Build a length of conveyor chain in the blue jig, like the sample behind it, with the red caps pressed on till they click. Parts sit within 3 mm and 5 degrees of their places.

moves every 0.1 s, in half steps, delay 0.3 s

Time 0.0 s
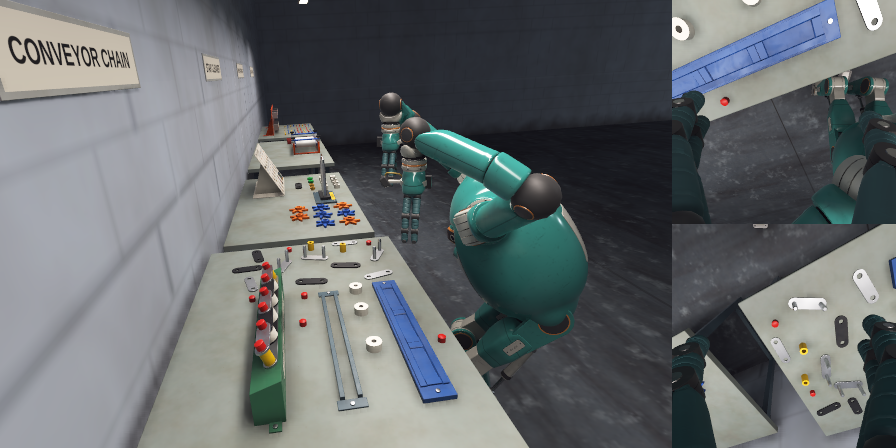C520 R543579581500600500470500404126t500425646i512574647m488574647e570544646 L546588488500600500529500596126t500575645i512426647m488426647e599558444

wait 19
R500496500e494504500 L500496500
R503484499e482510497 L502484501e495492496
R503468499e476506494 L503470499e491482492
R503456499501500503500e481494490 L501456498501500503500e491470490
R503446499e488482488 L500446500e491462492
R503444499e493474486 L502444501e490460493
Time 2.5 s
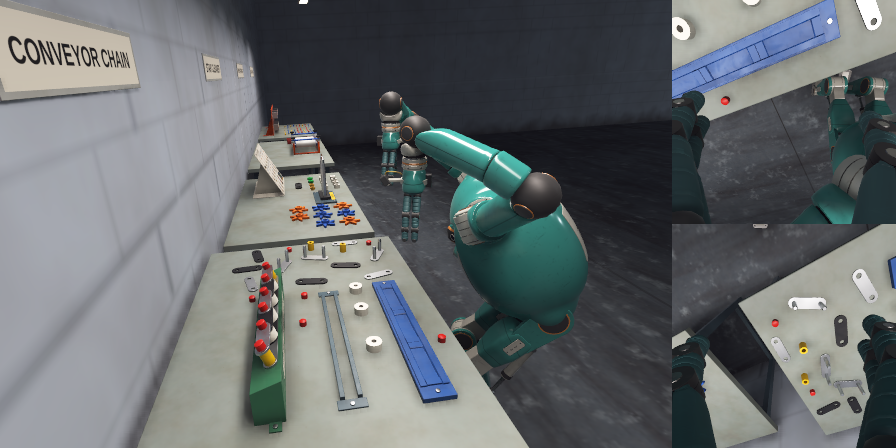C520 R543578581500600500470500404126t500425646i512574647m488574647e569545646 L546587488500600500529500596126t500575645i512426647m488426647e598557444

R500450500e498470488 L503452499e492460494
R501458498e501470492 L503460499500500500500e496460494
R503458499e505464493 L500460500e499458493
R503458499e510460496 L500458500e499456493
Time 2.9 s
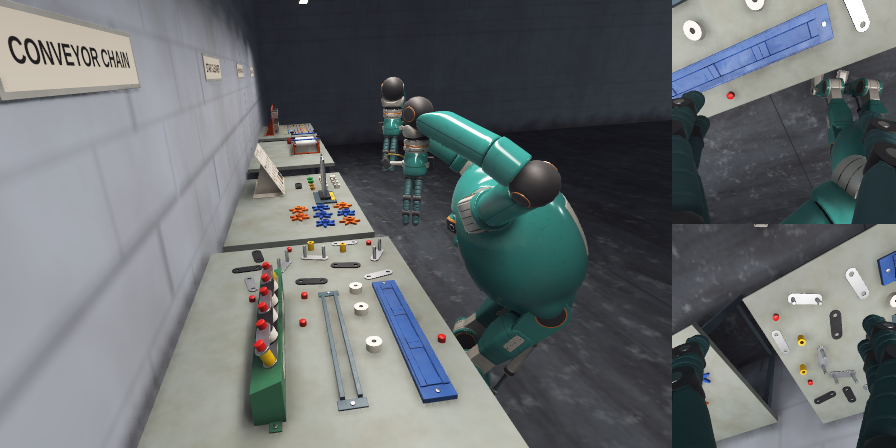C520 R544566581499600501470500405126t500425646i512574647m488574647e566541643 L547575488498600501529500596126t500575645i512426647m488426647e596550442

R502458501501500503500e513458495 L502458501e497458492
R500462500e515460495 L502462501499500502500e497460492
R500462500500500500500e516460494 L500462500e495462491
R498466499e518462494 L498464499500500500500e493462491
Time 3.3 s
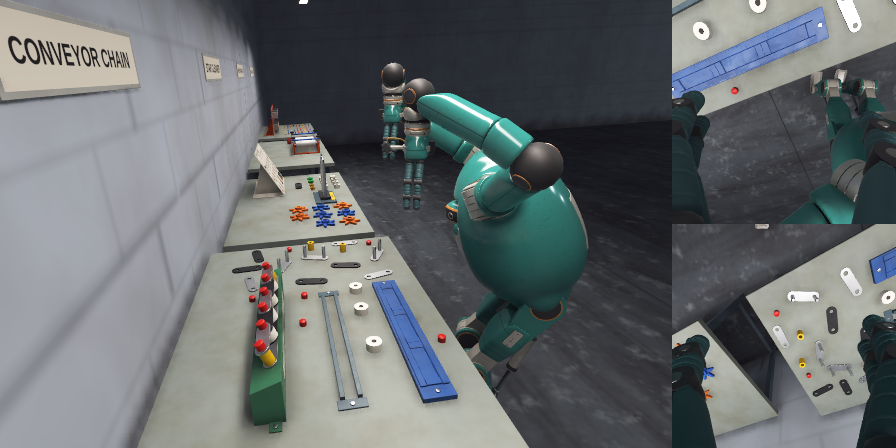C520 R545557581499600501470500404126t500425646i512574647m488574647e567533642 L547566488498600501529500596126t500575645i512426647m488426647e595541441

R496472500e519466495 L497470501501500498500e491464492
R493484501499500497500e521472496 L495482502e487470490
R492500503498500495500 L493496501499500497500e487484495
R493506501 L495504502499500497500e491494501
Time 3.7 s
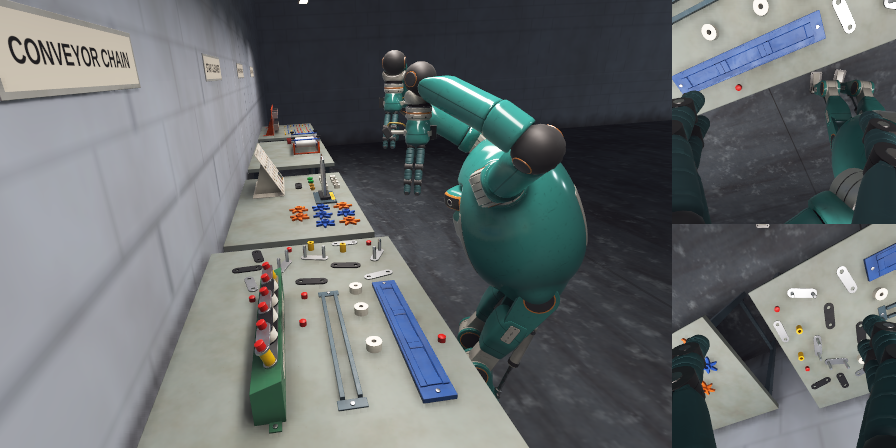C520 R545548581498600501470501405126t500425646i512574647m488574647e570525641 L547557488498600500529500596126t500575645i512426647m488426647e594532439

R495510502
L500494500
hold
R504496500t500502500i500498500m500498500 Lt500497500i500503500m500503500
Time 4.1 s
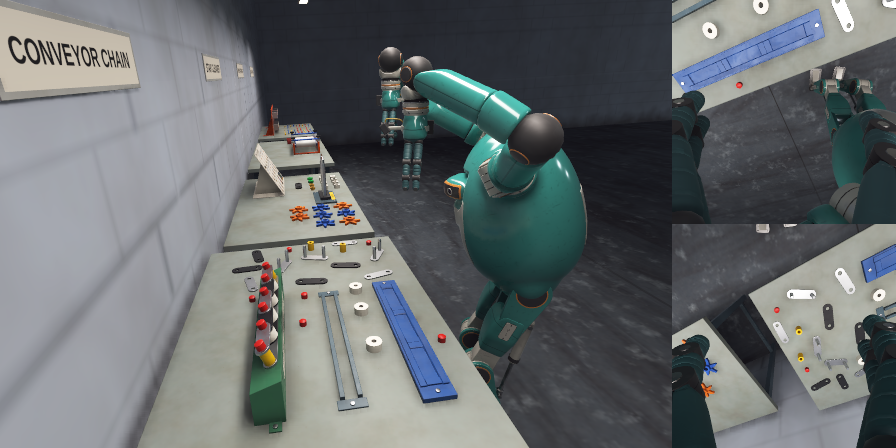C520 R543548581502600500470500405126t500425646i512574647m488574647e573522640 L546556488500600500529500596126t500575645i512426647m488426647e591528438

R511506515t500511500i500489500m500489500e510492522 L498510514500490500500t500489500i500511500m500511500
R519516536t500512500i500488500m500488500e525484550 L494526534500480500500t500488500i500512500m500512500
R533526560t500511500i500489500m500489500e544478580 L488540558500472500500t500489500i500511500m500511500
R544534575t500508499i500490499m500490499e561474593 L486552574502468501500t500492500i500511500m500511500
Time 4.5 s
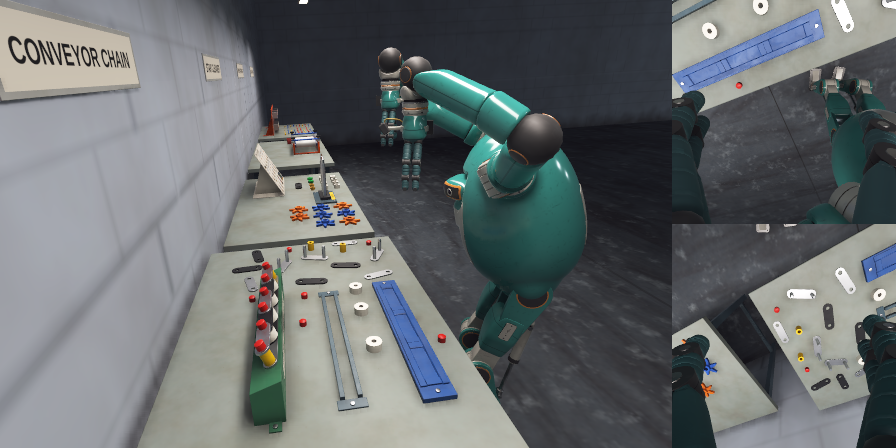C520 R543547581501600500470500404126t500425646i512573647m488573647e573522640 L546556488500600500529500596126t500575646i512427647m488427647e591528438

R550540582t500506500i500489500m500489500e567482593 L485558581502466501500t500494500i500511500m500511500
R550542582t500505500i500489500m500489500e561504591 L485560583502464501500t500495500i500511500m500511500e393558537
R551540585t500506500i500488500m500488500e557520587 L486560585502462501500t500494500i500511500m500511500e411542547
R550542586t500507500i500489496m500489496e558530583 L486562585500460500500t500493500i500511496m500511496e417534552
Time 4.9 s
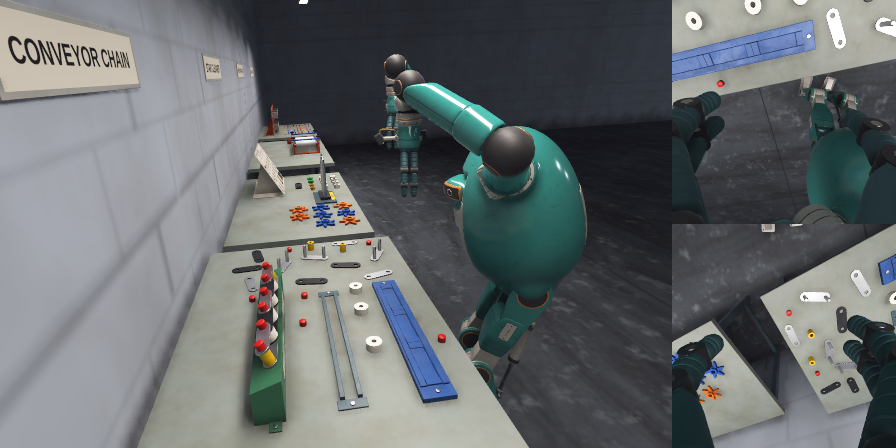C520 R550553593500600500471500404103t500439646i512559647m488559647e581518656 L544564500500600500510500599103t500561646i512441647m488441647e577535439

R549540584t500508500i500489492m500489492e565528577 L485560583500458500500t500492499i500511492m500511492e426528556
R550540582t500508499i500487485m500487485 L485560581502458501500t500492499i500512486m500512486e437522556
R550544582t500509497i500488487m500488487 L485562581502458501500t500491497i500512487m500512487e439524561
R548538581t500509494i500491491m500491491 L485558583502458501500t500491494i500511491m500511491
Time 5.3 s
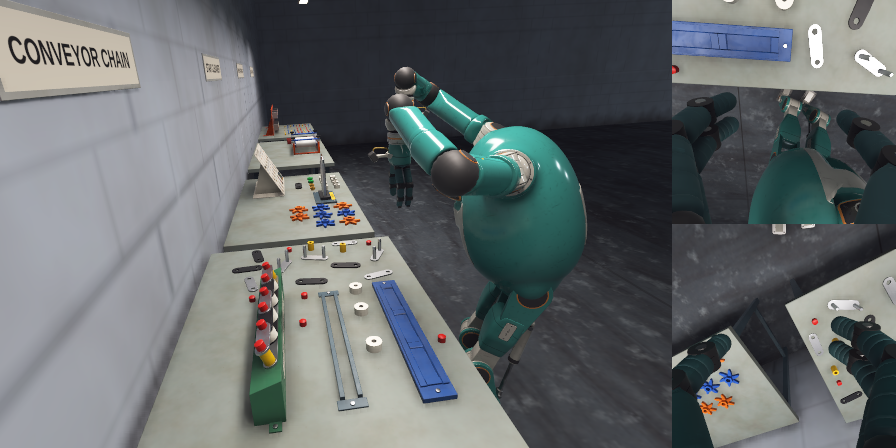C520 R561562611500600500470500404082t500446646i512545646m488545646e594521675 L540578517499600500482499598083t500554646i512454646m488454646e556546449

R549540584500500500500t500509491i500497497m500497497 L485560583502458501500t500491491i500504496m500504496
R549542584t500512487i500498499m500498499 L485560583502460501500t500489487i500503499m500503499
R549542584t500511489 L485560583502460501500t500489489i500502500m500502500
R548540581t500508497i500497499m500497499 L485562581500460500500t500491493
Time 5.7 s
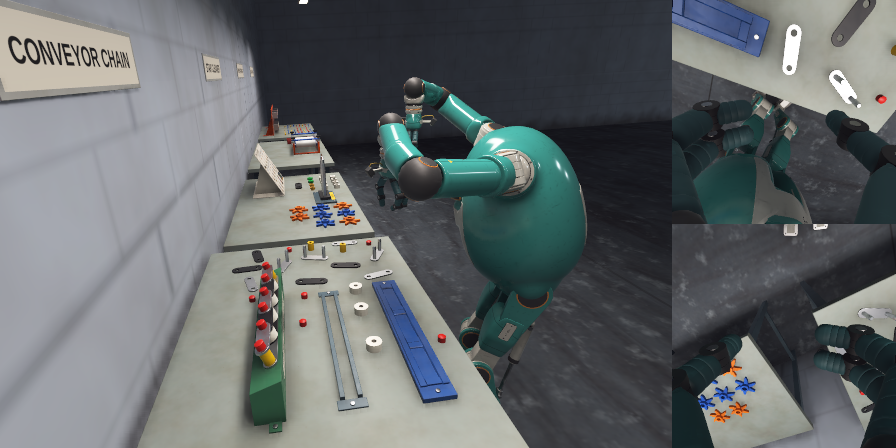C520 R572571629500600500470500404056t500456643i512530631m488530631e612528690 L537591535499600501453499588057t500543643i512469632m488469632e542552463

R549540584t500494505i500499500m500499500 L486564579500460500500t500497501i500503499m500503499
R549542584t500497502 L485568576502462501500t500507505i500501500m500501500
R550542582t500500496 L487574566502466501500t500501500
R548542581502500501500t500505494 L489580556502466501500t500499497
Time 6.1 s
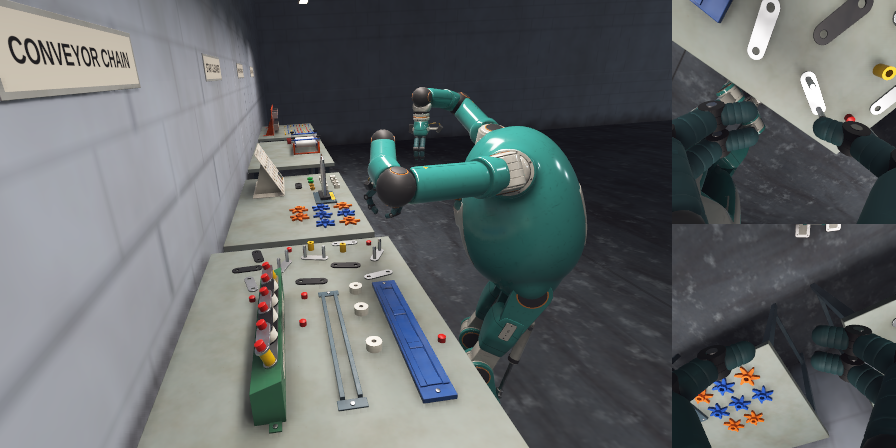C520 R583580647500600500470500404041t500470631i512528631m488528631e635534698 L533604553499600501429499570040t500530630i512473631m488473631e532560479

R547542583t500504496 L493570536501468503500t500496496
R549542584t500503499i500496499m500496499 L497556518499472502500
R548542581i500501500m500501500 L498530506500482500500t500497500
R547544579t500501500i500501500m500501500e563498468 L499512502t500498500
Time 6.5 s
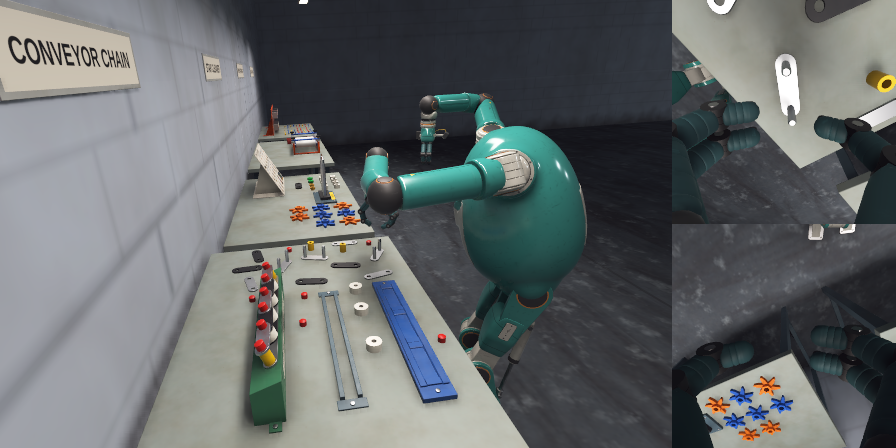C520 R594590665500600500470500404042t500468631i512528631m488528631e661536697 L530620568499600501413499548041t500531631i512474631m488474631e528570493

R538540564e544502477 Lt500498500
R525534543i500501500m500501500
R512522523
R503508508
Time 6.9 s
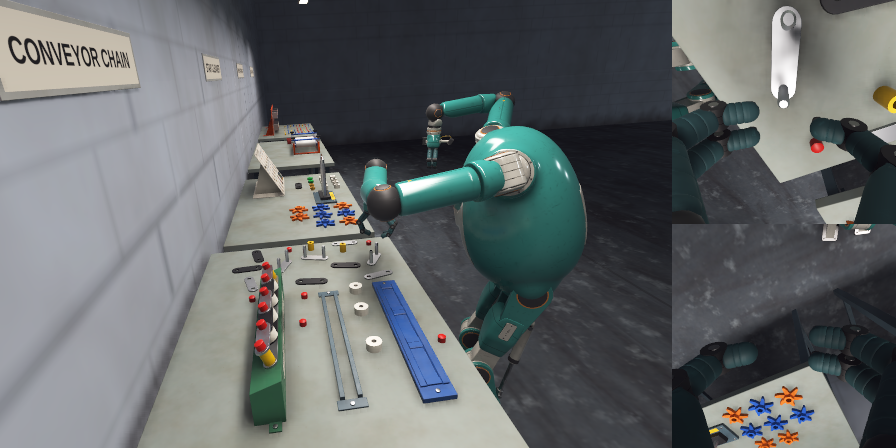C520 R604599683501600500470500404039t500471630i512527630m488527630e678534689 L529628571499600500407499535038t500528630i512474631m488474631e528575496

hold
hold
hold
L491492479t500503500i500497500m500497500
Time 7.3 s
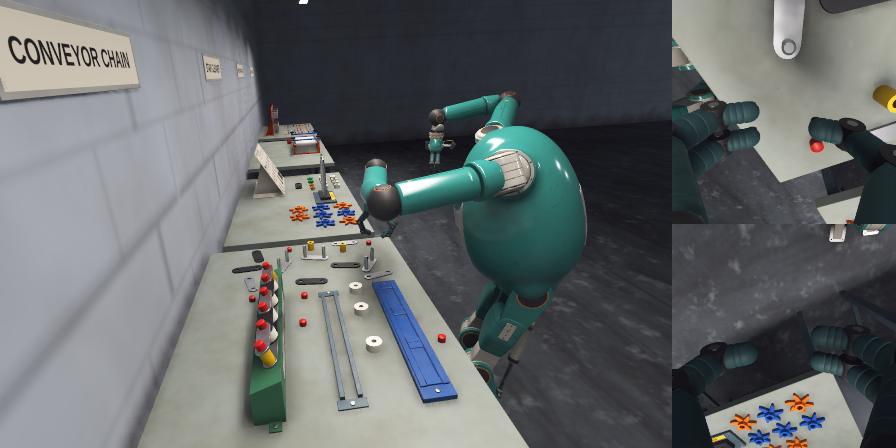C520 R608604689501600500471500404040t500471629i512528630m488528630e681534687 L529628571499600501407499536037t500528630i512474631m488474631e528575496

L484488461500504500500t500508504i500489507m500489507
L484490461500522500500t500512512i500481516m500481516
L487496469500540500500t500524515i500476514m500476514
L488498471500552500500
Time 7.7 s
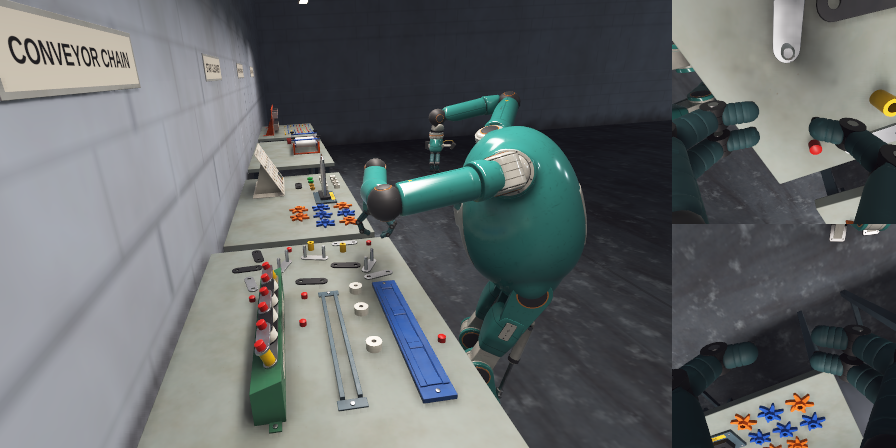C520 R608604689500600500471500404040t500471629i512528630m488528630e681534687 L528627568498600501407498536039t500529630i512473631m488473631e528574494

L488498471500558500500t500514505i500490502m500490502
L490498472500560500500i500496501m500496501
L489498474500564500500
L489500474498568499500
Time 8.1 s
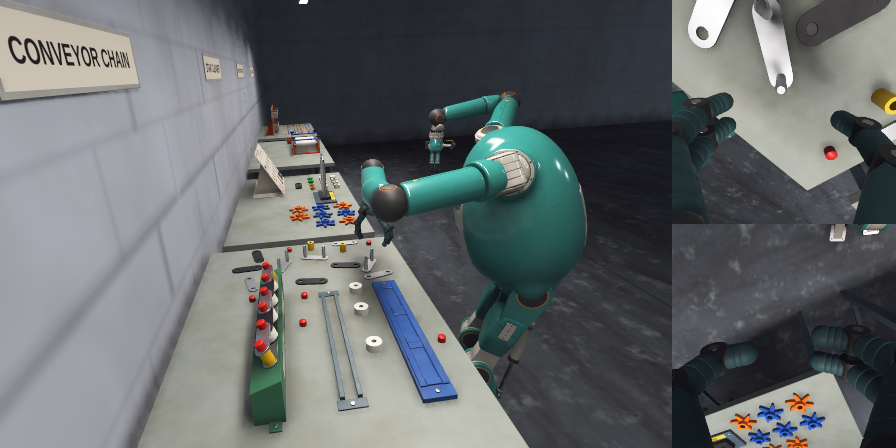C520 R608604689500600500471500404040t500471629i512528630m488528630e681534687 L525626561499600501422498563086t500552645i512449646m488449646e530572486

L489500476498568499500t500501500
L490500478499566502500
L493500482499566502500
L494500484500564500500
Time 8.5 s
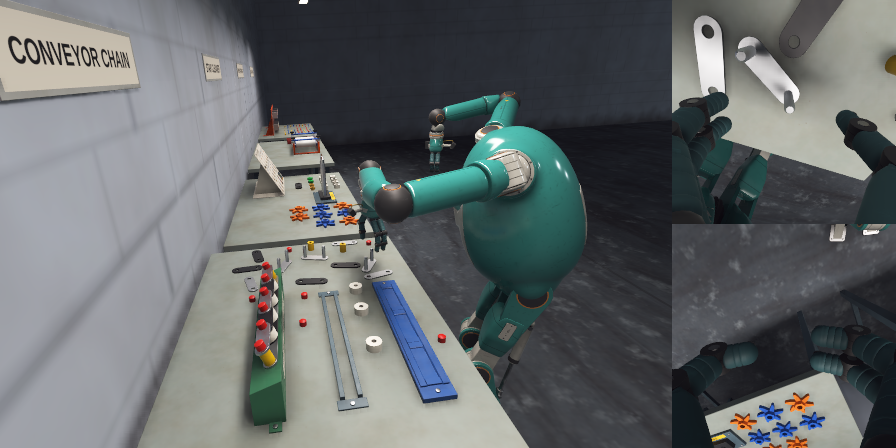C520 R608604689500600500471500404040t500471629i512528630m488528630e681534687 L523626555500600501461499592092t500554645i512446647m488446647e532570481

L497500488500560500500e504488491
L495500491500554500500
L496498494500548500500
L500500496498528499500
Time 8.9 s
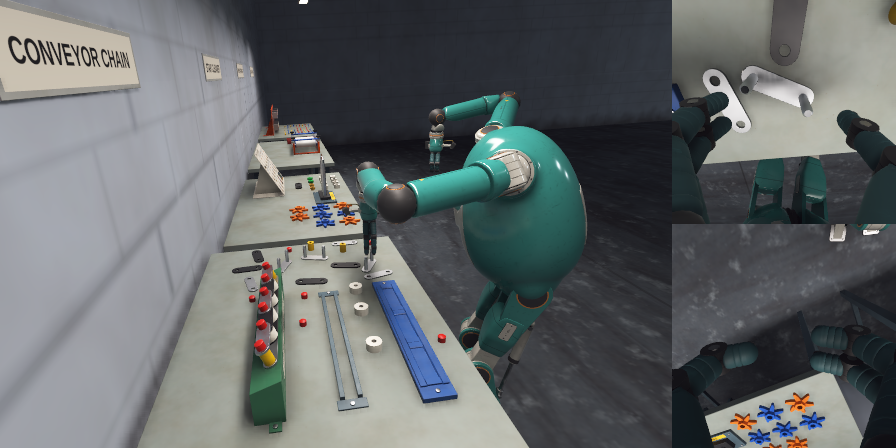C520 R608604689500600500471500404040t500471629i512528630m488528630e681534687 L522626551500600501508499600093t500555645i512446647m488446647e533569477

hold
L500500500500502500500
hold
hold
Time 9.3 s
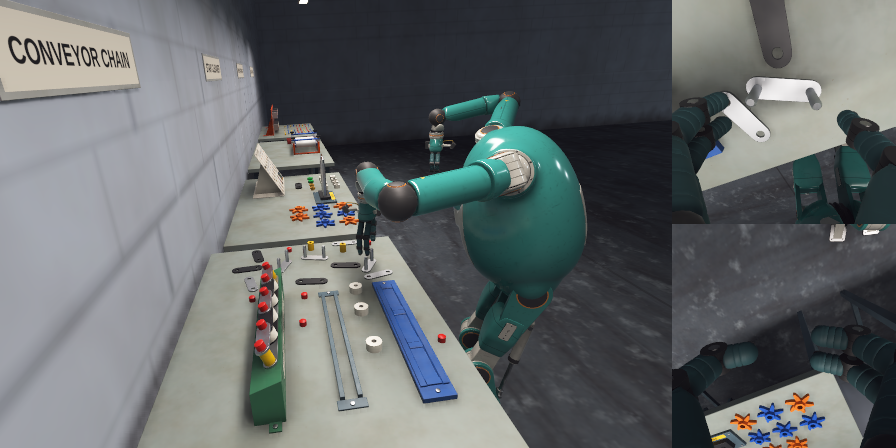C520 R608604689500600500471500404040t500471629i512528630m488528630e681534688 L521625550500600500535500594093t500555645i512446647m488446647e534568476

L503520503
L504538506
L503548503500502500500
L499548502
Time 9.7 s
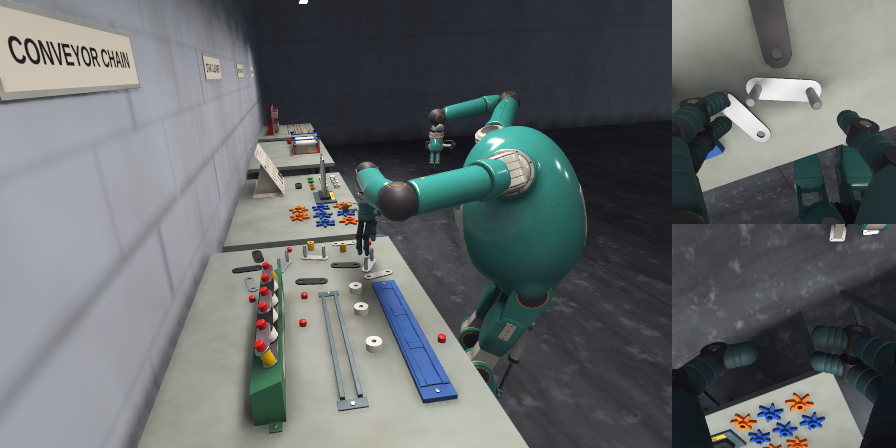C520 R608604689500600500471500404040t500471629i512528630m488528630e681534688 L521626550500600501535500594093t500555645i512446647m488446647e534568476

L500546500
L500540500
L500522500
hold
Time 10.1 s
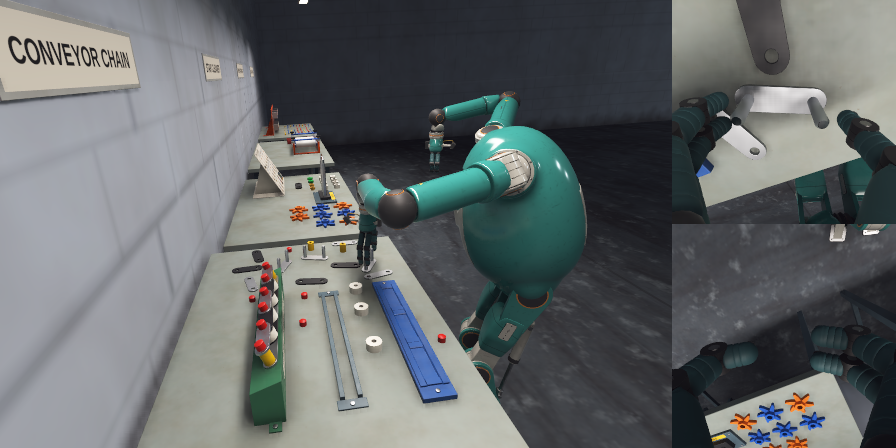C520 R608604689501600500471500404040t500471629i512528630m488528630e681534688 L521636551500600500536500593093t500555645i512446647m488446647e534573477

L500500500
hold
Lt500495500i500504500m500504500
Li500505500m500505500
Lt500495500
Li500505500m500505500
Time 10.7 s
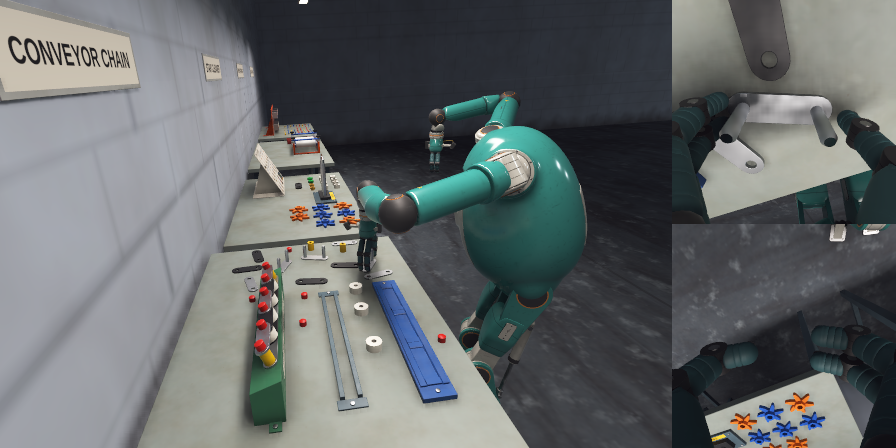C520 R608604689500600500471500404040t500471629i512528630m488528630e681534687 L521640551500600501536500593093t500555645i512446647m488446647e534576477

Li500505500m500505500
Lt500499500i500505500m500505500
Lt500497500i500505499m500505499
Lt500496500i500505497m500505497
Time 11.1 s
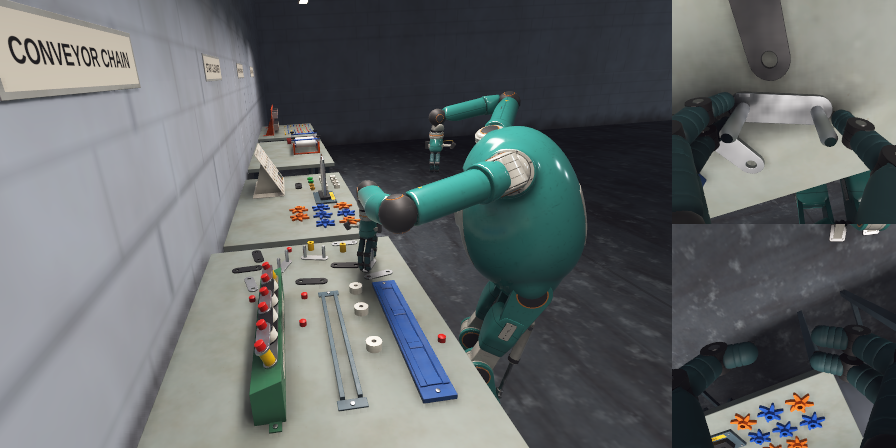C520 R608604689500600500471500404040t500471629i512528630m488528630e681534687 L521640551500600501536500593082t500550645i512451647m488451647e534576477

Lt500496500i500505495m500505495
Lt500497499i500500501m500505493
Lt500500499i500500501m500499500
Lt500498500i500502501m500501502
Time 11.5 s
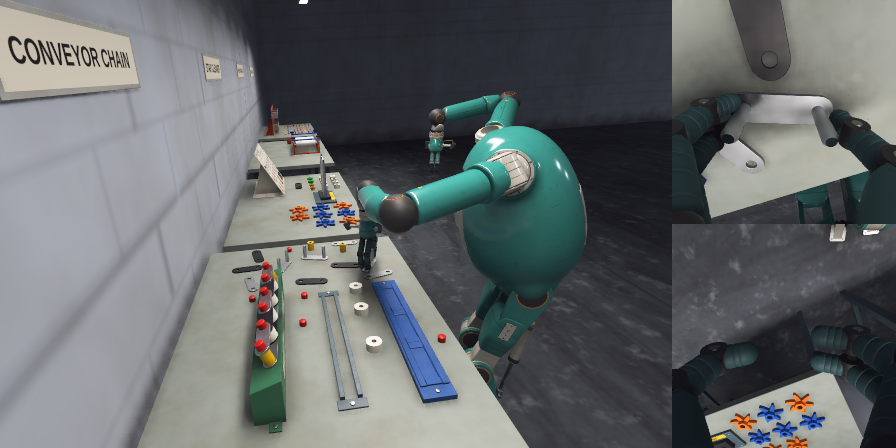C520 R608604689500600500471500404040t500471629i512528630m488528630e681534688 L521640551500600500536500593073t500547645i512457645m488458645e534576477

Lt500494500i500508498m500502503
Lt500494501i500507499m500505501
Lt500493500i500506496m500506497
L500496500
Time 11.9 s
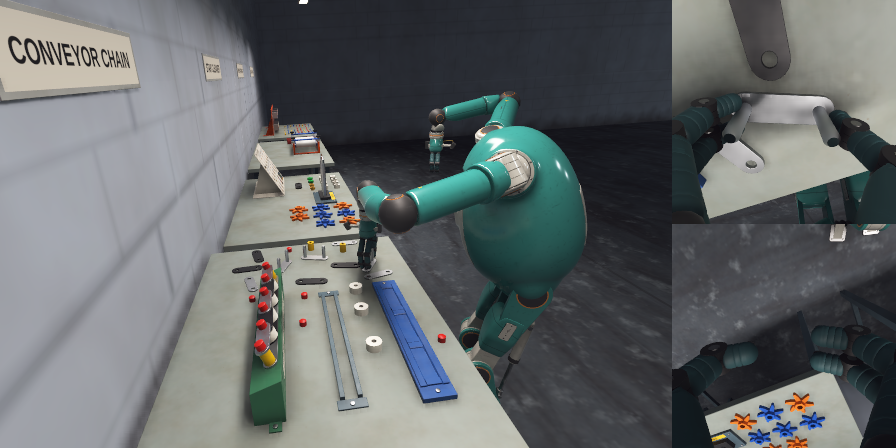C520 R608604689500600500471500404040t500471629i512528630m488528630e681534688 L521640551500600501536500593071t500547645i512458645m488458643e534576477

L499490497
L502476486
L505462467
L512462436500494500500
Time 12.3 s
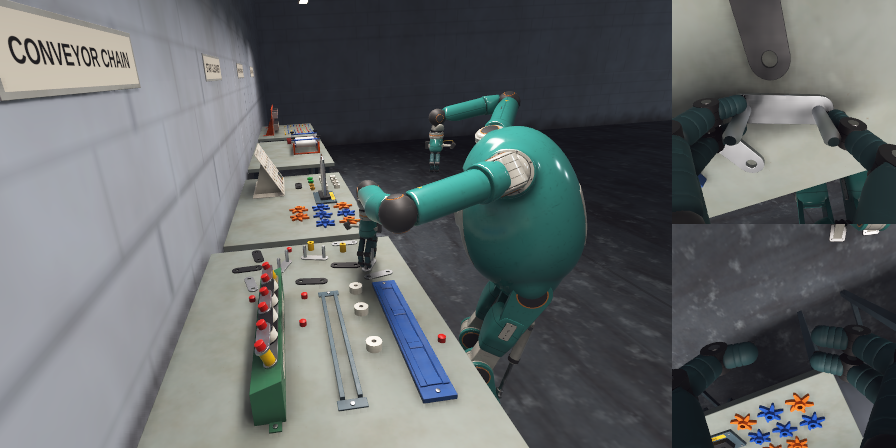C520 R608604689501600500471500404040t500471629i512528630m488528630e681534688 L521640551500600501536500593067t500545645i512462642m488460642e534575477

L517474407498490499500t500493500i500504499m500505499
L518486395498486499500
L517494392500484500500
L519498393500484500500
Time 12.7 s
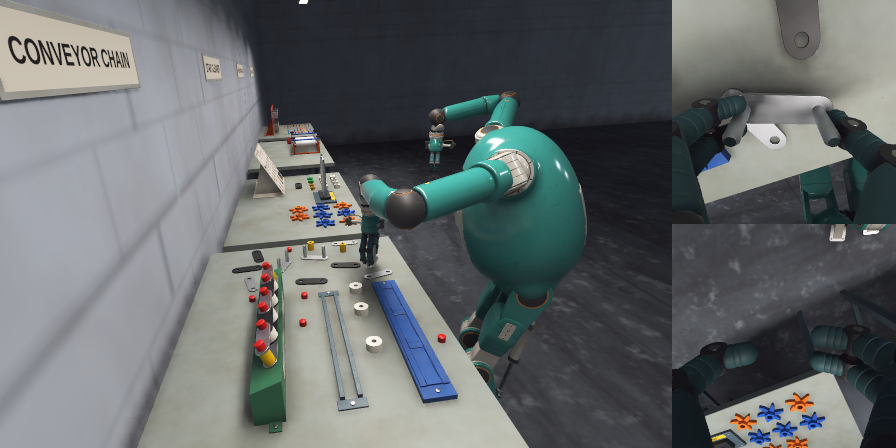C520 R608604689500600500471500404040t500471629i512528630m488528630e681534687 L523633540499600500533500594067t500545645i512462641m488461641e537571469

L518498395498484499500
L518498395498482499500
L518498395500480500500
L520498391500480500500
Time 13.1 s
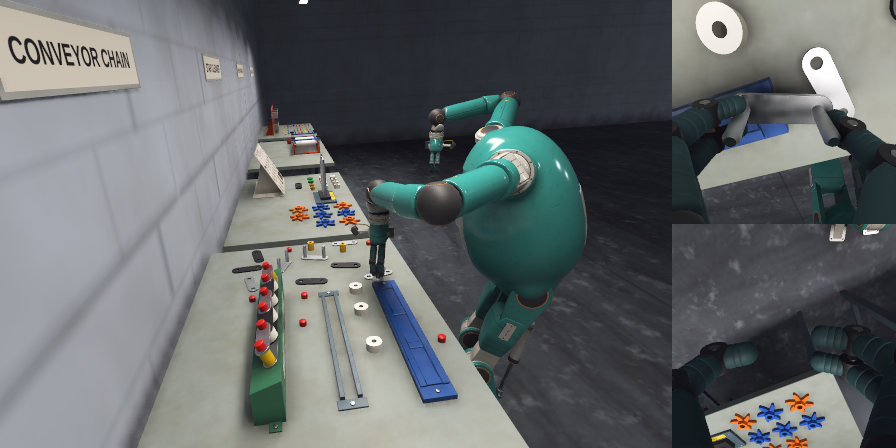C520 R608604689500600500471500404040t500471629i512528630m488528630e681534687 L527632517499600500522500597066t500545646i512462641m488461641e551562450

L519498393500482500500
L519498393498482499500
L517498394498482499500
L518498395500482500500
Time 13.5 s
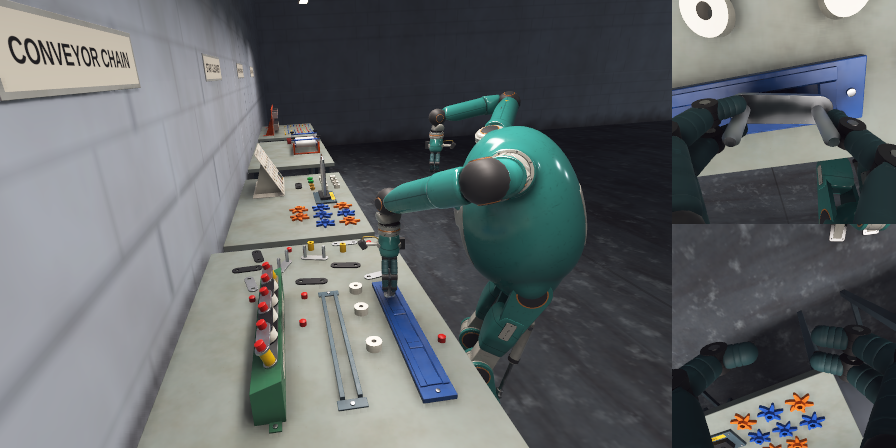C520 R608604689500600500471500404040t500471629i512528630m488528630e681534687 L532632494500600500508500600066t500545646i512462641m488461641e570547439

L517498399499484502500e558454503
L514498417497484501500
L509498443500486500500
L506500470
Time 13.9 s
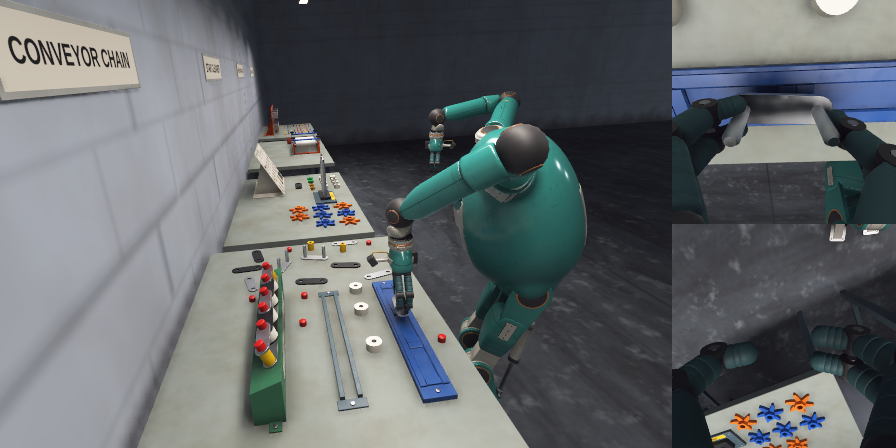C520 R608604689500600500471500404040t500471629i512528630m488528630e681534687 L536632471499600500494500600066t500545646i512462641m488461641e586533437

hold
L500498500498500499500
hold
hold
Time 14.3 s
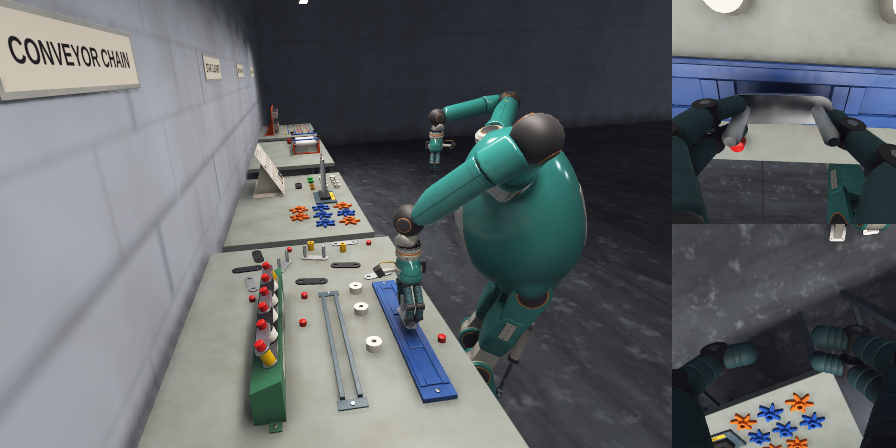C520 R608604689500600500471500404040t500471629i512528630m488528630e681534687 L537632461499600500487499599066t500545646i512462641m488461641e592528438

L497514501506500500500
L495528502512502498500
L496528500510502498500
L500520500
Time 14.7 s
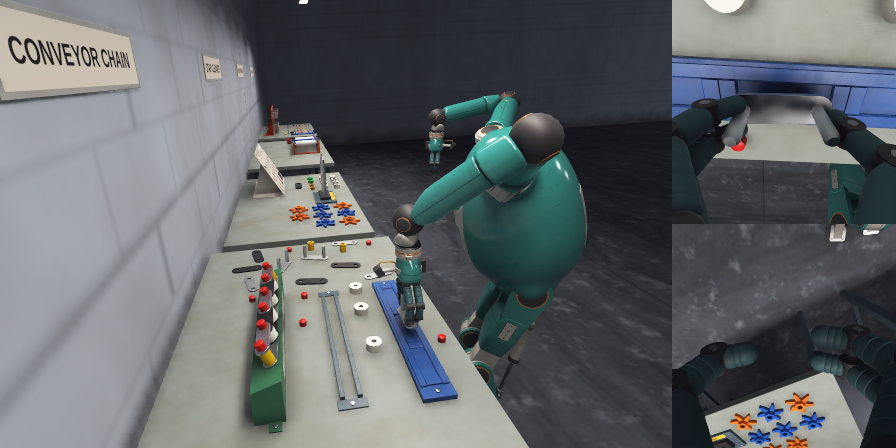C520 R608604689500600500471500404040t500471629i512528630m488528630e681534688 L537632461499600500487500599066t500545646i512462641m488461641e592528438

hold
hold
L500498500
hold
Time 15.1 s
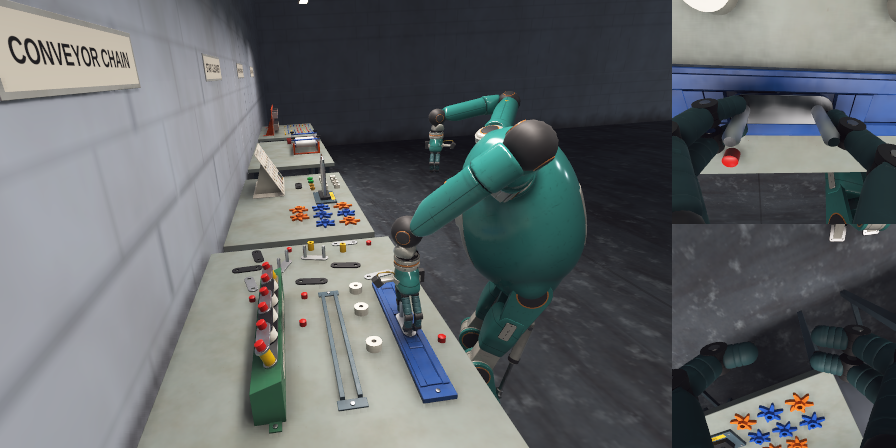C520 R608604689501600500471500404040t500471629i512528630m488528630e681534688 L536638461500600506488494599066t500545646i512462641m488461641e589531437

L500500500i500504499m500504499
Lt500497500i500500501m500500501
L500498500t500505500i500491504m500493504
L500496500t500510500i500485506m500487505
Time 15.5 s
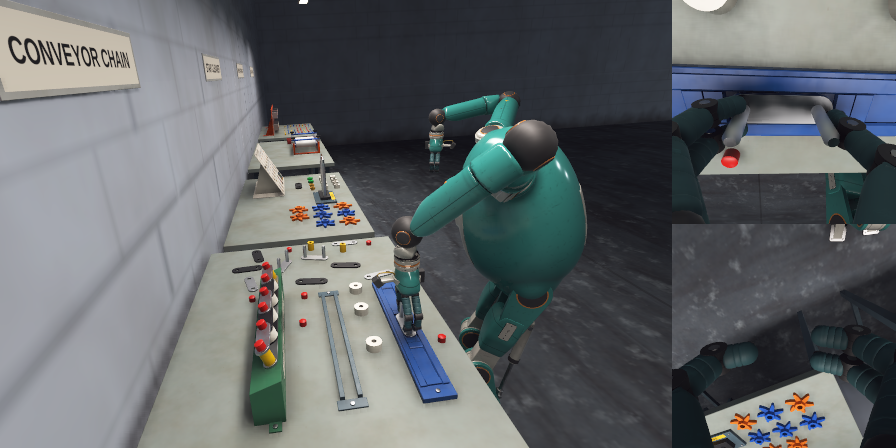C520 R608604689500600500471500404040t500471629i512528630m488528630e681534688 L536638461500600506488494599066t500545646i512462641m488461641e589531437

L500494500t500511500i500486505m500489504
L500478500i500490502m500489502
L500460500t500503500i500497501m500495501
R500500500499500502500 L500448500
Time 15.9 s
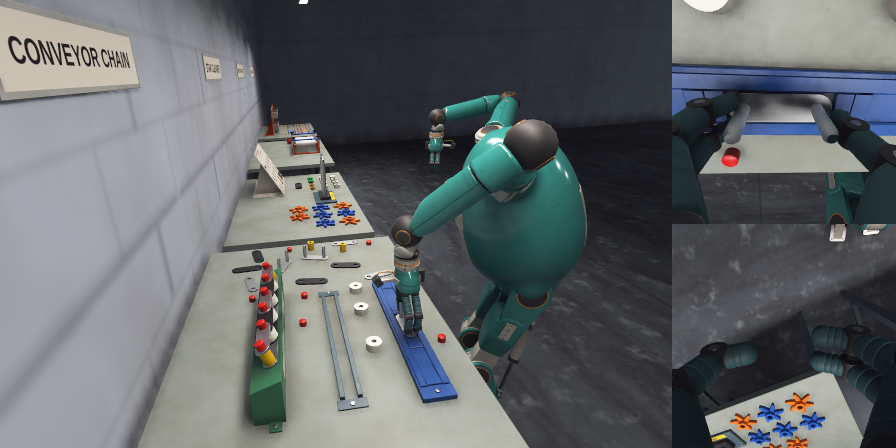C520 R608604689500600500471500404040t500471629i512528630m488528630e681534688 L536637461500600506488494599082t500551646i512451646m488453645e589531437

L500446500i500501500
L500464500
hold
hold
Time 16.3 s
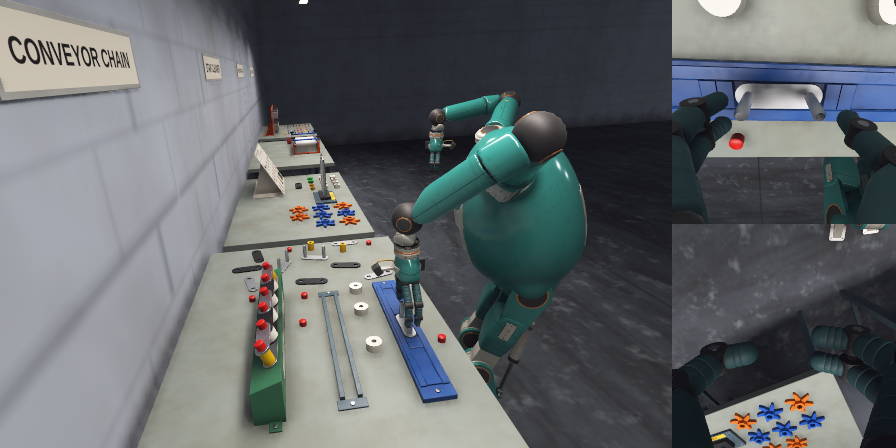C520 R608604689500600500471500404040t500471629i512528630m488528630e681534687 L536628461500600506488494599093t500555646i512445647m488446647e593527438

hold
hold
L489500521500502500500t500496500i500503500m500504500
L474500546500504500500t500488497i500511497m500512498
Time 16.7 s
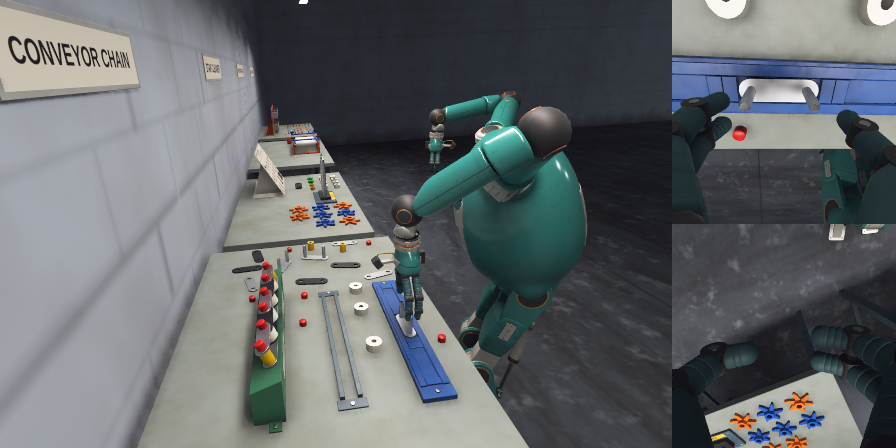C520 R608604688500600500471500404040t500471629i512528630m488528630e681534687 L537625461500600506488494599092t500555646i512447647m488446647e595525439

L460500568500504500500i500511497
L451500586500506500500i500512492m500513492
L448500593499506502500t500495496i500514485m500514485
L448500593497506501500t500494493i500512487m500512486
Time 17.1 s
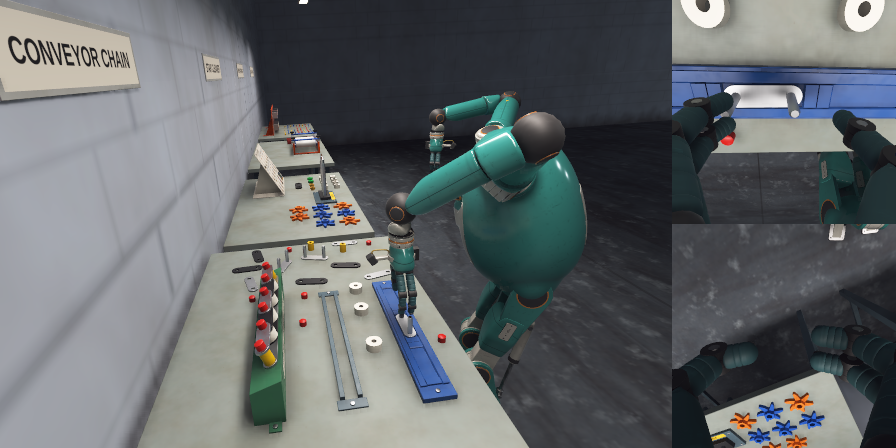C520 R608604689500600500471500404040t500471629i512528630m488528630e681534687 L533625468500600506489494599079t500548645i512453646m488452646e592528438

L448500591498506499500t500488488i500511491m500510491
L448500593500506500500t500489489i500503497m500503497
L446500592499506502500t500492493i500504500m500504500e415560538
L446500592499508502500t500496497i500502500
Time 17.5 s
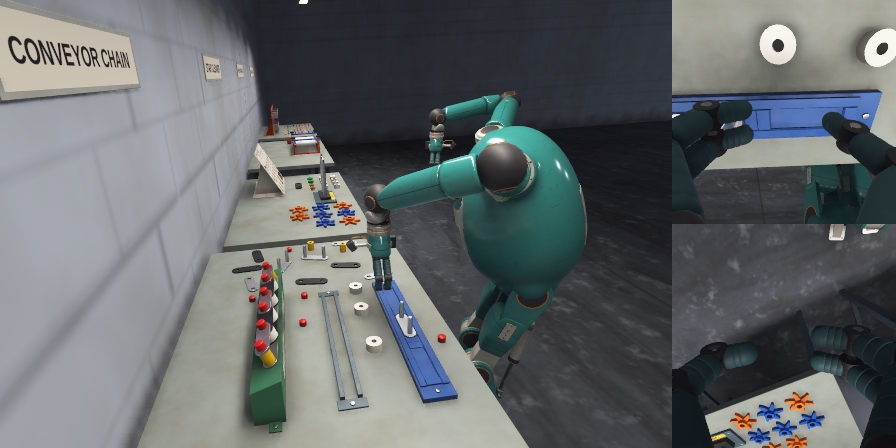C520 R608604689500600500471500404040t500471629i512528630m488528630e681534687 L522625487500600504494496600053t500539639i512469632m488469632e577541438

L448500593499508502500t500501504m500502500
L448502593500506500500t500503504i500504499m500504499
L448500591500506500500t500498499i500501500m500501500
L448500593499508502500m500499500
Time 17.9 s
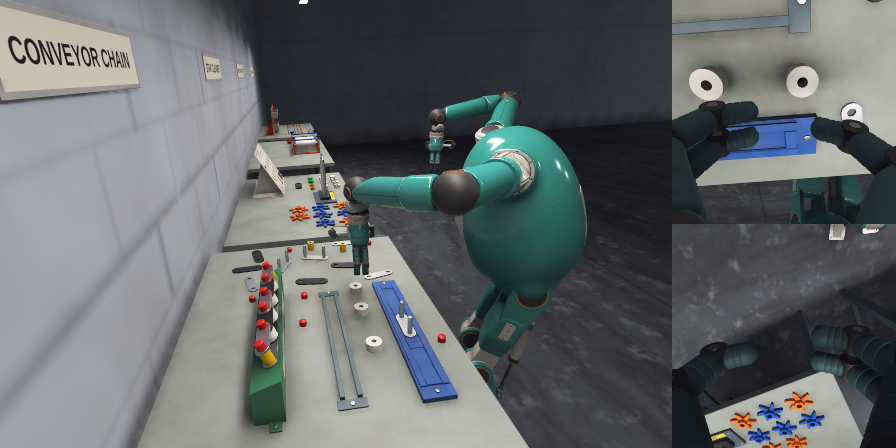C520 R608604689500600500471500404040t500471629i512528630m488528630e681534687 L510625507500600504500496600039t500529630i512473631m488473631e558554445

L448500593497508501500i500499500m500499500
L448500591497506501500i500499500m500499500
L448500593499506502500
L446500592499508502500
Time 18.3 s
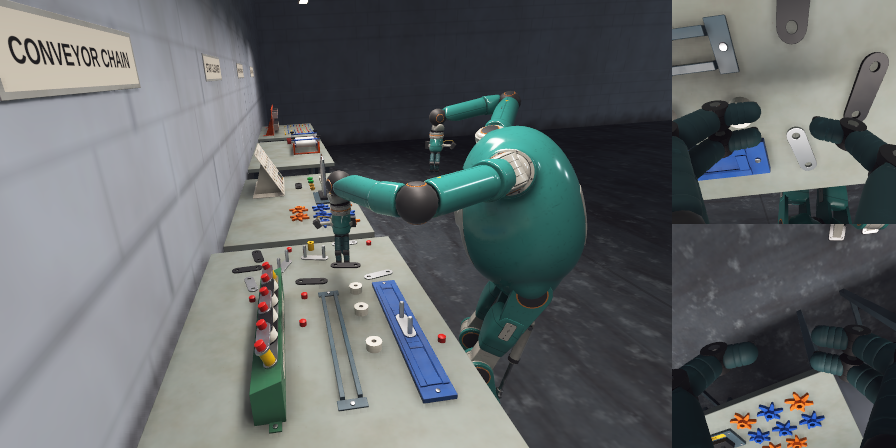C520 R608604689500600500471500404040t500471629i512528630m488528630e681534687 L499625527500600503505497600037t500528630i512475630m488474631e542564461

L447500590499508502500
L448500593501506503500
L448504591499506502500
L451510586499506502500
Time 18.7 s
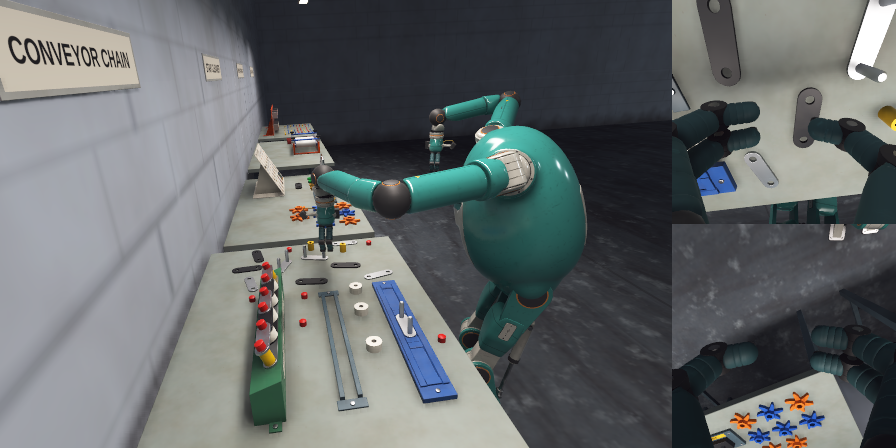C520 R608604689500600500471500404040t500471629i512528630m488528630e681534687 L487625547501600502510498599036t500527629i512474630m488474631e531568482

L461516566499504502500
L474520541499504502500
L488514519
L496506505
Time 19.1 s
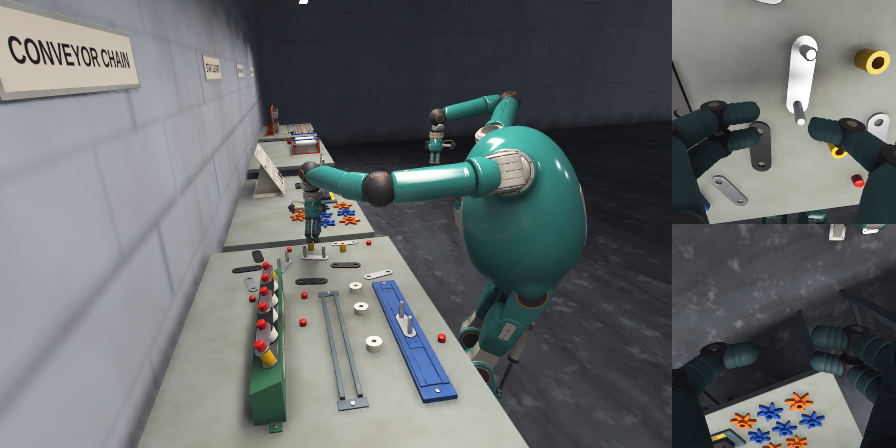C520 R608604689500600500471500404040t500471629i512528630m488528630e681534687 L476626566501600501515499599036t500527629i512474630m488474631e526569507

hold
hold
L501524498
L503550499
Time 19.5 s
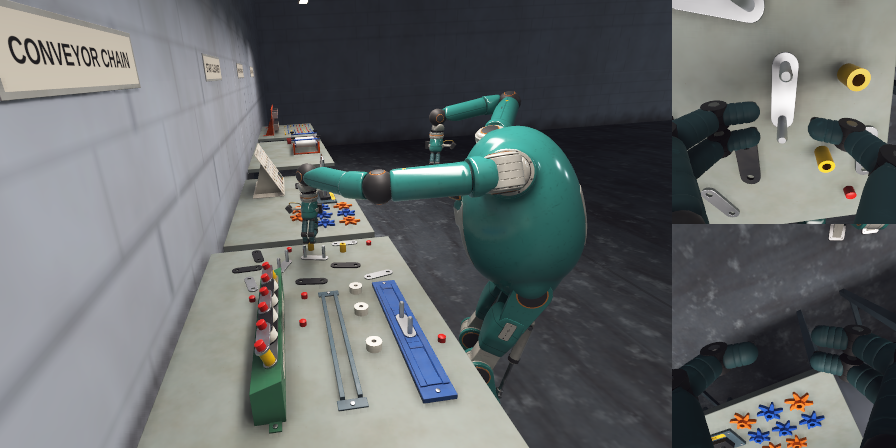C520 R608604688500600500471500404040t500471629i512528630m488528630e681534687 L474628570500600501516499599036t500527629i512474630m488474631e527570517

R500500500 L503568499
L501568498
L501558498
L500536500
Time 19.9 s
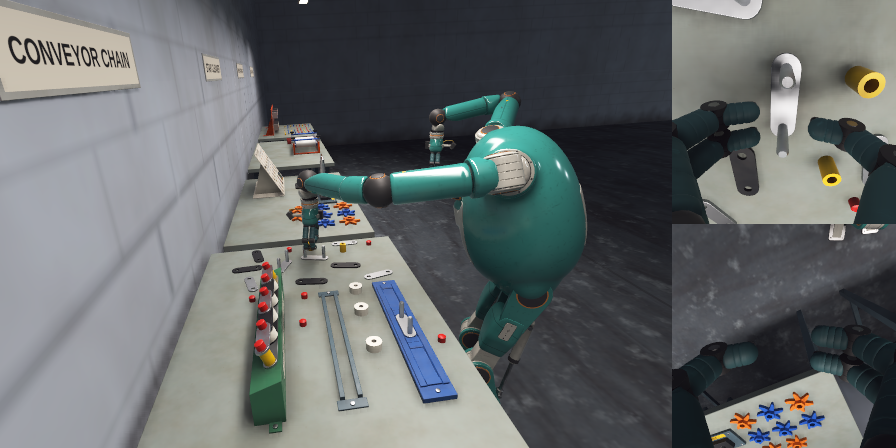C520 R608604689500600500471500404040t500471629i512528630m488528630e681534687 L474635570500600501516499599036t500527629i512474630m488474631e527572517

L500516500
hold
hold
Lt500495500i500505500m500505500
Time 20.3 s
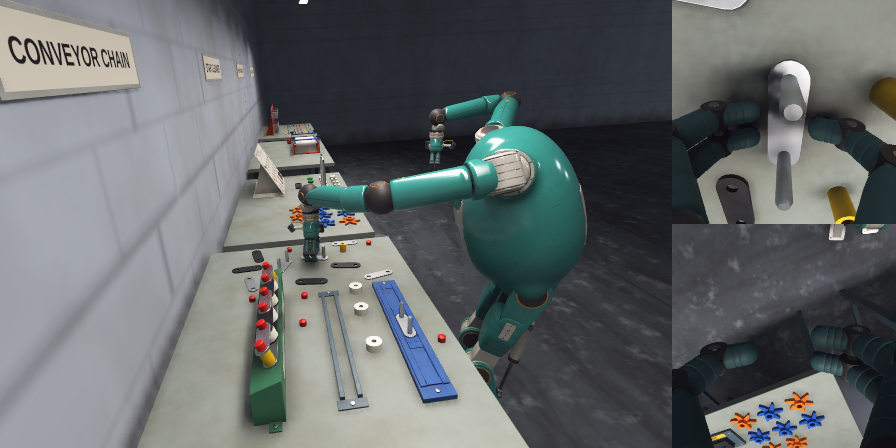C520 R608604689500600500471500404040t500471629i512528630m488528630e681534687 L474646570500600501516499599036t500527629i512474630m488474630e528578518

hold
hold
Lt500502500i500505500m500505500
Li500505500m500505500
hold
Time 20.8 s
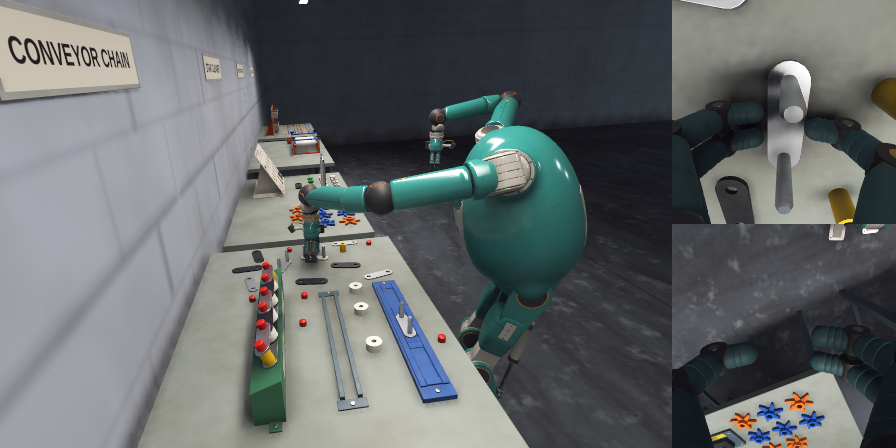C520 R608604689500600500471500404040t500471629i512528630m488528630e681534687 L474646570500600501516499599029t500524629i512478630m488478630e528578518

Li500505500m500505500
Li500505500m500505500
Lt500495499i500501499m500501499
Lt500494498i500501499m500501499
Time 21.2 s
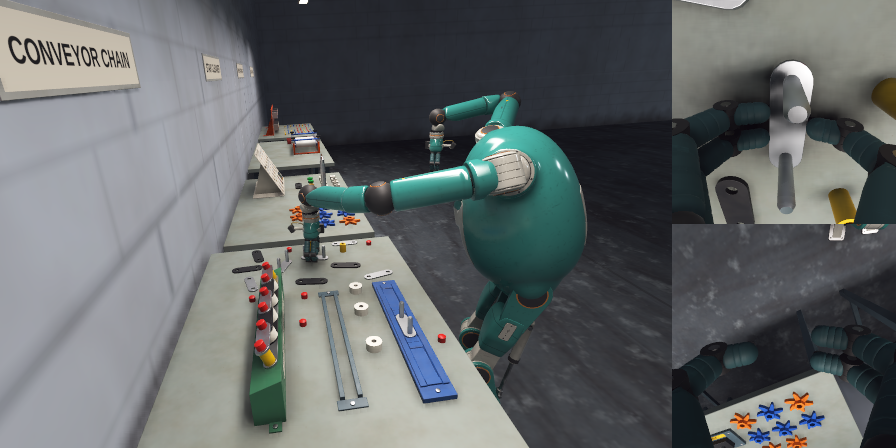C520 R608604689500600500471500404040t500471629i512528630m488528630e681534687 L474646570500600501516499599027t500526629i512482630m488482630e528578518

Lt500492498i500502499m500502499
L500500500t500494499
L500500500
L500500500
L500498500
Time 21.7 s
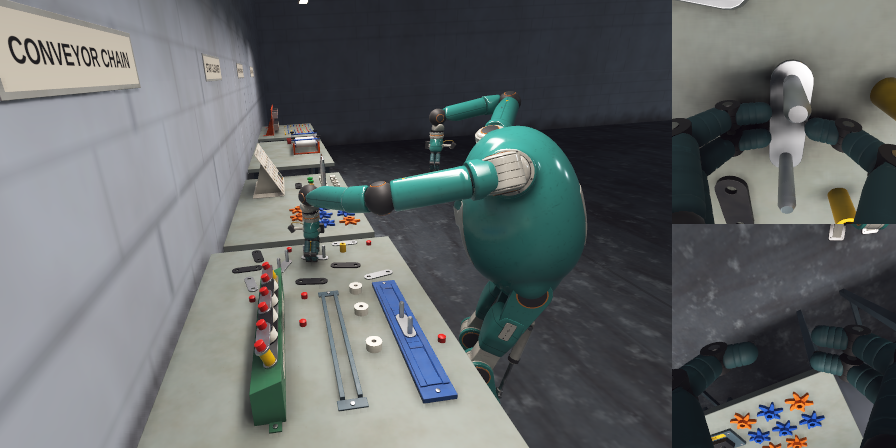C520 R608604689500600500471500404040t500471629i512528630m488528630e681534687 L474646570500600501516499599024t500524629i512483630m488483630e528578518

hold
L500496500
L500494500
L500480496t500494498i500506498m500505498
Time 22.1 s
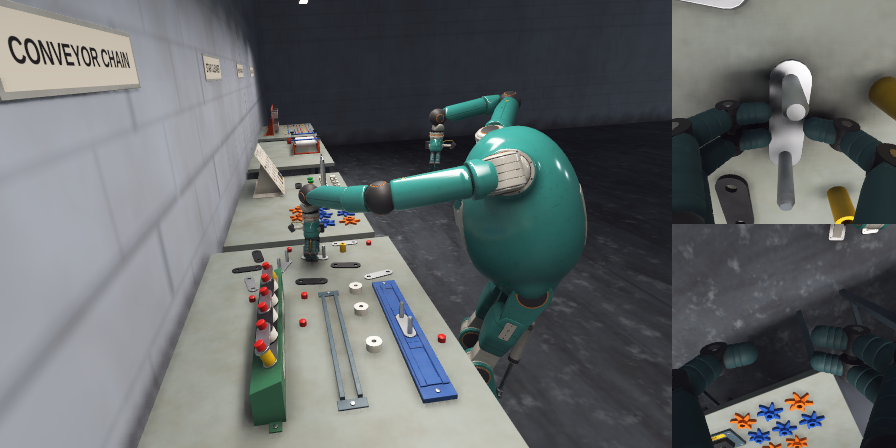C520 R608604689500600500471500404040t500471629i512528630m488528630e681534687 L474645570500600501516499599024t500524630i512483631m488483631e528578518

L500456489
L504444465500496500500t500493496i500507497m500506497
L510444430500490500500
L513460403500482500500t500491495m500507497
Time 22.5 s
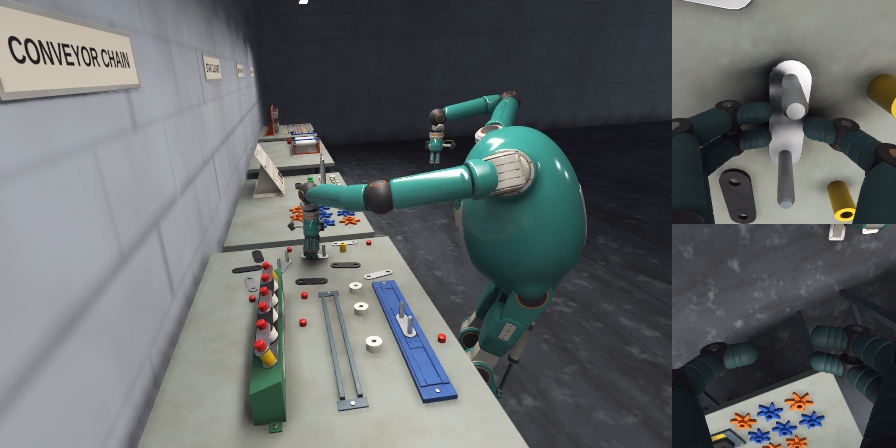C520 R608604689500600500471500404040t500471629i512528630m488528630e681534687 L474642569500600501516499599023t500524631i512483631m488483631e528577517

L515478393501474498500
L516492390501470498500t500490495i500508497
L514496389500468500500
L514498389500466500500t500489494i500508496m500508496
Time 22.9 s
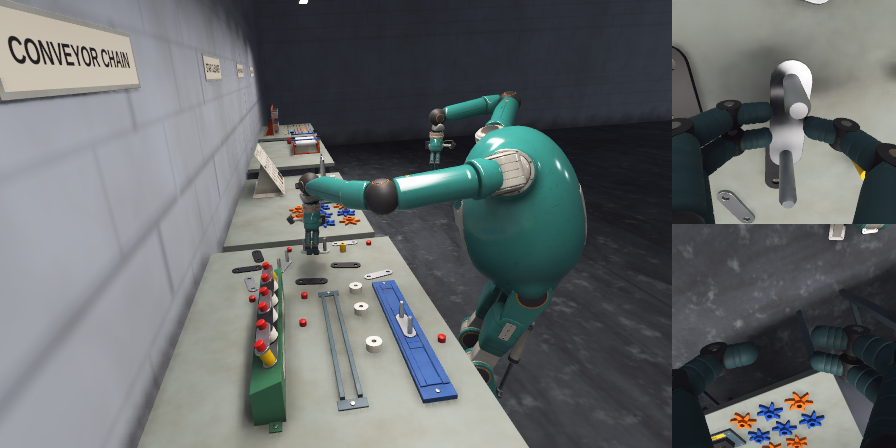C520 R608604689500600500471500404040t500471629i512528630m488528630e681534687 L476632553499600501506499600023t500524631i512483631m488483631e527572501

L519500389501464498500
L523500390499462497500t500488493i500509495m500509495
L525500389498462499500
L528498392500462500500t500487493i500510495
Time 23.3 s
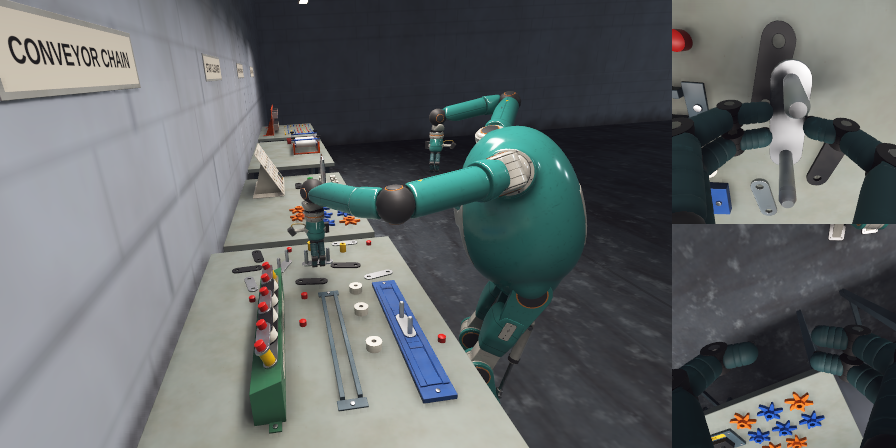C520 R608604689500600500471500404040t500471629i512528630m488528630e681534687 L480632529499600501481498598023t500524631i512484631m488484631e533570478

L534500395500460500500
L538498395501460498500t500486492i500511494m500511495
L543498394501460498500
L545500398500458500500t500485491i500512494
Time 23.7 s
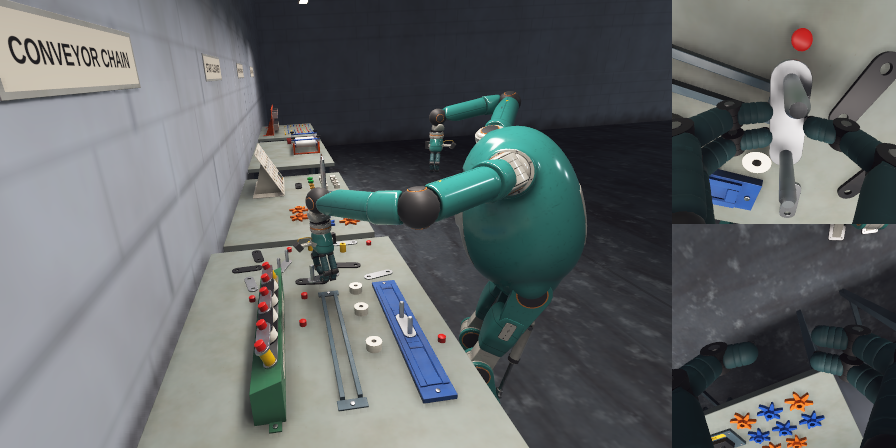C520 R608604689500600500471500404040t500471629i512528630m488528630e681534687 L486632506499600501454499589023t500524631i512484631m488484631e543567460

L551500400498458499500
L556498404498458499500t500484490i500512493m500512494
L559498406500460500500
L565500408501460498500t500483490i500513493
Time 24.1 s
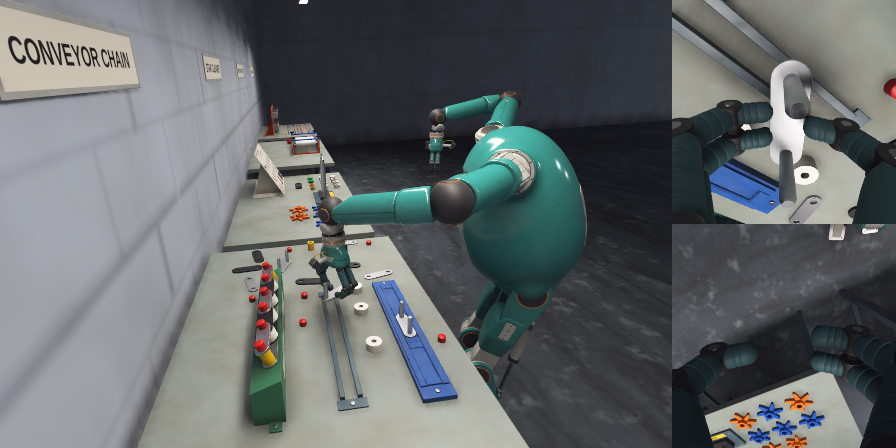C520 R608604689500600500471500404040t500471629i512528630m488528630e681534687 L495632483499600501429499570023t500524631i512484631m488484631e557559446

L568500411501460498500t500482489m500513493
L573498416500460500500
L574498418500462500500t500481488i500514492m500514492
L576500417500464500500
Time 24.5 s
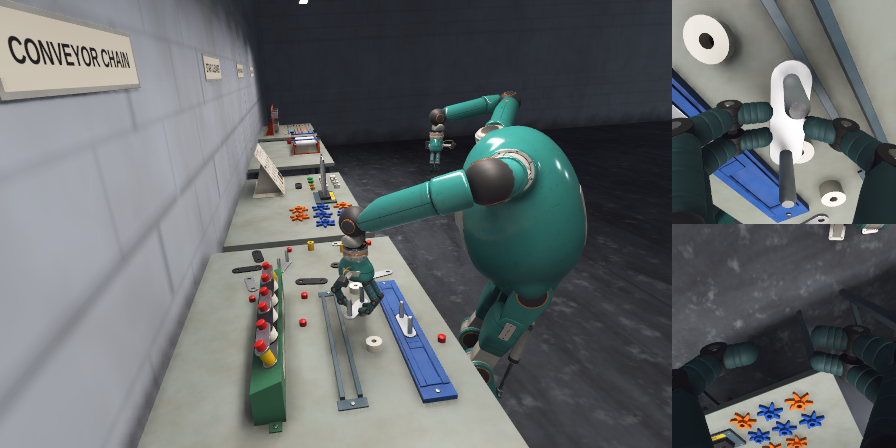C520 R608604689500600500471500404040t500471629i512528630m488528630e681534687 L509632463500600501411499545023t500524631i512484631m488484631e572548438

L576500417500464500500e552450507
L576502417498466499500
L574508418500468500500
L565518430501470498500
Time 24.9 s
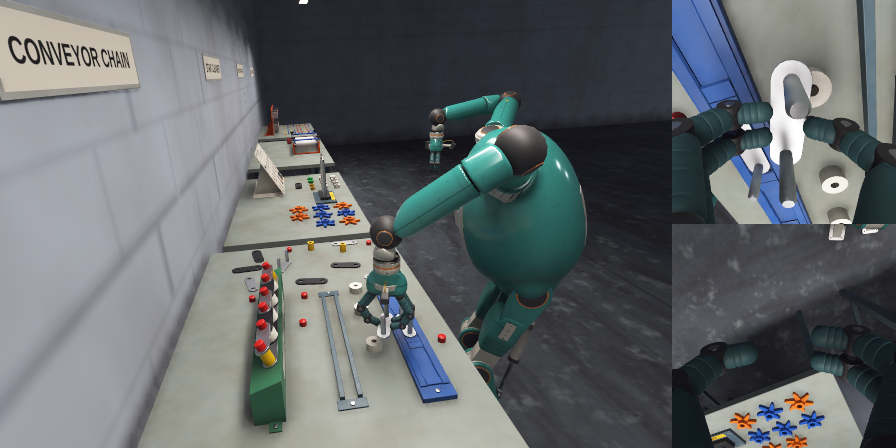C520 R608604689500600500471500404040t500471629i512528630m488528630e681534687 L525633445499600501402499518023t500524631i512484631m488484631e585533438

L544526451501470498500
L522524473498478499500
L508512491
hold
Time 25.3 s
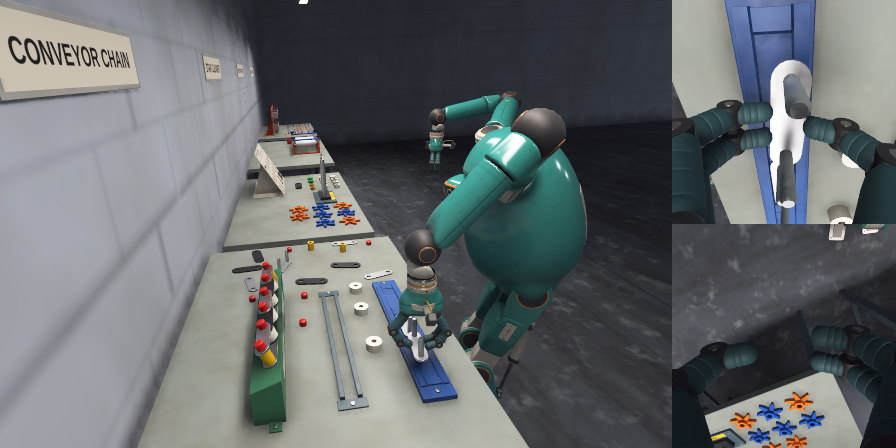C520 R608604689500600500471500404040t500471629i512528630m488528630e681534687 L539636429499600501400499494023t500524631i512484631m488484631e593526439

L499498502500500500500
hold
hold
L500510500
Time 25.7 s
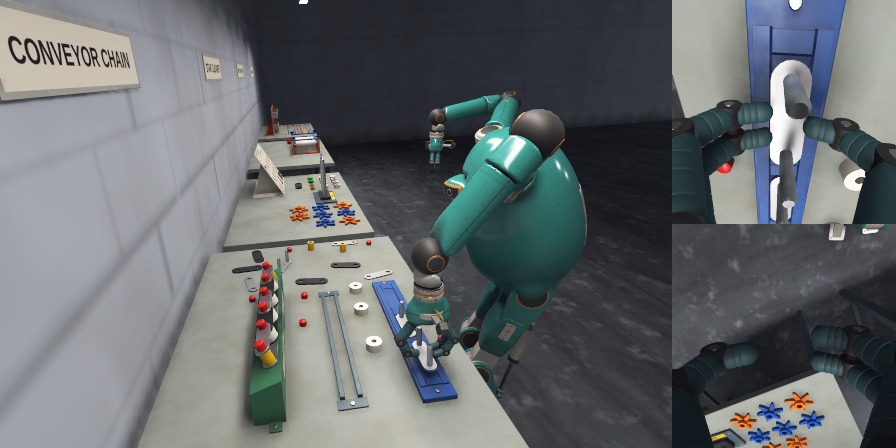C520 R608604689500600500471500404040t500471629i512528630m488528630e681534687 L541638427499600500401499486023t500524631i512484631m488484631e592526439

L501520503
L501520503
L500514500499500502500
L501508498
hold
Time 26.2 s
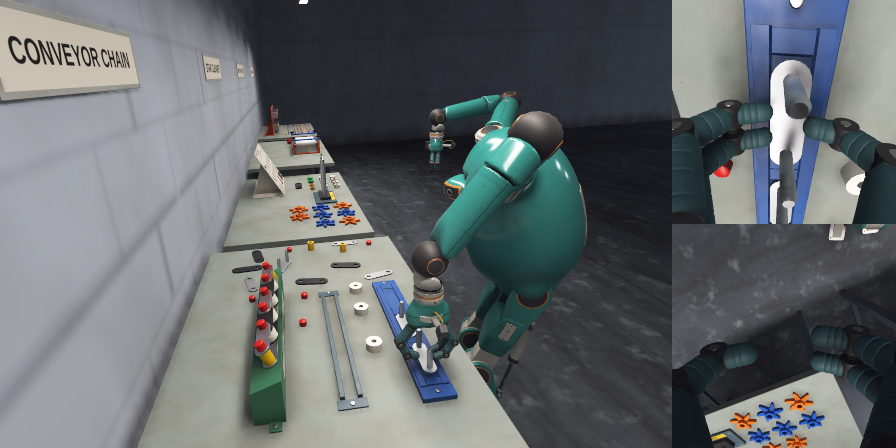C520 R608604689500600500471500404040t500471629i512528630m488528630e681534687 L541640427499600501401499486023t500524631i512484631m488484631e591528438

hold
L500500500t500490495i500507497m500507497
Lt500500499i500501500m500501500
Lt500502500i500498500m500498500
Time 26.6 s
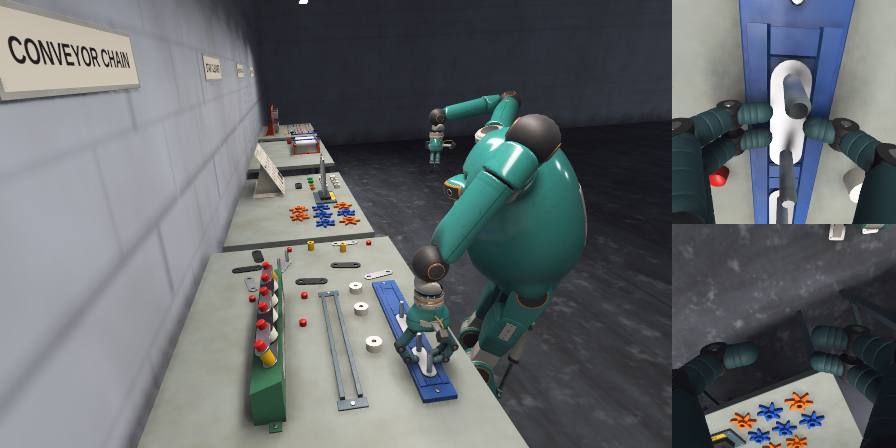C520 R608604689500600500471500404040t500471629i512528630m488528630e681534687 L541642427498600500401498487023t500524631i512484631m488484631e591528438

L500498500t500503500i500497500m500497500
Lt500504500i500495500m500495500
L500494500t500504500i500492500m500492500
L500482500t500501499i500494499
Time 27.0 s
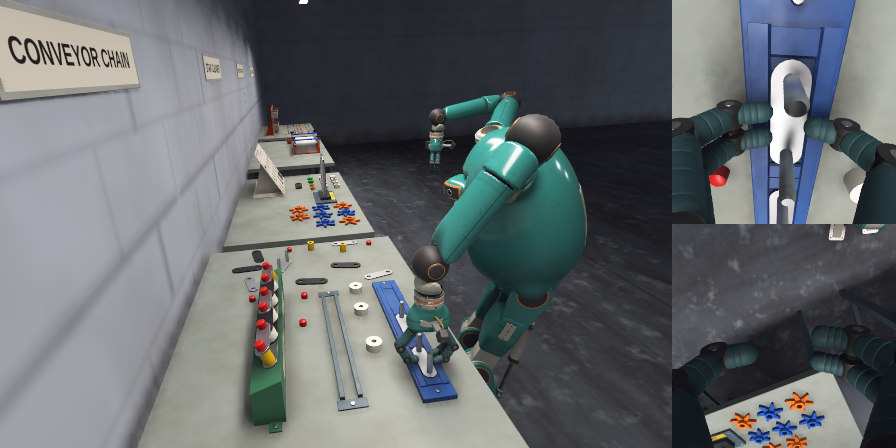C520 R608604689500600500471500404040t500471629i512528630m488528630e681534687 L541642427498600500401498486024t500524631i512483631m488483631e591528438

L500464500t500499499m500496499
L500444500
L499432502
L500438500t500499500
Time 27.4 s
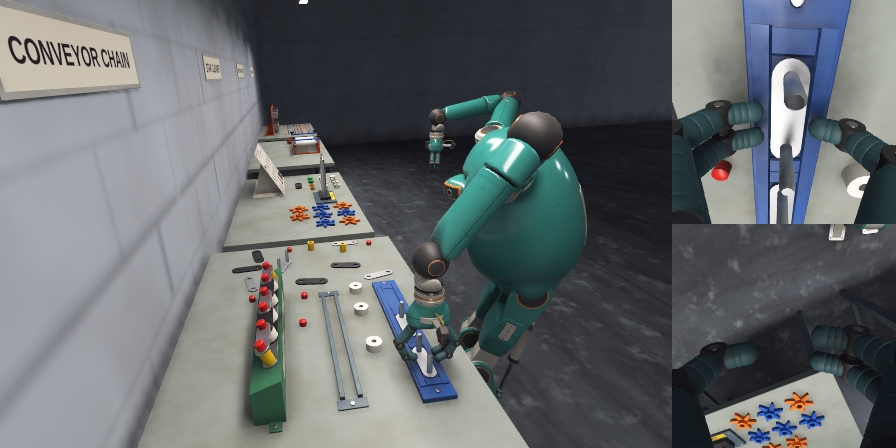C520 R608604689500600500471500404040t500471629i512528630m488528630e681534687 L541640427498600500401498486035t500528630i512476631m488476631e592527439

L500452500e526484506
L500474500
L500492500
hold
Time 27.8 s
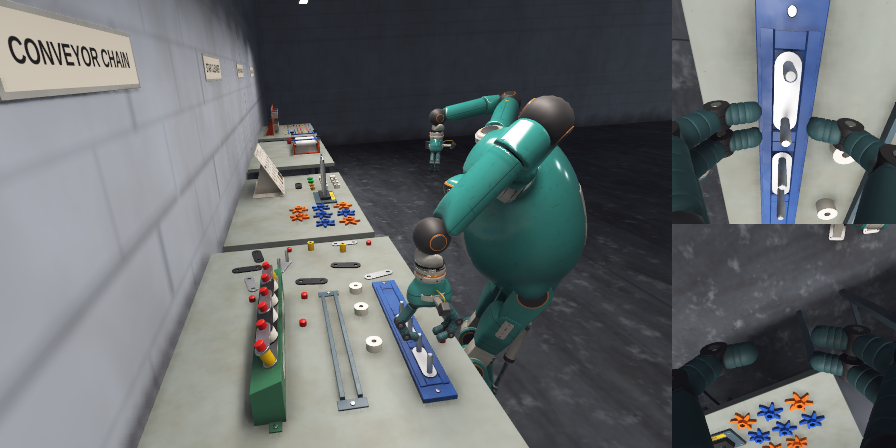C520 R608604689500600500471500404040t500471629i512528630m488528630e681534687 L541627427498600500401498487034t500526630i512475631m488475630e597521441

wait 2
B502503506
B506508517
B511514530
B516519541
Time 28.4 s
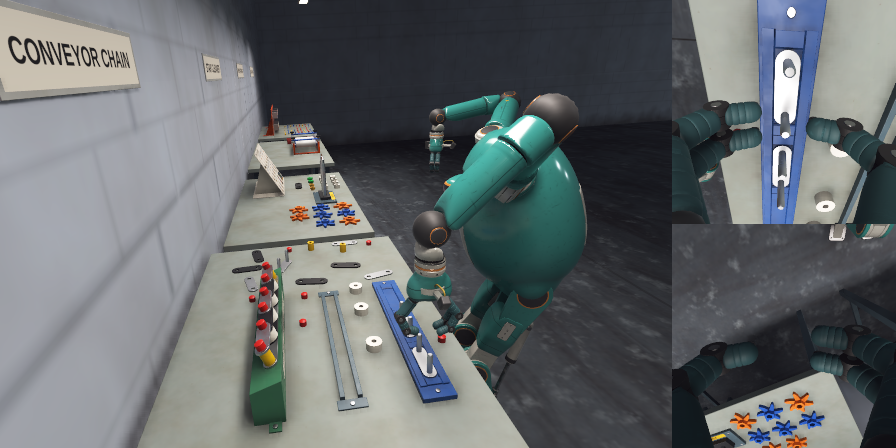C520 R608604689500600500471500404040t500471629i512528630m488528630e681534687 L541624427498600500401498487033t500526630i512475630m488475630e599520442

B519524551
B521528559
B524532567
B526535573
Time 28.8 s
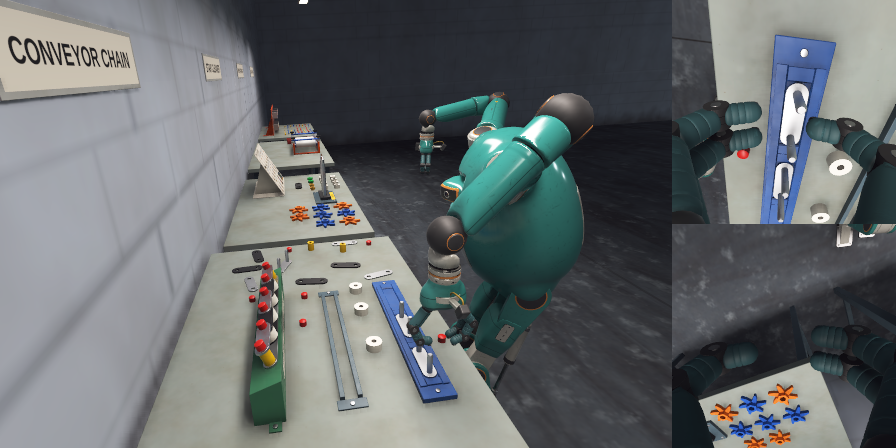C520 R592604682500600500478500402040t500471629i512528630m488528630e666534687 L547624416498600500402498479033t500526630i512475630m488475630e604520435

B527537576
B527538577
B526537577
B525535574
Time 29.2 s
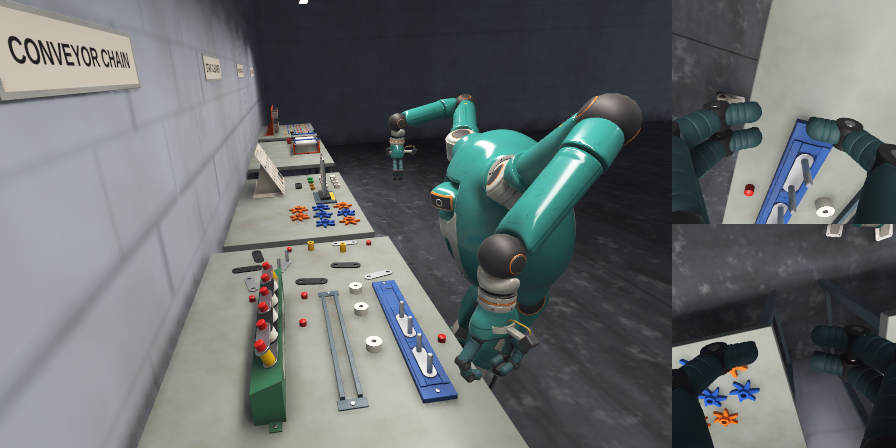C520 R556604661500600500498500400040t500471629i512528630m488528630e627534680 L564624391498600500408498460033t500526630i512475630m488475630e616520421

B525533570
B523531565
B520527556
B517522546
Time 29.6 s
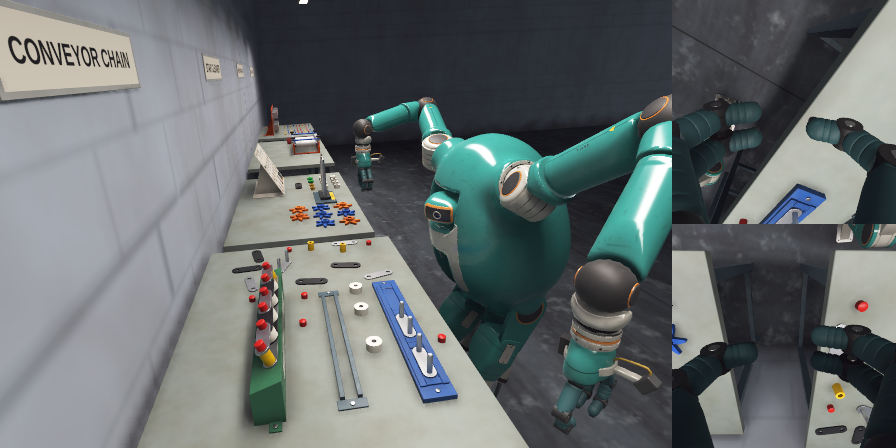C520 R520604627500600500521500402040t500471629i512528630m488528630e585534662 L591625367498600500420498440033t500526630i512475630m488475630e634520408

B513517536
B509511525
B505505513
hold
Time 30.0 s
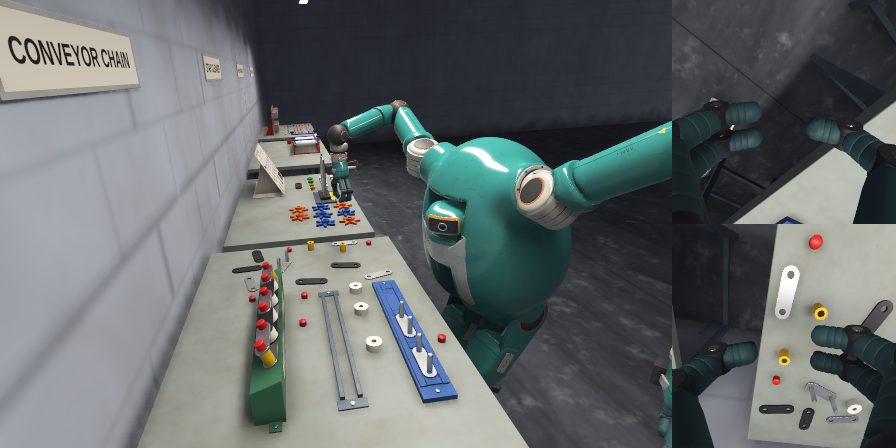C520 R499604597500600500538500407040t500471629i512528630m488528630e557534643 L613625353498600499432498427033t500526630i512475630m488475630e649520401

hold
hold
hold
hold
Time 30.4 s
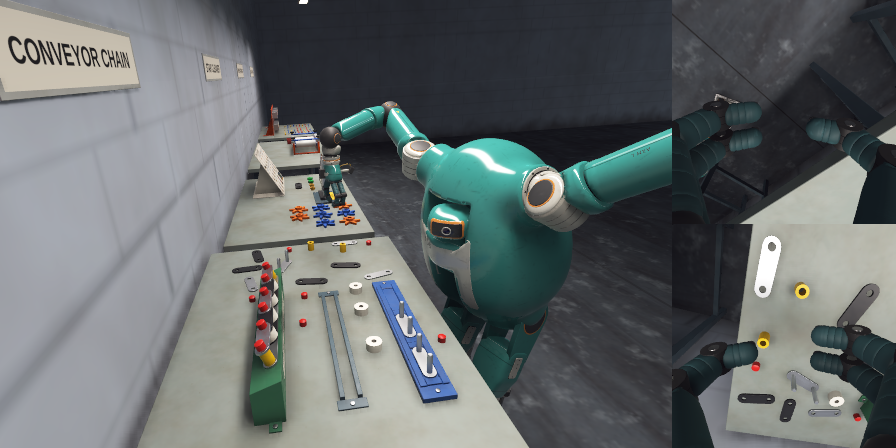C520 R494604588500600500542500409040t500471629i512528630m488528630e550534637 L620625350498600499435498424033t500526630i512475630m488475630e653520400

hold
hold
R480500485500488500500 L499474503
R456500468500478500500t500503499i500498499m500498499 L494448507
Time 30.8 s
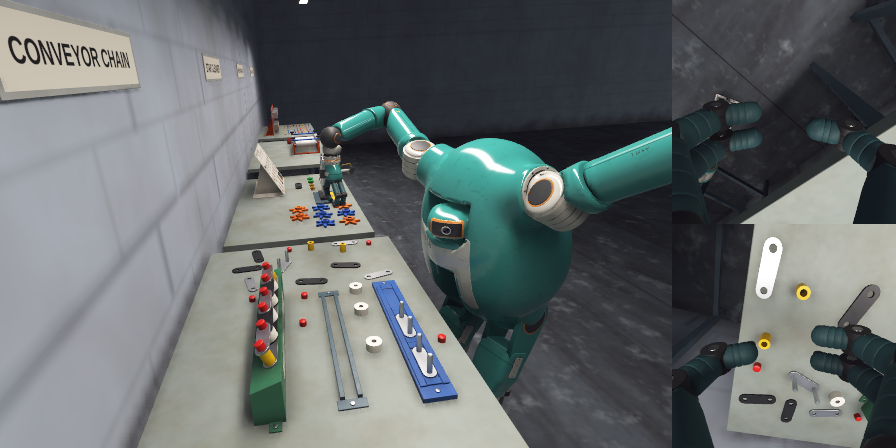C520 R494604589500600500542500409040t500471629i512528630m488528630e550534637 L620624350498600499435498424033t500526630i512475630m488475630e653520400

R431500451500472500500t500501500i500498500m500498500 L483424519
R417500440500468500500t500503500 L468416535
R410500436500466500500t500504498i500497499m500497499 L453430555
R410502436501466502500t500500501i500500501m500500501 L440454570
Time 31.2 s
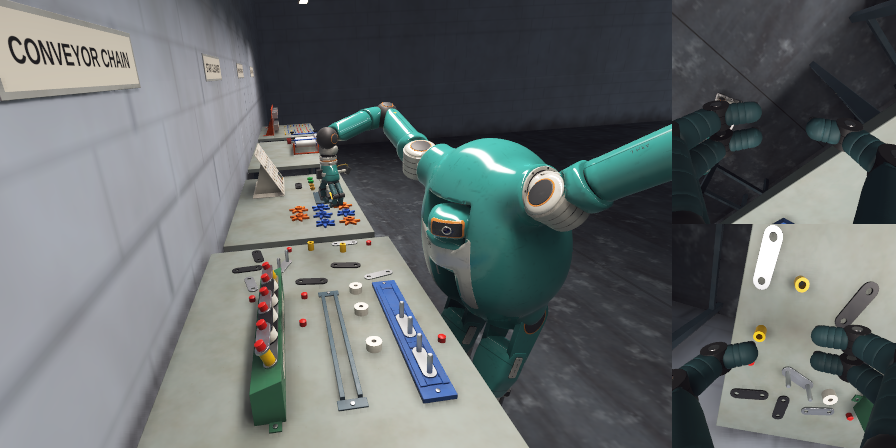C520 R490604585500600500549500413039t500471629i512528630m488528630e544535636 L620619351498600499435498424033t500526630i512475630m488475630e654518402

R410506436501464502500 L433476578502500499500e500484518
R412514435501462502500t500497501i500501501m500501501 L430492581e509506500
R419534441501462502500 L430498581e515524484
R432558448501464502500 L433500578e505522478
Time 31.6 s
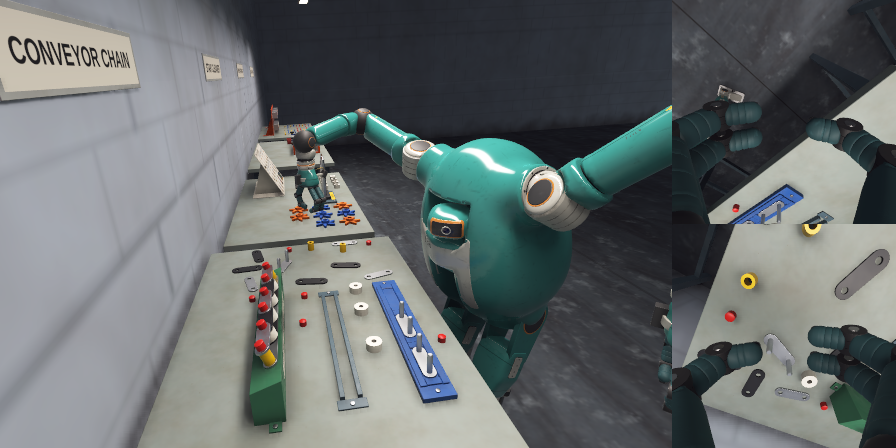C520 R471604572501600500569499428033t500475628i512526630m488526630e521539627 L610604362499600499435498424033t500526630i512475630m488475630e655510411

R451582466501466502500 L446500563
R470594479498468501500e469532471 L461500545
R487582491498472501500e481526483 L480502523503500501500
R496558497499476503500e493516494 L494500507
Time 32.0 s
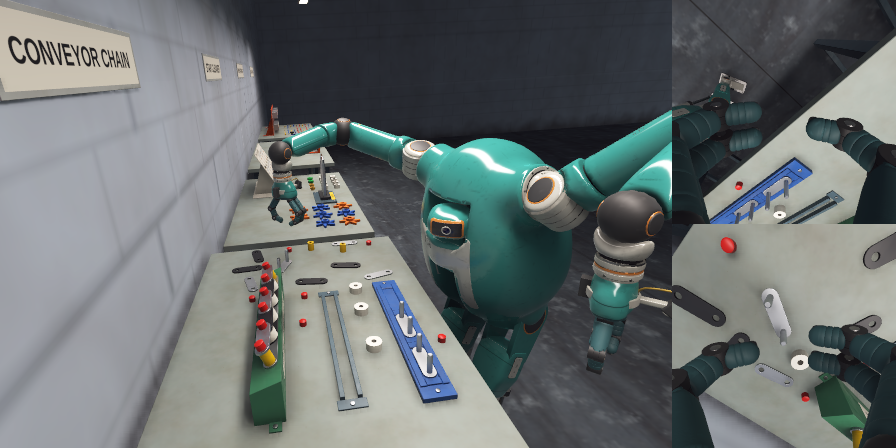C520 R454612559501600500586500450037t500472629i512526631m488526631e503546614 L595603379500600499435499424033t500526630i512475630m488475630e656513409

R503530501501484502500
R500510500
R500502500 L500502500
hold
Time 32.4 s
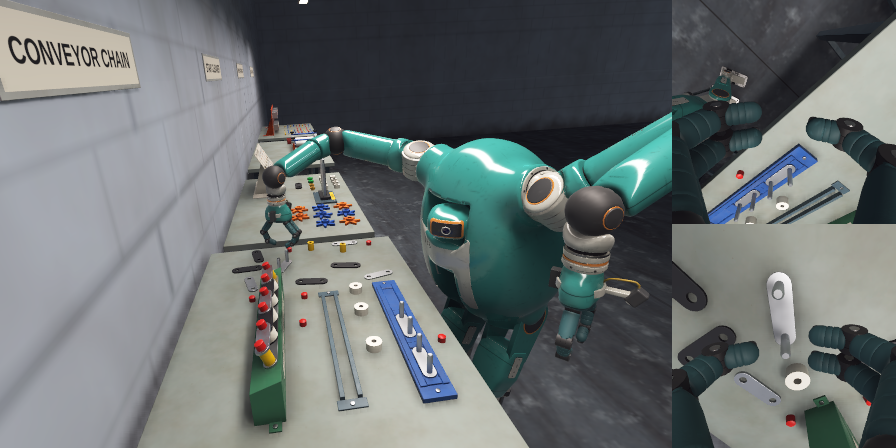C520 R450629557501600500595499470037t500472629i512526631m488526631e498552609 L590603386500600500435499424033t500526630i512475630m488475630e655514407

R500502500
R498522501
R499546503
R499566503
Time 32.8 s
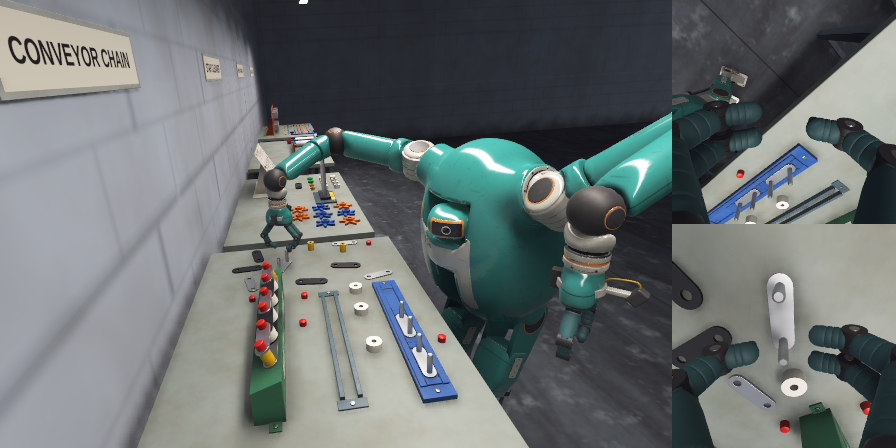C520 R450630557501600500596500472037t500472629i512526631m488526631e498552609 L590603385499600500435499424033t500526630i512475630m488475630e655514407

R498570501
R498556501
R500534500
R501516502
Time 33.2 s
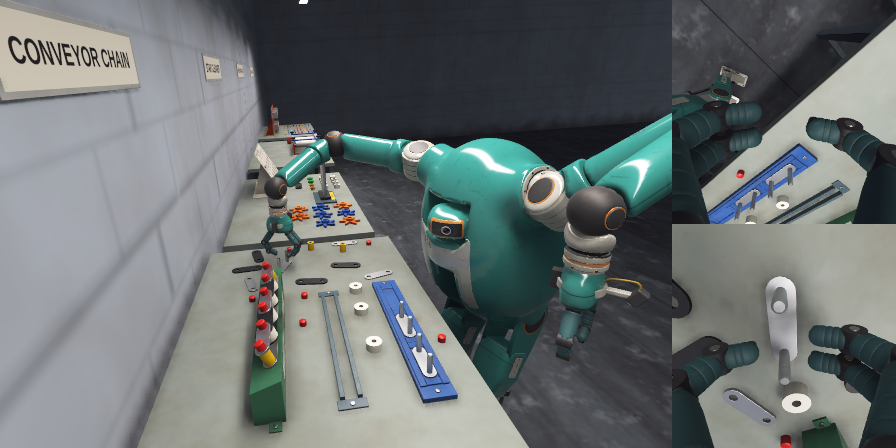C520 R450639557501600500596499472037t500472629i512526631m488526631e497556608 L590603386499600500435500424033t500526630i512475630m488475630e655514407

R500504500
hold
hold
Rt500506500i500495500m500495500
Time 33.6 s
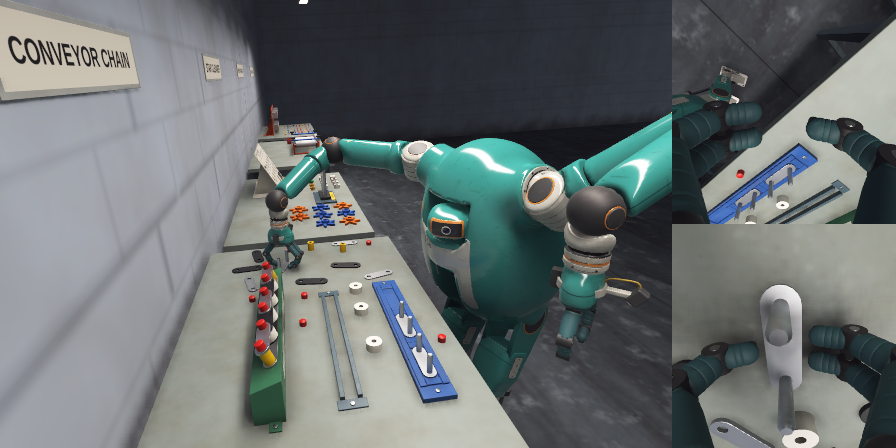C520 R449647557501600500596500472037t500472629i512526631m488526631e496560607 L590603386499600500435499424033t500526630i512475630m488475630e655514407

hold
Ri500495500m500495500
Rt500503500i500495500m500495500
Ri500495500m500495500
Rt500502500i500495500m500495500
Rt500500499i500498499m500498499
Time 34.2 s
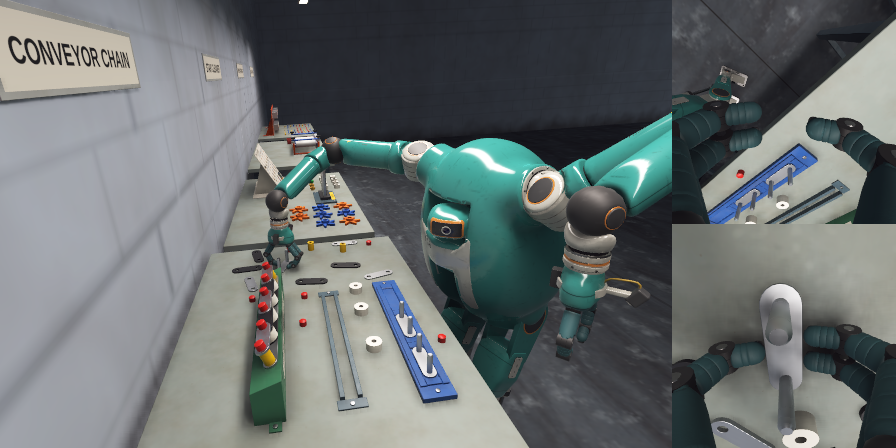C520 R449647557500600500596500472028t500477629i512522631m488522631e496560607 L590603386499600500435499424033t500526630i512475630m488475630e655514407

Rt500501498
Rt500504498i500497498m500497498
Ri500497499m500497499
R500500500
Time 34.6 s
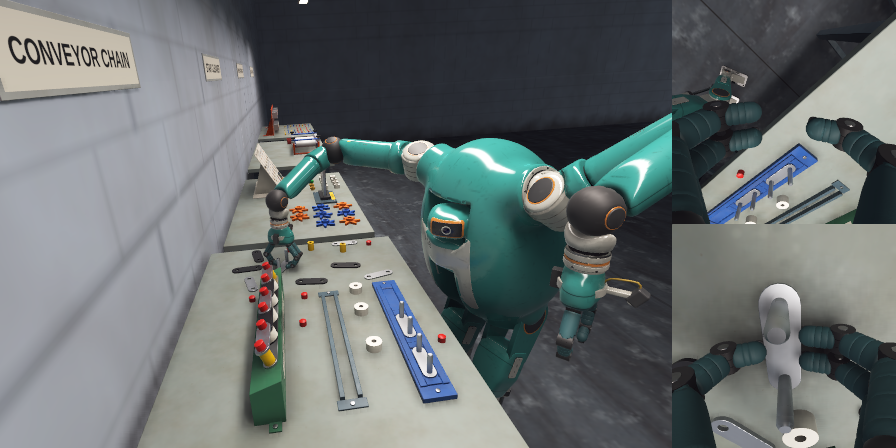C520 R449647557500600500596500472024t500477629i512519631m488519631e496559607 L590603386499600500435499424033t500526630i512475630m488475630e655514407

R500498500
hold
R500498500t500505498i500496499m500496499
R500494500
R500492500t500506497i500495498m500495498
R501480497t500507497i500494498m500494498
R506462495
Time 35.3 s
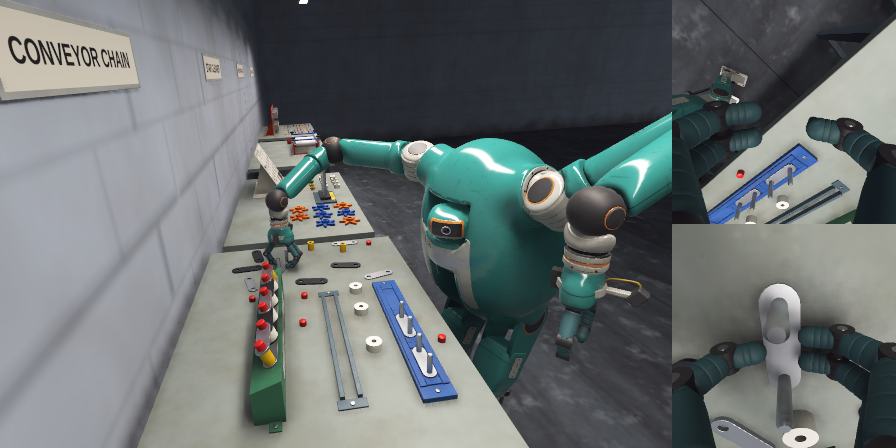C520 R449647557501600500596500472023t500478630i512518631m488518631e496559607 L590603386499600500435500424033t500526630i512475630m488475630e655514407

R525448482t500508496i500493497m500493497
R549444464500498500500t500509496
R567454449500494500500t500510495i500492496m500492496e506472504
R579472443502492499500
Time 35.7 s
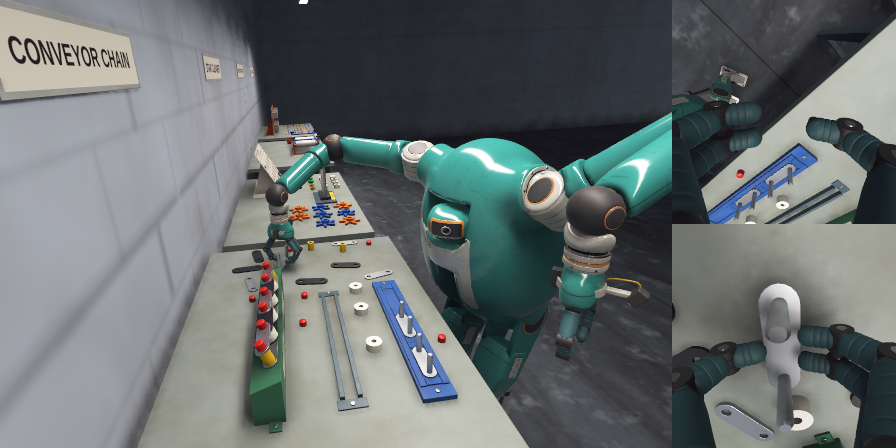C520 R450641556500600500596500472023t500478630i512518631m488518631e497557608 L590603386499600500435499424033t500526630i512475630m488475630e655514407

R584490439502490499500t500511494i500491496m500491496
R583498437499488498500
R583498437499488498500
R584498439500488500500t500513493i500490495m500490495
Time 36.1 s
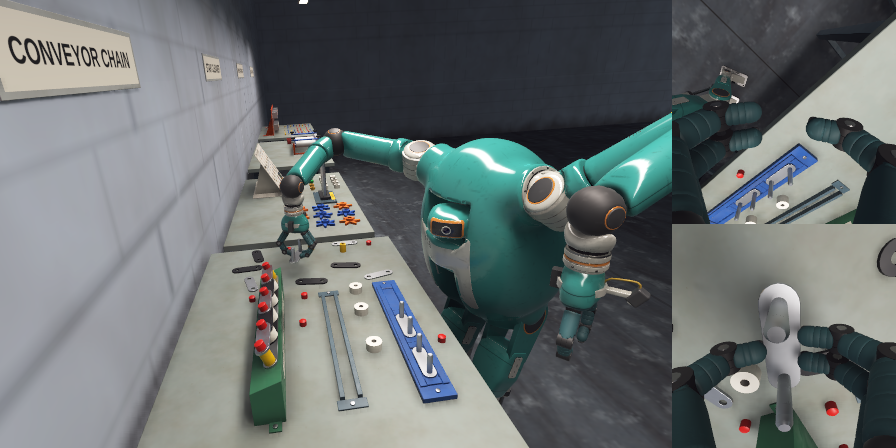C520 R465633545500600501597501477023t500478630i512518631m488518631e498552608 L590603386499600500435499424033t500526630i512475630m488475630e655514407

R583500437500488500500e475504461
R583500437499488498500e472506449
R583500437499488498500t500514492i500489495m500489495e471510443
R582498440500486500500
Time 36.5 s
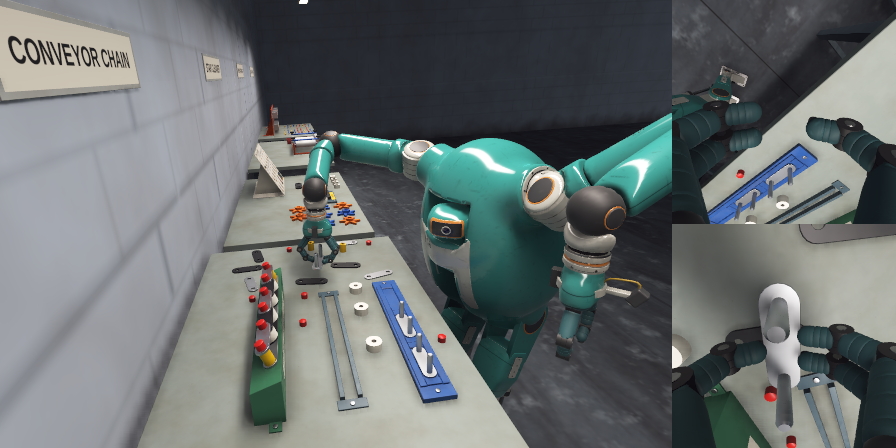C520 R483633532499600501599501486023t500478630i512518631m488518631e494554603 L590603386499600500435499424033t500526630i512475630m488475630e655514407

R584498439500486500500t500515491i500488494m500488494
R584500439499488498500
R581500438499488498500
R581500438500488500500t500517490i500487493m500487493
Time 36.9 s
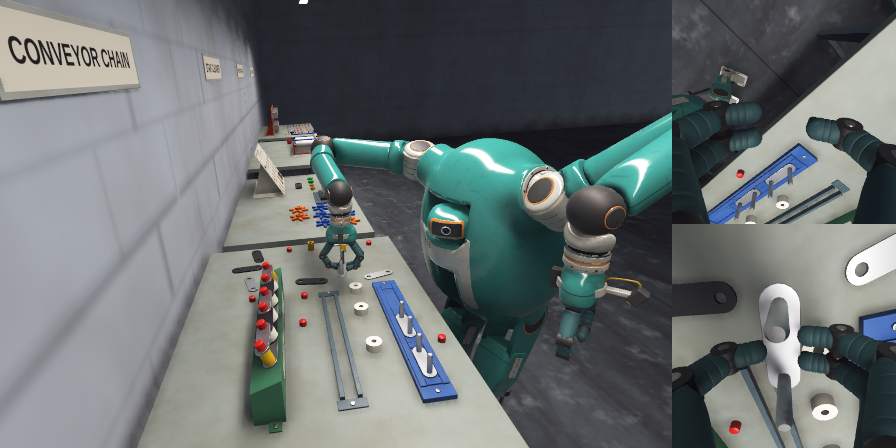C520 R501633518499600501600501495023t500478630i512518631m488518631e488556590 L590603386499600500435499424033t500526630i512475630m488475630e655514407

R584504439500488500500
R582510440499488498500e499518390
R567518449499490498500t500518489i500486493m500486493
R544526466500490500500
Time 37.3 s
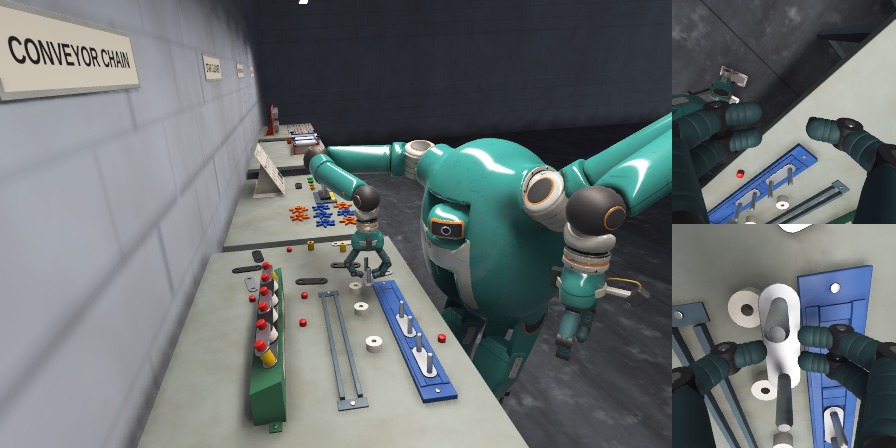C520 R519633504499600500600501504023t500478630i512518631m488518631e483560570 L590603386499600500435499424033t500526630i512475630m488475630e655514407

R523524483500492500500
R508510494
hold
hold
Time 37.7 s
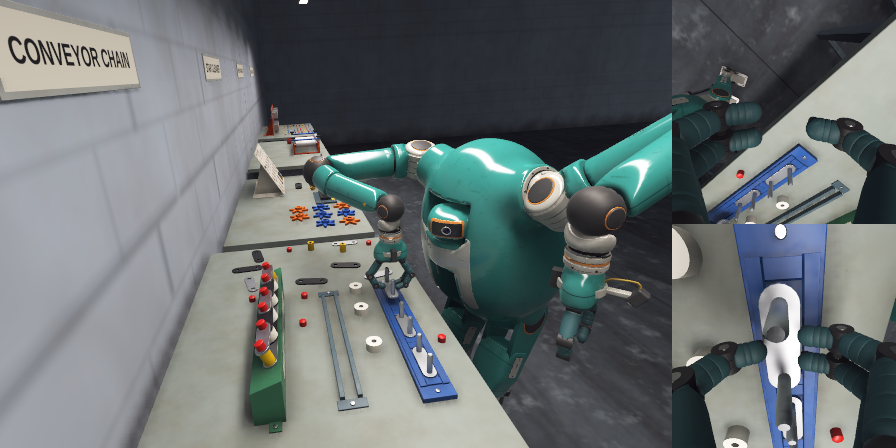C520 R532638495499600501599500512023t500478630i512518631m488518631e484565550 L590603385499600500435500424033t500526630i512475630m488475630e655514407

R500514500
R502526499
R503528501
R500518500
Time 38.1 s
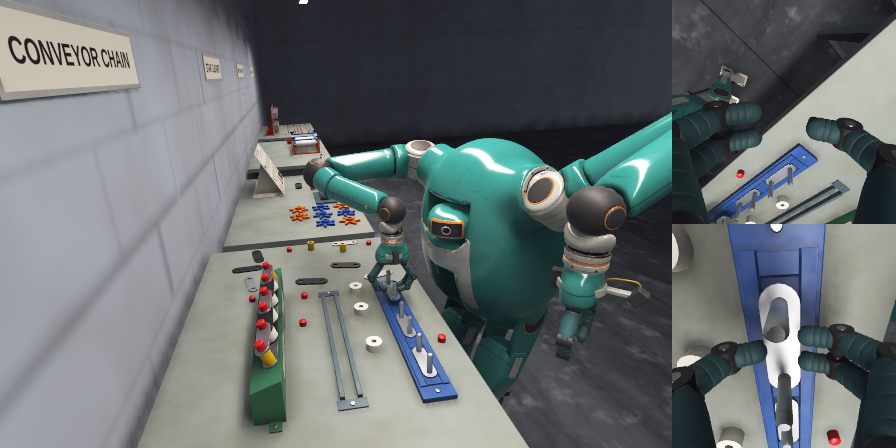C520 R532638494500600500599500513023t500478630i512518631m488518631e484566549 L590603386499600500435499424033t500526630i512475630m488475630e655514407

R500508500
R500506500
hold
hold
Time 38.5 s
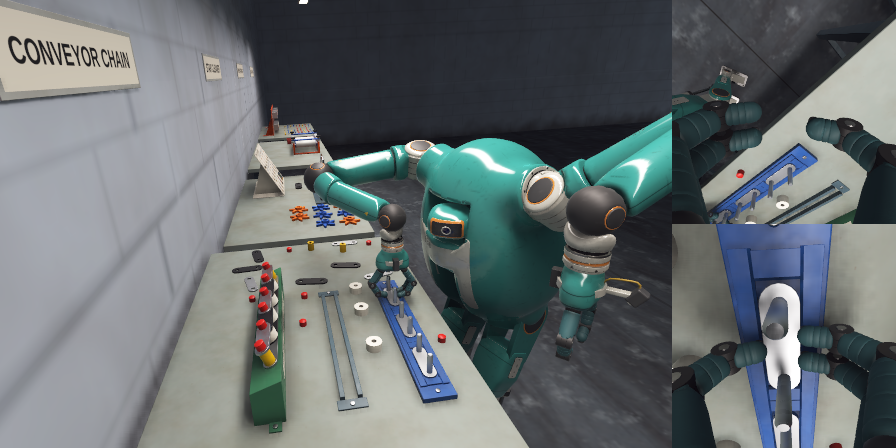C520 R532643494500600500599500513023t500478630i512518631m488518631e484569549 L590603386499600500435499424033t500526630i512475630m488475630e655514407

Rt500509495i500492497m500492497
Rt500501500i500499500m500499500
R500504500500500500500t500498500i500502500m500501500
Rt500497500i500503500m500503500
R500502500t500496500i500505500m500505500
R500496500t500492500i500510500m500510500
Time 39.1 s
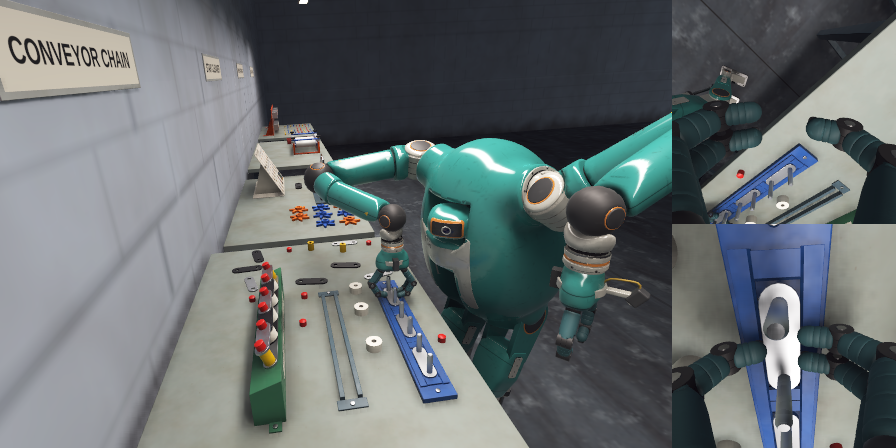C520 R532643494500600500599500513023t500478630i512518631m488518631e484570549 L590603386499600500435500424033t500526630i512475630m488475630e655514407

R500474500t500490501i500512500m500512500
R495450503t500495500i500508500m500507500
R468436517500504500500t500499500i500503500
R440438532500508500500t500502499m500499500
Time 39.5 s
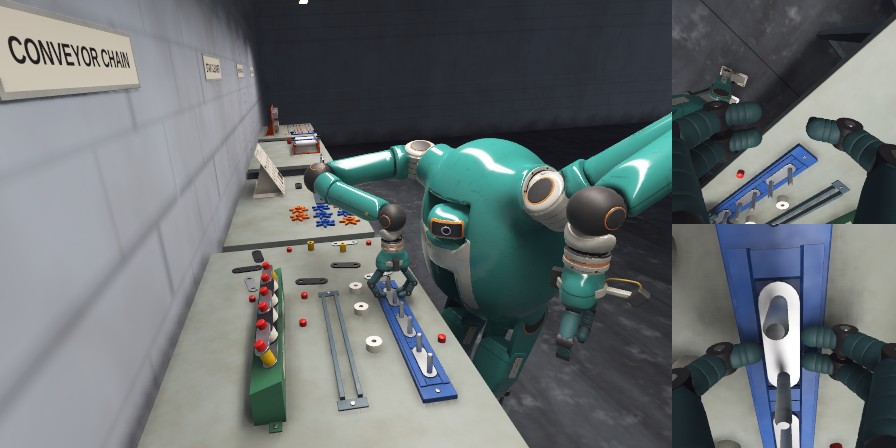C520 R532643494500600500599500513031t500474630i512522631m488522631e484570549 L590603385499600500435500424033t500526630i512475630m488475630e655514407

R419456544500516500500i500499500
R408478550500526500500
R405492551500530500500
R402498550500532500500
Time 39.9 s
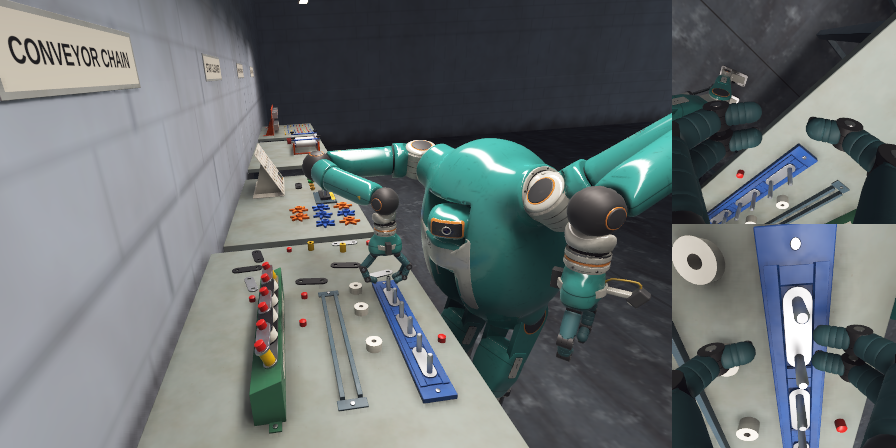C520 R526631498499600500600501510043t500469630i512530631m488529631e483560557 L590603385499600500435499424033t500526630i512475630m488475630e655514407

R403500552502534499500
R403500552502536499500e520484570
R402500550500538500500e521484559
R400500551501540502500
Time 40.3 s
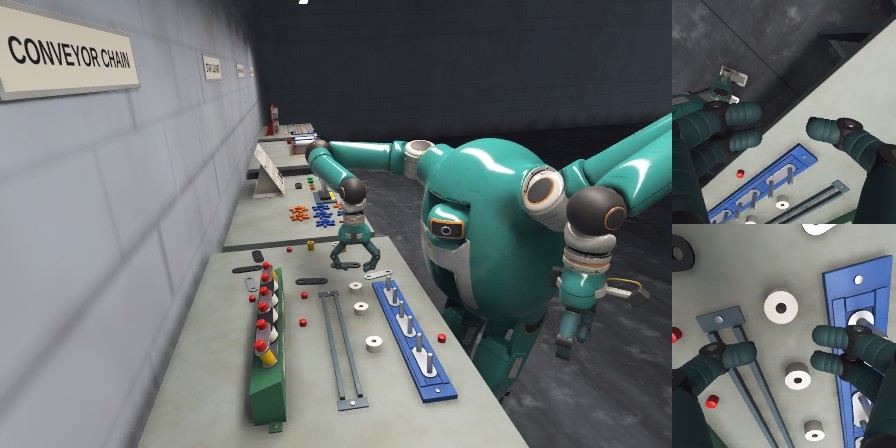C520 R505628509500600500599500489041t500470629i512529631m488529631e485557579 L590603386499600500435499424033t500526630i512475630m488475630e655514407

R403502552501540502500
R405502551500540500500
R405500551500540500500
R402500550501540502500
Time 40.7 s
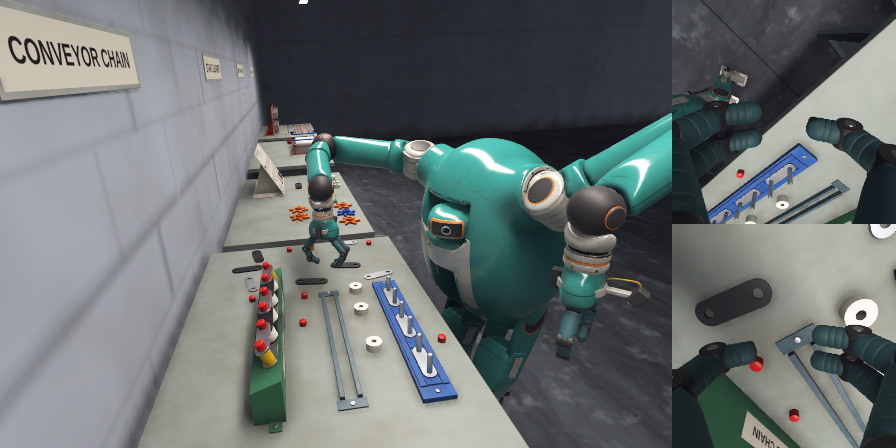C520 R484628520500600500592500461041t500470629i512529631m488528631e489554593 L590603386499600500435499424033t500526630i512475630m488475630e655514407

R403500552501540502500
R403500552500540500500
R402500550500538500500e496502491
R402502550501538502500e492504482
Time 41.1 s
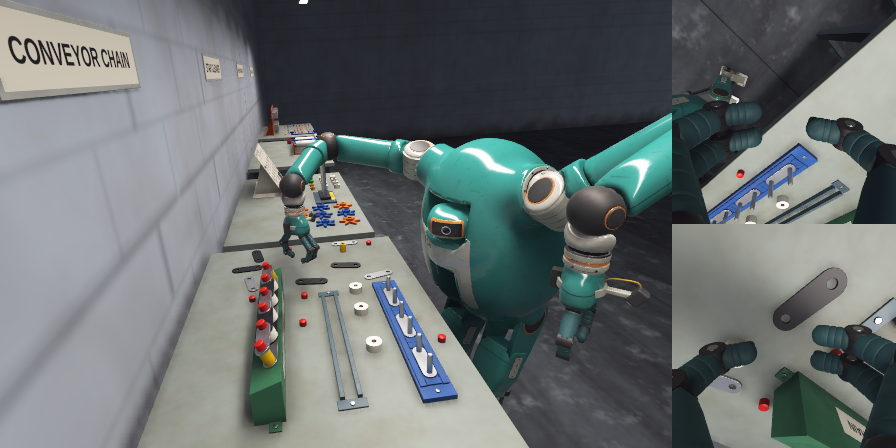C520 R463628531501600500576500435041t500470629i512529631m488528631e491554598 L590603386499600500435499424033t500526630i512475630m488475630e655514407

R402502550501538502500e489510476
R403508552501536502500e485518467
R407520550501534502500e480526457
R415532544501532502500
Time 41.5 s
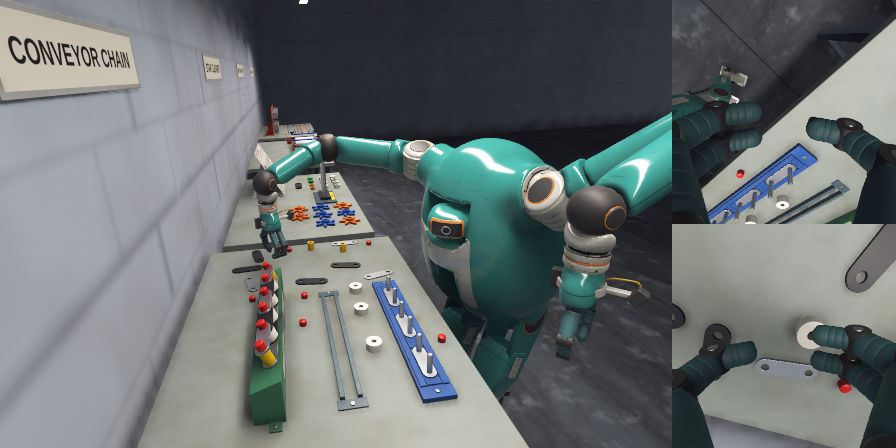C520 R442628543501600500554500416041t500470629i512529631m488528631e491555596 L590603386499600500435499424033t500526630i512475630m488475630e655514407

R441544530501530502500
R470544516501526502500
R489528505501516502500
R496512502
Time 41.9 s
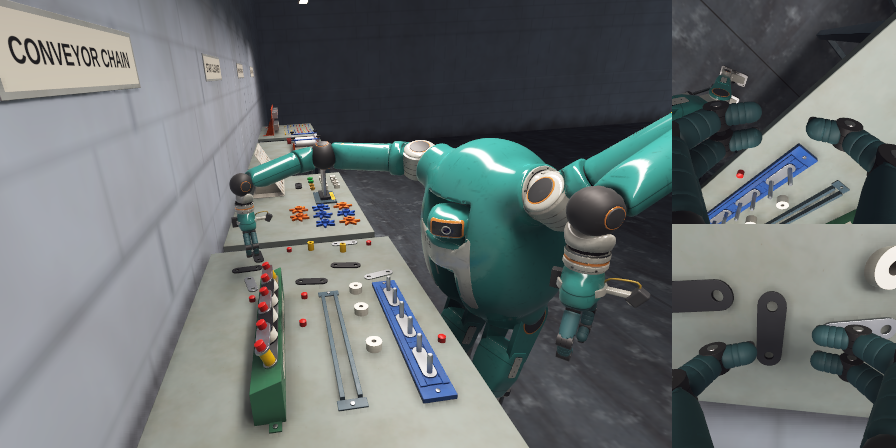C520 R422632553501600500531500405041t500470629i512529631m488528631e487561587 L590603386499600500435499424033t500526630i512475630m488475630e655514407

hold
hold
R503522496
R502542495
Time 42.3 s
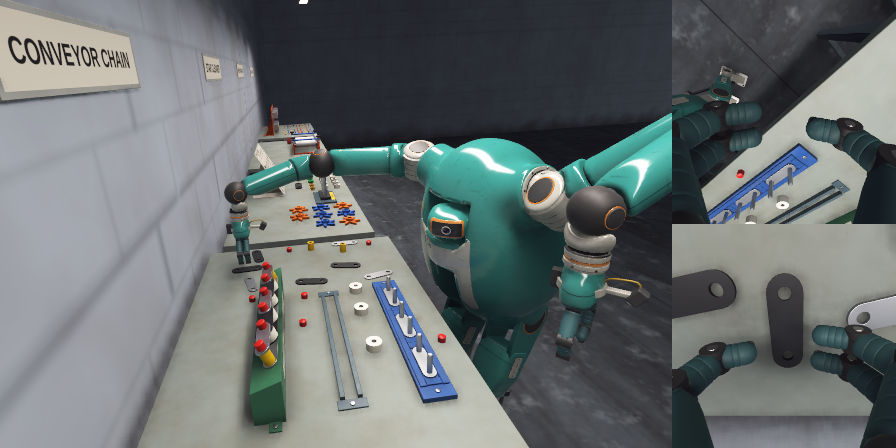C520 R418639556501600500518500402041t500470629i512529631m488528631e485566583 L590603386499600500435499424033t500526630i512475630m488475630e655514407

R502544495
R501530497
R500516500
R500506500
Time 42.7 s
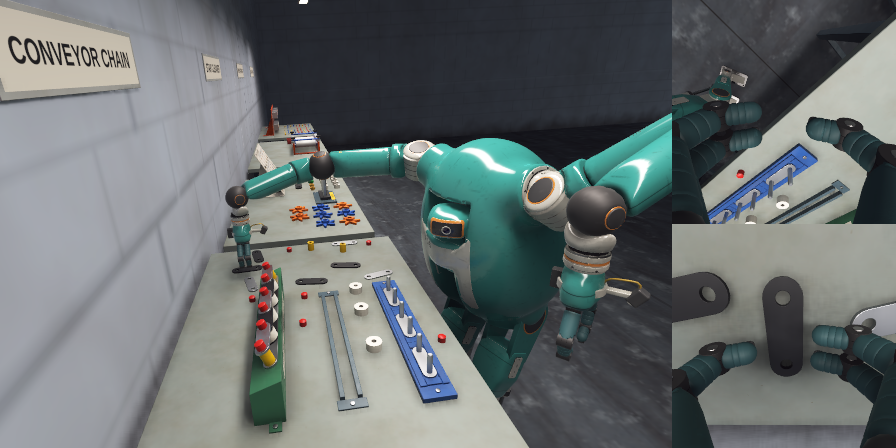C520 R419643555501600501518500402041t500470629i512529631m488528631e485568582 L590603386499600500435499424033t500526630i512475630m488475630e655514407

hold
hold
Rt500504500i500495500m500495500
Rt500505500
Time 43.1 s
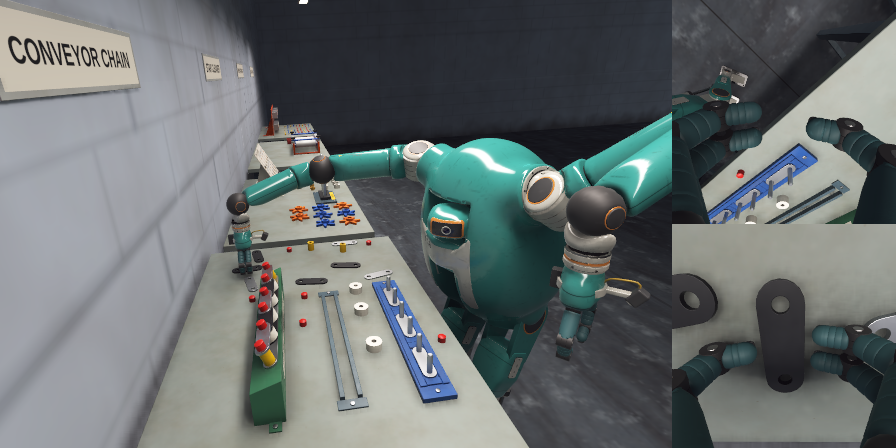C520 R419647555501600500518500402041t500470629i512529631m488528631e485570581 L590603386499600500435499424033t500526630i512475630m488475630e655514407

Ri500495500m500495500
Rt500503500i500495500m500495500
Rt500502500i500495500m500495500
Rt500497500i500495500m500495500
Rt500499499i500499499m500499499
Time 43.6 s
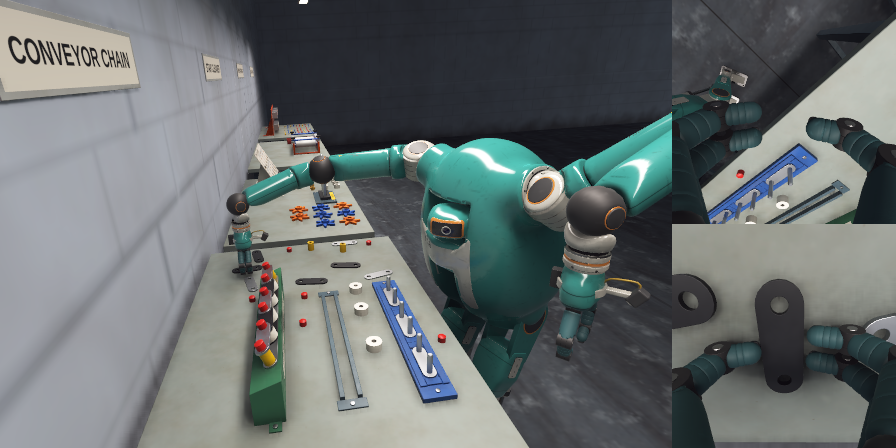C520 R419648555501600501518500402033t500474630i512525631m488524631e485570581 L590603386499600500435499424033t500526630i512475630m488475630e655514407

Rt500502498i500498498m500498498
Ri500499499
Rt500505499i500497499m500498499
R500498500m500498500
hold
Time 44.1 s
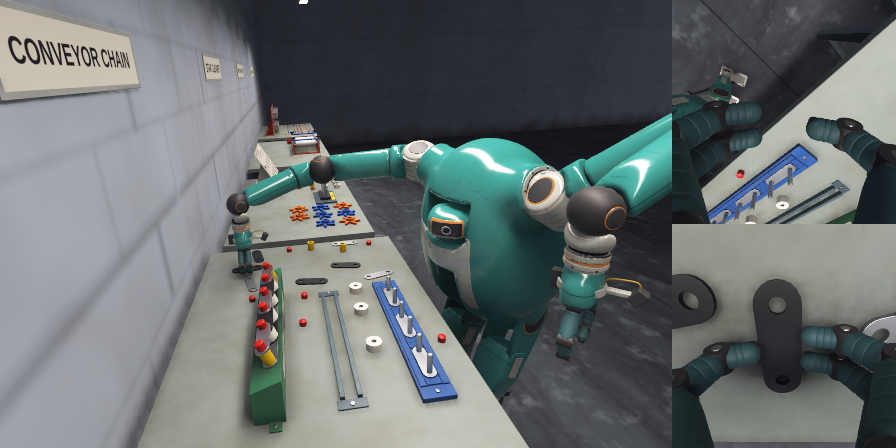C520 R419647555501600501518500402029t500474629i512520630m488520630e485570581 L590603386499600500435499424033t500526630i512475630m488475630e655514407

R500498500m500497500
Rt500504499i500496499
R500496500t500505498m500496499
R500494500t500506498i500495499m500495499
R500488500
R502468499t500507497i500494498m500494498
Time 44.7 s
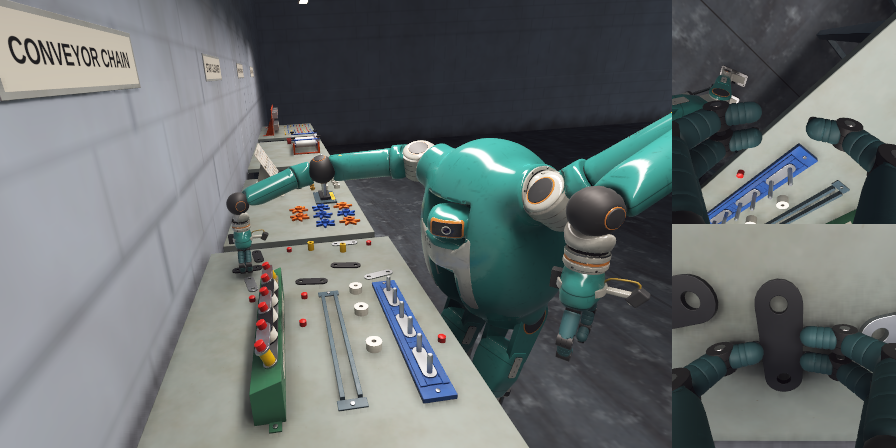C520 R419647555501600500518500402027t500475629i512520630m488520631e485570581 L590603386499600500435500424033t500526630i512475630m488475630e655514407

R505444496t500508497i500493497
R518420487t500509496i500492496m500493497e505448524
R537412476502498499500e509440533
R559426461502490499500e516446539
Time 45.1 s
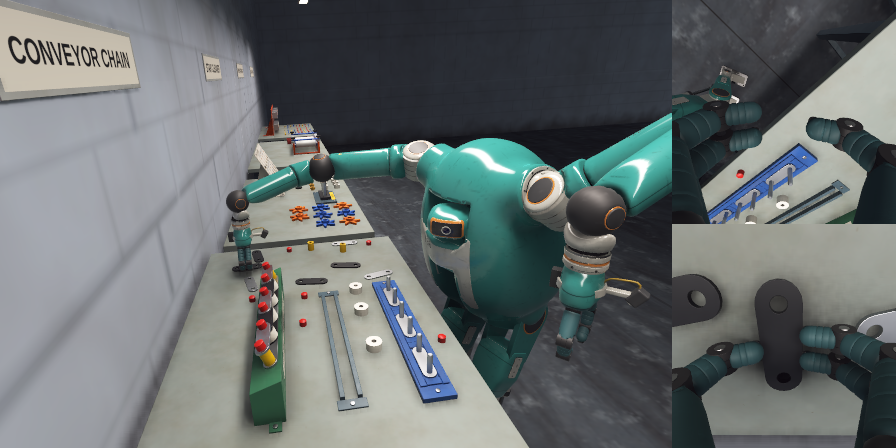C520 R419644555501600501518500402027t500475630i512520631m488520631e486568583 L590603386499600500435500424033t500526630i512475630m488475630e655514407

R576448451500478500500t500511495i500491496m500492496
R585468445499472498500
R589490441499470498500
R592498437499468498500t500512494i500490495m500490496
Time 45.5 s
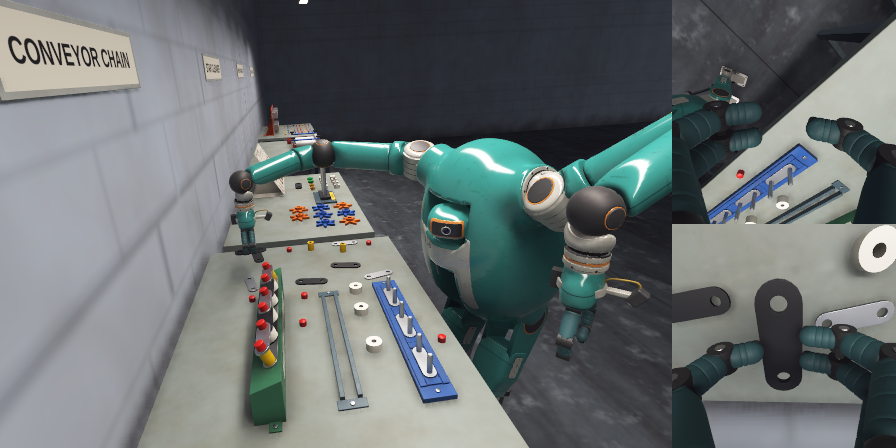C520 R427627549500600501522501402027t500475630i512520631m488520631e488557589 L590603386499600500435500424033t500526630i512475630m488475630e655514407

R592498437499468498500
R592500437499466498500
R591500440500464500500t500514493i500489495m500489495e496492486
R591500440500464500500e492492479
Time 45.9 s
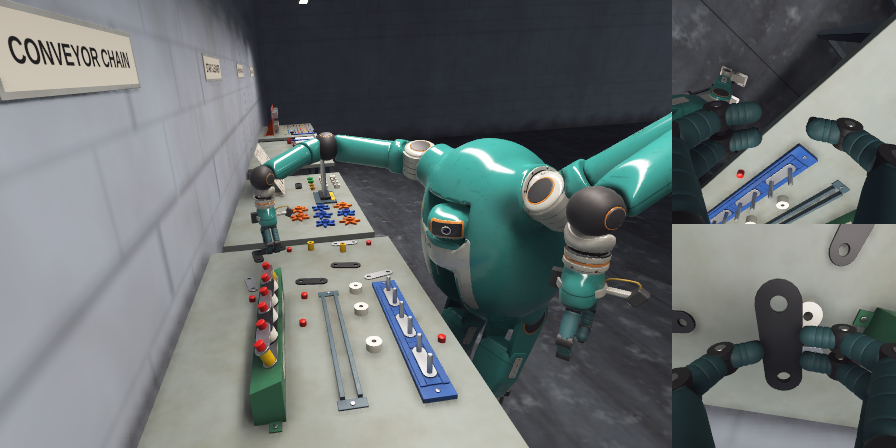C520 R445623537500600501543501410027t500476630i512520631m488520631e490553595 L590603386499600500435500424033t500526630i512475630m488475630e655514407

R593500439499464498500t500515492i500488494e489496472
R593502439501462497500
R590498438500462500500t500516491i500487493m500488494
R590498438499462498500
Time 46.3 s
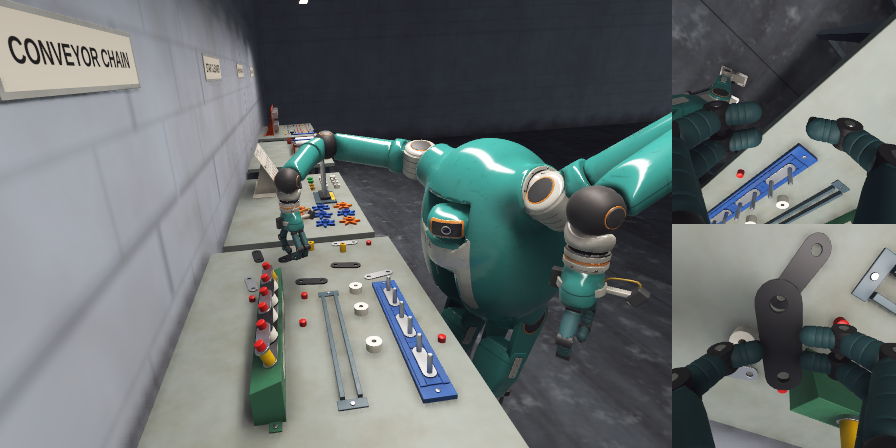C520 R465623524499600501565501424027t500476630i512520631m488520631e489552592 L590603386499600500435499424033t500526630i512475630m488475630e655513407

R591500440499462498500
R593500439500462500500t500517491i500486493m500486494
R591500440500464500500e489500424
R591498440499464498500t500518489i500485492m500486493e491498416
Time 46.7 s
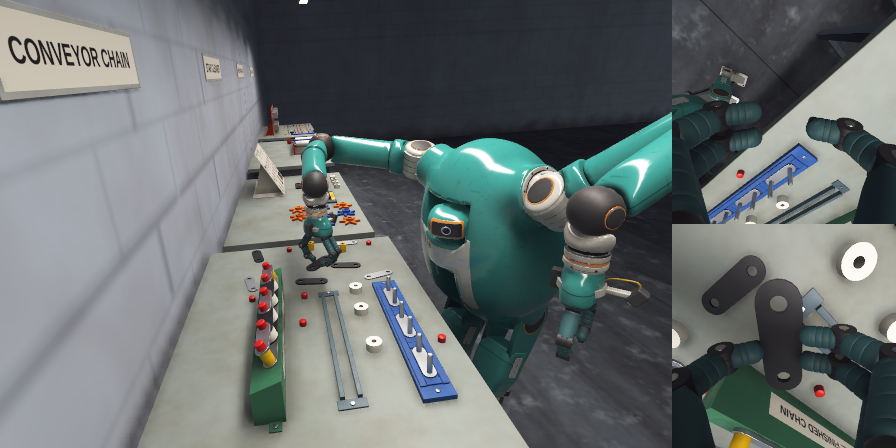C520 R485623510500600501583501445027t500476630i512520631m488520631e486553583 L590603386499600500435499424033t500526630i512475630m488475630e655514407

R591498440499464498500e496502411
R593502439499464498500e501508402
R590500438500466500500e508506399
R591510440500468500500e515510396
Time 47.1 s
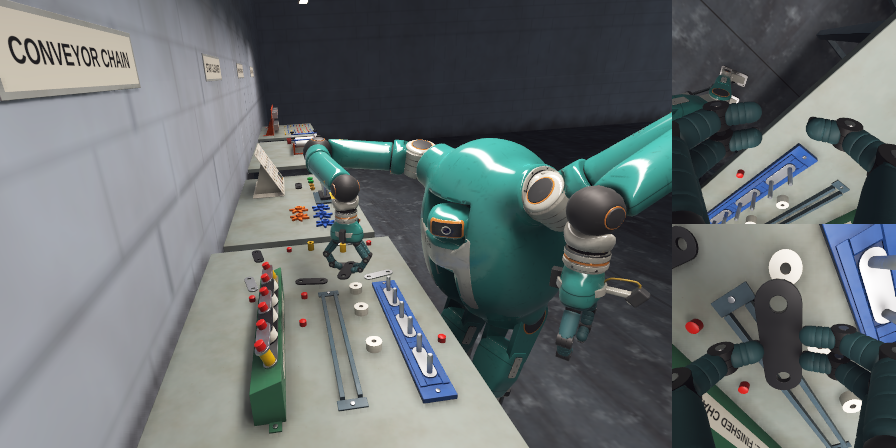C520 R505623497499600501595501470026t500476631i512520631m488519631e483553567 L590603385499600500435499424033t500526630i512475630m488475630e655513407

R586514442500470500500
R565524459499474498500
R539528475499476498500
R517520490
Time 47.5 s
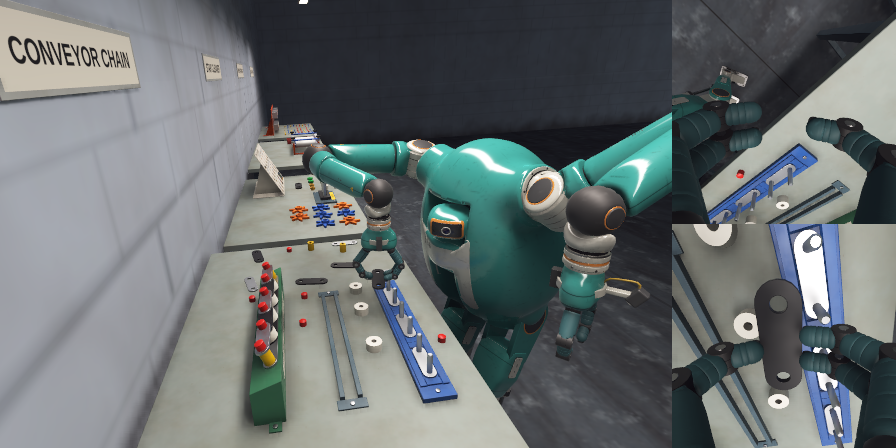C520 R525624483499600501600501496026t500476631i512520631m488519631e485555545 L590603386499600500435499424033t500526630i512475630m488475630e655514407

R503506496500496500500
hold
hold
R498508501
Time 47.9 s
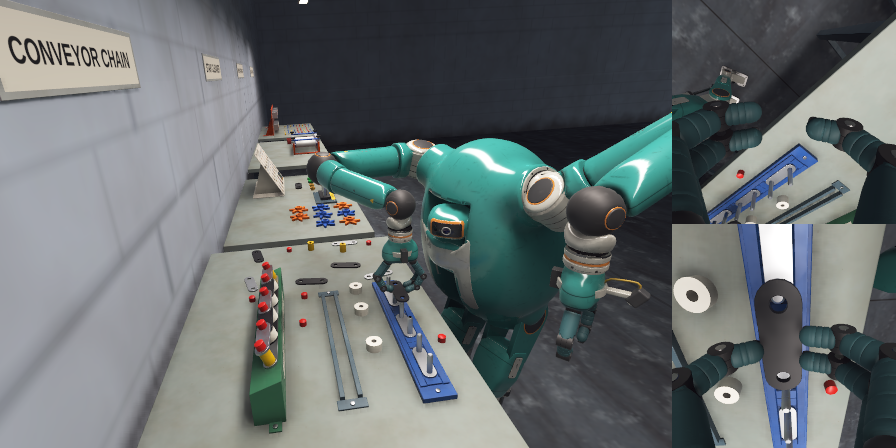C520 R535629477500600501599500512026t500476631i512520631m488519631e488559533 L590603386499600500435500424033t500526630i512475630m488475630e655514407

R497516504
R499520503
R500524500
R499536498
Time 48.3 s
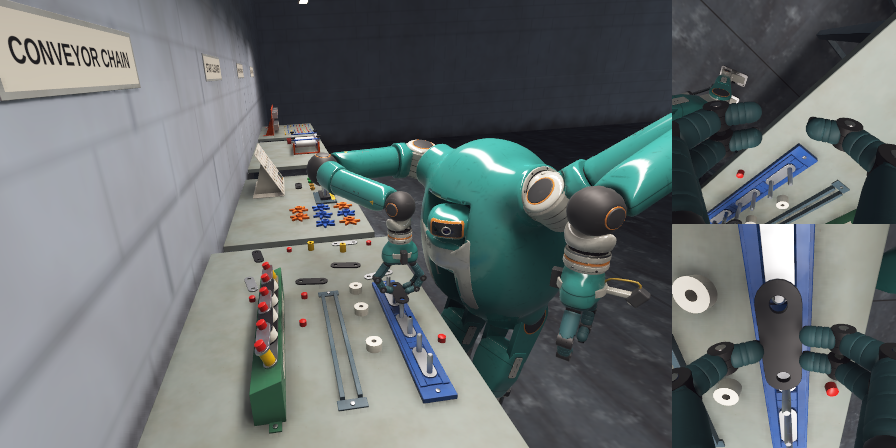C520 R534630477500600501599500512026t500476631i512520631m488519631e488559533 L590603385499600500435499424033t500526630i512475630m488475630e655514407

R500546500
R500540500
R500530500
R500514500
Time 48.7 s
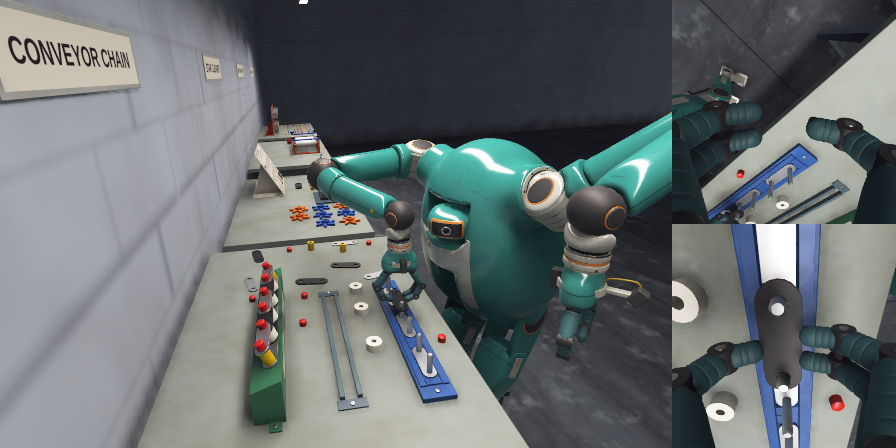C520 R534637477500600501599500513026t500476631i512520631m488519631e488563533 L590603386499600500435499424033t500526630i512475630m488475630e655514407

R500504500
hold
hold
Rt500510495i500492497m500493497
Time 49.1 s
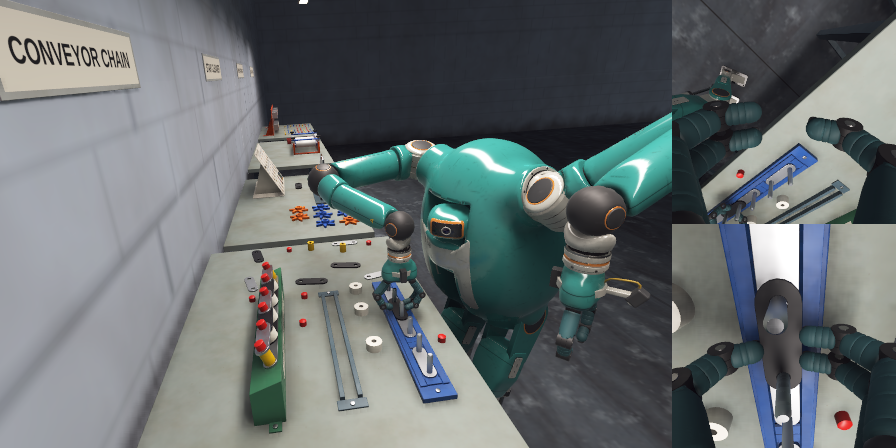C520 R534642477500600501599500512027t500476631i512520631m488519631e488567533 L590603386499600500435499424033t500526630i512475630m488475630e655514407

Rt500500501i500499500m500499500
Rt500498500i500502500m500501500
Rt500497500i500503500m500503500
R500498500t500495500i500505500m500505500
R500494500t500494500i500508500m500509500
R500472500t500496499m500507499
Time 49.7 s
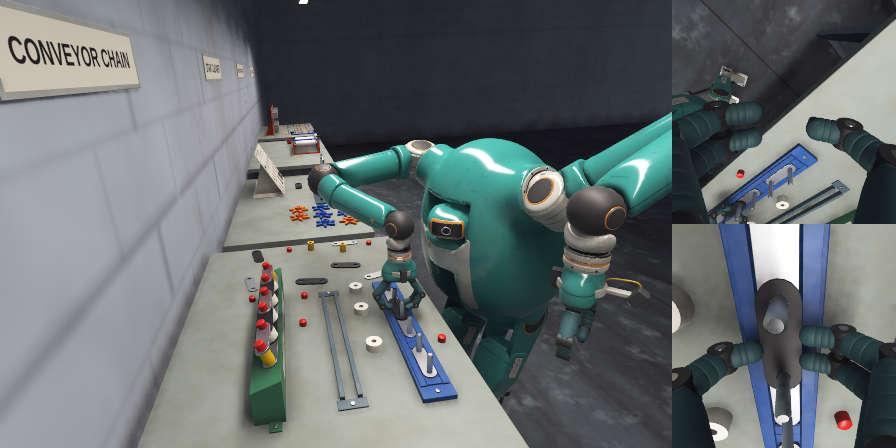C520 R534642477500600501599500512027t500475631i512520631m488519632e488567533 L590603386499600500435499424033t500526630i512475630m488475630e655514407

R496450502t500499499i500505499
R479438516498502501500
R460442537500506500500
R440464557500522500500
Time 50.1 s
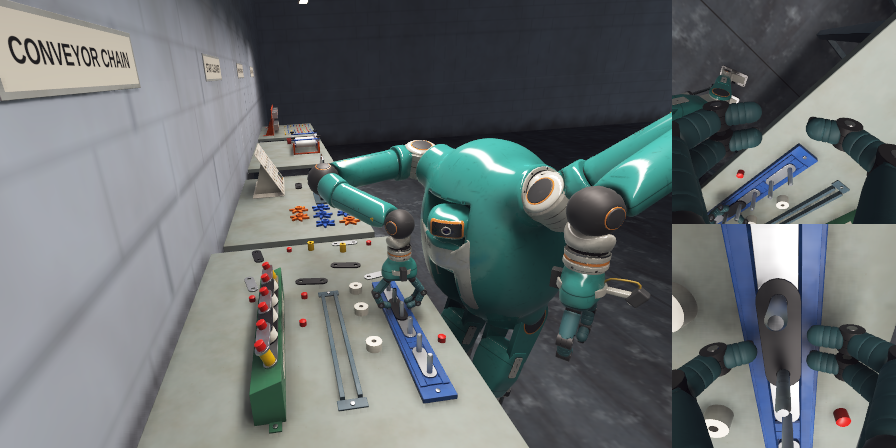C520 R534640477500600501599500512040t500470631i512526631m488527631e488566533 L590603386499600500435500424033t500526630i512475630m488475630e655514407

R424484569500538500500e481480606
R418498576500548500500e487484614
R418500576500552500500
R418502576502556499500
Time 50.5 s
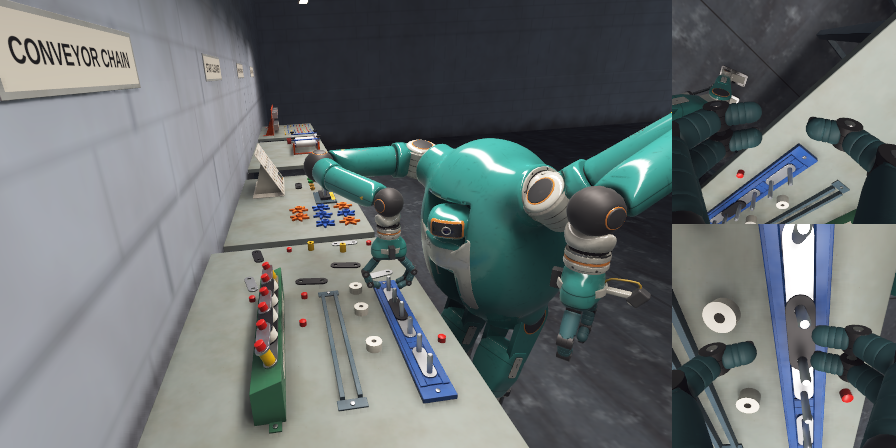C520 R526628484499600500600501505041t500470630i512529630m488529631e485558545 L590603385499600500435499424033t500526630i512475630m488475630e655514407

R419500573500558500500
R418500574500560500500
R418500574500562500500
R418500574500564500500
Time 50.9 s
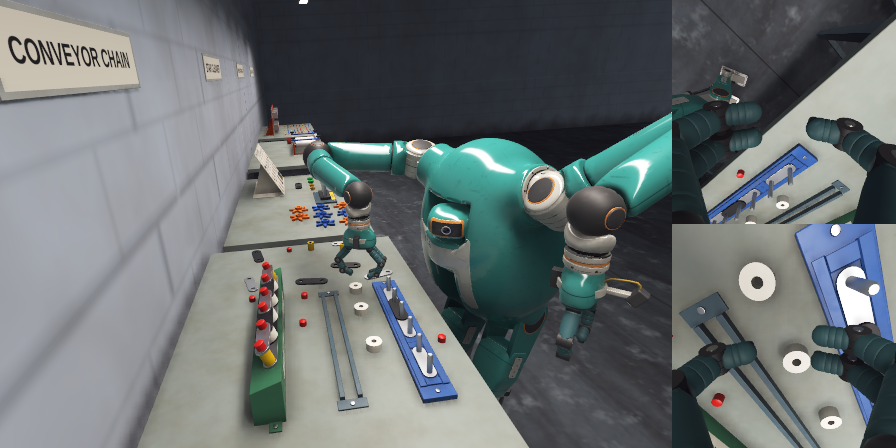C520 R509628501500600500594500467041t500470630i512529630m488529631e483556569 L590603386499600500435500424033t500526630i512475630m488475630e655514407

R418500574500566500500e528484569
R418500574502566499500
R419500573500566500500
R419500573501566502500
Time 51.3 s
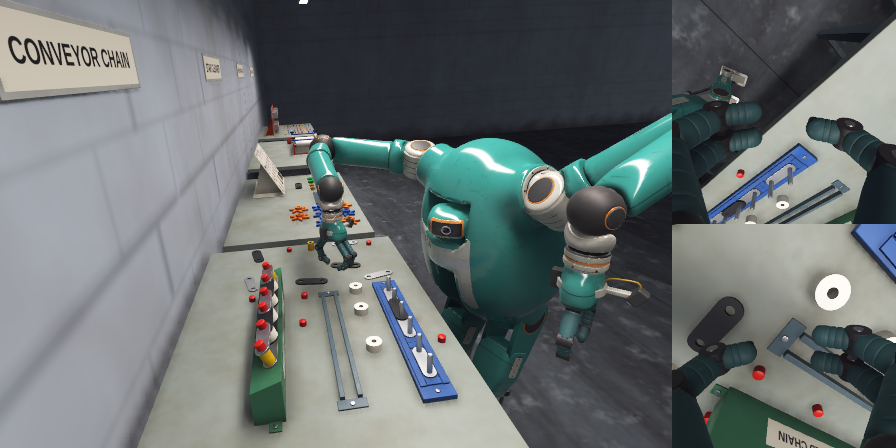C520 R491628517500600500569500428041t500470630i512529630m488529631e488554590 L590603386499600500435499424033t500526630i512475630m488475630e655514407

R418500574501568502500
R419500573500568500500
R418502576500568500500
R419500573500566500500e511494515
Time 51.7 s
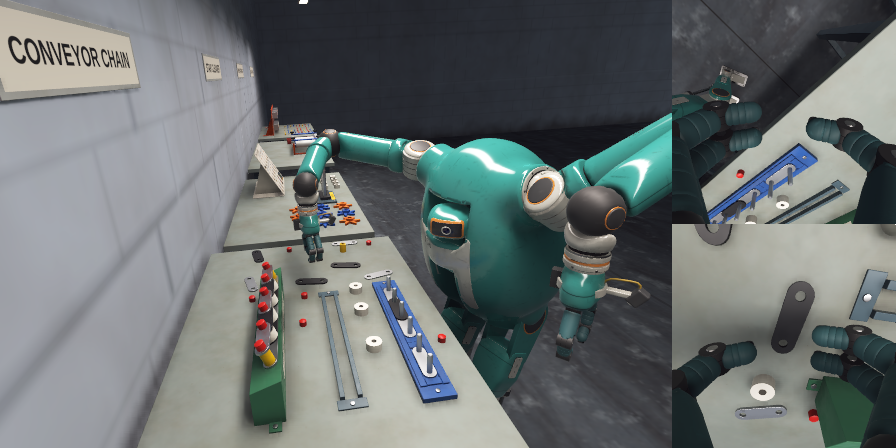C520 R473628533500600500526500403041t500470630i512529630m488529631e494552602 L590603386499600500435499424033t500526630i512475630m488475630e655514407

R418500574500564500500
R418500574501564502500
R419504573502562499500
R419502573502560499500
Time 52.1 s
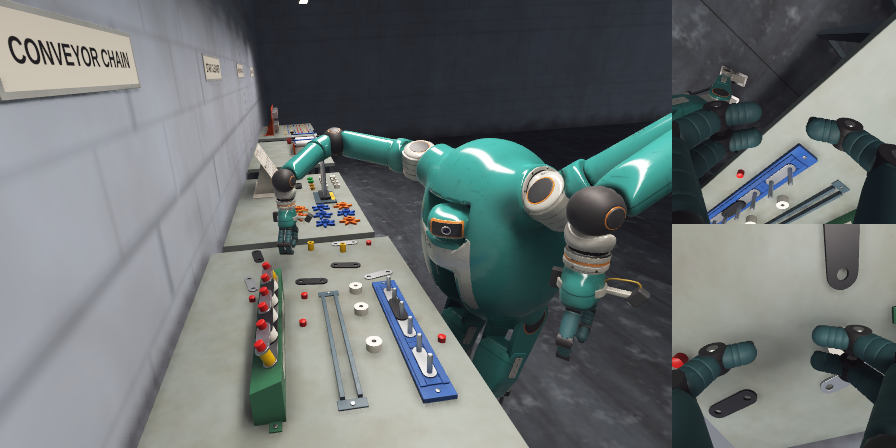C520 R456628550501600500475500403041t500470630i512529630m488529631e498551608 L590603386499600500435499424033t500526630i512475630m488475630e655514407

R419506573501558502500
R421520572501556502500
R430534562501552502500
R451544543501548502500e478528468
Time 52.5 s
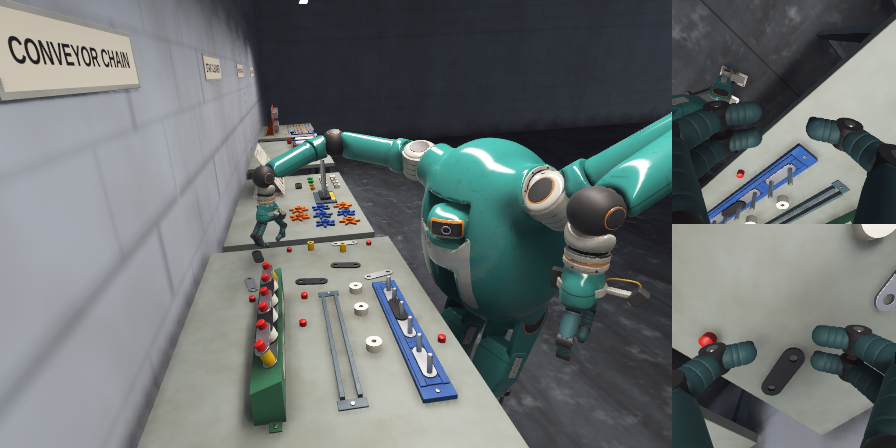C520 R438629566502600500434501425041t500470630i512529630m488529631e497553607 L590603386499600500435499424033t500526630i512475630m488475630e655514407

R473544523501542502500e485522478
R490526507501526502500
R498510501
R500500500
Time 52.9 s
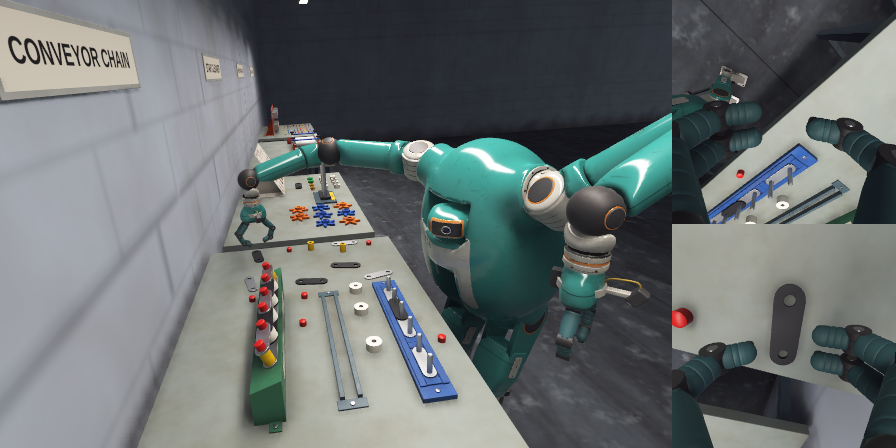C520 R424635579502600500410501457041t500470630i512529630m488529631e492560600 L590603386499600500435499424033t500526630i512475630m488475630e655514407

hold
hold
hold
R502522499
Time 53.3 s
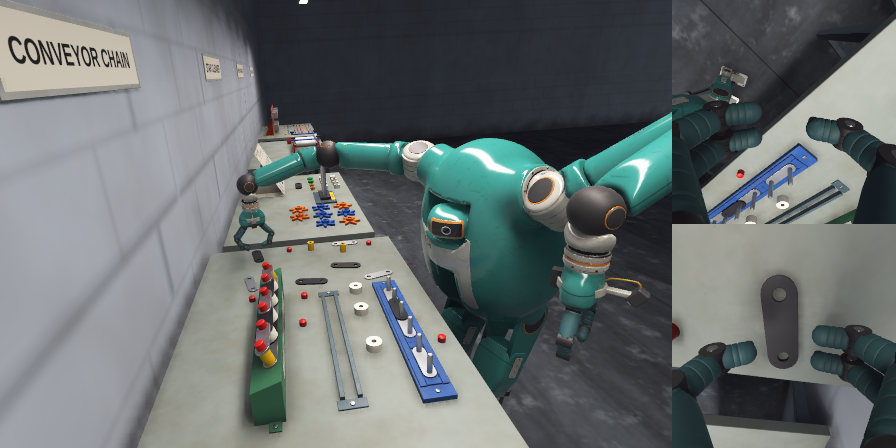C520 R423639580501600500405501468041t500470630i512529630m488529631e491561599 L590603386499600500435499424033t500526630i512475630m488475630e655514407

R503544501502500499500
R503546501
R500530500
R500516500
hold
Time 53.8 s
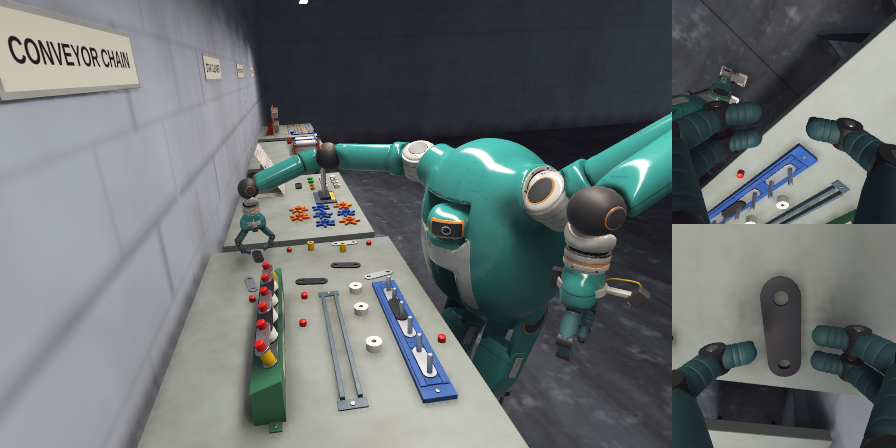C520 R423643580501600501405501467041t500470630i512529630m488529631e491564598 L590603386499600500435499424033t500526630i512475630m488475630e655514407

hold
Rt500507500i500496500m500496500
Rt500508500i500495500m500495500
hold
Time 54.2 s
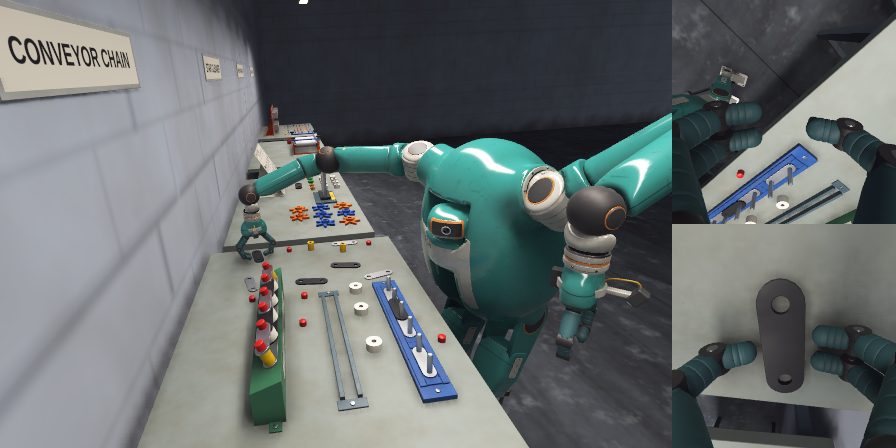C520 R423647580501600501405501467041t500470630i512529630m488529631e491566598 L590603386499600500435499424033t500526630i512475630m488475630e655514407

Rt500503500i500495500m500495500
Rt500496500i500495500m500495500
Rt500498498i500498499m500498499
Rt500501498
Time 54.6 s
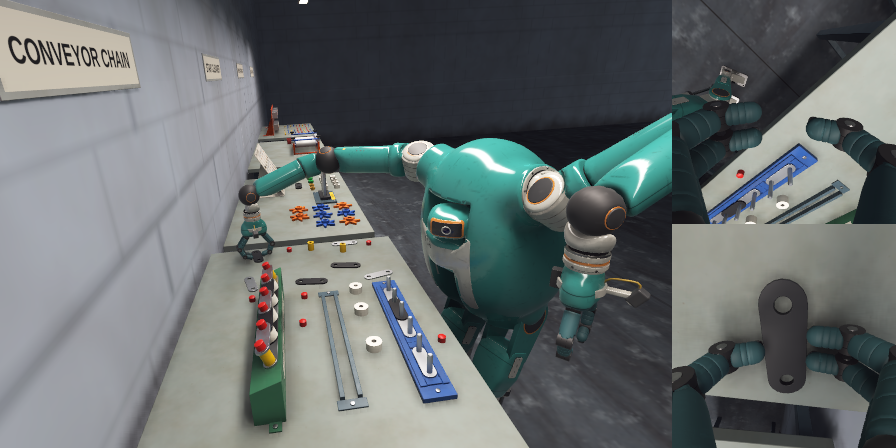C520 R423647580501600501405501467030t500477630i512525630m488524631e491566598 L590603386499600500435499424033t500526630i512475630m488475630e655514407

R500500500t500505498i500498499m500498499
Rt500504499
Rm500497500
R500498500i500497500
hold
R500498500m500497499
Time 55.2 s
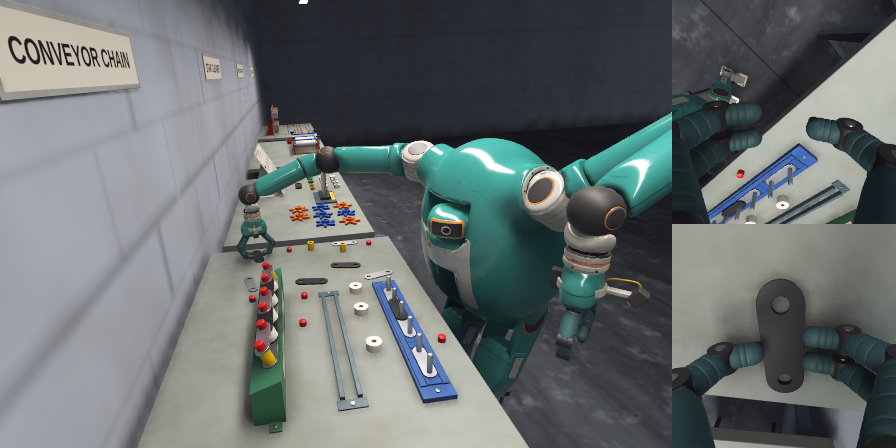C520 R423647580501600501405501467028t500476629i512522630m488522630e491566598 L590603386499600500435499424033t500526630i512475630m488475630e655514407

R500494500t500503499m500497499
R500488500
R499466498t500505499i500496499m500496499
R504444494t500506498
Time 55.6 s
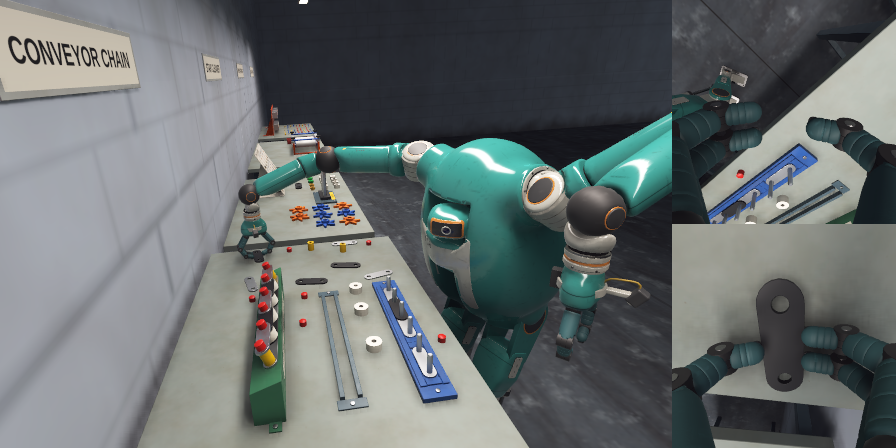C520 R423647580501600501405501467027t500476629i512521630m488521630e491566598 L590603386499600500435500424033t500526630i512475630m488475630e655514407

R516420482i500495498m500495498
R530412466t500507497i500494498m500494498e515444524
R545424446500502500500i500494497e516448521
R560448430t500508496i500493497m500493497e515462517
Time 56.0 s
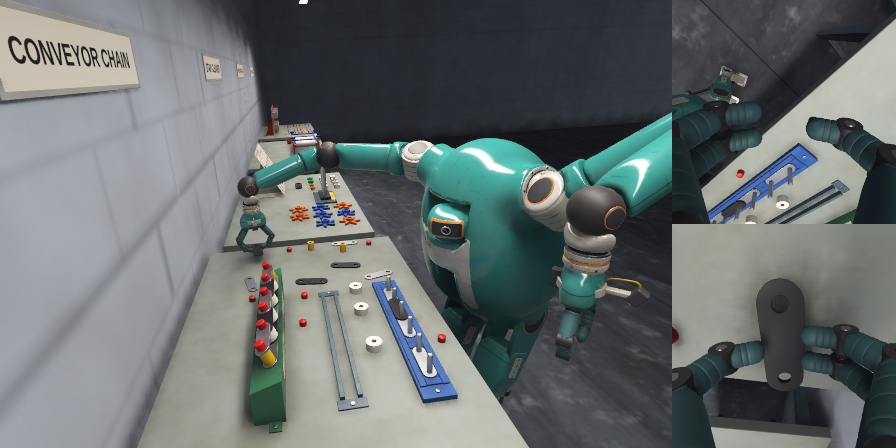C520 R424638579501600501405501467027t500476630i512521631m488521631e492562599 L590603386499600500435499424033t500526630i512475630m488475630e655514407

R567470422500504500500
R572490418t500509495m500492497
R572496413499502498500
R572500413499504498500t500510495i500492497
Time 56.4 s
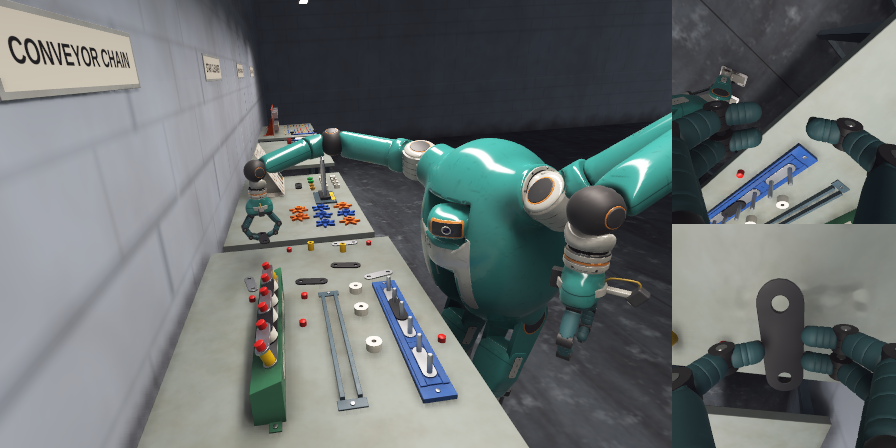C520 R434624566500600501405501469027t500476630i512521631m488521631e495552604 L590603386499600500435499424033t500526630i512475630m488475630e655513407

R573500415e492490484
R573500415499504498500t500511494i500491496m500491496
R572498413
R570502414500504500500t500513493i500490495m500490495
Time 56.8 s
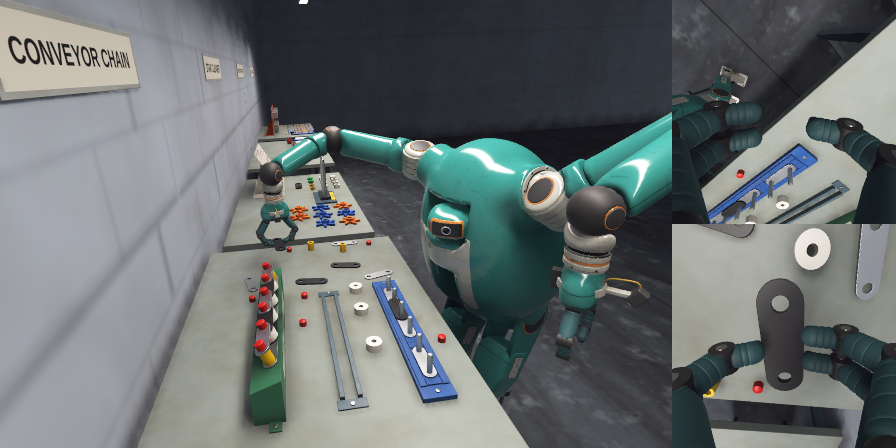C520 R450623548500600502404501471027t500476630i512521631m488521631e496550604 L590603386499600500435500424033t500526630i512475630m488475630e655514407

R570500414500504500500
R573500415499504498500t500514493i500489495m500489495
R573498415497504499500e477498442
R573498415498504501500t500515492i500488495m500488495e478496433
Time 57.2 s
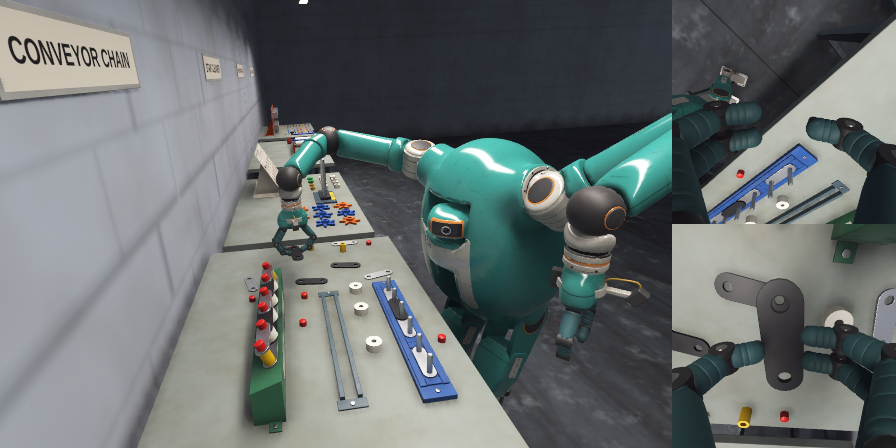C520 R465623529500600502404500474027t500476630i512521631m488521631e492549598 L590603386499600500435500424033t500526630i512475630m488475630e655514407

R571500416500504500500e479502426
R571500416500504500500t500516491i500487494m500487494e482504418
R573498415499504498500e486504414
R573500415499504498500e490504408
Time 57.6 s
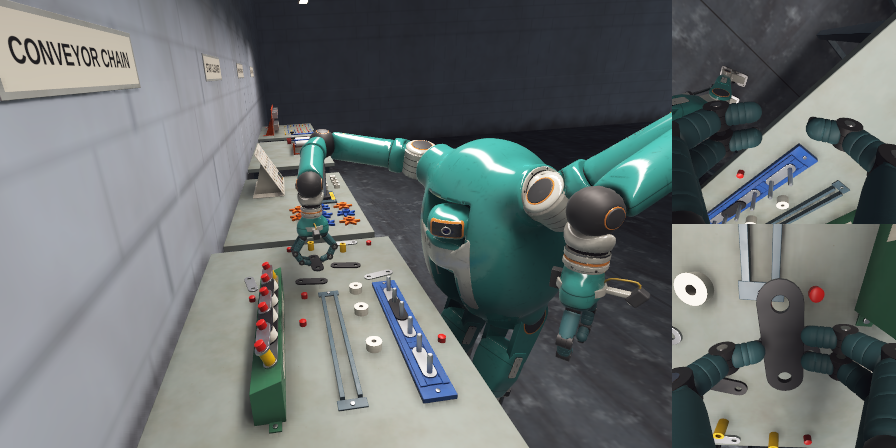C520 R481623511500600501403500476027t500477630i512521631m488521631e487549585 L590603386499600500435500424033t500526630i512475630m488475630e655514407

R570498414500504500500t500517490i500486493m500486493
R573500415500504500500
R572498413498504501500
R573500415497504499500
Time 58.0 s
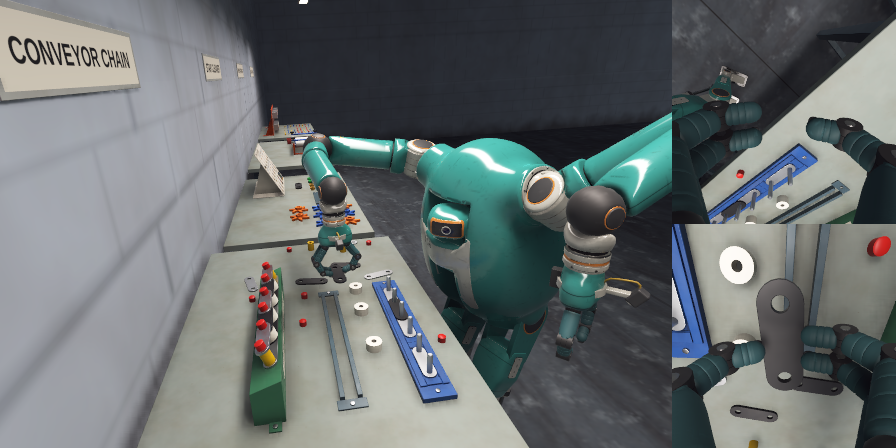C520 R497623492500600501402500479027t500477630i512521631m488521631e484550566 L590603386499600500435500424033t500526630i512475630m488475630e655513407

R571500416499504498500e524500400
R571500416500504500500
R573500415500504500500
R573500415
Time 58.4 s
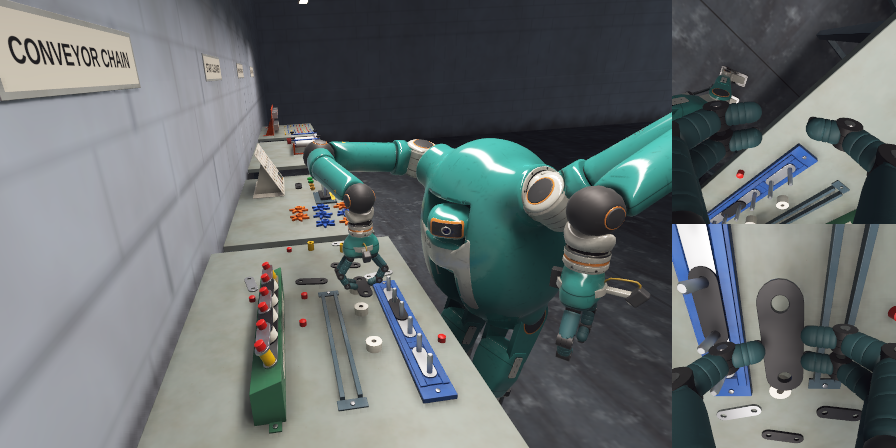C520 R513623473500600501402500482027t500477630i512521631m488521631e485552544 L590603386499600500435499424033t500526630i512475630m488475630e655513407

R569506417498502501500
R566514420498504501500
R552524441
R531528463497502499500
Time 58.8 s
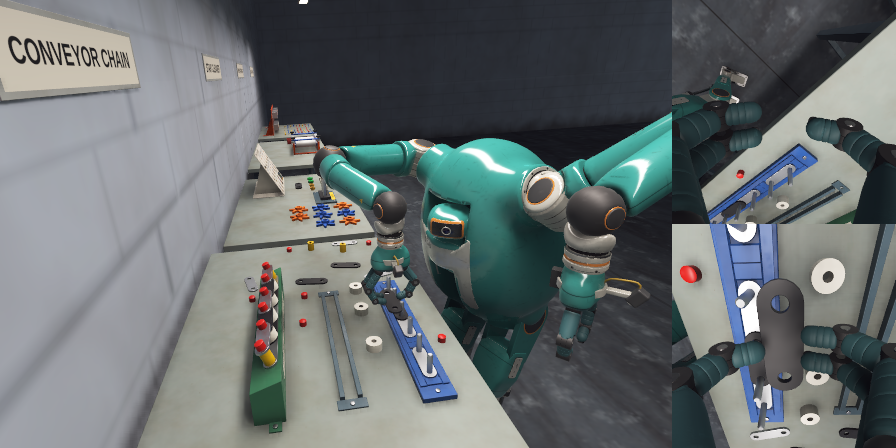C520 R528623455500600501401500485027t500477630i512521631m488521631e494552522 L590603385499600500435499424033t500526630i512475630m488475630e655514407

R513520485t500518489e515508484
R503506496e506496495
Re502496499
R500502500500500500500
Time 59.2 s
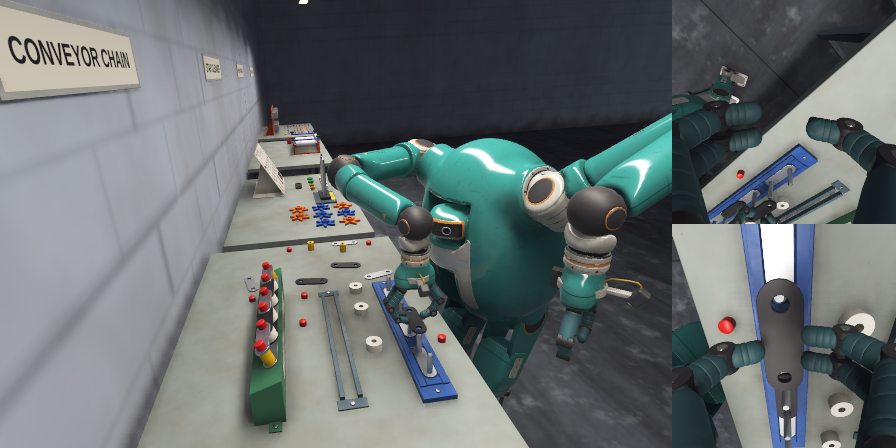C520 R538629444500600501401500487027t500477630i512521631m488521631e503557508 L590603385499600500435500424033t500526630i512475630m488475630e655514407

hold
R498506501500502500500
R499514503
R501522502
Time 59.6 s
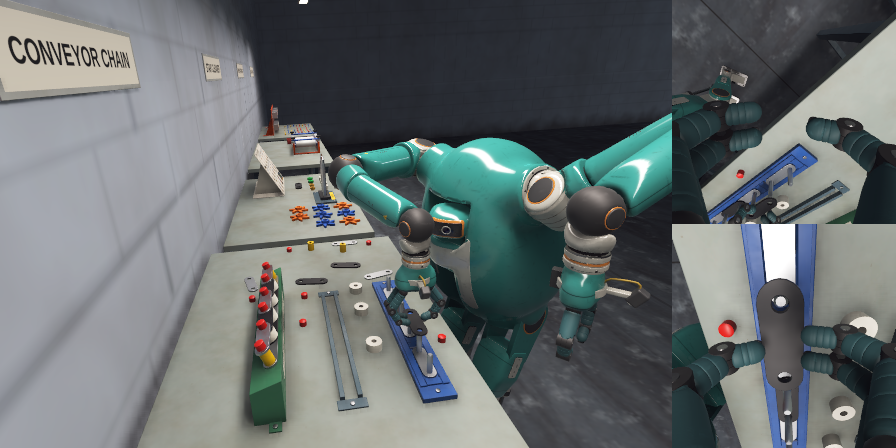C520 R538629443500600500401500487027t500477630i512521631m488521631e504556508 L590603385499600500435500424033t500526630i512475630m488475630e655514407

R501526502
R500536500
R500544500
R500542500
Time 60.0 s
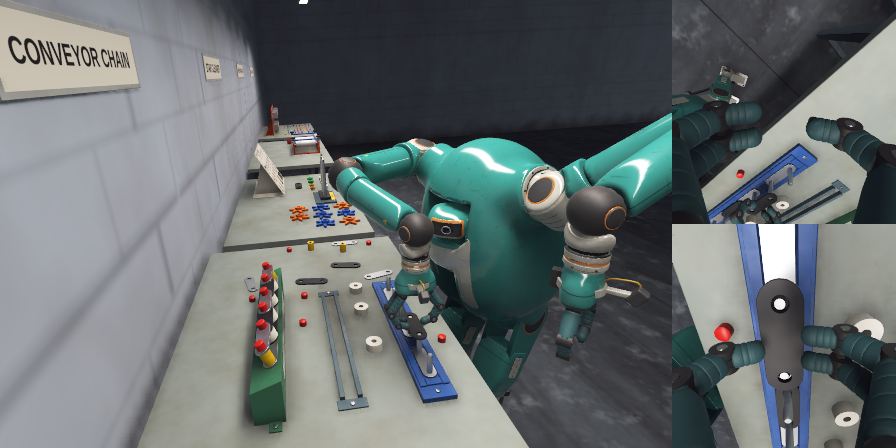C520 R538633444500600500401500488027t500477630i512521631m488521631e504558508 L590603386499600500435499424033t500526630i512475630m488475630e655513407

R501530502
R500516500
hold
hold
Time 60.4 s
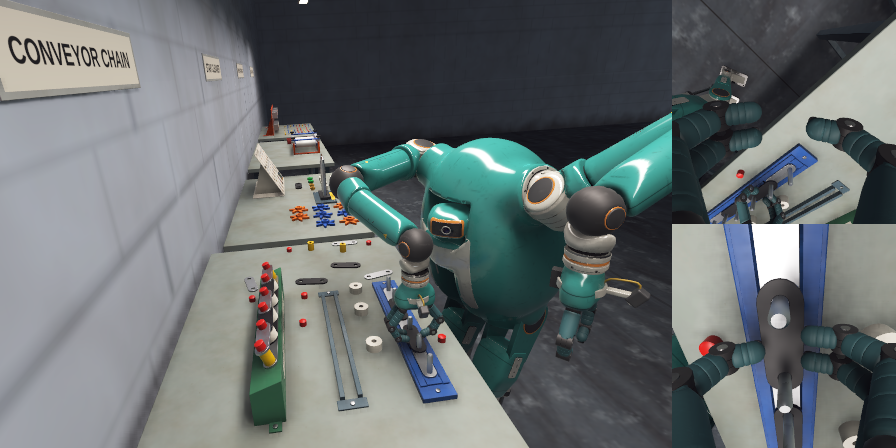C520 R538641444500600501401500488027t500477630i512521631m488521631e505563507 L590603385499600500435499424033t500526630i512475630m488475630e655513407

hold
Rt500510495i500492497m500493497
Rt500501500i500499500m500499500
R500500500t500498500i500502500m500502500
Rt500497500i500503500m500503500
R500498500t500495500i500505500m500505500
R500494500t500491500i500510500m500510500
R498476501
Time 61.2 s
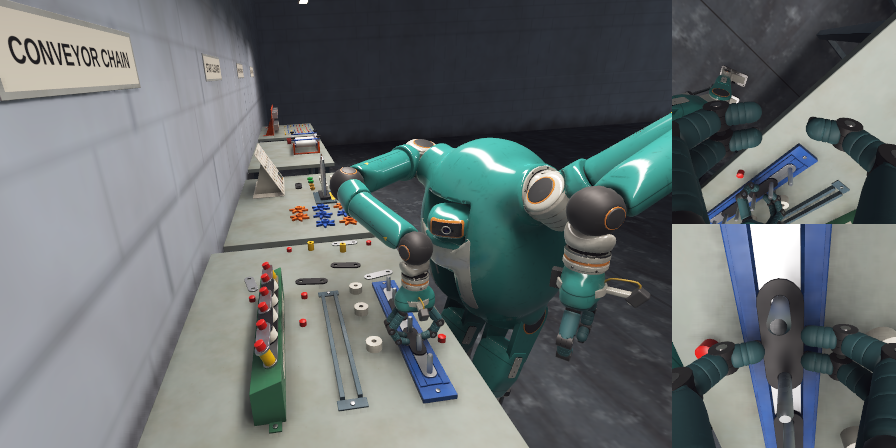C520 R538642444500600500401500488028t500476630i512521631m488521631e505565507 L590603386499600500435500424033t500526630i512475630m488475630e655514407

R494458501t500495499
R478444499500494500500i500503499m500503499e491462509
R463440502500484500500
R446456503500468500500
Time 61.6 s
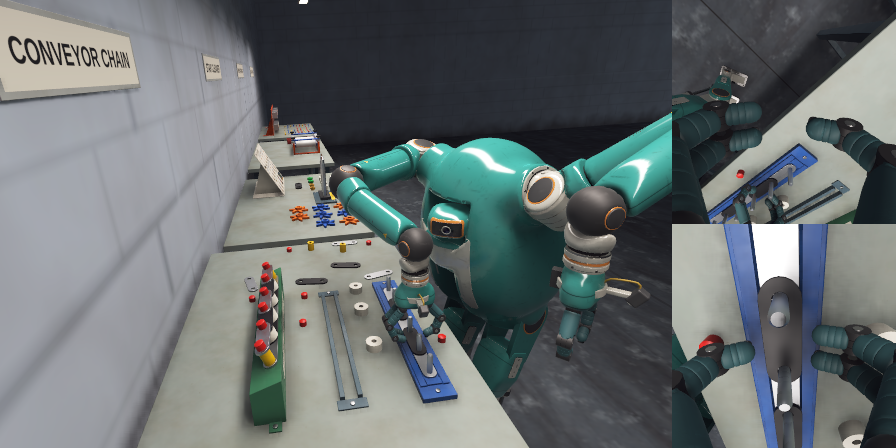C520 R538639444500600500401500488045t500468630i512530631m488530631e504564507 L590603386499600500435499424033t500526630i512475630m488475630e655514407

R437480503502454499500
R433502503502444499500t500501500
R435516504500440500500
R451530503500440500500
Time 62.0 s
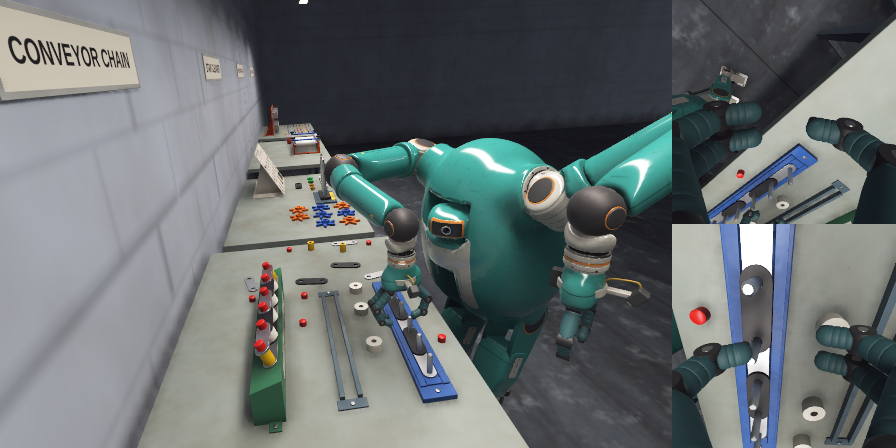C520 R529629444500600500404500471048t500467629i512532630m488532630e501557511 L590603386499600500435499424033t500526630i512475630m488475630e655513407

R465540501500442500500
R482538500500446500500e500518500
R494526501498454501500
R500512500498472501500
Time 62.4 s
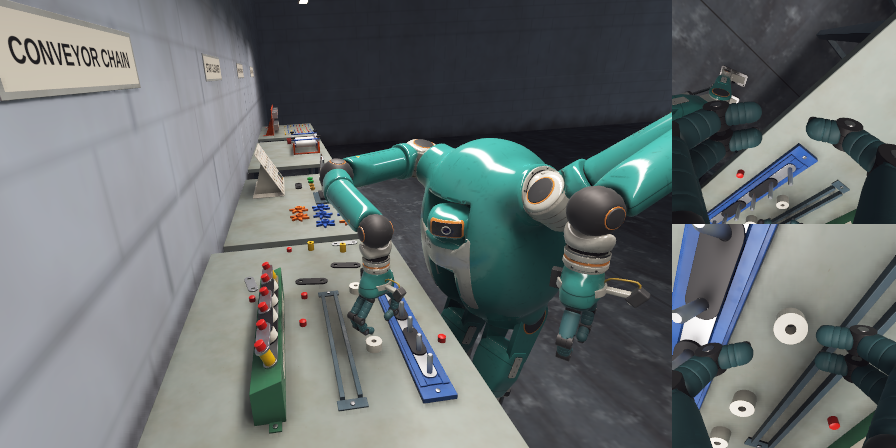C520 R516633445501600501426501433047t500467629i512532630m488532630e498560515 L590603386499600500435499424033t500526630i512475630m488475630e655513407

hold
hold
hold
R500522500501500502500
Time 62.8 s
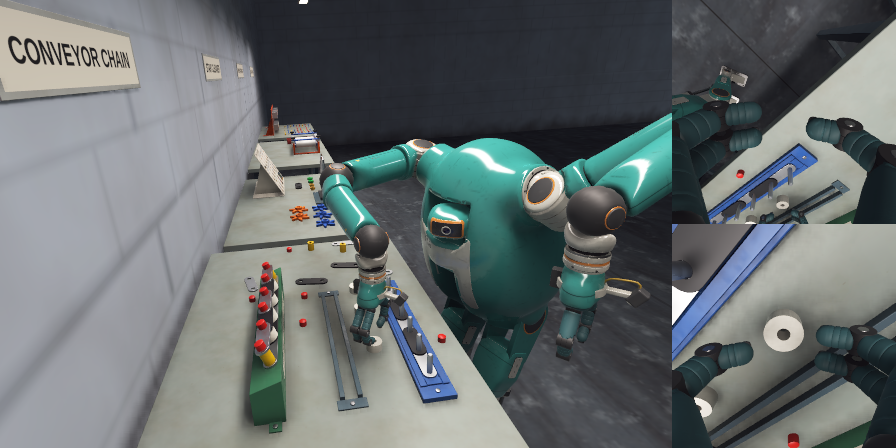C520 R515638445501600501446501416047t500468629i512532630m488532630e498563515 L590603386499600500435499424033t500526630i512475630m488475630e655513407

R500542500
R501544502
R500530500
R500516500
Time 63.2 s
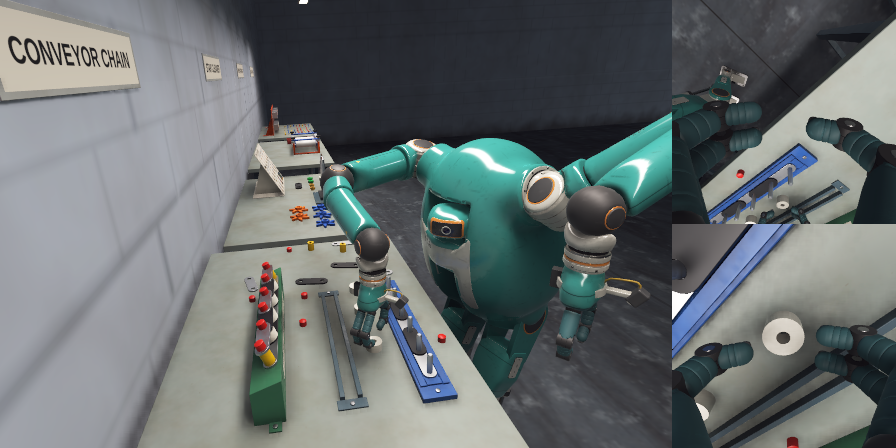C520 R515641445500600501447501415047t500468629i512532630m488532630e498564515 L590603386499600500435499424033t500526630i512475630m488475630e655513407

hold
R500500500
hold
Rt500503500i500496500m500496500
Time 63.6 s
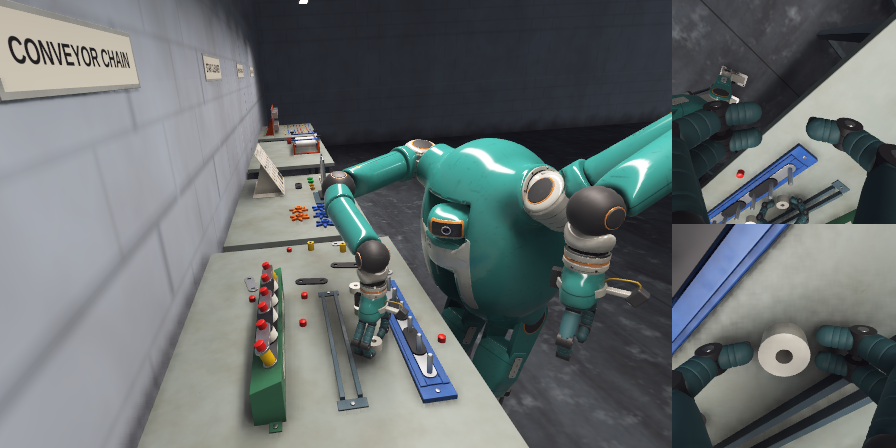C520 R515646445500600501446501416047t500468629i512532630m488532630e499569514 L590603386499600500435499424033t500526630i512475630m488475630e655513407

Rt500504500i500495500m500495500
Rt500505500
Rt500506500i500495500m500495500
Ri500495500m500495500
Ri500495500m500495500
Rt500502500i500495500m500495500
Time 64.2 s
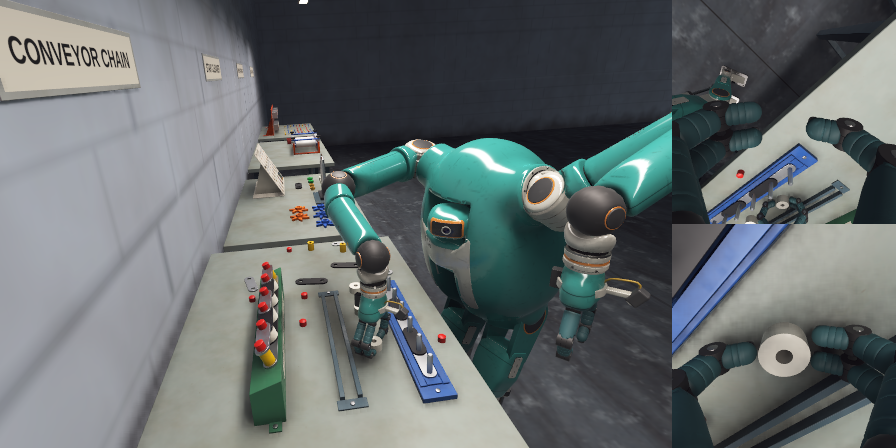C520 R515647445500600501446501416040t500471629i512528630m488528630e499569514 L590603386499600500435499424033t500526630i512475630m488475630e655513407

Rt500497500i500495500m500501500
Rt500501499i500498499m500498499
Rt500506497i500496498m500495498
Rt500509496i500495497m500493497
R500496500t500506497i500497498m500495498
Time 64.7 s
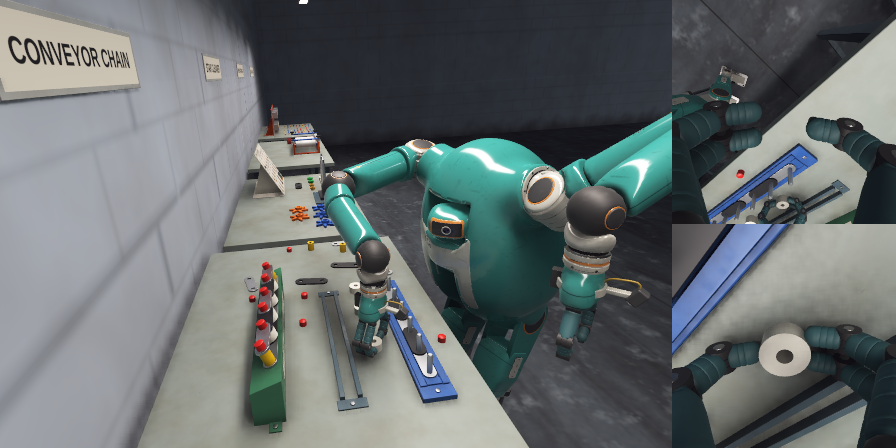C520 R515646445500600501446501416031t500474630i512522631m488523631e499569514 L590603386499600500435499424033t500526630i512475630m488475630e655513407

R500490500t500507498i500494498m500494498
R502470499m500493498
R504450498t500507498i500493498
R513426494e501452497
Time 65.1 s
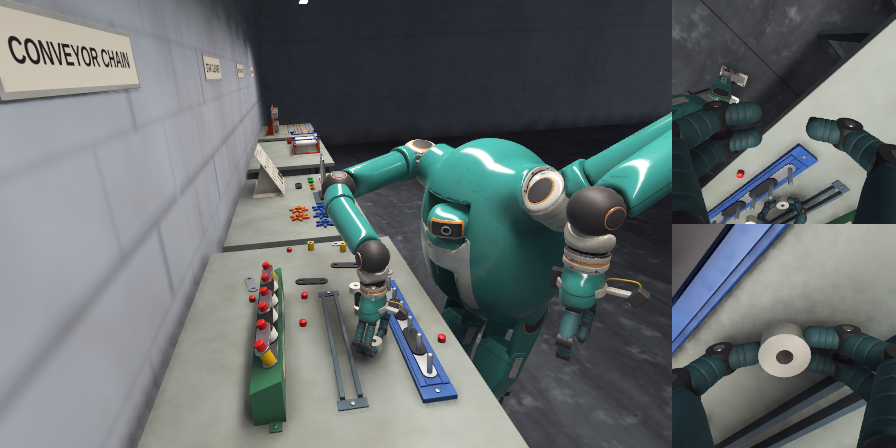C520 R515646445500600501446501416030t500475628i512522630m488522630e499569514 L590603386499600500435500424033t500526630i512475630m488475630e655514407

R525412488t500508497i500493497e507444490
R549422482500504500500m500492497
R571446471502506499500
R583478465502508499500i500492497
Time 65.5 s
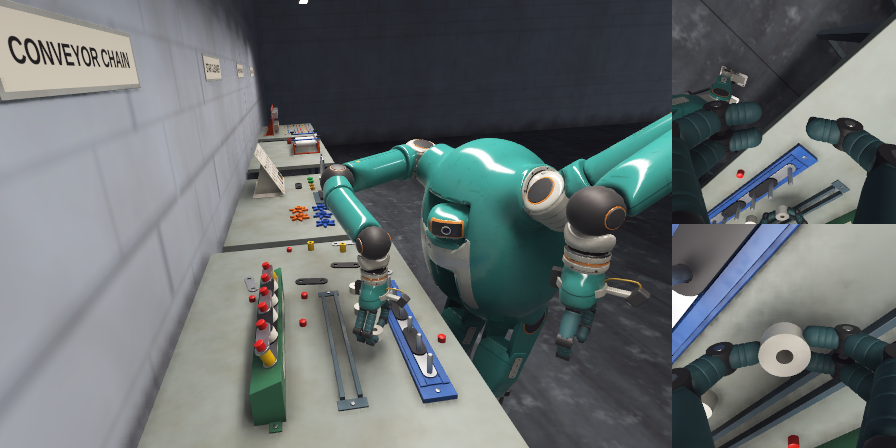C520 R516636444500600501446500416029t500475629i512522631m488522630e498562515 L590603386499600500435499424033t500526630i512475630m488475630e655513407

R585506465500510500500
R563526475500508500500t500509497
R535532486500508500500
R514522496
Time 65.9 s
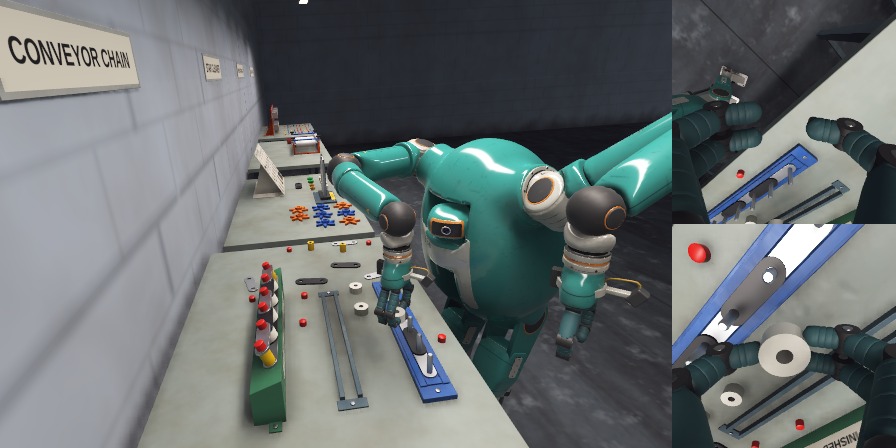C520 R530624439500600501443501418029t500475629i512522631m488522630e505556507 L590603386499600500435499424033t500526630i512475630m488475630e655513407

Ri500491496m500491496
hold
R499500498
Rt500510496
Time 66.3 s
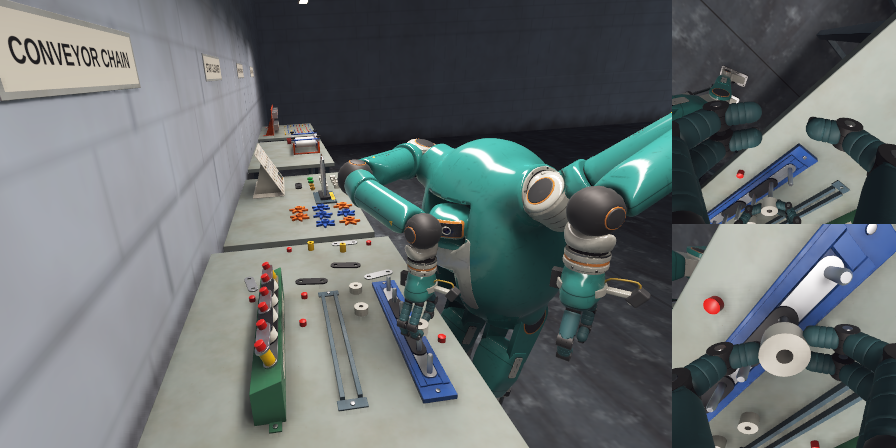C520 R539629435500600502439501421029t500476629i512522631m488522631e510559502 L590603385499600500435500424033t500526630i512475630m488475630e655514407

R500502500
R501508502496500502500
R501514502495500503500
R500518500
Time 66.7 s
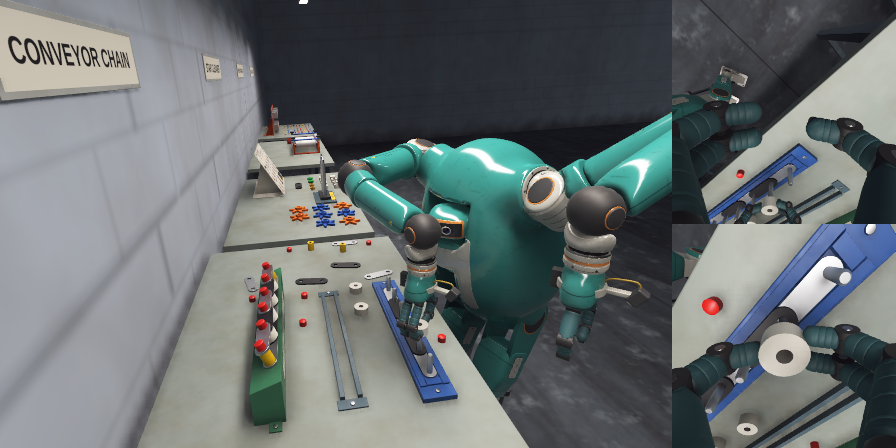C520 R539629435500600501439501421029t500476629i512522631m488522631e510559502 L590603385499600500435499424033t500526630i512475630m488475630e655513407

R499522498e503504496
R500532500
R500540500
R500538500
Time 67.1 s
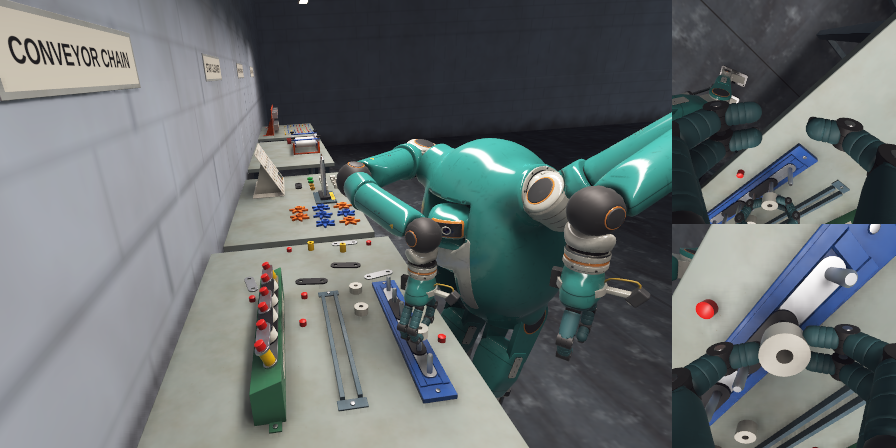C520 R539632435499600499439498421029t500476629i512522631m488522631e509560502 L590603386499600500435499424033t500526630i512475630m488475630e655513407

R500528500
R500514500
hold
hold
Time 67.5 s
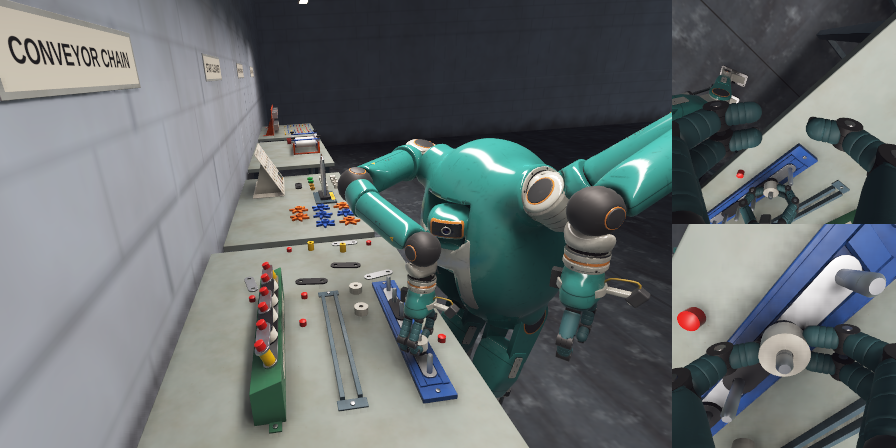C520 R539640435499600499439498421029t500476629i512522631m488522631e510564502 L590603386499600500435499424033t500526630i512475630m488475630e655514407

Rt500505498i500495498m500495498
Rt500499500i500499500m500499500
R500500500t500498500i500502500m500501500
Rt500497500i500503500m500503500
R500498500t500496500i500505500m500505500
R500494500t500493500i500509500m500509500
R500474500t500495501i500507500m500507500
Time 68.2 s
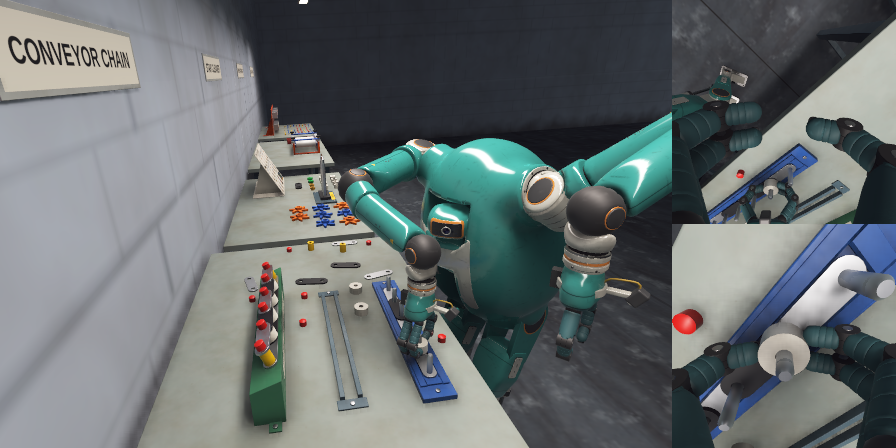C520 R539641435499600499439498421032t500474629i512523631m488523631e510565502 L590603386499600500435500424033t500526630i512475630m488475630e655514407

R495454504
R481444531500498500500t500499500
R464450559500494500500
R451468578500490500500e439470573
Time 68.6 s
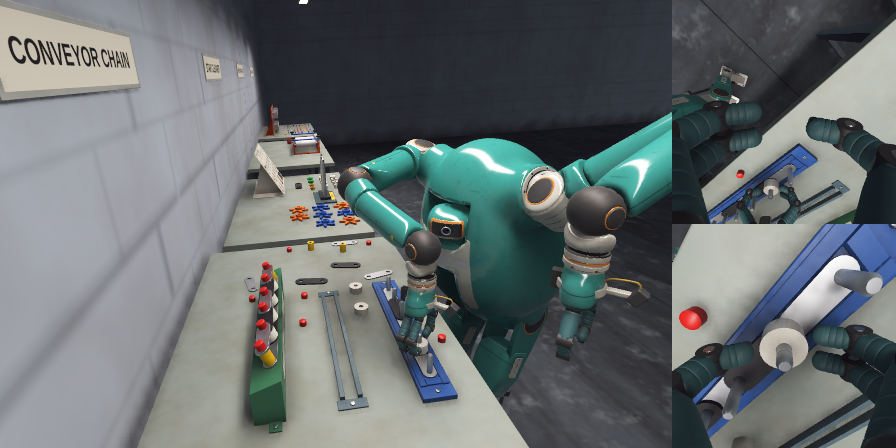C520 R539637435499600499439498421045t500468630i512530631m488530631e510564502 L590603385499600500435499424033t500526630i512475630m488475630e655514407

R444486588502486499500e439478582
R445496590502482499500e443488586
R445500590502482499500e449494590
R444502588502480499500e459496592
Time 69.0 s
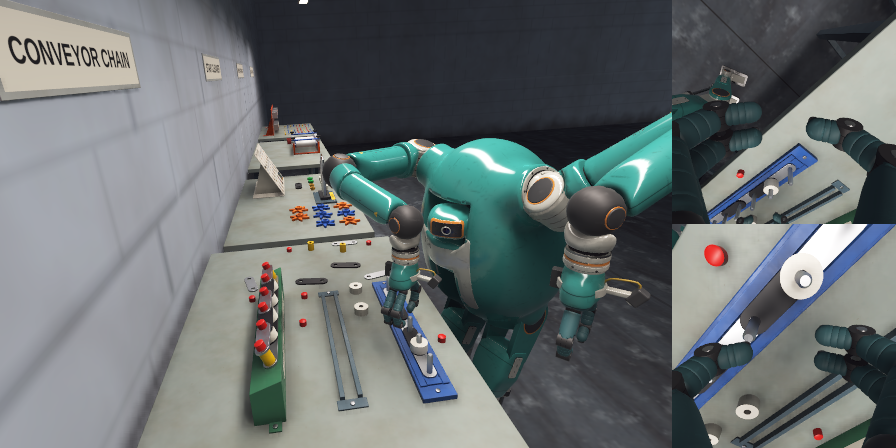C520 R531628448498600498443497418047t500467629i512531631m488531631e500557512 L590603386499600500435499424033t500526630i512475630m488475630e655514407

R446508587504480498500e465500591
R449520584504480498500e472506586
R452536577502482499500e477514579
R467540553502482499500
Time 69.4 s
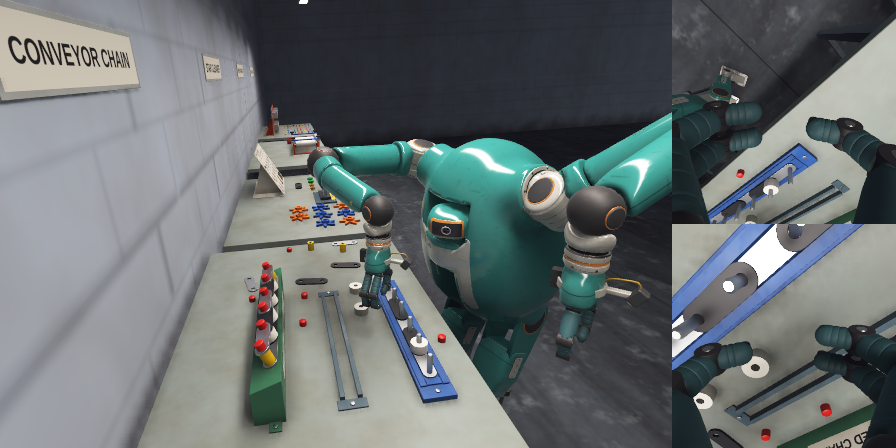C520 R519628468499600498456498410047t500467629i512531631m488531631e489555532 L590603386499600500435499424033t500526630i512475630m488475630e655513407

R483540526502484499500
R493526508
hold
hold
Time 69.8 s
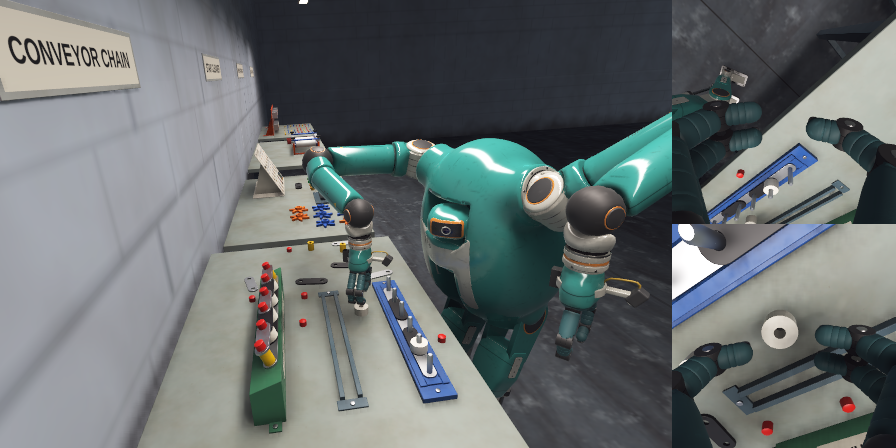C520 R510636482501600500469500405047t500467629i512531631m488531631e484557548 L590603386499600500435499424033t500526630i512475630m488475630e655514407

hold
R503522501501500502500
R503542501
R501542502
R500528500
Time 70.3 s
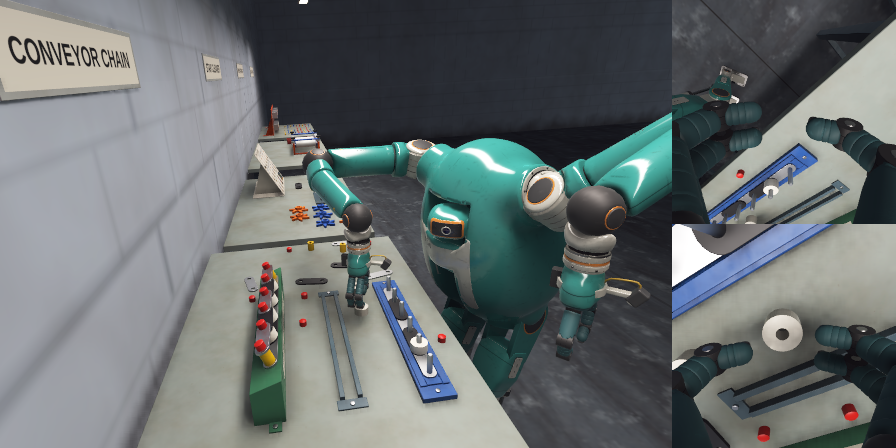C520 R510638482500600500470500404047t500467629i512531631m488531631e484559549 L590603386499600500435499424033t500526630i512475630m488475630e655513407

R500516500
hold
hold
R500500500502500499500
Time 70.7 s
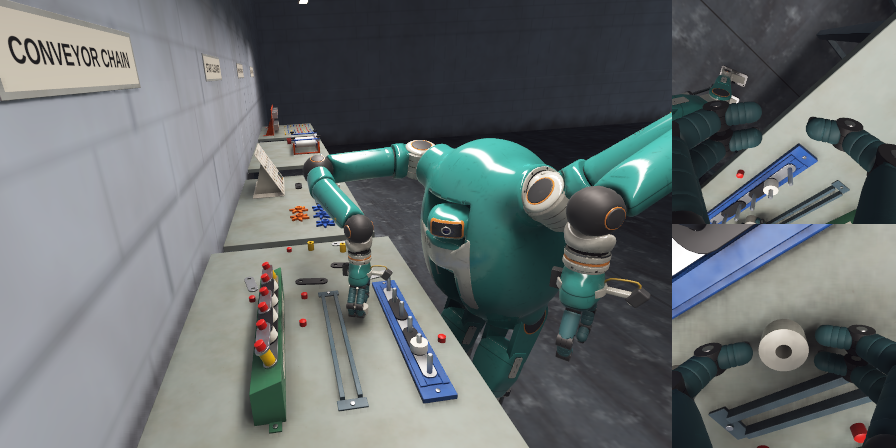C520 R510646483500600501470500404047t500467629i512531631m488531631e484564548 L590603386499600500435499424033t500526630i512475630m488475630e655513407

hold
hold
R500500500t500503500i500495500m500496500
Rt500504500m500495500
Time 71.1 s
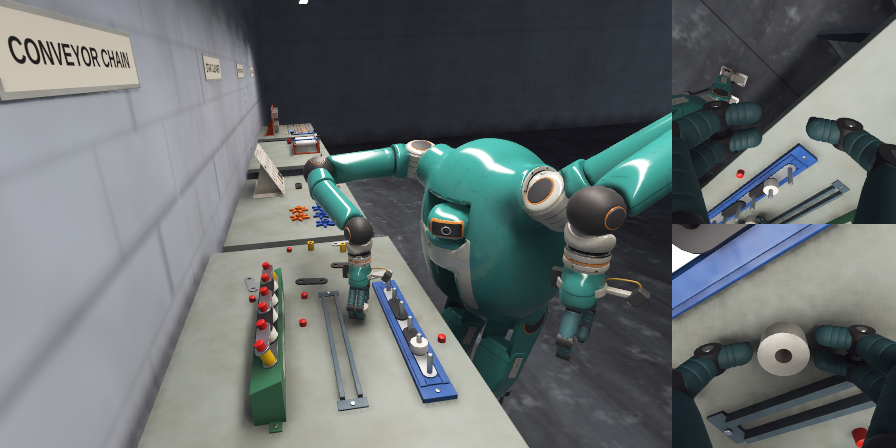C520 R510646483500600501470501404047t500467629i512531631m488531631e484564548 L590603386499600500435499424033t500526630i512475630m488475630e655513407

Ri500495500m500495500
Rt500506500i500494500m500495500
Ri500495500m500495500
Rt500504500i500495500m500495500
Rt500501500i500498500m500495500
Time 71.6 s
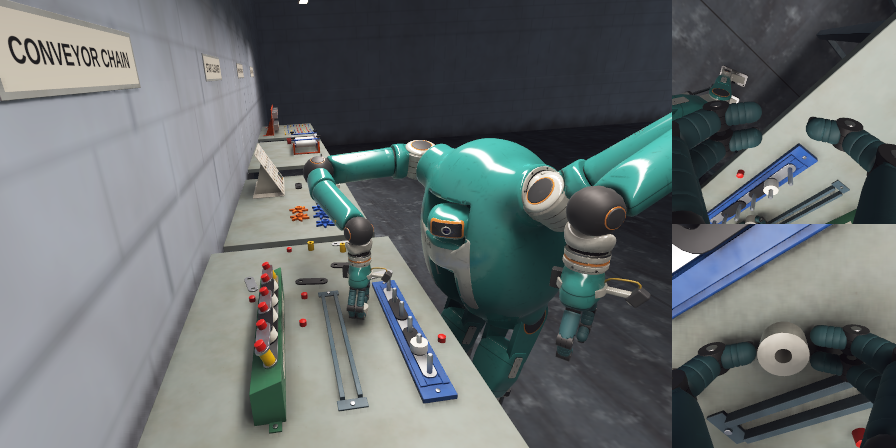C520 R510646483500600501470501404040t500470629i512527631m488527631e484564548 L590603386499600500435499424033t500526630i512475630m488475630e655513407

Rt500500499i500498499m500499499
Rt500504498i500495498m500496498
Rt500509496i500492496m500494497
Rt500510496i500492496m500493497
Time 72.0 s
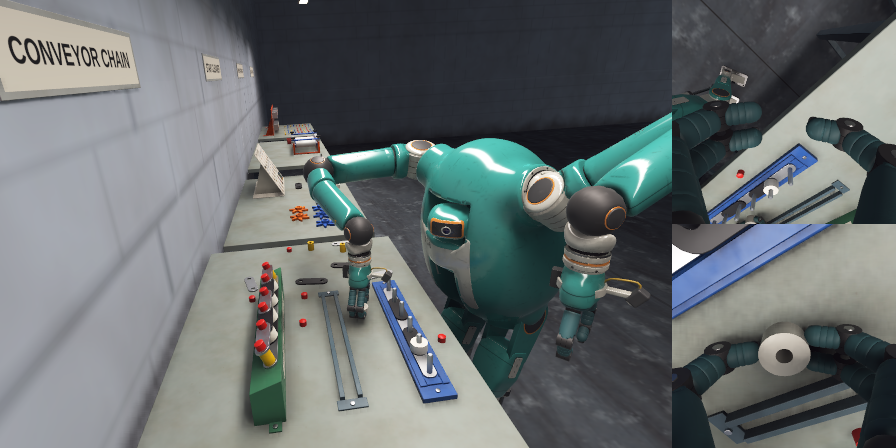C520 R510646483500600501470501404032t500474630i512523631m488523631e484564548 L590603386499600500435499424033t500526630i512475630m488475630e655513407

R500496500t500511496i500491497m500491497
R500488500
R501470497
R504448494i500490496
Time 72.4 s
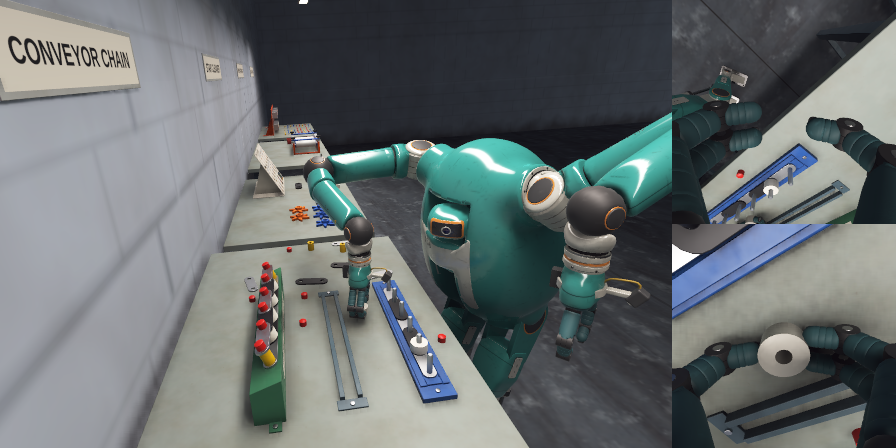C520 R510646483500600501470501404030t500475629i512522630m488522630e484564548 L590603386499600500435499424033t500526630i512475630m488475630e655513407

R515426484
R527414472500502500500e508446474
R542424454500508500500e516452449
R557446438500516500500e523470427
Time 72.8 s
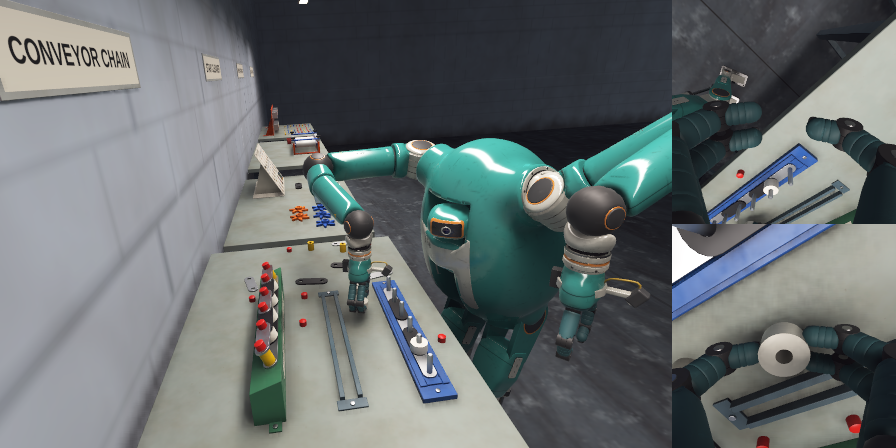C520 R510640482500600501470501404030t500475629i512522631m488522631e484561548 L590603386499600500435499424033t500526630i512475630m488475630e655513407

R565472427500522500500e530486413
R569490421500526500500
R569506421500528500500
R565516427500526500500
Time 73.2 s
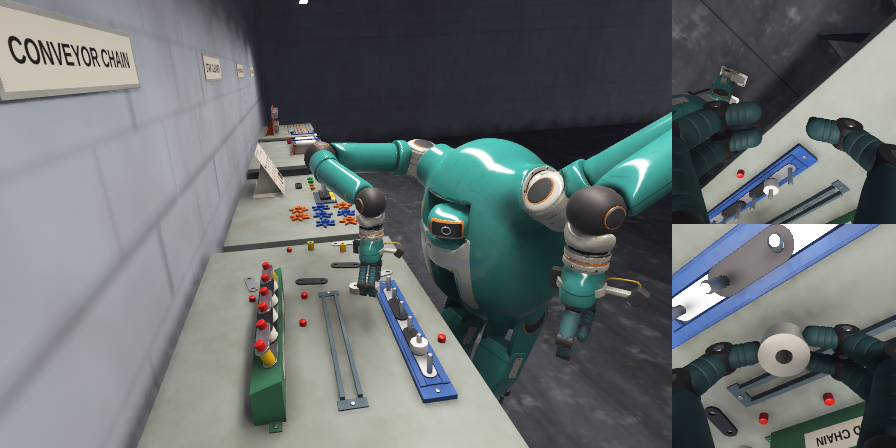C520 R519625473500600501465501406030t500475629i512522631m488522631e487552538 L590603386499600500435499424033t500526630i512475630m488475630e655513407

R548526447498524501500
R528530469498520501500
R512522488497512499500
R503508496
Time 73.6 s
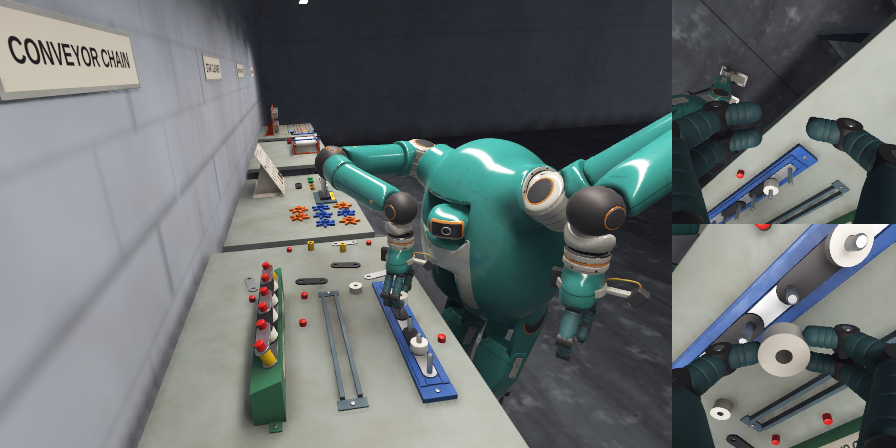C520 R534625456500600502447501415029t500475629i512522631m488522631e496553518 L590603385499600500435499424033t500526630i512475630m488475630e655513407

hold
R500500500500500500500
hold
R498506501
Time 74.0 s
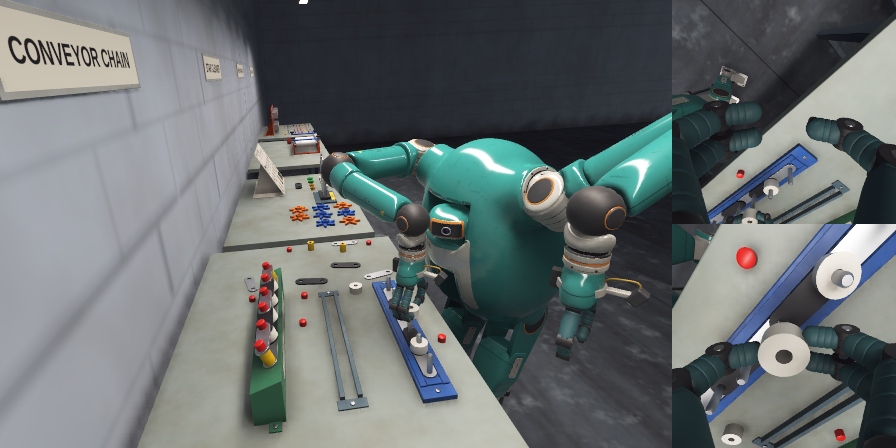C520 R537629452500600501439500421029t500475629i512522631m488522631e499556513 L590603386499600500435499424033t500526630i512475630m488475630e655513407

R496514502
R496518502
R498522501
R500532500
R500542500e503518496
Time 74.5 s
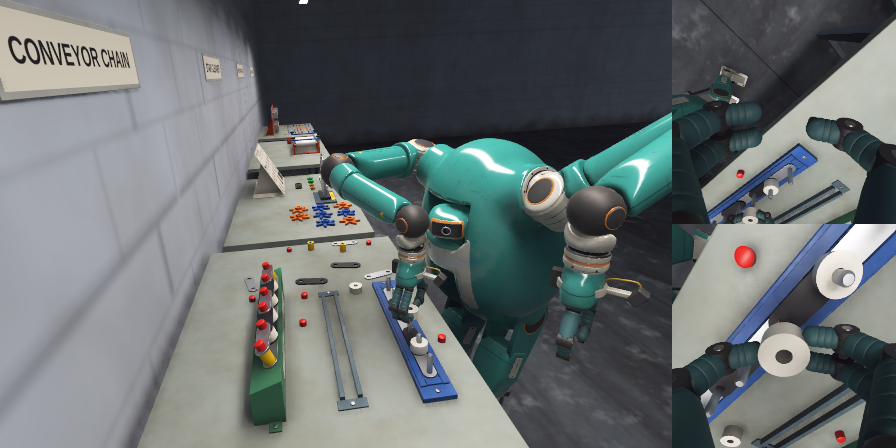C520 R537631452500600501439500421029t500475629i512522631m488522631e499557514 L590603386499600500435499424033t500526630i512475630m488475630e655513407

R500538500
R500526500
R500514500
hold
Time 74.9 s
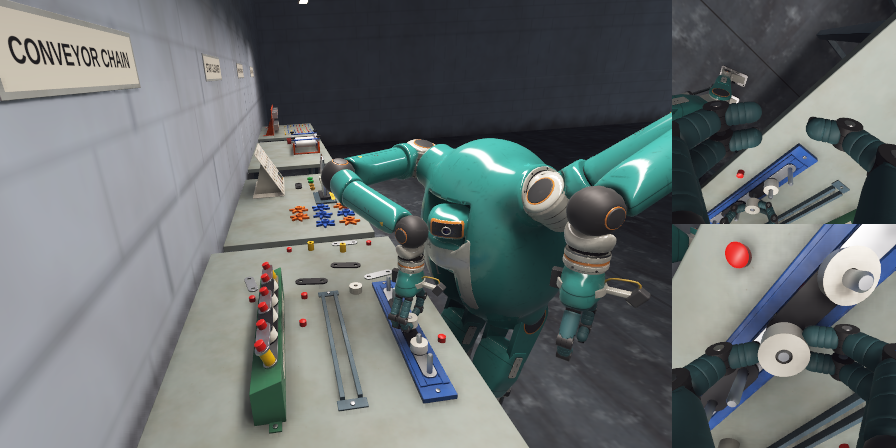C520 R537637452500600501439501421029t500475629i512522631m488522631e499560513 L590603386499600500435499424033t500526630i512475630m488475630e655513407

hold
Rt500507497i500493497m500493497
Rt500503499i500497499m500498499
Rt500499500i500501500m500501500
R500498500t500498500i500502500m500502500
Rt500497500i500504500m500503500
R500494500t500496500i500504500m500504500
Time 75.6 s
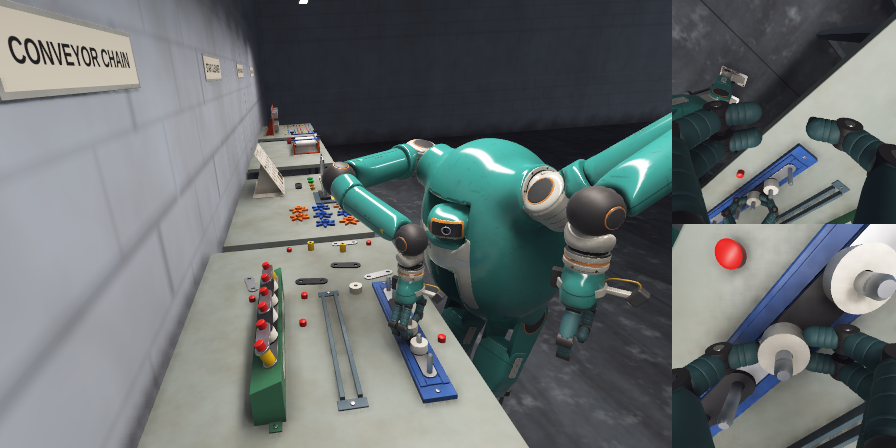C520 R537641452500600501439500421032t500474629i512523631m488523631e500562513 L590603386499600500435499424033t500526630i512475630m488475630e655513407

R500474500t500493501i500509500m500508500
R498454505t500495501i500507500
R486446531t500498500m500504500
R471450560
R460466580500498500500
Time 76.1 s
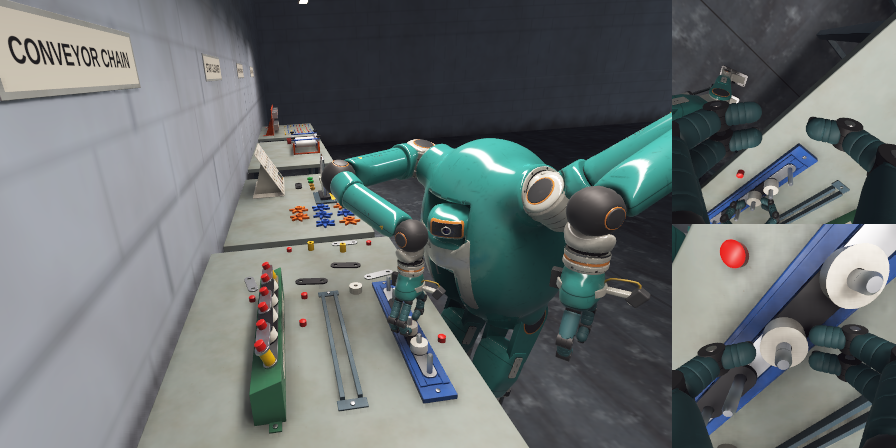C520 R537637452500600501439500421043t500468630i512529631m488529631e499561513 L590603385499600500435499424033t500526630i512475630m488475630e655514407

R456484589502496499500e458476586
R453494593502496499500i500500499
R453498593500496500500
R454502595502496499500
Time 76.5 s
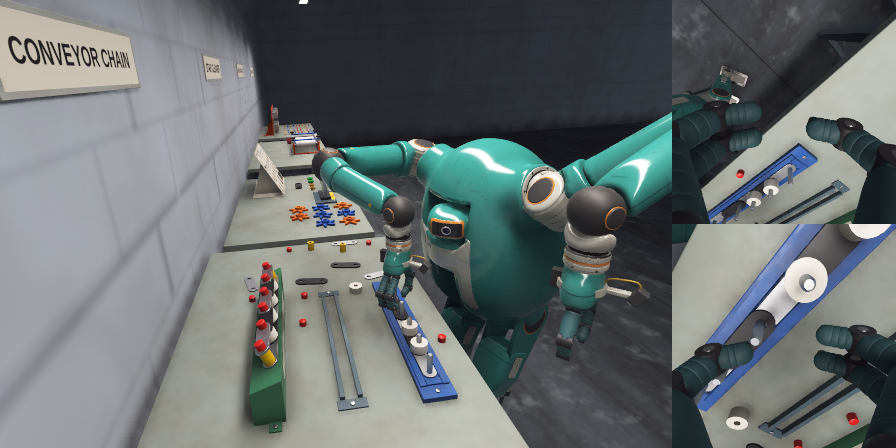C520 R530628466499600500440500420047t500468629i512532631m488531631e493554524 L590603386499600500435499424033t500526630i512475630m488475630e655513407

R455500592502496499500
R455502592502496499500
R453508593501496502500e496492605
R455522587501496502500e503498600
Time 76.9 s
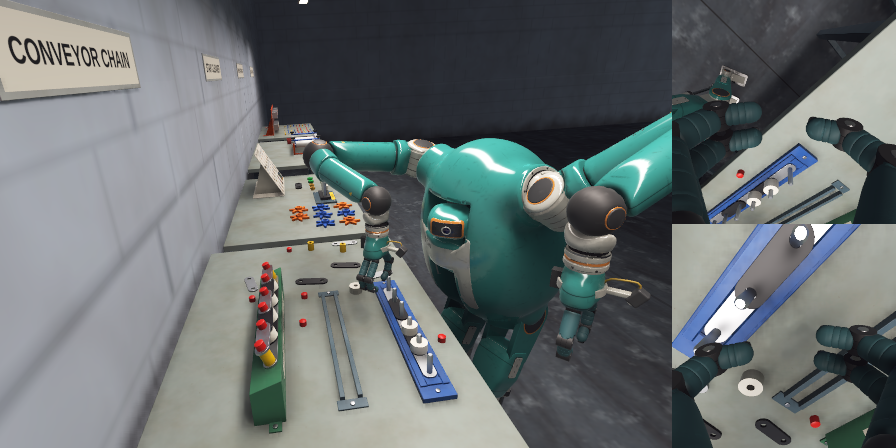C520 R520628486500600500442500418046t500468629i512532630m488531631e485552546 L590603386499600500435500424033t500526630i512475630m488475630e655514407

R461532578502496499500e508508587
R474540554502496499500e505518557
R488540526500496500500e500520524
R495526509
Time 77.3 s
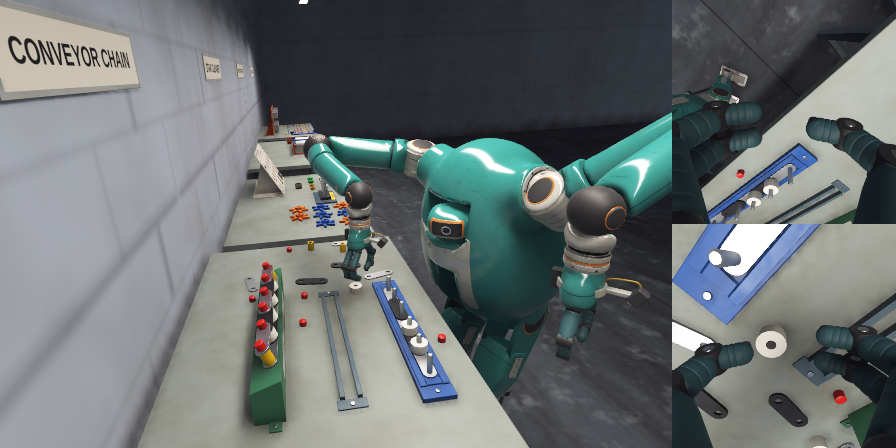C520 R510631505500600500445500417046t500468629i512532630m488531631e484551569 L590603386499600500435499424033t500526630i512475630m488475630e655513407

hold
hold
hold
R499522498
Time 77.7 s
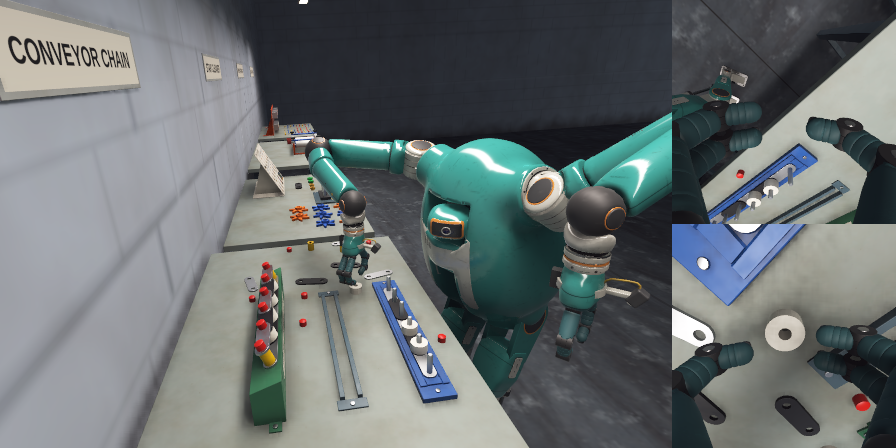C520 R508637511500600501447501415046t500468629i512532630m488531631e484555577 L590603385499600500435499424033t500526630i512475630m488475630e655514407

R499544498
R500546500
R500532500
R500516500
hold
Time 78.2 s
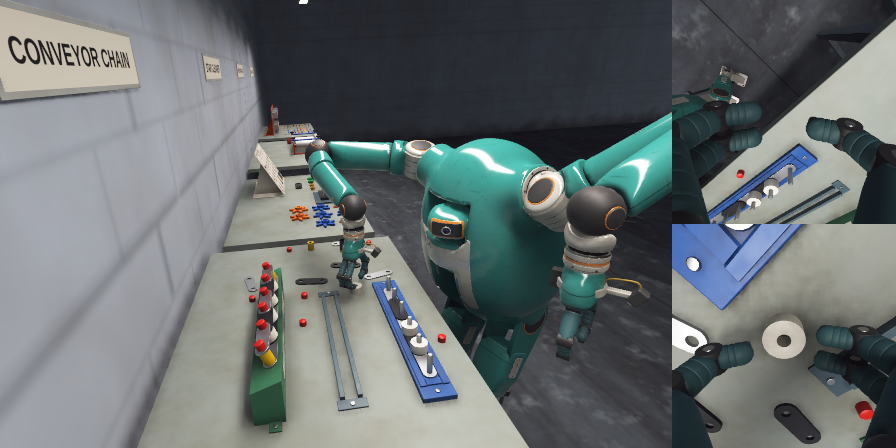C520 R508642511500600501447501415046t500468629i512532630m488531631e484558576 L590603386499600500435500424033t500526630i512475630m488475630e655514407

hold
hold
Rt500504500i500495500m500495500
hold
Rt500506500m500495500
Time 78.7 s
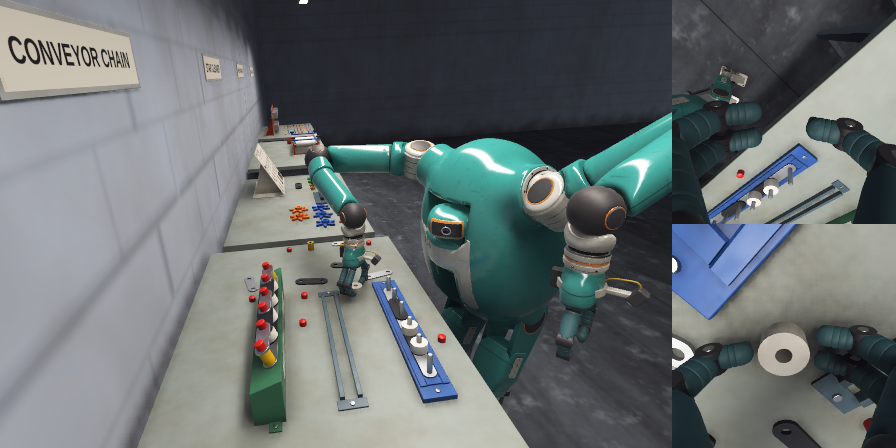C520 R508646511500600501447501416046t500468629i512532630m488531631e484560575 L590603386499600500435499424033t500526630i512475630m488475630e655513407

Rt500505500i500495500m500495500
Rt500504500i500495500m500495500
Rt500503500m500495500
Rt500498500i500495500m500500499
Rt500500499i500499500m500498499
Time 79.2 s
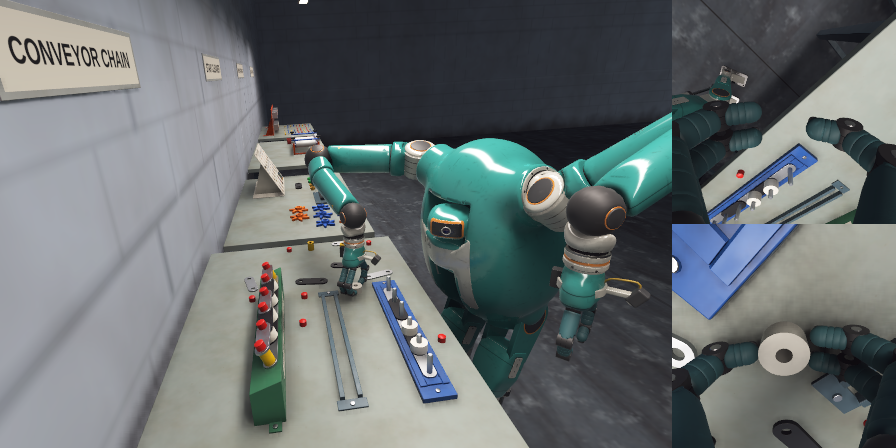C520 R508646511500600501447501416036t500473629i512527630m488526631e484560575 L590603386499600500435499424033t500526630i512475630m488475630e655513407

Rt500504498i500497499m500495498
Rt500509496i500495497m500492497
R500498500t500510496i500493497m500492497
R500494500t500510496i500492497m500491497
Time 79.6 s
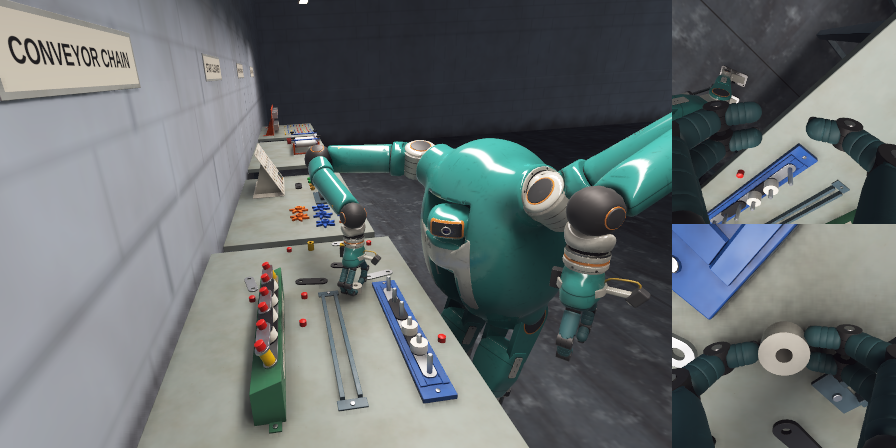C520 R508646511500600501447501416033t500473630i512523631m488524631e484560575 L590603386499600500435499424033t500526630i512475630m488475630e655513407

R501482497
R501462497m500490497
R507440490
R514422478i500492497
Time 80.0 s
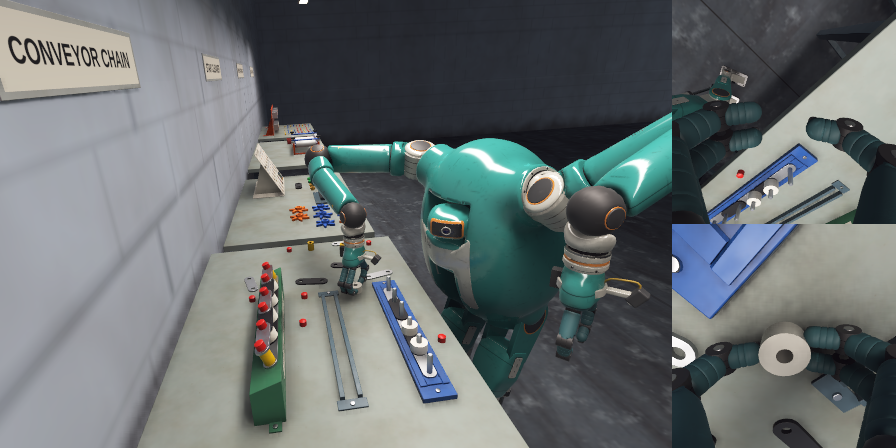C520 R508646511500600501446501416030t500475629i512522630m488522630e484560575 L590603386499600500435499424033t500526630i512475630m488475630e655513407

R527420459502504499500e500452458
R539434442502510499500e498460430
R548456427500514500500e500476410
R553478420500518500500e504492399
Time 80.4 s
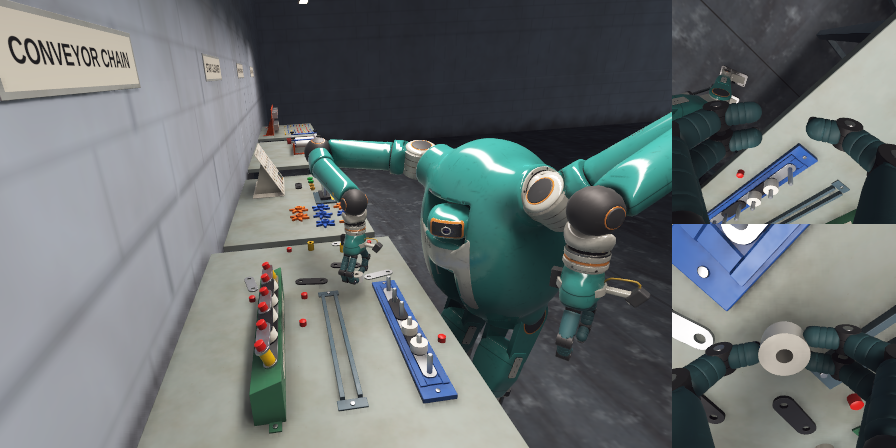C520 R509634508500600500447500416030t500475629i512522630m488522631e484553574 L590603386499600500435499424033t500526630i512475630m488475630e655513407

R555490415500520500500e509498392
R555500415500520500500e516504393
R555508415500522500500e522510397
R553512415498522501500e529510402
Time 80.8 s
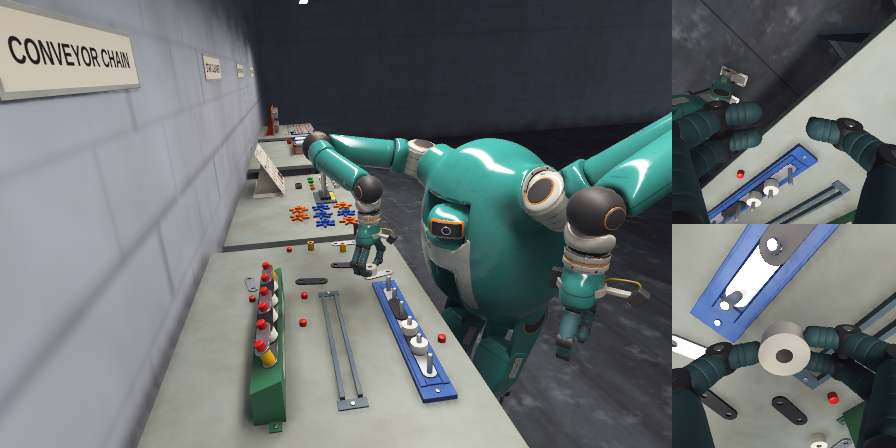C520 R519623493500600501438501421030t500475629i512522630m488522631e484547556 L590603386499600500435499424033t500526630i512475630m488475630e655513407

R544522433497520499500
R530530455499518498500
R514524478500512500500
R506512493498506501500
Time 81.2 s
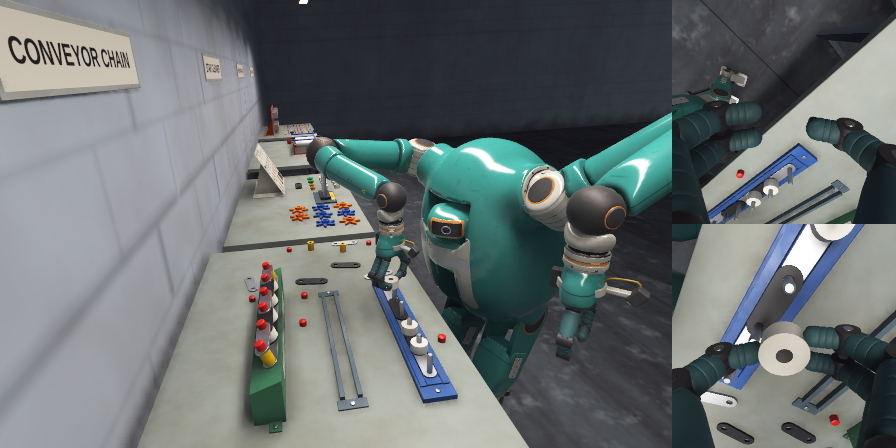C520 R531624475500600501427501432030t500475629i512522630m488522631e489549533 L590603385499600500435499424033t500526630i512475630m488475630e655513407

hold
hold
R498508501501500502500
R499516503500500504500
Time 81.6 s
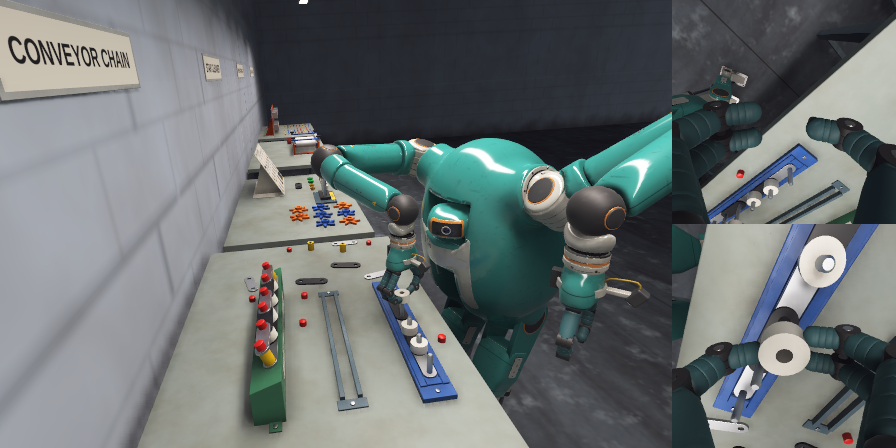C520 R535629469500600501420501439030t500475629i512522630m488522631e492552526 L590603385499600500435499424033t500526630i512475630m488475630e655513407

R499518503
R500520500
R500532500
R500542500
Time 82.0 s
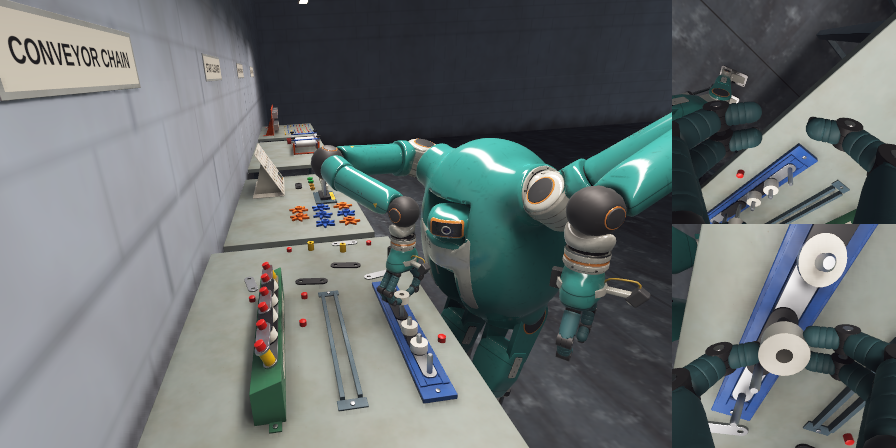C520 R535631469498600501420499440030t500475629i512522630m488522631e492553525 L590603385499600500435499424033t500526630i512475630m488475630e655513407

R500538500
R500526500t500510497m500490495
R500514500
hold
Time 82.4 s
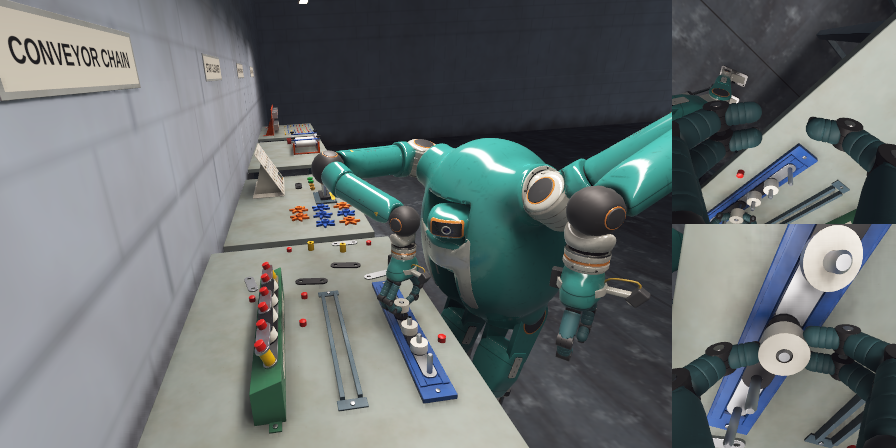C520 R535637469498600501420499440030t500475629i512522630m488522631e492557525 L590603386499600500435499424033t500526630i512475630m488475630e655513407

hold
hold
Rt500505499i500496499m500495498
Rt500501500i500499500m500499500
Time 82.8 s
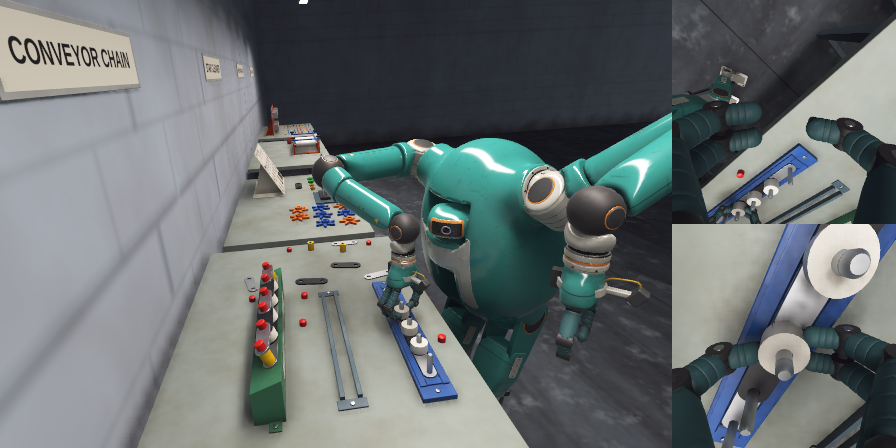C520 R535641469498600501420499440030t500475629i512522630m488522631e492559524 L590603386499600500435499424033t500526630i512475630m488475630e655513407

R500500500t500498500i500501500m500501500
Rt500497500i500503500m500503500
R500500500t500496500i500504500m500504500
R500494500t500493500i500508500m500509500
R500472500t500495501m500507500
R496450506t500497500
R480446533500498500500e482456542
R462452564e471456575
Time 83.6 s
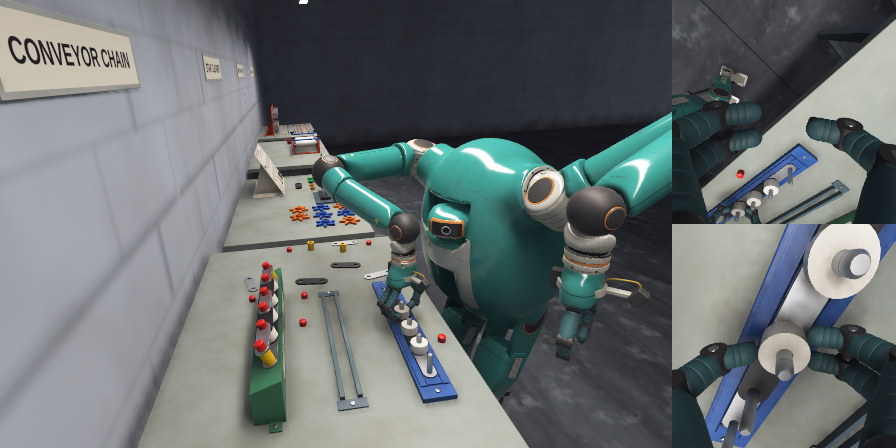C520 R535640469498600501420499440039t500470629i512526630m488527631e492559524 L590603386499600500435500424033t500526630i512475630m488475630e655513407

R449468584500496500500e468472597
R443484591500492500500e471482608
R443498591502492499500e477490612
R440500590502492499500e488492616
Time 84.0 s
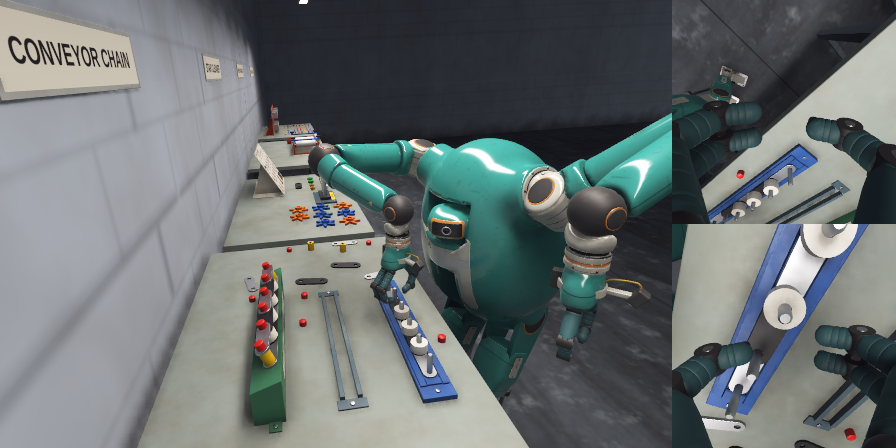C520 R531630476498600500421498439047t500467629i512531630m488531631e489551533 L590603385499600500435500424033t500526630i512475630m488475630e655514407

R437500587502490499500e497492616
R432500585502490499500e505492615
R426502579502490499500e511494609
R421500572500490500500e520494599
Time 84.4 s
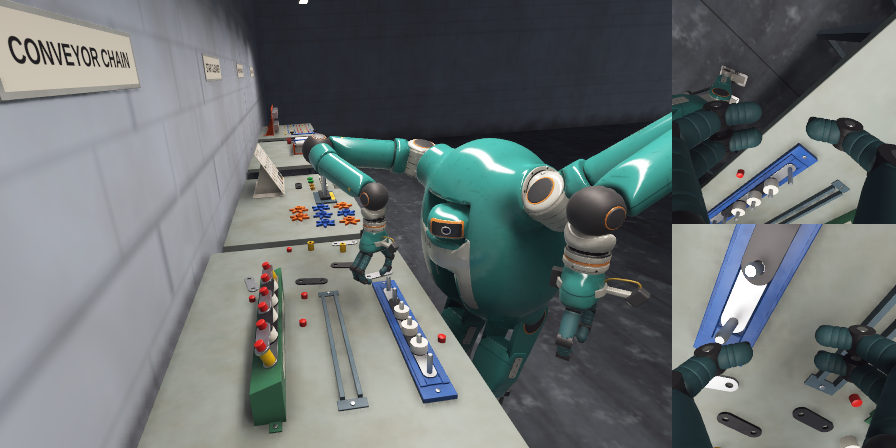C520 R518628495498600500424498434047t500467629i512531630m488531631e484548558 L590603386499600500435499424033t500526630i512475630m488475630e655513407

R415500564500490500500
R408500558502490499500
R404500549502490499500
R401500539500488500500
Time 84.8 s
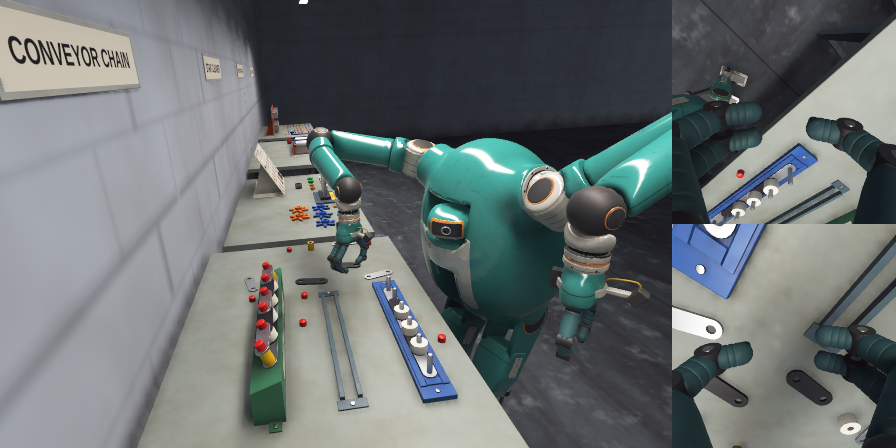C520 R502628513499600500430499429047t500467629i512531630m488531631e487547582 L590603386499600500435499424033t500526630i512475630m488475630e655513407

R397500530500488500500
R396502522500490500500
R394504519500490500500e494506487
R394508519500490500500
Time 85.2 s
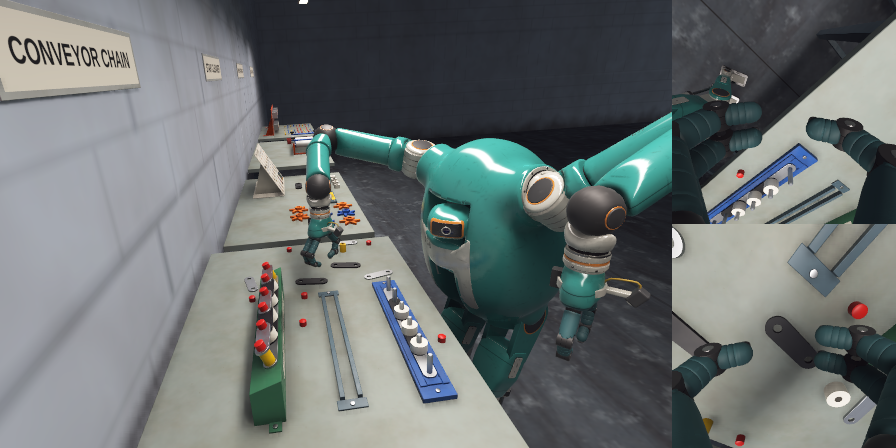C520 R482628524500600500435500424047t500467629i512531630m488531631e491547594 L590603386499600500435499424033t500526630i512475630m488475630e655513407

R398518517501490502500
R408534516501490502500
R436542510501492502500
R467540505501494502500
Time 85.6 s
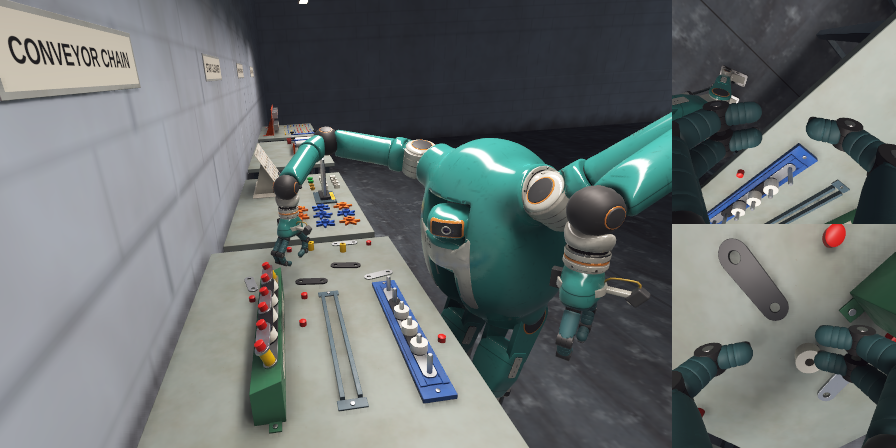C520 R459629529501600500441501419047t500467629i512531630m488531631e490549593 L590603386499600500435499424033t500526630i512475630m488475630e655513407

R487526501
R498510501500498500500
hold
hold
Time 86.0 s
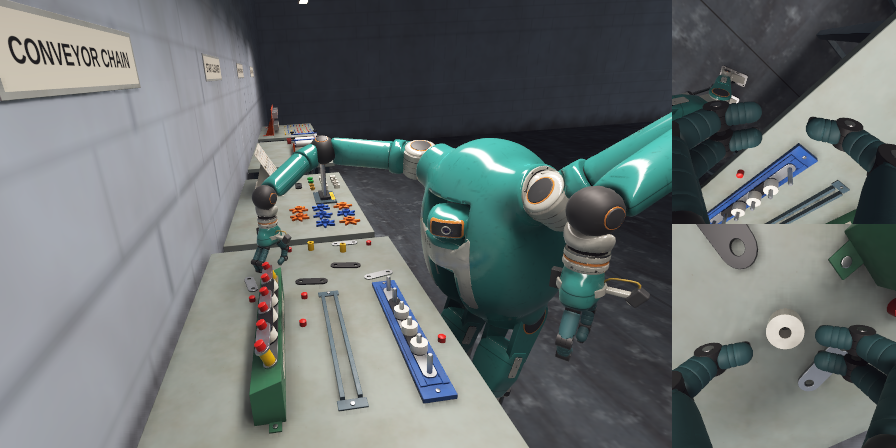C520 R445637531501600501446501416047t500467629i512531630m488532631e487556587 L590603386499600500435500424033t500526630i512475630m488475630e655513407

R502520499
R504540498499500503500
R504542498e497512495
R502530499
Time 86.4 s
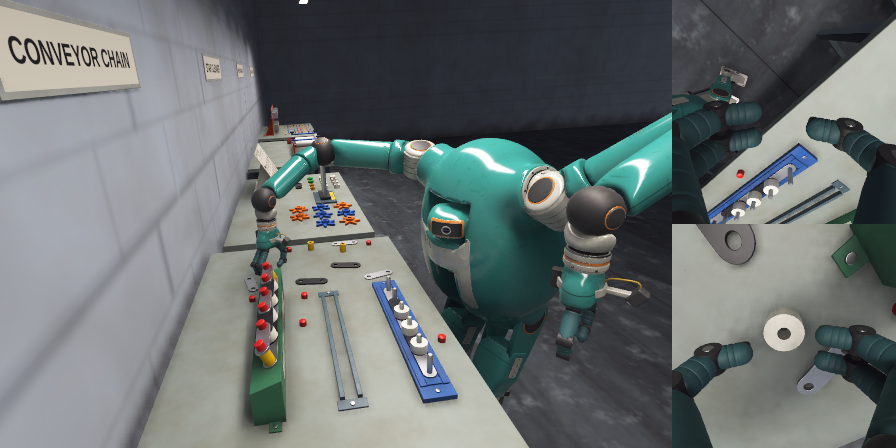C520 R445638531501600501447501415047t500467629i512531630m488532631e487556587 L590603386499600500435499424033t500526630i512475630m488475630e655513407

R499514498
hold
hold
hold
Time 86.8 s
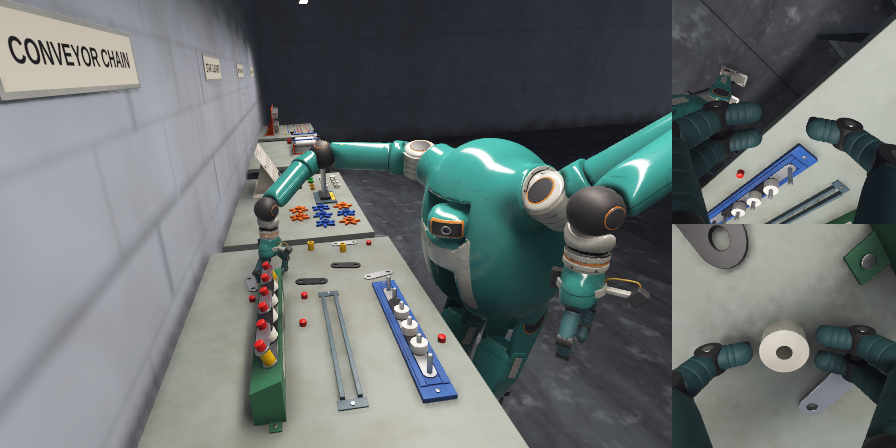C520 R445646531500600500447500415047t500467629i512531630m488532631e486559586 L590603386499600500435499424033t500526630i512475630m488475630e655513407

Rt500504500i500495500m500495500
hold
Rt500505500i500495500m500495500
Rt500505500i500495500m500495500
Rt500505500i500495500m500495500
Ri500495500m500495500
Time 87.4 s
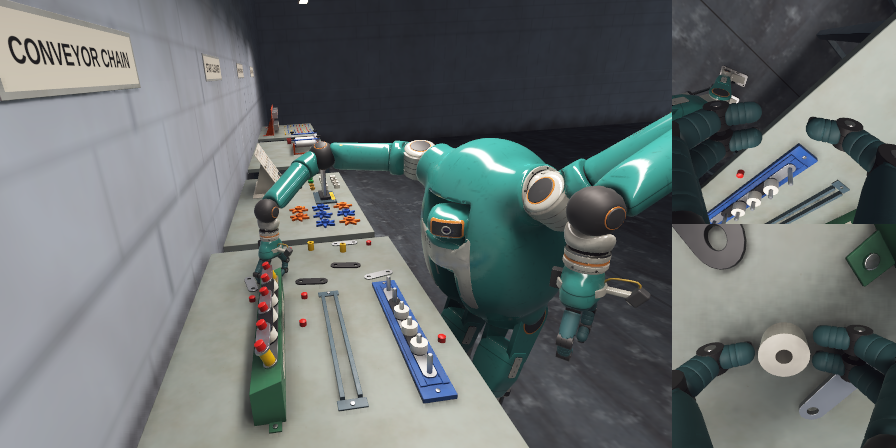C520 R445646531500600500447501415042t500470629i512528630m488529631e486560586 L590603386499600500435499424033t500526630i512475630m488475630e655513407

Rt500503500i500495500m500495500
Rt500498500i500499500m500499500
Rt500502498i500498498m500497498
Rt500506497i500495498m500494497
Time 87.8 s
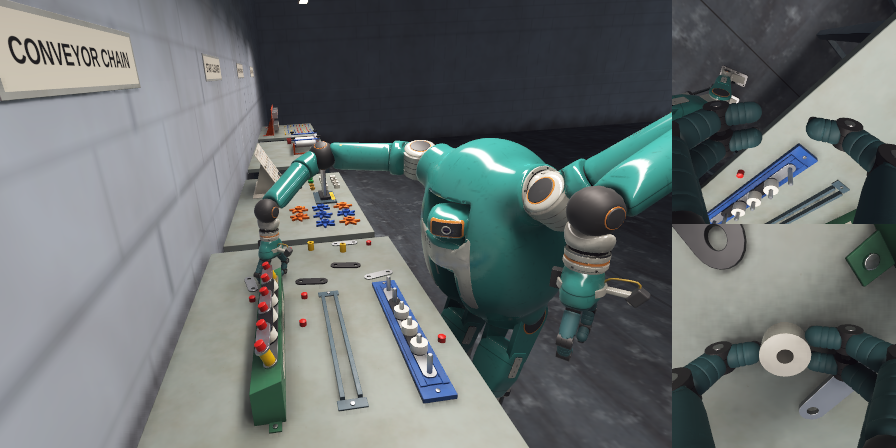C520 R445646531500600500447501415031t500474630i512523631m488523631e486560586 L590603386499600500435499424033t500526630i512475630m488475630e655513407

Rt500510495i500493497m500492496
Rt500509496
R500498500t500510497i500491497m500491497
R500494500t500510497
R502480499
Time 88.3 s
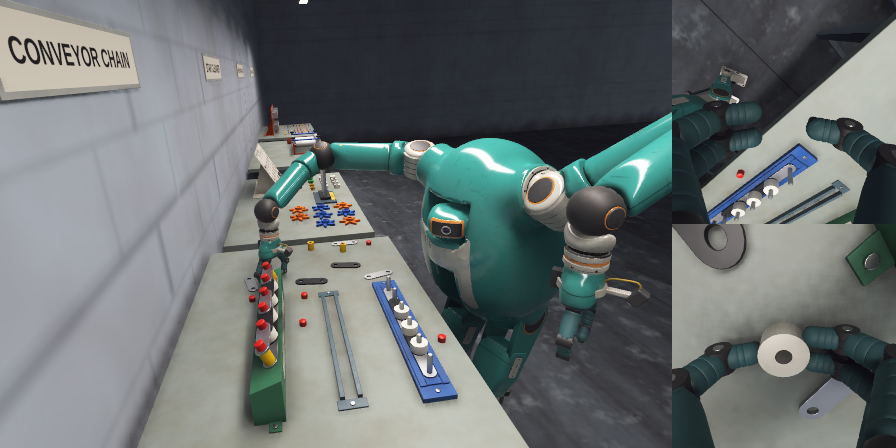C520 R445646531500600500447501415029t500475628i512521630m488522630e486560586 L590603386499600500435500424033t500526630i512475630m488475630e655513407

R504458498
R513436494
R527418487
R546420476500502500500
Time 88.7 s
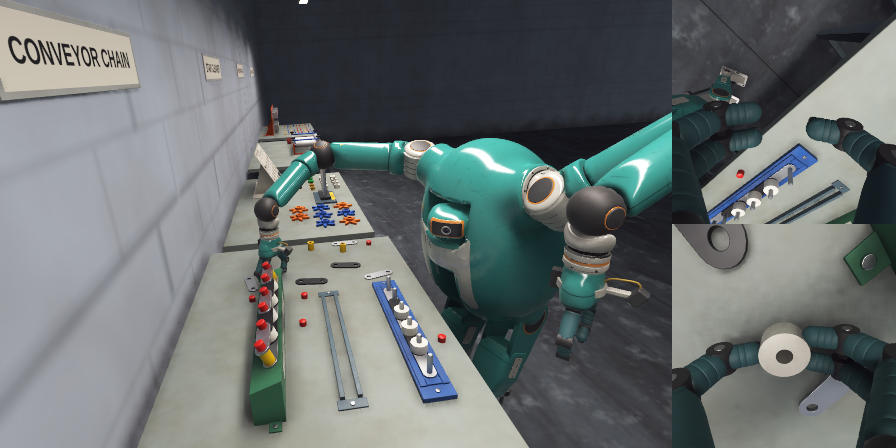C520 R445645531500600500447500415029t500475629i512521631m488522631e486559586 L590603386499600500435500424033t500526630i512475630m488475630e655513407

R566436467500506500500
R582458457502508499500e504468498
R591478453502510499500e499476489
R594494451499510498500e496486482
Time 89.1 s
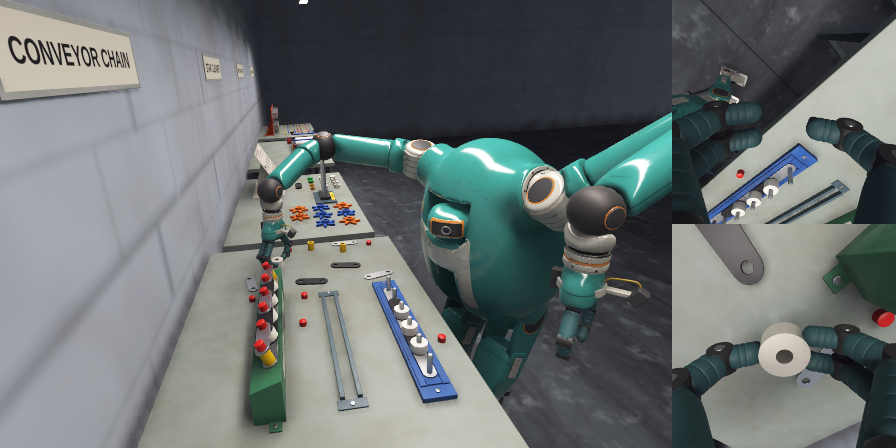C520 R451629528500600500447500415029t500476629i512521631m488522631e488551589 L590603386499600500435499424033t500526630i512475630m488475630e655513407

R594498451499510498500
R595502453499512498500
R594500451500512500500
R593500452500512500500
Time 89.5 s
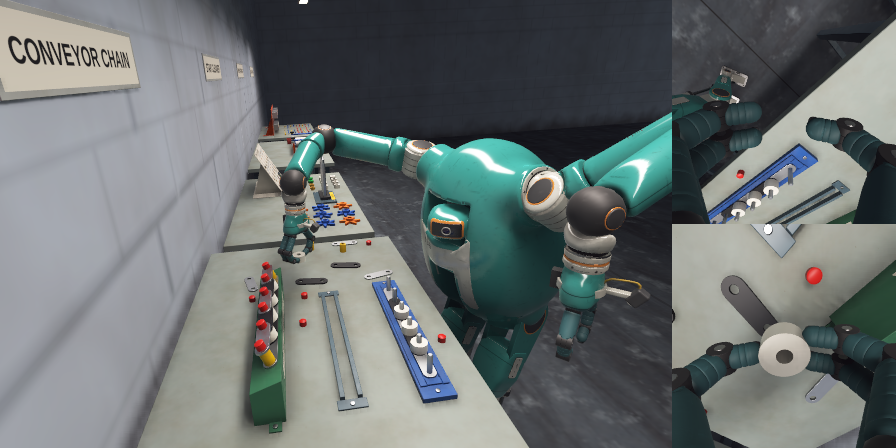C520 R470623518499600500441500419029t500476629i512521631m488522631e488546588 L590603385499600500435500424033t500526630i512475630m488475630e655513407

R593500450499512498500
R594500451499512498500e492494435
R594500451499512498500e494492426
R594500451500512500500
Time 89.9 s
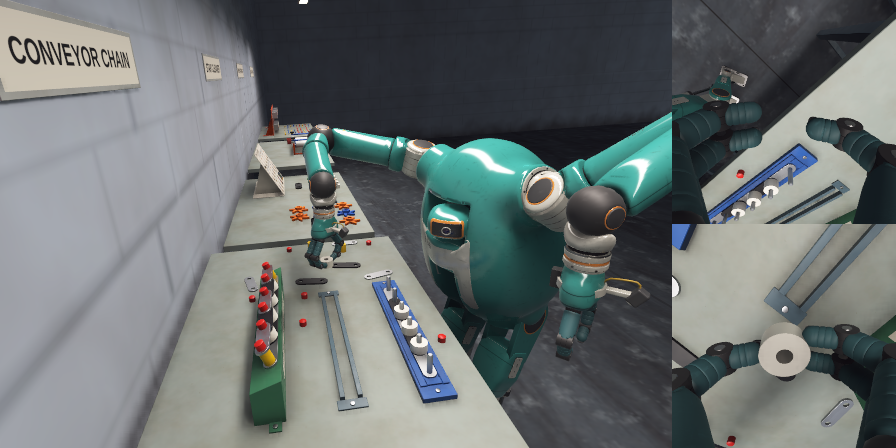C520 R490623508499600501434500425029t500476629i512521631m488522631e486545579 L590603386499600500435499424033t500526630i512475630m488475630e655513407

R594504451500512500500
R592504450499512498500
R593512452499512498500
R577522462499512498500
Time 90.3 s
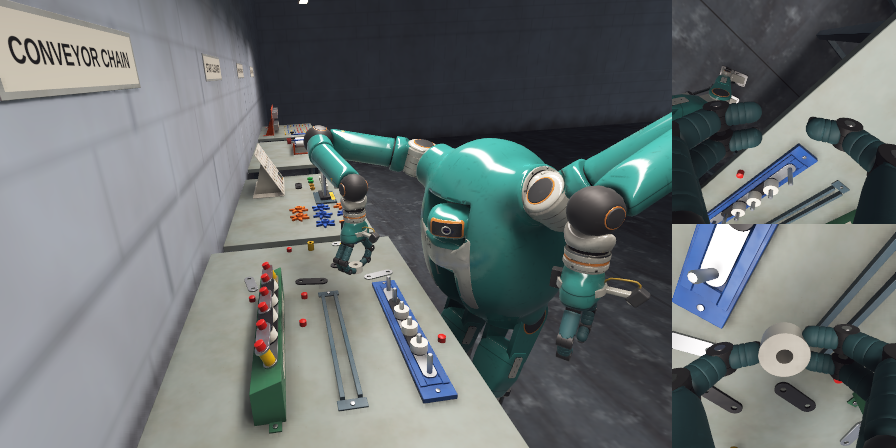C520 R511623497499600501428500431029t500476629i512521631m488522631e485544563 L590603386499600500435500424033t500526630i512475630m488475630e655514407

R552528474500510500500
R526526485500506500500
hold
Rt500509497i500491496m500490496
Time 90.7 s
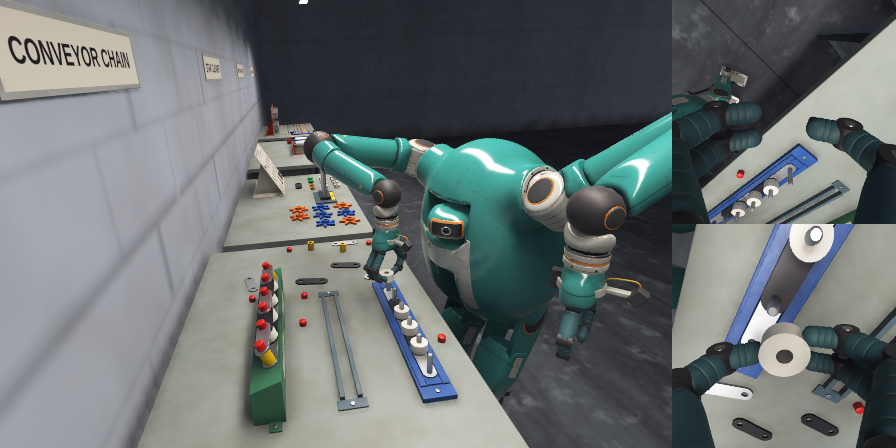C520 R530626487499600500422500437029t500476629i512521631m488522631e486546544 L590603385499600500435499424033t500526630i512475630m488475630e655513407

R498500501499500498500
R500500500
R500504500498500501500
R501510502496500502500
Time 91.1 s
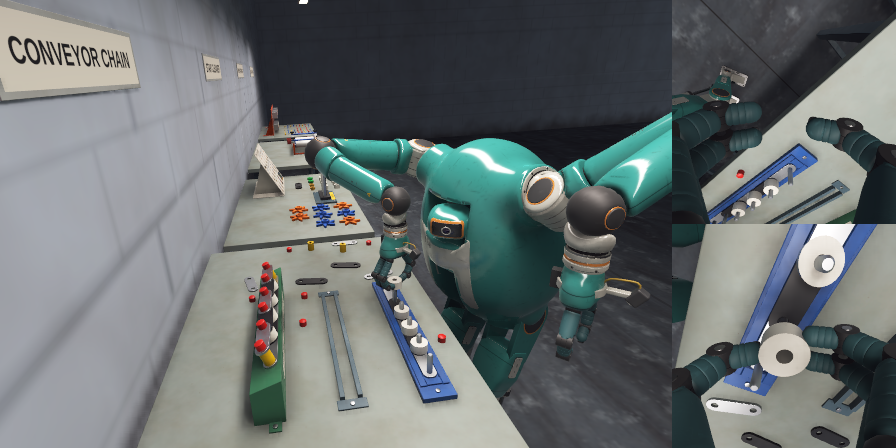C520 R533629485499600500420500439029t500475629i512521631m488522631e487549539 L590603386499600500435499424033t500526630i512475630m488475630e655513407

R501516502496500502500
R498518501e501504497
R500526500
R500538500
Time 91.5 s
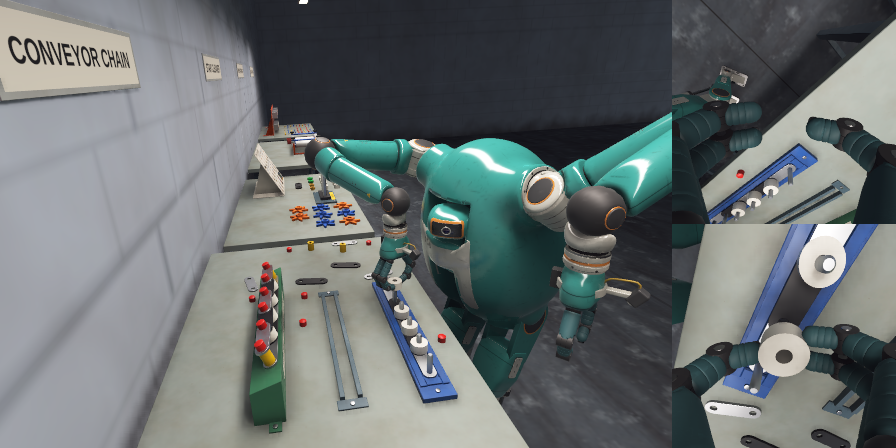C520 R533630486499600499420499439029t500475629i512521631m488522631e487549540 L590603385499600500435499424033t500526630i512475630m488475630e655513407

R500540500
R500532500
R500518500
R500508500
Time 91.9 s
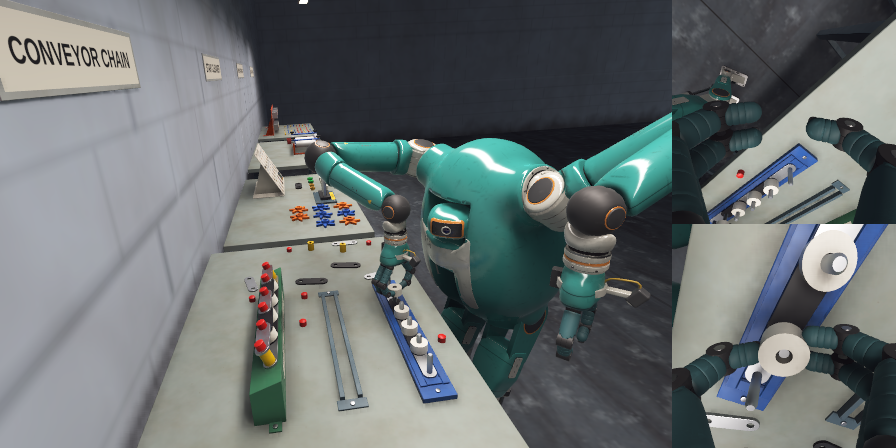C520 R533636486499600498420498440029t500475629i512521631m488522631e487553539 L590603386499600500435499424033t500526630i512475630m488475630e655513407

hold
hold
Rt500505499i500495498m500495498
Rt500501500i500499500m500499500
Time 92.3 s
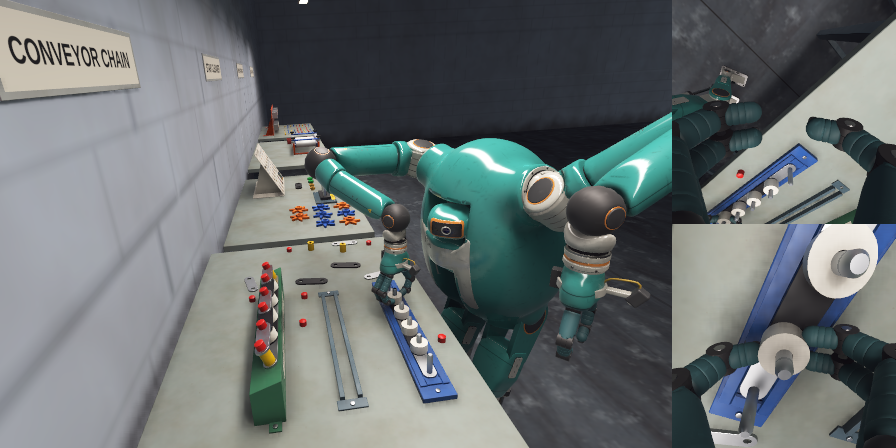C520 R533641486499600498420498440029t500475629i512521631m488522631e487556538 L590603386499600500435499424033t500526630i512475630m488475630e655513407

R500498500t500498500i500502500m500502500
Rt500497500i500503500m500503500
Rt500496500i500504500m500504500
R500494500t500494500i500507500m500507500
R498472501t500497500
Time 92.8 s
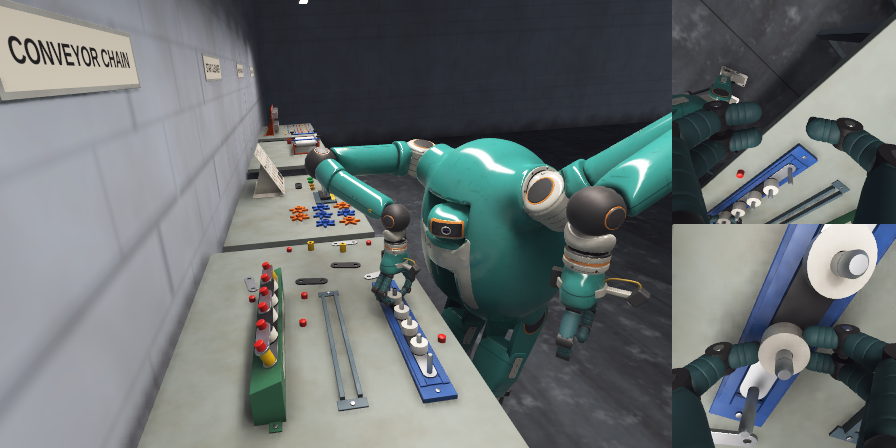C520 R533640486499600498420498440031t500474629i512522631m488523631e487556538 L590603386499600500435499424033t500526630i512475630m488475630e655513407

R494450507m500504499
R479446536m500501499
R461454567500502500500
R449470588e489468618
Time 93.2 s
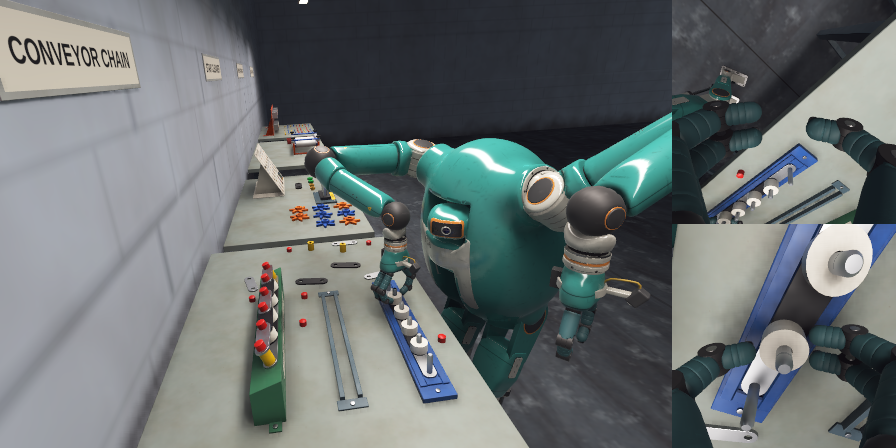C520 R533638486499600498420498440042t500469629i512528631m488529631e487554539 L590603386499600500435500424033t500526630i512475630m488475630e655513407

R445486594501504497500e498478627
R445498594502504499500e506488630
R445502594502504499500e518492628
R445500594502504499500
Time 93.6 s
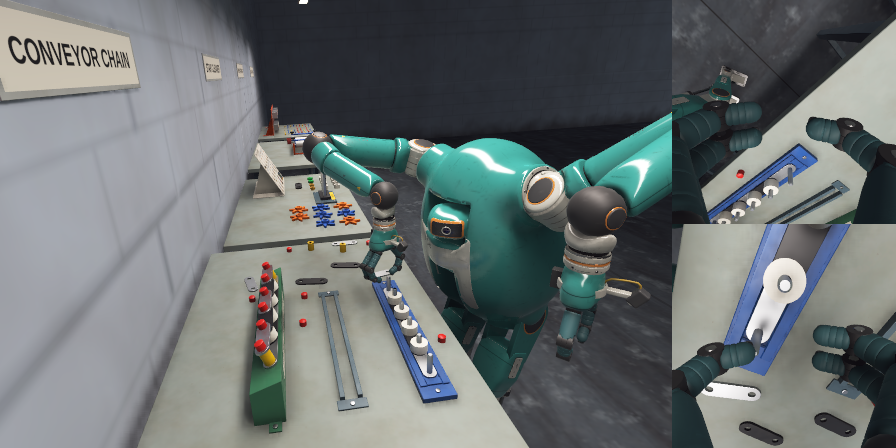C520 R525628498499600498420497440043t500469629i512530631m488530631e484546556 L590603386499600500435500424033t500526630i512475630m488475630e655513407

R443500595502504499500
R443502595503504501500
R442502593503506501500
R442500593
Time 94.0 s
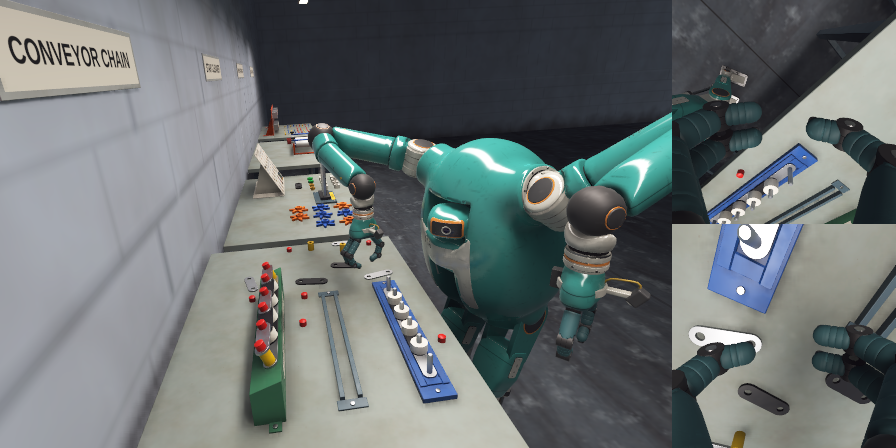C520 R514628519500600498418499443043t500469629i512530631m488530631e488544585 L590603385499600500435499424033t500526630i512475630m488475630e655513407

R445500594500504500500
R445500594500506500500
R443500595502506499500
R443500595502504499500
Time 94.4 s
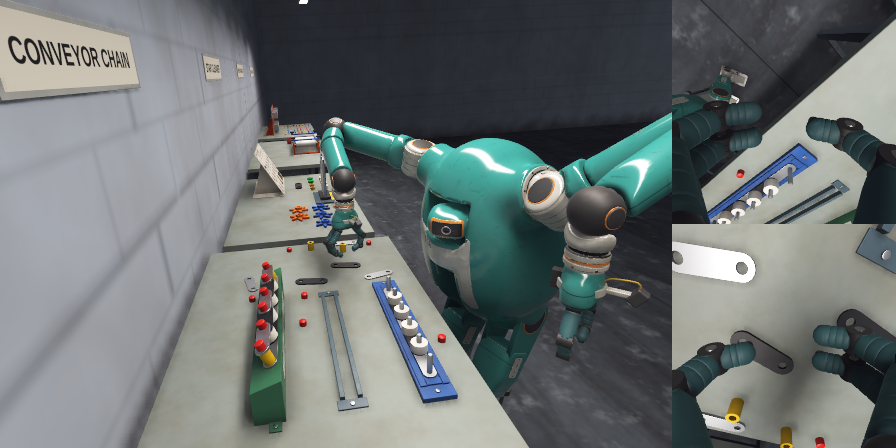C520 R501628539500600499416500445043t500469629i512530631m488530631e501543609 L590603385499600500435499424033t500526630i512475630m488475630e655513407

R442502593503504501500
R444502592503504501500
R444504592502504499500
R444510592500504500500
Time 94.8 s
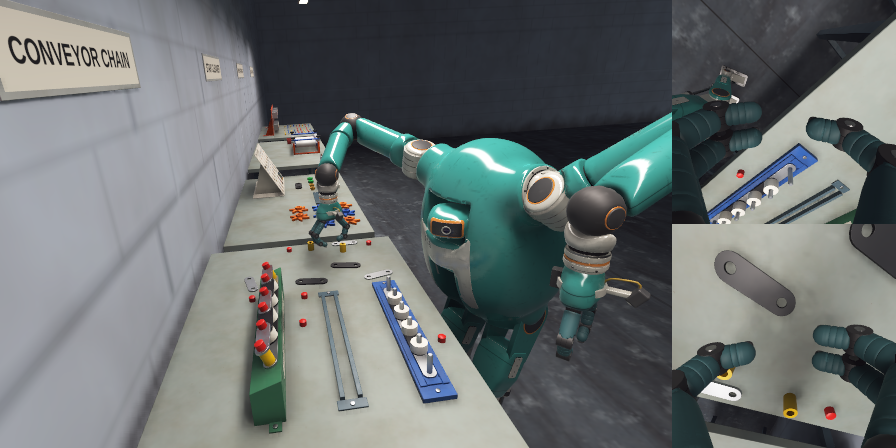C520 R489628560501600499414500449043t500469629i512530631m488530631e516542624 L590603386499600500435499424033t500526630i512475630m488475630e655513407

R448520586500504500500
R463530562
R477536535503502501500
R492524515
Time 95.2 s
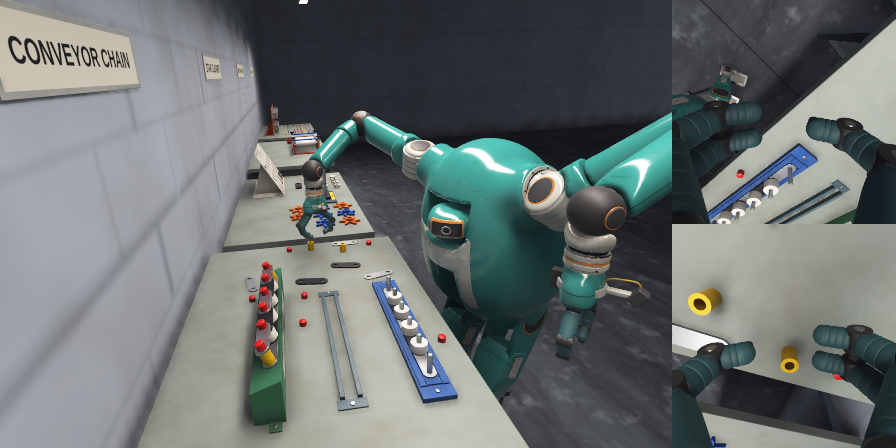C520 R477629580501600500412501452043t500469629i512530631m488530631e524541629 L590603386499600500435499424033t500526630i512475630m488475630e655513407

hold
R500500500
hold
R499504498t500505500i500495499m500496500
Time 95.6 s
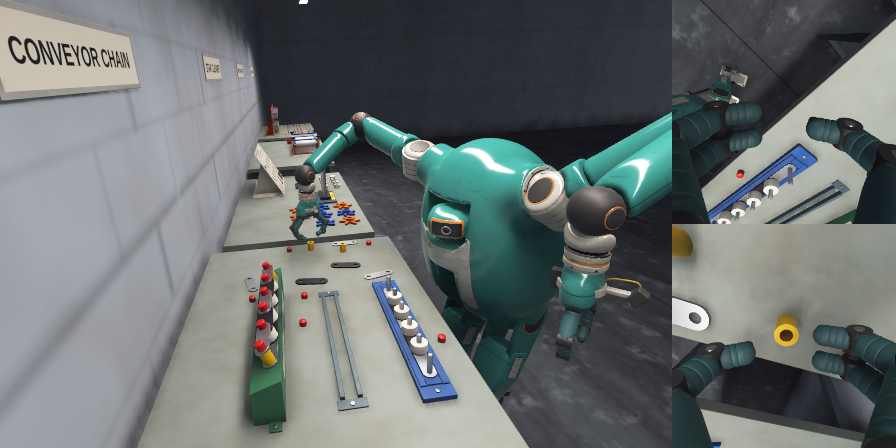C520 R471636590502600501412502453043t500469629i512530631m488530631e523542629 L590603386499600500435500424033t500526630i512475630m488475630e655513407

R497522499t500503499i500498499m500499499
R497540499t500506499i500495499m500496499
R497542499t500500499i500499500m500499500
R499532498t500503499i500496499m500496499
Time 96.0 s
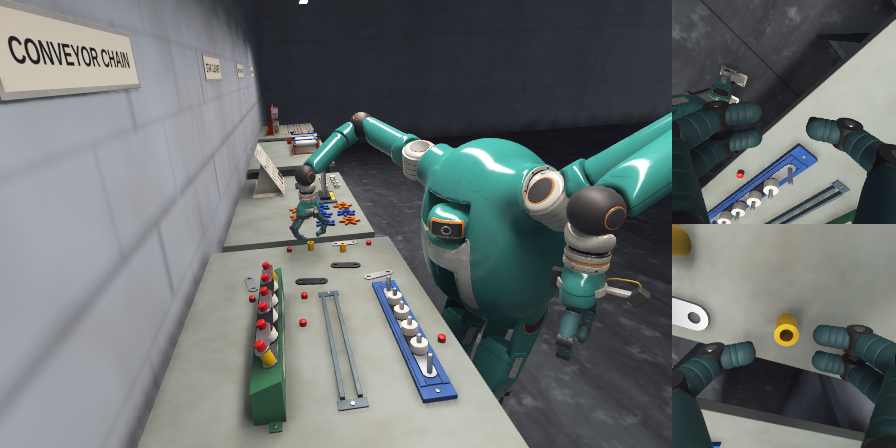C520 R471636590501600501412501453042t500470629i512529631m488529631e523542629 L590603386499600500435499424033t500526630i512475630m488475630e655513407

R499518498t500500501i500499501m500498501
Rt500502500i500497500m500498500
Rt500500501i500500501m500500501
hold
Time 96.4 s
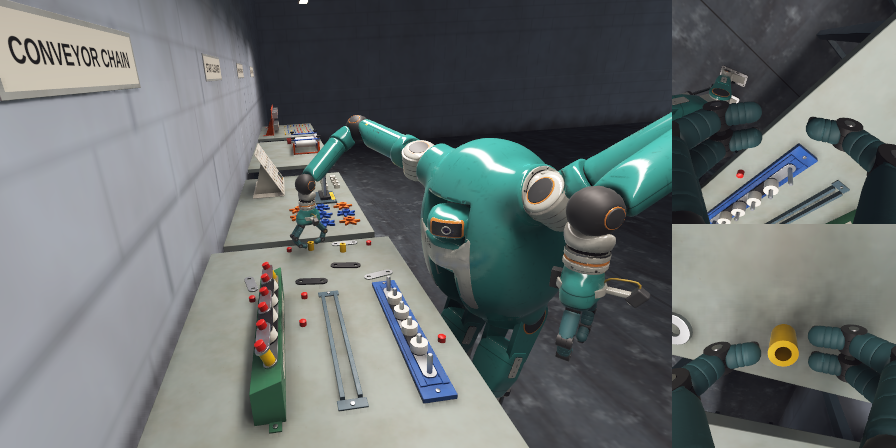C520 R471644590501600501412502453035t500474628i512526630m488526630e519544627 L590603386499600500435500424033t500526630i512475630m488475630e655513407

Rt500503500i500496500m500496500
Rt500504500i500495500m500495500
Rt500504500i500495500m500495500
Rt500503500i500495500m500495500
Rt500503500i500495500m500495500
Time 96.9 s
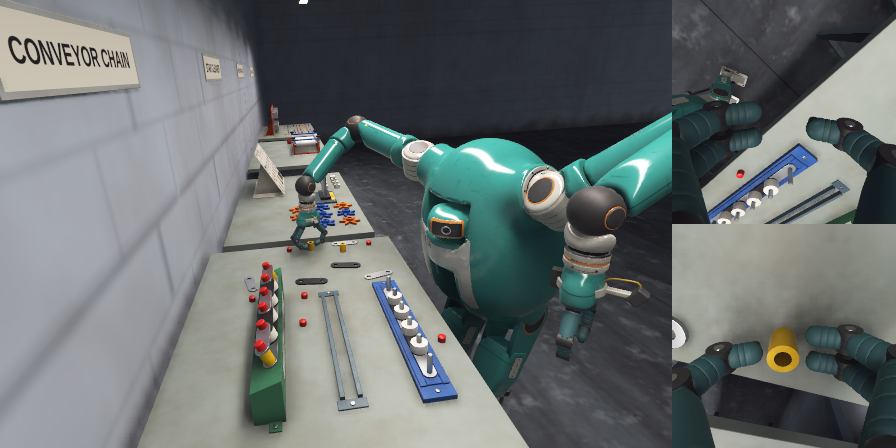C520 R471645590501600501412502453030t500476629i512523631m488523630e519544627 L590603386499600500435499424033t500526630i512475630m488475630e655513407

Ri500495500m500495500
Rt500503500i500495500m500495500
Rt500503500i500495500m500495500
Rt500504500i500495500m500495500
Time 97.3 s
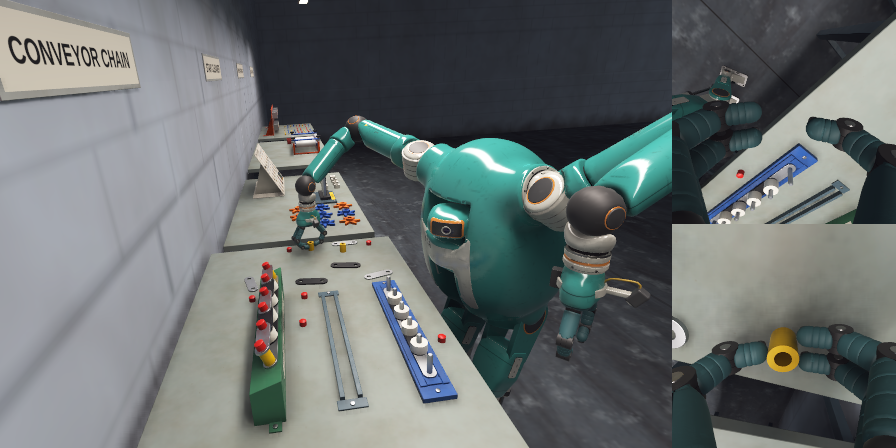C520 R471644590501600501412501453020t500480629i512517631m488518630e519544627 L590603386499600500435499424033t500526630i512475630m488475630e655513407

Rt500500499i500499500m500499500
Rt500502498i500498498m500499498
Rt500505497i500496497m500497497
Rt500506497
R500496500t500506498i500495498m500495499
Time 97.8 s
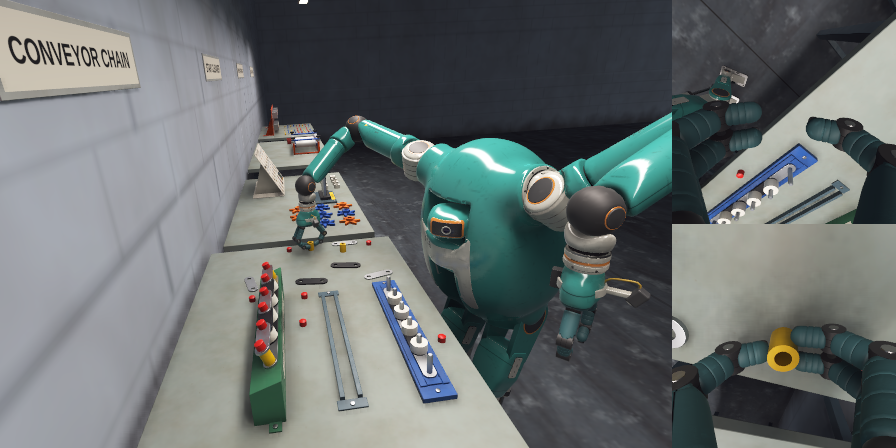C520 R471644589501600501412501453015t500481630i512513632m488514631e519544627 L590603385499600500435499424033t500526630i512475630m488475630e655513407

R500488500m500495498
R501468497
R506446493i500494497
R518426478
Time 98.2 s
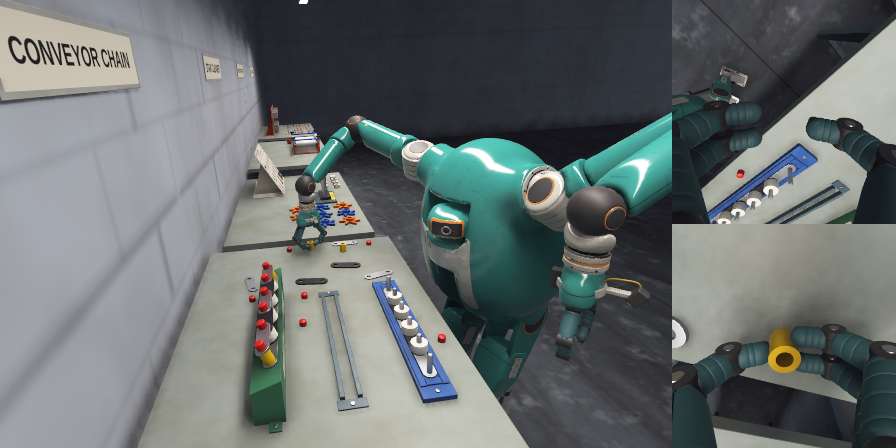C520 R471644590501600501412502453014t500482629i512513631m488514630e519544627 L590603386499600500435500424033t500526630i512475630m488475630e655513407

R530418460500502500500
R544432438
R554456422500502500500
R559478413500502500500
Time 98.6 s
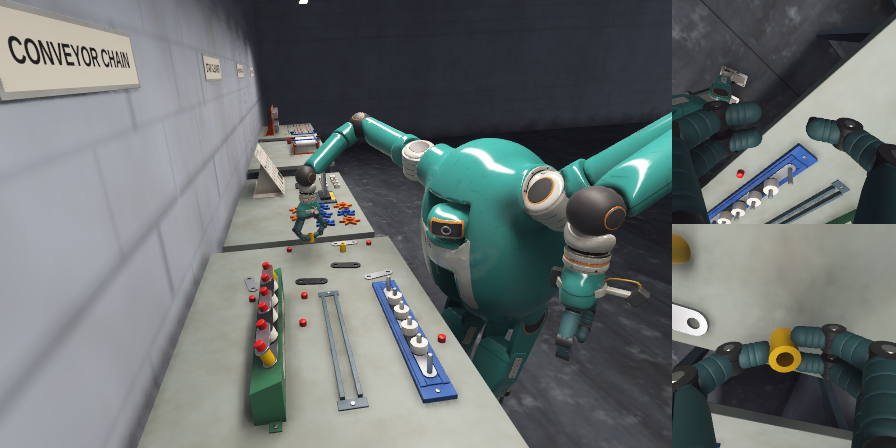C520 R473633587501600501412501453014t500482629i512513631m488514631e523541629 L590603386499600500435499424033t500526630i512475630m488475630e655513407

R560492410500502500500
R561500409500504500500
R561502409
R563500409499504498500e439508449
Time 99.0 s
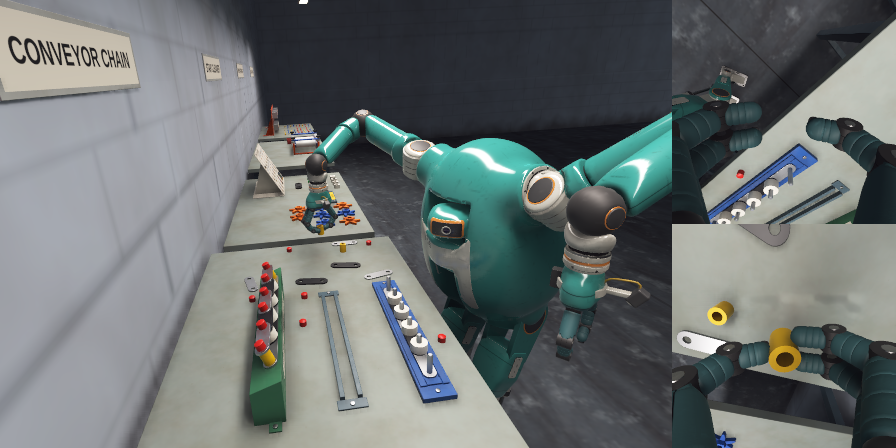C520 R483623572500600501411501455014t500482629i512513631m488514631e523540629 L590603386499600500435499424033t500526630i512475630m488475630e655513407

R561500409e431504437
R561500409498504501500
R559502415
R541498437499500498500e446548441
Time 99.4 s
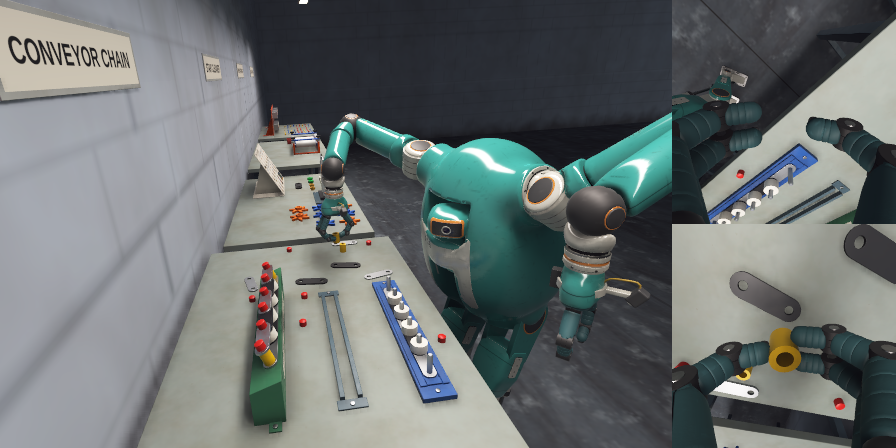C520 R497623552500600501410500457014t500482629i512513631m488514631e511542621 L590603386499600500435500424033t500526630i512475630m488475630e655513407

R523500465499502498500e466590474
R514502482e481596491
R510500484e485574487
R510498480e486558480
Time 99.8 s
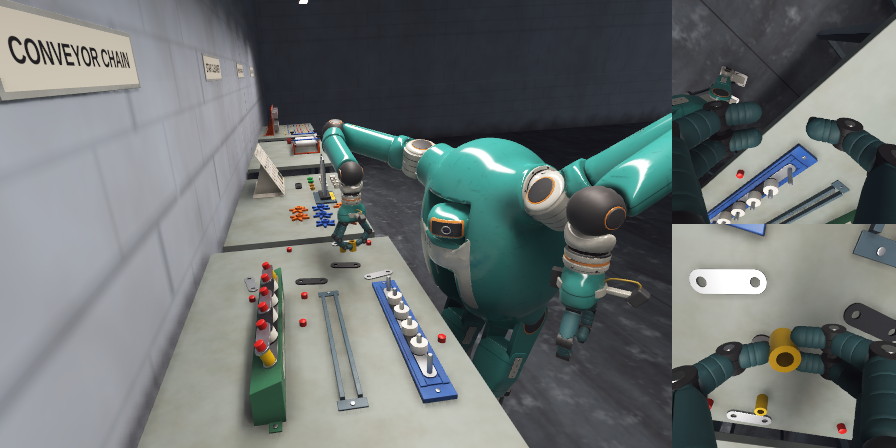C520 R508622534499600501409500458014t500482629i512513631m488514631e497547605 L590603385499600500435499424033t500526630i512475630m488475630e655513407

R513500481500502500500e486546475
R513500481e488534475
R513502481e487528473
R513498481e489518472
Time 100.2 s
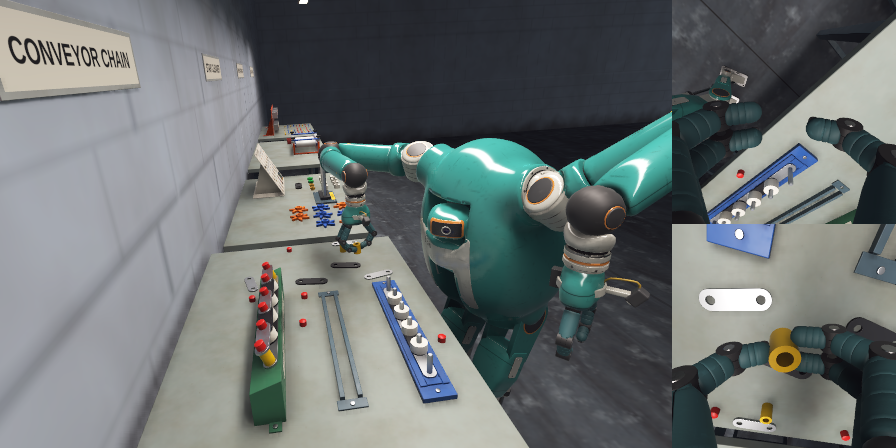C520 R511623531500600501409500459014t500482629i512513631m488514631e493564602 L590603386499600500435499424033t500526630i512475630m488475630e655513407

R525500464e478522448
R543500436500502500500
R557504414
R561506409500502500500
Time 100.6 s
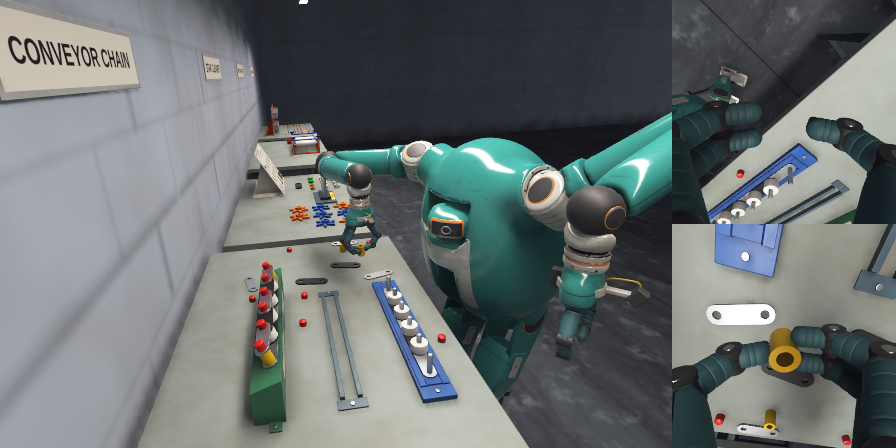C520 R514623526500600501408500460014t500482629i512513631m488514631e491570596 L590603386499600500435499424033t500526630i512475630m488475630e655513407

R555514424500504500500
R539522446
R521522470
R507512488
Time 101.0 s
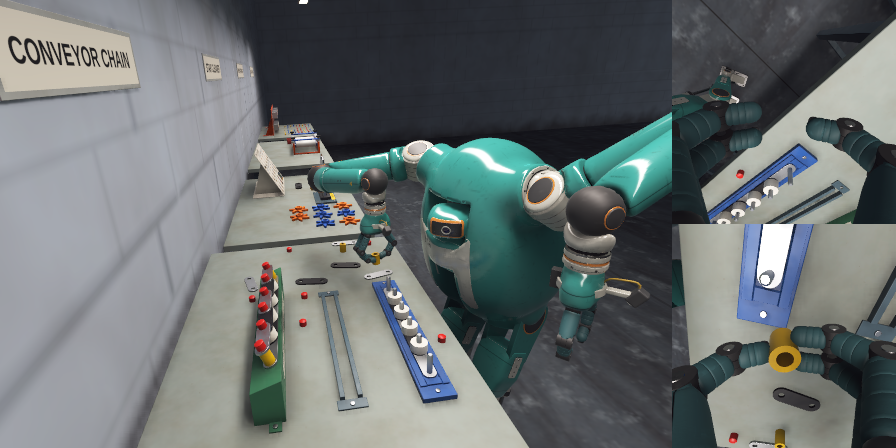C520 R525623510500600501408500461014t500482629i512513631m488514631e485577571 L590603385499600500435500424033t500526630i512475630m488475630e655513407

R501502497
hold
hold
R502508504496500506500e499496503
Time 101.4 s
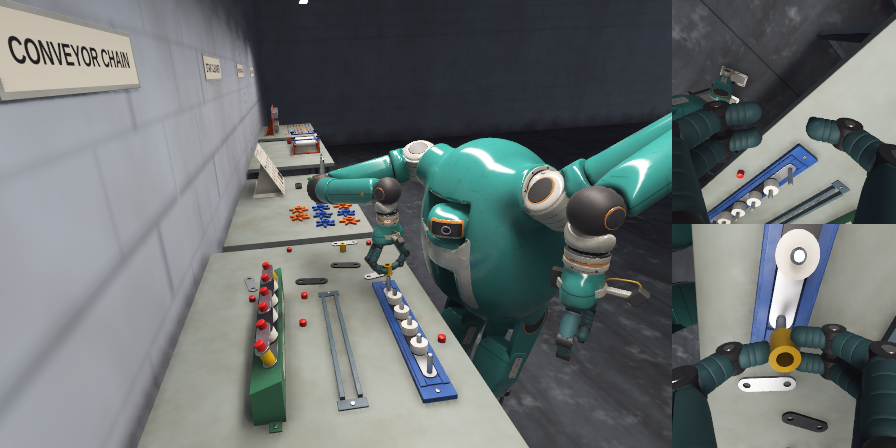C520 R530627502500600501407500462014t500482629i512513631m488514631e485581559 L590603386499600500435499424033t500526630i512475630m488475630e655513407

R503516505493502510500e498492501
R503520505e496492502
R503524501e499496503
R500534500
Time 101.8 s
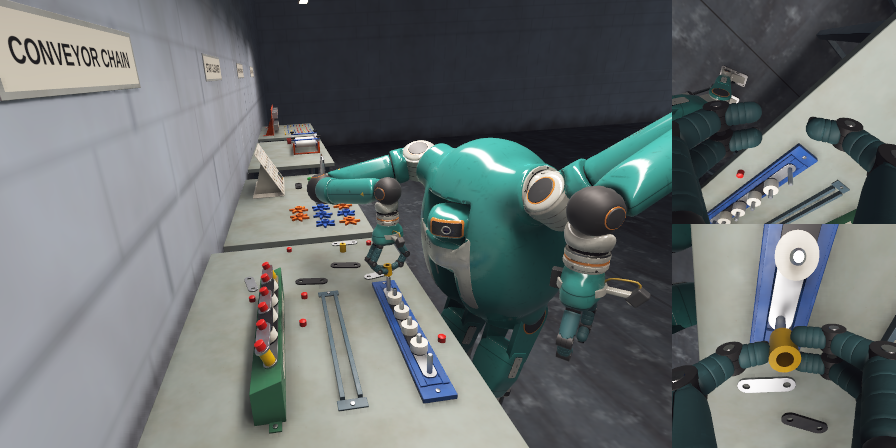C520 R530628502498600499407498462014t500482629i512513631m488514631e485580559 L590603385499600500435499424033t500526630i512475630m488475630e655513407

R500546500t500504499i500494496m500494497
R500544500
R500532500
R500516500
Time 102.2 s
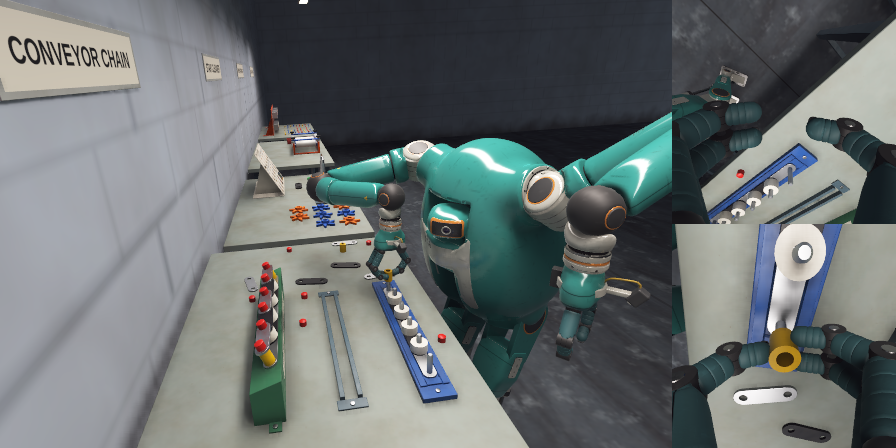C520 R531633503495600498407495463014t500482629i512513631m488514631e485580560 L590603385499600500435499424033t500526630i512475630m488475630e655513407

hold
hold
Rt500502499i500497498m500497498
Rt500500499i500499500m500499500
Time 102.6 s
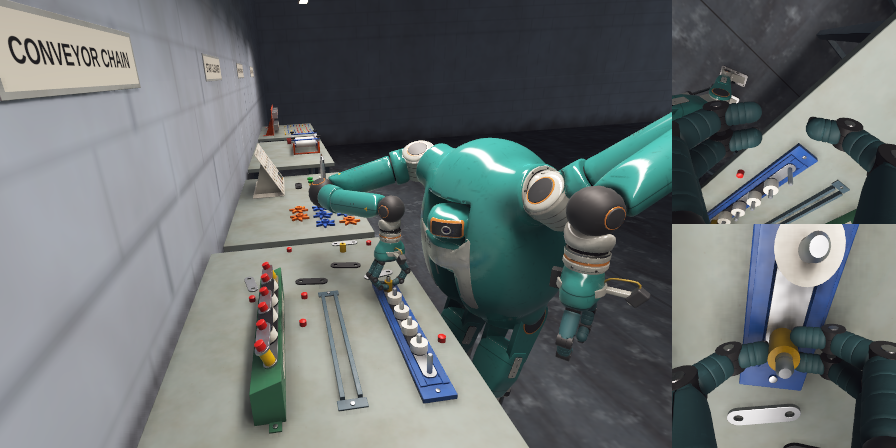C520 R531640503496600498407495463014t500482629i512513630m488513630e486585561 L590603386499600500435499424033t500526630i512475630m488475630e655513407

R500500500t500498500i500502500m500502500
Rt500497500i500503500m500503500
R500498500t500496501i500505500m500505500
R500494500t500493500i500510500m500510500
R500472500t500495500i500510500
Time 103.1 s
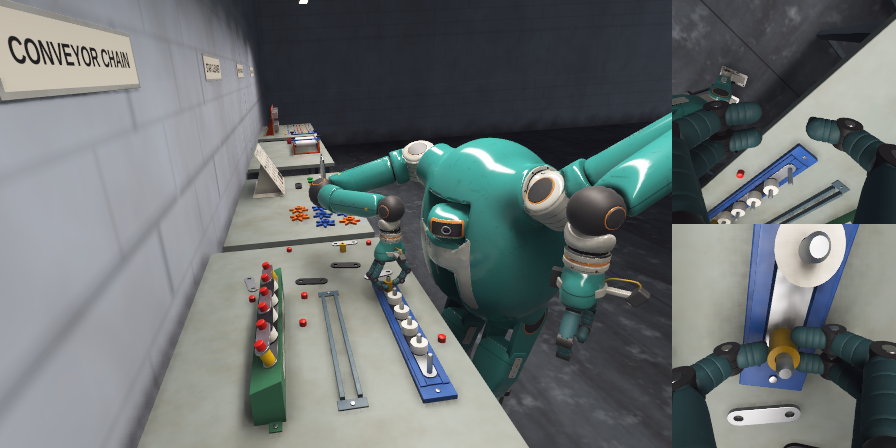C520 R531640503496600498407495463016t500480629i512514631m488514631e486585561 L590603386499600500435499424033t500526630i512475630m488475630e655513407

R494452507
R473460537500502500500
R451478565
R453492564e506482603
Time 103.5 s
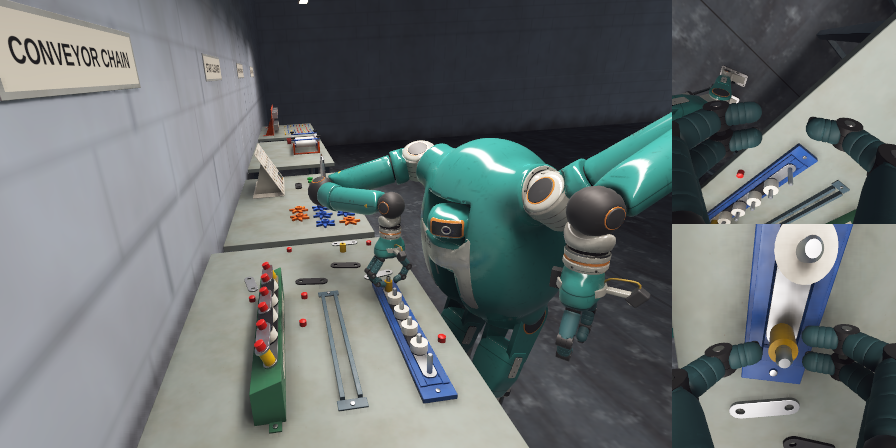C520 R531636503495600498407495463031t500474629i512523631m488523631e486584561 L590603386499600500435499424033t500526630i512475630m488475630e655513407

R466496545e522544576
R473500532500502500500e541608554
R474500534502504499500e552620544
R470502540e550596541
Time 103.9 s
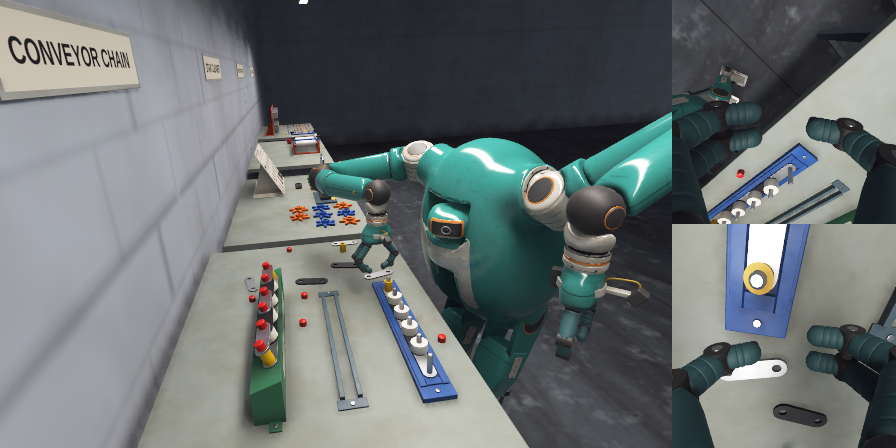C520 R522632514496600497407495464034t500474629i512525631m488525631e485577577 L590603386499600500435499424033t500526630i512475630m488475630e655513407

R462500555500504500500e555570556
R454502572502506499500e551526585
R452502586e542464613
R456500594502506499500e541408631
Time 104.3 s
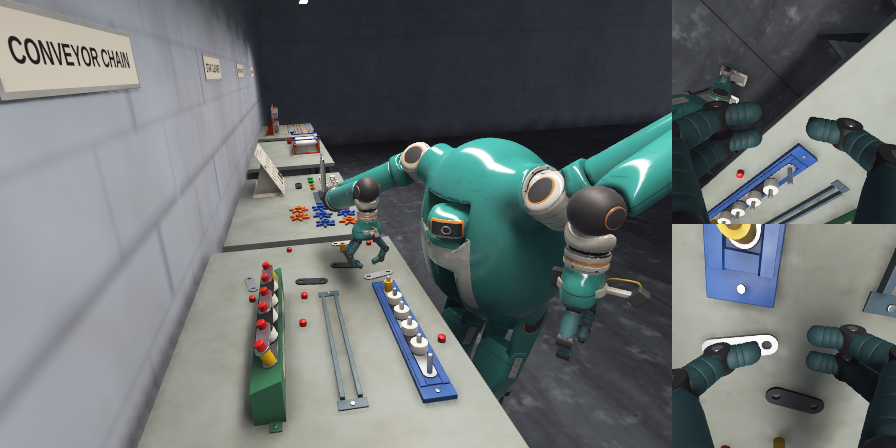C520 R516632523497600498406496466034t500474629i512525631m488525631e495598588 L590603385499600500435499424033t500526630i512475630m488475630e655513407

R464500598502506499500e553392628
R470498600500506500500e574410611
R481502595501506497500e580426591
R486502588502506499500e576424573
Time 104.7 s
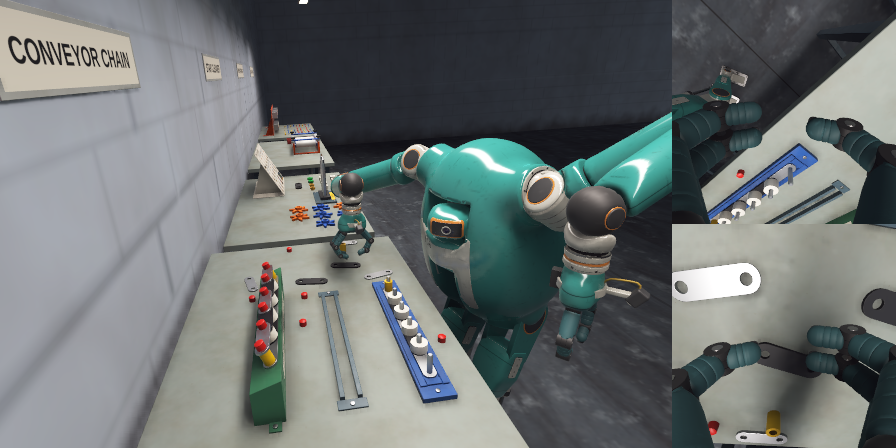C520 R506632542498600499405498470034t500474629i512525631m488525631e505593611 L590603386499600500435499424033t500526630i512475630m488475630e655513407

R493502579502504499500e574446558
R494504576502504499500e571476544
R494504576502504499500e573502539
R495508575501504497500e573518534
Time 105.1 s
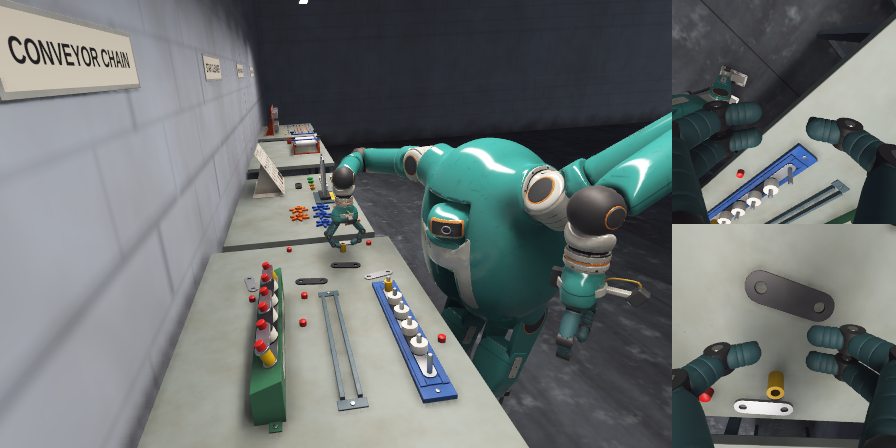C520 R502632562499600500404499473034t500474629i512525631m488525631e522575632 L590603386499600500435500424033t500526630i512475630m488475630e655513407

R496510566502506499500
R497516550502506499500
R498512525
R498506510
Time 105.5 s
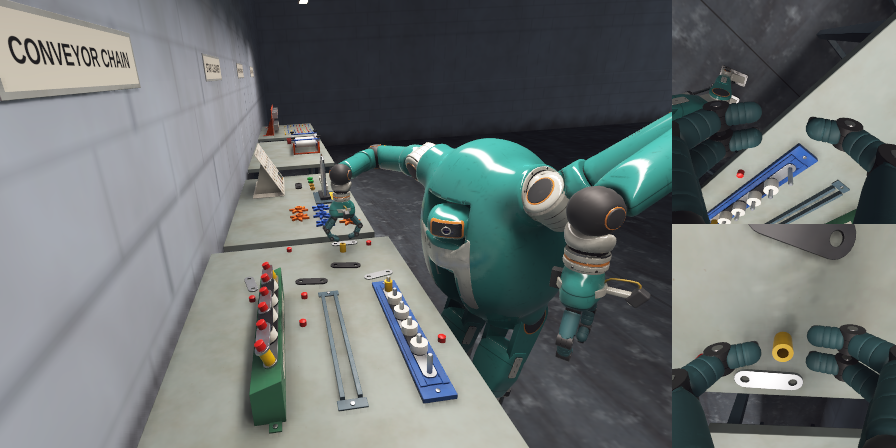C520 R501633578500600500403500476034t500474629i512525631m488525631e538574641 L590603386499600500435499424033t500526630i512475630m488475630e655513407

hold
hold
R498522496
R497542495503500501500
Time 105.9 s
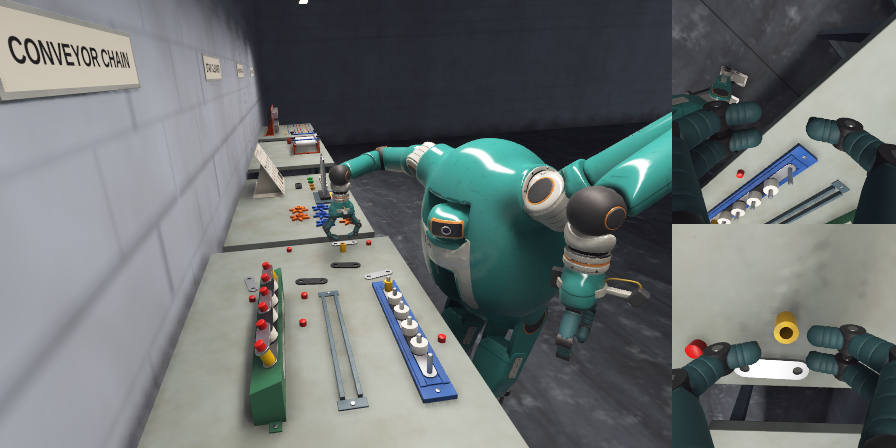C520 R501635583501600501403501478034t500474629i512525631m488525631e544577643 L590603385499600500435499424033t500526630i512475630m488475630e655513407

R496544497
R497532499
R500518500
hold
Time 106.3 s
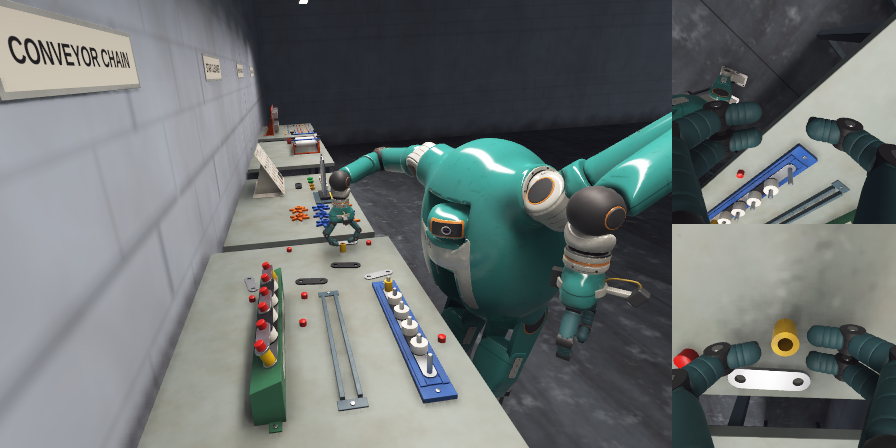C520 R500641582500600502403501478034t500474629i512525631m488525631e543577642 L590603386499600500435499424033t500526630i512475630m488475630e655513407

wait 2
Rt500507500i500495500m500495500
hold
Ri500495500m500495500
Ri500495500m500495500
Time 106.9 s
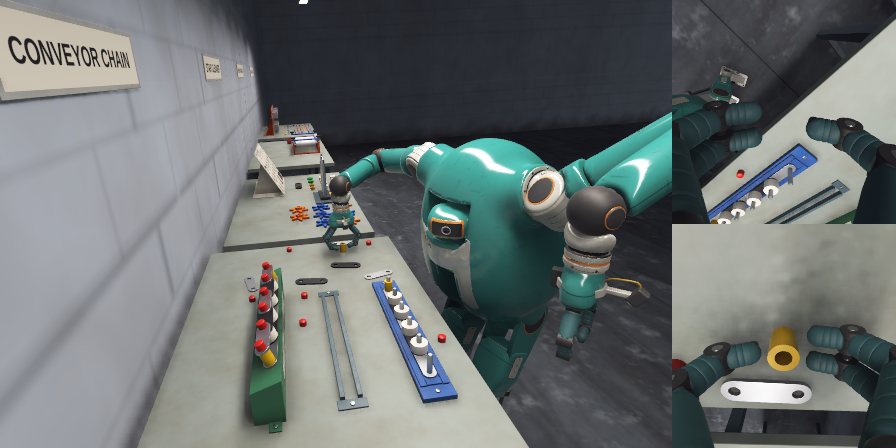C520 R500644582500600502403501478034t500474629i512525631m488525631e542578642 L590603386499600500435499424033t500526630i512475630m488475630e655513407

Ri500495500m500495500
Rt500501500i500495500m500495500
Rt500502500i500495500m500495500
Rt500503500i500495500m500495500
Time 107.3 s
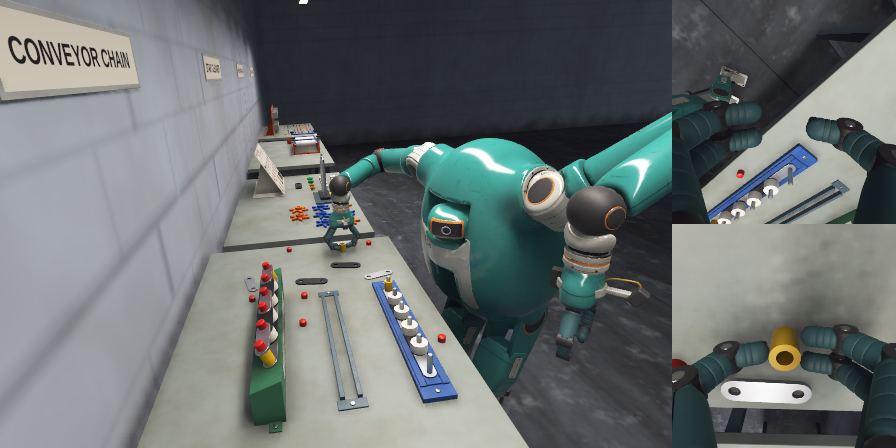C520 R500644582500600502403501478022t500480629i512520631m488519631e542578642 L590603386499600500435499424033t500526630i512475630m488475630e655513407

Rt500499500i500495500m500498500
Rt500500499i500499499
Rt500503498i500498498m500498498
Rt500506497i500498498m500496498
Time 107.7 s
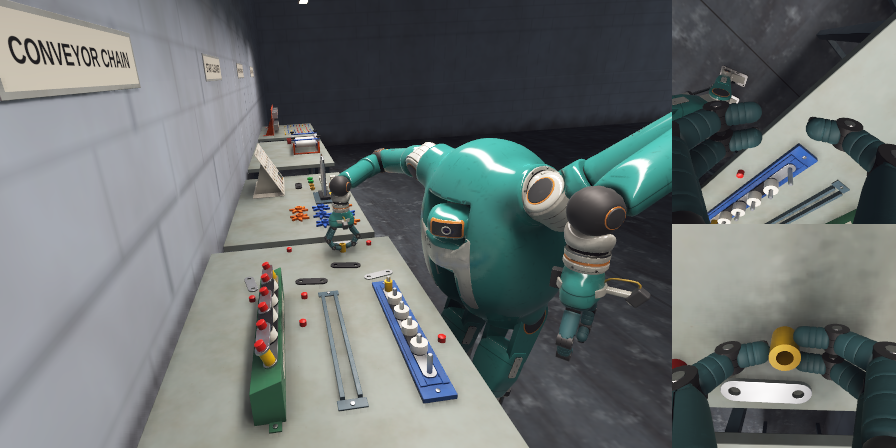C520 R500644582500600502403501478016t500481630i512515631m488515631e542578642 L590603386499600500435499424033t500526630i512475630m488475630e655513407

R500498500t500505498m500497498
R500494500i500497499m500496499
R499480498m500496498
R500460496t500504499
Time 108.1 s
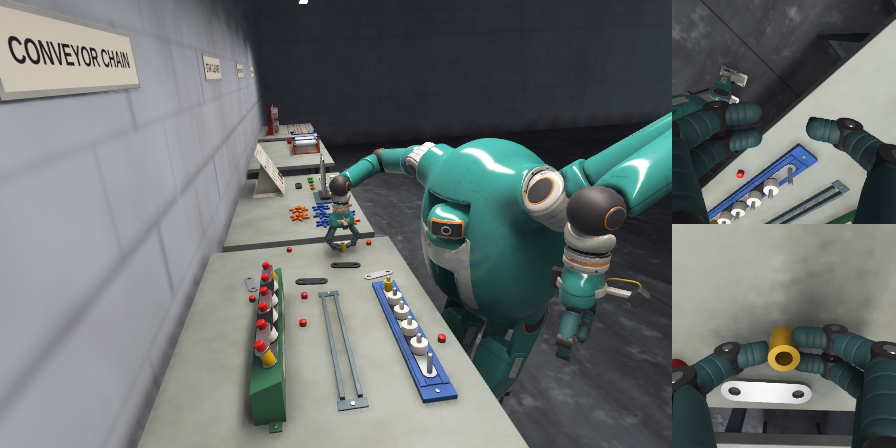C520 R500644582500600502403501478015t500481629i512514630m488514631e542578642 L590603386499600500435499424033t500526630i512475630m488475630e655513407

R501438484i500496498
R504422467
R505426445m500495498
R508448428t500505498m500495497
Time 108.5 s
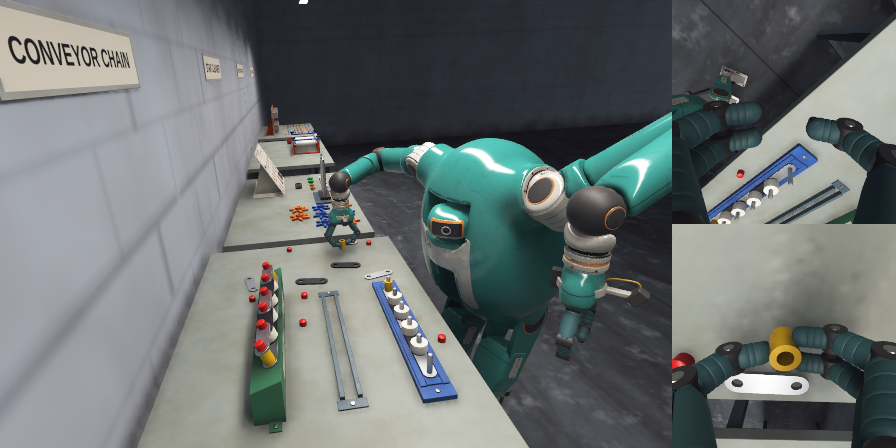C520 R500639582500600502402501478014t500482629i512514631m488514631e542577642 L590603386499600500435499424033t500526630i512475630m488475630e655513407

R508466423i500495497m500494497
R508482437
R504494452497502499500e452482469 Le502500499
R504498456497502499500e457542474
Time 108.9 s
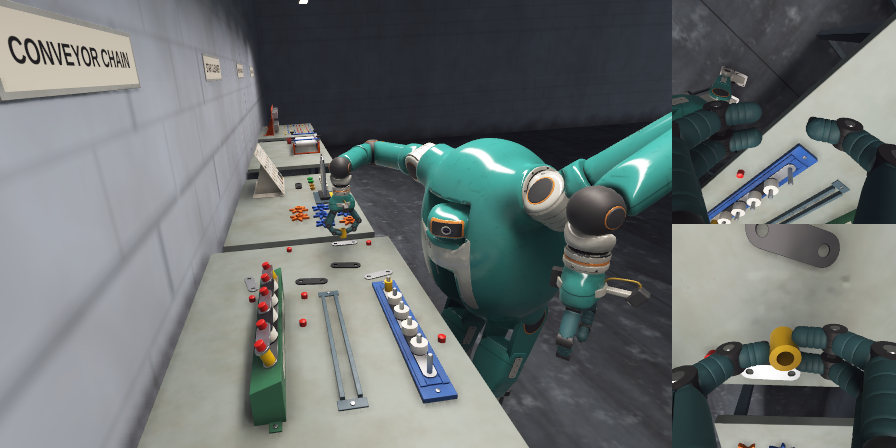C520 R501625571500600502403500478014t500482629i512514631m488514631e531567638 L590603386499600500435499424033t500526630i512475630m488475630e655513407

R505500454e451576466
R505500440e439590449
R508502419500502500500e421590420
R507498402e411556400
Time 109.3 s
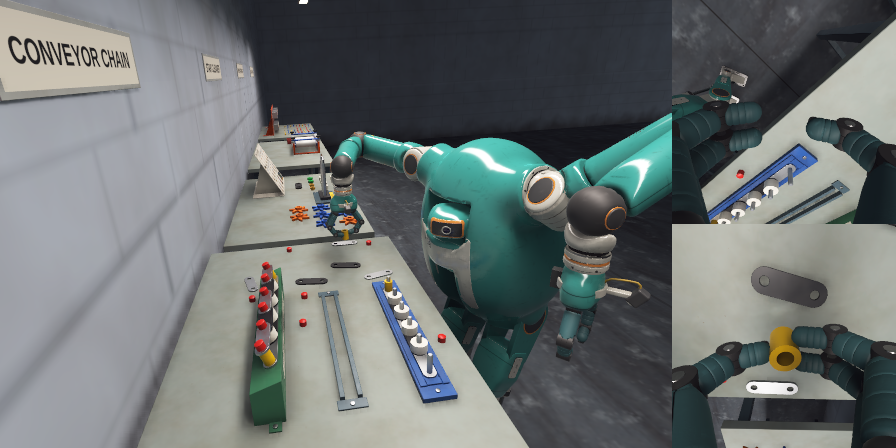C520 R503623559500600502402501479014t500482629i512514631m488514631e519562631 L590603386499600500435499424033t500526630i512475630m488475630e655513407

R511498396e414518392
R513498395498502501500e424496390
R514498394e436492386
R515500396e448488385
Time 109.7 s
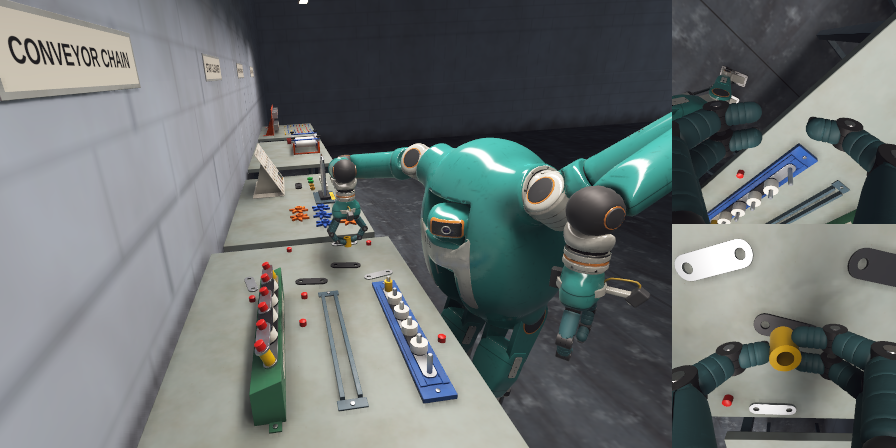C520 R504623543500600502402500480014t500482629i512514631m488514631e503578615 L590603386499600500435499424033t500526630i512475630m488475630e655513407

R517500395498502501500e459490384
R522500395e468484385
R524500396499502498500e479488384
R523498399
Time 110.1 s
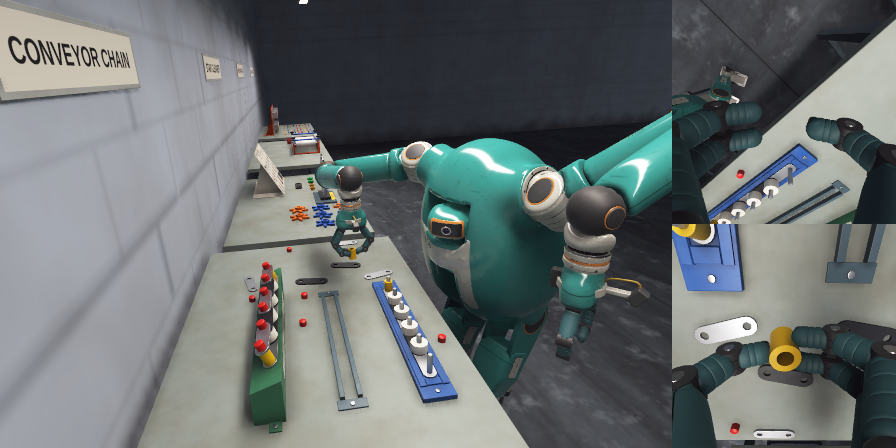C520 R507623520499600501402500481014t500482629i512514631m488514631e489577590 L590603386499600500435499424033t500526630i512475630m488475630e655513407

R527500397497502499500
R529500396498502501500e505492392
R529500398498502501500e511472396
R532500399e519476398
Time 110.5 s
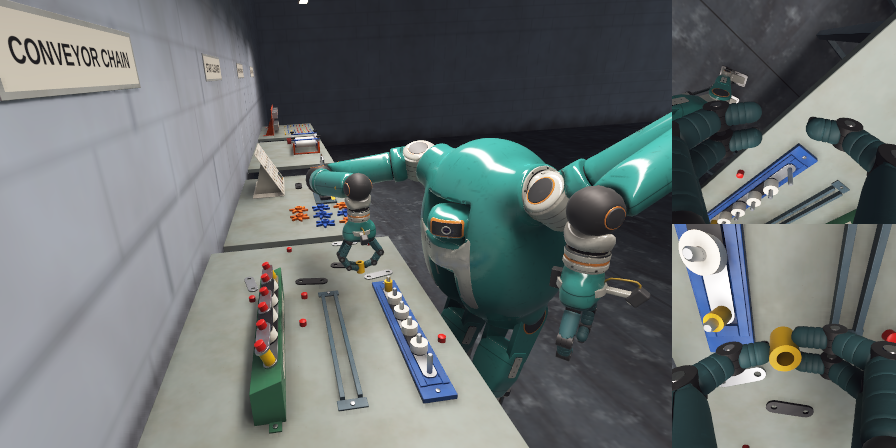C520 R512623497500600501402500483014t500482629i512514631m488514631e484575564 L590603385499600500435499424033t500526630i512475630m488475630e655513407

R533500401500502500500
R536500402
R537498401497502499500
R538500403
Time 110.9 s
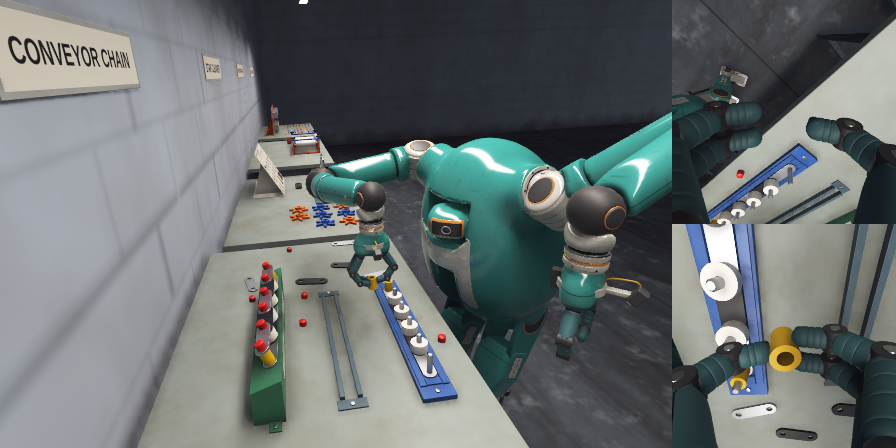C520 R518623475500600501401500484014t500482629i512514631m488514631e487572541 L590603385499600500435499424033t500526630i512475630m488475630e655513407

R541500404498502501500
R541500404
R540500402
R540502402498502501500
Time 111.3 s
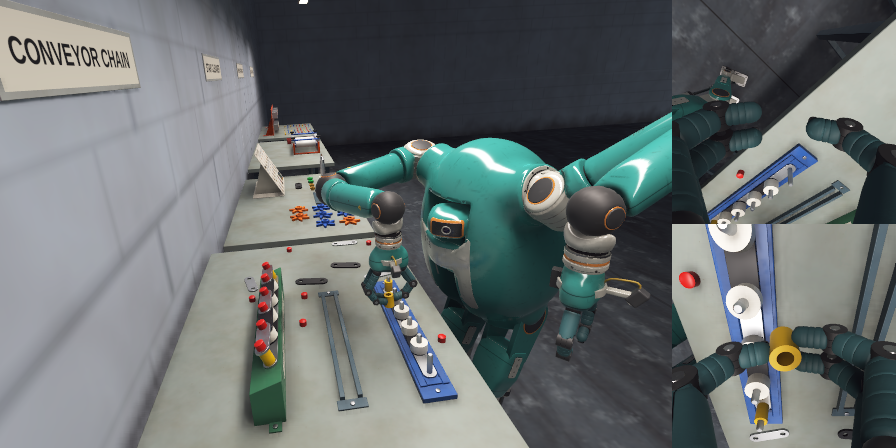C520 R526623453500600501401501486014t500482629i512514631m488514631e496571520 L590603386499600500435499424033t500526630i512475630m488475630e655513407

R541506404
R535514415
R523520441497502499500
R513520465
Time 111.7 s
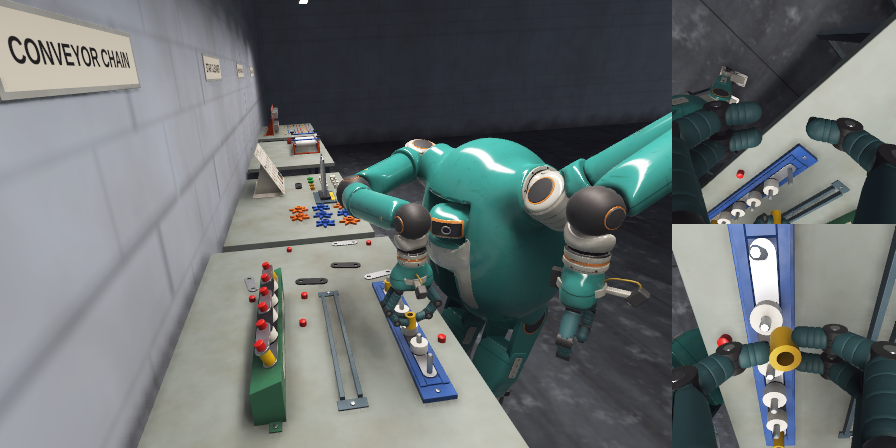C520 R535623432500600501401500487014t500482629i512514631m488514631e511569501 L590603386499600500435499424033t500526630i512475630m488475630e655513407

hold
R501502497
hold
hold
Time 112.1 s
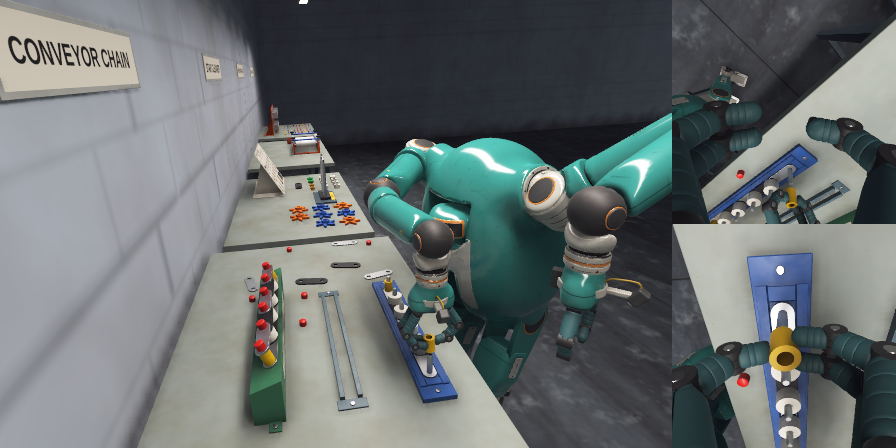C520 R541627418501600501401501488014t500482629i512514631m488514631e527569491 L590603385499600500435499424033t500526630i512475630m488475630e655513407

R498508501501500506500
R499516503503500512500
R501520502502500510500
R500524500t500504499m500493496
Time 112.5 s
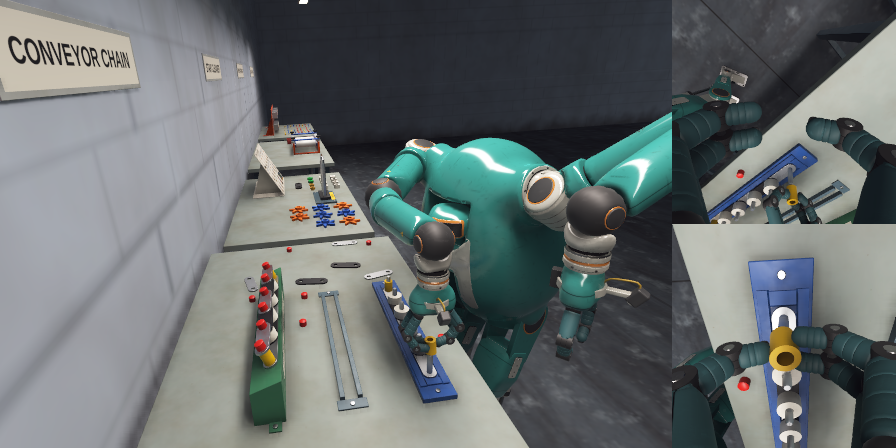C520 R541627418500600500401501488014t500482629i512514631m488514631e527569491 L590603386499600500435499424033t500526630i512475630m488475630e655513407

R500536500e504512498
R498546501
R500542500
R500530500
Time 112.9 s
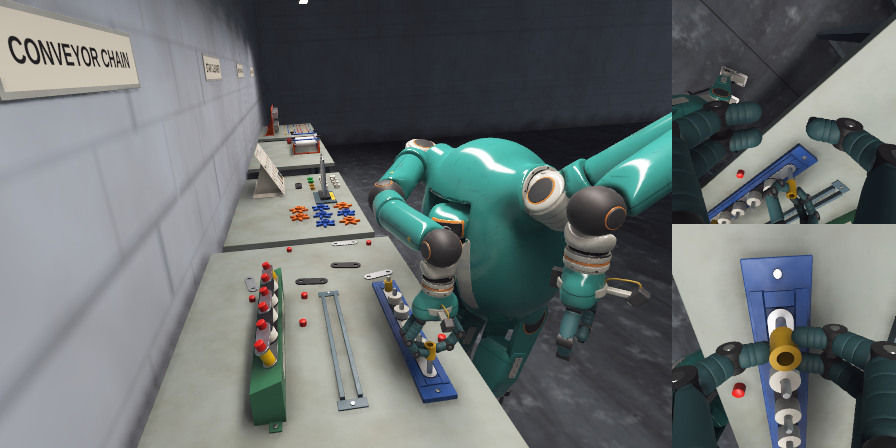C520 R541631418494600502401495488014t500482629i512514631m488514631e529571490 L590603385499600500435499424033t500526630i512475630m488475630e655513407

R500516500
hold
hold
Rt500502499i500498499m500497498
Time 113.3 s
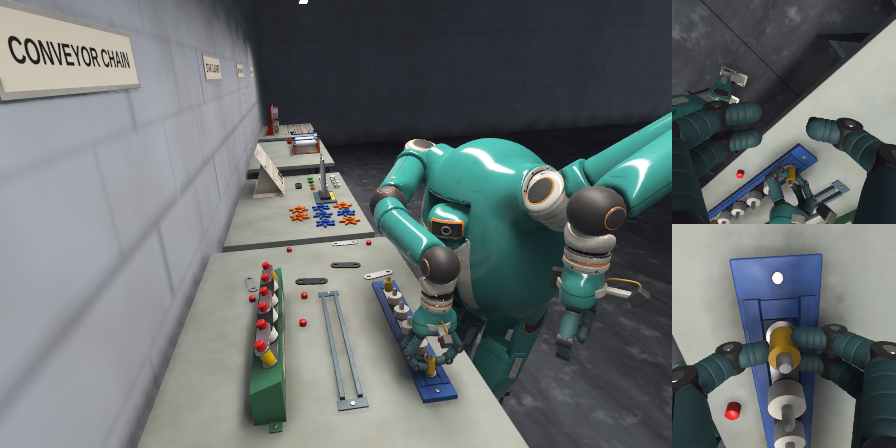C520 R541640418495600502401495488014t500482629i512514630m488514631e530574490 L590603385499600500435499424033t500526630i512475630m488475630e655513407

Rt500499500i500499500m500499500
Rt500498500i500502500m500502500
R500500500t500497500i500503500m500503500
R500498500t500496500i500505500m500505500
R500494500t500493501i500510500m500510500
R500472500t500491500i500512500m500513500
R495452504t500493500i500510500m500510500
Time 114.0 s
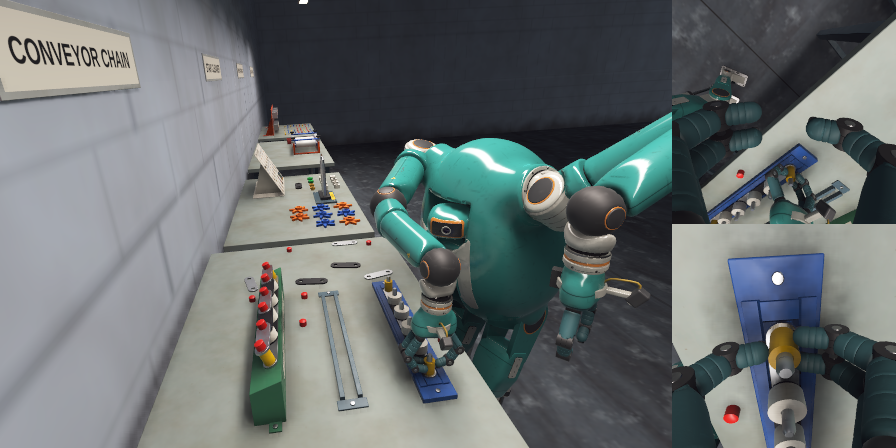C520 R541640418495600502401495488019t500479629i512515630m488515631e530575490 L590603386499600500435500424033t500526630i512475630m488475630e655513407

R479446532500496500500
R462454564500490500500t500499500
R447470585502484499500e398490570
R441488592502476499500e404496578
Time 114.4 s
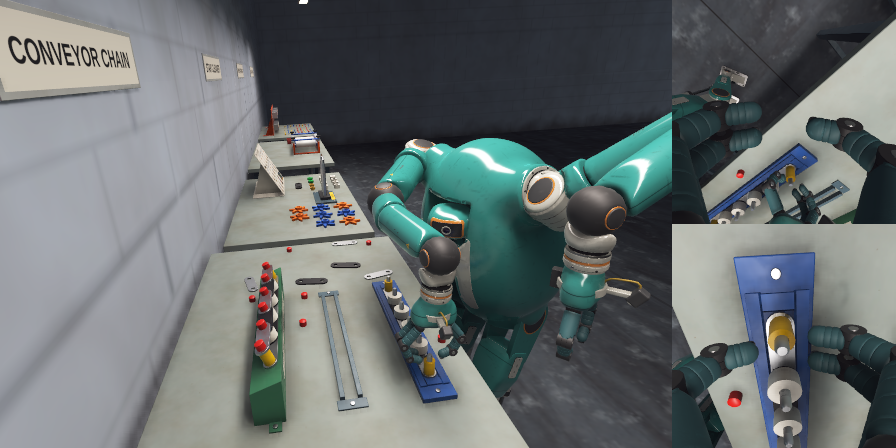C520 R540633419494600501401495487039t500471629i512527630m488527631e528572490 L590603385499600500435499424033t500526630i512475630m488475630e655513407

R443496595502472499500e415502586
R443498595501468497500e423504591
R442500593501466497500
R443504595503466496500
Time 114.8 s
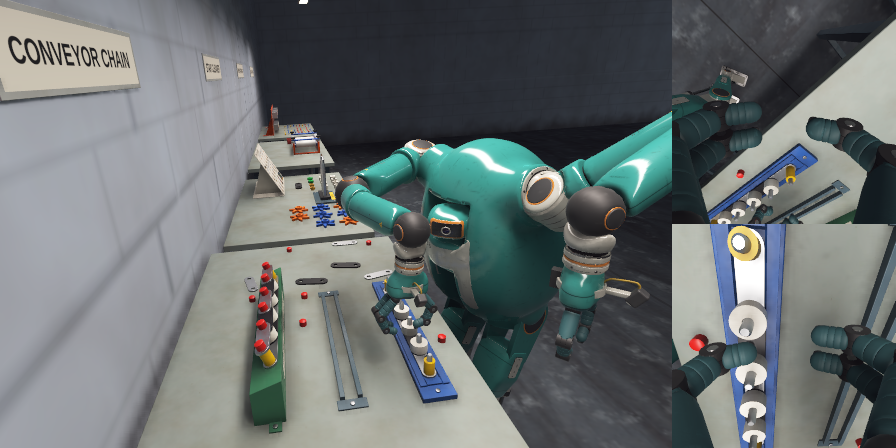C520 R529628437494600500404494473040t500470629i512528631m488528631e508570504 L590603386499600500435500424033t500526630i512475630m488475630e655513407

R442500593504466498500
R444500592502466499500
R444500592502464499500
R443500591502462499500e472490601
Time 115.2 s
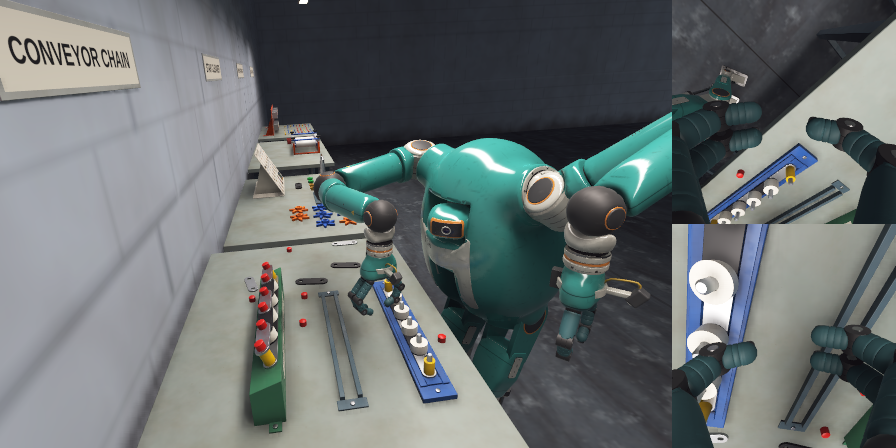C520 R517628458496600499413496450040t500470629i512528631m488528631e493571524 L590603386499600500435499424033t500526630i512475630m488475630e655513407

R441500592502462499500e480486604
R442500593503462496500e487488603
R444500592503464496500e495490602
R444500592502464499500e501488601
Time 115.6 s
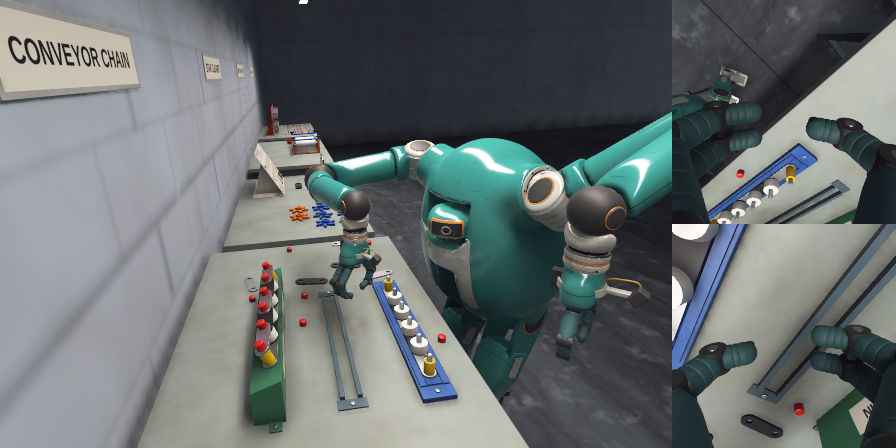C520 R504628478496600499430496428040t500470629i512528631m488528631e485570547 L590603386499600500435499424033t500526630i512475630m488475630e655513407

R441498592502464499500e509484600
R444502592504464498500e515486594
R443502591502464499500e520482590
R443508591502466499500
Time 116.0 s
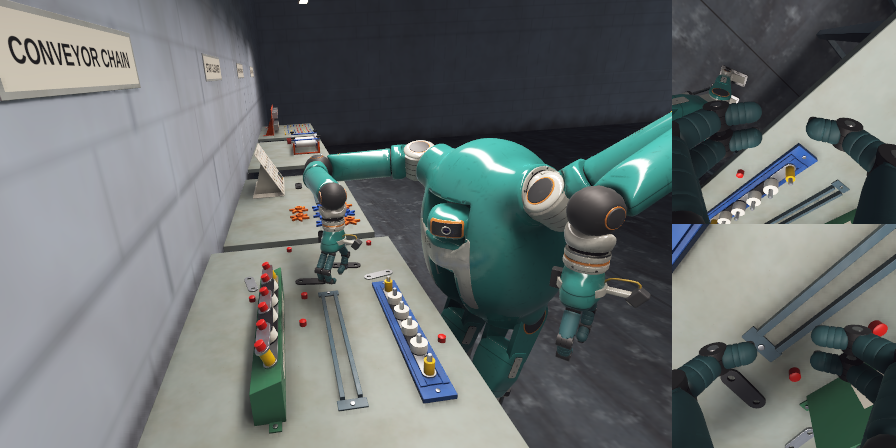C520 R492627498498600499452498412040t500470629i512528631m488528631e483567570 L590603385499600500435499424033t500526630i512475630m488475630e655513407

R446522587502468499500
R451532578503470501500
R466542555503472501500
R482544528502474499500
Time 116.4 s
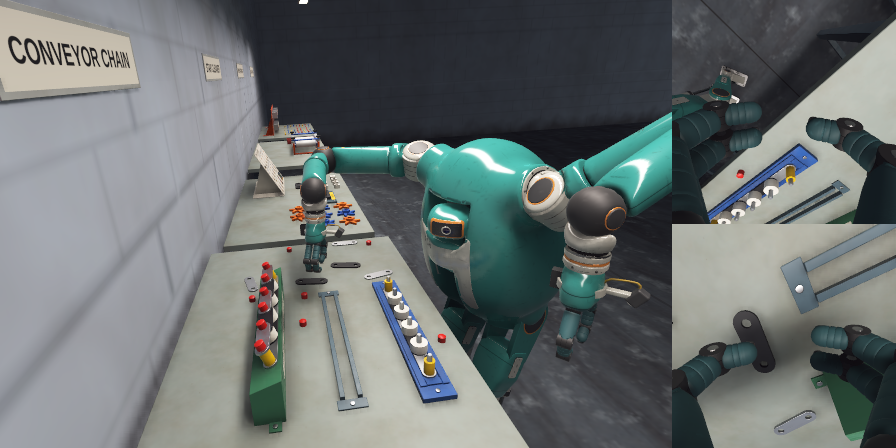C520 R480629518500600500476500403040t500470629i512528631m488528631e487564590 L590603386499600500435500424033t500526630i512475630m488475630e655513407

R495528509500484500500
hold
hold
R501524497
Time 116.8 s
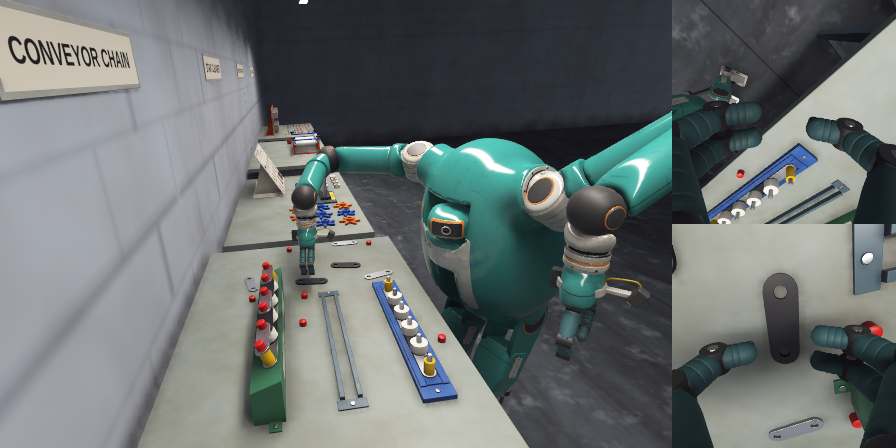C520 R474638528501600501496501400040t500470629i512528631m488528631e491566599 L590603386499600500435499424033t500526630i512475630m488475630e655513407

R501546497502500499500
R502548499
R502534499
R500516500
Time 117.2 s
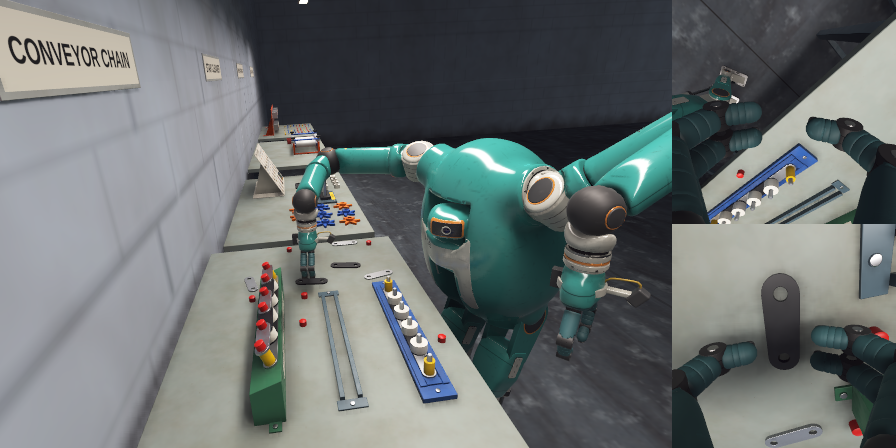C520 R474641528500600501496501400040t500470629i512528631m488528631e491567599 L590603386499600500435499424033t500526630i512475630m488475630e655513407

R500506500
hold
hold
Rt500506500i500496500m500496500
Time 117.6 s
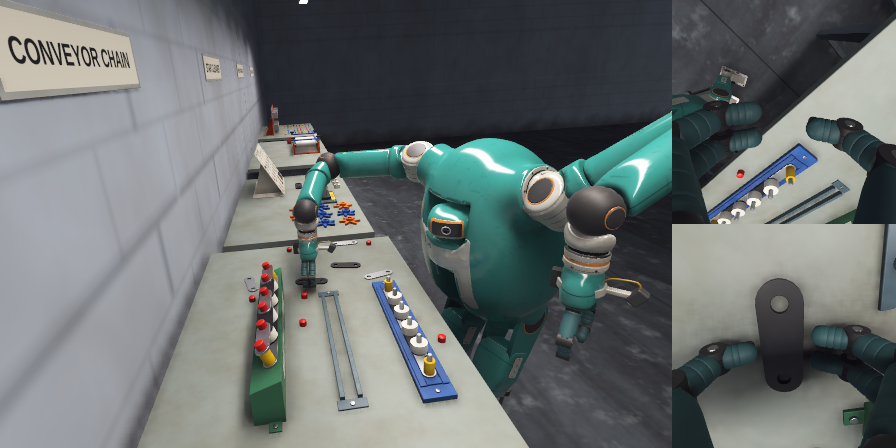C520 R474647528500600502497502400040t500470629i512528631m488528631e491571597 L590603386499600500435499424033t500526630i512475630m488475630e655513407

Rt500507500i500495500m500495500
Rt500506500m500495500
Rt500498500i500495500m500495500
Ri500495500m500495500
Ri500495500m500499500
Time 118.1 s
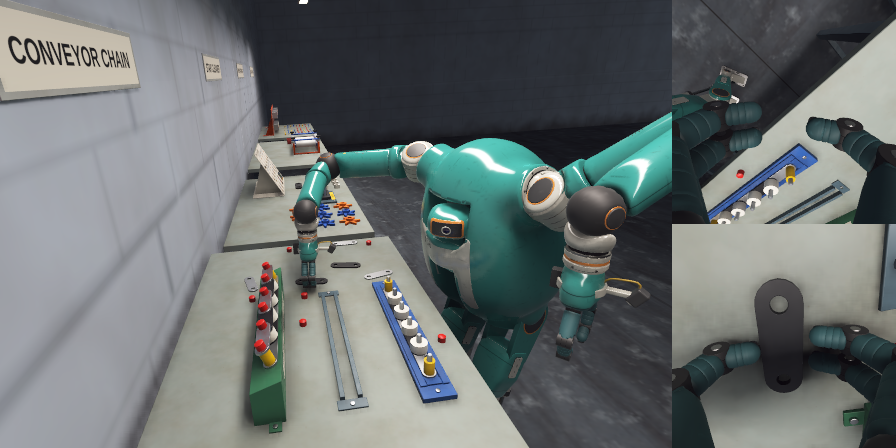C520 R474647528500600502497502400034t500474630i512526630m488526631e491571597 L590603386499600500435499424033t500526630i512475630m488475630e655513407

Ri500495500m500501500
Ri500495500
Rt500505499i500498499m500497499
Rm500495499
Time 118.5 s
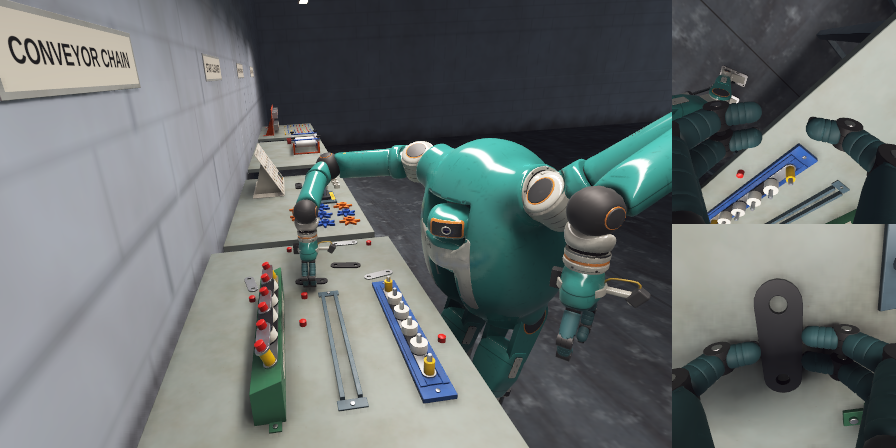C520 R474647528500600502497502400031t500473630i512521631m488521631e491571597 L590603385499600500435499424033t500526630i512475630m488475630e655513407

R500500500t500506499i500499499
Ri500497499
R500500500m500497499
R500498500
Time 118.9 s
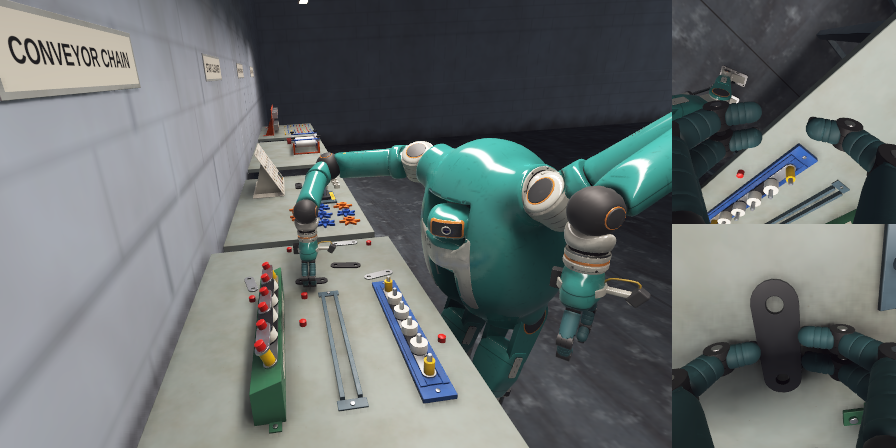C520 R474647528500600502496502400028t500474629i512519631m488520630e491571597 L590603386499600500435499424033t500526630i512475630m488475630e655513407

hold
R500498500
R500496500t500506498i500495498m500496499
R500494500
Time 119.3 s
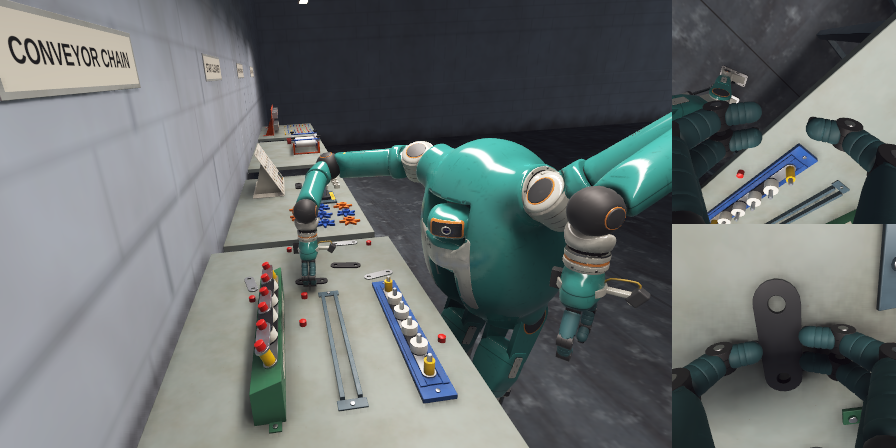C520 R474647528500600502497502400027t500475630i512519631m488520630e491571597 L590603386499600500435500424033t500526630i512475630m488475630e655513407

R500488500t500507497i500494498m500495499
R501468497
R505446496t500508496i500493497m500494497
R516424486e496460497
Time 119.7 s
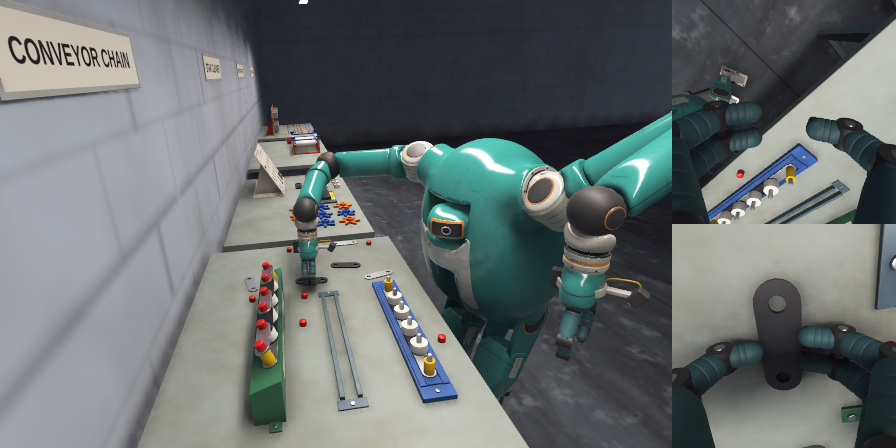C520 R474646528500600502497502400027t500475630i512519631m488519631e491571597 L590603386499600500435499424033t500526630i512475630m488475630e655513407

R532414474500502500500t500509496i500492497m500493497e494458487
R550424457500518500500e487472473
R566446443500536500500t500510495i500492496e481486456
R578472435500546500500
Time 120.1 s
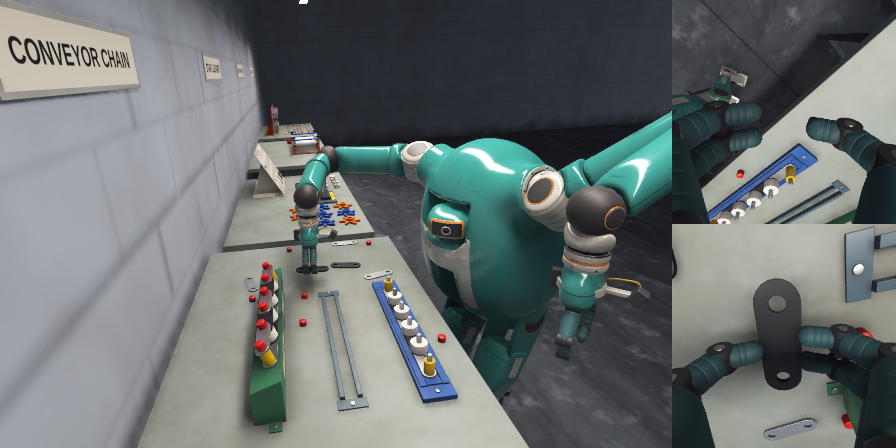C520 R476633526500600501496501400027t500475630i512519631m488519631e491566598 L590603386499600500435499424033t500526630i512475630m488475630e655513407

R580484430500552500500t500512494i500491496m500492496
R584498430499556498500
R582500431500560500500
R582500431500562500500t500513493i500490495m500490495
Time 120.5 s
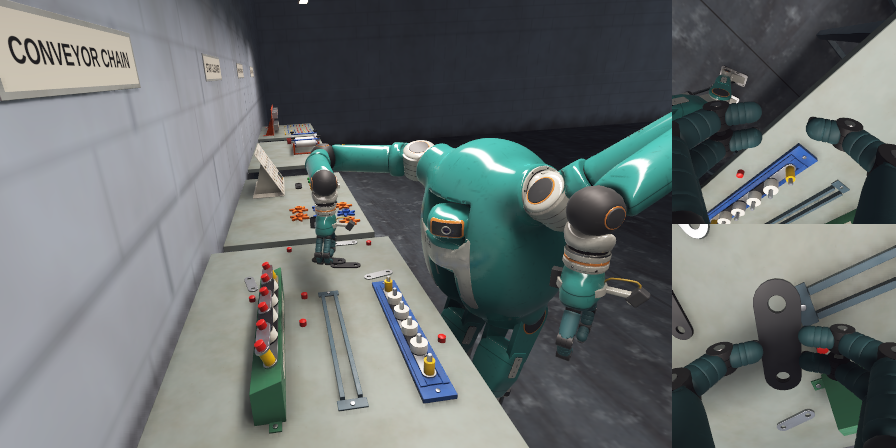C520 R491623513499600501470501405027t500475631i512519631m488519631e487562589 L590603385499600500435499424033t500526630i512475630m488475630e655513407

R581500429499562498500
R581500429499562498500t500514492i500489494
R582502431498560501500
R582508431498558501500e514508394
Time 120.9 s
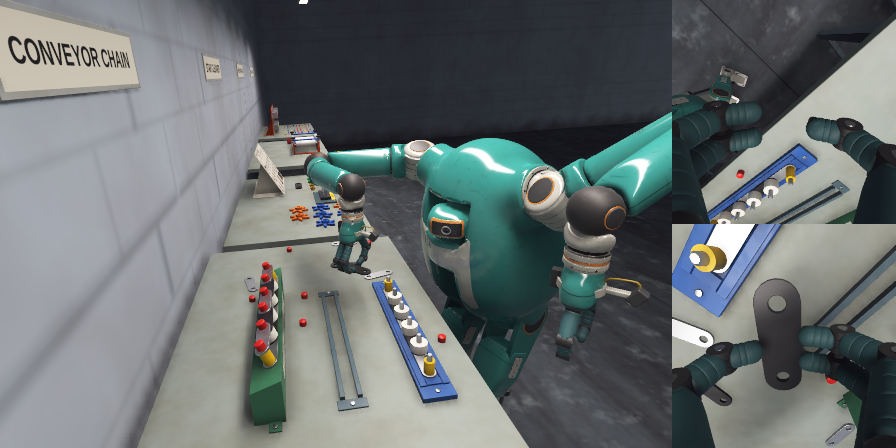C520 R509623498499600501432501427027t500475631i512519631m488519631e483565569 L590603386499600500435499424033t500526630i512475630m488475630e655513407

R576516436500556500500t500516491i500488494m500488494e520510402
R557524451499552498500
R535528470499544498500t500517491i500487494
R515520489498526501500
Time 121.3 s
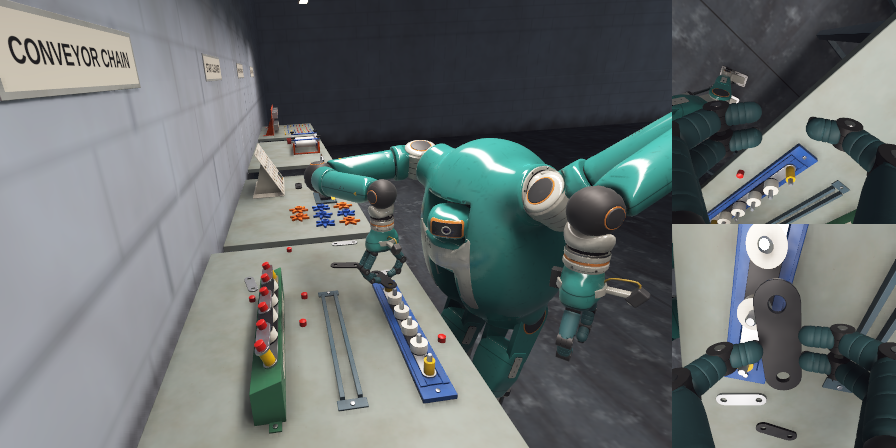C520 R527624483499600501407500463027t500475631i512519631m488519631e485568546 L590603385499600500435500424033t500526630i512475630m488475630e655513407

Rt500518490i500486493m500487494
hold
R500498500499500498500
R500500500
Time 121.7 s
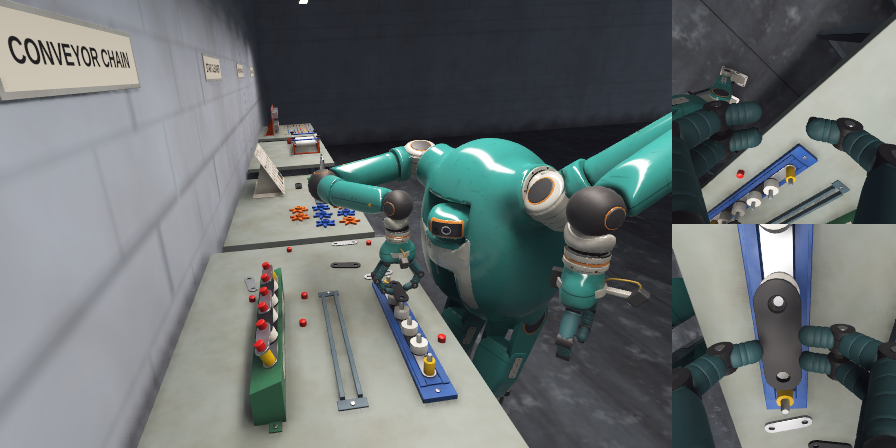C520 R533629477499600501401499488027t500475631i512519631m488519631e488572535 L590603386499600500435499424033t500526630i512475630m488475630e655513407

R500508500
R500514500500502500500
R500518500
R500520500
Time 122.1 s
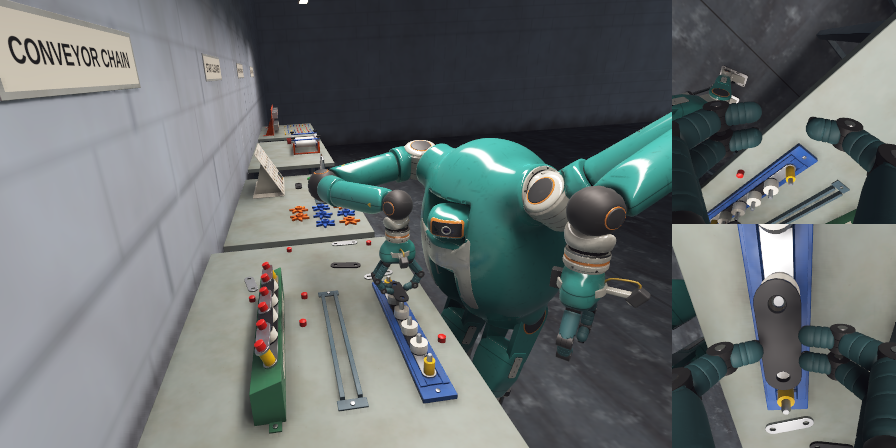C520 R533629477500600500401500488026t500475631i512519631m488519631e488572536 L590603385499600500435499424033t500526630i512475630m488475630e655513407

R500522500
R500522500
R500514500
hold
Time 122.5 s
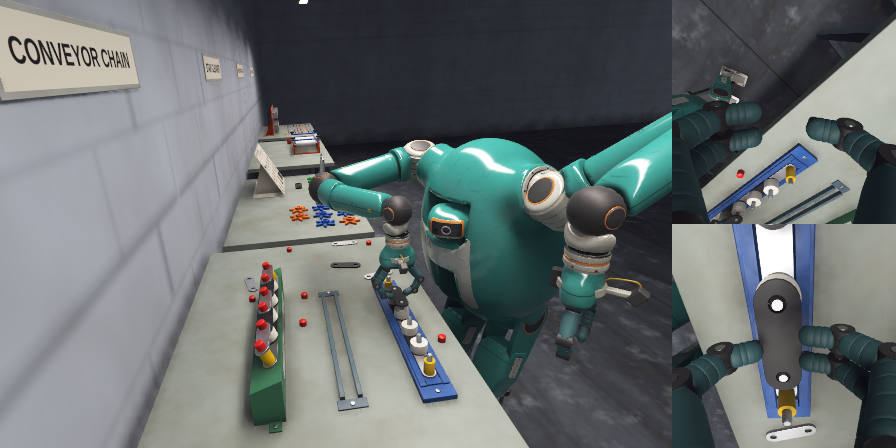C520 R533633477500600500401500489026t500475631i512519631m488519631e488574536 L590603386499600500435499424033t500526630i512475630m488475630e655513407

Rt500518489m500486493
hold
Rt500514492i500489495m500489495
Rt500505498i500496499m500496499
Rt500499500i500501500m500501500
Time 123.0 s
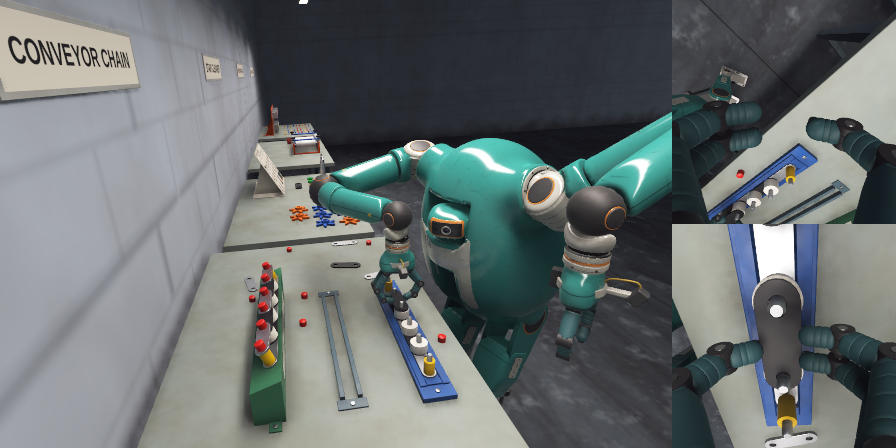C520 R533636477500600500401500489026t500475631i512519631m488519631e488576536 L590603386499600500435499424033t500526630i512475630m488475630e655513407

Rt500498500i500502500m500502500
R500498500t500496500i500504500m500504500
R500498500t500494500i500508500m500507500
R498494501t500495499i500509499m500508499
R495478509t500498499i500506499
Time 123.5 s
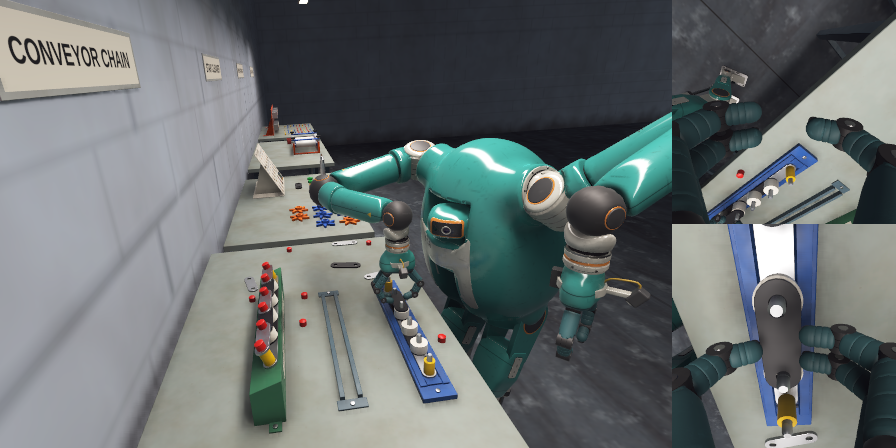C520 R533636477500600500401500489028t500474631i512520631m488520631e488576536 L590603386499600500435499424033t500526630i512475630m488475630e655513407

R491464524500498500500
R479466554502488499500
R465476581502478499500
R460488594500468500500t500501500
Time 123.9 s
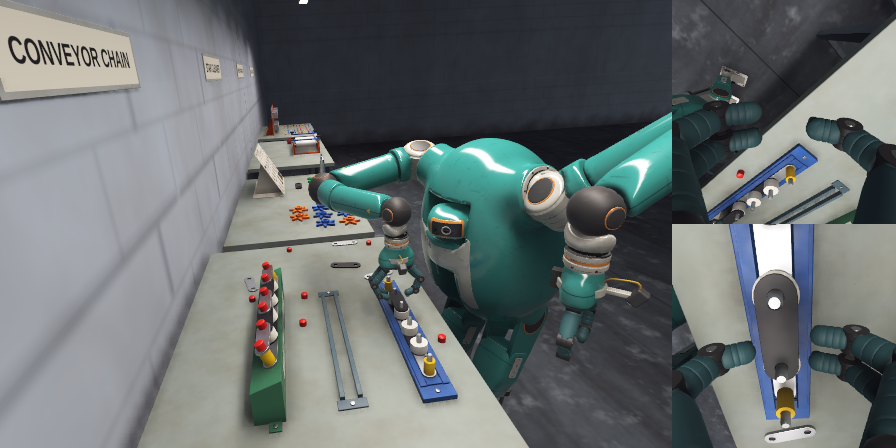C520 R532632478500600500401500489041t500469630i512528631m488528631e488575537 L590603385499600500435500424033t500526630i512475630m488475630e655513407

R459496596500460500500
R459500596502454499500
R460500598502452499500
R461500596500450500500e519470626
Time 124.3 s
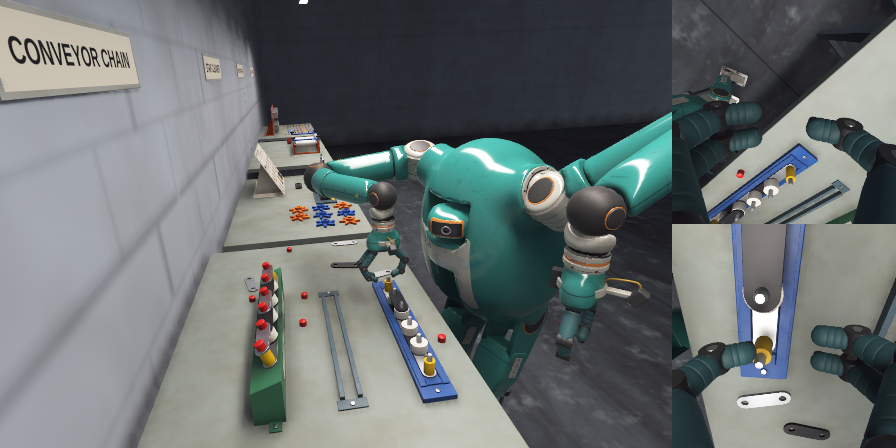C520 R525628496500600500405500470041t500470630i512528631m488528630e484571554 L590603386499600500435500424033t500526630i512475630m488475630e655513407

R459500596500448500500e530464625
R459500596500446500500
R461502596502446499500
R461502591500448500500e563484612
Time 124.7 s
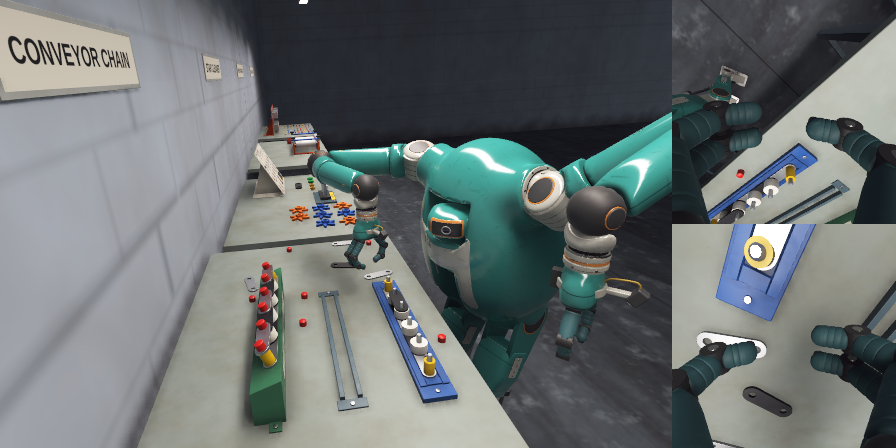C520 R517628517500600500421500438040t500470630i512528631m488528630e485566581 L590603386499600500435499424033t500526630i512475630m488475630e655513407

R462506588500452500500e570492602
R464520588503454501500
R466532582501454502500
R475542560500456500500
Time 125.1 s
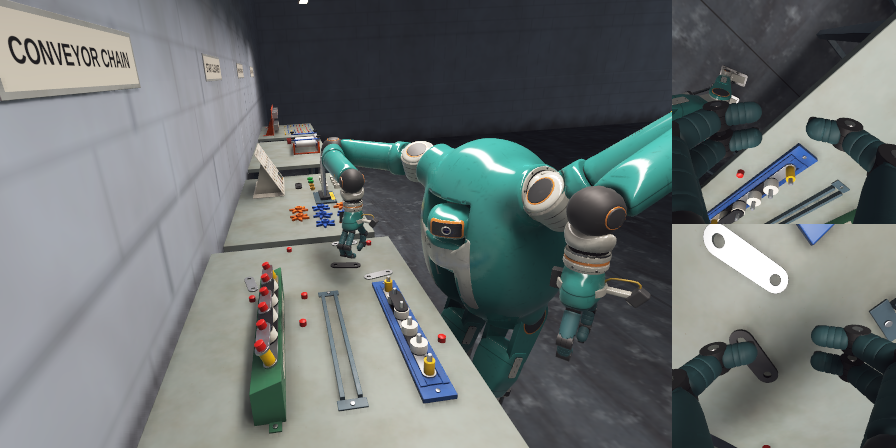C520 R508628537501600500451501413040t500470630i512528631m488529630e496560607 L590603386499600500435500424033t500526630i512475630m488475630e655513407

R487542533500460500500
R494530511500474500500
hold
hold
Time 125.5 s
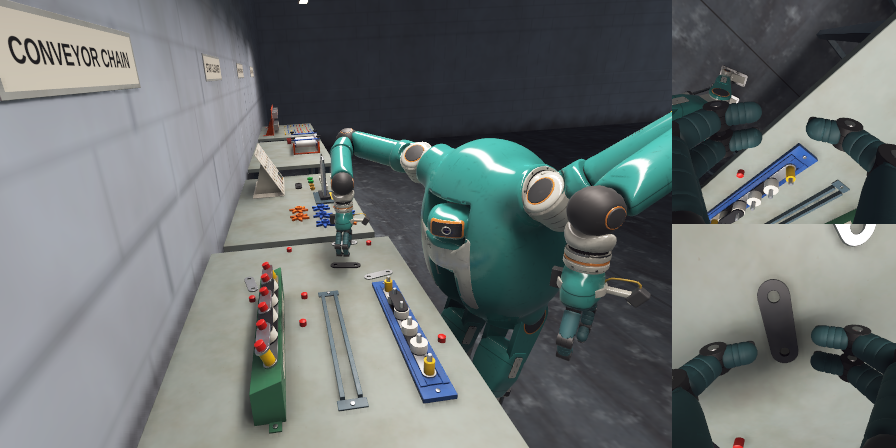C520 R502635552501600501481501402040t500470630i512528631m488529630e509555622 L590603386499600500435499424033t500526630i512475630m488475630e655513407

hold
R499522498501500502500
R499544498
R500544500
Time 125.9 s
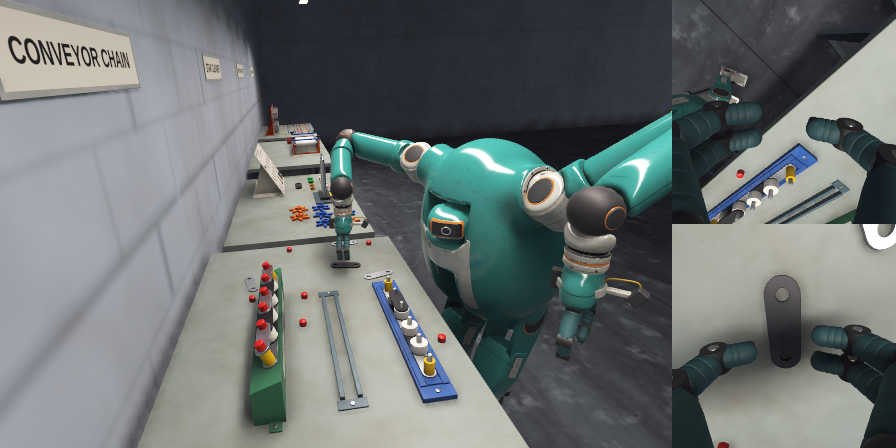C520 R502638553501600501489501401040t500470630i512528631m488529630e510556623 L590603386499600500435499424033t500526630i512475630m488475630e655513407

R500532500
R500516500
hold
hold
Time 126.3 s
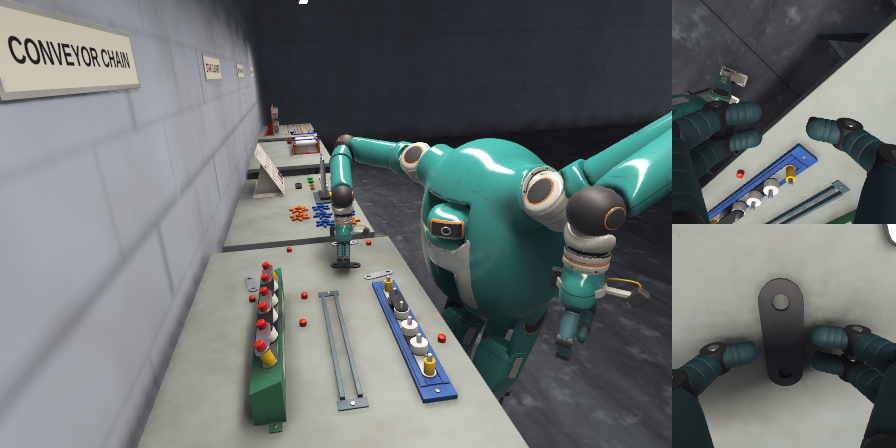C520 R502646553500600501489501401040t500470630i512528631m488529630e508560622 L590603386499600500435500424033t500526630i512475630m488475630e655513407

hold
Rt500505500i500495500m500495500
hold
Ri500495500
Rt500503500i500495500m500495500
Ri500495500m500495500
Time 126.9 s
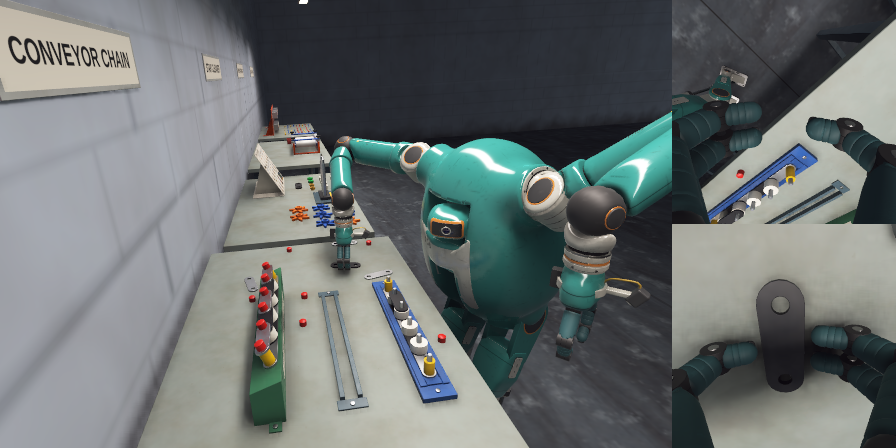C520 R502647553500600501489501401039t500471630i512528631m488528630e508562622 L590603386499600500435499424033t500526630i512475630m488475630e655513407

Rt500502499i500495500m500495500
Rt500498499i500499500m500500501
Rt500502498i500498499m500498499
Rm500499499
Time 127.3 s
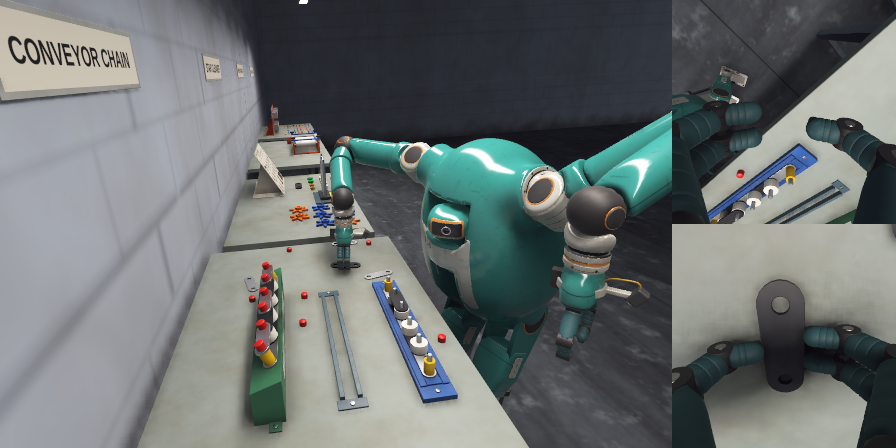C520 R502647553500600501489501401029t500476630i512522631m488522630e508562622 L590603386499600500435499424033t500526630i512475630m488475630e655513407

R500500500t500504499i500497499m500497499
hold
R499498498t500504499i500496499
R500498500t500505498m500496499
R500496500t500506498i500495499
R500494500
R500492500t500507497i500494498m500495498
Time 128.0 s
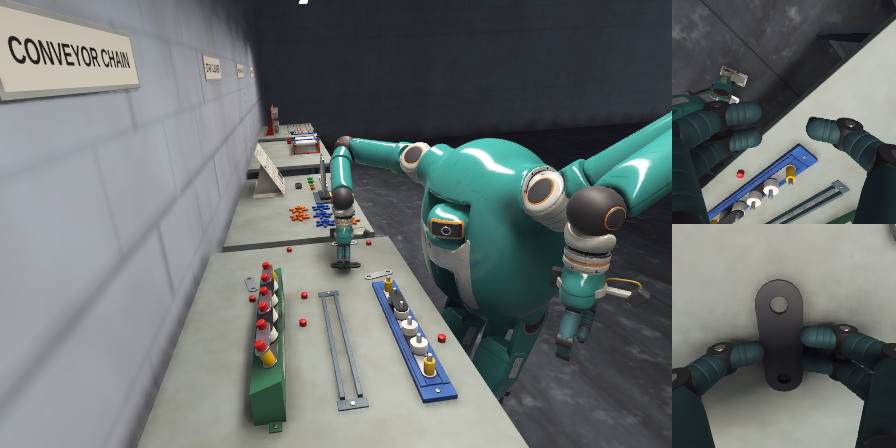C520 R502647553500600501489501401027t500476630i512520631m488520631e508562622 L590603386499600500435500424033t500526630i512475630m488475630e655513407

R499480498
R500458496t500508496i500493496m500493497
R505434487
R512416470t500509495i500492496m500492497
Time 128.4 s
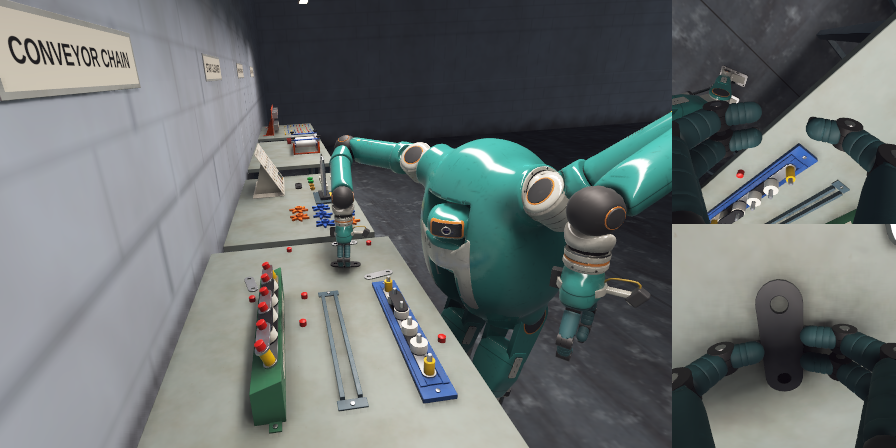C520 R502645553500600501489501401027t500476630i512520631m488520631e508561622 L590603386499600500435499424033t500526630i512475630m488475630e655513407

R519418447502506499500
R523436423502516499500t500511495i500491496
R529460407500526500500e425532409
R532480399500532500500t500512494i500490496m500491496
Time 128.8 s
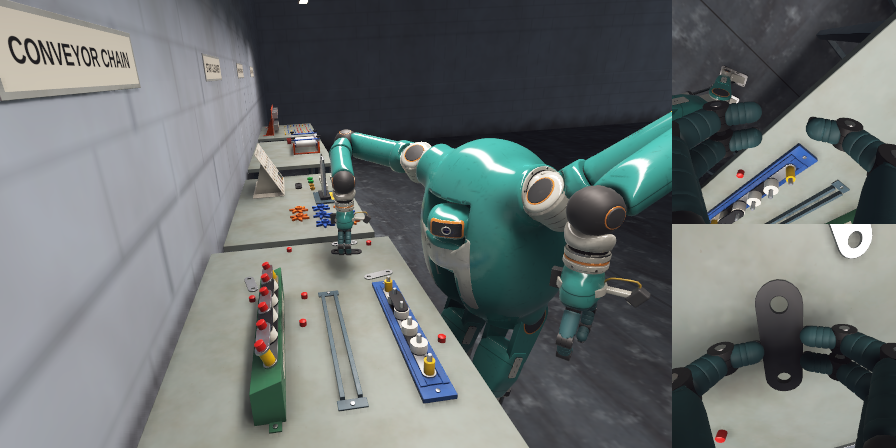C520 R503630548500600501488501401027t500476630i512520631m488520631e508556621 L590603386499600500435499424033t500526630i512475630m488475630e655513407

R533494396500534500500
R535500395498536501500
R535500395498538501500t500513493i500489495m500490496
R535500395498538501500
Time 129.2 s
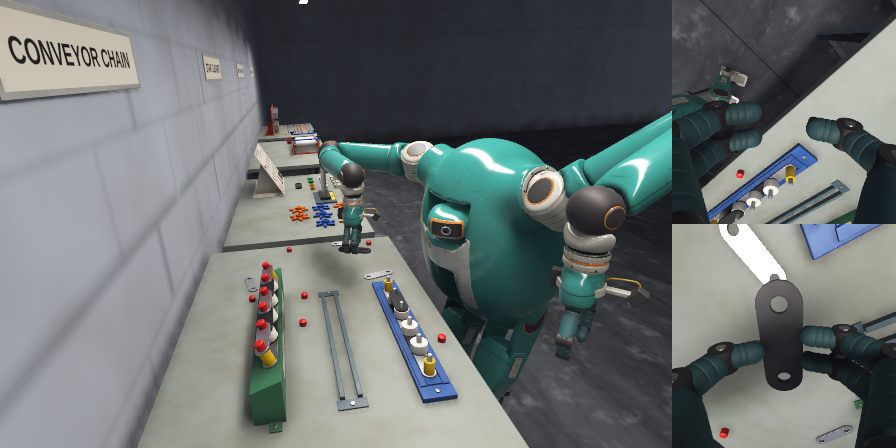C520 R510623528500600502469502405027t500476630i512520631m488520631e493562603 L590603386499600500435499424033t500526630i512475630m488475630e655513407

R535500395499540498500t500514492i500488494m500489495
R535500395499540498500
R535500395498540501500t500515492i500487494m500488495
R535500395498542501500
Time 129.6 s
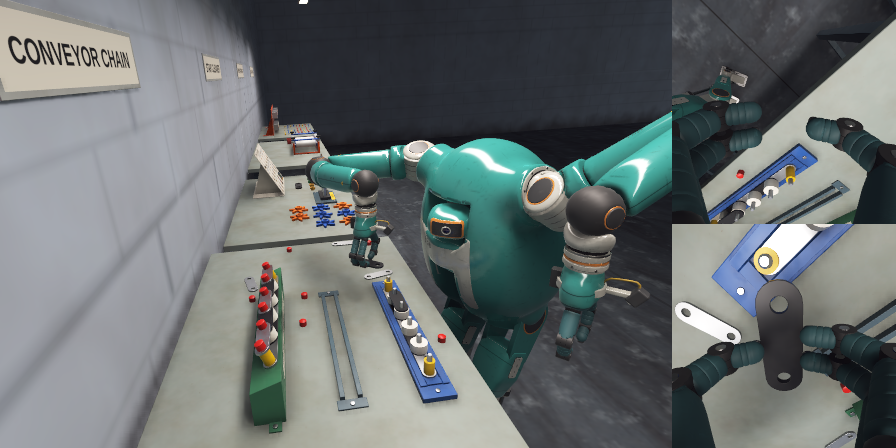C520 R517623505499600501444501417027t500476630i512520631m488520631e484570574 L590603386499600500435499424033t500526630i512475630m488475630e655513407

R534500398498542501500t500516491m500487494
R535500395498540501500
R535498395498538501500t500517490i500486493
R536500397498536501500
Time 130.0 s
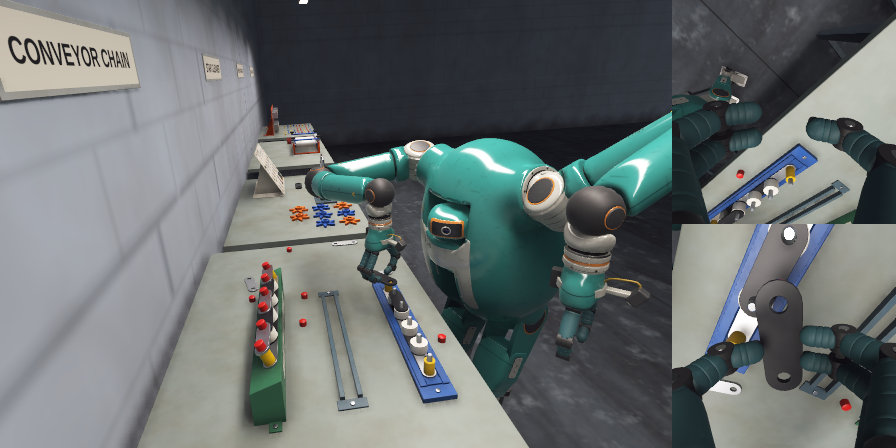C520 R524623483500600502421501438027t500476630i512520631m488520631e485572547 L590603386499600500435499424033t500526630i512475630m488475630e655513407

R534506398497536499500t500518489m500486493e547494412
R534512398497534499500
R526518415498532501500
R519528442498530501500
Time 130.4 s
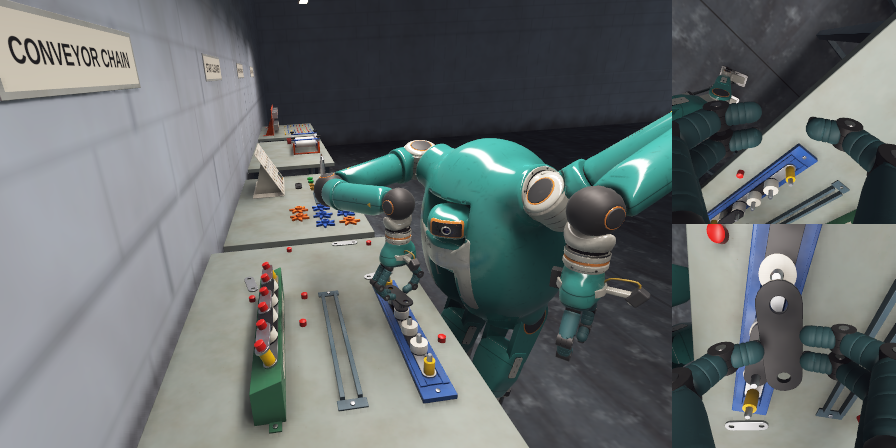C520 R532623460500600502407500463027t500476630i512520631m488520631e493572525 L590603385499600500435499424033t500526630i512475630m488475630e655513407

R510526469498522501500
hold
hold
hold
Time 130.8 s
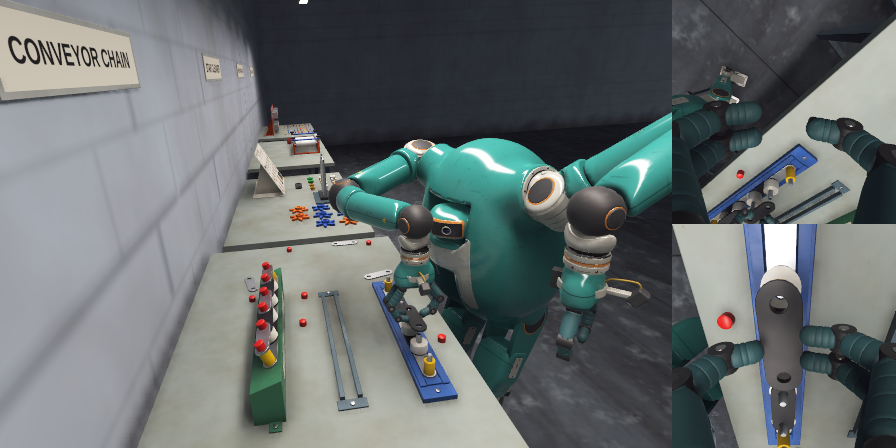C520 R538628444500600501401500486027t500476630i512520631m488520631e503573510 L590603385499600500435500424033t500526630i512475630m488475630e655513407

hold
R500506500
R498514501
R501520502
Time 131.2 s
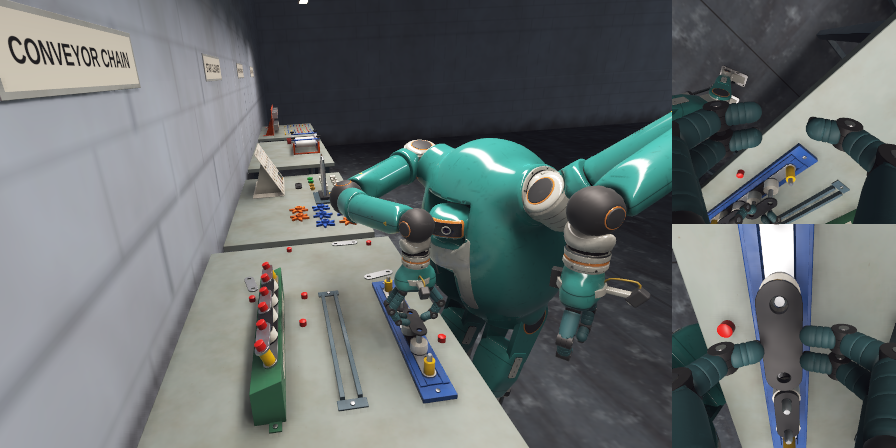C520 R537629443499600501401500488027t500476630i512520631m488520631e504574509 L590603386499600500435499424033t500526630i512475630m488475630e655513407

R501522502
R500522500
R500520500
R500512500
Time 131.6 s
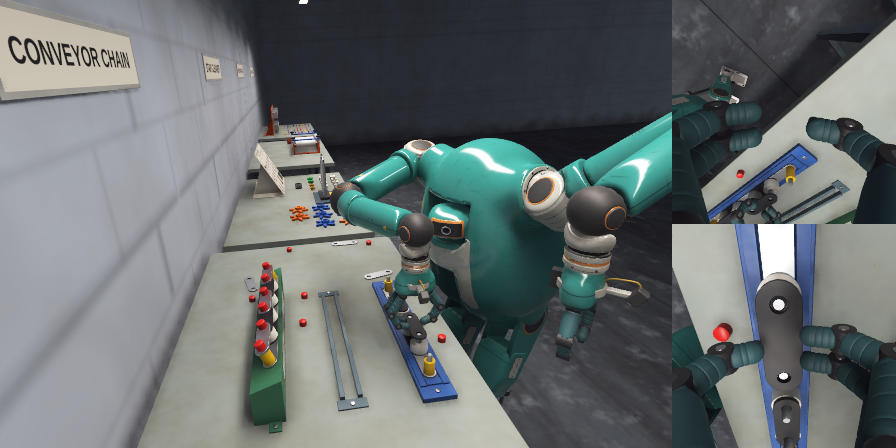C520 R537632443499600501401500487027t500476630i512520631m488520631e504575509 L590603386499600500435499424033t500526630i512475630m488475630e655513407

hold
hold
Rt500514492i500489495m500490496
Rt500505498i500496499m500496499
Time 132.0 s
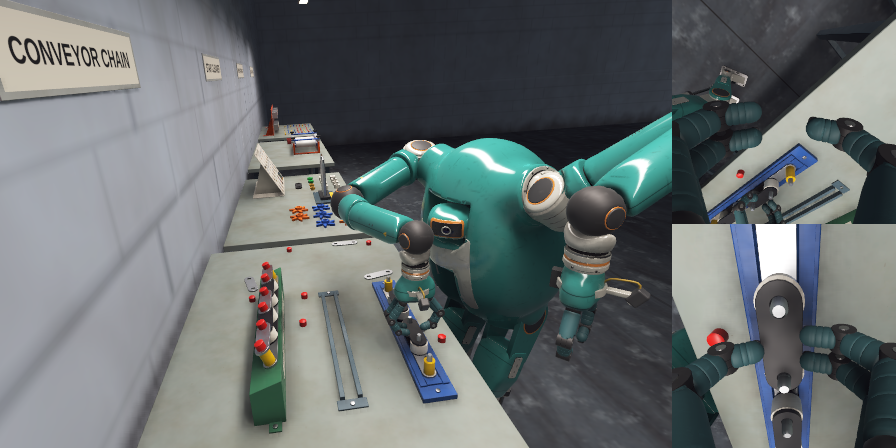C520 R537636443499600501401500487027t500476630i512520631m488520631e505578509 L590603386499600500435499424033t500526630i512475630m488475630e655513407

Rt500499500i500501500m500501500
R500498500t500497500i500502500m500502500
Rt500496500i500504500m500504500
R500492500t500495500i500507500m500507500
R499472503t500497499
R494448507t500499499i500504499m500503499
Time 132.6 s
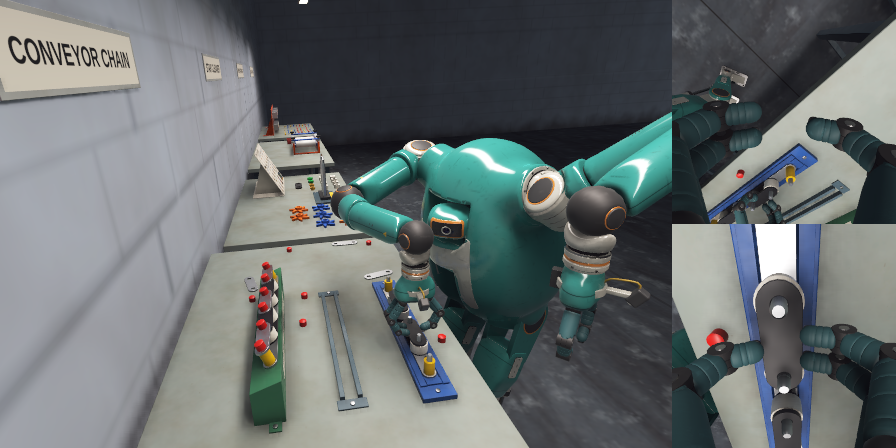C520 R537636443499600501401500487028t500475630i512520631m488520631e505578509 L590603386499600500435499424033t500526630i512475630m488475630e655513407

R481428526t500501499i500501499
R467424548501498497500t500501500e460458543
R453442570
R445466585500496500500
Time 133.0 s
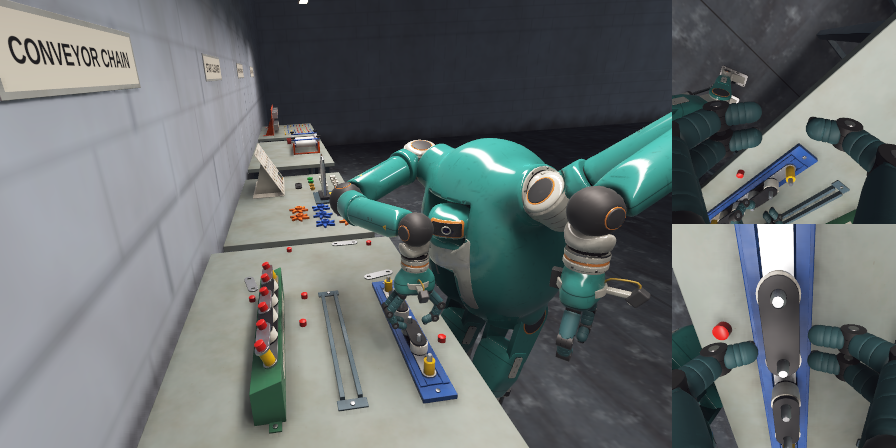C520 R537630444499600501401499487038t500471630i512526631m488526631e504575510 L590603385499600500435500424033t500526630i512475630m488475630e655513407

R441486592500496500500
R438494593502496499500
R435500592502496499500
R434502590503494501500
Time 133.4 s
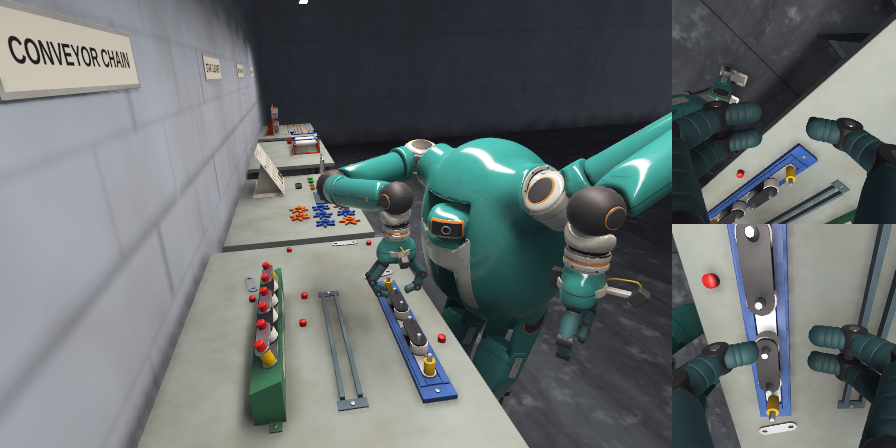C520 R528617458500600500401500486037t500472630i512526631m488526631e494569523 L590603385499600500435500424033t500526630i512475630m488475630e655513407

R430502586501494502500
R428500582500494500500
R424500582502494499500
R421500577502494499500
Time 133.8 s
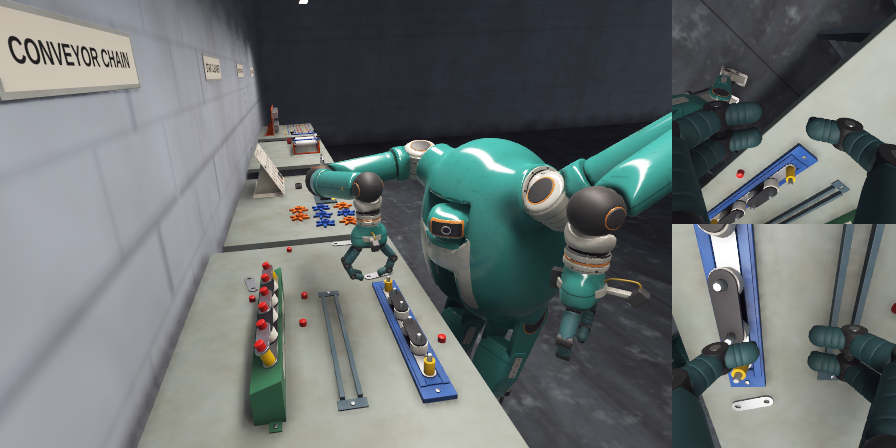C520 R514617478500600501402500482037t500472630i512526631m488526631e485570545 L590603386499600500435499424033t500526630i512475630m488475630e655513407

R417500572
R413500569500496500500
R409502565500494500500e511484570
R405502557501494502500
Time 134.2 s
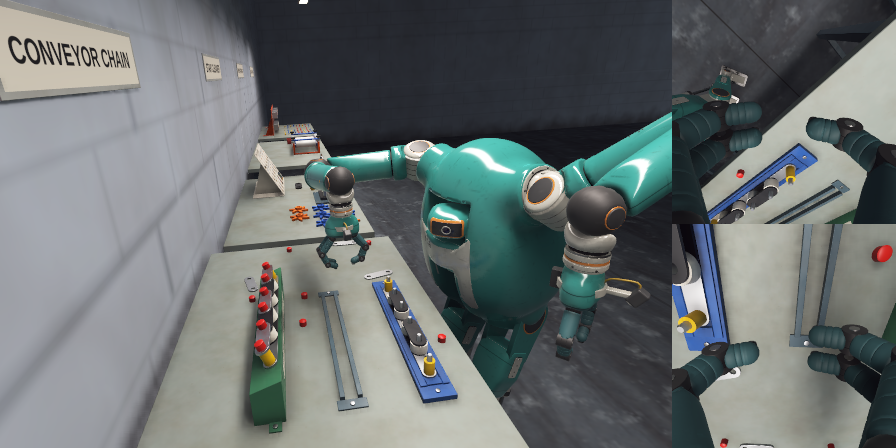C520 R498617496500600501403500478037t500472630i512526631m488526631e483569567 L590603386499600500435499424033t500526630i512475630m488475630e655513407

R403500552501494502500
R399498547500494500500
R395500540500494500500
R395502536501494502500
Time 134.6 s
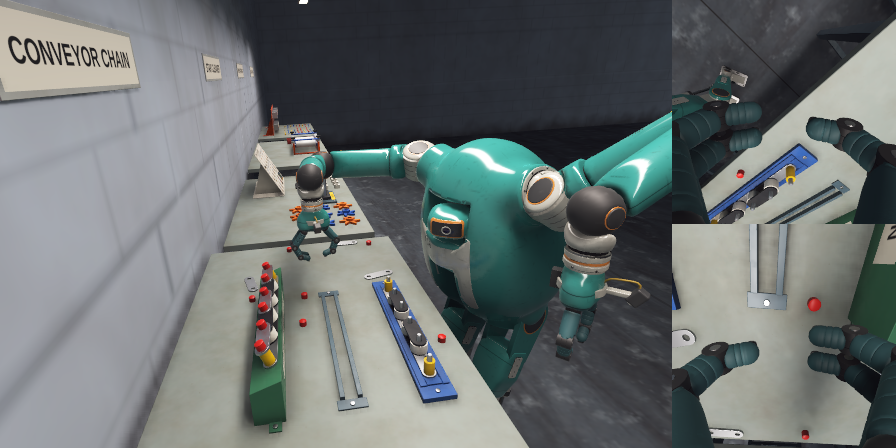C520 R478617510501600501403501474037t500472630i512526631m488526631e485567583 L590603386499600500435500424033t500526630i512475630m488475630e655513407

R396502533501494502500
R394506534501494502500
R398522532501494502500
R407540528501494502500
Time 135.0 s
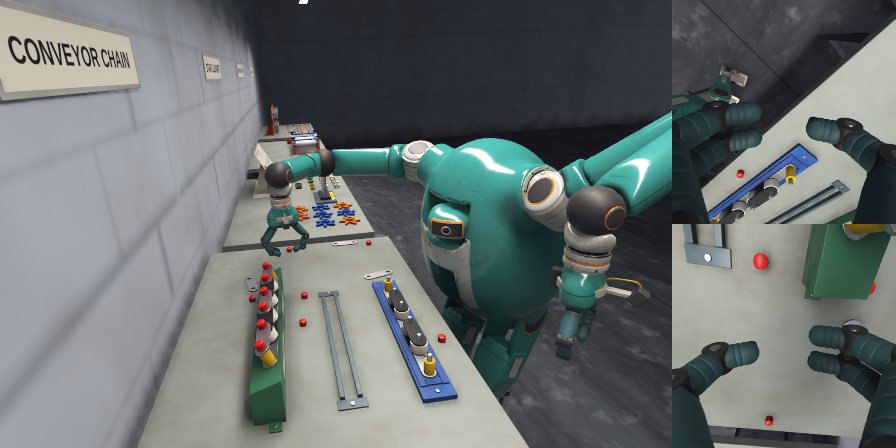C520 R456617519501600501405501470037t500472630i512526631m488526631e486566586 L590603386499600500435499424033t500526630i512475630m488475630e655513407

R426566521
R445584515501496502500
R470580507498494501500
R489560501e502520490
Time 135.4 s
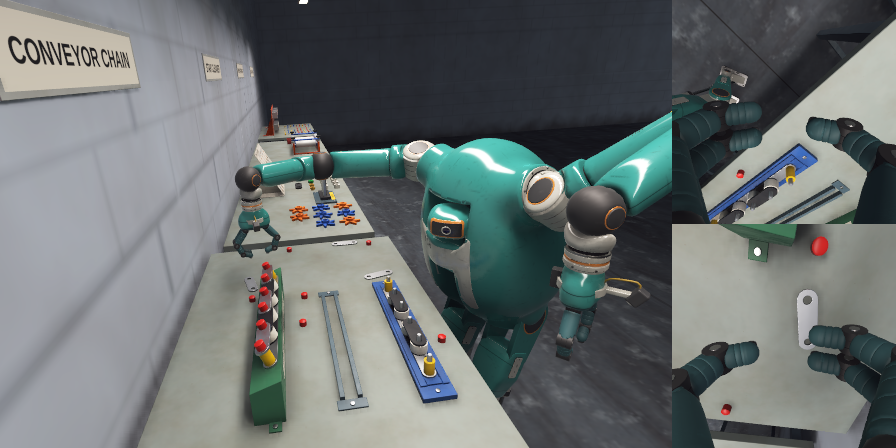C520 R434622526502600501406502466037t500472630i512526631m488526631e485568579 L590603386499600500435499424033t500526630i512475630m488475630e655513407

R497532499501498502500
hold
R502502499
hold
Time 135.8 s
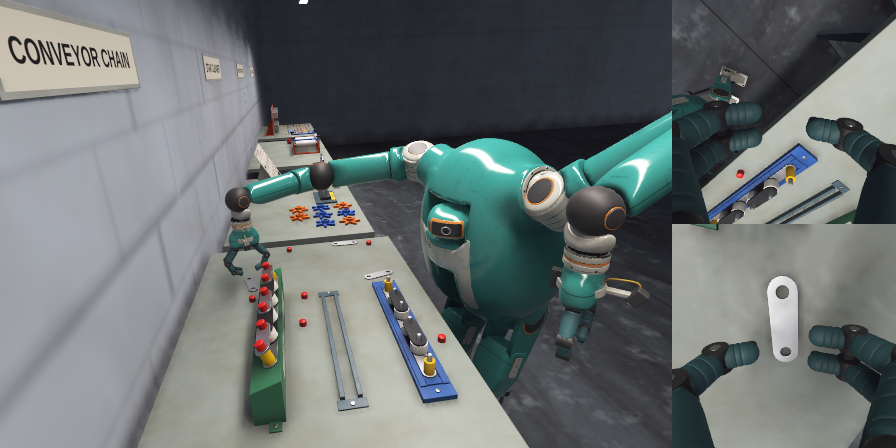C520 R427637529502600500407502463037t500472630i512526631m488526631e484574574 L590603386499600500435499424033t500526630i512475630m488475630e655513407

R500504500
R500522500498500501500
R499542498
R499542498
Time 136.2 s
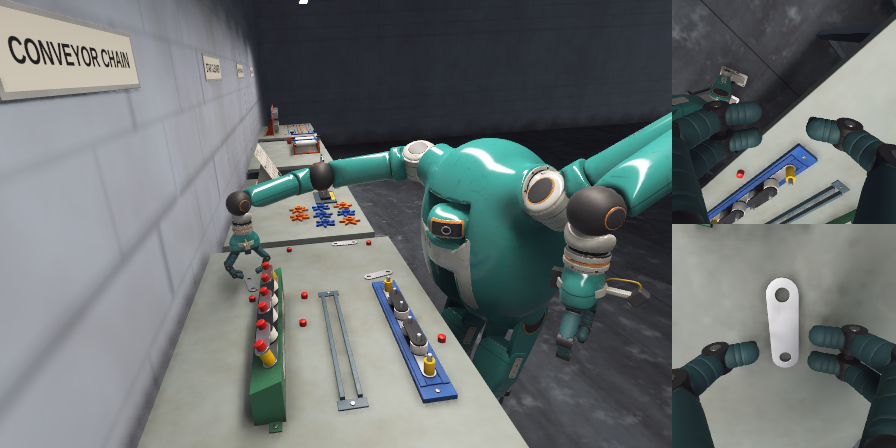C520 R427639529501600501407502463037t500472630i512526631m488526631e484574573 L590603385499600500435499424033t500526630i512475630m488475630e655513407

R499530498501502502500
R500516500
hold
hold
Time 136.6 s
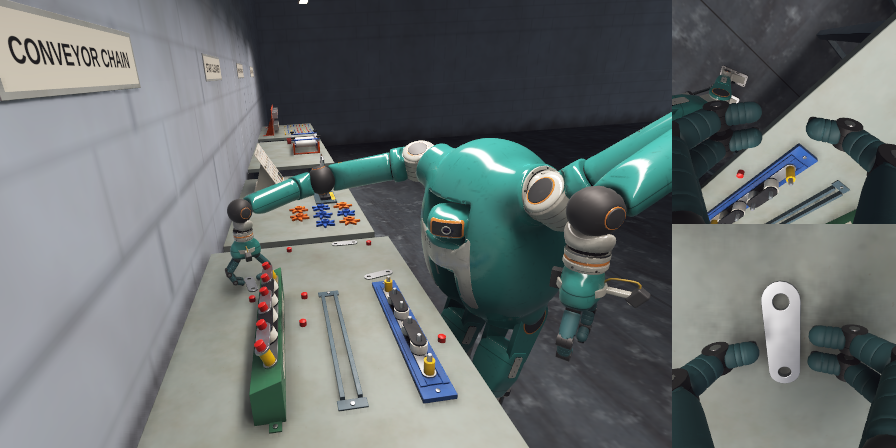C520 R426646528501600500407501463037t500472630i512526631m488526631e485578573 L590603386499600500435500424033t500526630i512475630m488475630e655513407

Rt500504500i500496500m500496500
Rt500505500i500495500m500495500
Ri500495500
Rt500503500i500495500m500495500
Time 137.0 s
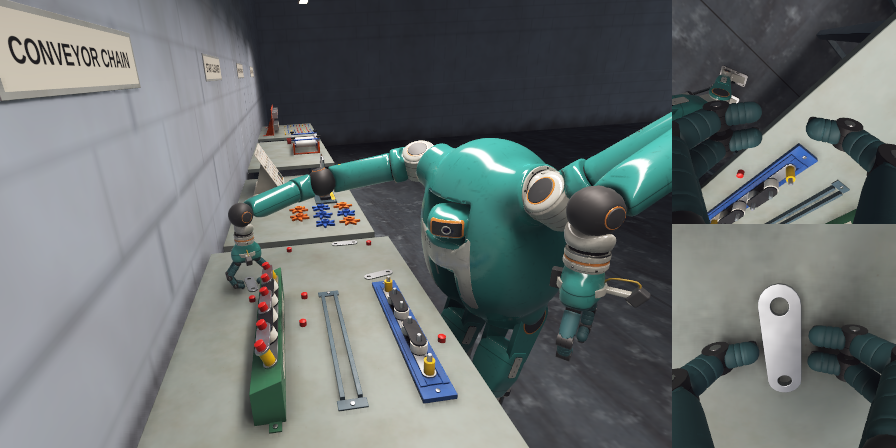C520 R426648528500600501407501464037t500472630i512526631m488526631e485579572 L590603386499600500435499424033t500526630i512475630m488475630e655513407

Rt500502500i500495500m500495500
Rt500503500i500495500m500495500
Rt500499500i500499500m500499500
Rt500502498i500498499m500498499
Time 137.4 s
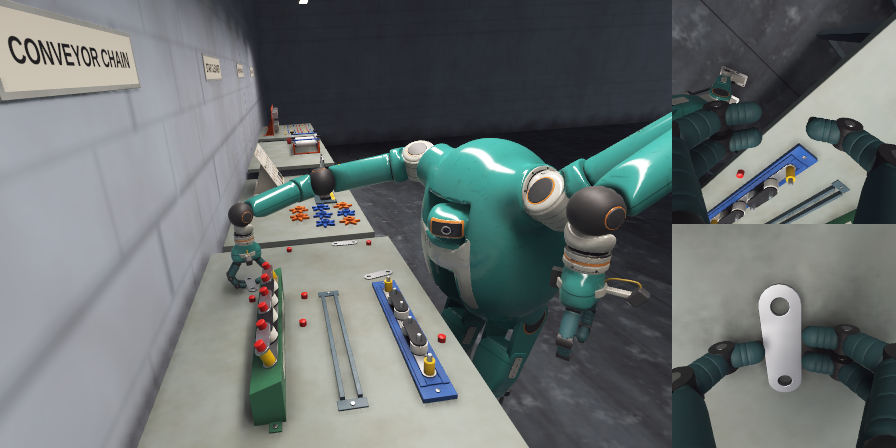C520 R426648528500600501407501464027t500477630i512521631m488521631e485579572 L590603386499600500435499424033t500526630i512475630m488475630e655513407

hold
Rt500504498i500497499m500497499
hold
Rm500497499
R500500500
R500498500
hold
R500494500
R500488500t500505499i500496499m500496499
R502468499
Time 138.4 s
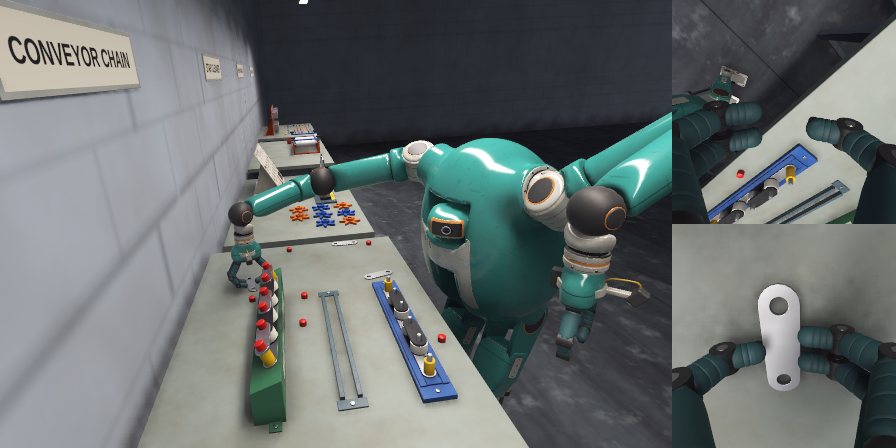C520 R427647528500600501407501464024t500477629i512518630m488518630e485578572 L590603386499600500435500424033t500526630i512475630m488475630e655513407

R506446499t500506498i500495498m500495498
R522424499
R541414498t500508496i500494497m500494497
R565422494500502500500
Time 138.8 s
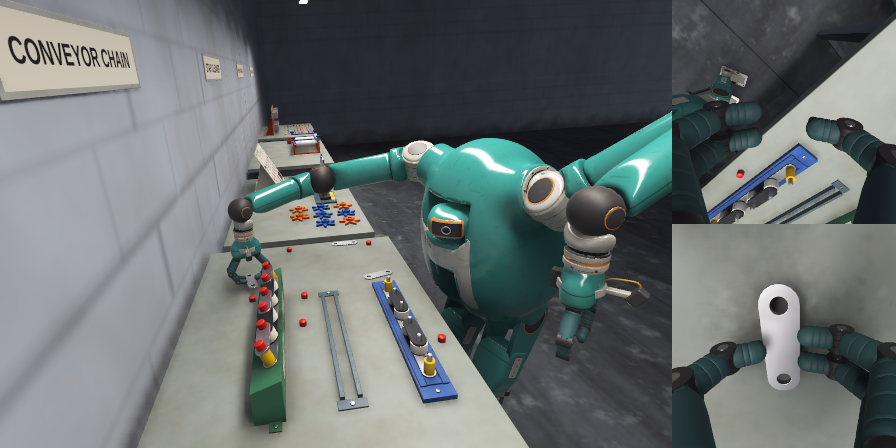C520 R427642528500600501407501464023t500478630i512518631m488518631e485577573 L590603386499600500435499424033t500526630i512475630m488475630e655513407

R585444493499504498500e511472557
R600470493499506498500t500509495i500493497m500493497e514480553
R606488490499506498500e515490546
R606496486499506498500t500510495i500492497m500492497e512496536
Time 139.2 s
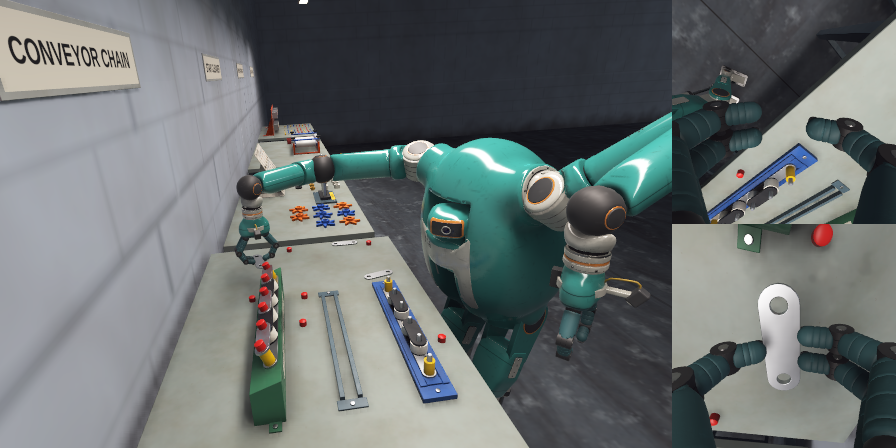C520 R437626527499600501407500464023t500478630i512518631m488518631e486570582 L590603386499600500435499424033t500526630i512475630m488475630e655513407

R607502483501506497500e509500524
R605500479501508497500t500511494i500491496m500491496
R604500478499508498500
R606504472499508498500t500512493i500490495m500490495
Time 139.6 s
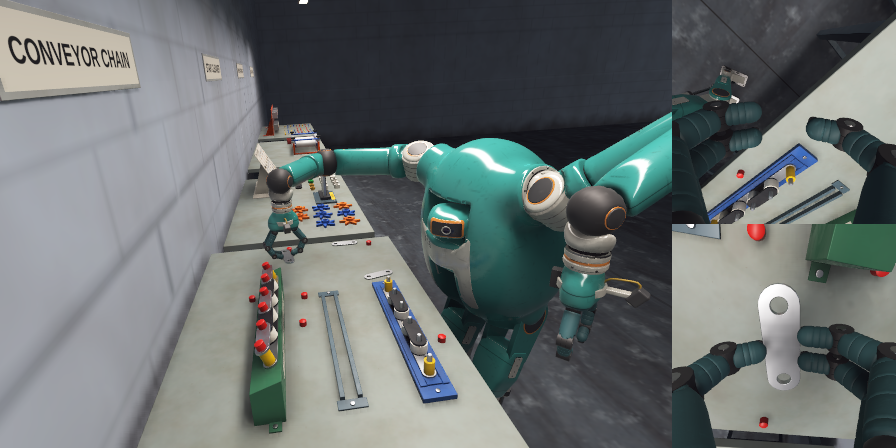C520 R460623525499600501405500469023t500478630i512518631m488518631e489567592 L590603386499600500435500424033t500526630i512475630m488475630e655513407

R602500468499508498500
R599500462499508498500t500513493
R600500460502508499500
R600500453502508499500t500514492i500489494m500489494
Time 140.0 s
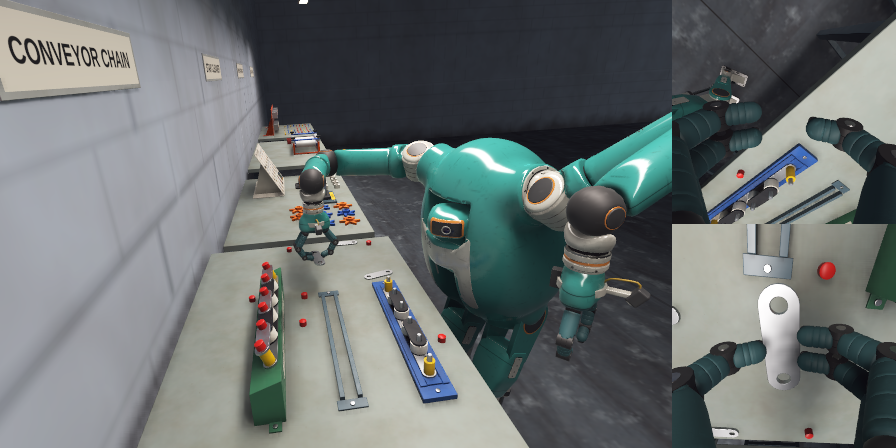C520 R483623520499600501403499474023t500478630i512518631m488518631e489568594 L590603386499600500435499424033t500526630i512475630m488475630e655513407

R595500449499508498500
R592502446499506498500t500515491i500488494m500488494
R592502446499506498500
R592506446499508498500t500516490i500487493m500487493
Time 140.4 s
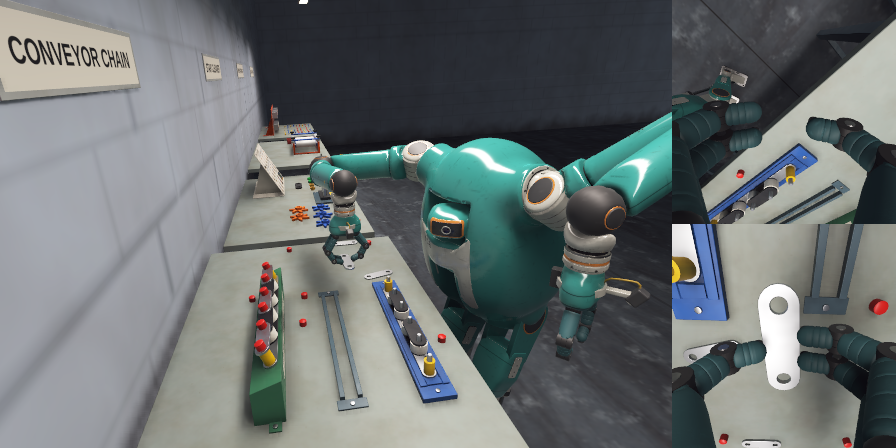C520 R504623510499600501402499480023t500478631i512518631m488518631e486571583 L590603386499600500435499424033t500526630i512475630m488475630e655513407

R585514449500506500500
R564524461500506500500t500517490i500486493
R537528476499506498500
R517520490e504508485
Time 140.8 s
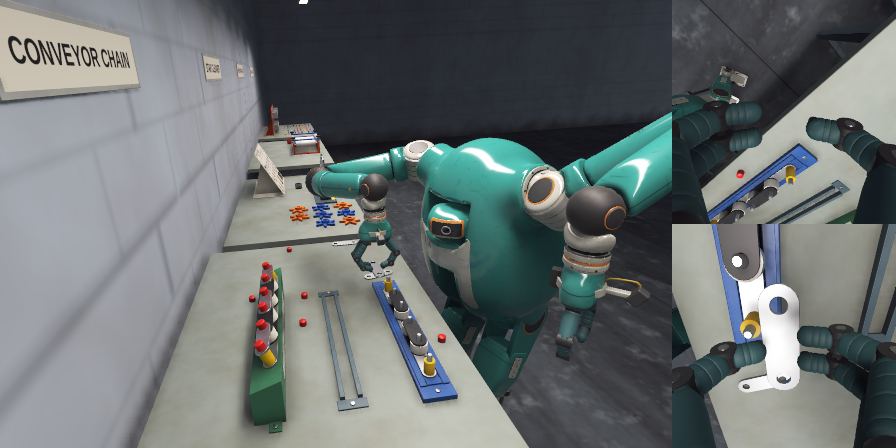C520 R524624499499600500401500485023t500478631i512518631m488518631e484576563 L590603386499600500435499424033t500526630i512475630m488475630e655513407

Re500498496
Rt500518489m500486493
R501500502500500500500
hold
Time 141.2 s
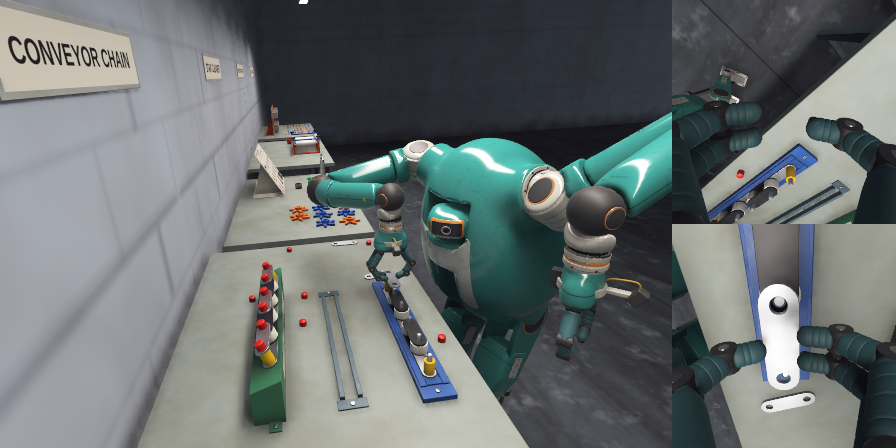C520 R531629494500600500401500488023t500478631i512518631m488518631e486580551 L590603386499600500435499424033t500526630i512475630m488475630e655513407

R498500501
R498508501
R500514500
R500518500
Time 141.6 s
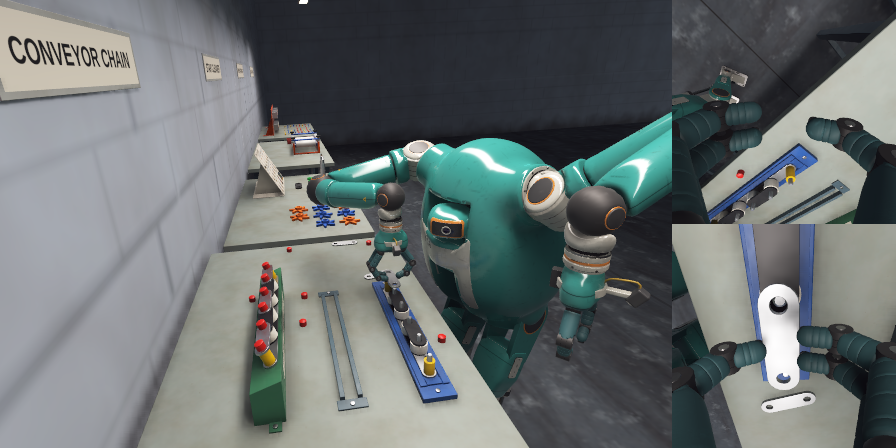C520 R531629494500600500401500488023t500478631i512518631m488518631e485580551 L590603386499600500435499424033t500526630i512475630m488475630e655513407

R500516500
R500516500
R500516500
hold
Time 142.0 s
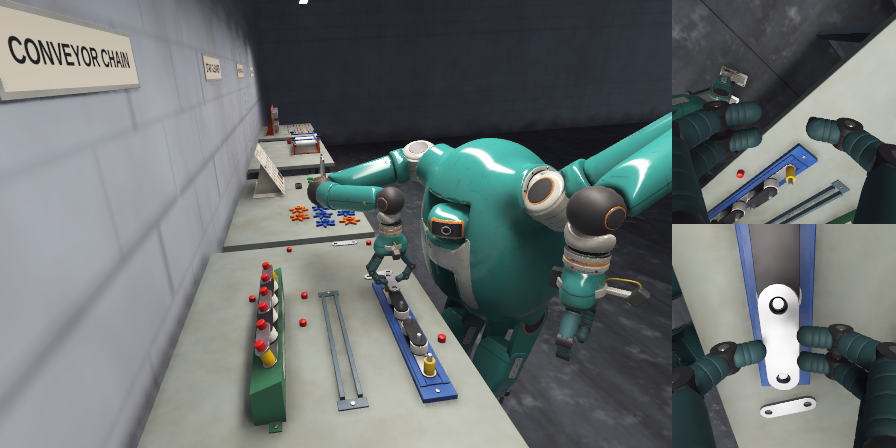C520 R531632494500600500401500488023t500478631i512518631m488518631e486581552 L590603386499600500435499424033t500526630i512475630m488475630e655513407

R500502500
hold
hold
Rt500510495i500493497m500493497
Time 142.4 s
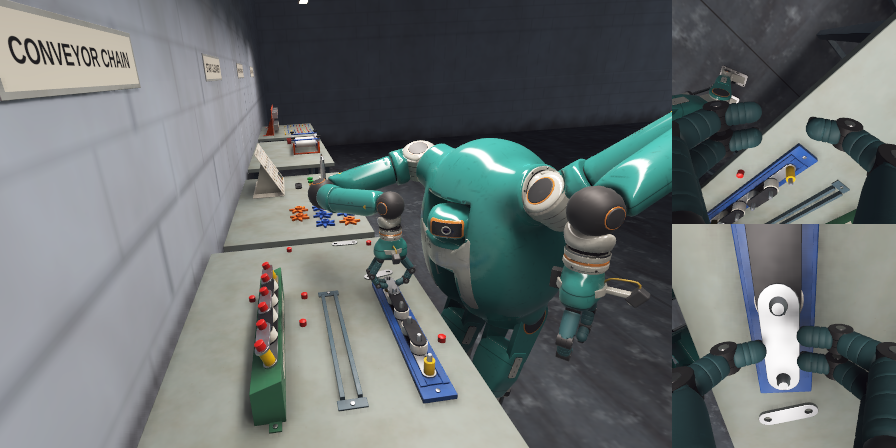C520 R531635494500600500401500488023t500478631i512518631m488518631e486583553 L590603386499600500435499424033t500526630i512475630m488475630e655513407

Rt500500501i500499500m500499500
Rt500498500i500502500m500501500
R500498500t500497500i500503500m500503500
R500498500t500495500i500505500m500505500
R498496501t500494499i500508500m500509500
R493482510t500496499m500507500
R483468521500498500500t500499499
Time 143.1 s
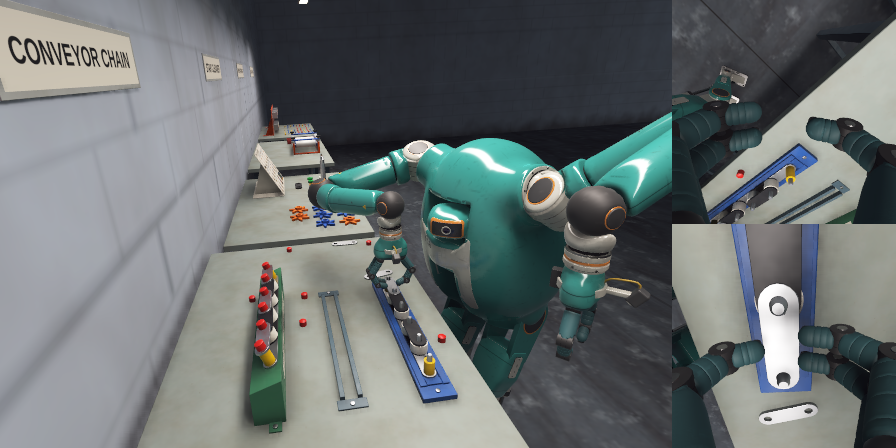C520 R531634494500600500401500488026t500476631i512519631m488519631e486583553 L590603386499600500435499424033t500526630i512475630m488475630e655513407

R461468545500490500500
R443480567500482500500
R435490579500474500500
R434496582500468500500
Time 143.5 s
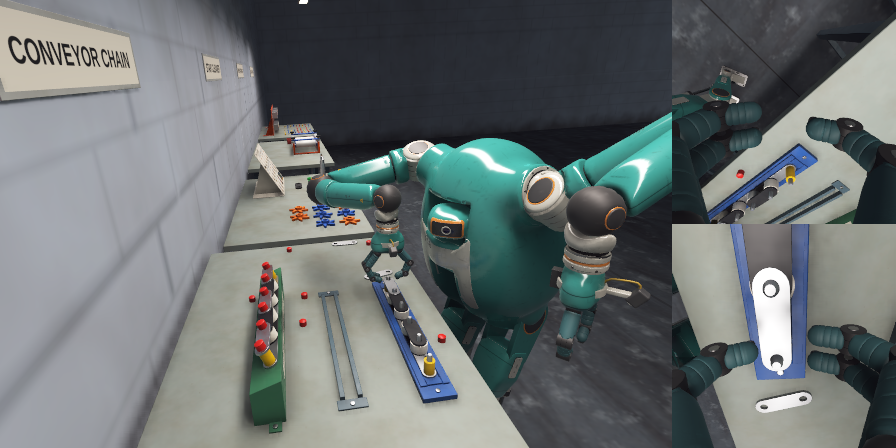C520 R528630497500600500401500486037t500471630i512526631m488526631e485580555 L590603385499600500435499424033t500526630i512475630m488475630e655513407

R436500581502466499500
R438500584503462501500
R443500586501460502500
R449500590500458500500
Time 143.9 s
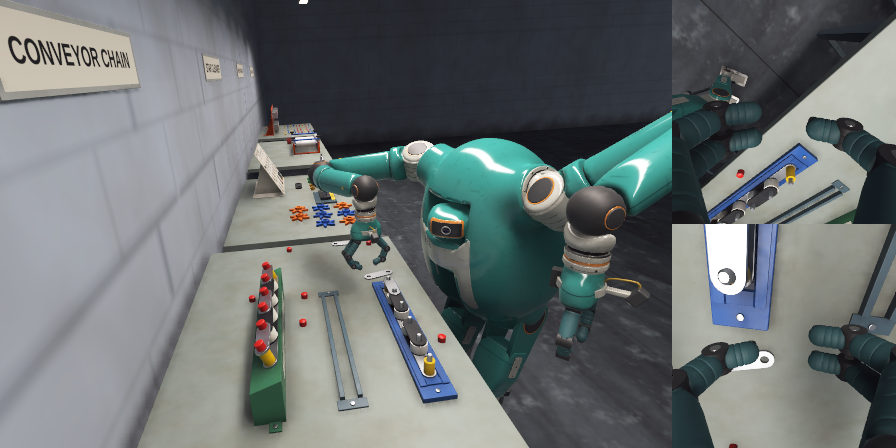C520 R515628514500600500406500466037t500472630i512527631m488527631e485574579 L590603386499600500435499424033t500526630i512475630m488475630e655513407

R456500594500458500500
R461500596500456500500
R471498598501456502500
R479500601503456501500
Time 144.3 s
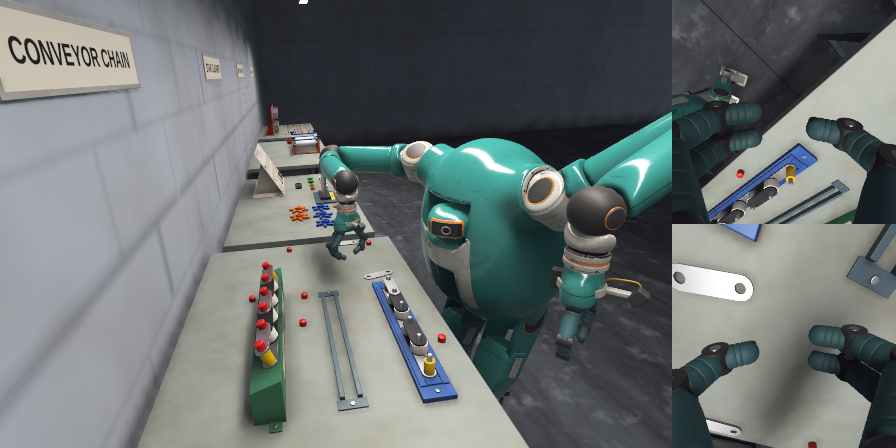C520 R503628534500600501420500440037t500472630i512527631m488527631e494566604 L590603386499600500435499424033t500526630i512475630m488475630e655513407

R488500603502456499500
R497500603500456500500
R506498603500456500500
R513500602502458499500
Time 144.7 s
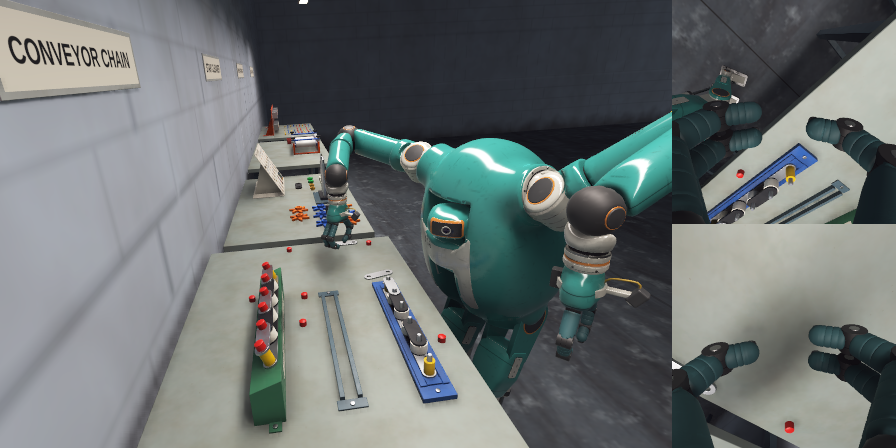C520 R497628555500600501443501418037t500472630i512527631m488527631e511552623 L590603386499600500435499424033t500526630i512475630m488475630e655513407

R515504603502458499500e587426508
R516508601500460500500e579440503
R514520595500462500500e558458497
R512534587500464500500e534476497
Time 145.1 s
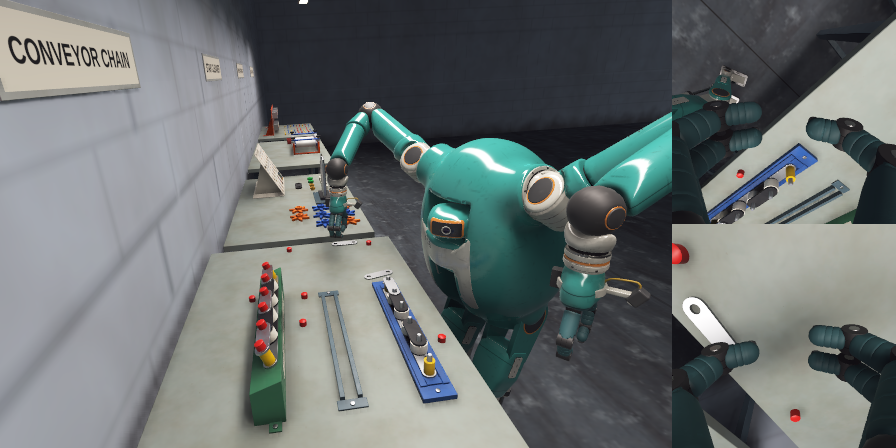C520 R499628578500600501472502404037t500472630i512527631m488527631e531533631 L590603386499600500435499424033t500526630i512475630m488475630e655513407

R509544558500466500500
R505540529500470500500
R502526510502482499500
hold
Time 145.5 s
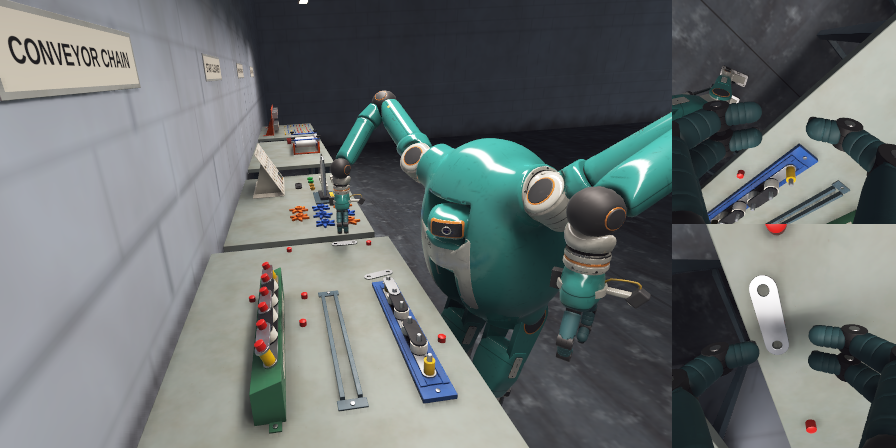C520 R502633597501600501499501400037t500472630i512527631m488527631e544524630 L590603386499600500435500424033t500526630i512475630m488475630e654513407

hold
hold
R498524496
R497546495500498500500
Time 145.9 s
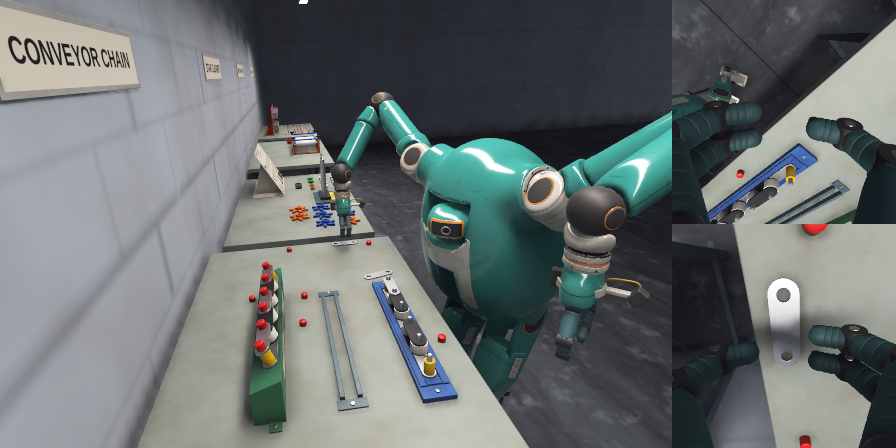C520 R503637599501600501510501400037t500472630i512527631m488527631e542525631 L590603386499600500435499424033t500526630i512475630m488475630e655513407

R499546498
R500532500
R500516500
R500506500
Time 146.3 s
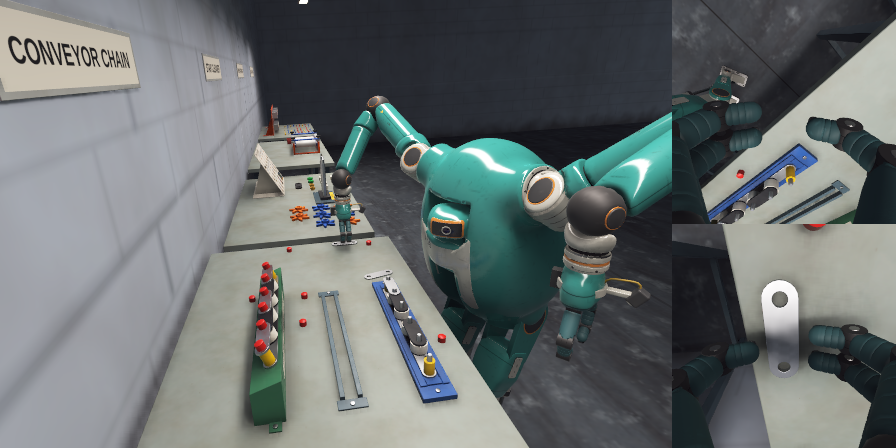C520 R502644599501600501511501401037t500472630i512527631m488527631e539528631 L590603386499600500435500424033t500526630i512475630m488475630e655513407

hold
hold
Rt500507499i500495499m500495499
Rt500508499i500494499
Rm500494500
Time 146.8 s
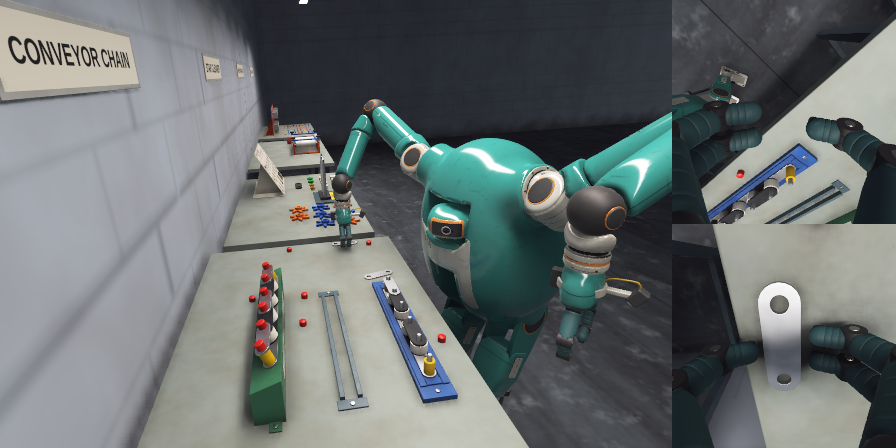C520 R502647599501600501511501401037t500472630i512527631m488527631e536531631 L590603385499600500435499424033t500526630i512475630m488475630e655513407

Rt500500501i500495500m500495500
Rt500496500i500495500m500495500
Rt500499499i500498499m500498499
Rt500501498
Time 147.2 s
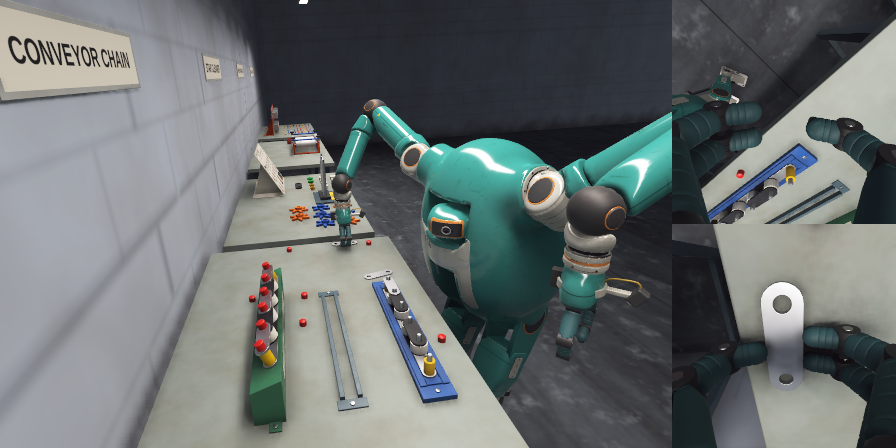C520 R502647599501600501511501401025t500479629i512522630m488522631e536531631 L590603386499600500435499424033t500526630i512475630m488475630e655513407

Rt500504499i500498499m500498499
R500498500
Rm500497499
R500498500t500504498i500497499m500497499
R500498500t500505498i500496499m500496499
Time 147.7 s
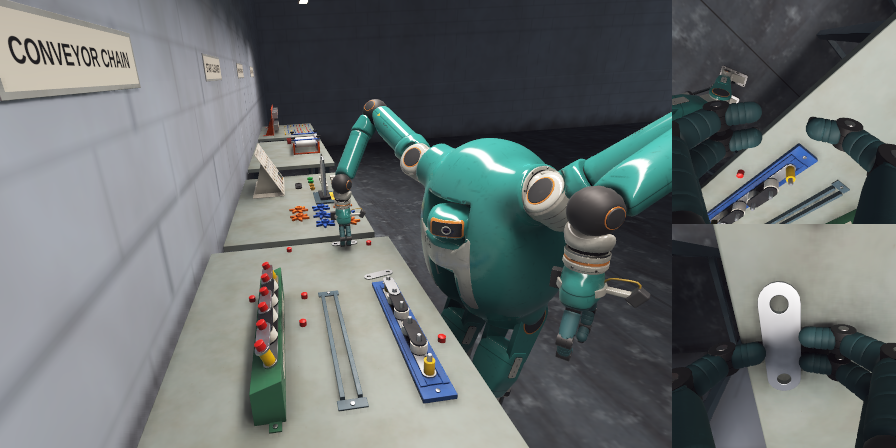C520 R502647599501600501511501401024t500477629i512519630m488519630e536531631 L590603386499600500435499424033t500526630i512475630m488475630e655513407

R500496500
R500494500t500506497i500495498m500495498
R502488499t500507497i500494498m500494498
R501468497
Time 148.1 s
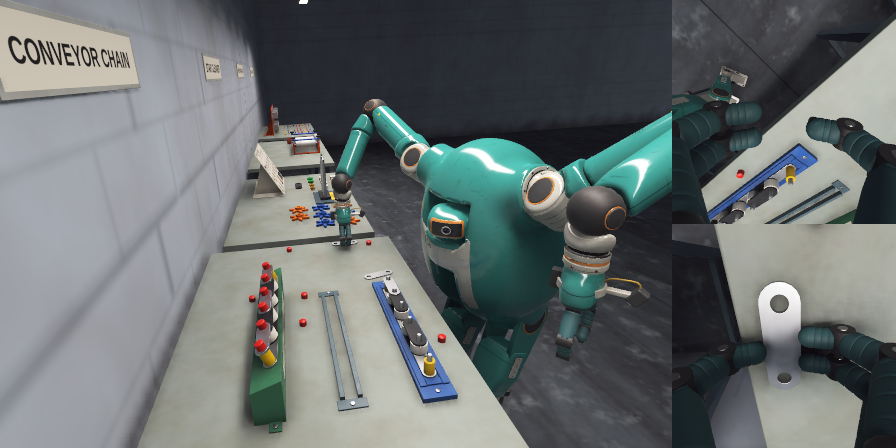C520 R502646599501600501511501401023t500478629i512519630m488519630e536531631 L590603386499600500435499424033t500526630i512475630m488475630e655513407

R501444493t500508496i500493497
R502422475
R505412454500504500500t500510496i500492497m500492497
R505426427500514500500
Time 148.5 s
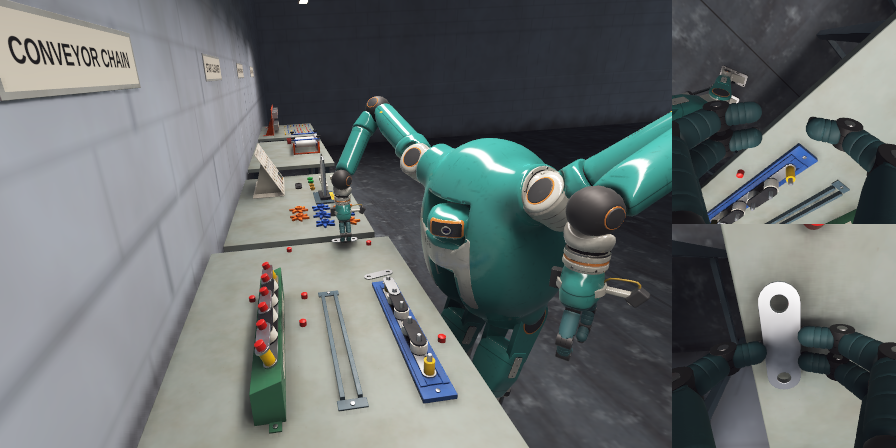C520 R502641598501600501511501401023t500478630i512518631m488518631e538528631 L590603386499600500435499424033t500526630i512475630m488475630e655513407

R506448413500520500500t500511495i500491496
R505474425500518500500
R501492446500516500500t500512493m500491495e463516495
R502500457500514500500e461496483
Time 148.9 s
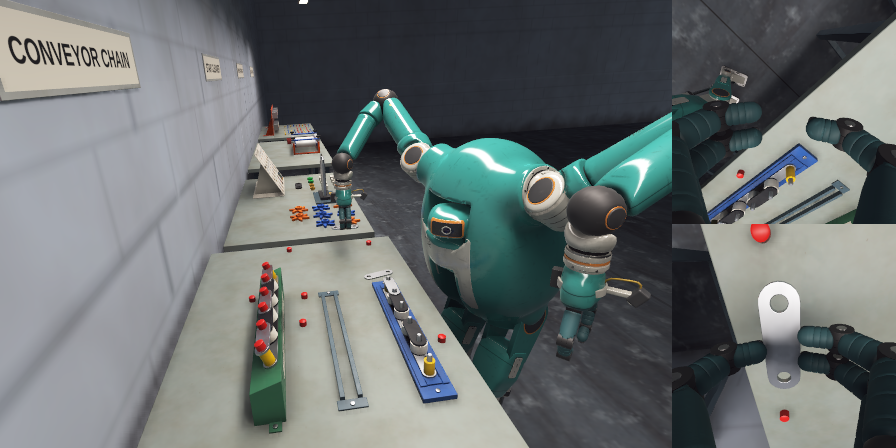C520 R503625586500600502504502400023t500478630i512518631m488518631e545523630 L590603385499600500435499424033t500526630i512475630m488475630e655513407

R503500459497512499500t500513493i500490495m500490495e463484473
R504498456497510499500e465492477
R503500463498508501500t500514492i500489494m500489495e471506485
R501500473500508500500e478514495
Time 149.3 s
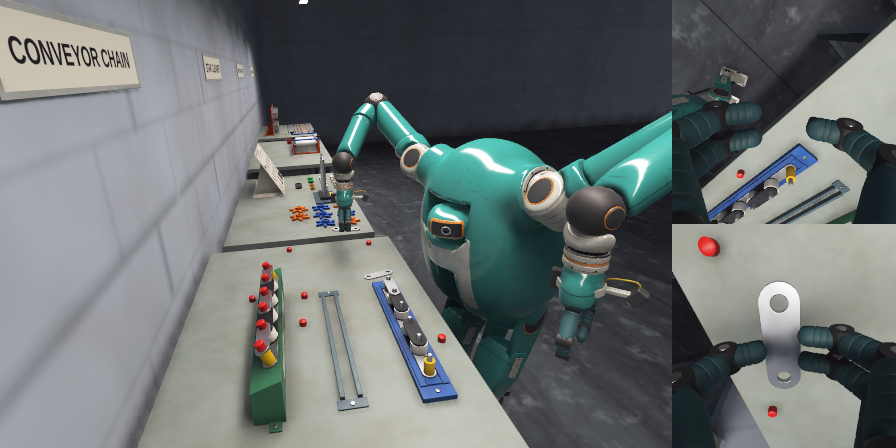C520 R504623575500600502492502400023t500478630i512518631m488518631e537525629 L590603386499600500435499424033t500526630i512475630m488475630e655513407

R501498478500506500500e480518500
R501500479498506501500t500515491i500488494m500488495
R502500481498506501500
R502500481500506500500t500516490i500487493m500487494
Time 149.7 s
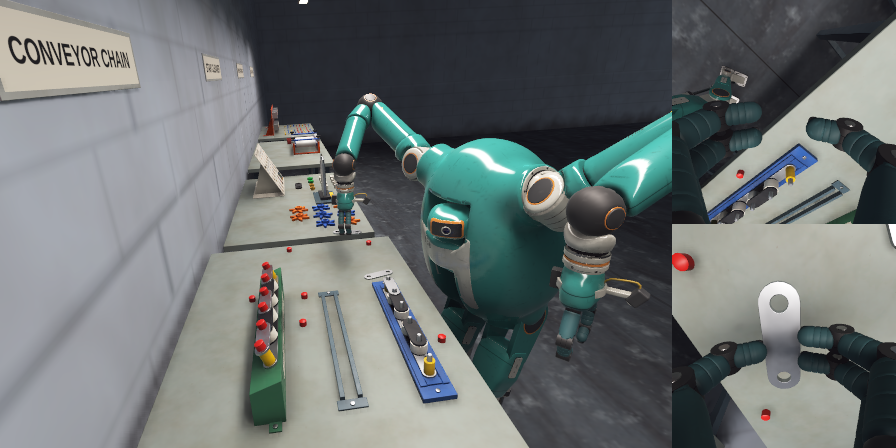C520 R504623567500600502486502401023t500478630i512518631m488518631e530526625 L590603385499600500435500424033t500526630i512475630m488475630e655513407

R503500479
R503500479500504500500t500517489i500486493m500487493e472610524
R501500479500506500500e470636521
R500500482500506500500e472664506
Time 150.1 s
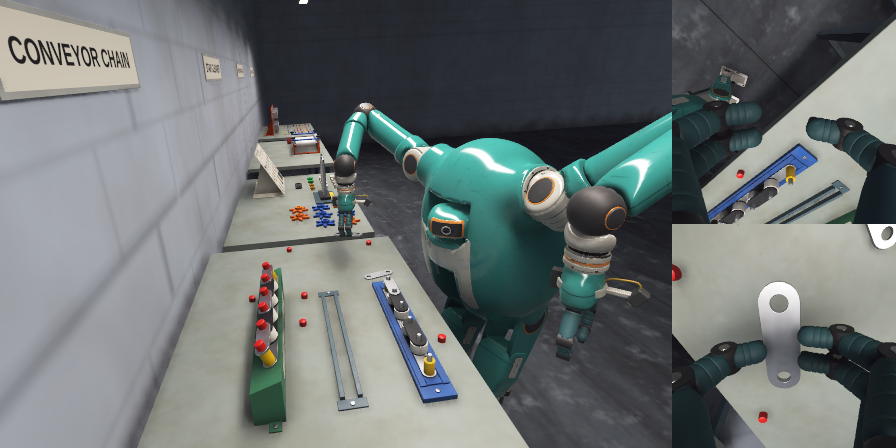C520 R505623563500600502482501402023t500478630i512518631m488518631e526534628 L590603385499600500435499424033t500526630i512475630m488475630e655513407

R500500480500504500500e471690485
R501500478500508500500e472698454
R505502463502516499500e462664423
R506496446502520499500e449586420
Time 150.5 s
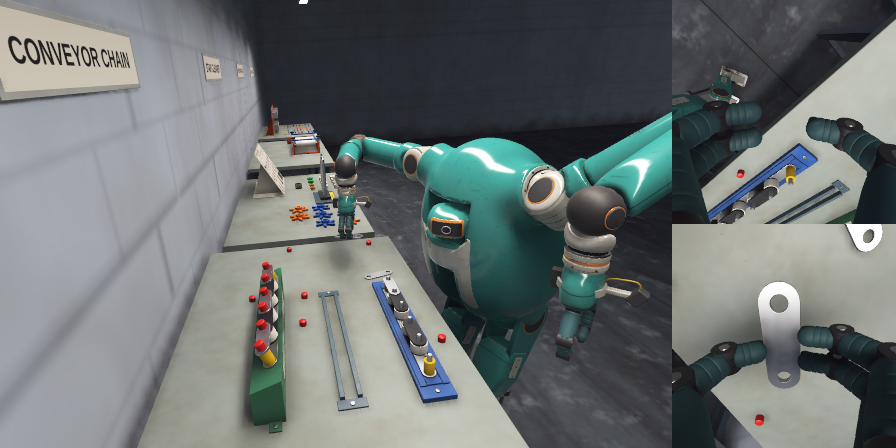C520 R505623559500600501478501402023t500478630i512518631m488518631e520562632 L590603386499600500435499424033t500526630i512475630m488475630e655513407

R509498438502518499500e444524431
R514502425501522502500e436496429
R518500406499530503500e425480409
R521498393500536500500e422470395
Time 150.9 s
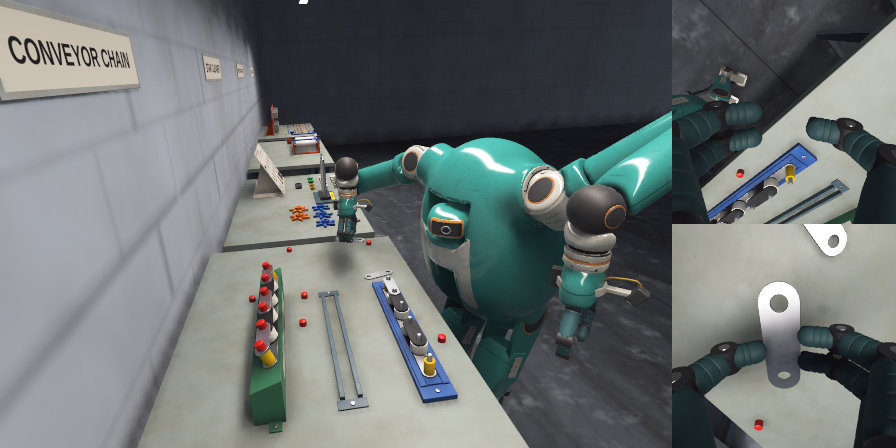C520 R506623550500600501466501406023t500478630i512518631m488518631e512594618 L590603386499600500435499424033t500526630i512475630m488475630e655513407

R524500387499538498500e429466385
R528498390497540499500e439462385
R531500393497540499500e450458384
R532498394498540501500e463452383
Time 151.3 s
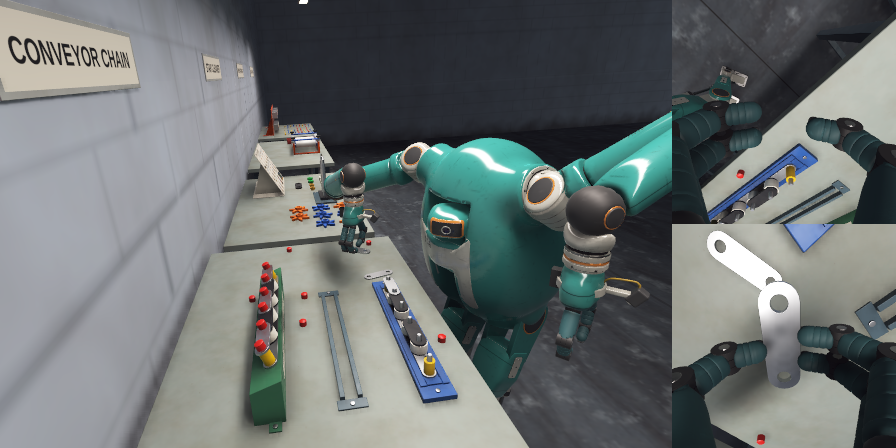C520 R510623529499600502446501416023t500478630i512518631m488518631e497591599 L590603386499600500435499424033t500526630i512475630m488475630e655513407

R536498393498538501500e474444382
R541498395499538498500e485440383
R542500396499538498500e497454384
R542498396498536501500e510478385
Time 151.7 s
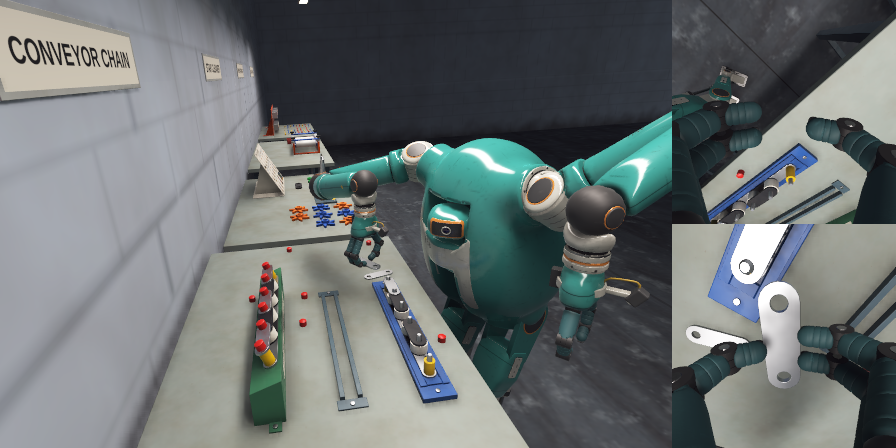C520 R516623506499600501424500435023t500478630i512518631m488518631e486582573 L590603386499600500435499424033t500526630i512475630m488475630e655513407

R545500397497534499500e523498388
R547504397497534499500
R546510399498532501500
R538518416498530501500
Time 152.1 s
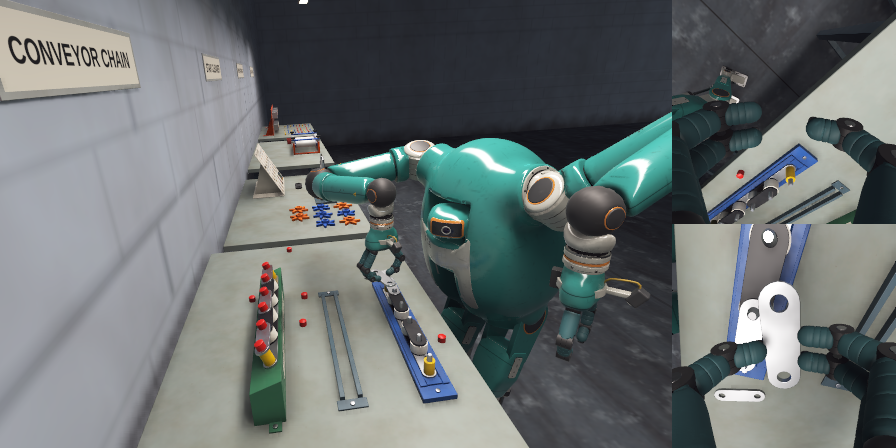C520 R526623483499600501409500458023t500478630i512518631m488518631e485573547 L590603386499600500435500424033t500526630i512475630m488475630e655513407

R526528442498528501500t500518488
R512526470497520499500
R504514489
hold
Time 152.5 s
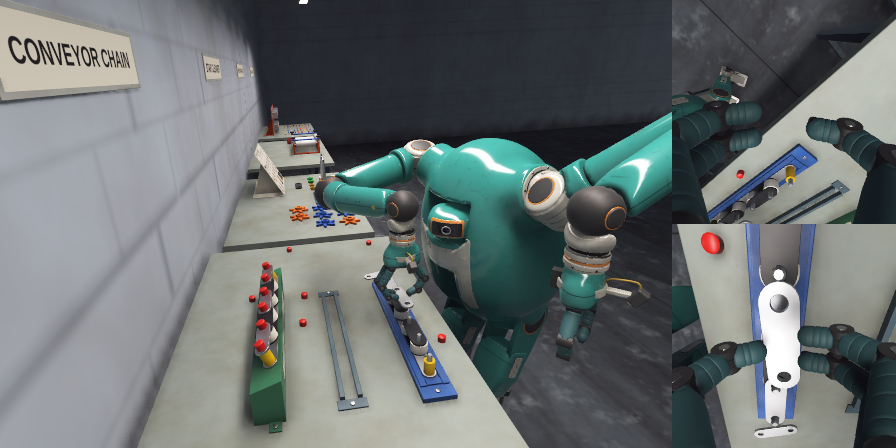C520 R534626463499600501402500481023t500478630i512518631m488518631e493574525 L590603385499600500435499424033t500526630i512475630m488475630e655513407

R500498500500500500500
hold
hold
R499508503
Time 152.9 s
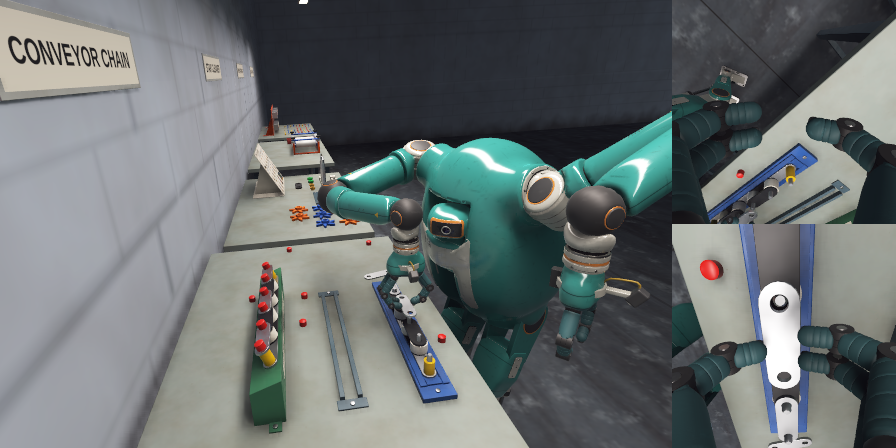C520 R535629460500600500401500487023t500478630i512518631m488518631e495577522 L590603386499600500435499424033t500526630i512475630m488475630e655513407

R500514504500502500500
R501518502
R500516500
R500516500
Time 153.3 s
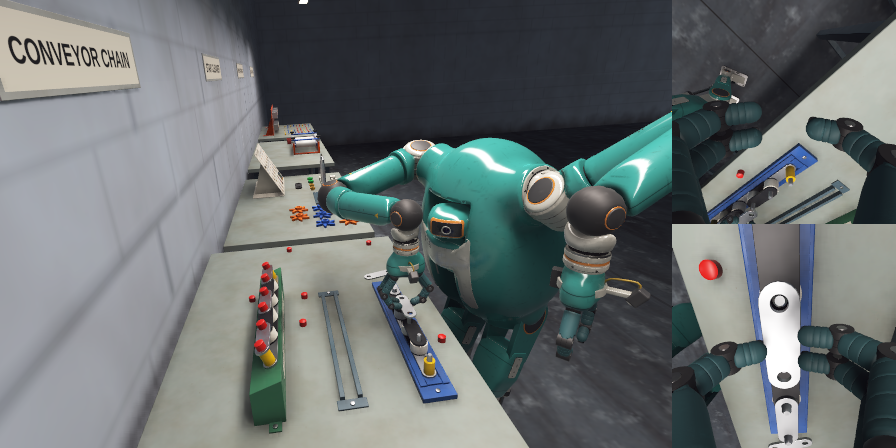C520 R535630461500600501401500488023t500478630i512518631m488518631e495577522 L590603385499600500435499424033t500526630i512475630m488475630e655513407

R500516500
hold
hold
hold
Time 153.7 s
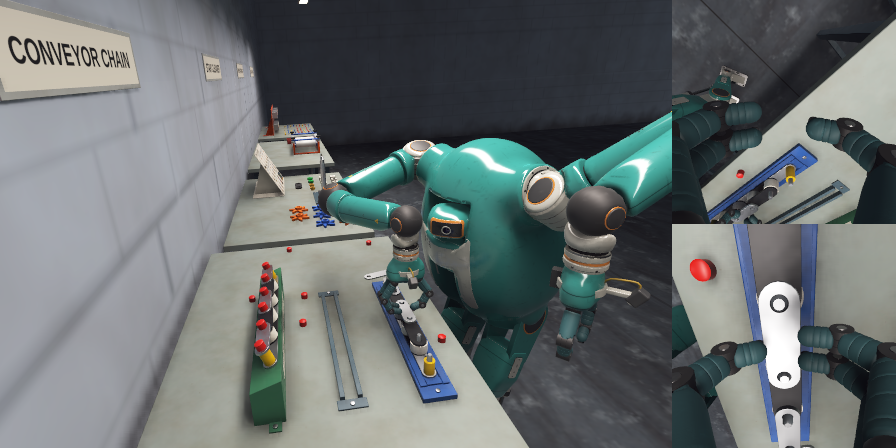C520 R535634461500600501401500488023t500478630i512518631m488518631e495579523 L590603385499600500435499424033t500526630i512475630m488475630e655513407

Rt500510494i500493496m500493497 L483500519500510500500t500502500i500498500m500498500
Rt500499500i500499500m500499500 L464500541500520500500
Rt500498500i500501500m500501500 L447500562500526500500
Rt500497500i500503500m500503500 L436500576500526500500
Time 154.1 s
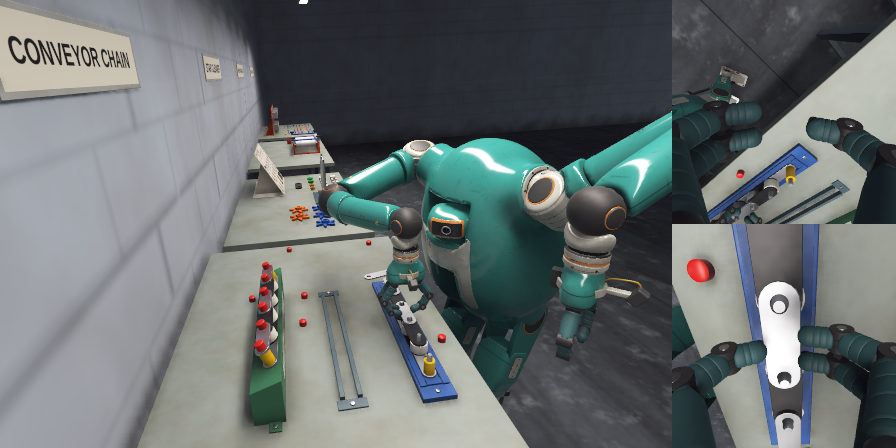C520 R536634461500600501401500488023t500478630i512518631m488518631e496580523 L590603386499600500435499424033t500526630i512475630m488475630e655513407

R500498500t500496500i500505500m500505500 L434502580502526499500
R500498500t500496500i500506500m500506500 L437502574502526499500
R500488500t500498499m500504499 L445502566500524500500
R500472500 L449500557501520502500e419644416
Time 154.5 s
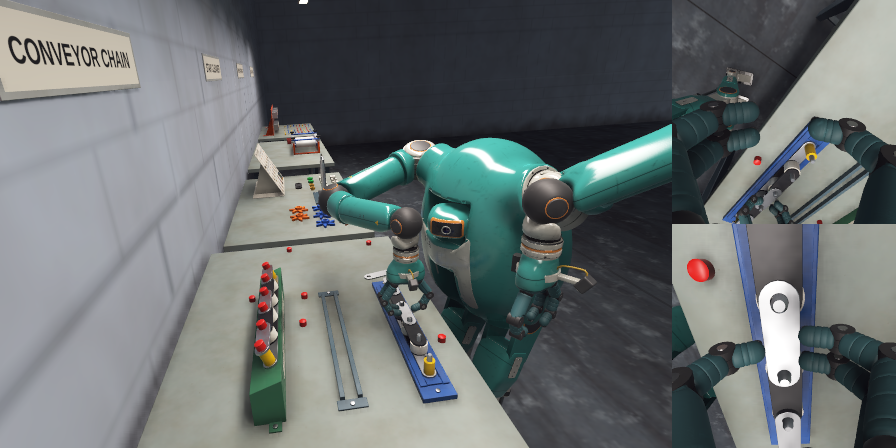C520 R535634461500600501401500488026t500476630i512520631m488520631e496580523 L578603400500600500421500438037t500528630i512473631m488474630e650518399

R500462500 L452500553501520502500e404622441
R497444504t500501500i500500499e495466498 L450500563500524500500e378606460
R493418510e493442503 L442502578502530499500e353594478
R484396523e485408520 L435496588500534500500e346556501
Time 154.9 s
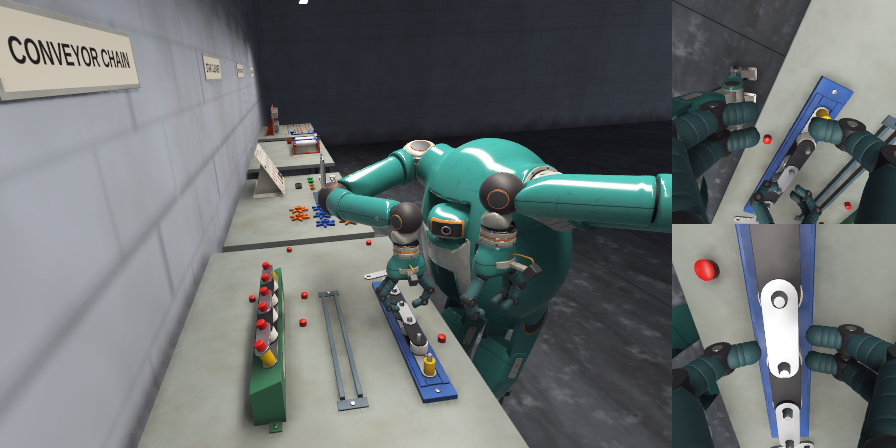C520 R535630461500600501401500488033t500474629i512525631m488524631e495578522 L567603413500600500412499452037t500528630i512473631m488473630e635544380

R475416549e472422544 L438506595501534497500e347530518
R463430568e466426569 L443500595500534500500e364500530
R456456585e466450589 L446500598501536502500e375486541
R451476594 L449500599501536502500e381482551
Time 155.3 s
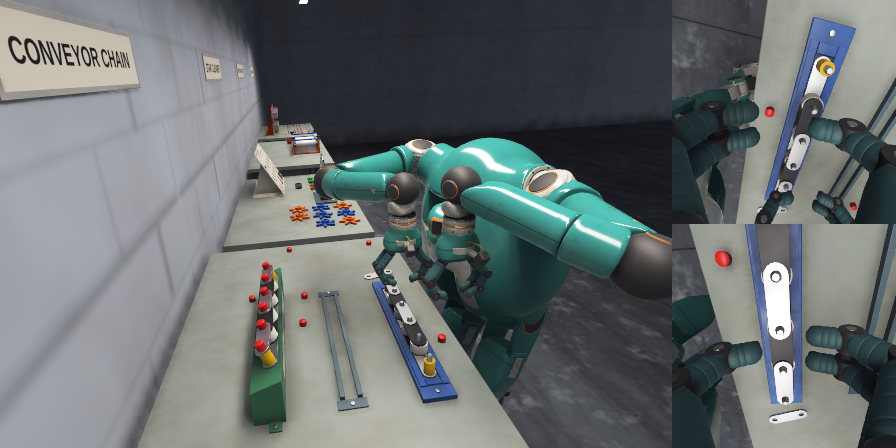C520 R533612464499600500401499488032t500475630i512524630m488524630e493566524 L554603430500600500404500474037t500528630i512473631m488473630e605563375

R449492599 L453500602503536501500e388478559
R450500601 L459500601502538499500e396476566
R453500602 L462498604500538500500e403486576
R455500603 L468498606501536502500e411496584
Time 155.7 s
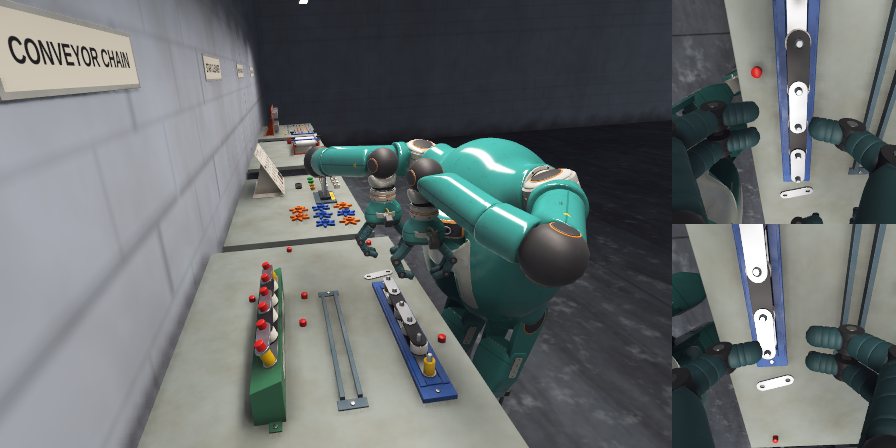C520 R523604483500600500401500488032t500475630i512524630m488524630e486555542 L543604451500600499400500500037t500528630i512473631m488473630e577561383

R457500602 L472500606503536501500
R462504602 L478504605502536499500
R462498604 L482498608501536502500
R466500606 L485498611501536502500
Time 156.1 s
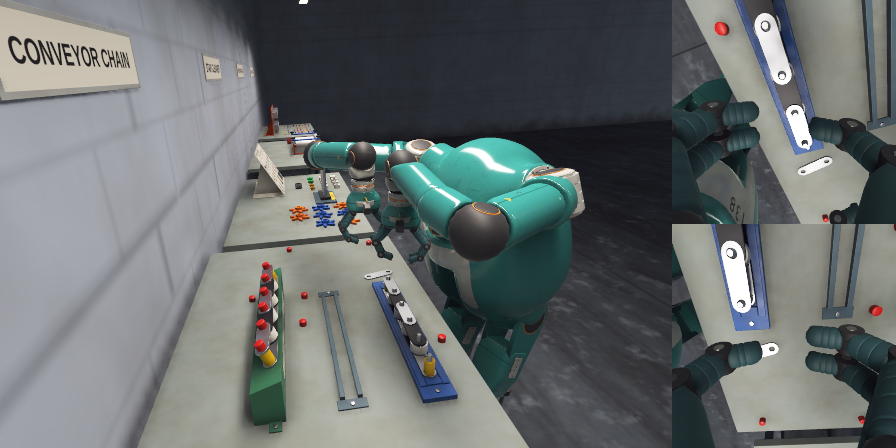C520 R513604505500600500401500488032t500475630i512524630m488524630e484556569 L535603473500600499404500527037t500528630i512473631m488473630e555557400

R469500607 L487500610503534501500
R470500607 L489502609502534499500
R472500606 L490504606500534500500
R475500607 L489514604501534502500
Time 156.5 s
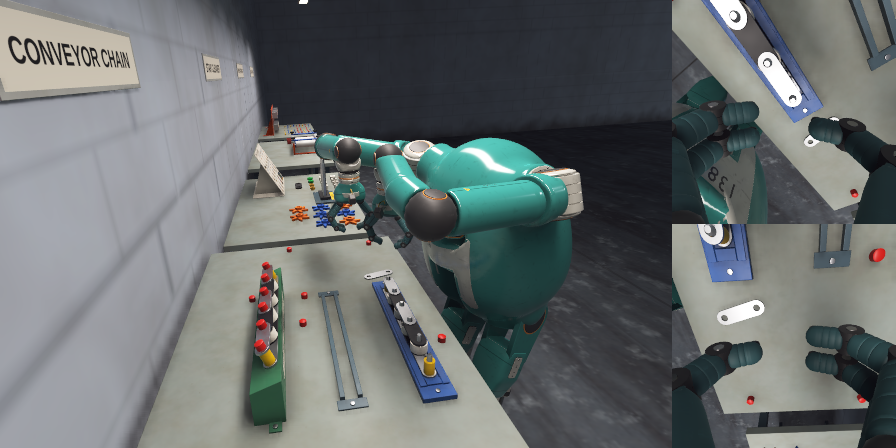C520 R506604528500600500401500488032t500475630i512524630m488524630e491554597 L531603497500600499415501552037t500528630i512473631m488473630e540557421

R478498609 L490532602503532501500
R481498610 L492556586503530501500
R483498610 L494578562501530502500
R484500607502498499500 L495596537501530502500
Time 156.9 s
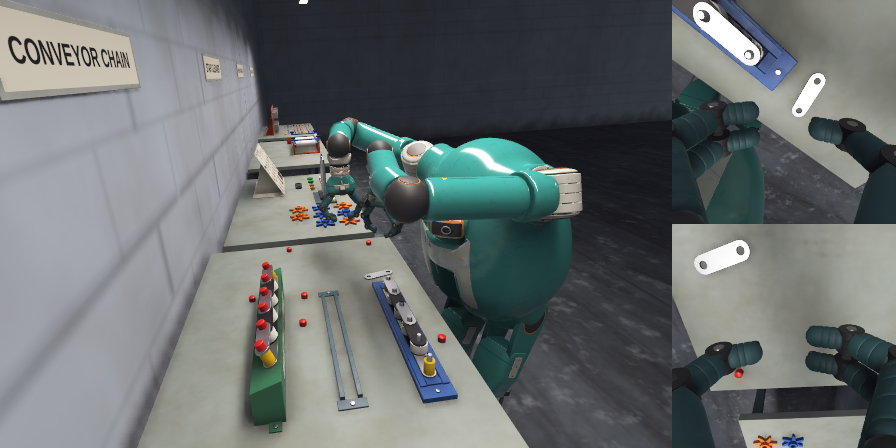C520 R500604551500600501401500488032t500475630i512524630m488524630e511545622 L528606520501600499431501572037t500528630i512473631m488473630e534556444

R484500607 L500604518503528501500
R487498594e579468507 L500594504502526499500
R489498576e554486508 L500574500500524500500
R493500547e530494503 L500544500501518502500
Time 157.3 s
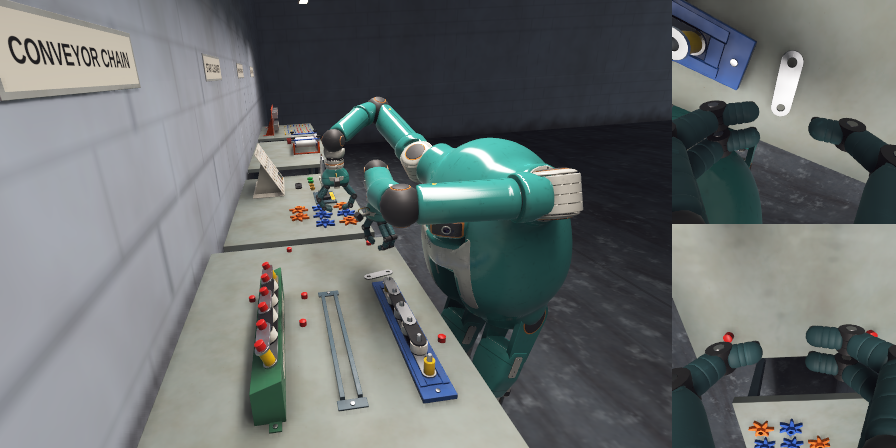C520 R497604575501600501401501488032t500475630i512524630m488524630e538529631 L527624532501600499449501586037t500528630i512473631m488473630e533564458

Re512498501 L500518500
L501506497500502500500
hold
R500500500 L500498500
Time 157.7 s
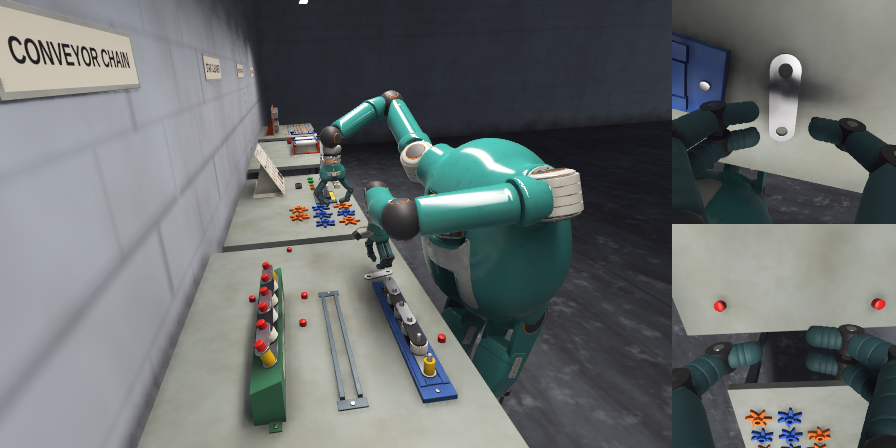C520 R495604589501600501401501488032t500475630i512524630m488524630e550524633 L527637533500600500463500593037t500528630i512473631m488473630e533573459

hold
hold
L499498503
hold
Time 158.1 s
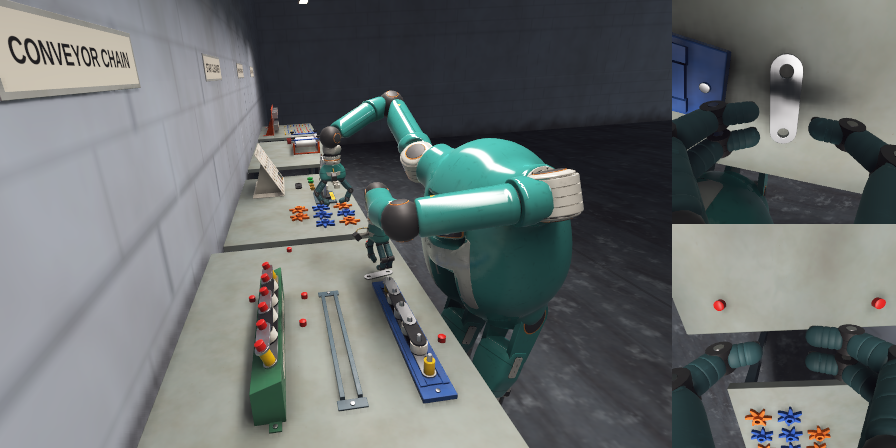C520 R495604589501600501401501487032t500475630i512524630m488524630e550525633 L527637532500600500463500593037t500528630i512473631m488473630e533573458

hold
hold
L510524502
L518544505
L513544505
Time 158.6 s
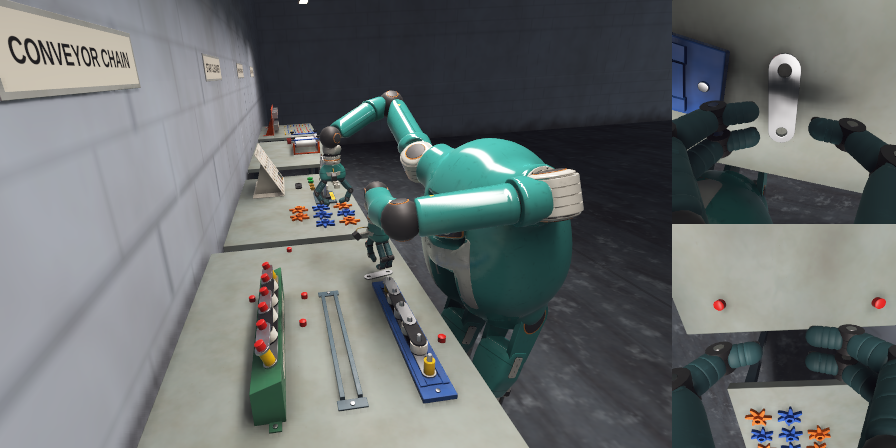C520 R495604589501600502401501487032t500475630i512524630m488524630e550525633 L527637533500600500463500593037t500528630i512473631m488473630e533573459

L505532502
L500520500
hold
hold
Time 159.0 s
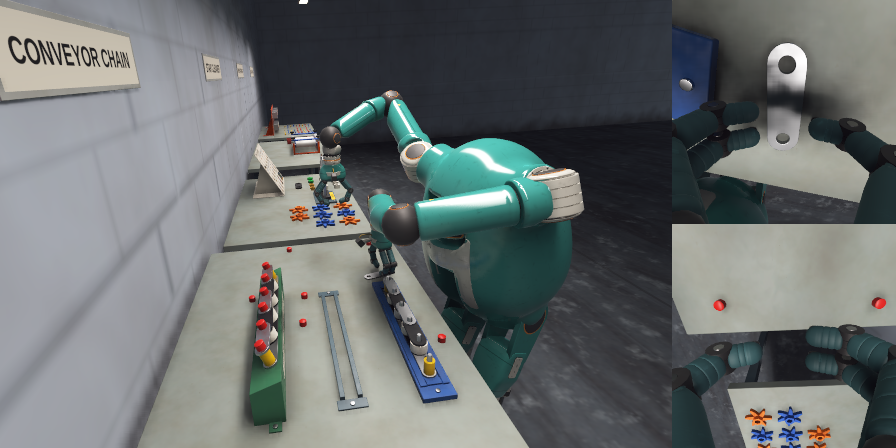C520 R495604589501600502401501487032t500475630i512524630m488524630e550525633 L529644533500600500463501593037t500528630i512473631m488473630e534576460

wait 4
L499502498
hold
hold
L500500500
Lt500494500i500504500m500504500
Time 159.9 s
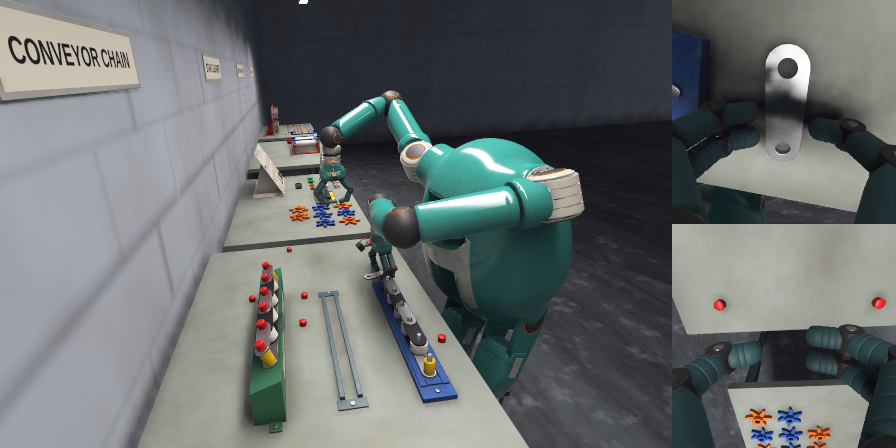C520 R495604589501600502401501487032t500475630i512524630m488524630e550525633 L529647533500600500463500593037t500528630i512474630m488474630e534578460

Li500505500m500505500
hold
Lt500497500i500505500m500505500
Li500505500m500505500
Lt500503500i500500501m500500501
Lt500500498i500501499m500502499
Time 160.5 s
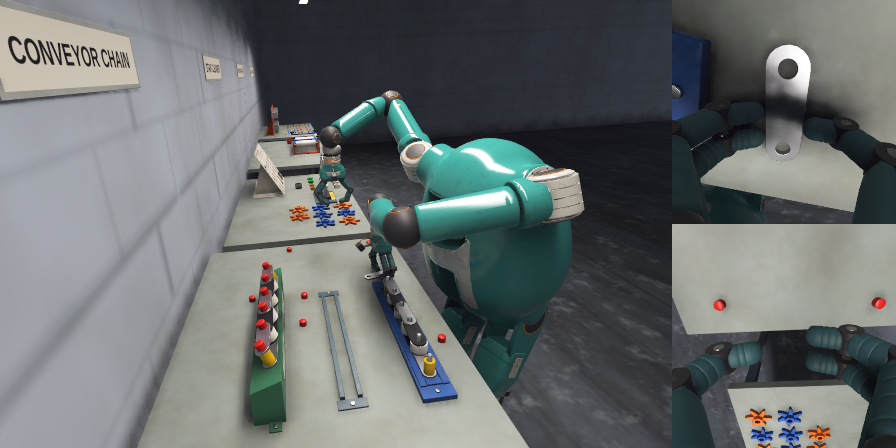C520 R495604589501600502401501487032t500475630i512524630m488524630e550525633 L529647533500600500463500593028t500523630i512478630m488478630e534578460

Lt500499498m500501499
Lt500496499i500503499m500503499
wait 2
L500500500i500503499m500503499
L500500500
L500498500
L500498500t500497499
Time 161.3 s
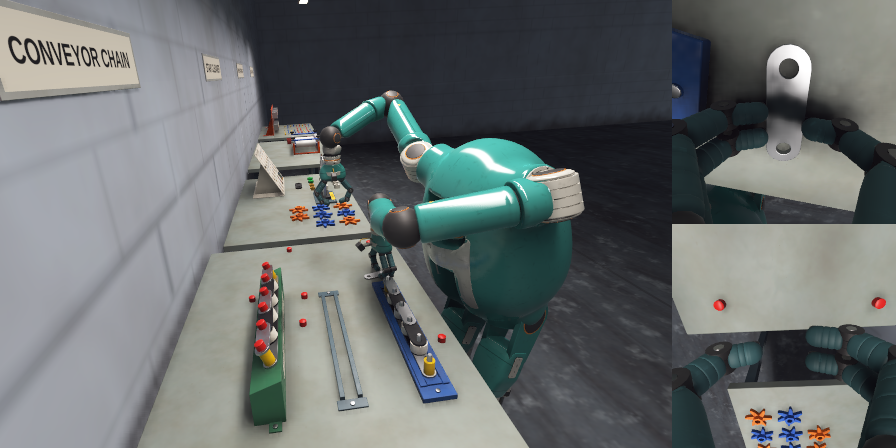C520 R495604589501600502401501487032t500475630i512524630m488524630e550525633 L529646533500600500463500593025t500522629i512480630m488480630e534578460

L500496500
L500488500
L501468497t500495498i500504499m500504499
L501444493
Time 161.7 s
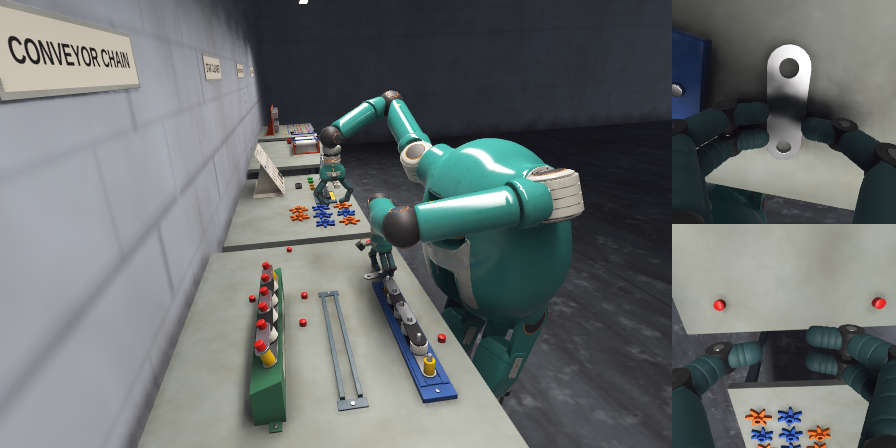C520 R495604589501600502401501487032t500475630i512524630m488524630e550525633 L529646533500600500463500593024t500522629i512481630m488481630e534578460

L502422477t500494497i500505499m500505499
L503412454500498500500t500493497i500505498
L506424429500486500500i500506498m500506498
L510448407500474500500t500492496m500507497
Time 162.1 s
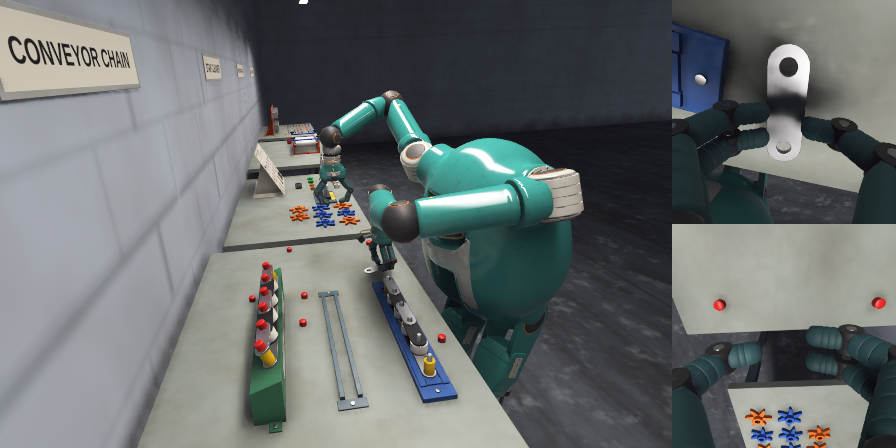C520 R495604589501600502401501487032t500475630i512524630m488524630e550525633 L530637532500600500463500593023t500522630i512481630m488481630e533574459

L513472395499466498500t500491495i500507497
L513490390499464498500
L512498388499462498500
L513500390499460498500t500489494i500509496m500508496
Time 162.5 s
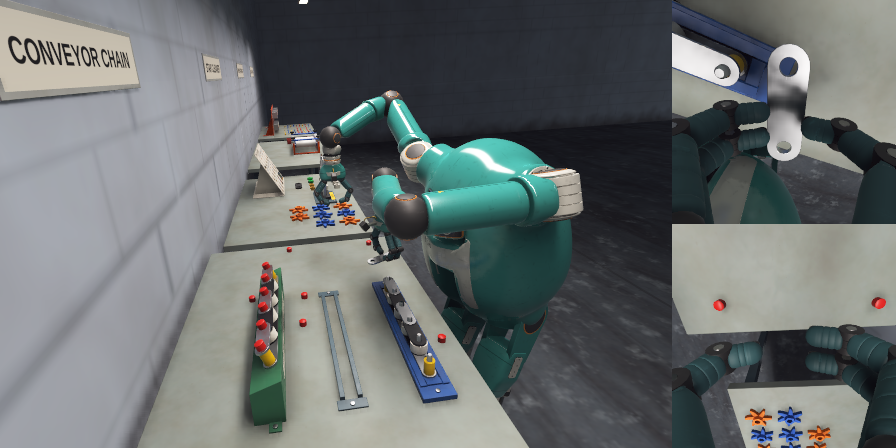C520 R495604589501600501401501487032t500475630i512524630m488524630e550525633 L531623515499600500451499587023t500522630i512481631m488481631e533565443

L512500388499458498500
L512500388498458501500
L512500388498456501500t500488494i500510496m500510496
L512500388499456498500
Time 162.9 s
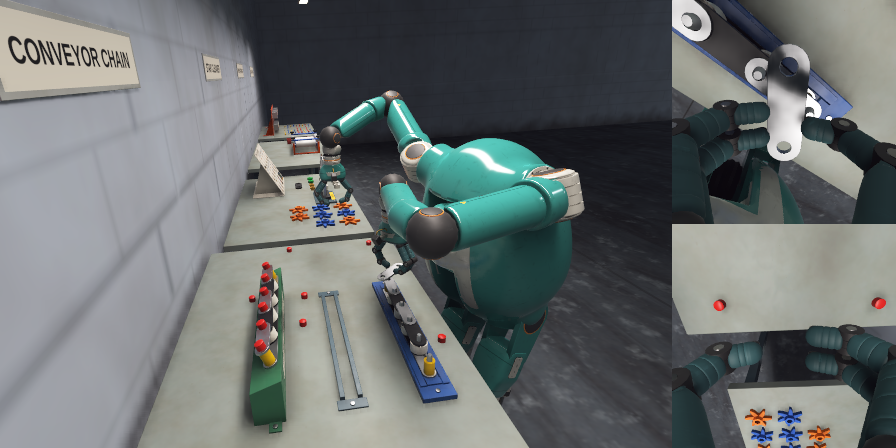C520 R495604589501600501401501487032t500475630i512524630m488524630e550525633 L534622491500600500428500569023t500522630i512481631m488481631e541565420

L512500388499456498500t500487492i500511495
L512500388499458498500
L513500390497458499500t500486492m500511495
L512502388498460501500
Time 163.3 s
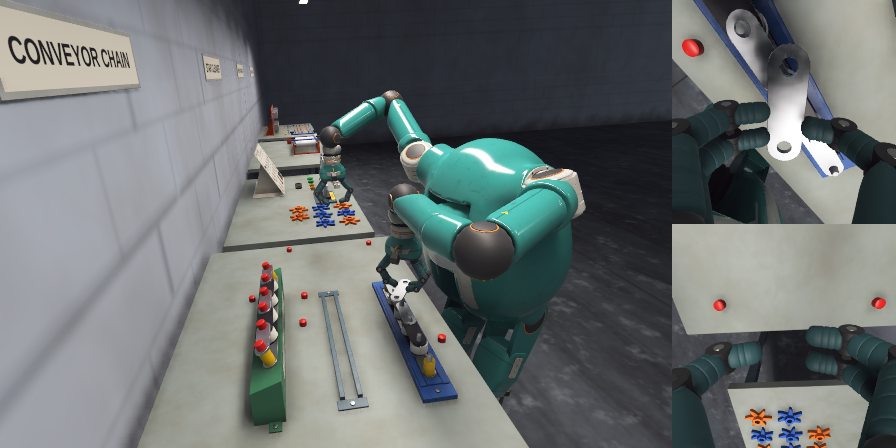C520 R495604589501600501401501487032t500475630i512524630m488524630e550525633 L537622467500600501409500542023t500522630i512482631m488482631e557565398

L511508391500462500500t500485491i500512494m500512494
L510514398500464500500
L507524421497466499500t500484490i500513493
L506528451497470499500
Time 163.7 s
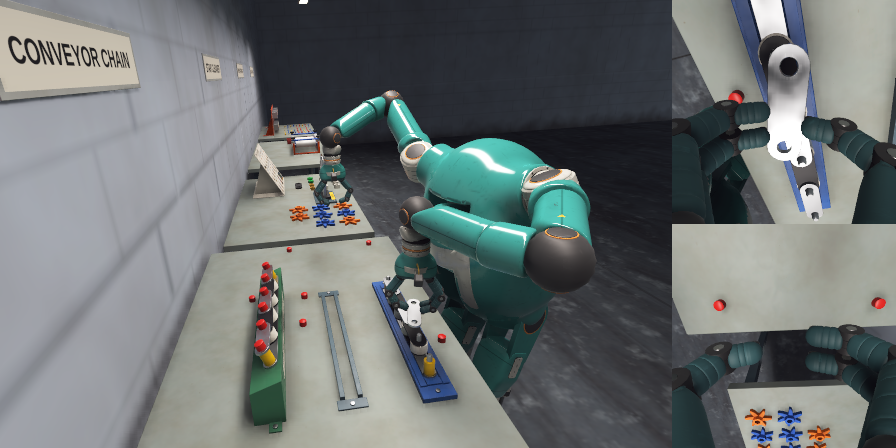C520 R495604589501600501401501487032t500475630i512524630m488524630e550525633 L540623443500600500401500512023t500522630i512482631m488482631e579563382

L503520479500482500500t500483489i500514493m500513493
hold
L498500501
L498500501
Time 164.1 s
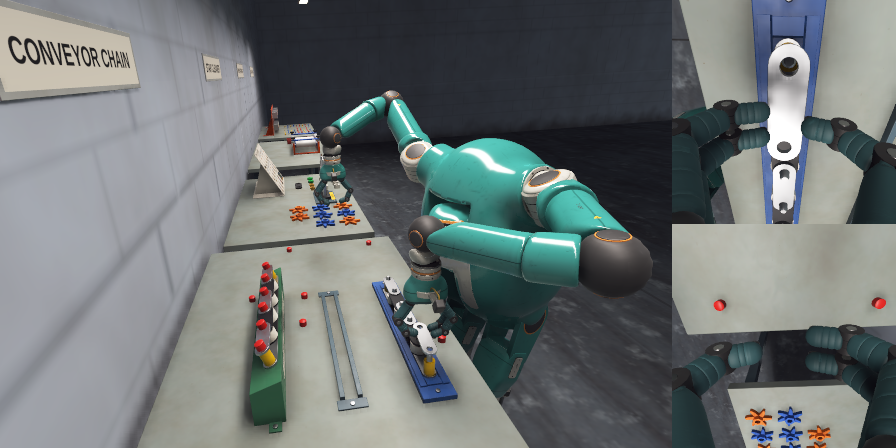C520 R495604589501600502401501487032t500475630i512524630m488524630e550525633 L541628428500600500401500488023t500522630i512482631m488482631e594562377

L500500500497500499500
L499506503490500498500
L497512504484500499500
L497516504487500500500
L499518503
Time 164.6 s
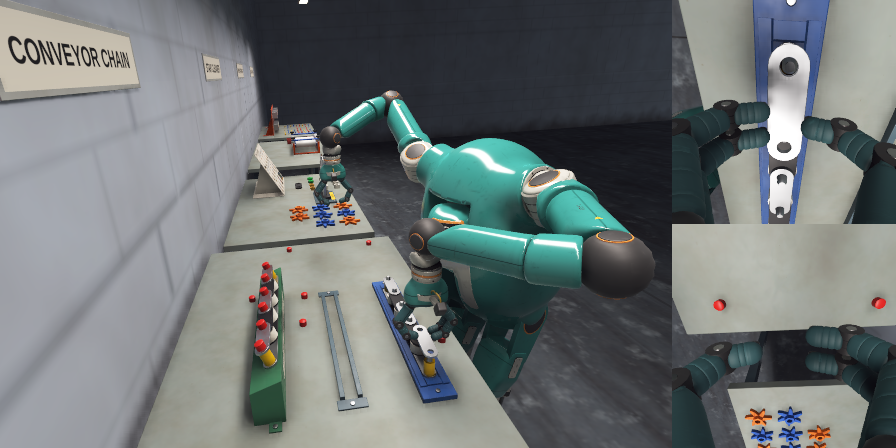C520 R495604589501600502401501487032t500475630i512524630m488524630e550525633 L541628428500600500401500487023t500522630i512482631m488482631e594562377

L500518500
L500516500
L500508500
L500502500
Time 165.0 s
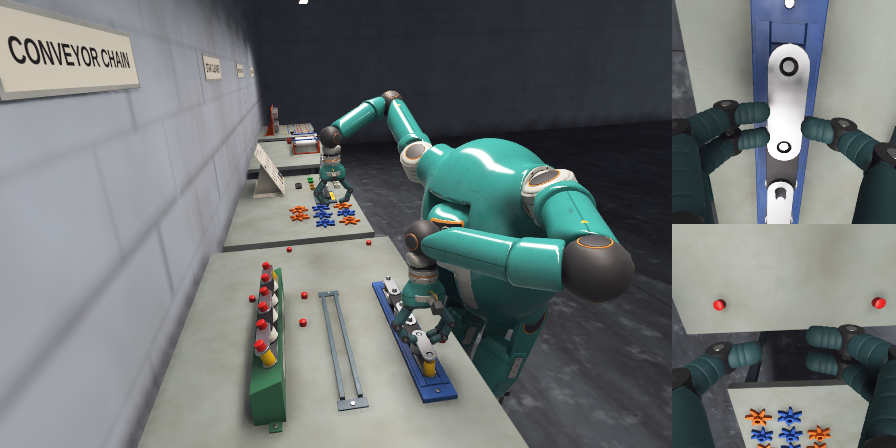C520 R495604589501600502401501487032t500475630i512524630m488524630e550525633 L541631429501600491401500487023t500522630i512482631m488482631e589565378

hold
hold
Lt500490495i500507497m500507497
Lt500499500i500501500m500501500
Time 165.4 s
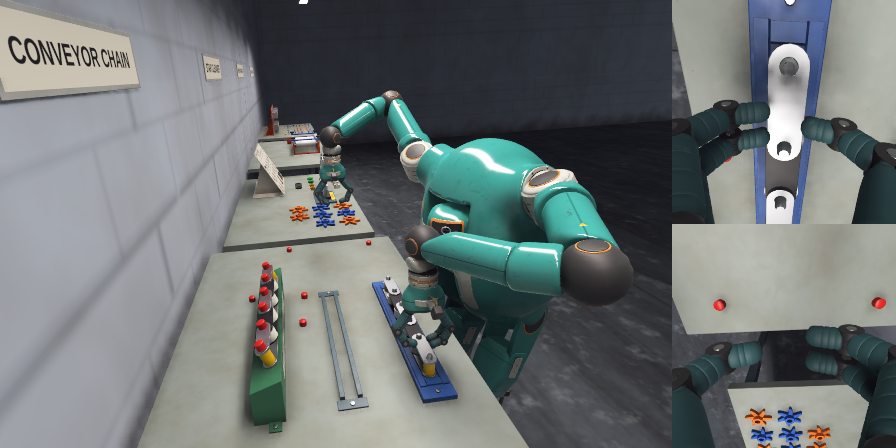C520 R495604589501600502401501487032t500475630i512524630m488524630e550525633 L541633428501600491401500487023t500522630i512482631m488482631e589566378

Lt500502500i500499500m500498500
L500498500t500503500i500497500m500497500
Lt500505500i500495500m500495500
L500494500t500504500i500494500m500494500
L498478501m500496500
L490462507t500500499
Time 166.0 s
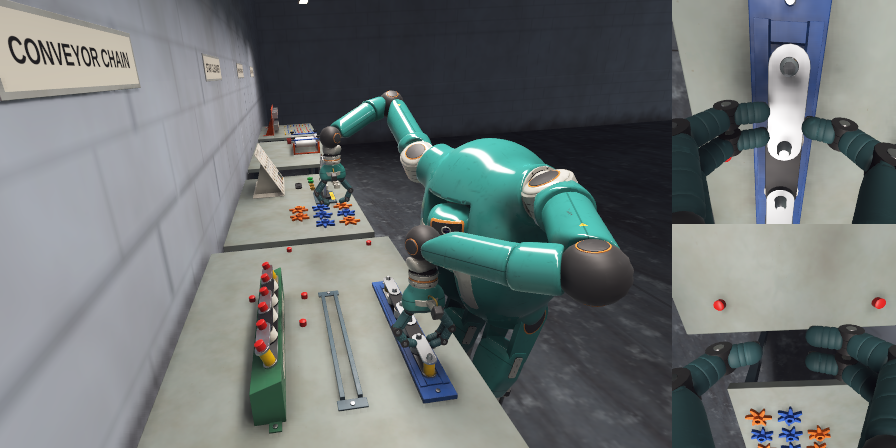C520 R495604589501600502401501487032t500475630i512524630m488524630e550525633 L541633428501600492401500487025t500523630i512481631m488481631e589566378

L461468525500494500500
L431484541500484500500e420502533
L415496551502474499500
L413498554503468501500m500500499
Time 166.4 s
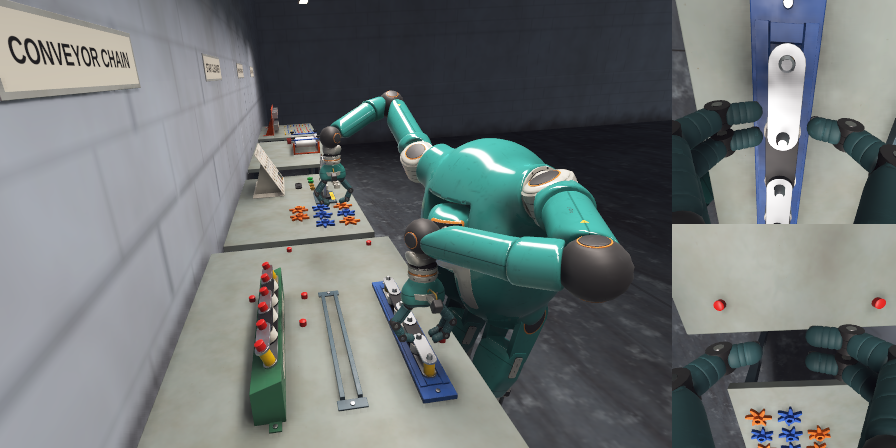C520 R495604589501600502401501487032t500475630i512524630m488524630e550525633 L540629429501600491401500487034t500527630i512476631m488476631e589564378

L415500553503462501500
L415500551501458502500
L414500551504456503500
L414500551504456503500
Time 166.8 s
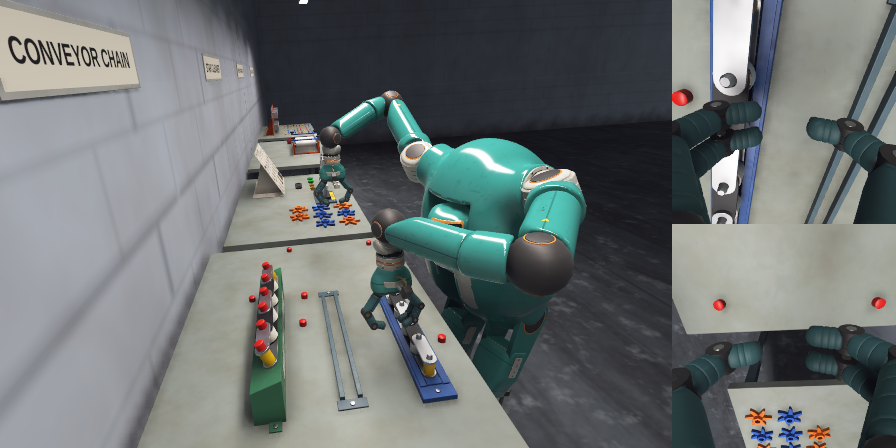C520 R495604589501600502401501487032t500475630i512524630m488524630e550525633 L523627439502600493405500470034t500526629i512475631m488475631e571566387

L415500553502454504500
L415500553503454505500
L415500551503456505500
L414500551502456504500
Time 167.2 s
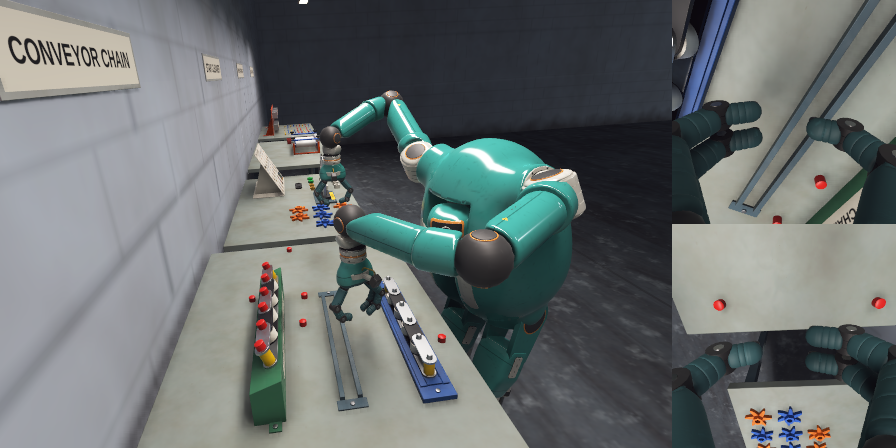C520 R495604589501600502401501487032t500475630i512524630m488524630e550525633 L505627450504600496419501441034t500526629i512475631m488476630e555569400

L415500551502458504500
L421502548502460504500
L436500539501464506500
L455500527500468504500
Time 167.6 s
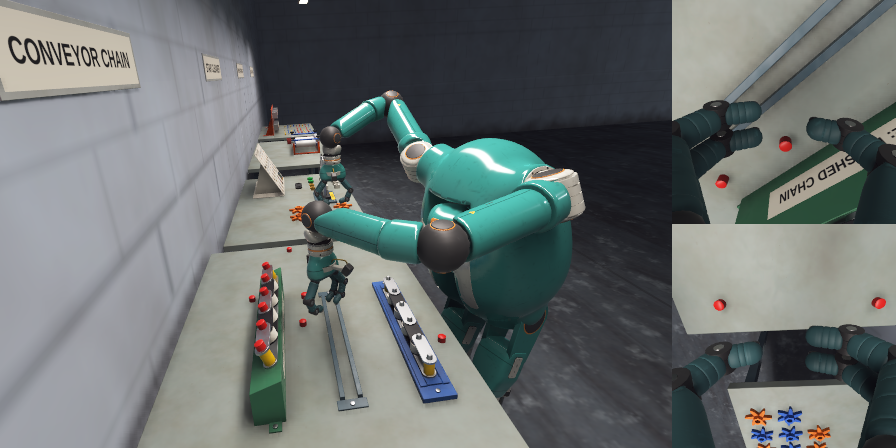C520 R495604589501600502401501487032t500475630i512524630m488524630e550525633 L486626462503600499444500417034t500526629i512475631m488476630e543569416

L477500513502480504500
L493500503501494502500
hold
hold
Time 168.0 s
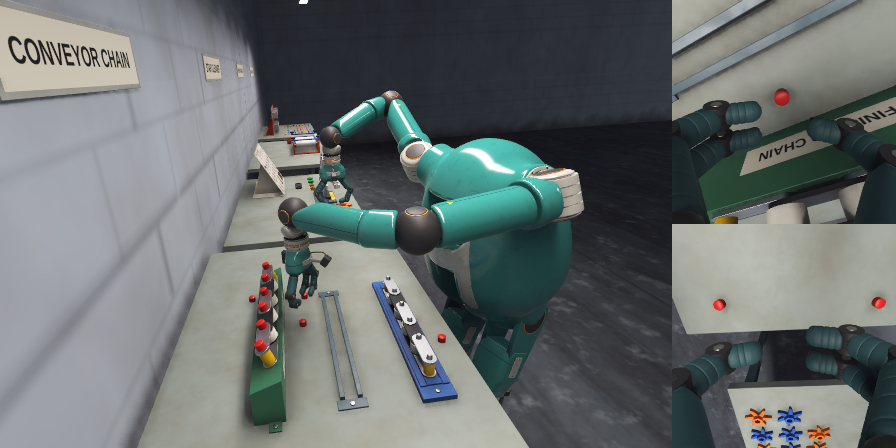C520 R495604589501600502401501487032t500475630i512524630m488524630e550525633 L472626470501600500468500405034t500526629i512475631m488476630e536569433

L500526500i500501499
L502554499t500497499i500503499m500502500
L502574499t500499500i500501499m500500501
L501574497t500497499i500502499m500502499
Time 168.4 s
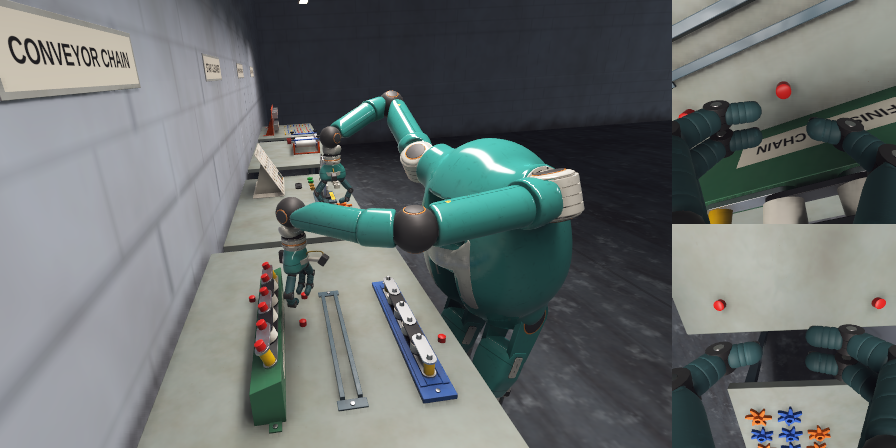C520 R495604589501600502401501487032t500475630i512524630m488524630e550525633 L471626471500600500471500404034t500526629i512475631m488476630e536568434

L502560499t500495498i500504498m500504498
L500538500t500499500i500501500m500501500
L500518500t500501501i500499501
hold
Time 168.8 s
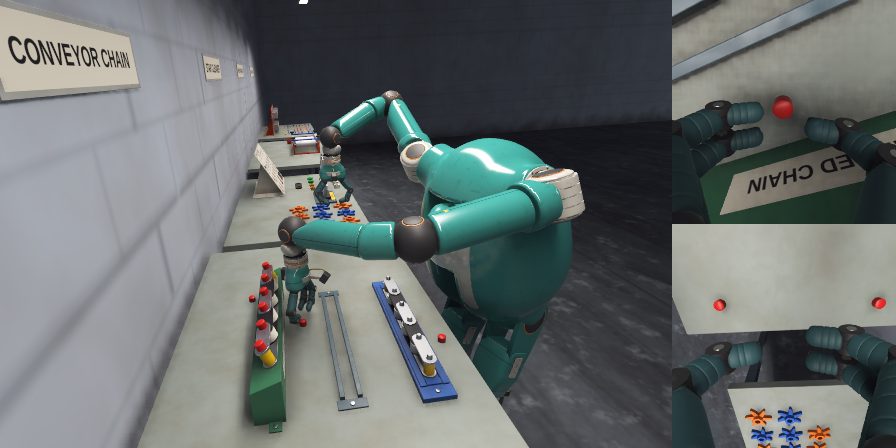C520 R495604589501600502401501487032t500475630i512524630m488524630e550525633 L471640471500600500471500404031t500525629i512477630m488476631e536576435

hold
Lt500496500i500504500m500504500
Lt500495500i500505500m500505500
Lm500505500
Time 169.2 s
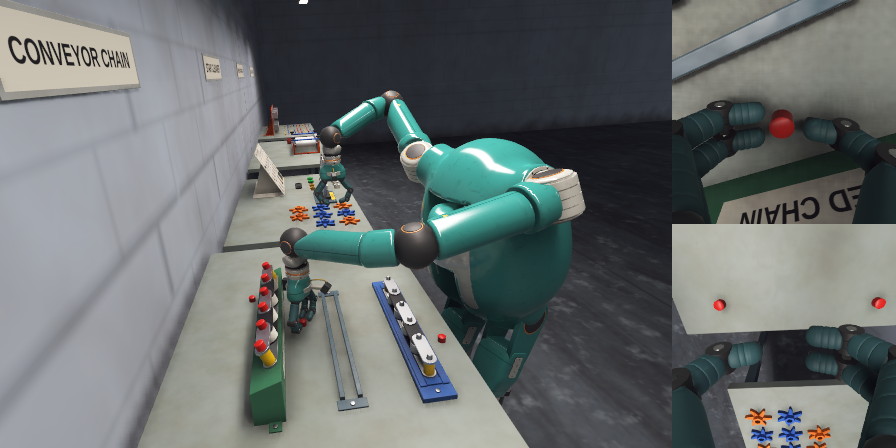C520 R495604589501600502401501487032t500475630i512524630m488524630e550525633 L471645470500600500471500404029t500524629i512477630m488478630e537578436

Lt500497500i500505500m500505500
Lt500498500i500505500m500505500
Lt500498500i500505500m500505500
Lt500497500i500505500m500505500
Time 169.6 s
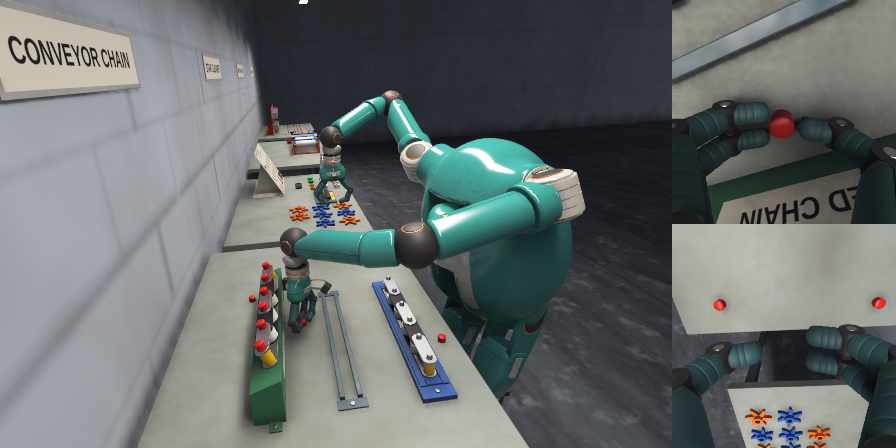C520 R495604589501600502401501487032t500475630i512524630m488524630e550525633 L471645470500600500471500404020t500519629i512482630m488482631e537578435

Lt500496500i500505500m500505500
Lt500496500i500505500m500505500
Lt500500499i500501500m500501500
Lt500498498i500502498m500501498
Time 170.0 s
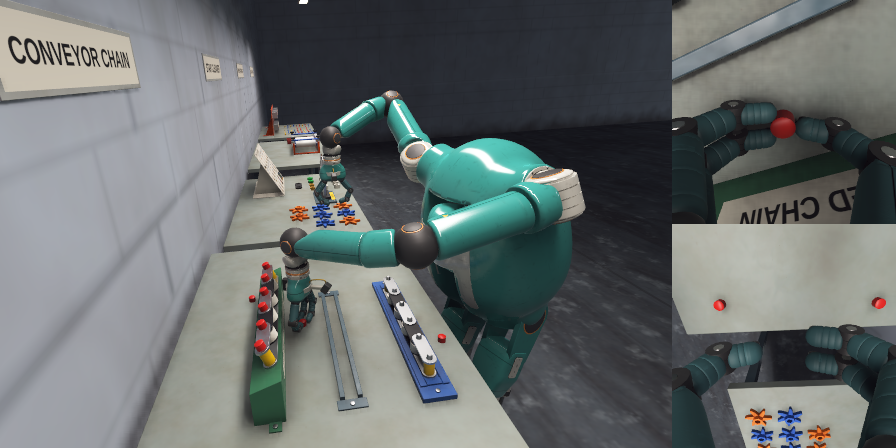C520 R495604589501600502401501487032t500475630i512524630m488524630e550525633 L471645470500600500471500404013t500517630i512487631m488487631e537578435

Lt500496496i500503497m500503497
Lt500494497i500504497m500504497
L500496500
L500490500i500505498m500505498
L503472501
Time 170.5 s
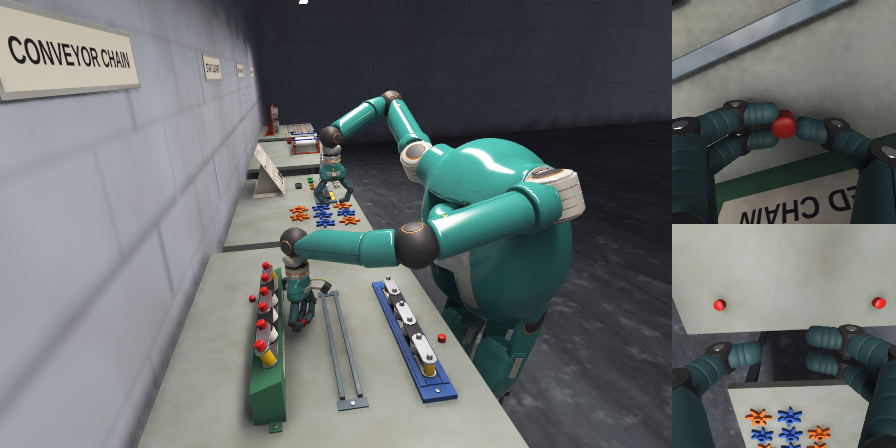C520 R495604589501600502401501487032t500475630i512524630m488524630e550525633 L471645470500600500471500404011t500516629i512488630m488489630e537578435

L509454500
L526438499
L547430498500502500500
L569442496500512500500
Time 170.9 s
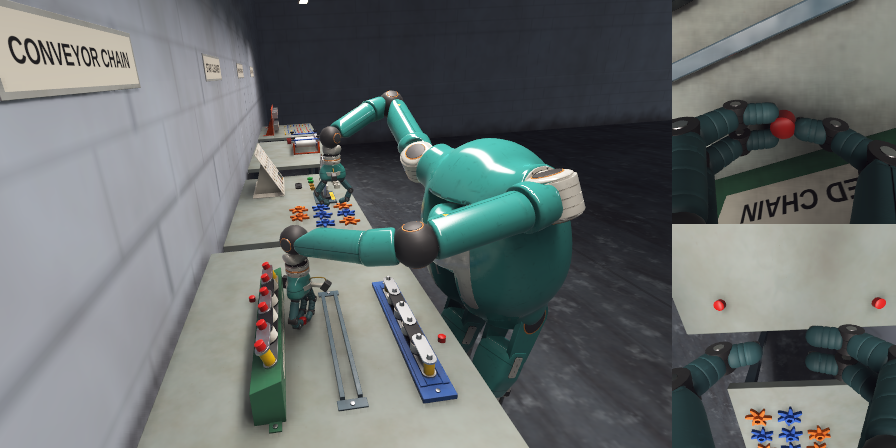C520 R495604589501600502401501487032t500475630i512524630m488524630e550525633 L471643471500600500471500404010t500515629i512488631m488489630e537577435

L587460497502520499500
L598482496501524497500
L599494495499528498500
L600500497499530498500
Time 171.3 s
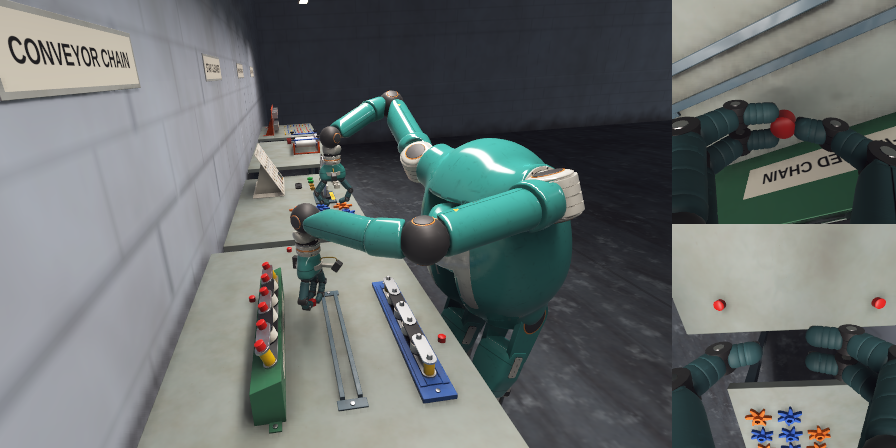C520 R495604589501600501401501487032t500475630i512524630m488524630e550525633 L481629470499600500467499406010t500515629i512488631m488489630e540571423

L598500496501530497500
L598502496501530497500
L600502497499532498500
L600502497499530498500
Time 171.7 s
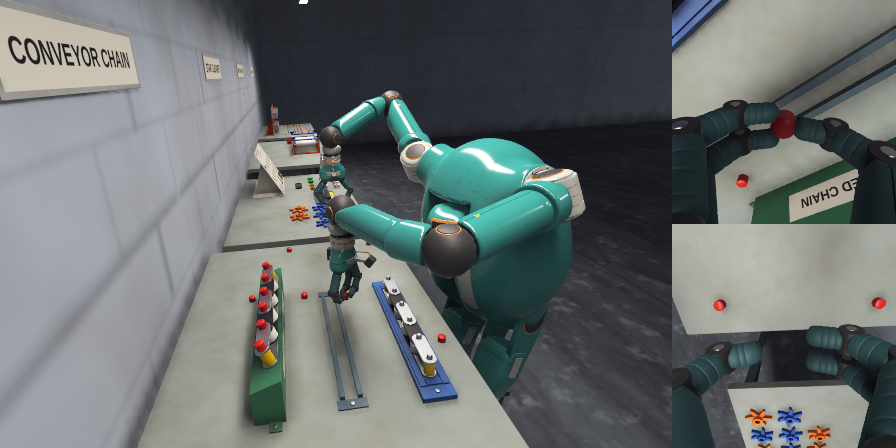C520 R495604589501600501401501487032t500475630i512524630m488524630e550525633 L502627469499600500449499414010t500515629i512488631m488489630e547570409

L591502497501528497500
L572506497501526497500
L550508499500522500500i500506497
L524506500500512500500
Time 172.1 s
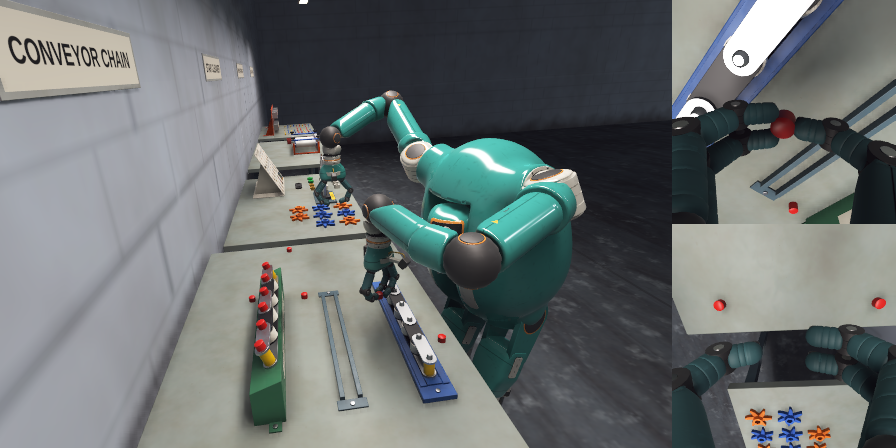C520 R495604589501600501401501487032t500475630i512524630m488524630e550525633 L524627469499600499431499428010t500515629i512488631m488489630e555571401

hold
L500500500
hold
hold
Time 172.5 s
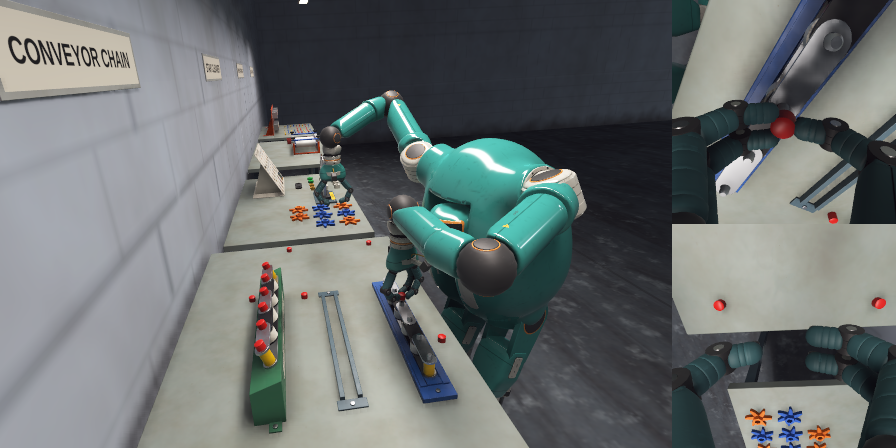C520 R495604589501600502401501487032t500475630i512524630m488524630e550525633 L535628468499600500421499439010t500516629i512488631m488489630e558572397

L499508498502502495500
L499516498505502491500
L500518500505500491500
L500516500
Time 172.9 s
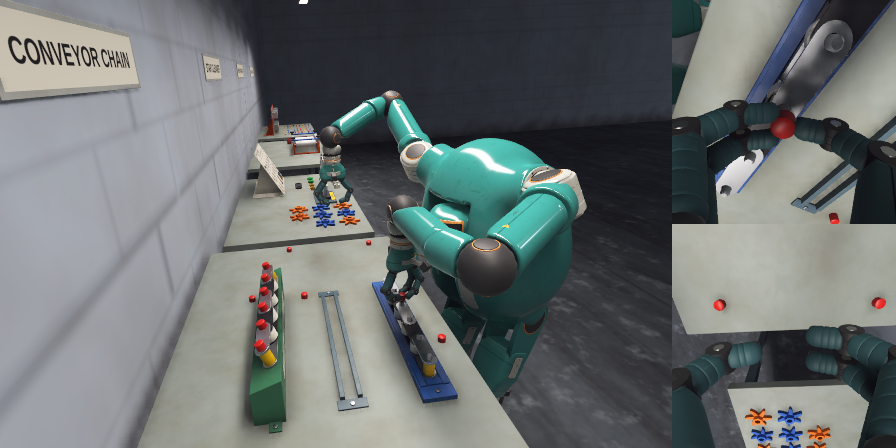C520 R495604589501600502401501487032t500475630i512524630m488524630e550525633 L535629468500600500420500439010t500516629i512488631m488489630e558572397

L500510500
L500504500
Lt500498500i500505497m500503498
hold
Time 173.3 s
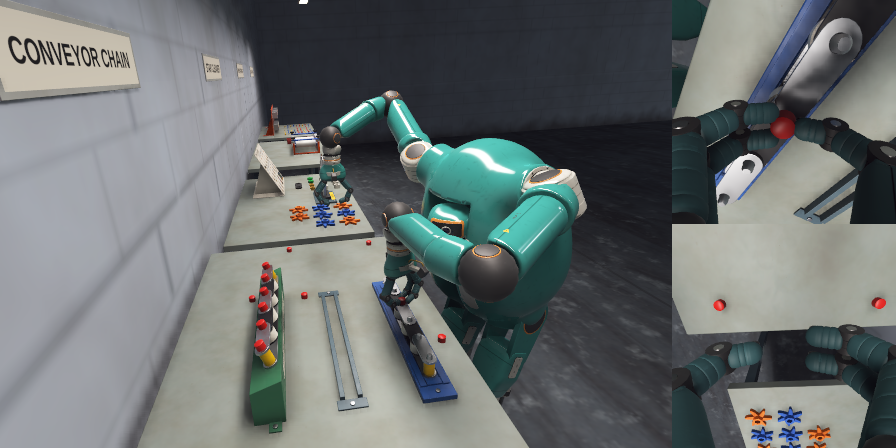C520 R495604589501600502401501487032t500475630i512524630m488524630e550525633 L535632468505600503420506440010t500516629i512488631m488489630e559575397

R498500496 Li500504498m500502499
R493500475500490500500t500502499i500498499m500498499 Lt500499499i500501499m500501499
R485500450500478500500t500501500i500500501m500499500 Lt500500499i500499500m500499500
R478500424500470500500t500502499i500498500m500498500 Lt500502499i500497500m500498500
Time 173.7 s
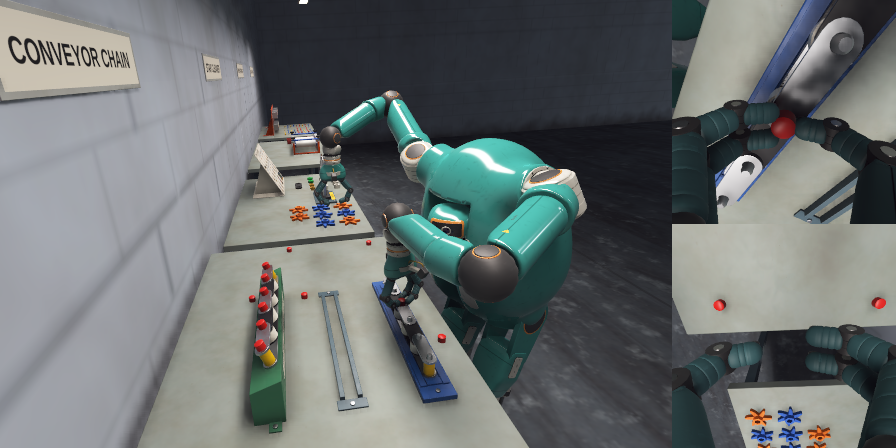C520 R495604589501600502401501487032t500475630i512524630m488524630e550525633 L535632468505600502420505440010t500516629i512488630m488489630e559575397

R471500405500468500500t500504498i500497499m500497499 L500500500499500498500t500503499i500496500m500496500
R469500395500466500500t500506498i500495498m500496499 L500498500t500505500i500495500m500495500
R467500396498464501500t500499501i500500501m500500501 Lt500506500i500493500m500491500
R467500396498462501500i500502501m500502501 L500498500t500503501m500493500
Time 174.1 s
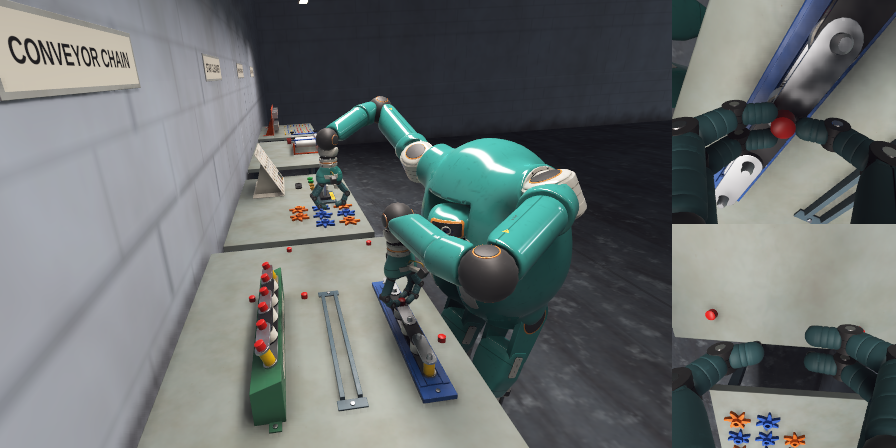C520 R491604576501600502404501471030t500476629i512523631m488523630e540529632 L535632468505600502420505440013t500517629i512487631m488488631e559575397

R470500397500462500500 L500494500
R471500396500462500500e403552420 L500472500
R471500395500460500500 L499446498
R469500395499460503500 L502420490
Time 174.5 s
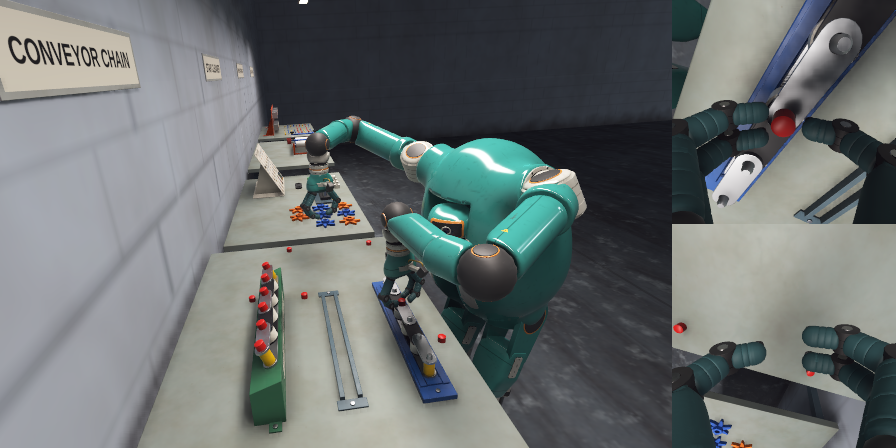C520 R484604554501600501416501446028t500477629i512522630m488522631e514544624 L535632468506600502420506440026t500523629i512480631m488480631e559575397

R469502395498462501500 L508402479
R470504397500464500500 L515408456
R470510397500464500500 L521422433e562444453
R472526403498464501500 L527450412500500500500
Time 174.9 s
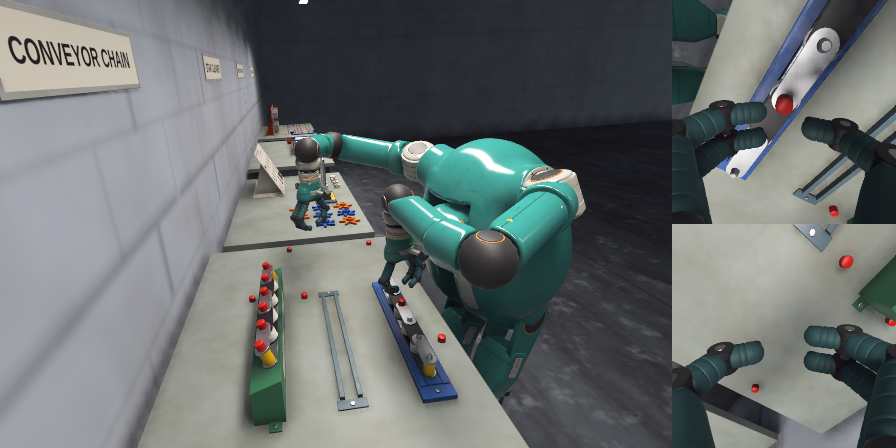C520 R477604531500600501435501424030t500476630i512523631m488523631e495555605 L536618467505600502420505440026t500522630i512479631m488479631e558568396

R476546416499468503500 L531472401
R486576451499472503500 L538492398498500501500
R494590483498478501500 L543496398
R500582500498488501500 L549500402498502501500
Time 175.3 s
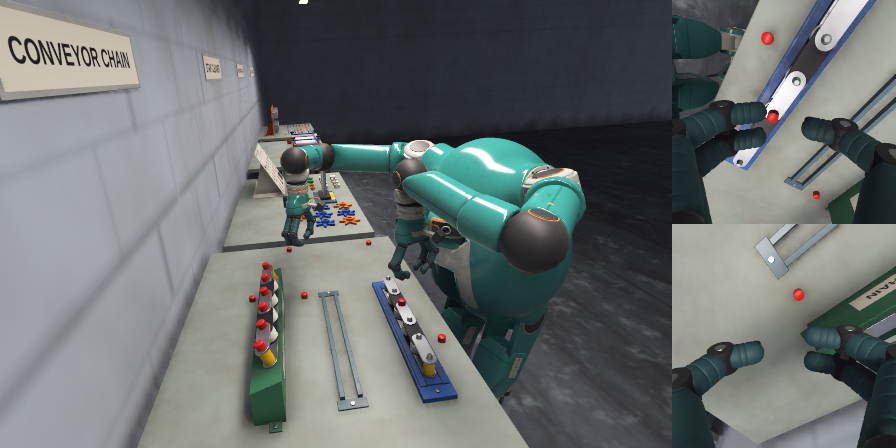C520 R471608510501600501458501409030t500476630i512523631m488523631e486560583 L541604451505600502420505440026t500522630i512479631m488479631e571557387

R501558502 L553500405
R500530500 L557500405499500503500
R500510500500500500500 L562500407
L567498411498500501500
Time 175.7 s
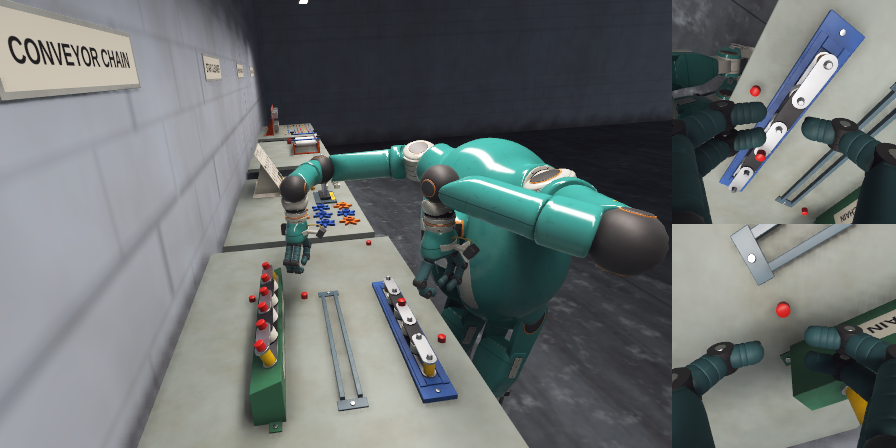C520 R469625506500600501470501405030t500476630i512523631m488523631e485569577 L551603430504600502420504440026t500522630i512479631m488479631e597554377

L569498412496500502500
L571498416
L574500417498500501500e604432566
L575498419e587442568
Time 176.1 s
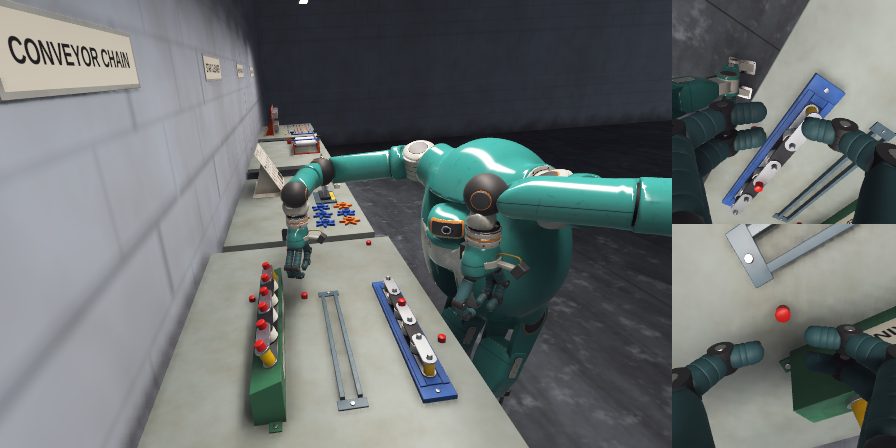C520 R469628506500600501470501405030t500476630i512523631m488523631e485571578 L564603410502600501420503440026t500522630i512479631m488479631e628544378

L573498424499500503500e570456564
L562498438
L545500455498500501500
L522500476
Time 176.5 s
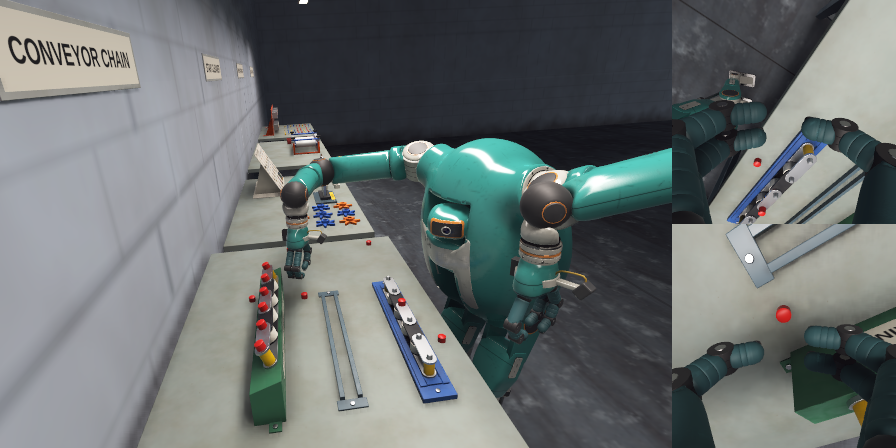C520 R469628506500600501470501405030t500476630i512523631m488523631e485572578 L580603392501600501420501440026t500522630i512479631m488479631e650530391

L506500493
hold
hold
R502526499
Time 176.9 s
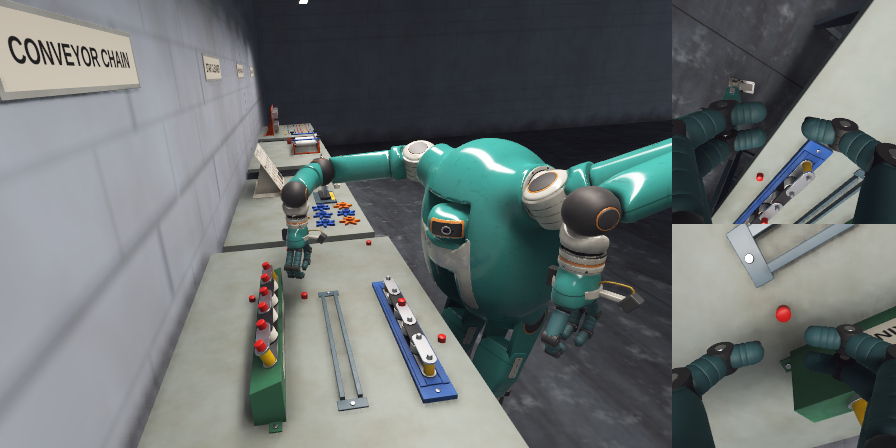C520 R469628506500600501470501405030t500476630i512523631m488523631e485571578 L588603384500600500420500440026t500522630i512479631m488479631e658525399

R502554499
R503574501e504530498
R503574501
R504560498
R502540499500500500500
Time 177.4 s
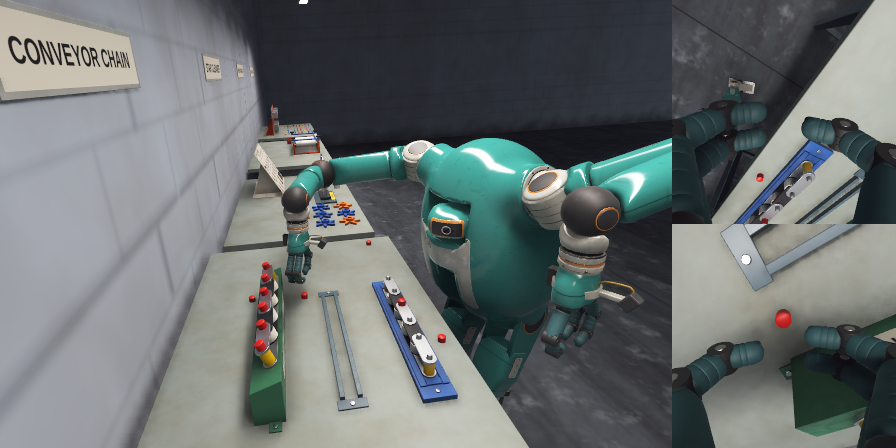C520 R470633506500600501470501405030t500476630i512523631m488523631e485574578 L588603385500600500420500440026t500522630i512479631m488479631e658525399

R500518500
hold
R500500500
hold
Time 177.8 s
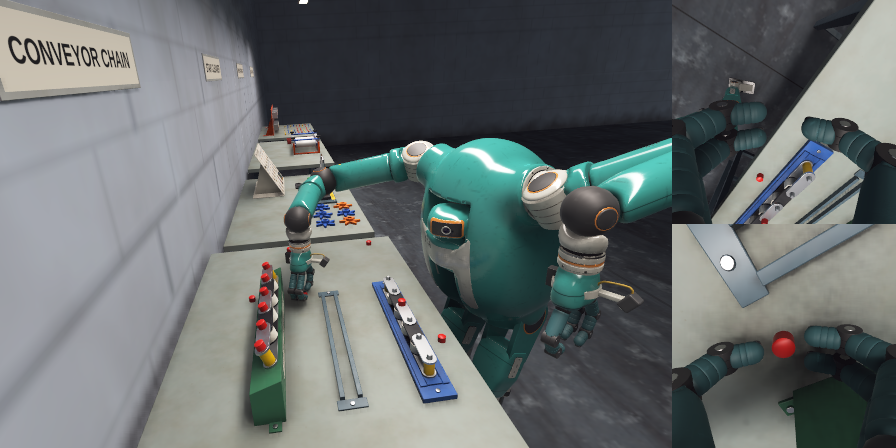C520 R470646506500600501470501405030t500476630i512523631m488523631e486580577 L588603385500600500420500440026t500522630i512479631m488479631e658525399

Rt500505500i500496500m500496500
Rt500506500i500495500m500495500
Ri500495500m500495500
Rt500503500i500495500m500495500
Rt500502500i500495500m500495500
Rt500502500i500495500m500495500
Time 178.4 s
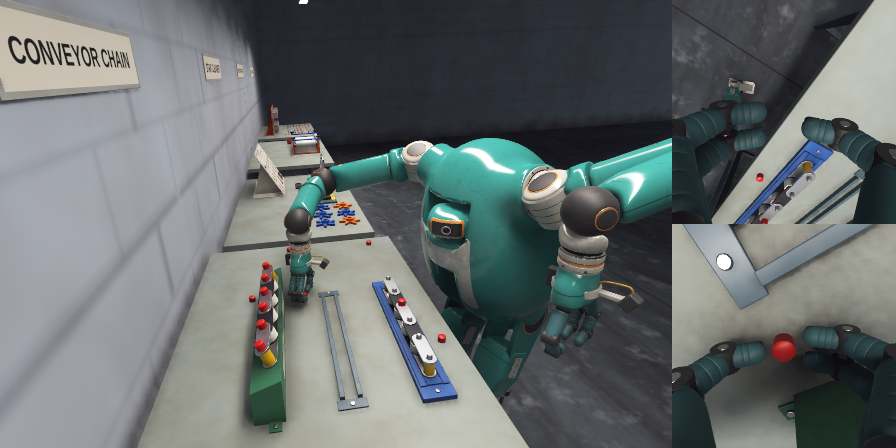C520 R470647506500600501470501405024t500479630i512521631m488521631e486580577 L588603385500600500420500440026t500522630i512479631m488479631e658525399

Rt500503500i500495500m500495500
Rt500503500i500495500m500495500
Rt500504500i500495500m500495500
Rt500499500i500495500m500500499
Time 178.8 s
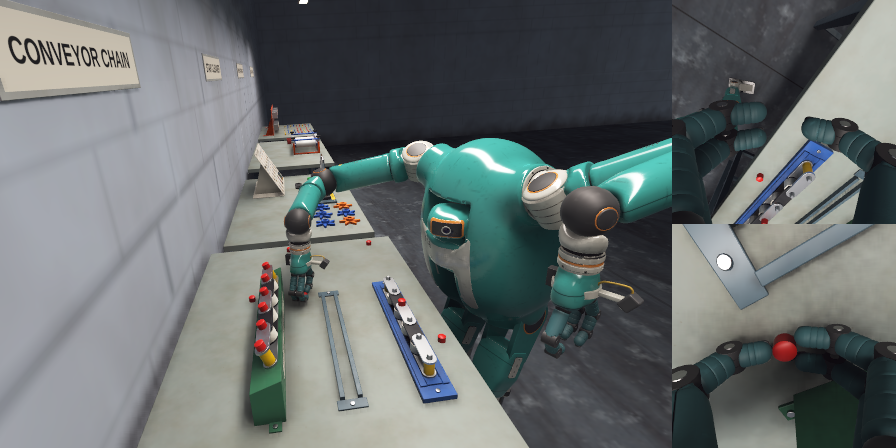C520 R470647506500600501470501405015t500482630i512515631m488515631e486580577 L588603385500600500420500440026t500522630i512479631m488479631e658525399

Rt500501498i500499499m500498498
Rt500504497i500498498m500497498
Rt500505497
R500496500
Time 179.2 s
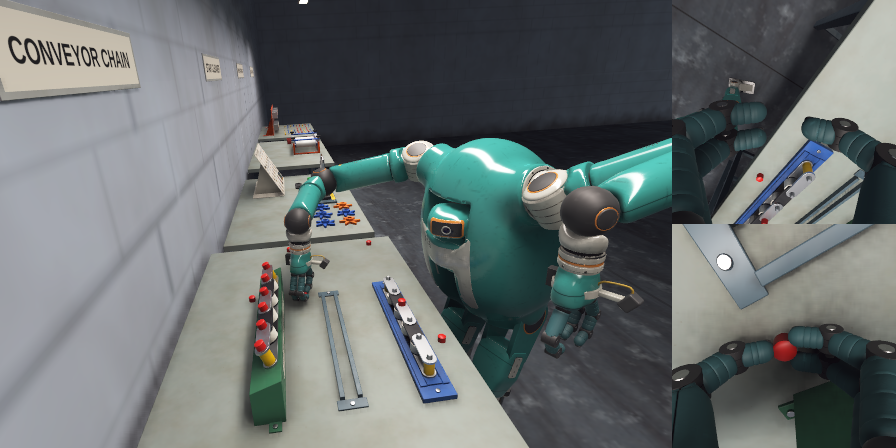C520 R470646506500600501470501405011t500484631i512511631m488513632e486580577 L588603385500600500420500440026t500522630i512479631m488479631e658525399

R500490500i500497498m500496498
R503468496m500495498
R509448491
R527430478
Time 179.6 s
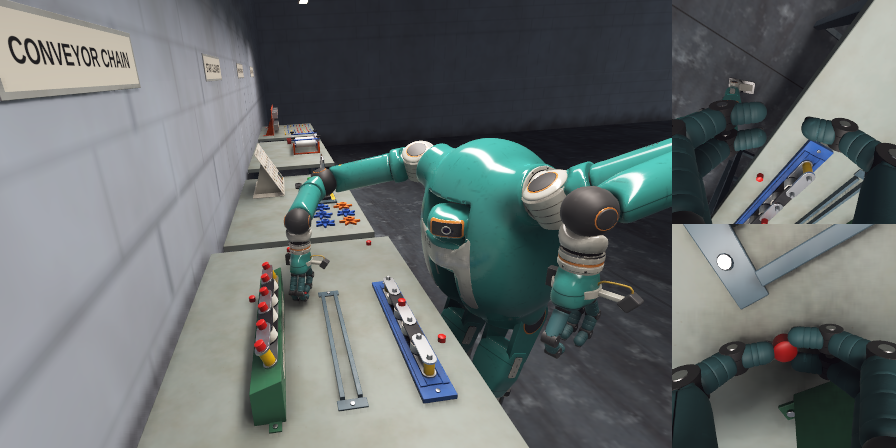C520 R470646506500600501470501405010t500485629i512511631m488513631e486580577 L588603385500600500420500440026t500522630i512479631m488479631e658525399

R548428462
R568444446500502500500
R579468437
R584486434501504497500e496498429
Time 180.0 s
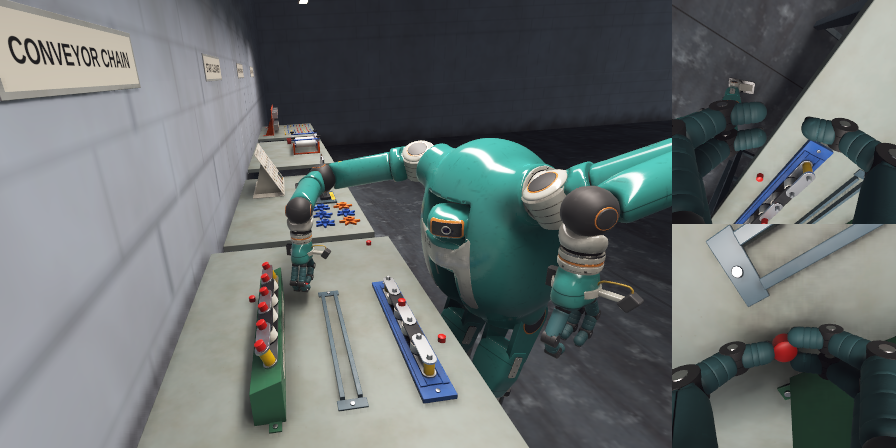C520 R473636503500600501470501405010t500485629i512511630m488512631e485576576 L588603385500600500420500440026t500522630i512479631m488479631e658525399

R585496432
R587500431500504500500
R587500431500504500500
R587500431499504498500
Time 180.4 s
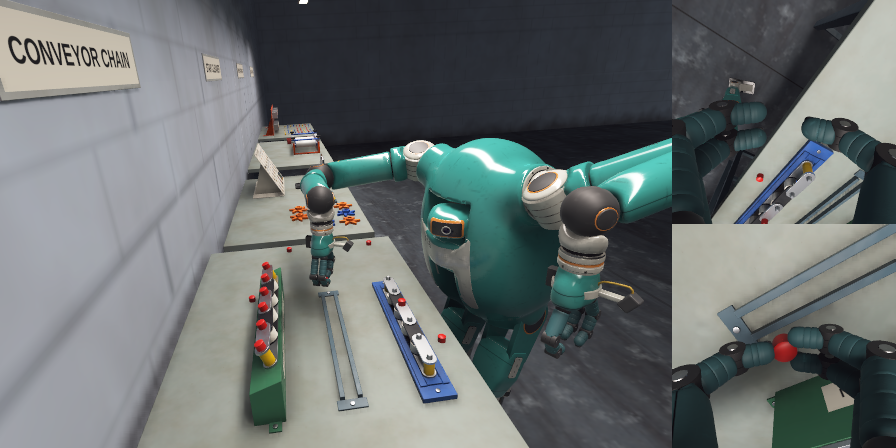C520 R489628491500600501468501405010t500485629i512511630m488512631e484574564 L588603385500600500420500440026t500522630i512479631m488479631e658525399

R585500432499504498500
R585500432500504500500
R585500432498504501500
R587500431
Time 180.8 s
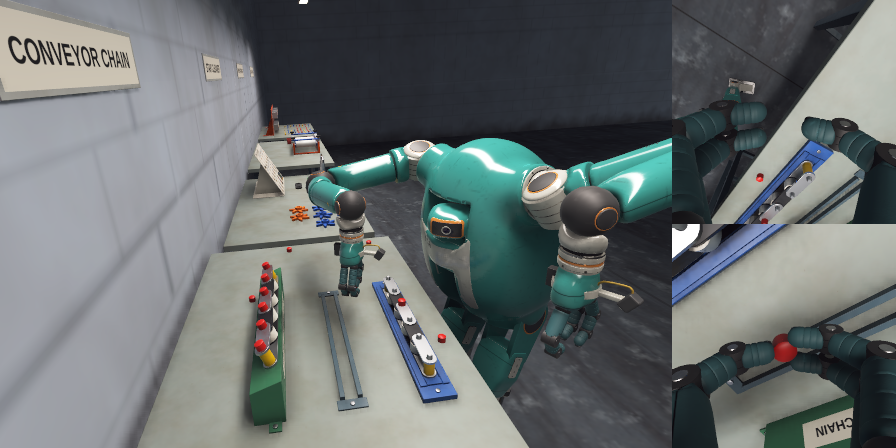C520 R508628475500600501466501406010t500485629i512511630m488512631e486576545 L588603385500600500420500440026t500522630i512479631m488479631e658525399

R582502435500504500500
R567504449
R545506464
R522504481497502499500
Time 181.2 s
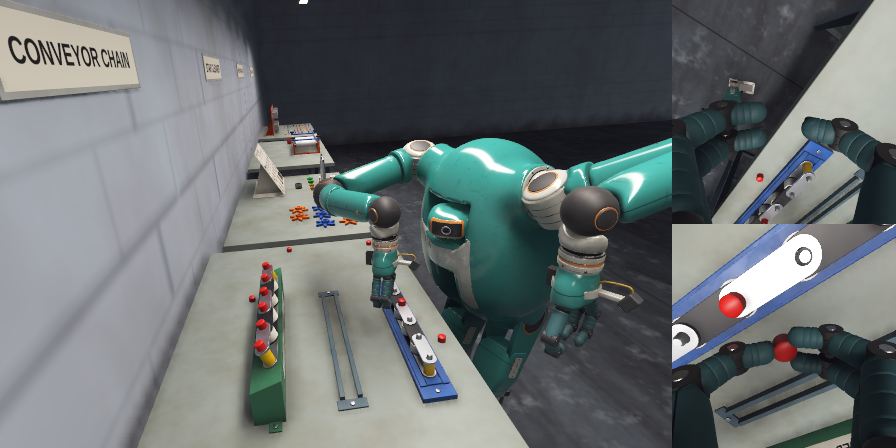C520 R526628460500600500463501407010t500485629i512511630m488512631e493577526 L588603385500600500420500440026t500522630i512479631m488479631e658525399

hold
R500500500
hold
Rt500503500m500495497
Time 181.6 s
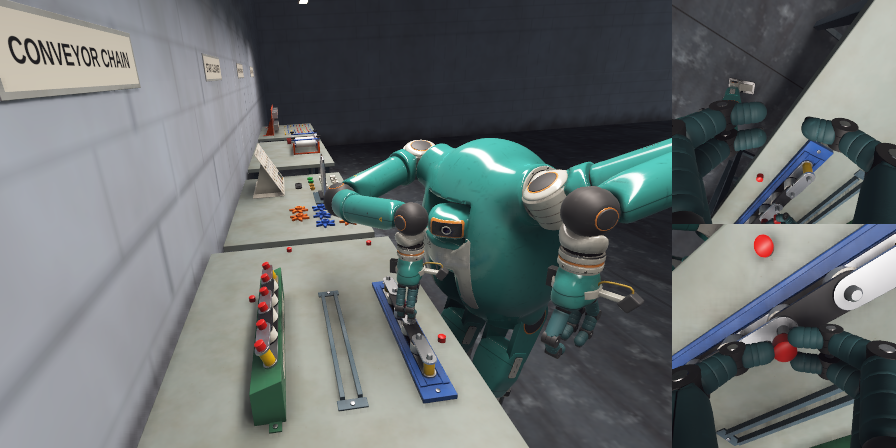C520 R537629452500600501461501408010t500485629i512511630m488512631e500577515 L588603385500600500420500440026t500522630i512479631m488479631e658525399

R501506502497500504500
R502514504492500506500
R499516503494500505500
R499514503
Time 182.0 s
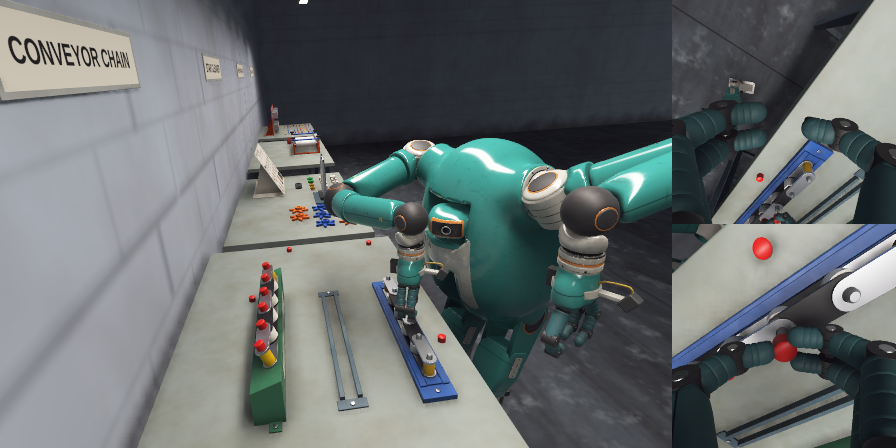C520 R537629452500600500461500408010t500484629i512511630m488512631e500578516 L588603385500600500420500440026t500522630i512479631m488479631e658525399

R500512500
R502510499e500498500
R500508500
R500502500
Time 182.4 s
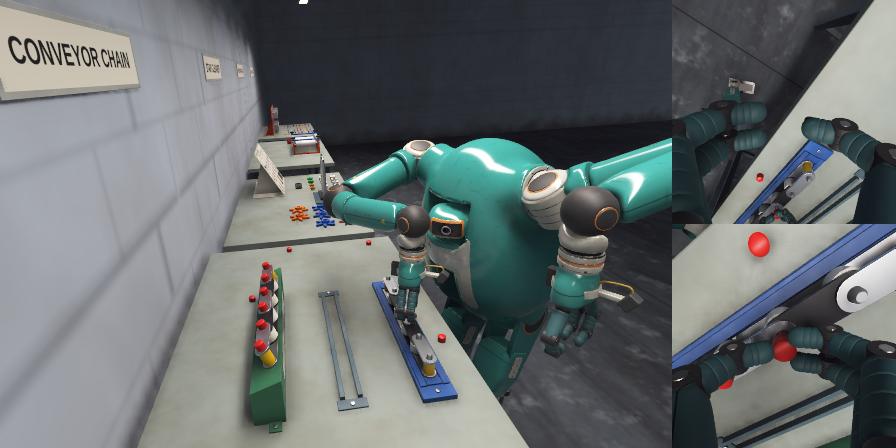C520 R537632452497600497461496408010t500484630i512511630m488512631e499579517 L588603385500600500420500440026t500522630i512479631m488479631e658525399

hold
hold
Rt500502499i500498499m500497498
Rt500501500i500499500m500499500
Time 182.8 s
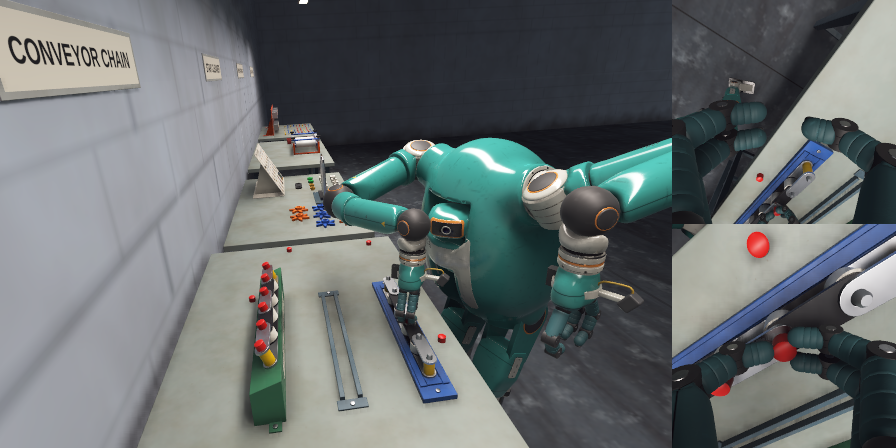C520 R537633452497600497461496408010t500484630i512511630m488512631e499579517 L588603385500600500420500440026t500522630i512479631m488479631e658525399

Rt500498500i500502500m500502500
R500498500t500497500i500503500m500503500
Rt500495500i500505500m500504500
Rt500492500i500510500m500509500
R500498500t500494500i500509500
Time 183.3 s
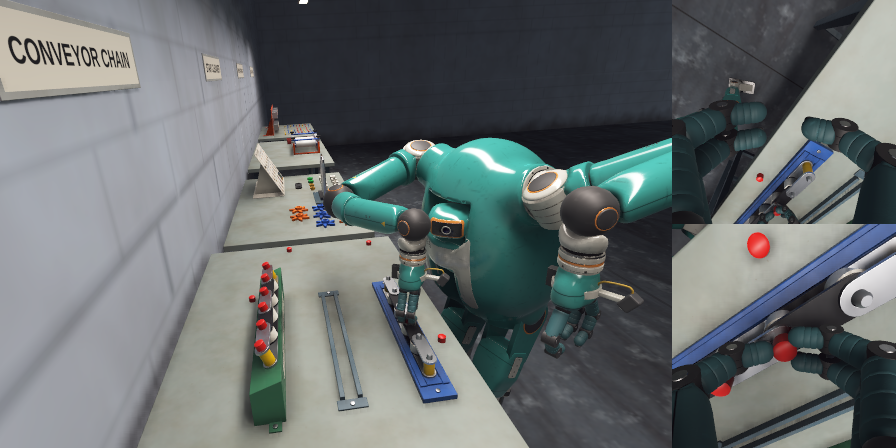C520 R537633452497600497461496408012t500483630i512512630m488513631e499579517 L588603385500600500420500440026t500522630i512479631m488479631e658525399

R500494500i500507500
R502478499
R513464499500498500500
R545470492502488499500
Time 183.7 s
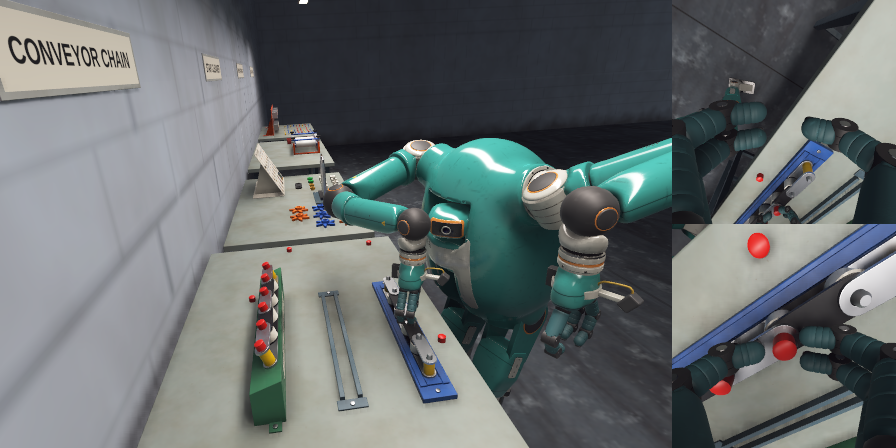C520 R537633452497600497461496408027t500476630i512521630m488521631e499579517 L588603385500600500420500440026t500522630i512479631m488479631e658525399

R576490484504478498500t500501500
R580522482504470498500
R564548486504466498500
R536554492505464497500
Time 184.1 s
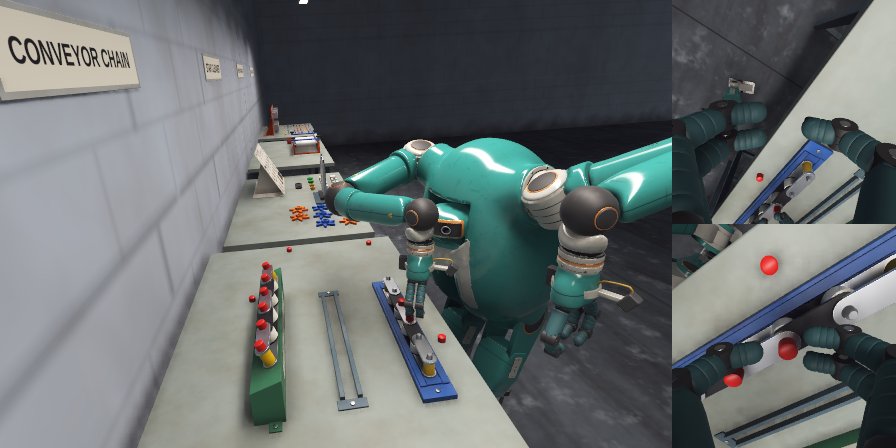C520 R544627451498600497467497406030t500475630i512523630m488523631e501576514 L588603385500600500420500440026t500522630i512479631m488479631e658525399

R514546498504468498500
R504526500501482497500
R500508500
hold
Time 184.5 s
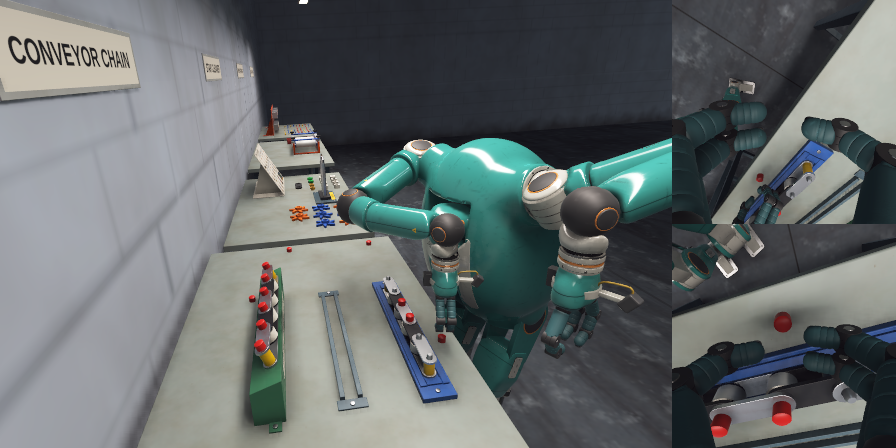C520 R555636448499600501491501400029t500476630i512523630m488523631e508579506 L588603385500600500420500440026t500522630i512479631m488479631e658525399

hold
R500522500
R501542502
R501542502
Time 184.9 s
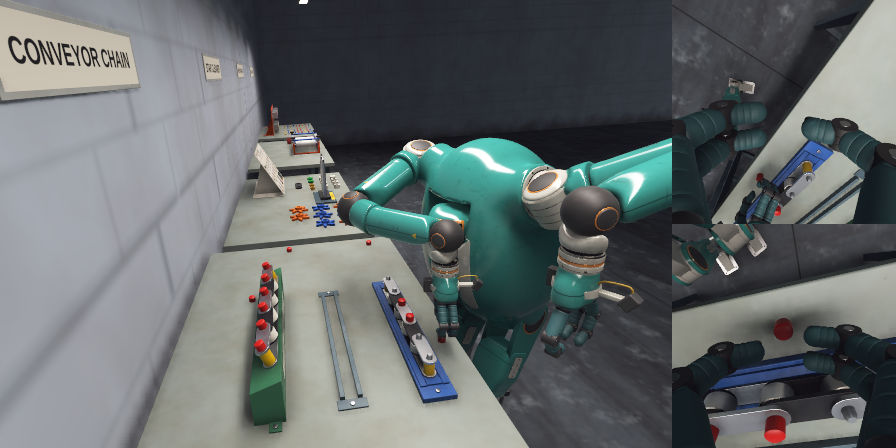C520 R555638448500600501496501400029t500476630i512523630m488523631e509581506 L588603385500600500420500440026t500522630i512479631m488479631e658525399

R500528500
R500516500
hold
R500500500
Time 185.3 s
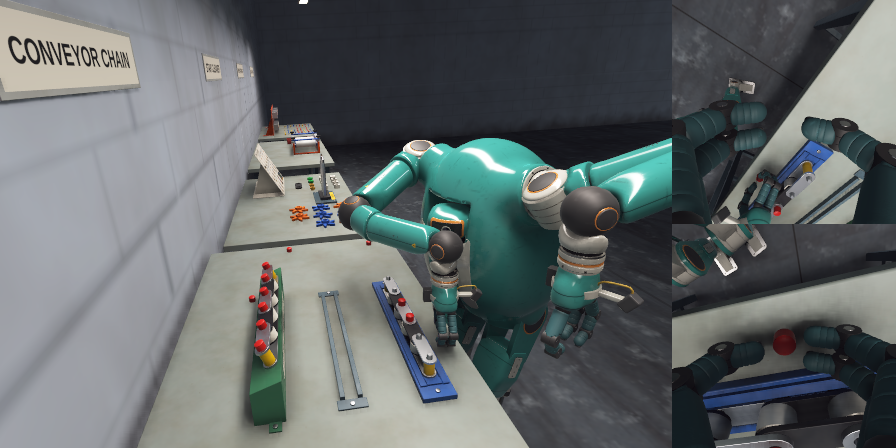C520 R555645449500600501496501400029t500476630i512523630m488523631e509585507 L588603385500600500420500440026t500522630i512479631m488479631e658525399

hold
R500496500
R500480500
R500460500
R500442500
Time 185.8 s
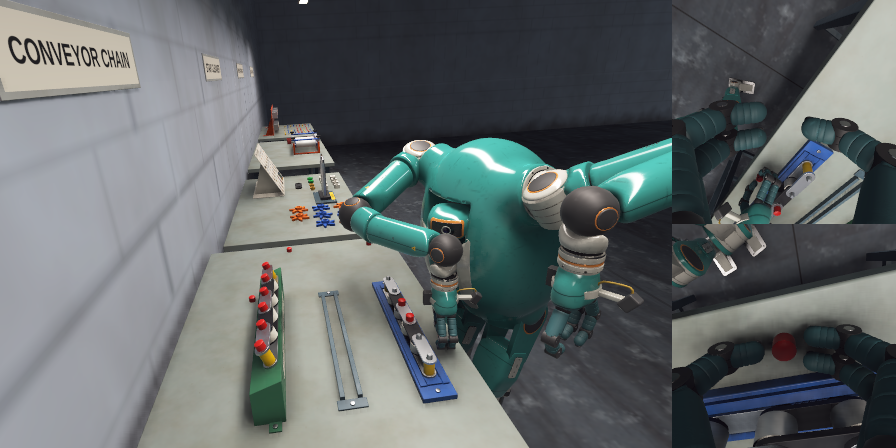C520 R555646449500600501496501400029t500476630i512523630m488523631e510586507 L588603385500600500420500440026t500522630i512479631m488479631e658525399

R500440500
R500476500
R500516500e499500498
R500524500e502504499
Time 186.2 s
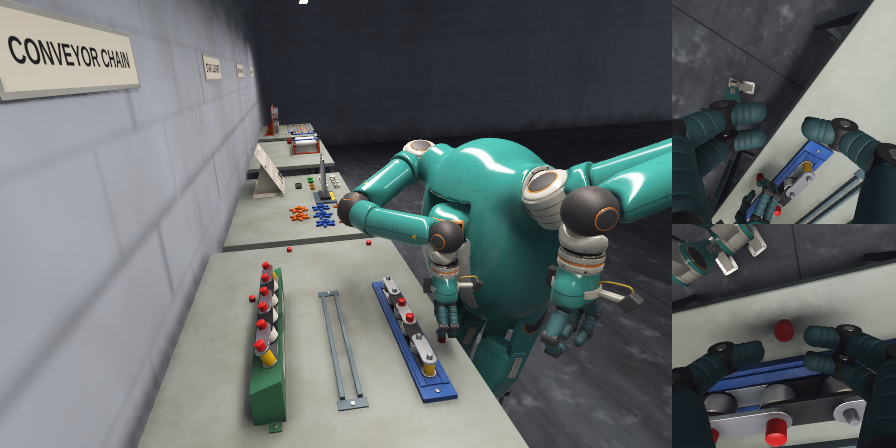C520 R555637449500600500496500400029t500476630i512523630m488523631e509582506 L588603385500600500420500440026t500522630i512479631m488479631e658525399

hold
hold
hold
R500522500
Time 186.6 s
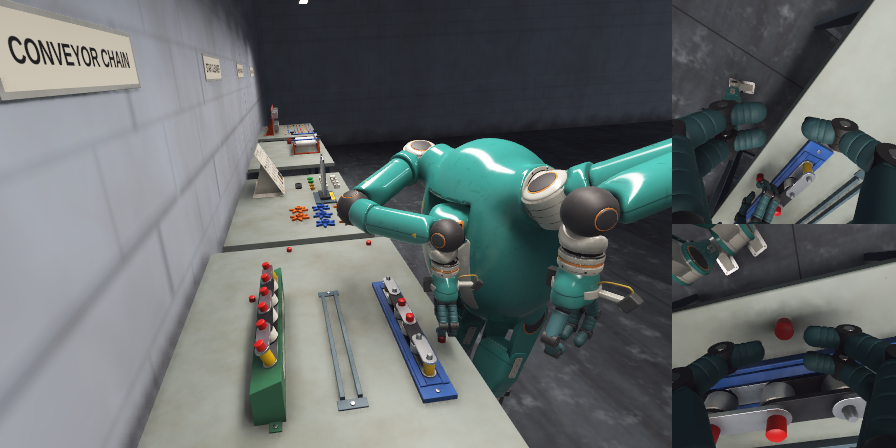C520 R555638449500600501496501400029t500476630i512523630m488523631e509581506 L588603385500600500420500440026t500522630i512479631m488479631e658525399

R500542500
R500542500499500503500
R500530500
R502516499500500500500
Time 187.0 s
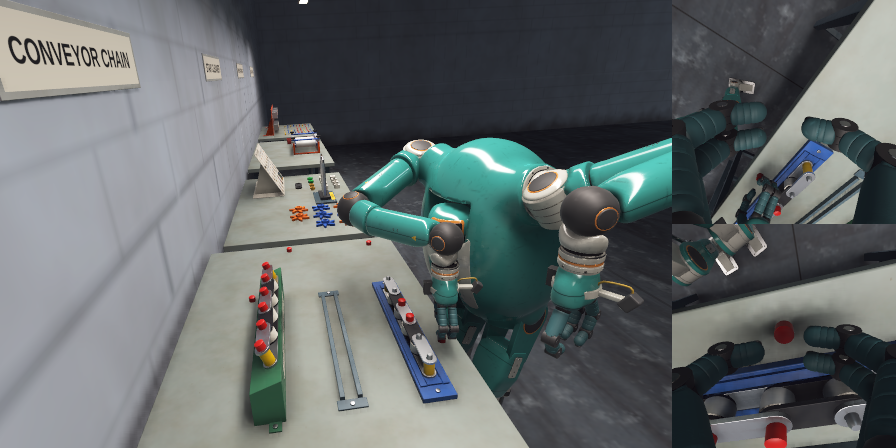C520 R555641449500600501496501400029t500476630i512523630m488523631e509581506 L588603385500600500420500440026t500522630i512479631m488479631e658525399

hold
hold
hold
R500480500
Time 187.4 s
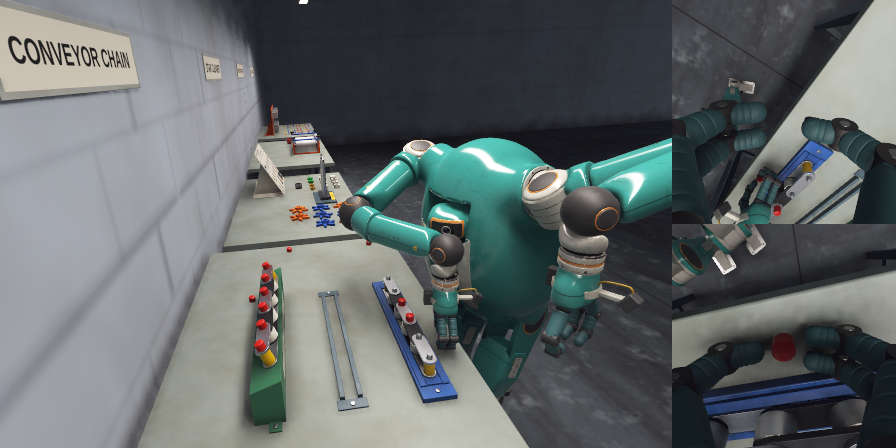C520 R556647449500600501496501400029t500476630i512523630m488523631e510585507 L588603385500600500420500440026t500522630i512479631m488479631e658525399

R500458500
R500440500
R500440500
R500476500
R498516501
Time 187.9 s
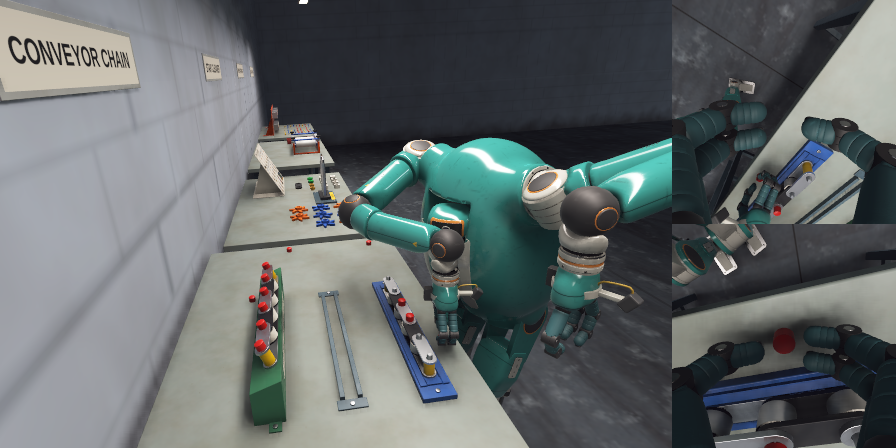C520 R556642449500600501496501400029t500476630i512523630m488523631e509583506 L588603385500600500420500440026t500522630i512479631m488479631e658525399

R500524500
hold
hold
hold
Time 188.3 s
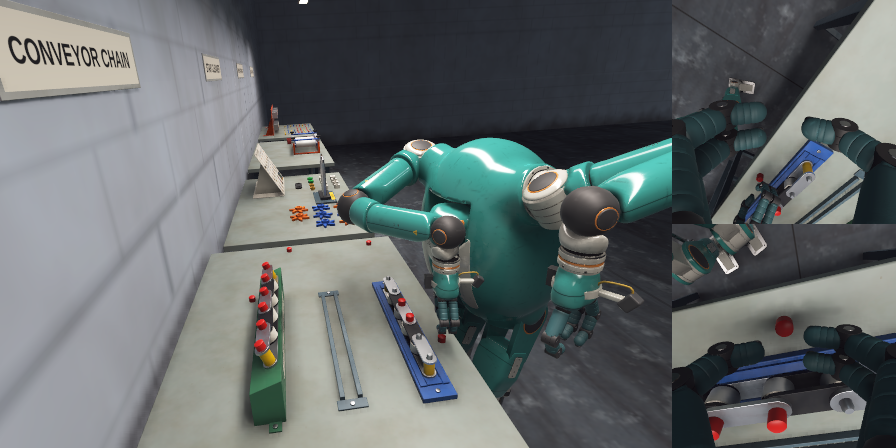C520 R555637449500600501496501400029t500476630i512523630m488523631e509580506 L588603385500600500420500440026t500522630i512479631m488479631e658525399

R500520500
R499540498
R502542499
R502530499
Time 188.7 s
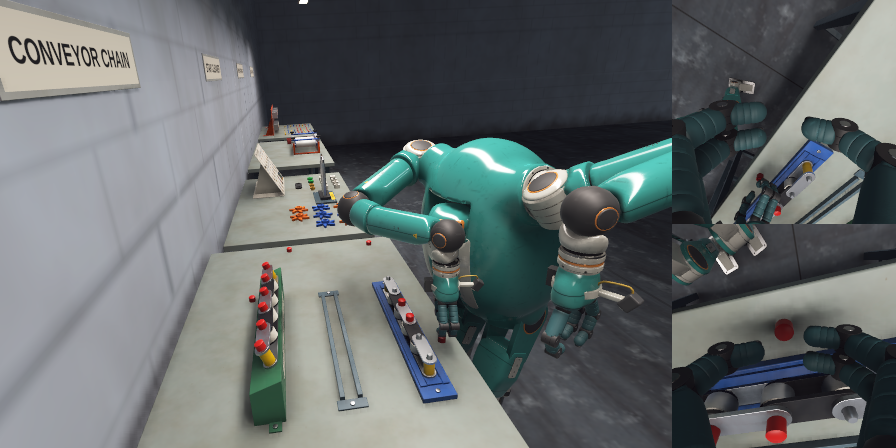C520 R556638449500600501496500400029t500476630i512523630m488523631e509581506 L588603385500600500420500440026t500522630i512479631m488479631e658525399

R500516500
hold
hold
hold
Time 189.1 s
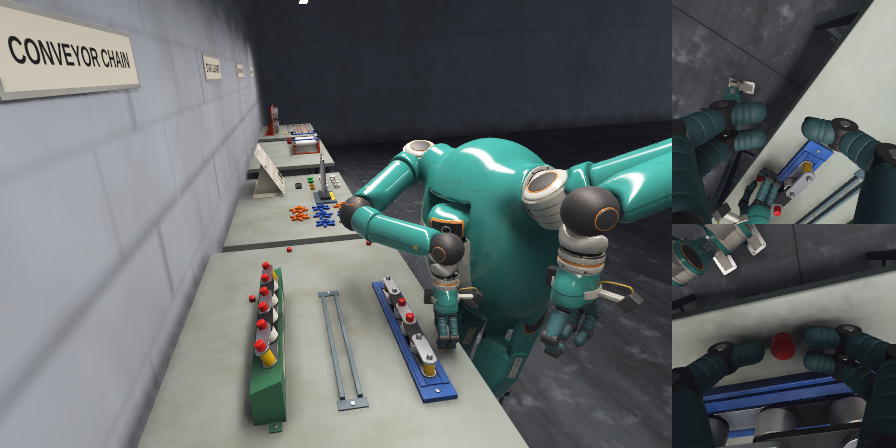C520 R556646448500600501496501400029t500476630i512523630m488523631e510585506 L588603385500600500420500440026t500522630i512479631m488479631e658525399

R500480500
R500458500
R500440500
R500440500
R500476500
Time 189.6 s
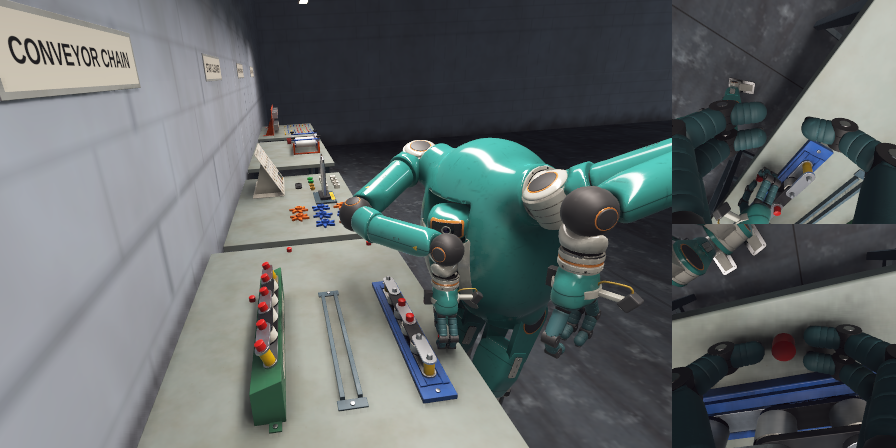C520 R556645449500600501496501400029t500476630i512523630m488523631e510585507 L588603385500600500420500440026t500522630i512479631m488479631e658525399

R500516500
R500524500
hold
hold
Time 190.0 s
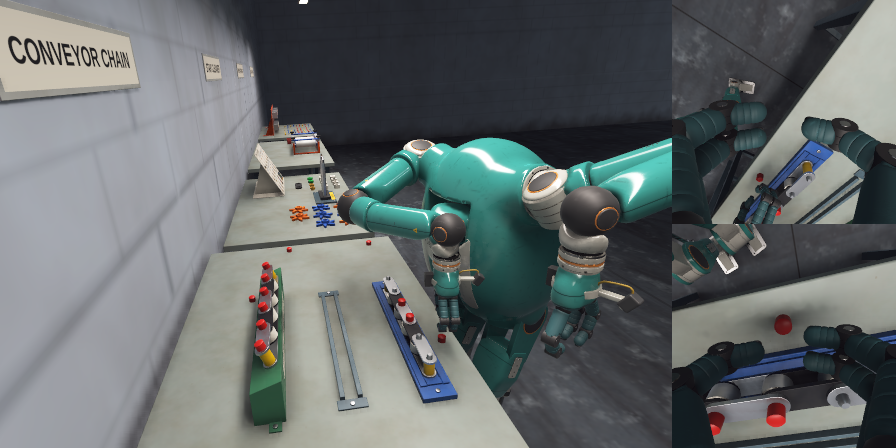C520 R556635448500600500496500400029t500476630i512523630m488523631e509580506 L588603385500600500420500440026t500522630i512479631m488479631e658525399

hold
R500522500499498498500
R500542500e500516504
R500542500
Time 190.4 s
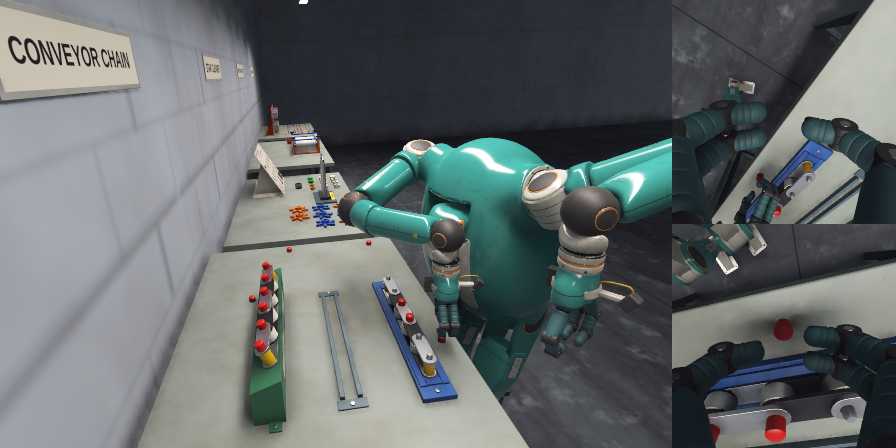C520 R556638448500600501496501400029t500476630i512523630m488523631e509581506 L588603385500600500420500440026t500522630i512479631m488479631e658525399

R500530500
R500516500
hold
hold
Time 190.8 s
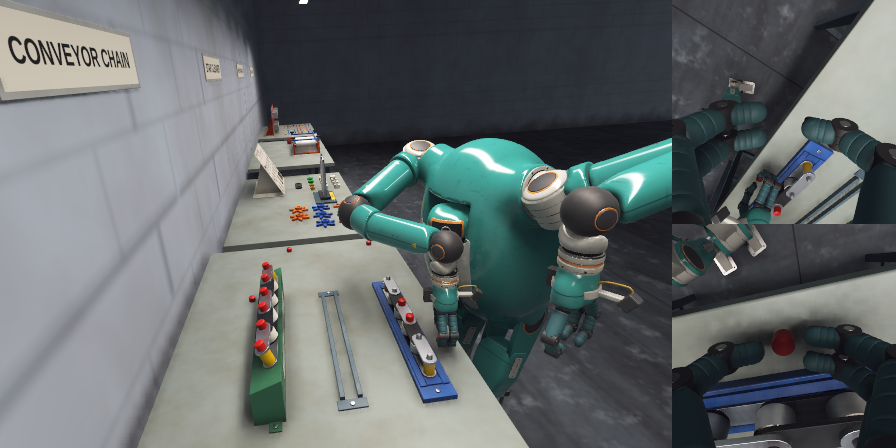C520 R556645448501600500497500400029t500476630i512523630m488523631e509584507 L588603385500600500420500440026t500522630i512479631m488479631e658525399

R500480500
R500458500
R500442500
R501440502
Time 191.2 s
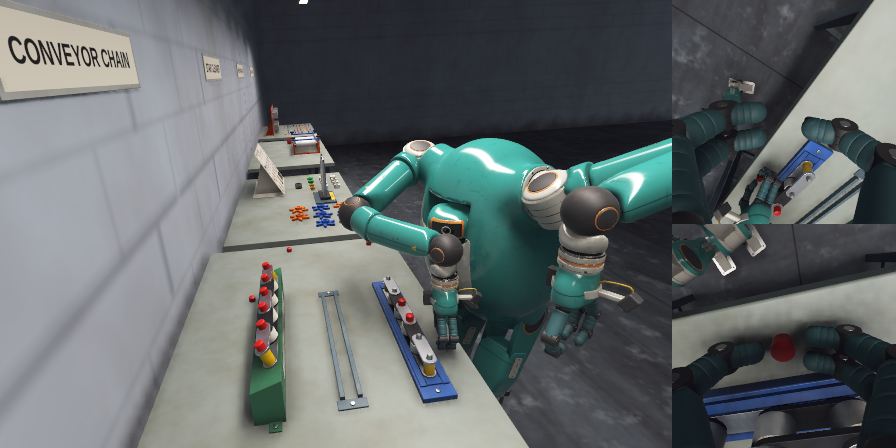C520 R556646449501600500497500400029t500476630i512523630m488523631e510585507 L588603385500600500420500440026t500522630i512479631m488479631e658525399

R500476500
R498516501
R500522500
R500508500
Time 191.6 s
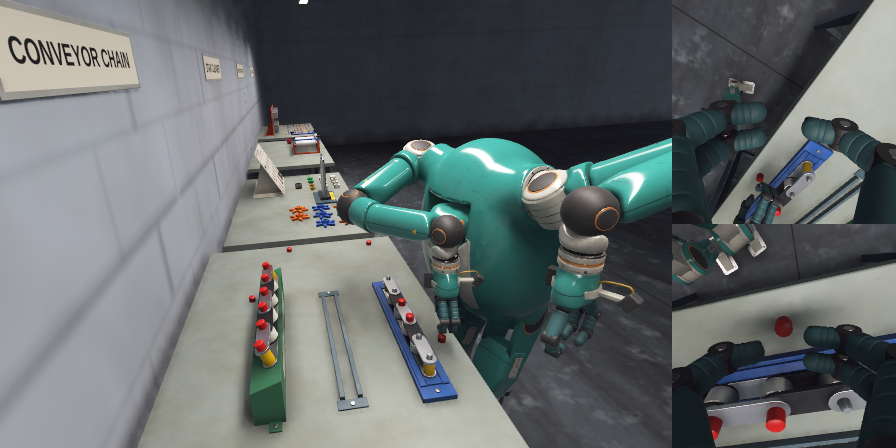C520 R556635448500600500497500400029t500476630i512523630m488523631e508580506 L588603385500600500420500440026t500522630i512479631m488479631e658525399

hold
hold
R500522500
R499540498
R500540500
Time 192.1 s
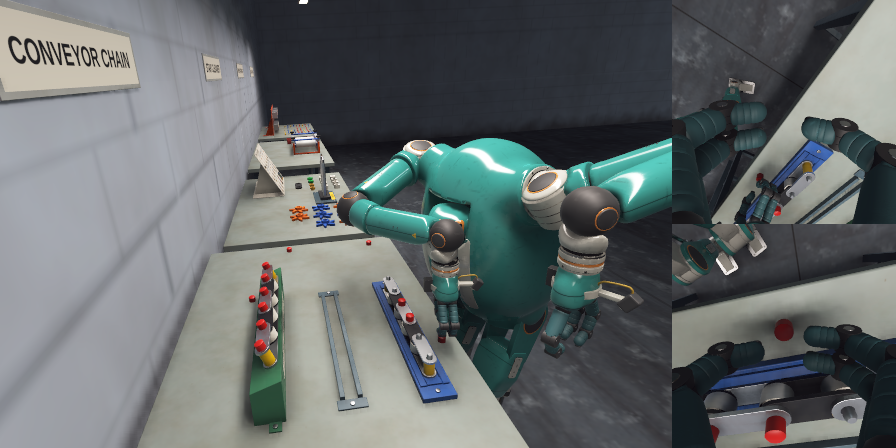C520 R556638449501600500497500400029t500476630i512523630m488523631e509581506 L588603385500600500420500440026t500522630i512479631m488479631e658525399

R500530500
R500516500
hold
hold
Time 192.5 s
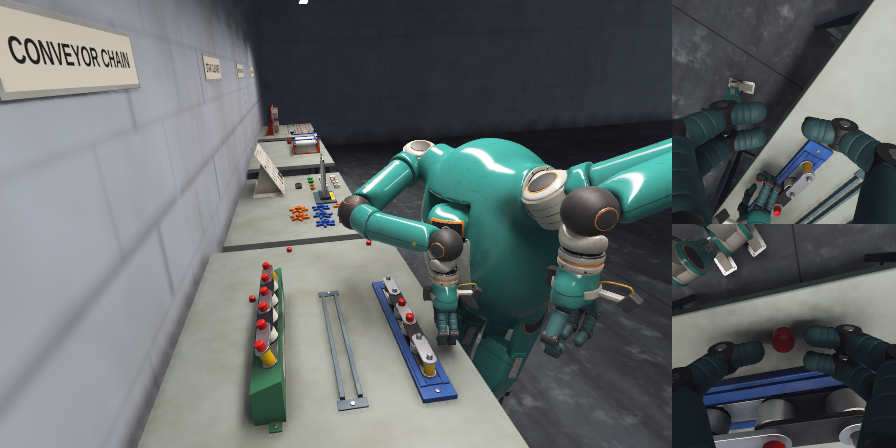C520 R555644449501600500497500400029t500476630i512523630m488523631e509584507 L588603385500600500420500440026t500522630i512479631m488479631e658525399

R500480500
R500458500
R500442500
R500442500
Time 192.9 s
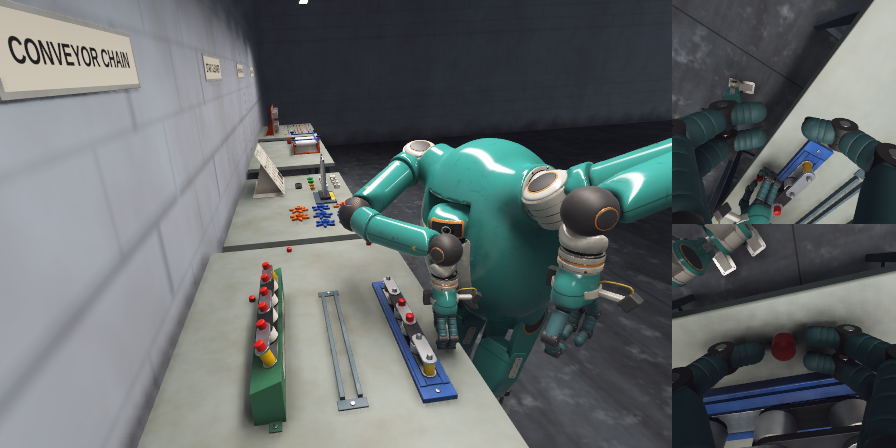C520 R555646449500600500497500400029t500476630i512523630m488523631e510586507 L588603385500600500420500440026t500522630i512479631m488479631e658525399

R500476500500502500500
R500514500
R500522500
R500508500
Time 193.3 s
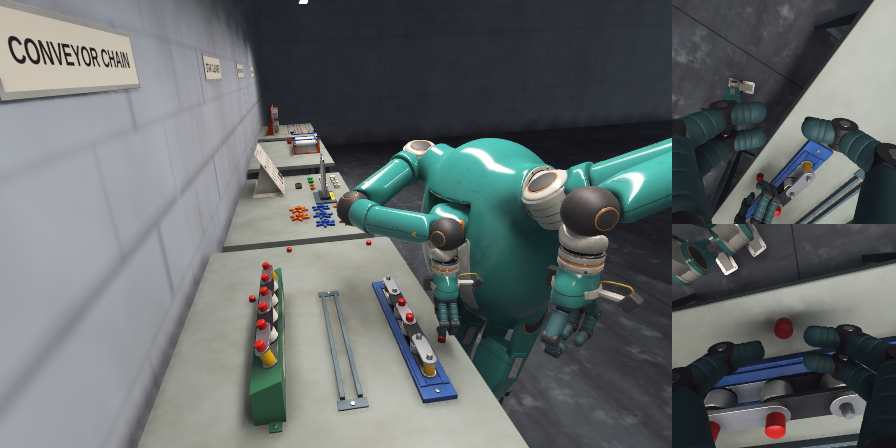C520 R555636449500600500497500400029t500476630i512523630m488523631e509580506 L588603385500600500420500440026t500522630i512479631m488479631e658525399

R500502500501500502500
hold
R500504500
R500522500
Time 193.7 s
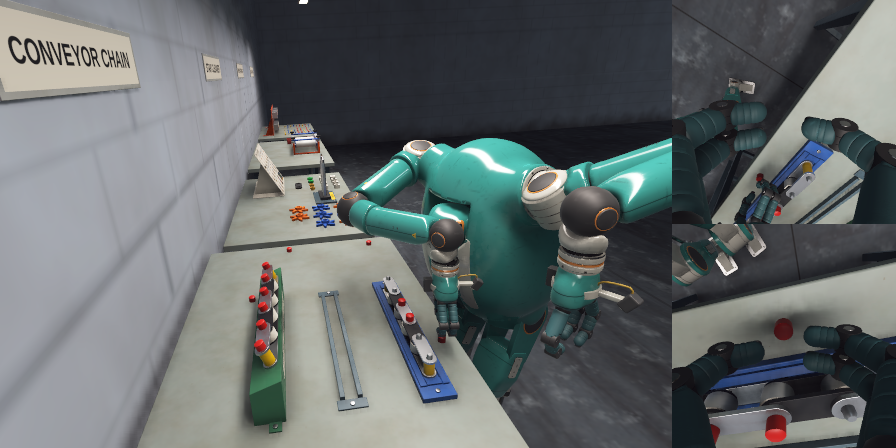C520 R555638449501600500496500400029t500476630i512523630m488523631e509582506 L588603385500600500420500440026t500522630i512479631m488479631e658525399

R500540500e504514503
R500540500
R500530500
R502518499
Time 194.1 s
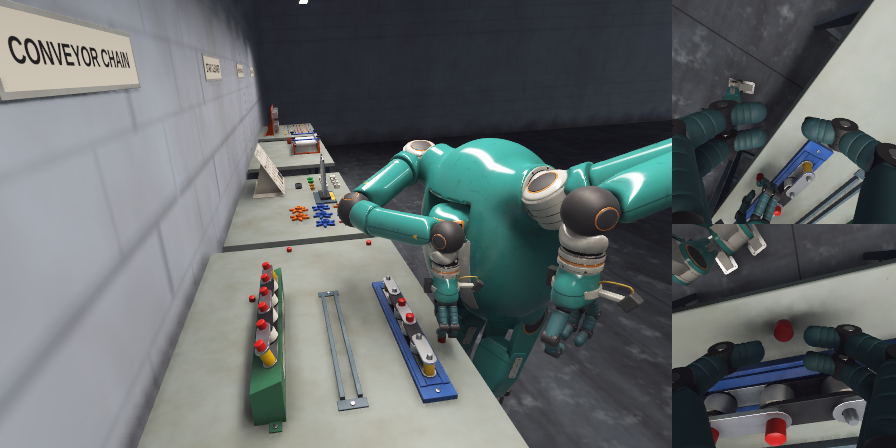C520 R555640449500600500496500400029t500476630i512523630m488523631e509582506 L588603385500600500420500440026t500522630i512479631m488479631e658525399

hold
hold
hold
Rt500505500i500495500m500495500
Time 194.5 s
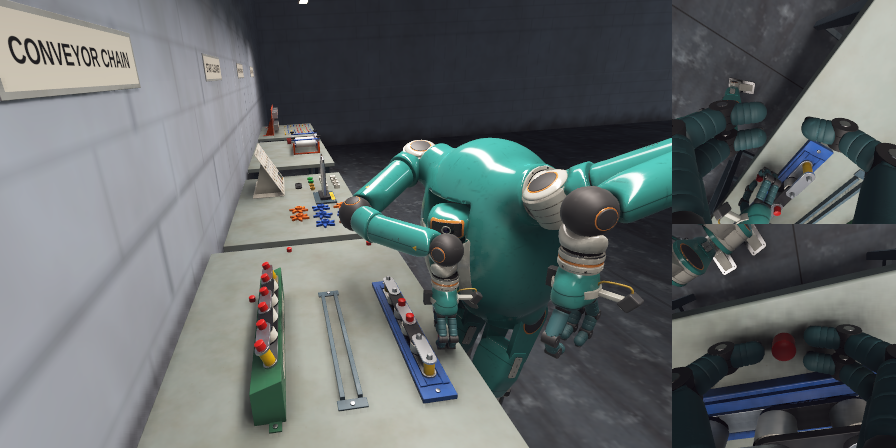C520 R556647449500600501496501400029t500476630i512523630m488523631e510585507 L588603385500600500420500440026t500522630i512479631m488479631e658525399

hold
Ri500495500m500495500
Rt500503500i500495500m500495500
Rt500502500i500495500m500495500
Rt500503500i500495500m500495500
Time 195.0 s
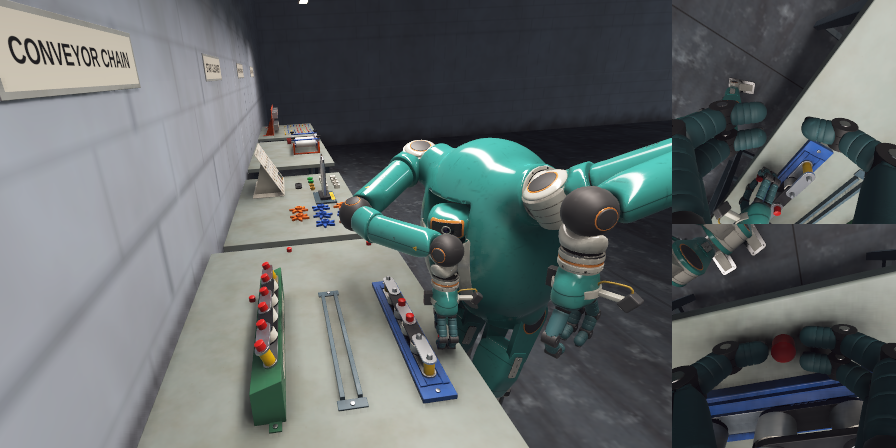C520 R556647449500600501496500400021t500480630i512519630m488519631e510585507 L588603385500600500420500440026t500522630i512479631m488479631e658525399

Rt500503499i500495500m500494499
Rt500504499i500495500m500494499
Rt500499499i500495500m500499499
Rt500499500i500498500
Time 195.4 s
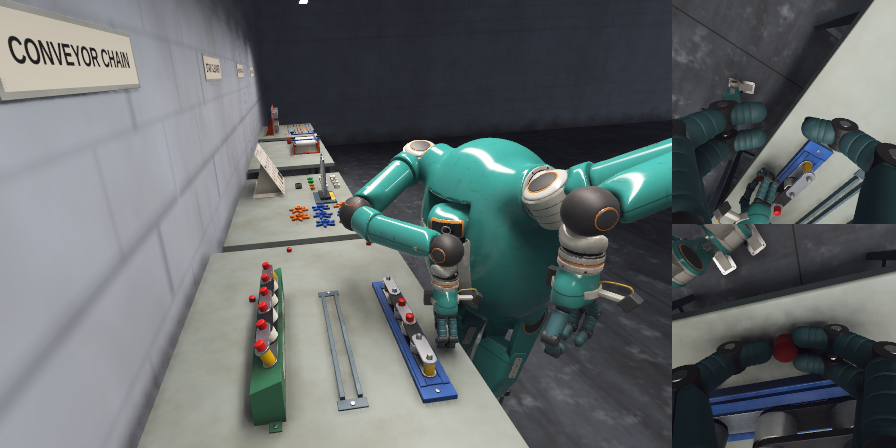C520 R556647449500600501496501400014t500483630i512514631m488514631e510585507 L588603385500600500420500440026t500522630i512479631m488479631e658525399

Rt500502499i500499499m500498499
Rt500506497i500499498m500496498
hold
Rt500505498i500497499
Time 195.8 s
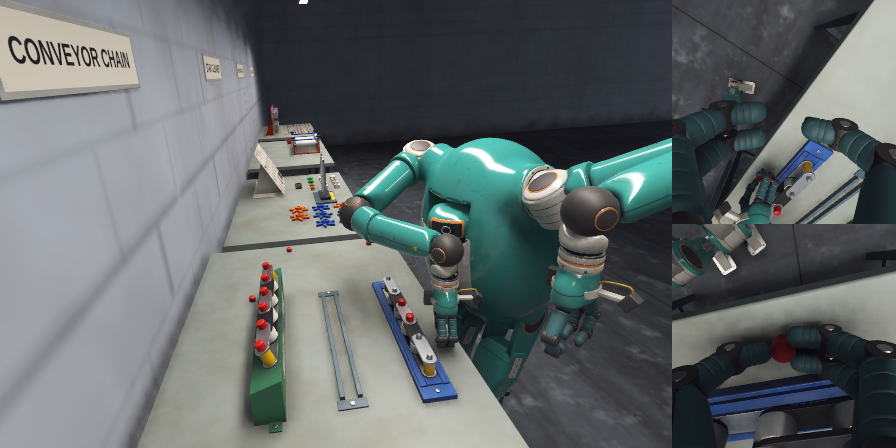C520 R556647449500600501496500400012t500482630i512510631m488512630e510585507 L588603385500600500420500440026t500522630i512479631m488479631e658525399

R500498500i500497499m500495499
R500494500
R499478503m500495498
R497458504
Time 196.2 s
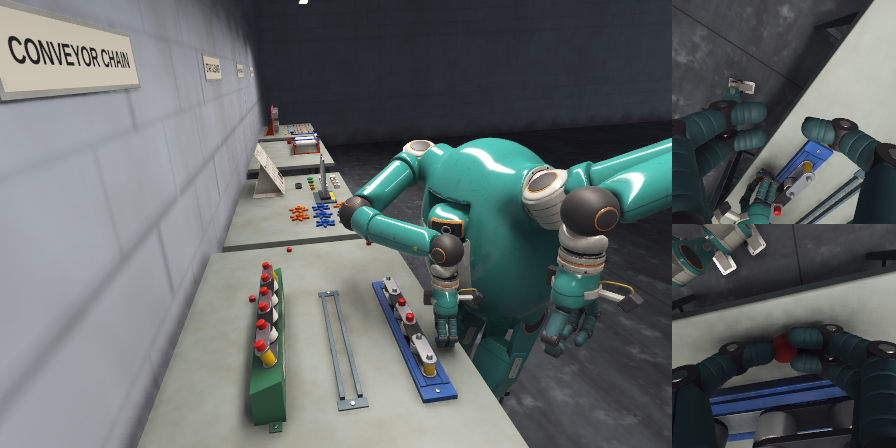C520 R556647449500600501496501400010t500484629i512511630m488512631e510585507 L588603385500600500420500440026t500522630i512479631m488479631e658525399

R492434511
R483414526
R471416547500510500500
R459436568500524500500
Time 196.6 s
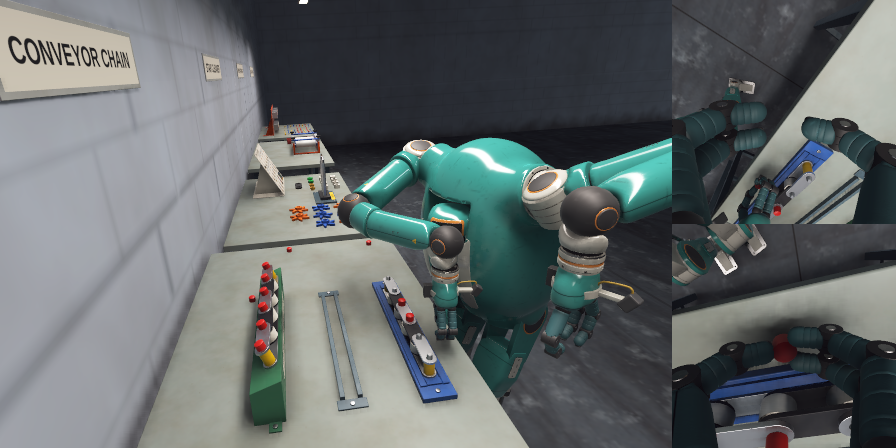C520 R555640449500600500496500400010t500484629i512511631m488512631e509583507 L588603385500600500420500440026t500522630i512479631m488479631e658525399

R449460584500536500500i500496498m500495497e440468570
R444484592502542499500t500505498m500494497e438464584
R442500593502544499500i500495498e447482593
R444510592502546499500
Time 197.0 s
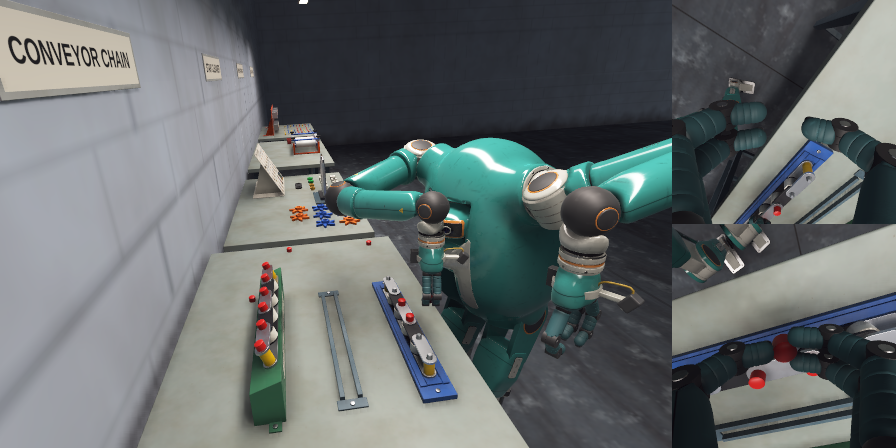C520 R548624461500600500484499401010t500484629i512511631m488512631e501576514 L588603385500600500420500440026t500522630i512479631m488479631e658525399

R454522577502544499500
R468532550503540501500t500504498i500496498m500495497
R483528526503528501500i500497498
R495514509500512500500
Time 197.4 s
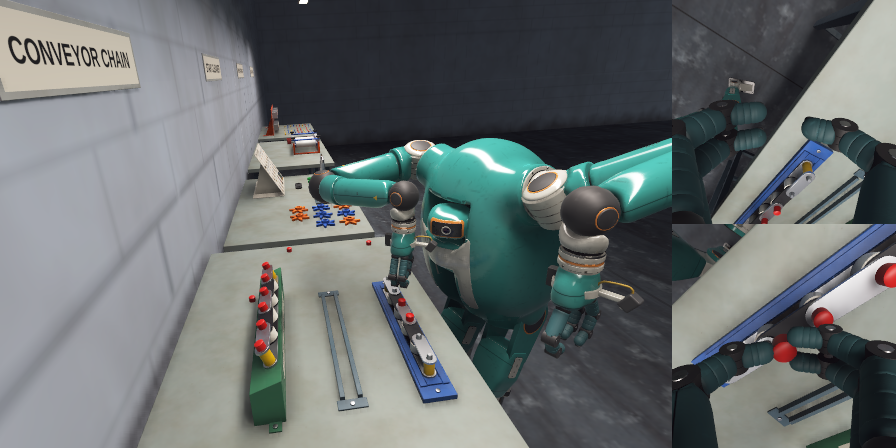C520 R536624481500600500452500412009t500484629i512511631m488512631e489572534 L588603385500600500420500440026t500522630i512479631m488479631e658525399

Rt500504499
hold
hold
R499508498497500504500
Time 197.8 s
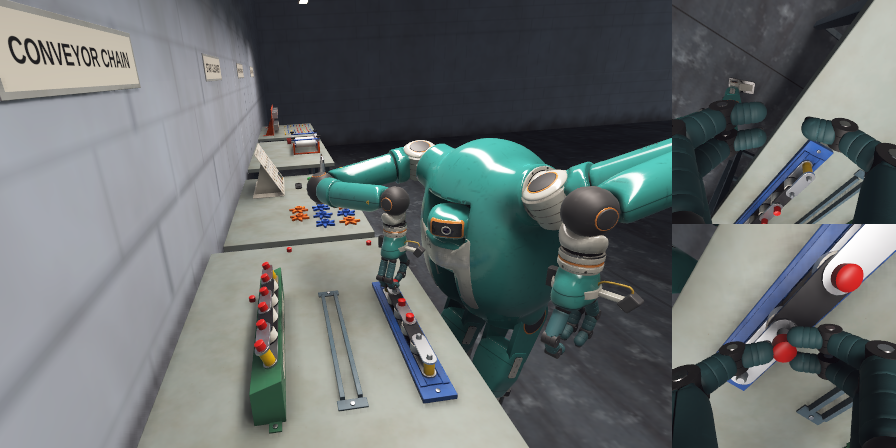C520 R533629486500600500439500421009t500484629i512511631m488512631e486576543 L588603385500600500420500440026t500522630i512479631m488479631e658525399

R499516498494500507500
R500520500
R500516500497500504500
R500510500
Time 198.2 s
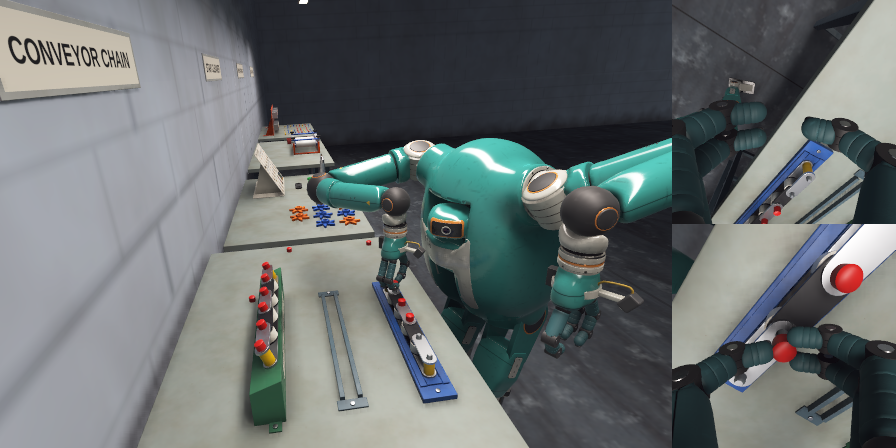C520 R533630486498600499439498421010t500484630i512511631m488512631e486576543 L588603385500600500420500440026t500522630i512479631m488479631e658525399

hold
hold
hold
Rt500502499i500499499m500498499
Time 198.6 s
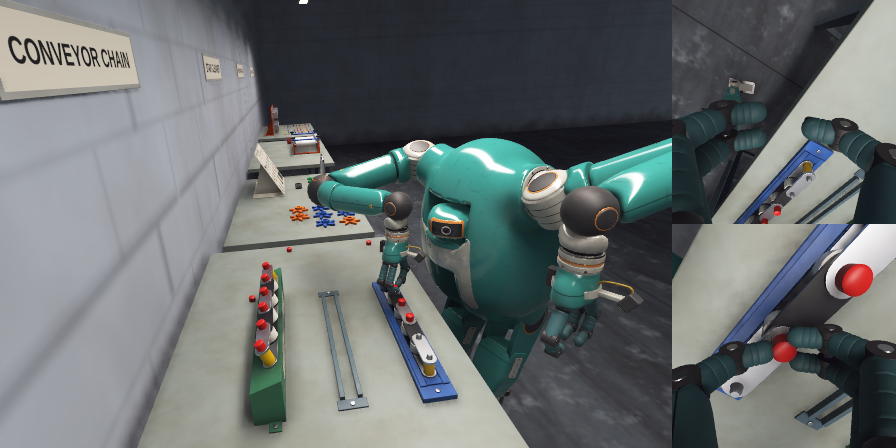C520 R533633486496600497439495421010t500484630i512511631m488512631e487578543 L588603385500600500420500440026t500522630i512479631m488479631e658525399

Rt500500499i500499500m500499500
Rt500498500i500502500m500502500
R500498500t500497500i500503500m500503500
Rt500496500i500505500m500504500
R500498500501500502500t500493500i500510500m500510500
R500498500i500510500m500509499
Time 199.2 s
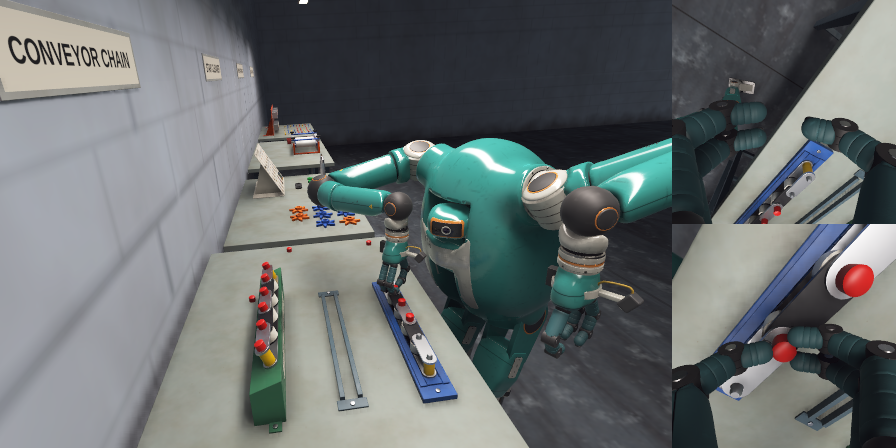C520 R533633486496600497439495421011t500483630i512511631m488512631e487578543 L588603385500600500420500440026t500522630i512479631m488479631e658525399

R500494500t500497500
R500472500
R500446500
R497418499
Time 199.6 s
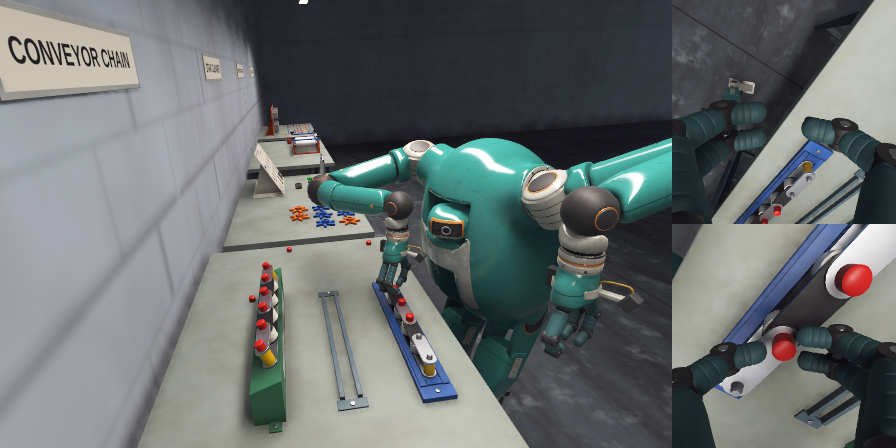C520 R533633486495600497439495421025t500477630i512519631m488520631e487577543 L588603385500600500420500440026t500522630i512479631m488479631e658525399

R492400502
R474398506500502500500e491416519
R451406509500508500500e492408539
R428428512502524499500e492434554
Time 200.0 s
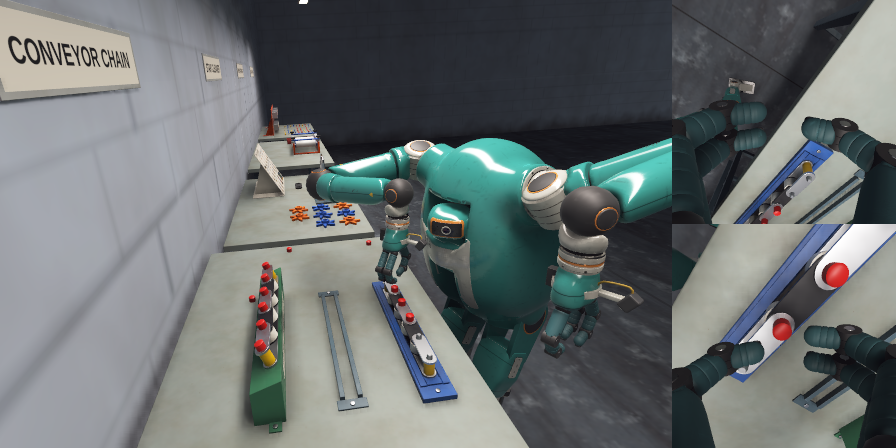C520 R533622486495600497439495421030t500476630i512523631m488523630e486571542 L588603385500600500420500440026t500522630i512479631m488479631e658525399

R410452516501542497500
R398476519501552497500
R392492520500556500500 L500500500
R392498520500558500500
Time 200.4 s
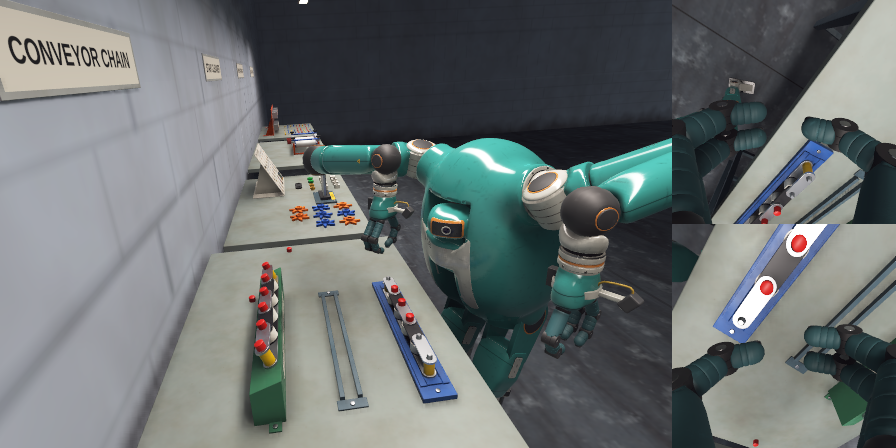C520 R523602487495600498432495427030t500476630i512523631m488523630e484554549 L588603385500600500420500440026t500522630i512479631m488479631e658525399

R392500520500562500500
R392500520500564500500
R395500521500566500500
R393500521500568500500
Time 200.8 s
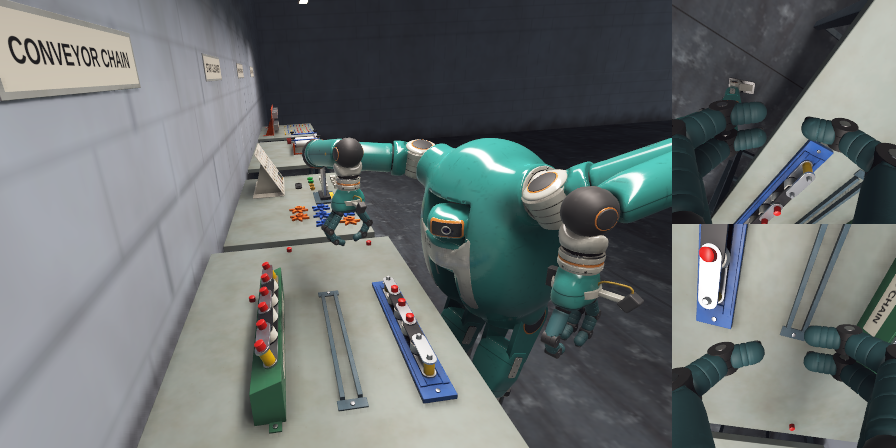C520 R500599492496600500409496460030t500476630i512523631m488523630e483553562 L588603385500600500420500440026t500522630i512479631m488479631e658525399

R392500520500568500500
R394500519500568500500
R394500519498568501500
R394500519498566501500
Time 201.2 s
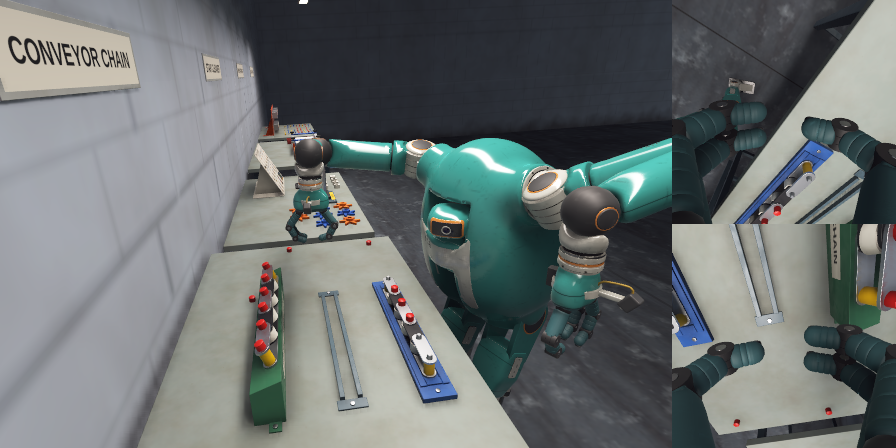C520 R477599496498600502400497509030t500476630i512523631m488523630e484553568 L588603385500600500420500440026t500522630i512479631m488479631e658525399

R394504519498564501500e499494474
R398518517498562501500e499500465
R404536516499562503500e499512461
R430566511499558503500e498530468
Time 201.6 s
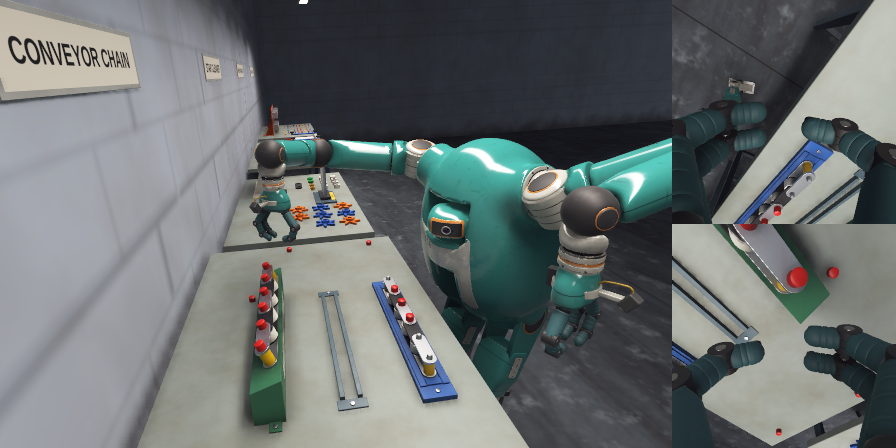C520 R454599501500600502417498556030t500476630i512523631m488523630e483554566 L588603385500600500420500440026t500522630i512479631m488479631e658525399

R457590507498554501500e498544481
R481602502498546501500e497556495
R494604501501540502500
R499588498501522502500
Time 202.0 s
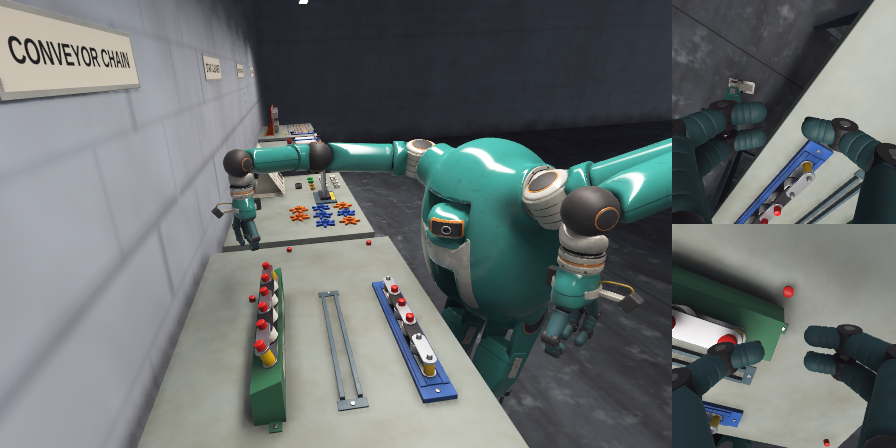C520 R434607504500600502452499588030t500476630i512523631m488523630e483556559 L588603385500600500420500440026t500522630i512479631m488479631e658525399

R500560500498508501500
R502532499
hold
hold
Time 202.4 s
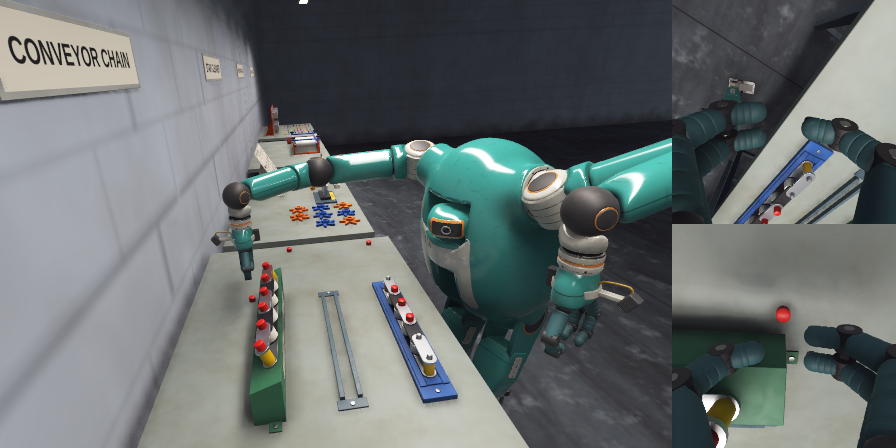C520 R432628505501600502478499597030t500476630i512523631m488523630e483567557 L588603385500600500420500440026t500522630i512479631m488479631e658525399

hold
R498520501
R499542503
R501558502
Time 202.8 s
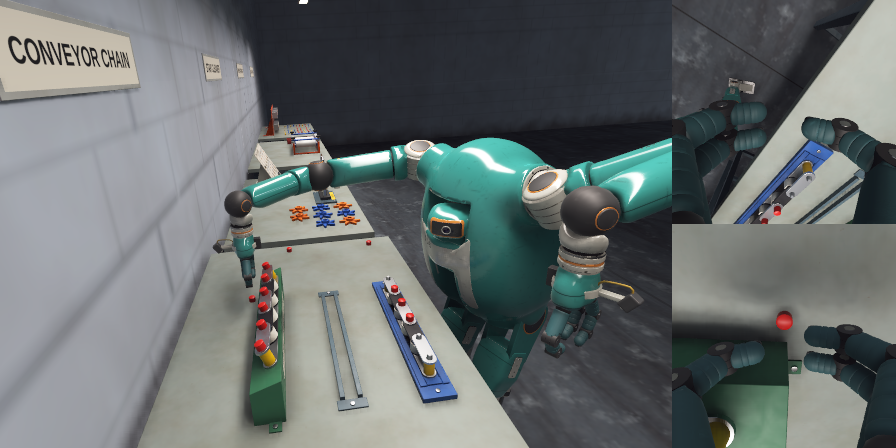C520 R432632505500600501478499598030t500476630i512523631m488523630e483570557 L588603385500600500420500440026t500522630i512479631m488479631e658525399

R500560500
R500548500
R500530500
R502514499
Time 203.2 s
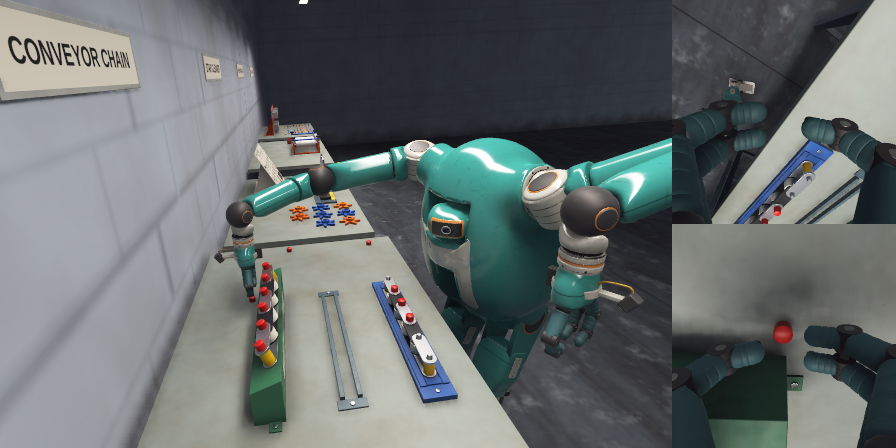C520 R432641505501600501478499598030t500476630i512523631m488523630e484574557 L588603385500600500420500440026t500522630i512479631m488479631e658525399

hold
hold
hold
Rt500507500i500495500m500495500
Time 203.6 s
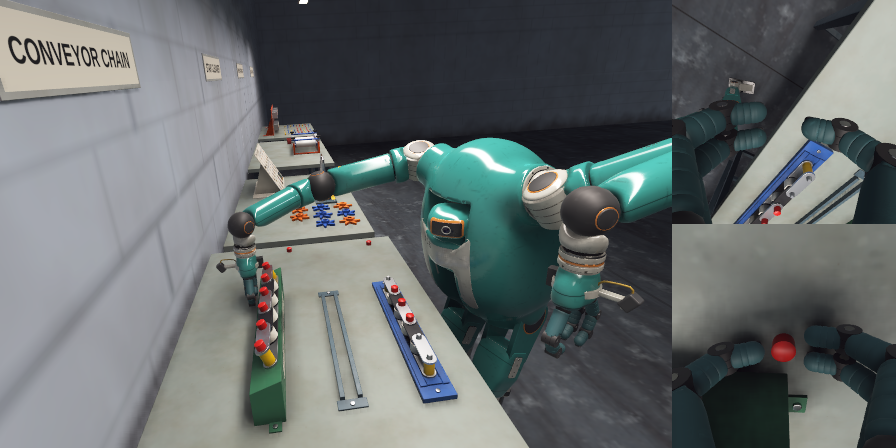C520 R432647505501600501478499598030t500476630i512523631m488523630e485578556 L588603385500600500420500440026t500522630i512479631m488479631e658525399

hold
Ri500495500
Ri500495500m500495500
Ri500495500m500495500
Rt500502500i500495500m500495500
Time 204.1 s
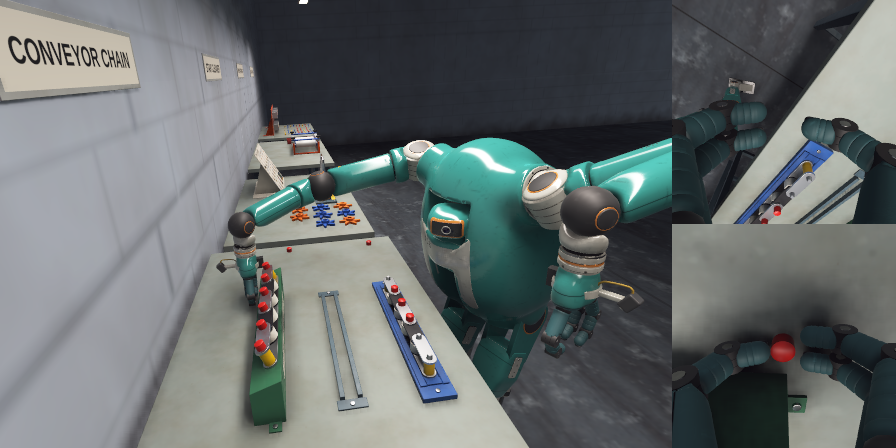C520 R432647505501600501478499598020t500482630i512519631m488519630e485578556 L588603385500600500420500440026t500522630i512479631m488479631e658525399

Rt500503500i500495500m500495500
Rt500504500i500495500m500495500
Rt500499500i500495500m500499500
Rt500501498i500499499m500499499
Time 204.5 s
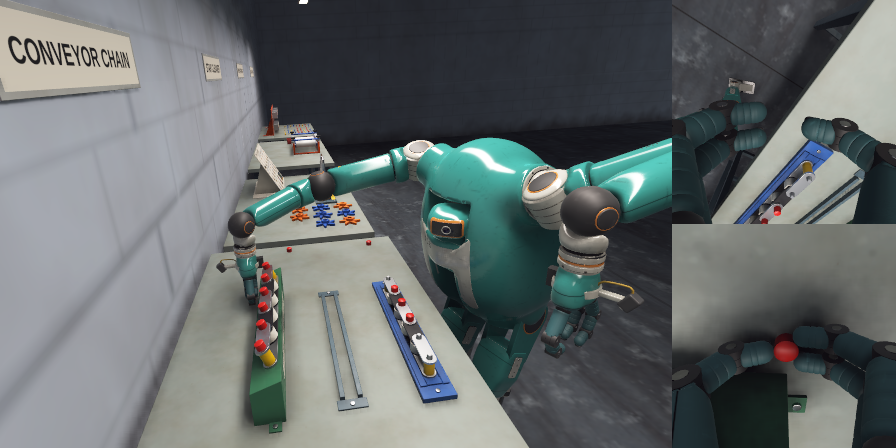C520 R432647505501600501478499598013t500484630i512514631m488514630e485578556 L588603385500600500420500440026t500522630i512479631m488479631e658525399

Rt500503497i500498498m500498498
Rt500506496i500498497m500497498
R500498500t500504498i500498498m500498499
R500494500i500497499m500497499
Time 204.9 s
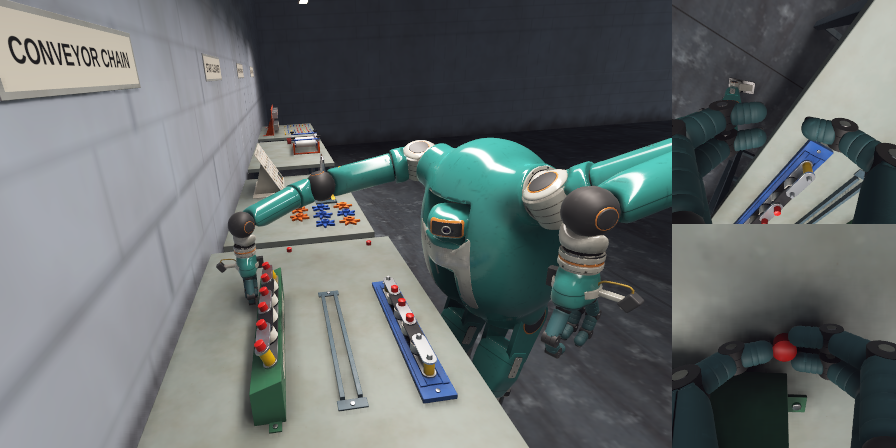C520 R432647505500600501478499598011t500484630i512512631m488513631e485578556 L588603385500600500420500440026t500522630i512479631m488479631e658525399

R500480500
R500460500
R499432498t500504499i500496498m500496498
R499408498e493448508
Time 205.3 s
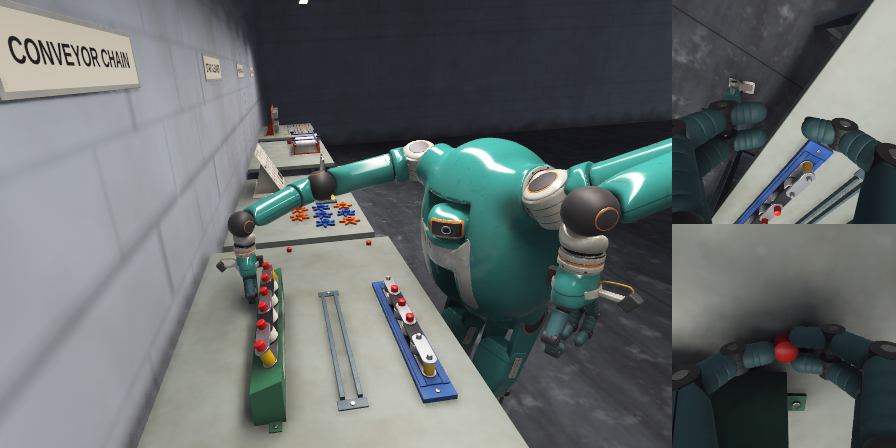C520 R432646505501600501478499598010t500485629i512512630m488513630e485577556 L588603385500600500420500440026t500522630i512479631m488479631e658525399

R502396499
R503392501
R510396493
R523400483
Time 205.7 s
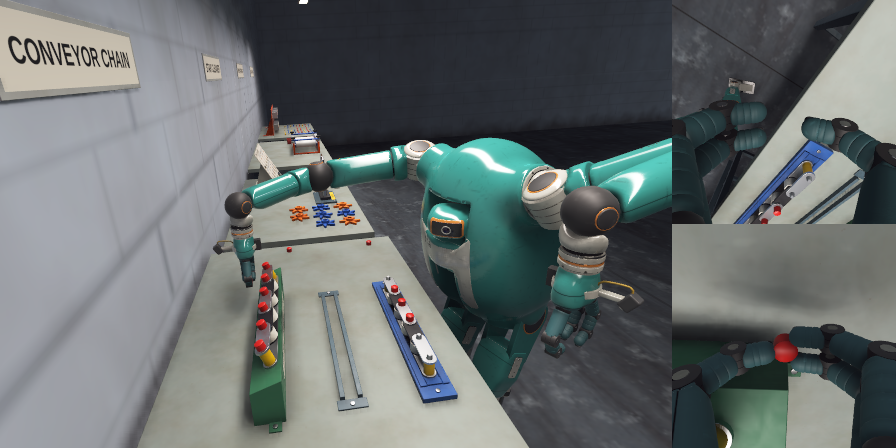C520 R432630505500600501478499598010t500485629i512512631m488513630e483570558 L588603385500600500420500440026t500522630i512479631m488479631e658525399

R542414467502496499500t500504498
R559432452502488499500
R572458442500484500500i500495498m500495498e502476486
R580478436500482500500
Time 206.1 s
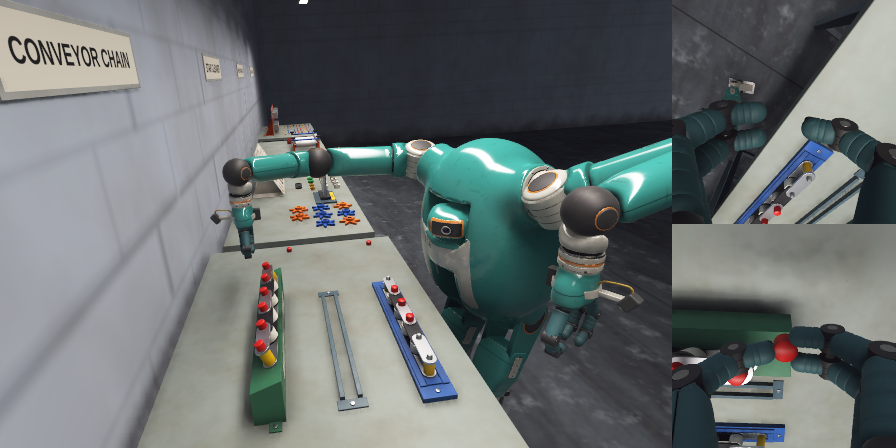C520 R435608502500600501478499598010t500485629i512512631m488513630e483559558 L588603385500600500420500440026t500522630i512479631m488479631e658525399

R583492437500480500500i500495497
R584498434499478498500t500505498
R584500434499478498500
R584502434499476498500
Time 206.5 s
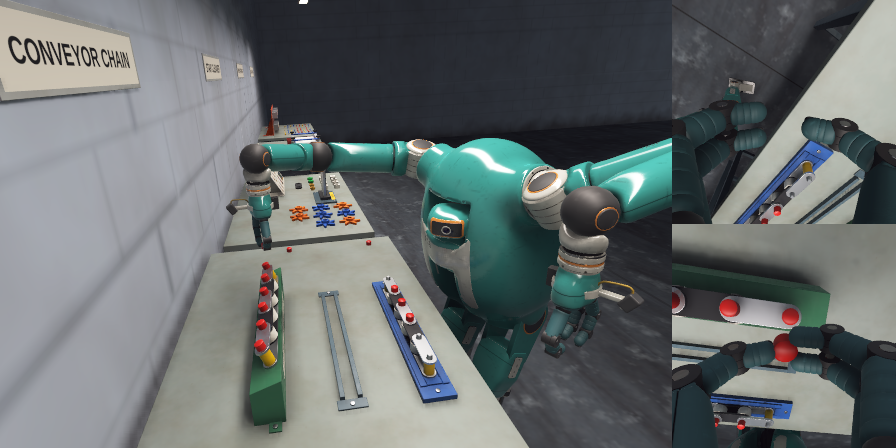C520 R451600489500600501466499594010t500485629i512512631m488512631e484554555 L588603385500600500420500440026t500522630i512479631m488479631e658525399

R586502433500476500500
R586500433500476500500e512494446
R583500432499474498500e517492441
R583500432499474498500
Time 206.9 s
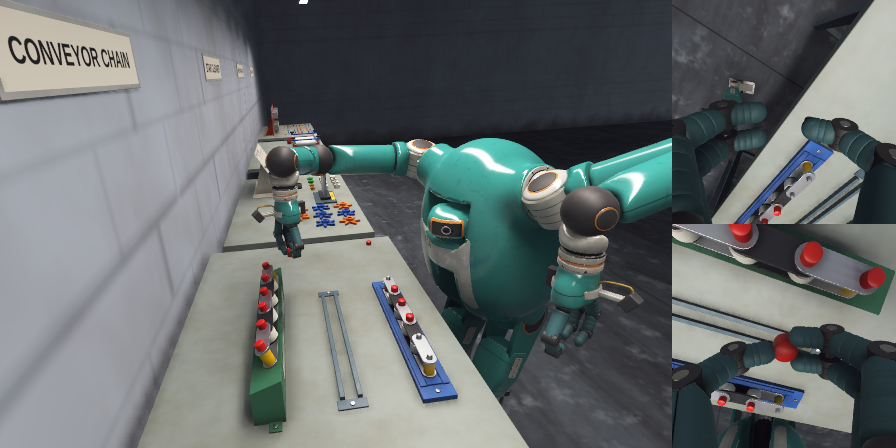C520 R470600475500600501450499587010t500485629i512512631m488512631e485555547 L588603385500600500420500440026t500522630i512479631m488479631e658525399

R586500433500474500500
R585502436500474500500
R584500434499474498500
R583500432499474498500
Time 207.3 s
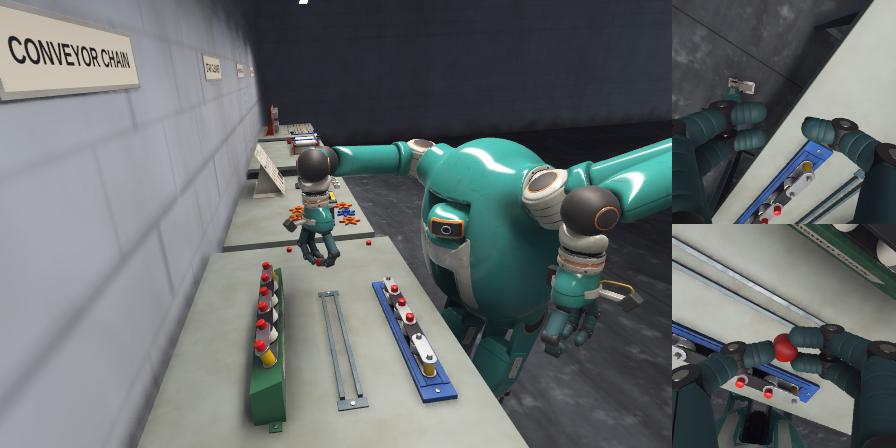C520 R488599460500600501435499576010t500485629i512512631m488512631e488554535 L588603385500600500420500440026t500522630i512479631m488479631e658525399

R584500434500474500500
R584500434500474500500
R584500434500474500500e555488433
R584502434500474500500e562488434
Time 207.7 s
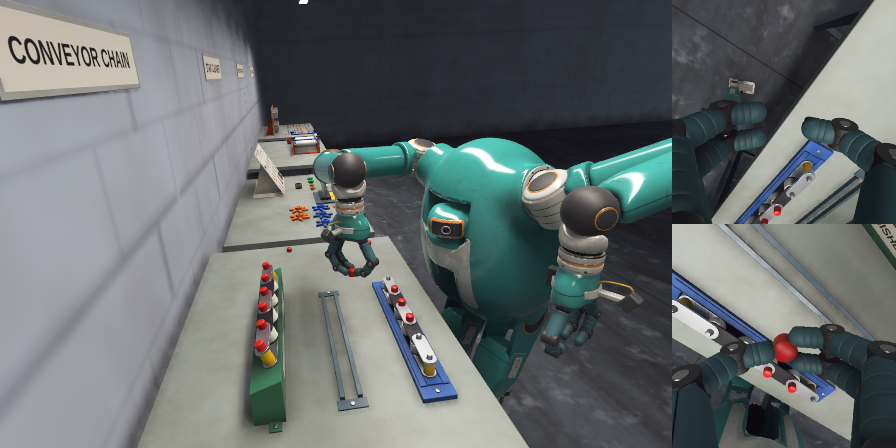C520 R506600446500600501421500561010t500485629i512512631m488512631e495554520 L588603385500600500420500440026t500522630i512479631m488479631e658525399

R582508435497476499500e565496436
R582520435497476499500e570504438
R573544444500476500500
R560568454500478500500
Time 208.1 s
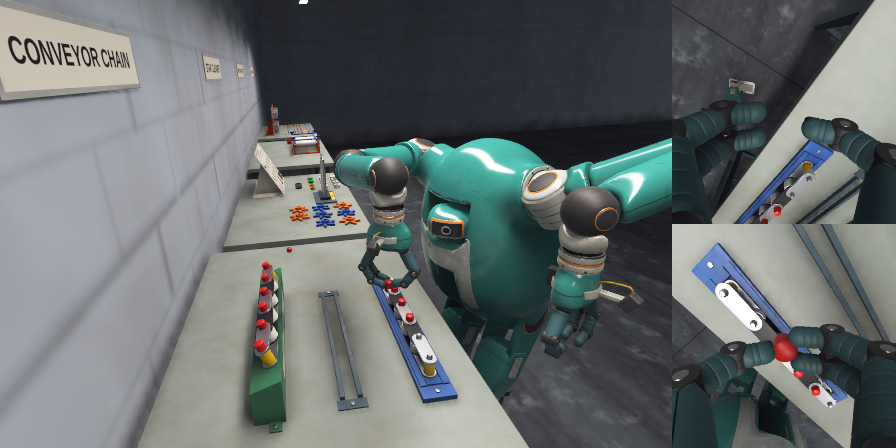C520 R525600432500600501411500545010t500485629i512512631m488512631e508552505 L588603385500600500420500440026t500522630i512479631m488479631e658525399

R542584467498478501500
R522596481498480501500
R507590492498480501500
R502572499500482500500
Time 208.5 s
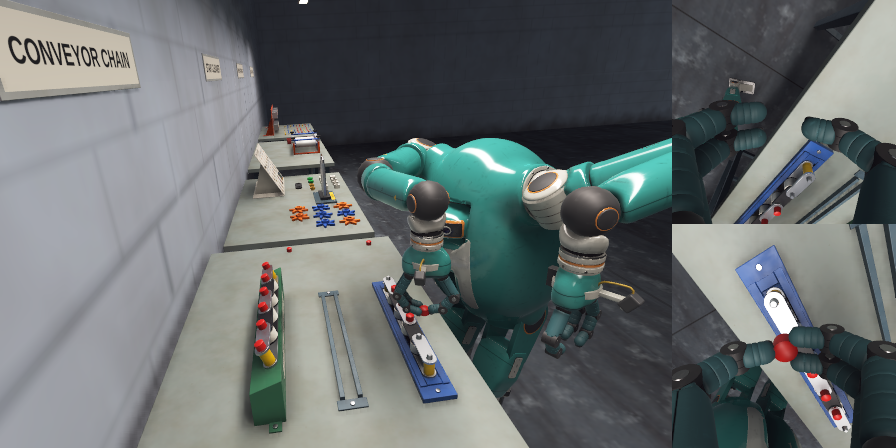C520 R539611420500600501404500529010t500485629i512512631m488512631e522556493 L588603384500600500420500440026t500522630i512479631m488479631e658525399

R500544500500486500500
R500518500t500504499m500495497
hold
hold
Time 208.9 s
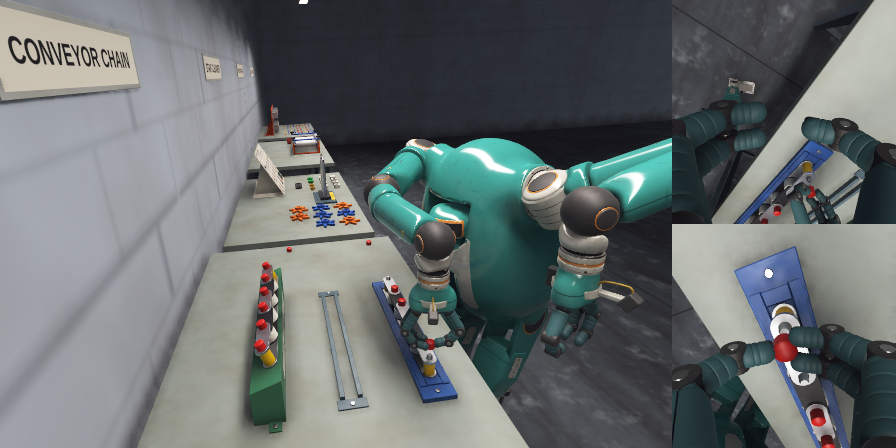C520 R541628419500600501401500515010t500485629i512512631m488512631e526567491 L588603385500600500420500440026t500522630i512479631m488479631e658525399

R499506498499500503500
R500512496500500504500
R501514497500500504500
R499512498
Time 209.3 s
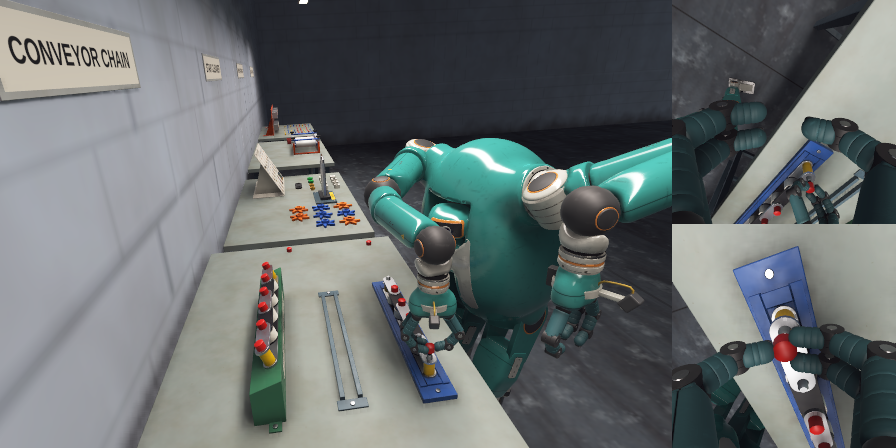C520 R541630419500600501401499513010t500485630i512512631m488512630e526568491 L588603385500600500420500440026t500522630i512479631m488479631e658525399

R500512500
R500512500
hold
hold
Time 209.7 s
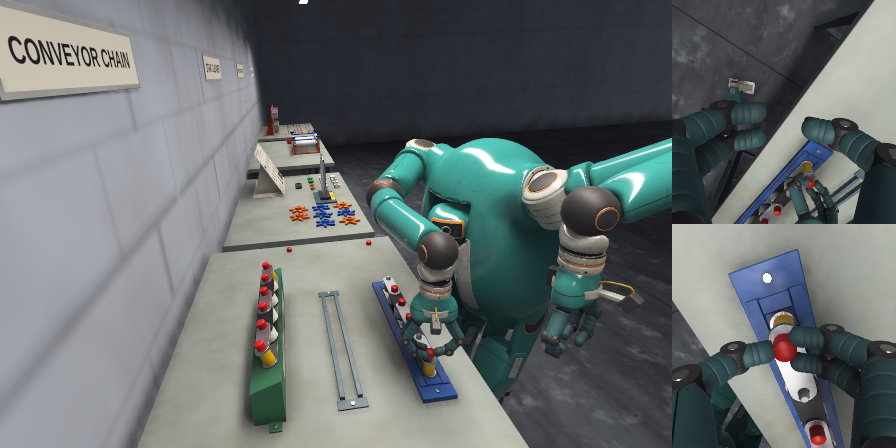C520 R541632418497600501401497513010t500485630i512512631m488512630e527569490 L588603385500600500420500440026t500522630i512479631m488479631e658525399

Rt500503499i500496498m500496498
Rt500501499i500499499m500499499
Rt500499500i500501500m500501500
Rt500498500i500502500m500502500
R500500500t500496500i500504500m500504500
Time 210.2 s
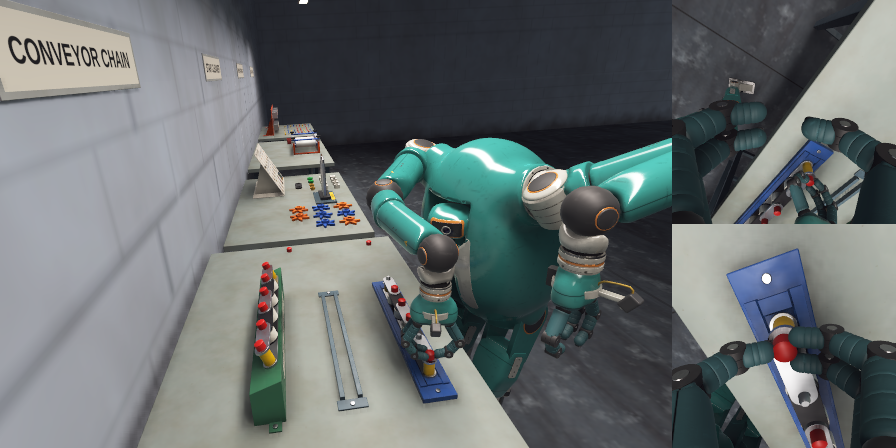C520 R541633418497600501401497513010t500485630i512512630m488512630e528570490 L588603385500600500420500440026t500522630i512479631m488479631e658525399

Rt500495500i500505500m500505500
R500498500t500492500i500510500m500509500
R500492500t500495500i500508500
R496476506e486480507
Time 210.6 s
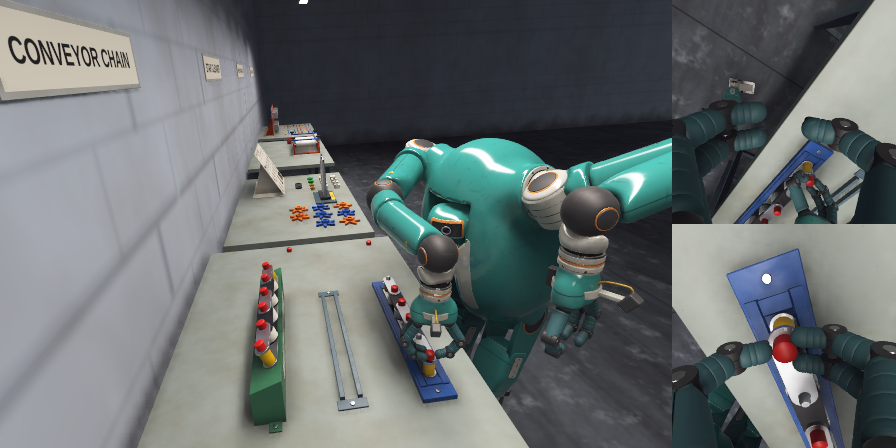C520 R541634418497600501401497513015t500482630i512514630m488515630e528570490 L588603385500600500420500440026t500522630i512479631m488479631e658525399

R489462518
R471470551
R457484582499500498500
R448496597
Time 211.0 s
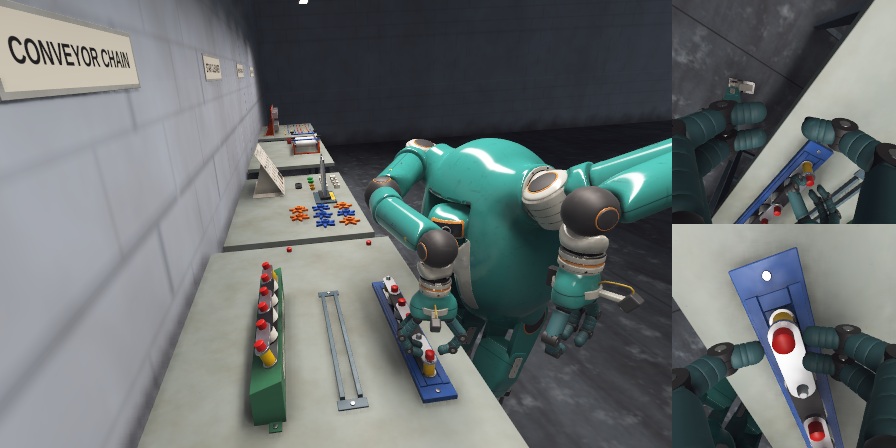C520 R541630419497600501401497513029t500476629i512522630m488522630e527568491 L588603384500600500420500440026t500522630i512479631m488479631e658525399

R446500598e414500585
R447500600502498499500
R449500599
R448504597
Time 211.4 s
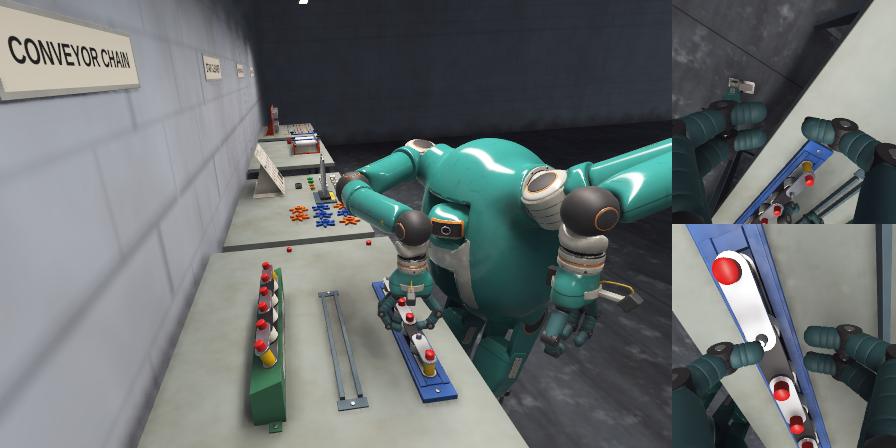C520 R531627436497600500401497513030t500476630i512523630m488523630e509567503 L588603385500600500420500440026t500522630i512479631m488479631e658525399

R448502597
R448500597502498499500
R449500594e463494601
R449500594502498499500e471492602
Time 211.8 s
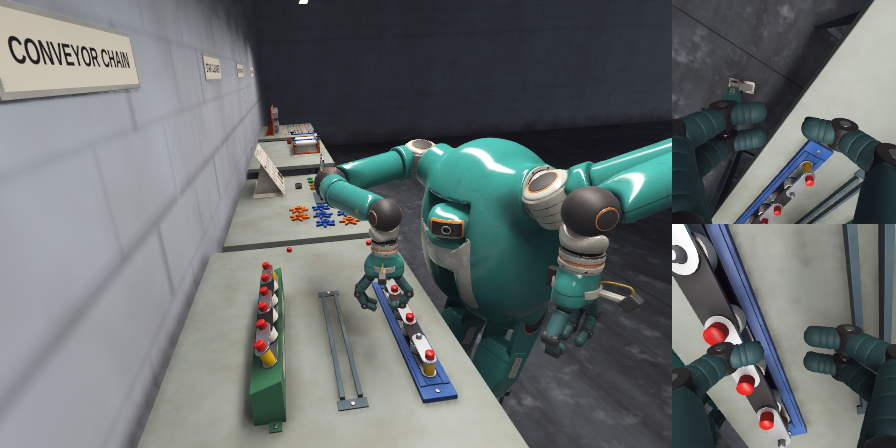C520 R520627458497600500401497512030t500476630i512523630m488523630e493567523 L588603385500600500420500440026t500522630i512479631m488479631e658525399

R448500597e478492608
R448502597e485494609
R448500597502498499500e494492609
R448502597e501490610
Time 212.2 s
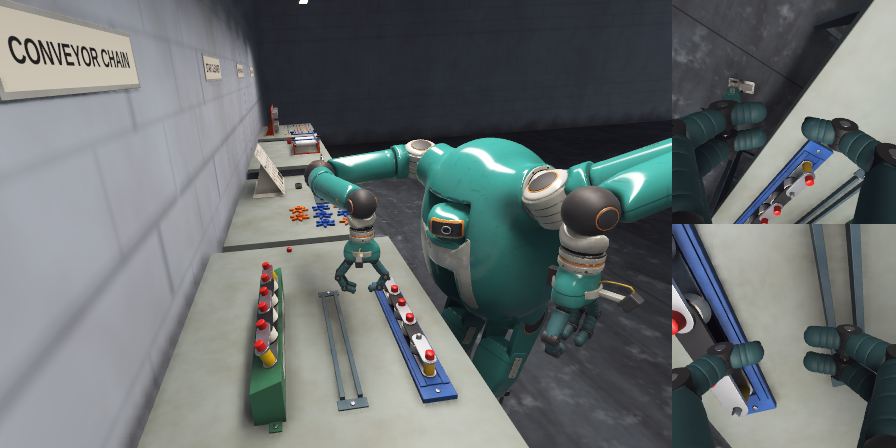C520 R509627479498600500401498511030t500476630i512523630m488523630e485567545 L588603385500600500420500440026t500522630i512479631m488479631e658525399

R447500595500498500500e510486610
R447502595e517484607
R448500597502498499500
R450502596501498497500
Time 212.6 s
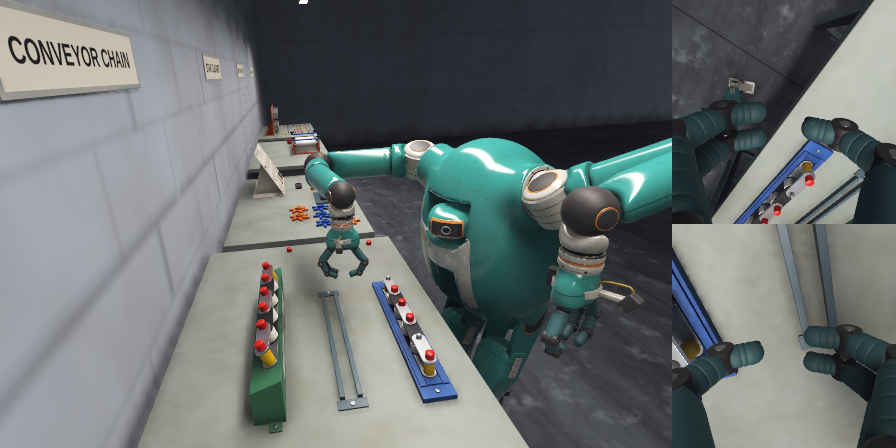C520 R498627500498600500400498510030t500476630i512523630m488523630e483565569 L588603385500600500420500440026t500522630i512479631m488479631e658525399

R449500594
R448500597500498500500
R448500597
R448500597
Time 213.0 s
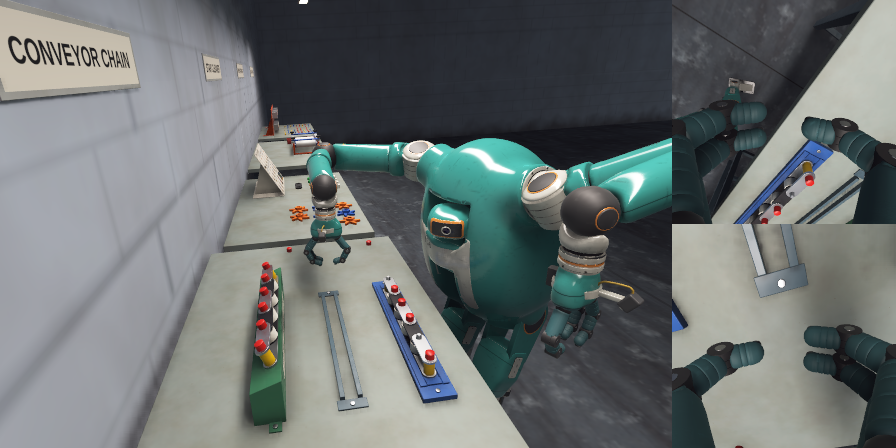C520 R487627521499600500400499508030t500476630i512523630m488523630e488562592 L588603385500600500420500440026t500522630i512479631m488479631e658525400

R448500597502498499500
R448500597
R449502594
R447500595500498500500
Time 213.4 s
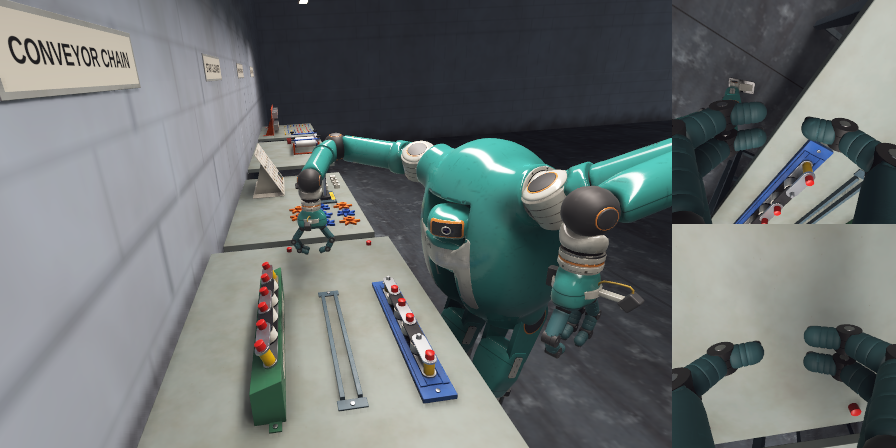C520 R476627542499600500400499507030t500476630i512523630m488523630e498557610 L588603385500600500420500440026t500522630i512479631m488479631e658525400

R448500597
R448504597
R449510594500498500500e517486512
R452524591
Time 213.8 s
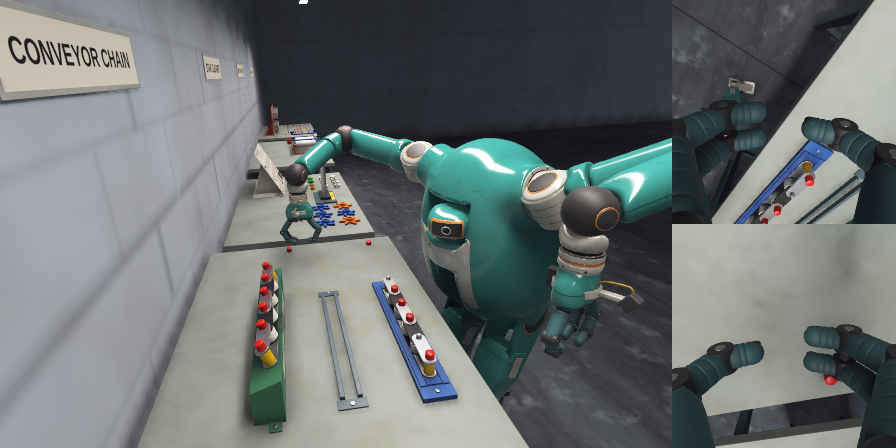C520 R465627563500600500400500505030t500476630i512523630m488523630e507552620 L588603385500600500420500440026t500522630i512479631m488479631e658525400

R456538580
R471550556502498499500
R485546525
R495528509
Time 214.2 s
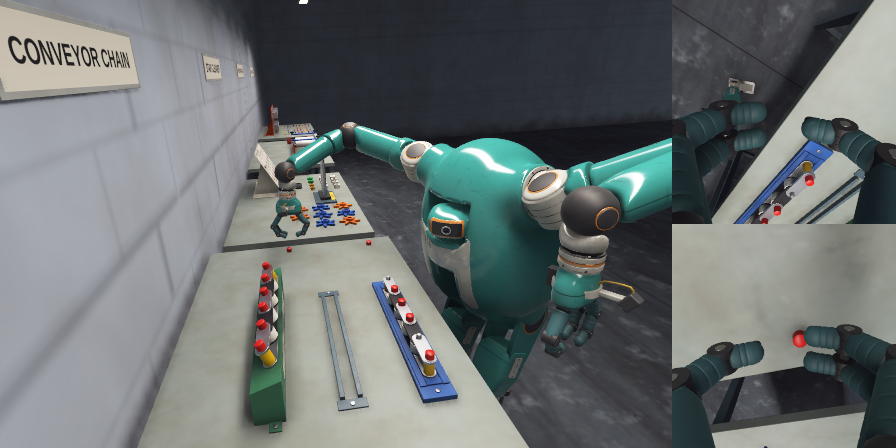C520 R454631583501600500400501505030t500476630i512523630m488523630e512549623 L588603385500600500420500440026t500522630i512479631m488479631e658525400

hold
hold
hold
R499520498
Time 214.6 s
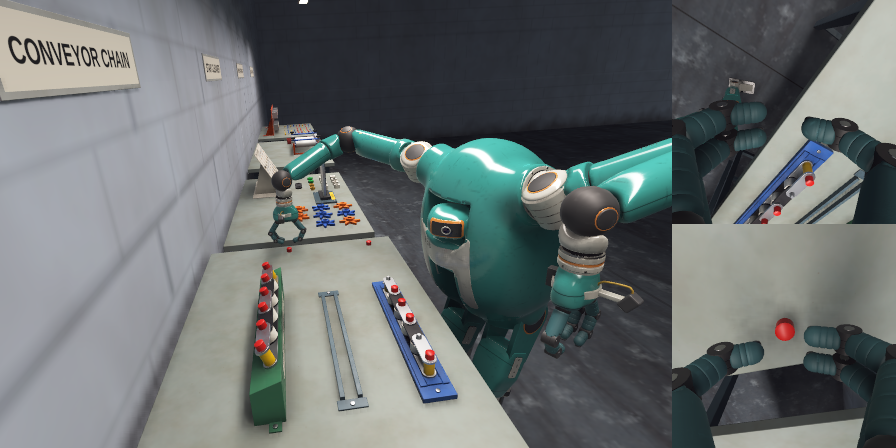C520 R451639589501600500400501504030t500476630i512523630m488523630e510553623 L588603385500600500420500440026t500522630i512479631m488479631e658525399

R498540496501500502500
R499540498
R499528498
R500514500
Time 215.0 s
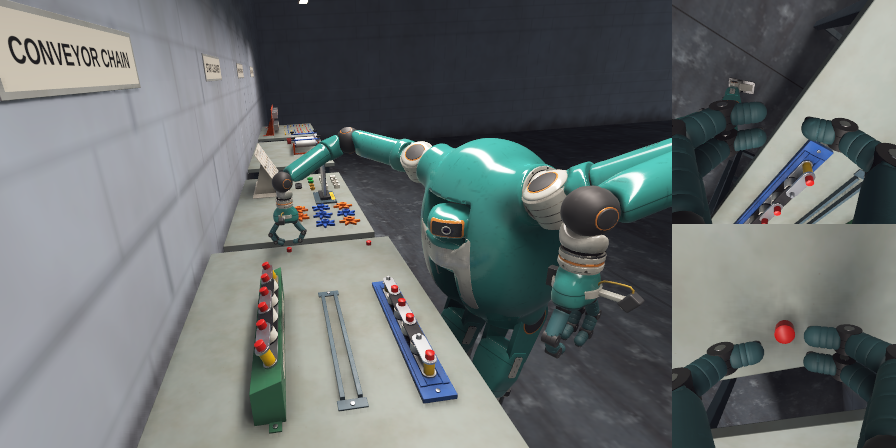C520 R451641589501600501400501504030t500476630i512523630m488523630e510554623 L588603385500600500420500440026t500522630i512479631m488479631e658525399

hold
R500500500
hold
Rt500506500i500496500m500496500
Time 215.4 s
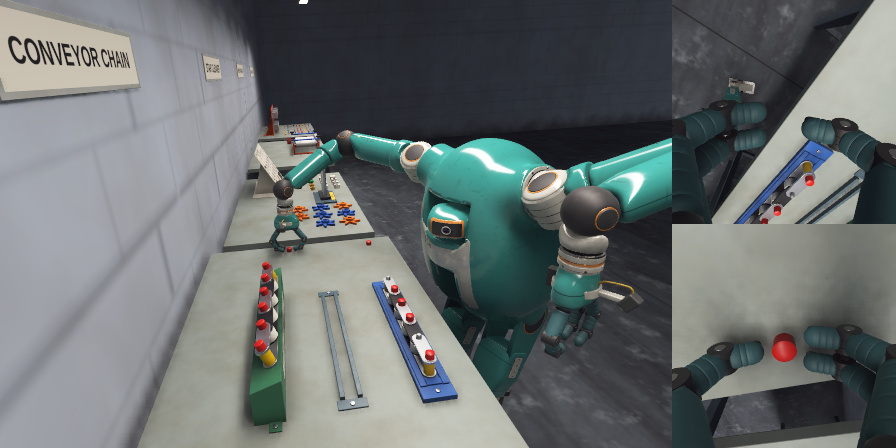C520 R451647588500600501400500504030t500476630i512523630m488523630e509557622 L588603385500600500420500440026t500522630i512479631m488479631e658525399

Ri500495500
Rm500496500
Rt500503500i500495500m500496500
Rt500502500i500495500m500496500
Rt500502500m500496501
Rt500503500i500495501m500496501
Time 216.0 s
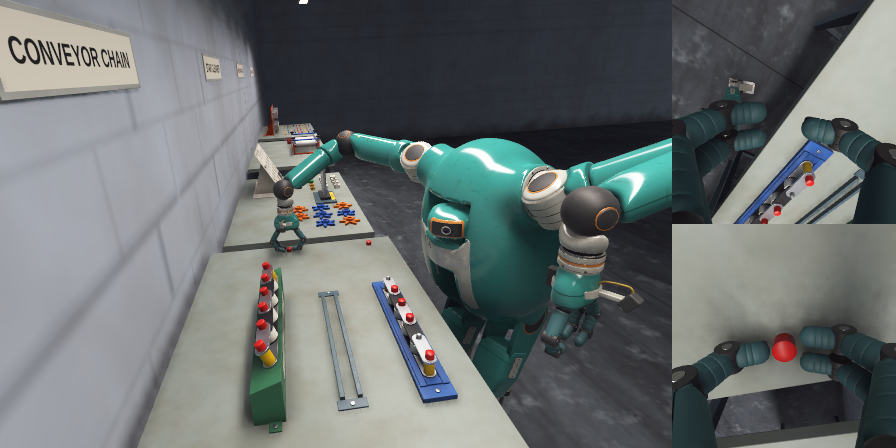C520 R451647588500600501400500504021t500481630i512519630m488519630e509557622 L588603385500600500420500440026t500522630i512479631m488479631e658525399

Rt500503500i500495500m500495500
Rt500504500i500495500m500495500
Rt500499500i500500499m500495500
Rt500501499i500499499m500499499
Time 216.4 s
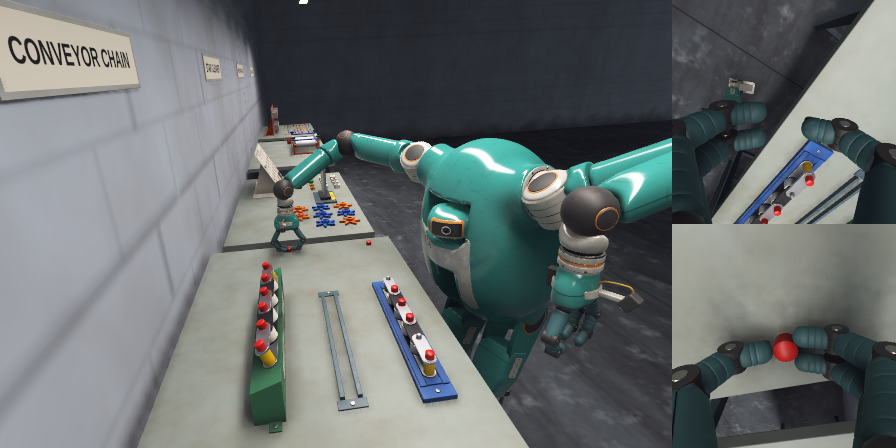C520 R451647588500600501400500504014t500483630i512514630m488515631e509557622 L588603385500600500420500440026t500522630i512479631m488479631e658525399

Rt500503497i500497498m500498498
R500500500t500505497i500496498
R500496500
R499488498m500497499
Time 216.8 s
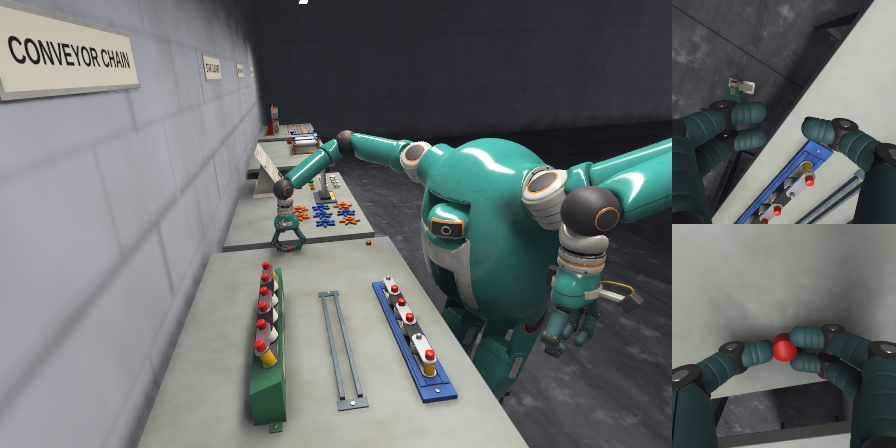C520 R451646588500600501400500504011t500483630i512513631m488512631e509557622 L588603385500600500420500440026t500522630i512479631m488479631e658525399

R500468496i500496499
R504448489
R509434467m500497498
R516428440
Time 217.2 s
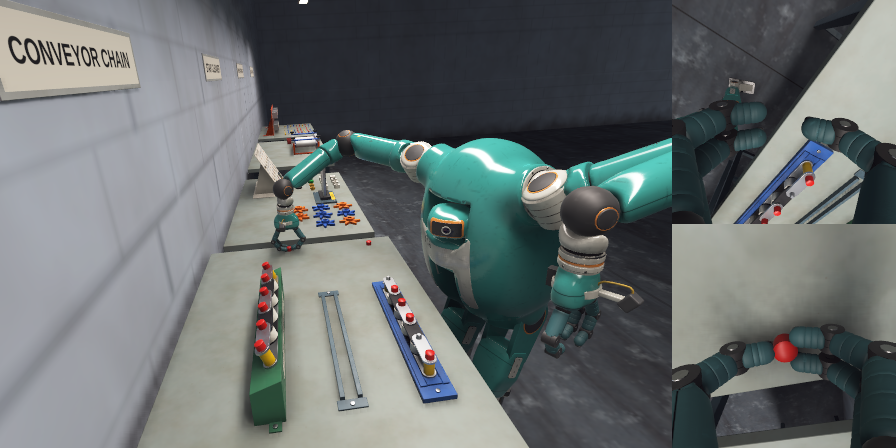C520 R451645588500600501400500504010t500485629i512512630m488512631e509556622 L588603385500600500420500440026t500522630i512479631m488479631e658525399

R521444417
R525468402502498499500
R526488395e464510466
R525496393499496498500
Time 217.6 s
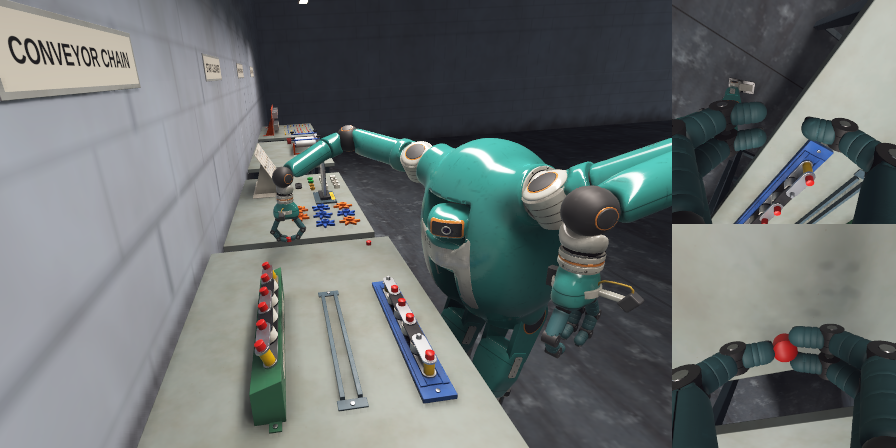C520 R453632581500600501400500504010t500485629i512512631m488512631e510552622 L588603385500600500420500440026t500522630i512479631m488479631e658525399

R527500392
R530502393
R530500393498498501500
R530500393500496500500
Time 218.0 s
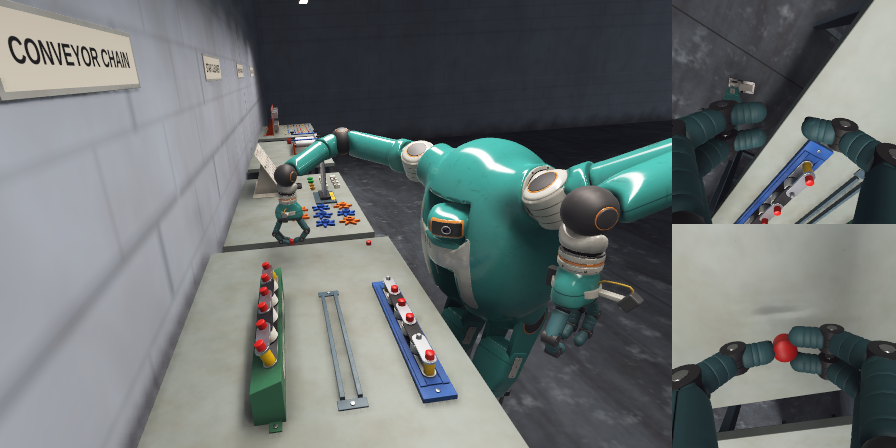C520 R458628559500600502400500502010t500485629i512512631m488512631e503554615 L588603385500600500420500440026t500522630i512479631m488479631e658525399

R533500396500496500500
R538500396e463514427
R540502397498496501500e466512423
R544502400e471514419
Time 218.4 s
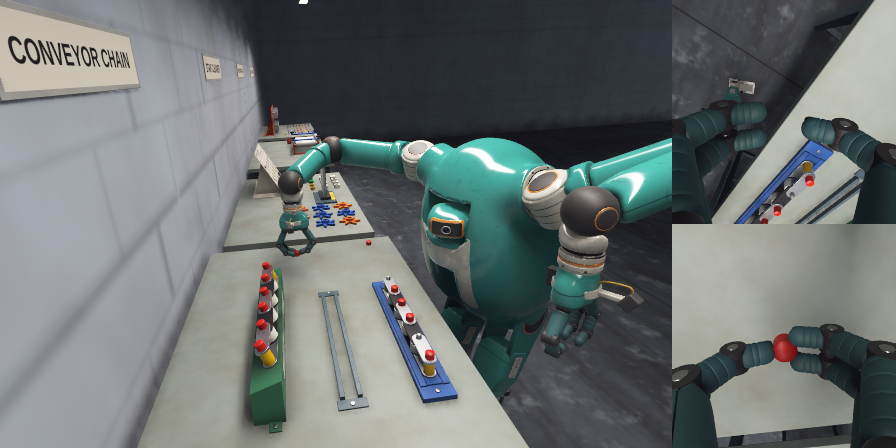C520 R464628536500600501400500500010t500485629i512512631m488512631e494559603 L588603385500600500420500440026t500522630i512479631m488479631e658525399

R549500402500496500500e475516414
R550498404e481512412
R555502406499498498500e484512410
R558500407499496498500t500503499i500496497
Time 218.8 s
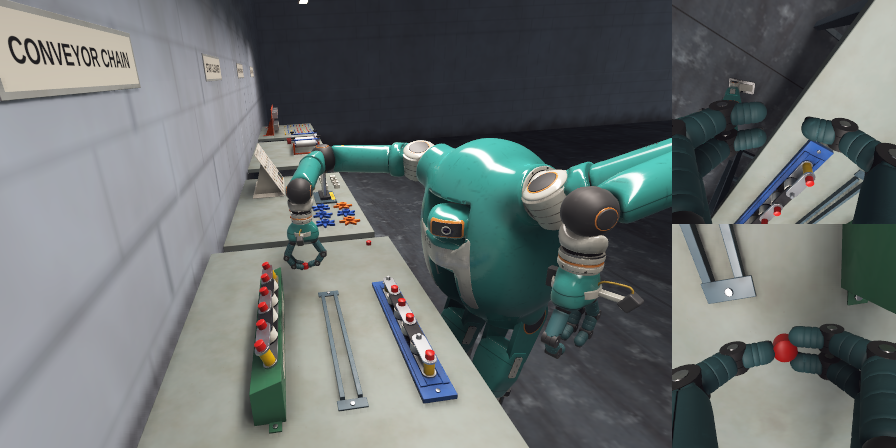C520 R473629514500600501400500498010t500485629i512512631m488512631e486563586 L588603385500600500420500440026t500522630i512479631m488479631e658525399

R561500409
R564500410498496501500
R568500415
R572500418500498500500
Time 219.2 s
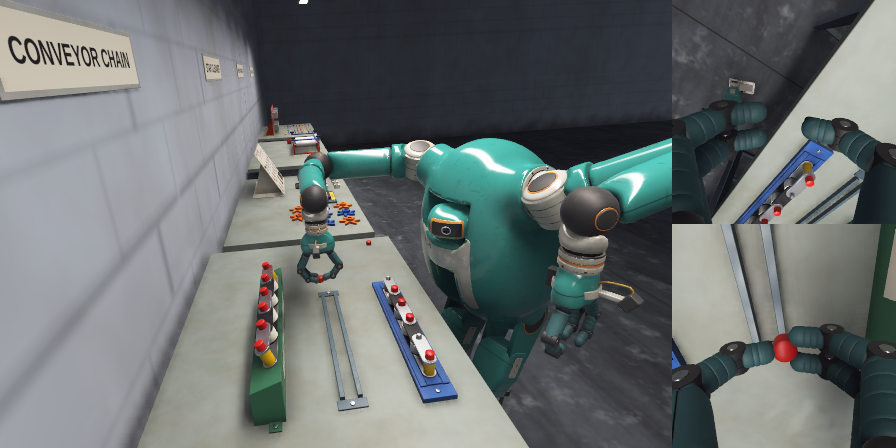C520 R485628493500600501400501495010t500485629i512512631m488512630e483565566 L588603385500600500420500440026t500522630i512479631m488479631e658525399

R575500419500496500500e520500407
R577500420e526498409
R578500422498496501500e532500412
R579502423
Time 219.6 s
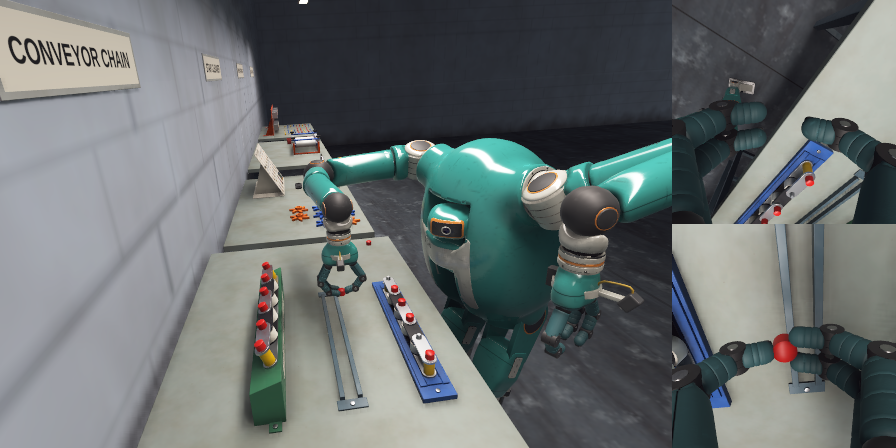C520 R499628474500600501400500493010t500485629i512512631m488512630e485568546 L588603385500600500420500440026t500522630i512479631m488479631e658525400

R577500424500498500500
R578500426499498498500
R578502426499498498500
R574502428500496500500
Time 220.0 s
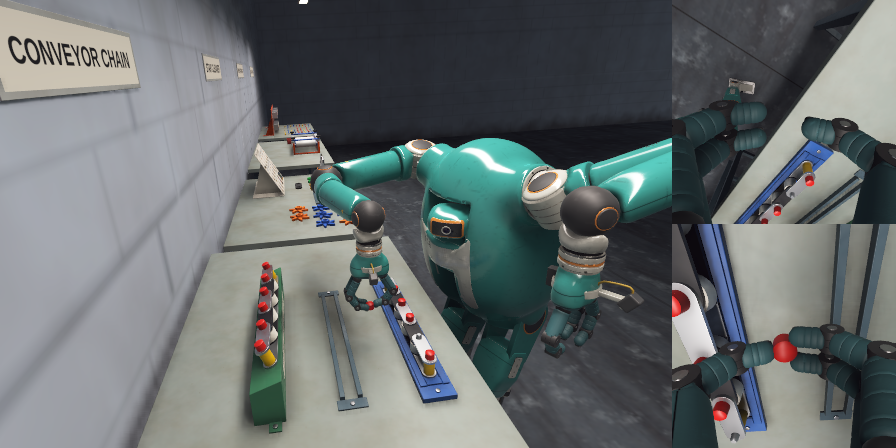C520 R516628457500600501400500491010t500485629i512512631m488512630e492567526 L588603385500600500420500440026t500522630i512479631m488479631e658525399

R561504441
R542506458498498501500
R521506479
hold
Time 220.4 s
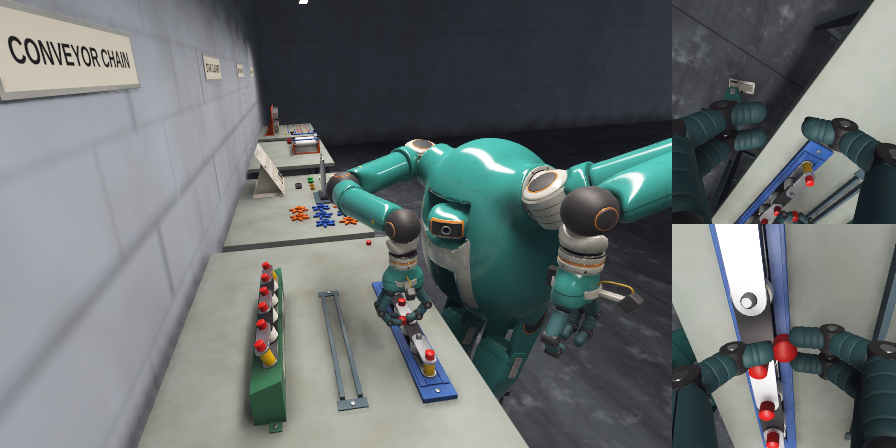C520 R533629441500600502401501489010t500485629i512512631m488512630e504568508 L588603385500600500420500440026t500522630i512479631m488479631e658525399

hold
hold
R502506499496500502500
R502514499495500504500e498498501
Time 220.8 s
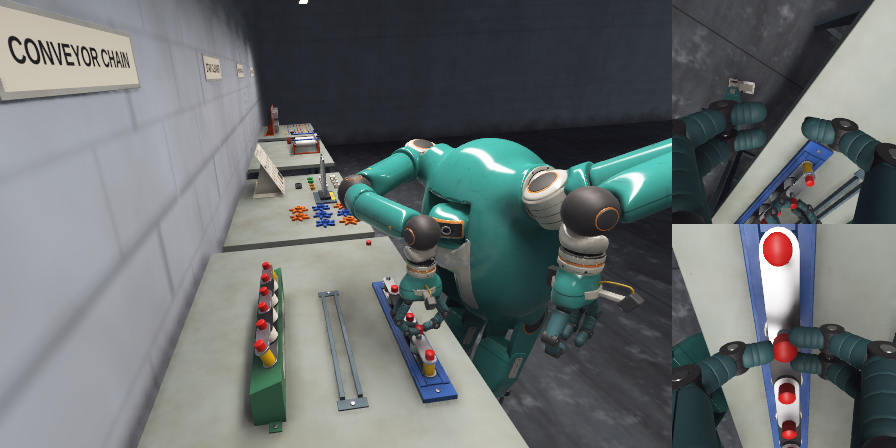C520 R539630435500600501401500488010t500485629i512512630m488512630e510569503 L588603385500600500420500440026t500522630i512479631m488479631e658525399

R500518500
R500514500
hold
R500504500
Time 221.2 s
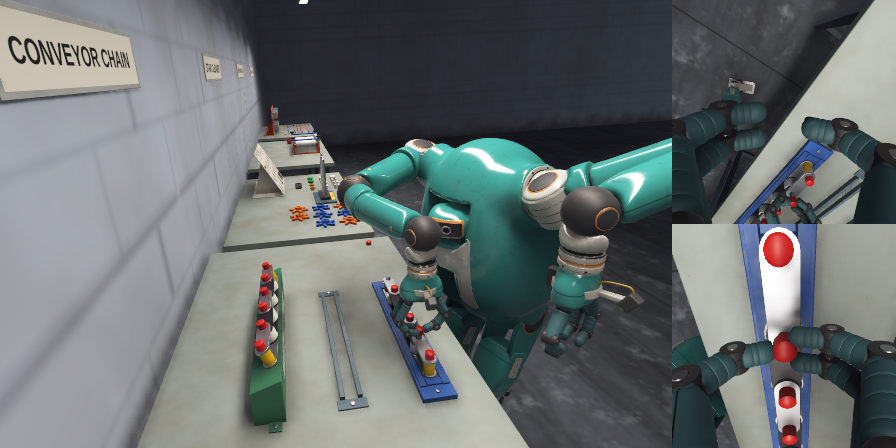C520 R539631435498600499401498488010t500485629i512512630m488512630e509569503 L588603385500600500420500440026t500522630i512479631m488479631e658525399

hold
hold
Rt500502500i500497499
Rt500501500i500499500m500499500
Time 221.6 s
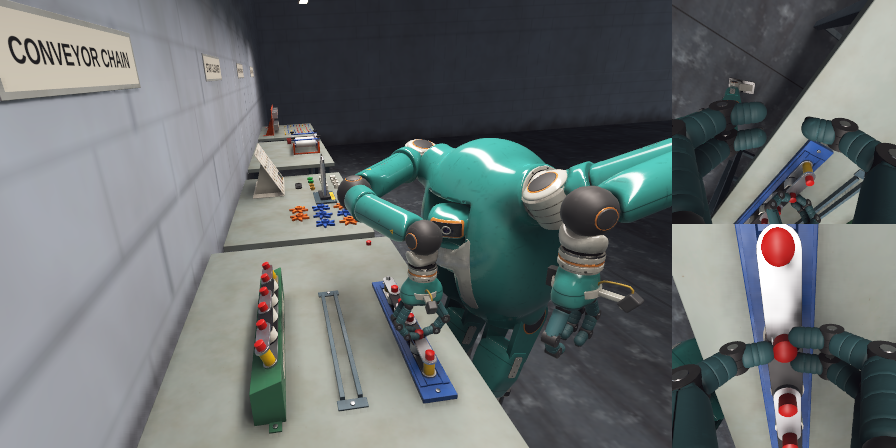C520 R539633435498600499401498488010t500485629i512512630m488512630e509570503 L588603385500600500420500440026t500522630i512479631m488479631e658525399

Rt500499500i500501500m500501500
R499498498t500498500i500502500m500502500
Rt500497500i500504500m500504500
R500498500t500496500i500505500m500505500
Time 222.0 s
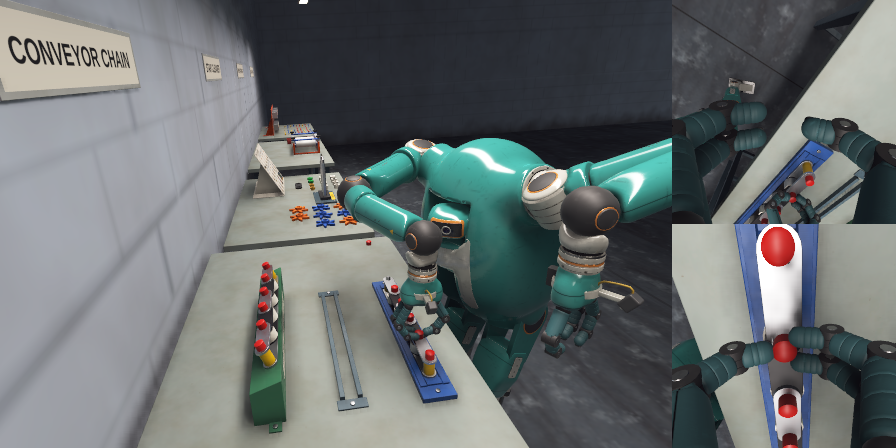C520 R539633435498600499401498488010t500484630i512512630m488512630e509570503 L588603385500600500420500440026t500522630i512479631m488479631e658525399

Rt500494499i500507500m500507500
R500496500t500497500i500506500
R500484500t500498500
R500472500
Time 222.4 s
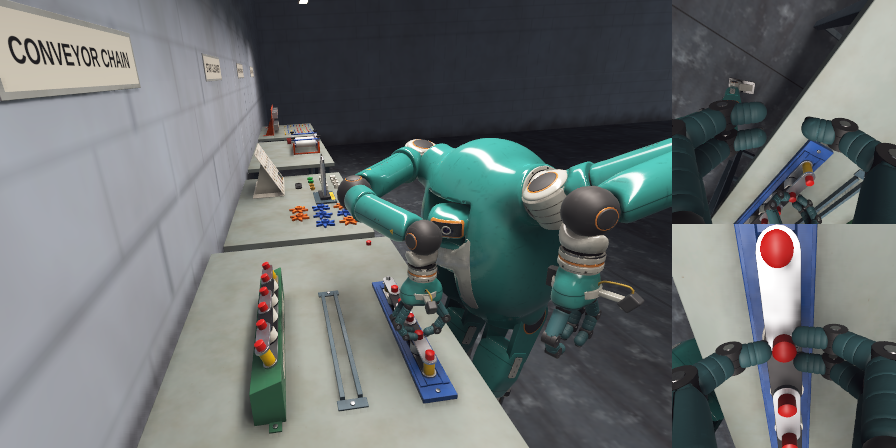C520 R539633435498600499401498488017t500481630i512515631m488516631e509570503 L588603385500600500420500440026t500522630i512479631m488479631e658525399

R500466500
R500468500
R500482500
R500494500
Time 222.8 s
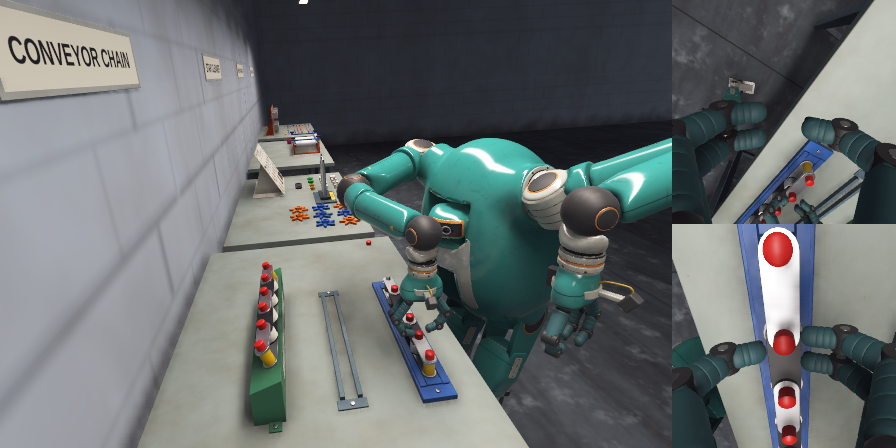C520 R539630435498600499401498488026t500478630i512521631m488521631e509568503 L588603385500600500420500440026t500522630i512479631m488479631e658525399

hold
hold
B499498498
B495494494
B490487489
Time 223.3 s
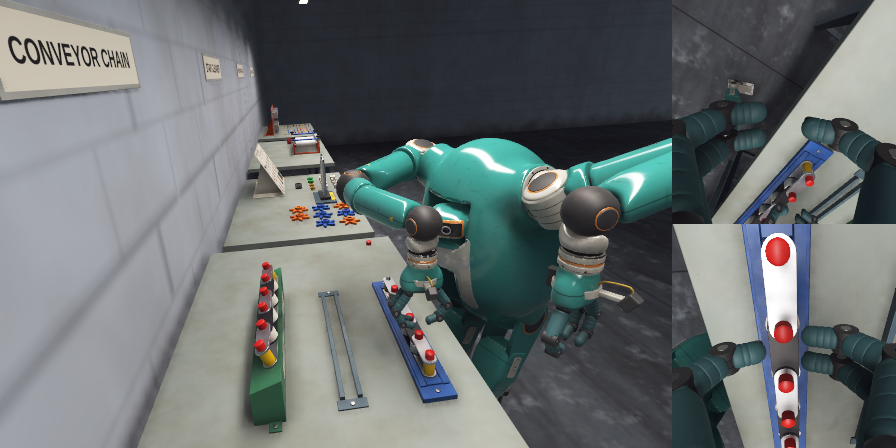C520 R539625435498600499401498488026t500477630i512521631m488521631e509566503 L588603385500600500420500440026t500522630i512479631m488479631e658525399

B486480483
B482474478
B478470474
B476468472
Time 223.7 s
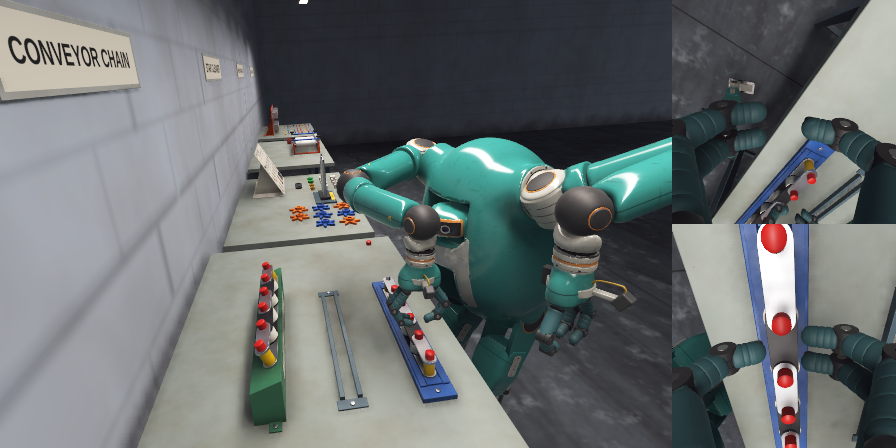C520 R538626438498600499401498490026t500477630i512521631m488521631e510566508 L586603387500600501419500441026t500522630i512479631m488479631e657525402

B475467470
B476468471
B477469473
B480472475
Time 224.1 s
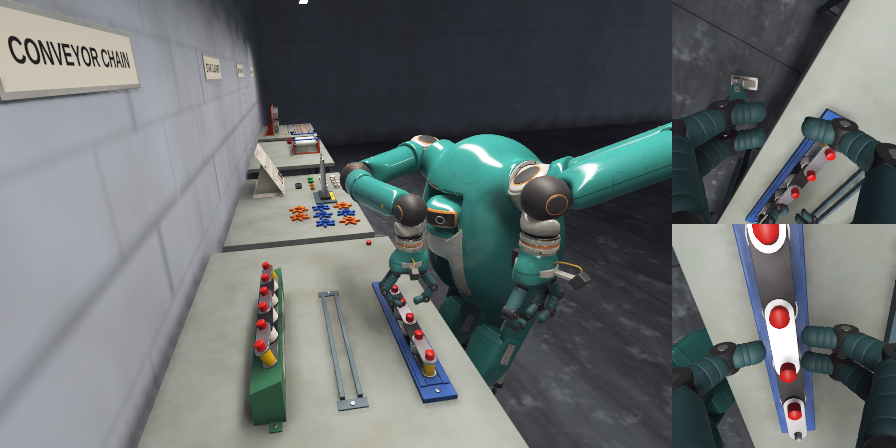C520 R536625459498600499400498497026t500477630i512521631m488521631e512566529 L580603404500600500415500447026t500522630i512479631m488479631e652525412

B483477479
B487483485
B492489490
hold
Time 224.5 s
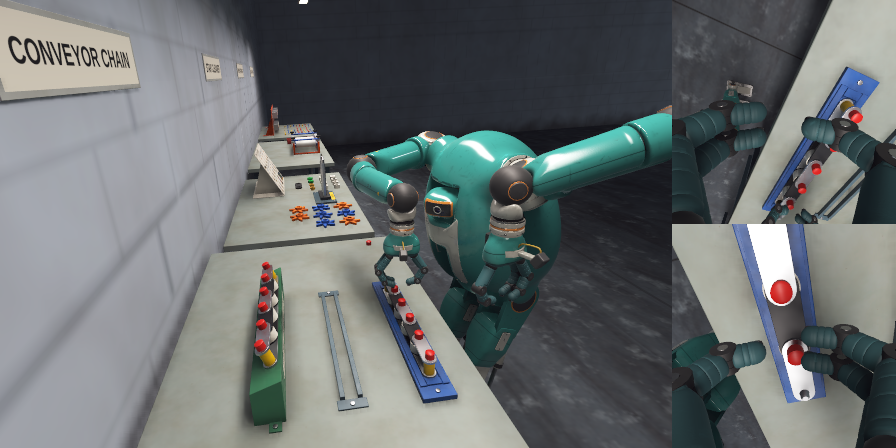C520 R535625481498600499400498505026t500477630i512521631m488521631e518566553 L575603423500600500411500455026t500522630i512479631m488479631e647525425

hold
hold
hold
hold
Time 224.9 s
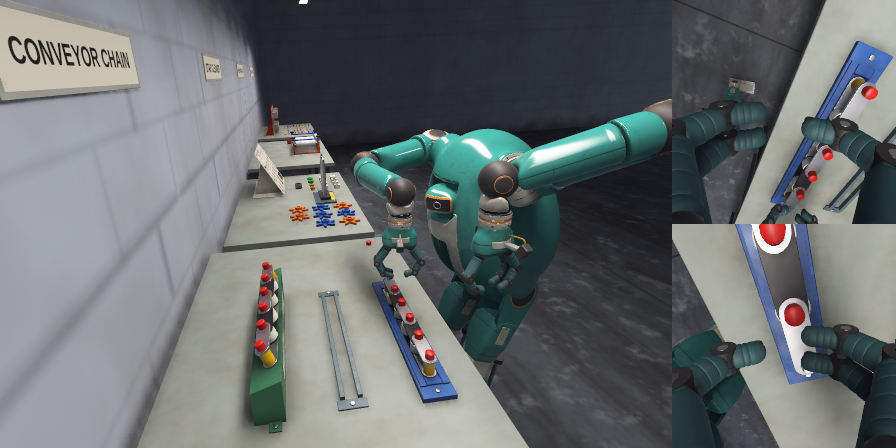C520 R536625490498600499400498509026t500477630i512521631m488521631e520566562 L573603430500600500409500458026t500522630i512479631m488479631e645525430

hold
hold
hold
R498500524t500499500i500502500m500502500
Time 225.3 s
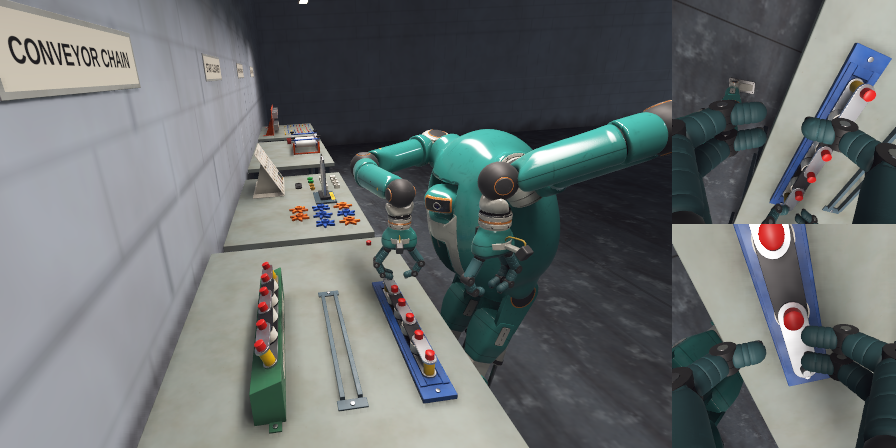C520 R535625489498600499400498509026t500477630i512521631m488521631e520566562 L573603429500600500410500457026t500522630i512479631m488479631e645525429

R494500552
R489500578
R488500594502498499500t500499500
R490500603
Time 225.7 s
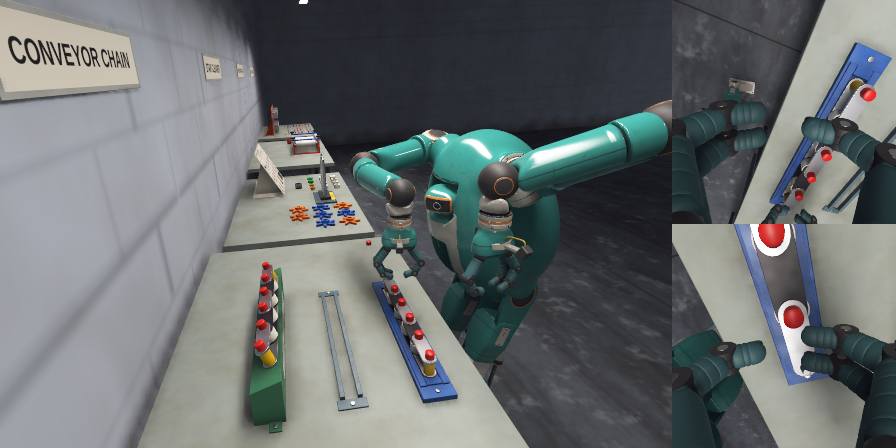C520 R535625490498600499400498508026t500477630i512521631m488521631e519566563 L573603429500600500410500457026t500522630i512479631m488479631e645525429

R490500603e467498595
R489500606
R488500604502498499500
R488502604
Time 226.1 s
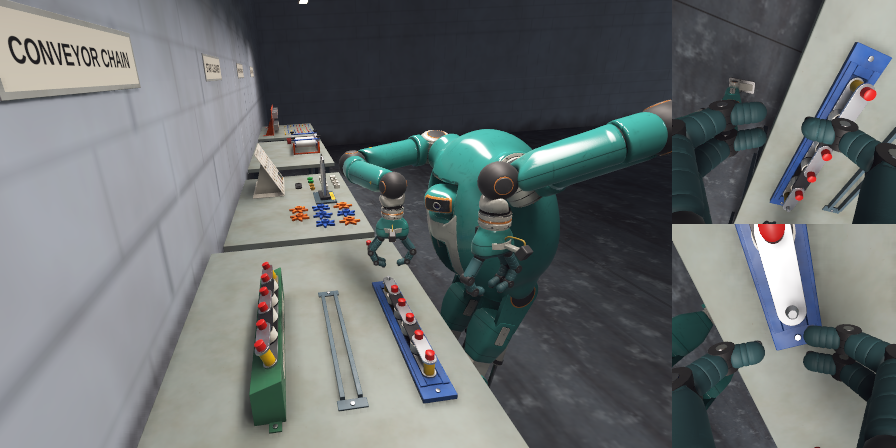C520 R533625510498600499400498508029t500476630i512523631m488523631e510567580 L573603430500600500410500457026t500522630i512479631m488479631e645525430

R488500604
R490500603502498499500
R490500603
R490500603
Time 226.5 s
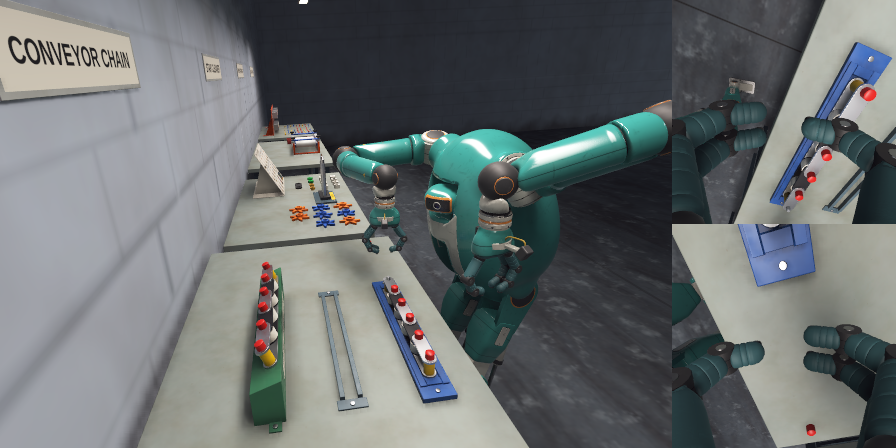C520 R531625532498600499400498507029t500476630i512523631m488523631e506567602 L573603429500600500410500457026t500522630i512479631m488479631e645525429

R488500604502500499500
R488502604503498498500e535478614
R489502601
R489506601
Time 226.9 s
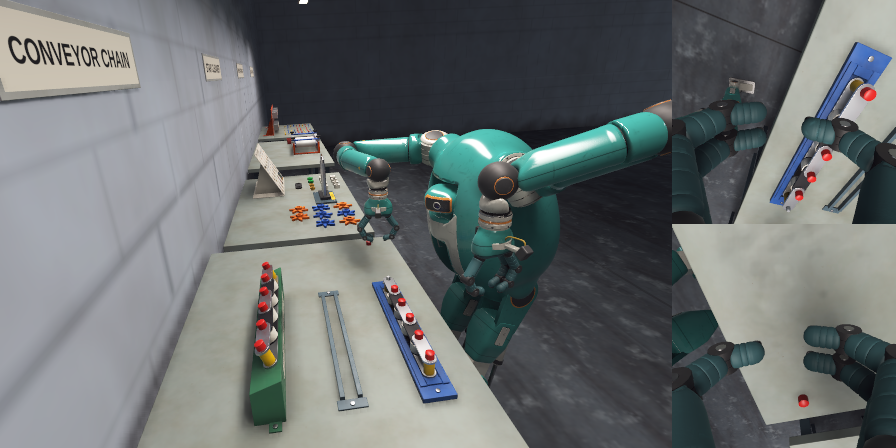C520 R528625555498600499400498506029t500476630i512523631m488523631e507566626 L573603429500600500410500457026t500522630i512479631m488479631e645525429

R490514600
R490532593502498499500
R492548579
R494552549
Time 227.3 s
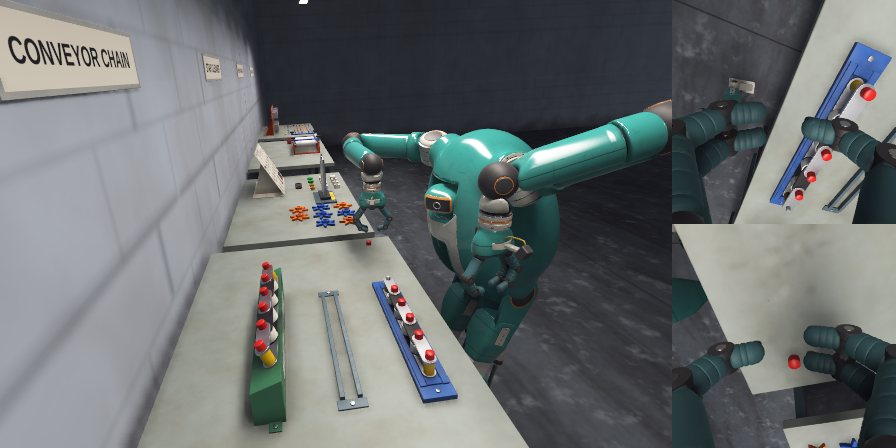C520 R526626577499600500400499505029t500476630i512523631m488523631e517562651 L573603429500600500410500457026t500522630i512479631m488479631e645525429

R497546522500500500500
R498526507
hold
R500500500
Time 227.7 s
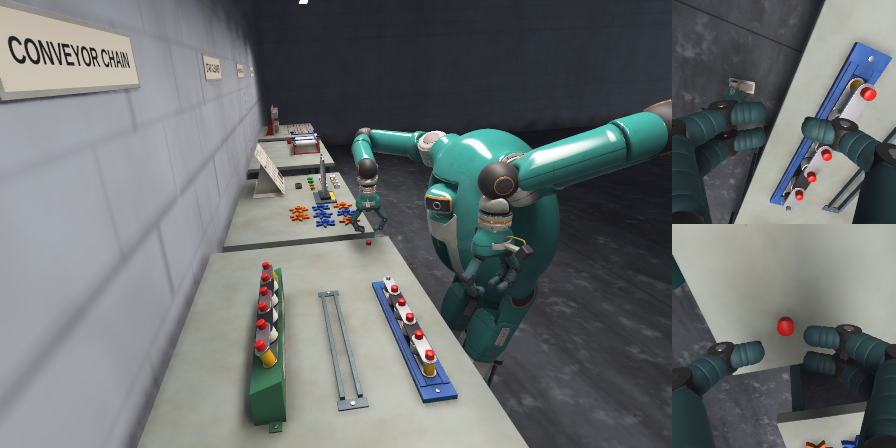C520 R525635594500600501400500504029t500476630i512523631m488523631e529561666 L573603430500600500410500457026t500522630i512479631m488479631e645525429

hold
R500504500
R500522500
R499540498
R500540497
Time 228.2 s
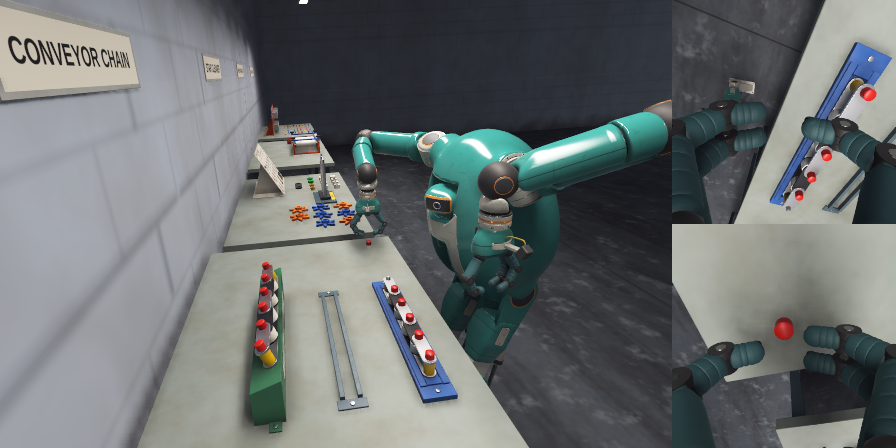C520 R524638595500600501400500504029t500476630i512523631m488523631e530563667 L573603429500600500410500457026t500522630i512479631m488479631e645525429

R502530499
R500514500
hold
hold
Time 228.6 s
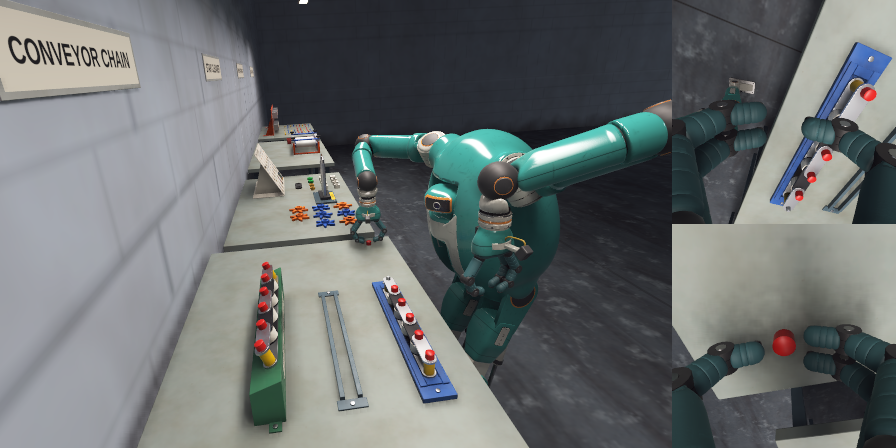C520 R524645595500600501400500504029t500476630i512523631m488523631e529567666 L573603430500600500410500457026t500522630i512479631m488479631e645525429

R500500500t500505500i500496500m500496500
Rt500506500i500495500m500495500
Ri500495500m500495500
Rt500503500i500495500m500495500
Rt500502500i500495500m500495500
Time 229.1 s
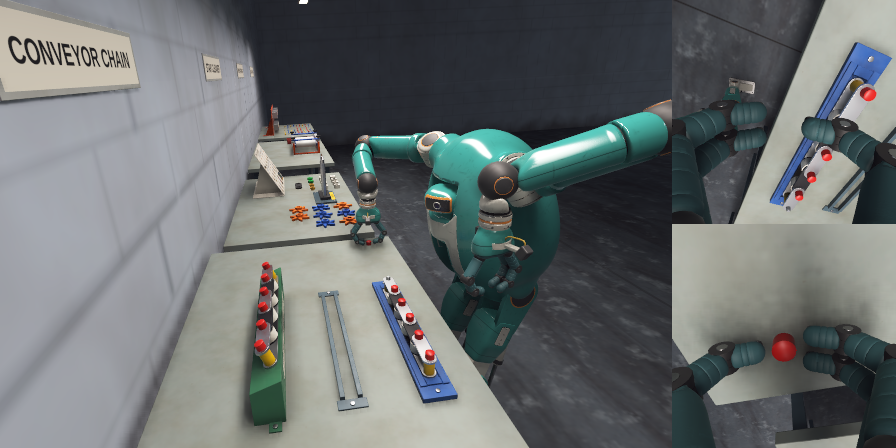C520 R524646595500600501400500504026t500478630i512521631m488521631e529568666 L573603429500600500410500457026t500522630i512479631m488479631e645525429

Rt500502500i500495500m500495500
Rt500503500i500495500m500495500
Rt500504500i500495500m500495500
Rt500499500i500495500m500495500
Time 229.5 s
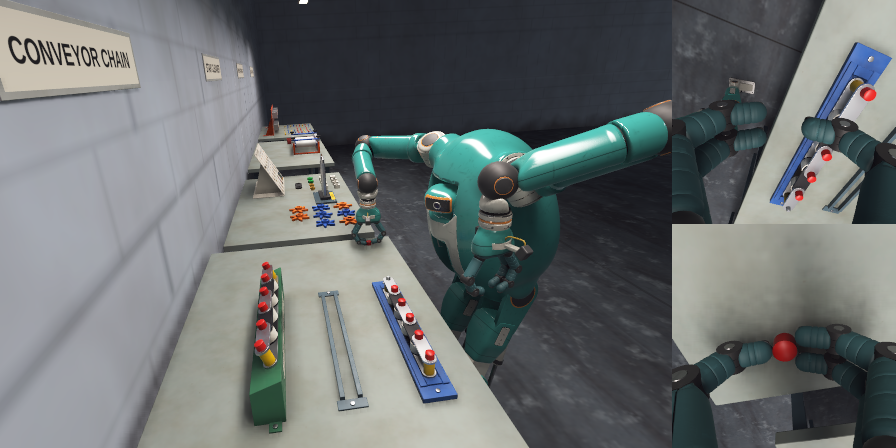C520 R524646595500600501400500504016t500482630i512516631m488516631e529568666 L573603429500600500410500457026t500522630i512479631m488479631e645525429

Rt500500499i500499499m500499499
Rt500503497i500498498m500498498
Rt500506496i500498497m500497497
Rt500506497i500497498
R500496500t500506498i500496498m500495498
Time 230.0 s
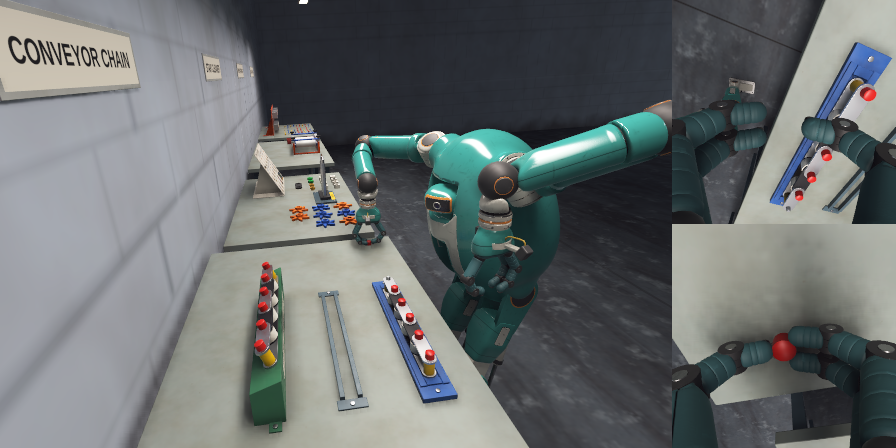C520 R524646595500600501400500504011t500482630i512511631m488511631e529568666 L573603429500600500410500457026t500522630i512479631m488479631e645525429

R499490498i500495498
R499470496
R500452490
R503436470e479470478
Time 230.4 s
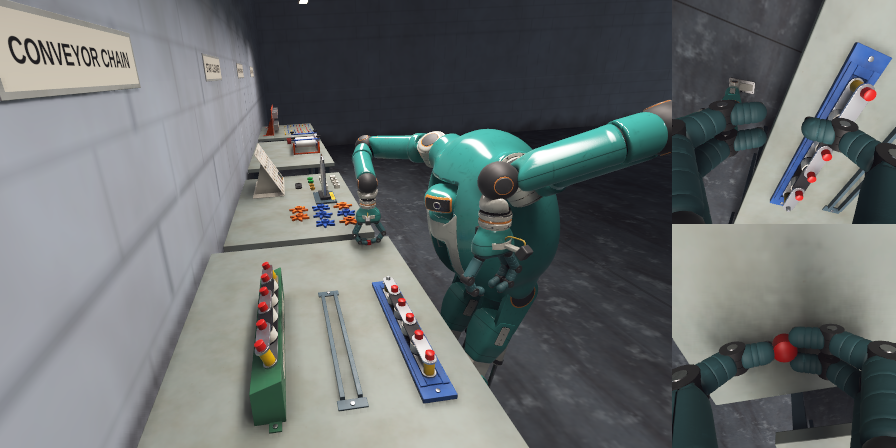C520 R525646595500600501400500504010t500485629i512512630m488512630e529568666 L573603429500600500410500457026t500522630i512479631m488479631e645525429

R505430446500498500500e459476456
R505442421e440494427
R506464405502496499500e433510405
R507482397502496499500e435520394
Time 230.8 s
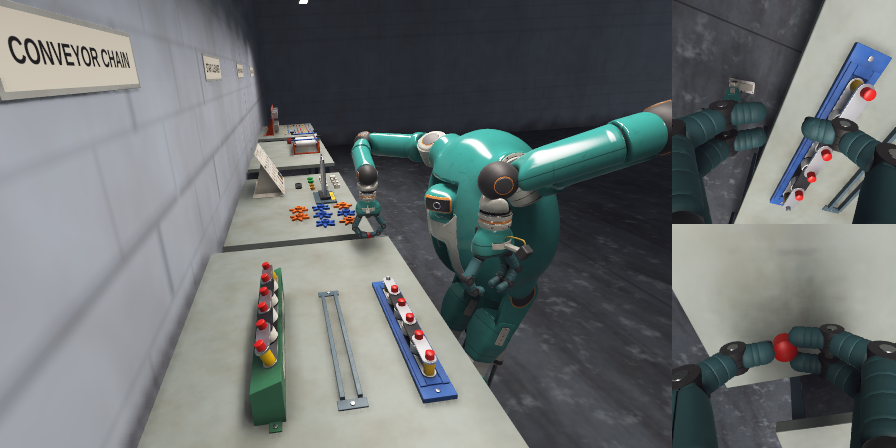C520 R525637592500600501400500504010t500485629i512512631m488512631e527564664 L573603430500600500410500457026t500522630i512479631m488479631e645525429

R506494395500494500500e446520388
R509502396499494498500
R508500394498494501500
R509500396498494501500
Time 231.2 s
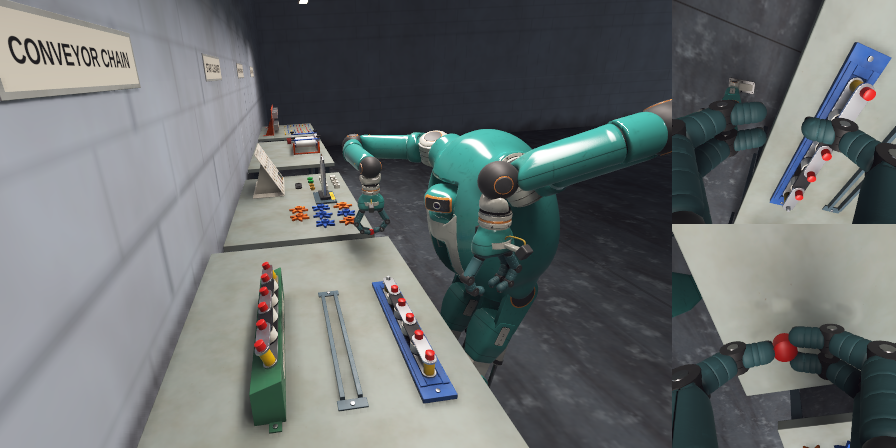C520 R526628572500600501400500501010t500485629i512512631m488512631e514564645 L573603429500600500410500457026t500522630i512479631m488479631e645525429

R507500397498494501500
R507500397500494500500
R507500397500494500500
R508500394497494500500
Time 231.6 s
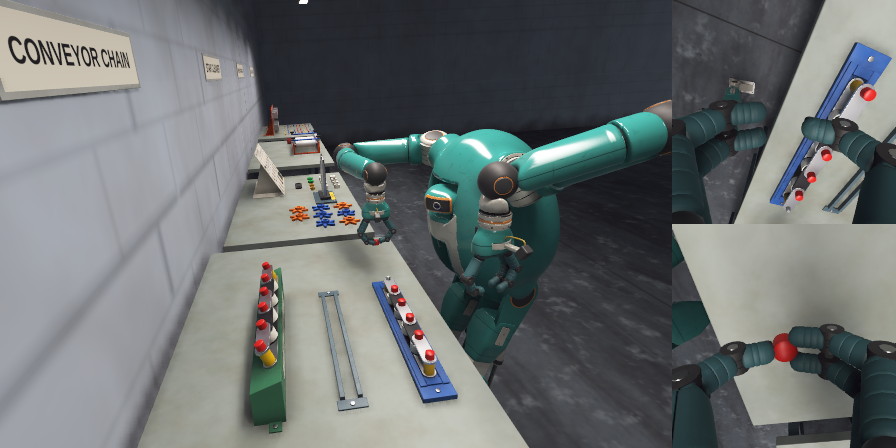C520 R527628550500600501400500497010t500485629i512512631m488512631e506568620 L573603429500600500410500457026t500522630i512479631m488479631e645525429

R507502397497494500500
R509502398498494501500e521494404
R507502402e526492408
R505504421498496501500e524496429
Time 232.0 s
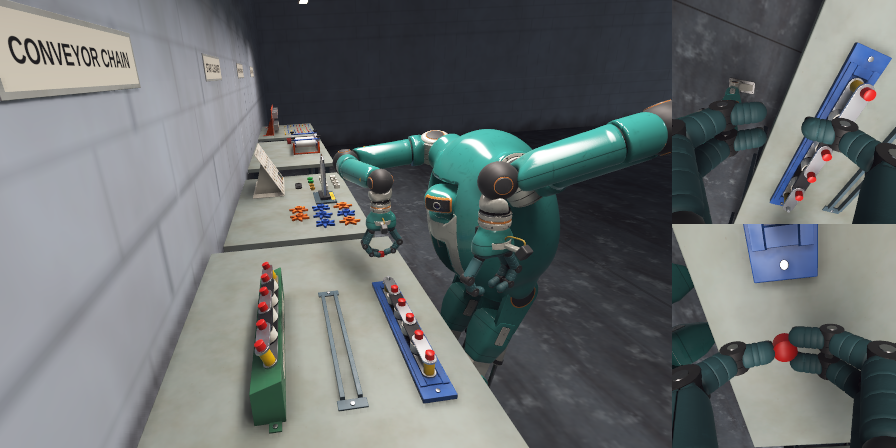C520 R529628527501600501400501492010t500485629i512512631m488512631e506570597 L573603429500600500410500457026t500522630i512479631m488479631e645525429

R505506446498496501500
R502504473
hold
Rt500504498m500494496
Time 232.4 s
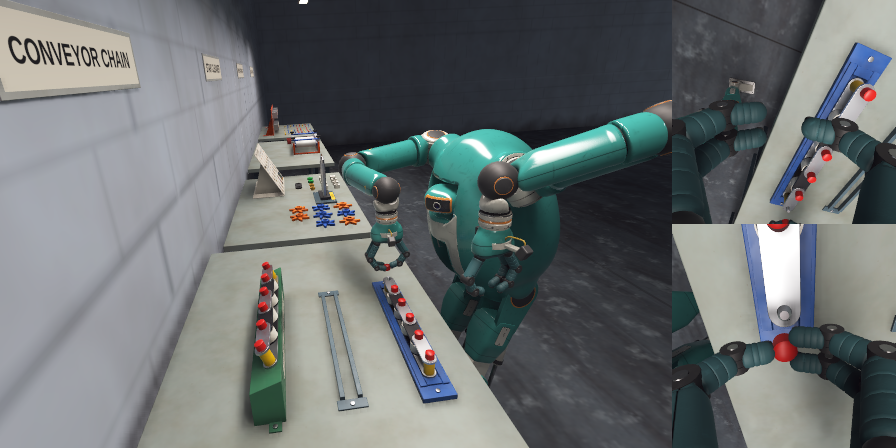C520 R531629506500600501401501489010t500485629i512512631m488512631e512569578 L573603429500600500410500457026t500522630i512479631m488479631e645525429

hold
R500502500
R500508500500500503500
R500516500500500507500
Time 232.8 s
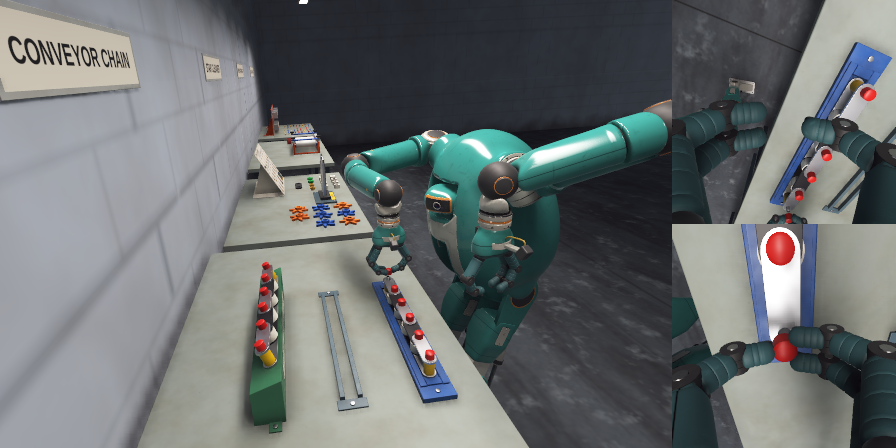C520 R531629503500600501401500488010t500485629i512512631m488512631e513569574 L573603430500600500410500457026t500522630i512479631m488479631e645525429

R500520500
R500518500
R500510500
hold
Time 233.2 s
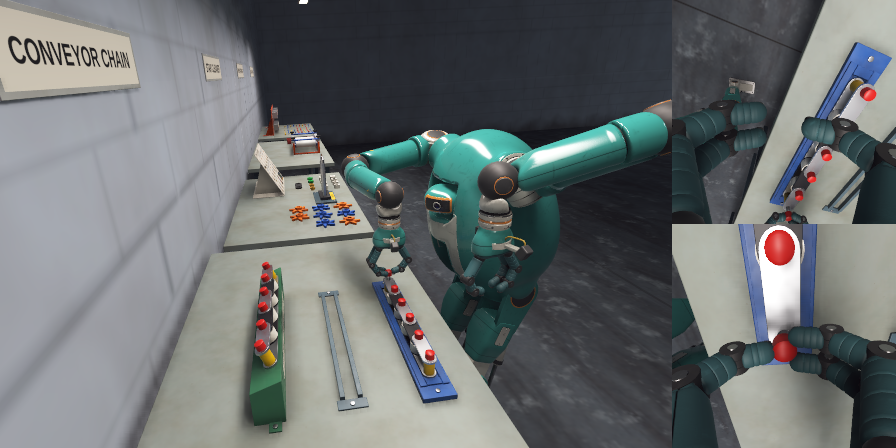C520 R531631503497600501401497488010t500484629i512511631m488512630e513569574 L573603429500600500410500457026t500522630i512479631m488479631e645525429

hold
Rt500503499i500496498m500496498 Lt500494500i500504500m500504500
Rt500501499i500499499m500498499 Lt500493500i500505500m500505500
Rt500499500i500501500m500501500 Li500505500
Rt500498500i500502500m500502500 Li500505500m500505500
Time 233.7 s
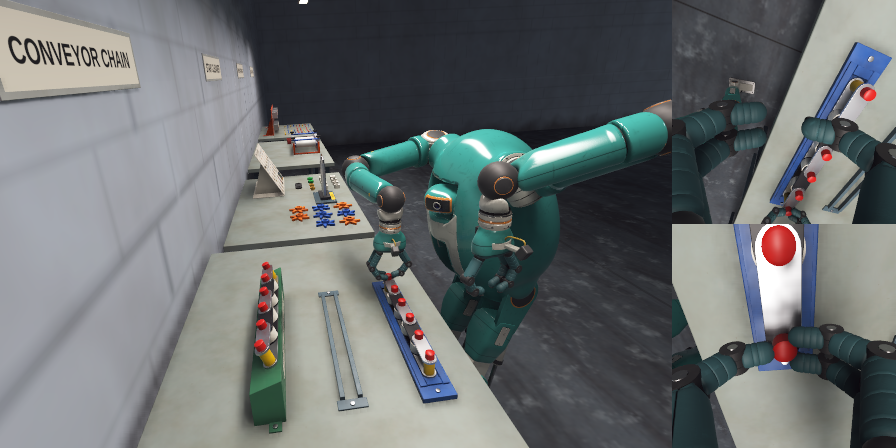C520 R531633503497600501401497488010t500484629i512511631m488512630e513571574 L573603429500600500410500457026t500522630i512479631m488479631e645525429

R500498500t500497500i500504500m500504500 Lt500498500i500505500m500505500
Rt500495500i500505500m500505500 L496500498t500498500i500505500m500505500
Rt500494500i500508500m500508500 L476500491t500497500i500505500m500505500
R499494498t500497500m500506500 L451500482t500497500i500505500m500505500
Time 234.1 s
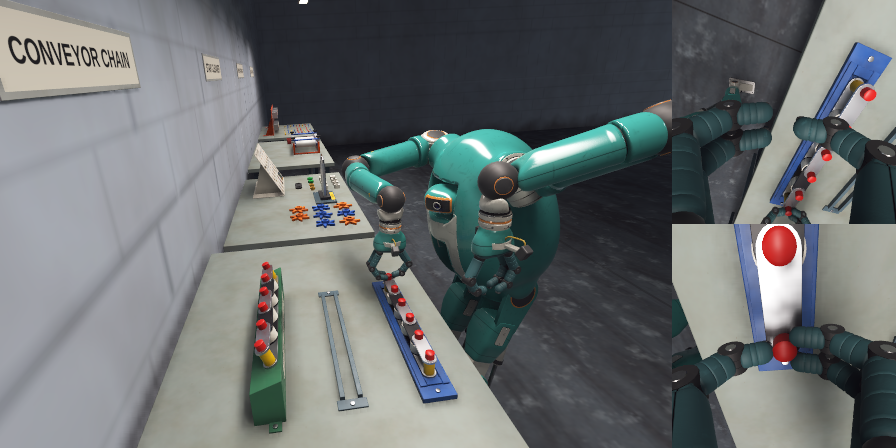C520 R531633503497600501401497488012t500483629i512512631m488513631e513571574 L573603429500600500410500457015t500516630i512484631m488484631e645525429

R499472498 L425504474t500496500i500505500m500505500
R498446501 L408510467t500496500i500505500m500505500
R497420510 L405526467t500496500i500505500m500505500
R493406520 L412546469t500496500m500504500
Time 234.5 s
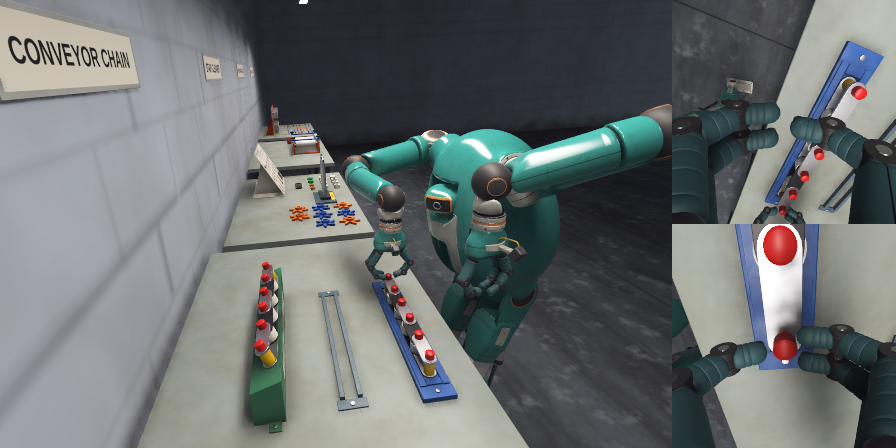C520 R531633503497600501401497488024t500478629i512519631m488519631e513570574 L568603428500600500410500457007t500513630i512490631m488489631e640527426

R490408543 L432570476t500495500
R485422566e479456561 L455586484t500499498i500502499m500502499
R481448587500500497500e475470584 L477578492t500497497i500503498m500503498
R477470600 L490558497t500495496i500505497m500505497
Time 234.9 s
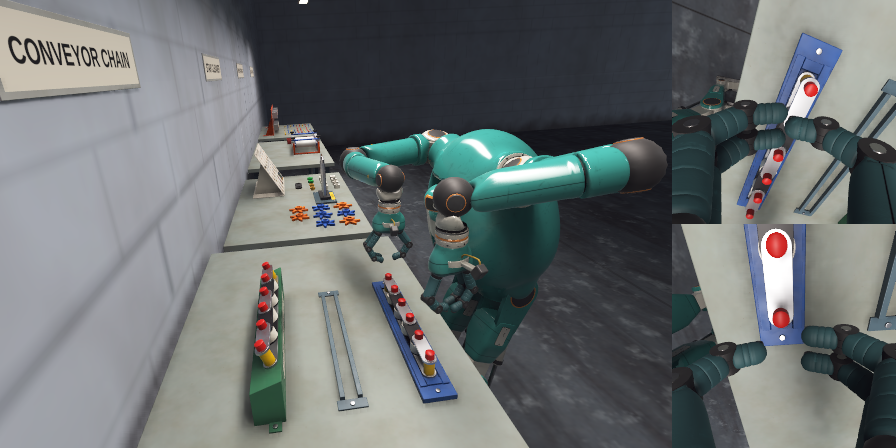C520 R530617505496600500401497488026t500478629i512521631m488521631e512562576 L548608420500600501409501457000t500509630i512495631m488495631e622540416

R475488606 L497532500500500503500
R476498608 Lt500499500i500501500m500501500
R479500608
R481502607
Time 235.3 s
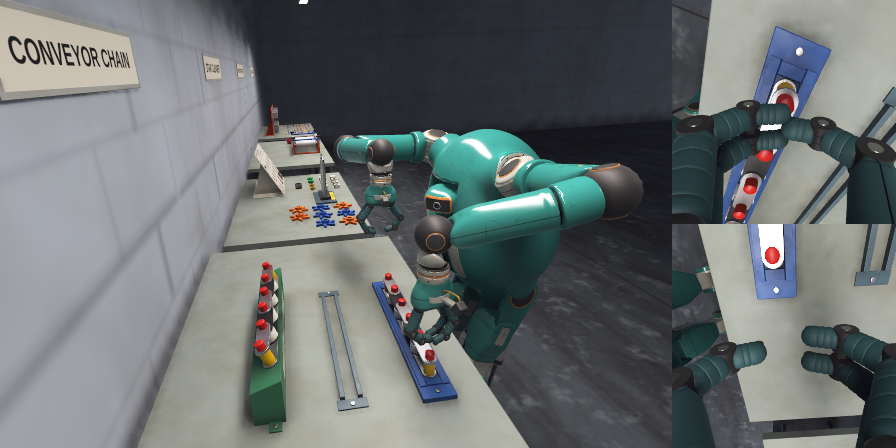C520 R526605522497600500401497488026t500478629i512521631m488521631e507556593 L541624418500600500409500458000t500506628i512497630m488497630e614548414

R483500608
R485500606502500499500
R486500608
R490502610
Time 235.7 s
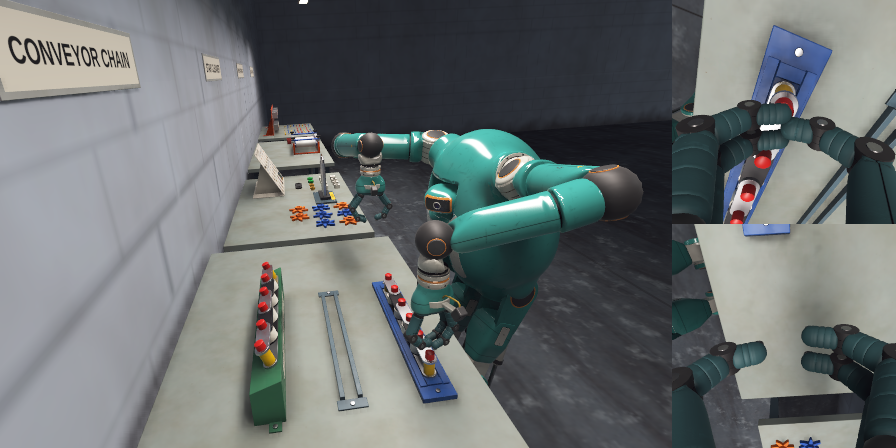C520 R521604546497600500401497488026t500478629i512521631m488521631e506557617 L541625418499600500409499457000t500506629i512497630m488497630e614548414

R492502609502500499500
R493500608
R498500607500500497500
R499500608
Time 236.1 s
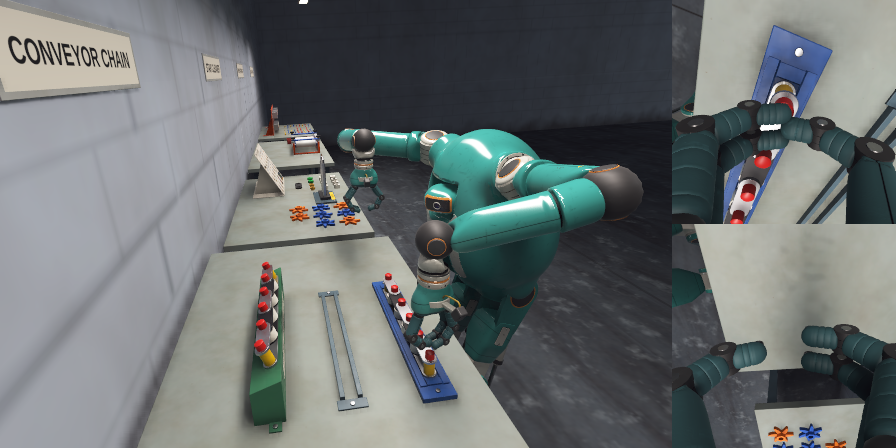C520 R518604569498600500401498488026t500478629i512521631m488521631e513557642 L541625418499600501410499457000t500506629i512497630m488497630e614548414

R500500610502500499500
R505500609
R506500608502500499500
R506500608
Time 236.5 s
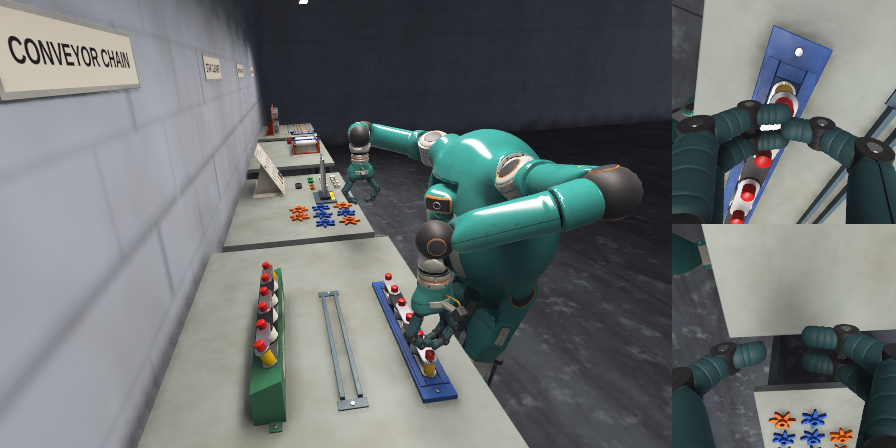C520 R518604593499600500401499488026t500478629i512521631m488521631e530553666 L541625418499600501410499457000t500506629i512497630m488497630e614548414

R509498608
R512498609e623430510
R512500609502500499500
R511500602
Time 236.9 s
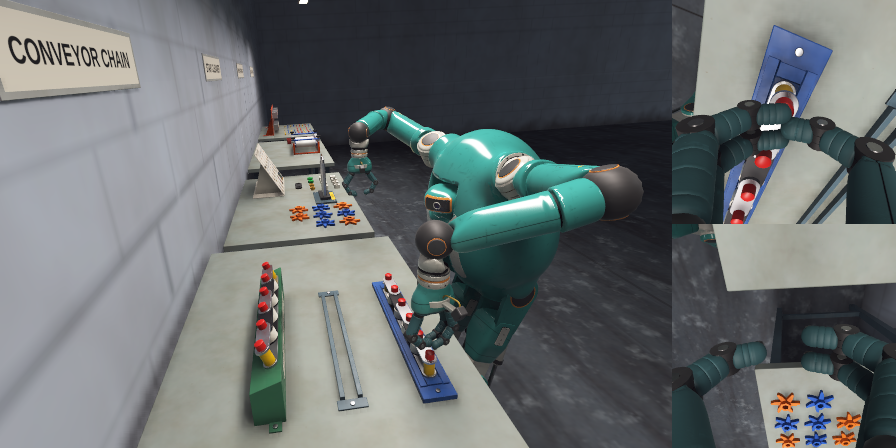C520 R519604617500600501401500487026t500478629i512521631m488521631e556541681 L541625418499600501410499457000t500506629i512497630m488497630e614548414

R508498584
R507498560
R504500532
hold
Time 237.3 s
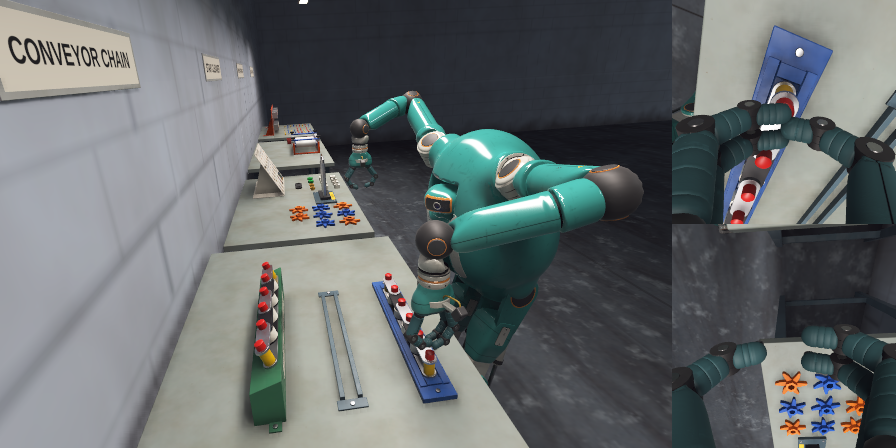C520 R522604640501600501401501488026t500478629i512521631m488521631e580527681 L542625418499600500410499457000t500506629i512497630m488497630e614548414

R500500500499500498500
hold
hold
hold
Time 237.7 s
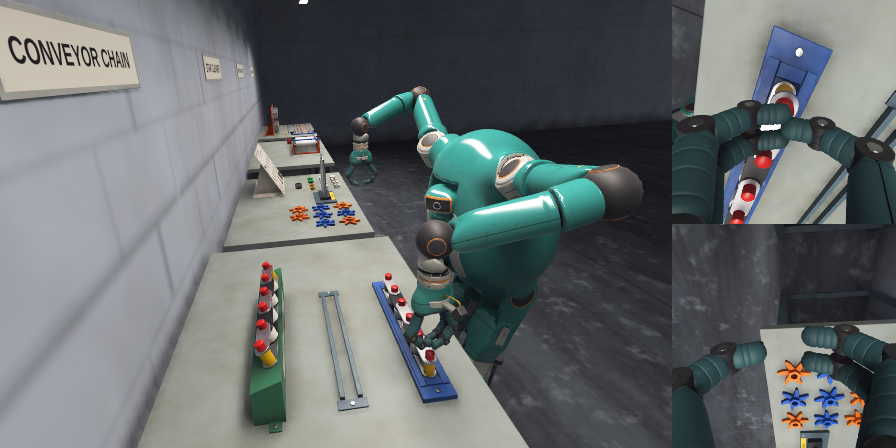C520 R523604648501600501401501487026t500478629i512521631m488521631e586525680 L542625418499600500410499457000t500506629i512497630m488497630e614548414

hold
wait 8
L503520500
L504538502
L502540503
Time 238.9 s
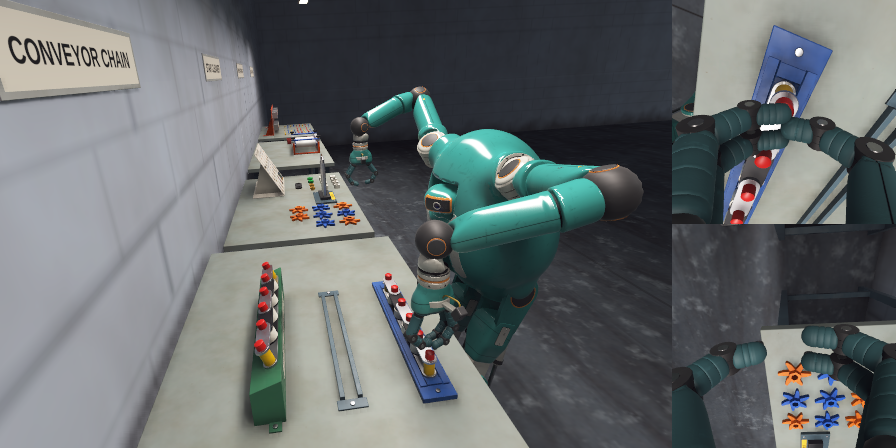C520 R523604648502600501401502487026t500478629i512521631m488521631e586525680 L541625418499600500410499457000t500506629i512497630m488497630e614548414

L501530502
L501534502t500495498i500504498m500504499
L503536500t500490494i500508495m500508496
L503536500t500487493i500511494m500510495
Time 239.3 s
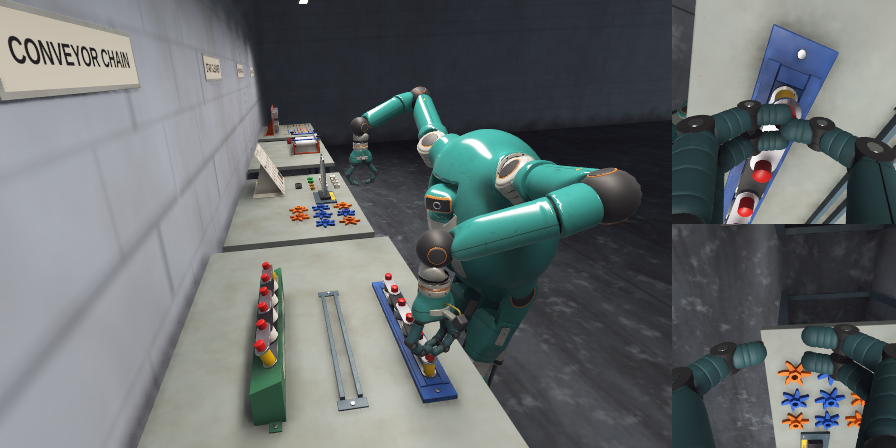C520 R523604648501600501401501487026t500478629i512521631m488521631e586525680 L542630418498600500410499457000t500506627i512497629m488498629e614550413

Li500510496
Lt500491496m500509498
Lt500491497
R496498495 L499526498
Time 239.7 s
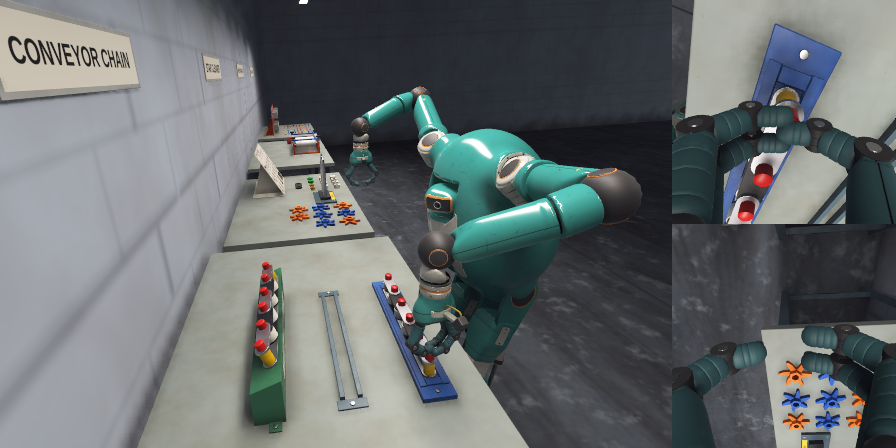C520 R523604648502600500401502487026t500478629i512521631m488521631e585525680 L542631418498600500410498457000t500503623i512499626m488499625e614550413

L499502498
L498478504
L494468532
L491470564t500494496i500506497m500506497
L490490580t500495497i500504498m500504498
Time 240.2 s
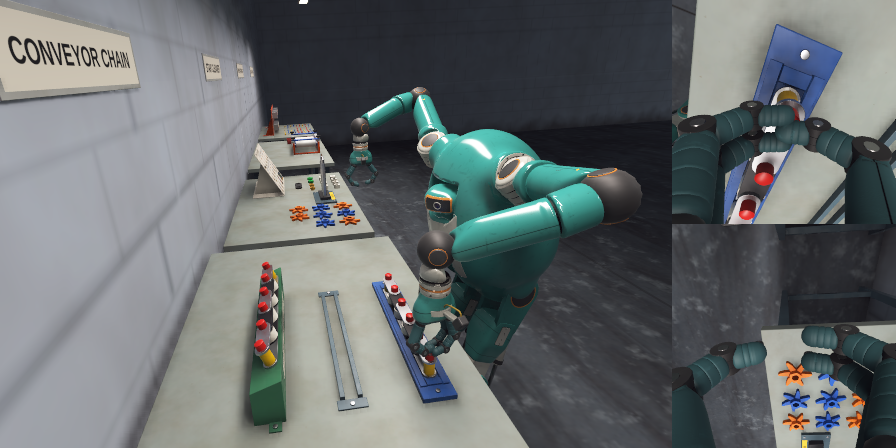C520 R523604648502600501401502487026t500478629i512521631m488521631e585525680 L542630419499600500410499457000t500502626i512499628m488499627e614550413

L491508572e470510500
L492522543t500495497m500504498e477508500
L496528515t500495497i500504497m500504498e489514498
L501532502e492514499
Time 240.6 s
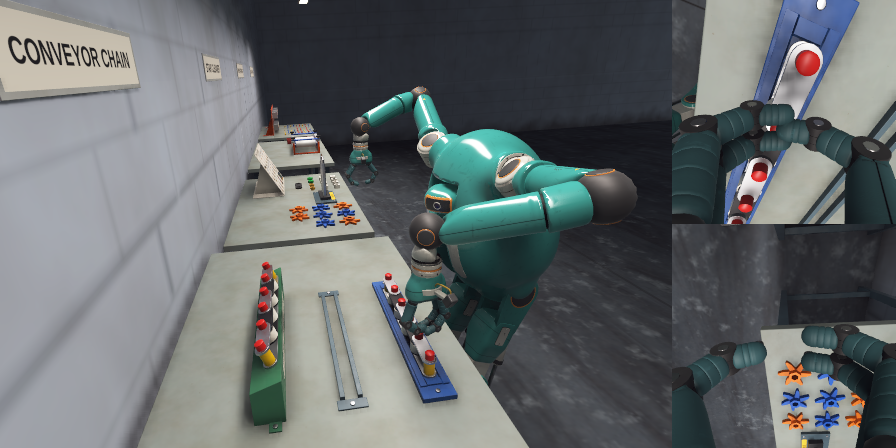C520 R523604648501600501401501487026t500478629i512521631m488521631e586525680 L541626432499600500409499458000t500503627i512499629m488499629e612550413

L502528499t500497498i500502498m500502498e494510499
L502532499t500491494i500508496m500508495e492516499
L503536498t500489494i500509496m500509495
hold
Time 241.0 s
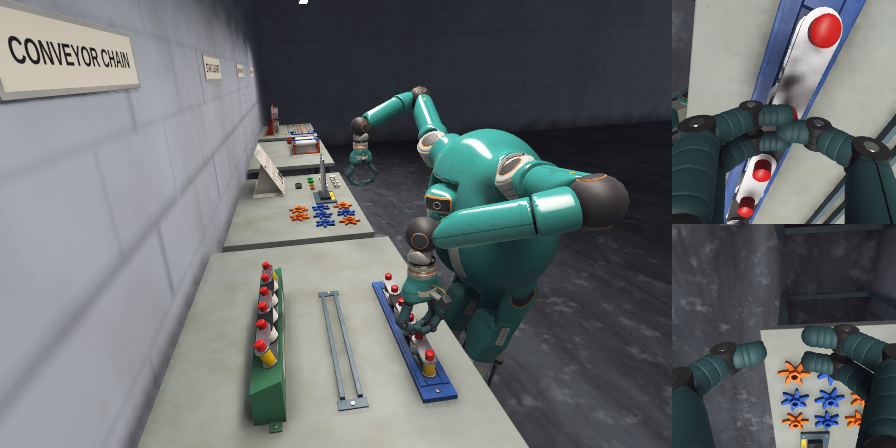C520 R523604648501600501401501487026t500478629i512521631m488521631e586525680 L540630435499600500410499457000t500503626i512499628m488499628e609552413

hold
L500530497
hold
L500526497
L500504497
L500480503
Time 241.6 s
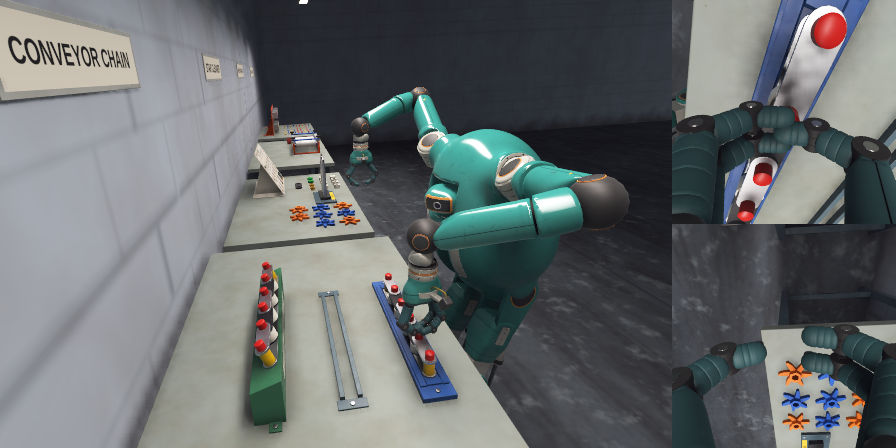C520 R523604648502600500401502487026t500478629i512521631m488521631e585525680 L540631436498600500410498457000t500501623i512499625m488499626e609552413

L496468531
L493470563t500495497i500505498m500505498
L490490580t500498499i500503499m500503499
L490508573
L492522543i500502499m500503499
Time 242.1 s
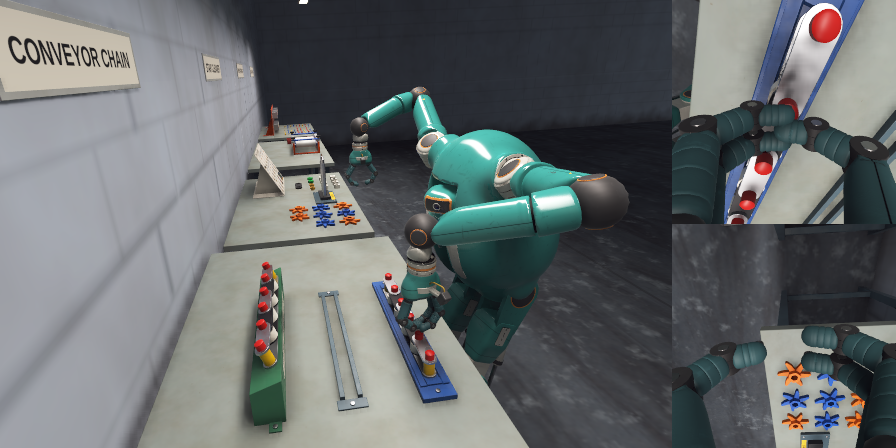C520 R523604647502600501401502487026t500478629i512521631m488521631e586525680 L540627438499600500410499457000t500501626i512499628m488499628e608551413

L498530514i500503498
L503532500
L502528499t500498499i500502499m500502499
L502532499500500497500t500492495i500506497m500506496
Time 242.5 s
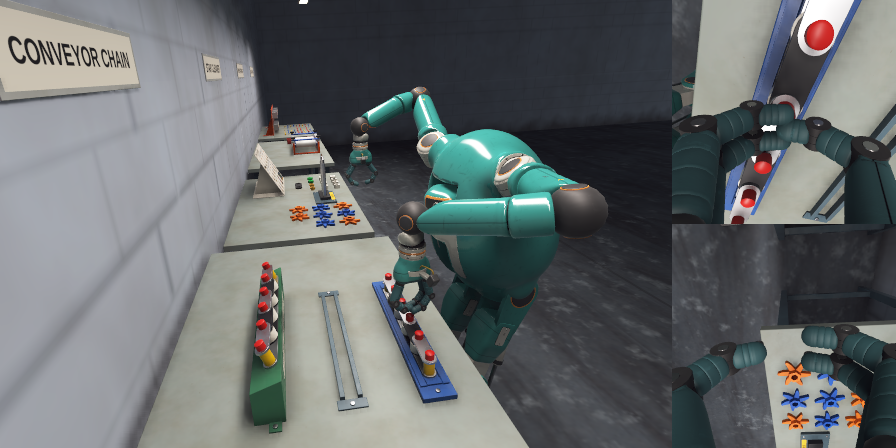C520 R523604648501600501401502487026t500478629i512521631m488521631e586525680 L538628452499600500409499458000t500503627i512499629m488499629e601556413

L502536499t500489493i500509496m500509495
L502534499t500489494
Lt500491496i500508498
hold
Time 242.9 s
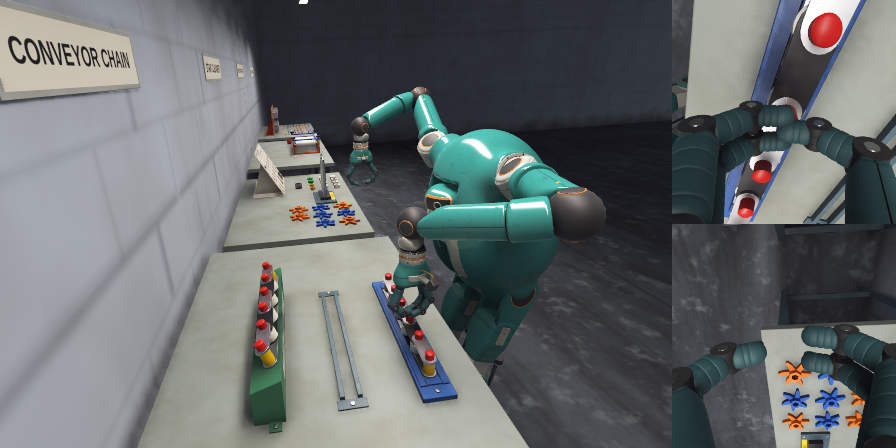C520 R523604648501600500401501487026t500478629i512521631m488521631e586525680 L538631452499600500410498457000t500503625i512499627m488499627e600558413

hold
hold
L500526497
L500502497
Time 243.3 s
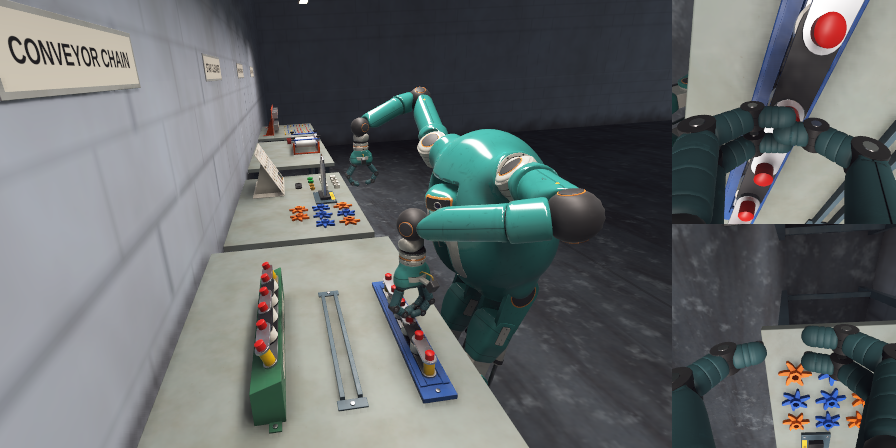C520 R523604648502600500401502487026t500478629i512521631m488521631e585525680 L538631452499600500409499457000t500501623i512500625m488500625e600558413

L500478503m500507498
L494468529e485490504
L491472562t500497499i500502499m500502499e459500508
L492490579t500498500i500502500m500502500
L493510573
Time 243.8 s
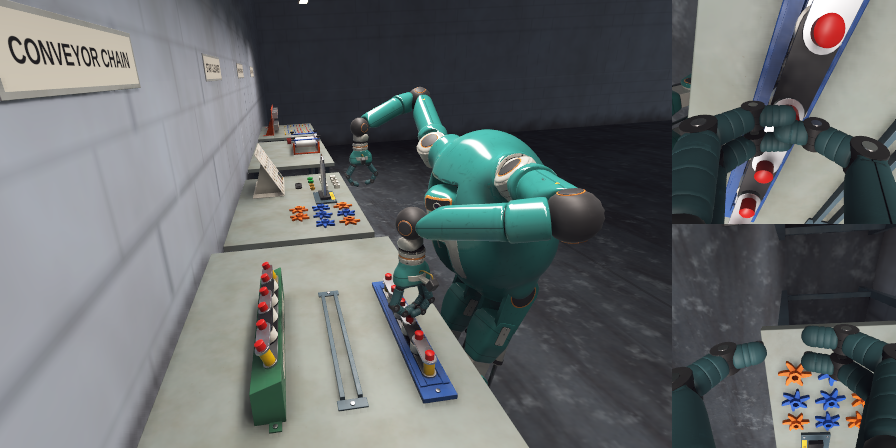C520 R523604648502600501401502487026t500478629i512521631m488521631e586525680 L538629453500600500409500458000t500501626i512500628m488500628e600557413

L494520545i500502499
L498532514t500500499i500500499m500501500
L501532502t500501500i500499500m500500499
L500528500t500501500i500500499
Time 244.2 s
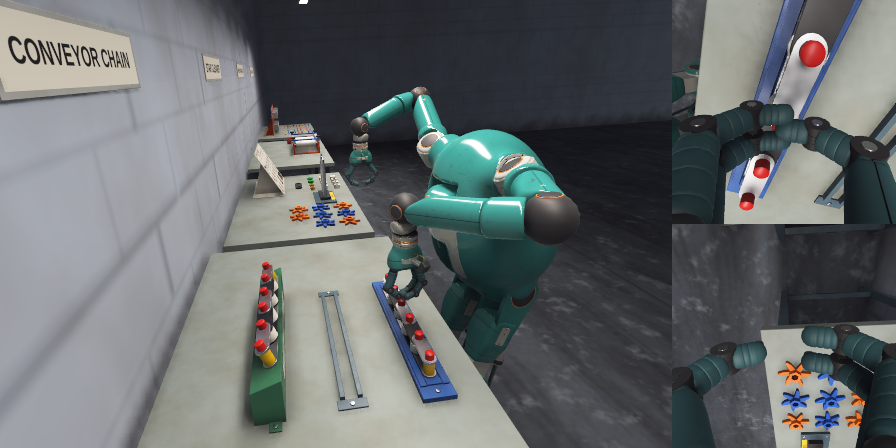C520 R523604648501600501401502487026t500478629i512521631m488521631e586525680 L536626467500600500409500458000t500502627i512499629m488499629e590560416

L500530497t500490494i500508496m500508496
L500534497t500489494i500509496m500509496
hold
Lt500492497
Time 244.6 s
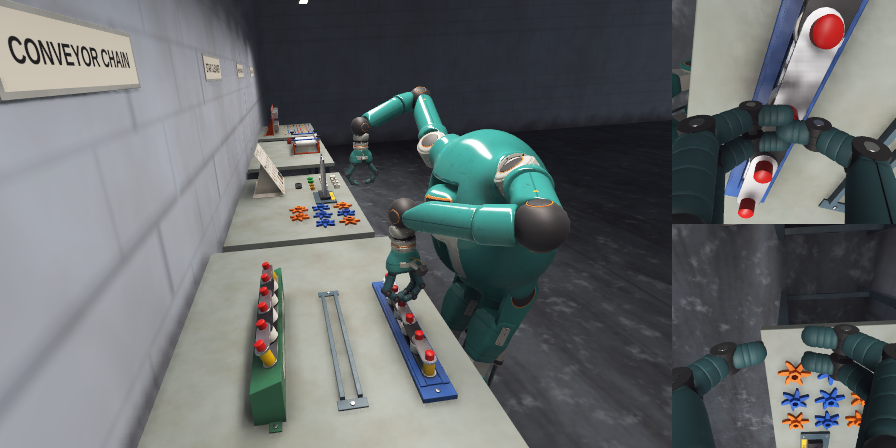C520 R523604648501600501401501487026t500478629i512521631m488521631e586525680 L536630469499600500410499457000t500503626i512499627m488499627e588563416

L498530497
hold
L498524497
L498502497
L497478502
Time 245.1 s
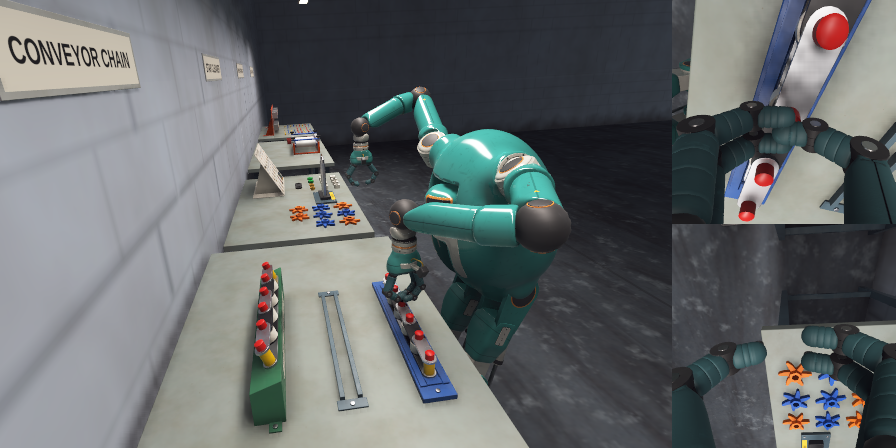C520 R523604648502600501401502487026t500478629i512521631m488521631e586525680 L536631469499600500409499458000t500500623i512500625m488500625e588563416

L493468530t500492496
L491472562t500498500i500502500m500502500
L492492579t500501501i500500501m500500501
L491508574t500501501i500499501m500499501
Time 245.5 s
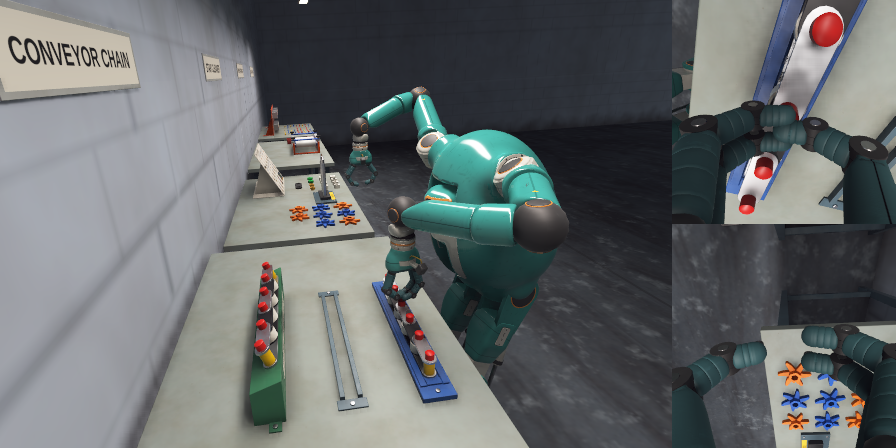C520 R523604647502600501401502487026t500478629i512521631m488521631e586525680 L536628470500600500410500457000t500501626i512500628m488500628e588563416

L495522544t500501500
L498530514t500499499i500501499m500501499
L500532500t500498499i500502499e501510502
L502528499t500497498m500502498
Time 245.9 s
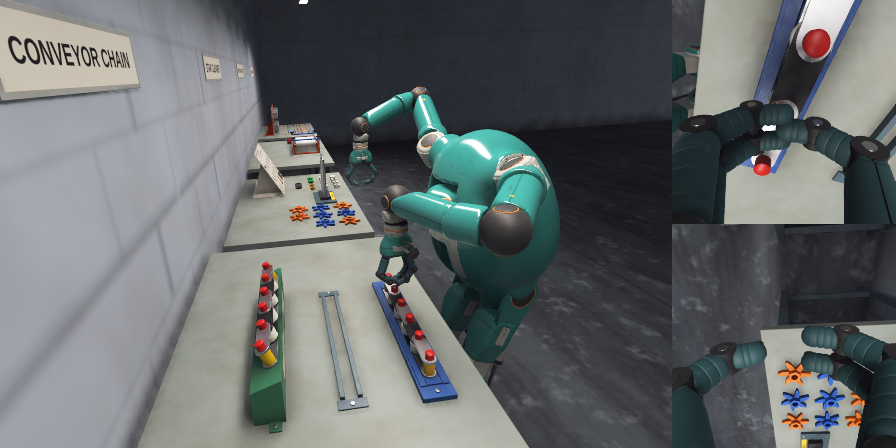C520 R523604648501600501401501487026t500478629i512521631m488521631e586525680 L534627485500600500409500458000t500503627i512499629m488499629e575567422

L502532499t500491495i500507497m500508496
L502536499t500489494i500509496m500509495
Lt500490495
Lt500492497i500507499
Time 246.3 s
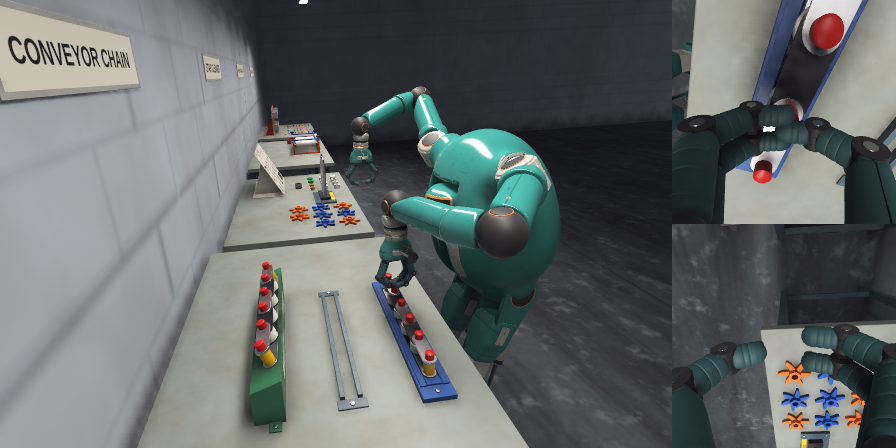C520 R523604648501600501401501487026t500478629i512521631m488521631e586525680 L534631486499600500409499458000t500502625i512499626m488499627e574568423

L499530496m500507498
hold
hold
hold
L499504496
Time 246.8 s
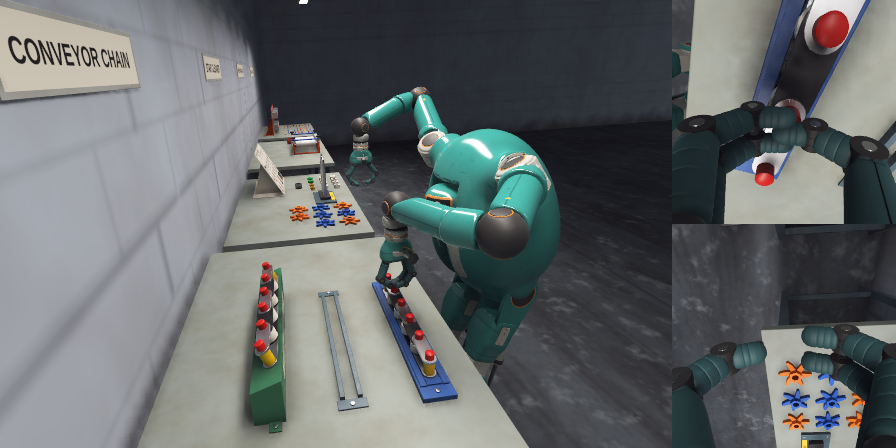C520 R523604648502600501401502487026t500478629i512521631m488521631e585525680 L534631486499600500409499458000t500500623i512500624m488500626e574569423

L498478501
L494468529
L493472560t500500501i500500501m500501500
L492492579t500503502i500498502m500499501
L491508574t500503502m500498501
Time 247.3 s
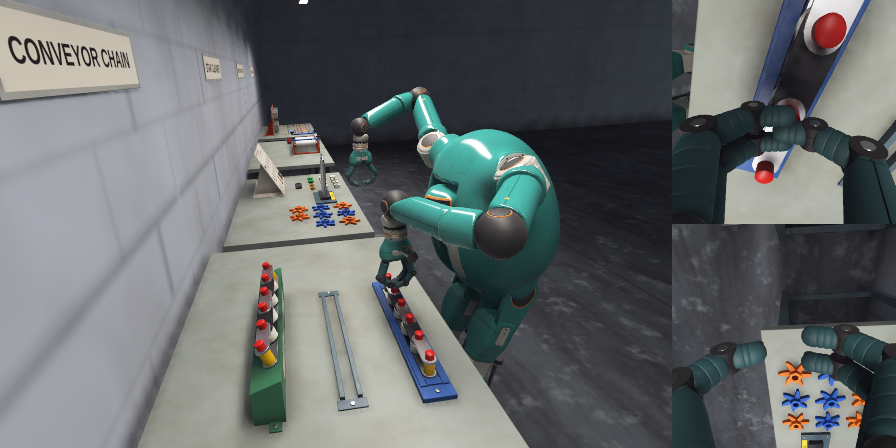C520 R523604648502600501401502487026t500478629i512521631m488521631e586525680 L534630486500600500410500457000t500500625i512500627m488500628e573568423

L494522545t500499500i500501500m500500499
L498530514t500497498i500502498m500502498
L502532499
L502528499t500499500i500501500m500501500
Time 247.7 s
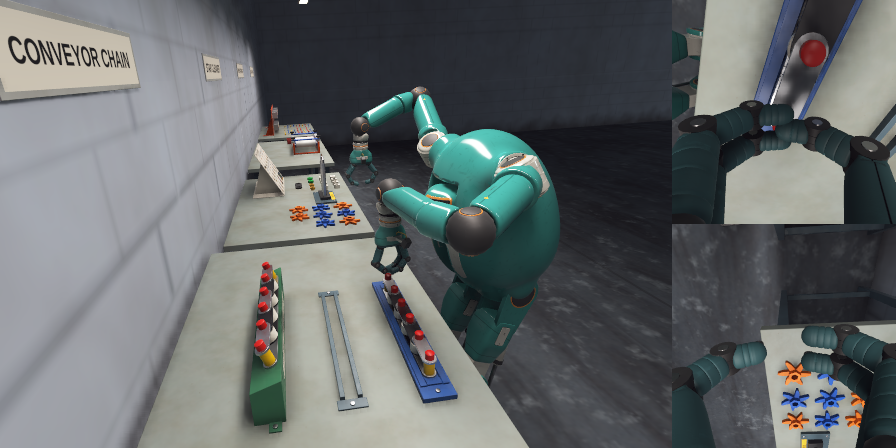C520 R523604648501600501401501487026t500478629i512521631m488521631e586525680 L532627501500600500409500458000t500503627i512499629m488499629e561571432

L502532499t500493496i500506498m500507497
L500534497t500490495i500508497m500509496
L500534497
Lt500492497
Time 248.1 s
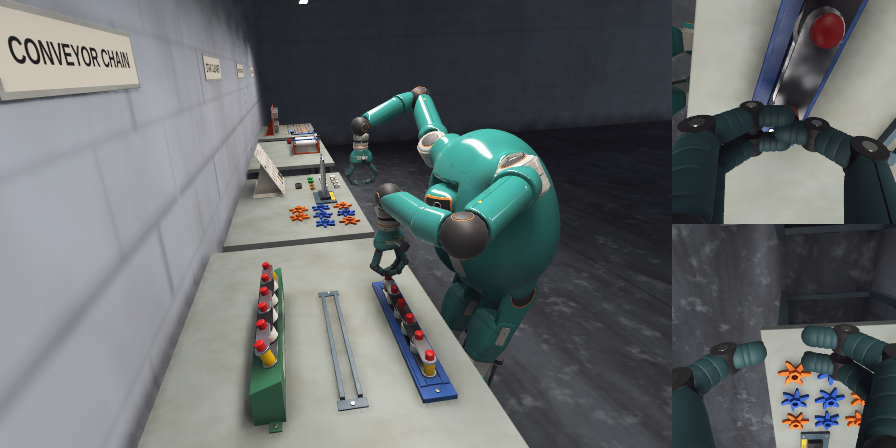C520 R523604648501600501401501487026t500478629i512521631m488521631e586525680 L532631503499600500409499458000t500501625i512499627m488499627e560573433

hold
hold
L499504496t500496499i500504501m500504499
L499476496500500500500t500509504i500491505m500492503e499478496
L500436493t500521506i500478505m500478504e501454494
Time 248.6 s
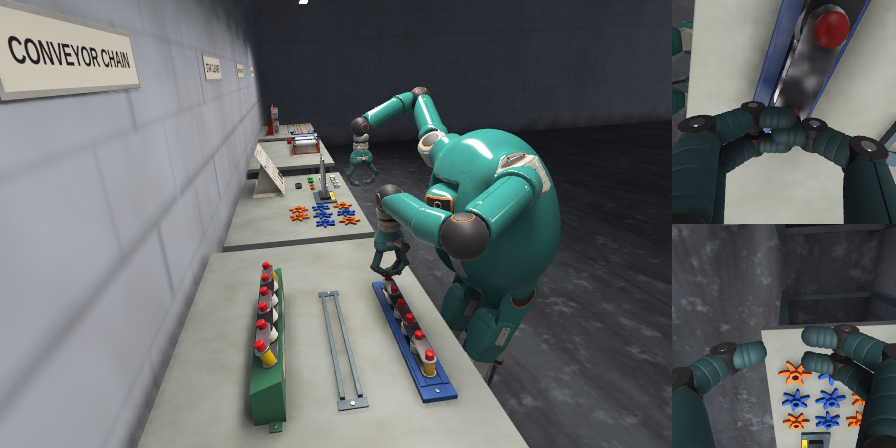C520 R523604648502600501401502487026t500478629i512521631m488521631e585525680 L532631503499600500409499458000t500500623i512500624m488500625e560574433

L504402489t500526505i500474503m500475503e506438491
L517402472t500522503
L526416455t500514502i500487501m500487501
L527440452
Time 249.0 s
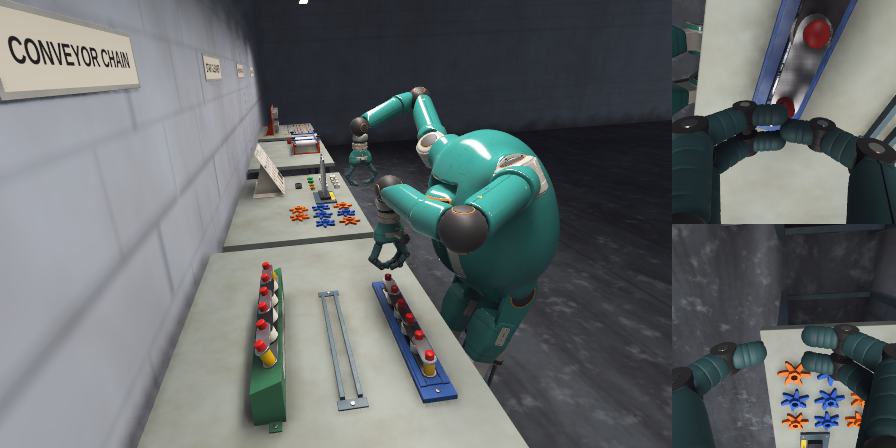C520 R523604647501600501401501487026t500478629i512521631m488521631e586525680 L532622502498600500409498458004t500511628i512490629m488490629e559569433

L521464462t500503501i500497500
L512484479
Lt500500499
L499502498
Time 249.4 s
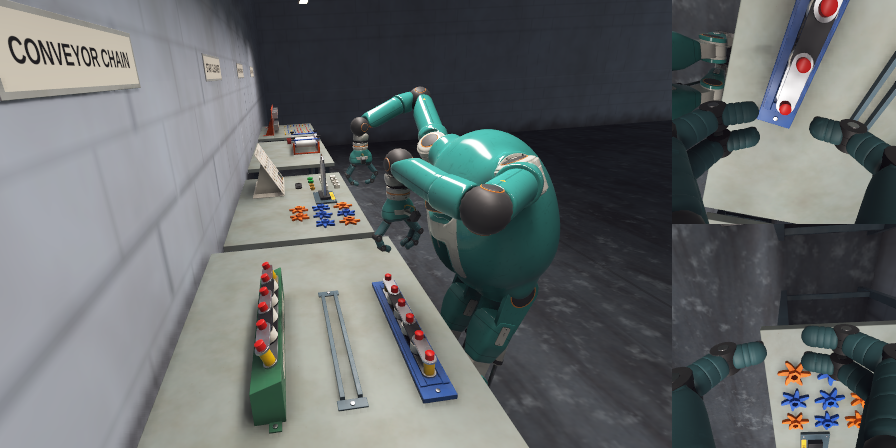C520 R523604647501600501401501487026t500478629i512521631m488521631e586525680 L537606493498600500409498458039t500529630i512473631m488473631e567558427

hold
hold
hold
hold
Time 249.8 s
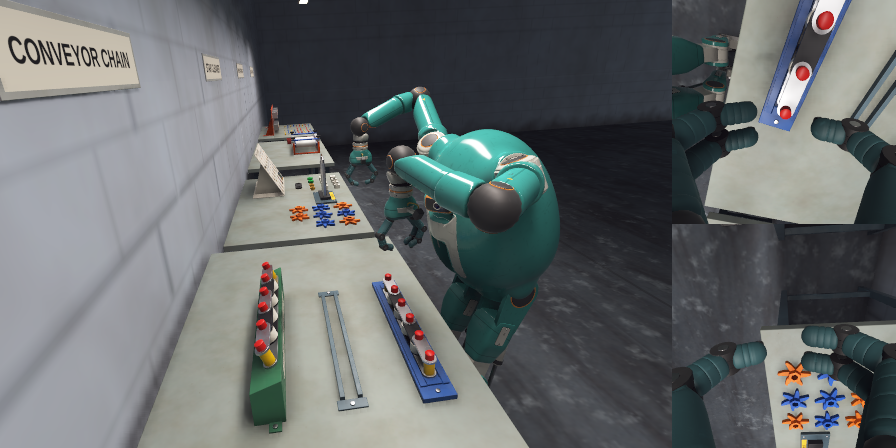C520 R523604648501600501401502487026t500478629i512521631m488521631e586525680 L538604492499600500409499458040t500530630i512472631m488472631e570556425

hold
hold
hold
hold
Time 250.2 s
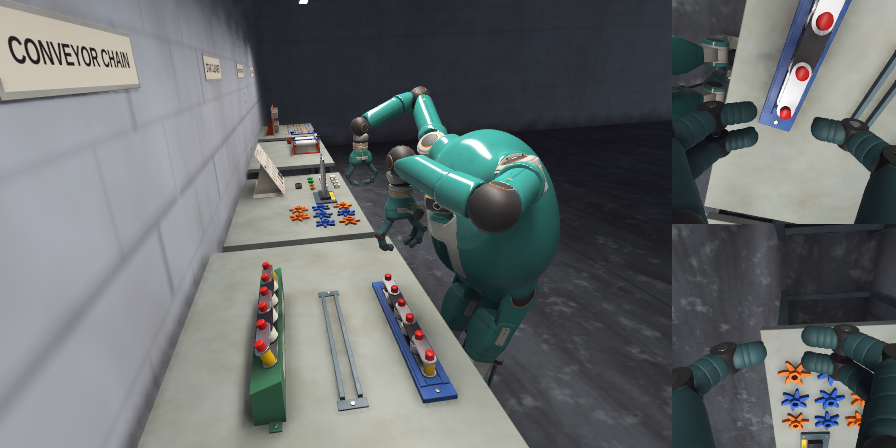C520 R523604648501600501401502487026t500478629i512521631m488521631e586525680 L538604491499600500409499458040t500530630i512472631m488472631e570556425

hold
hold
hold
hold
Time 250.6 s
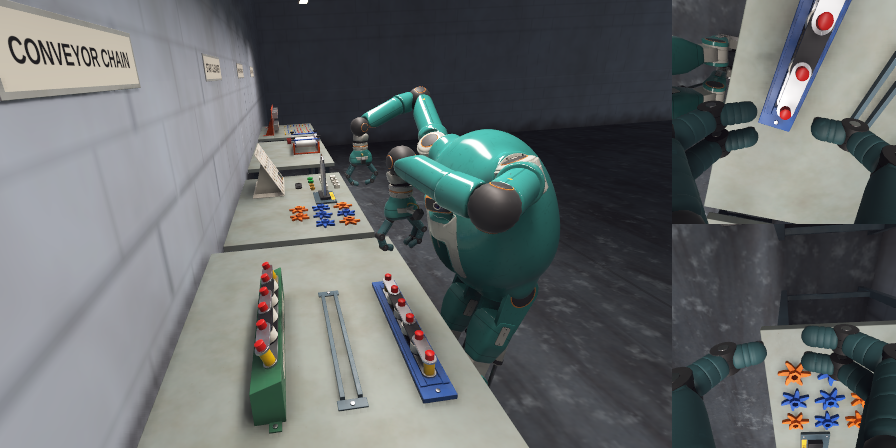C520 R523604648501600501401502487026t500478629i512521631m488521631e586525680 L538604491499600500409499458040t500530630i512472631m488472631e570556425

done
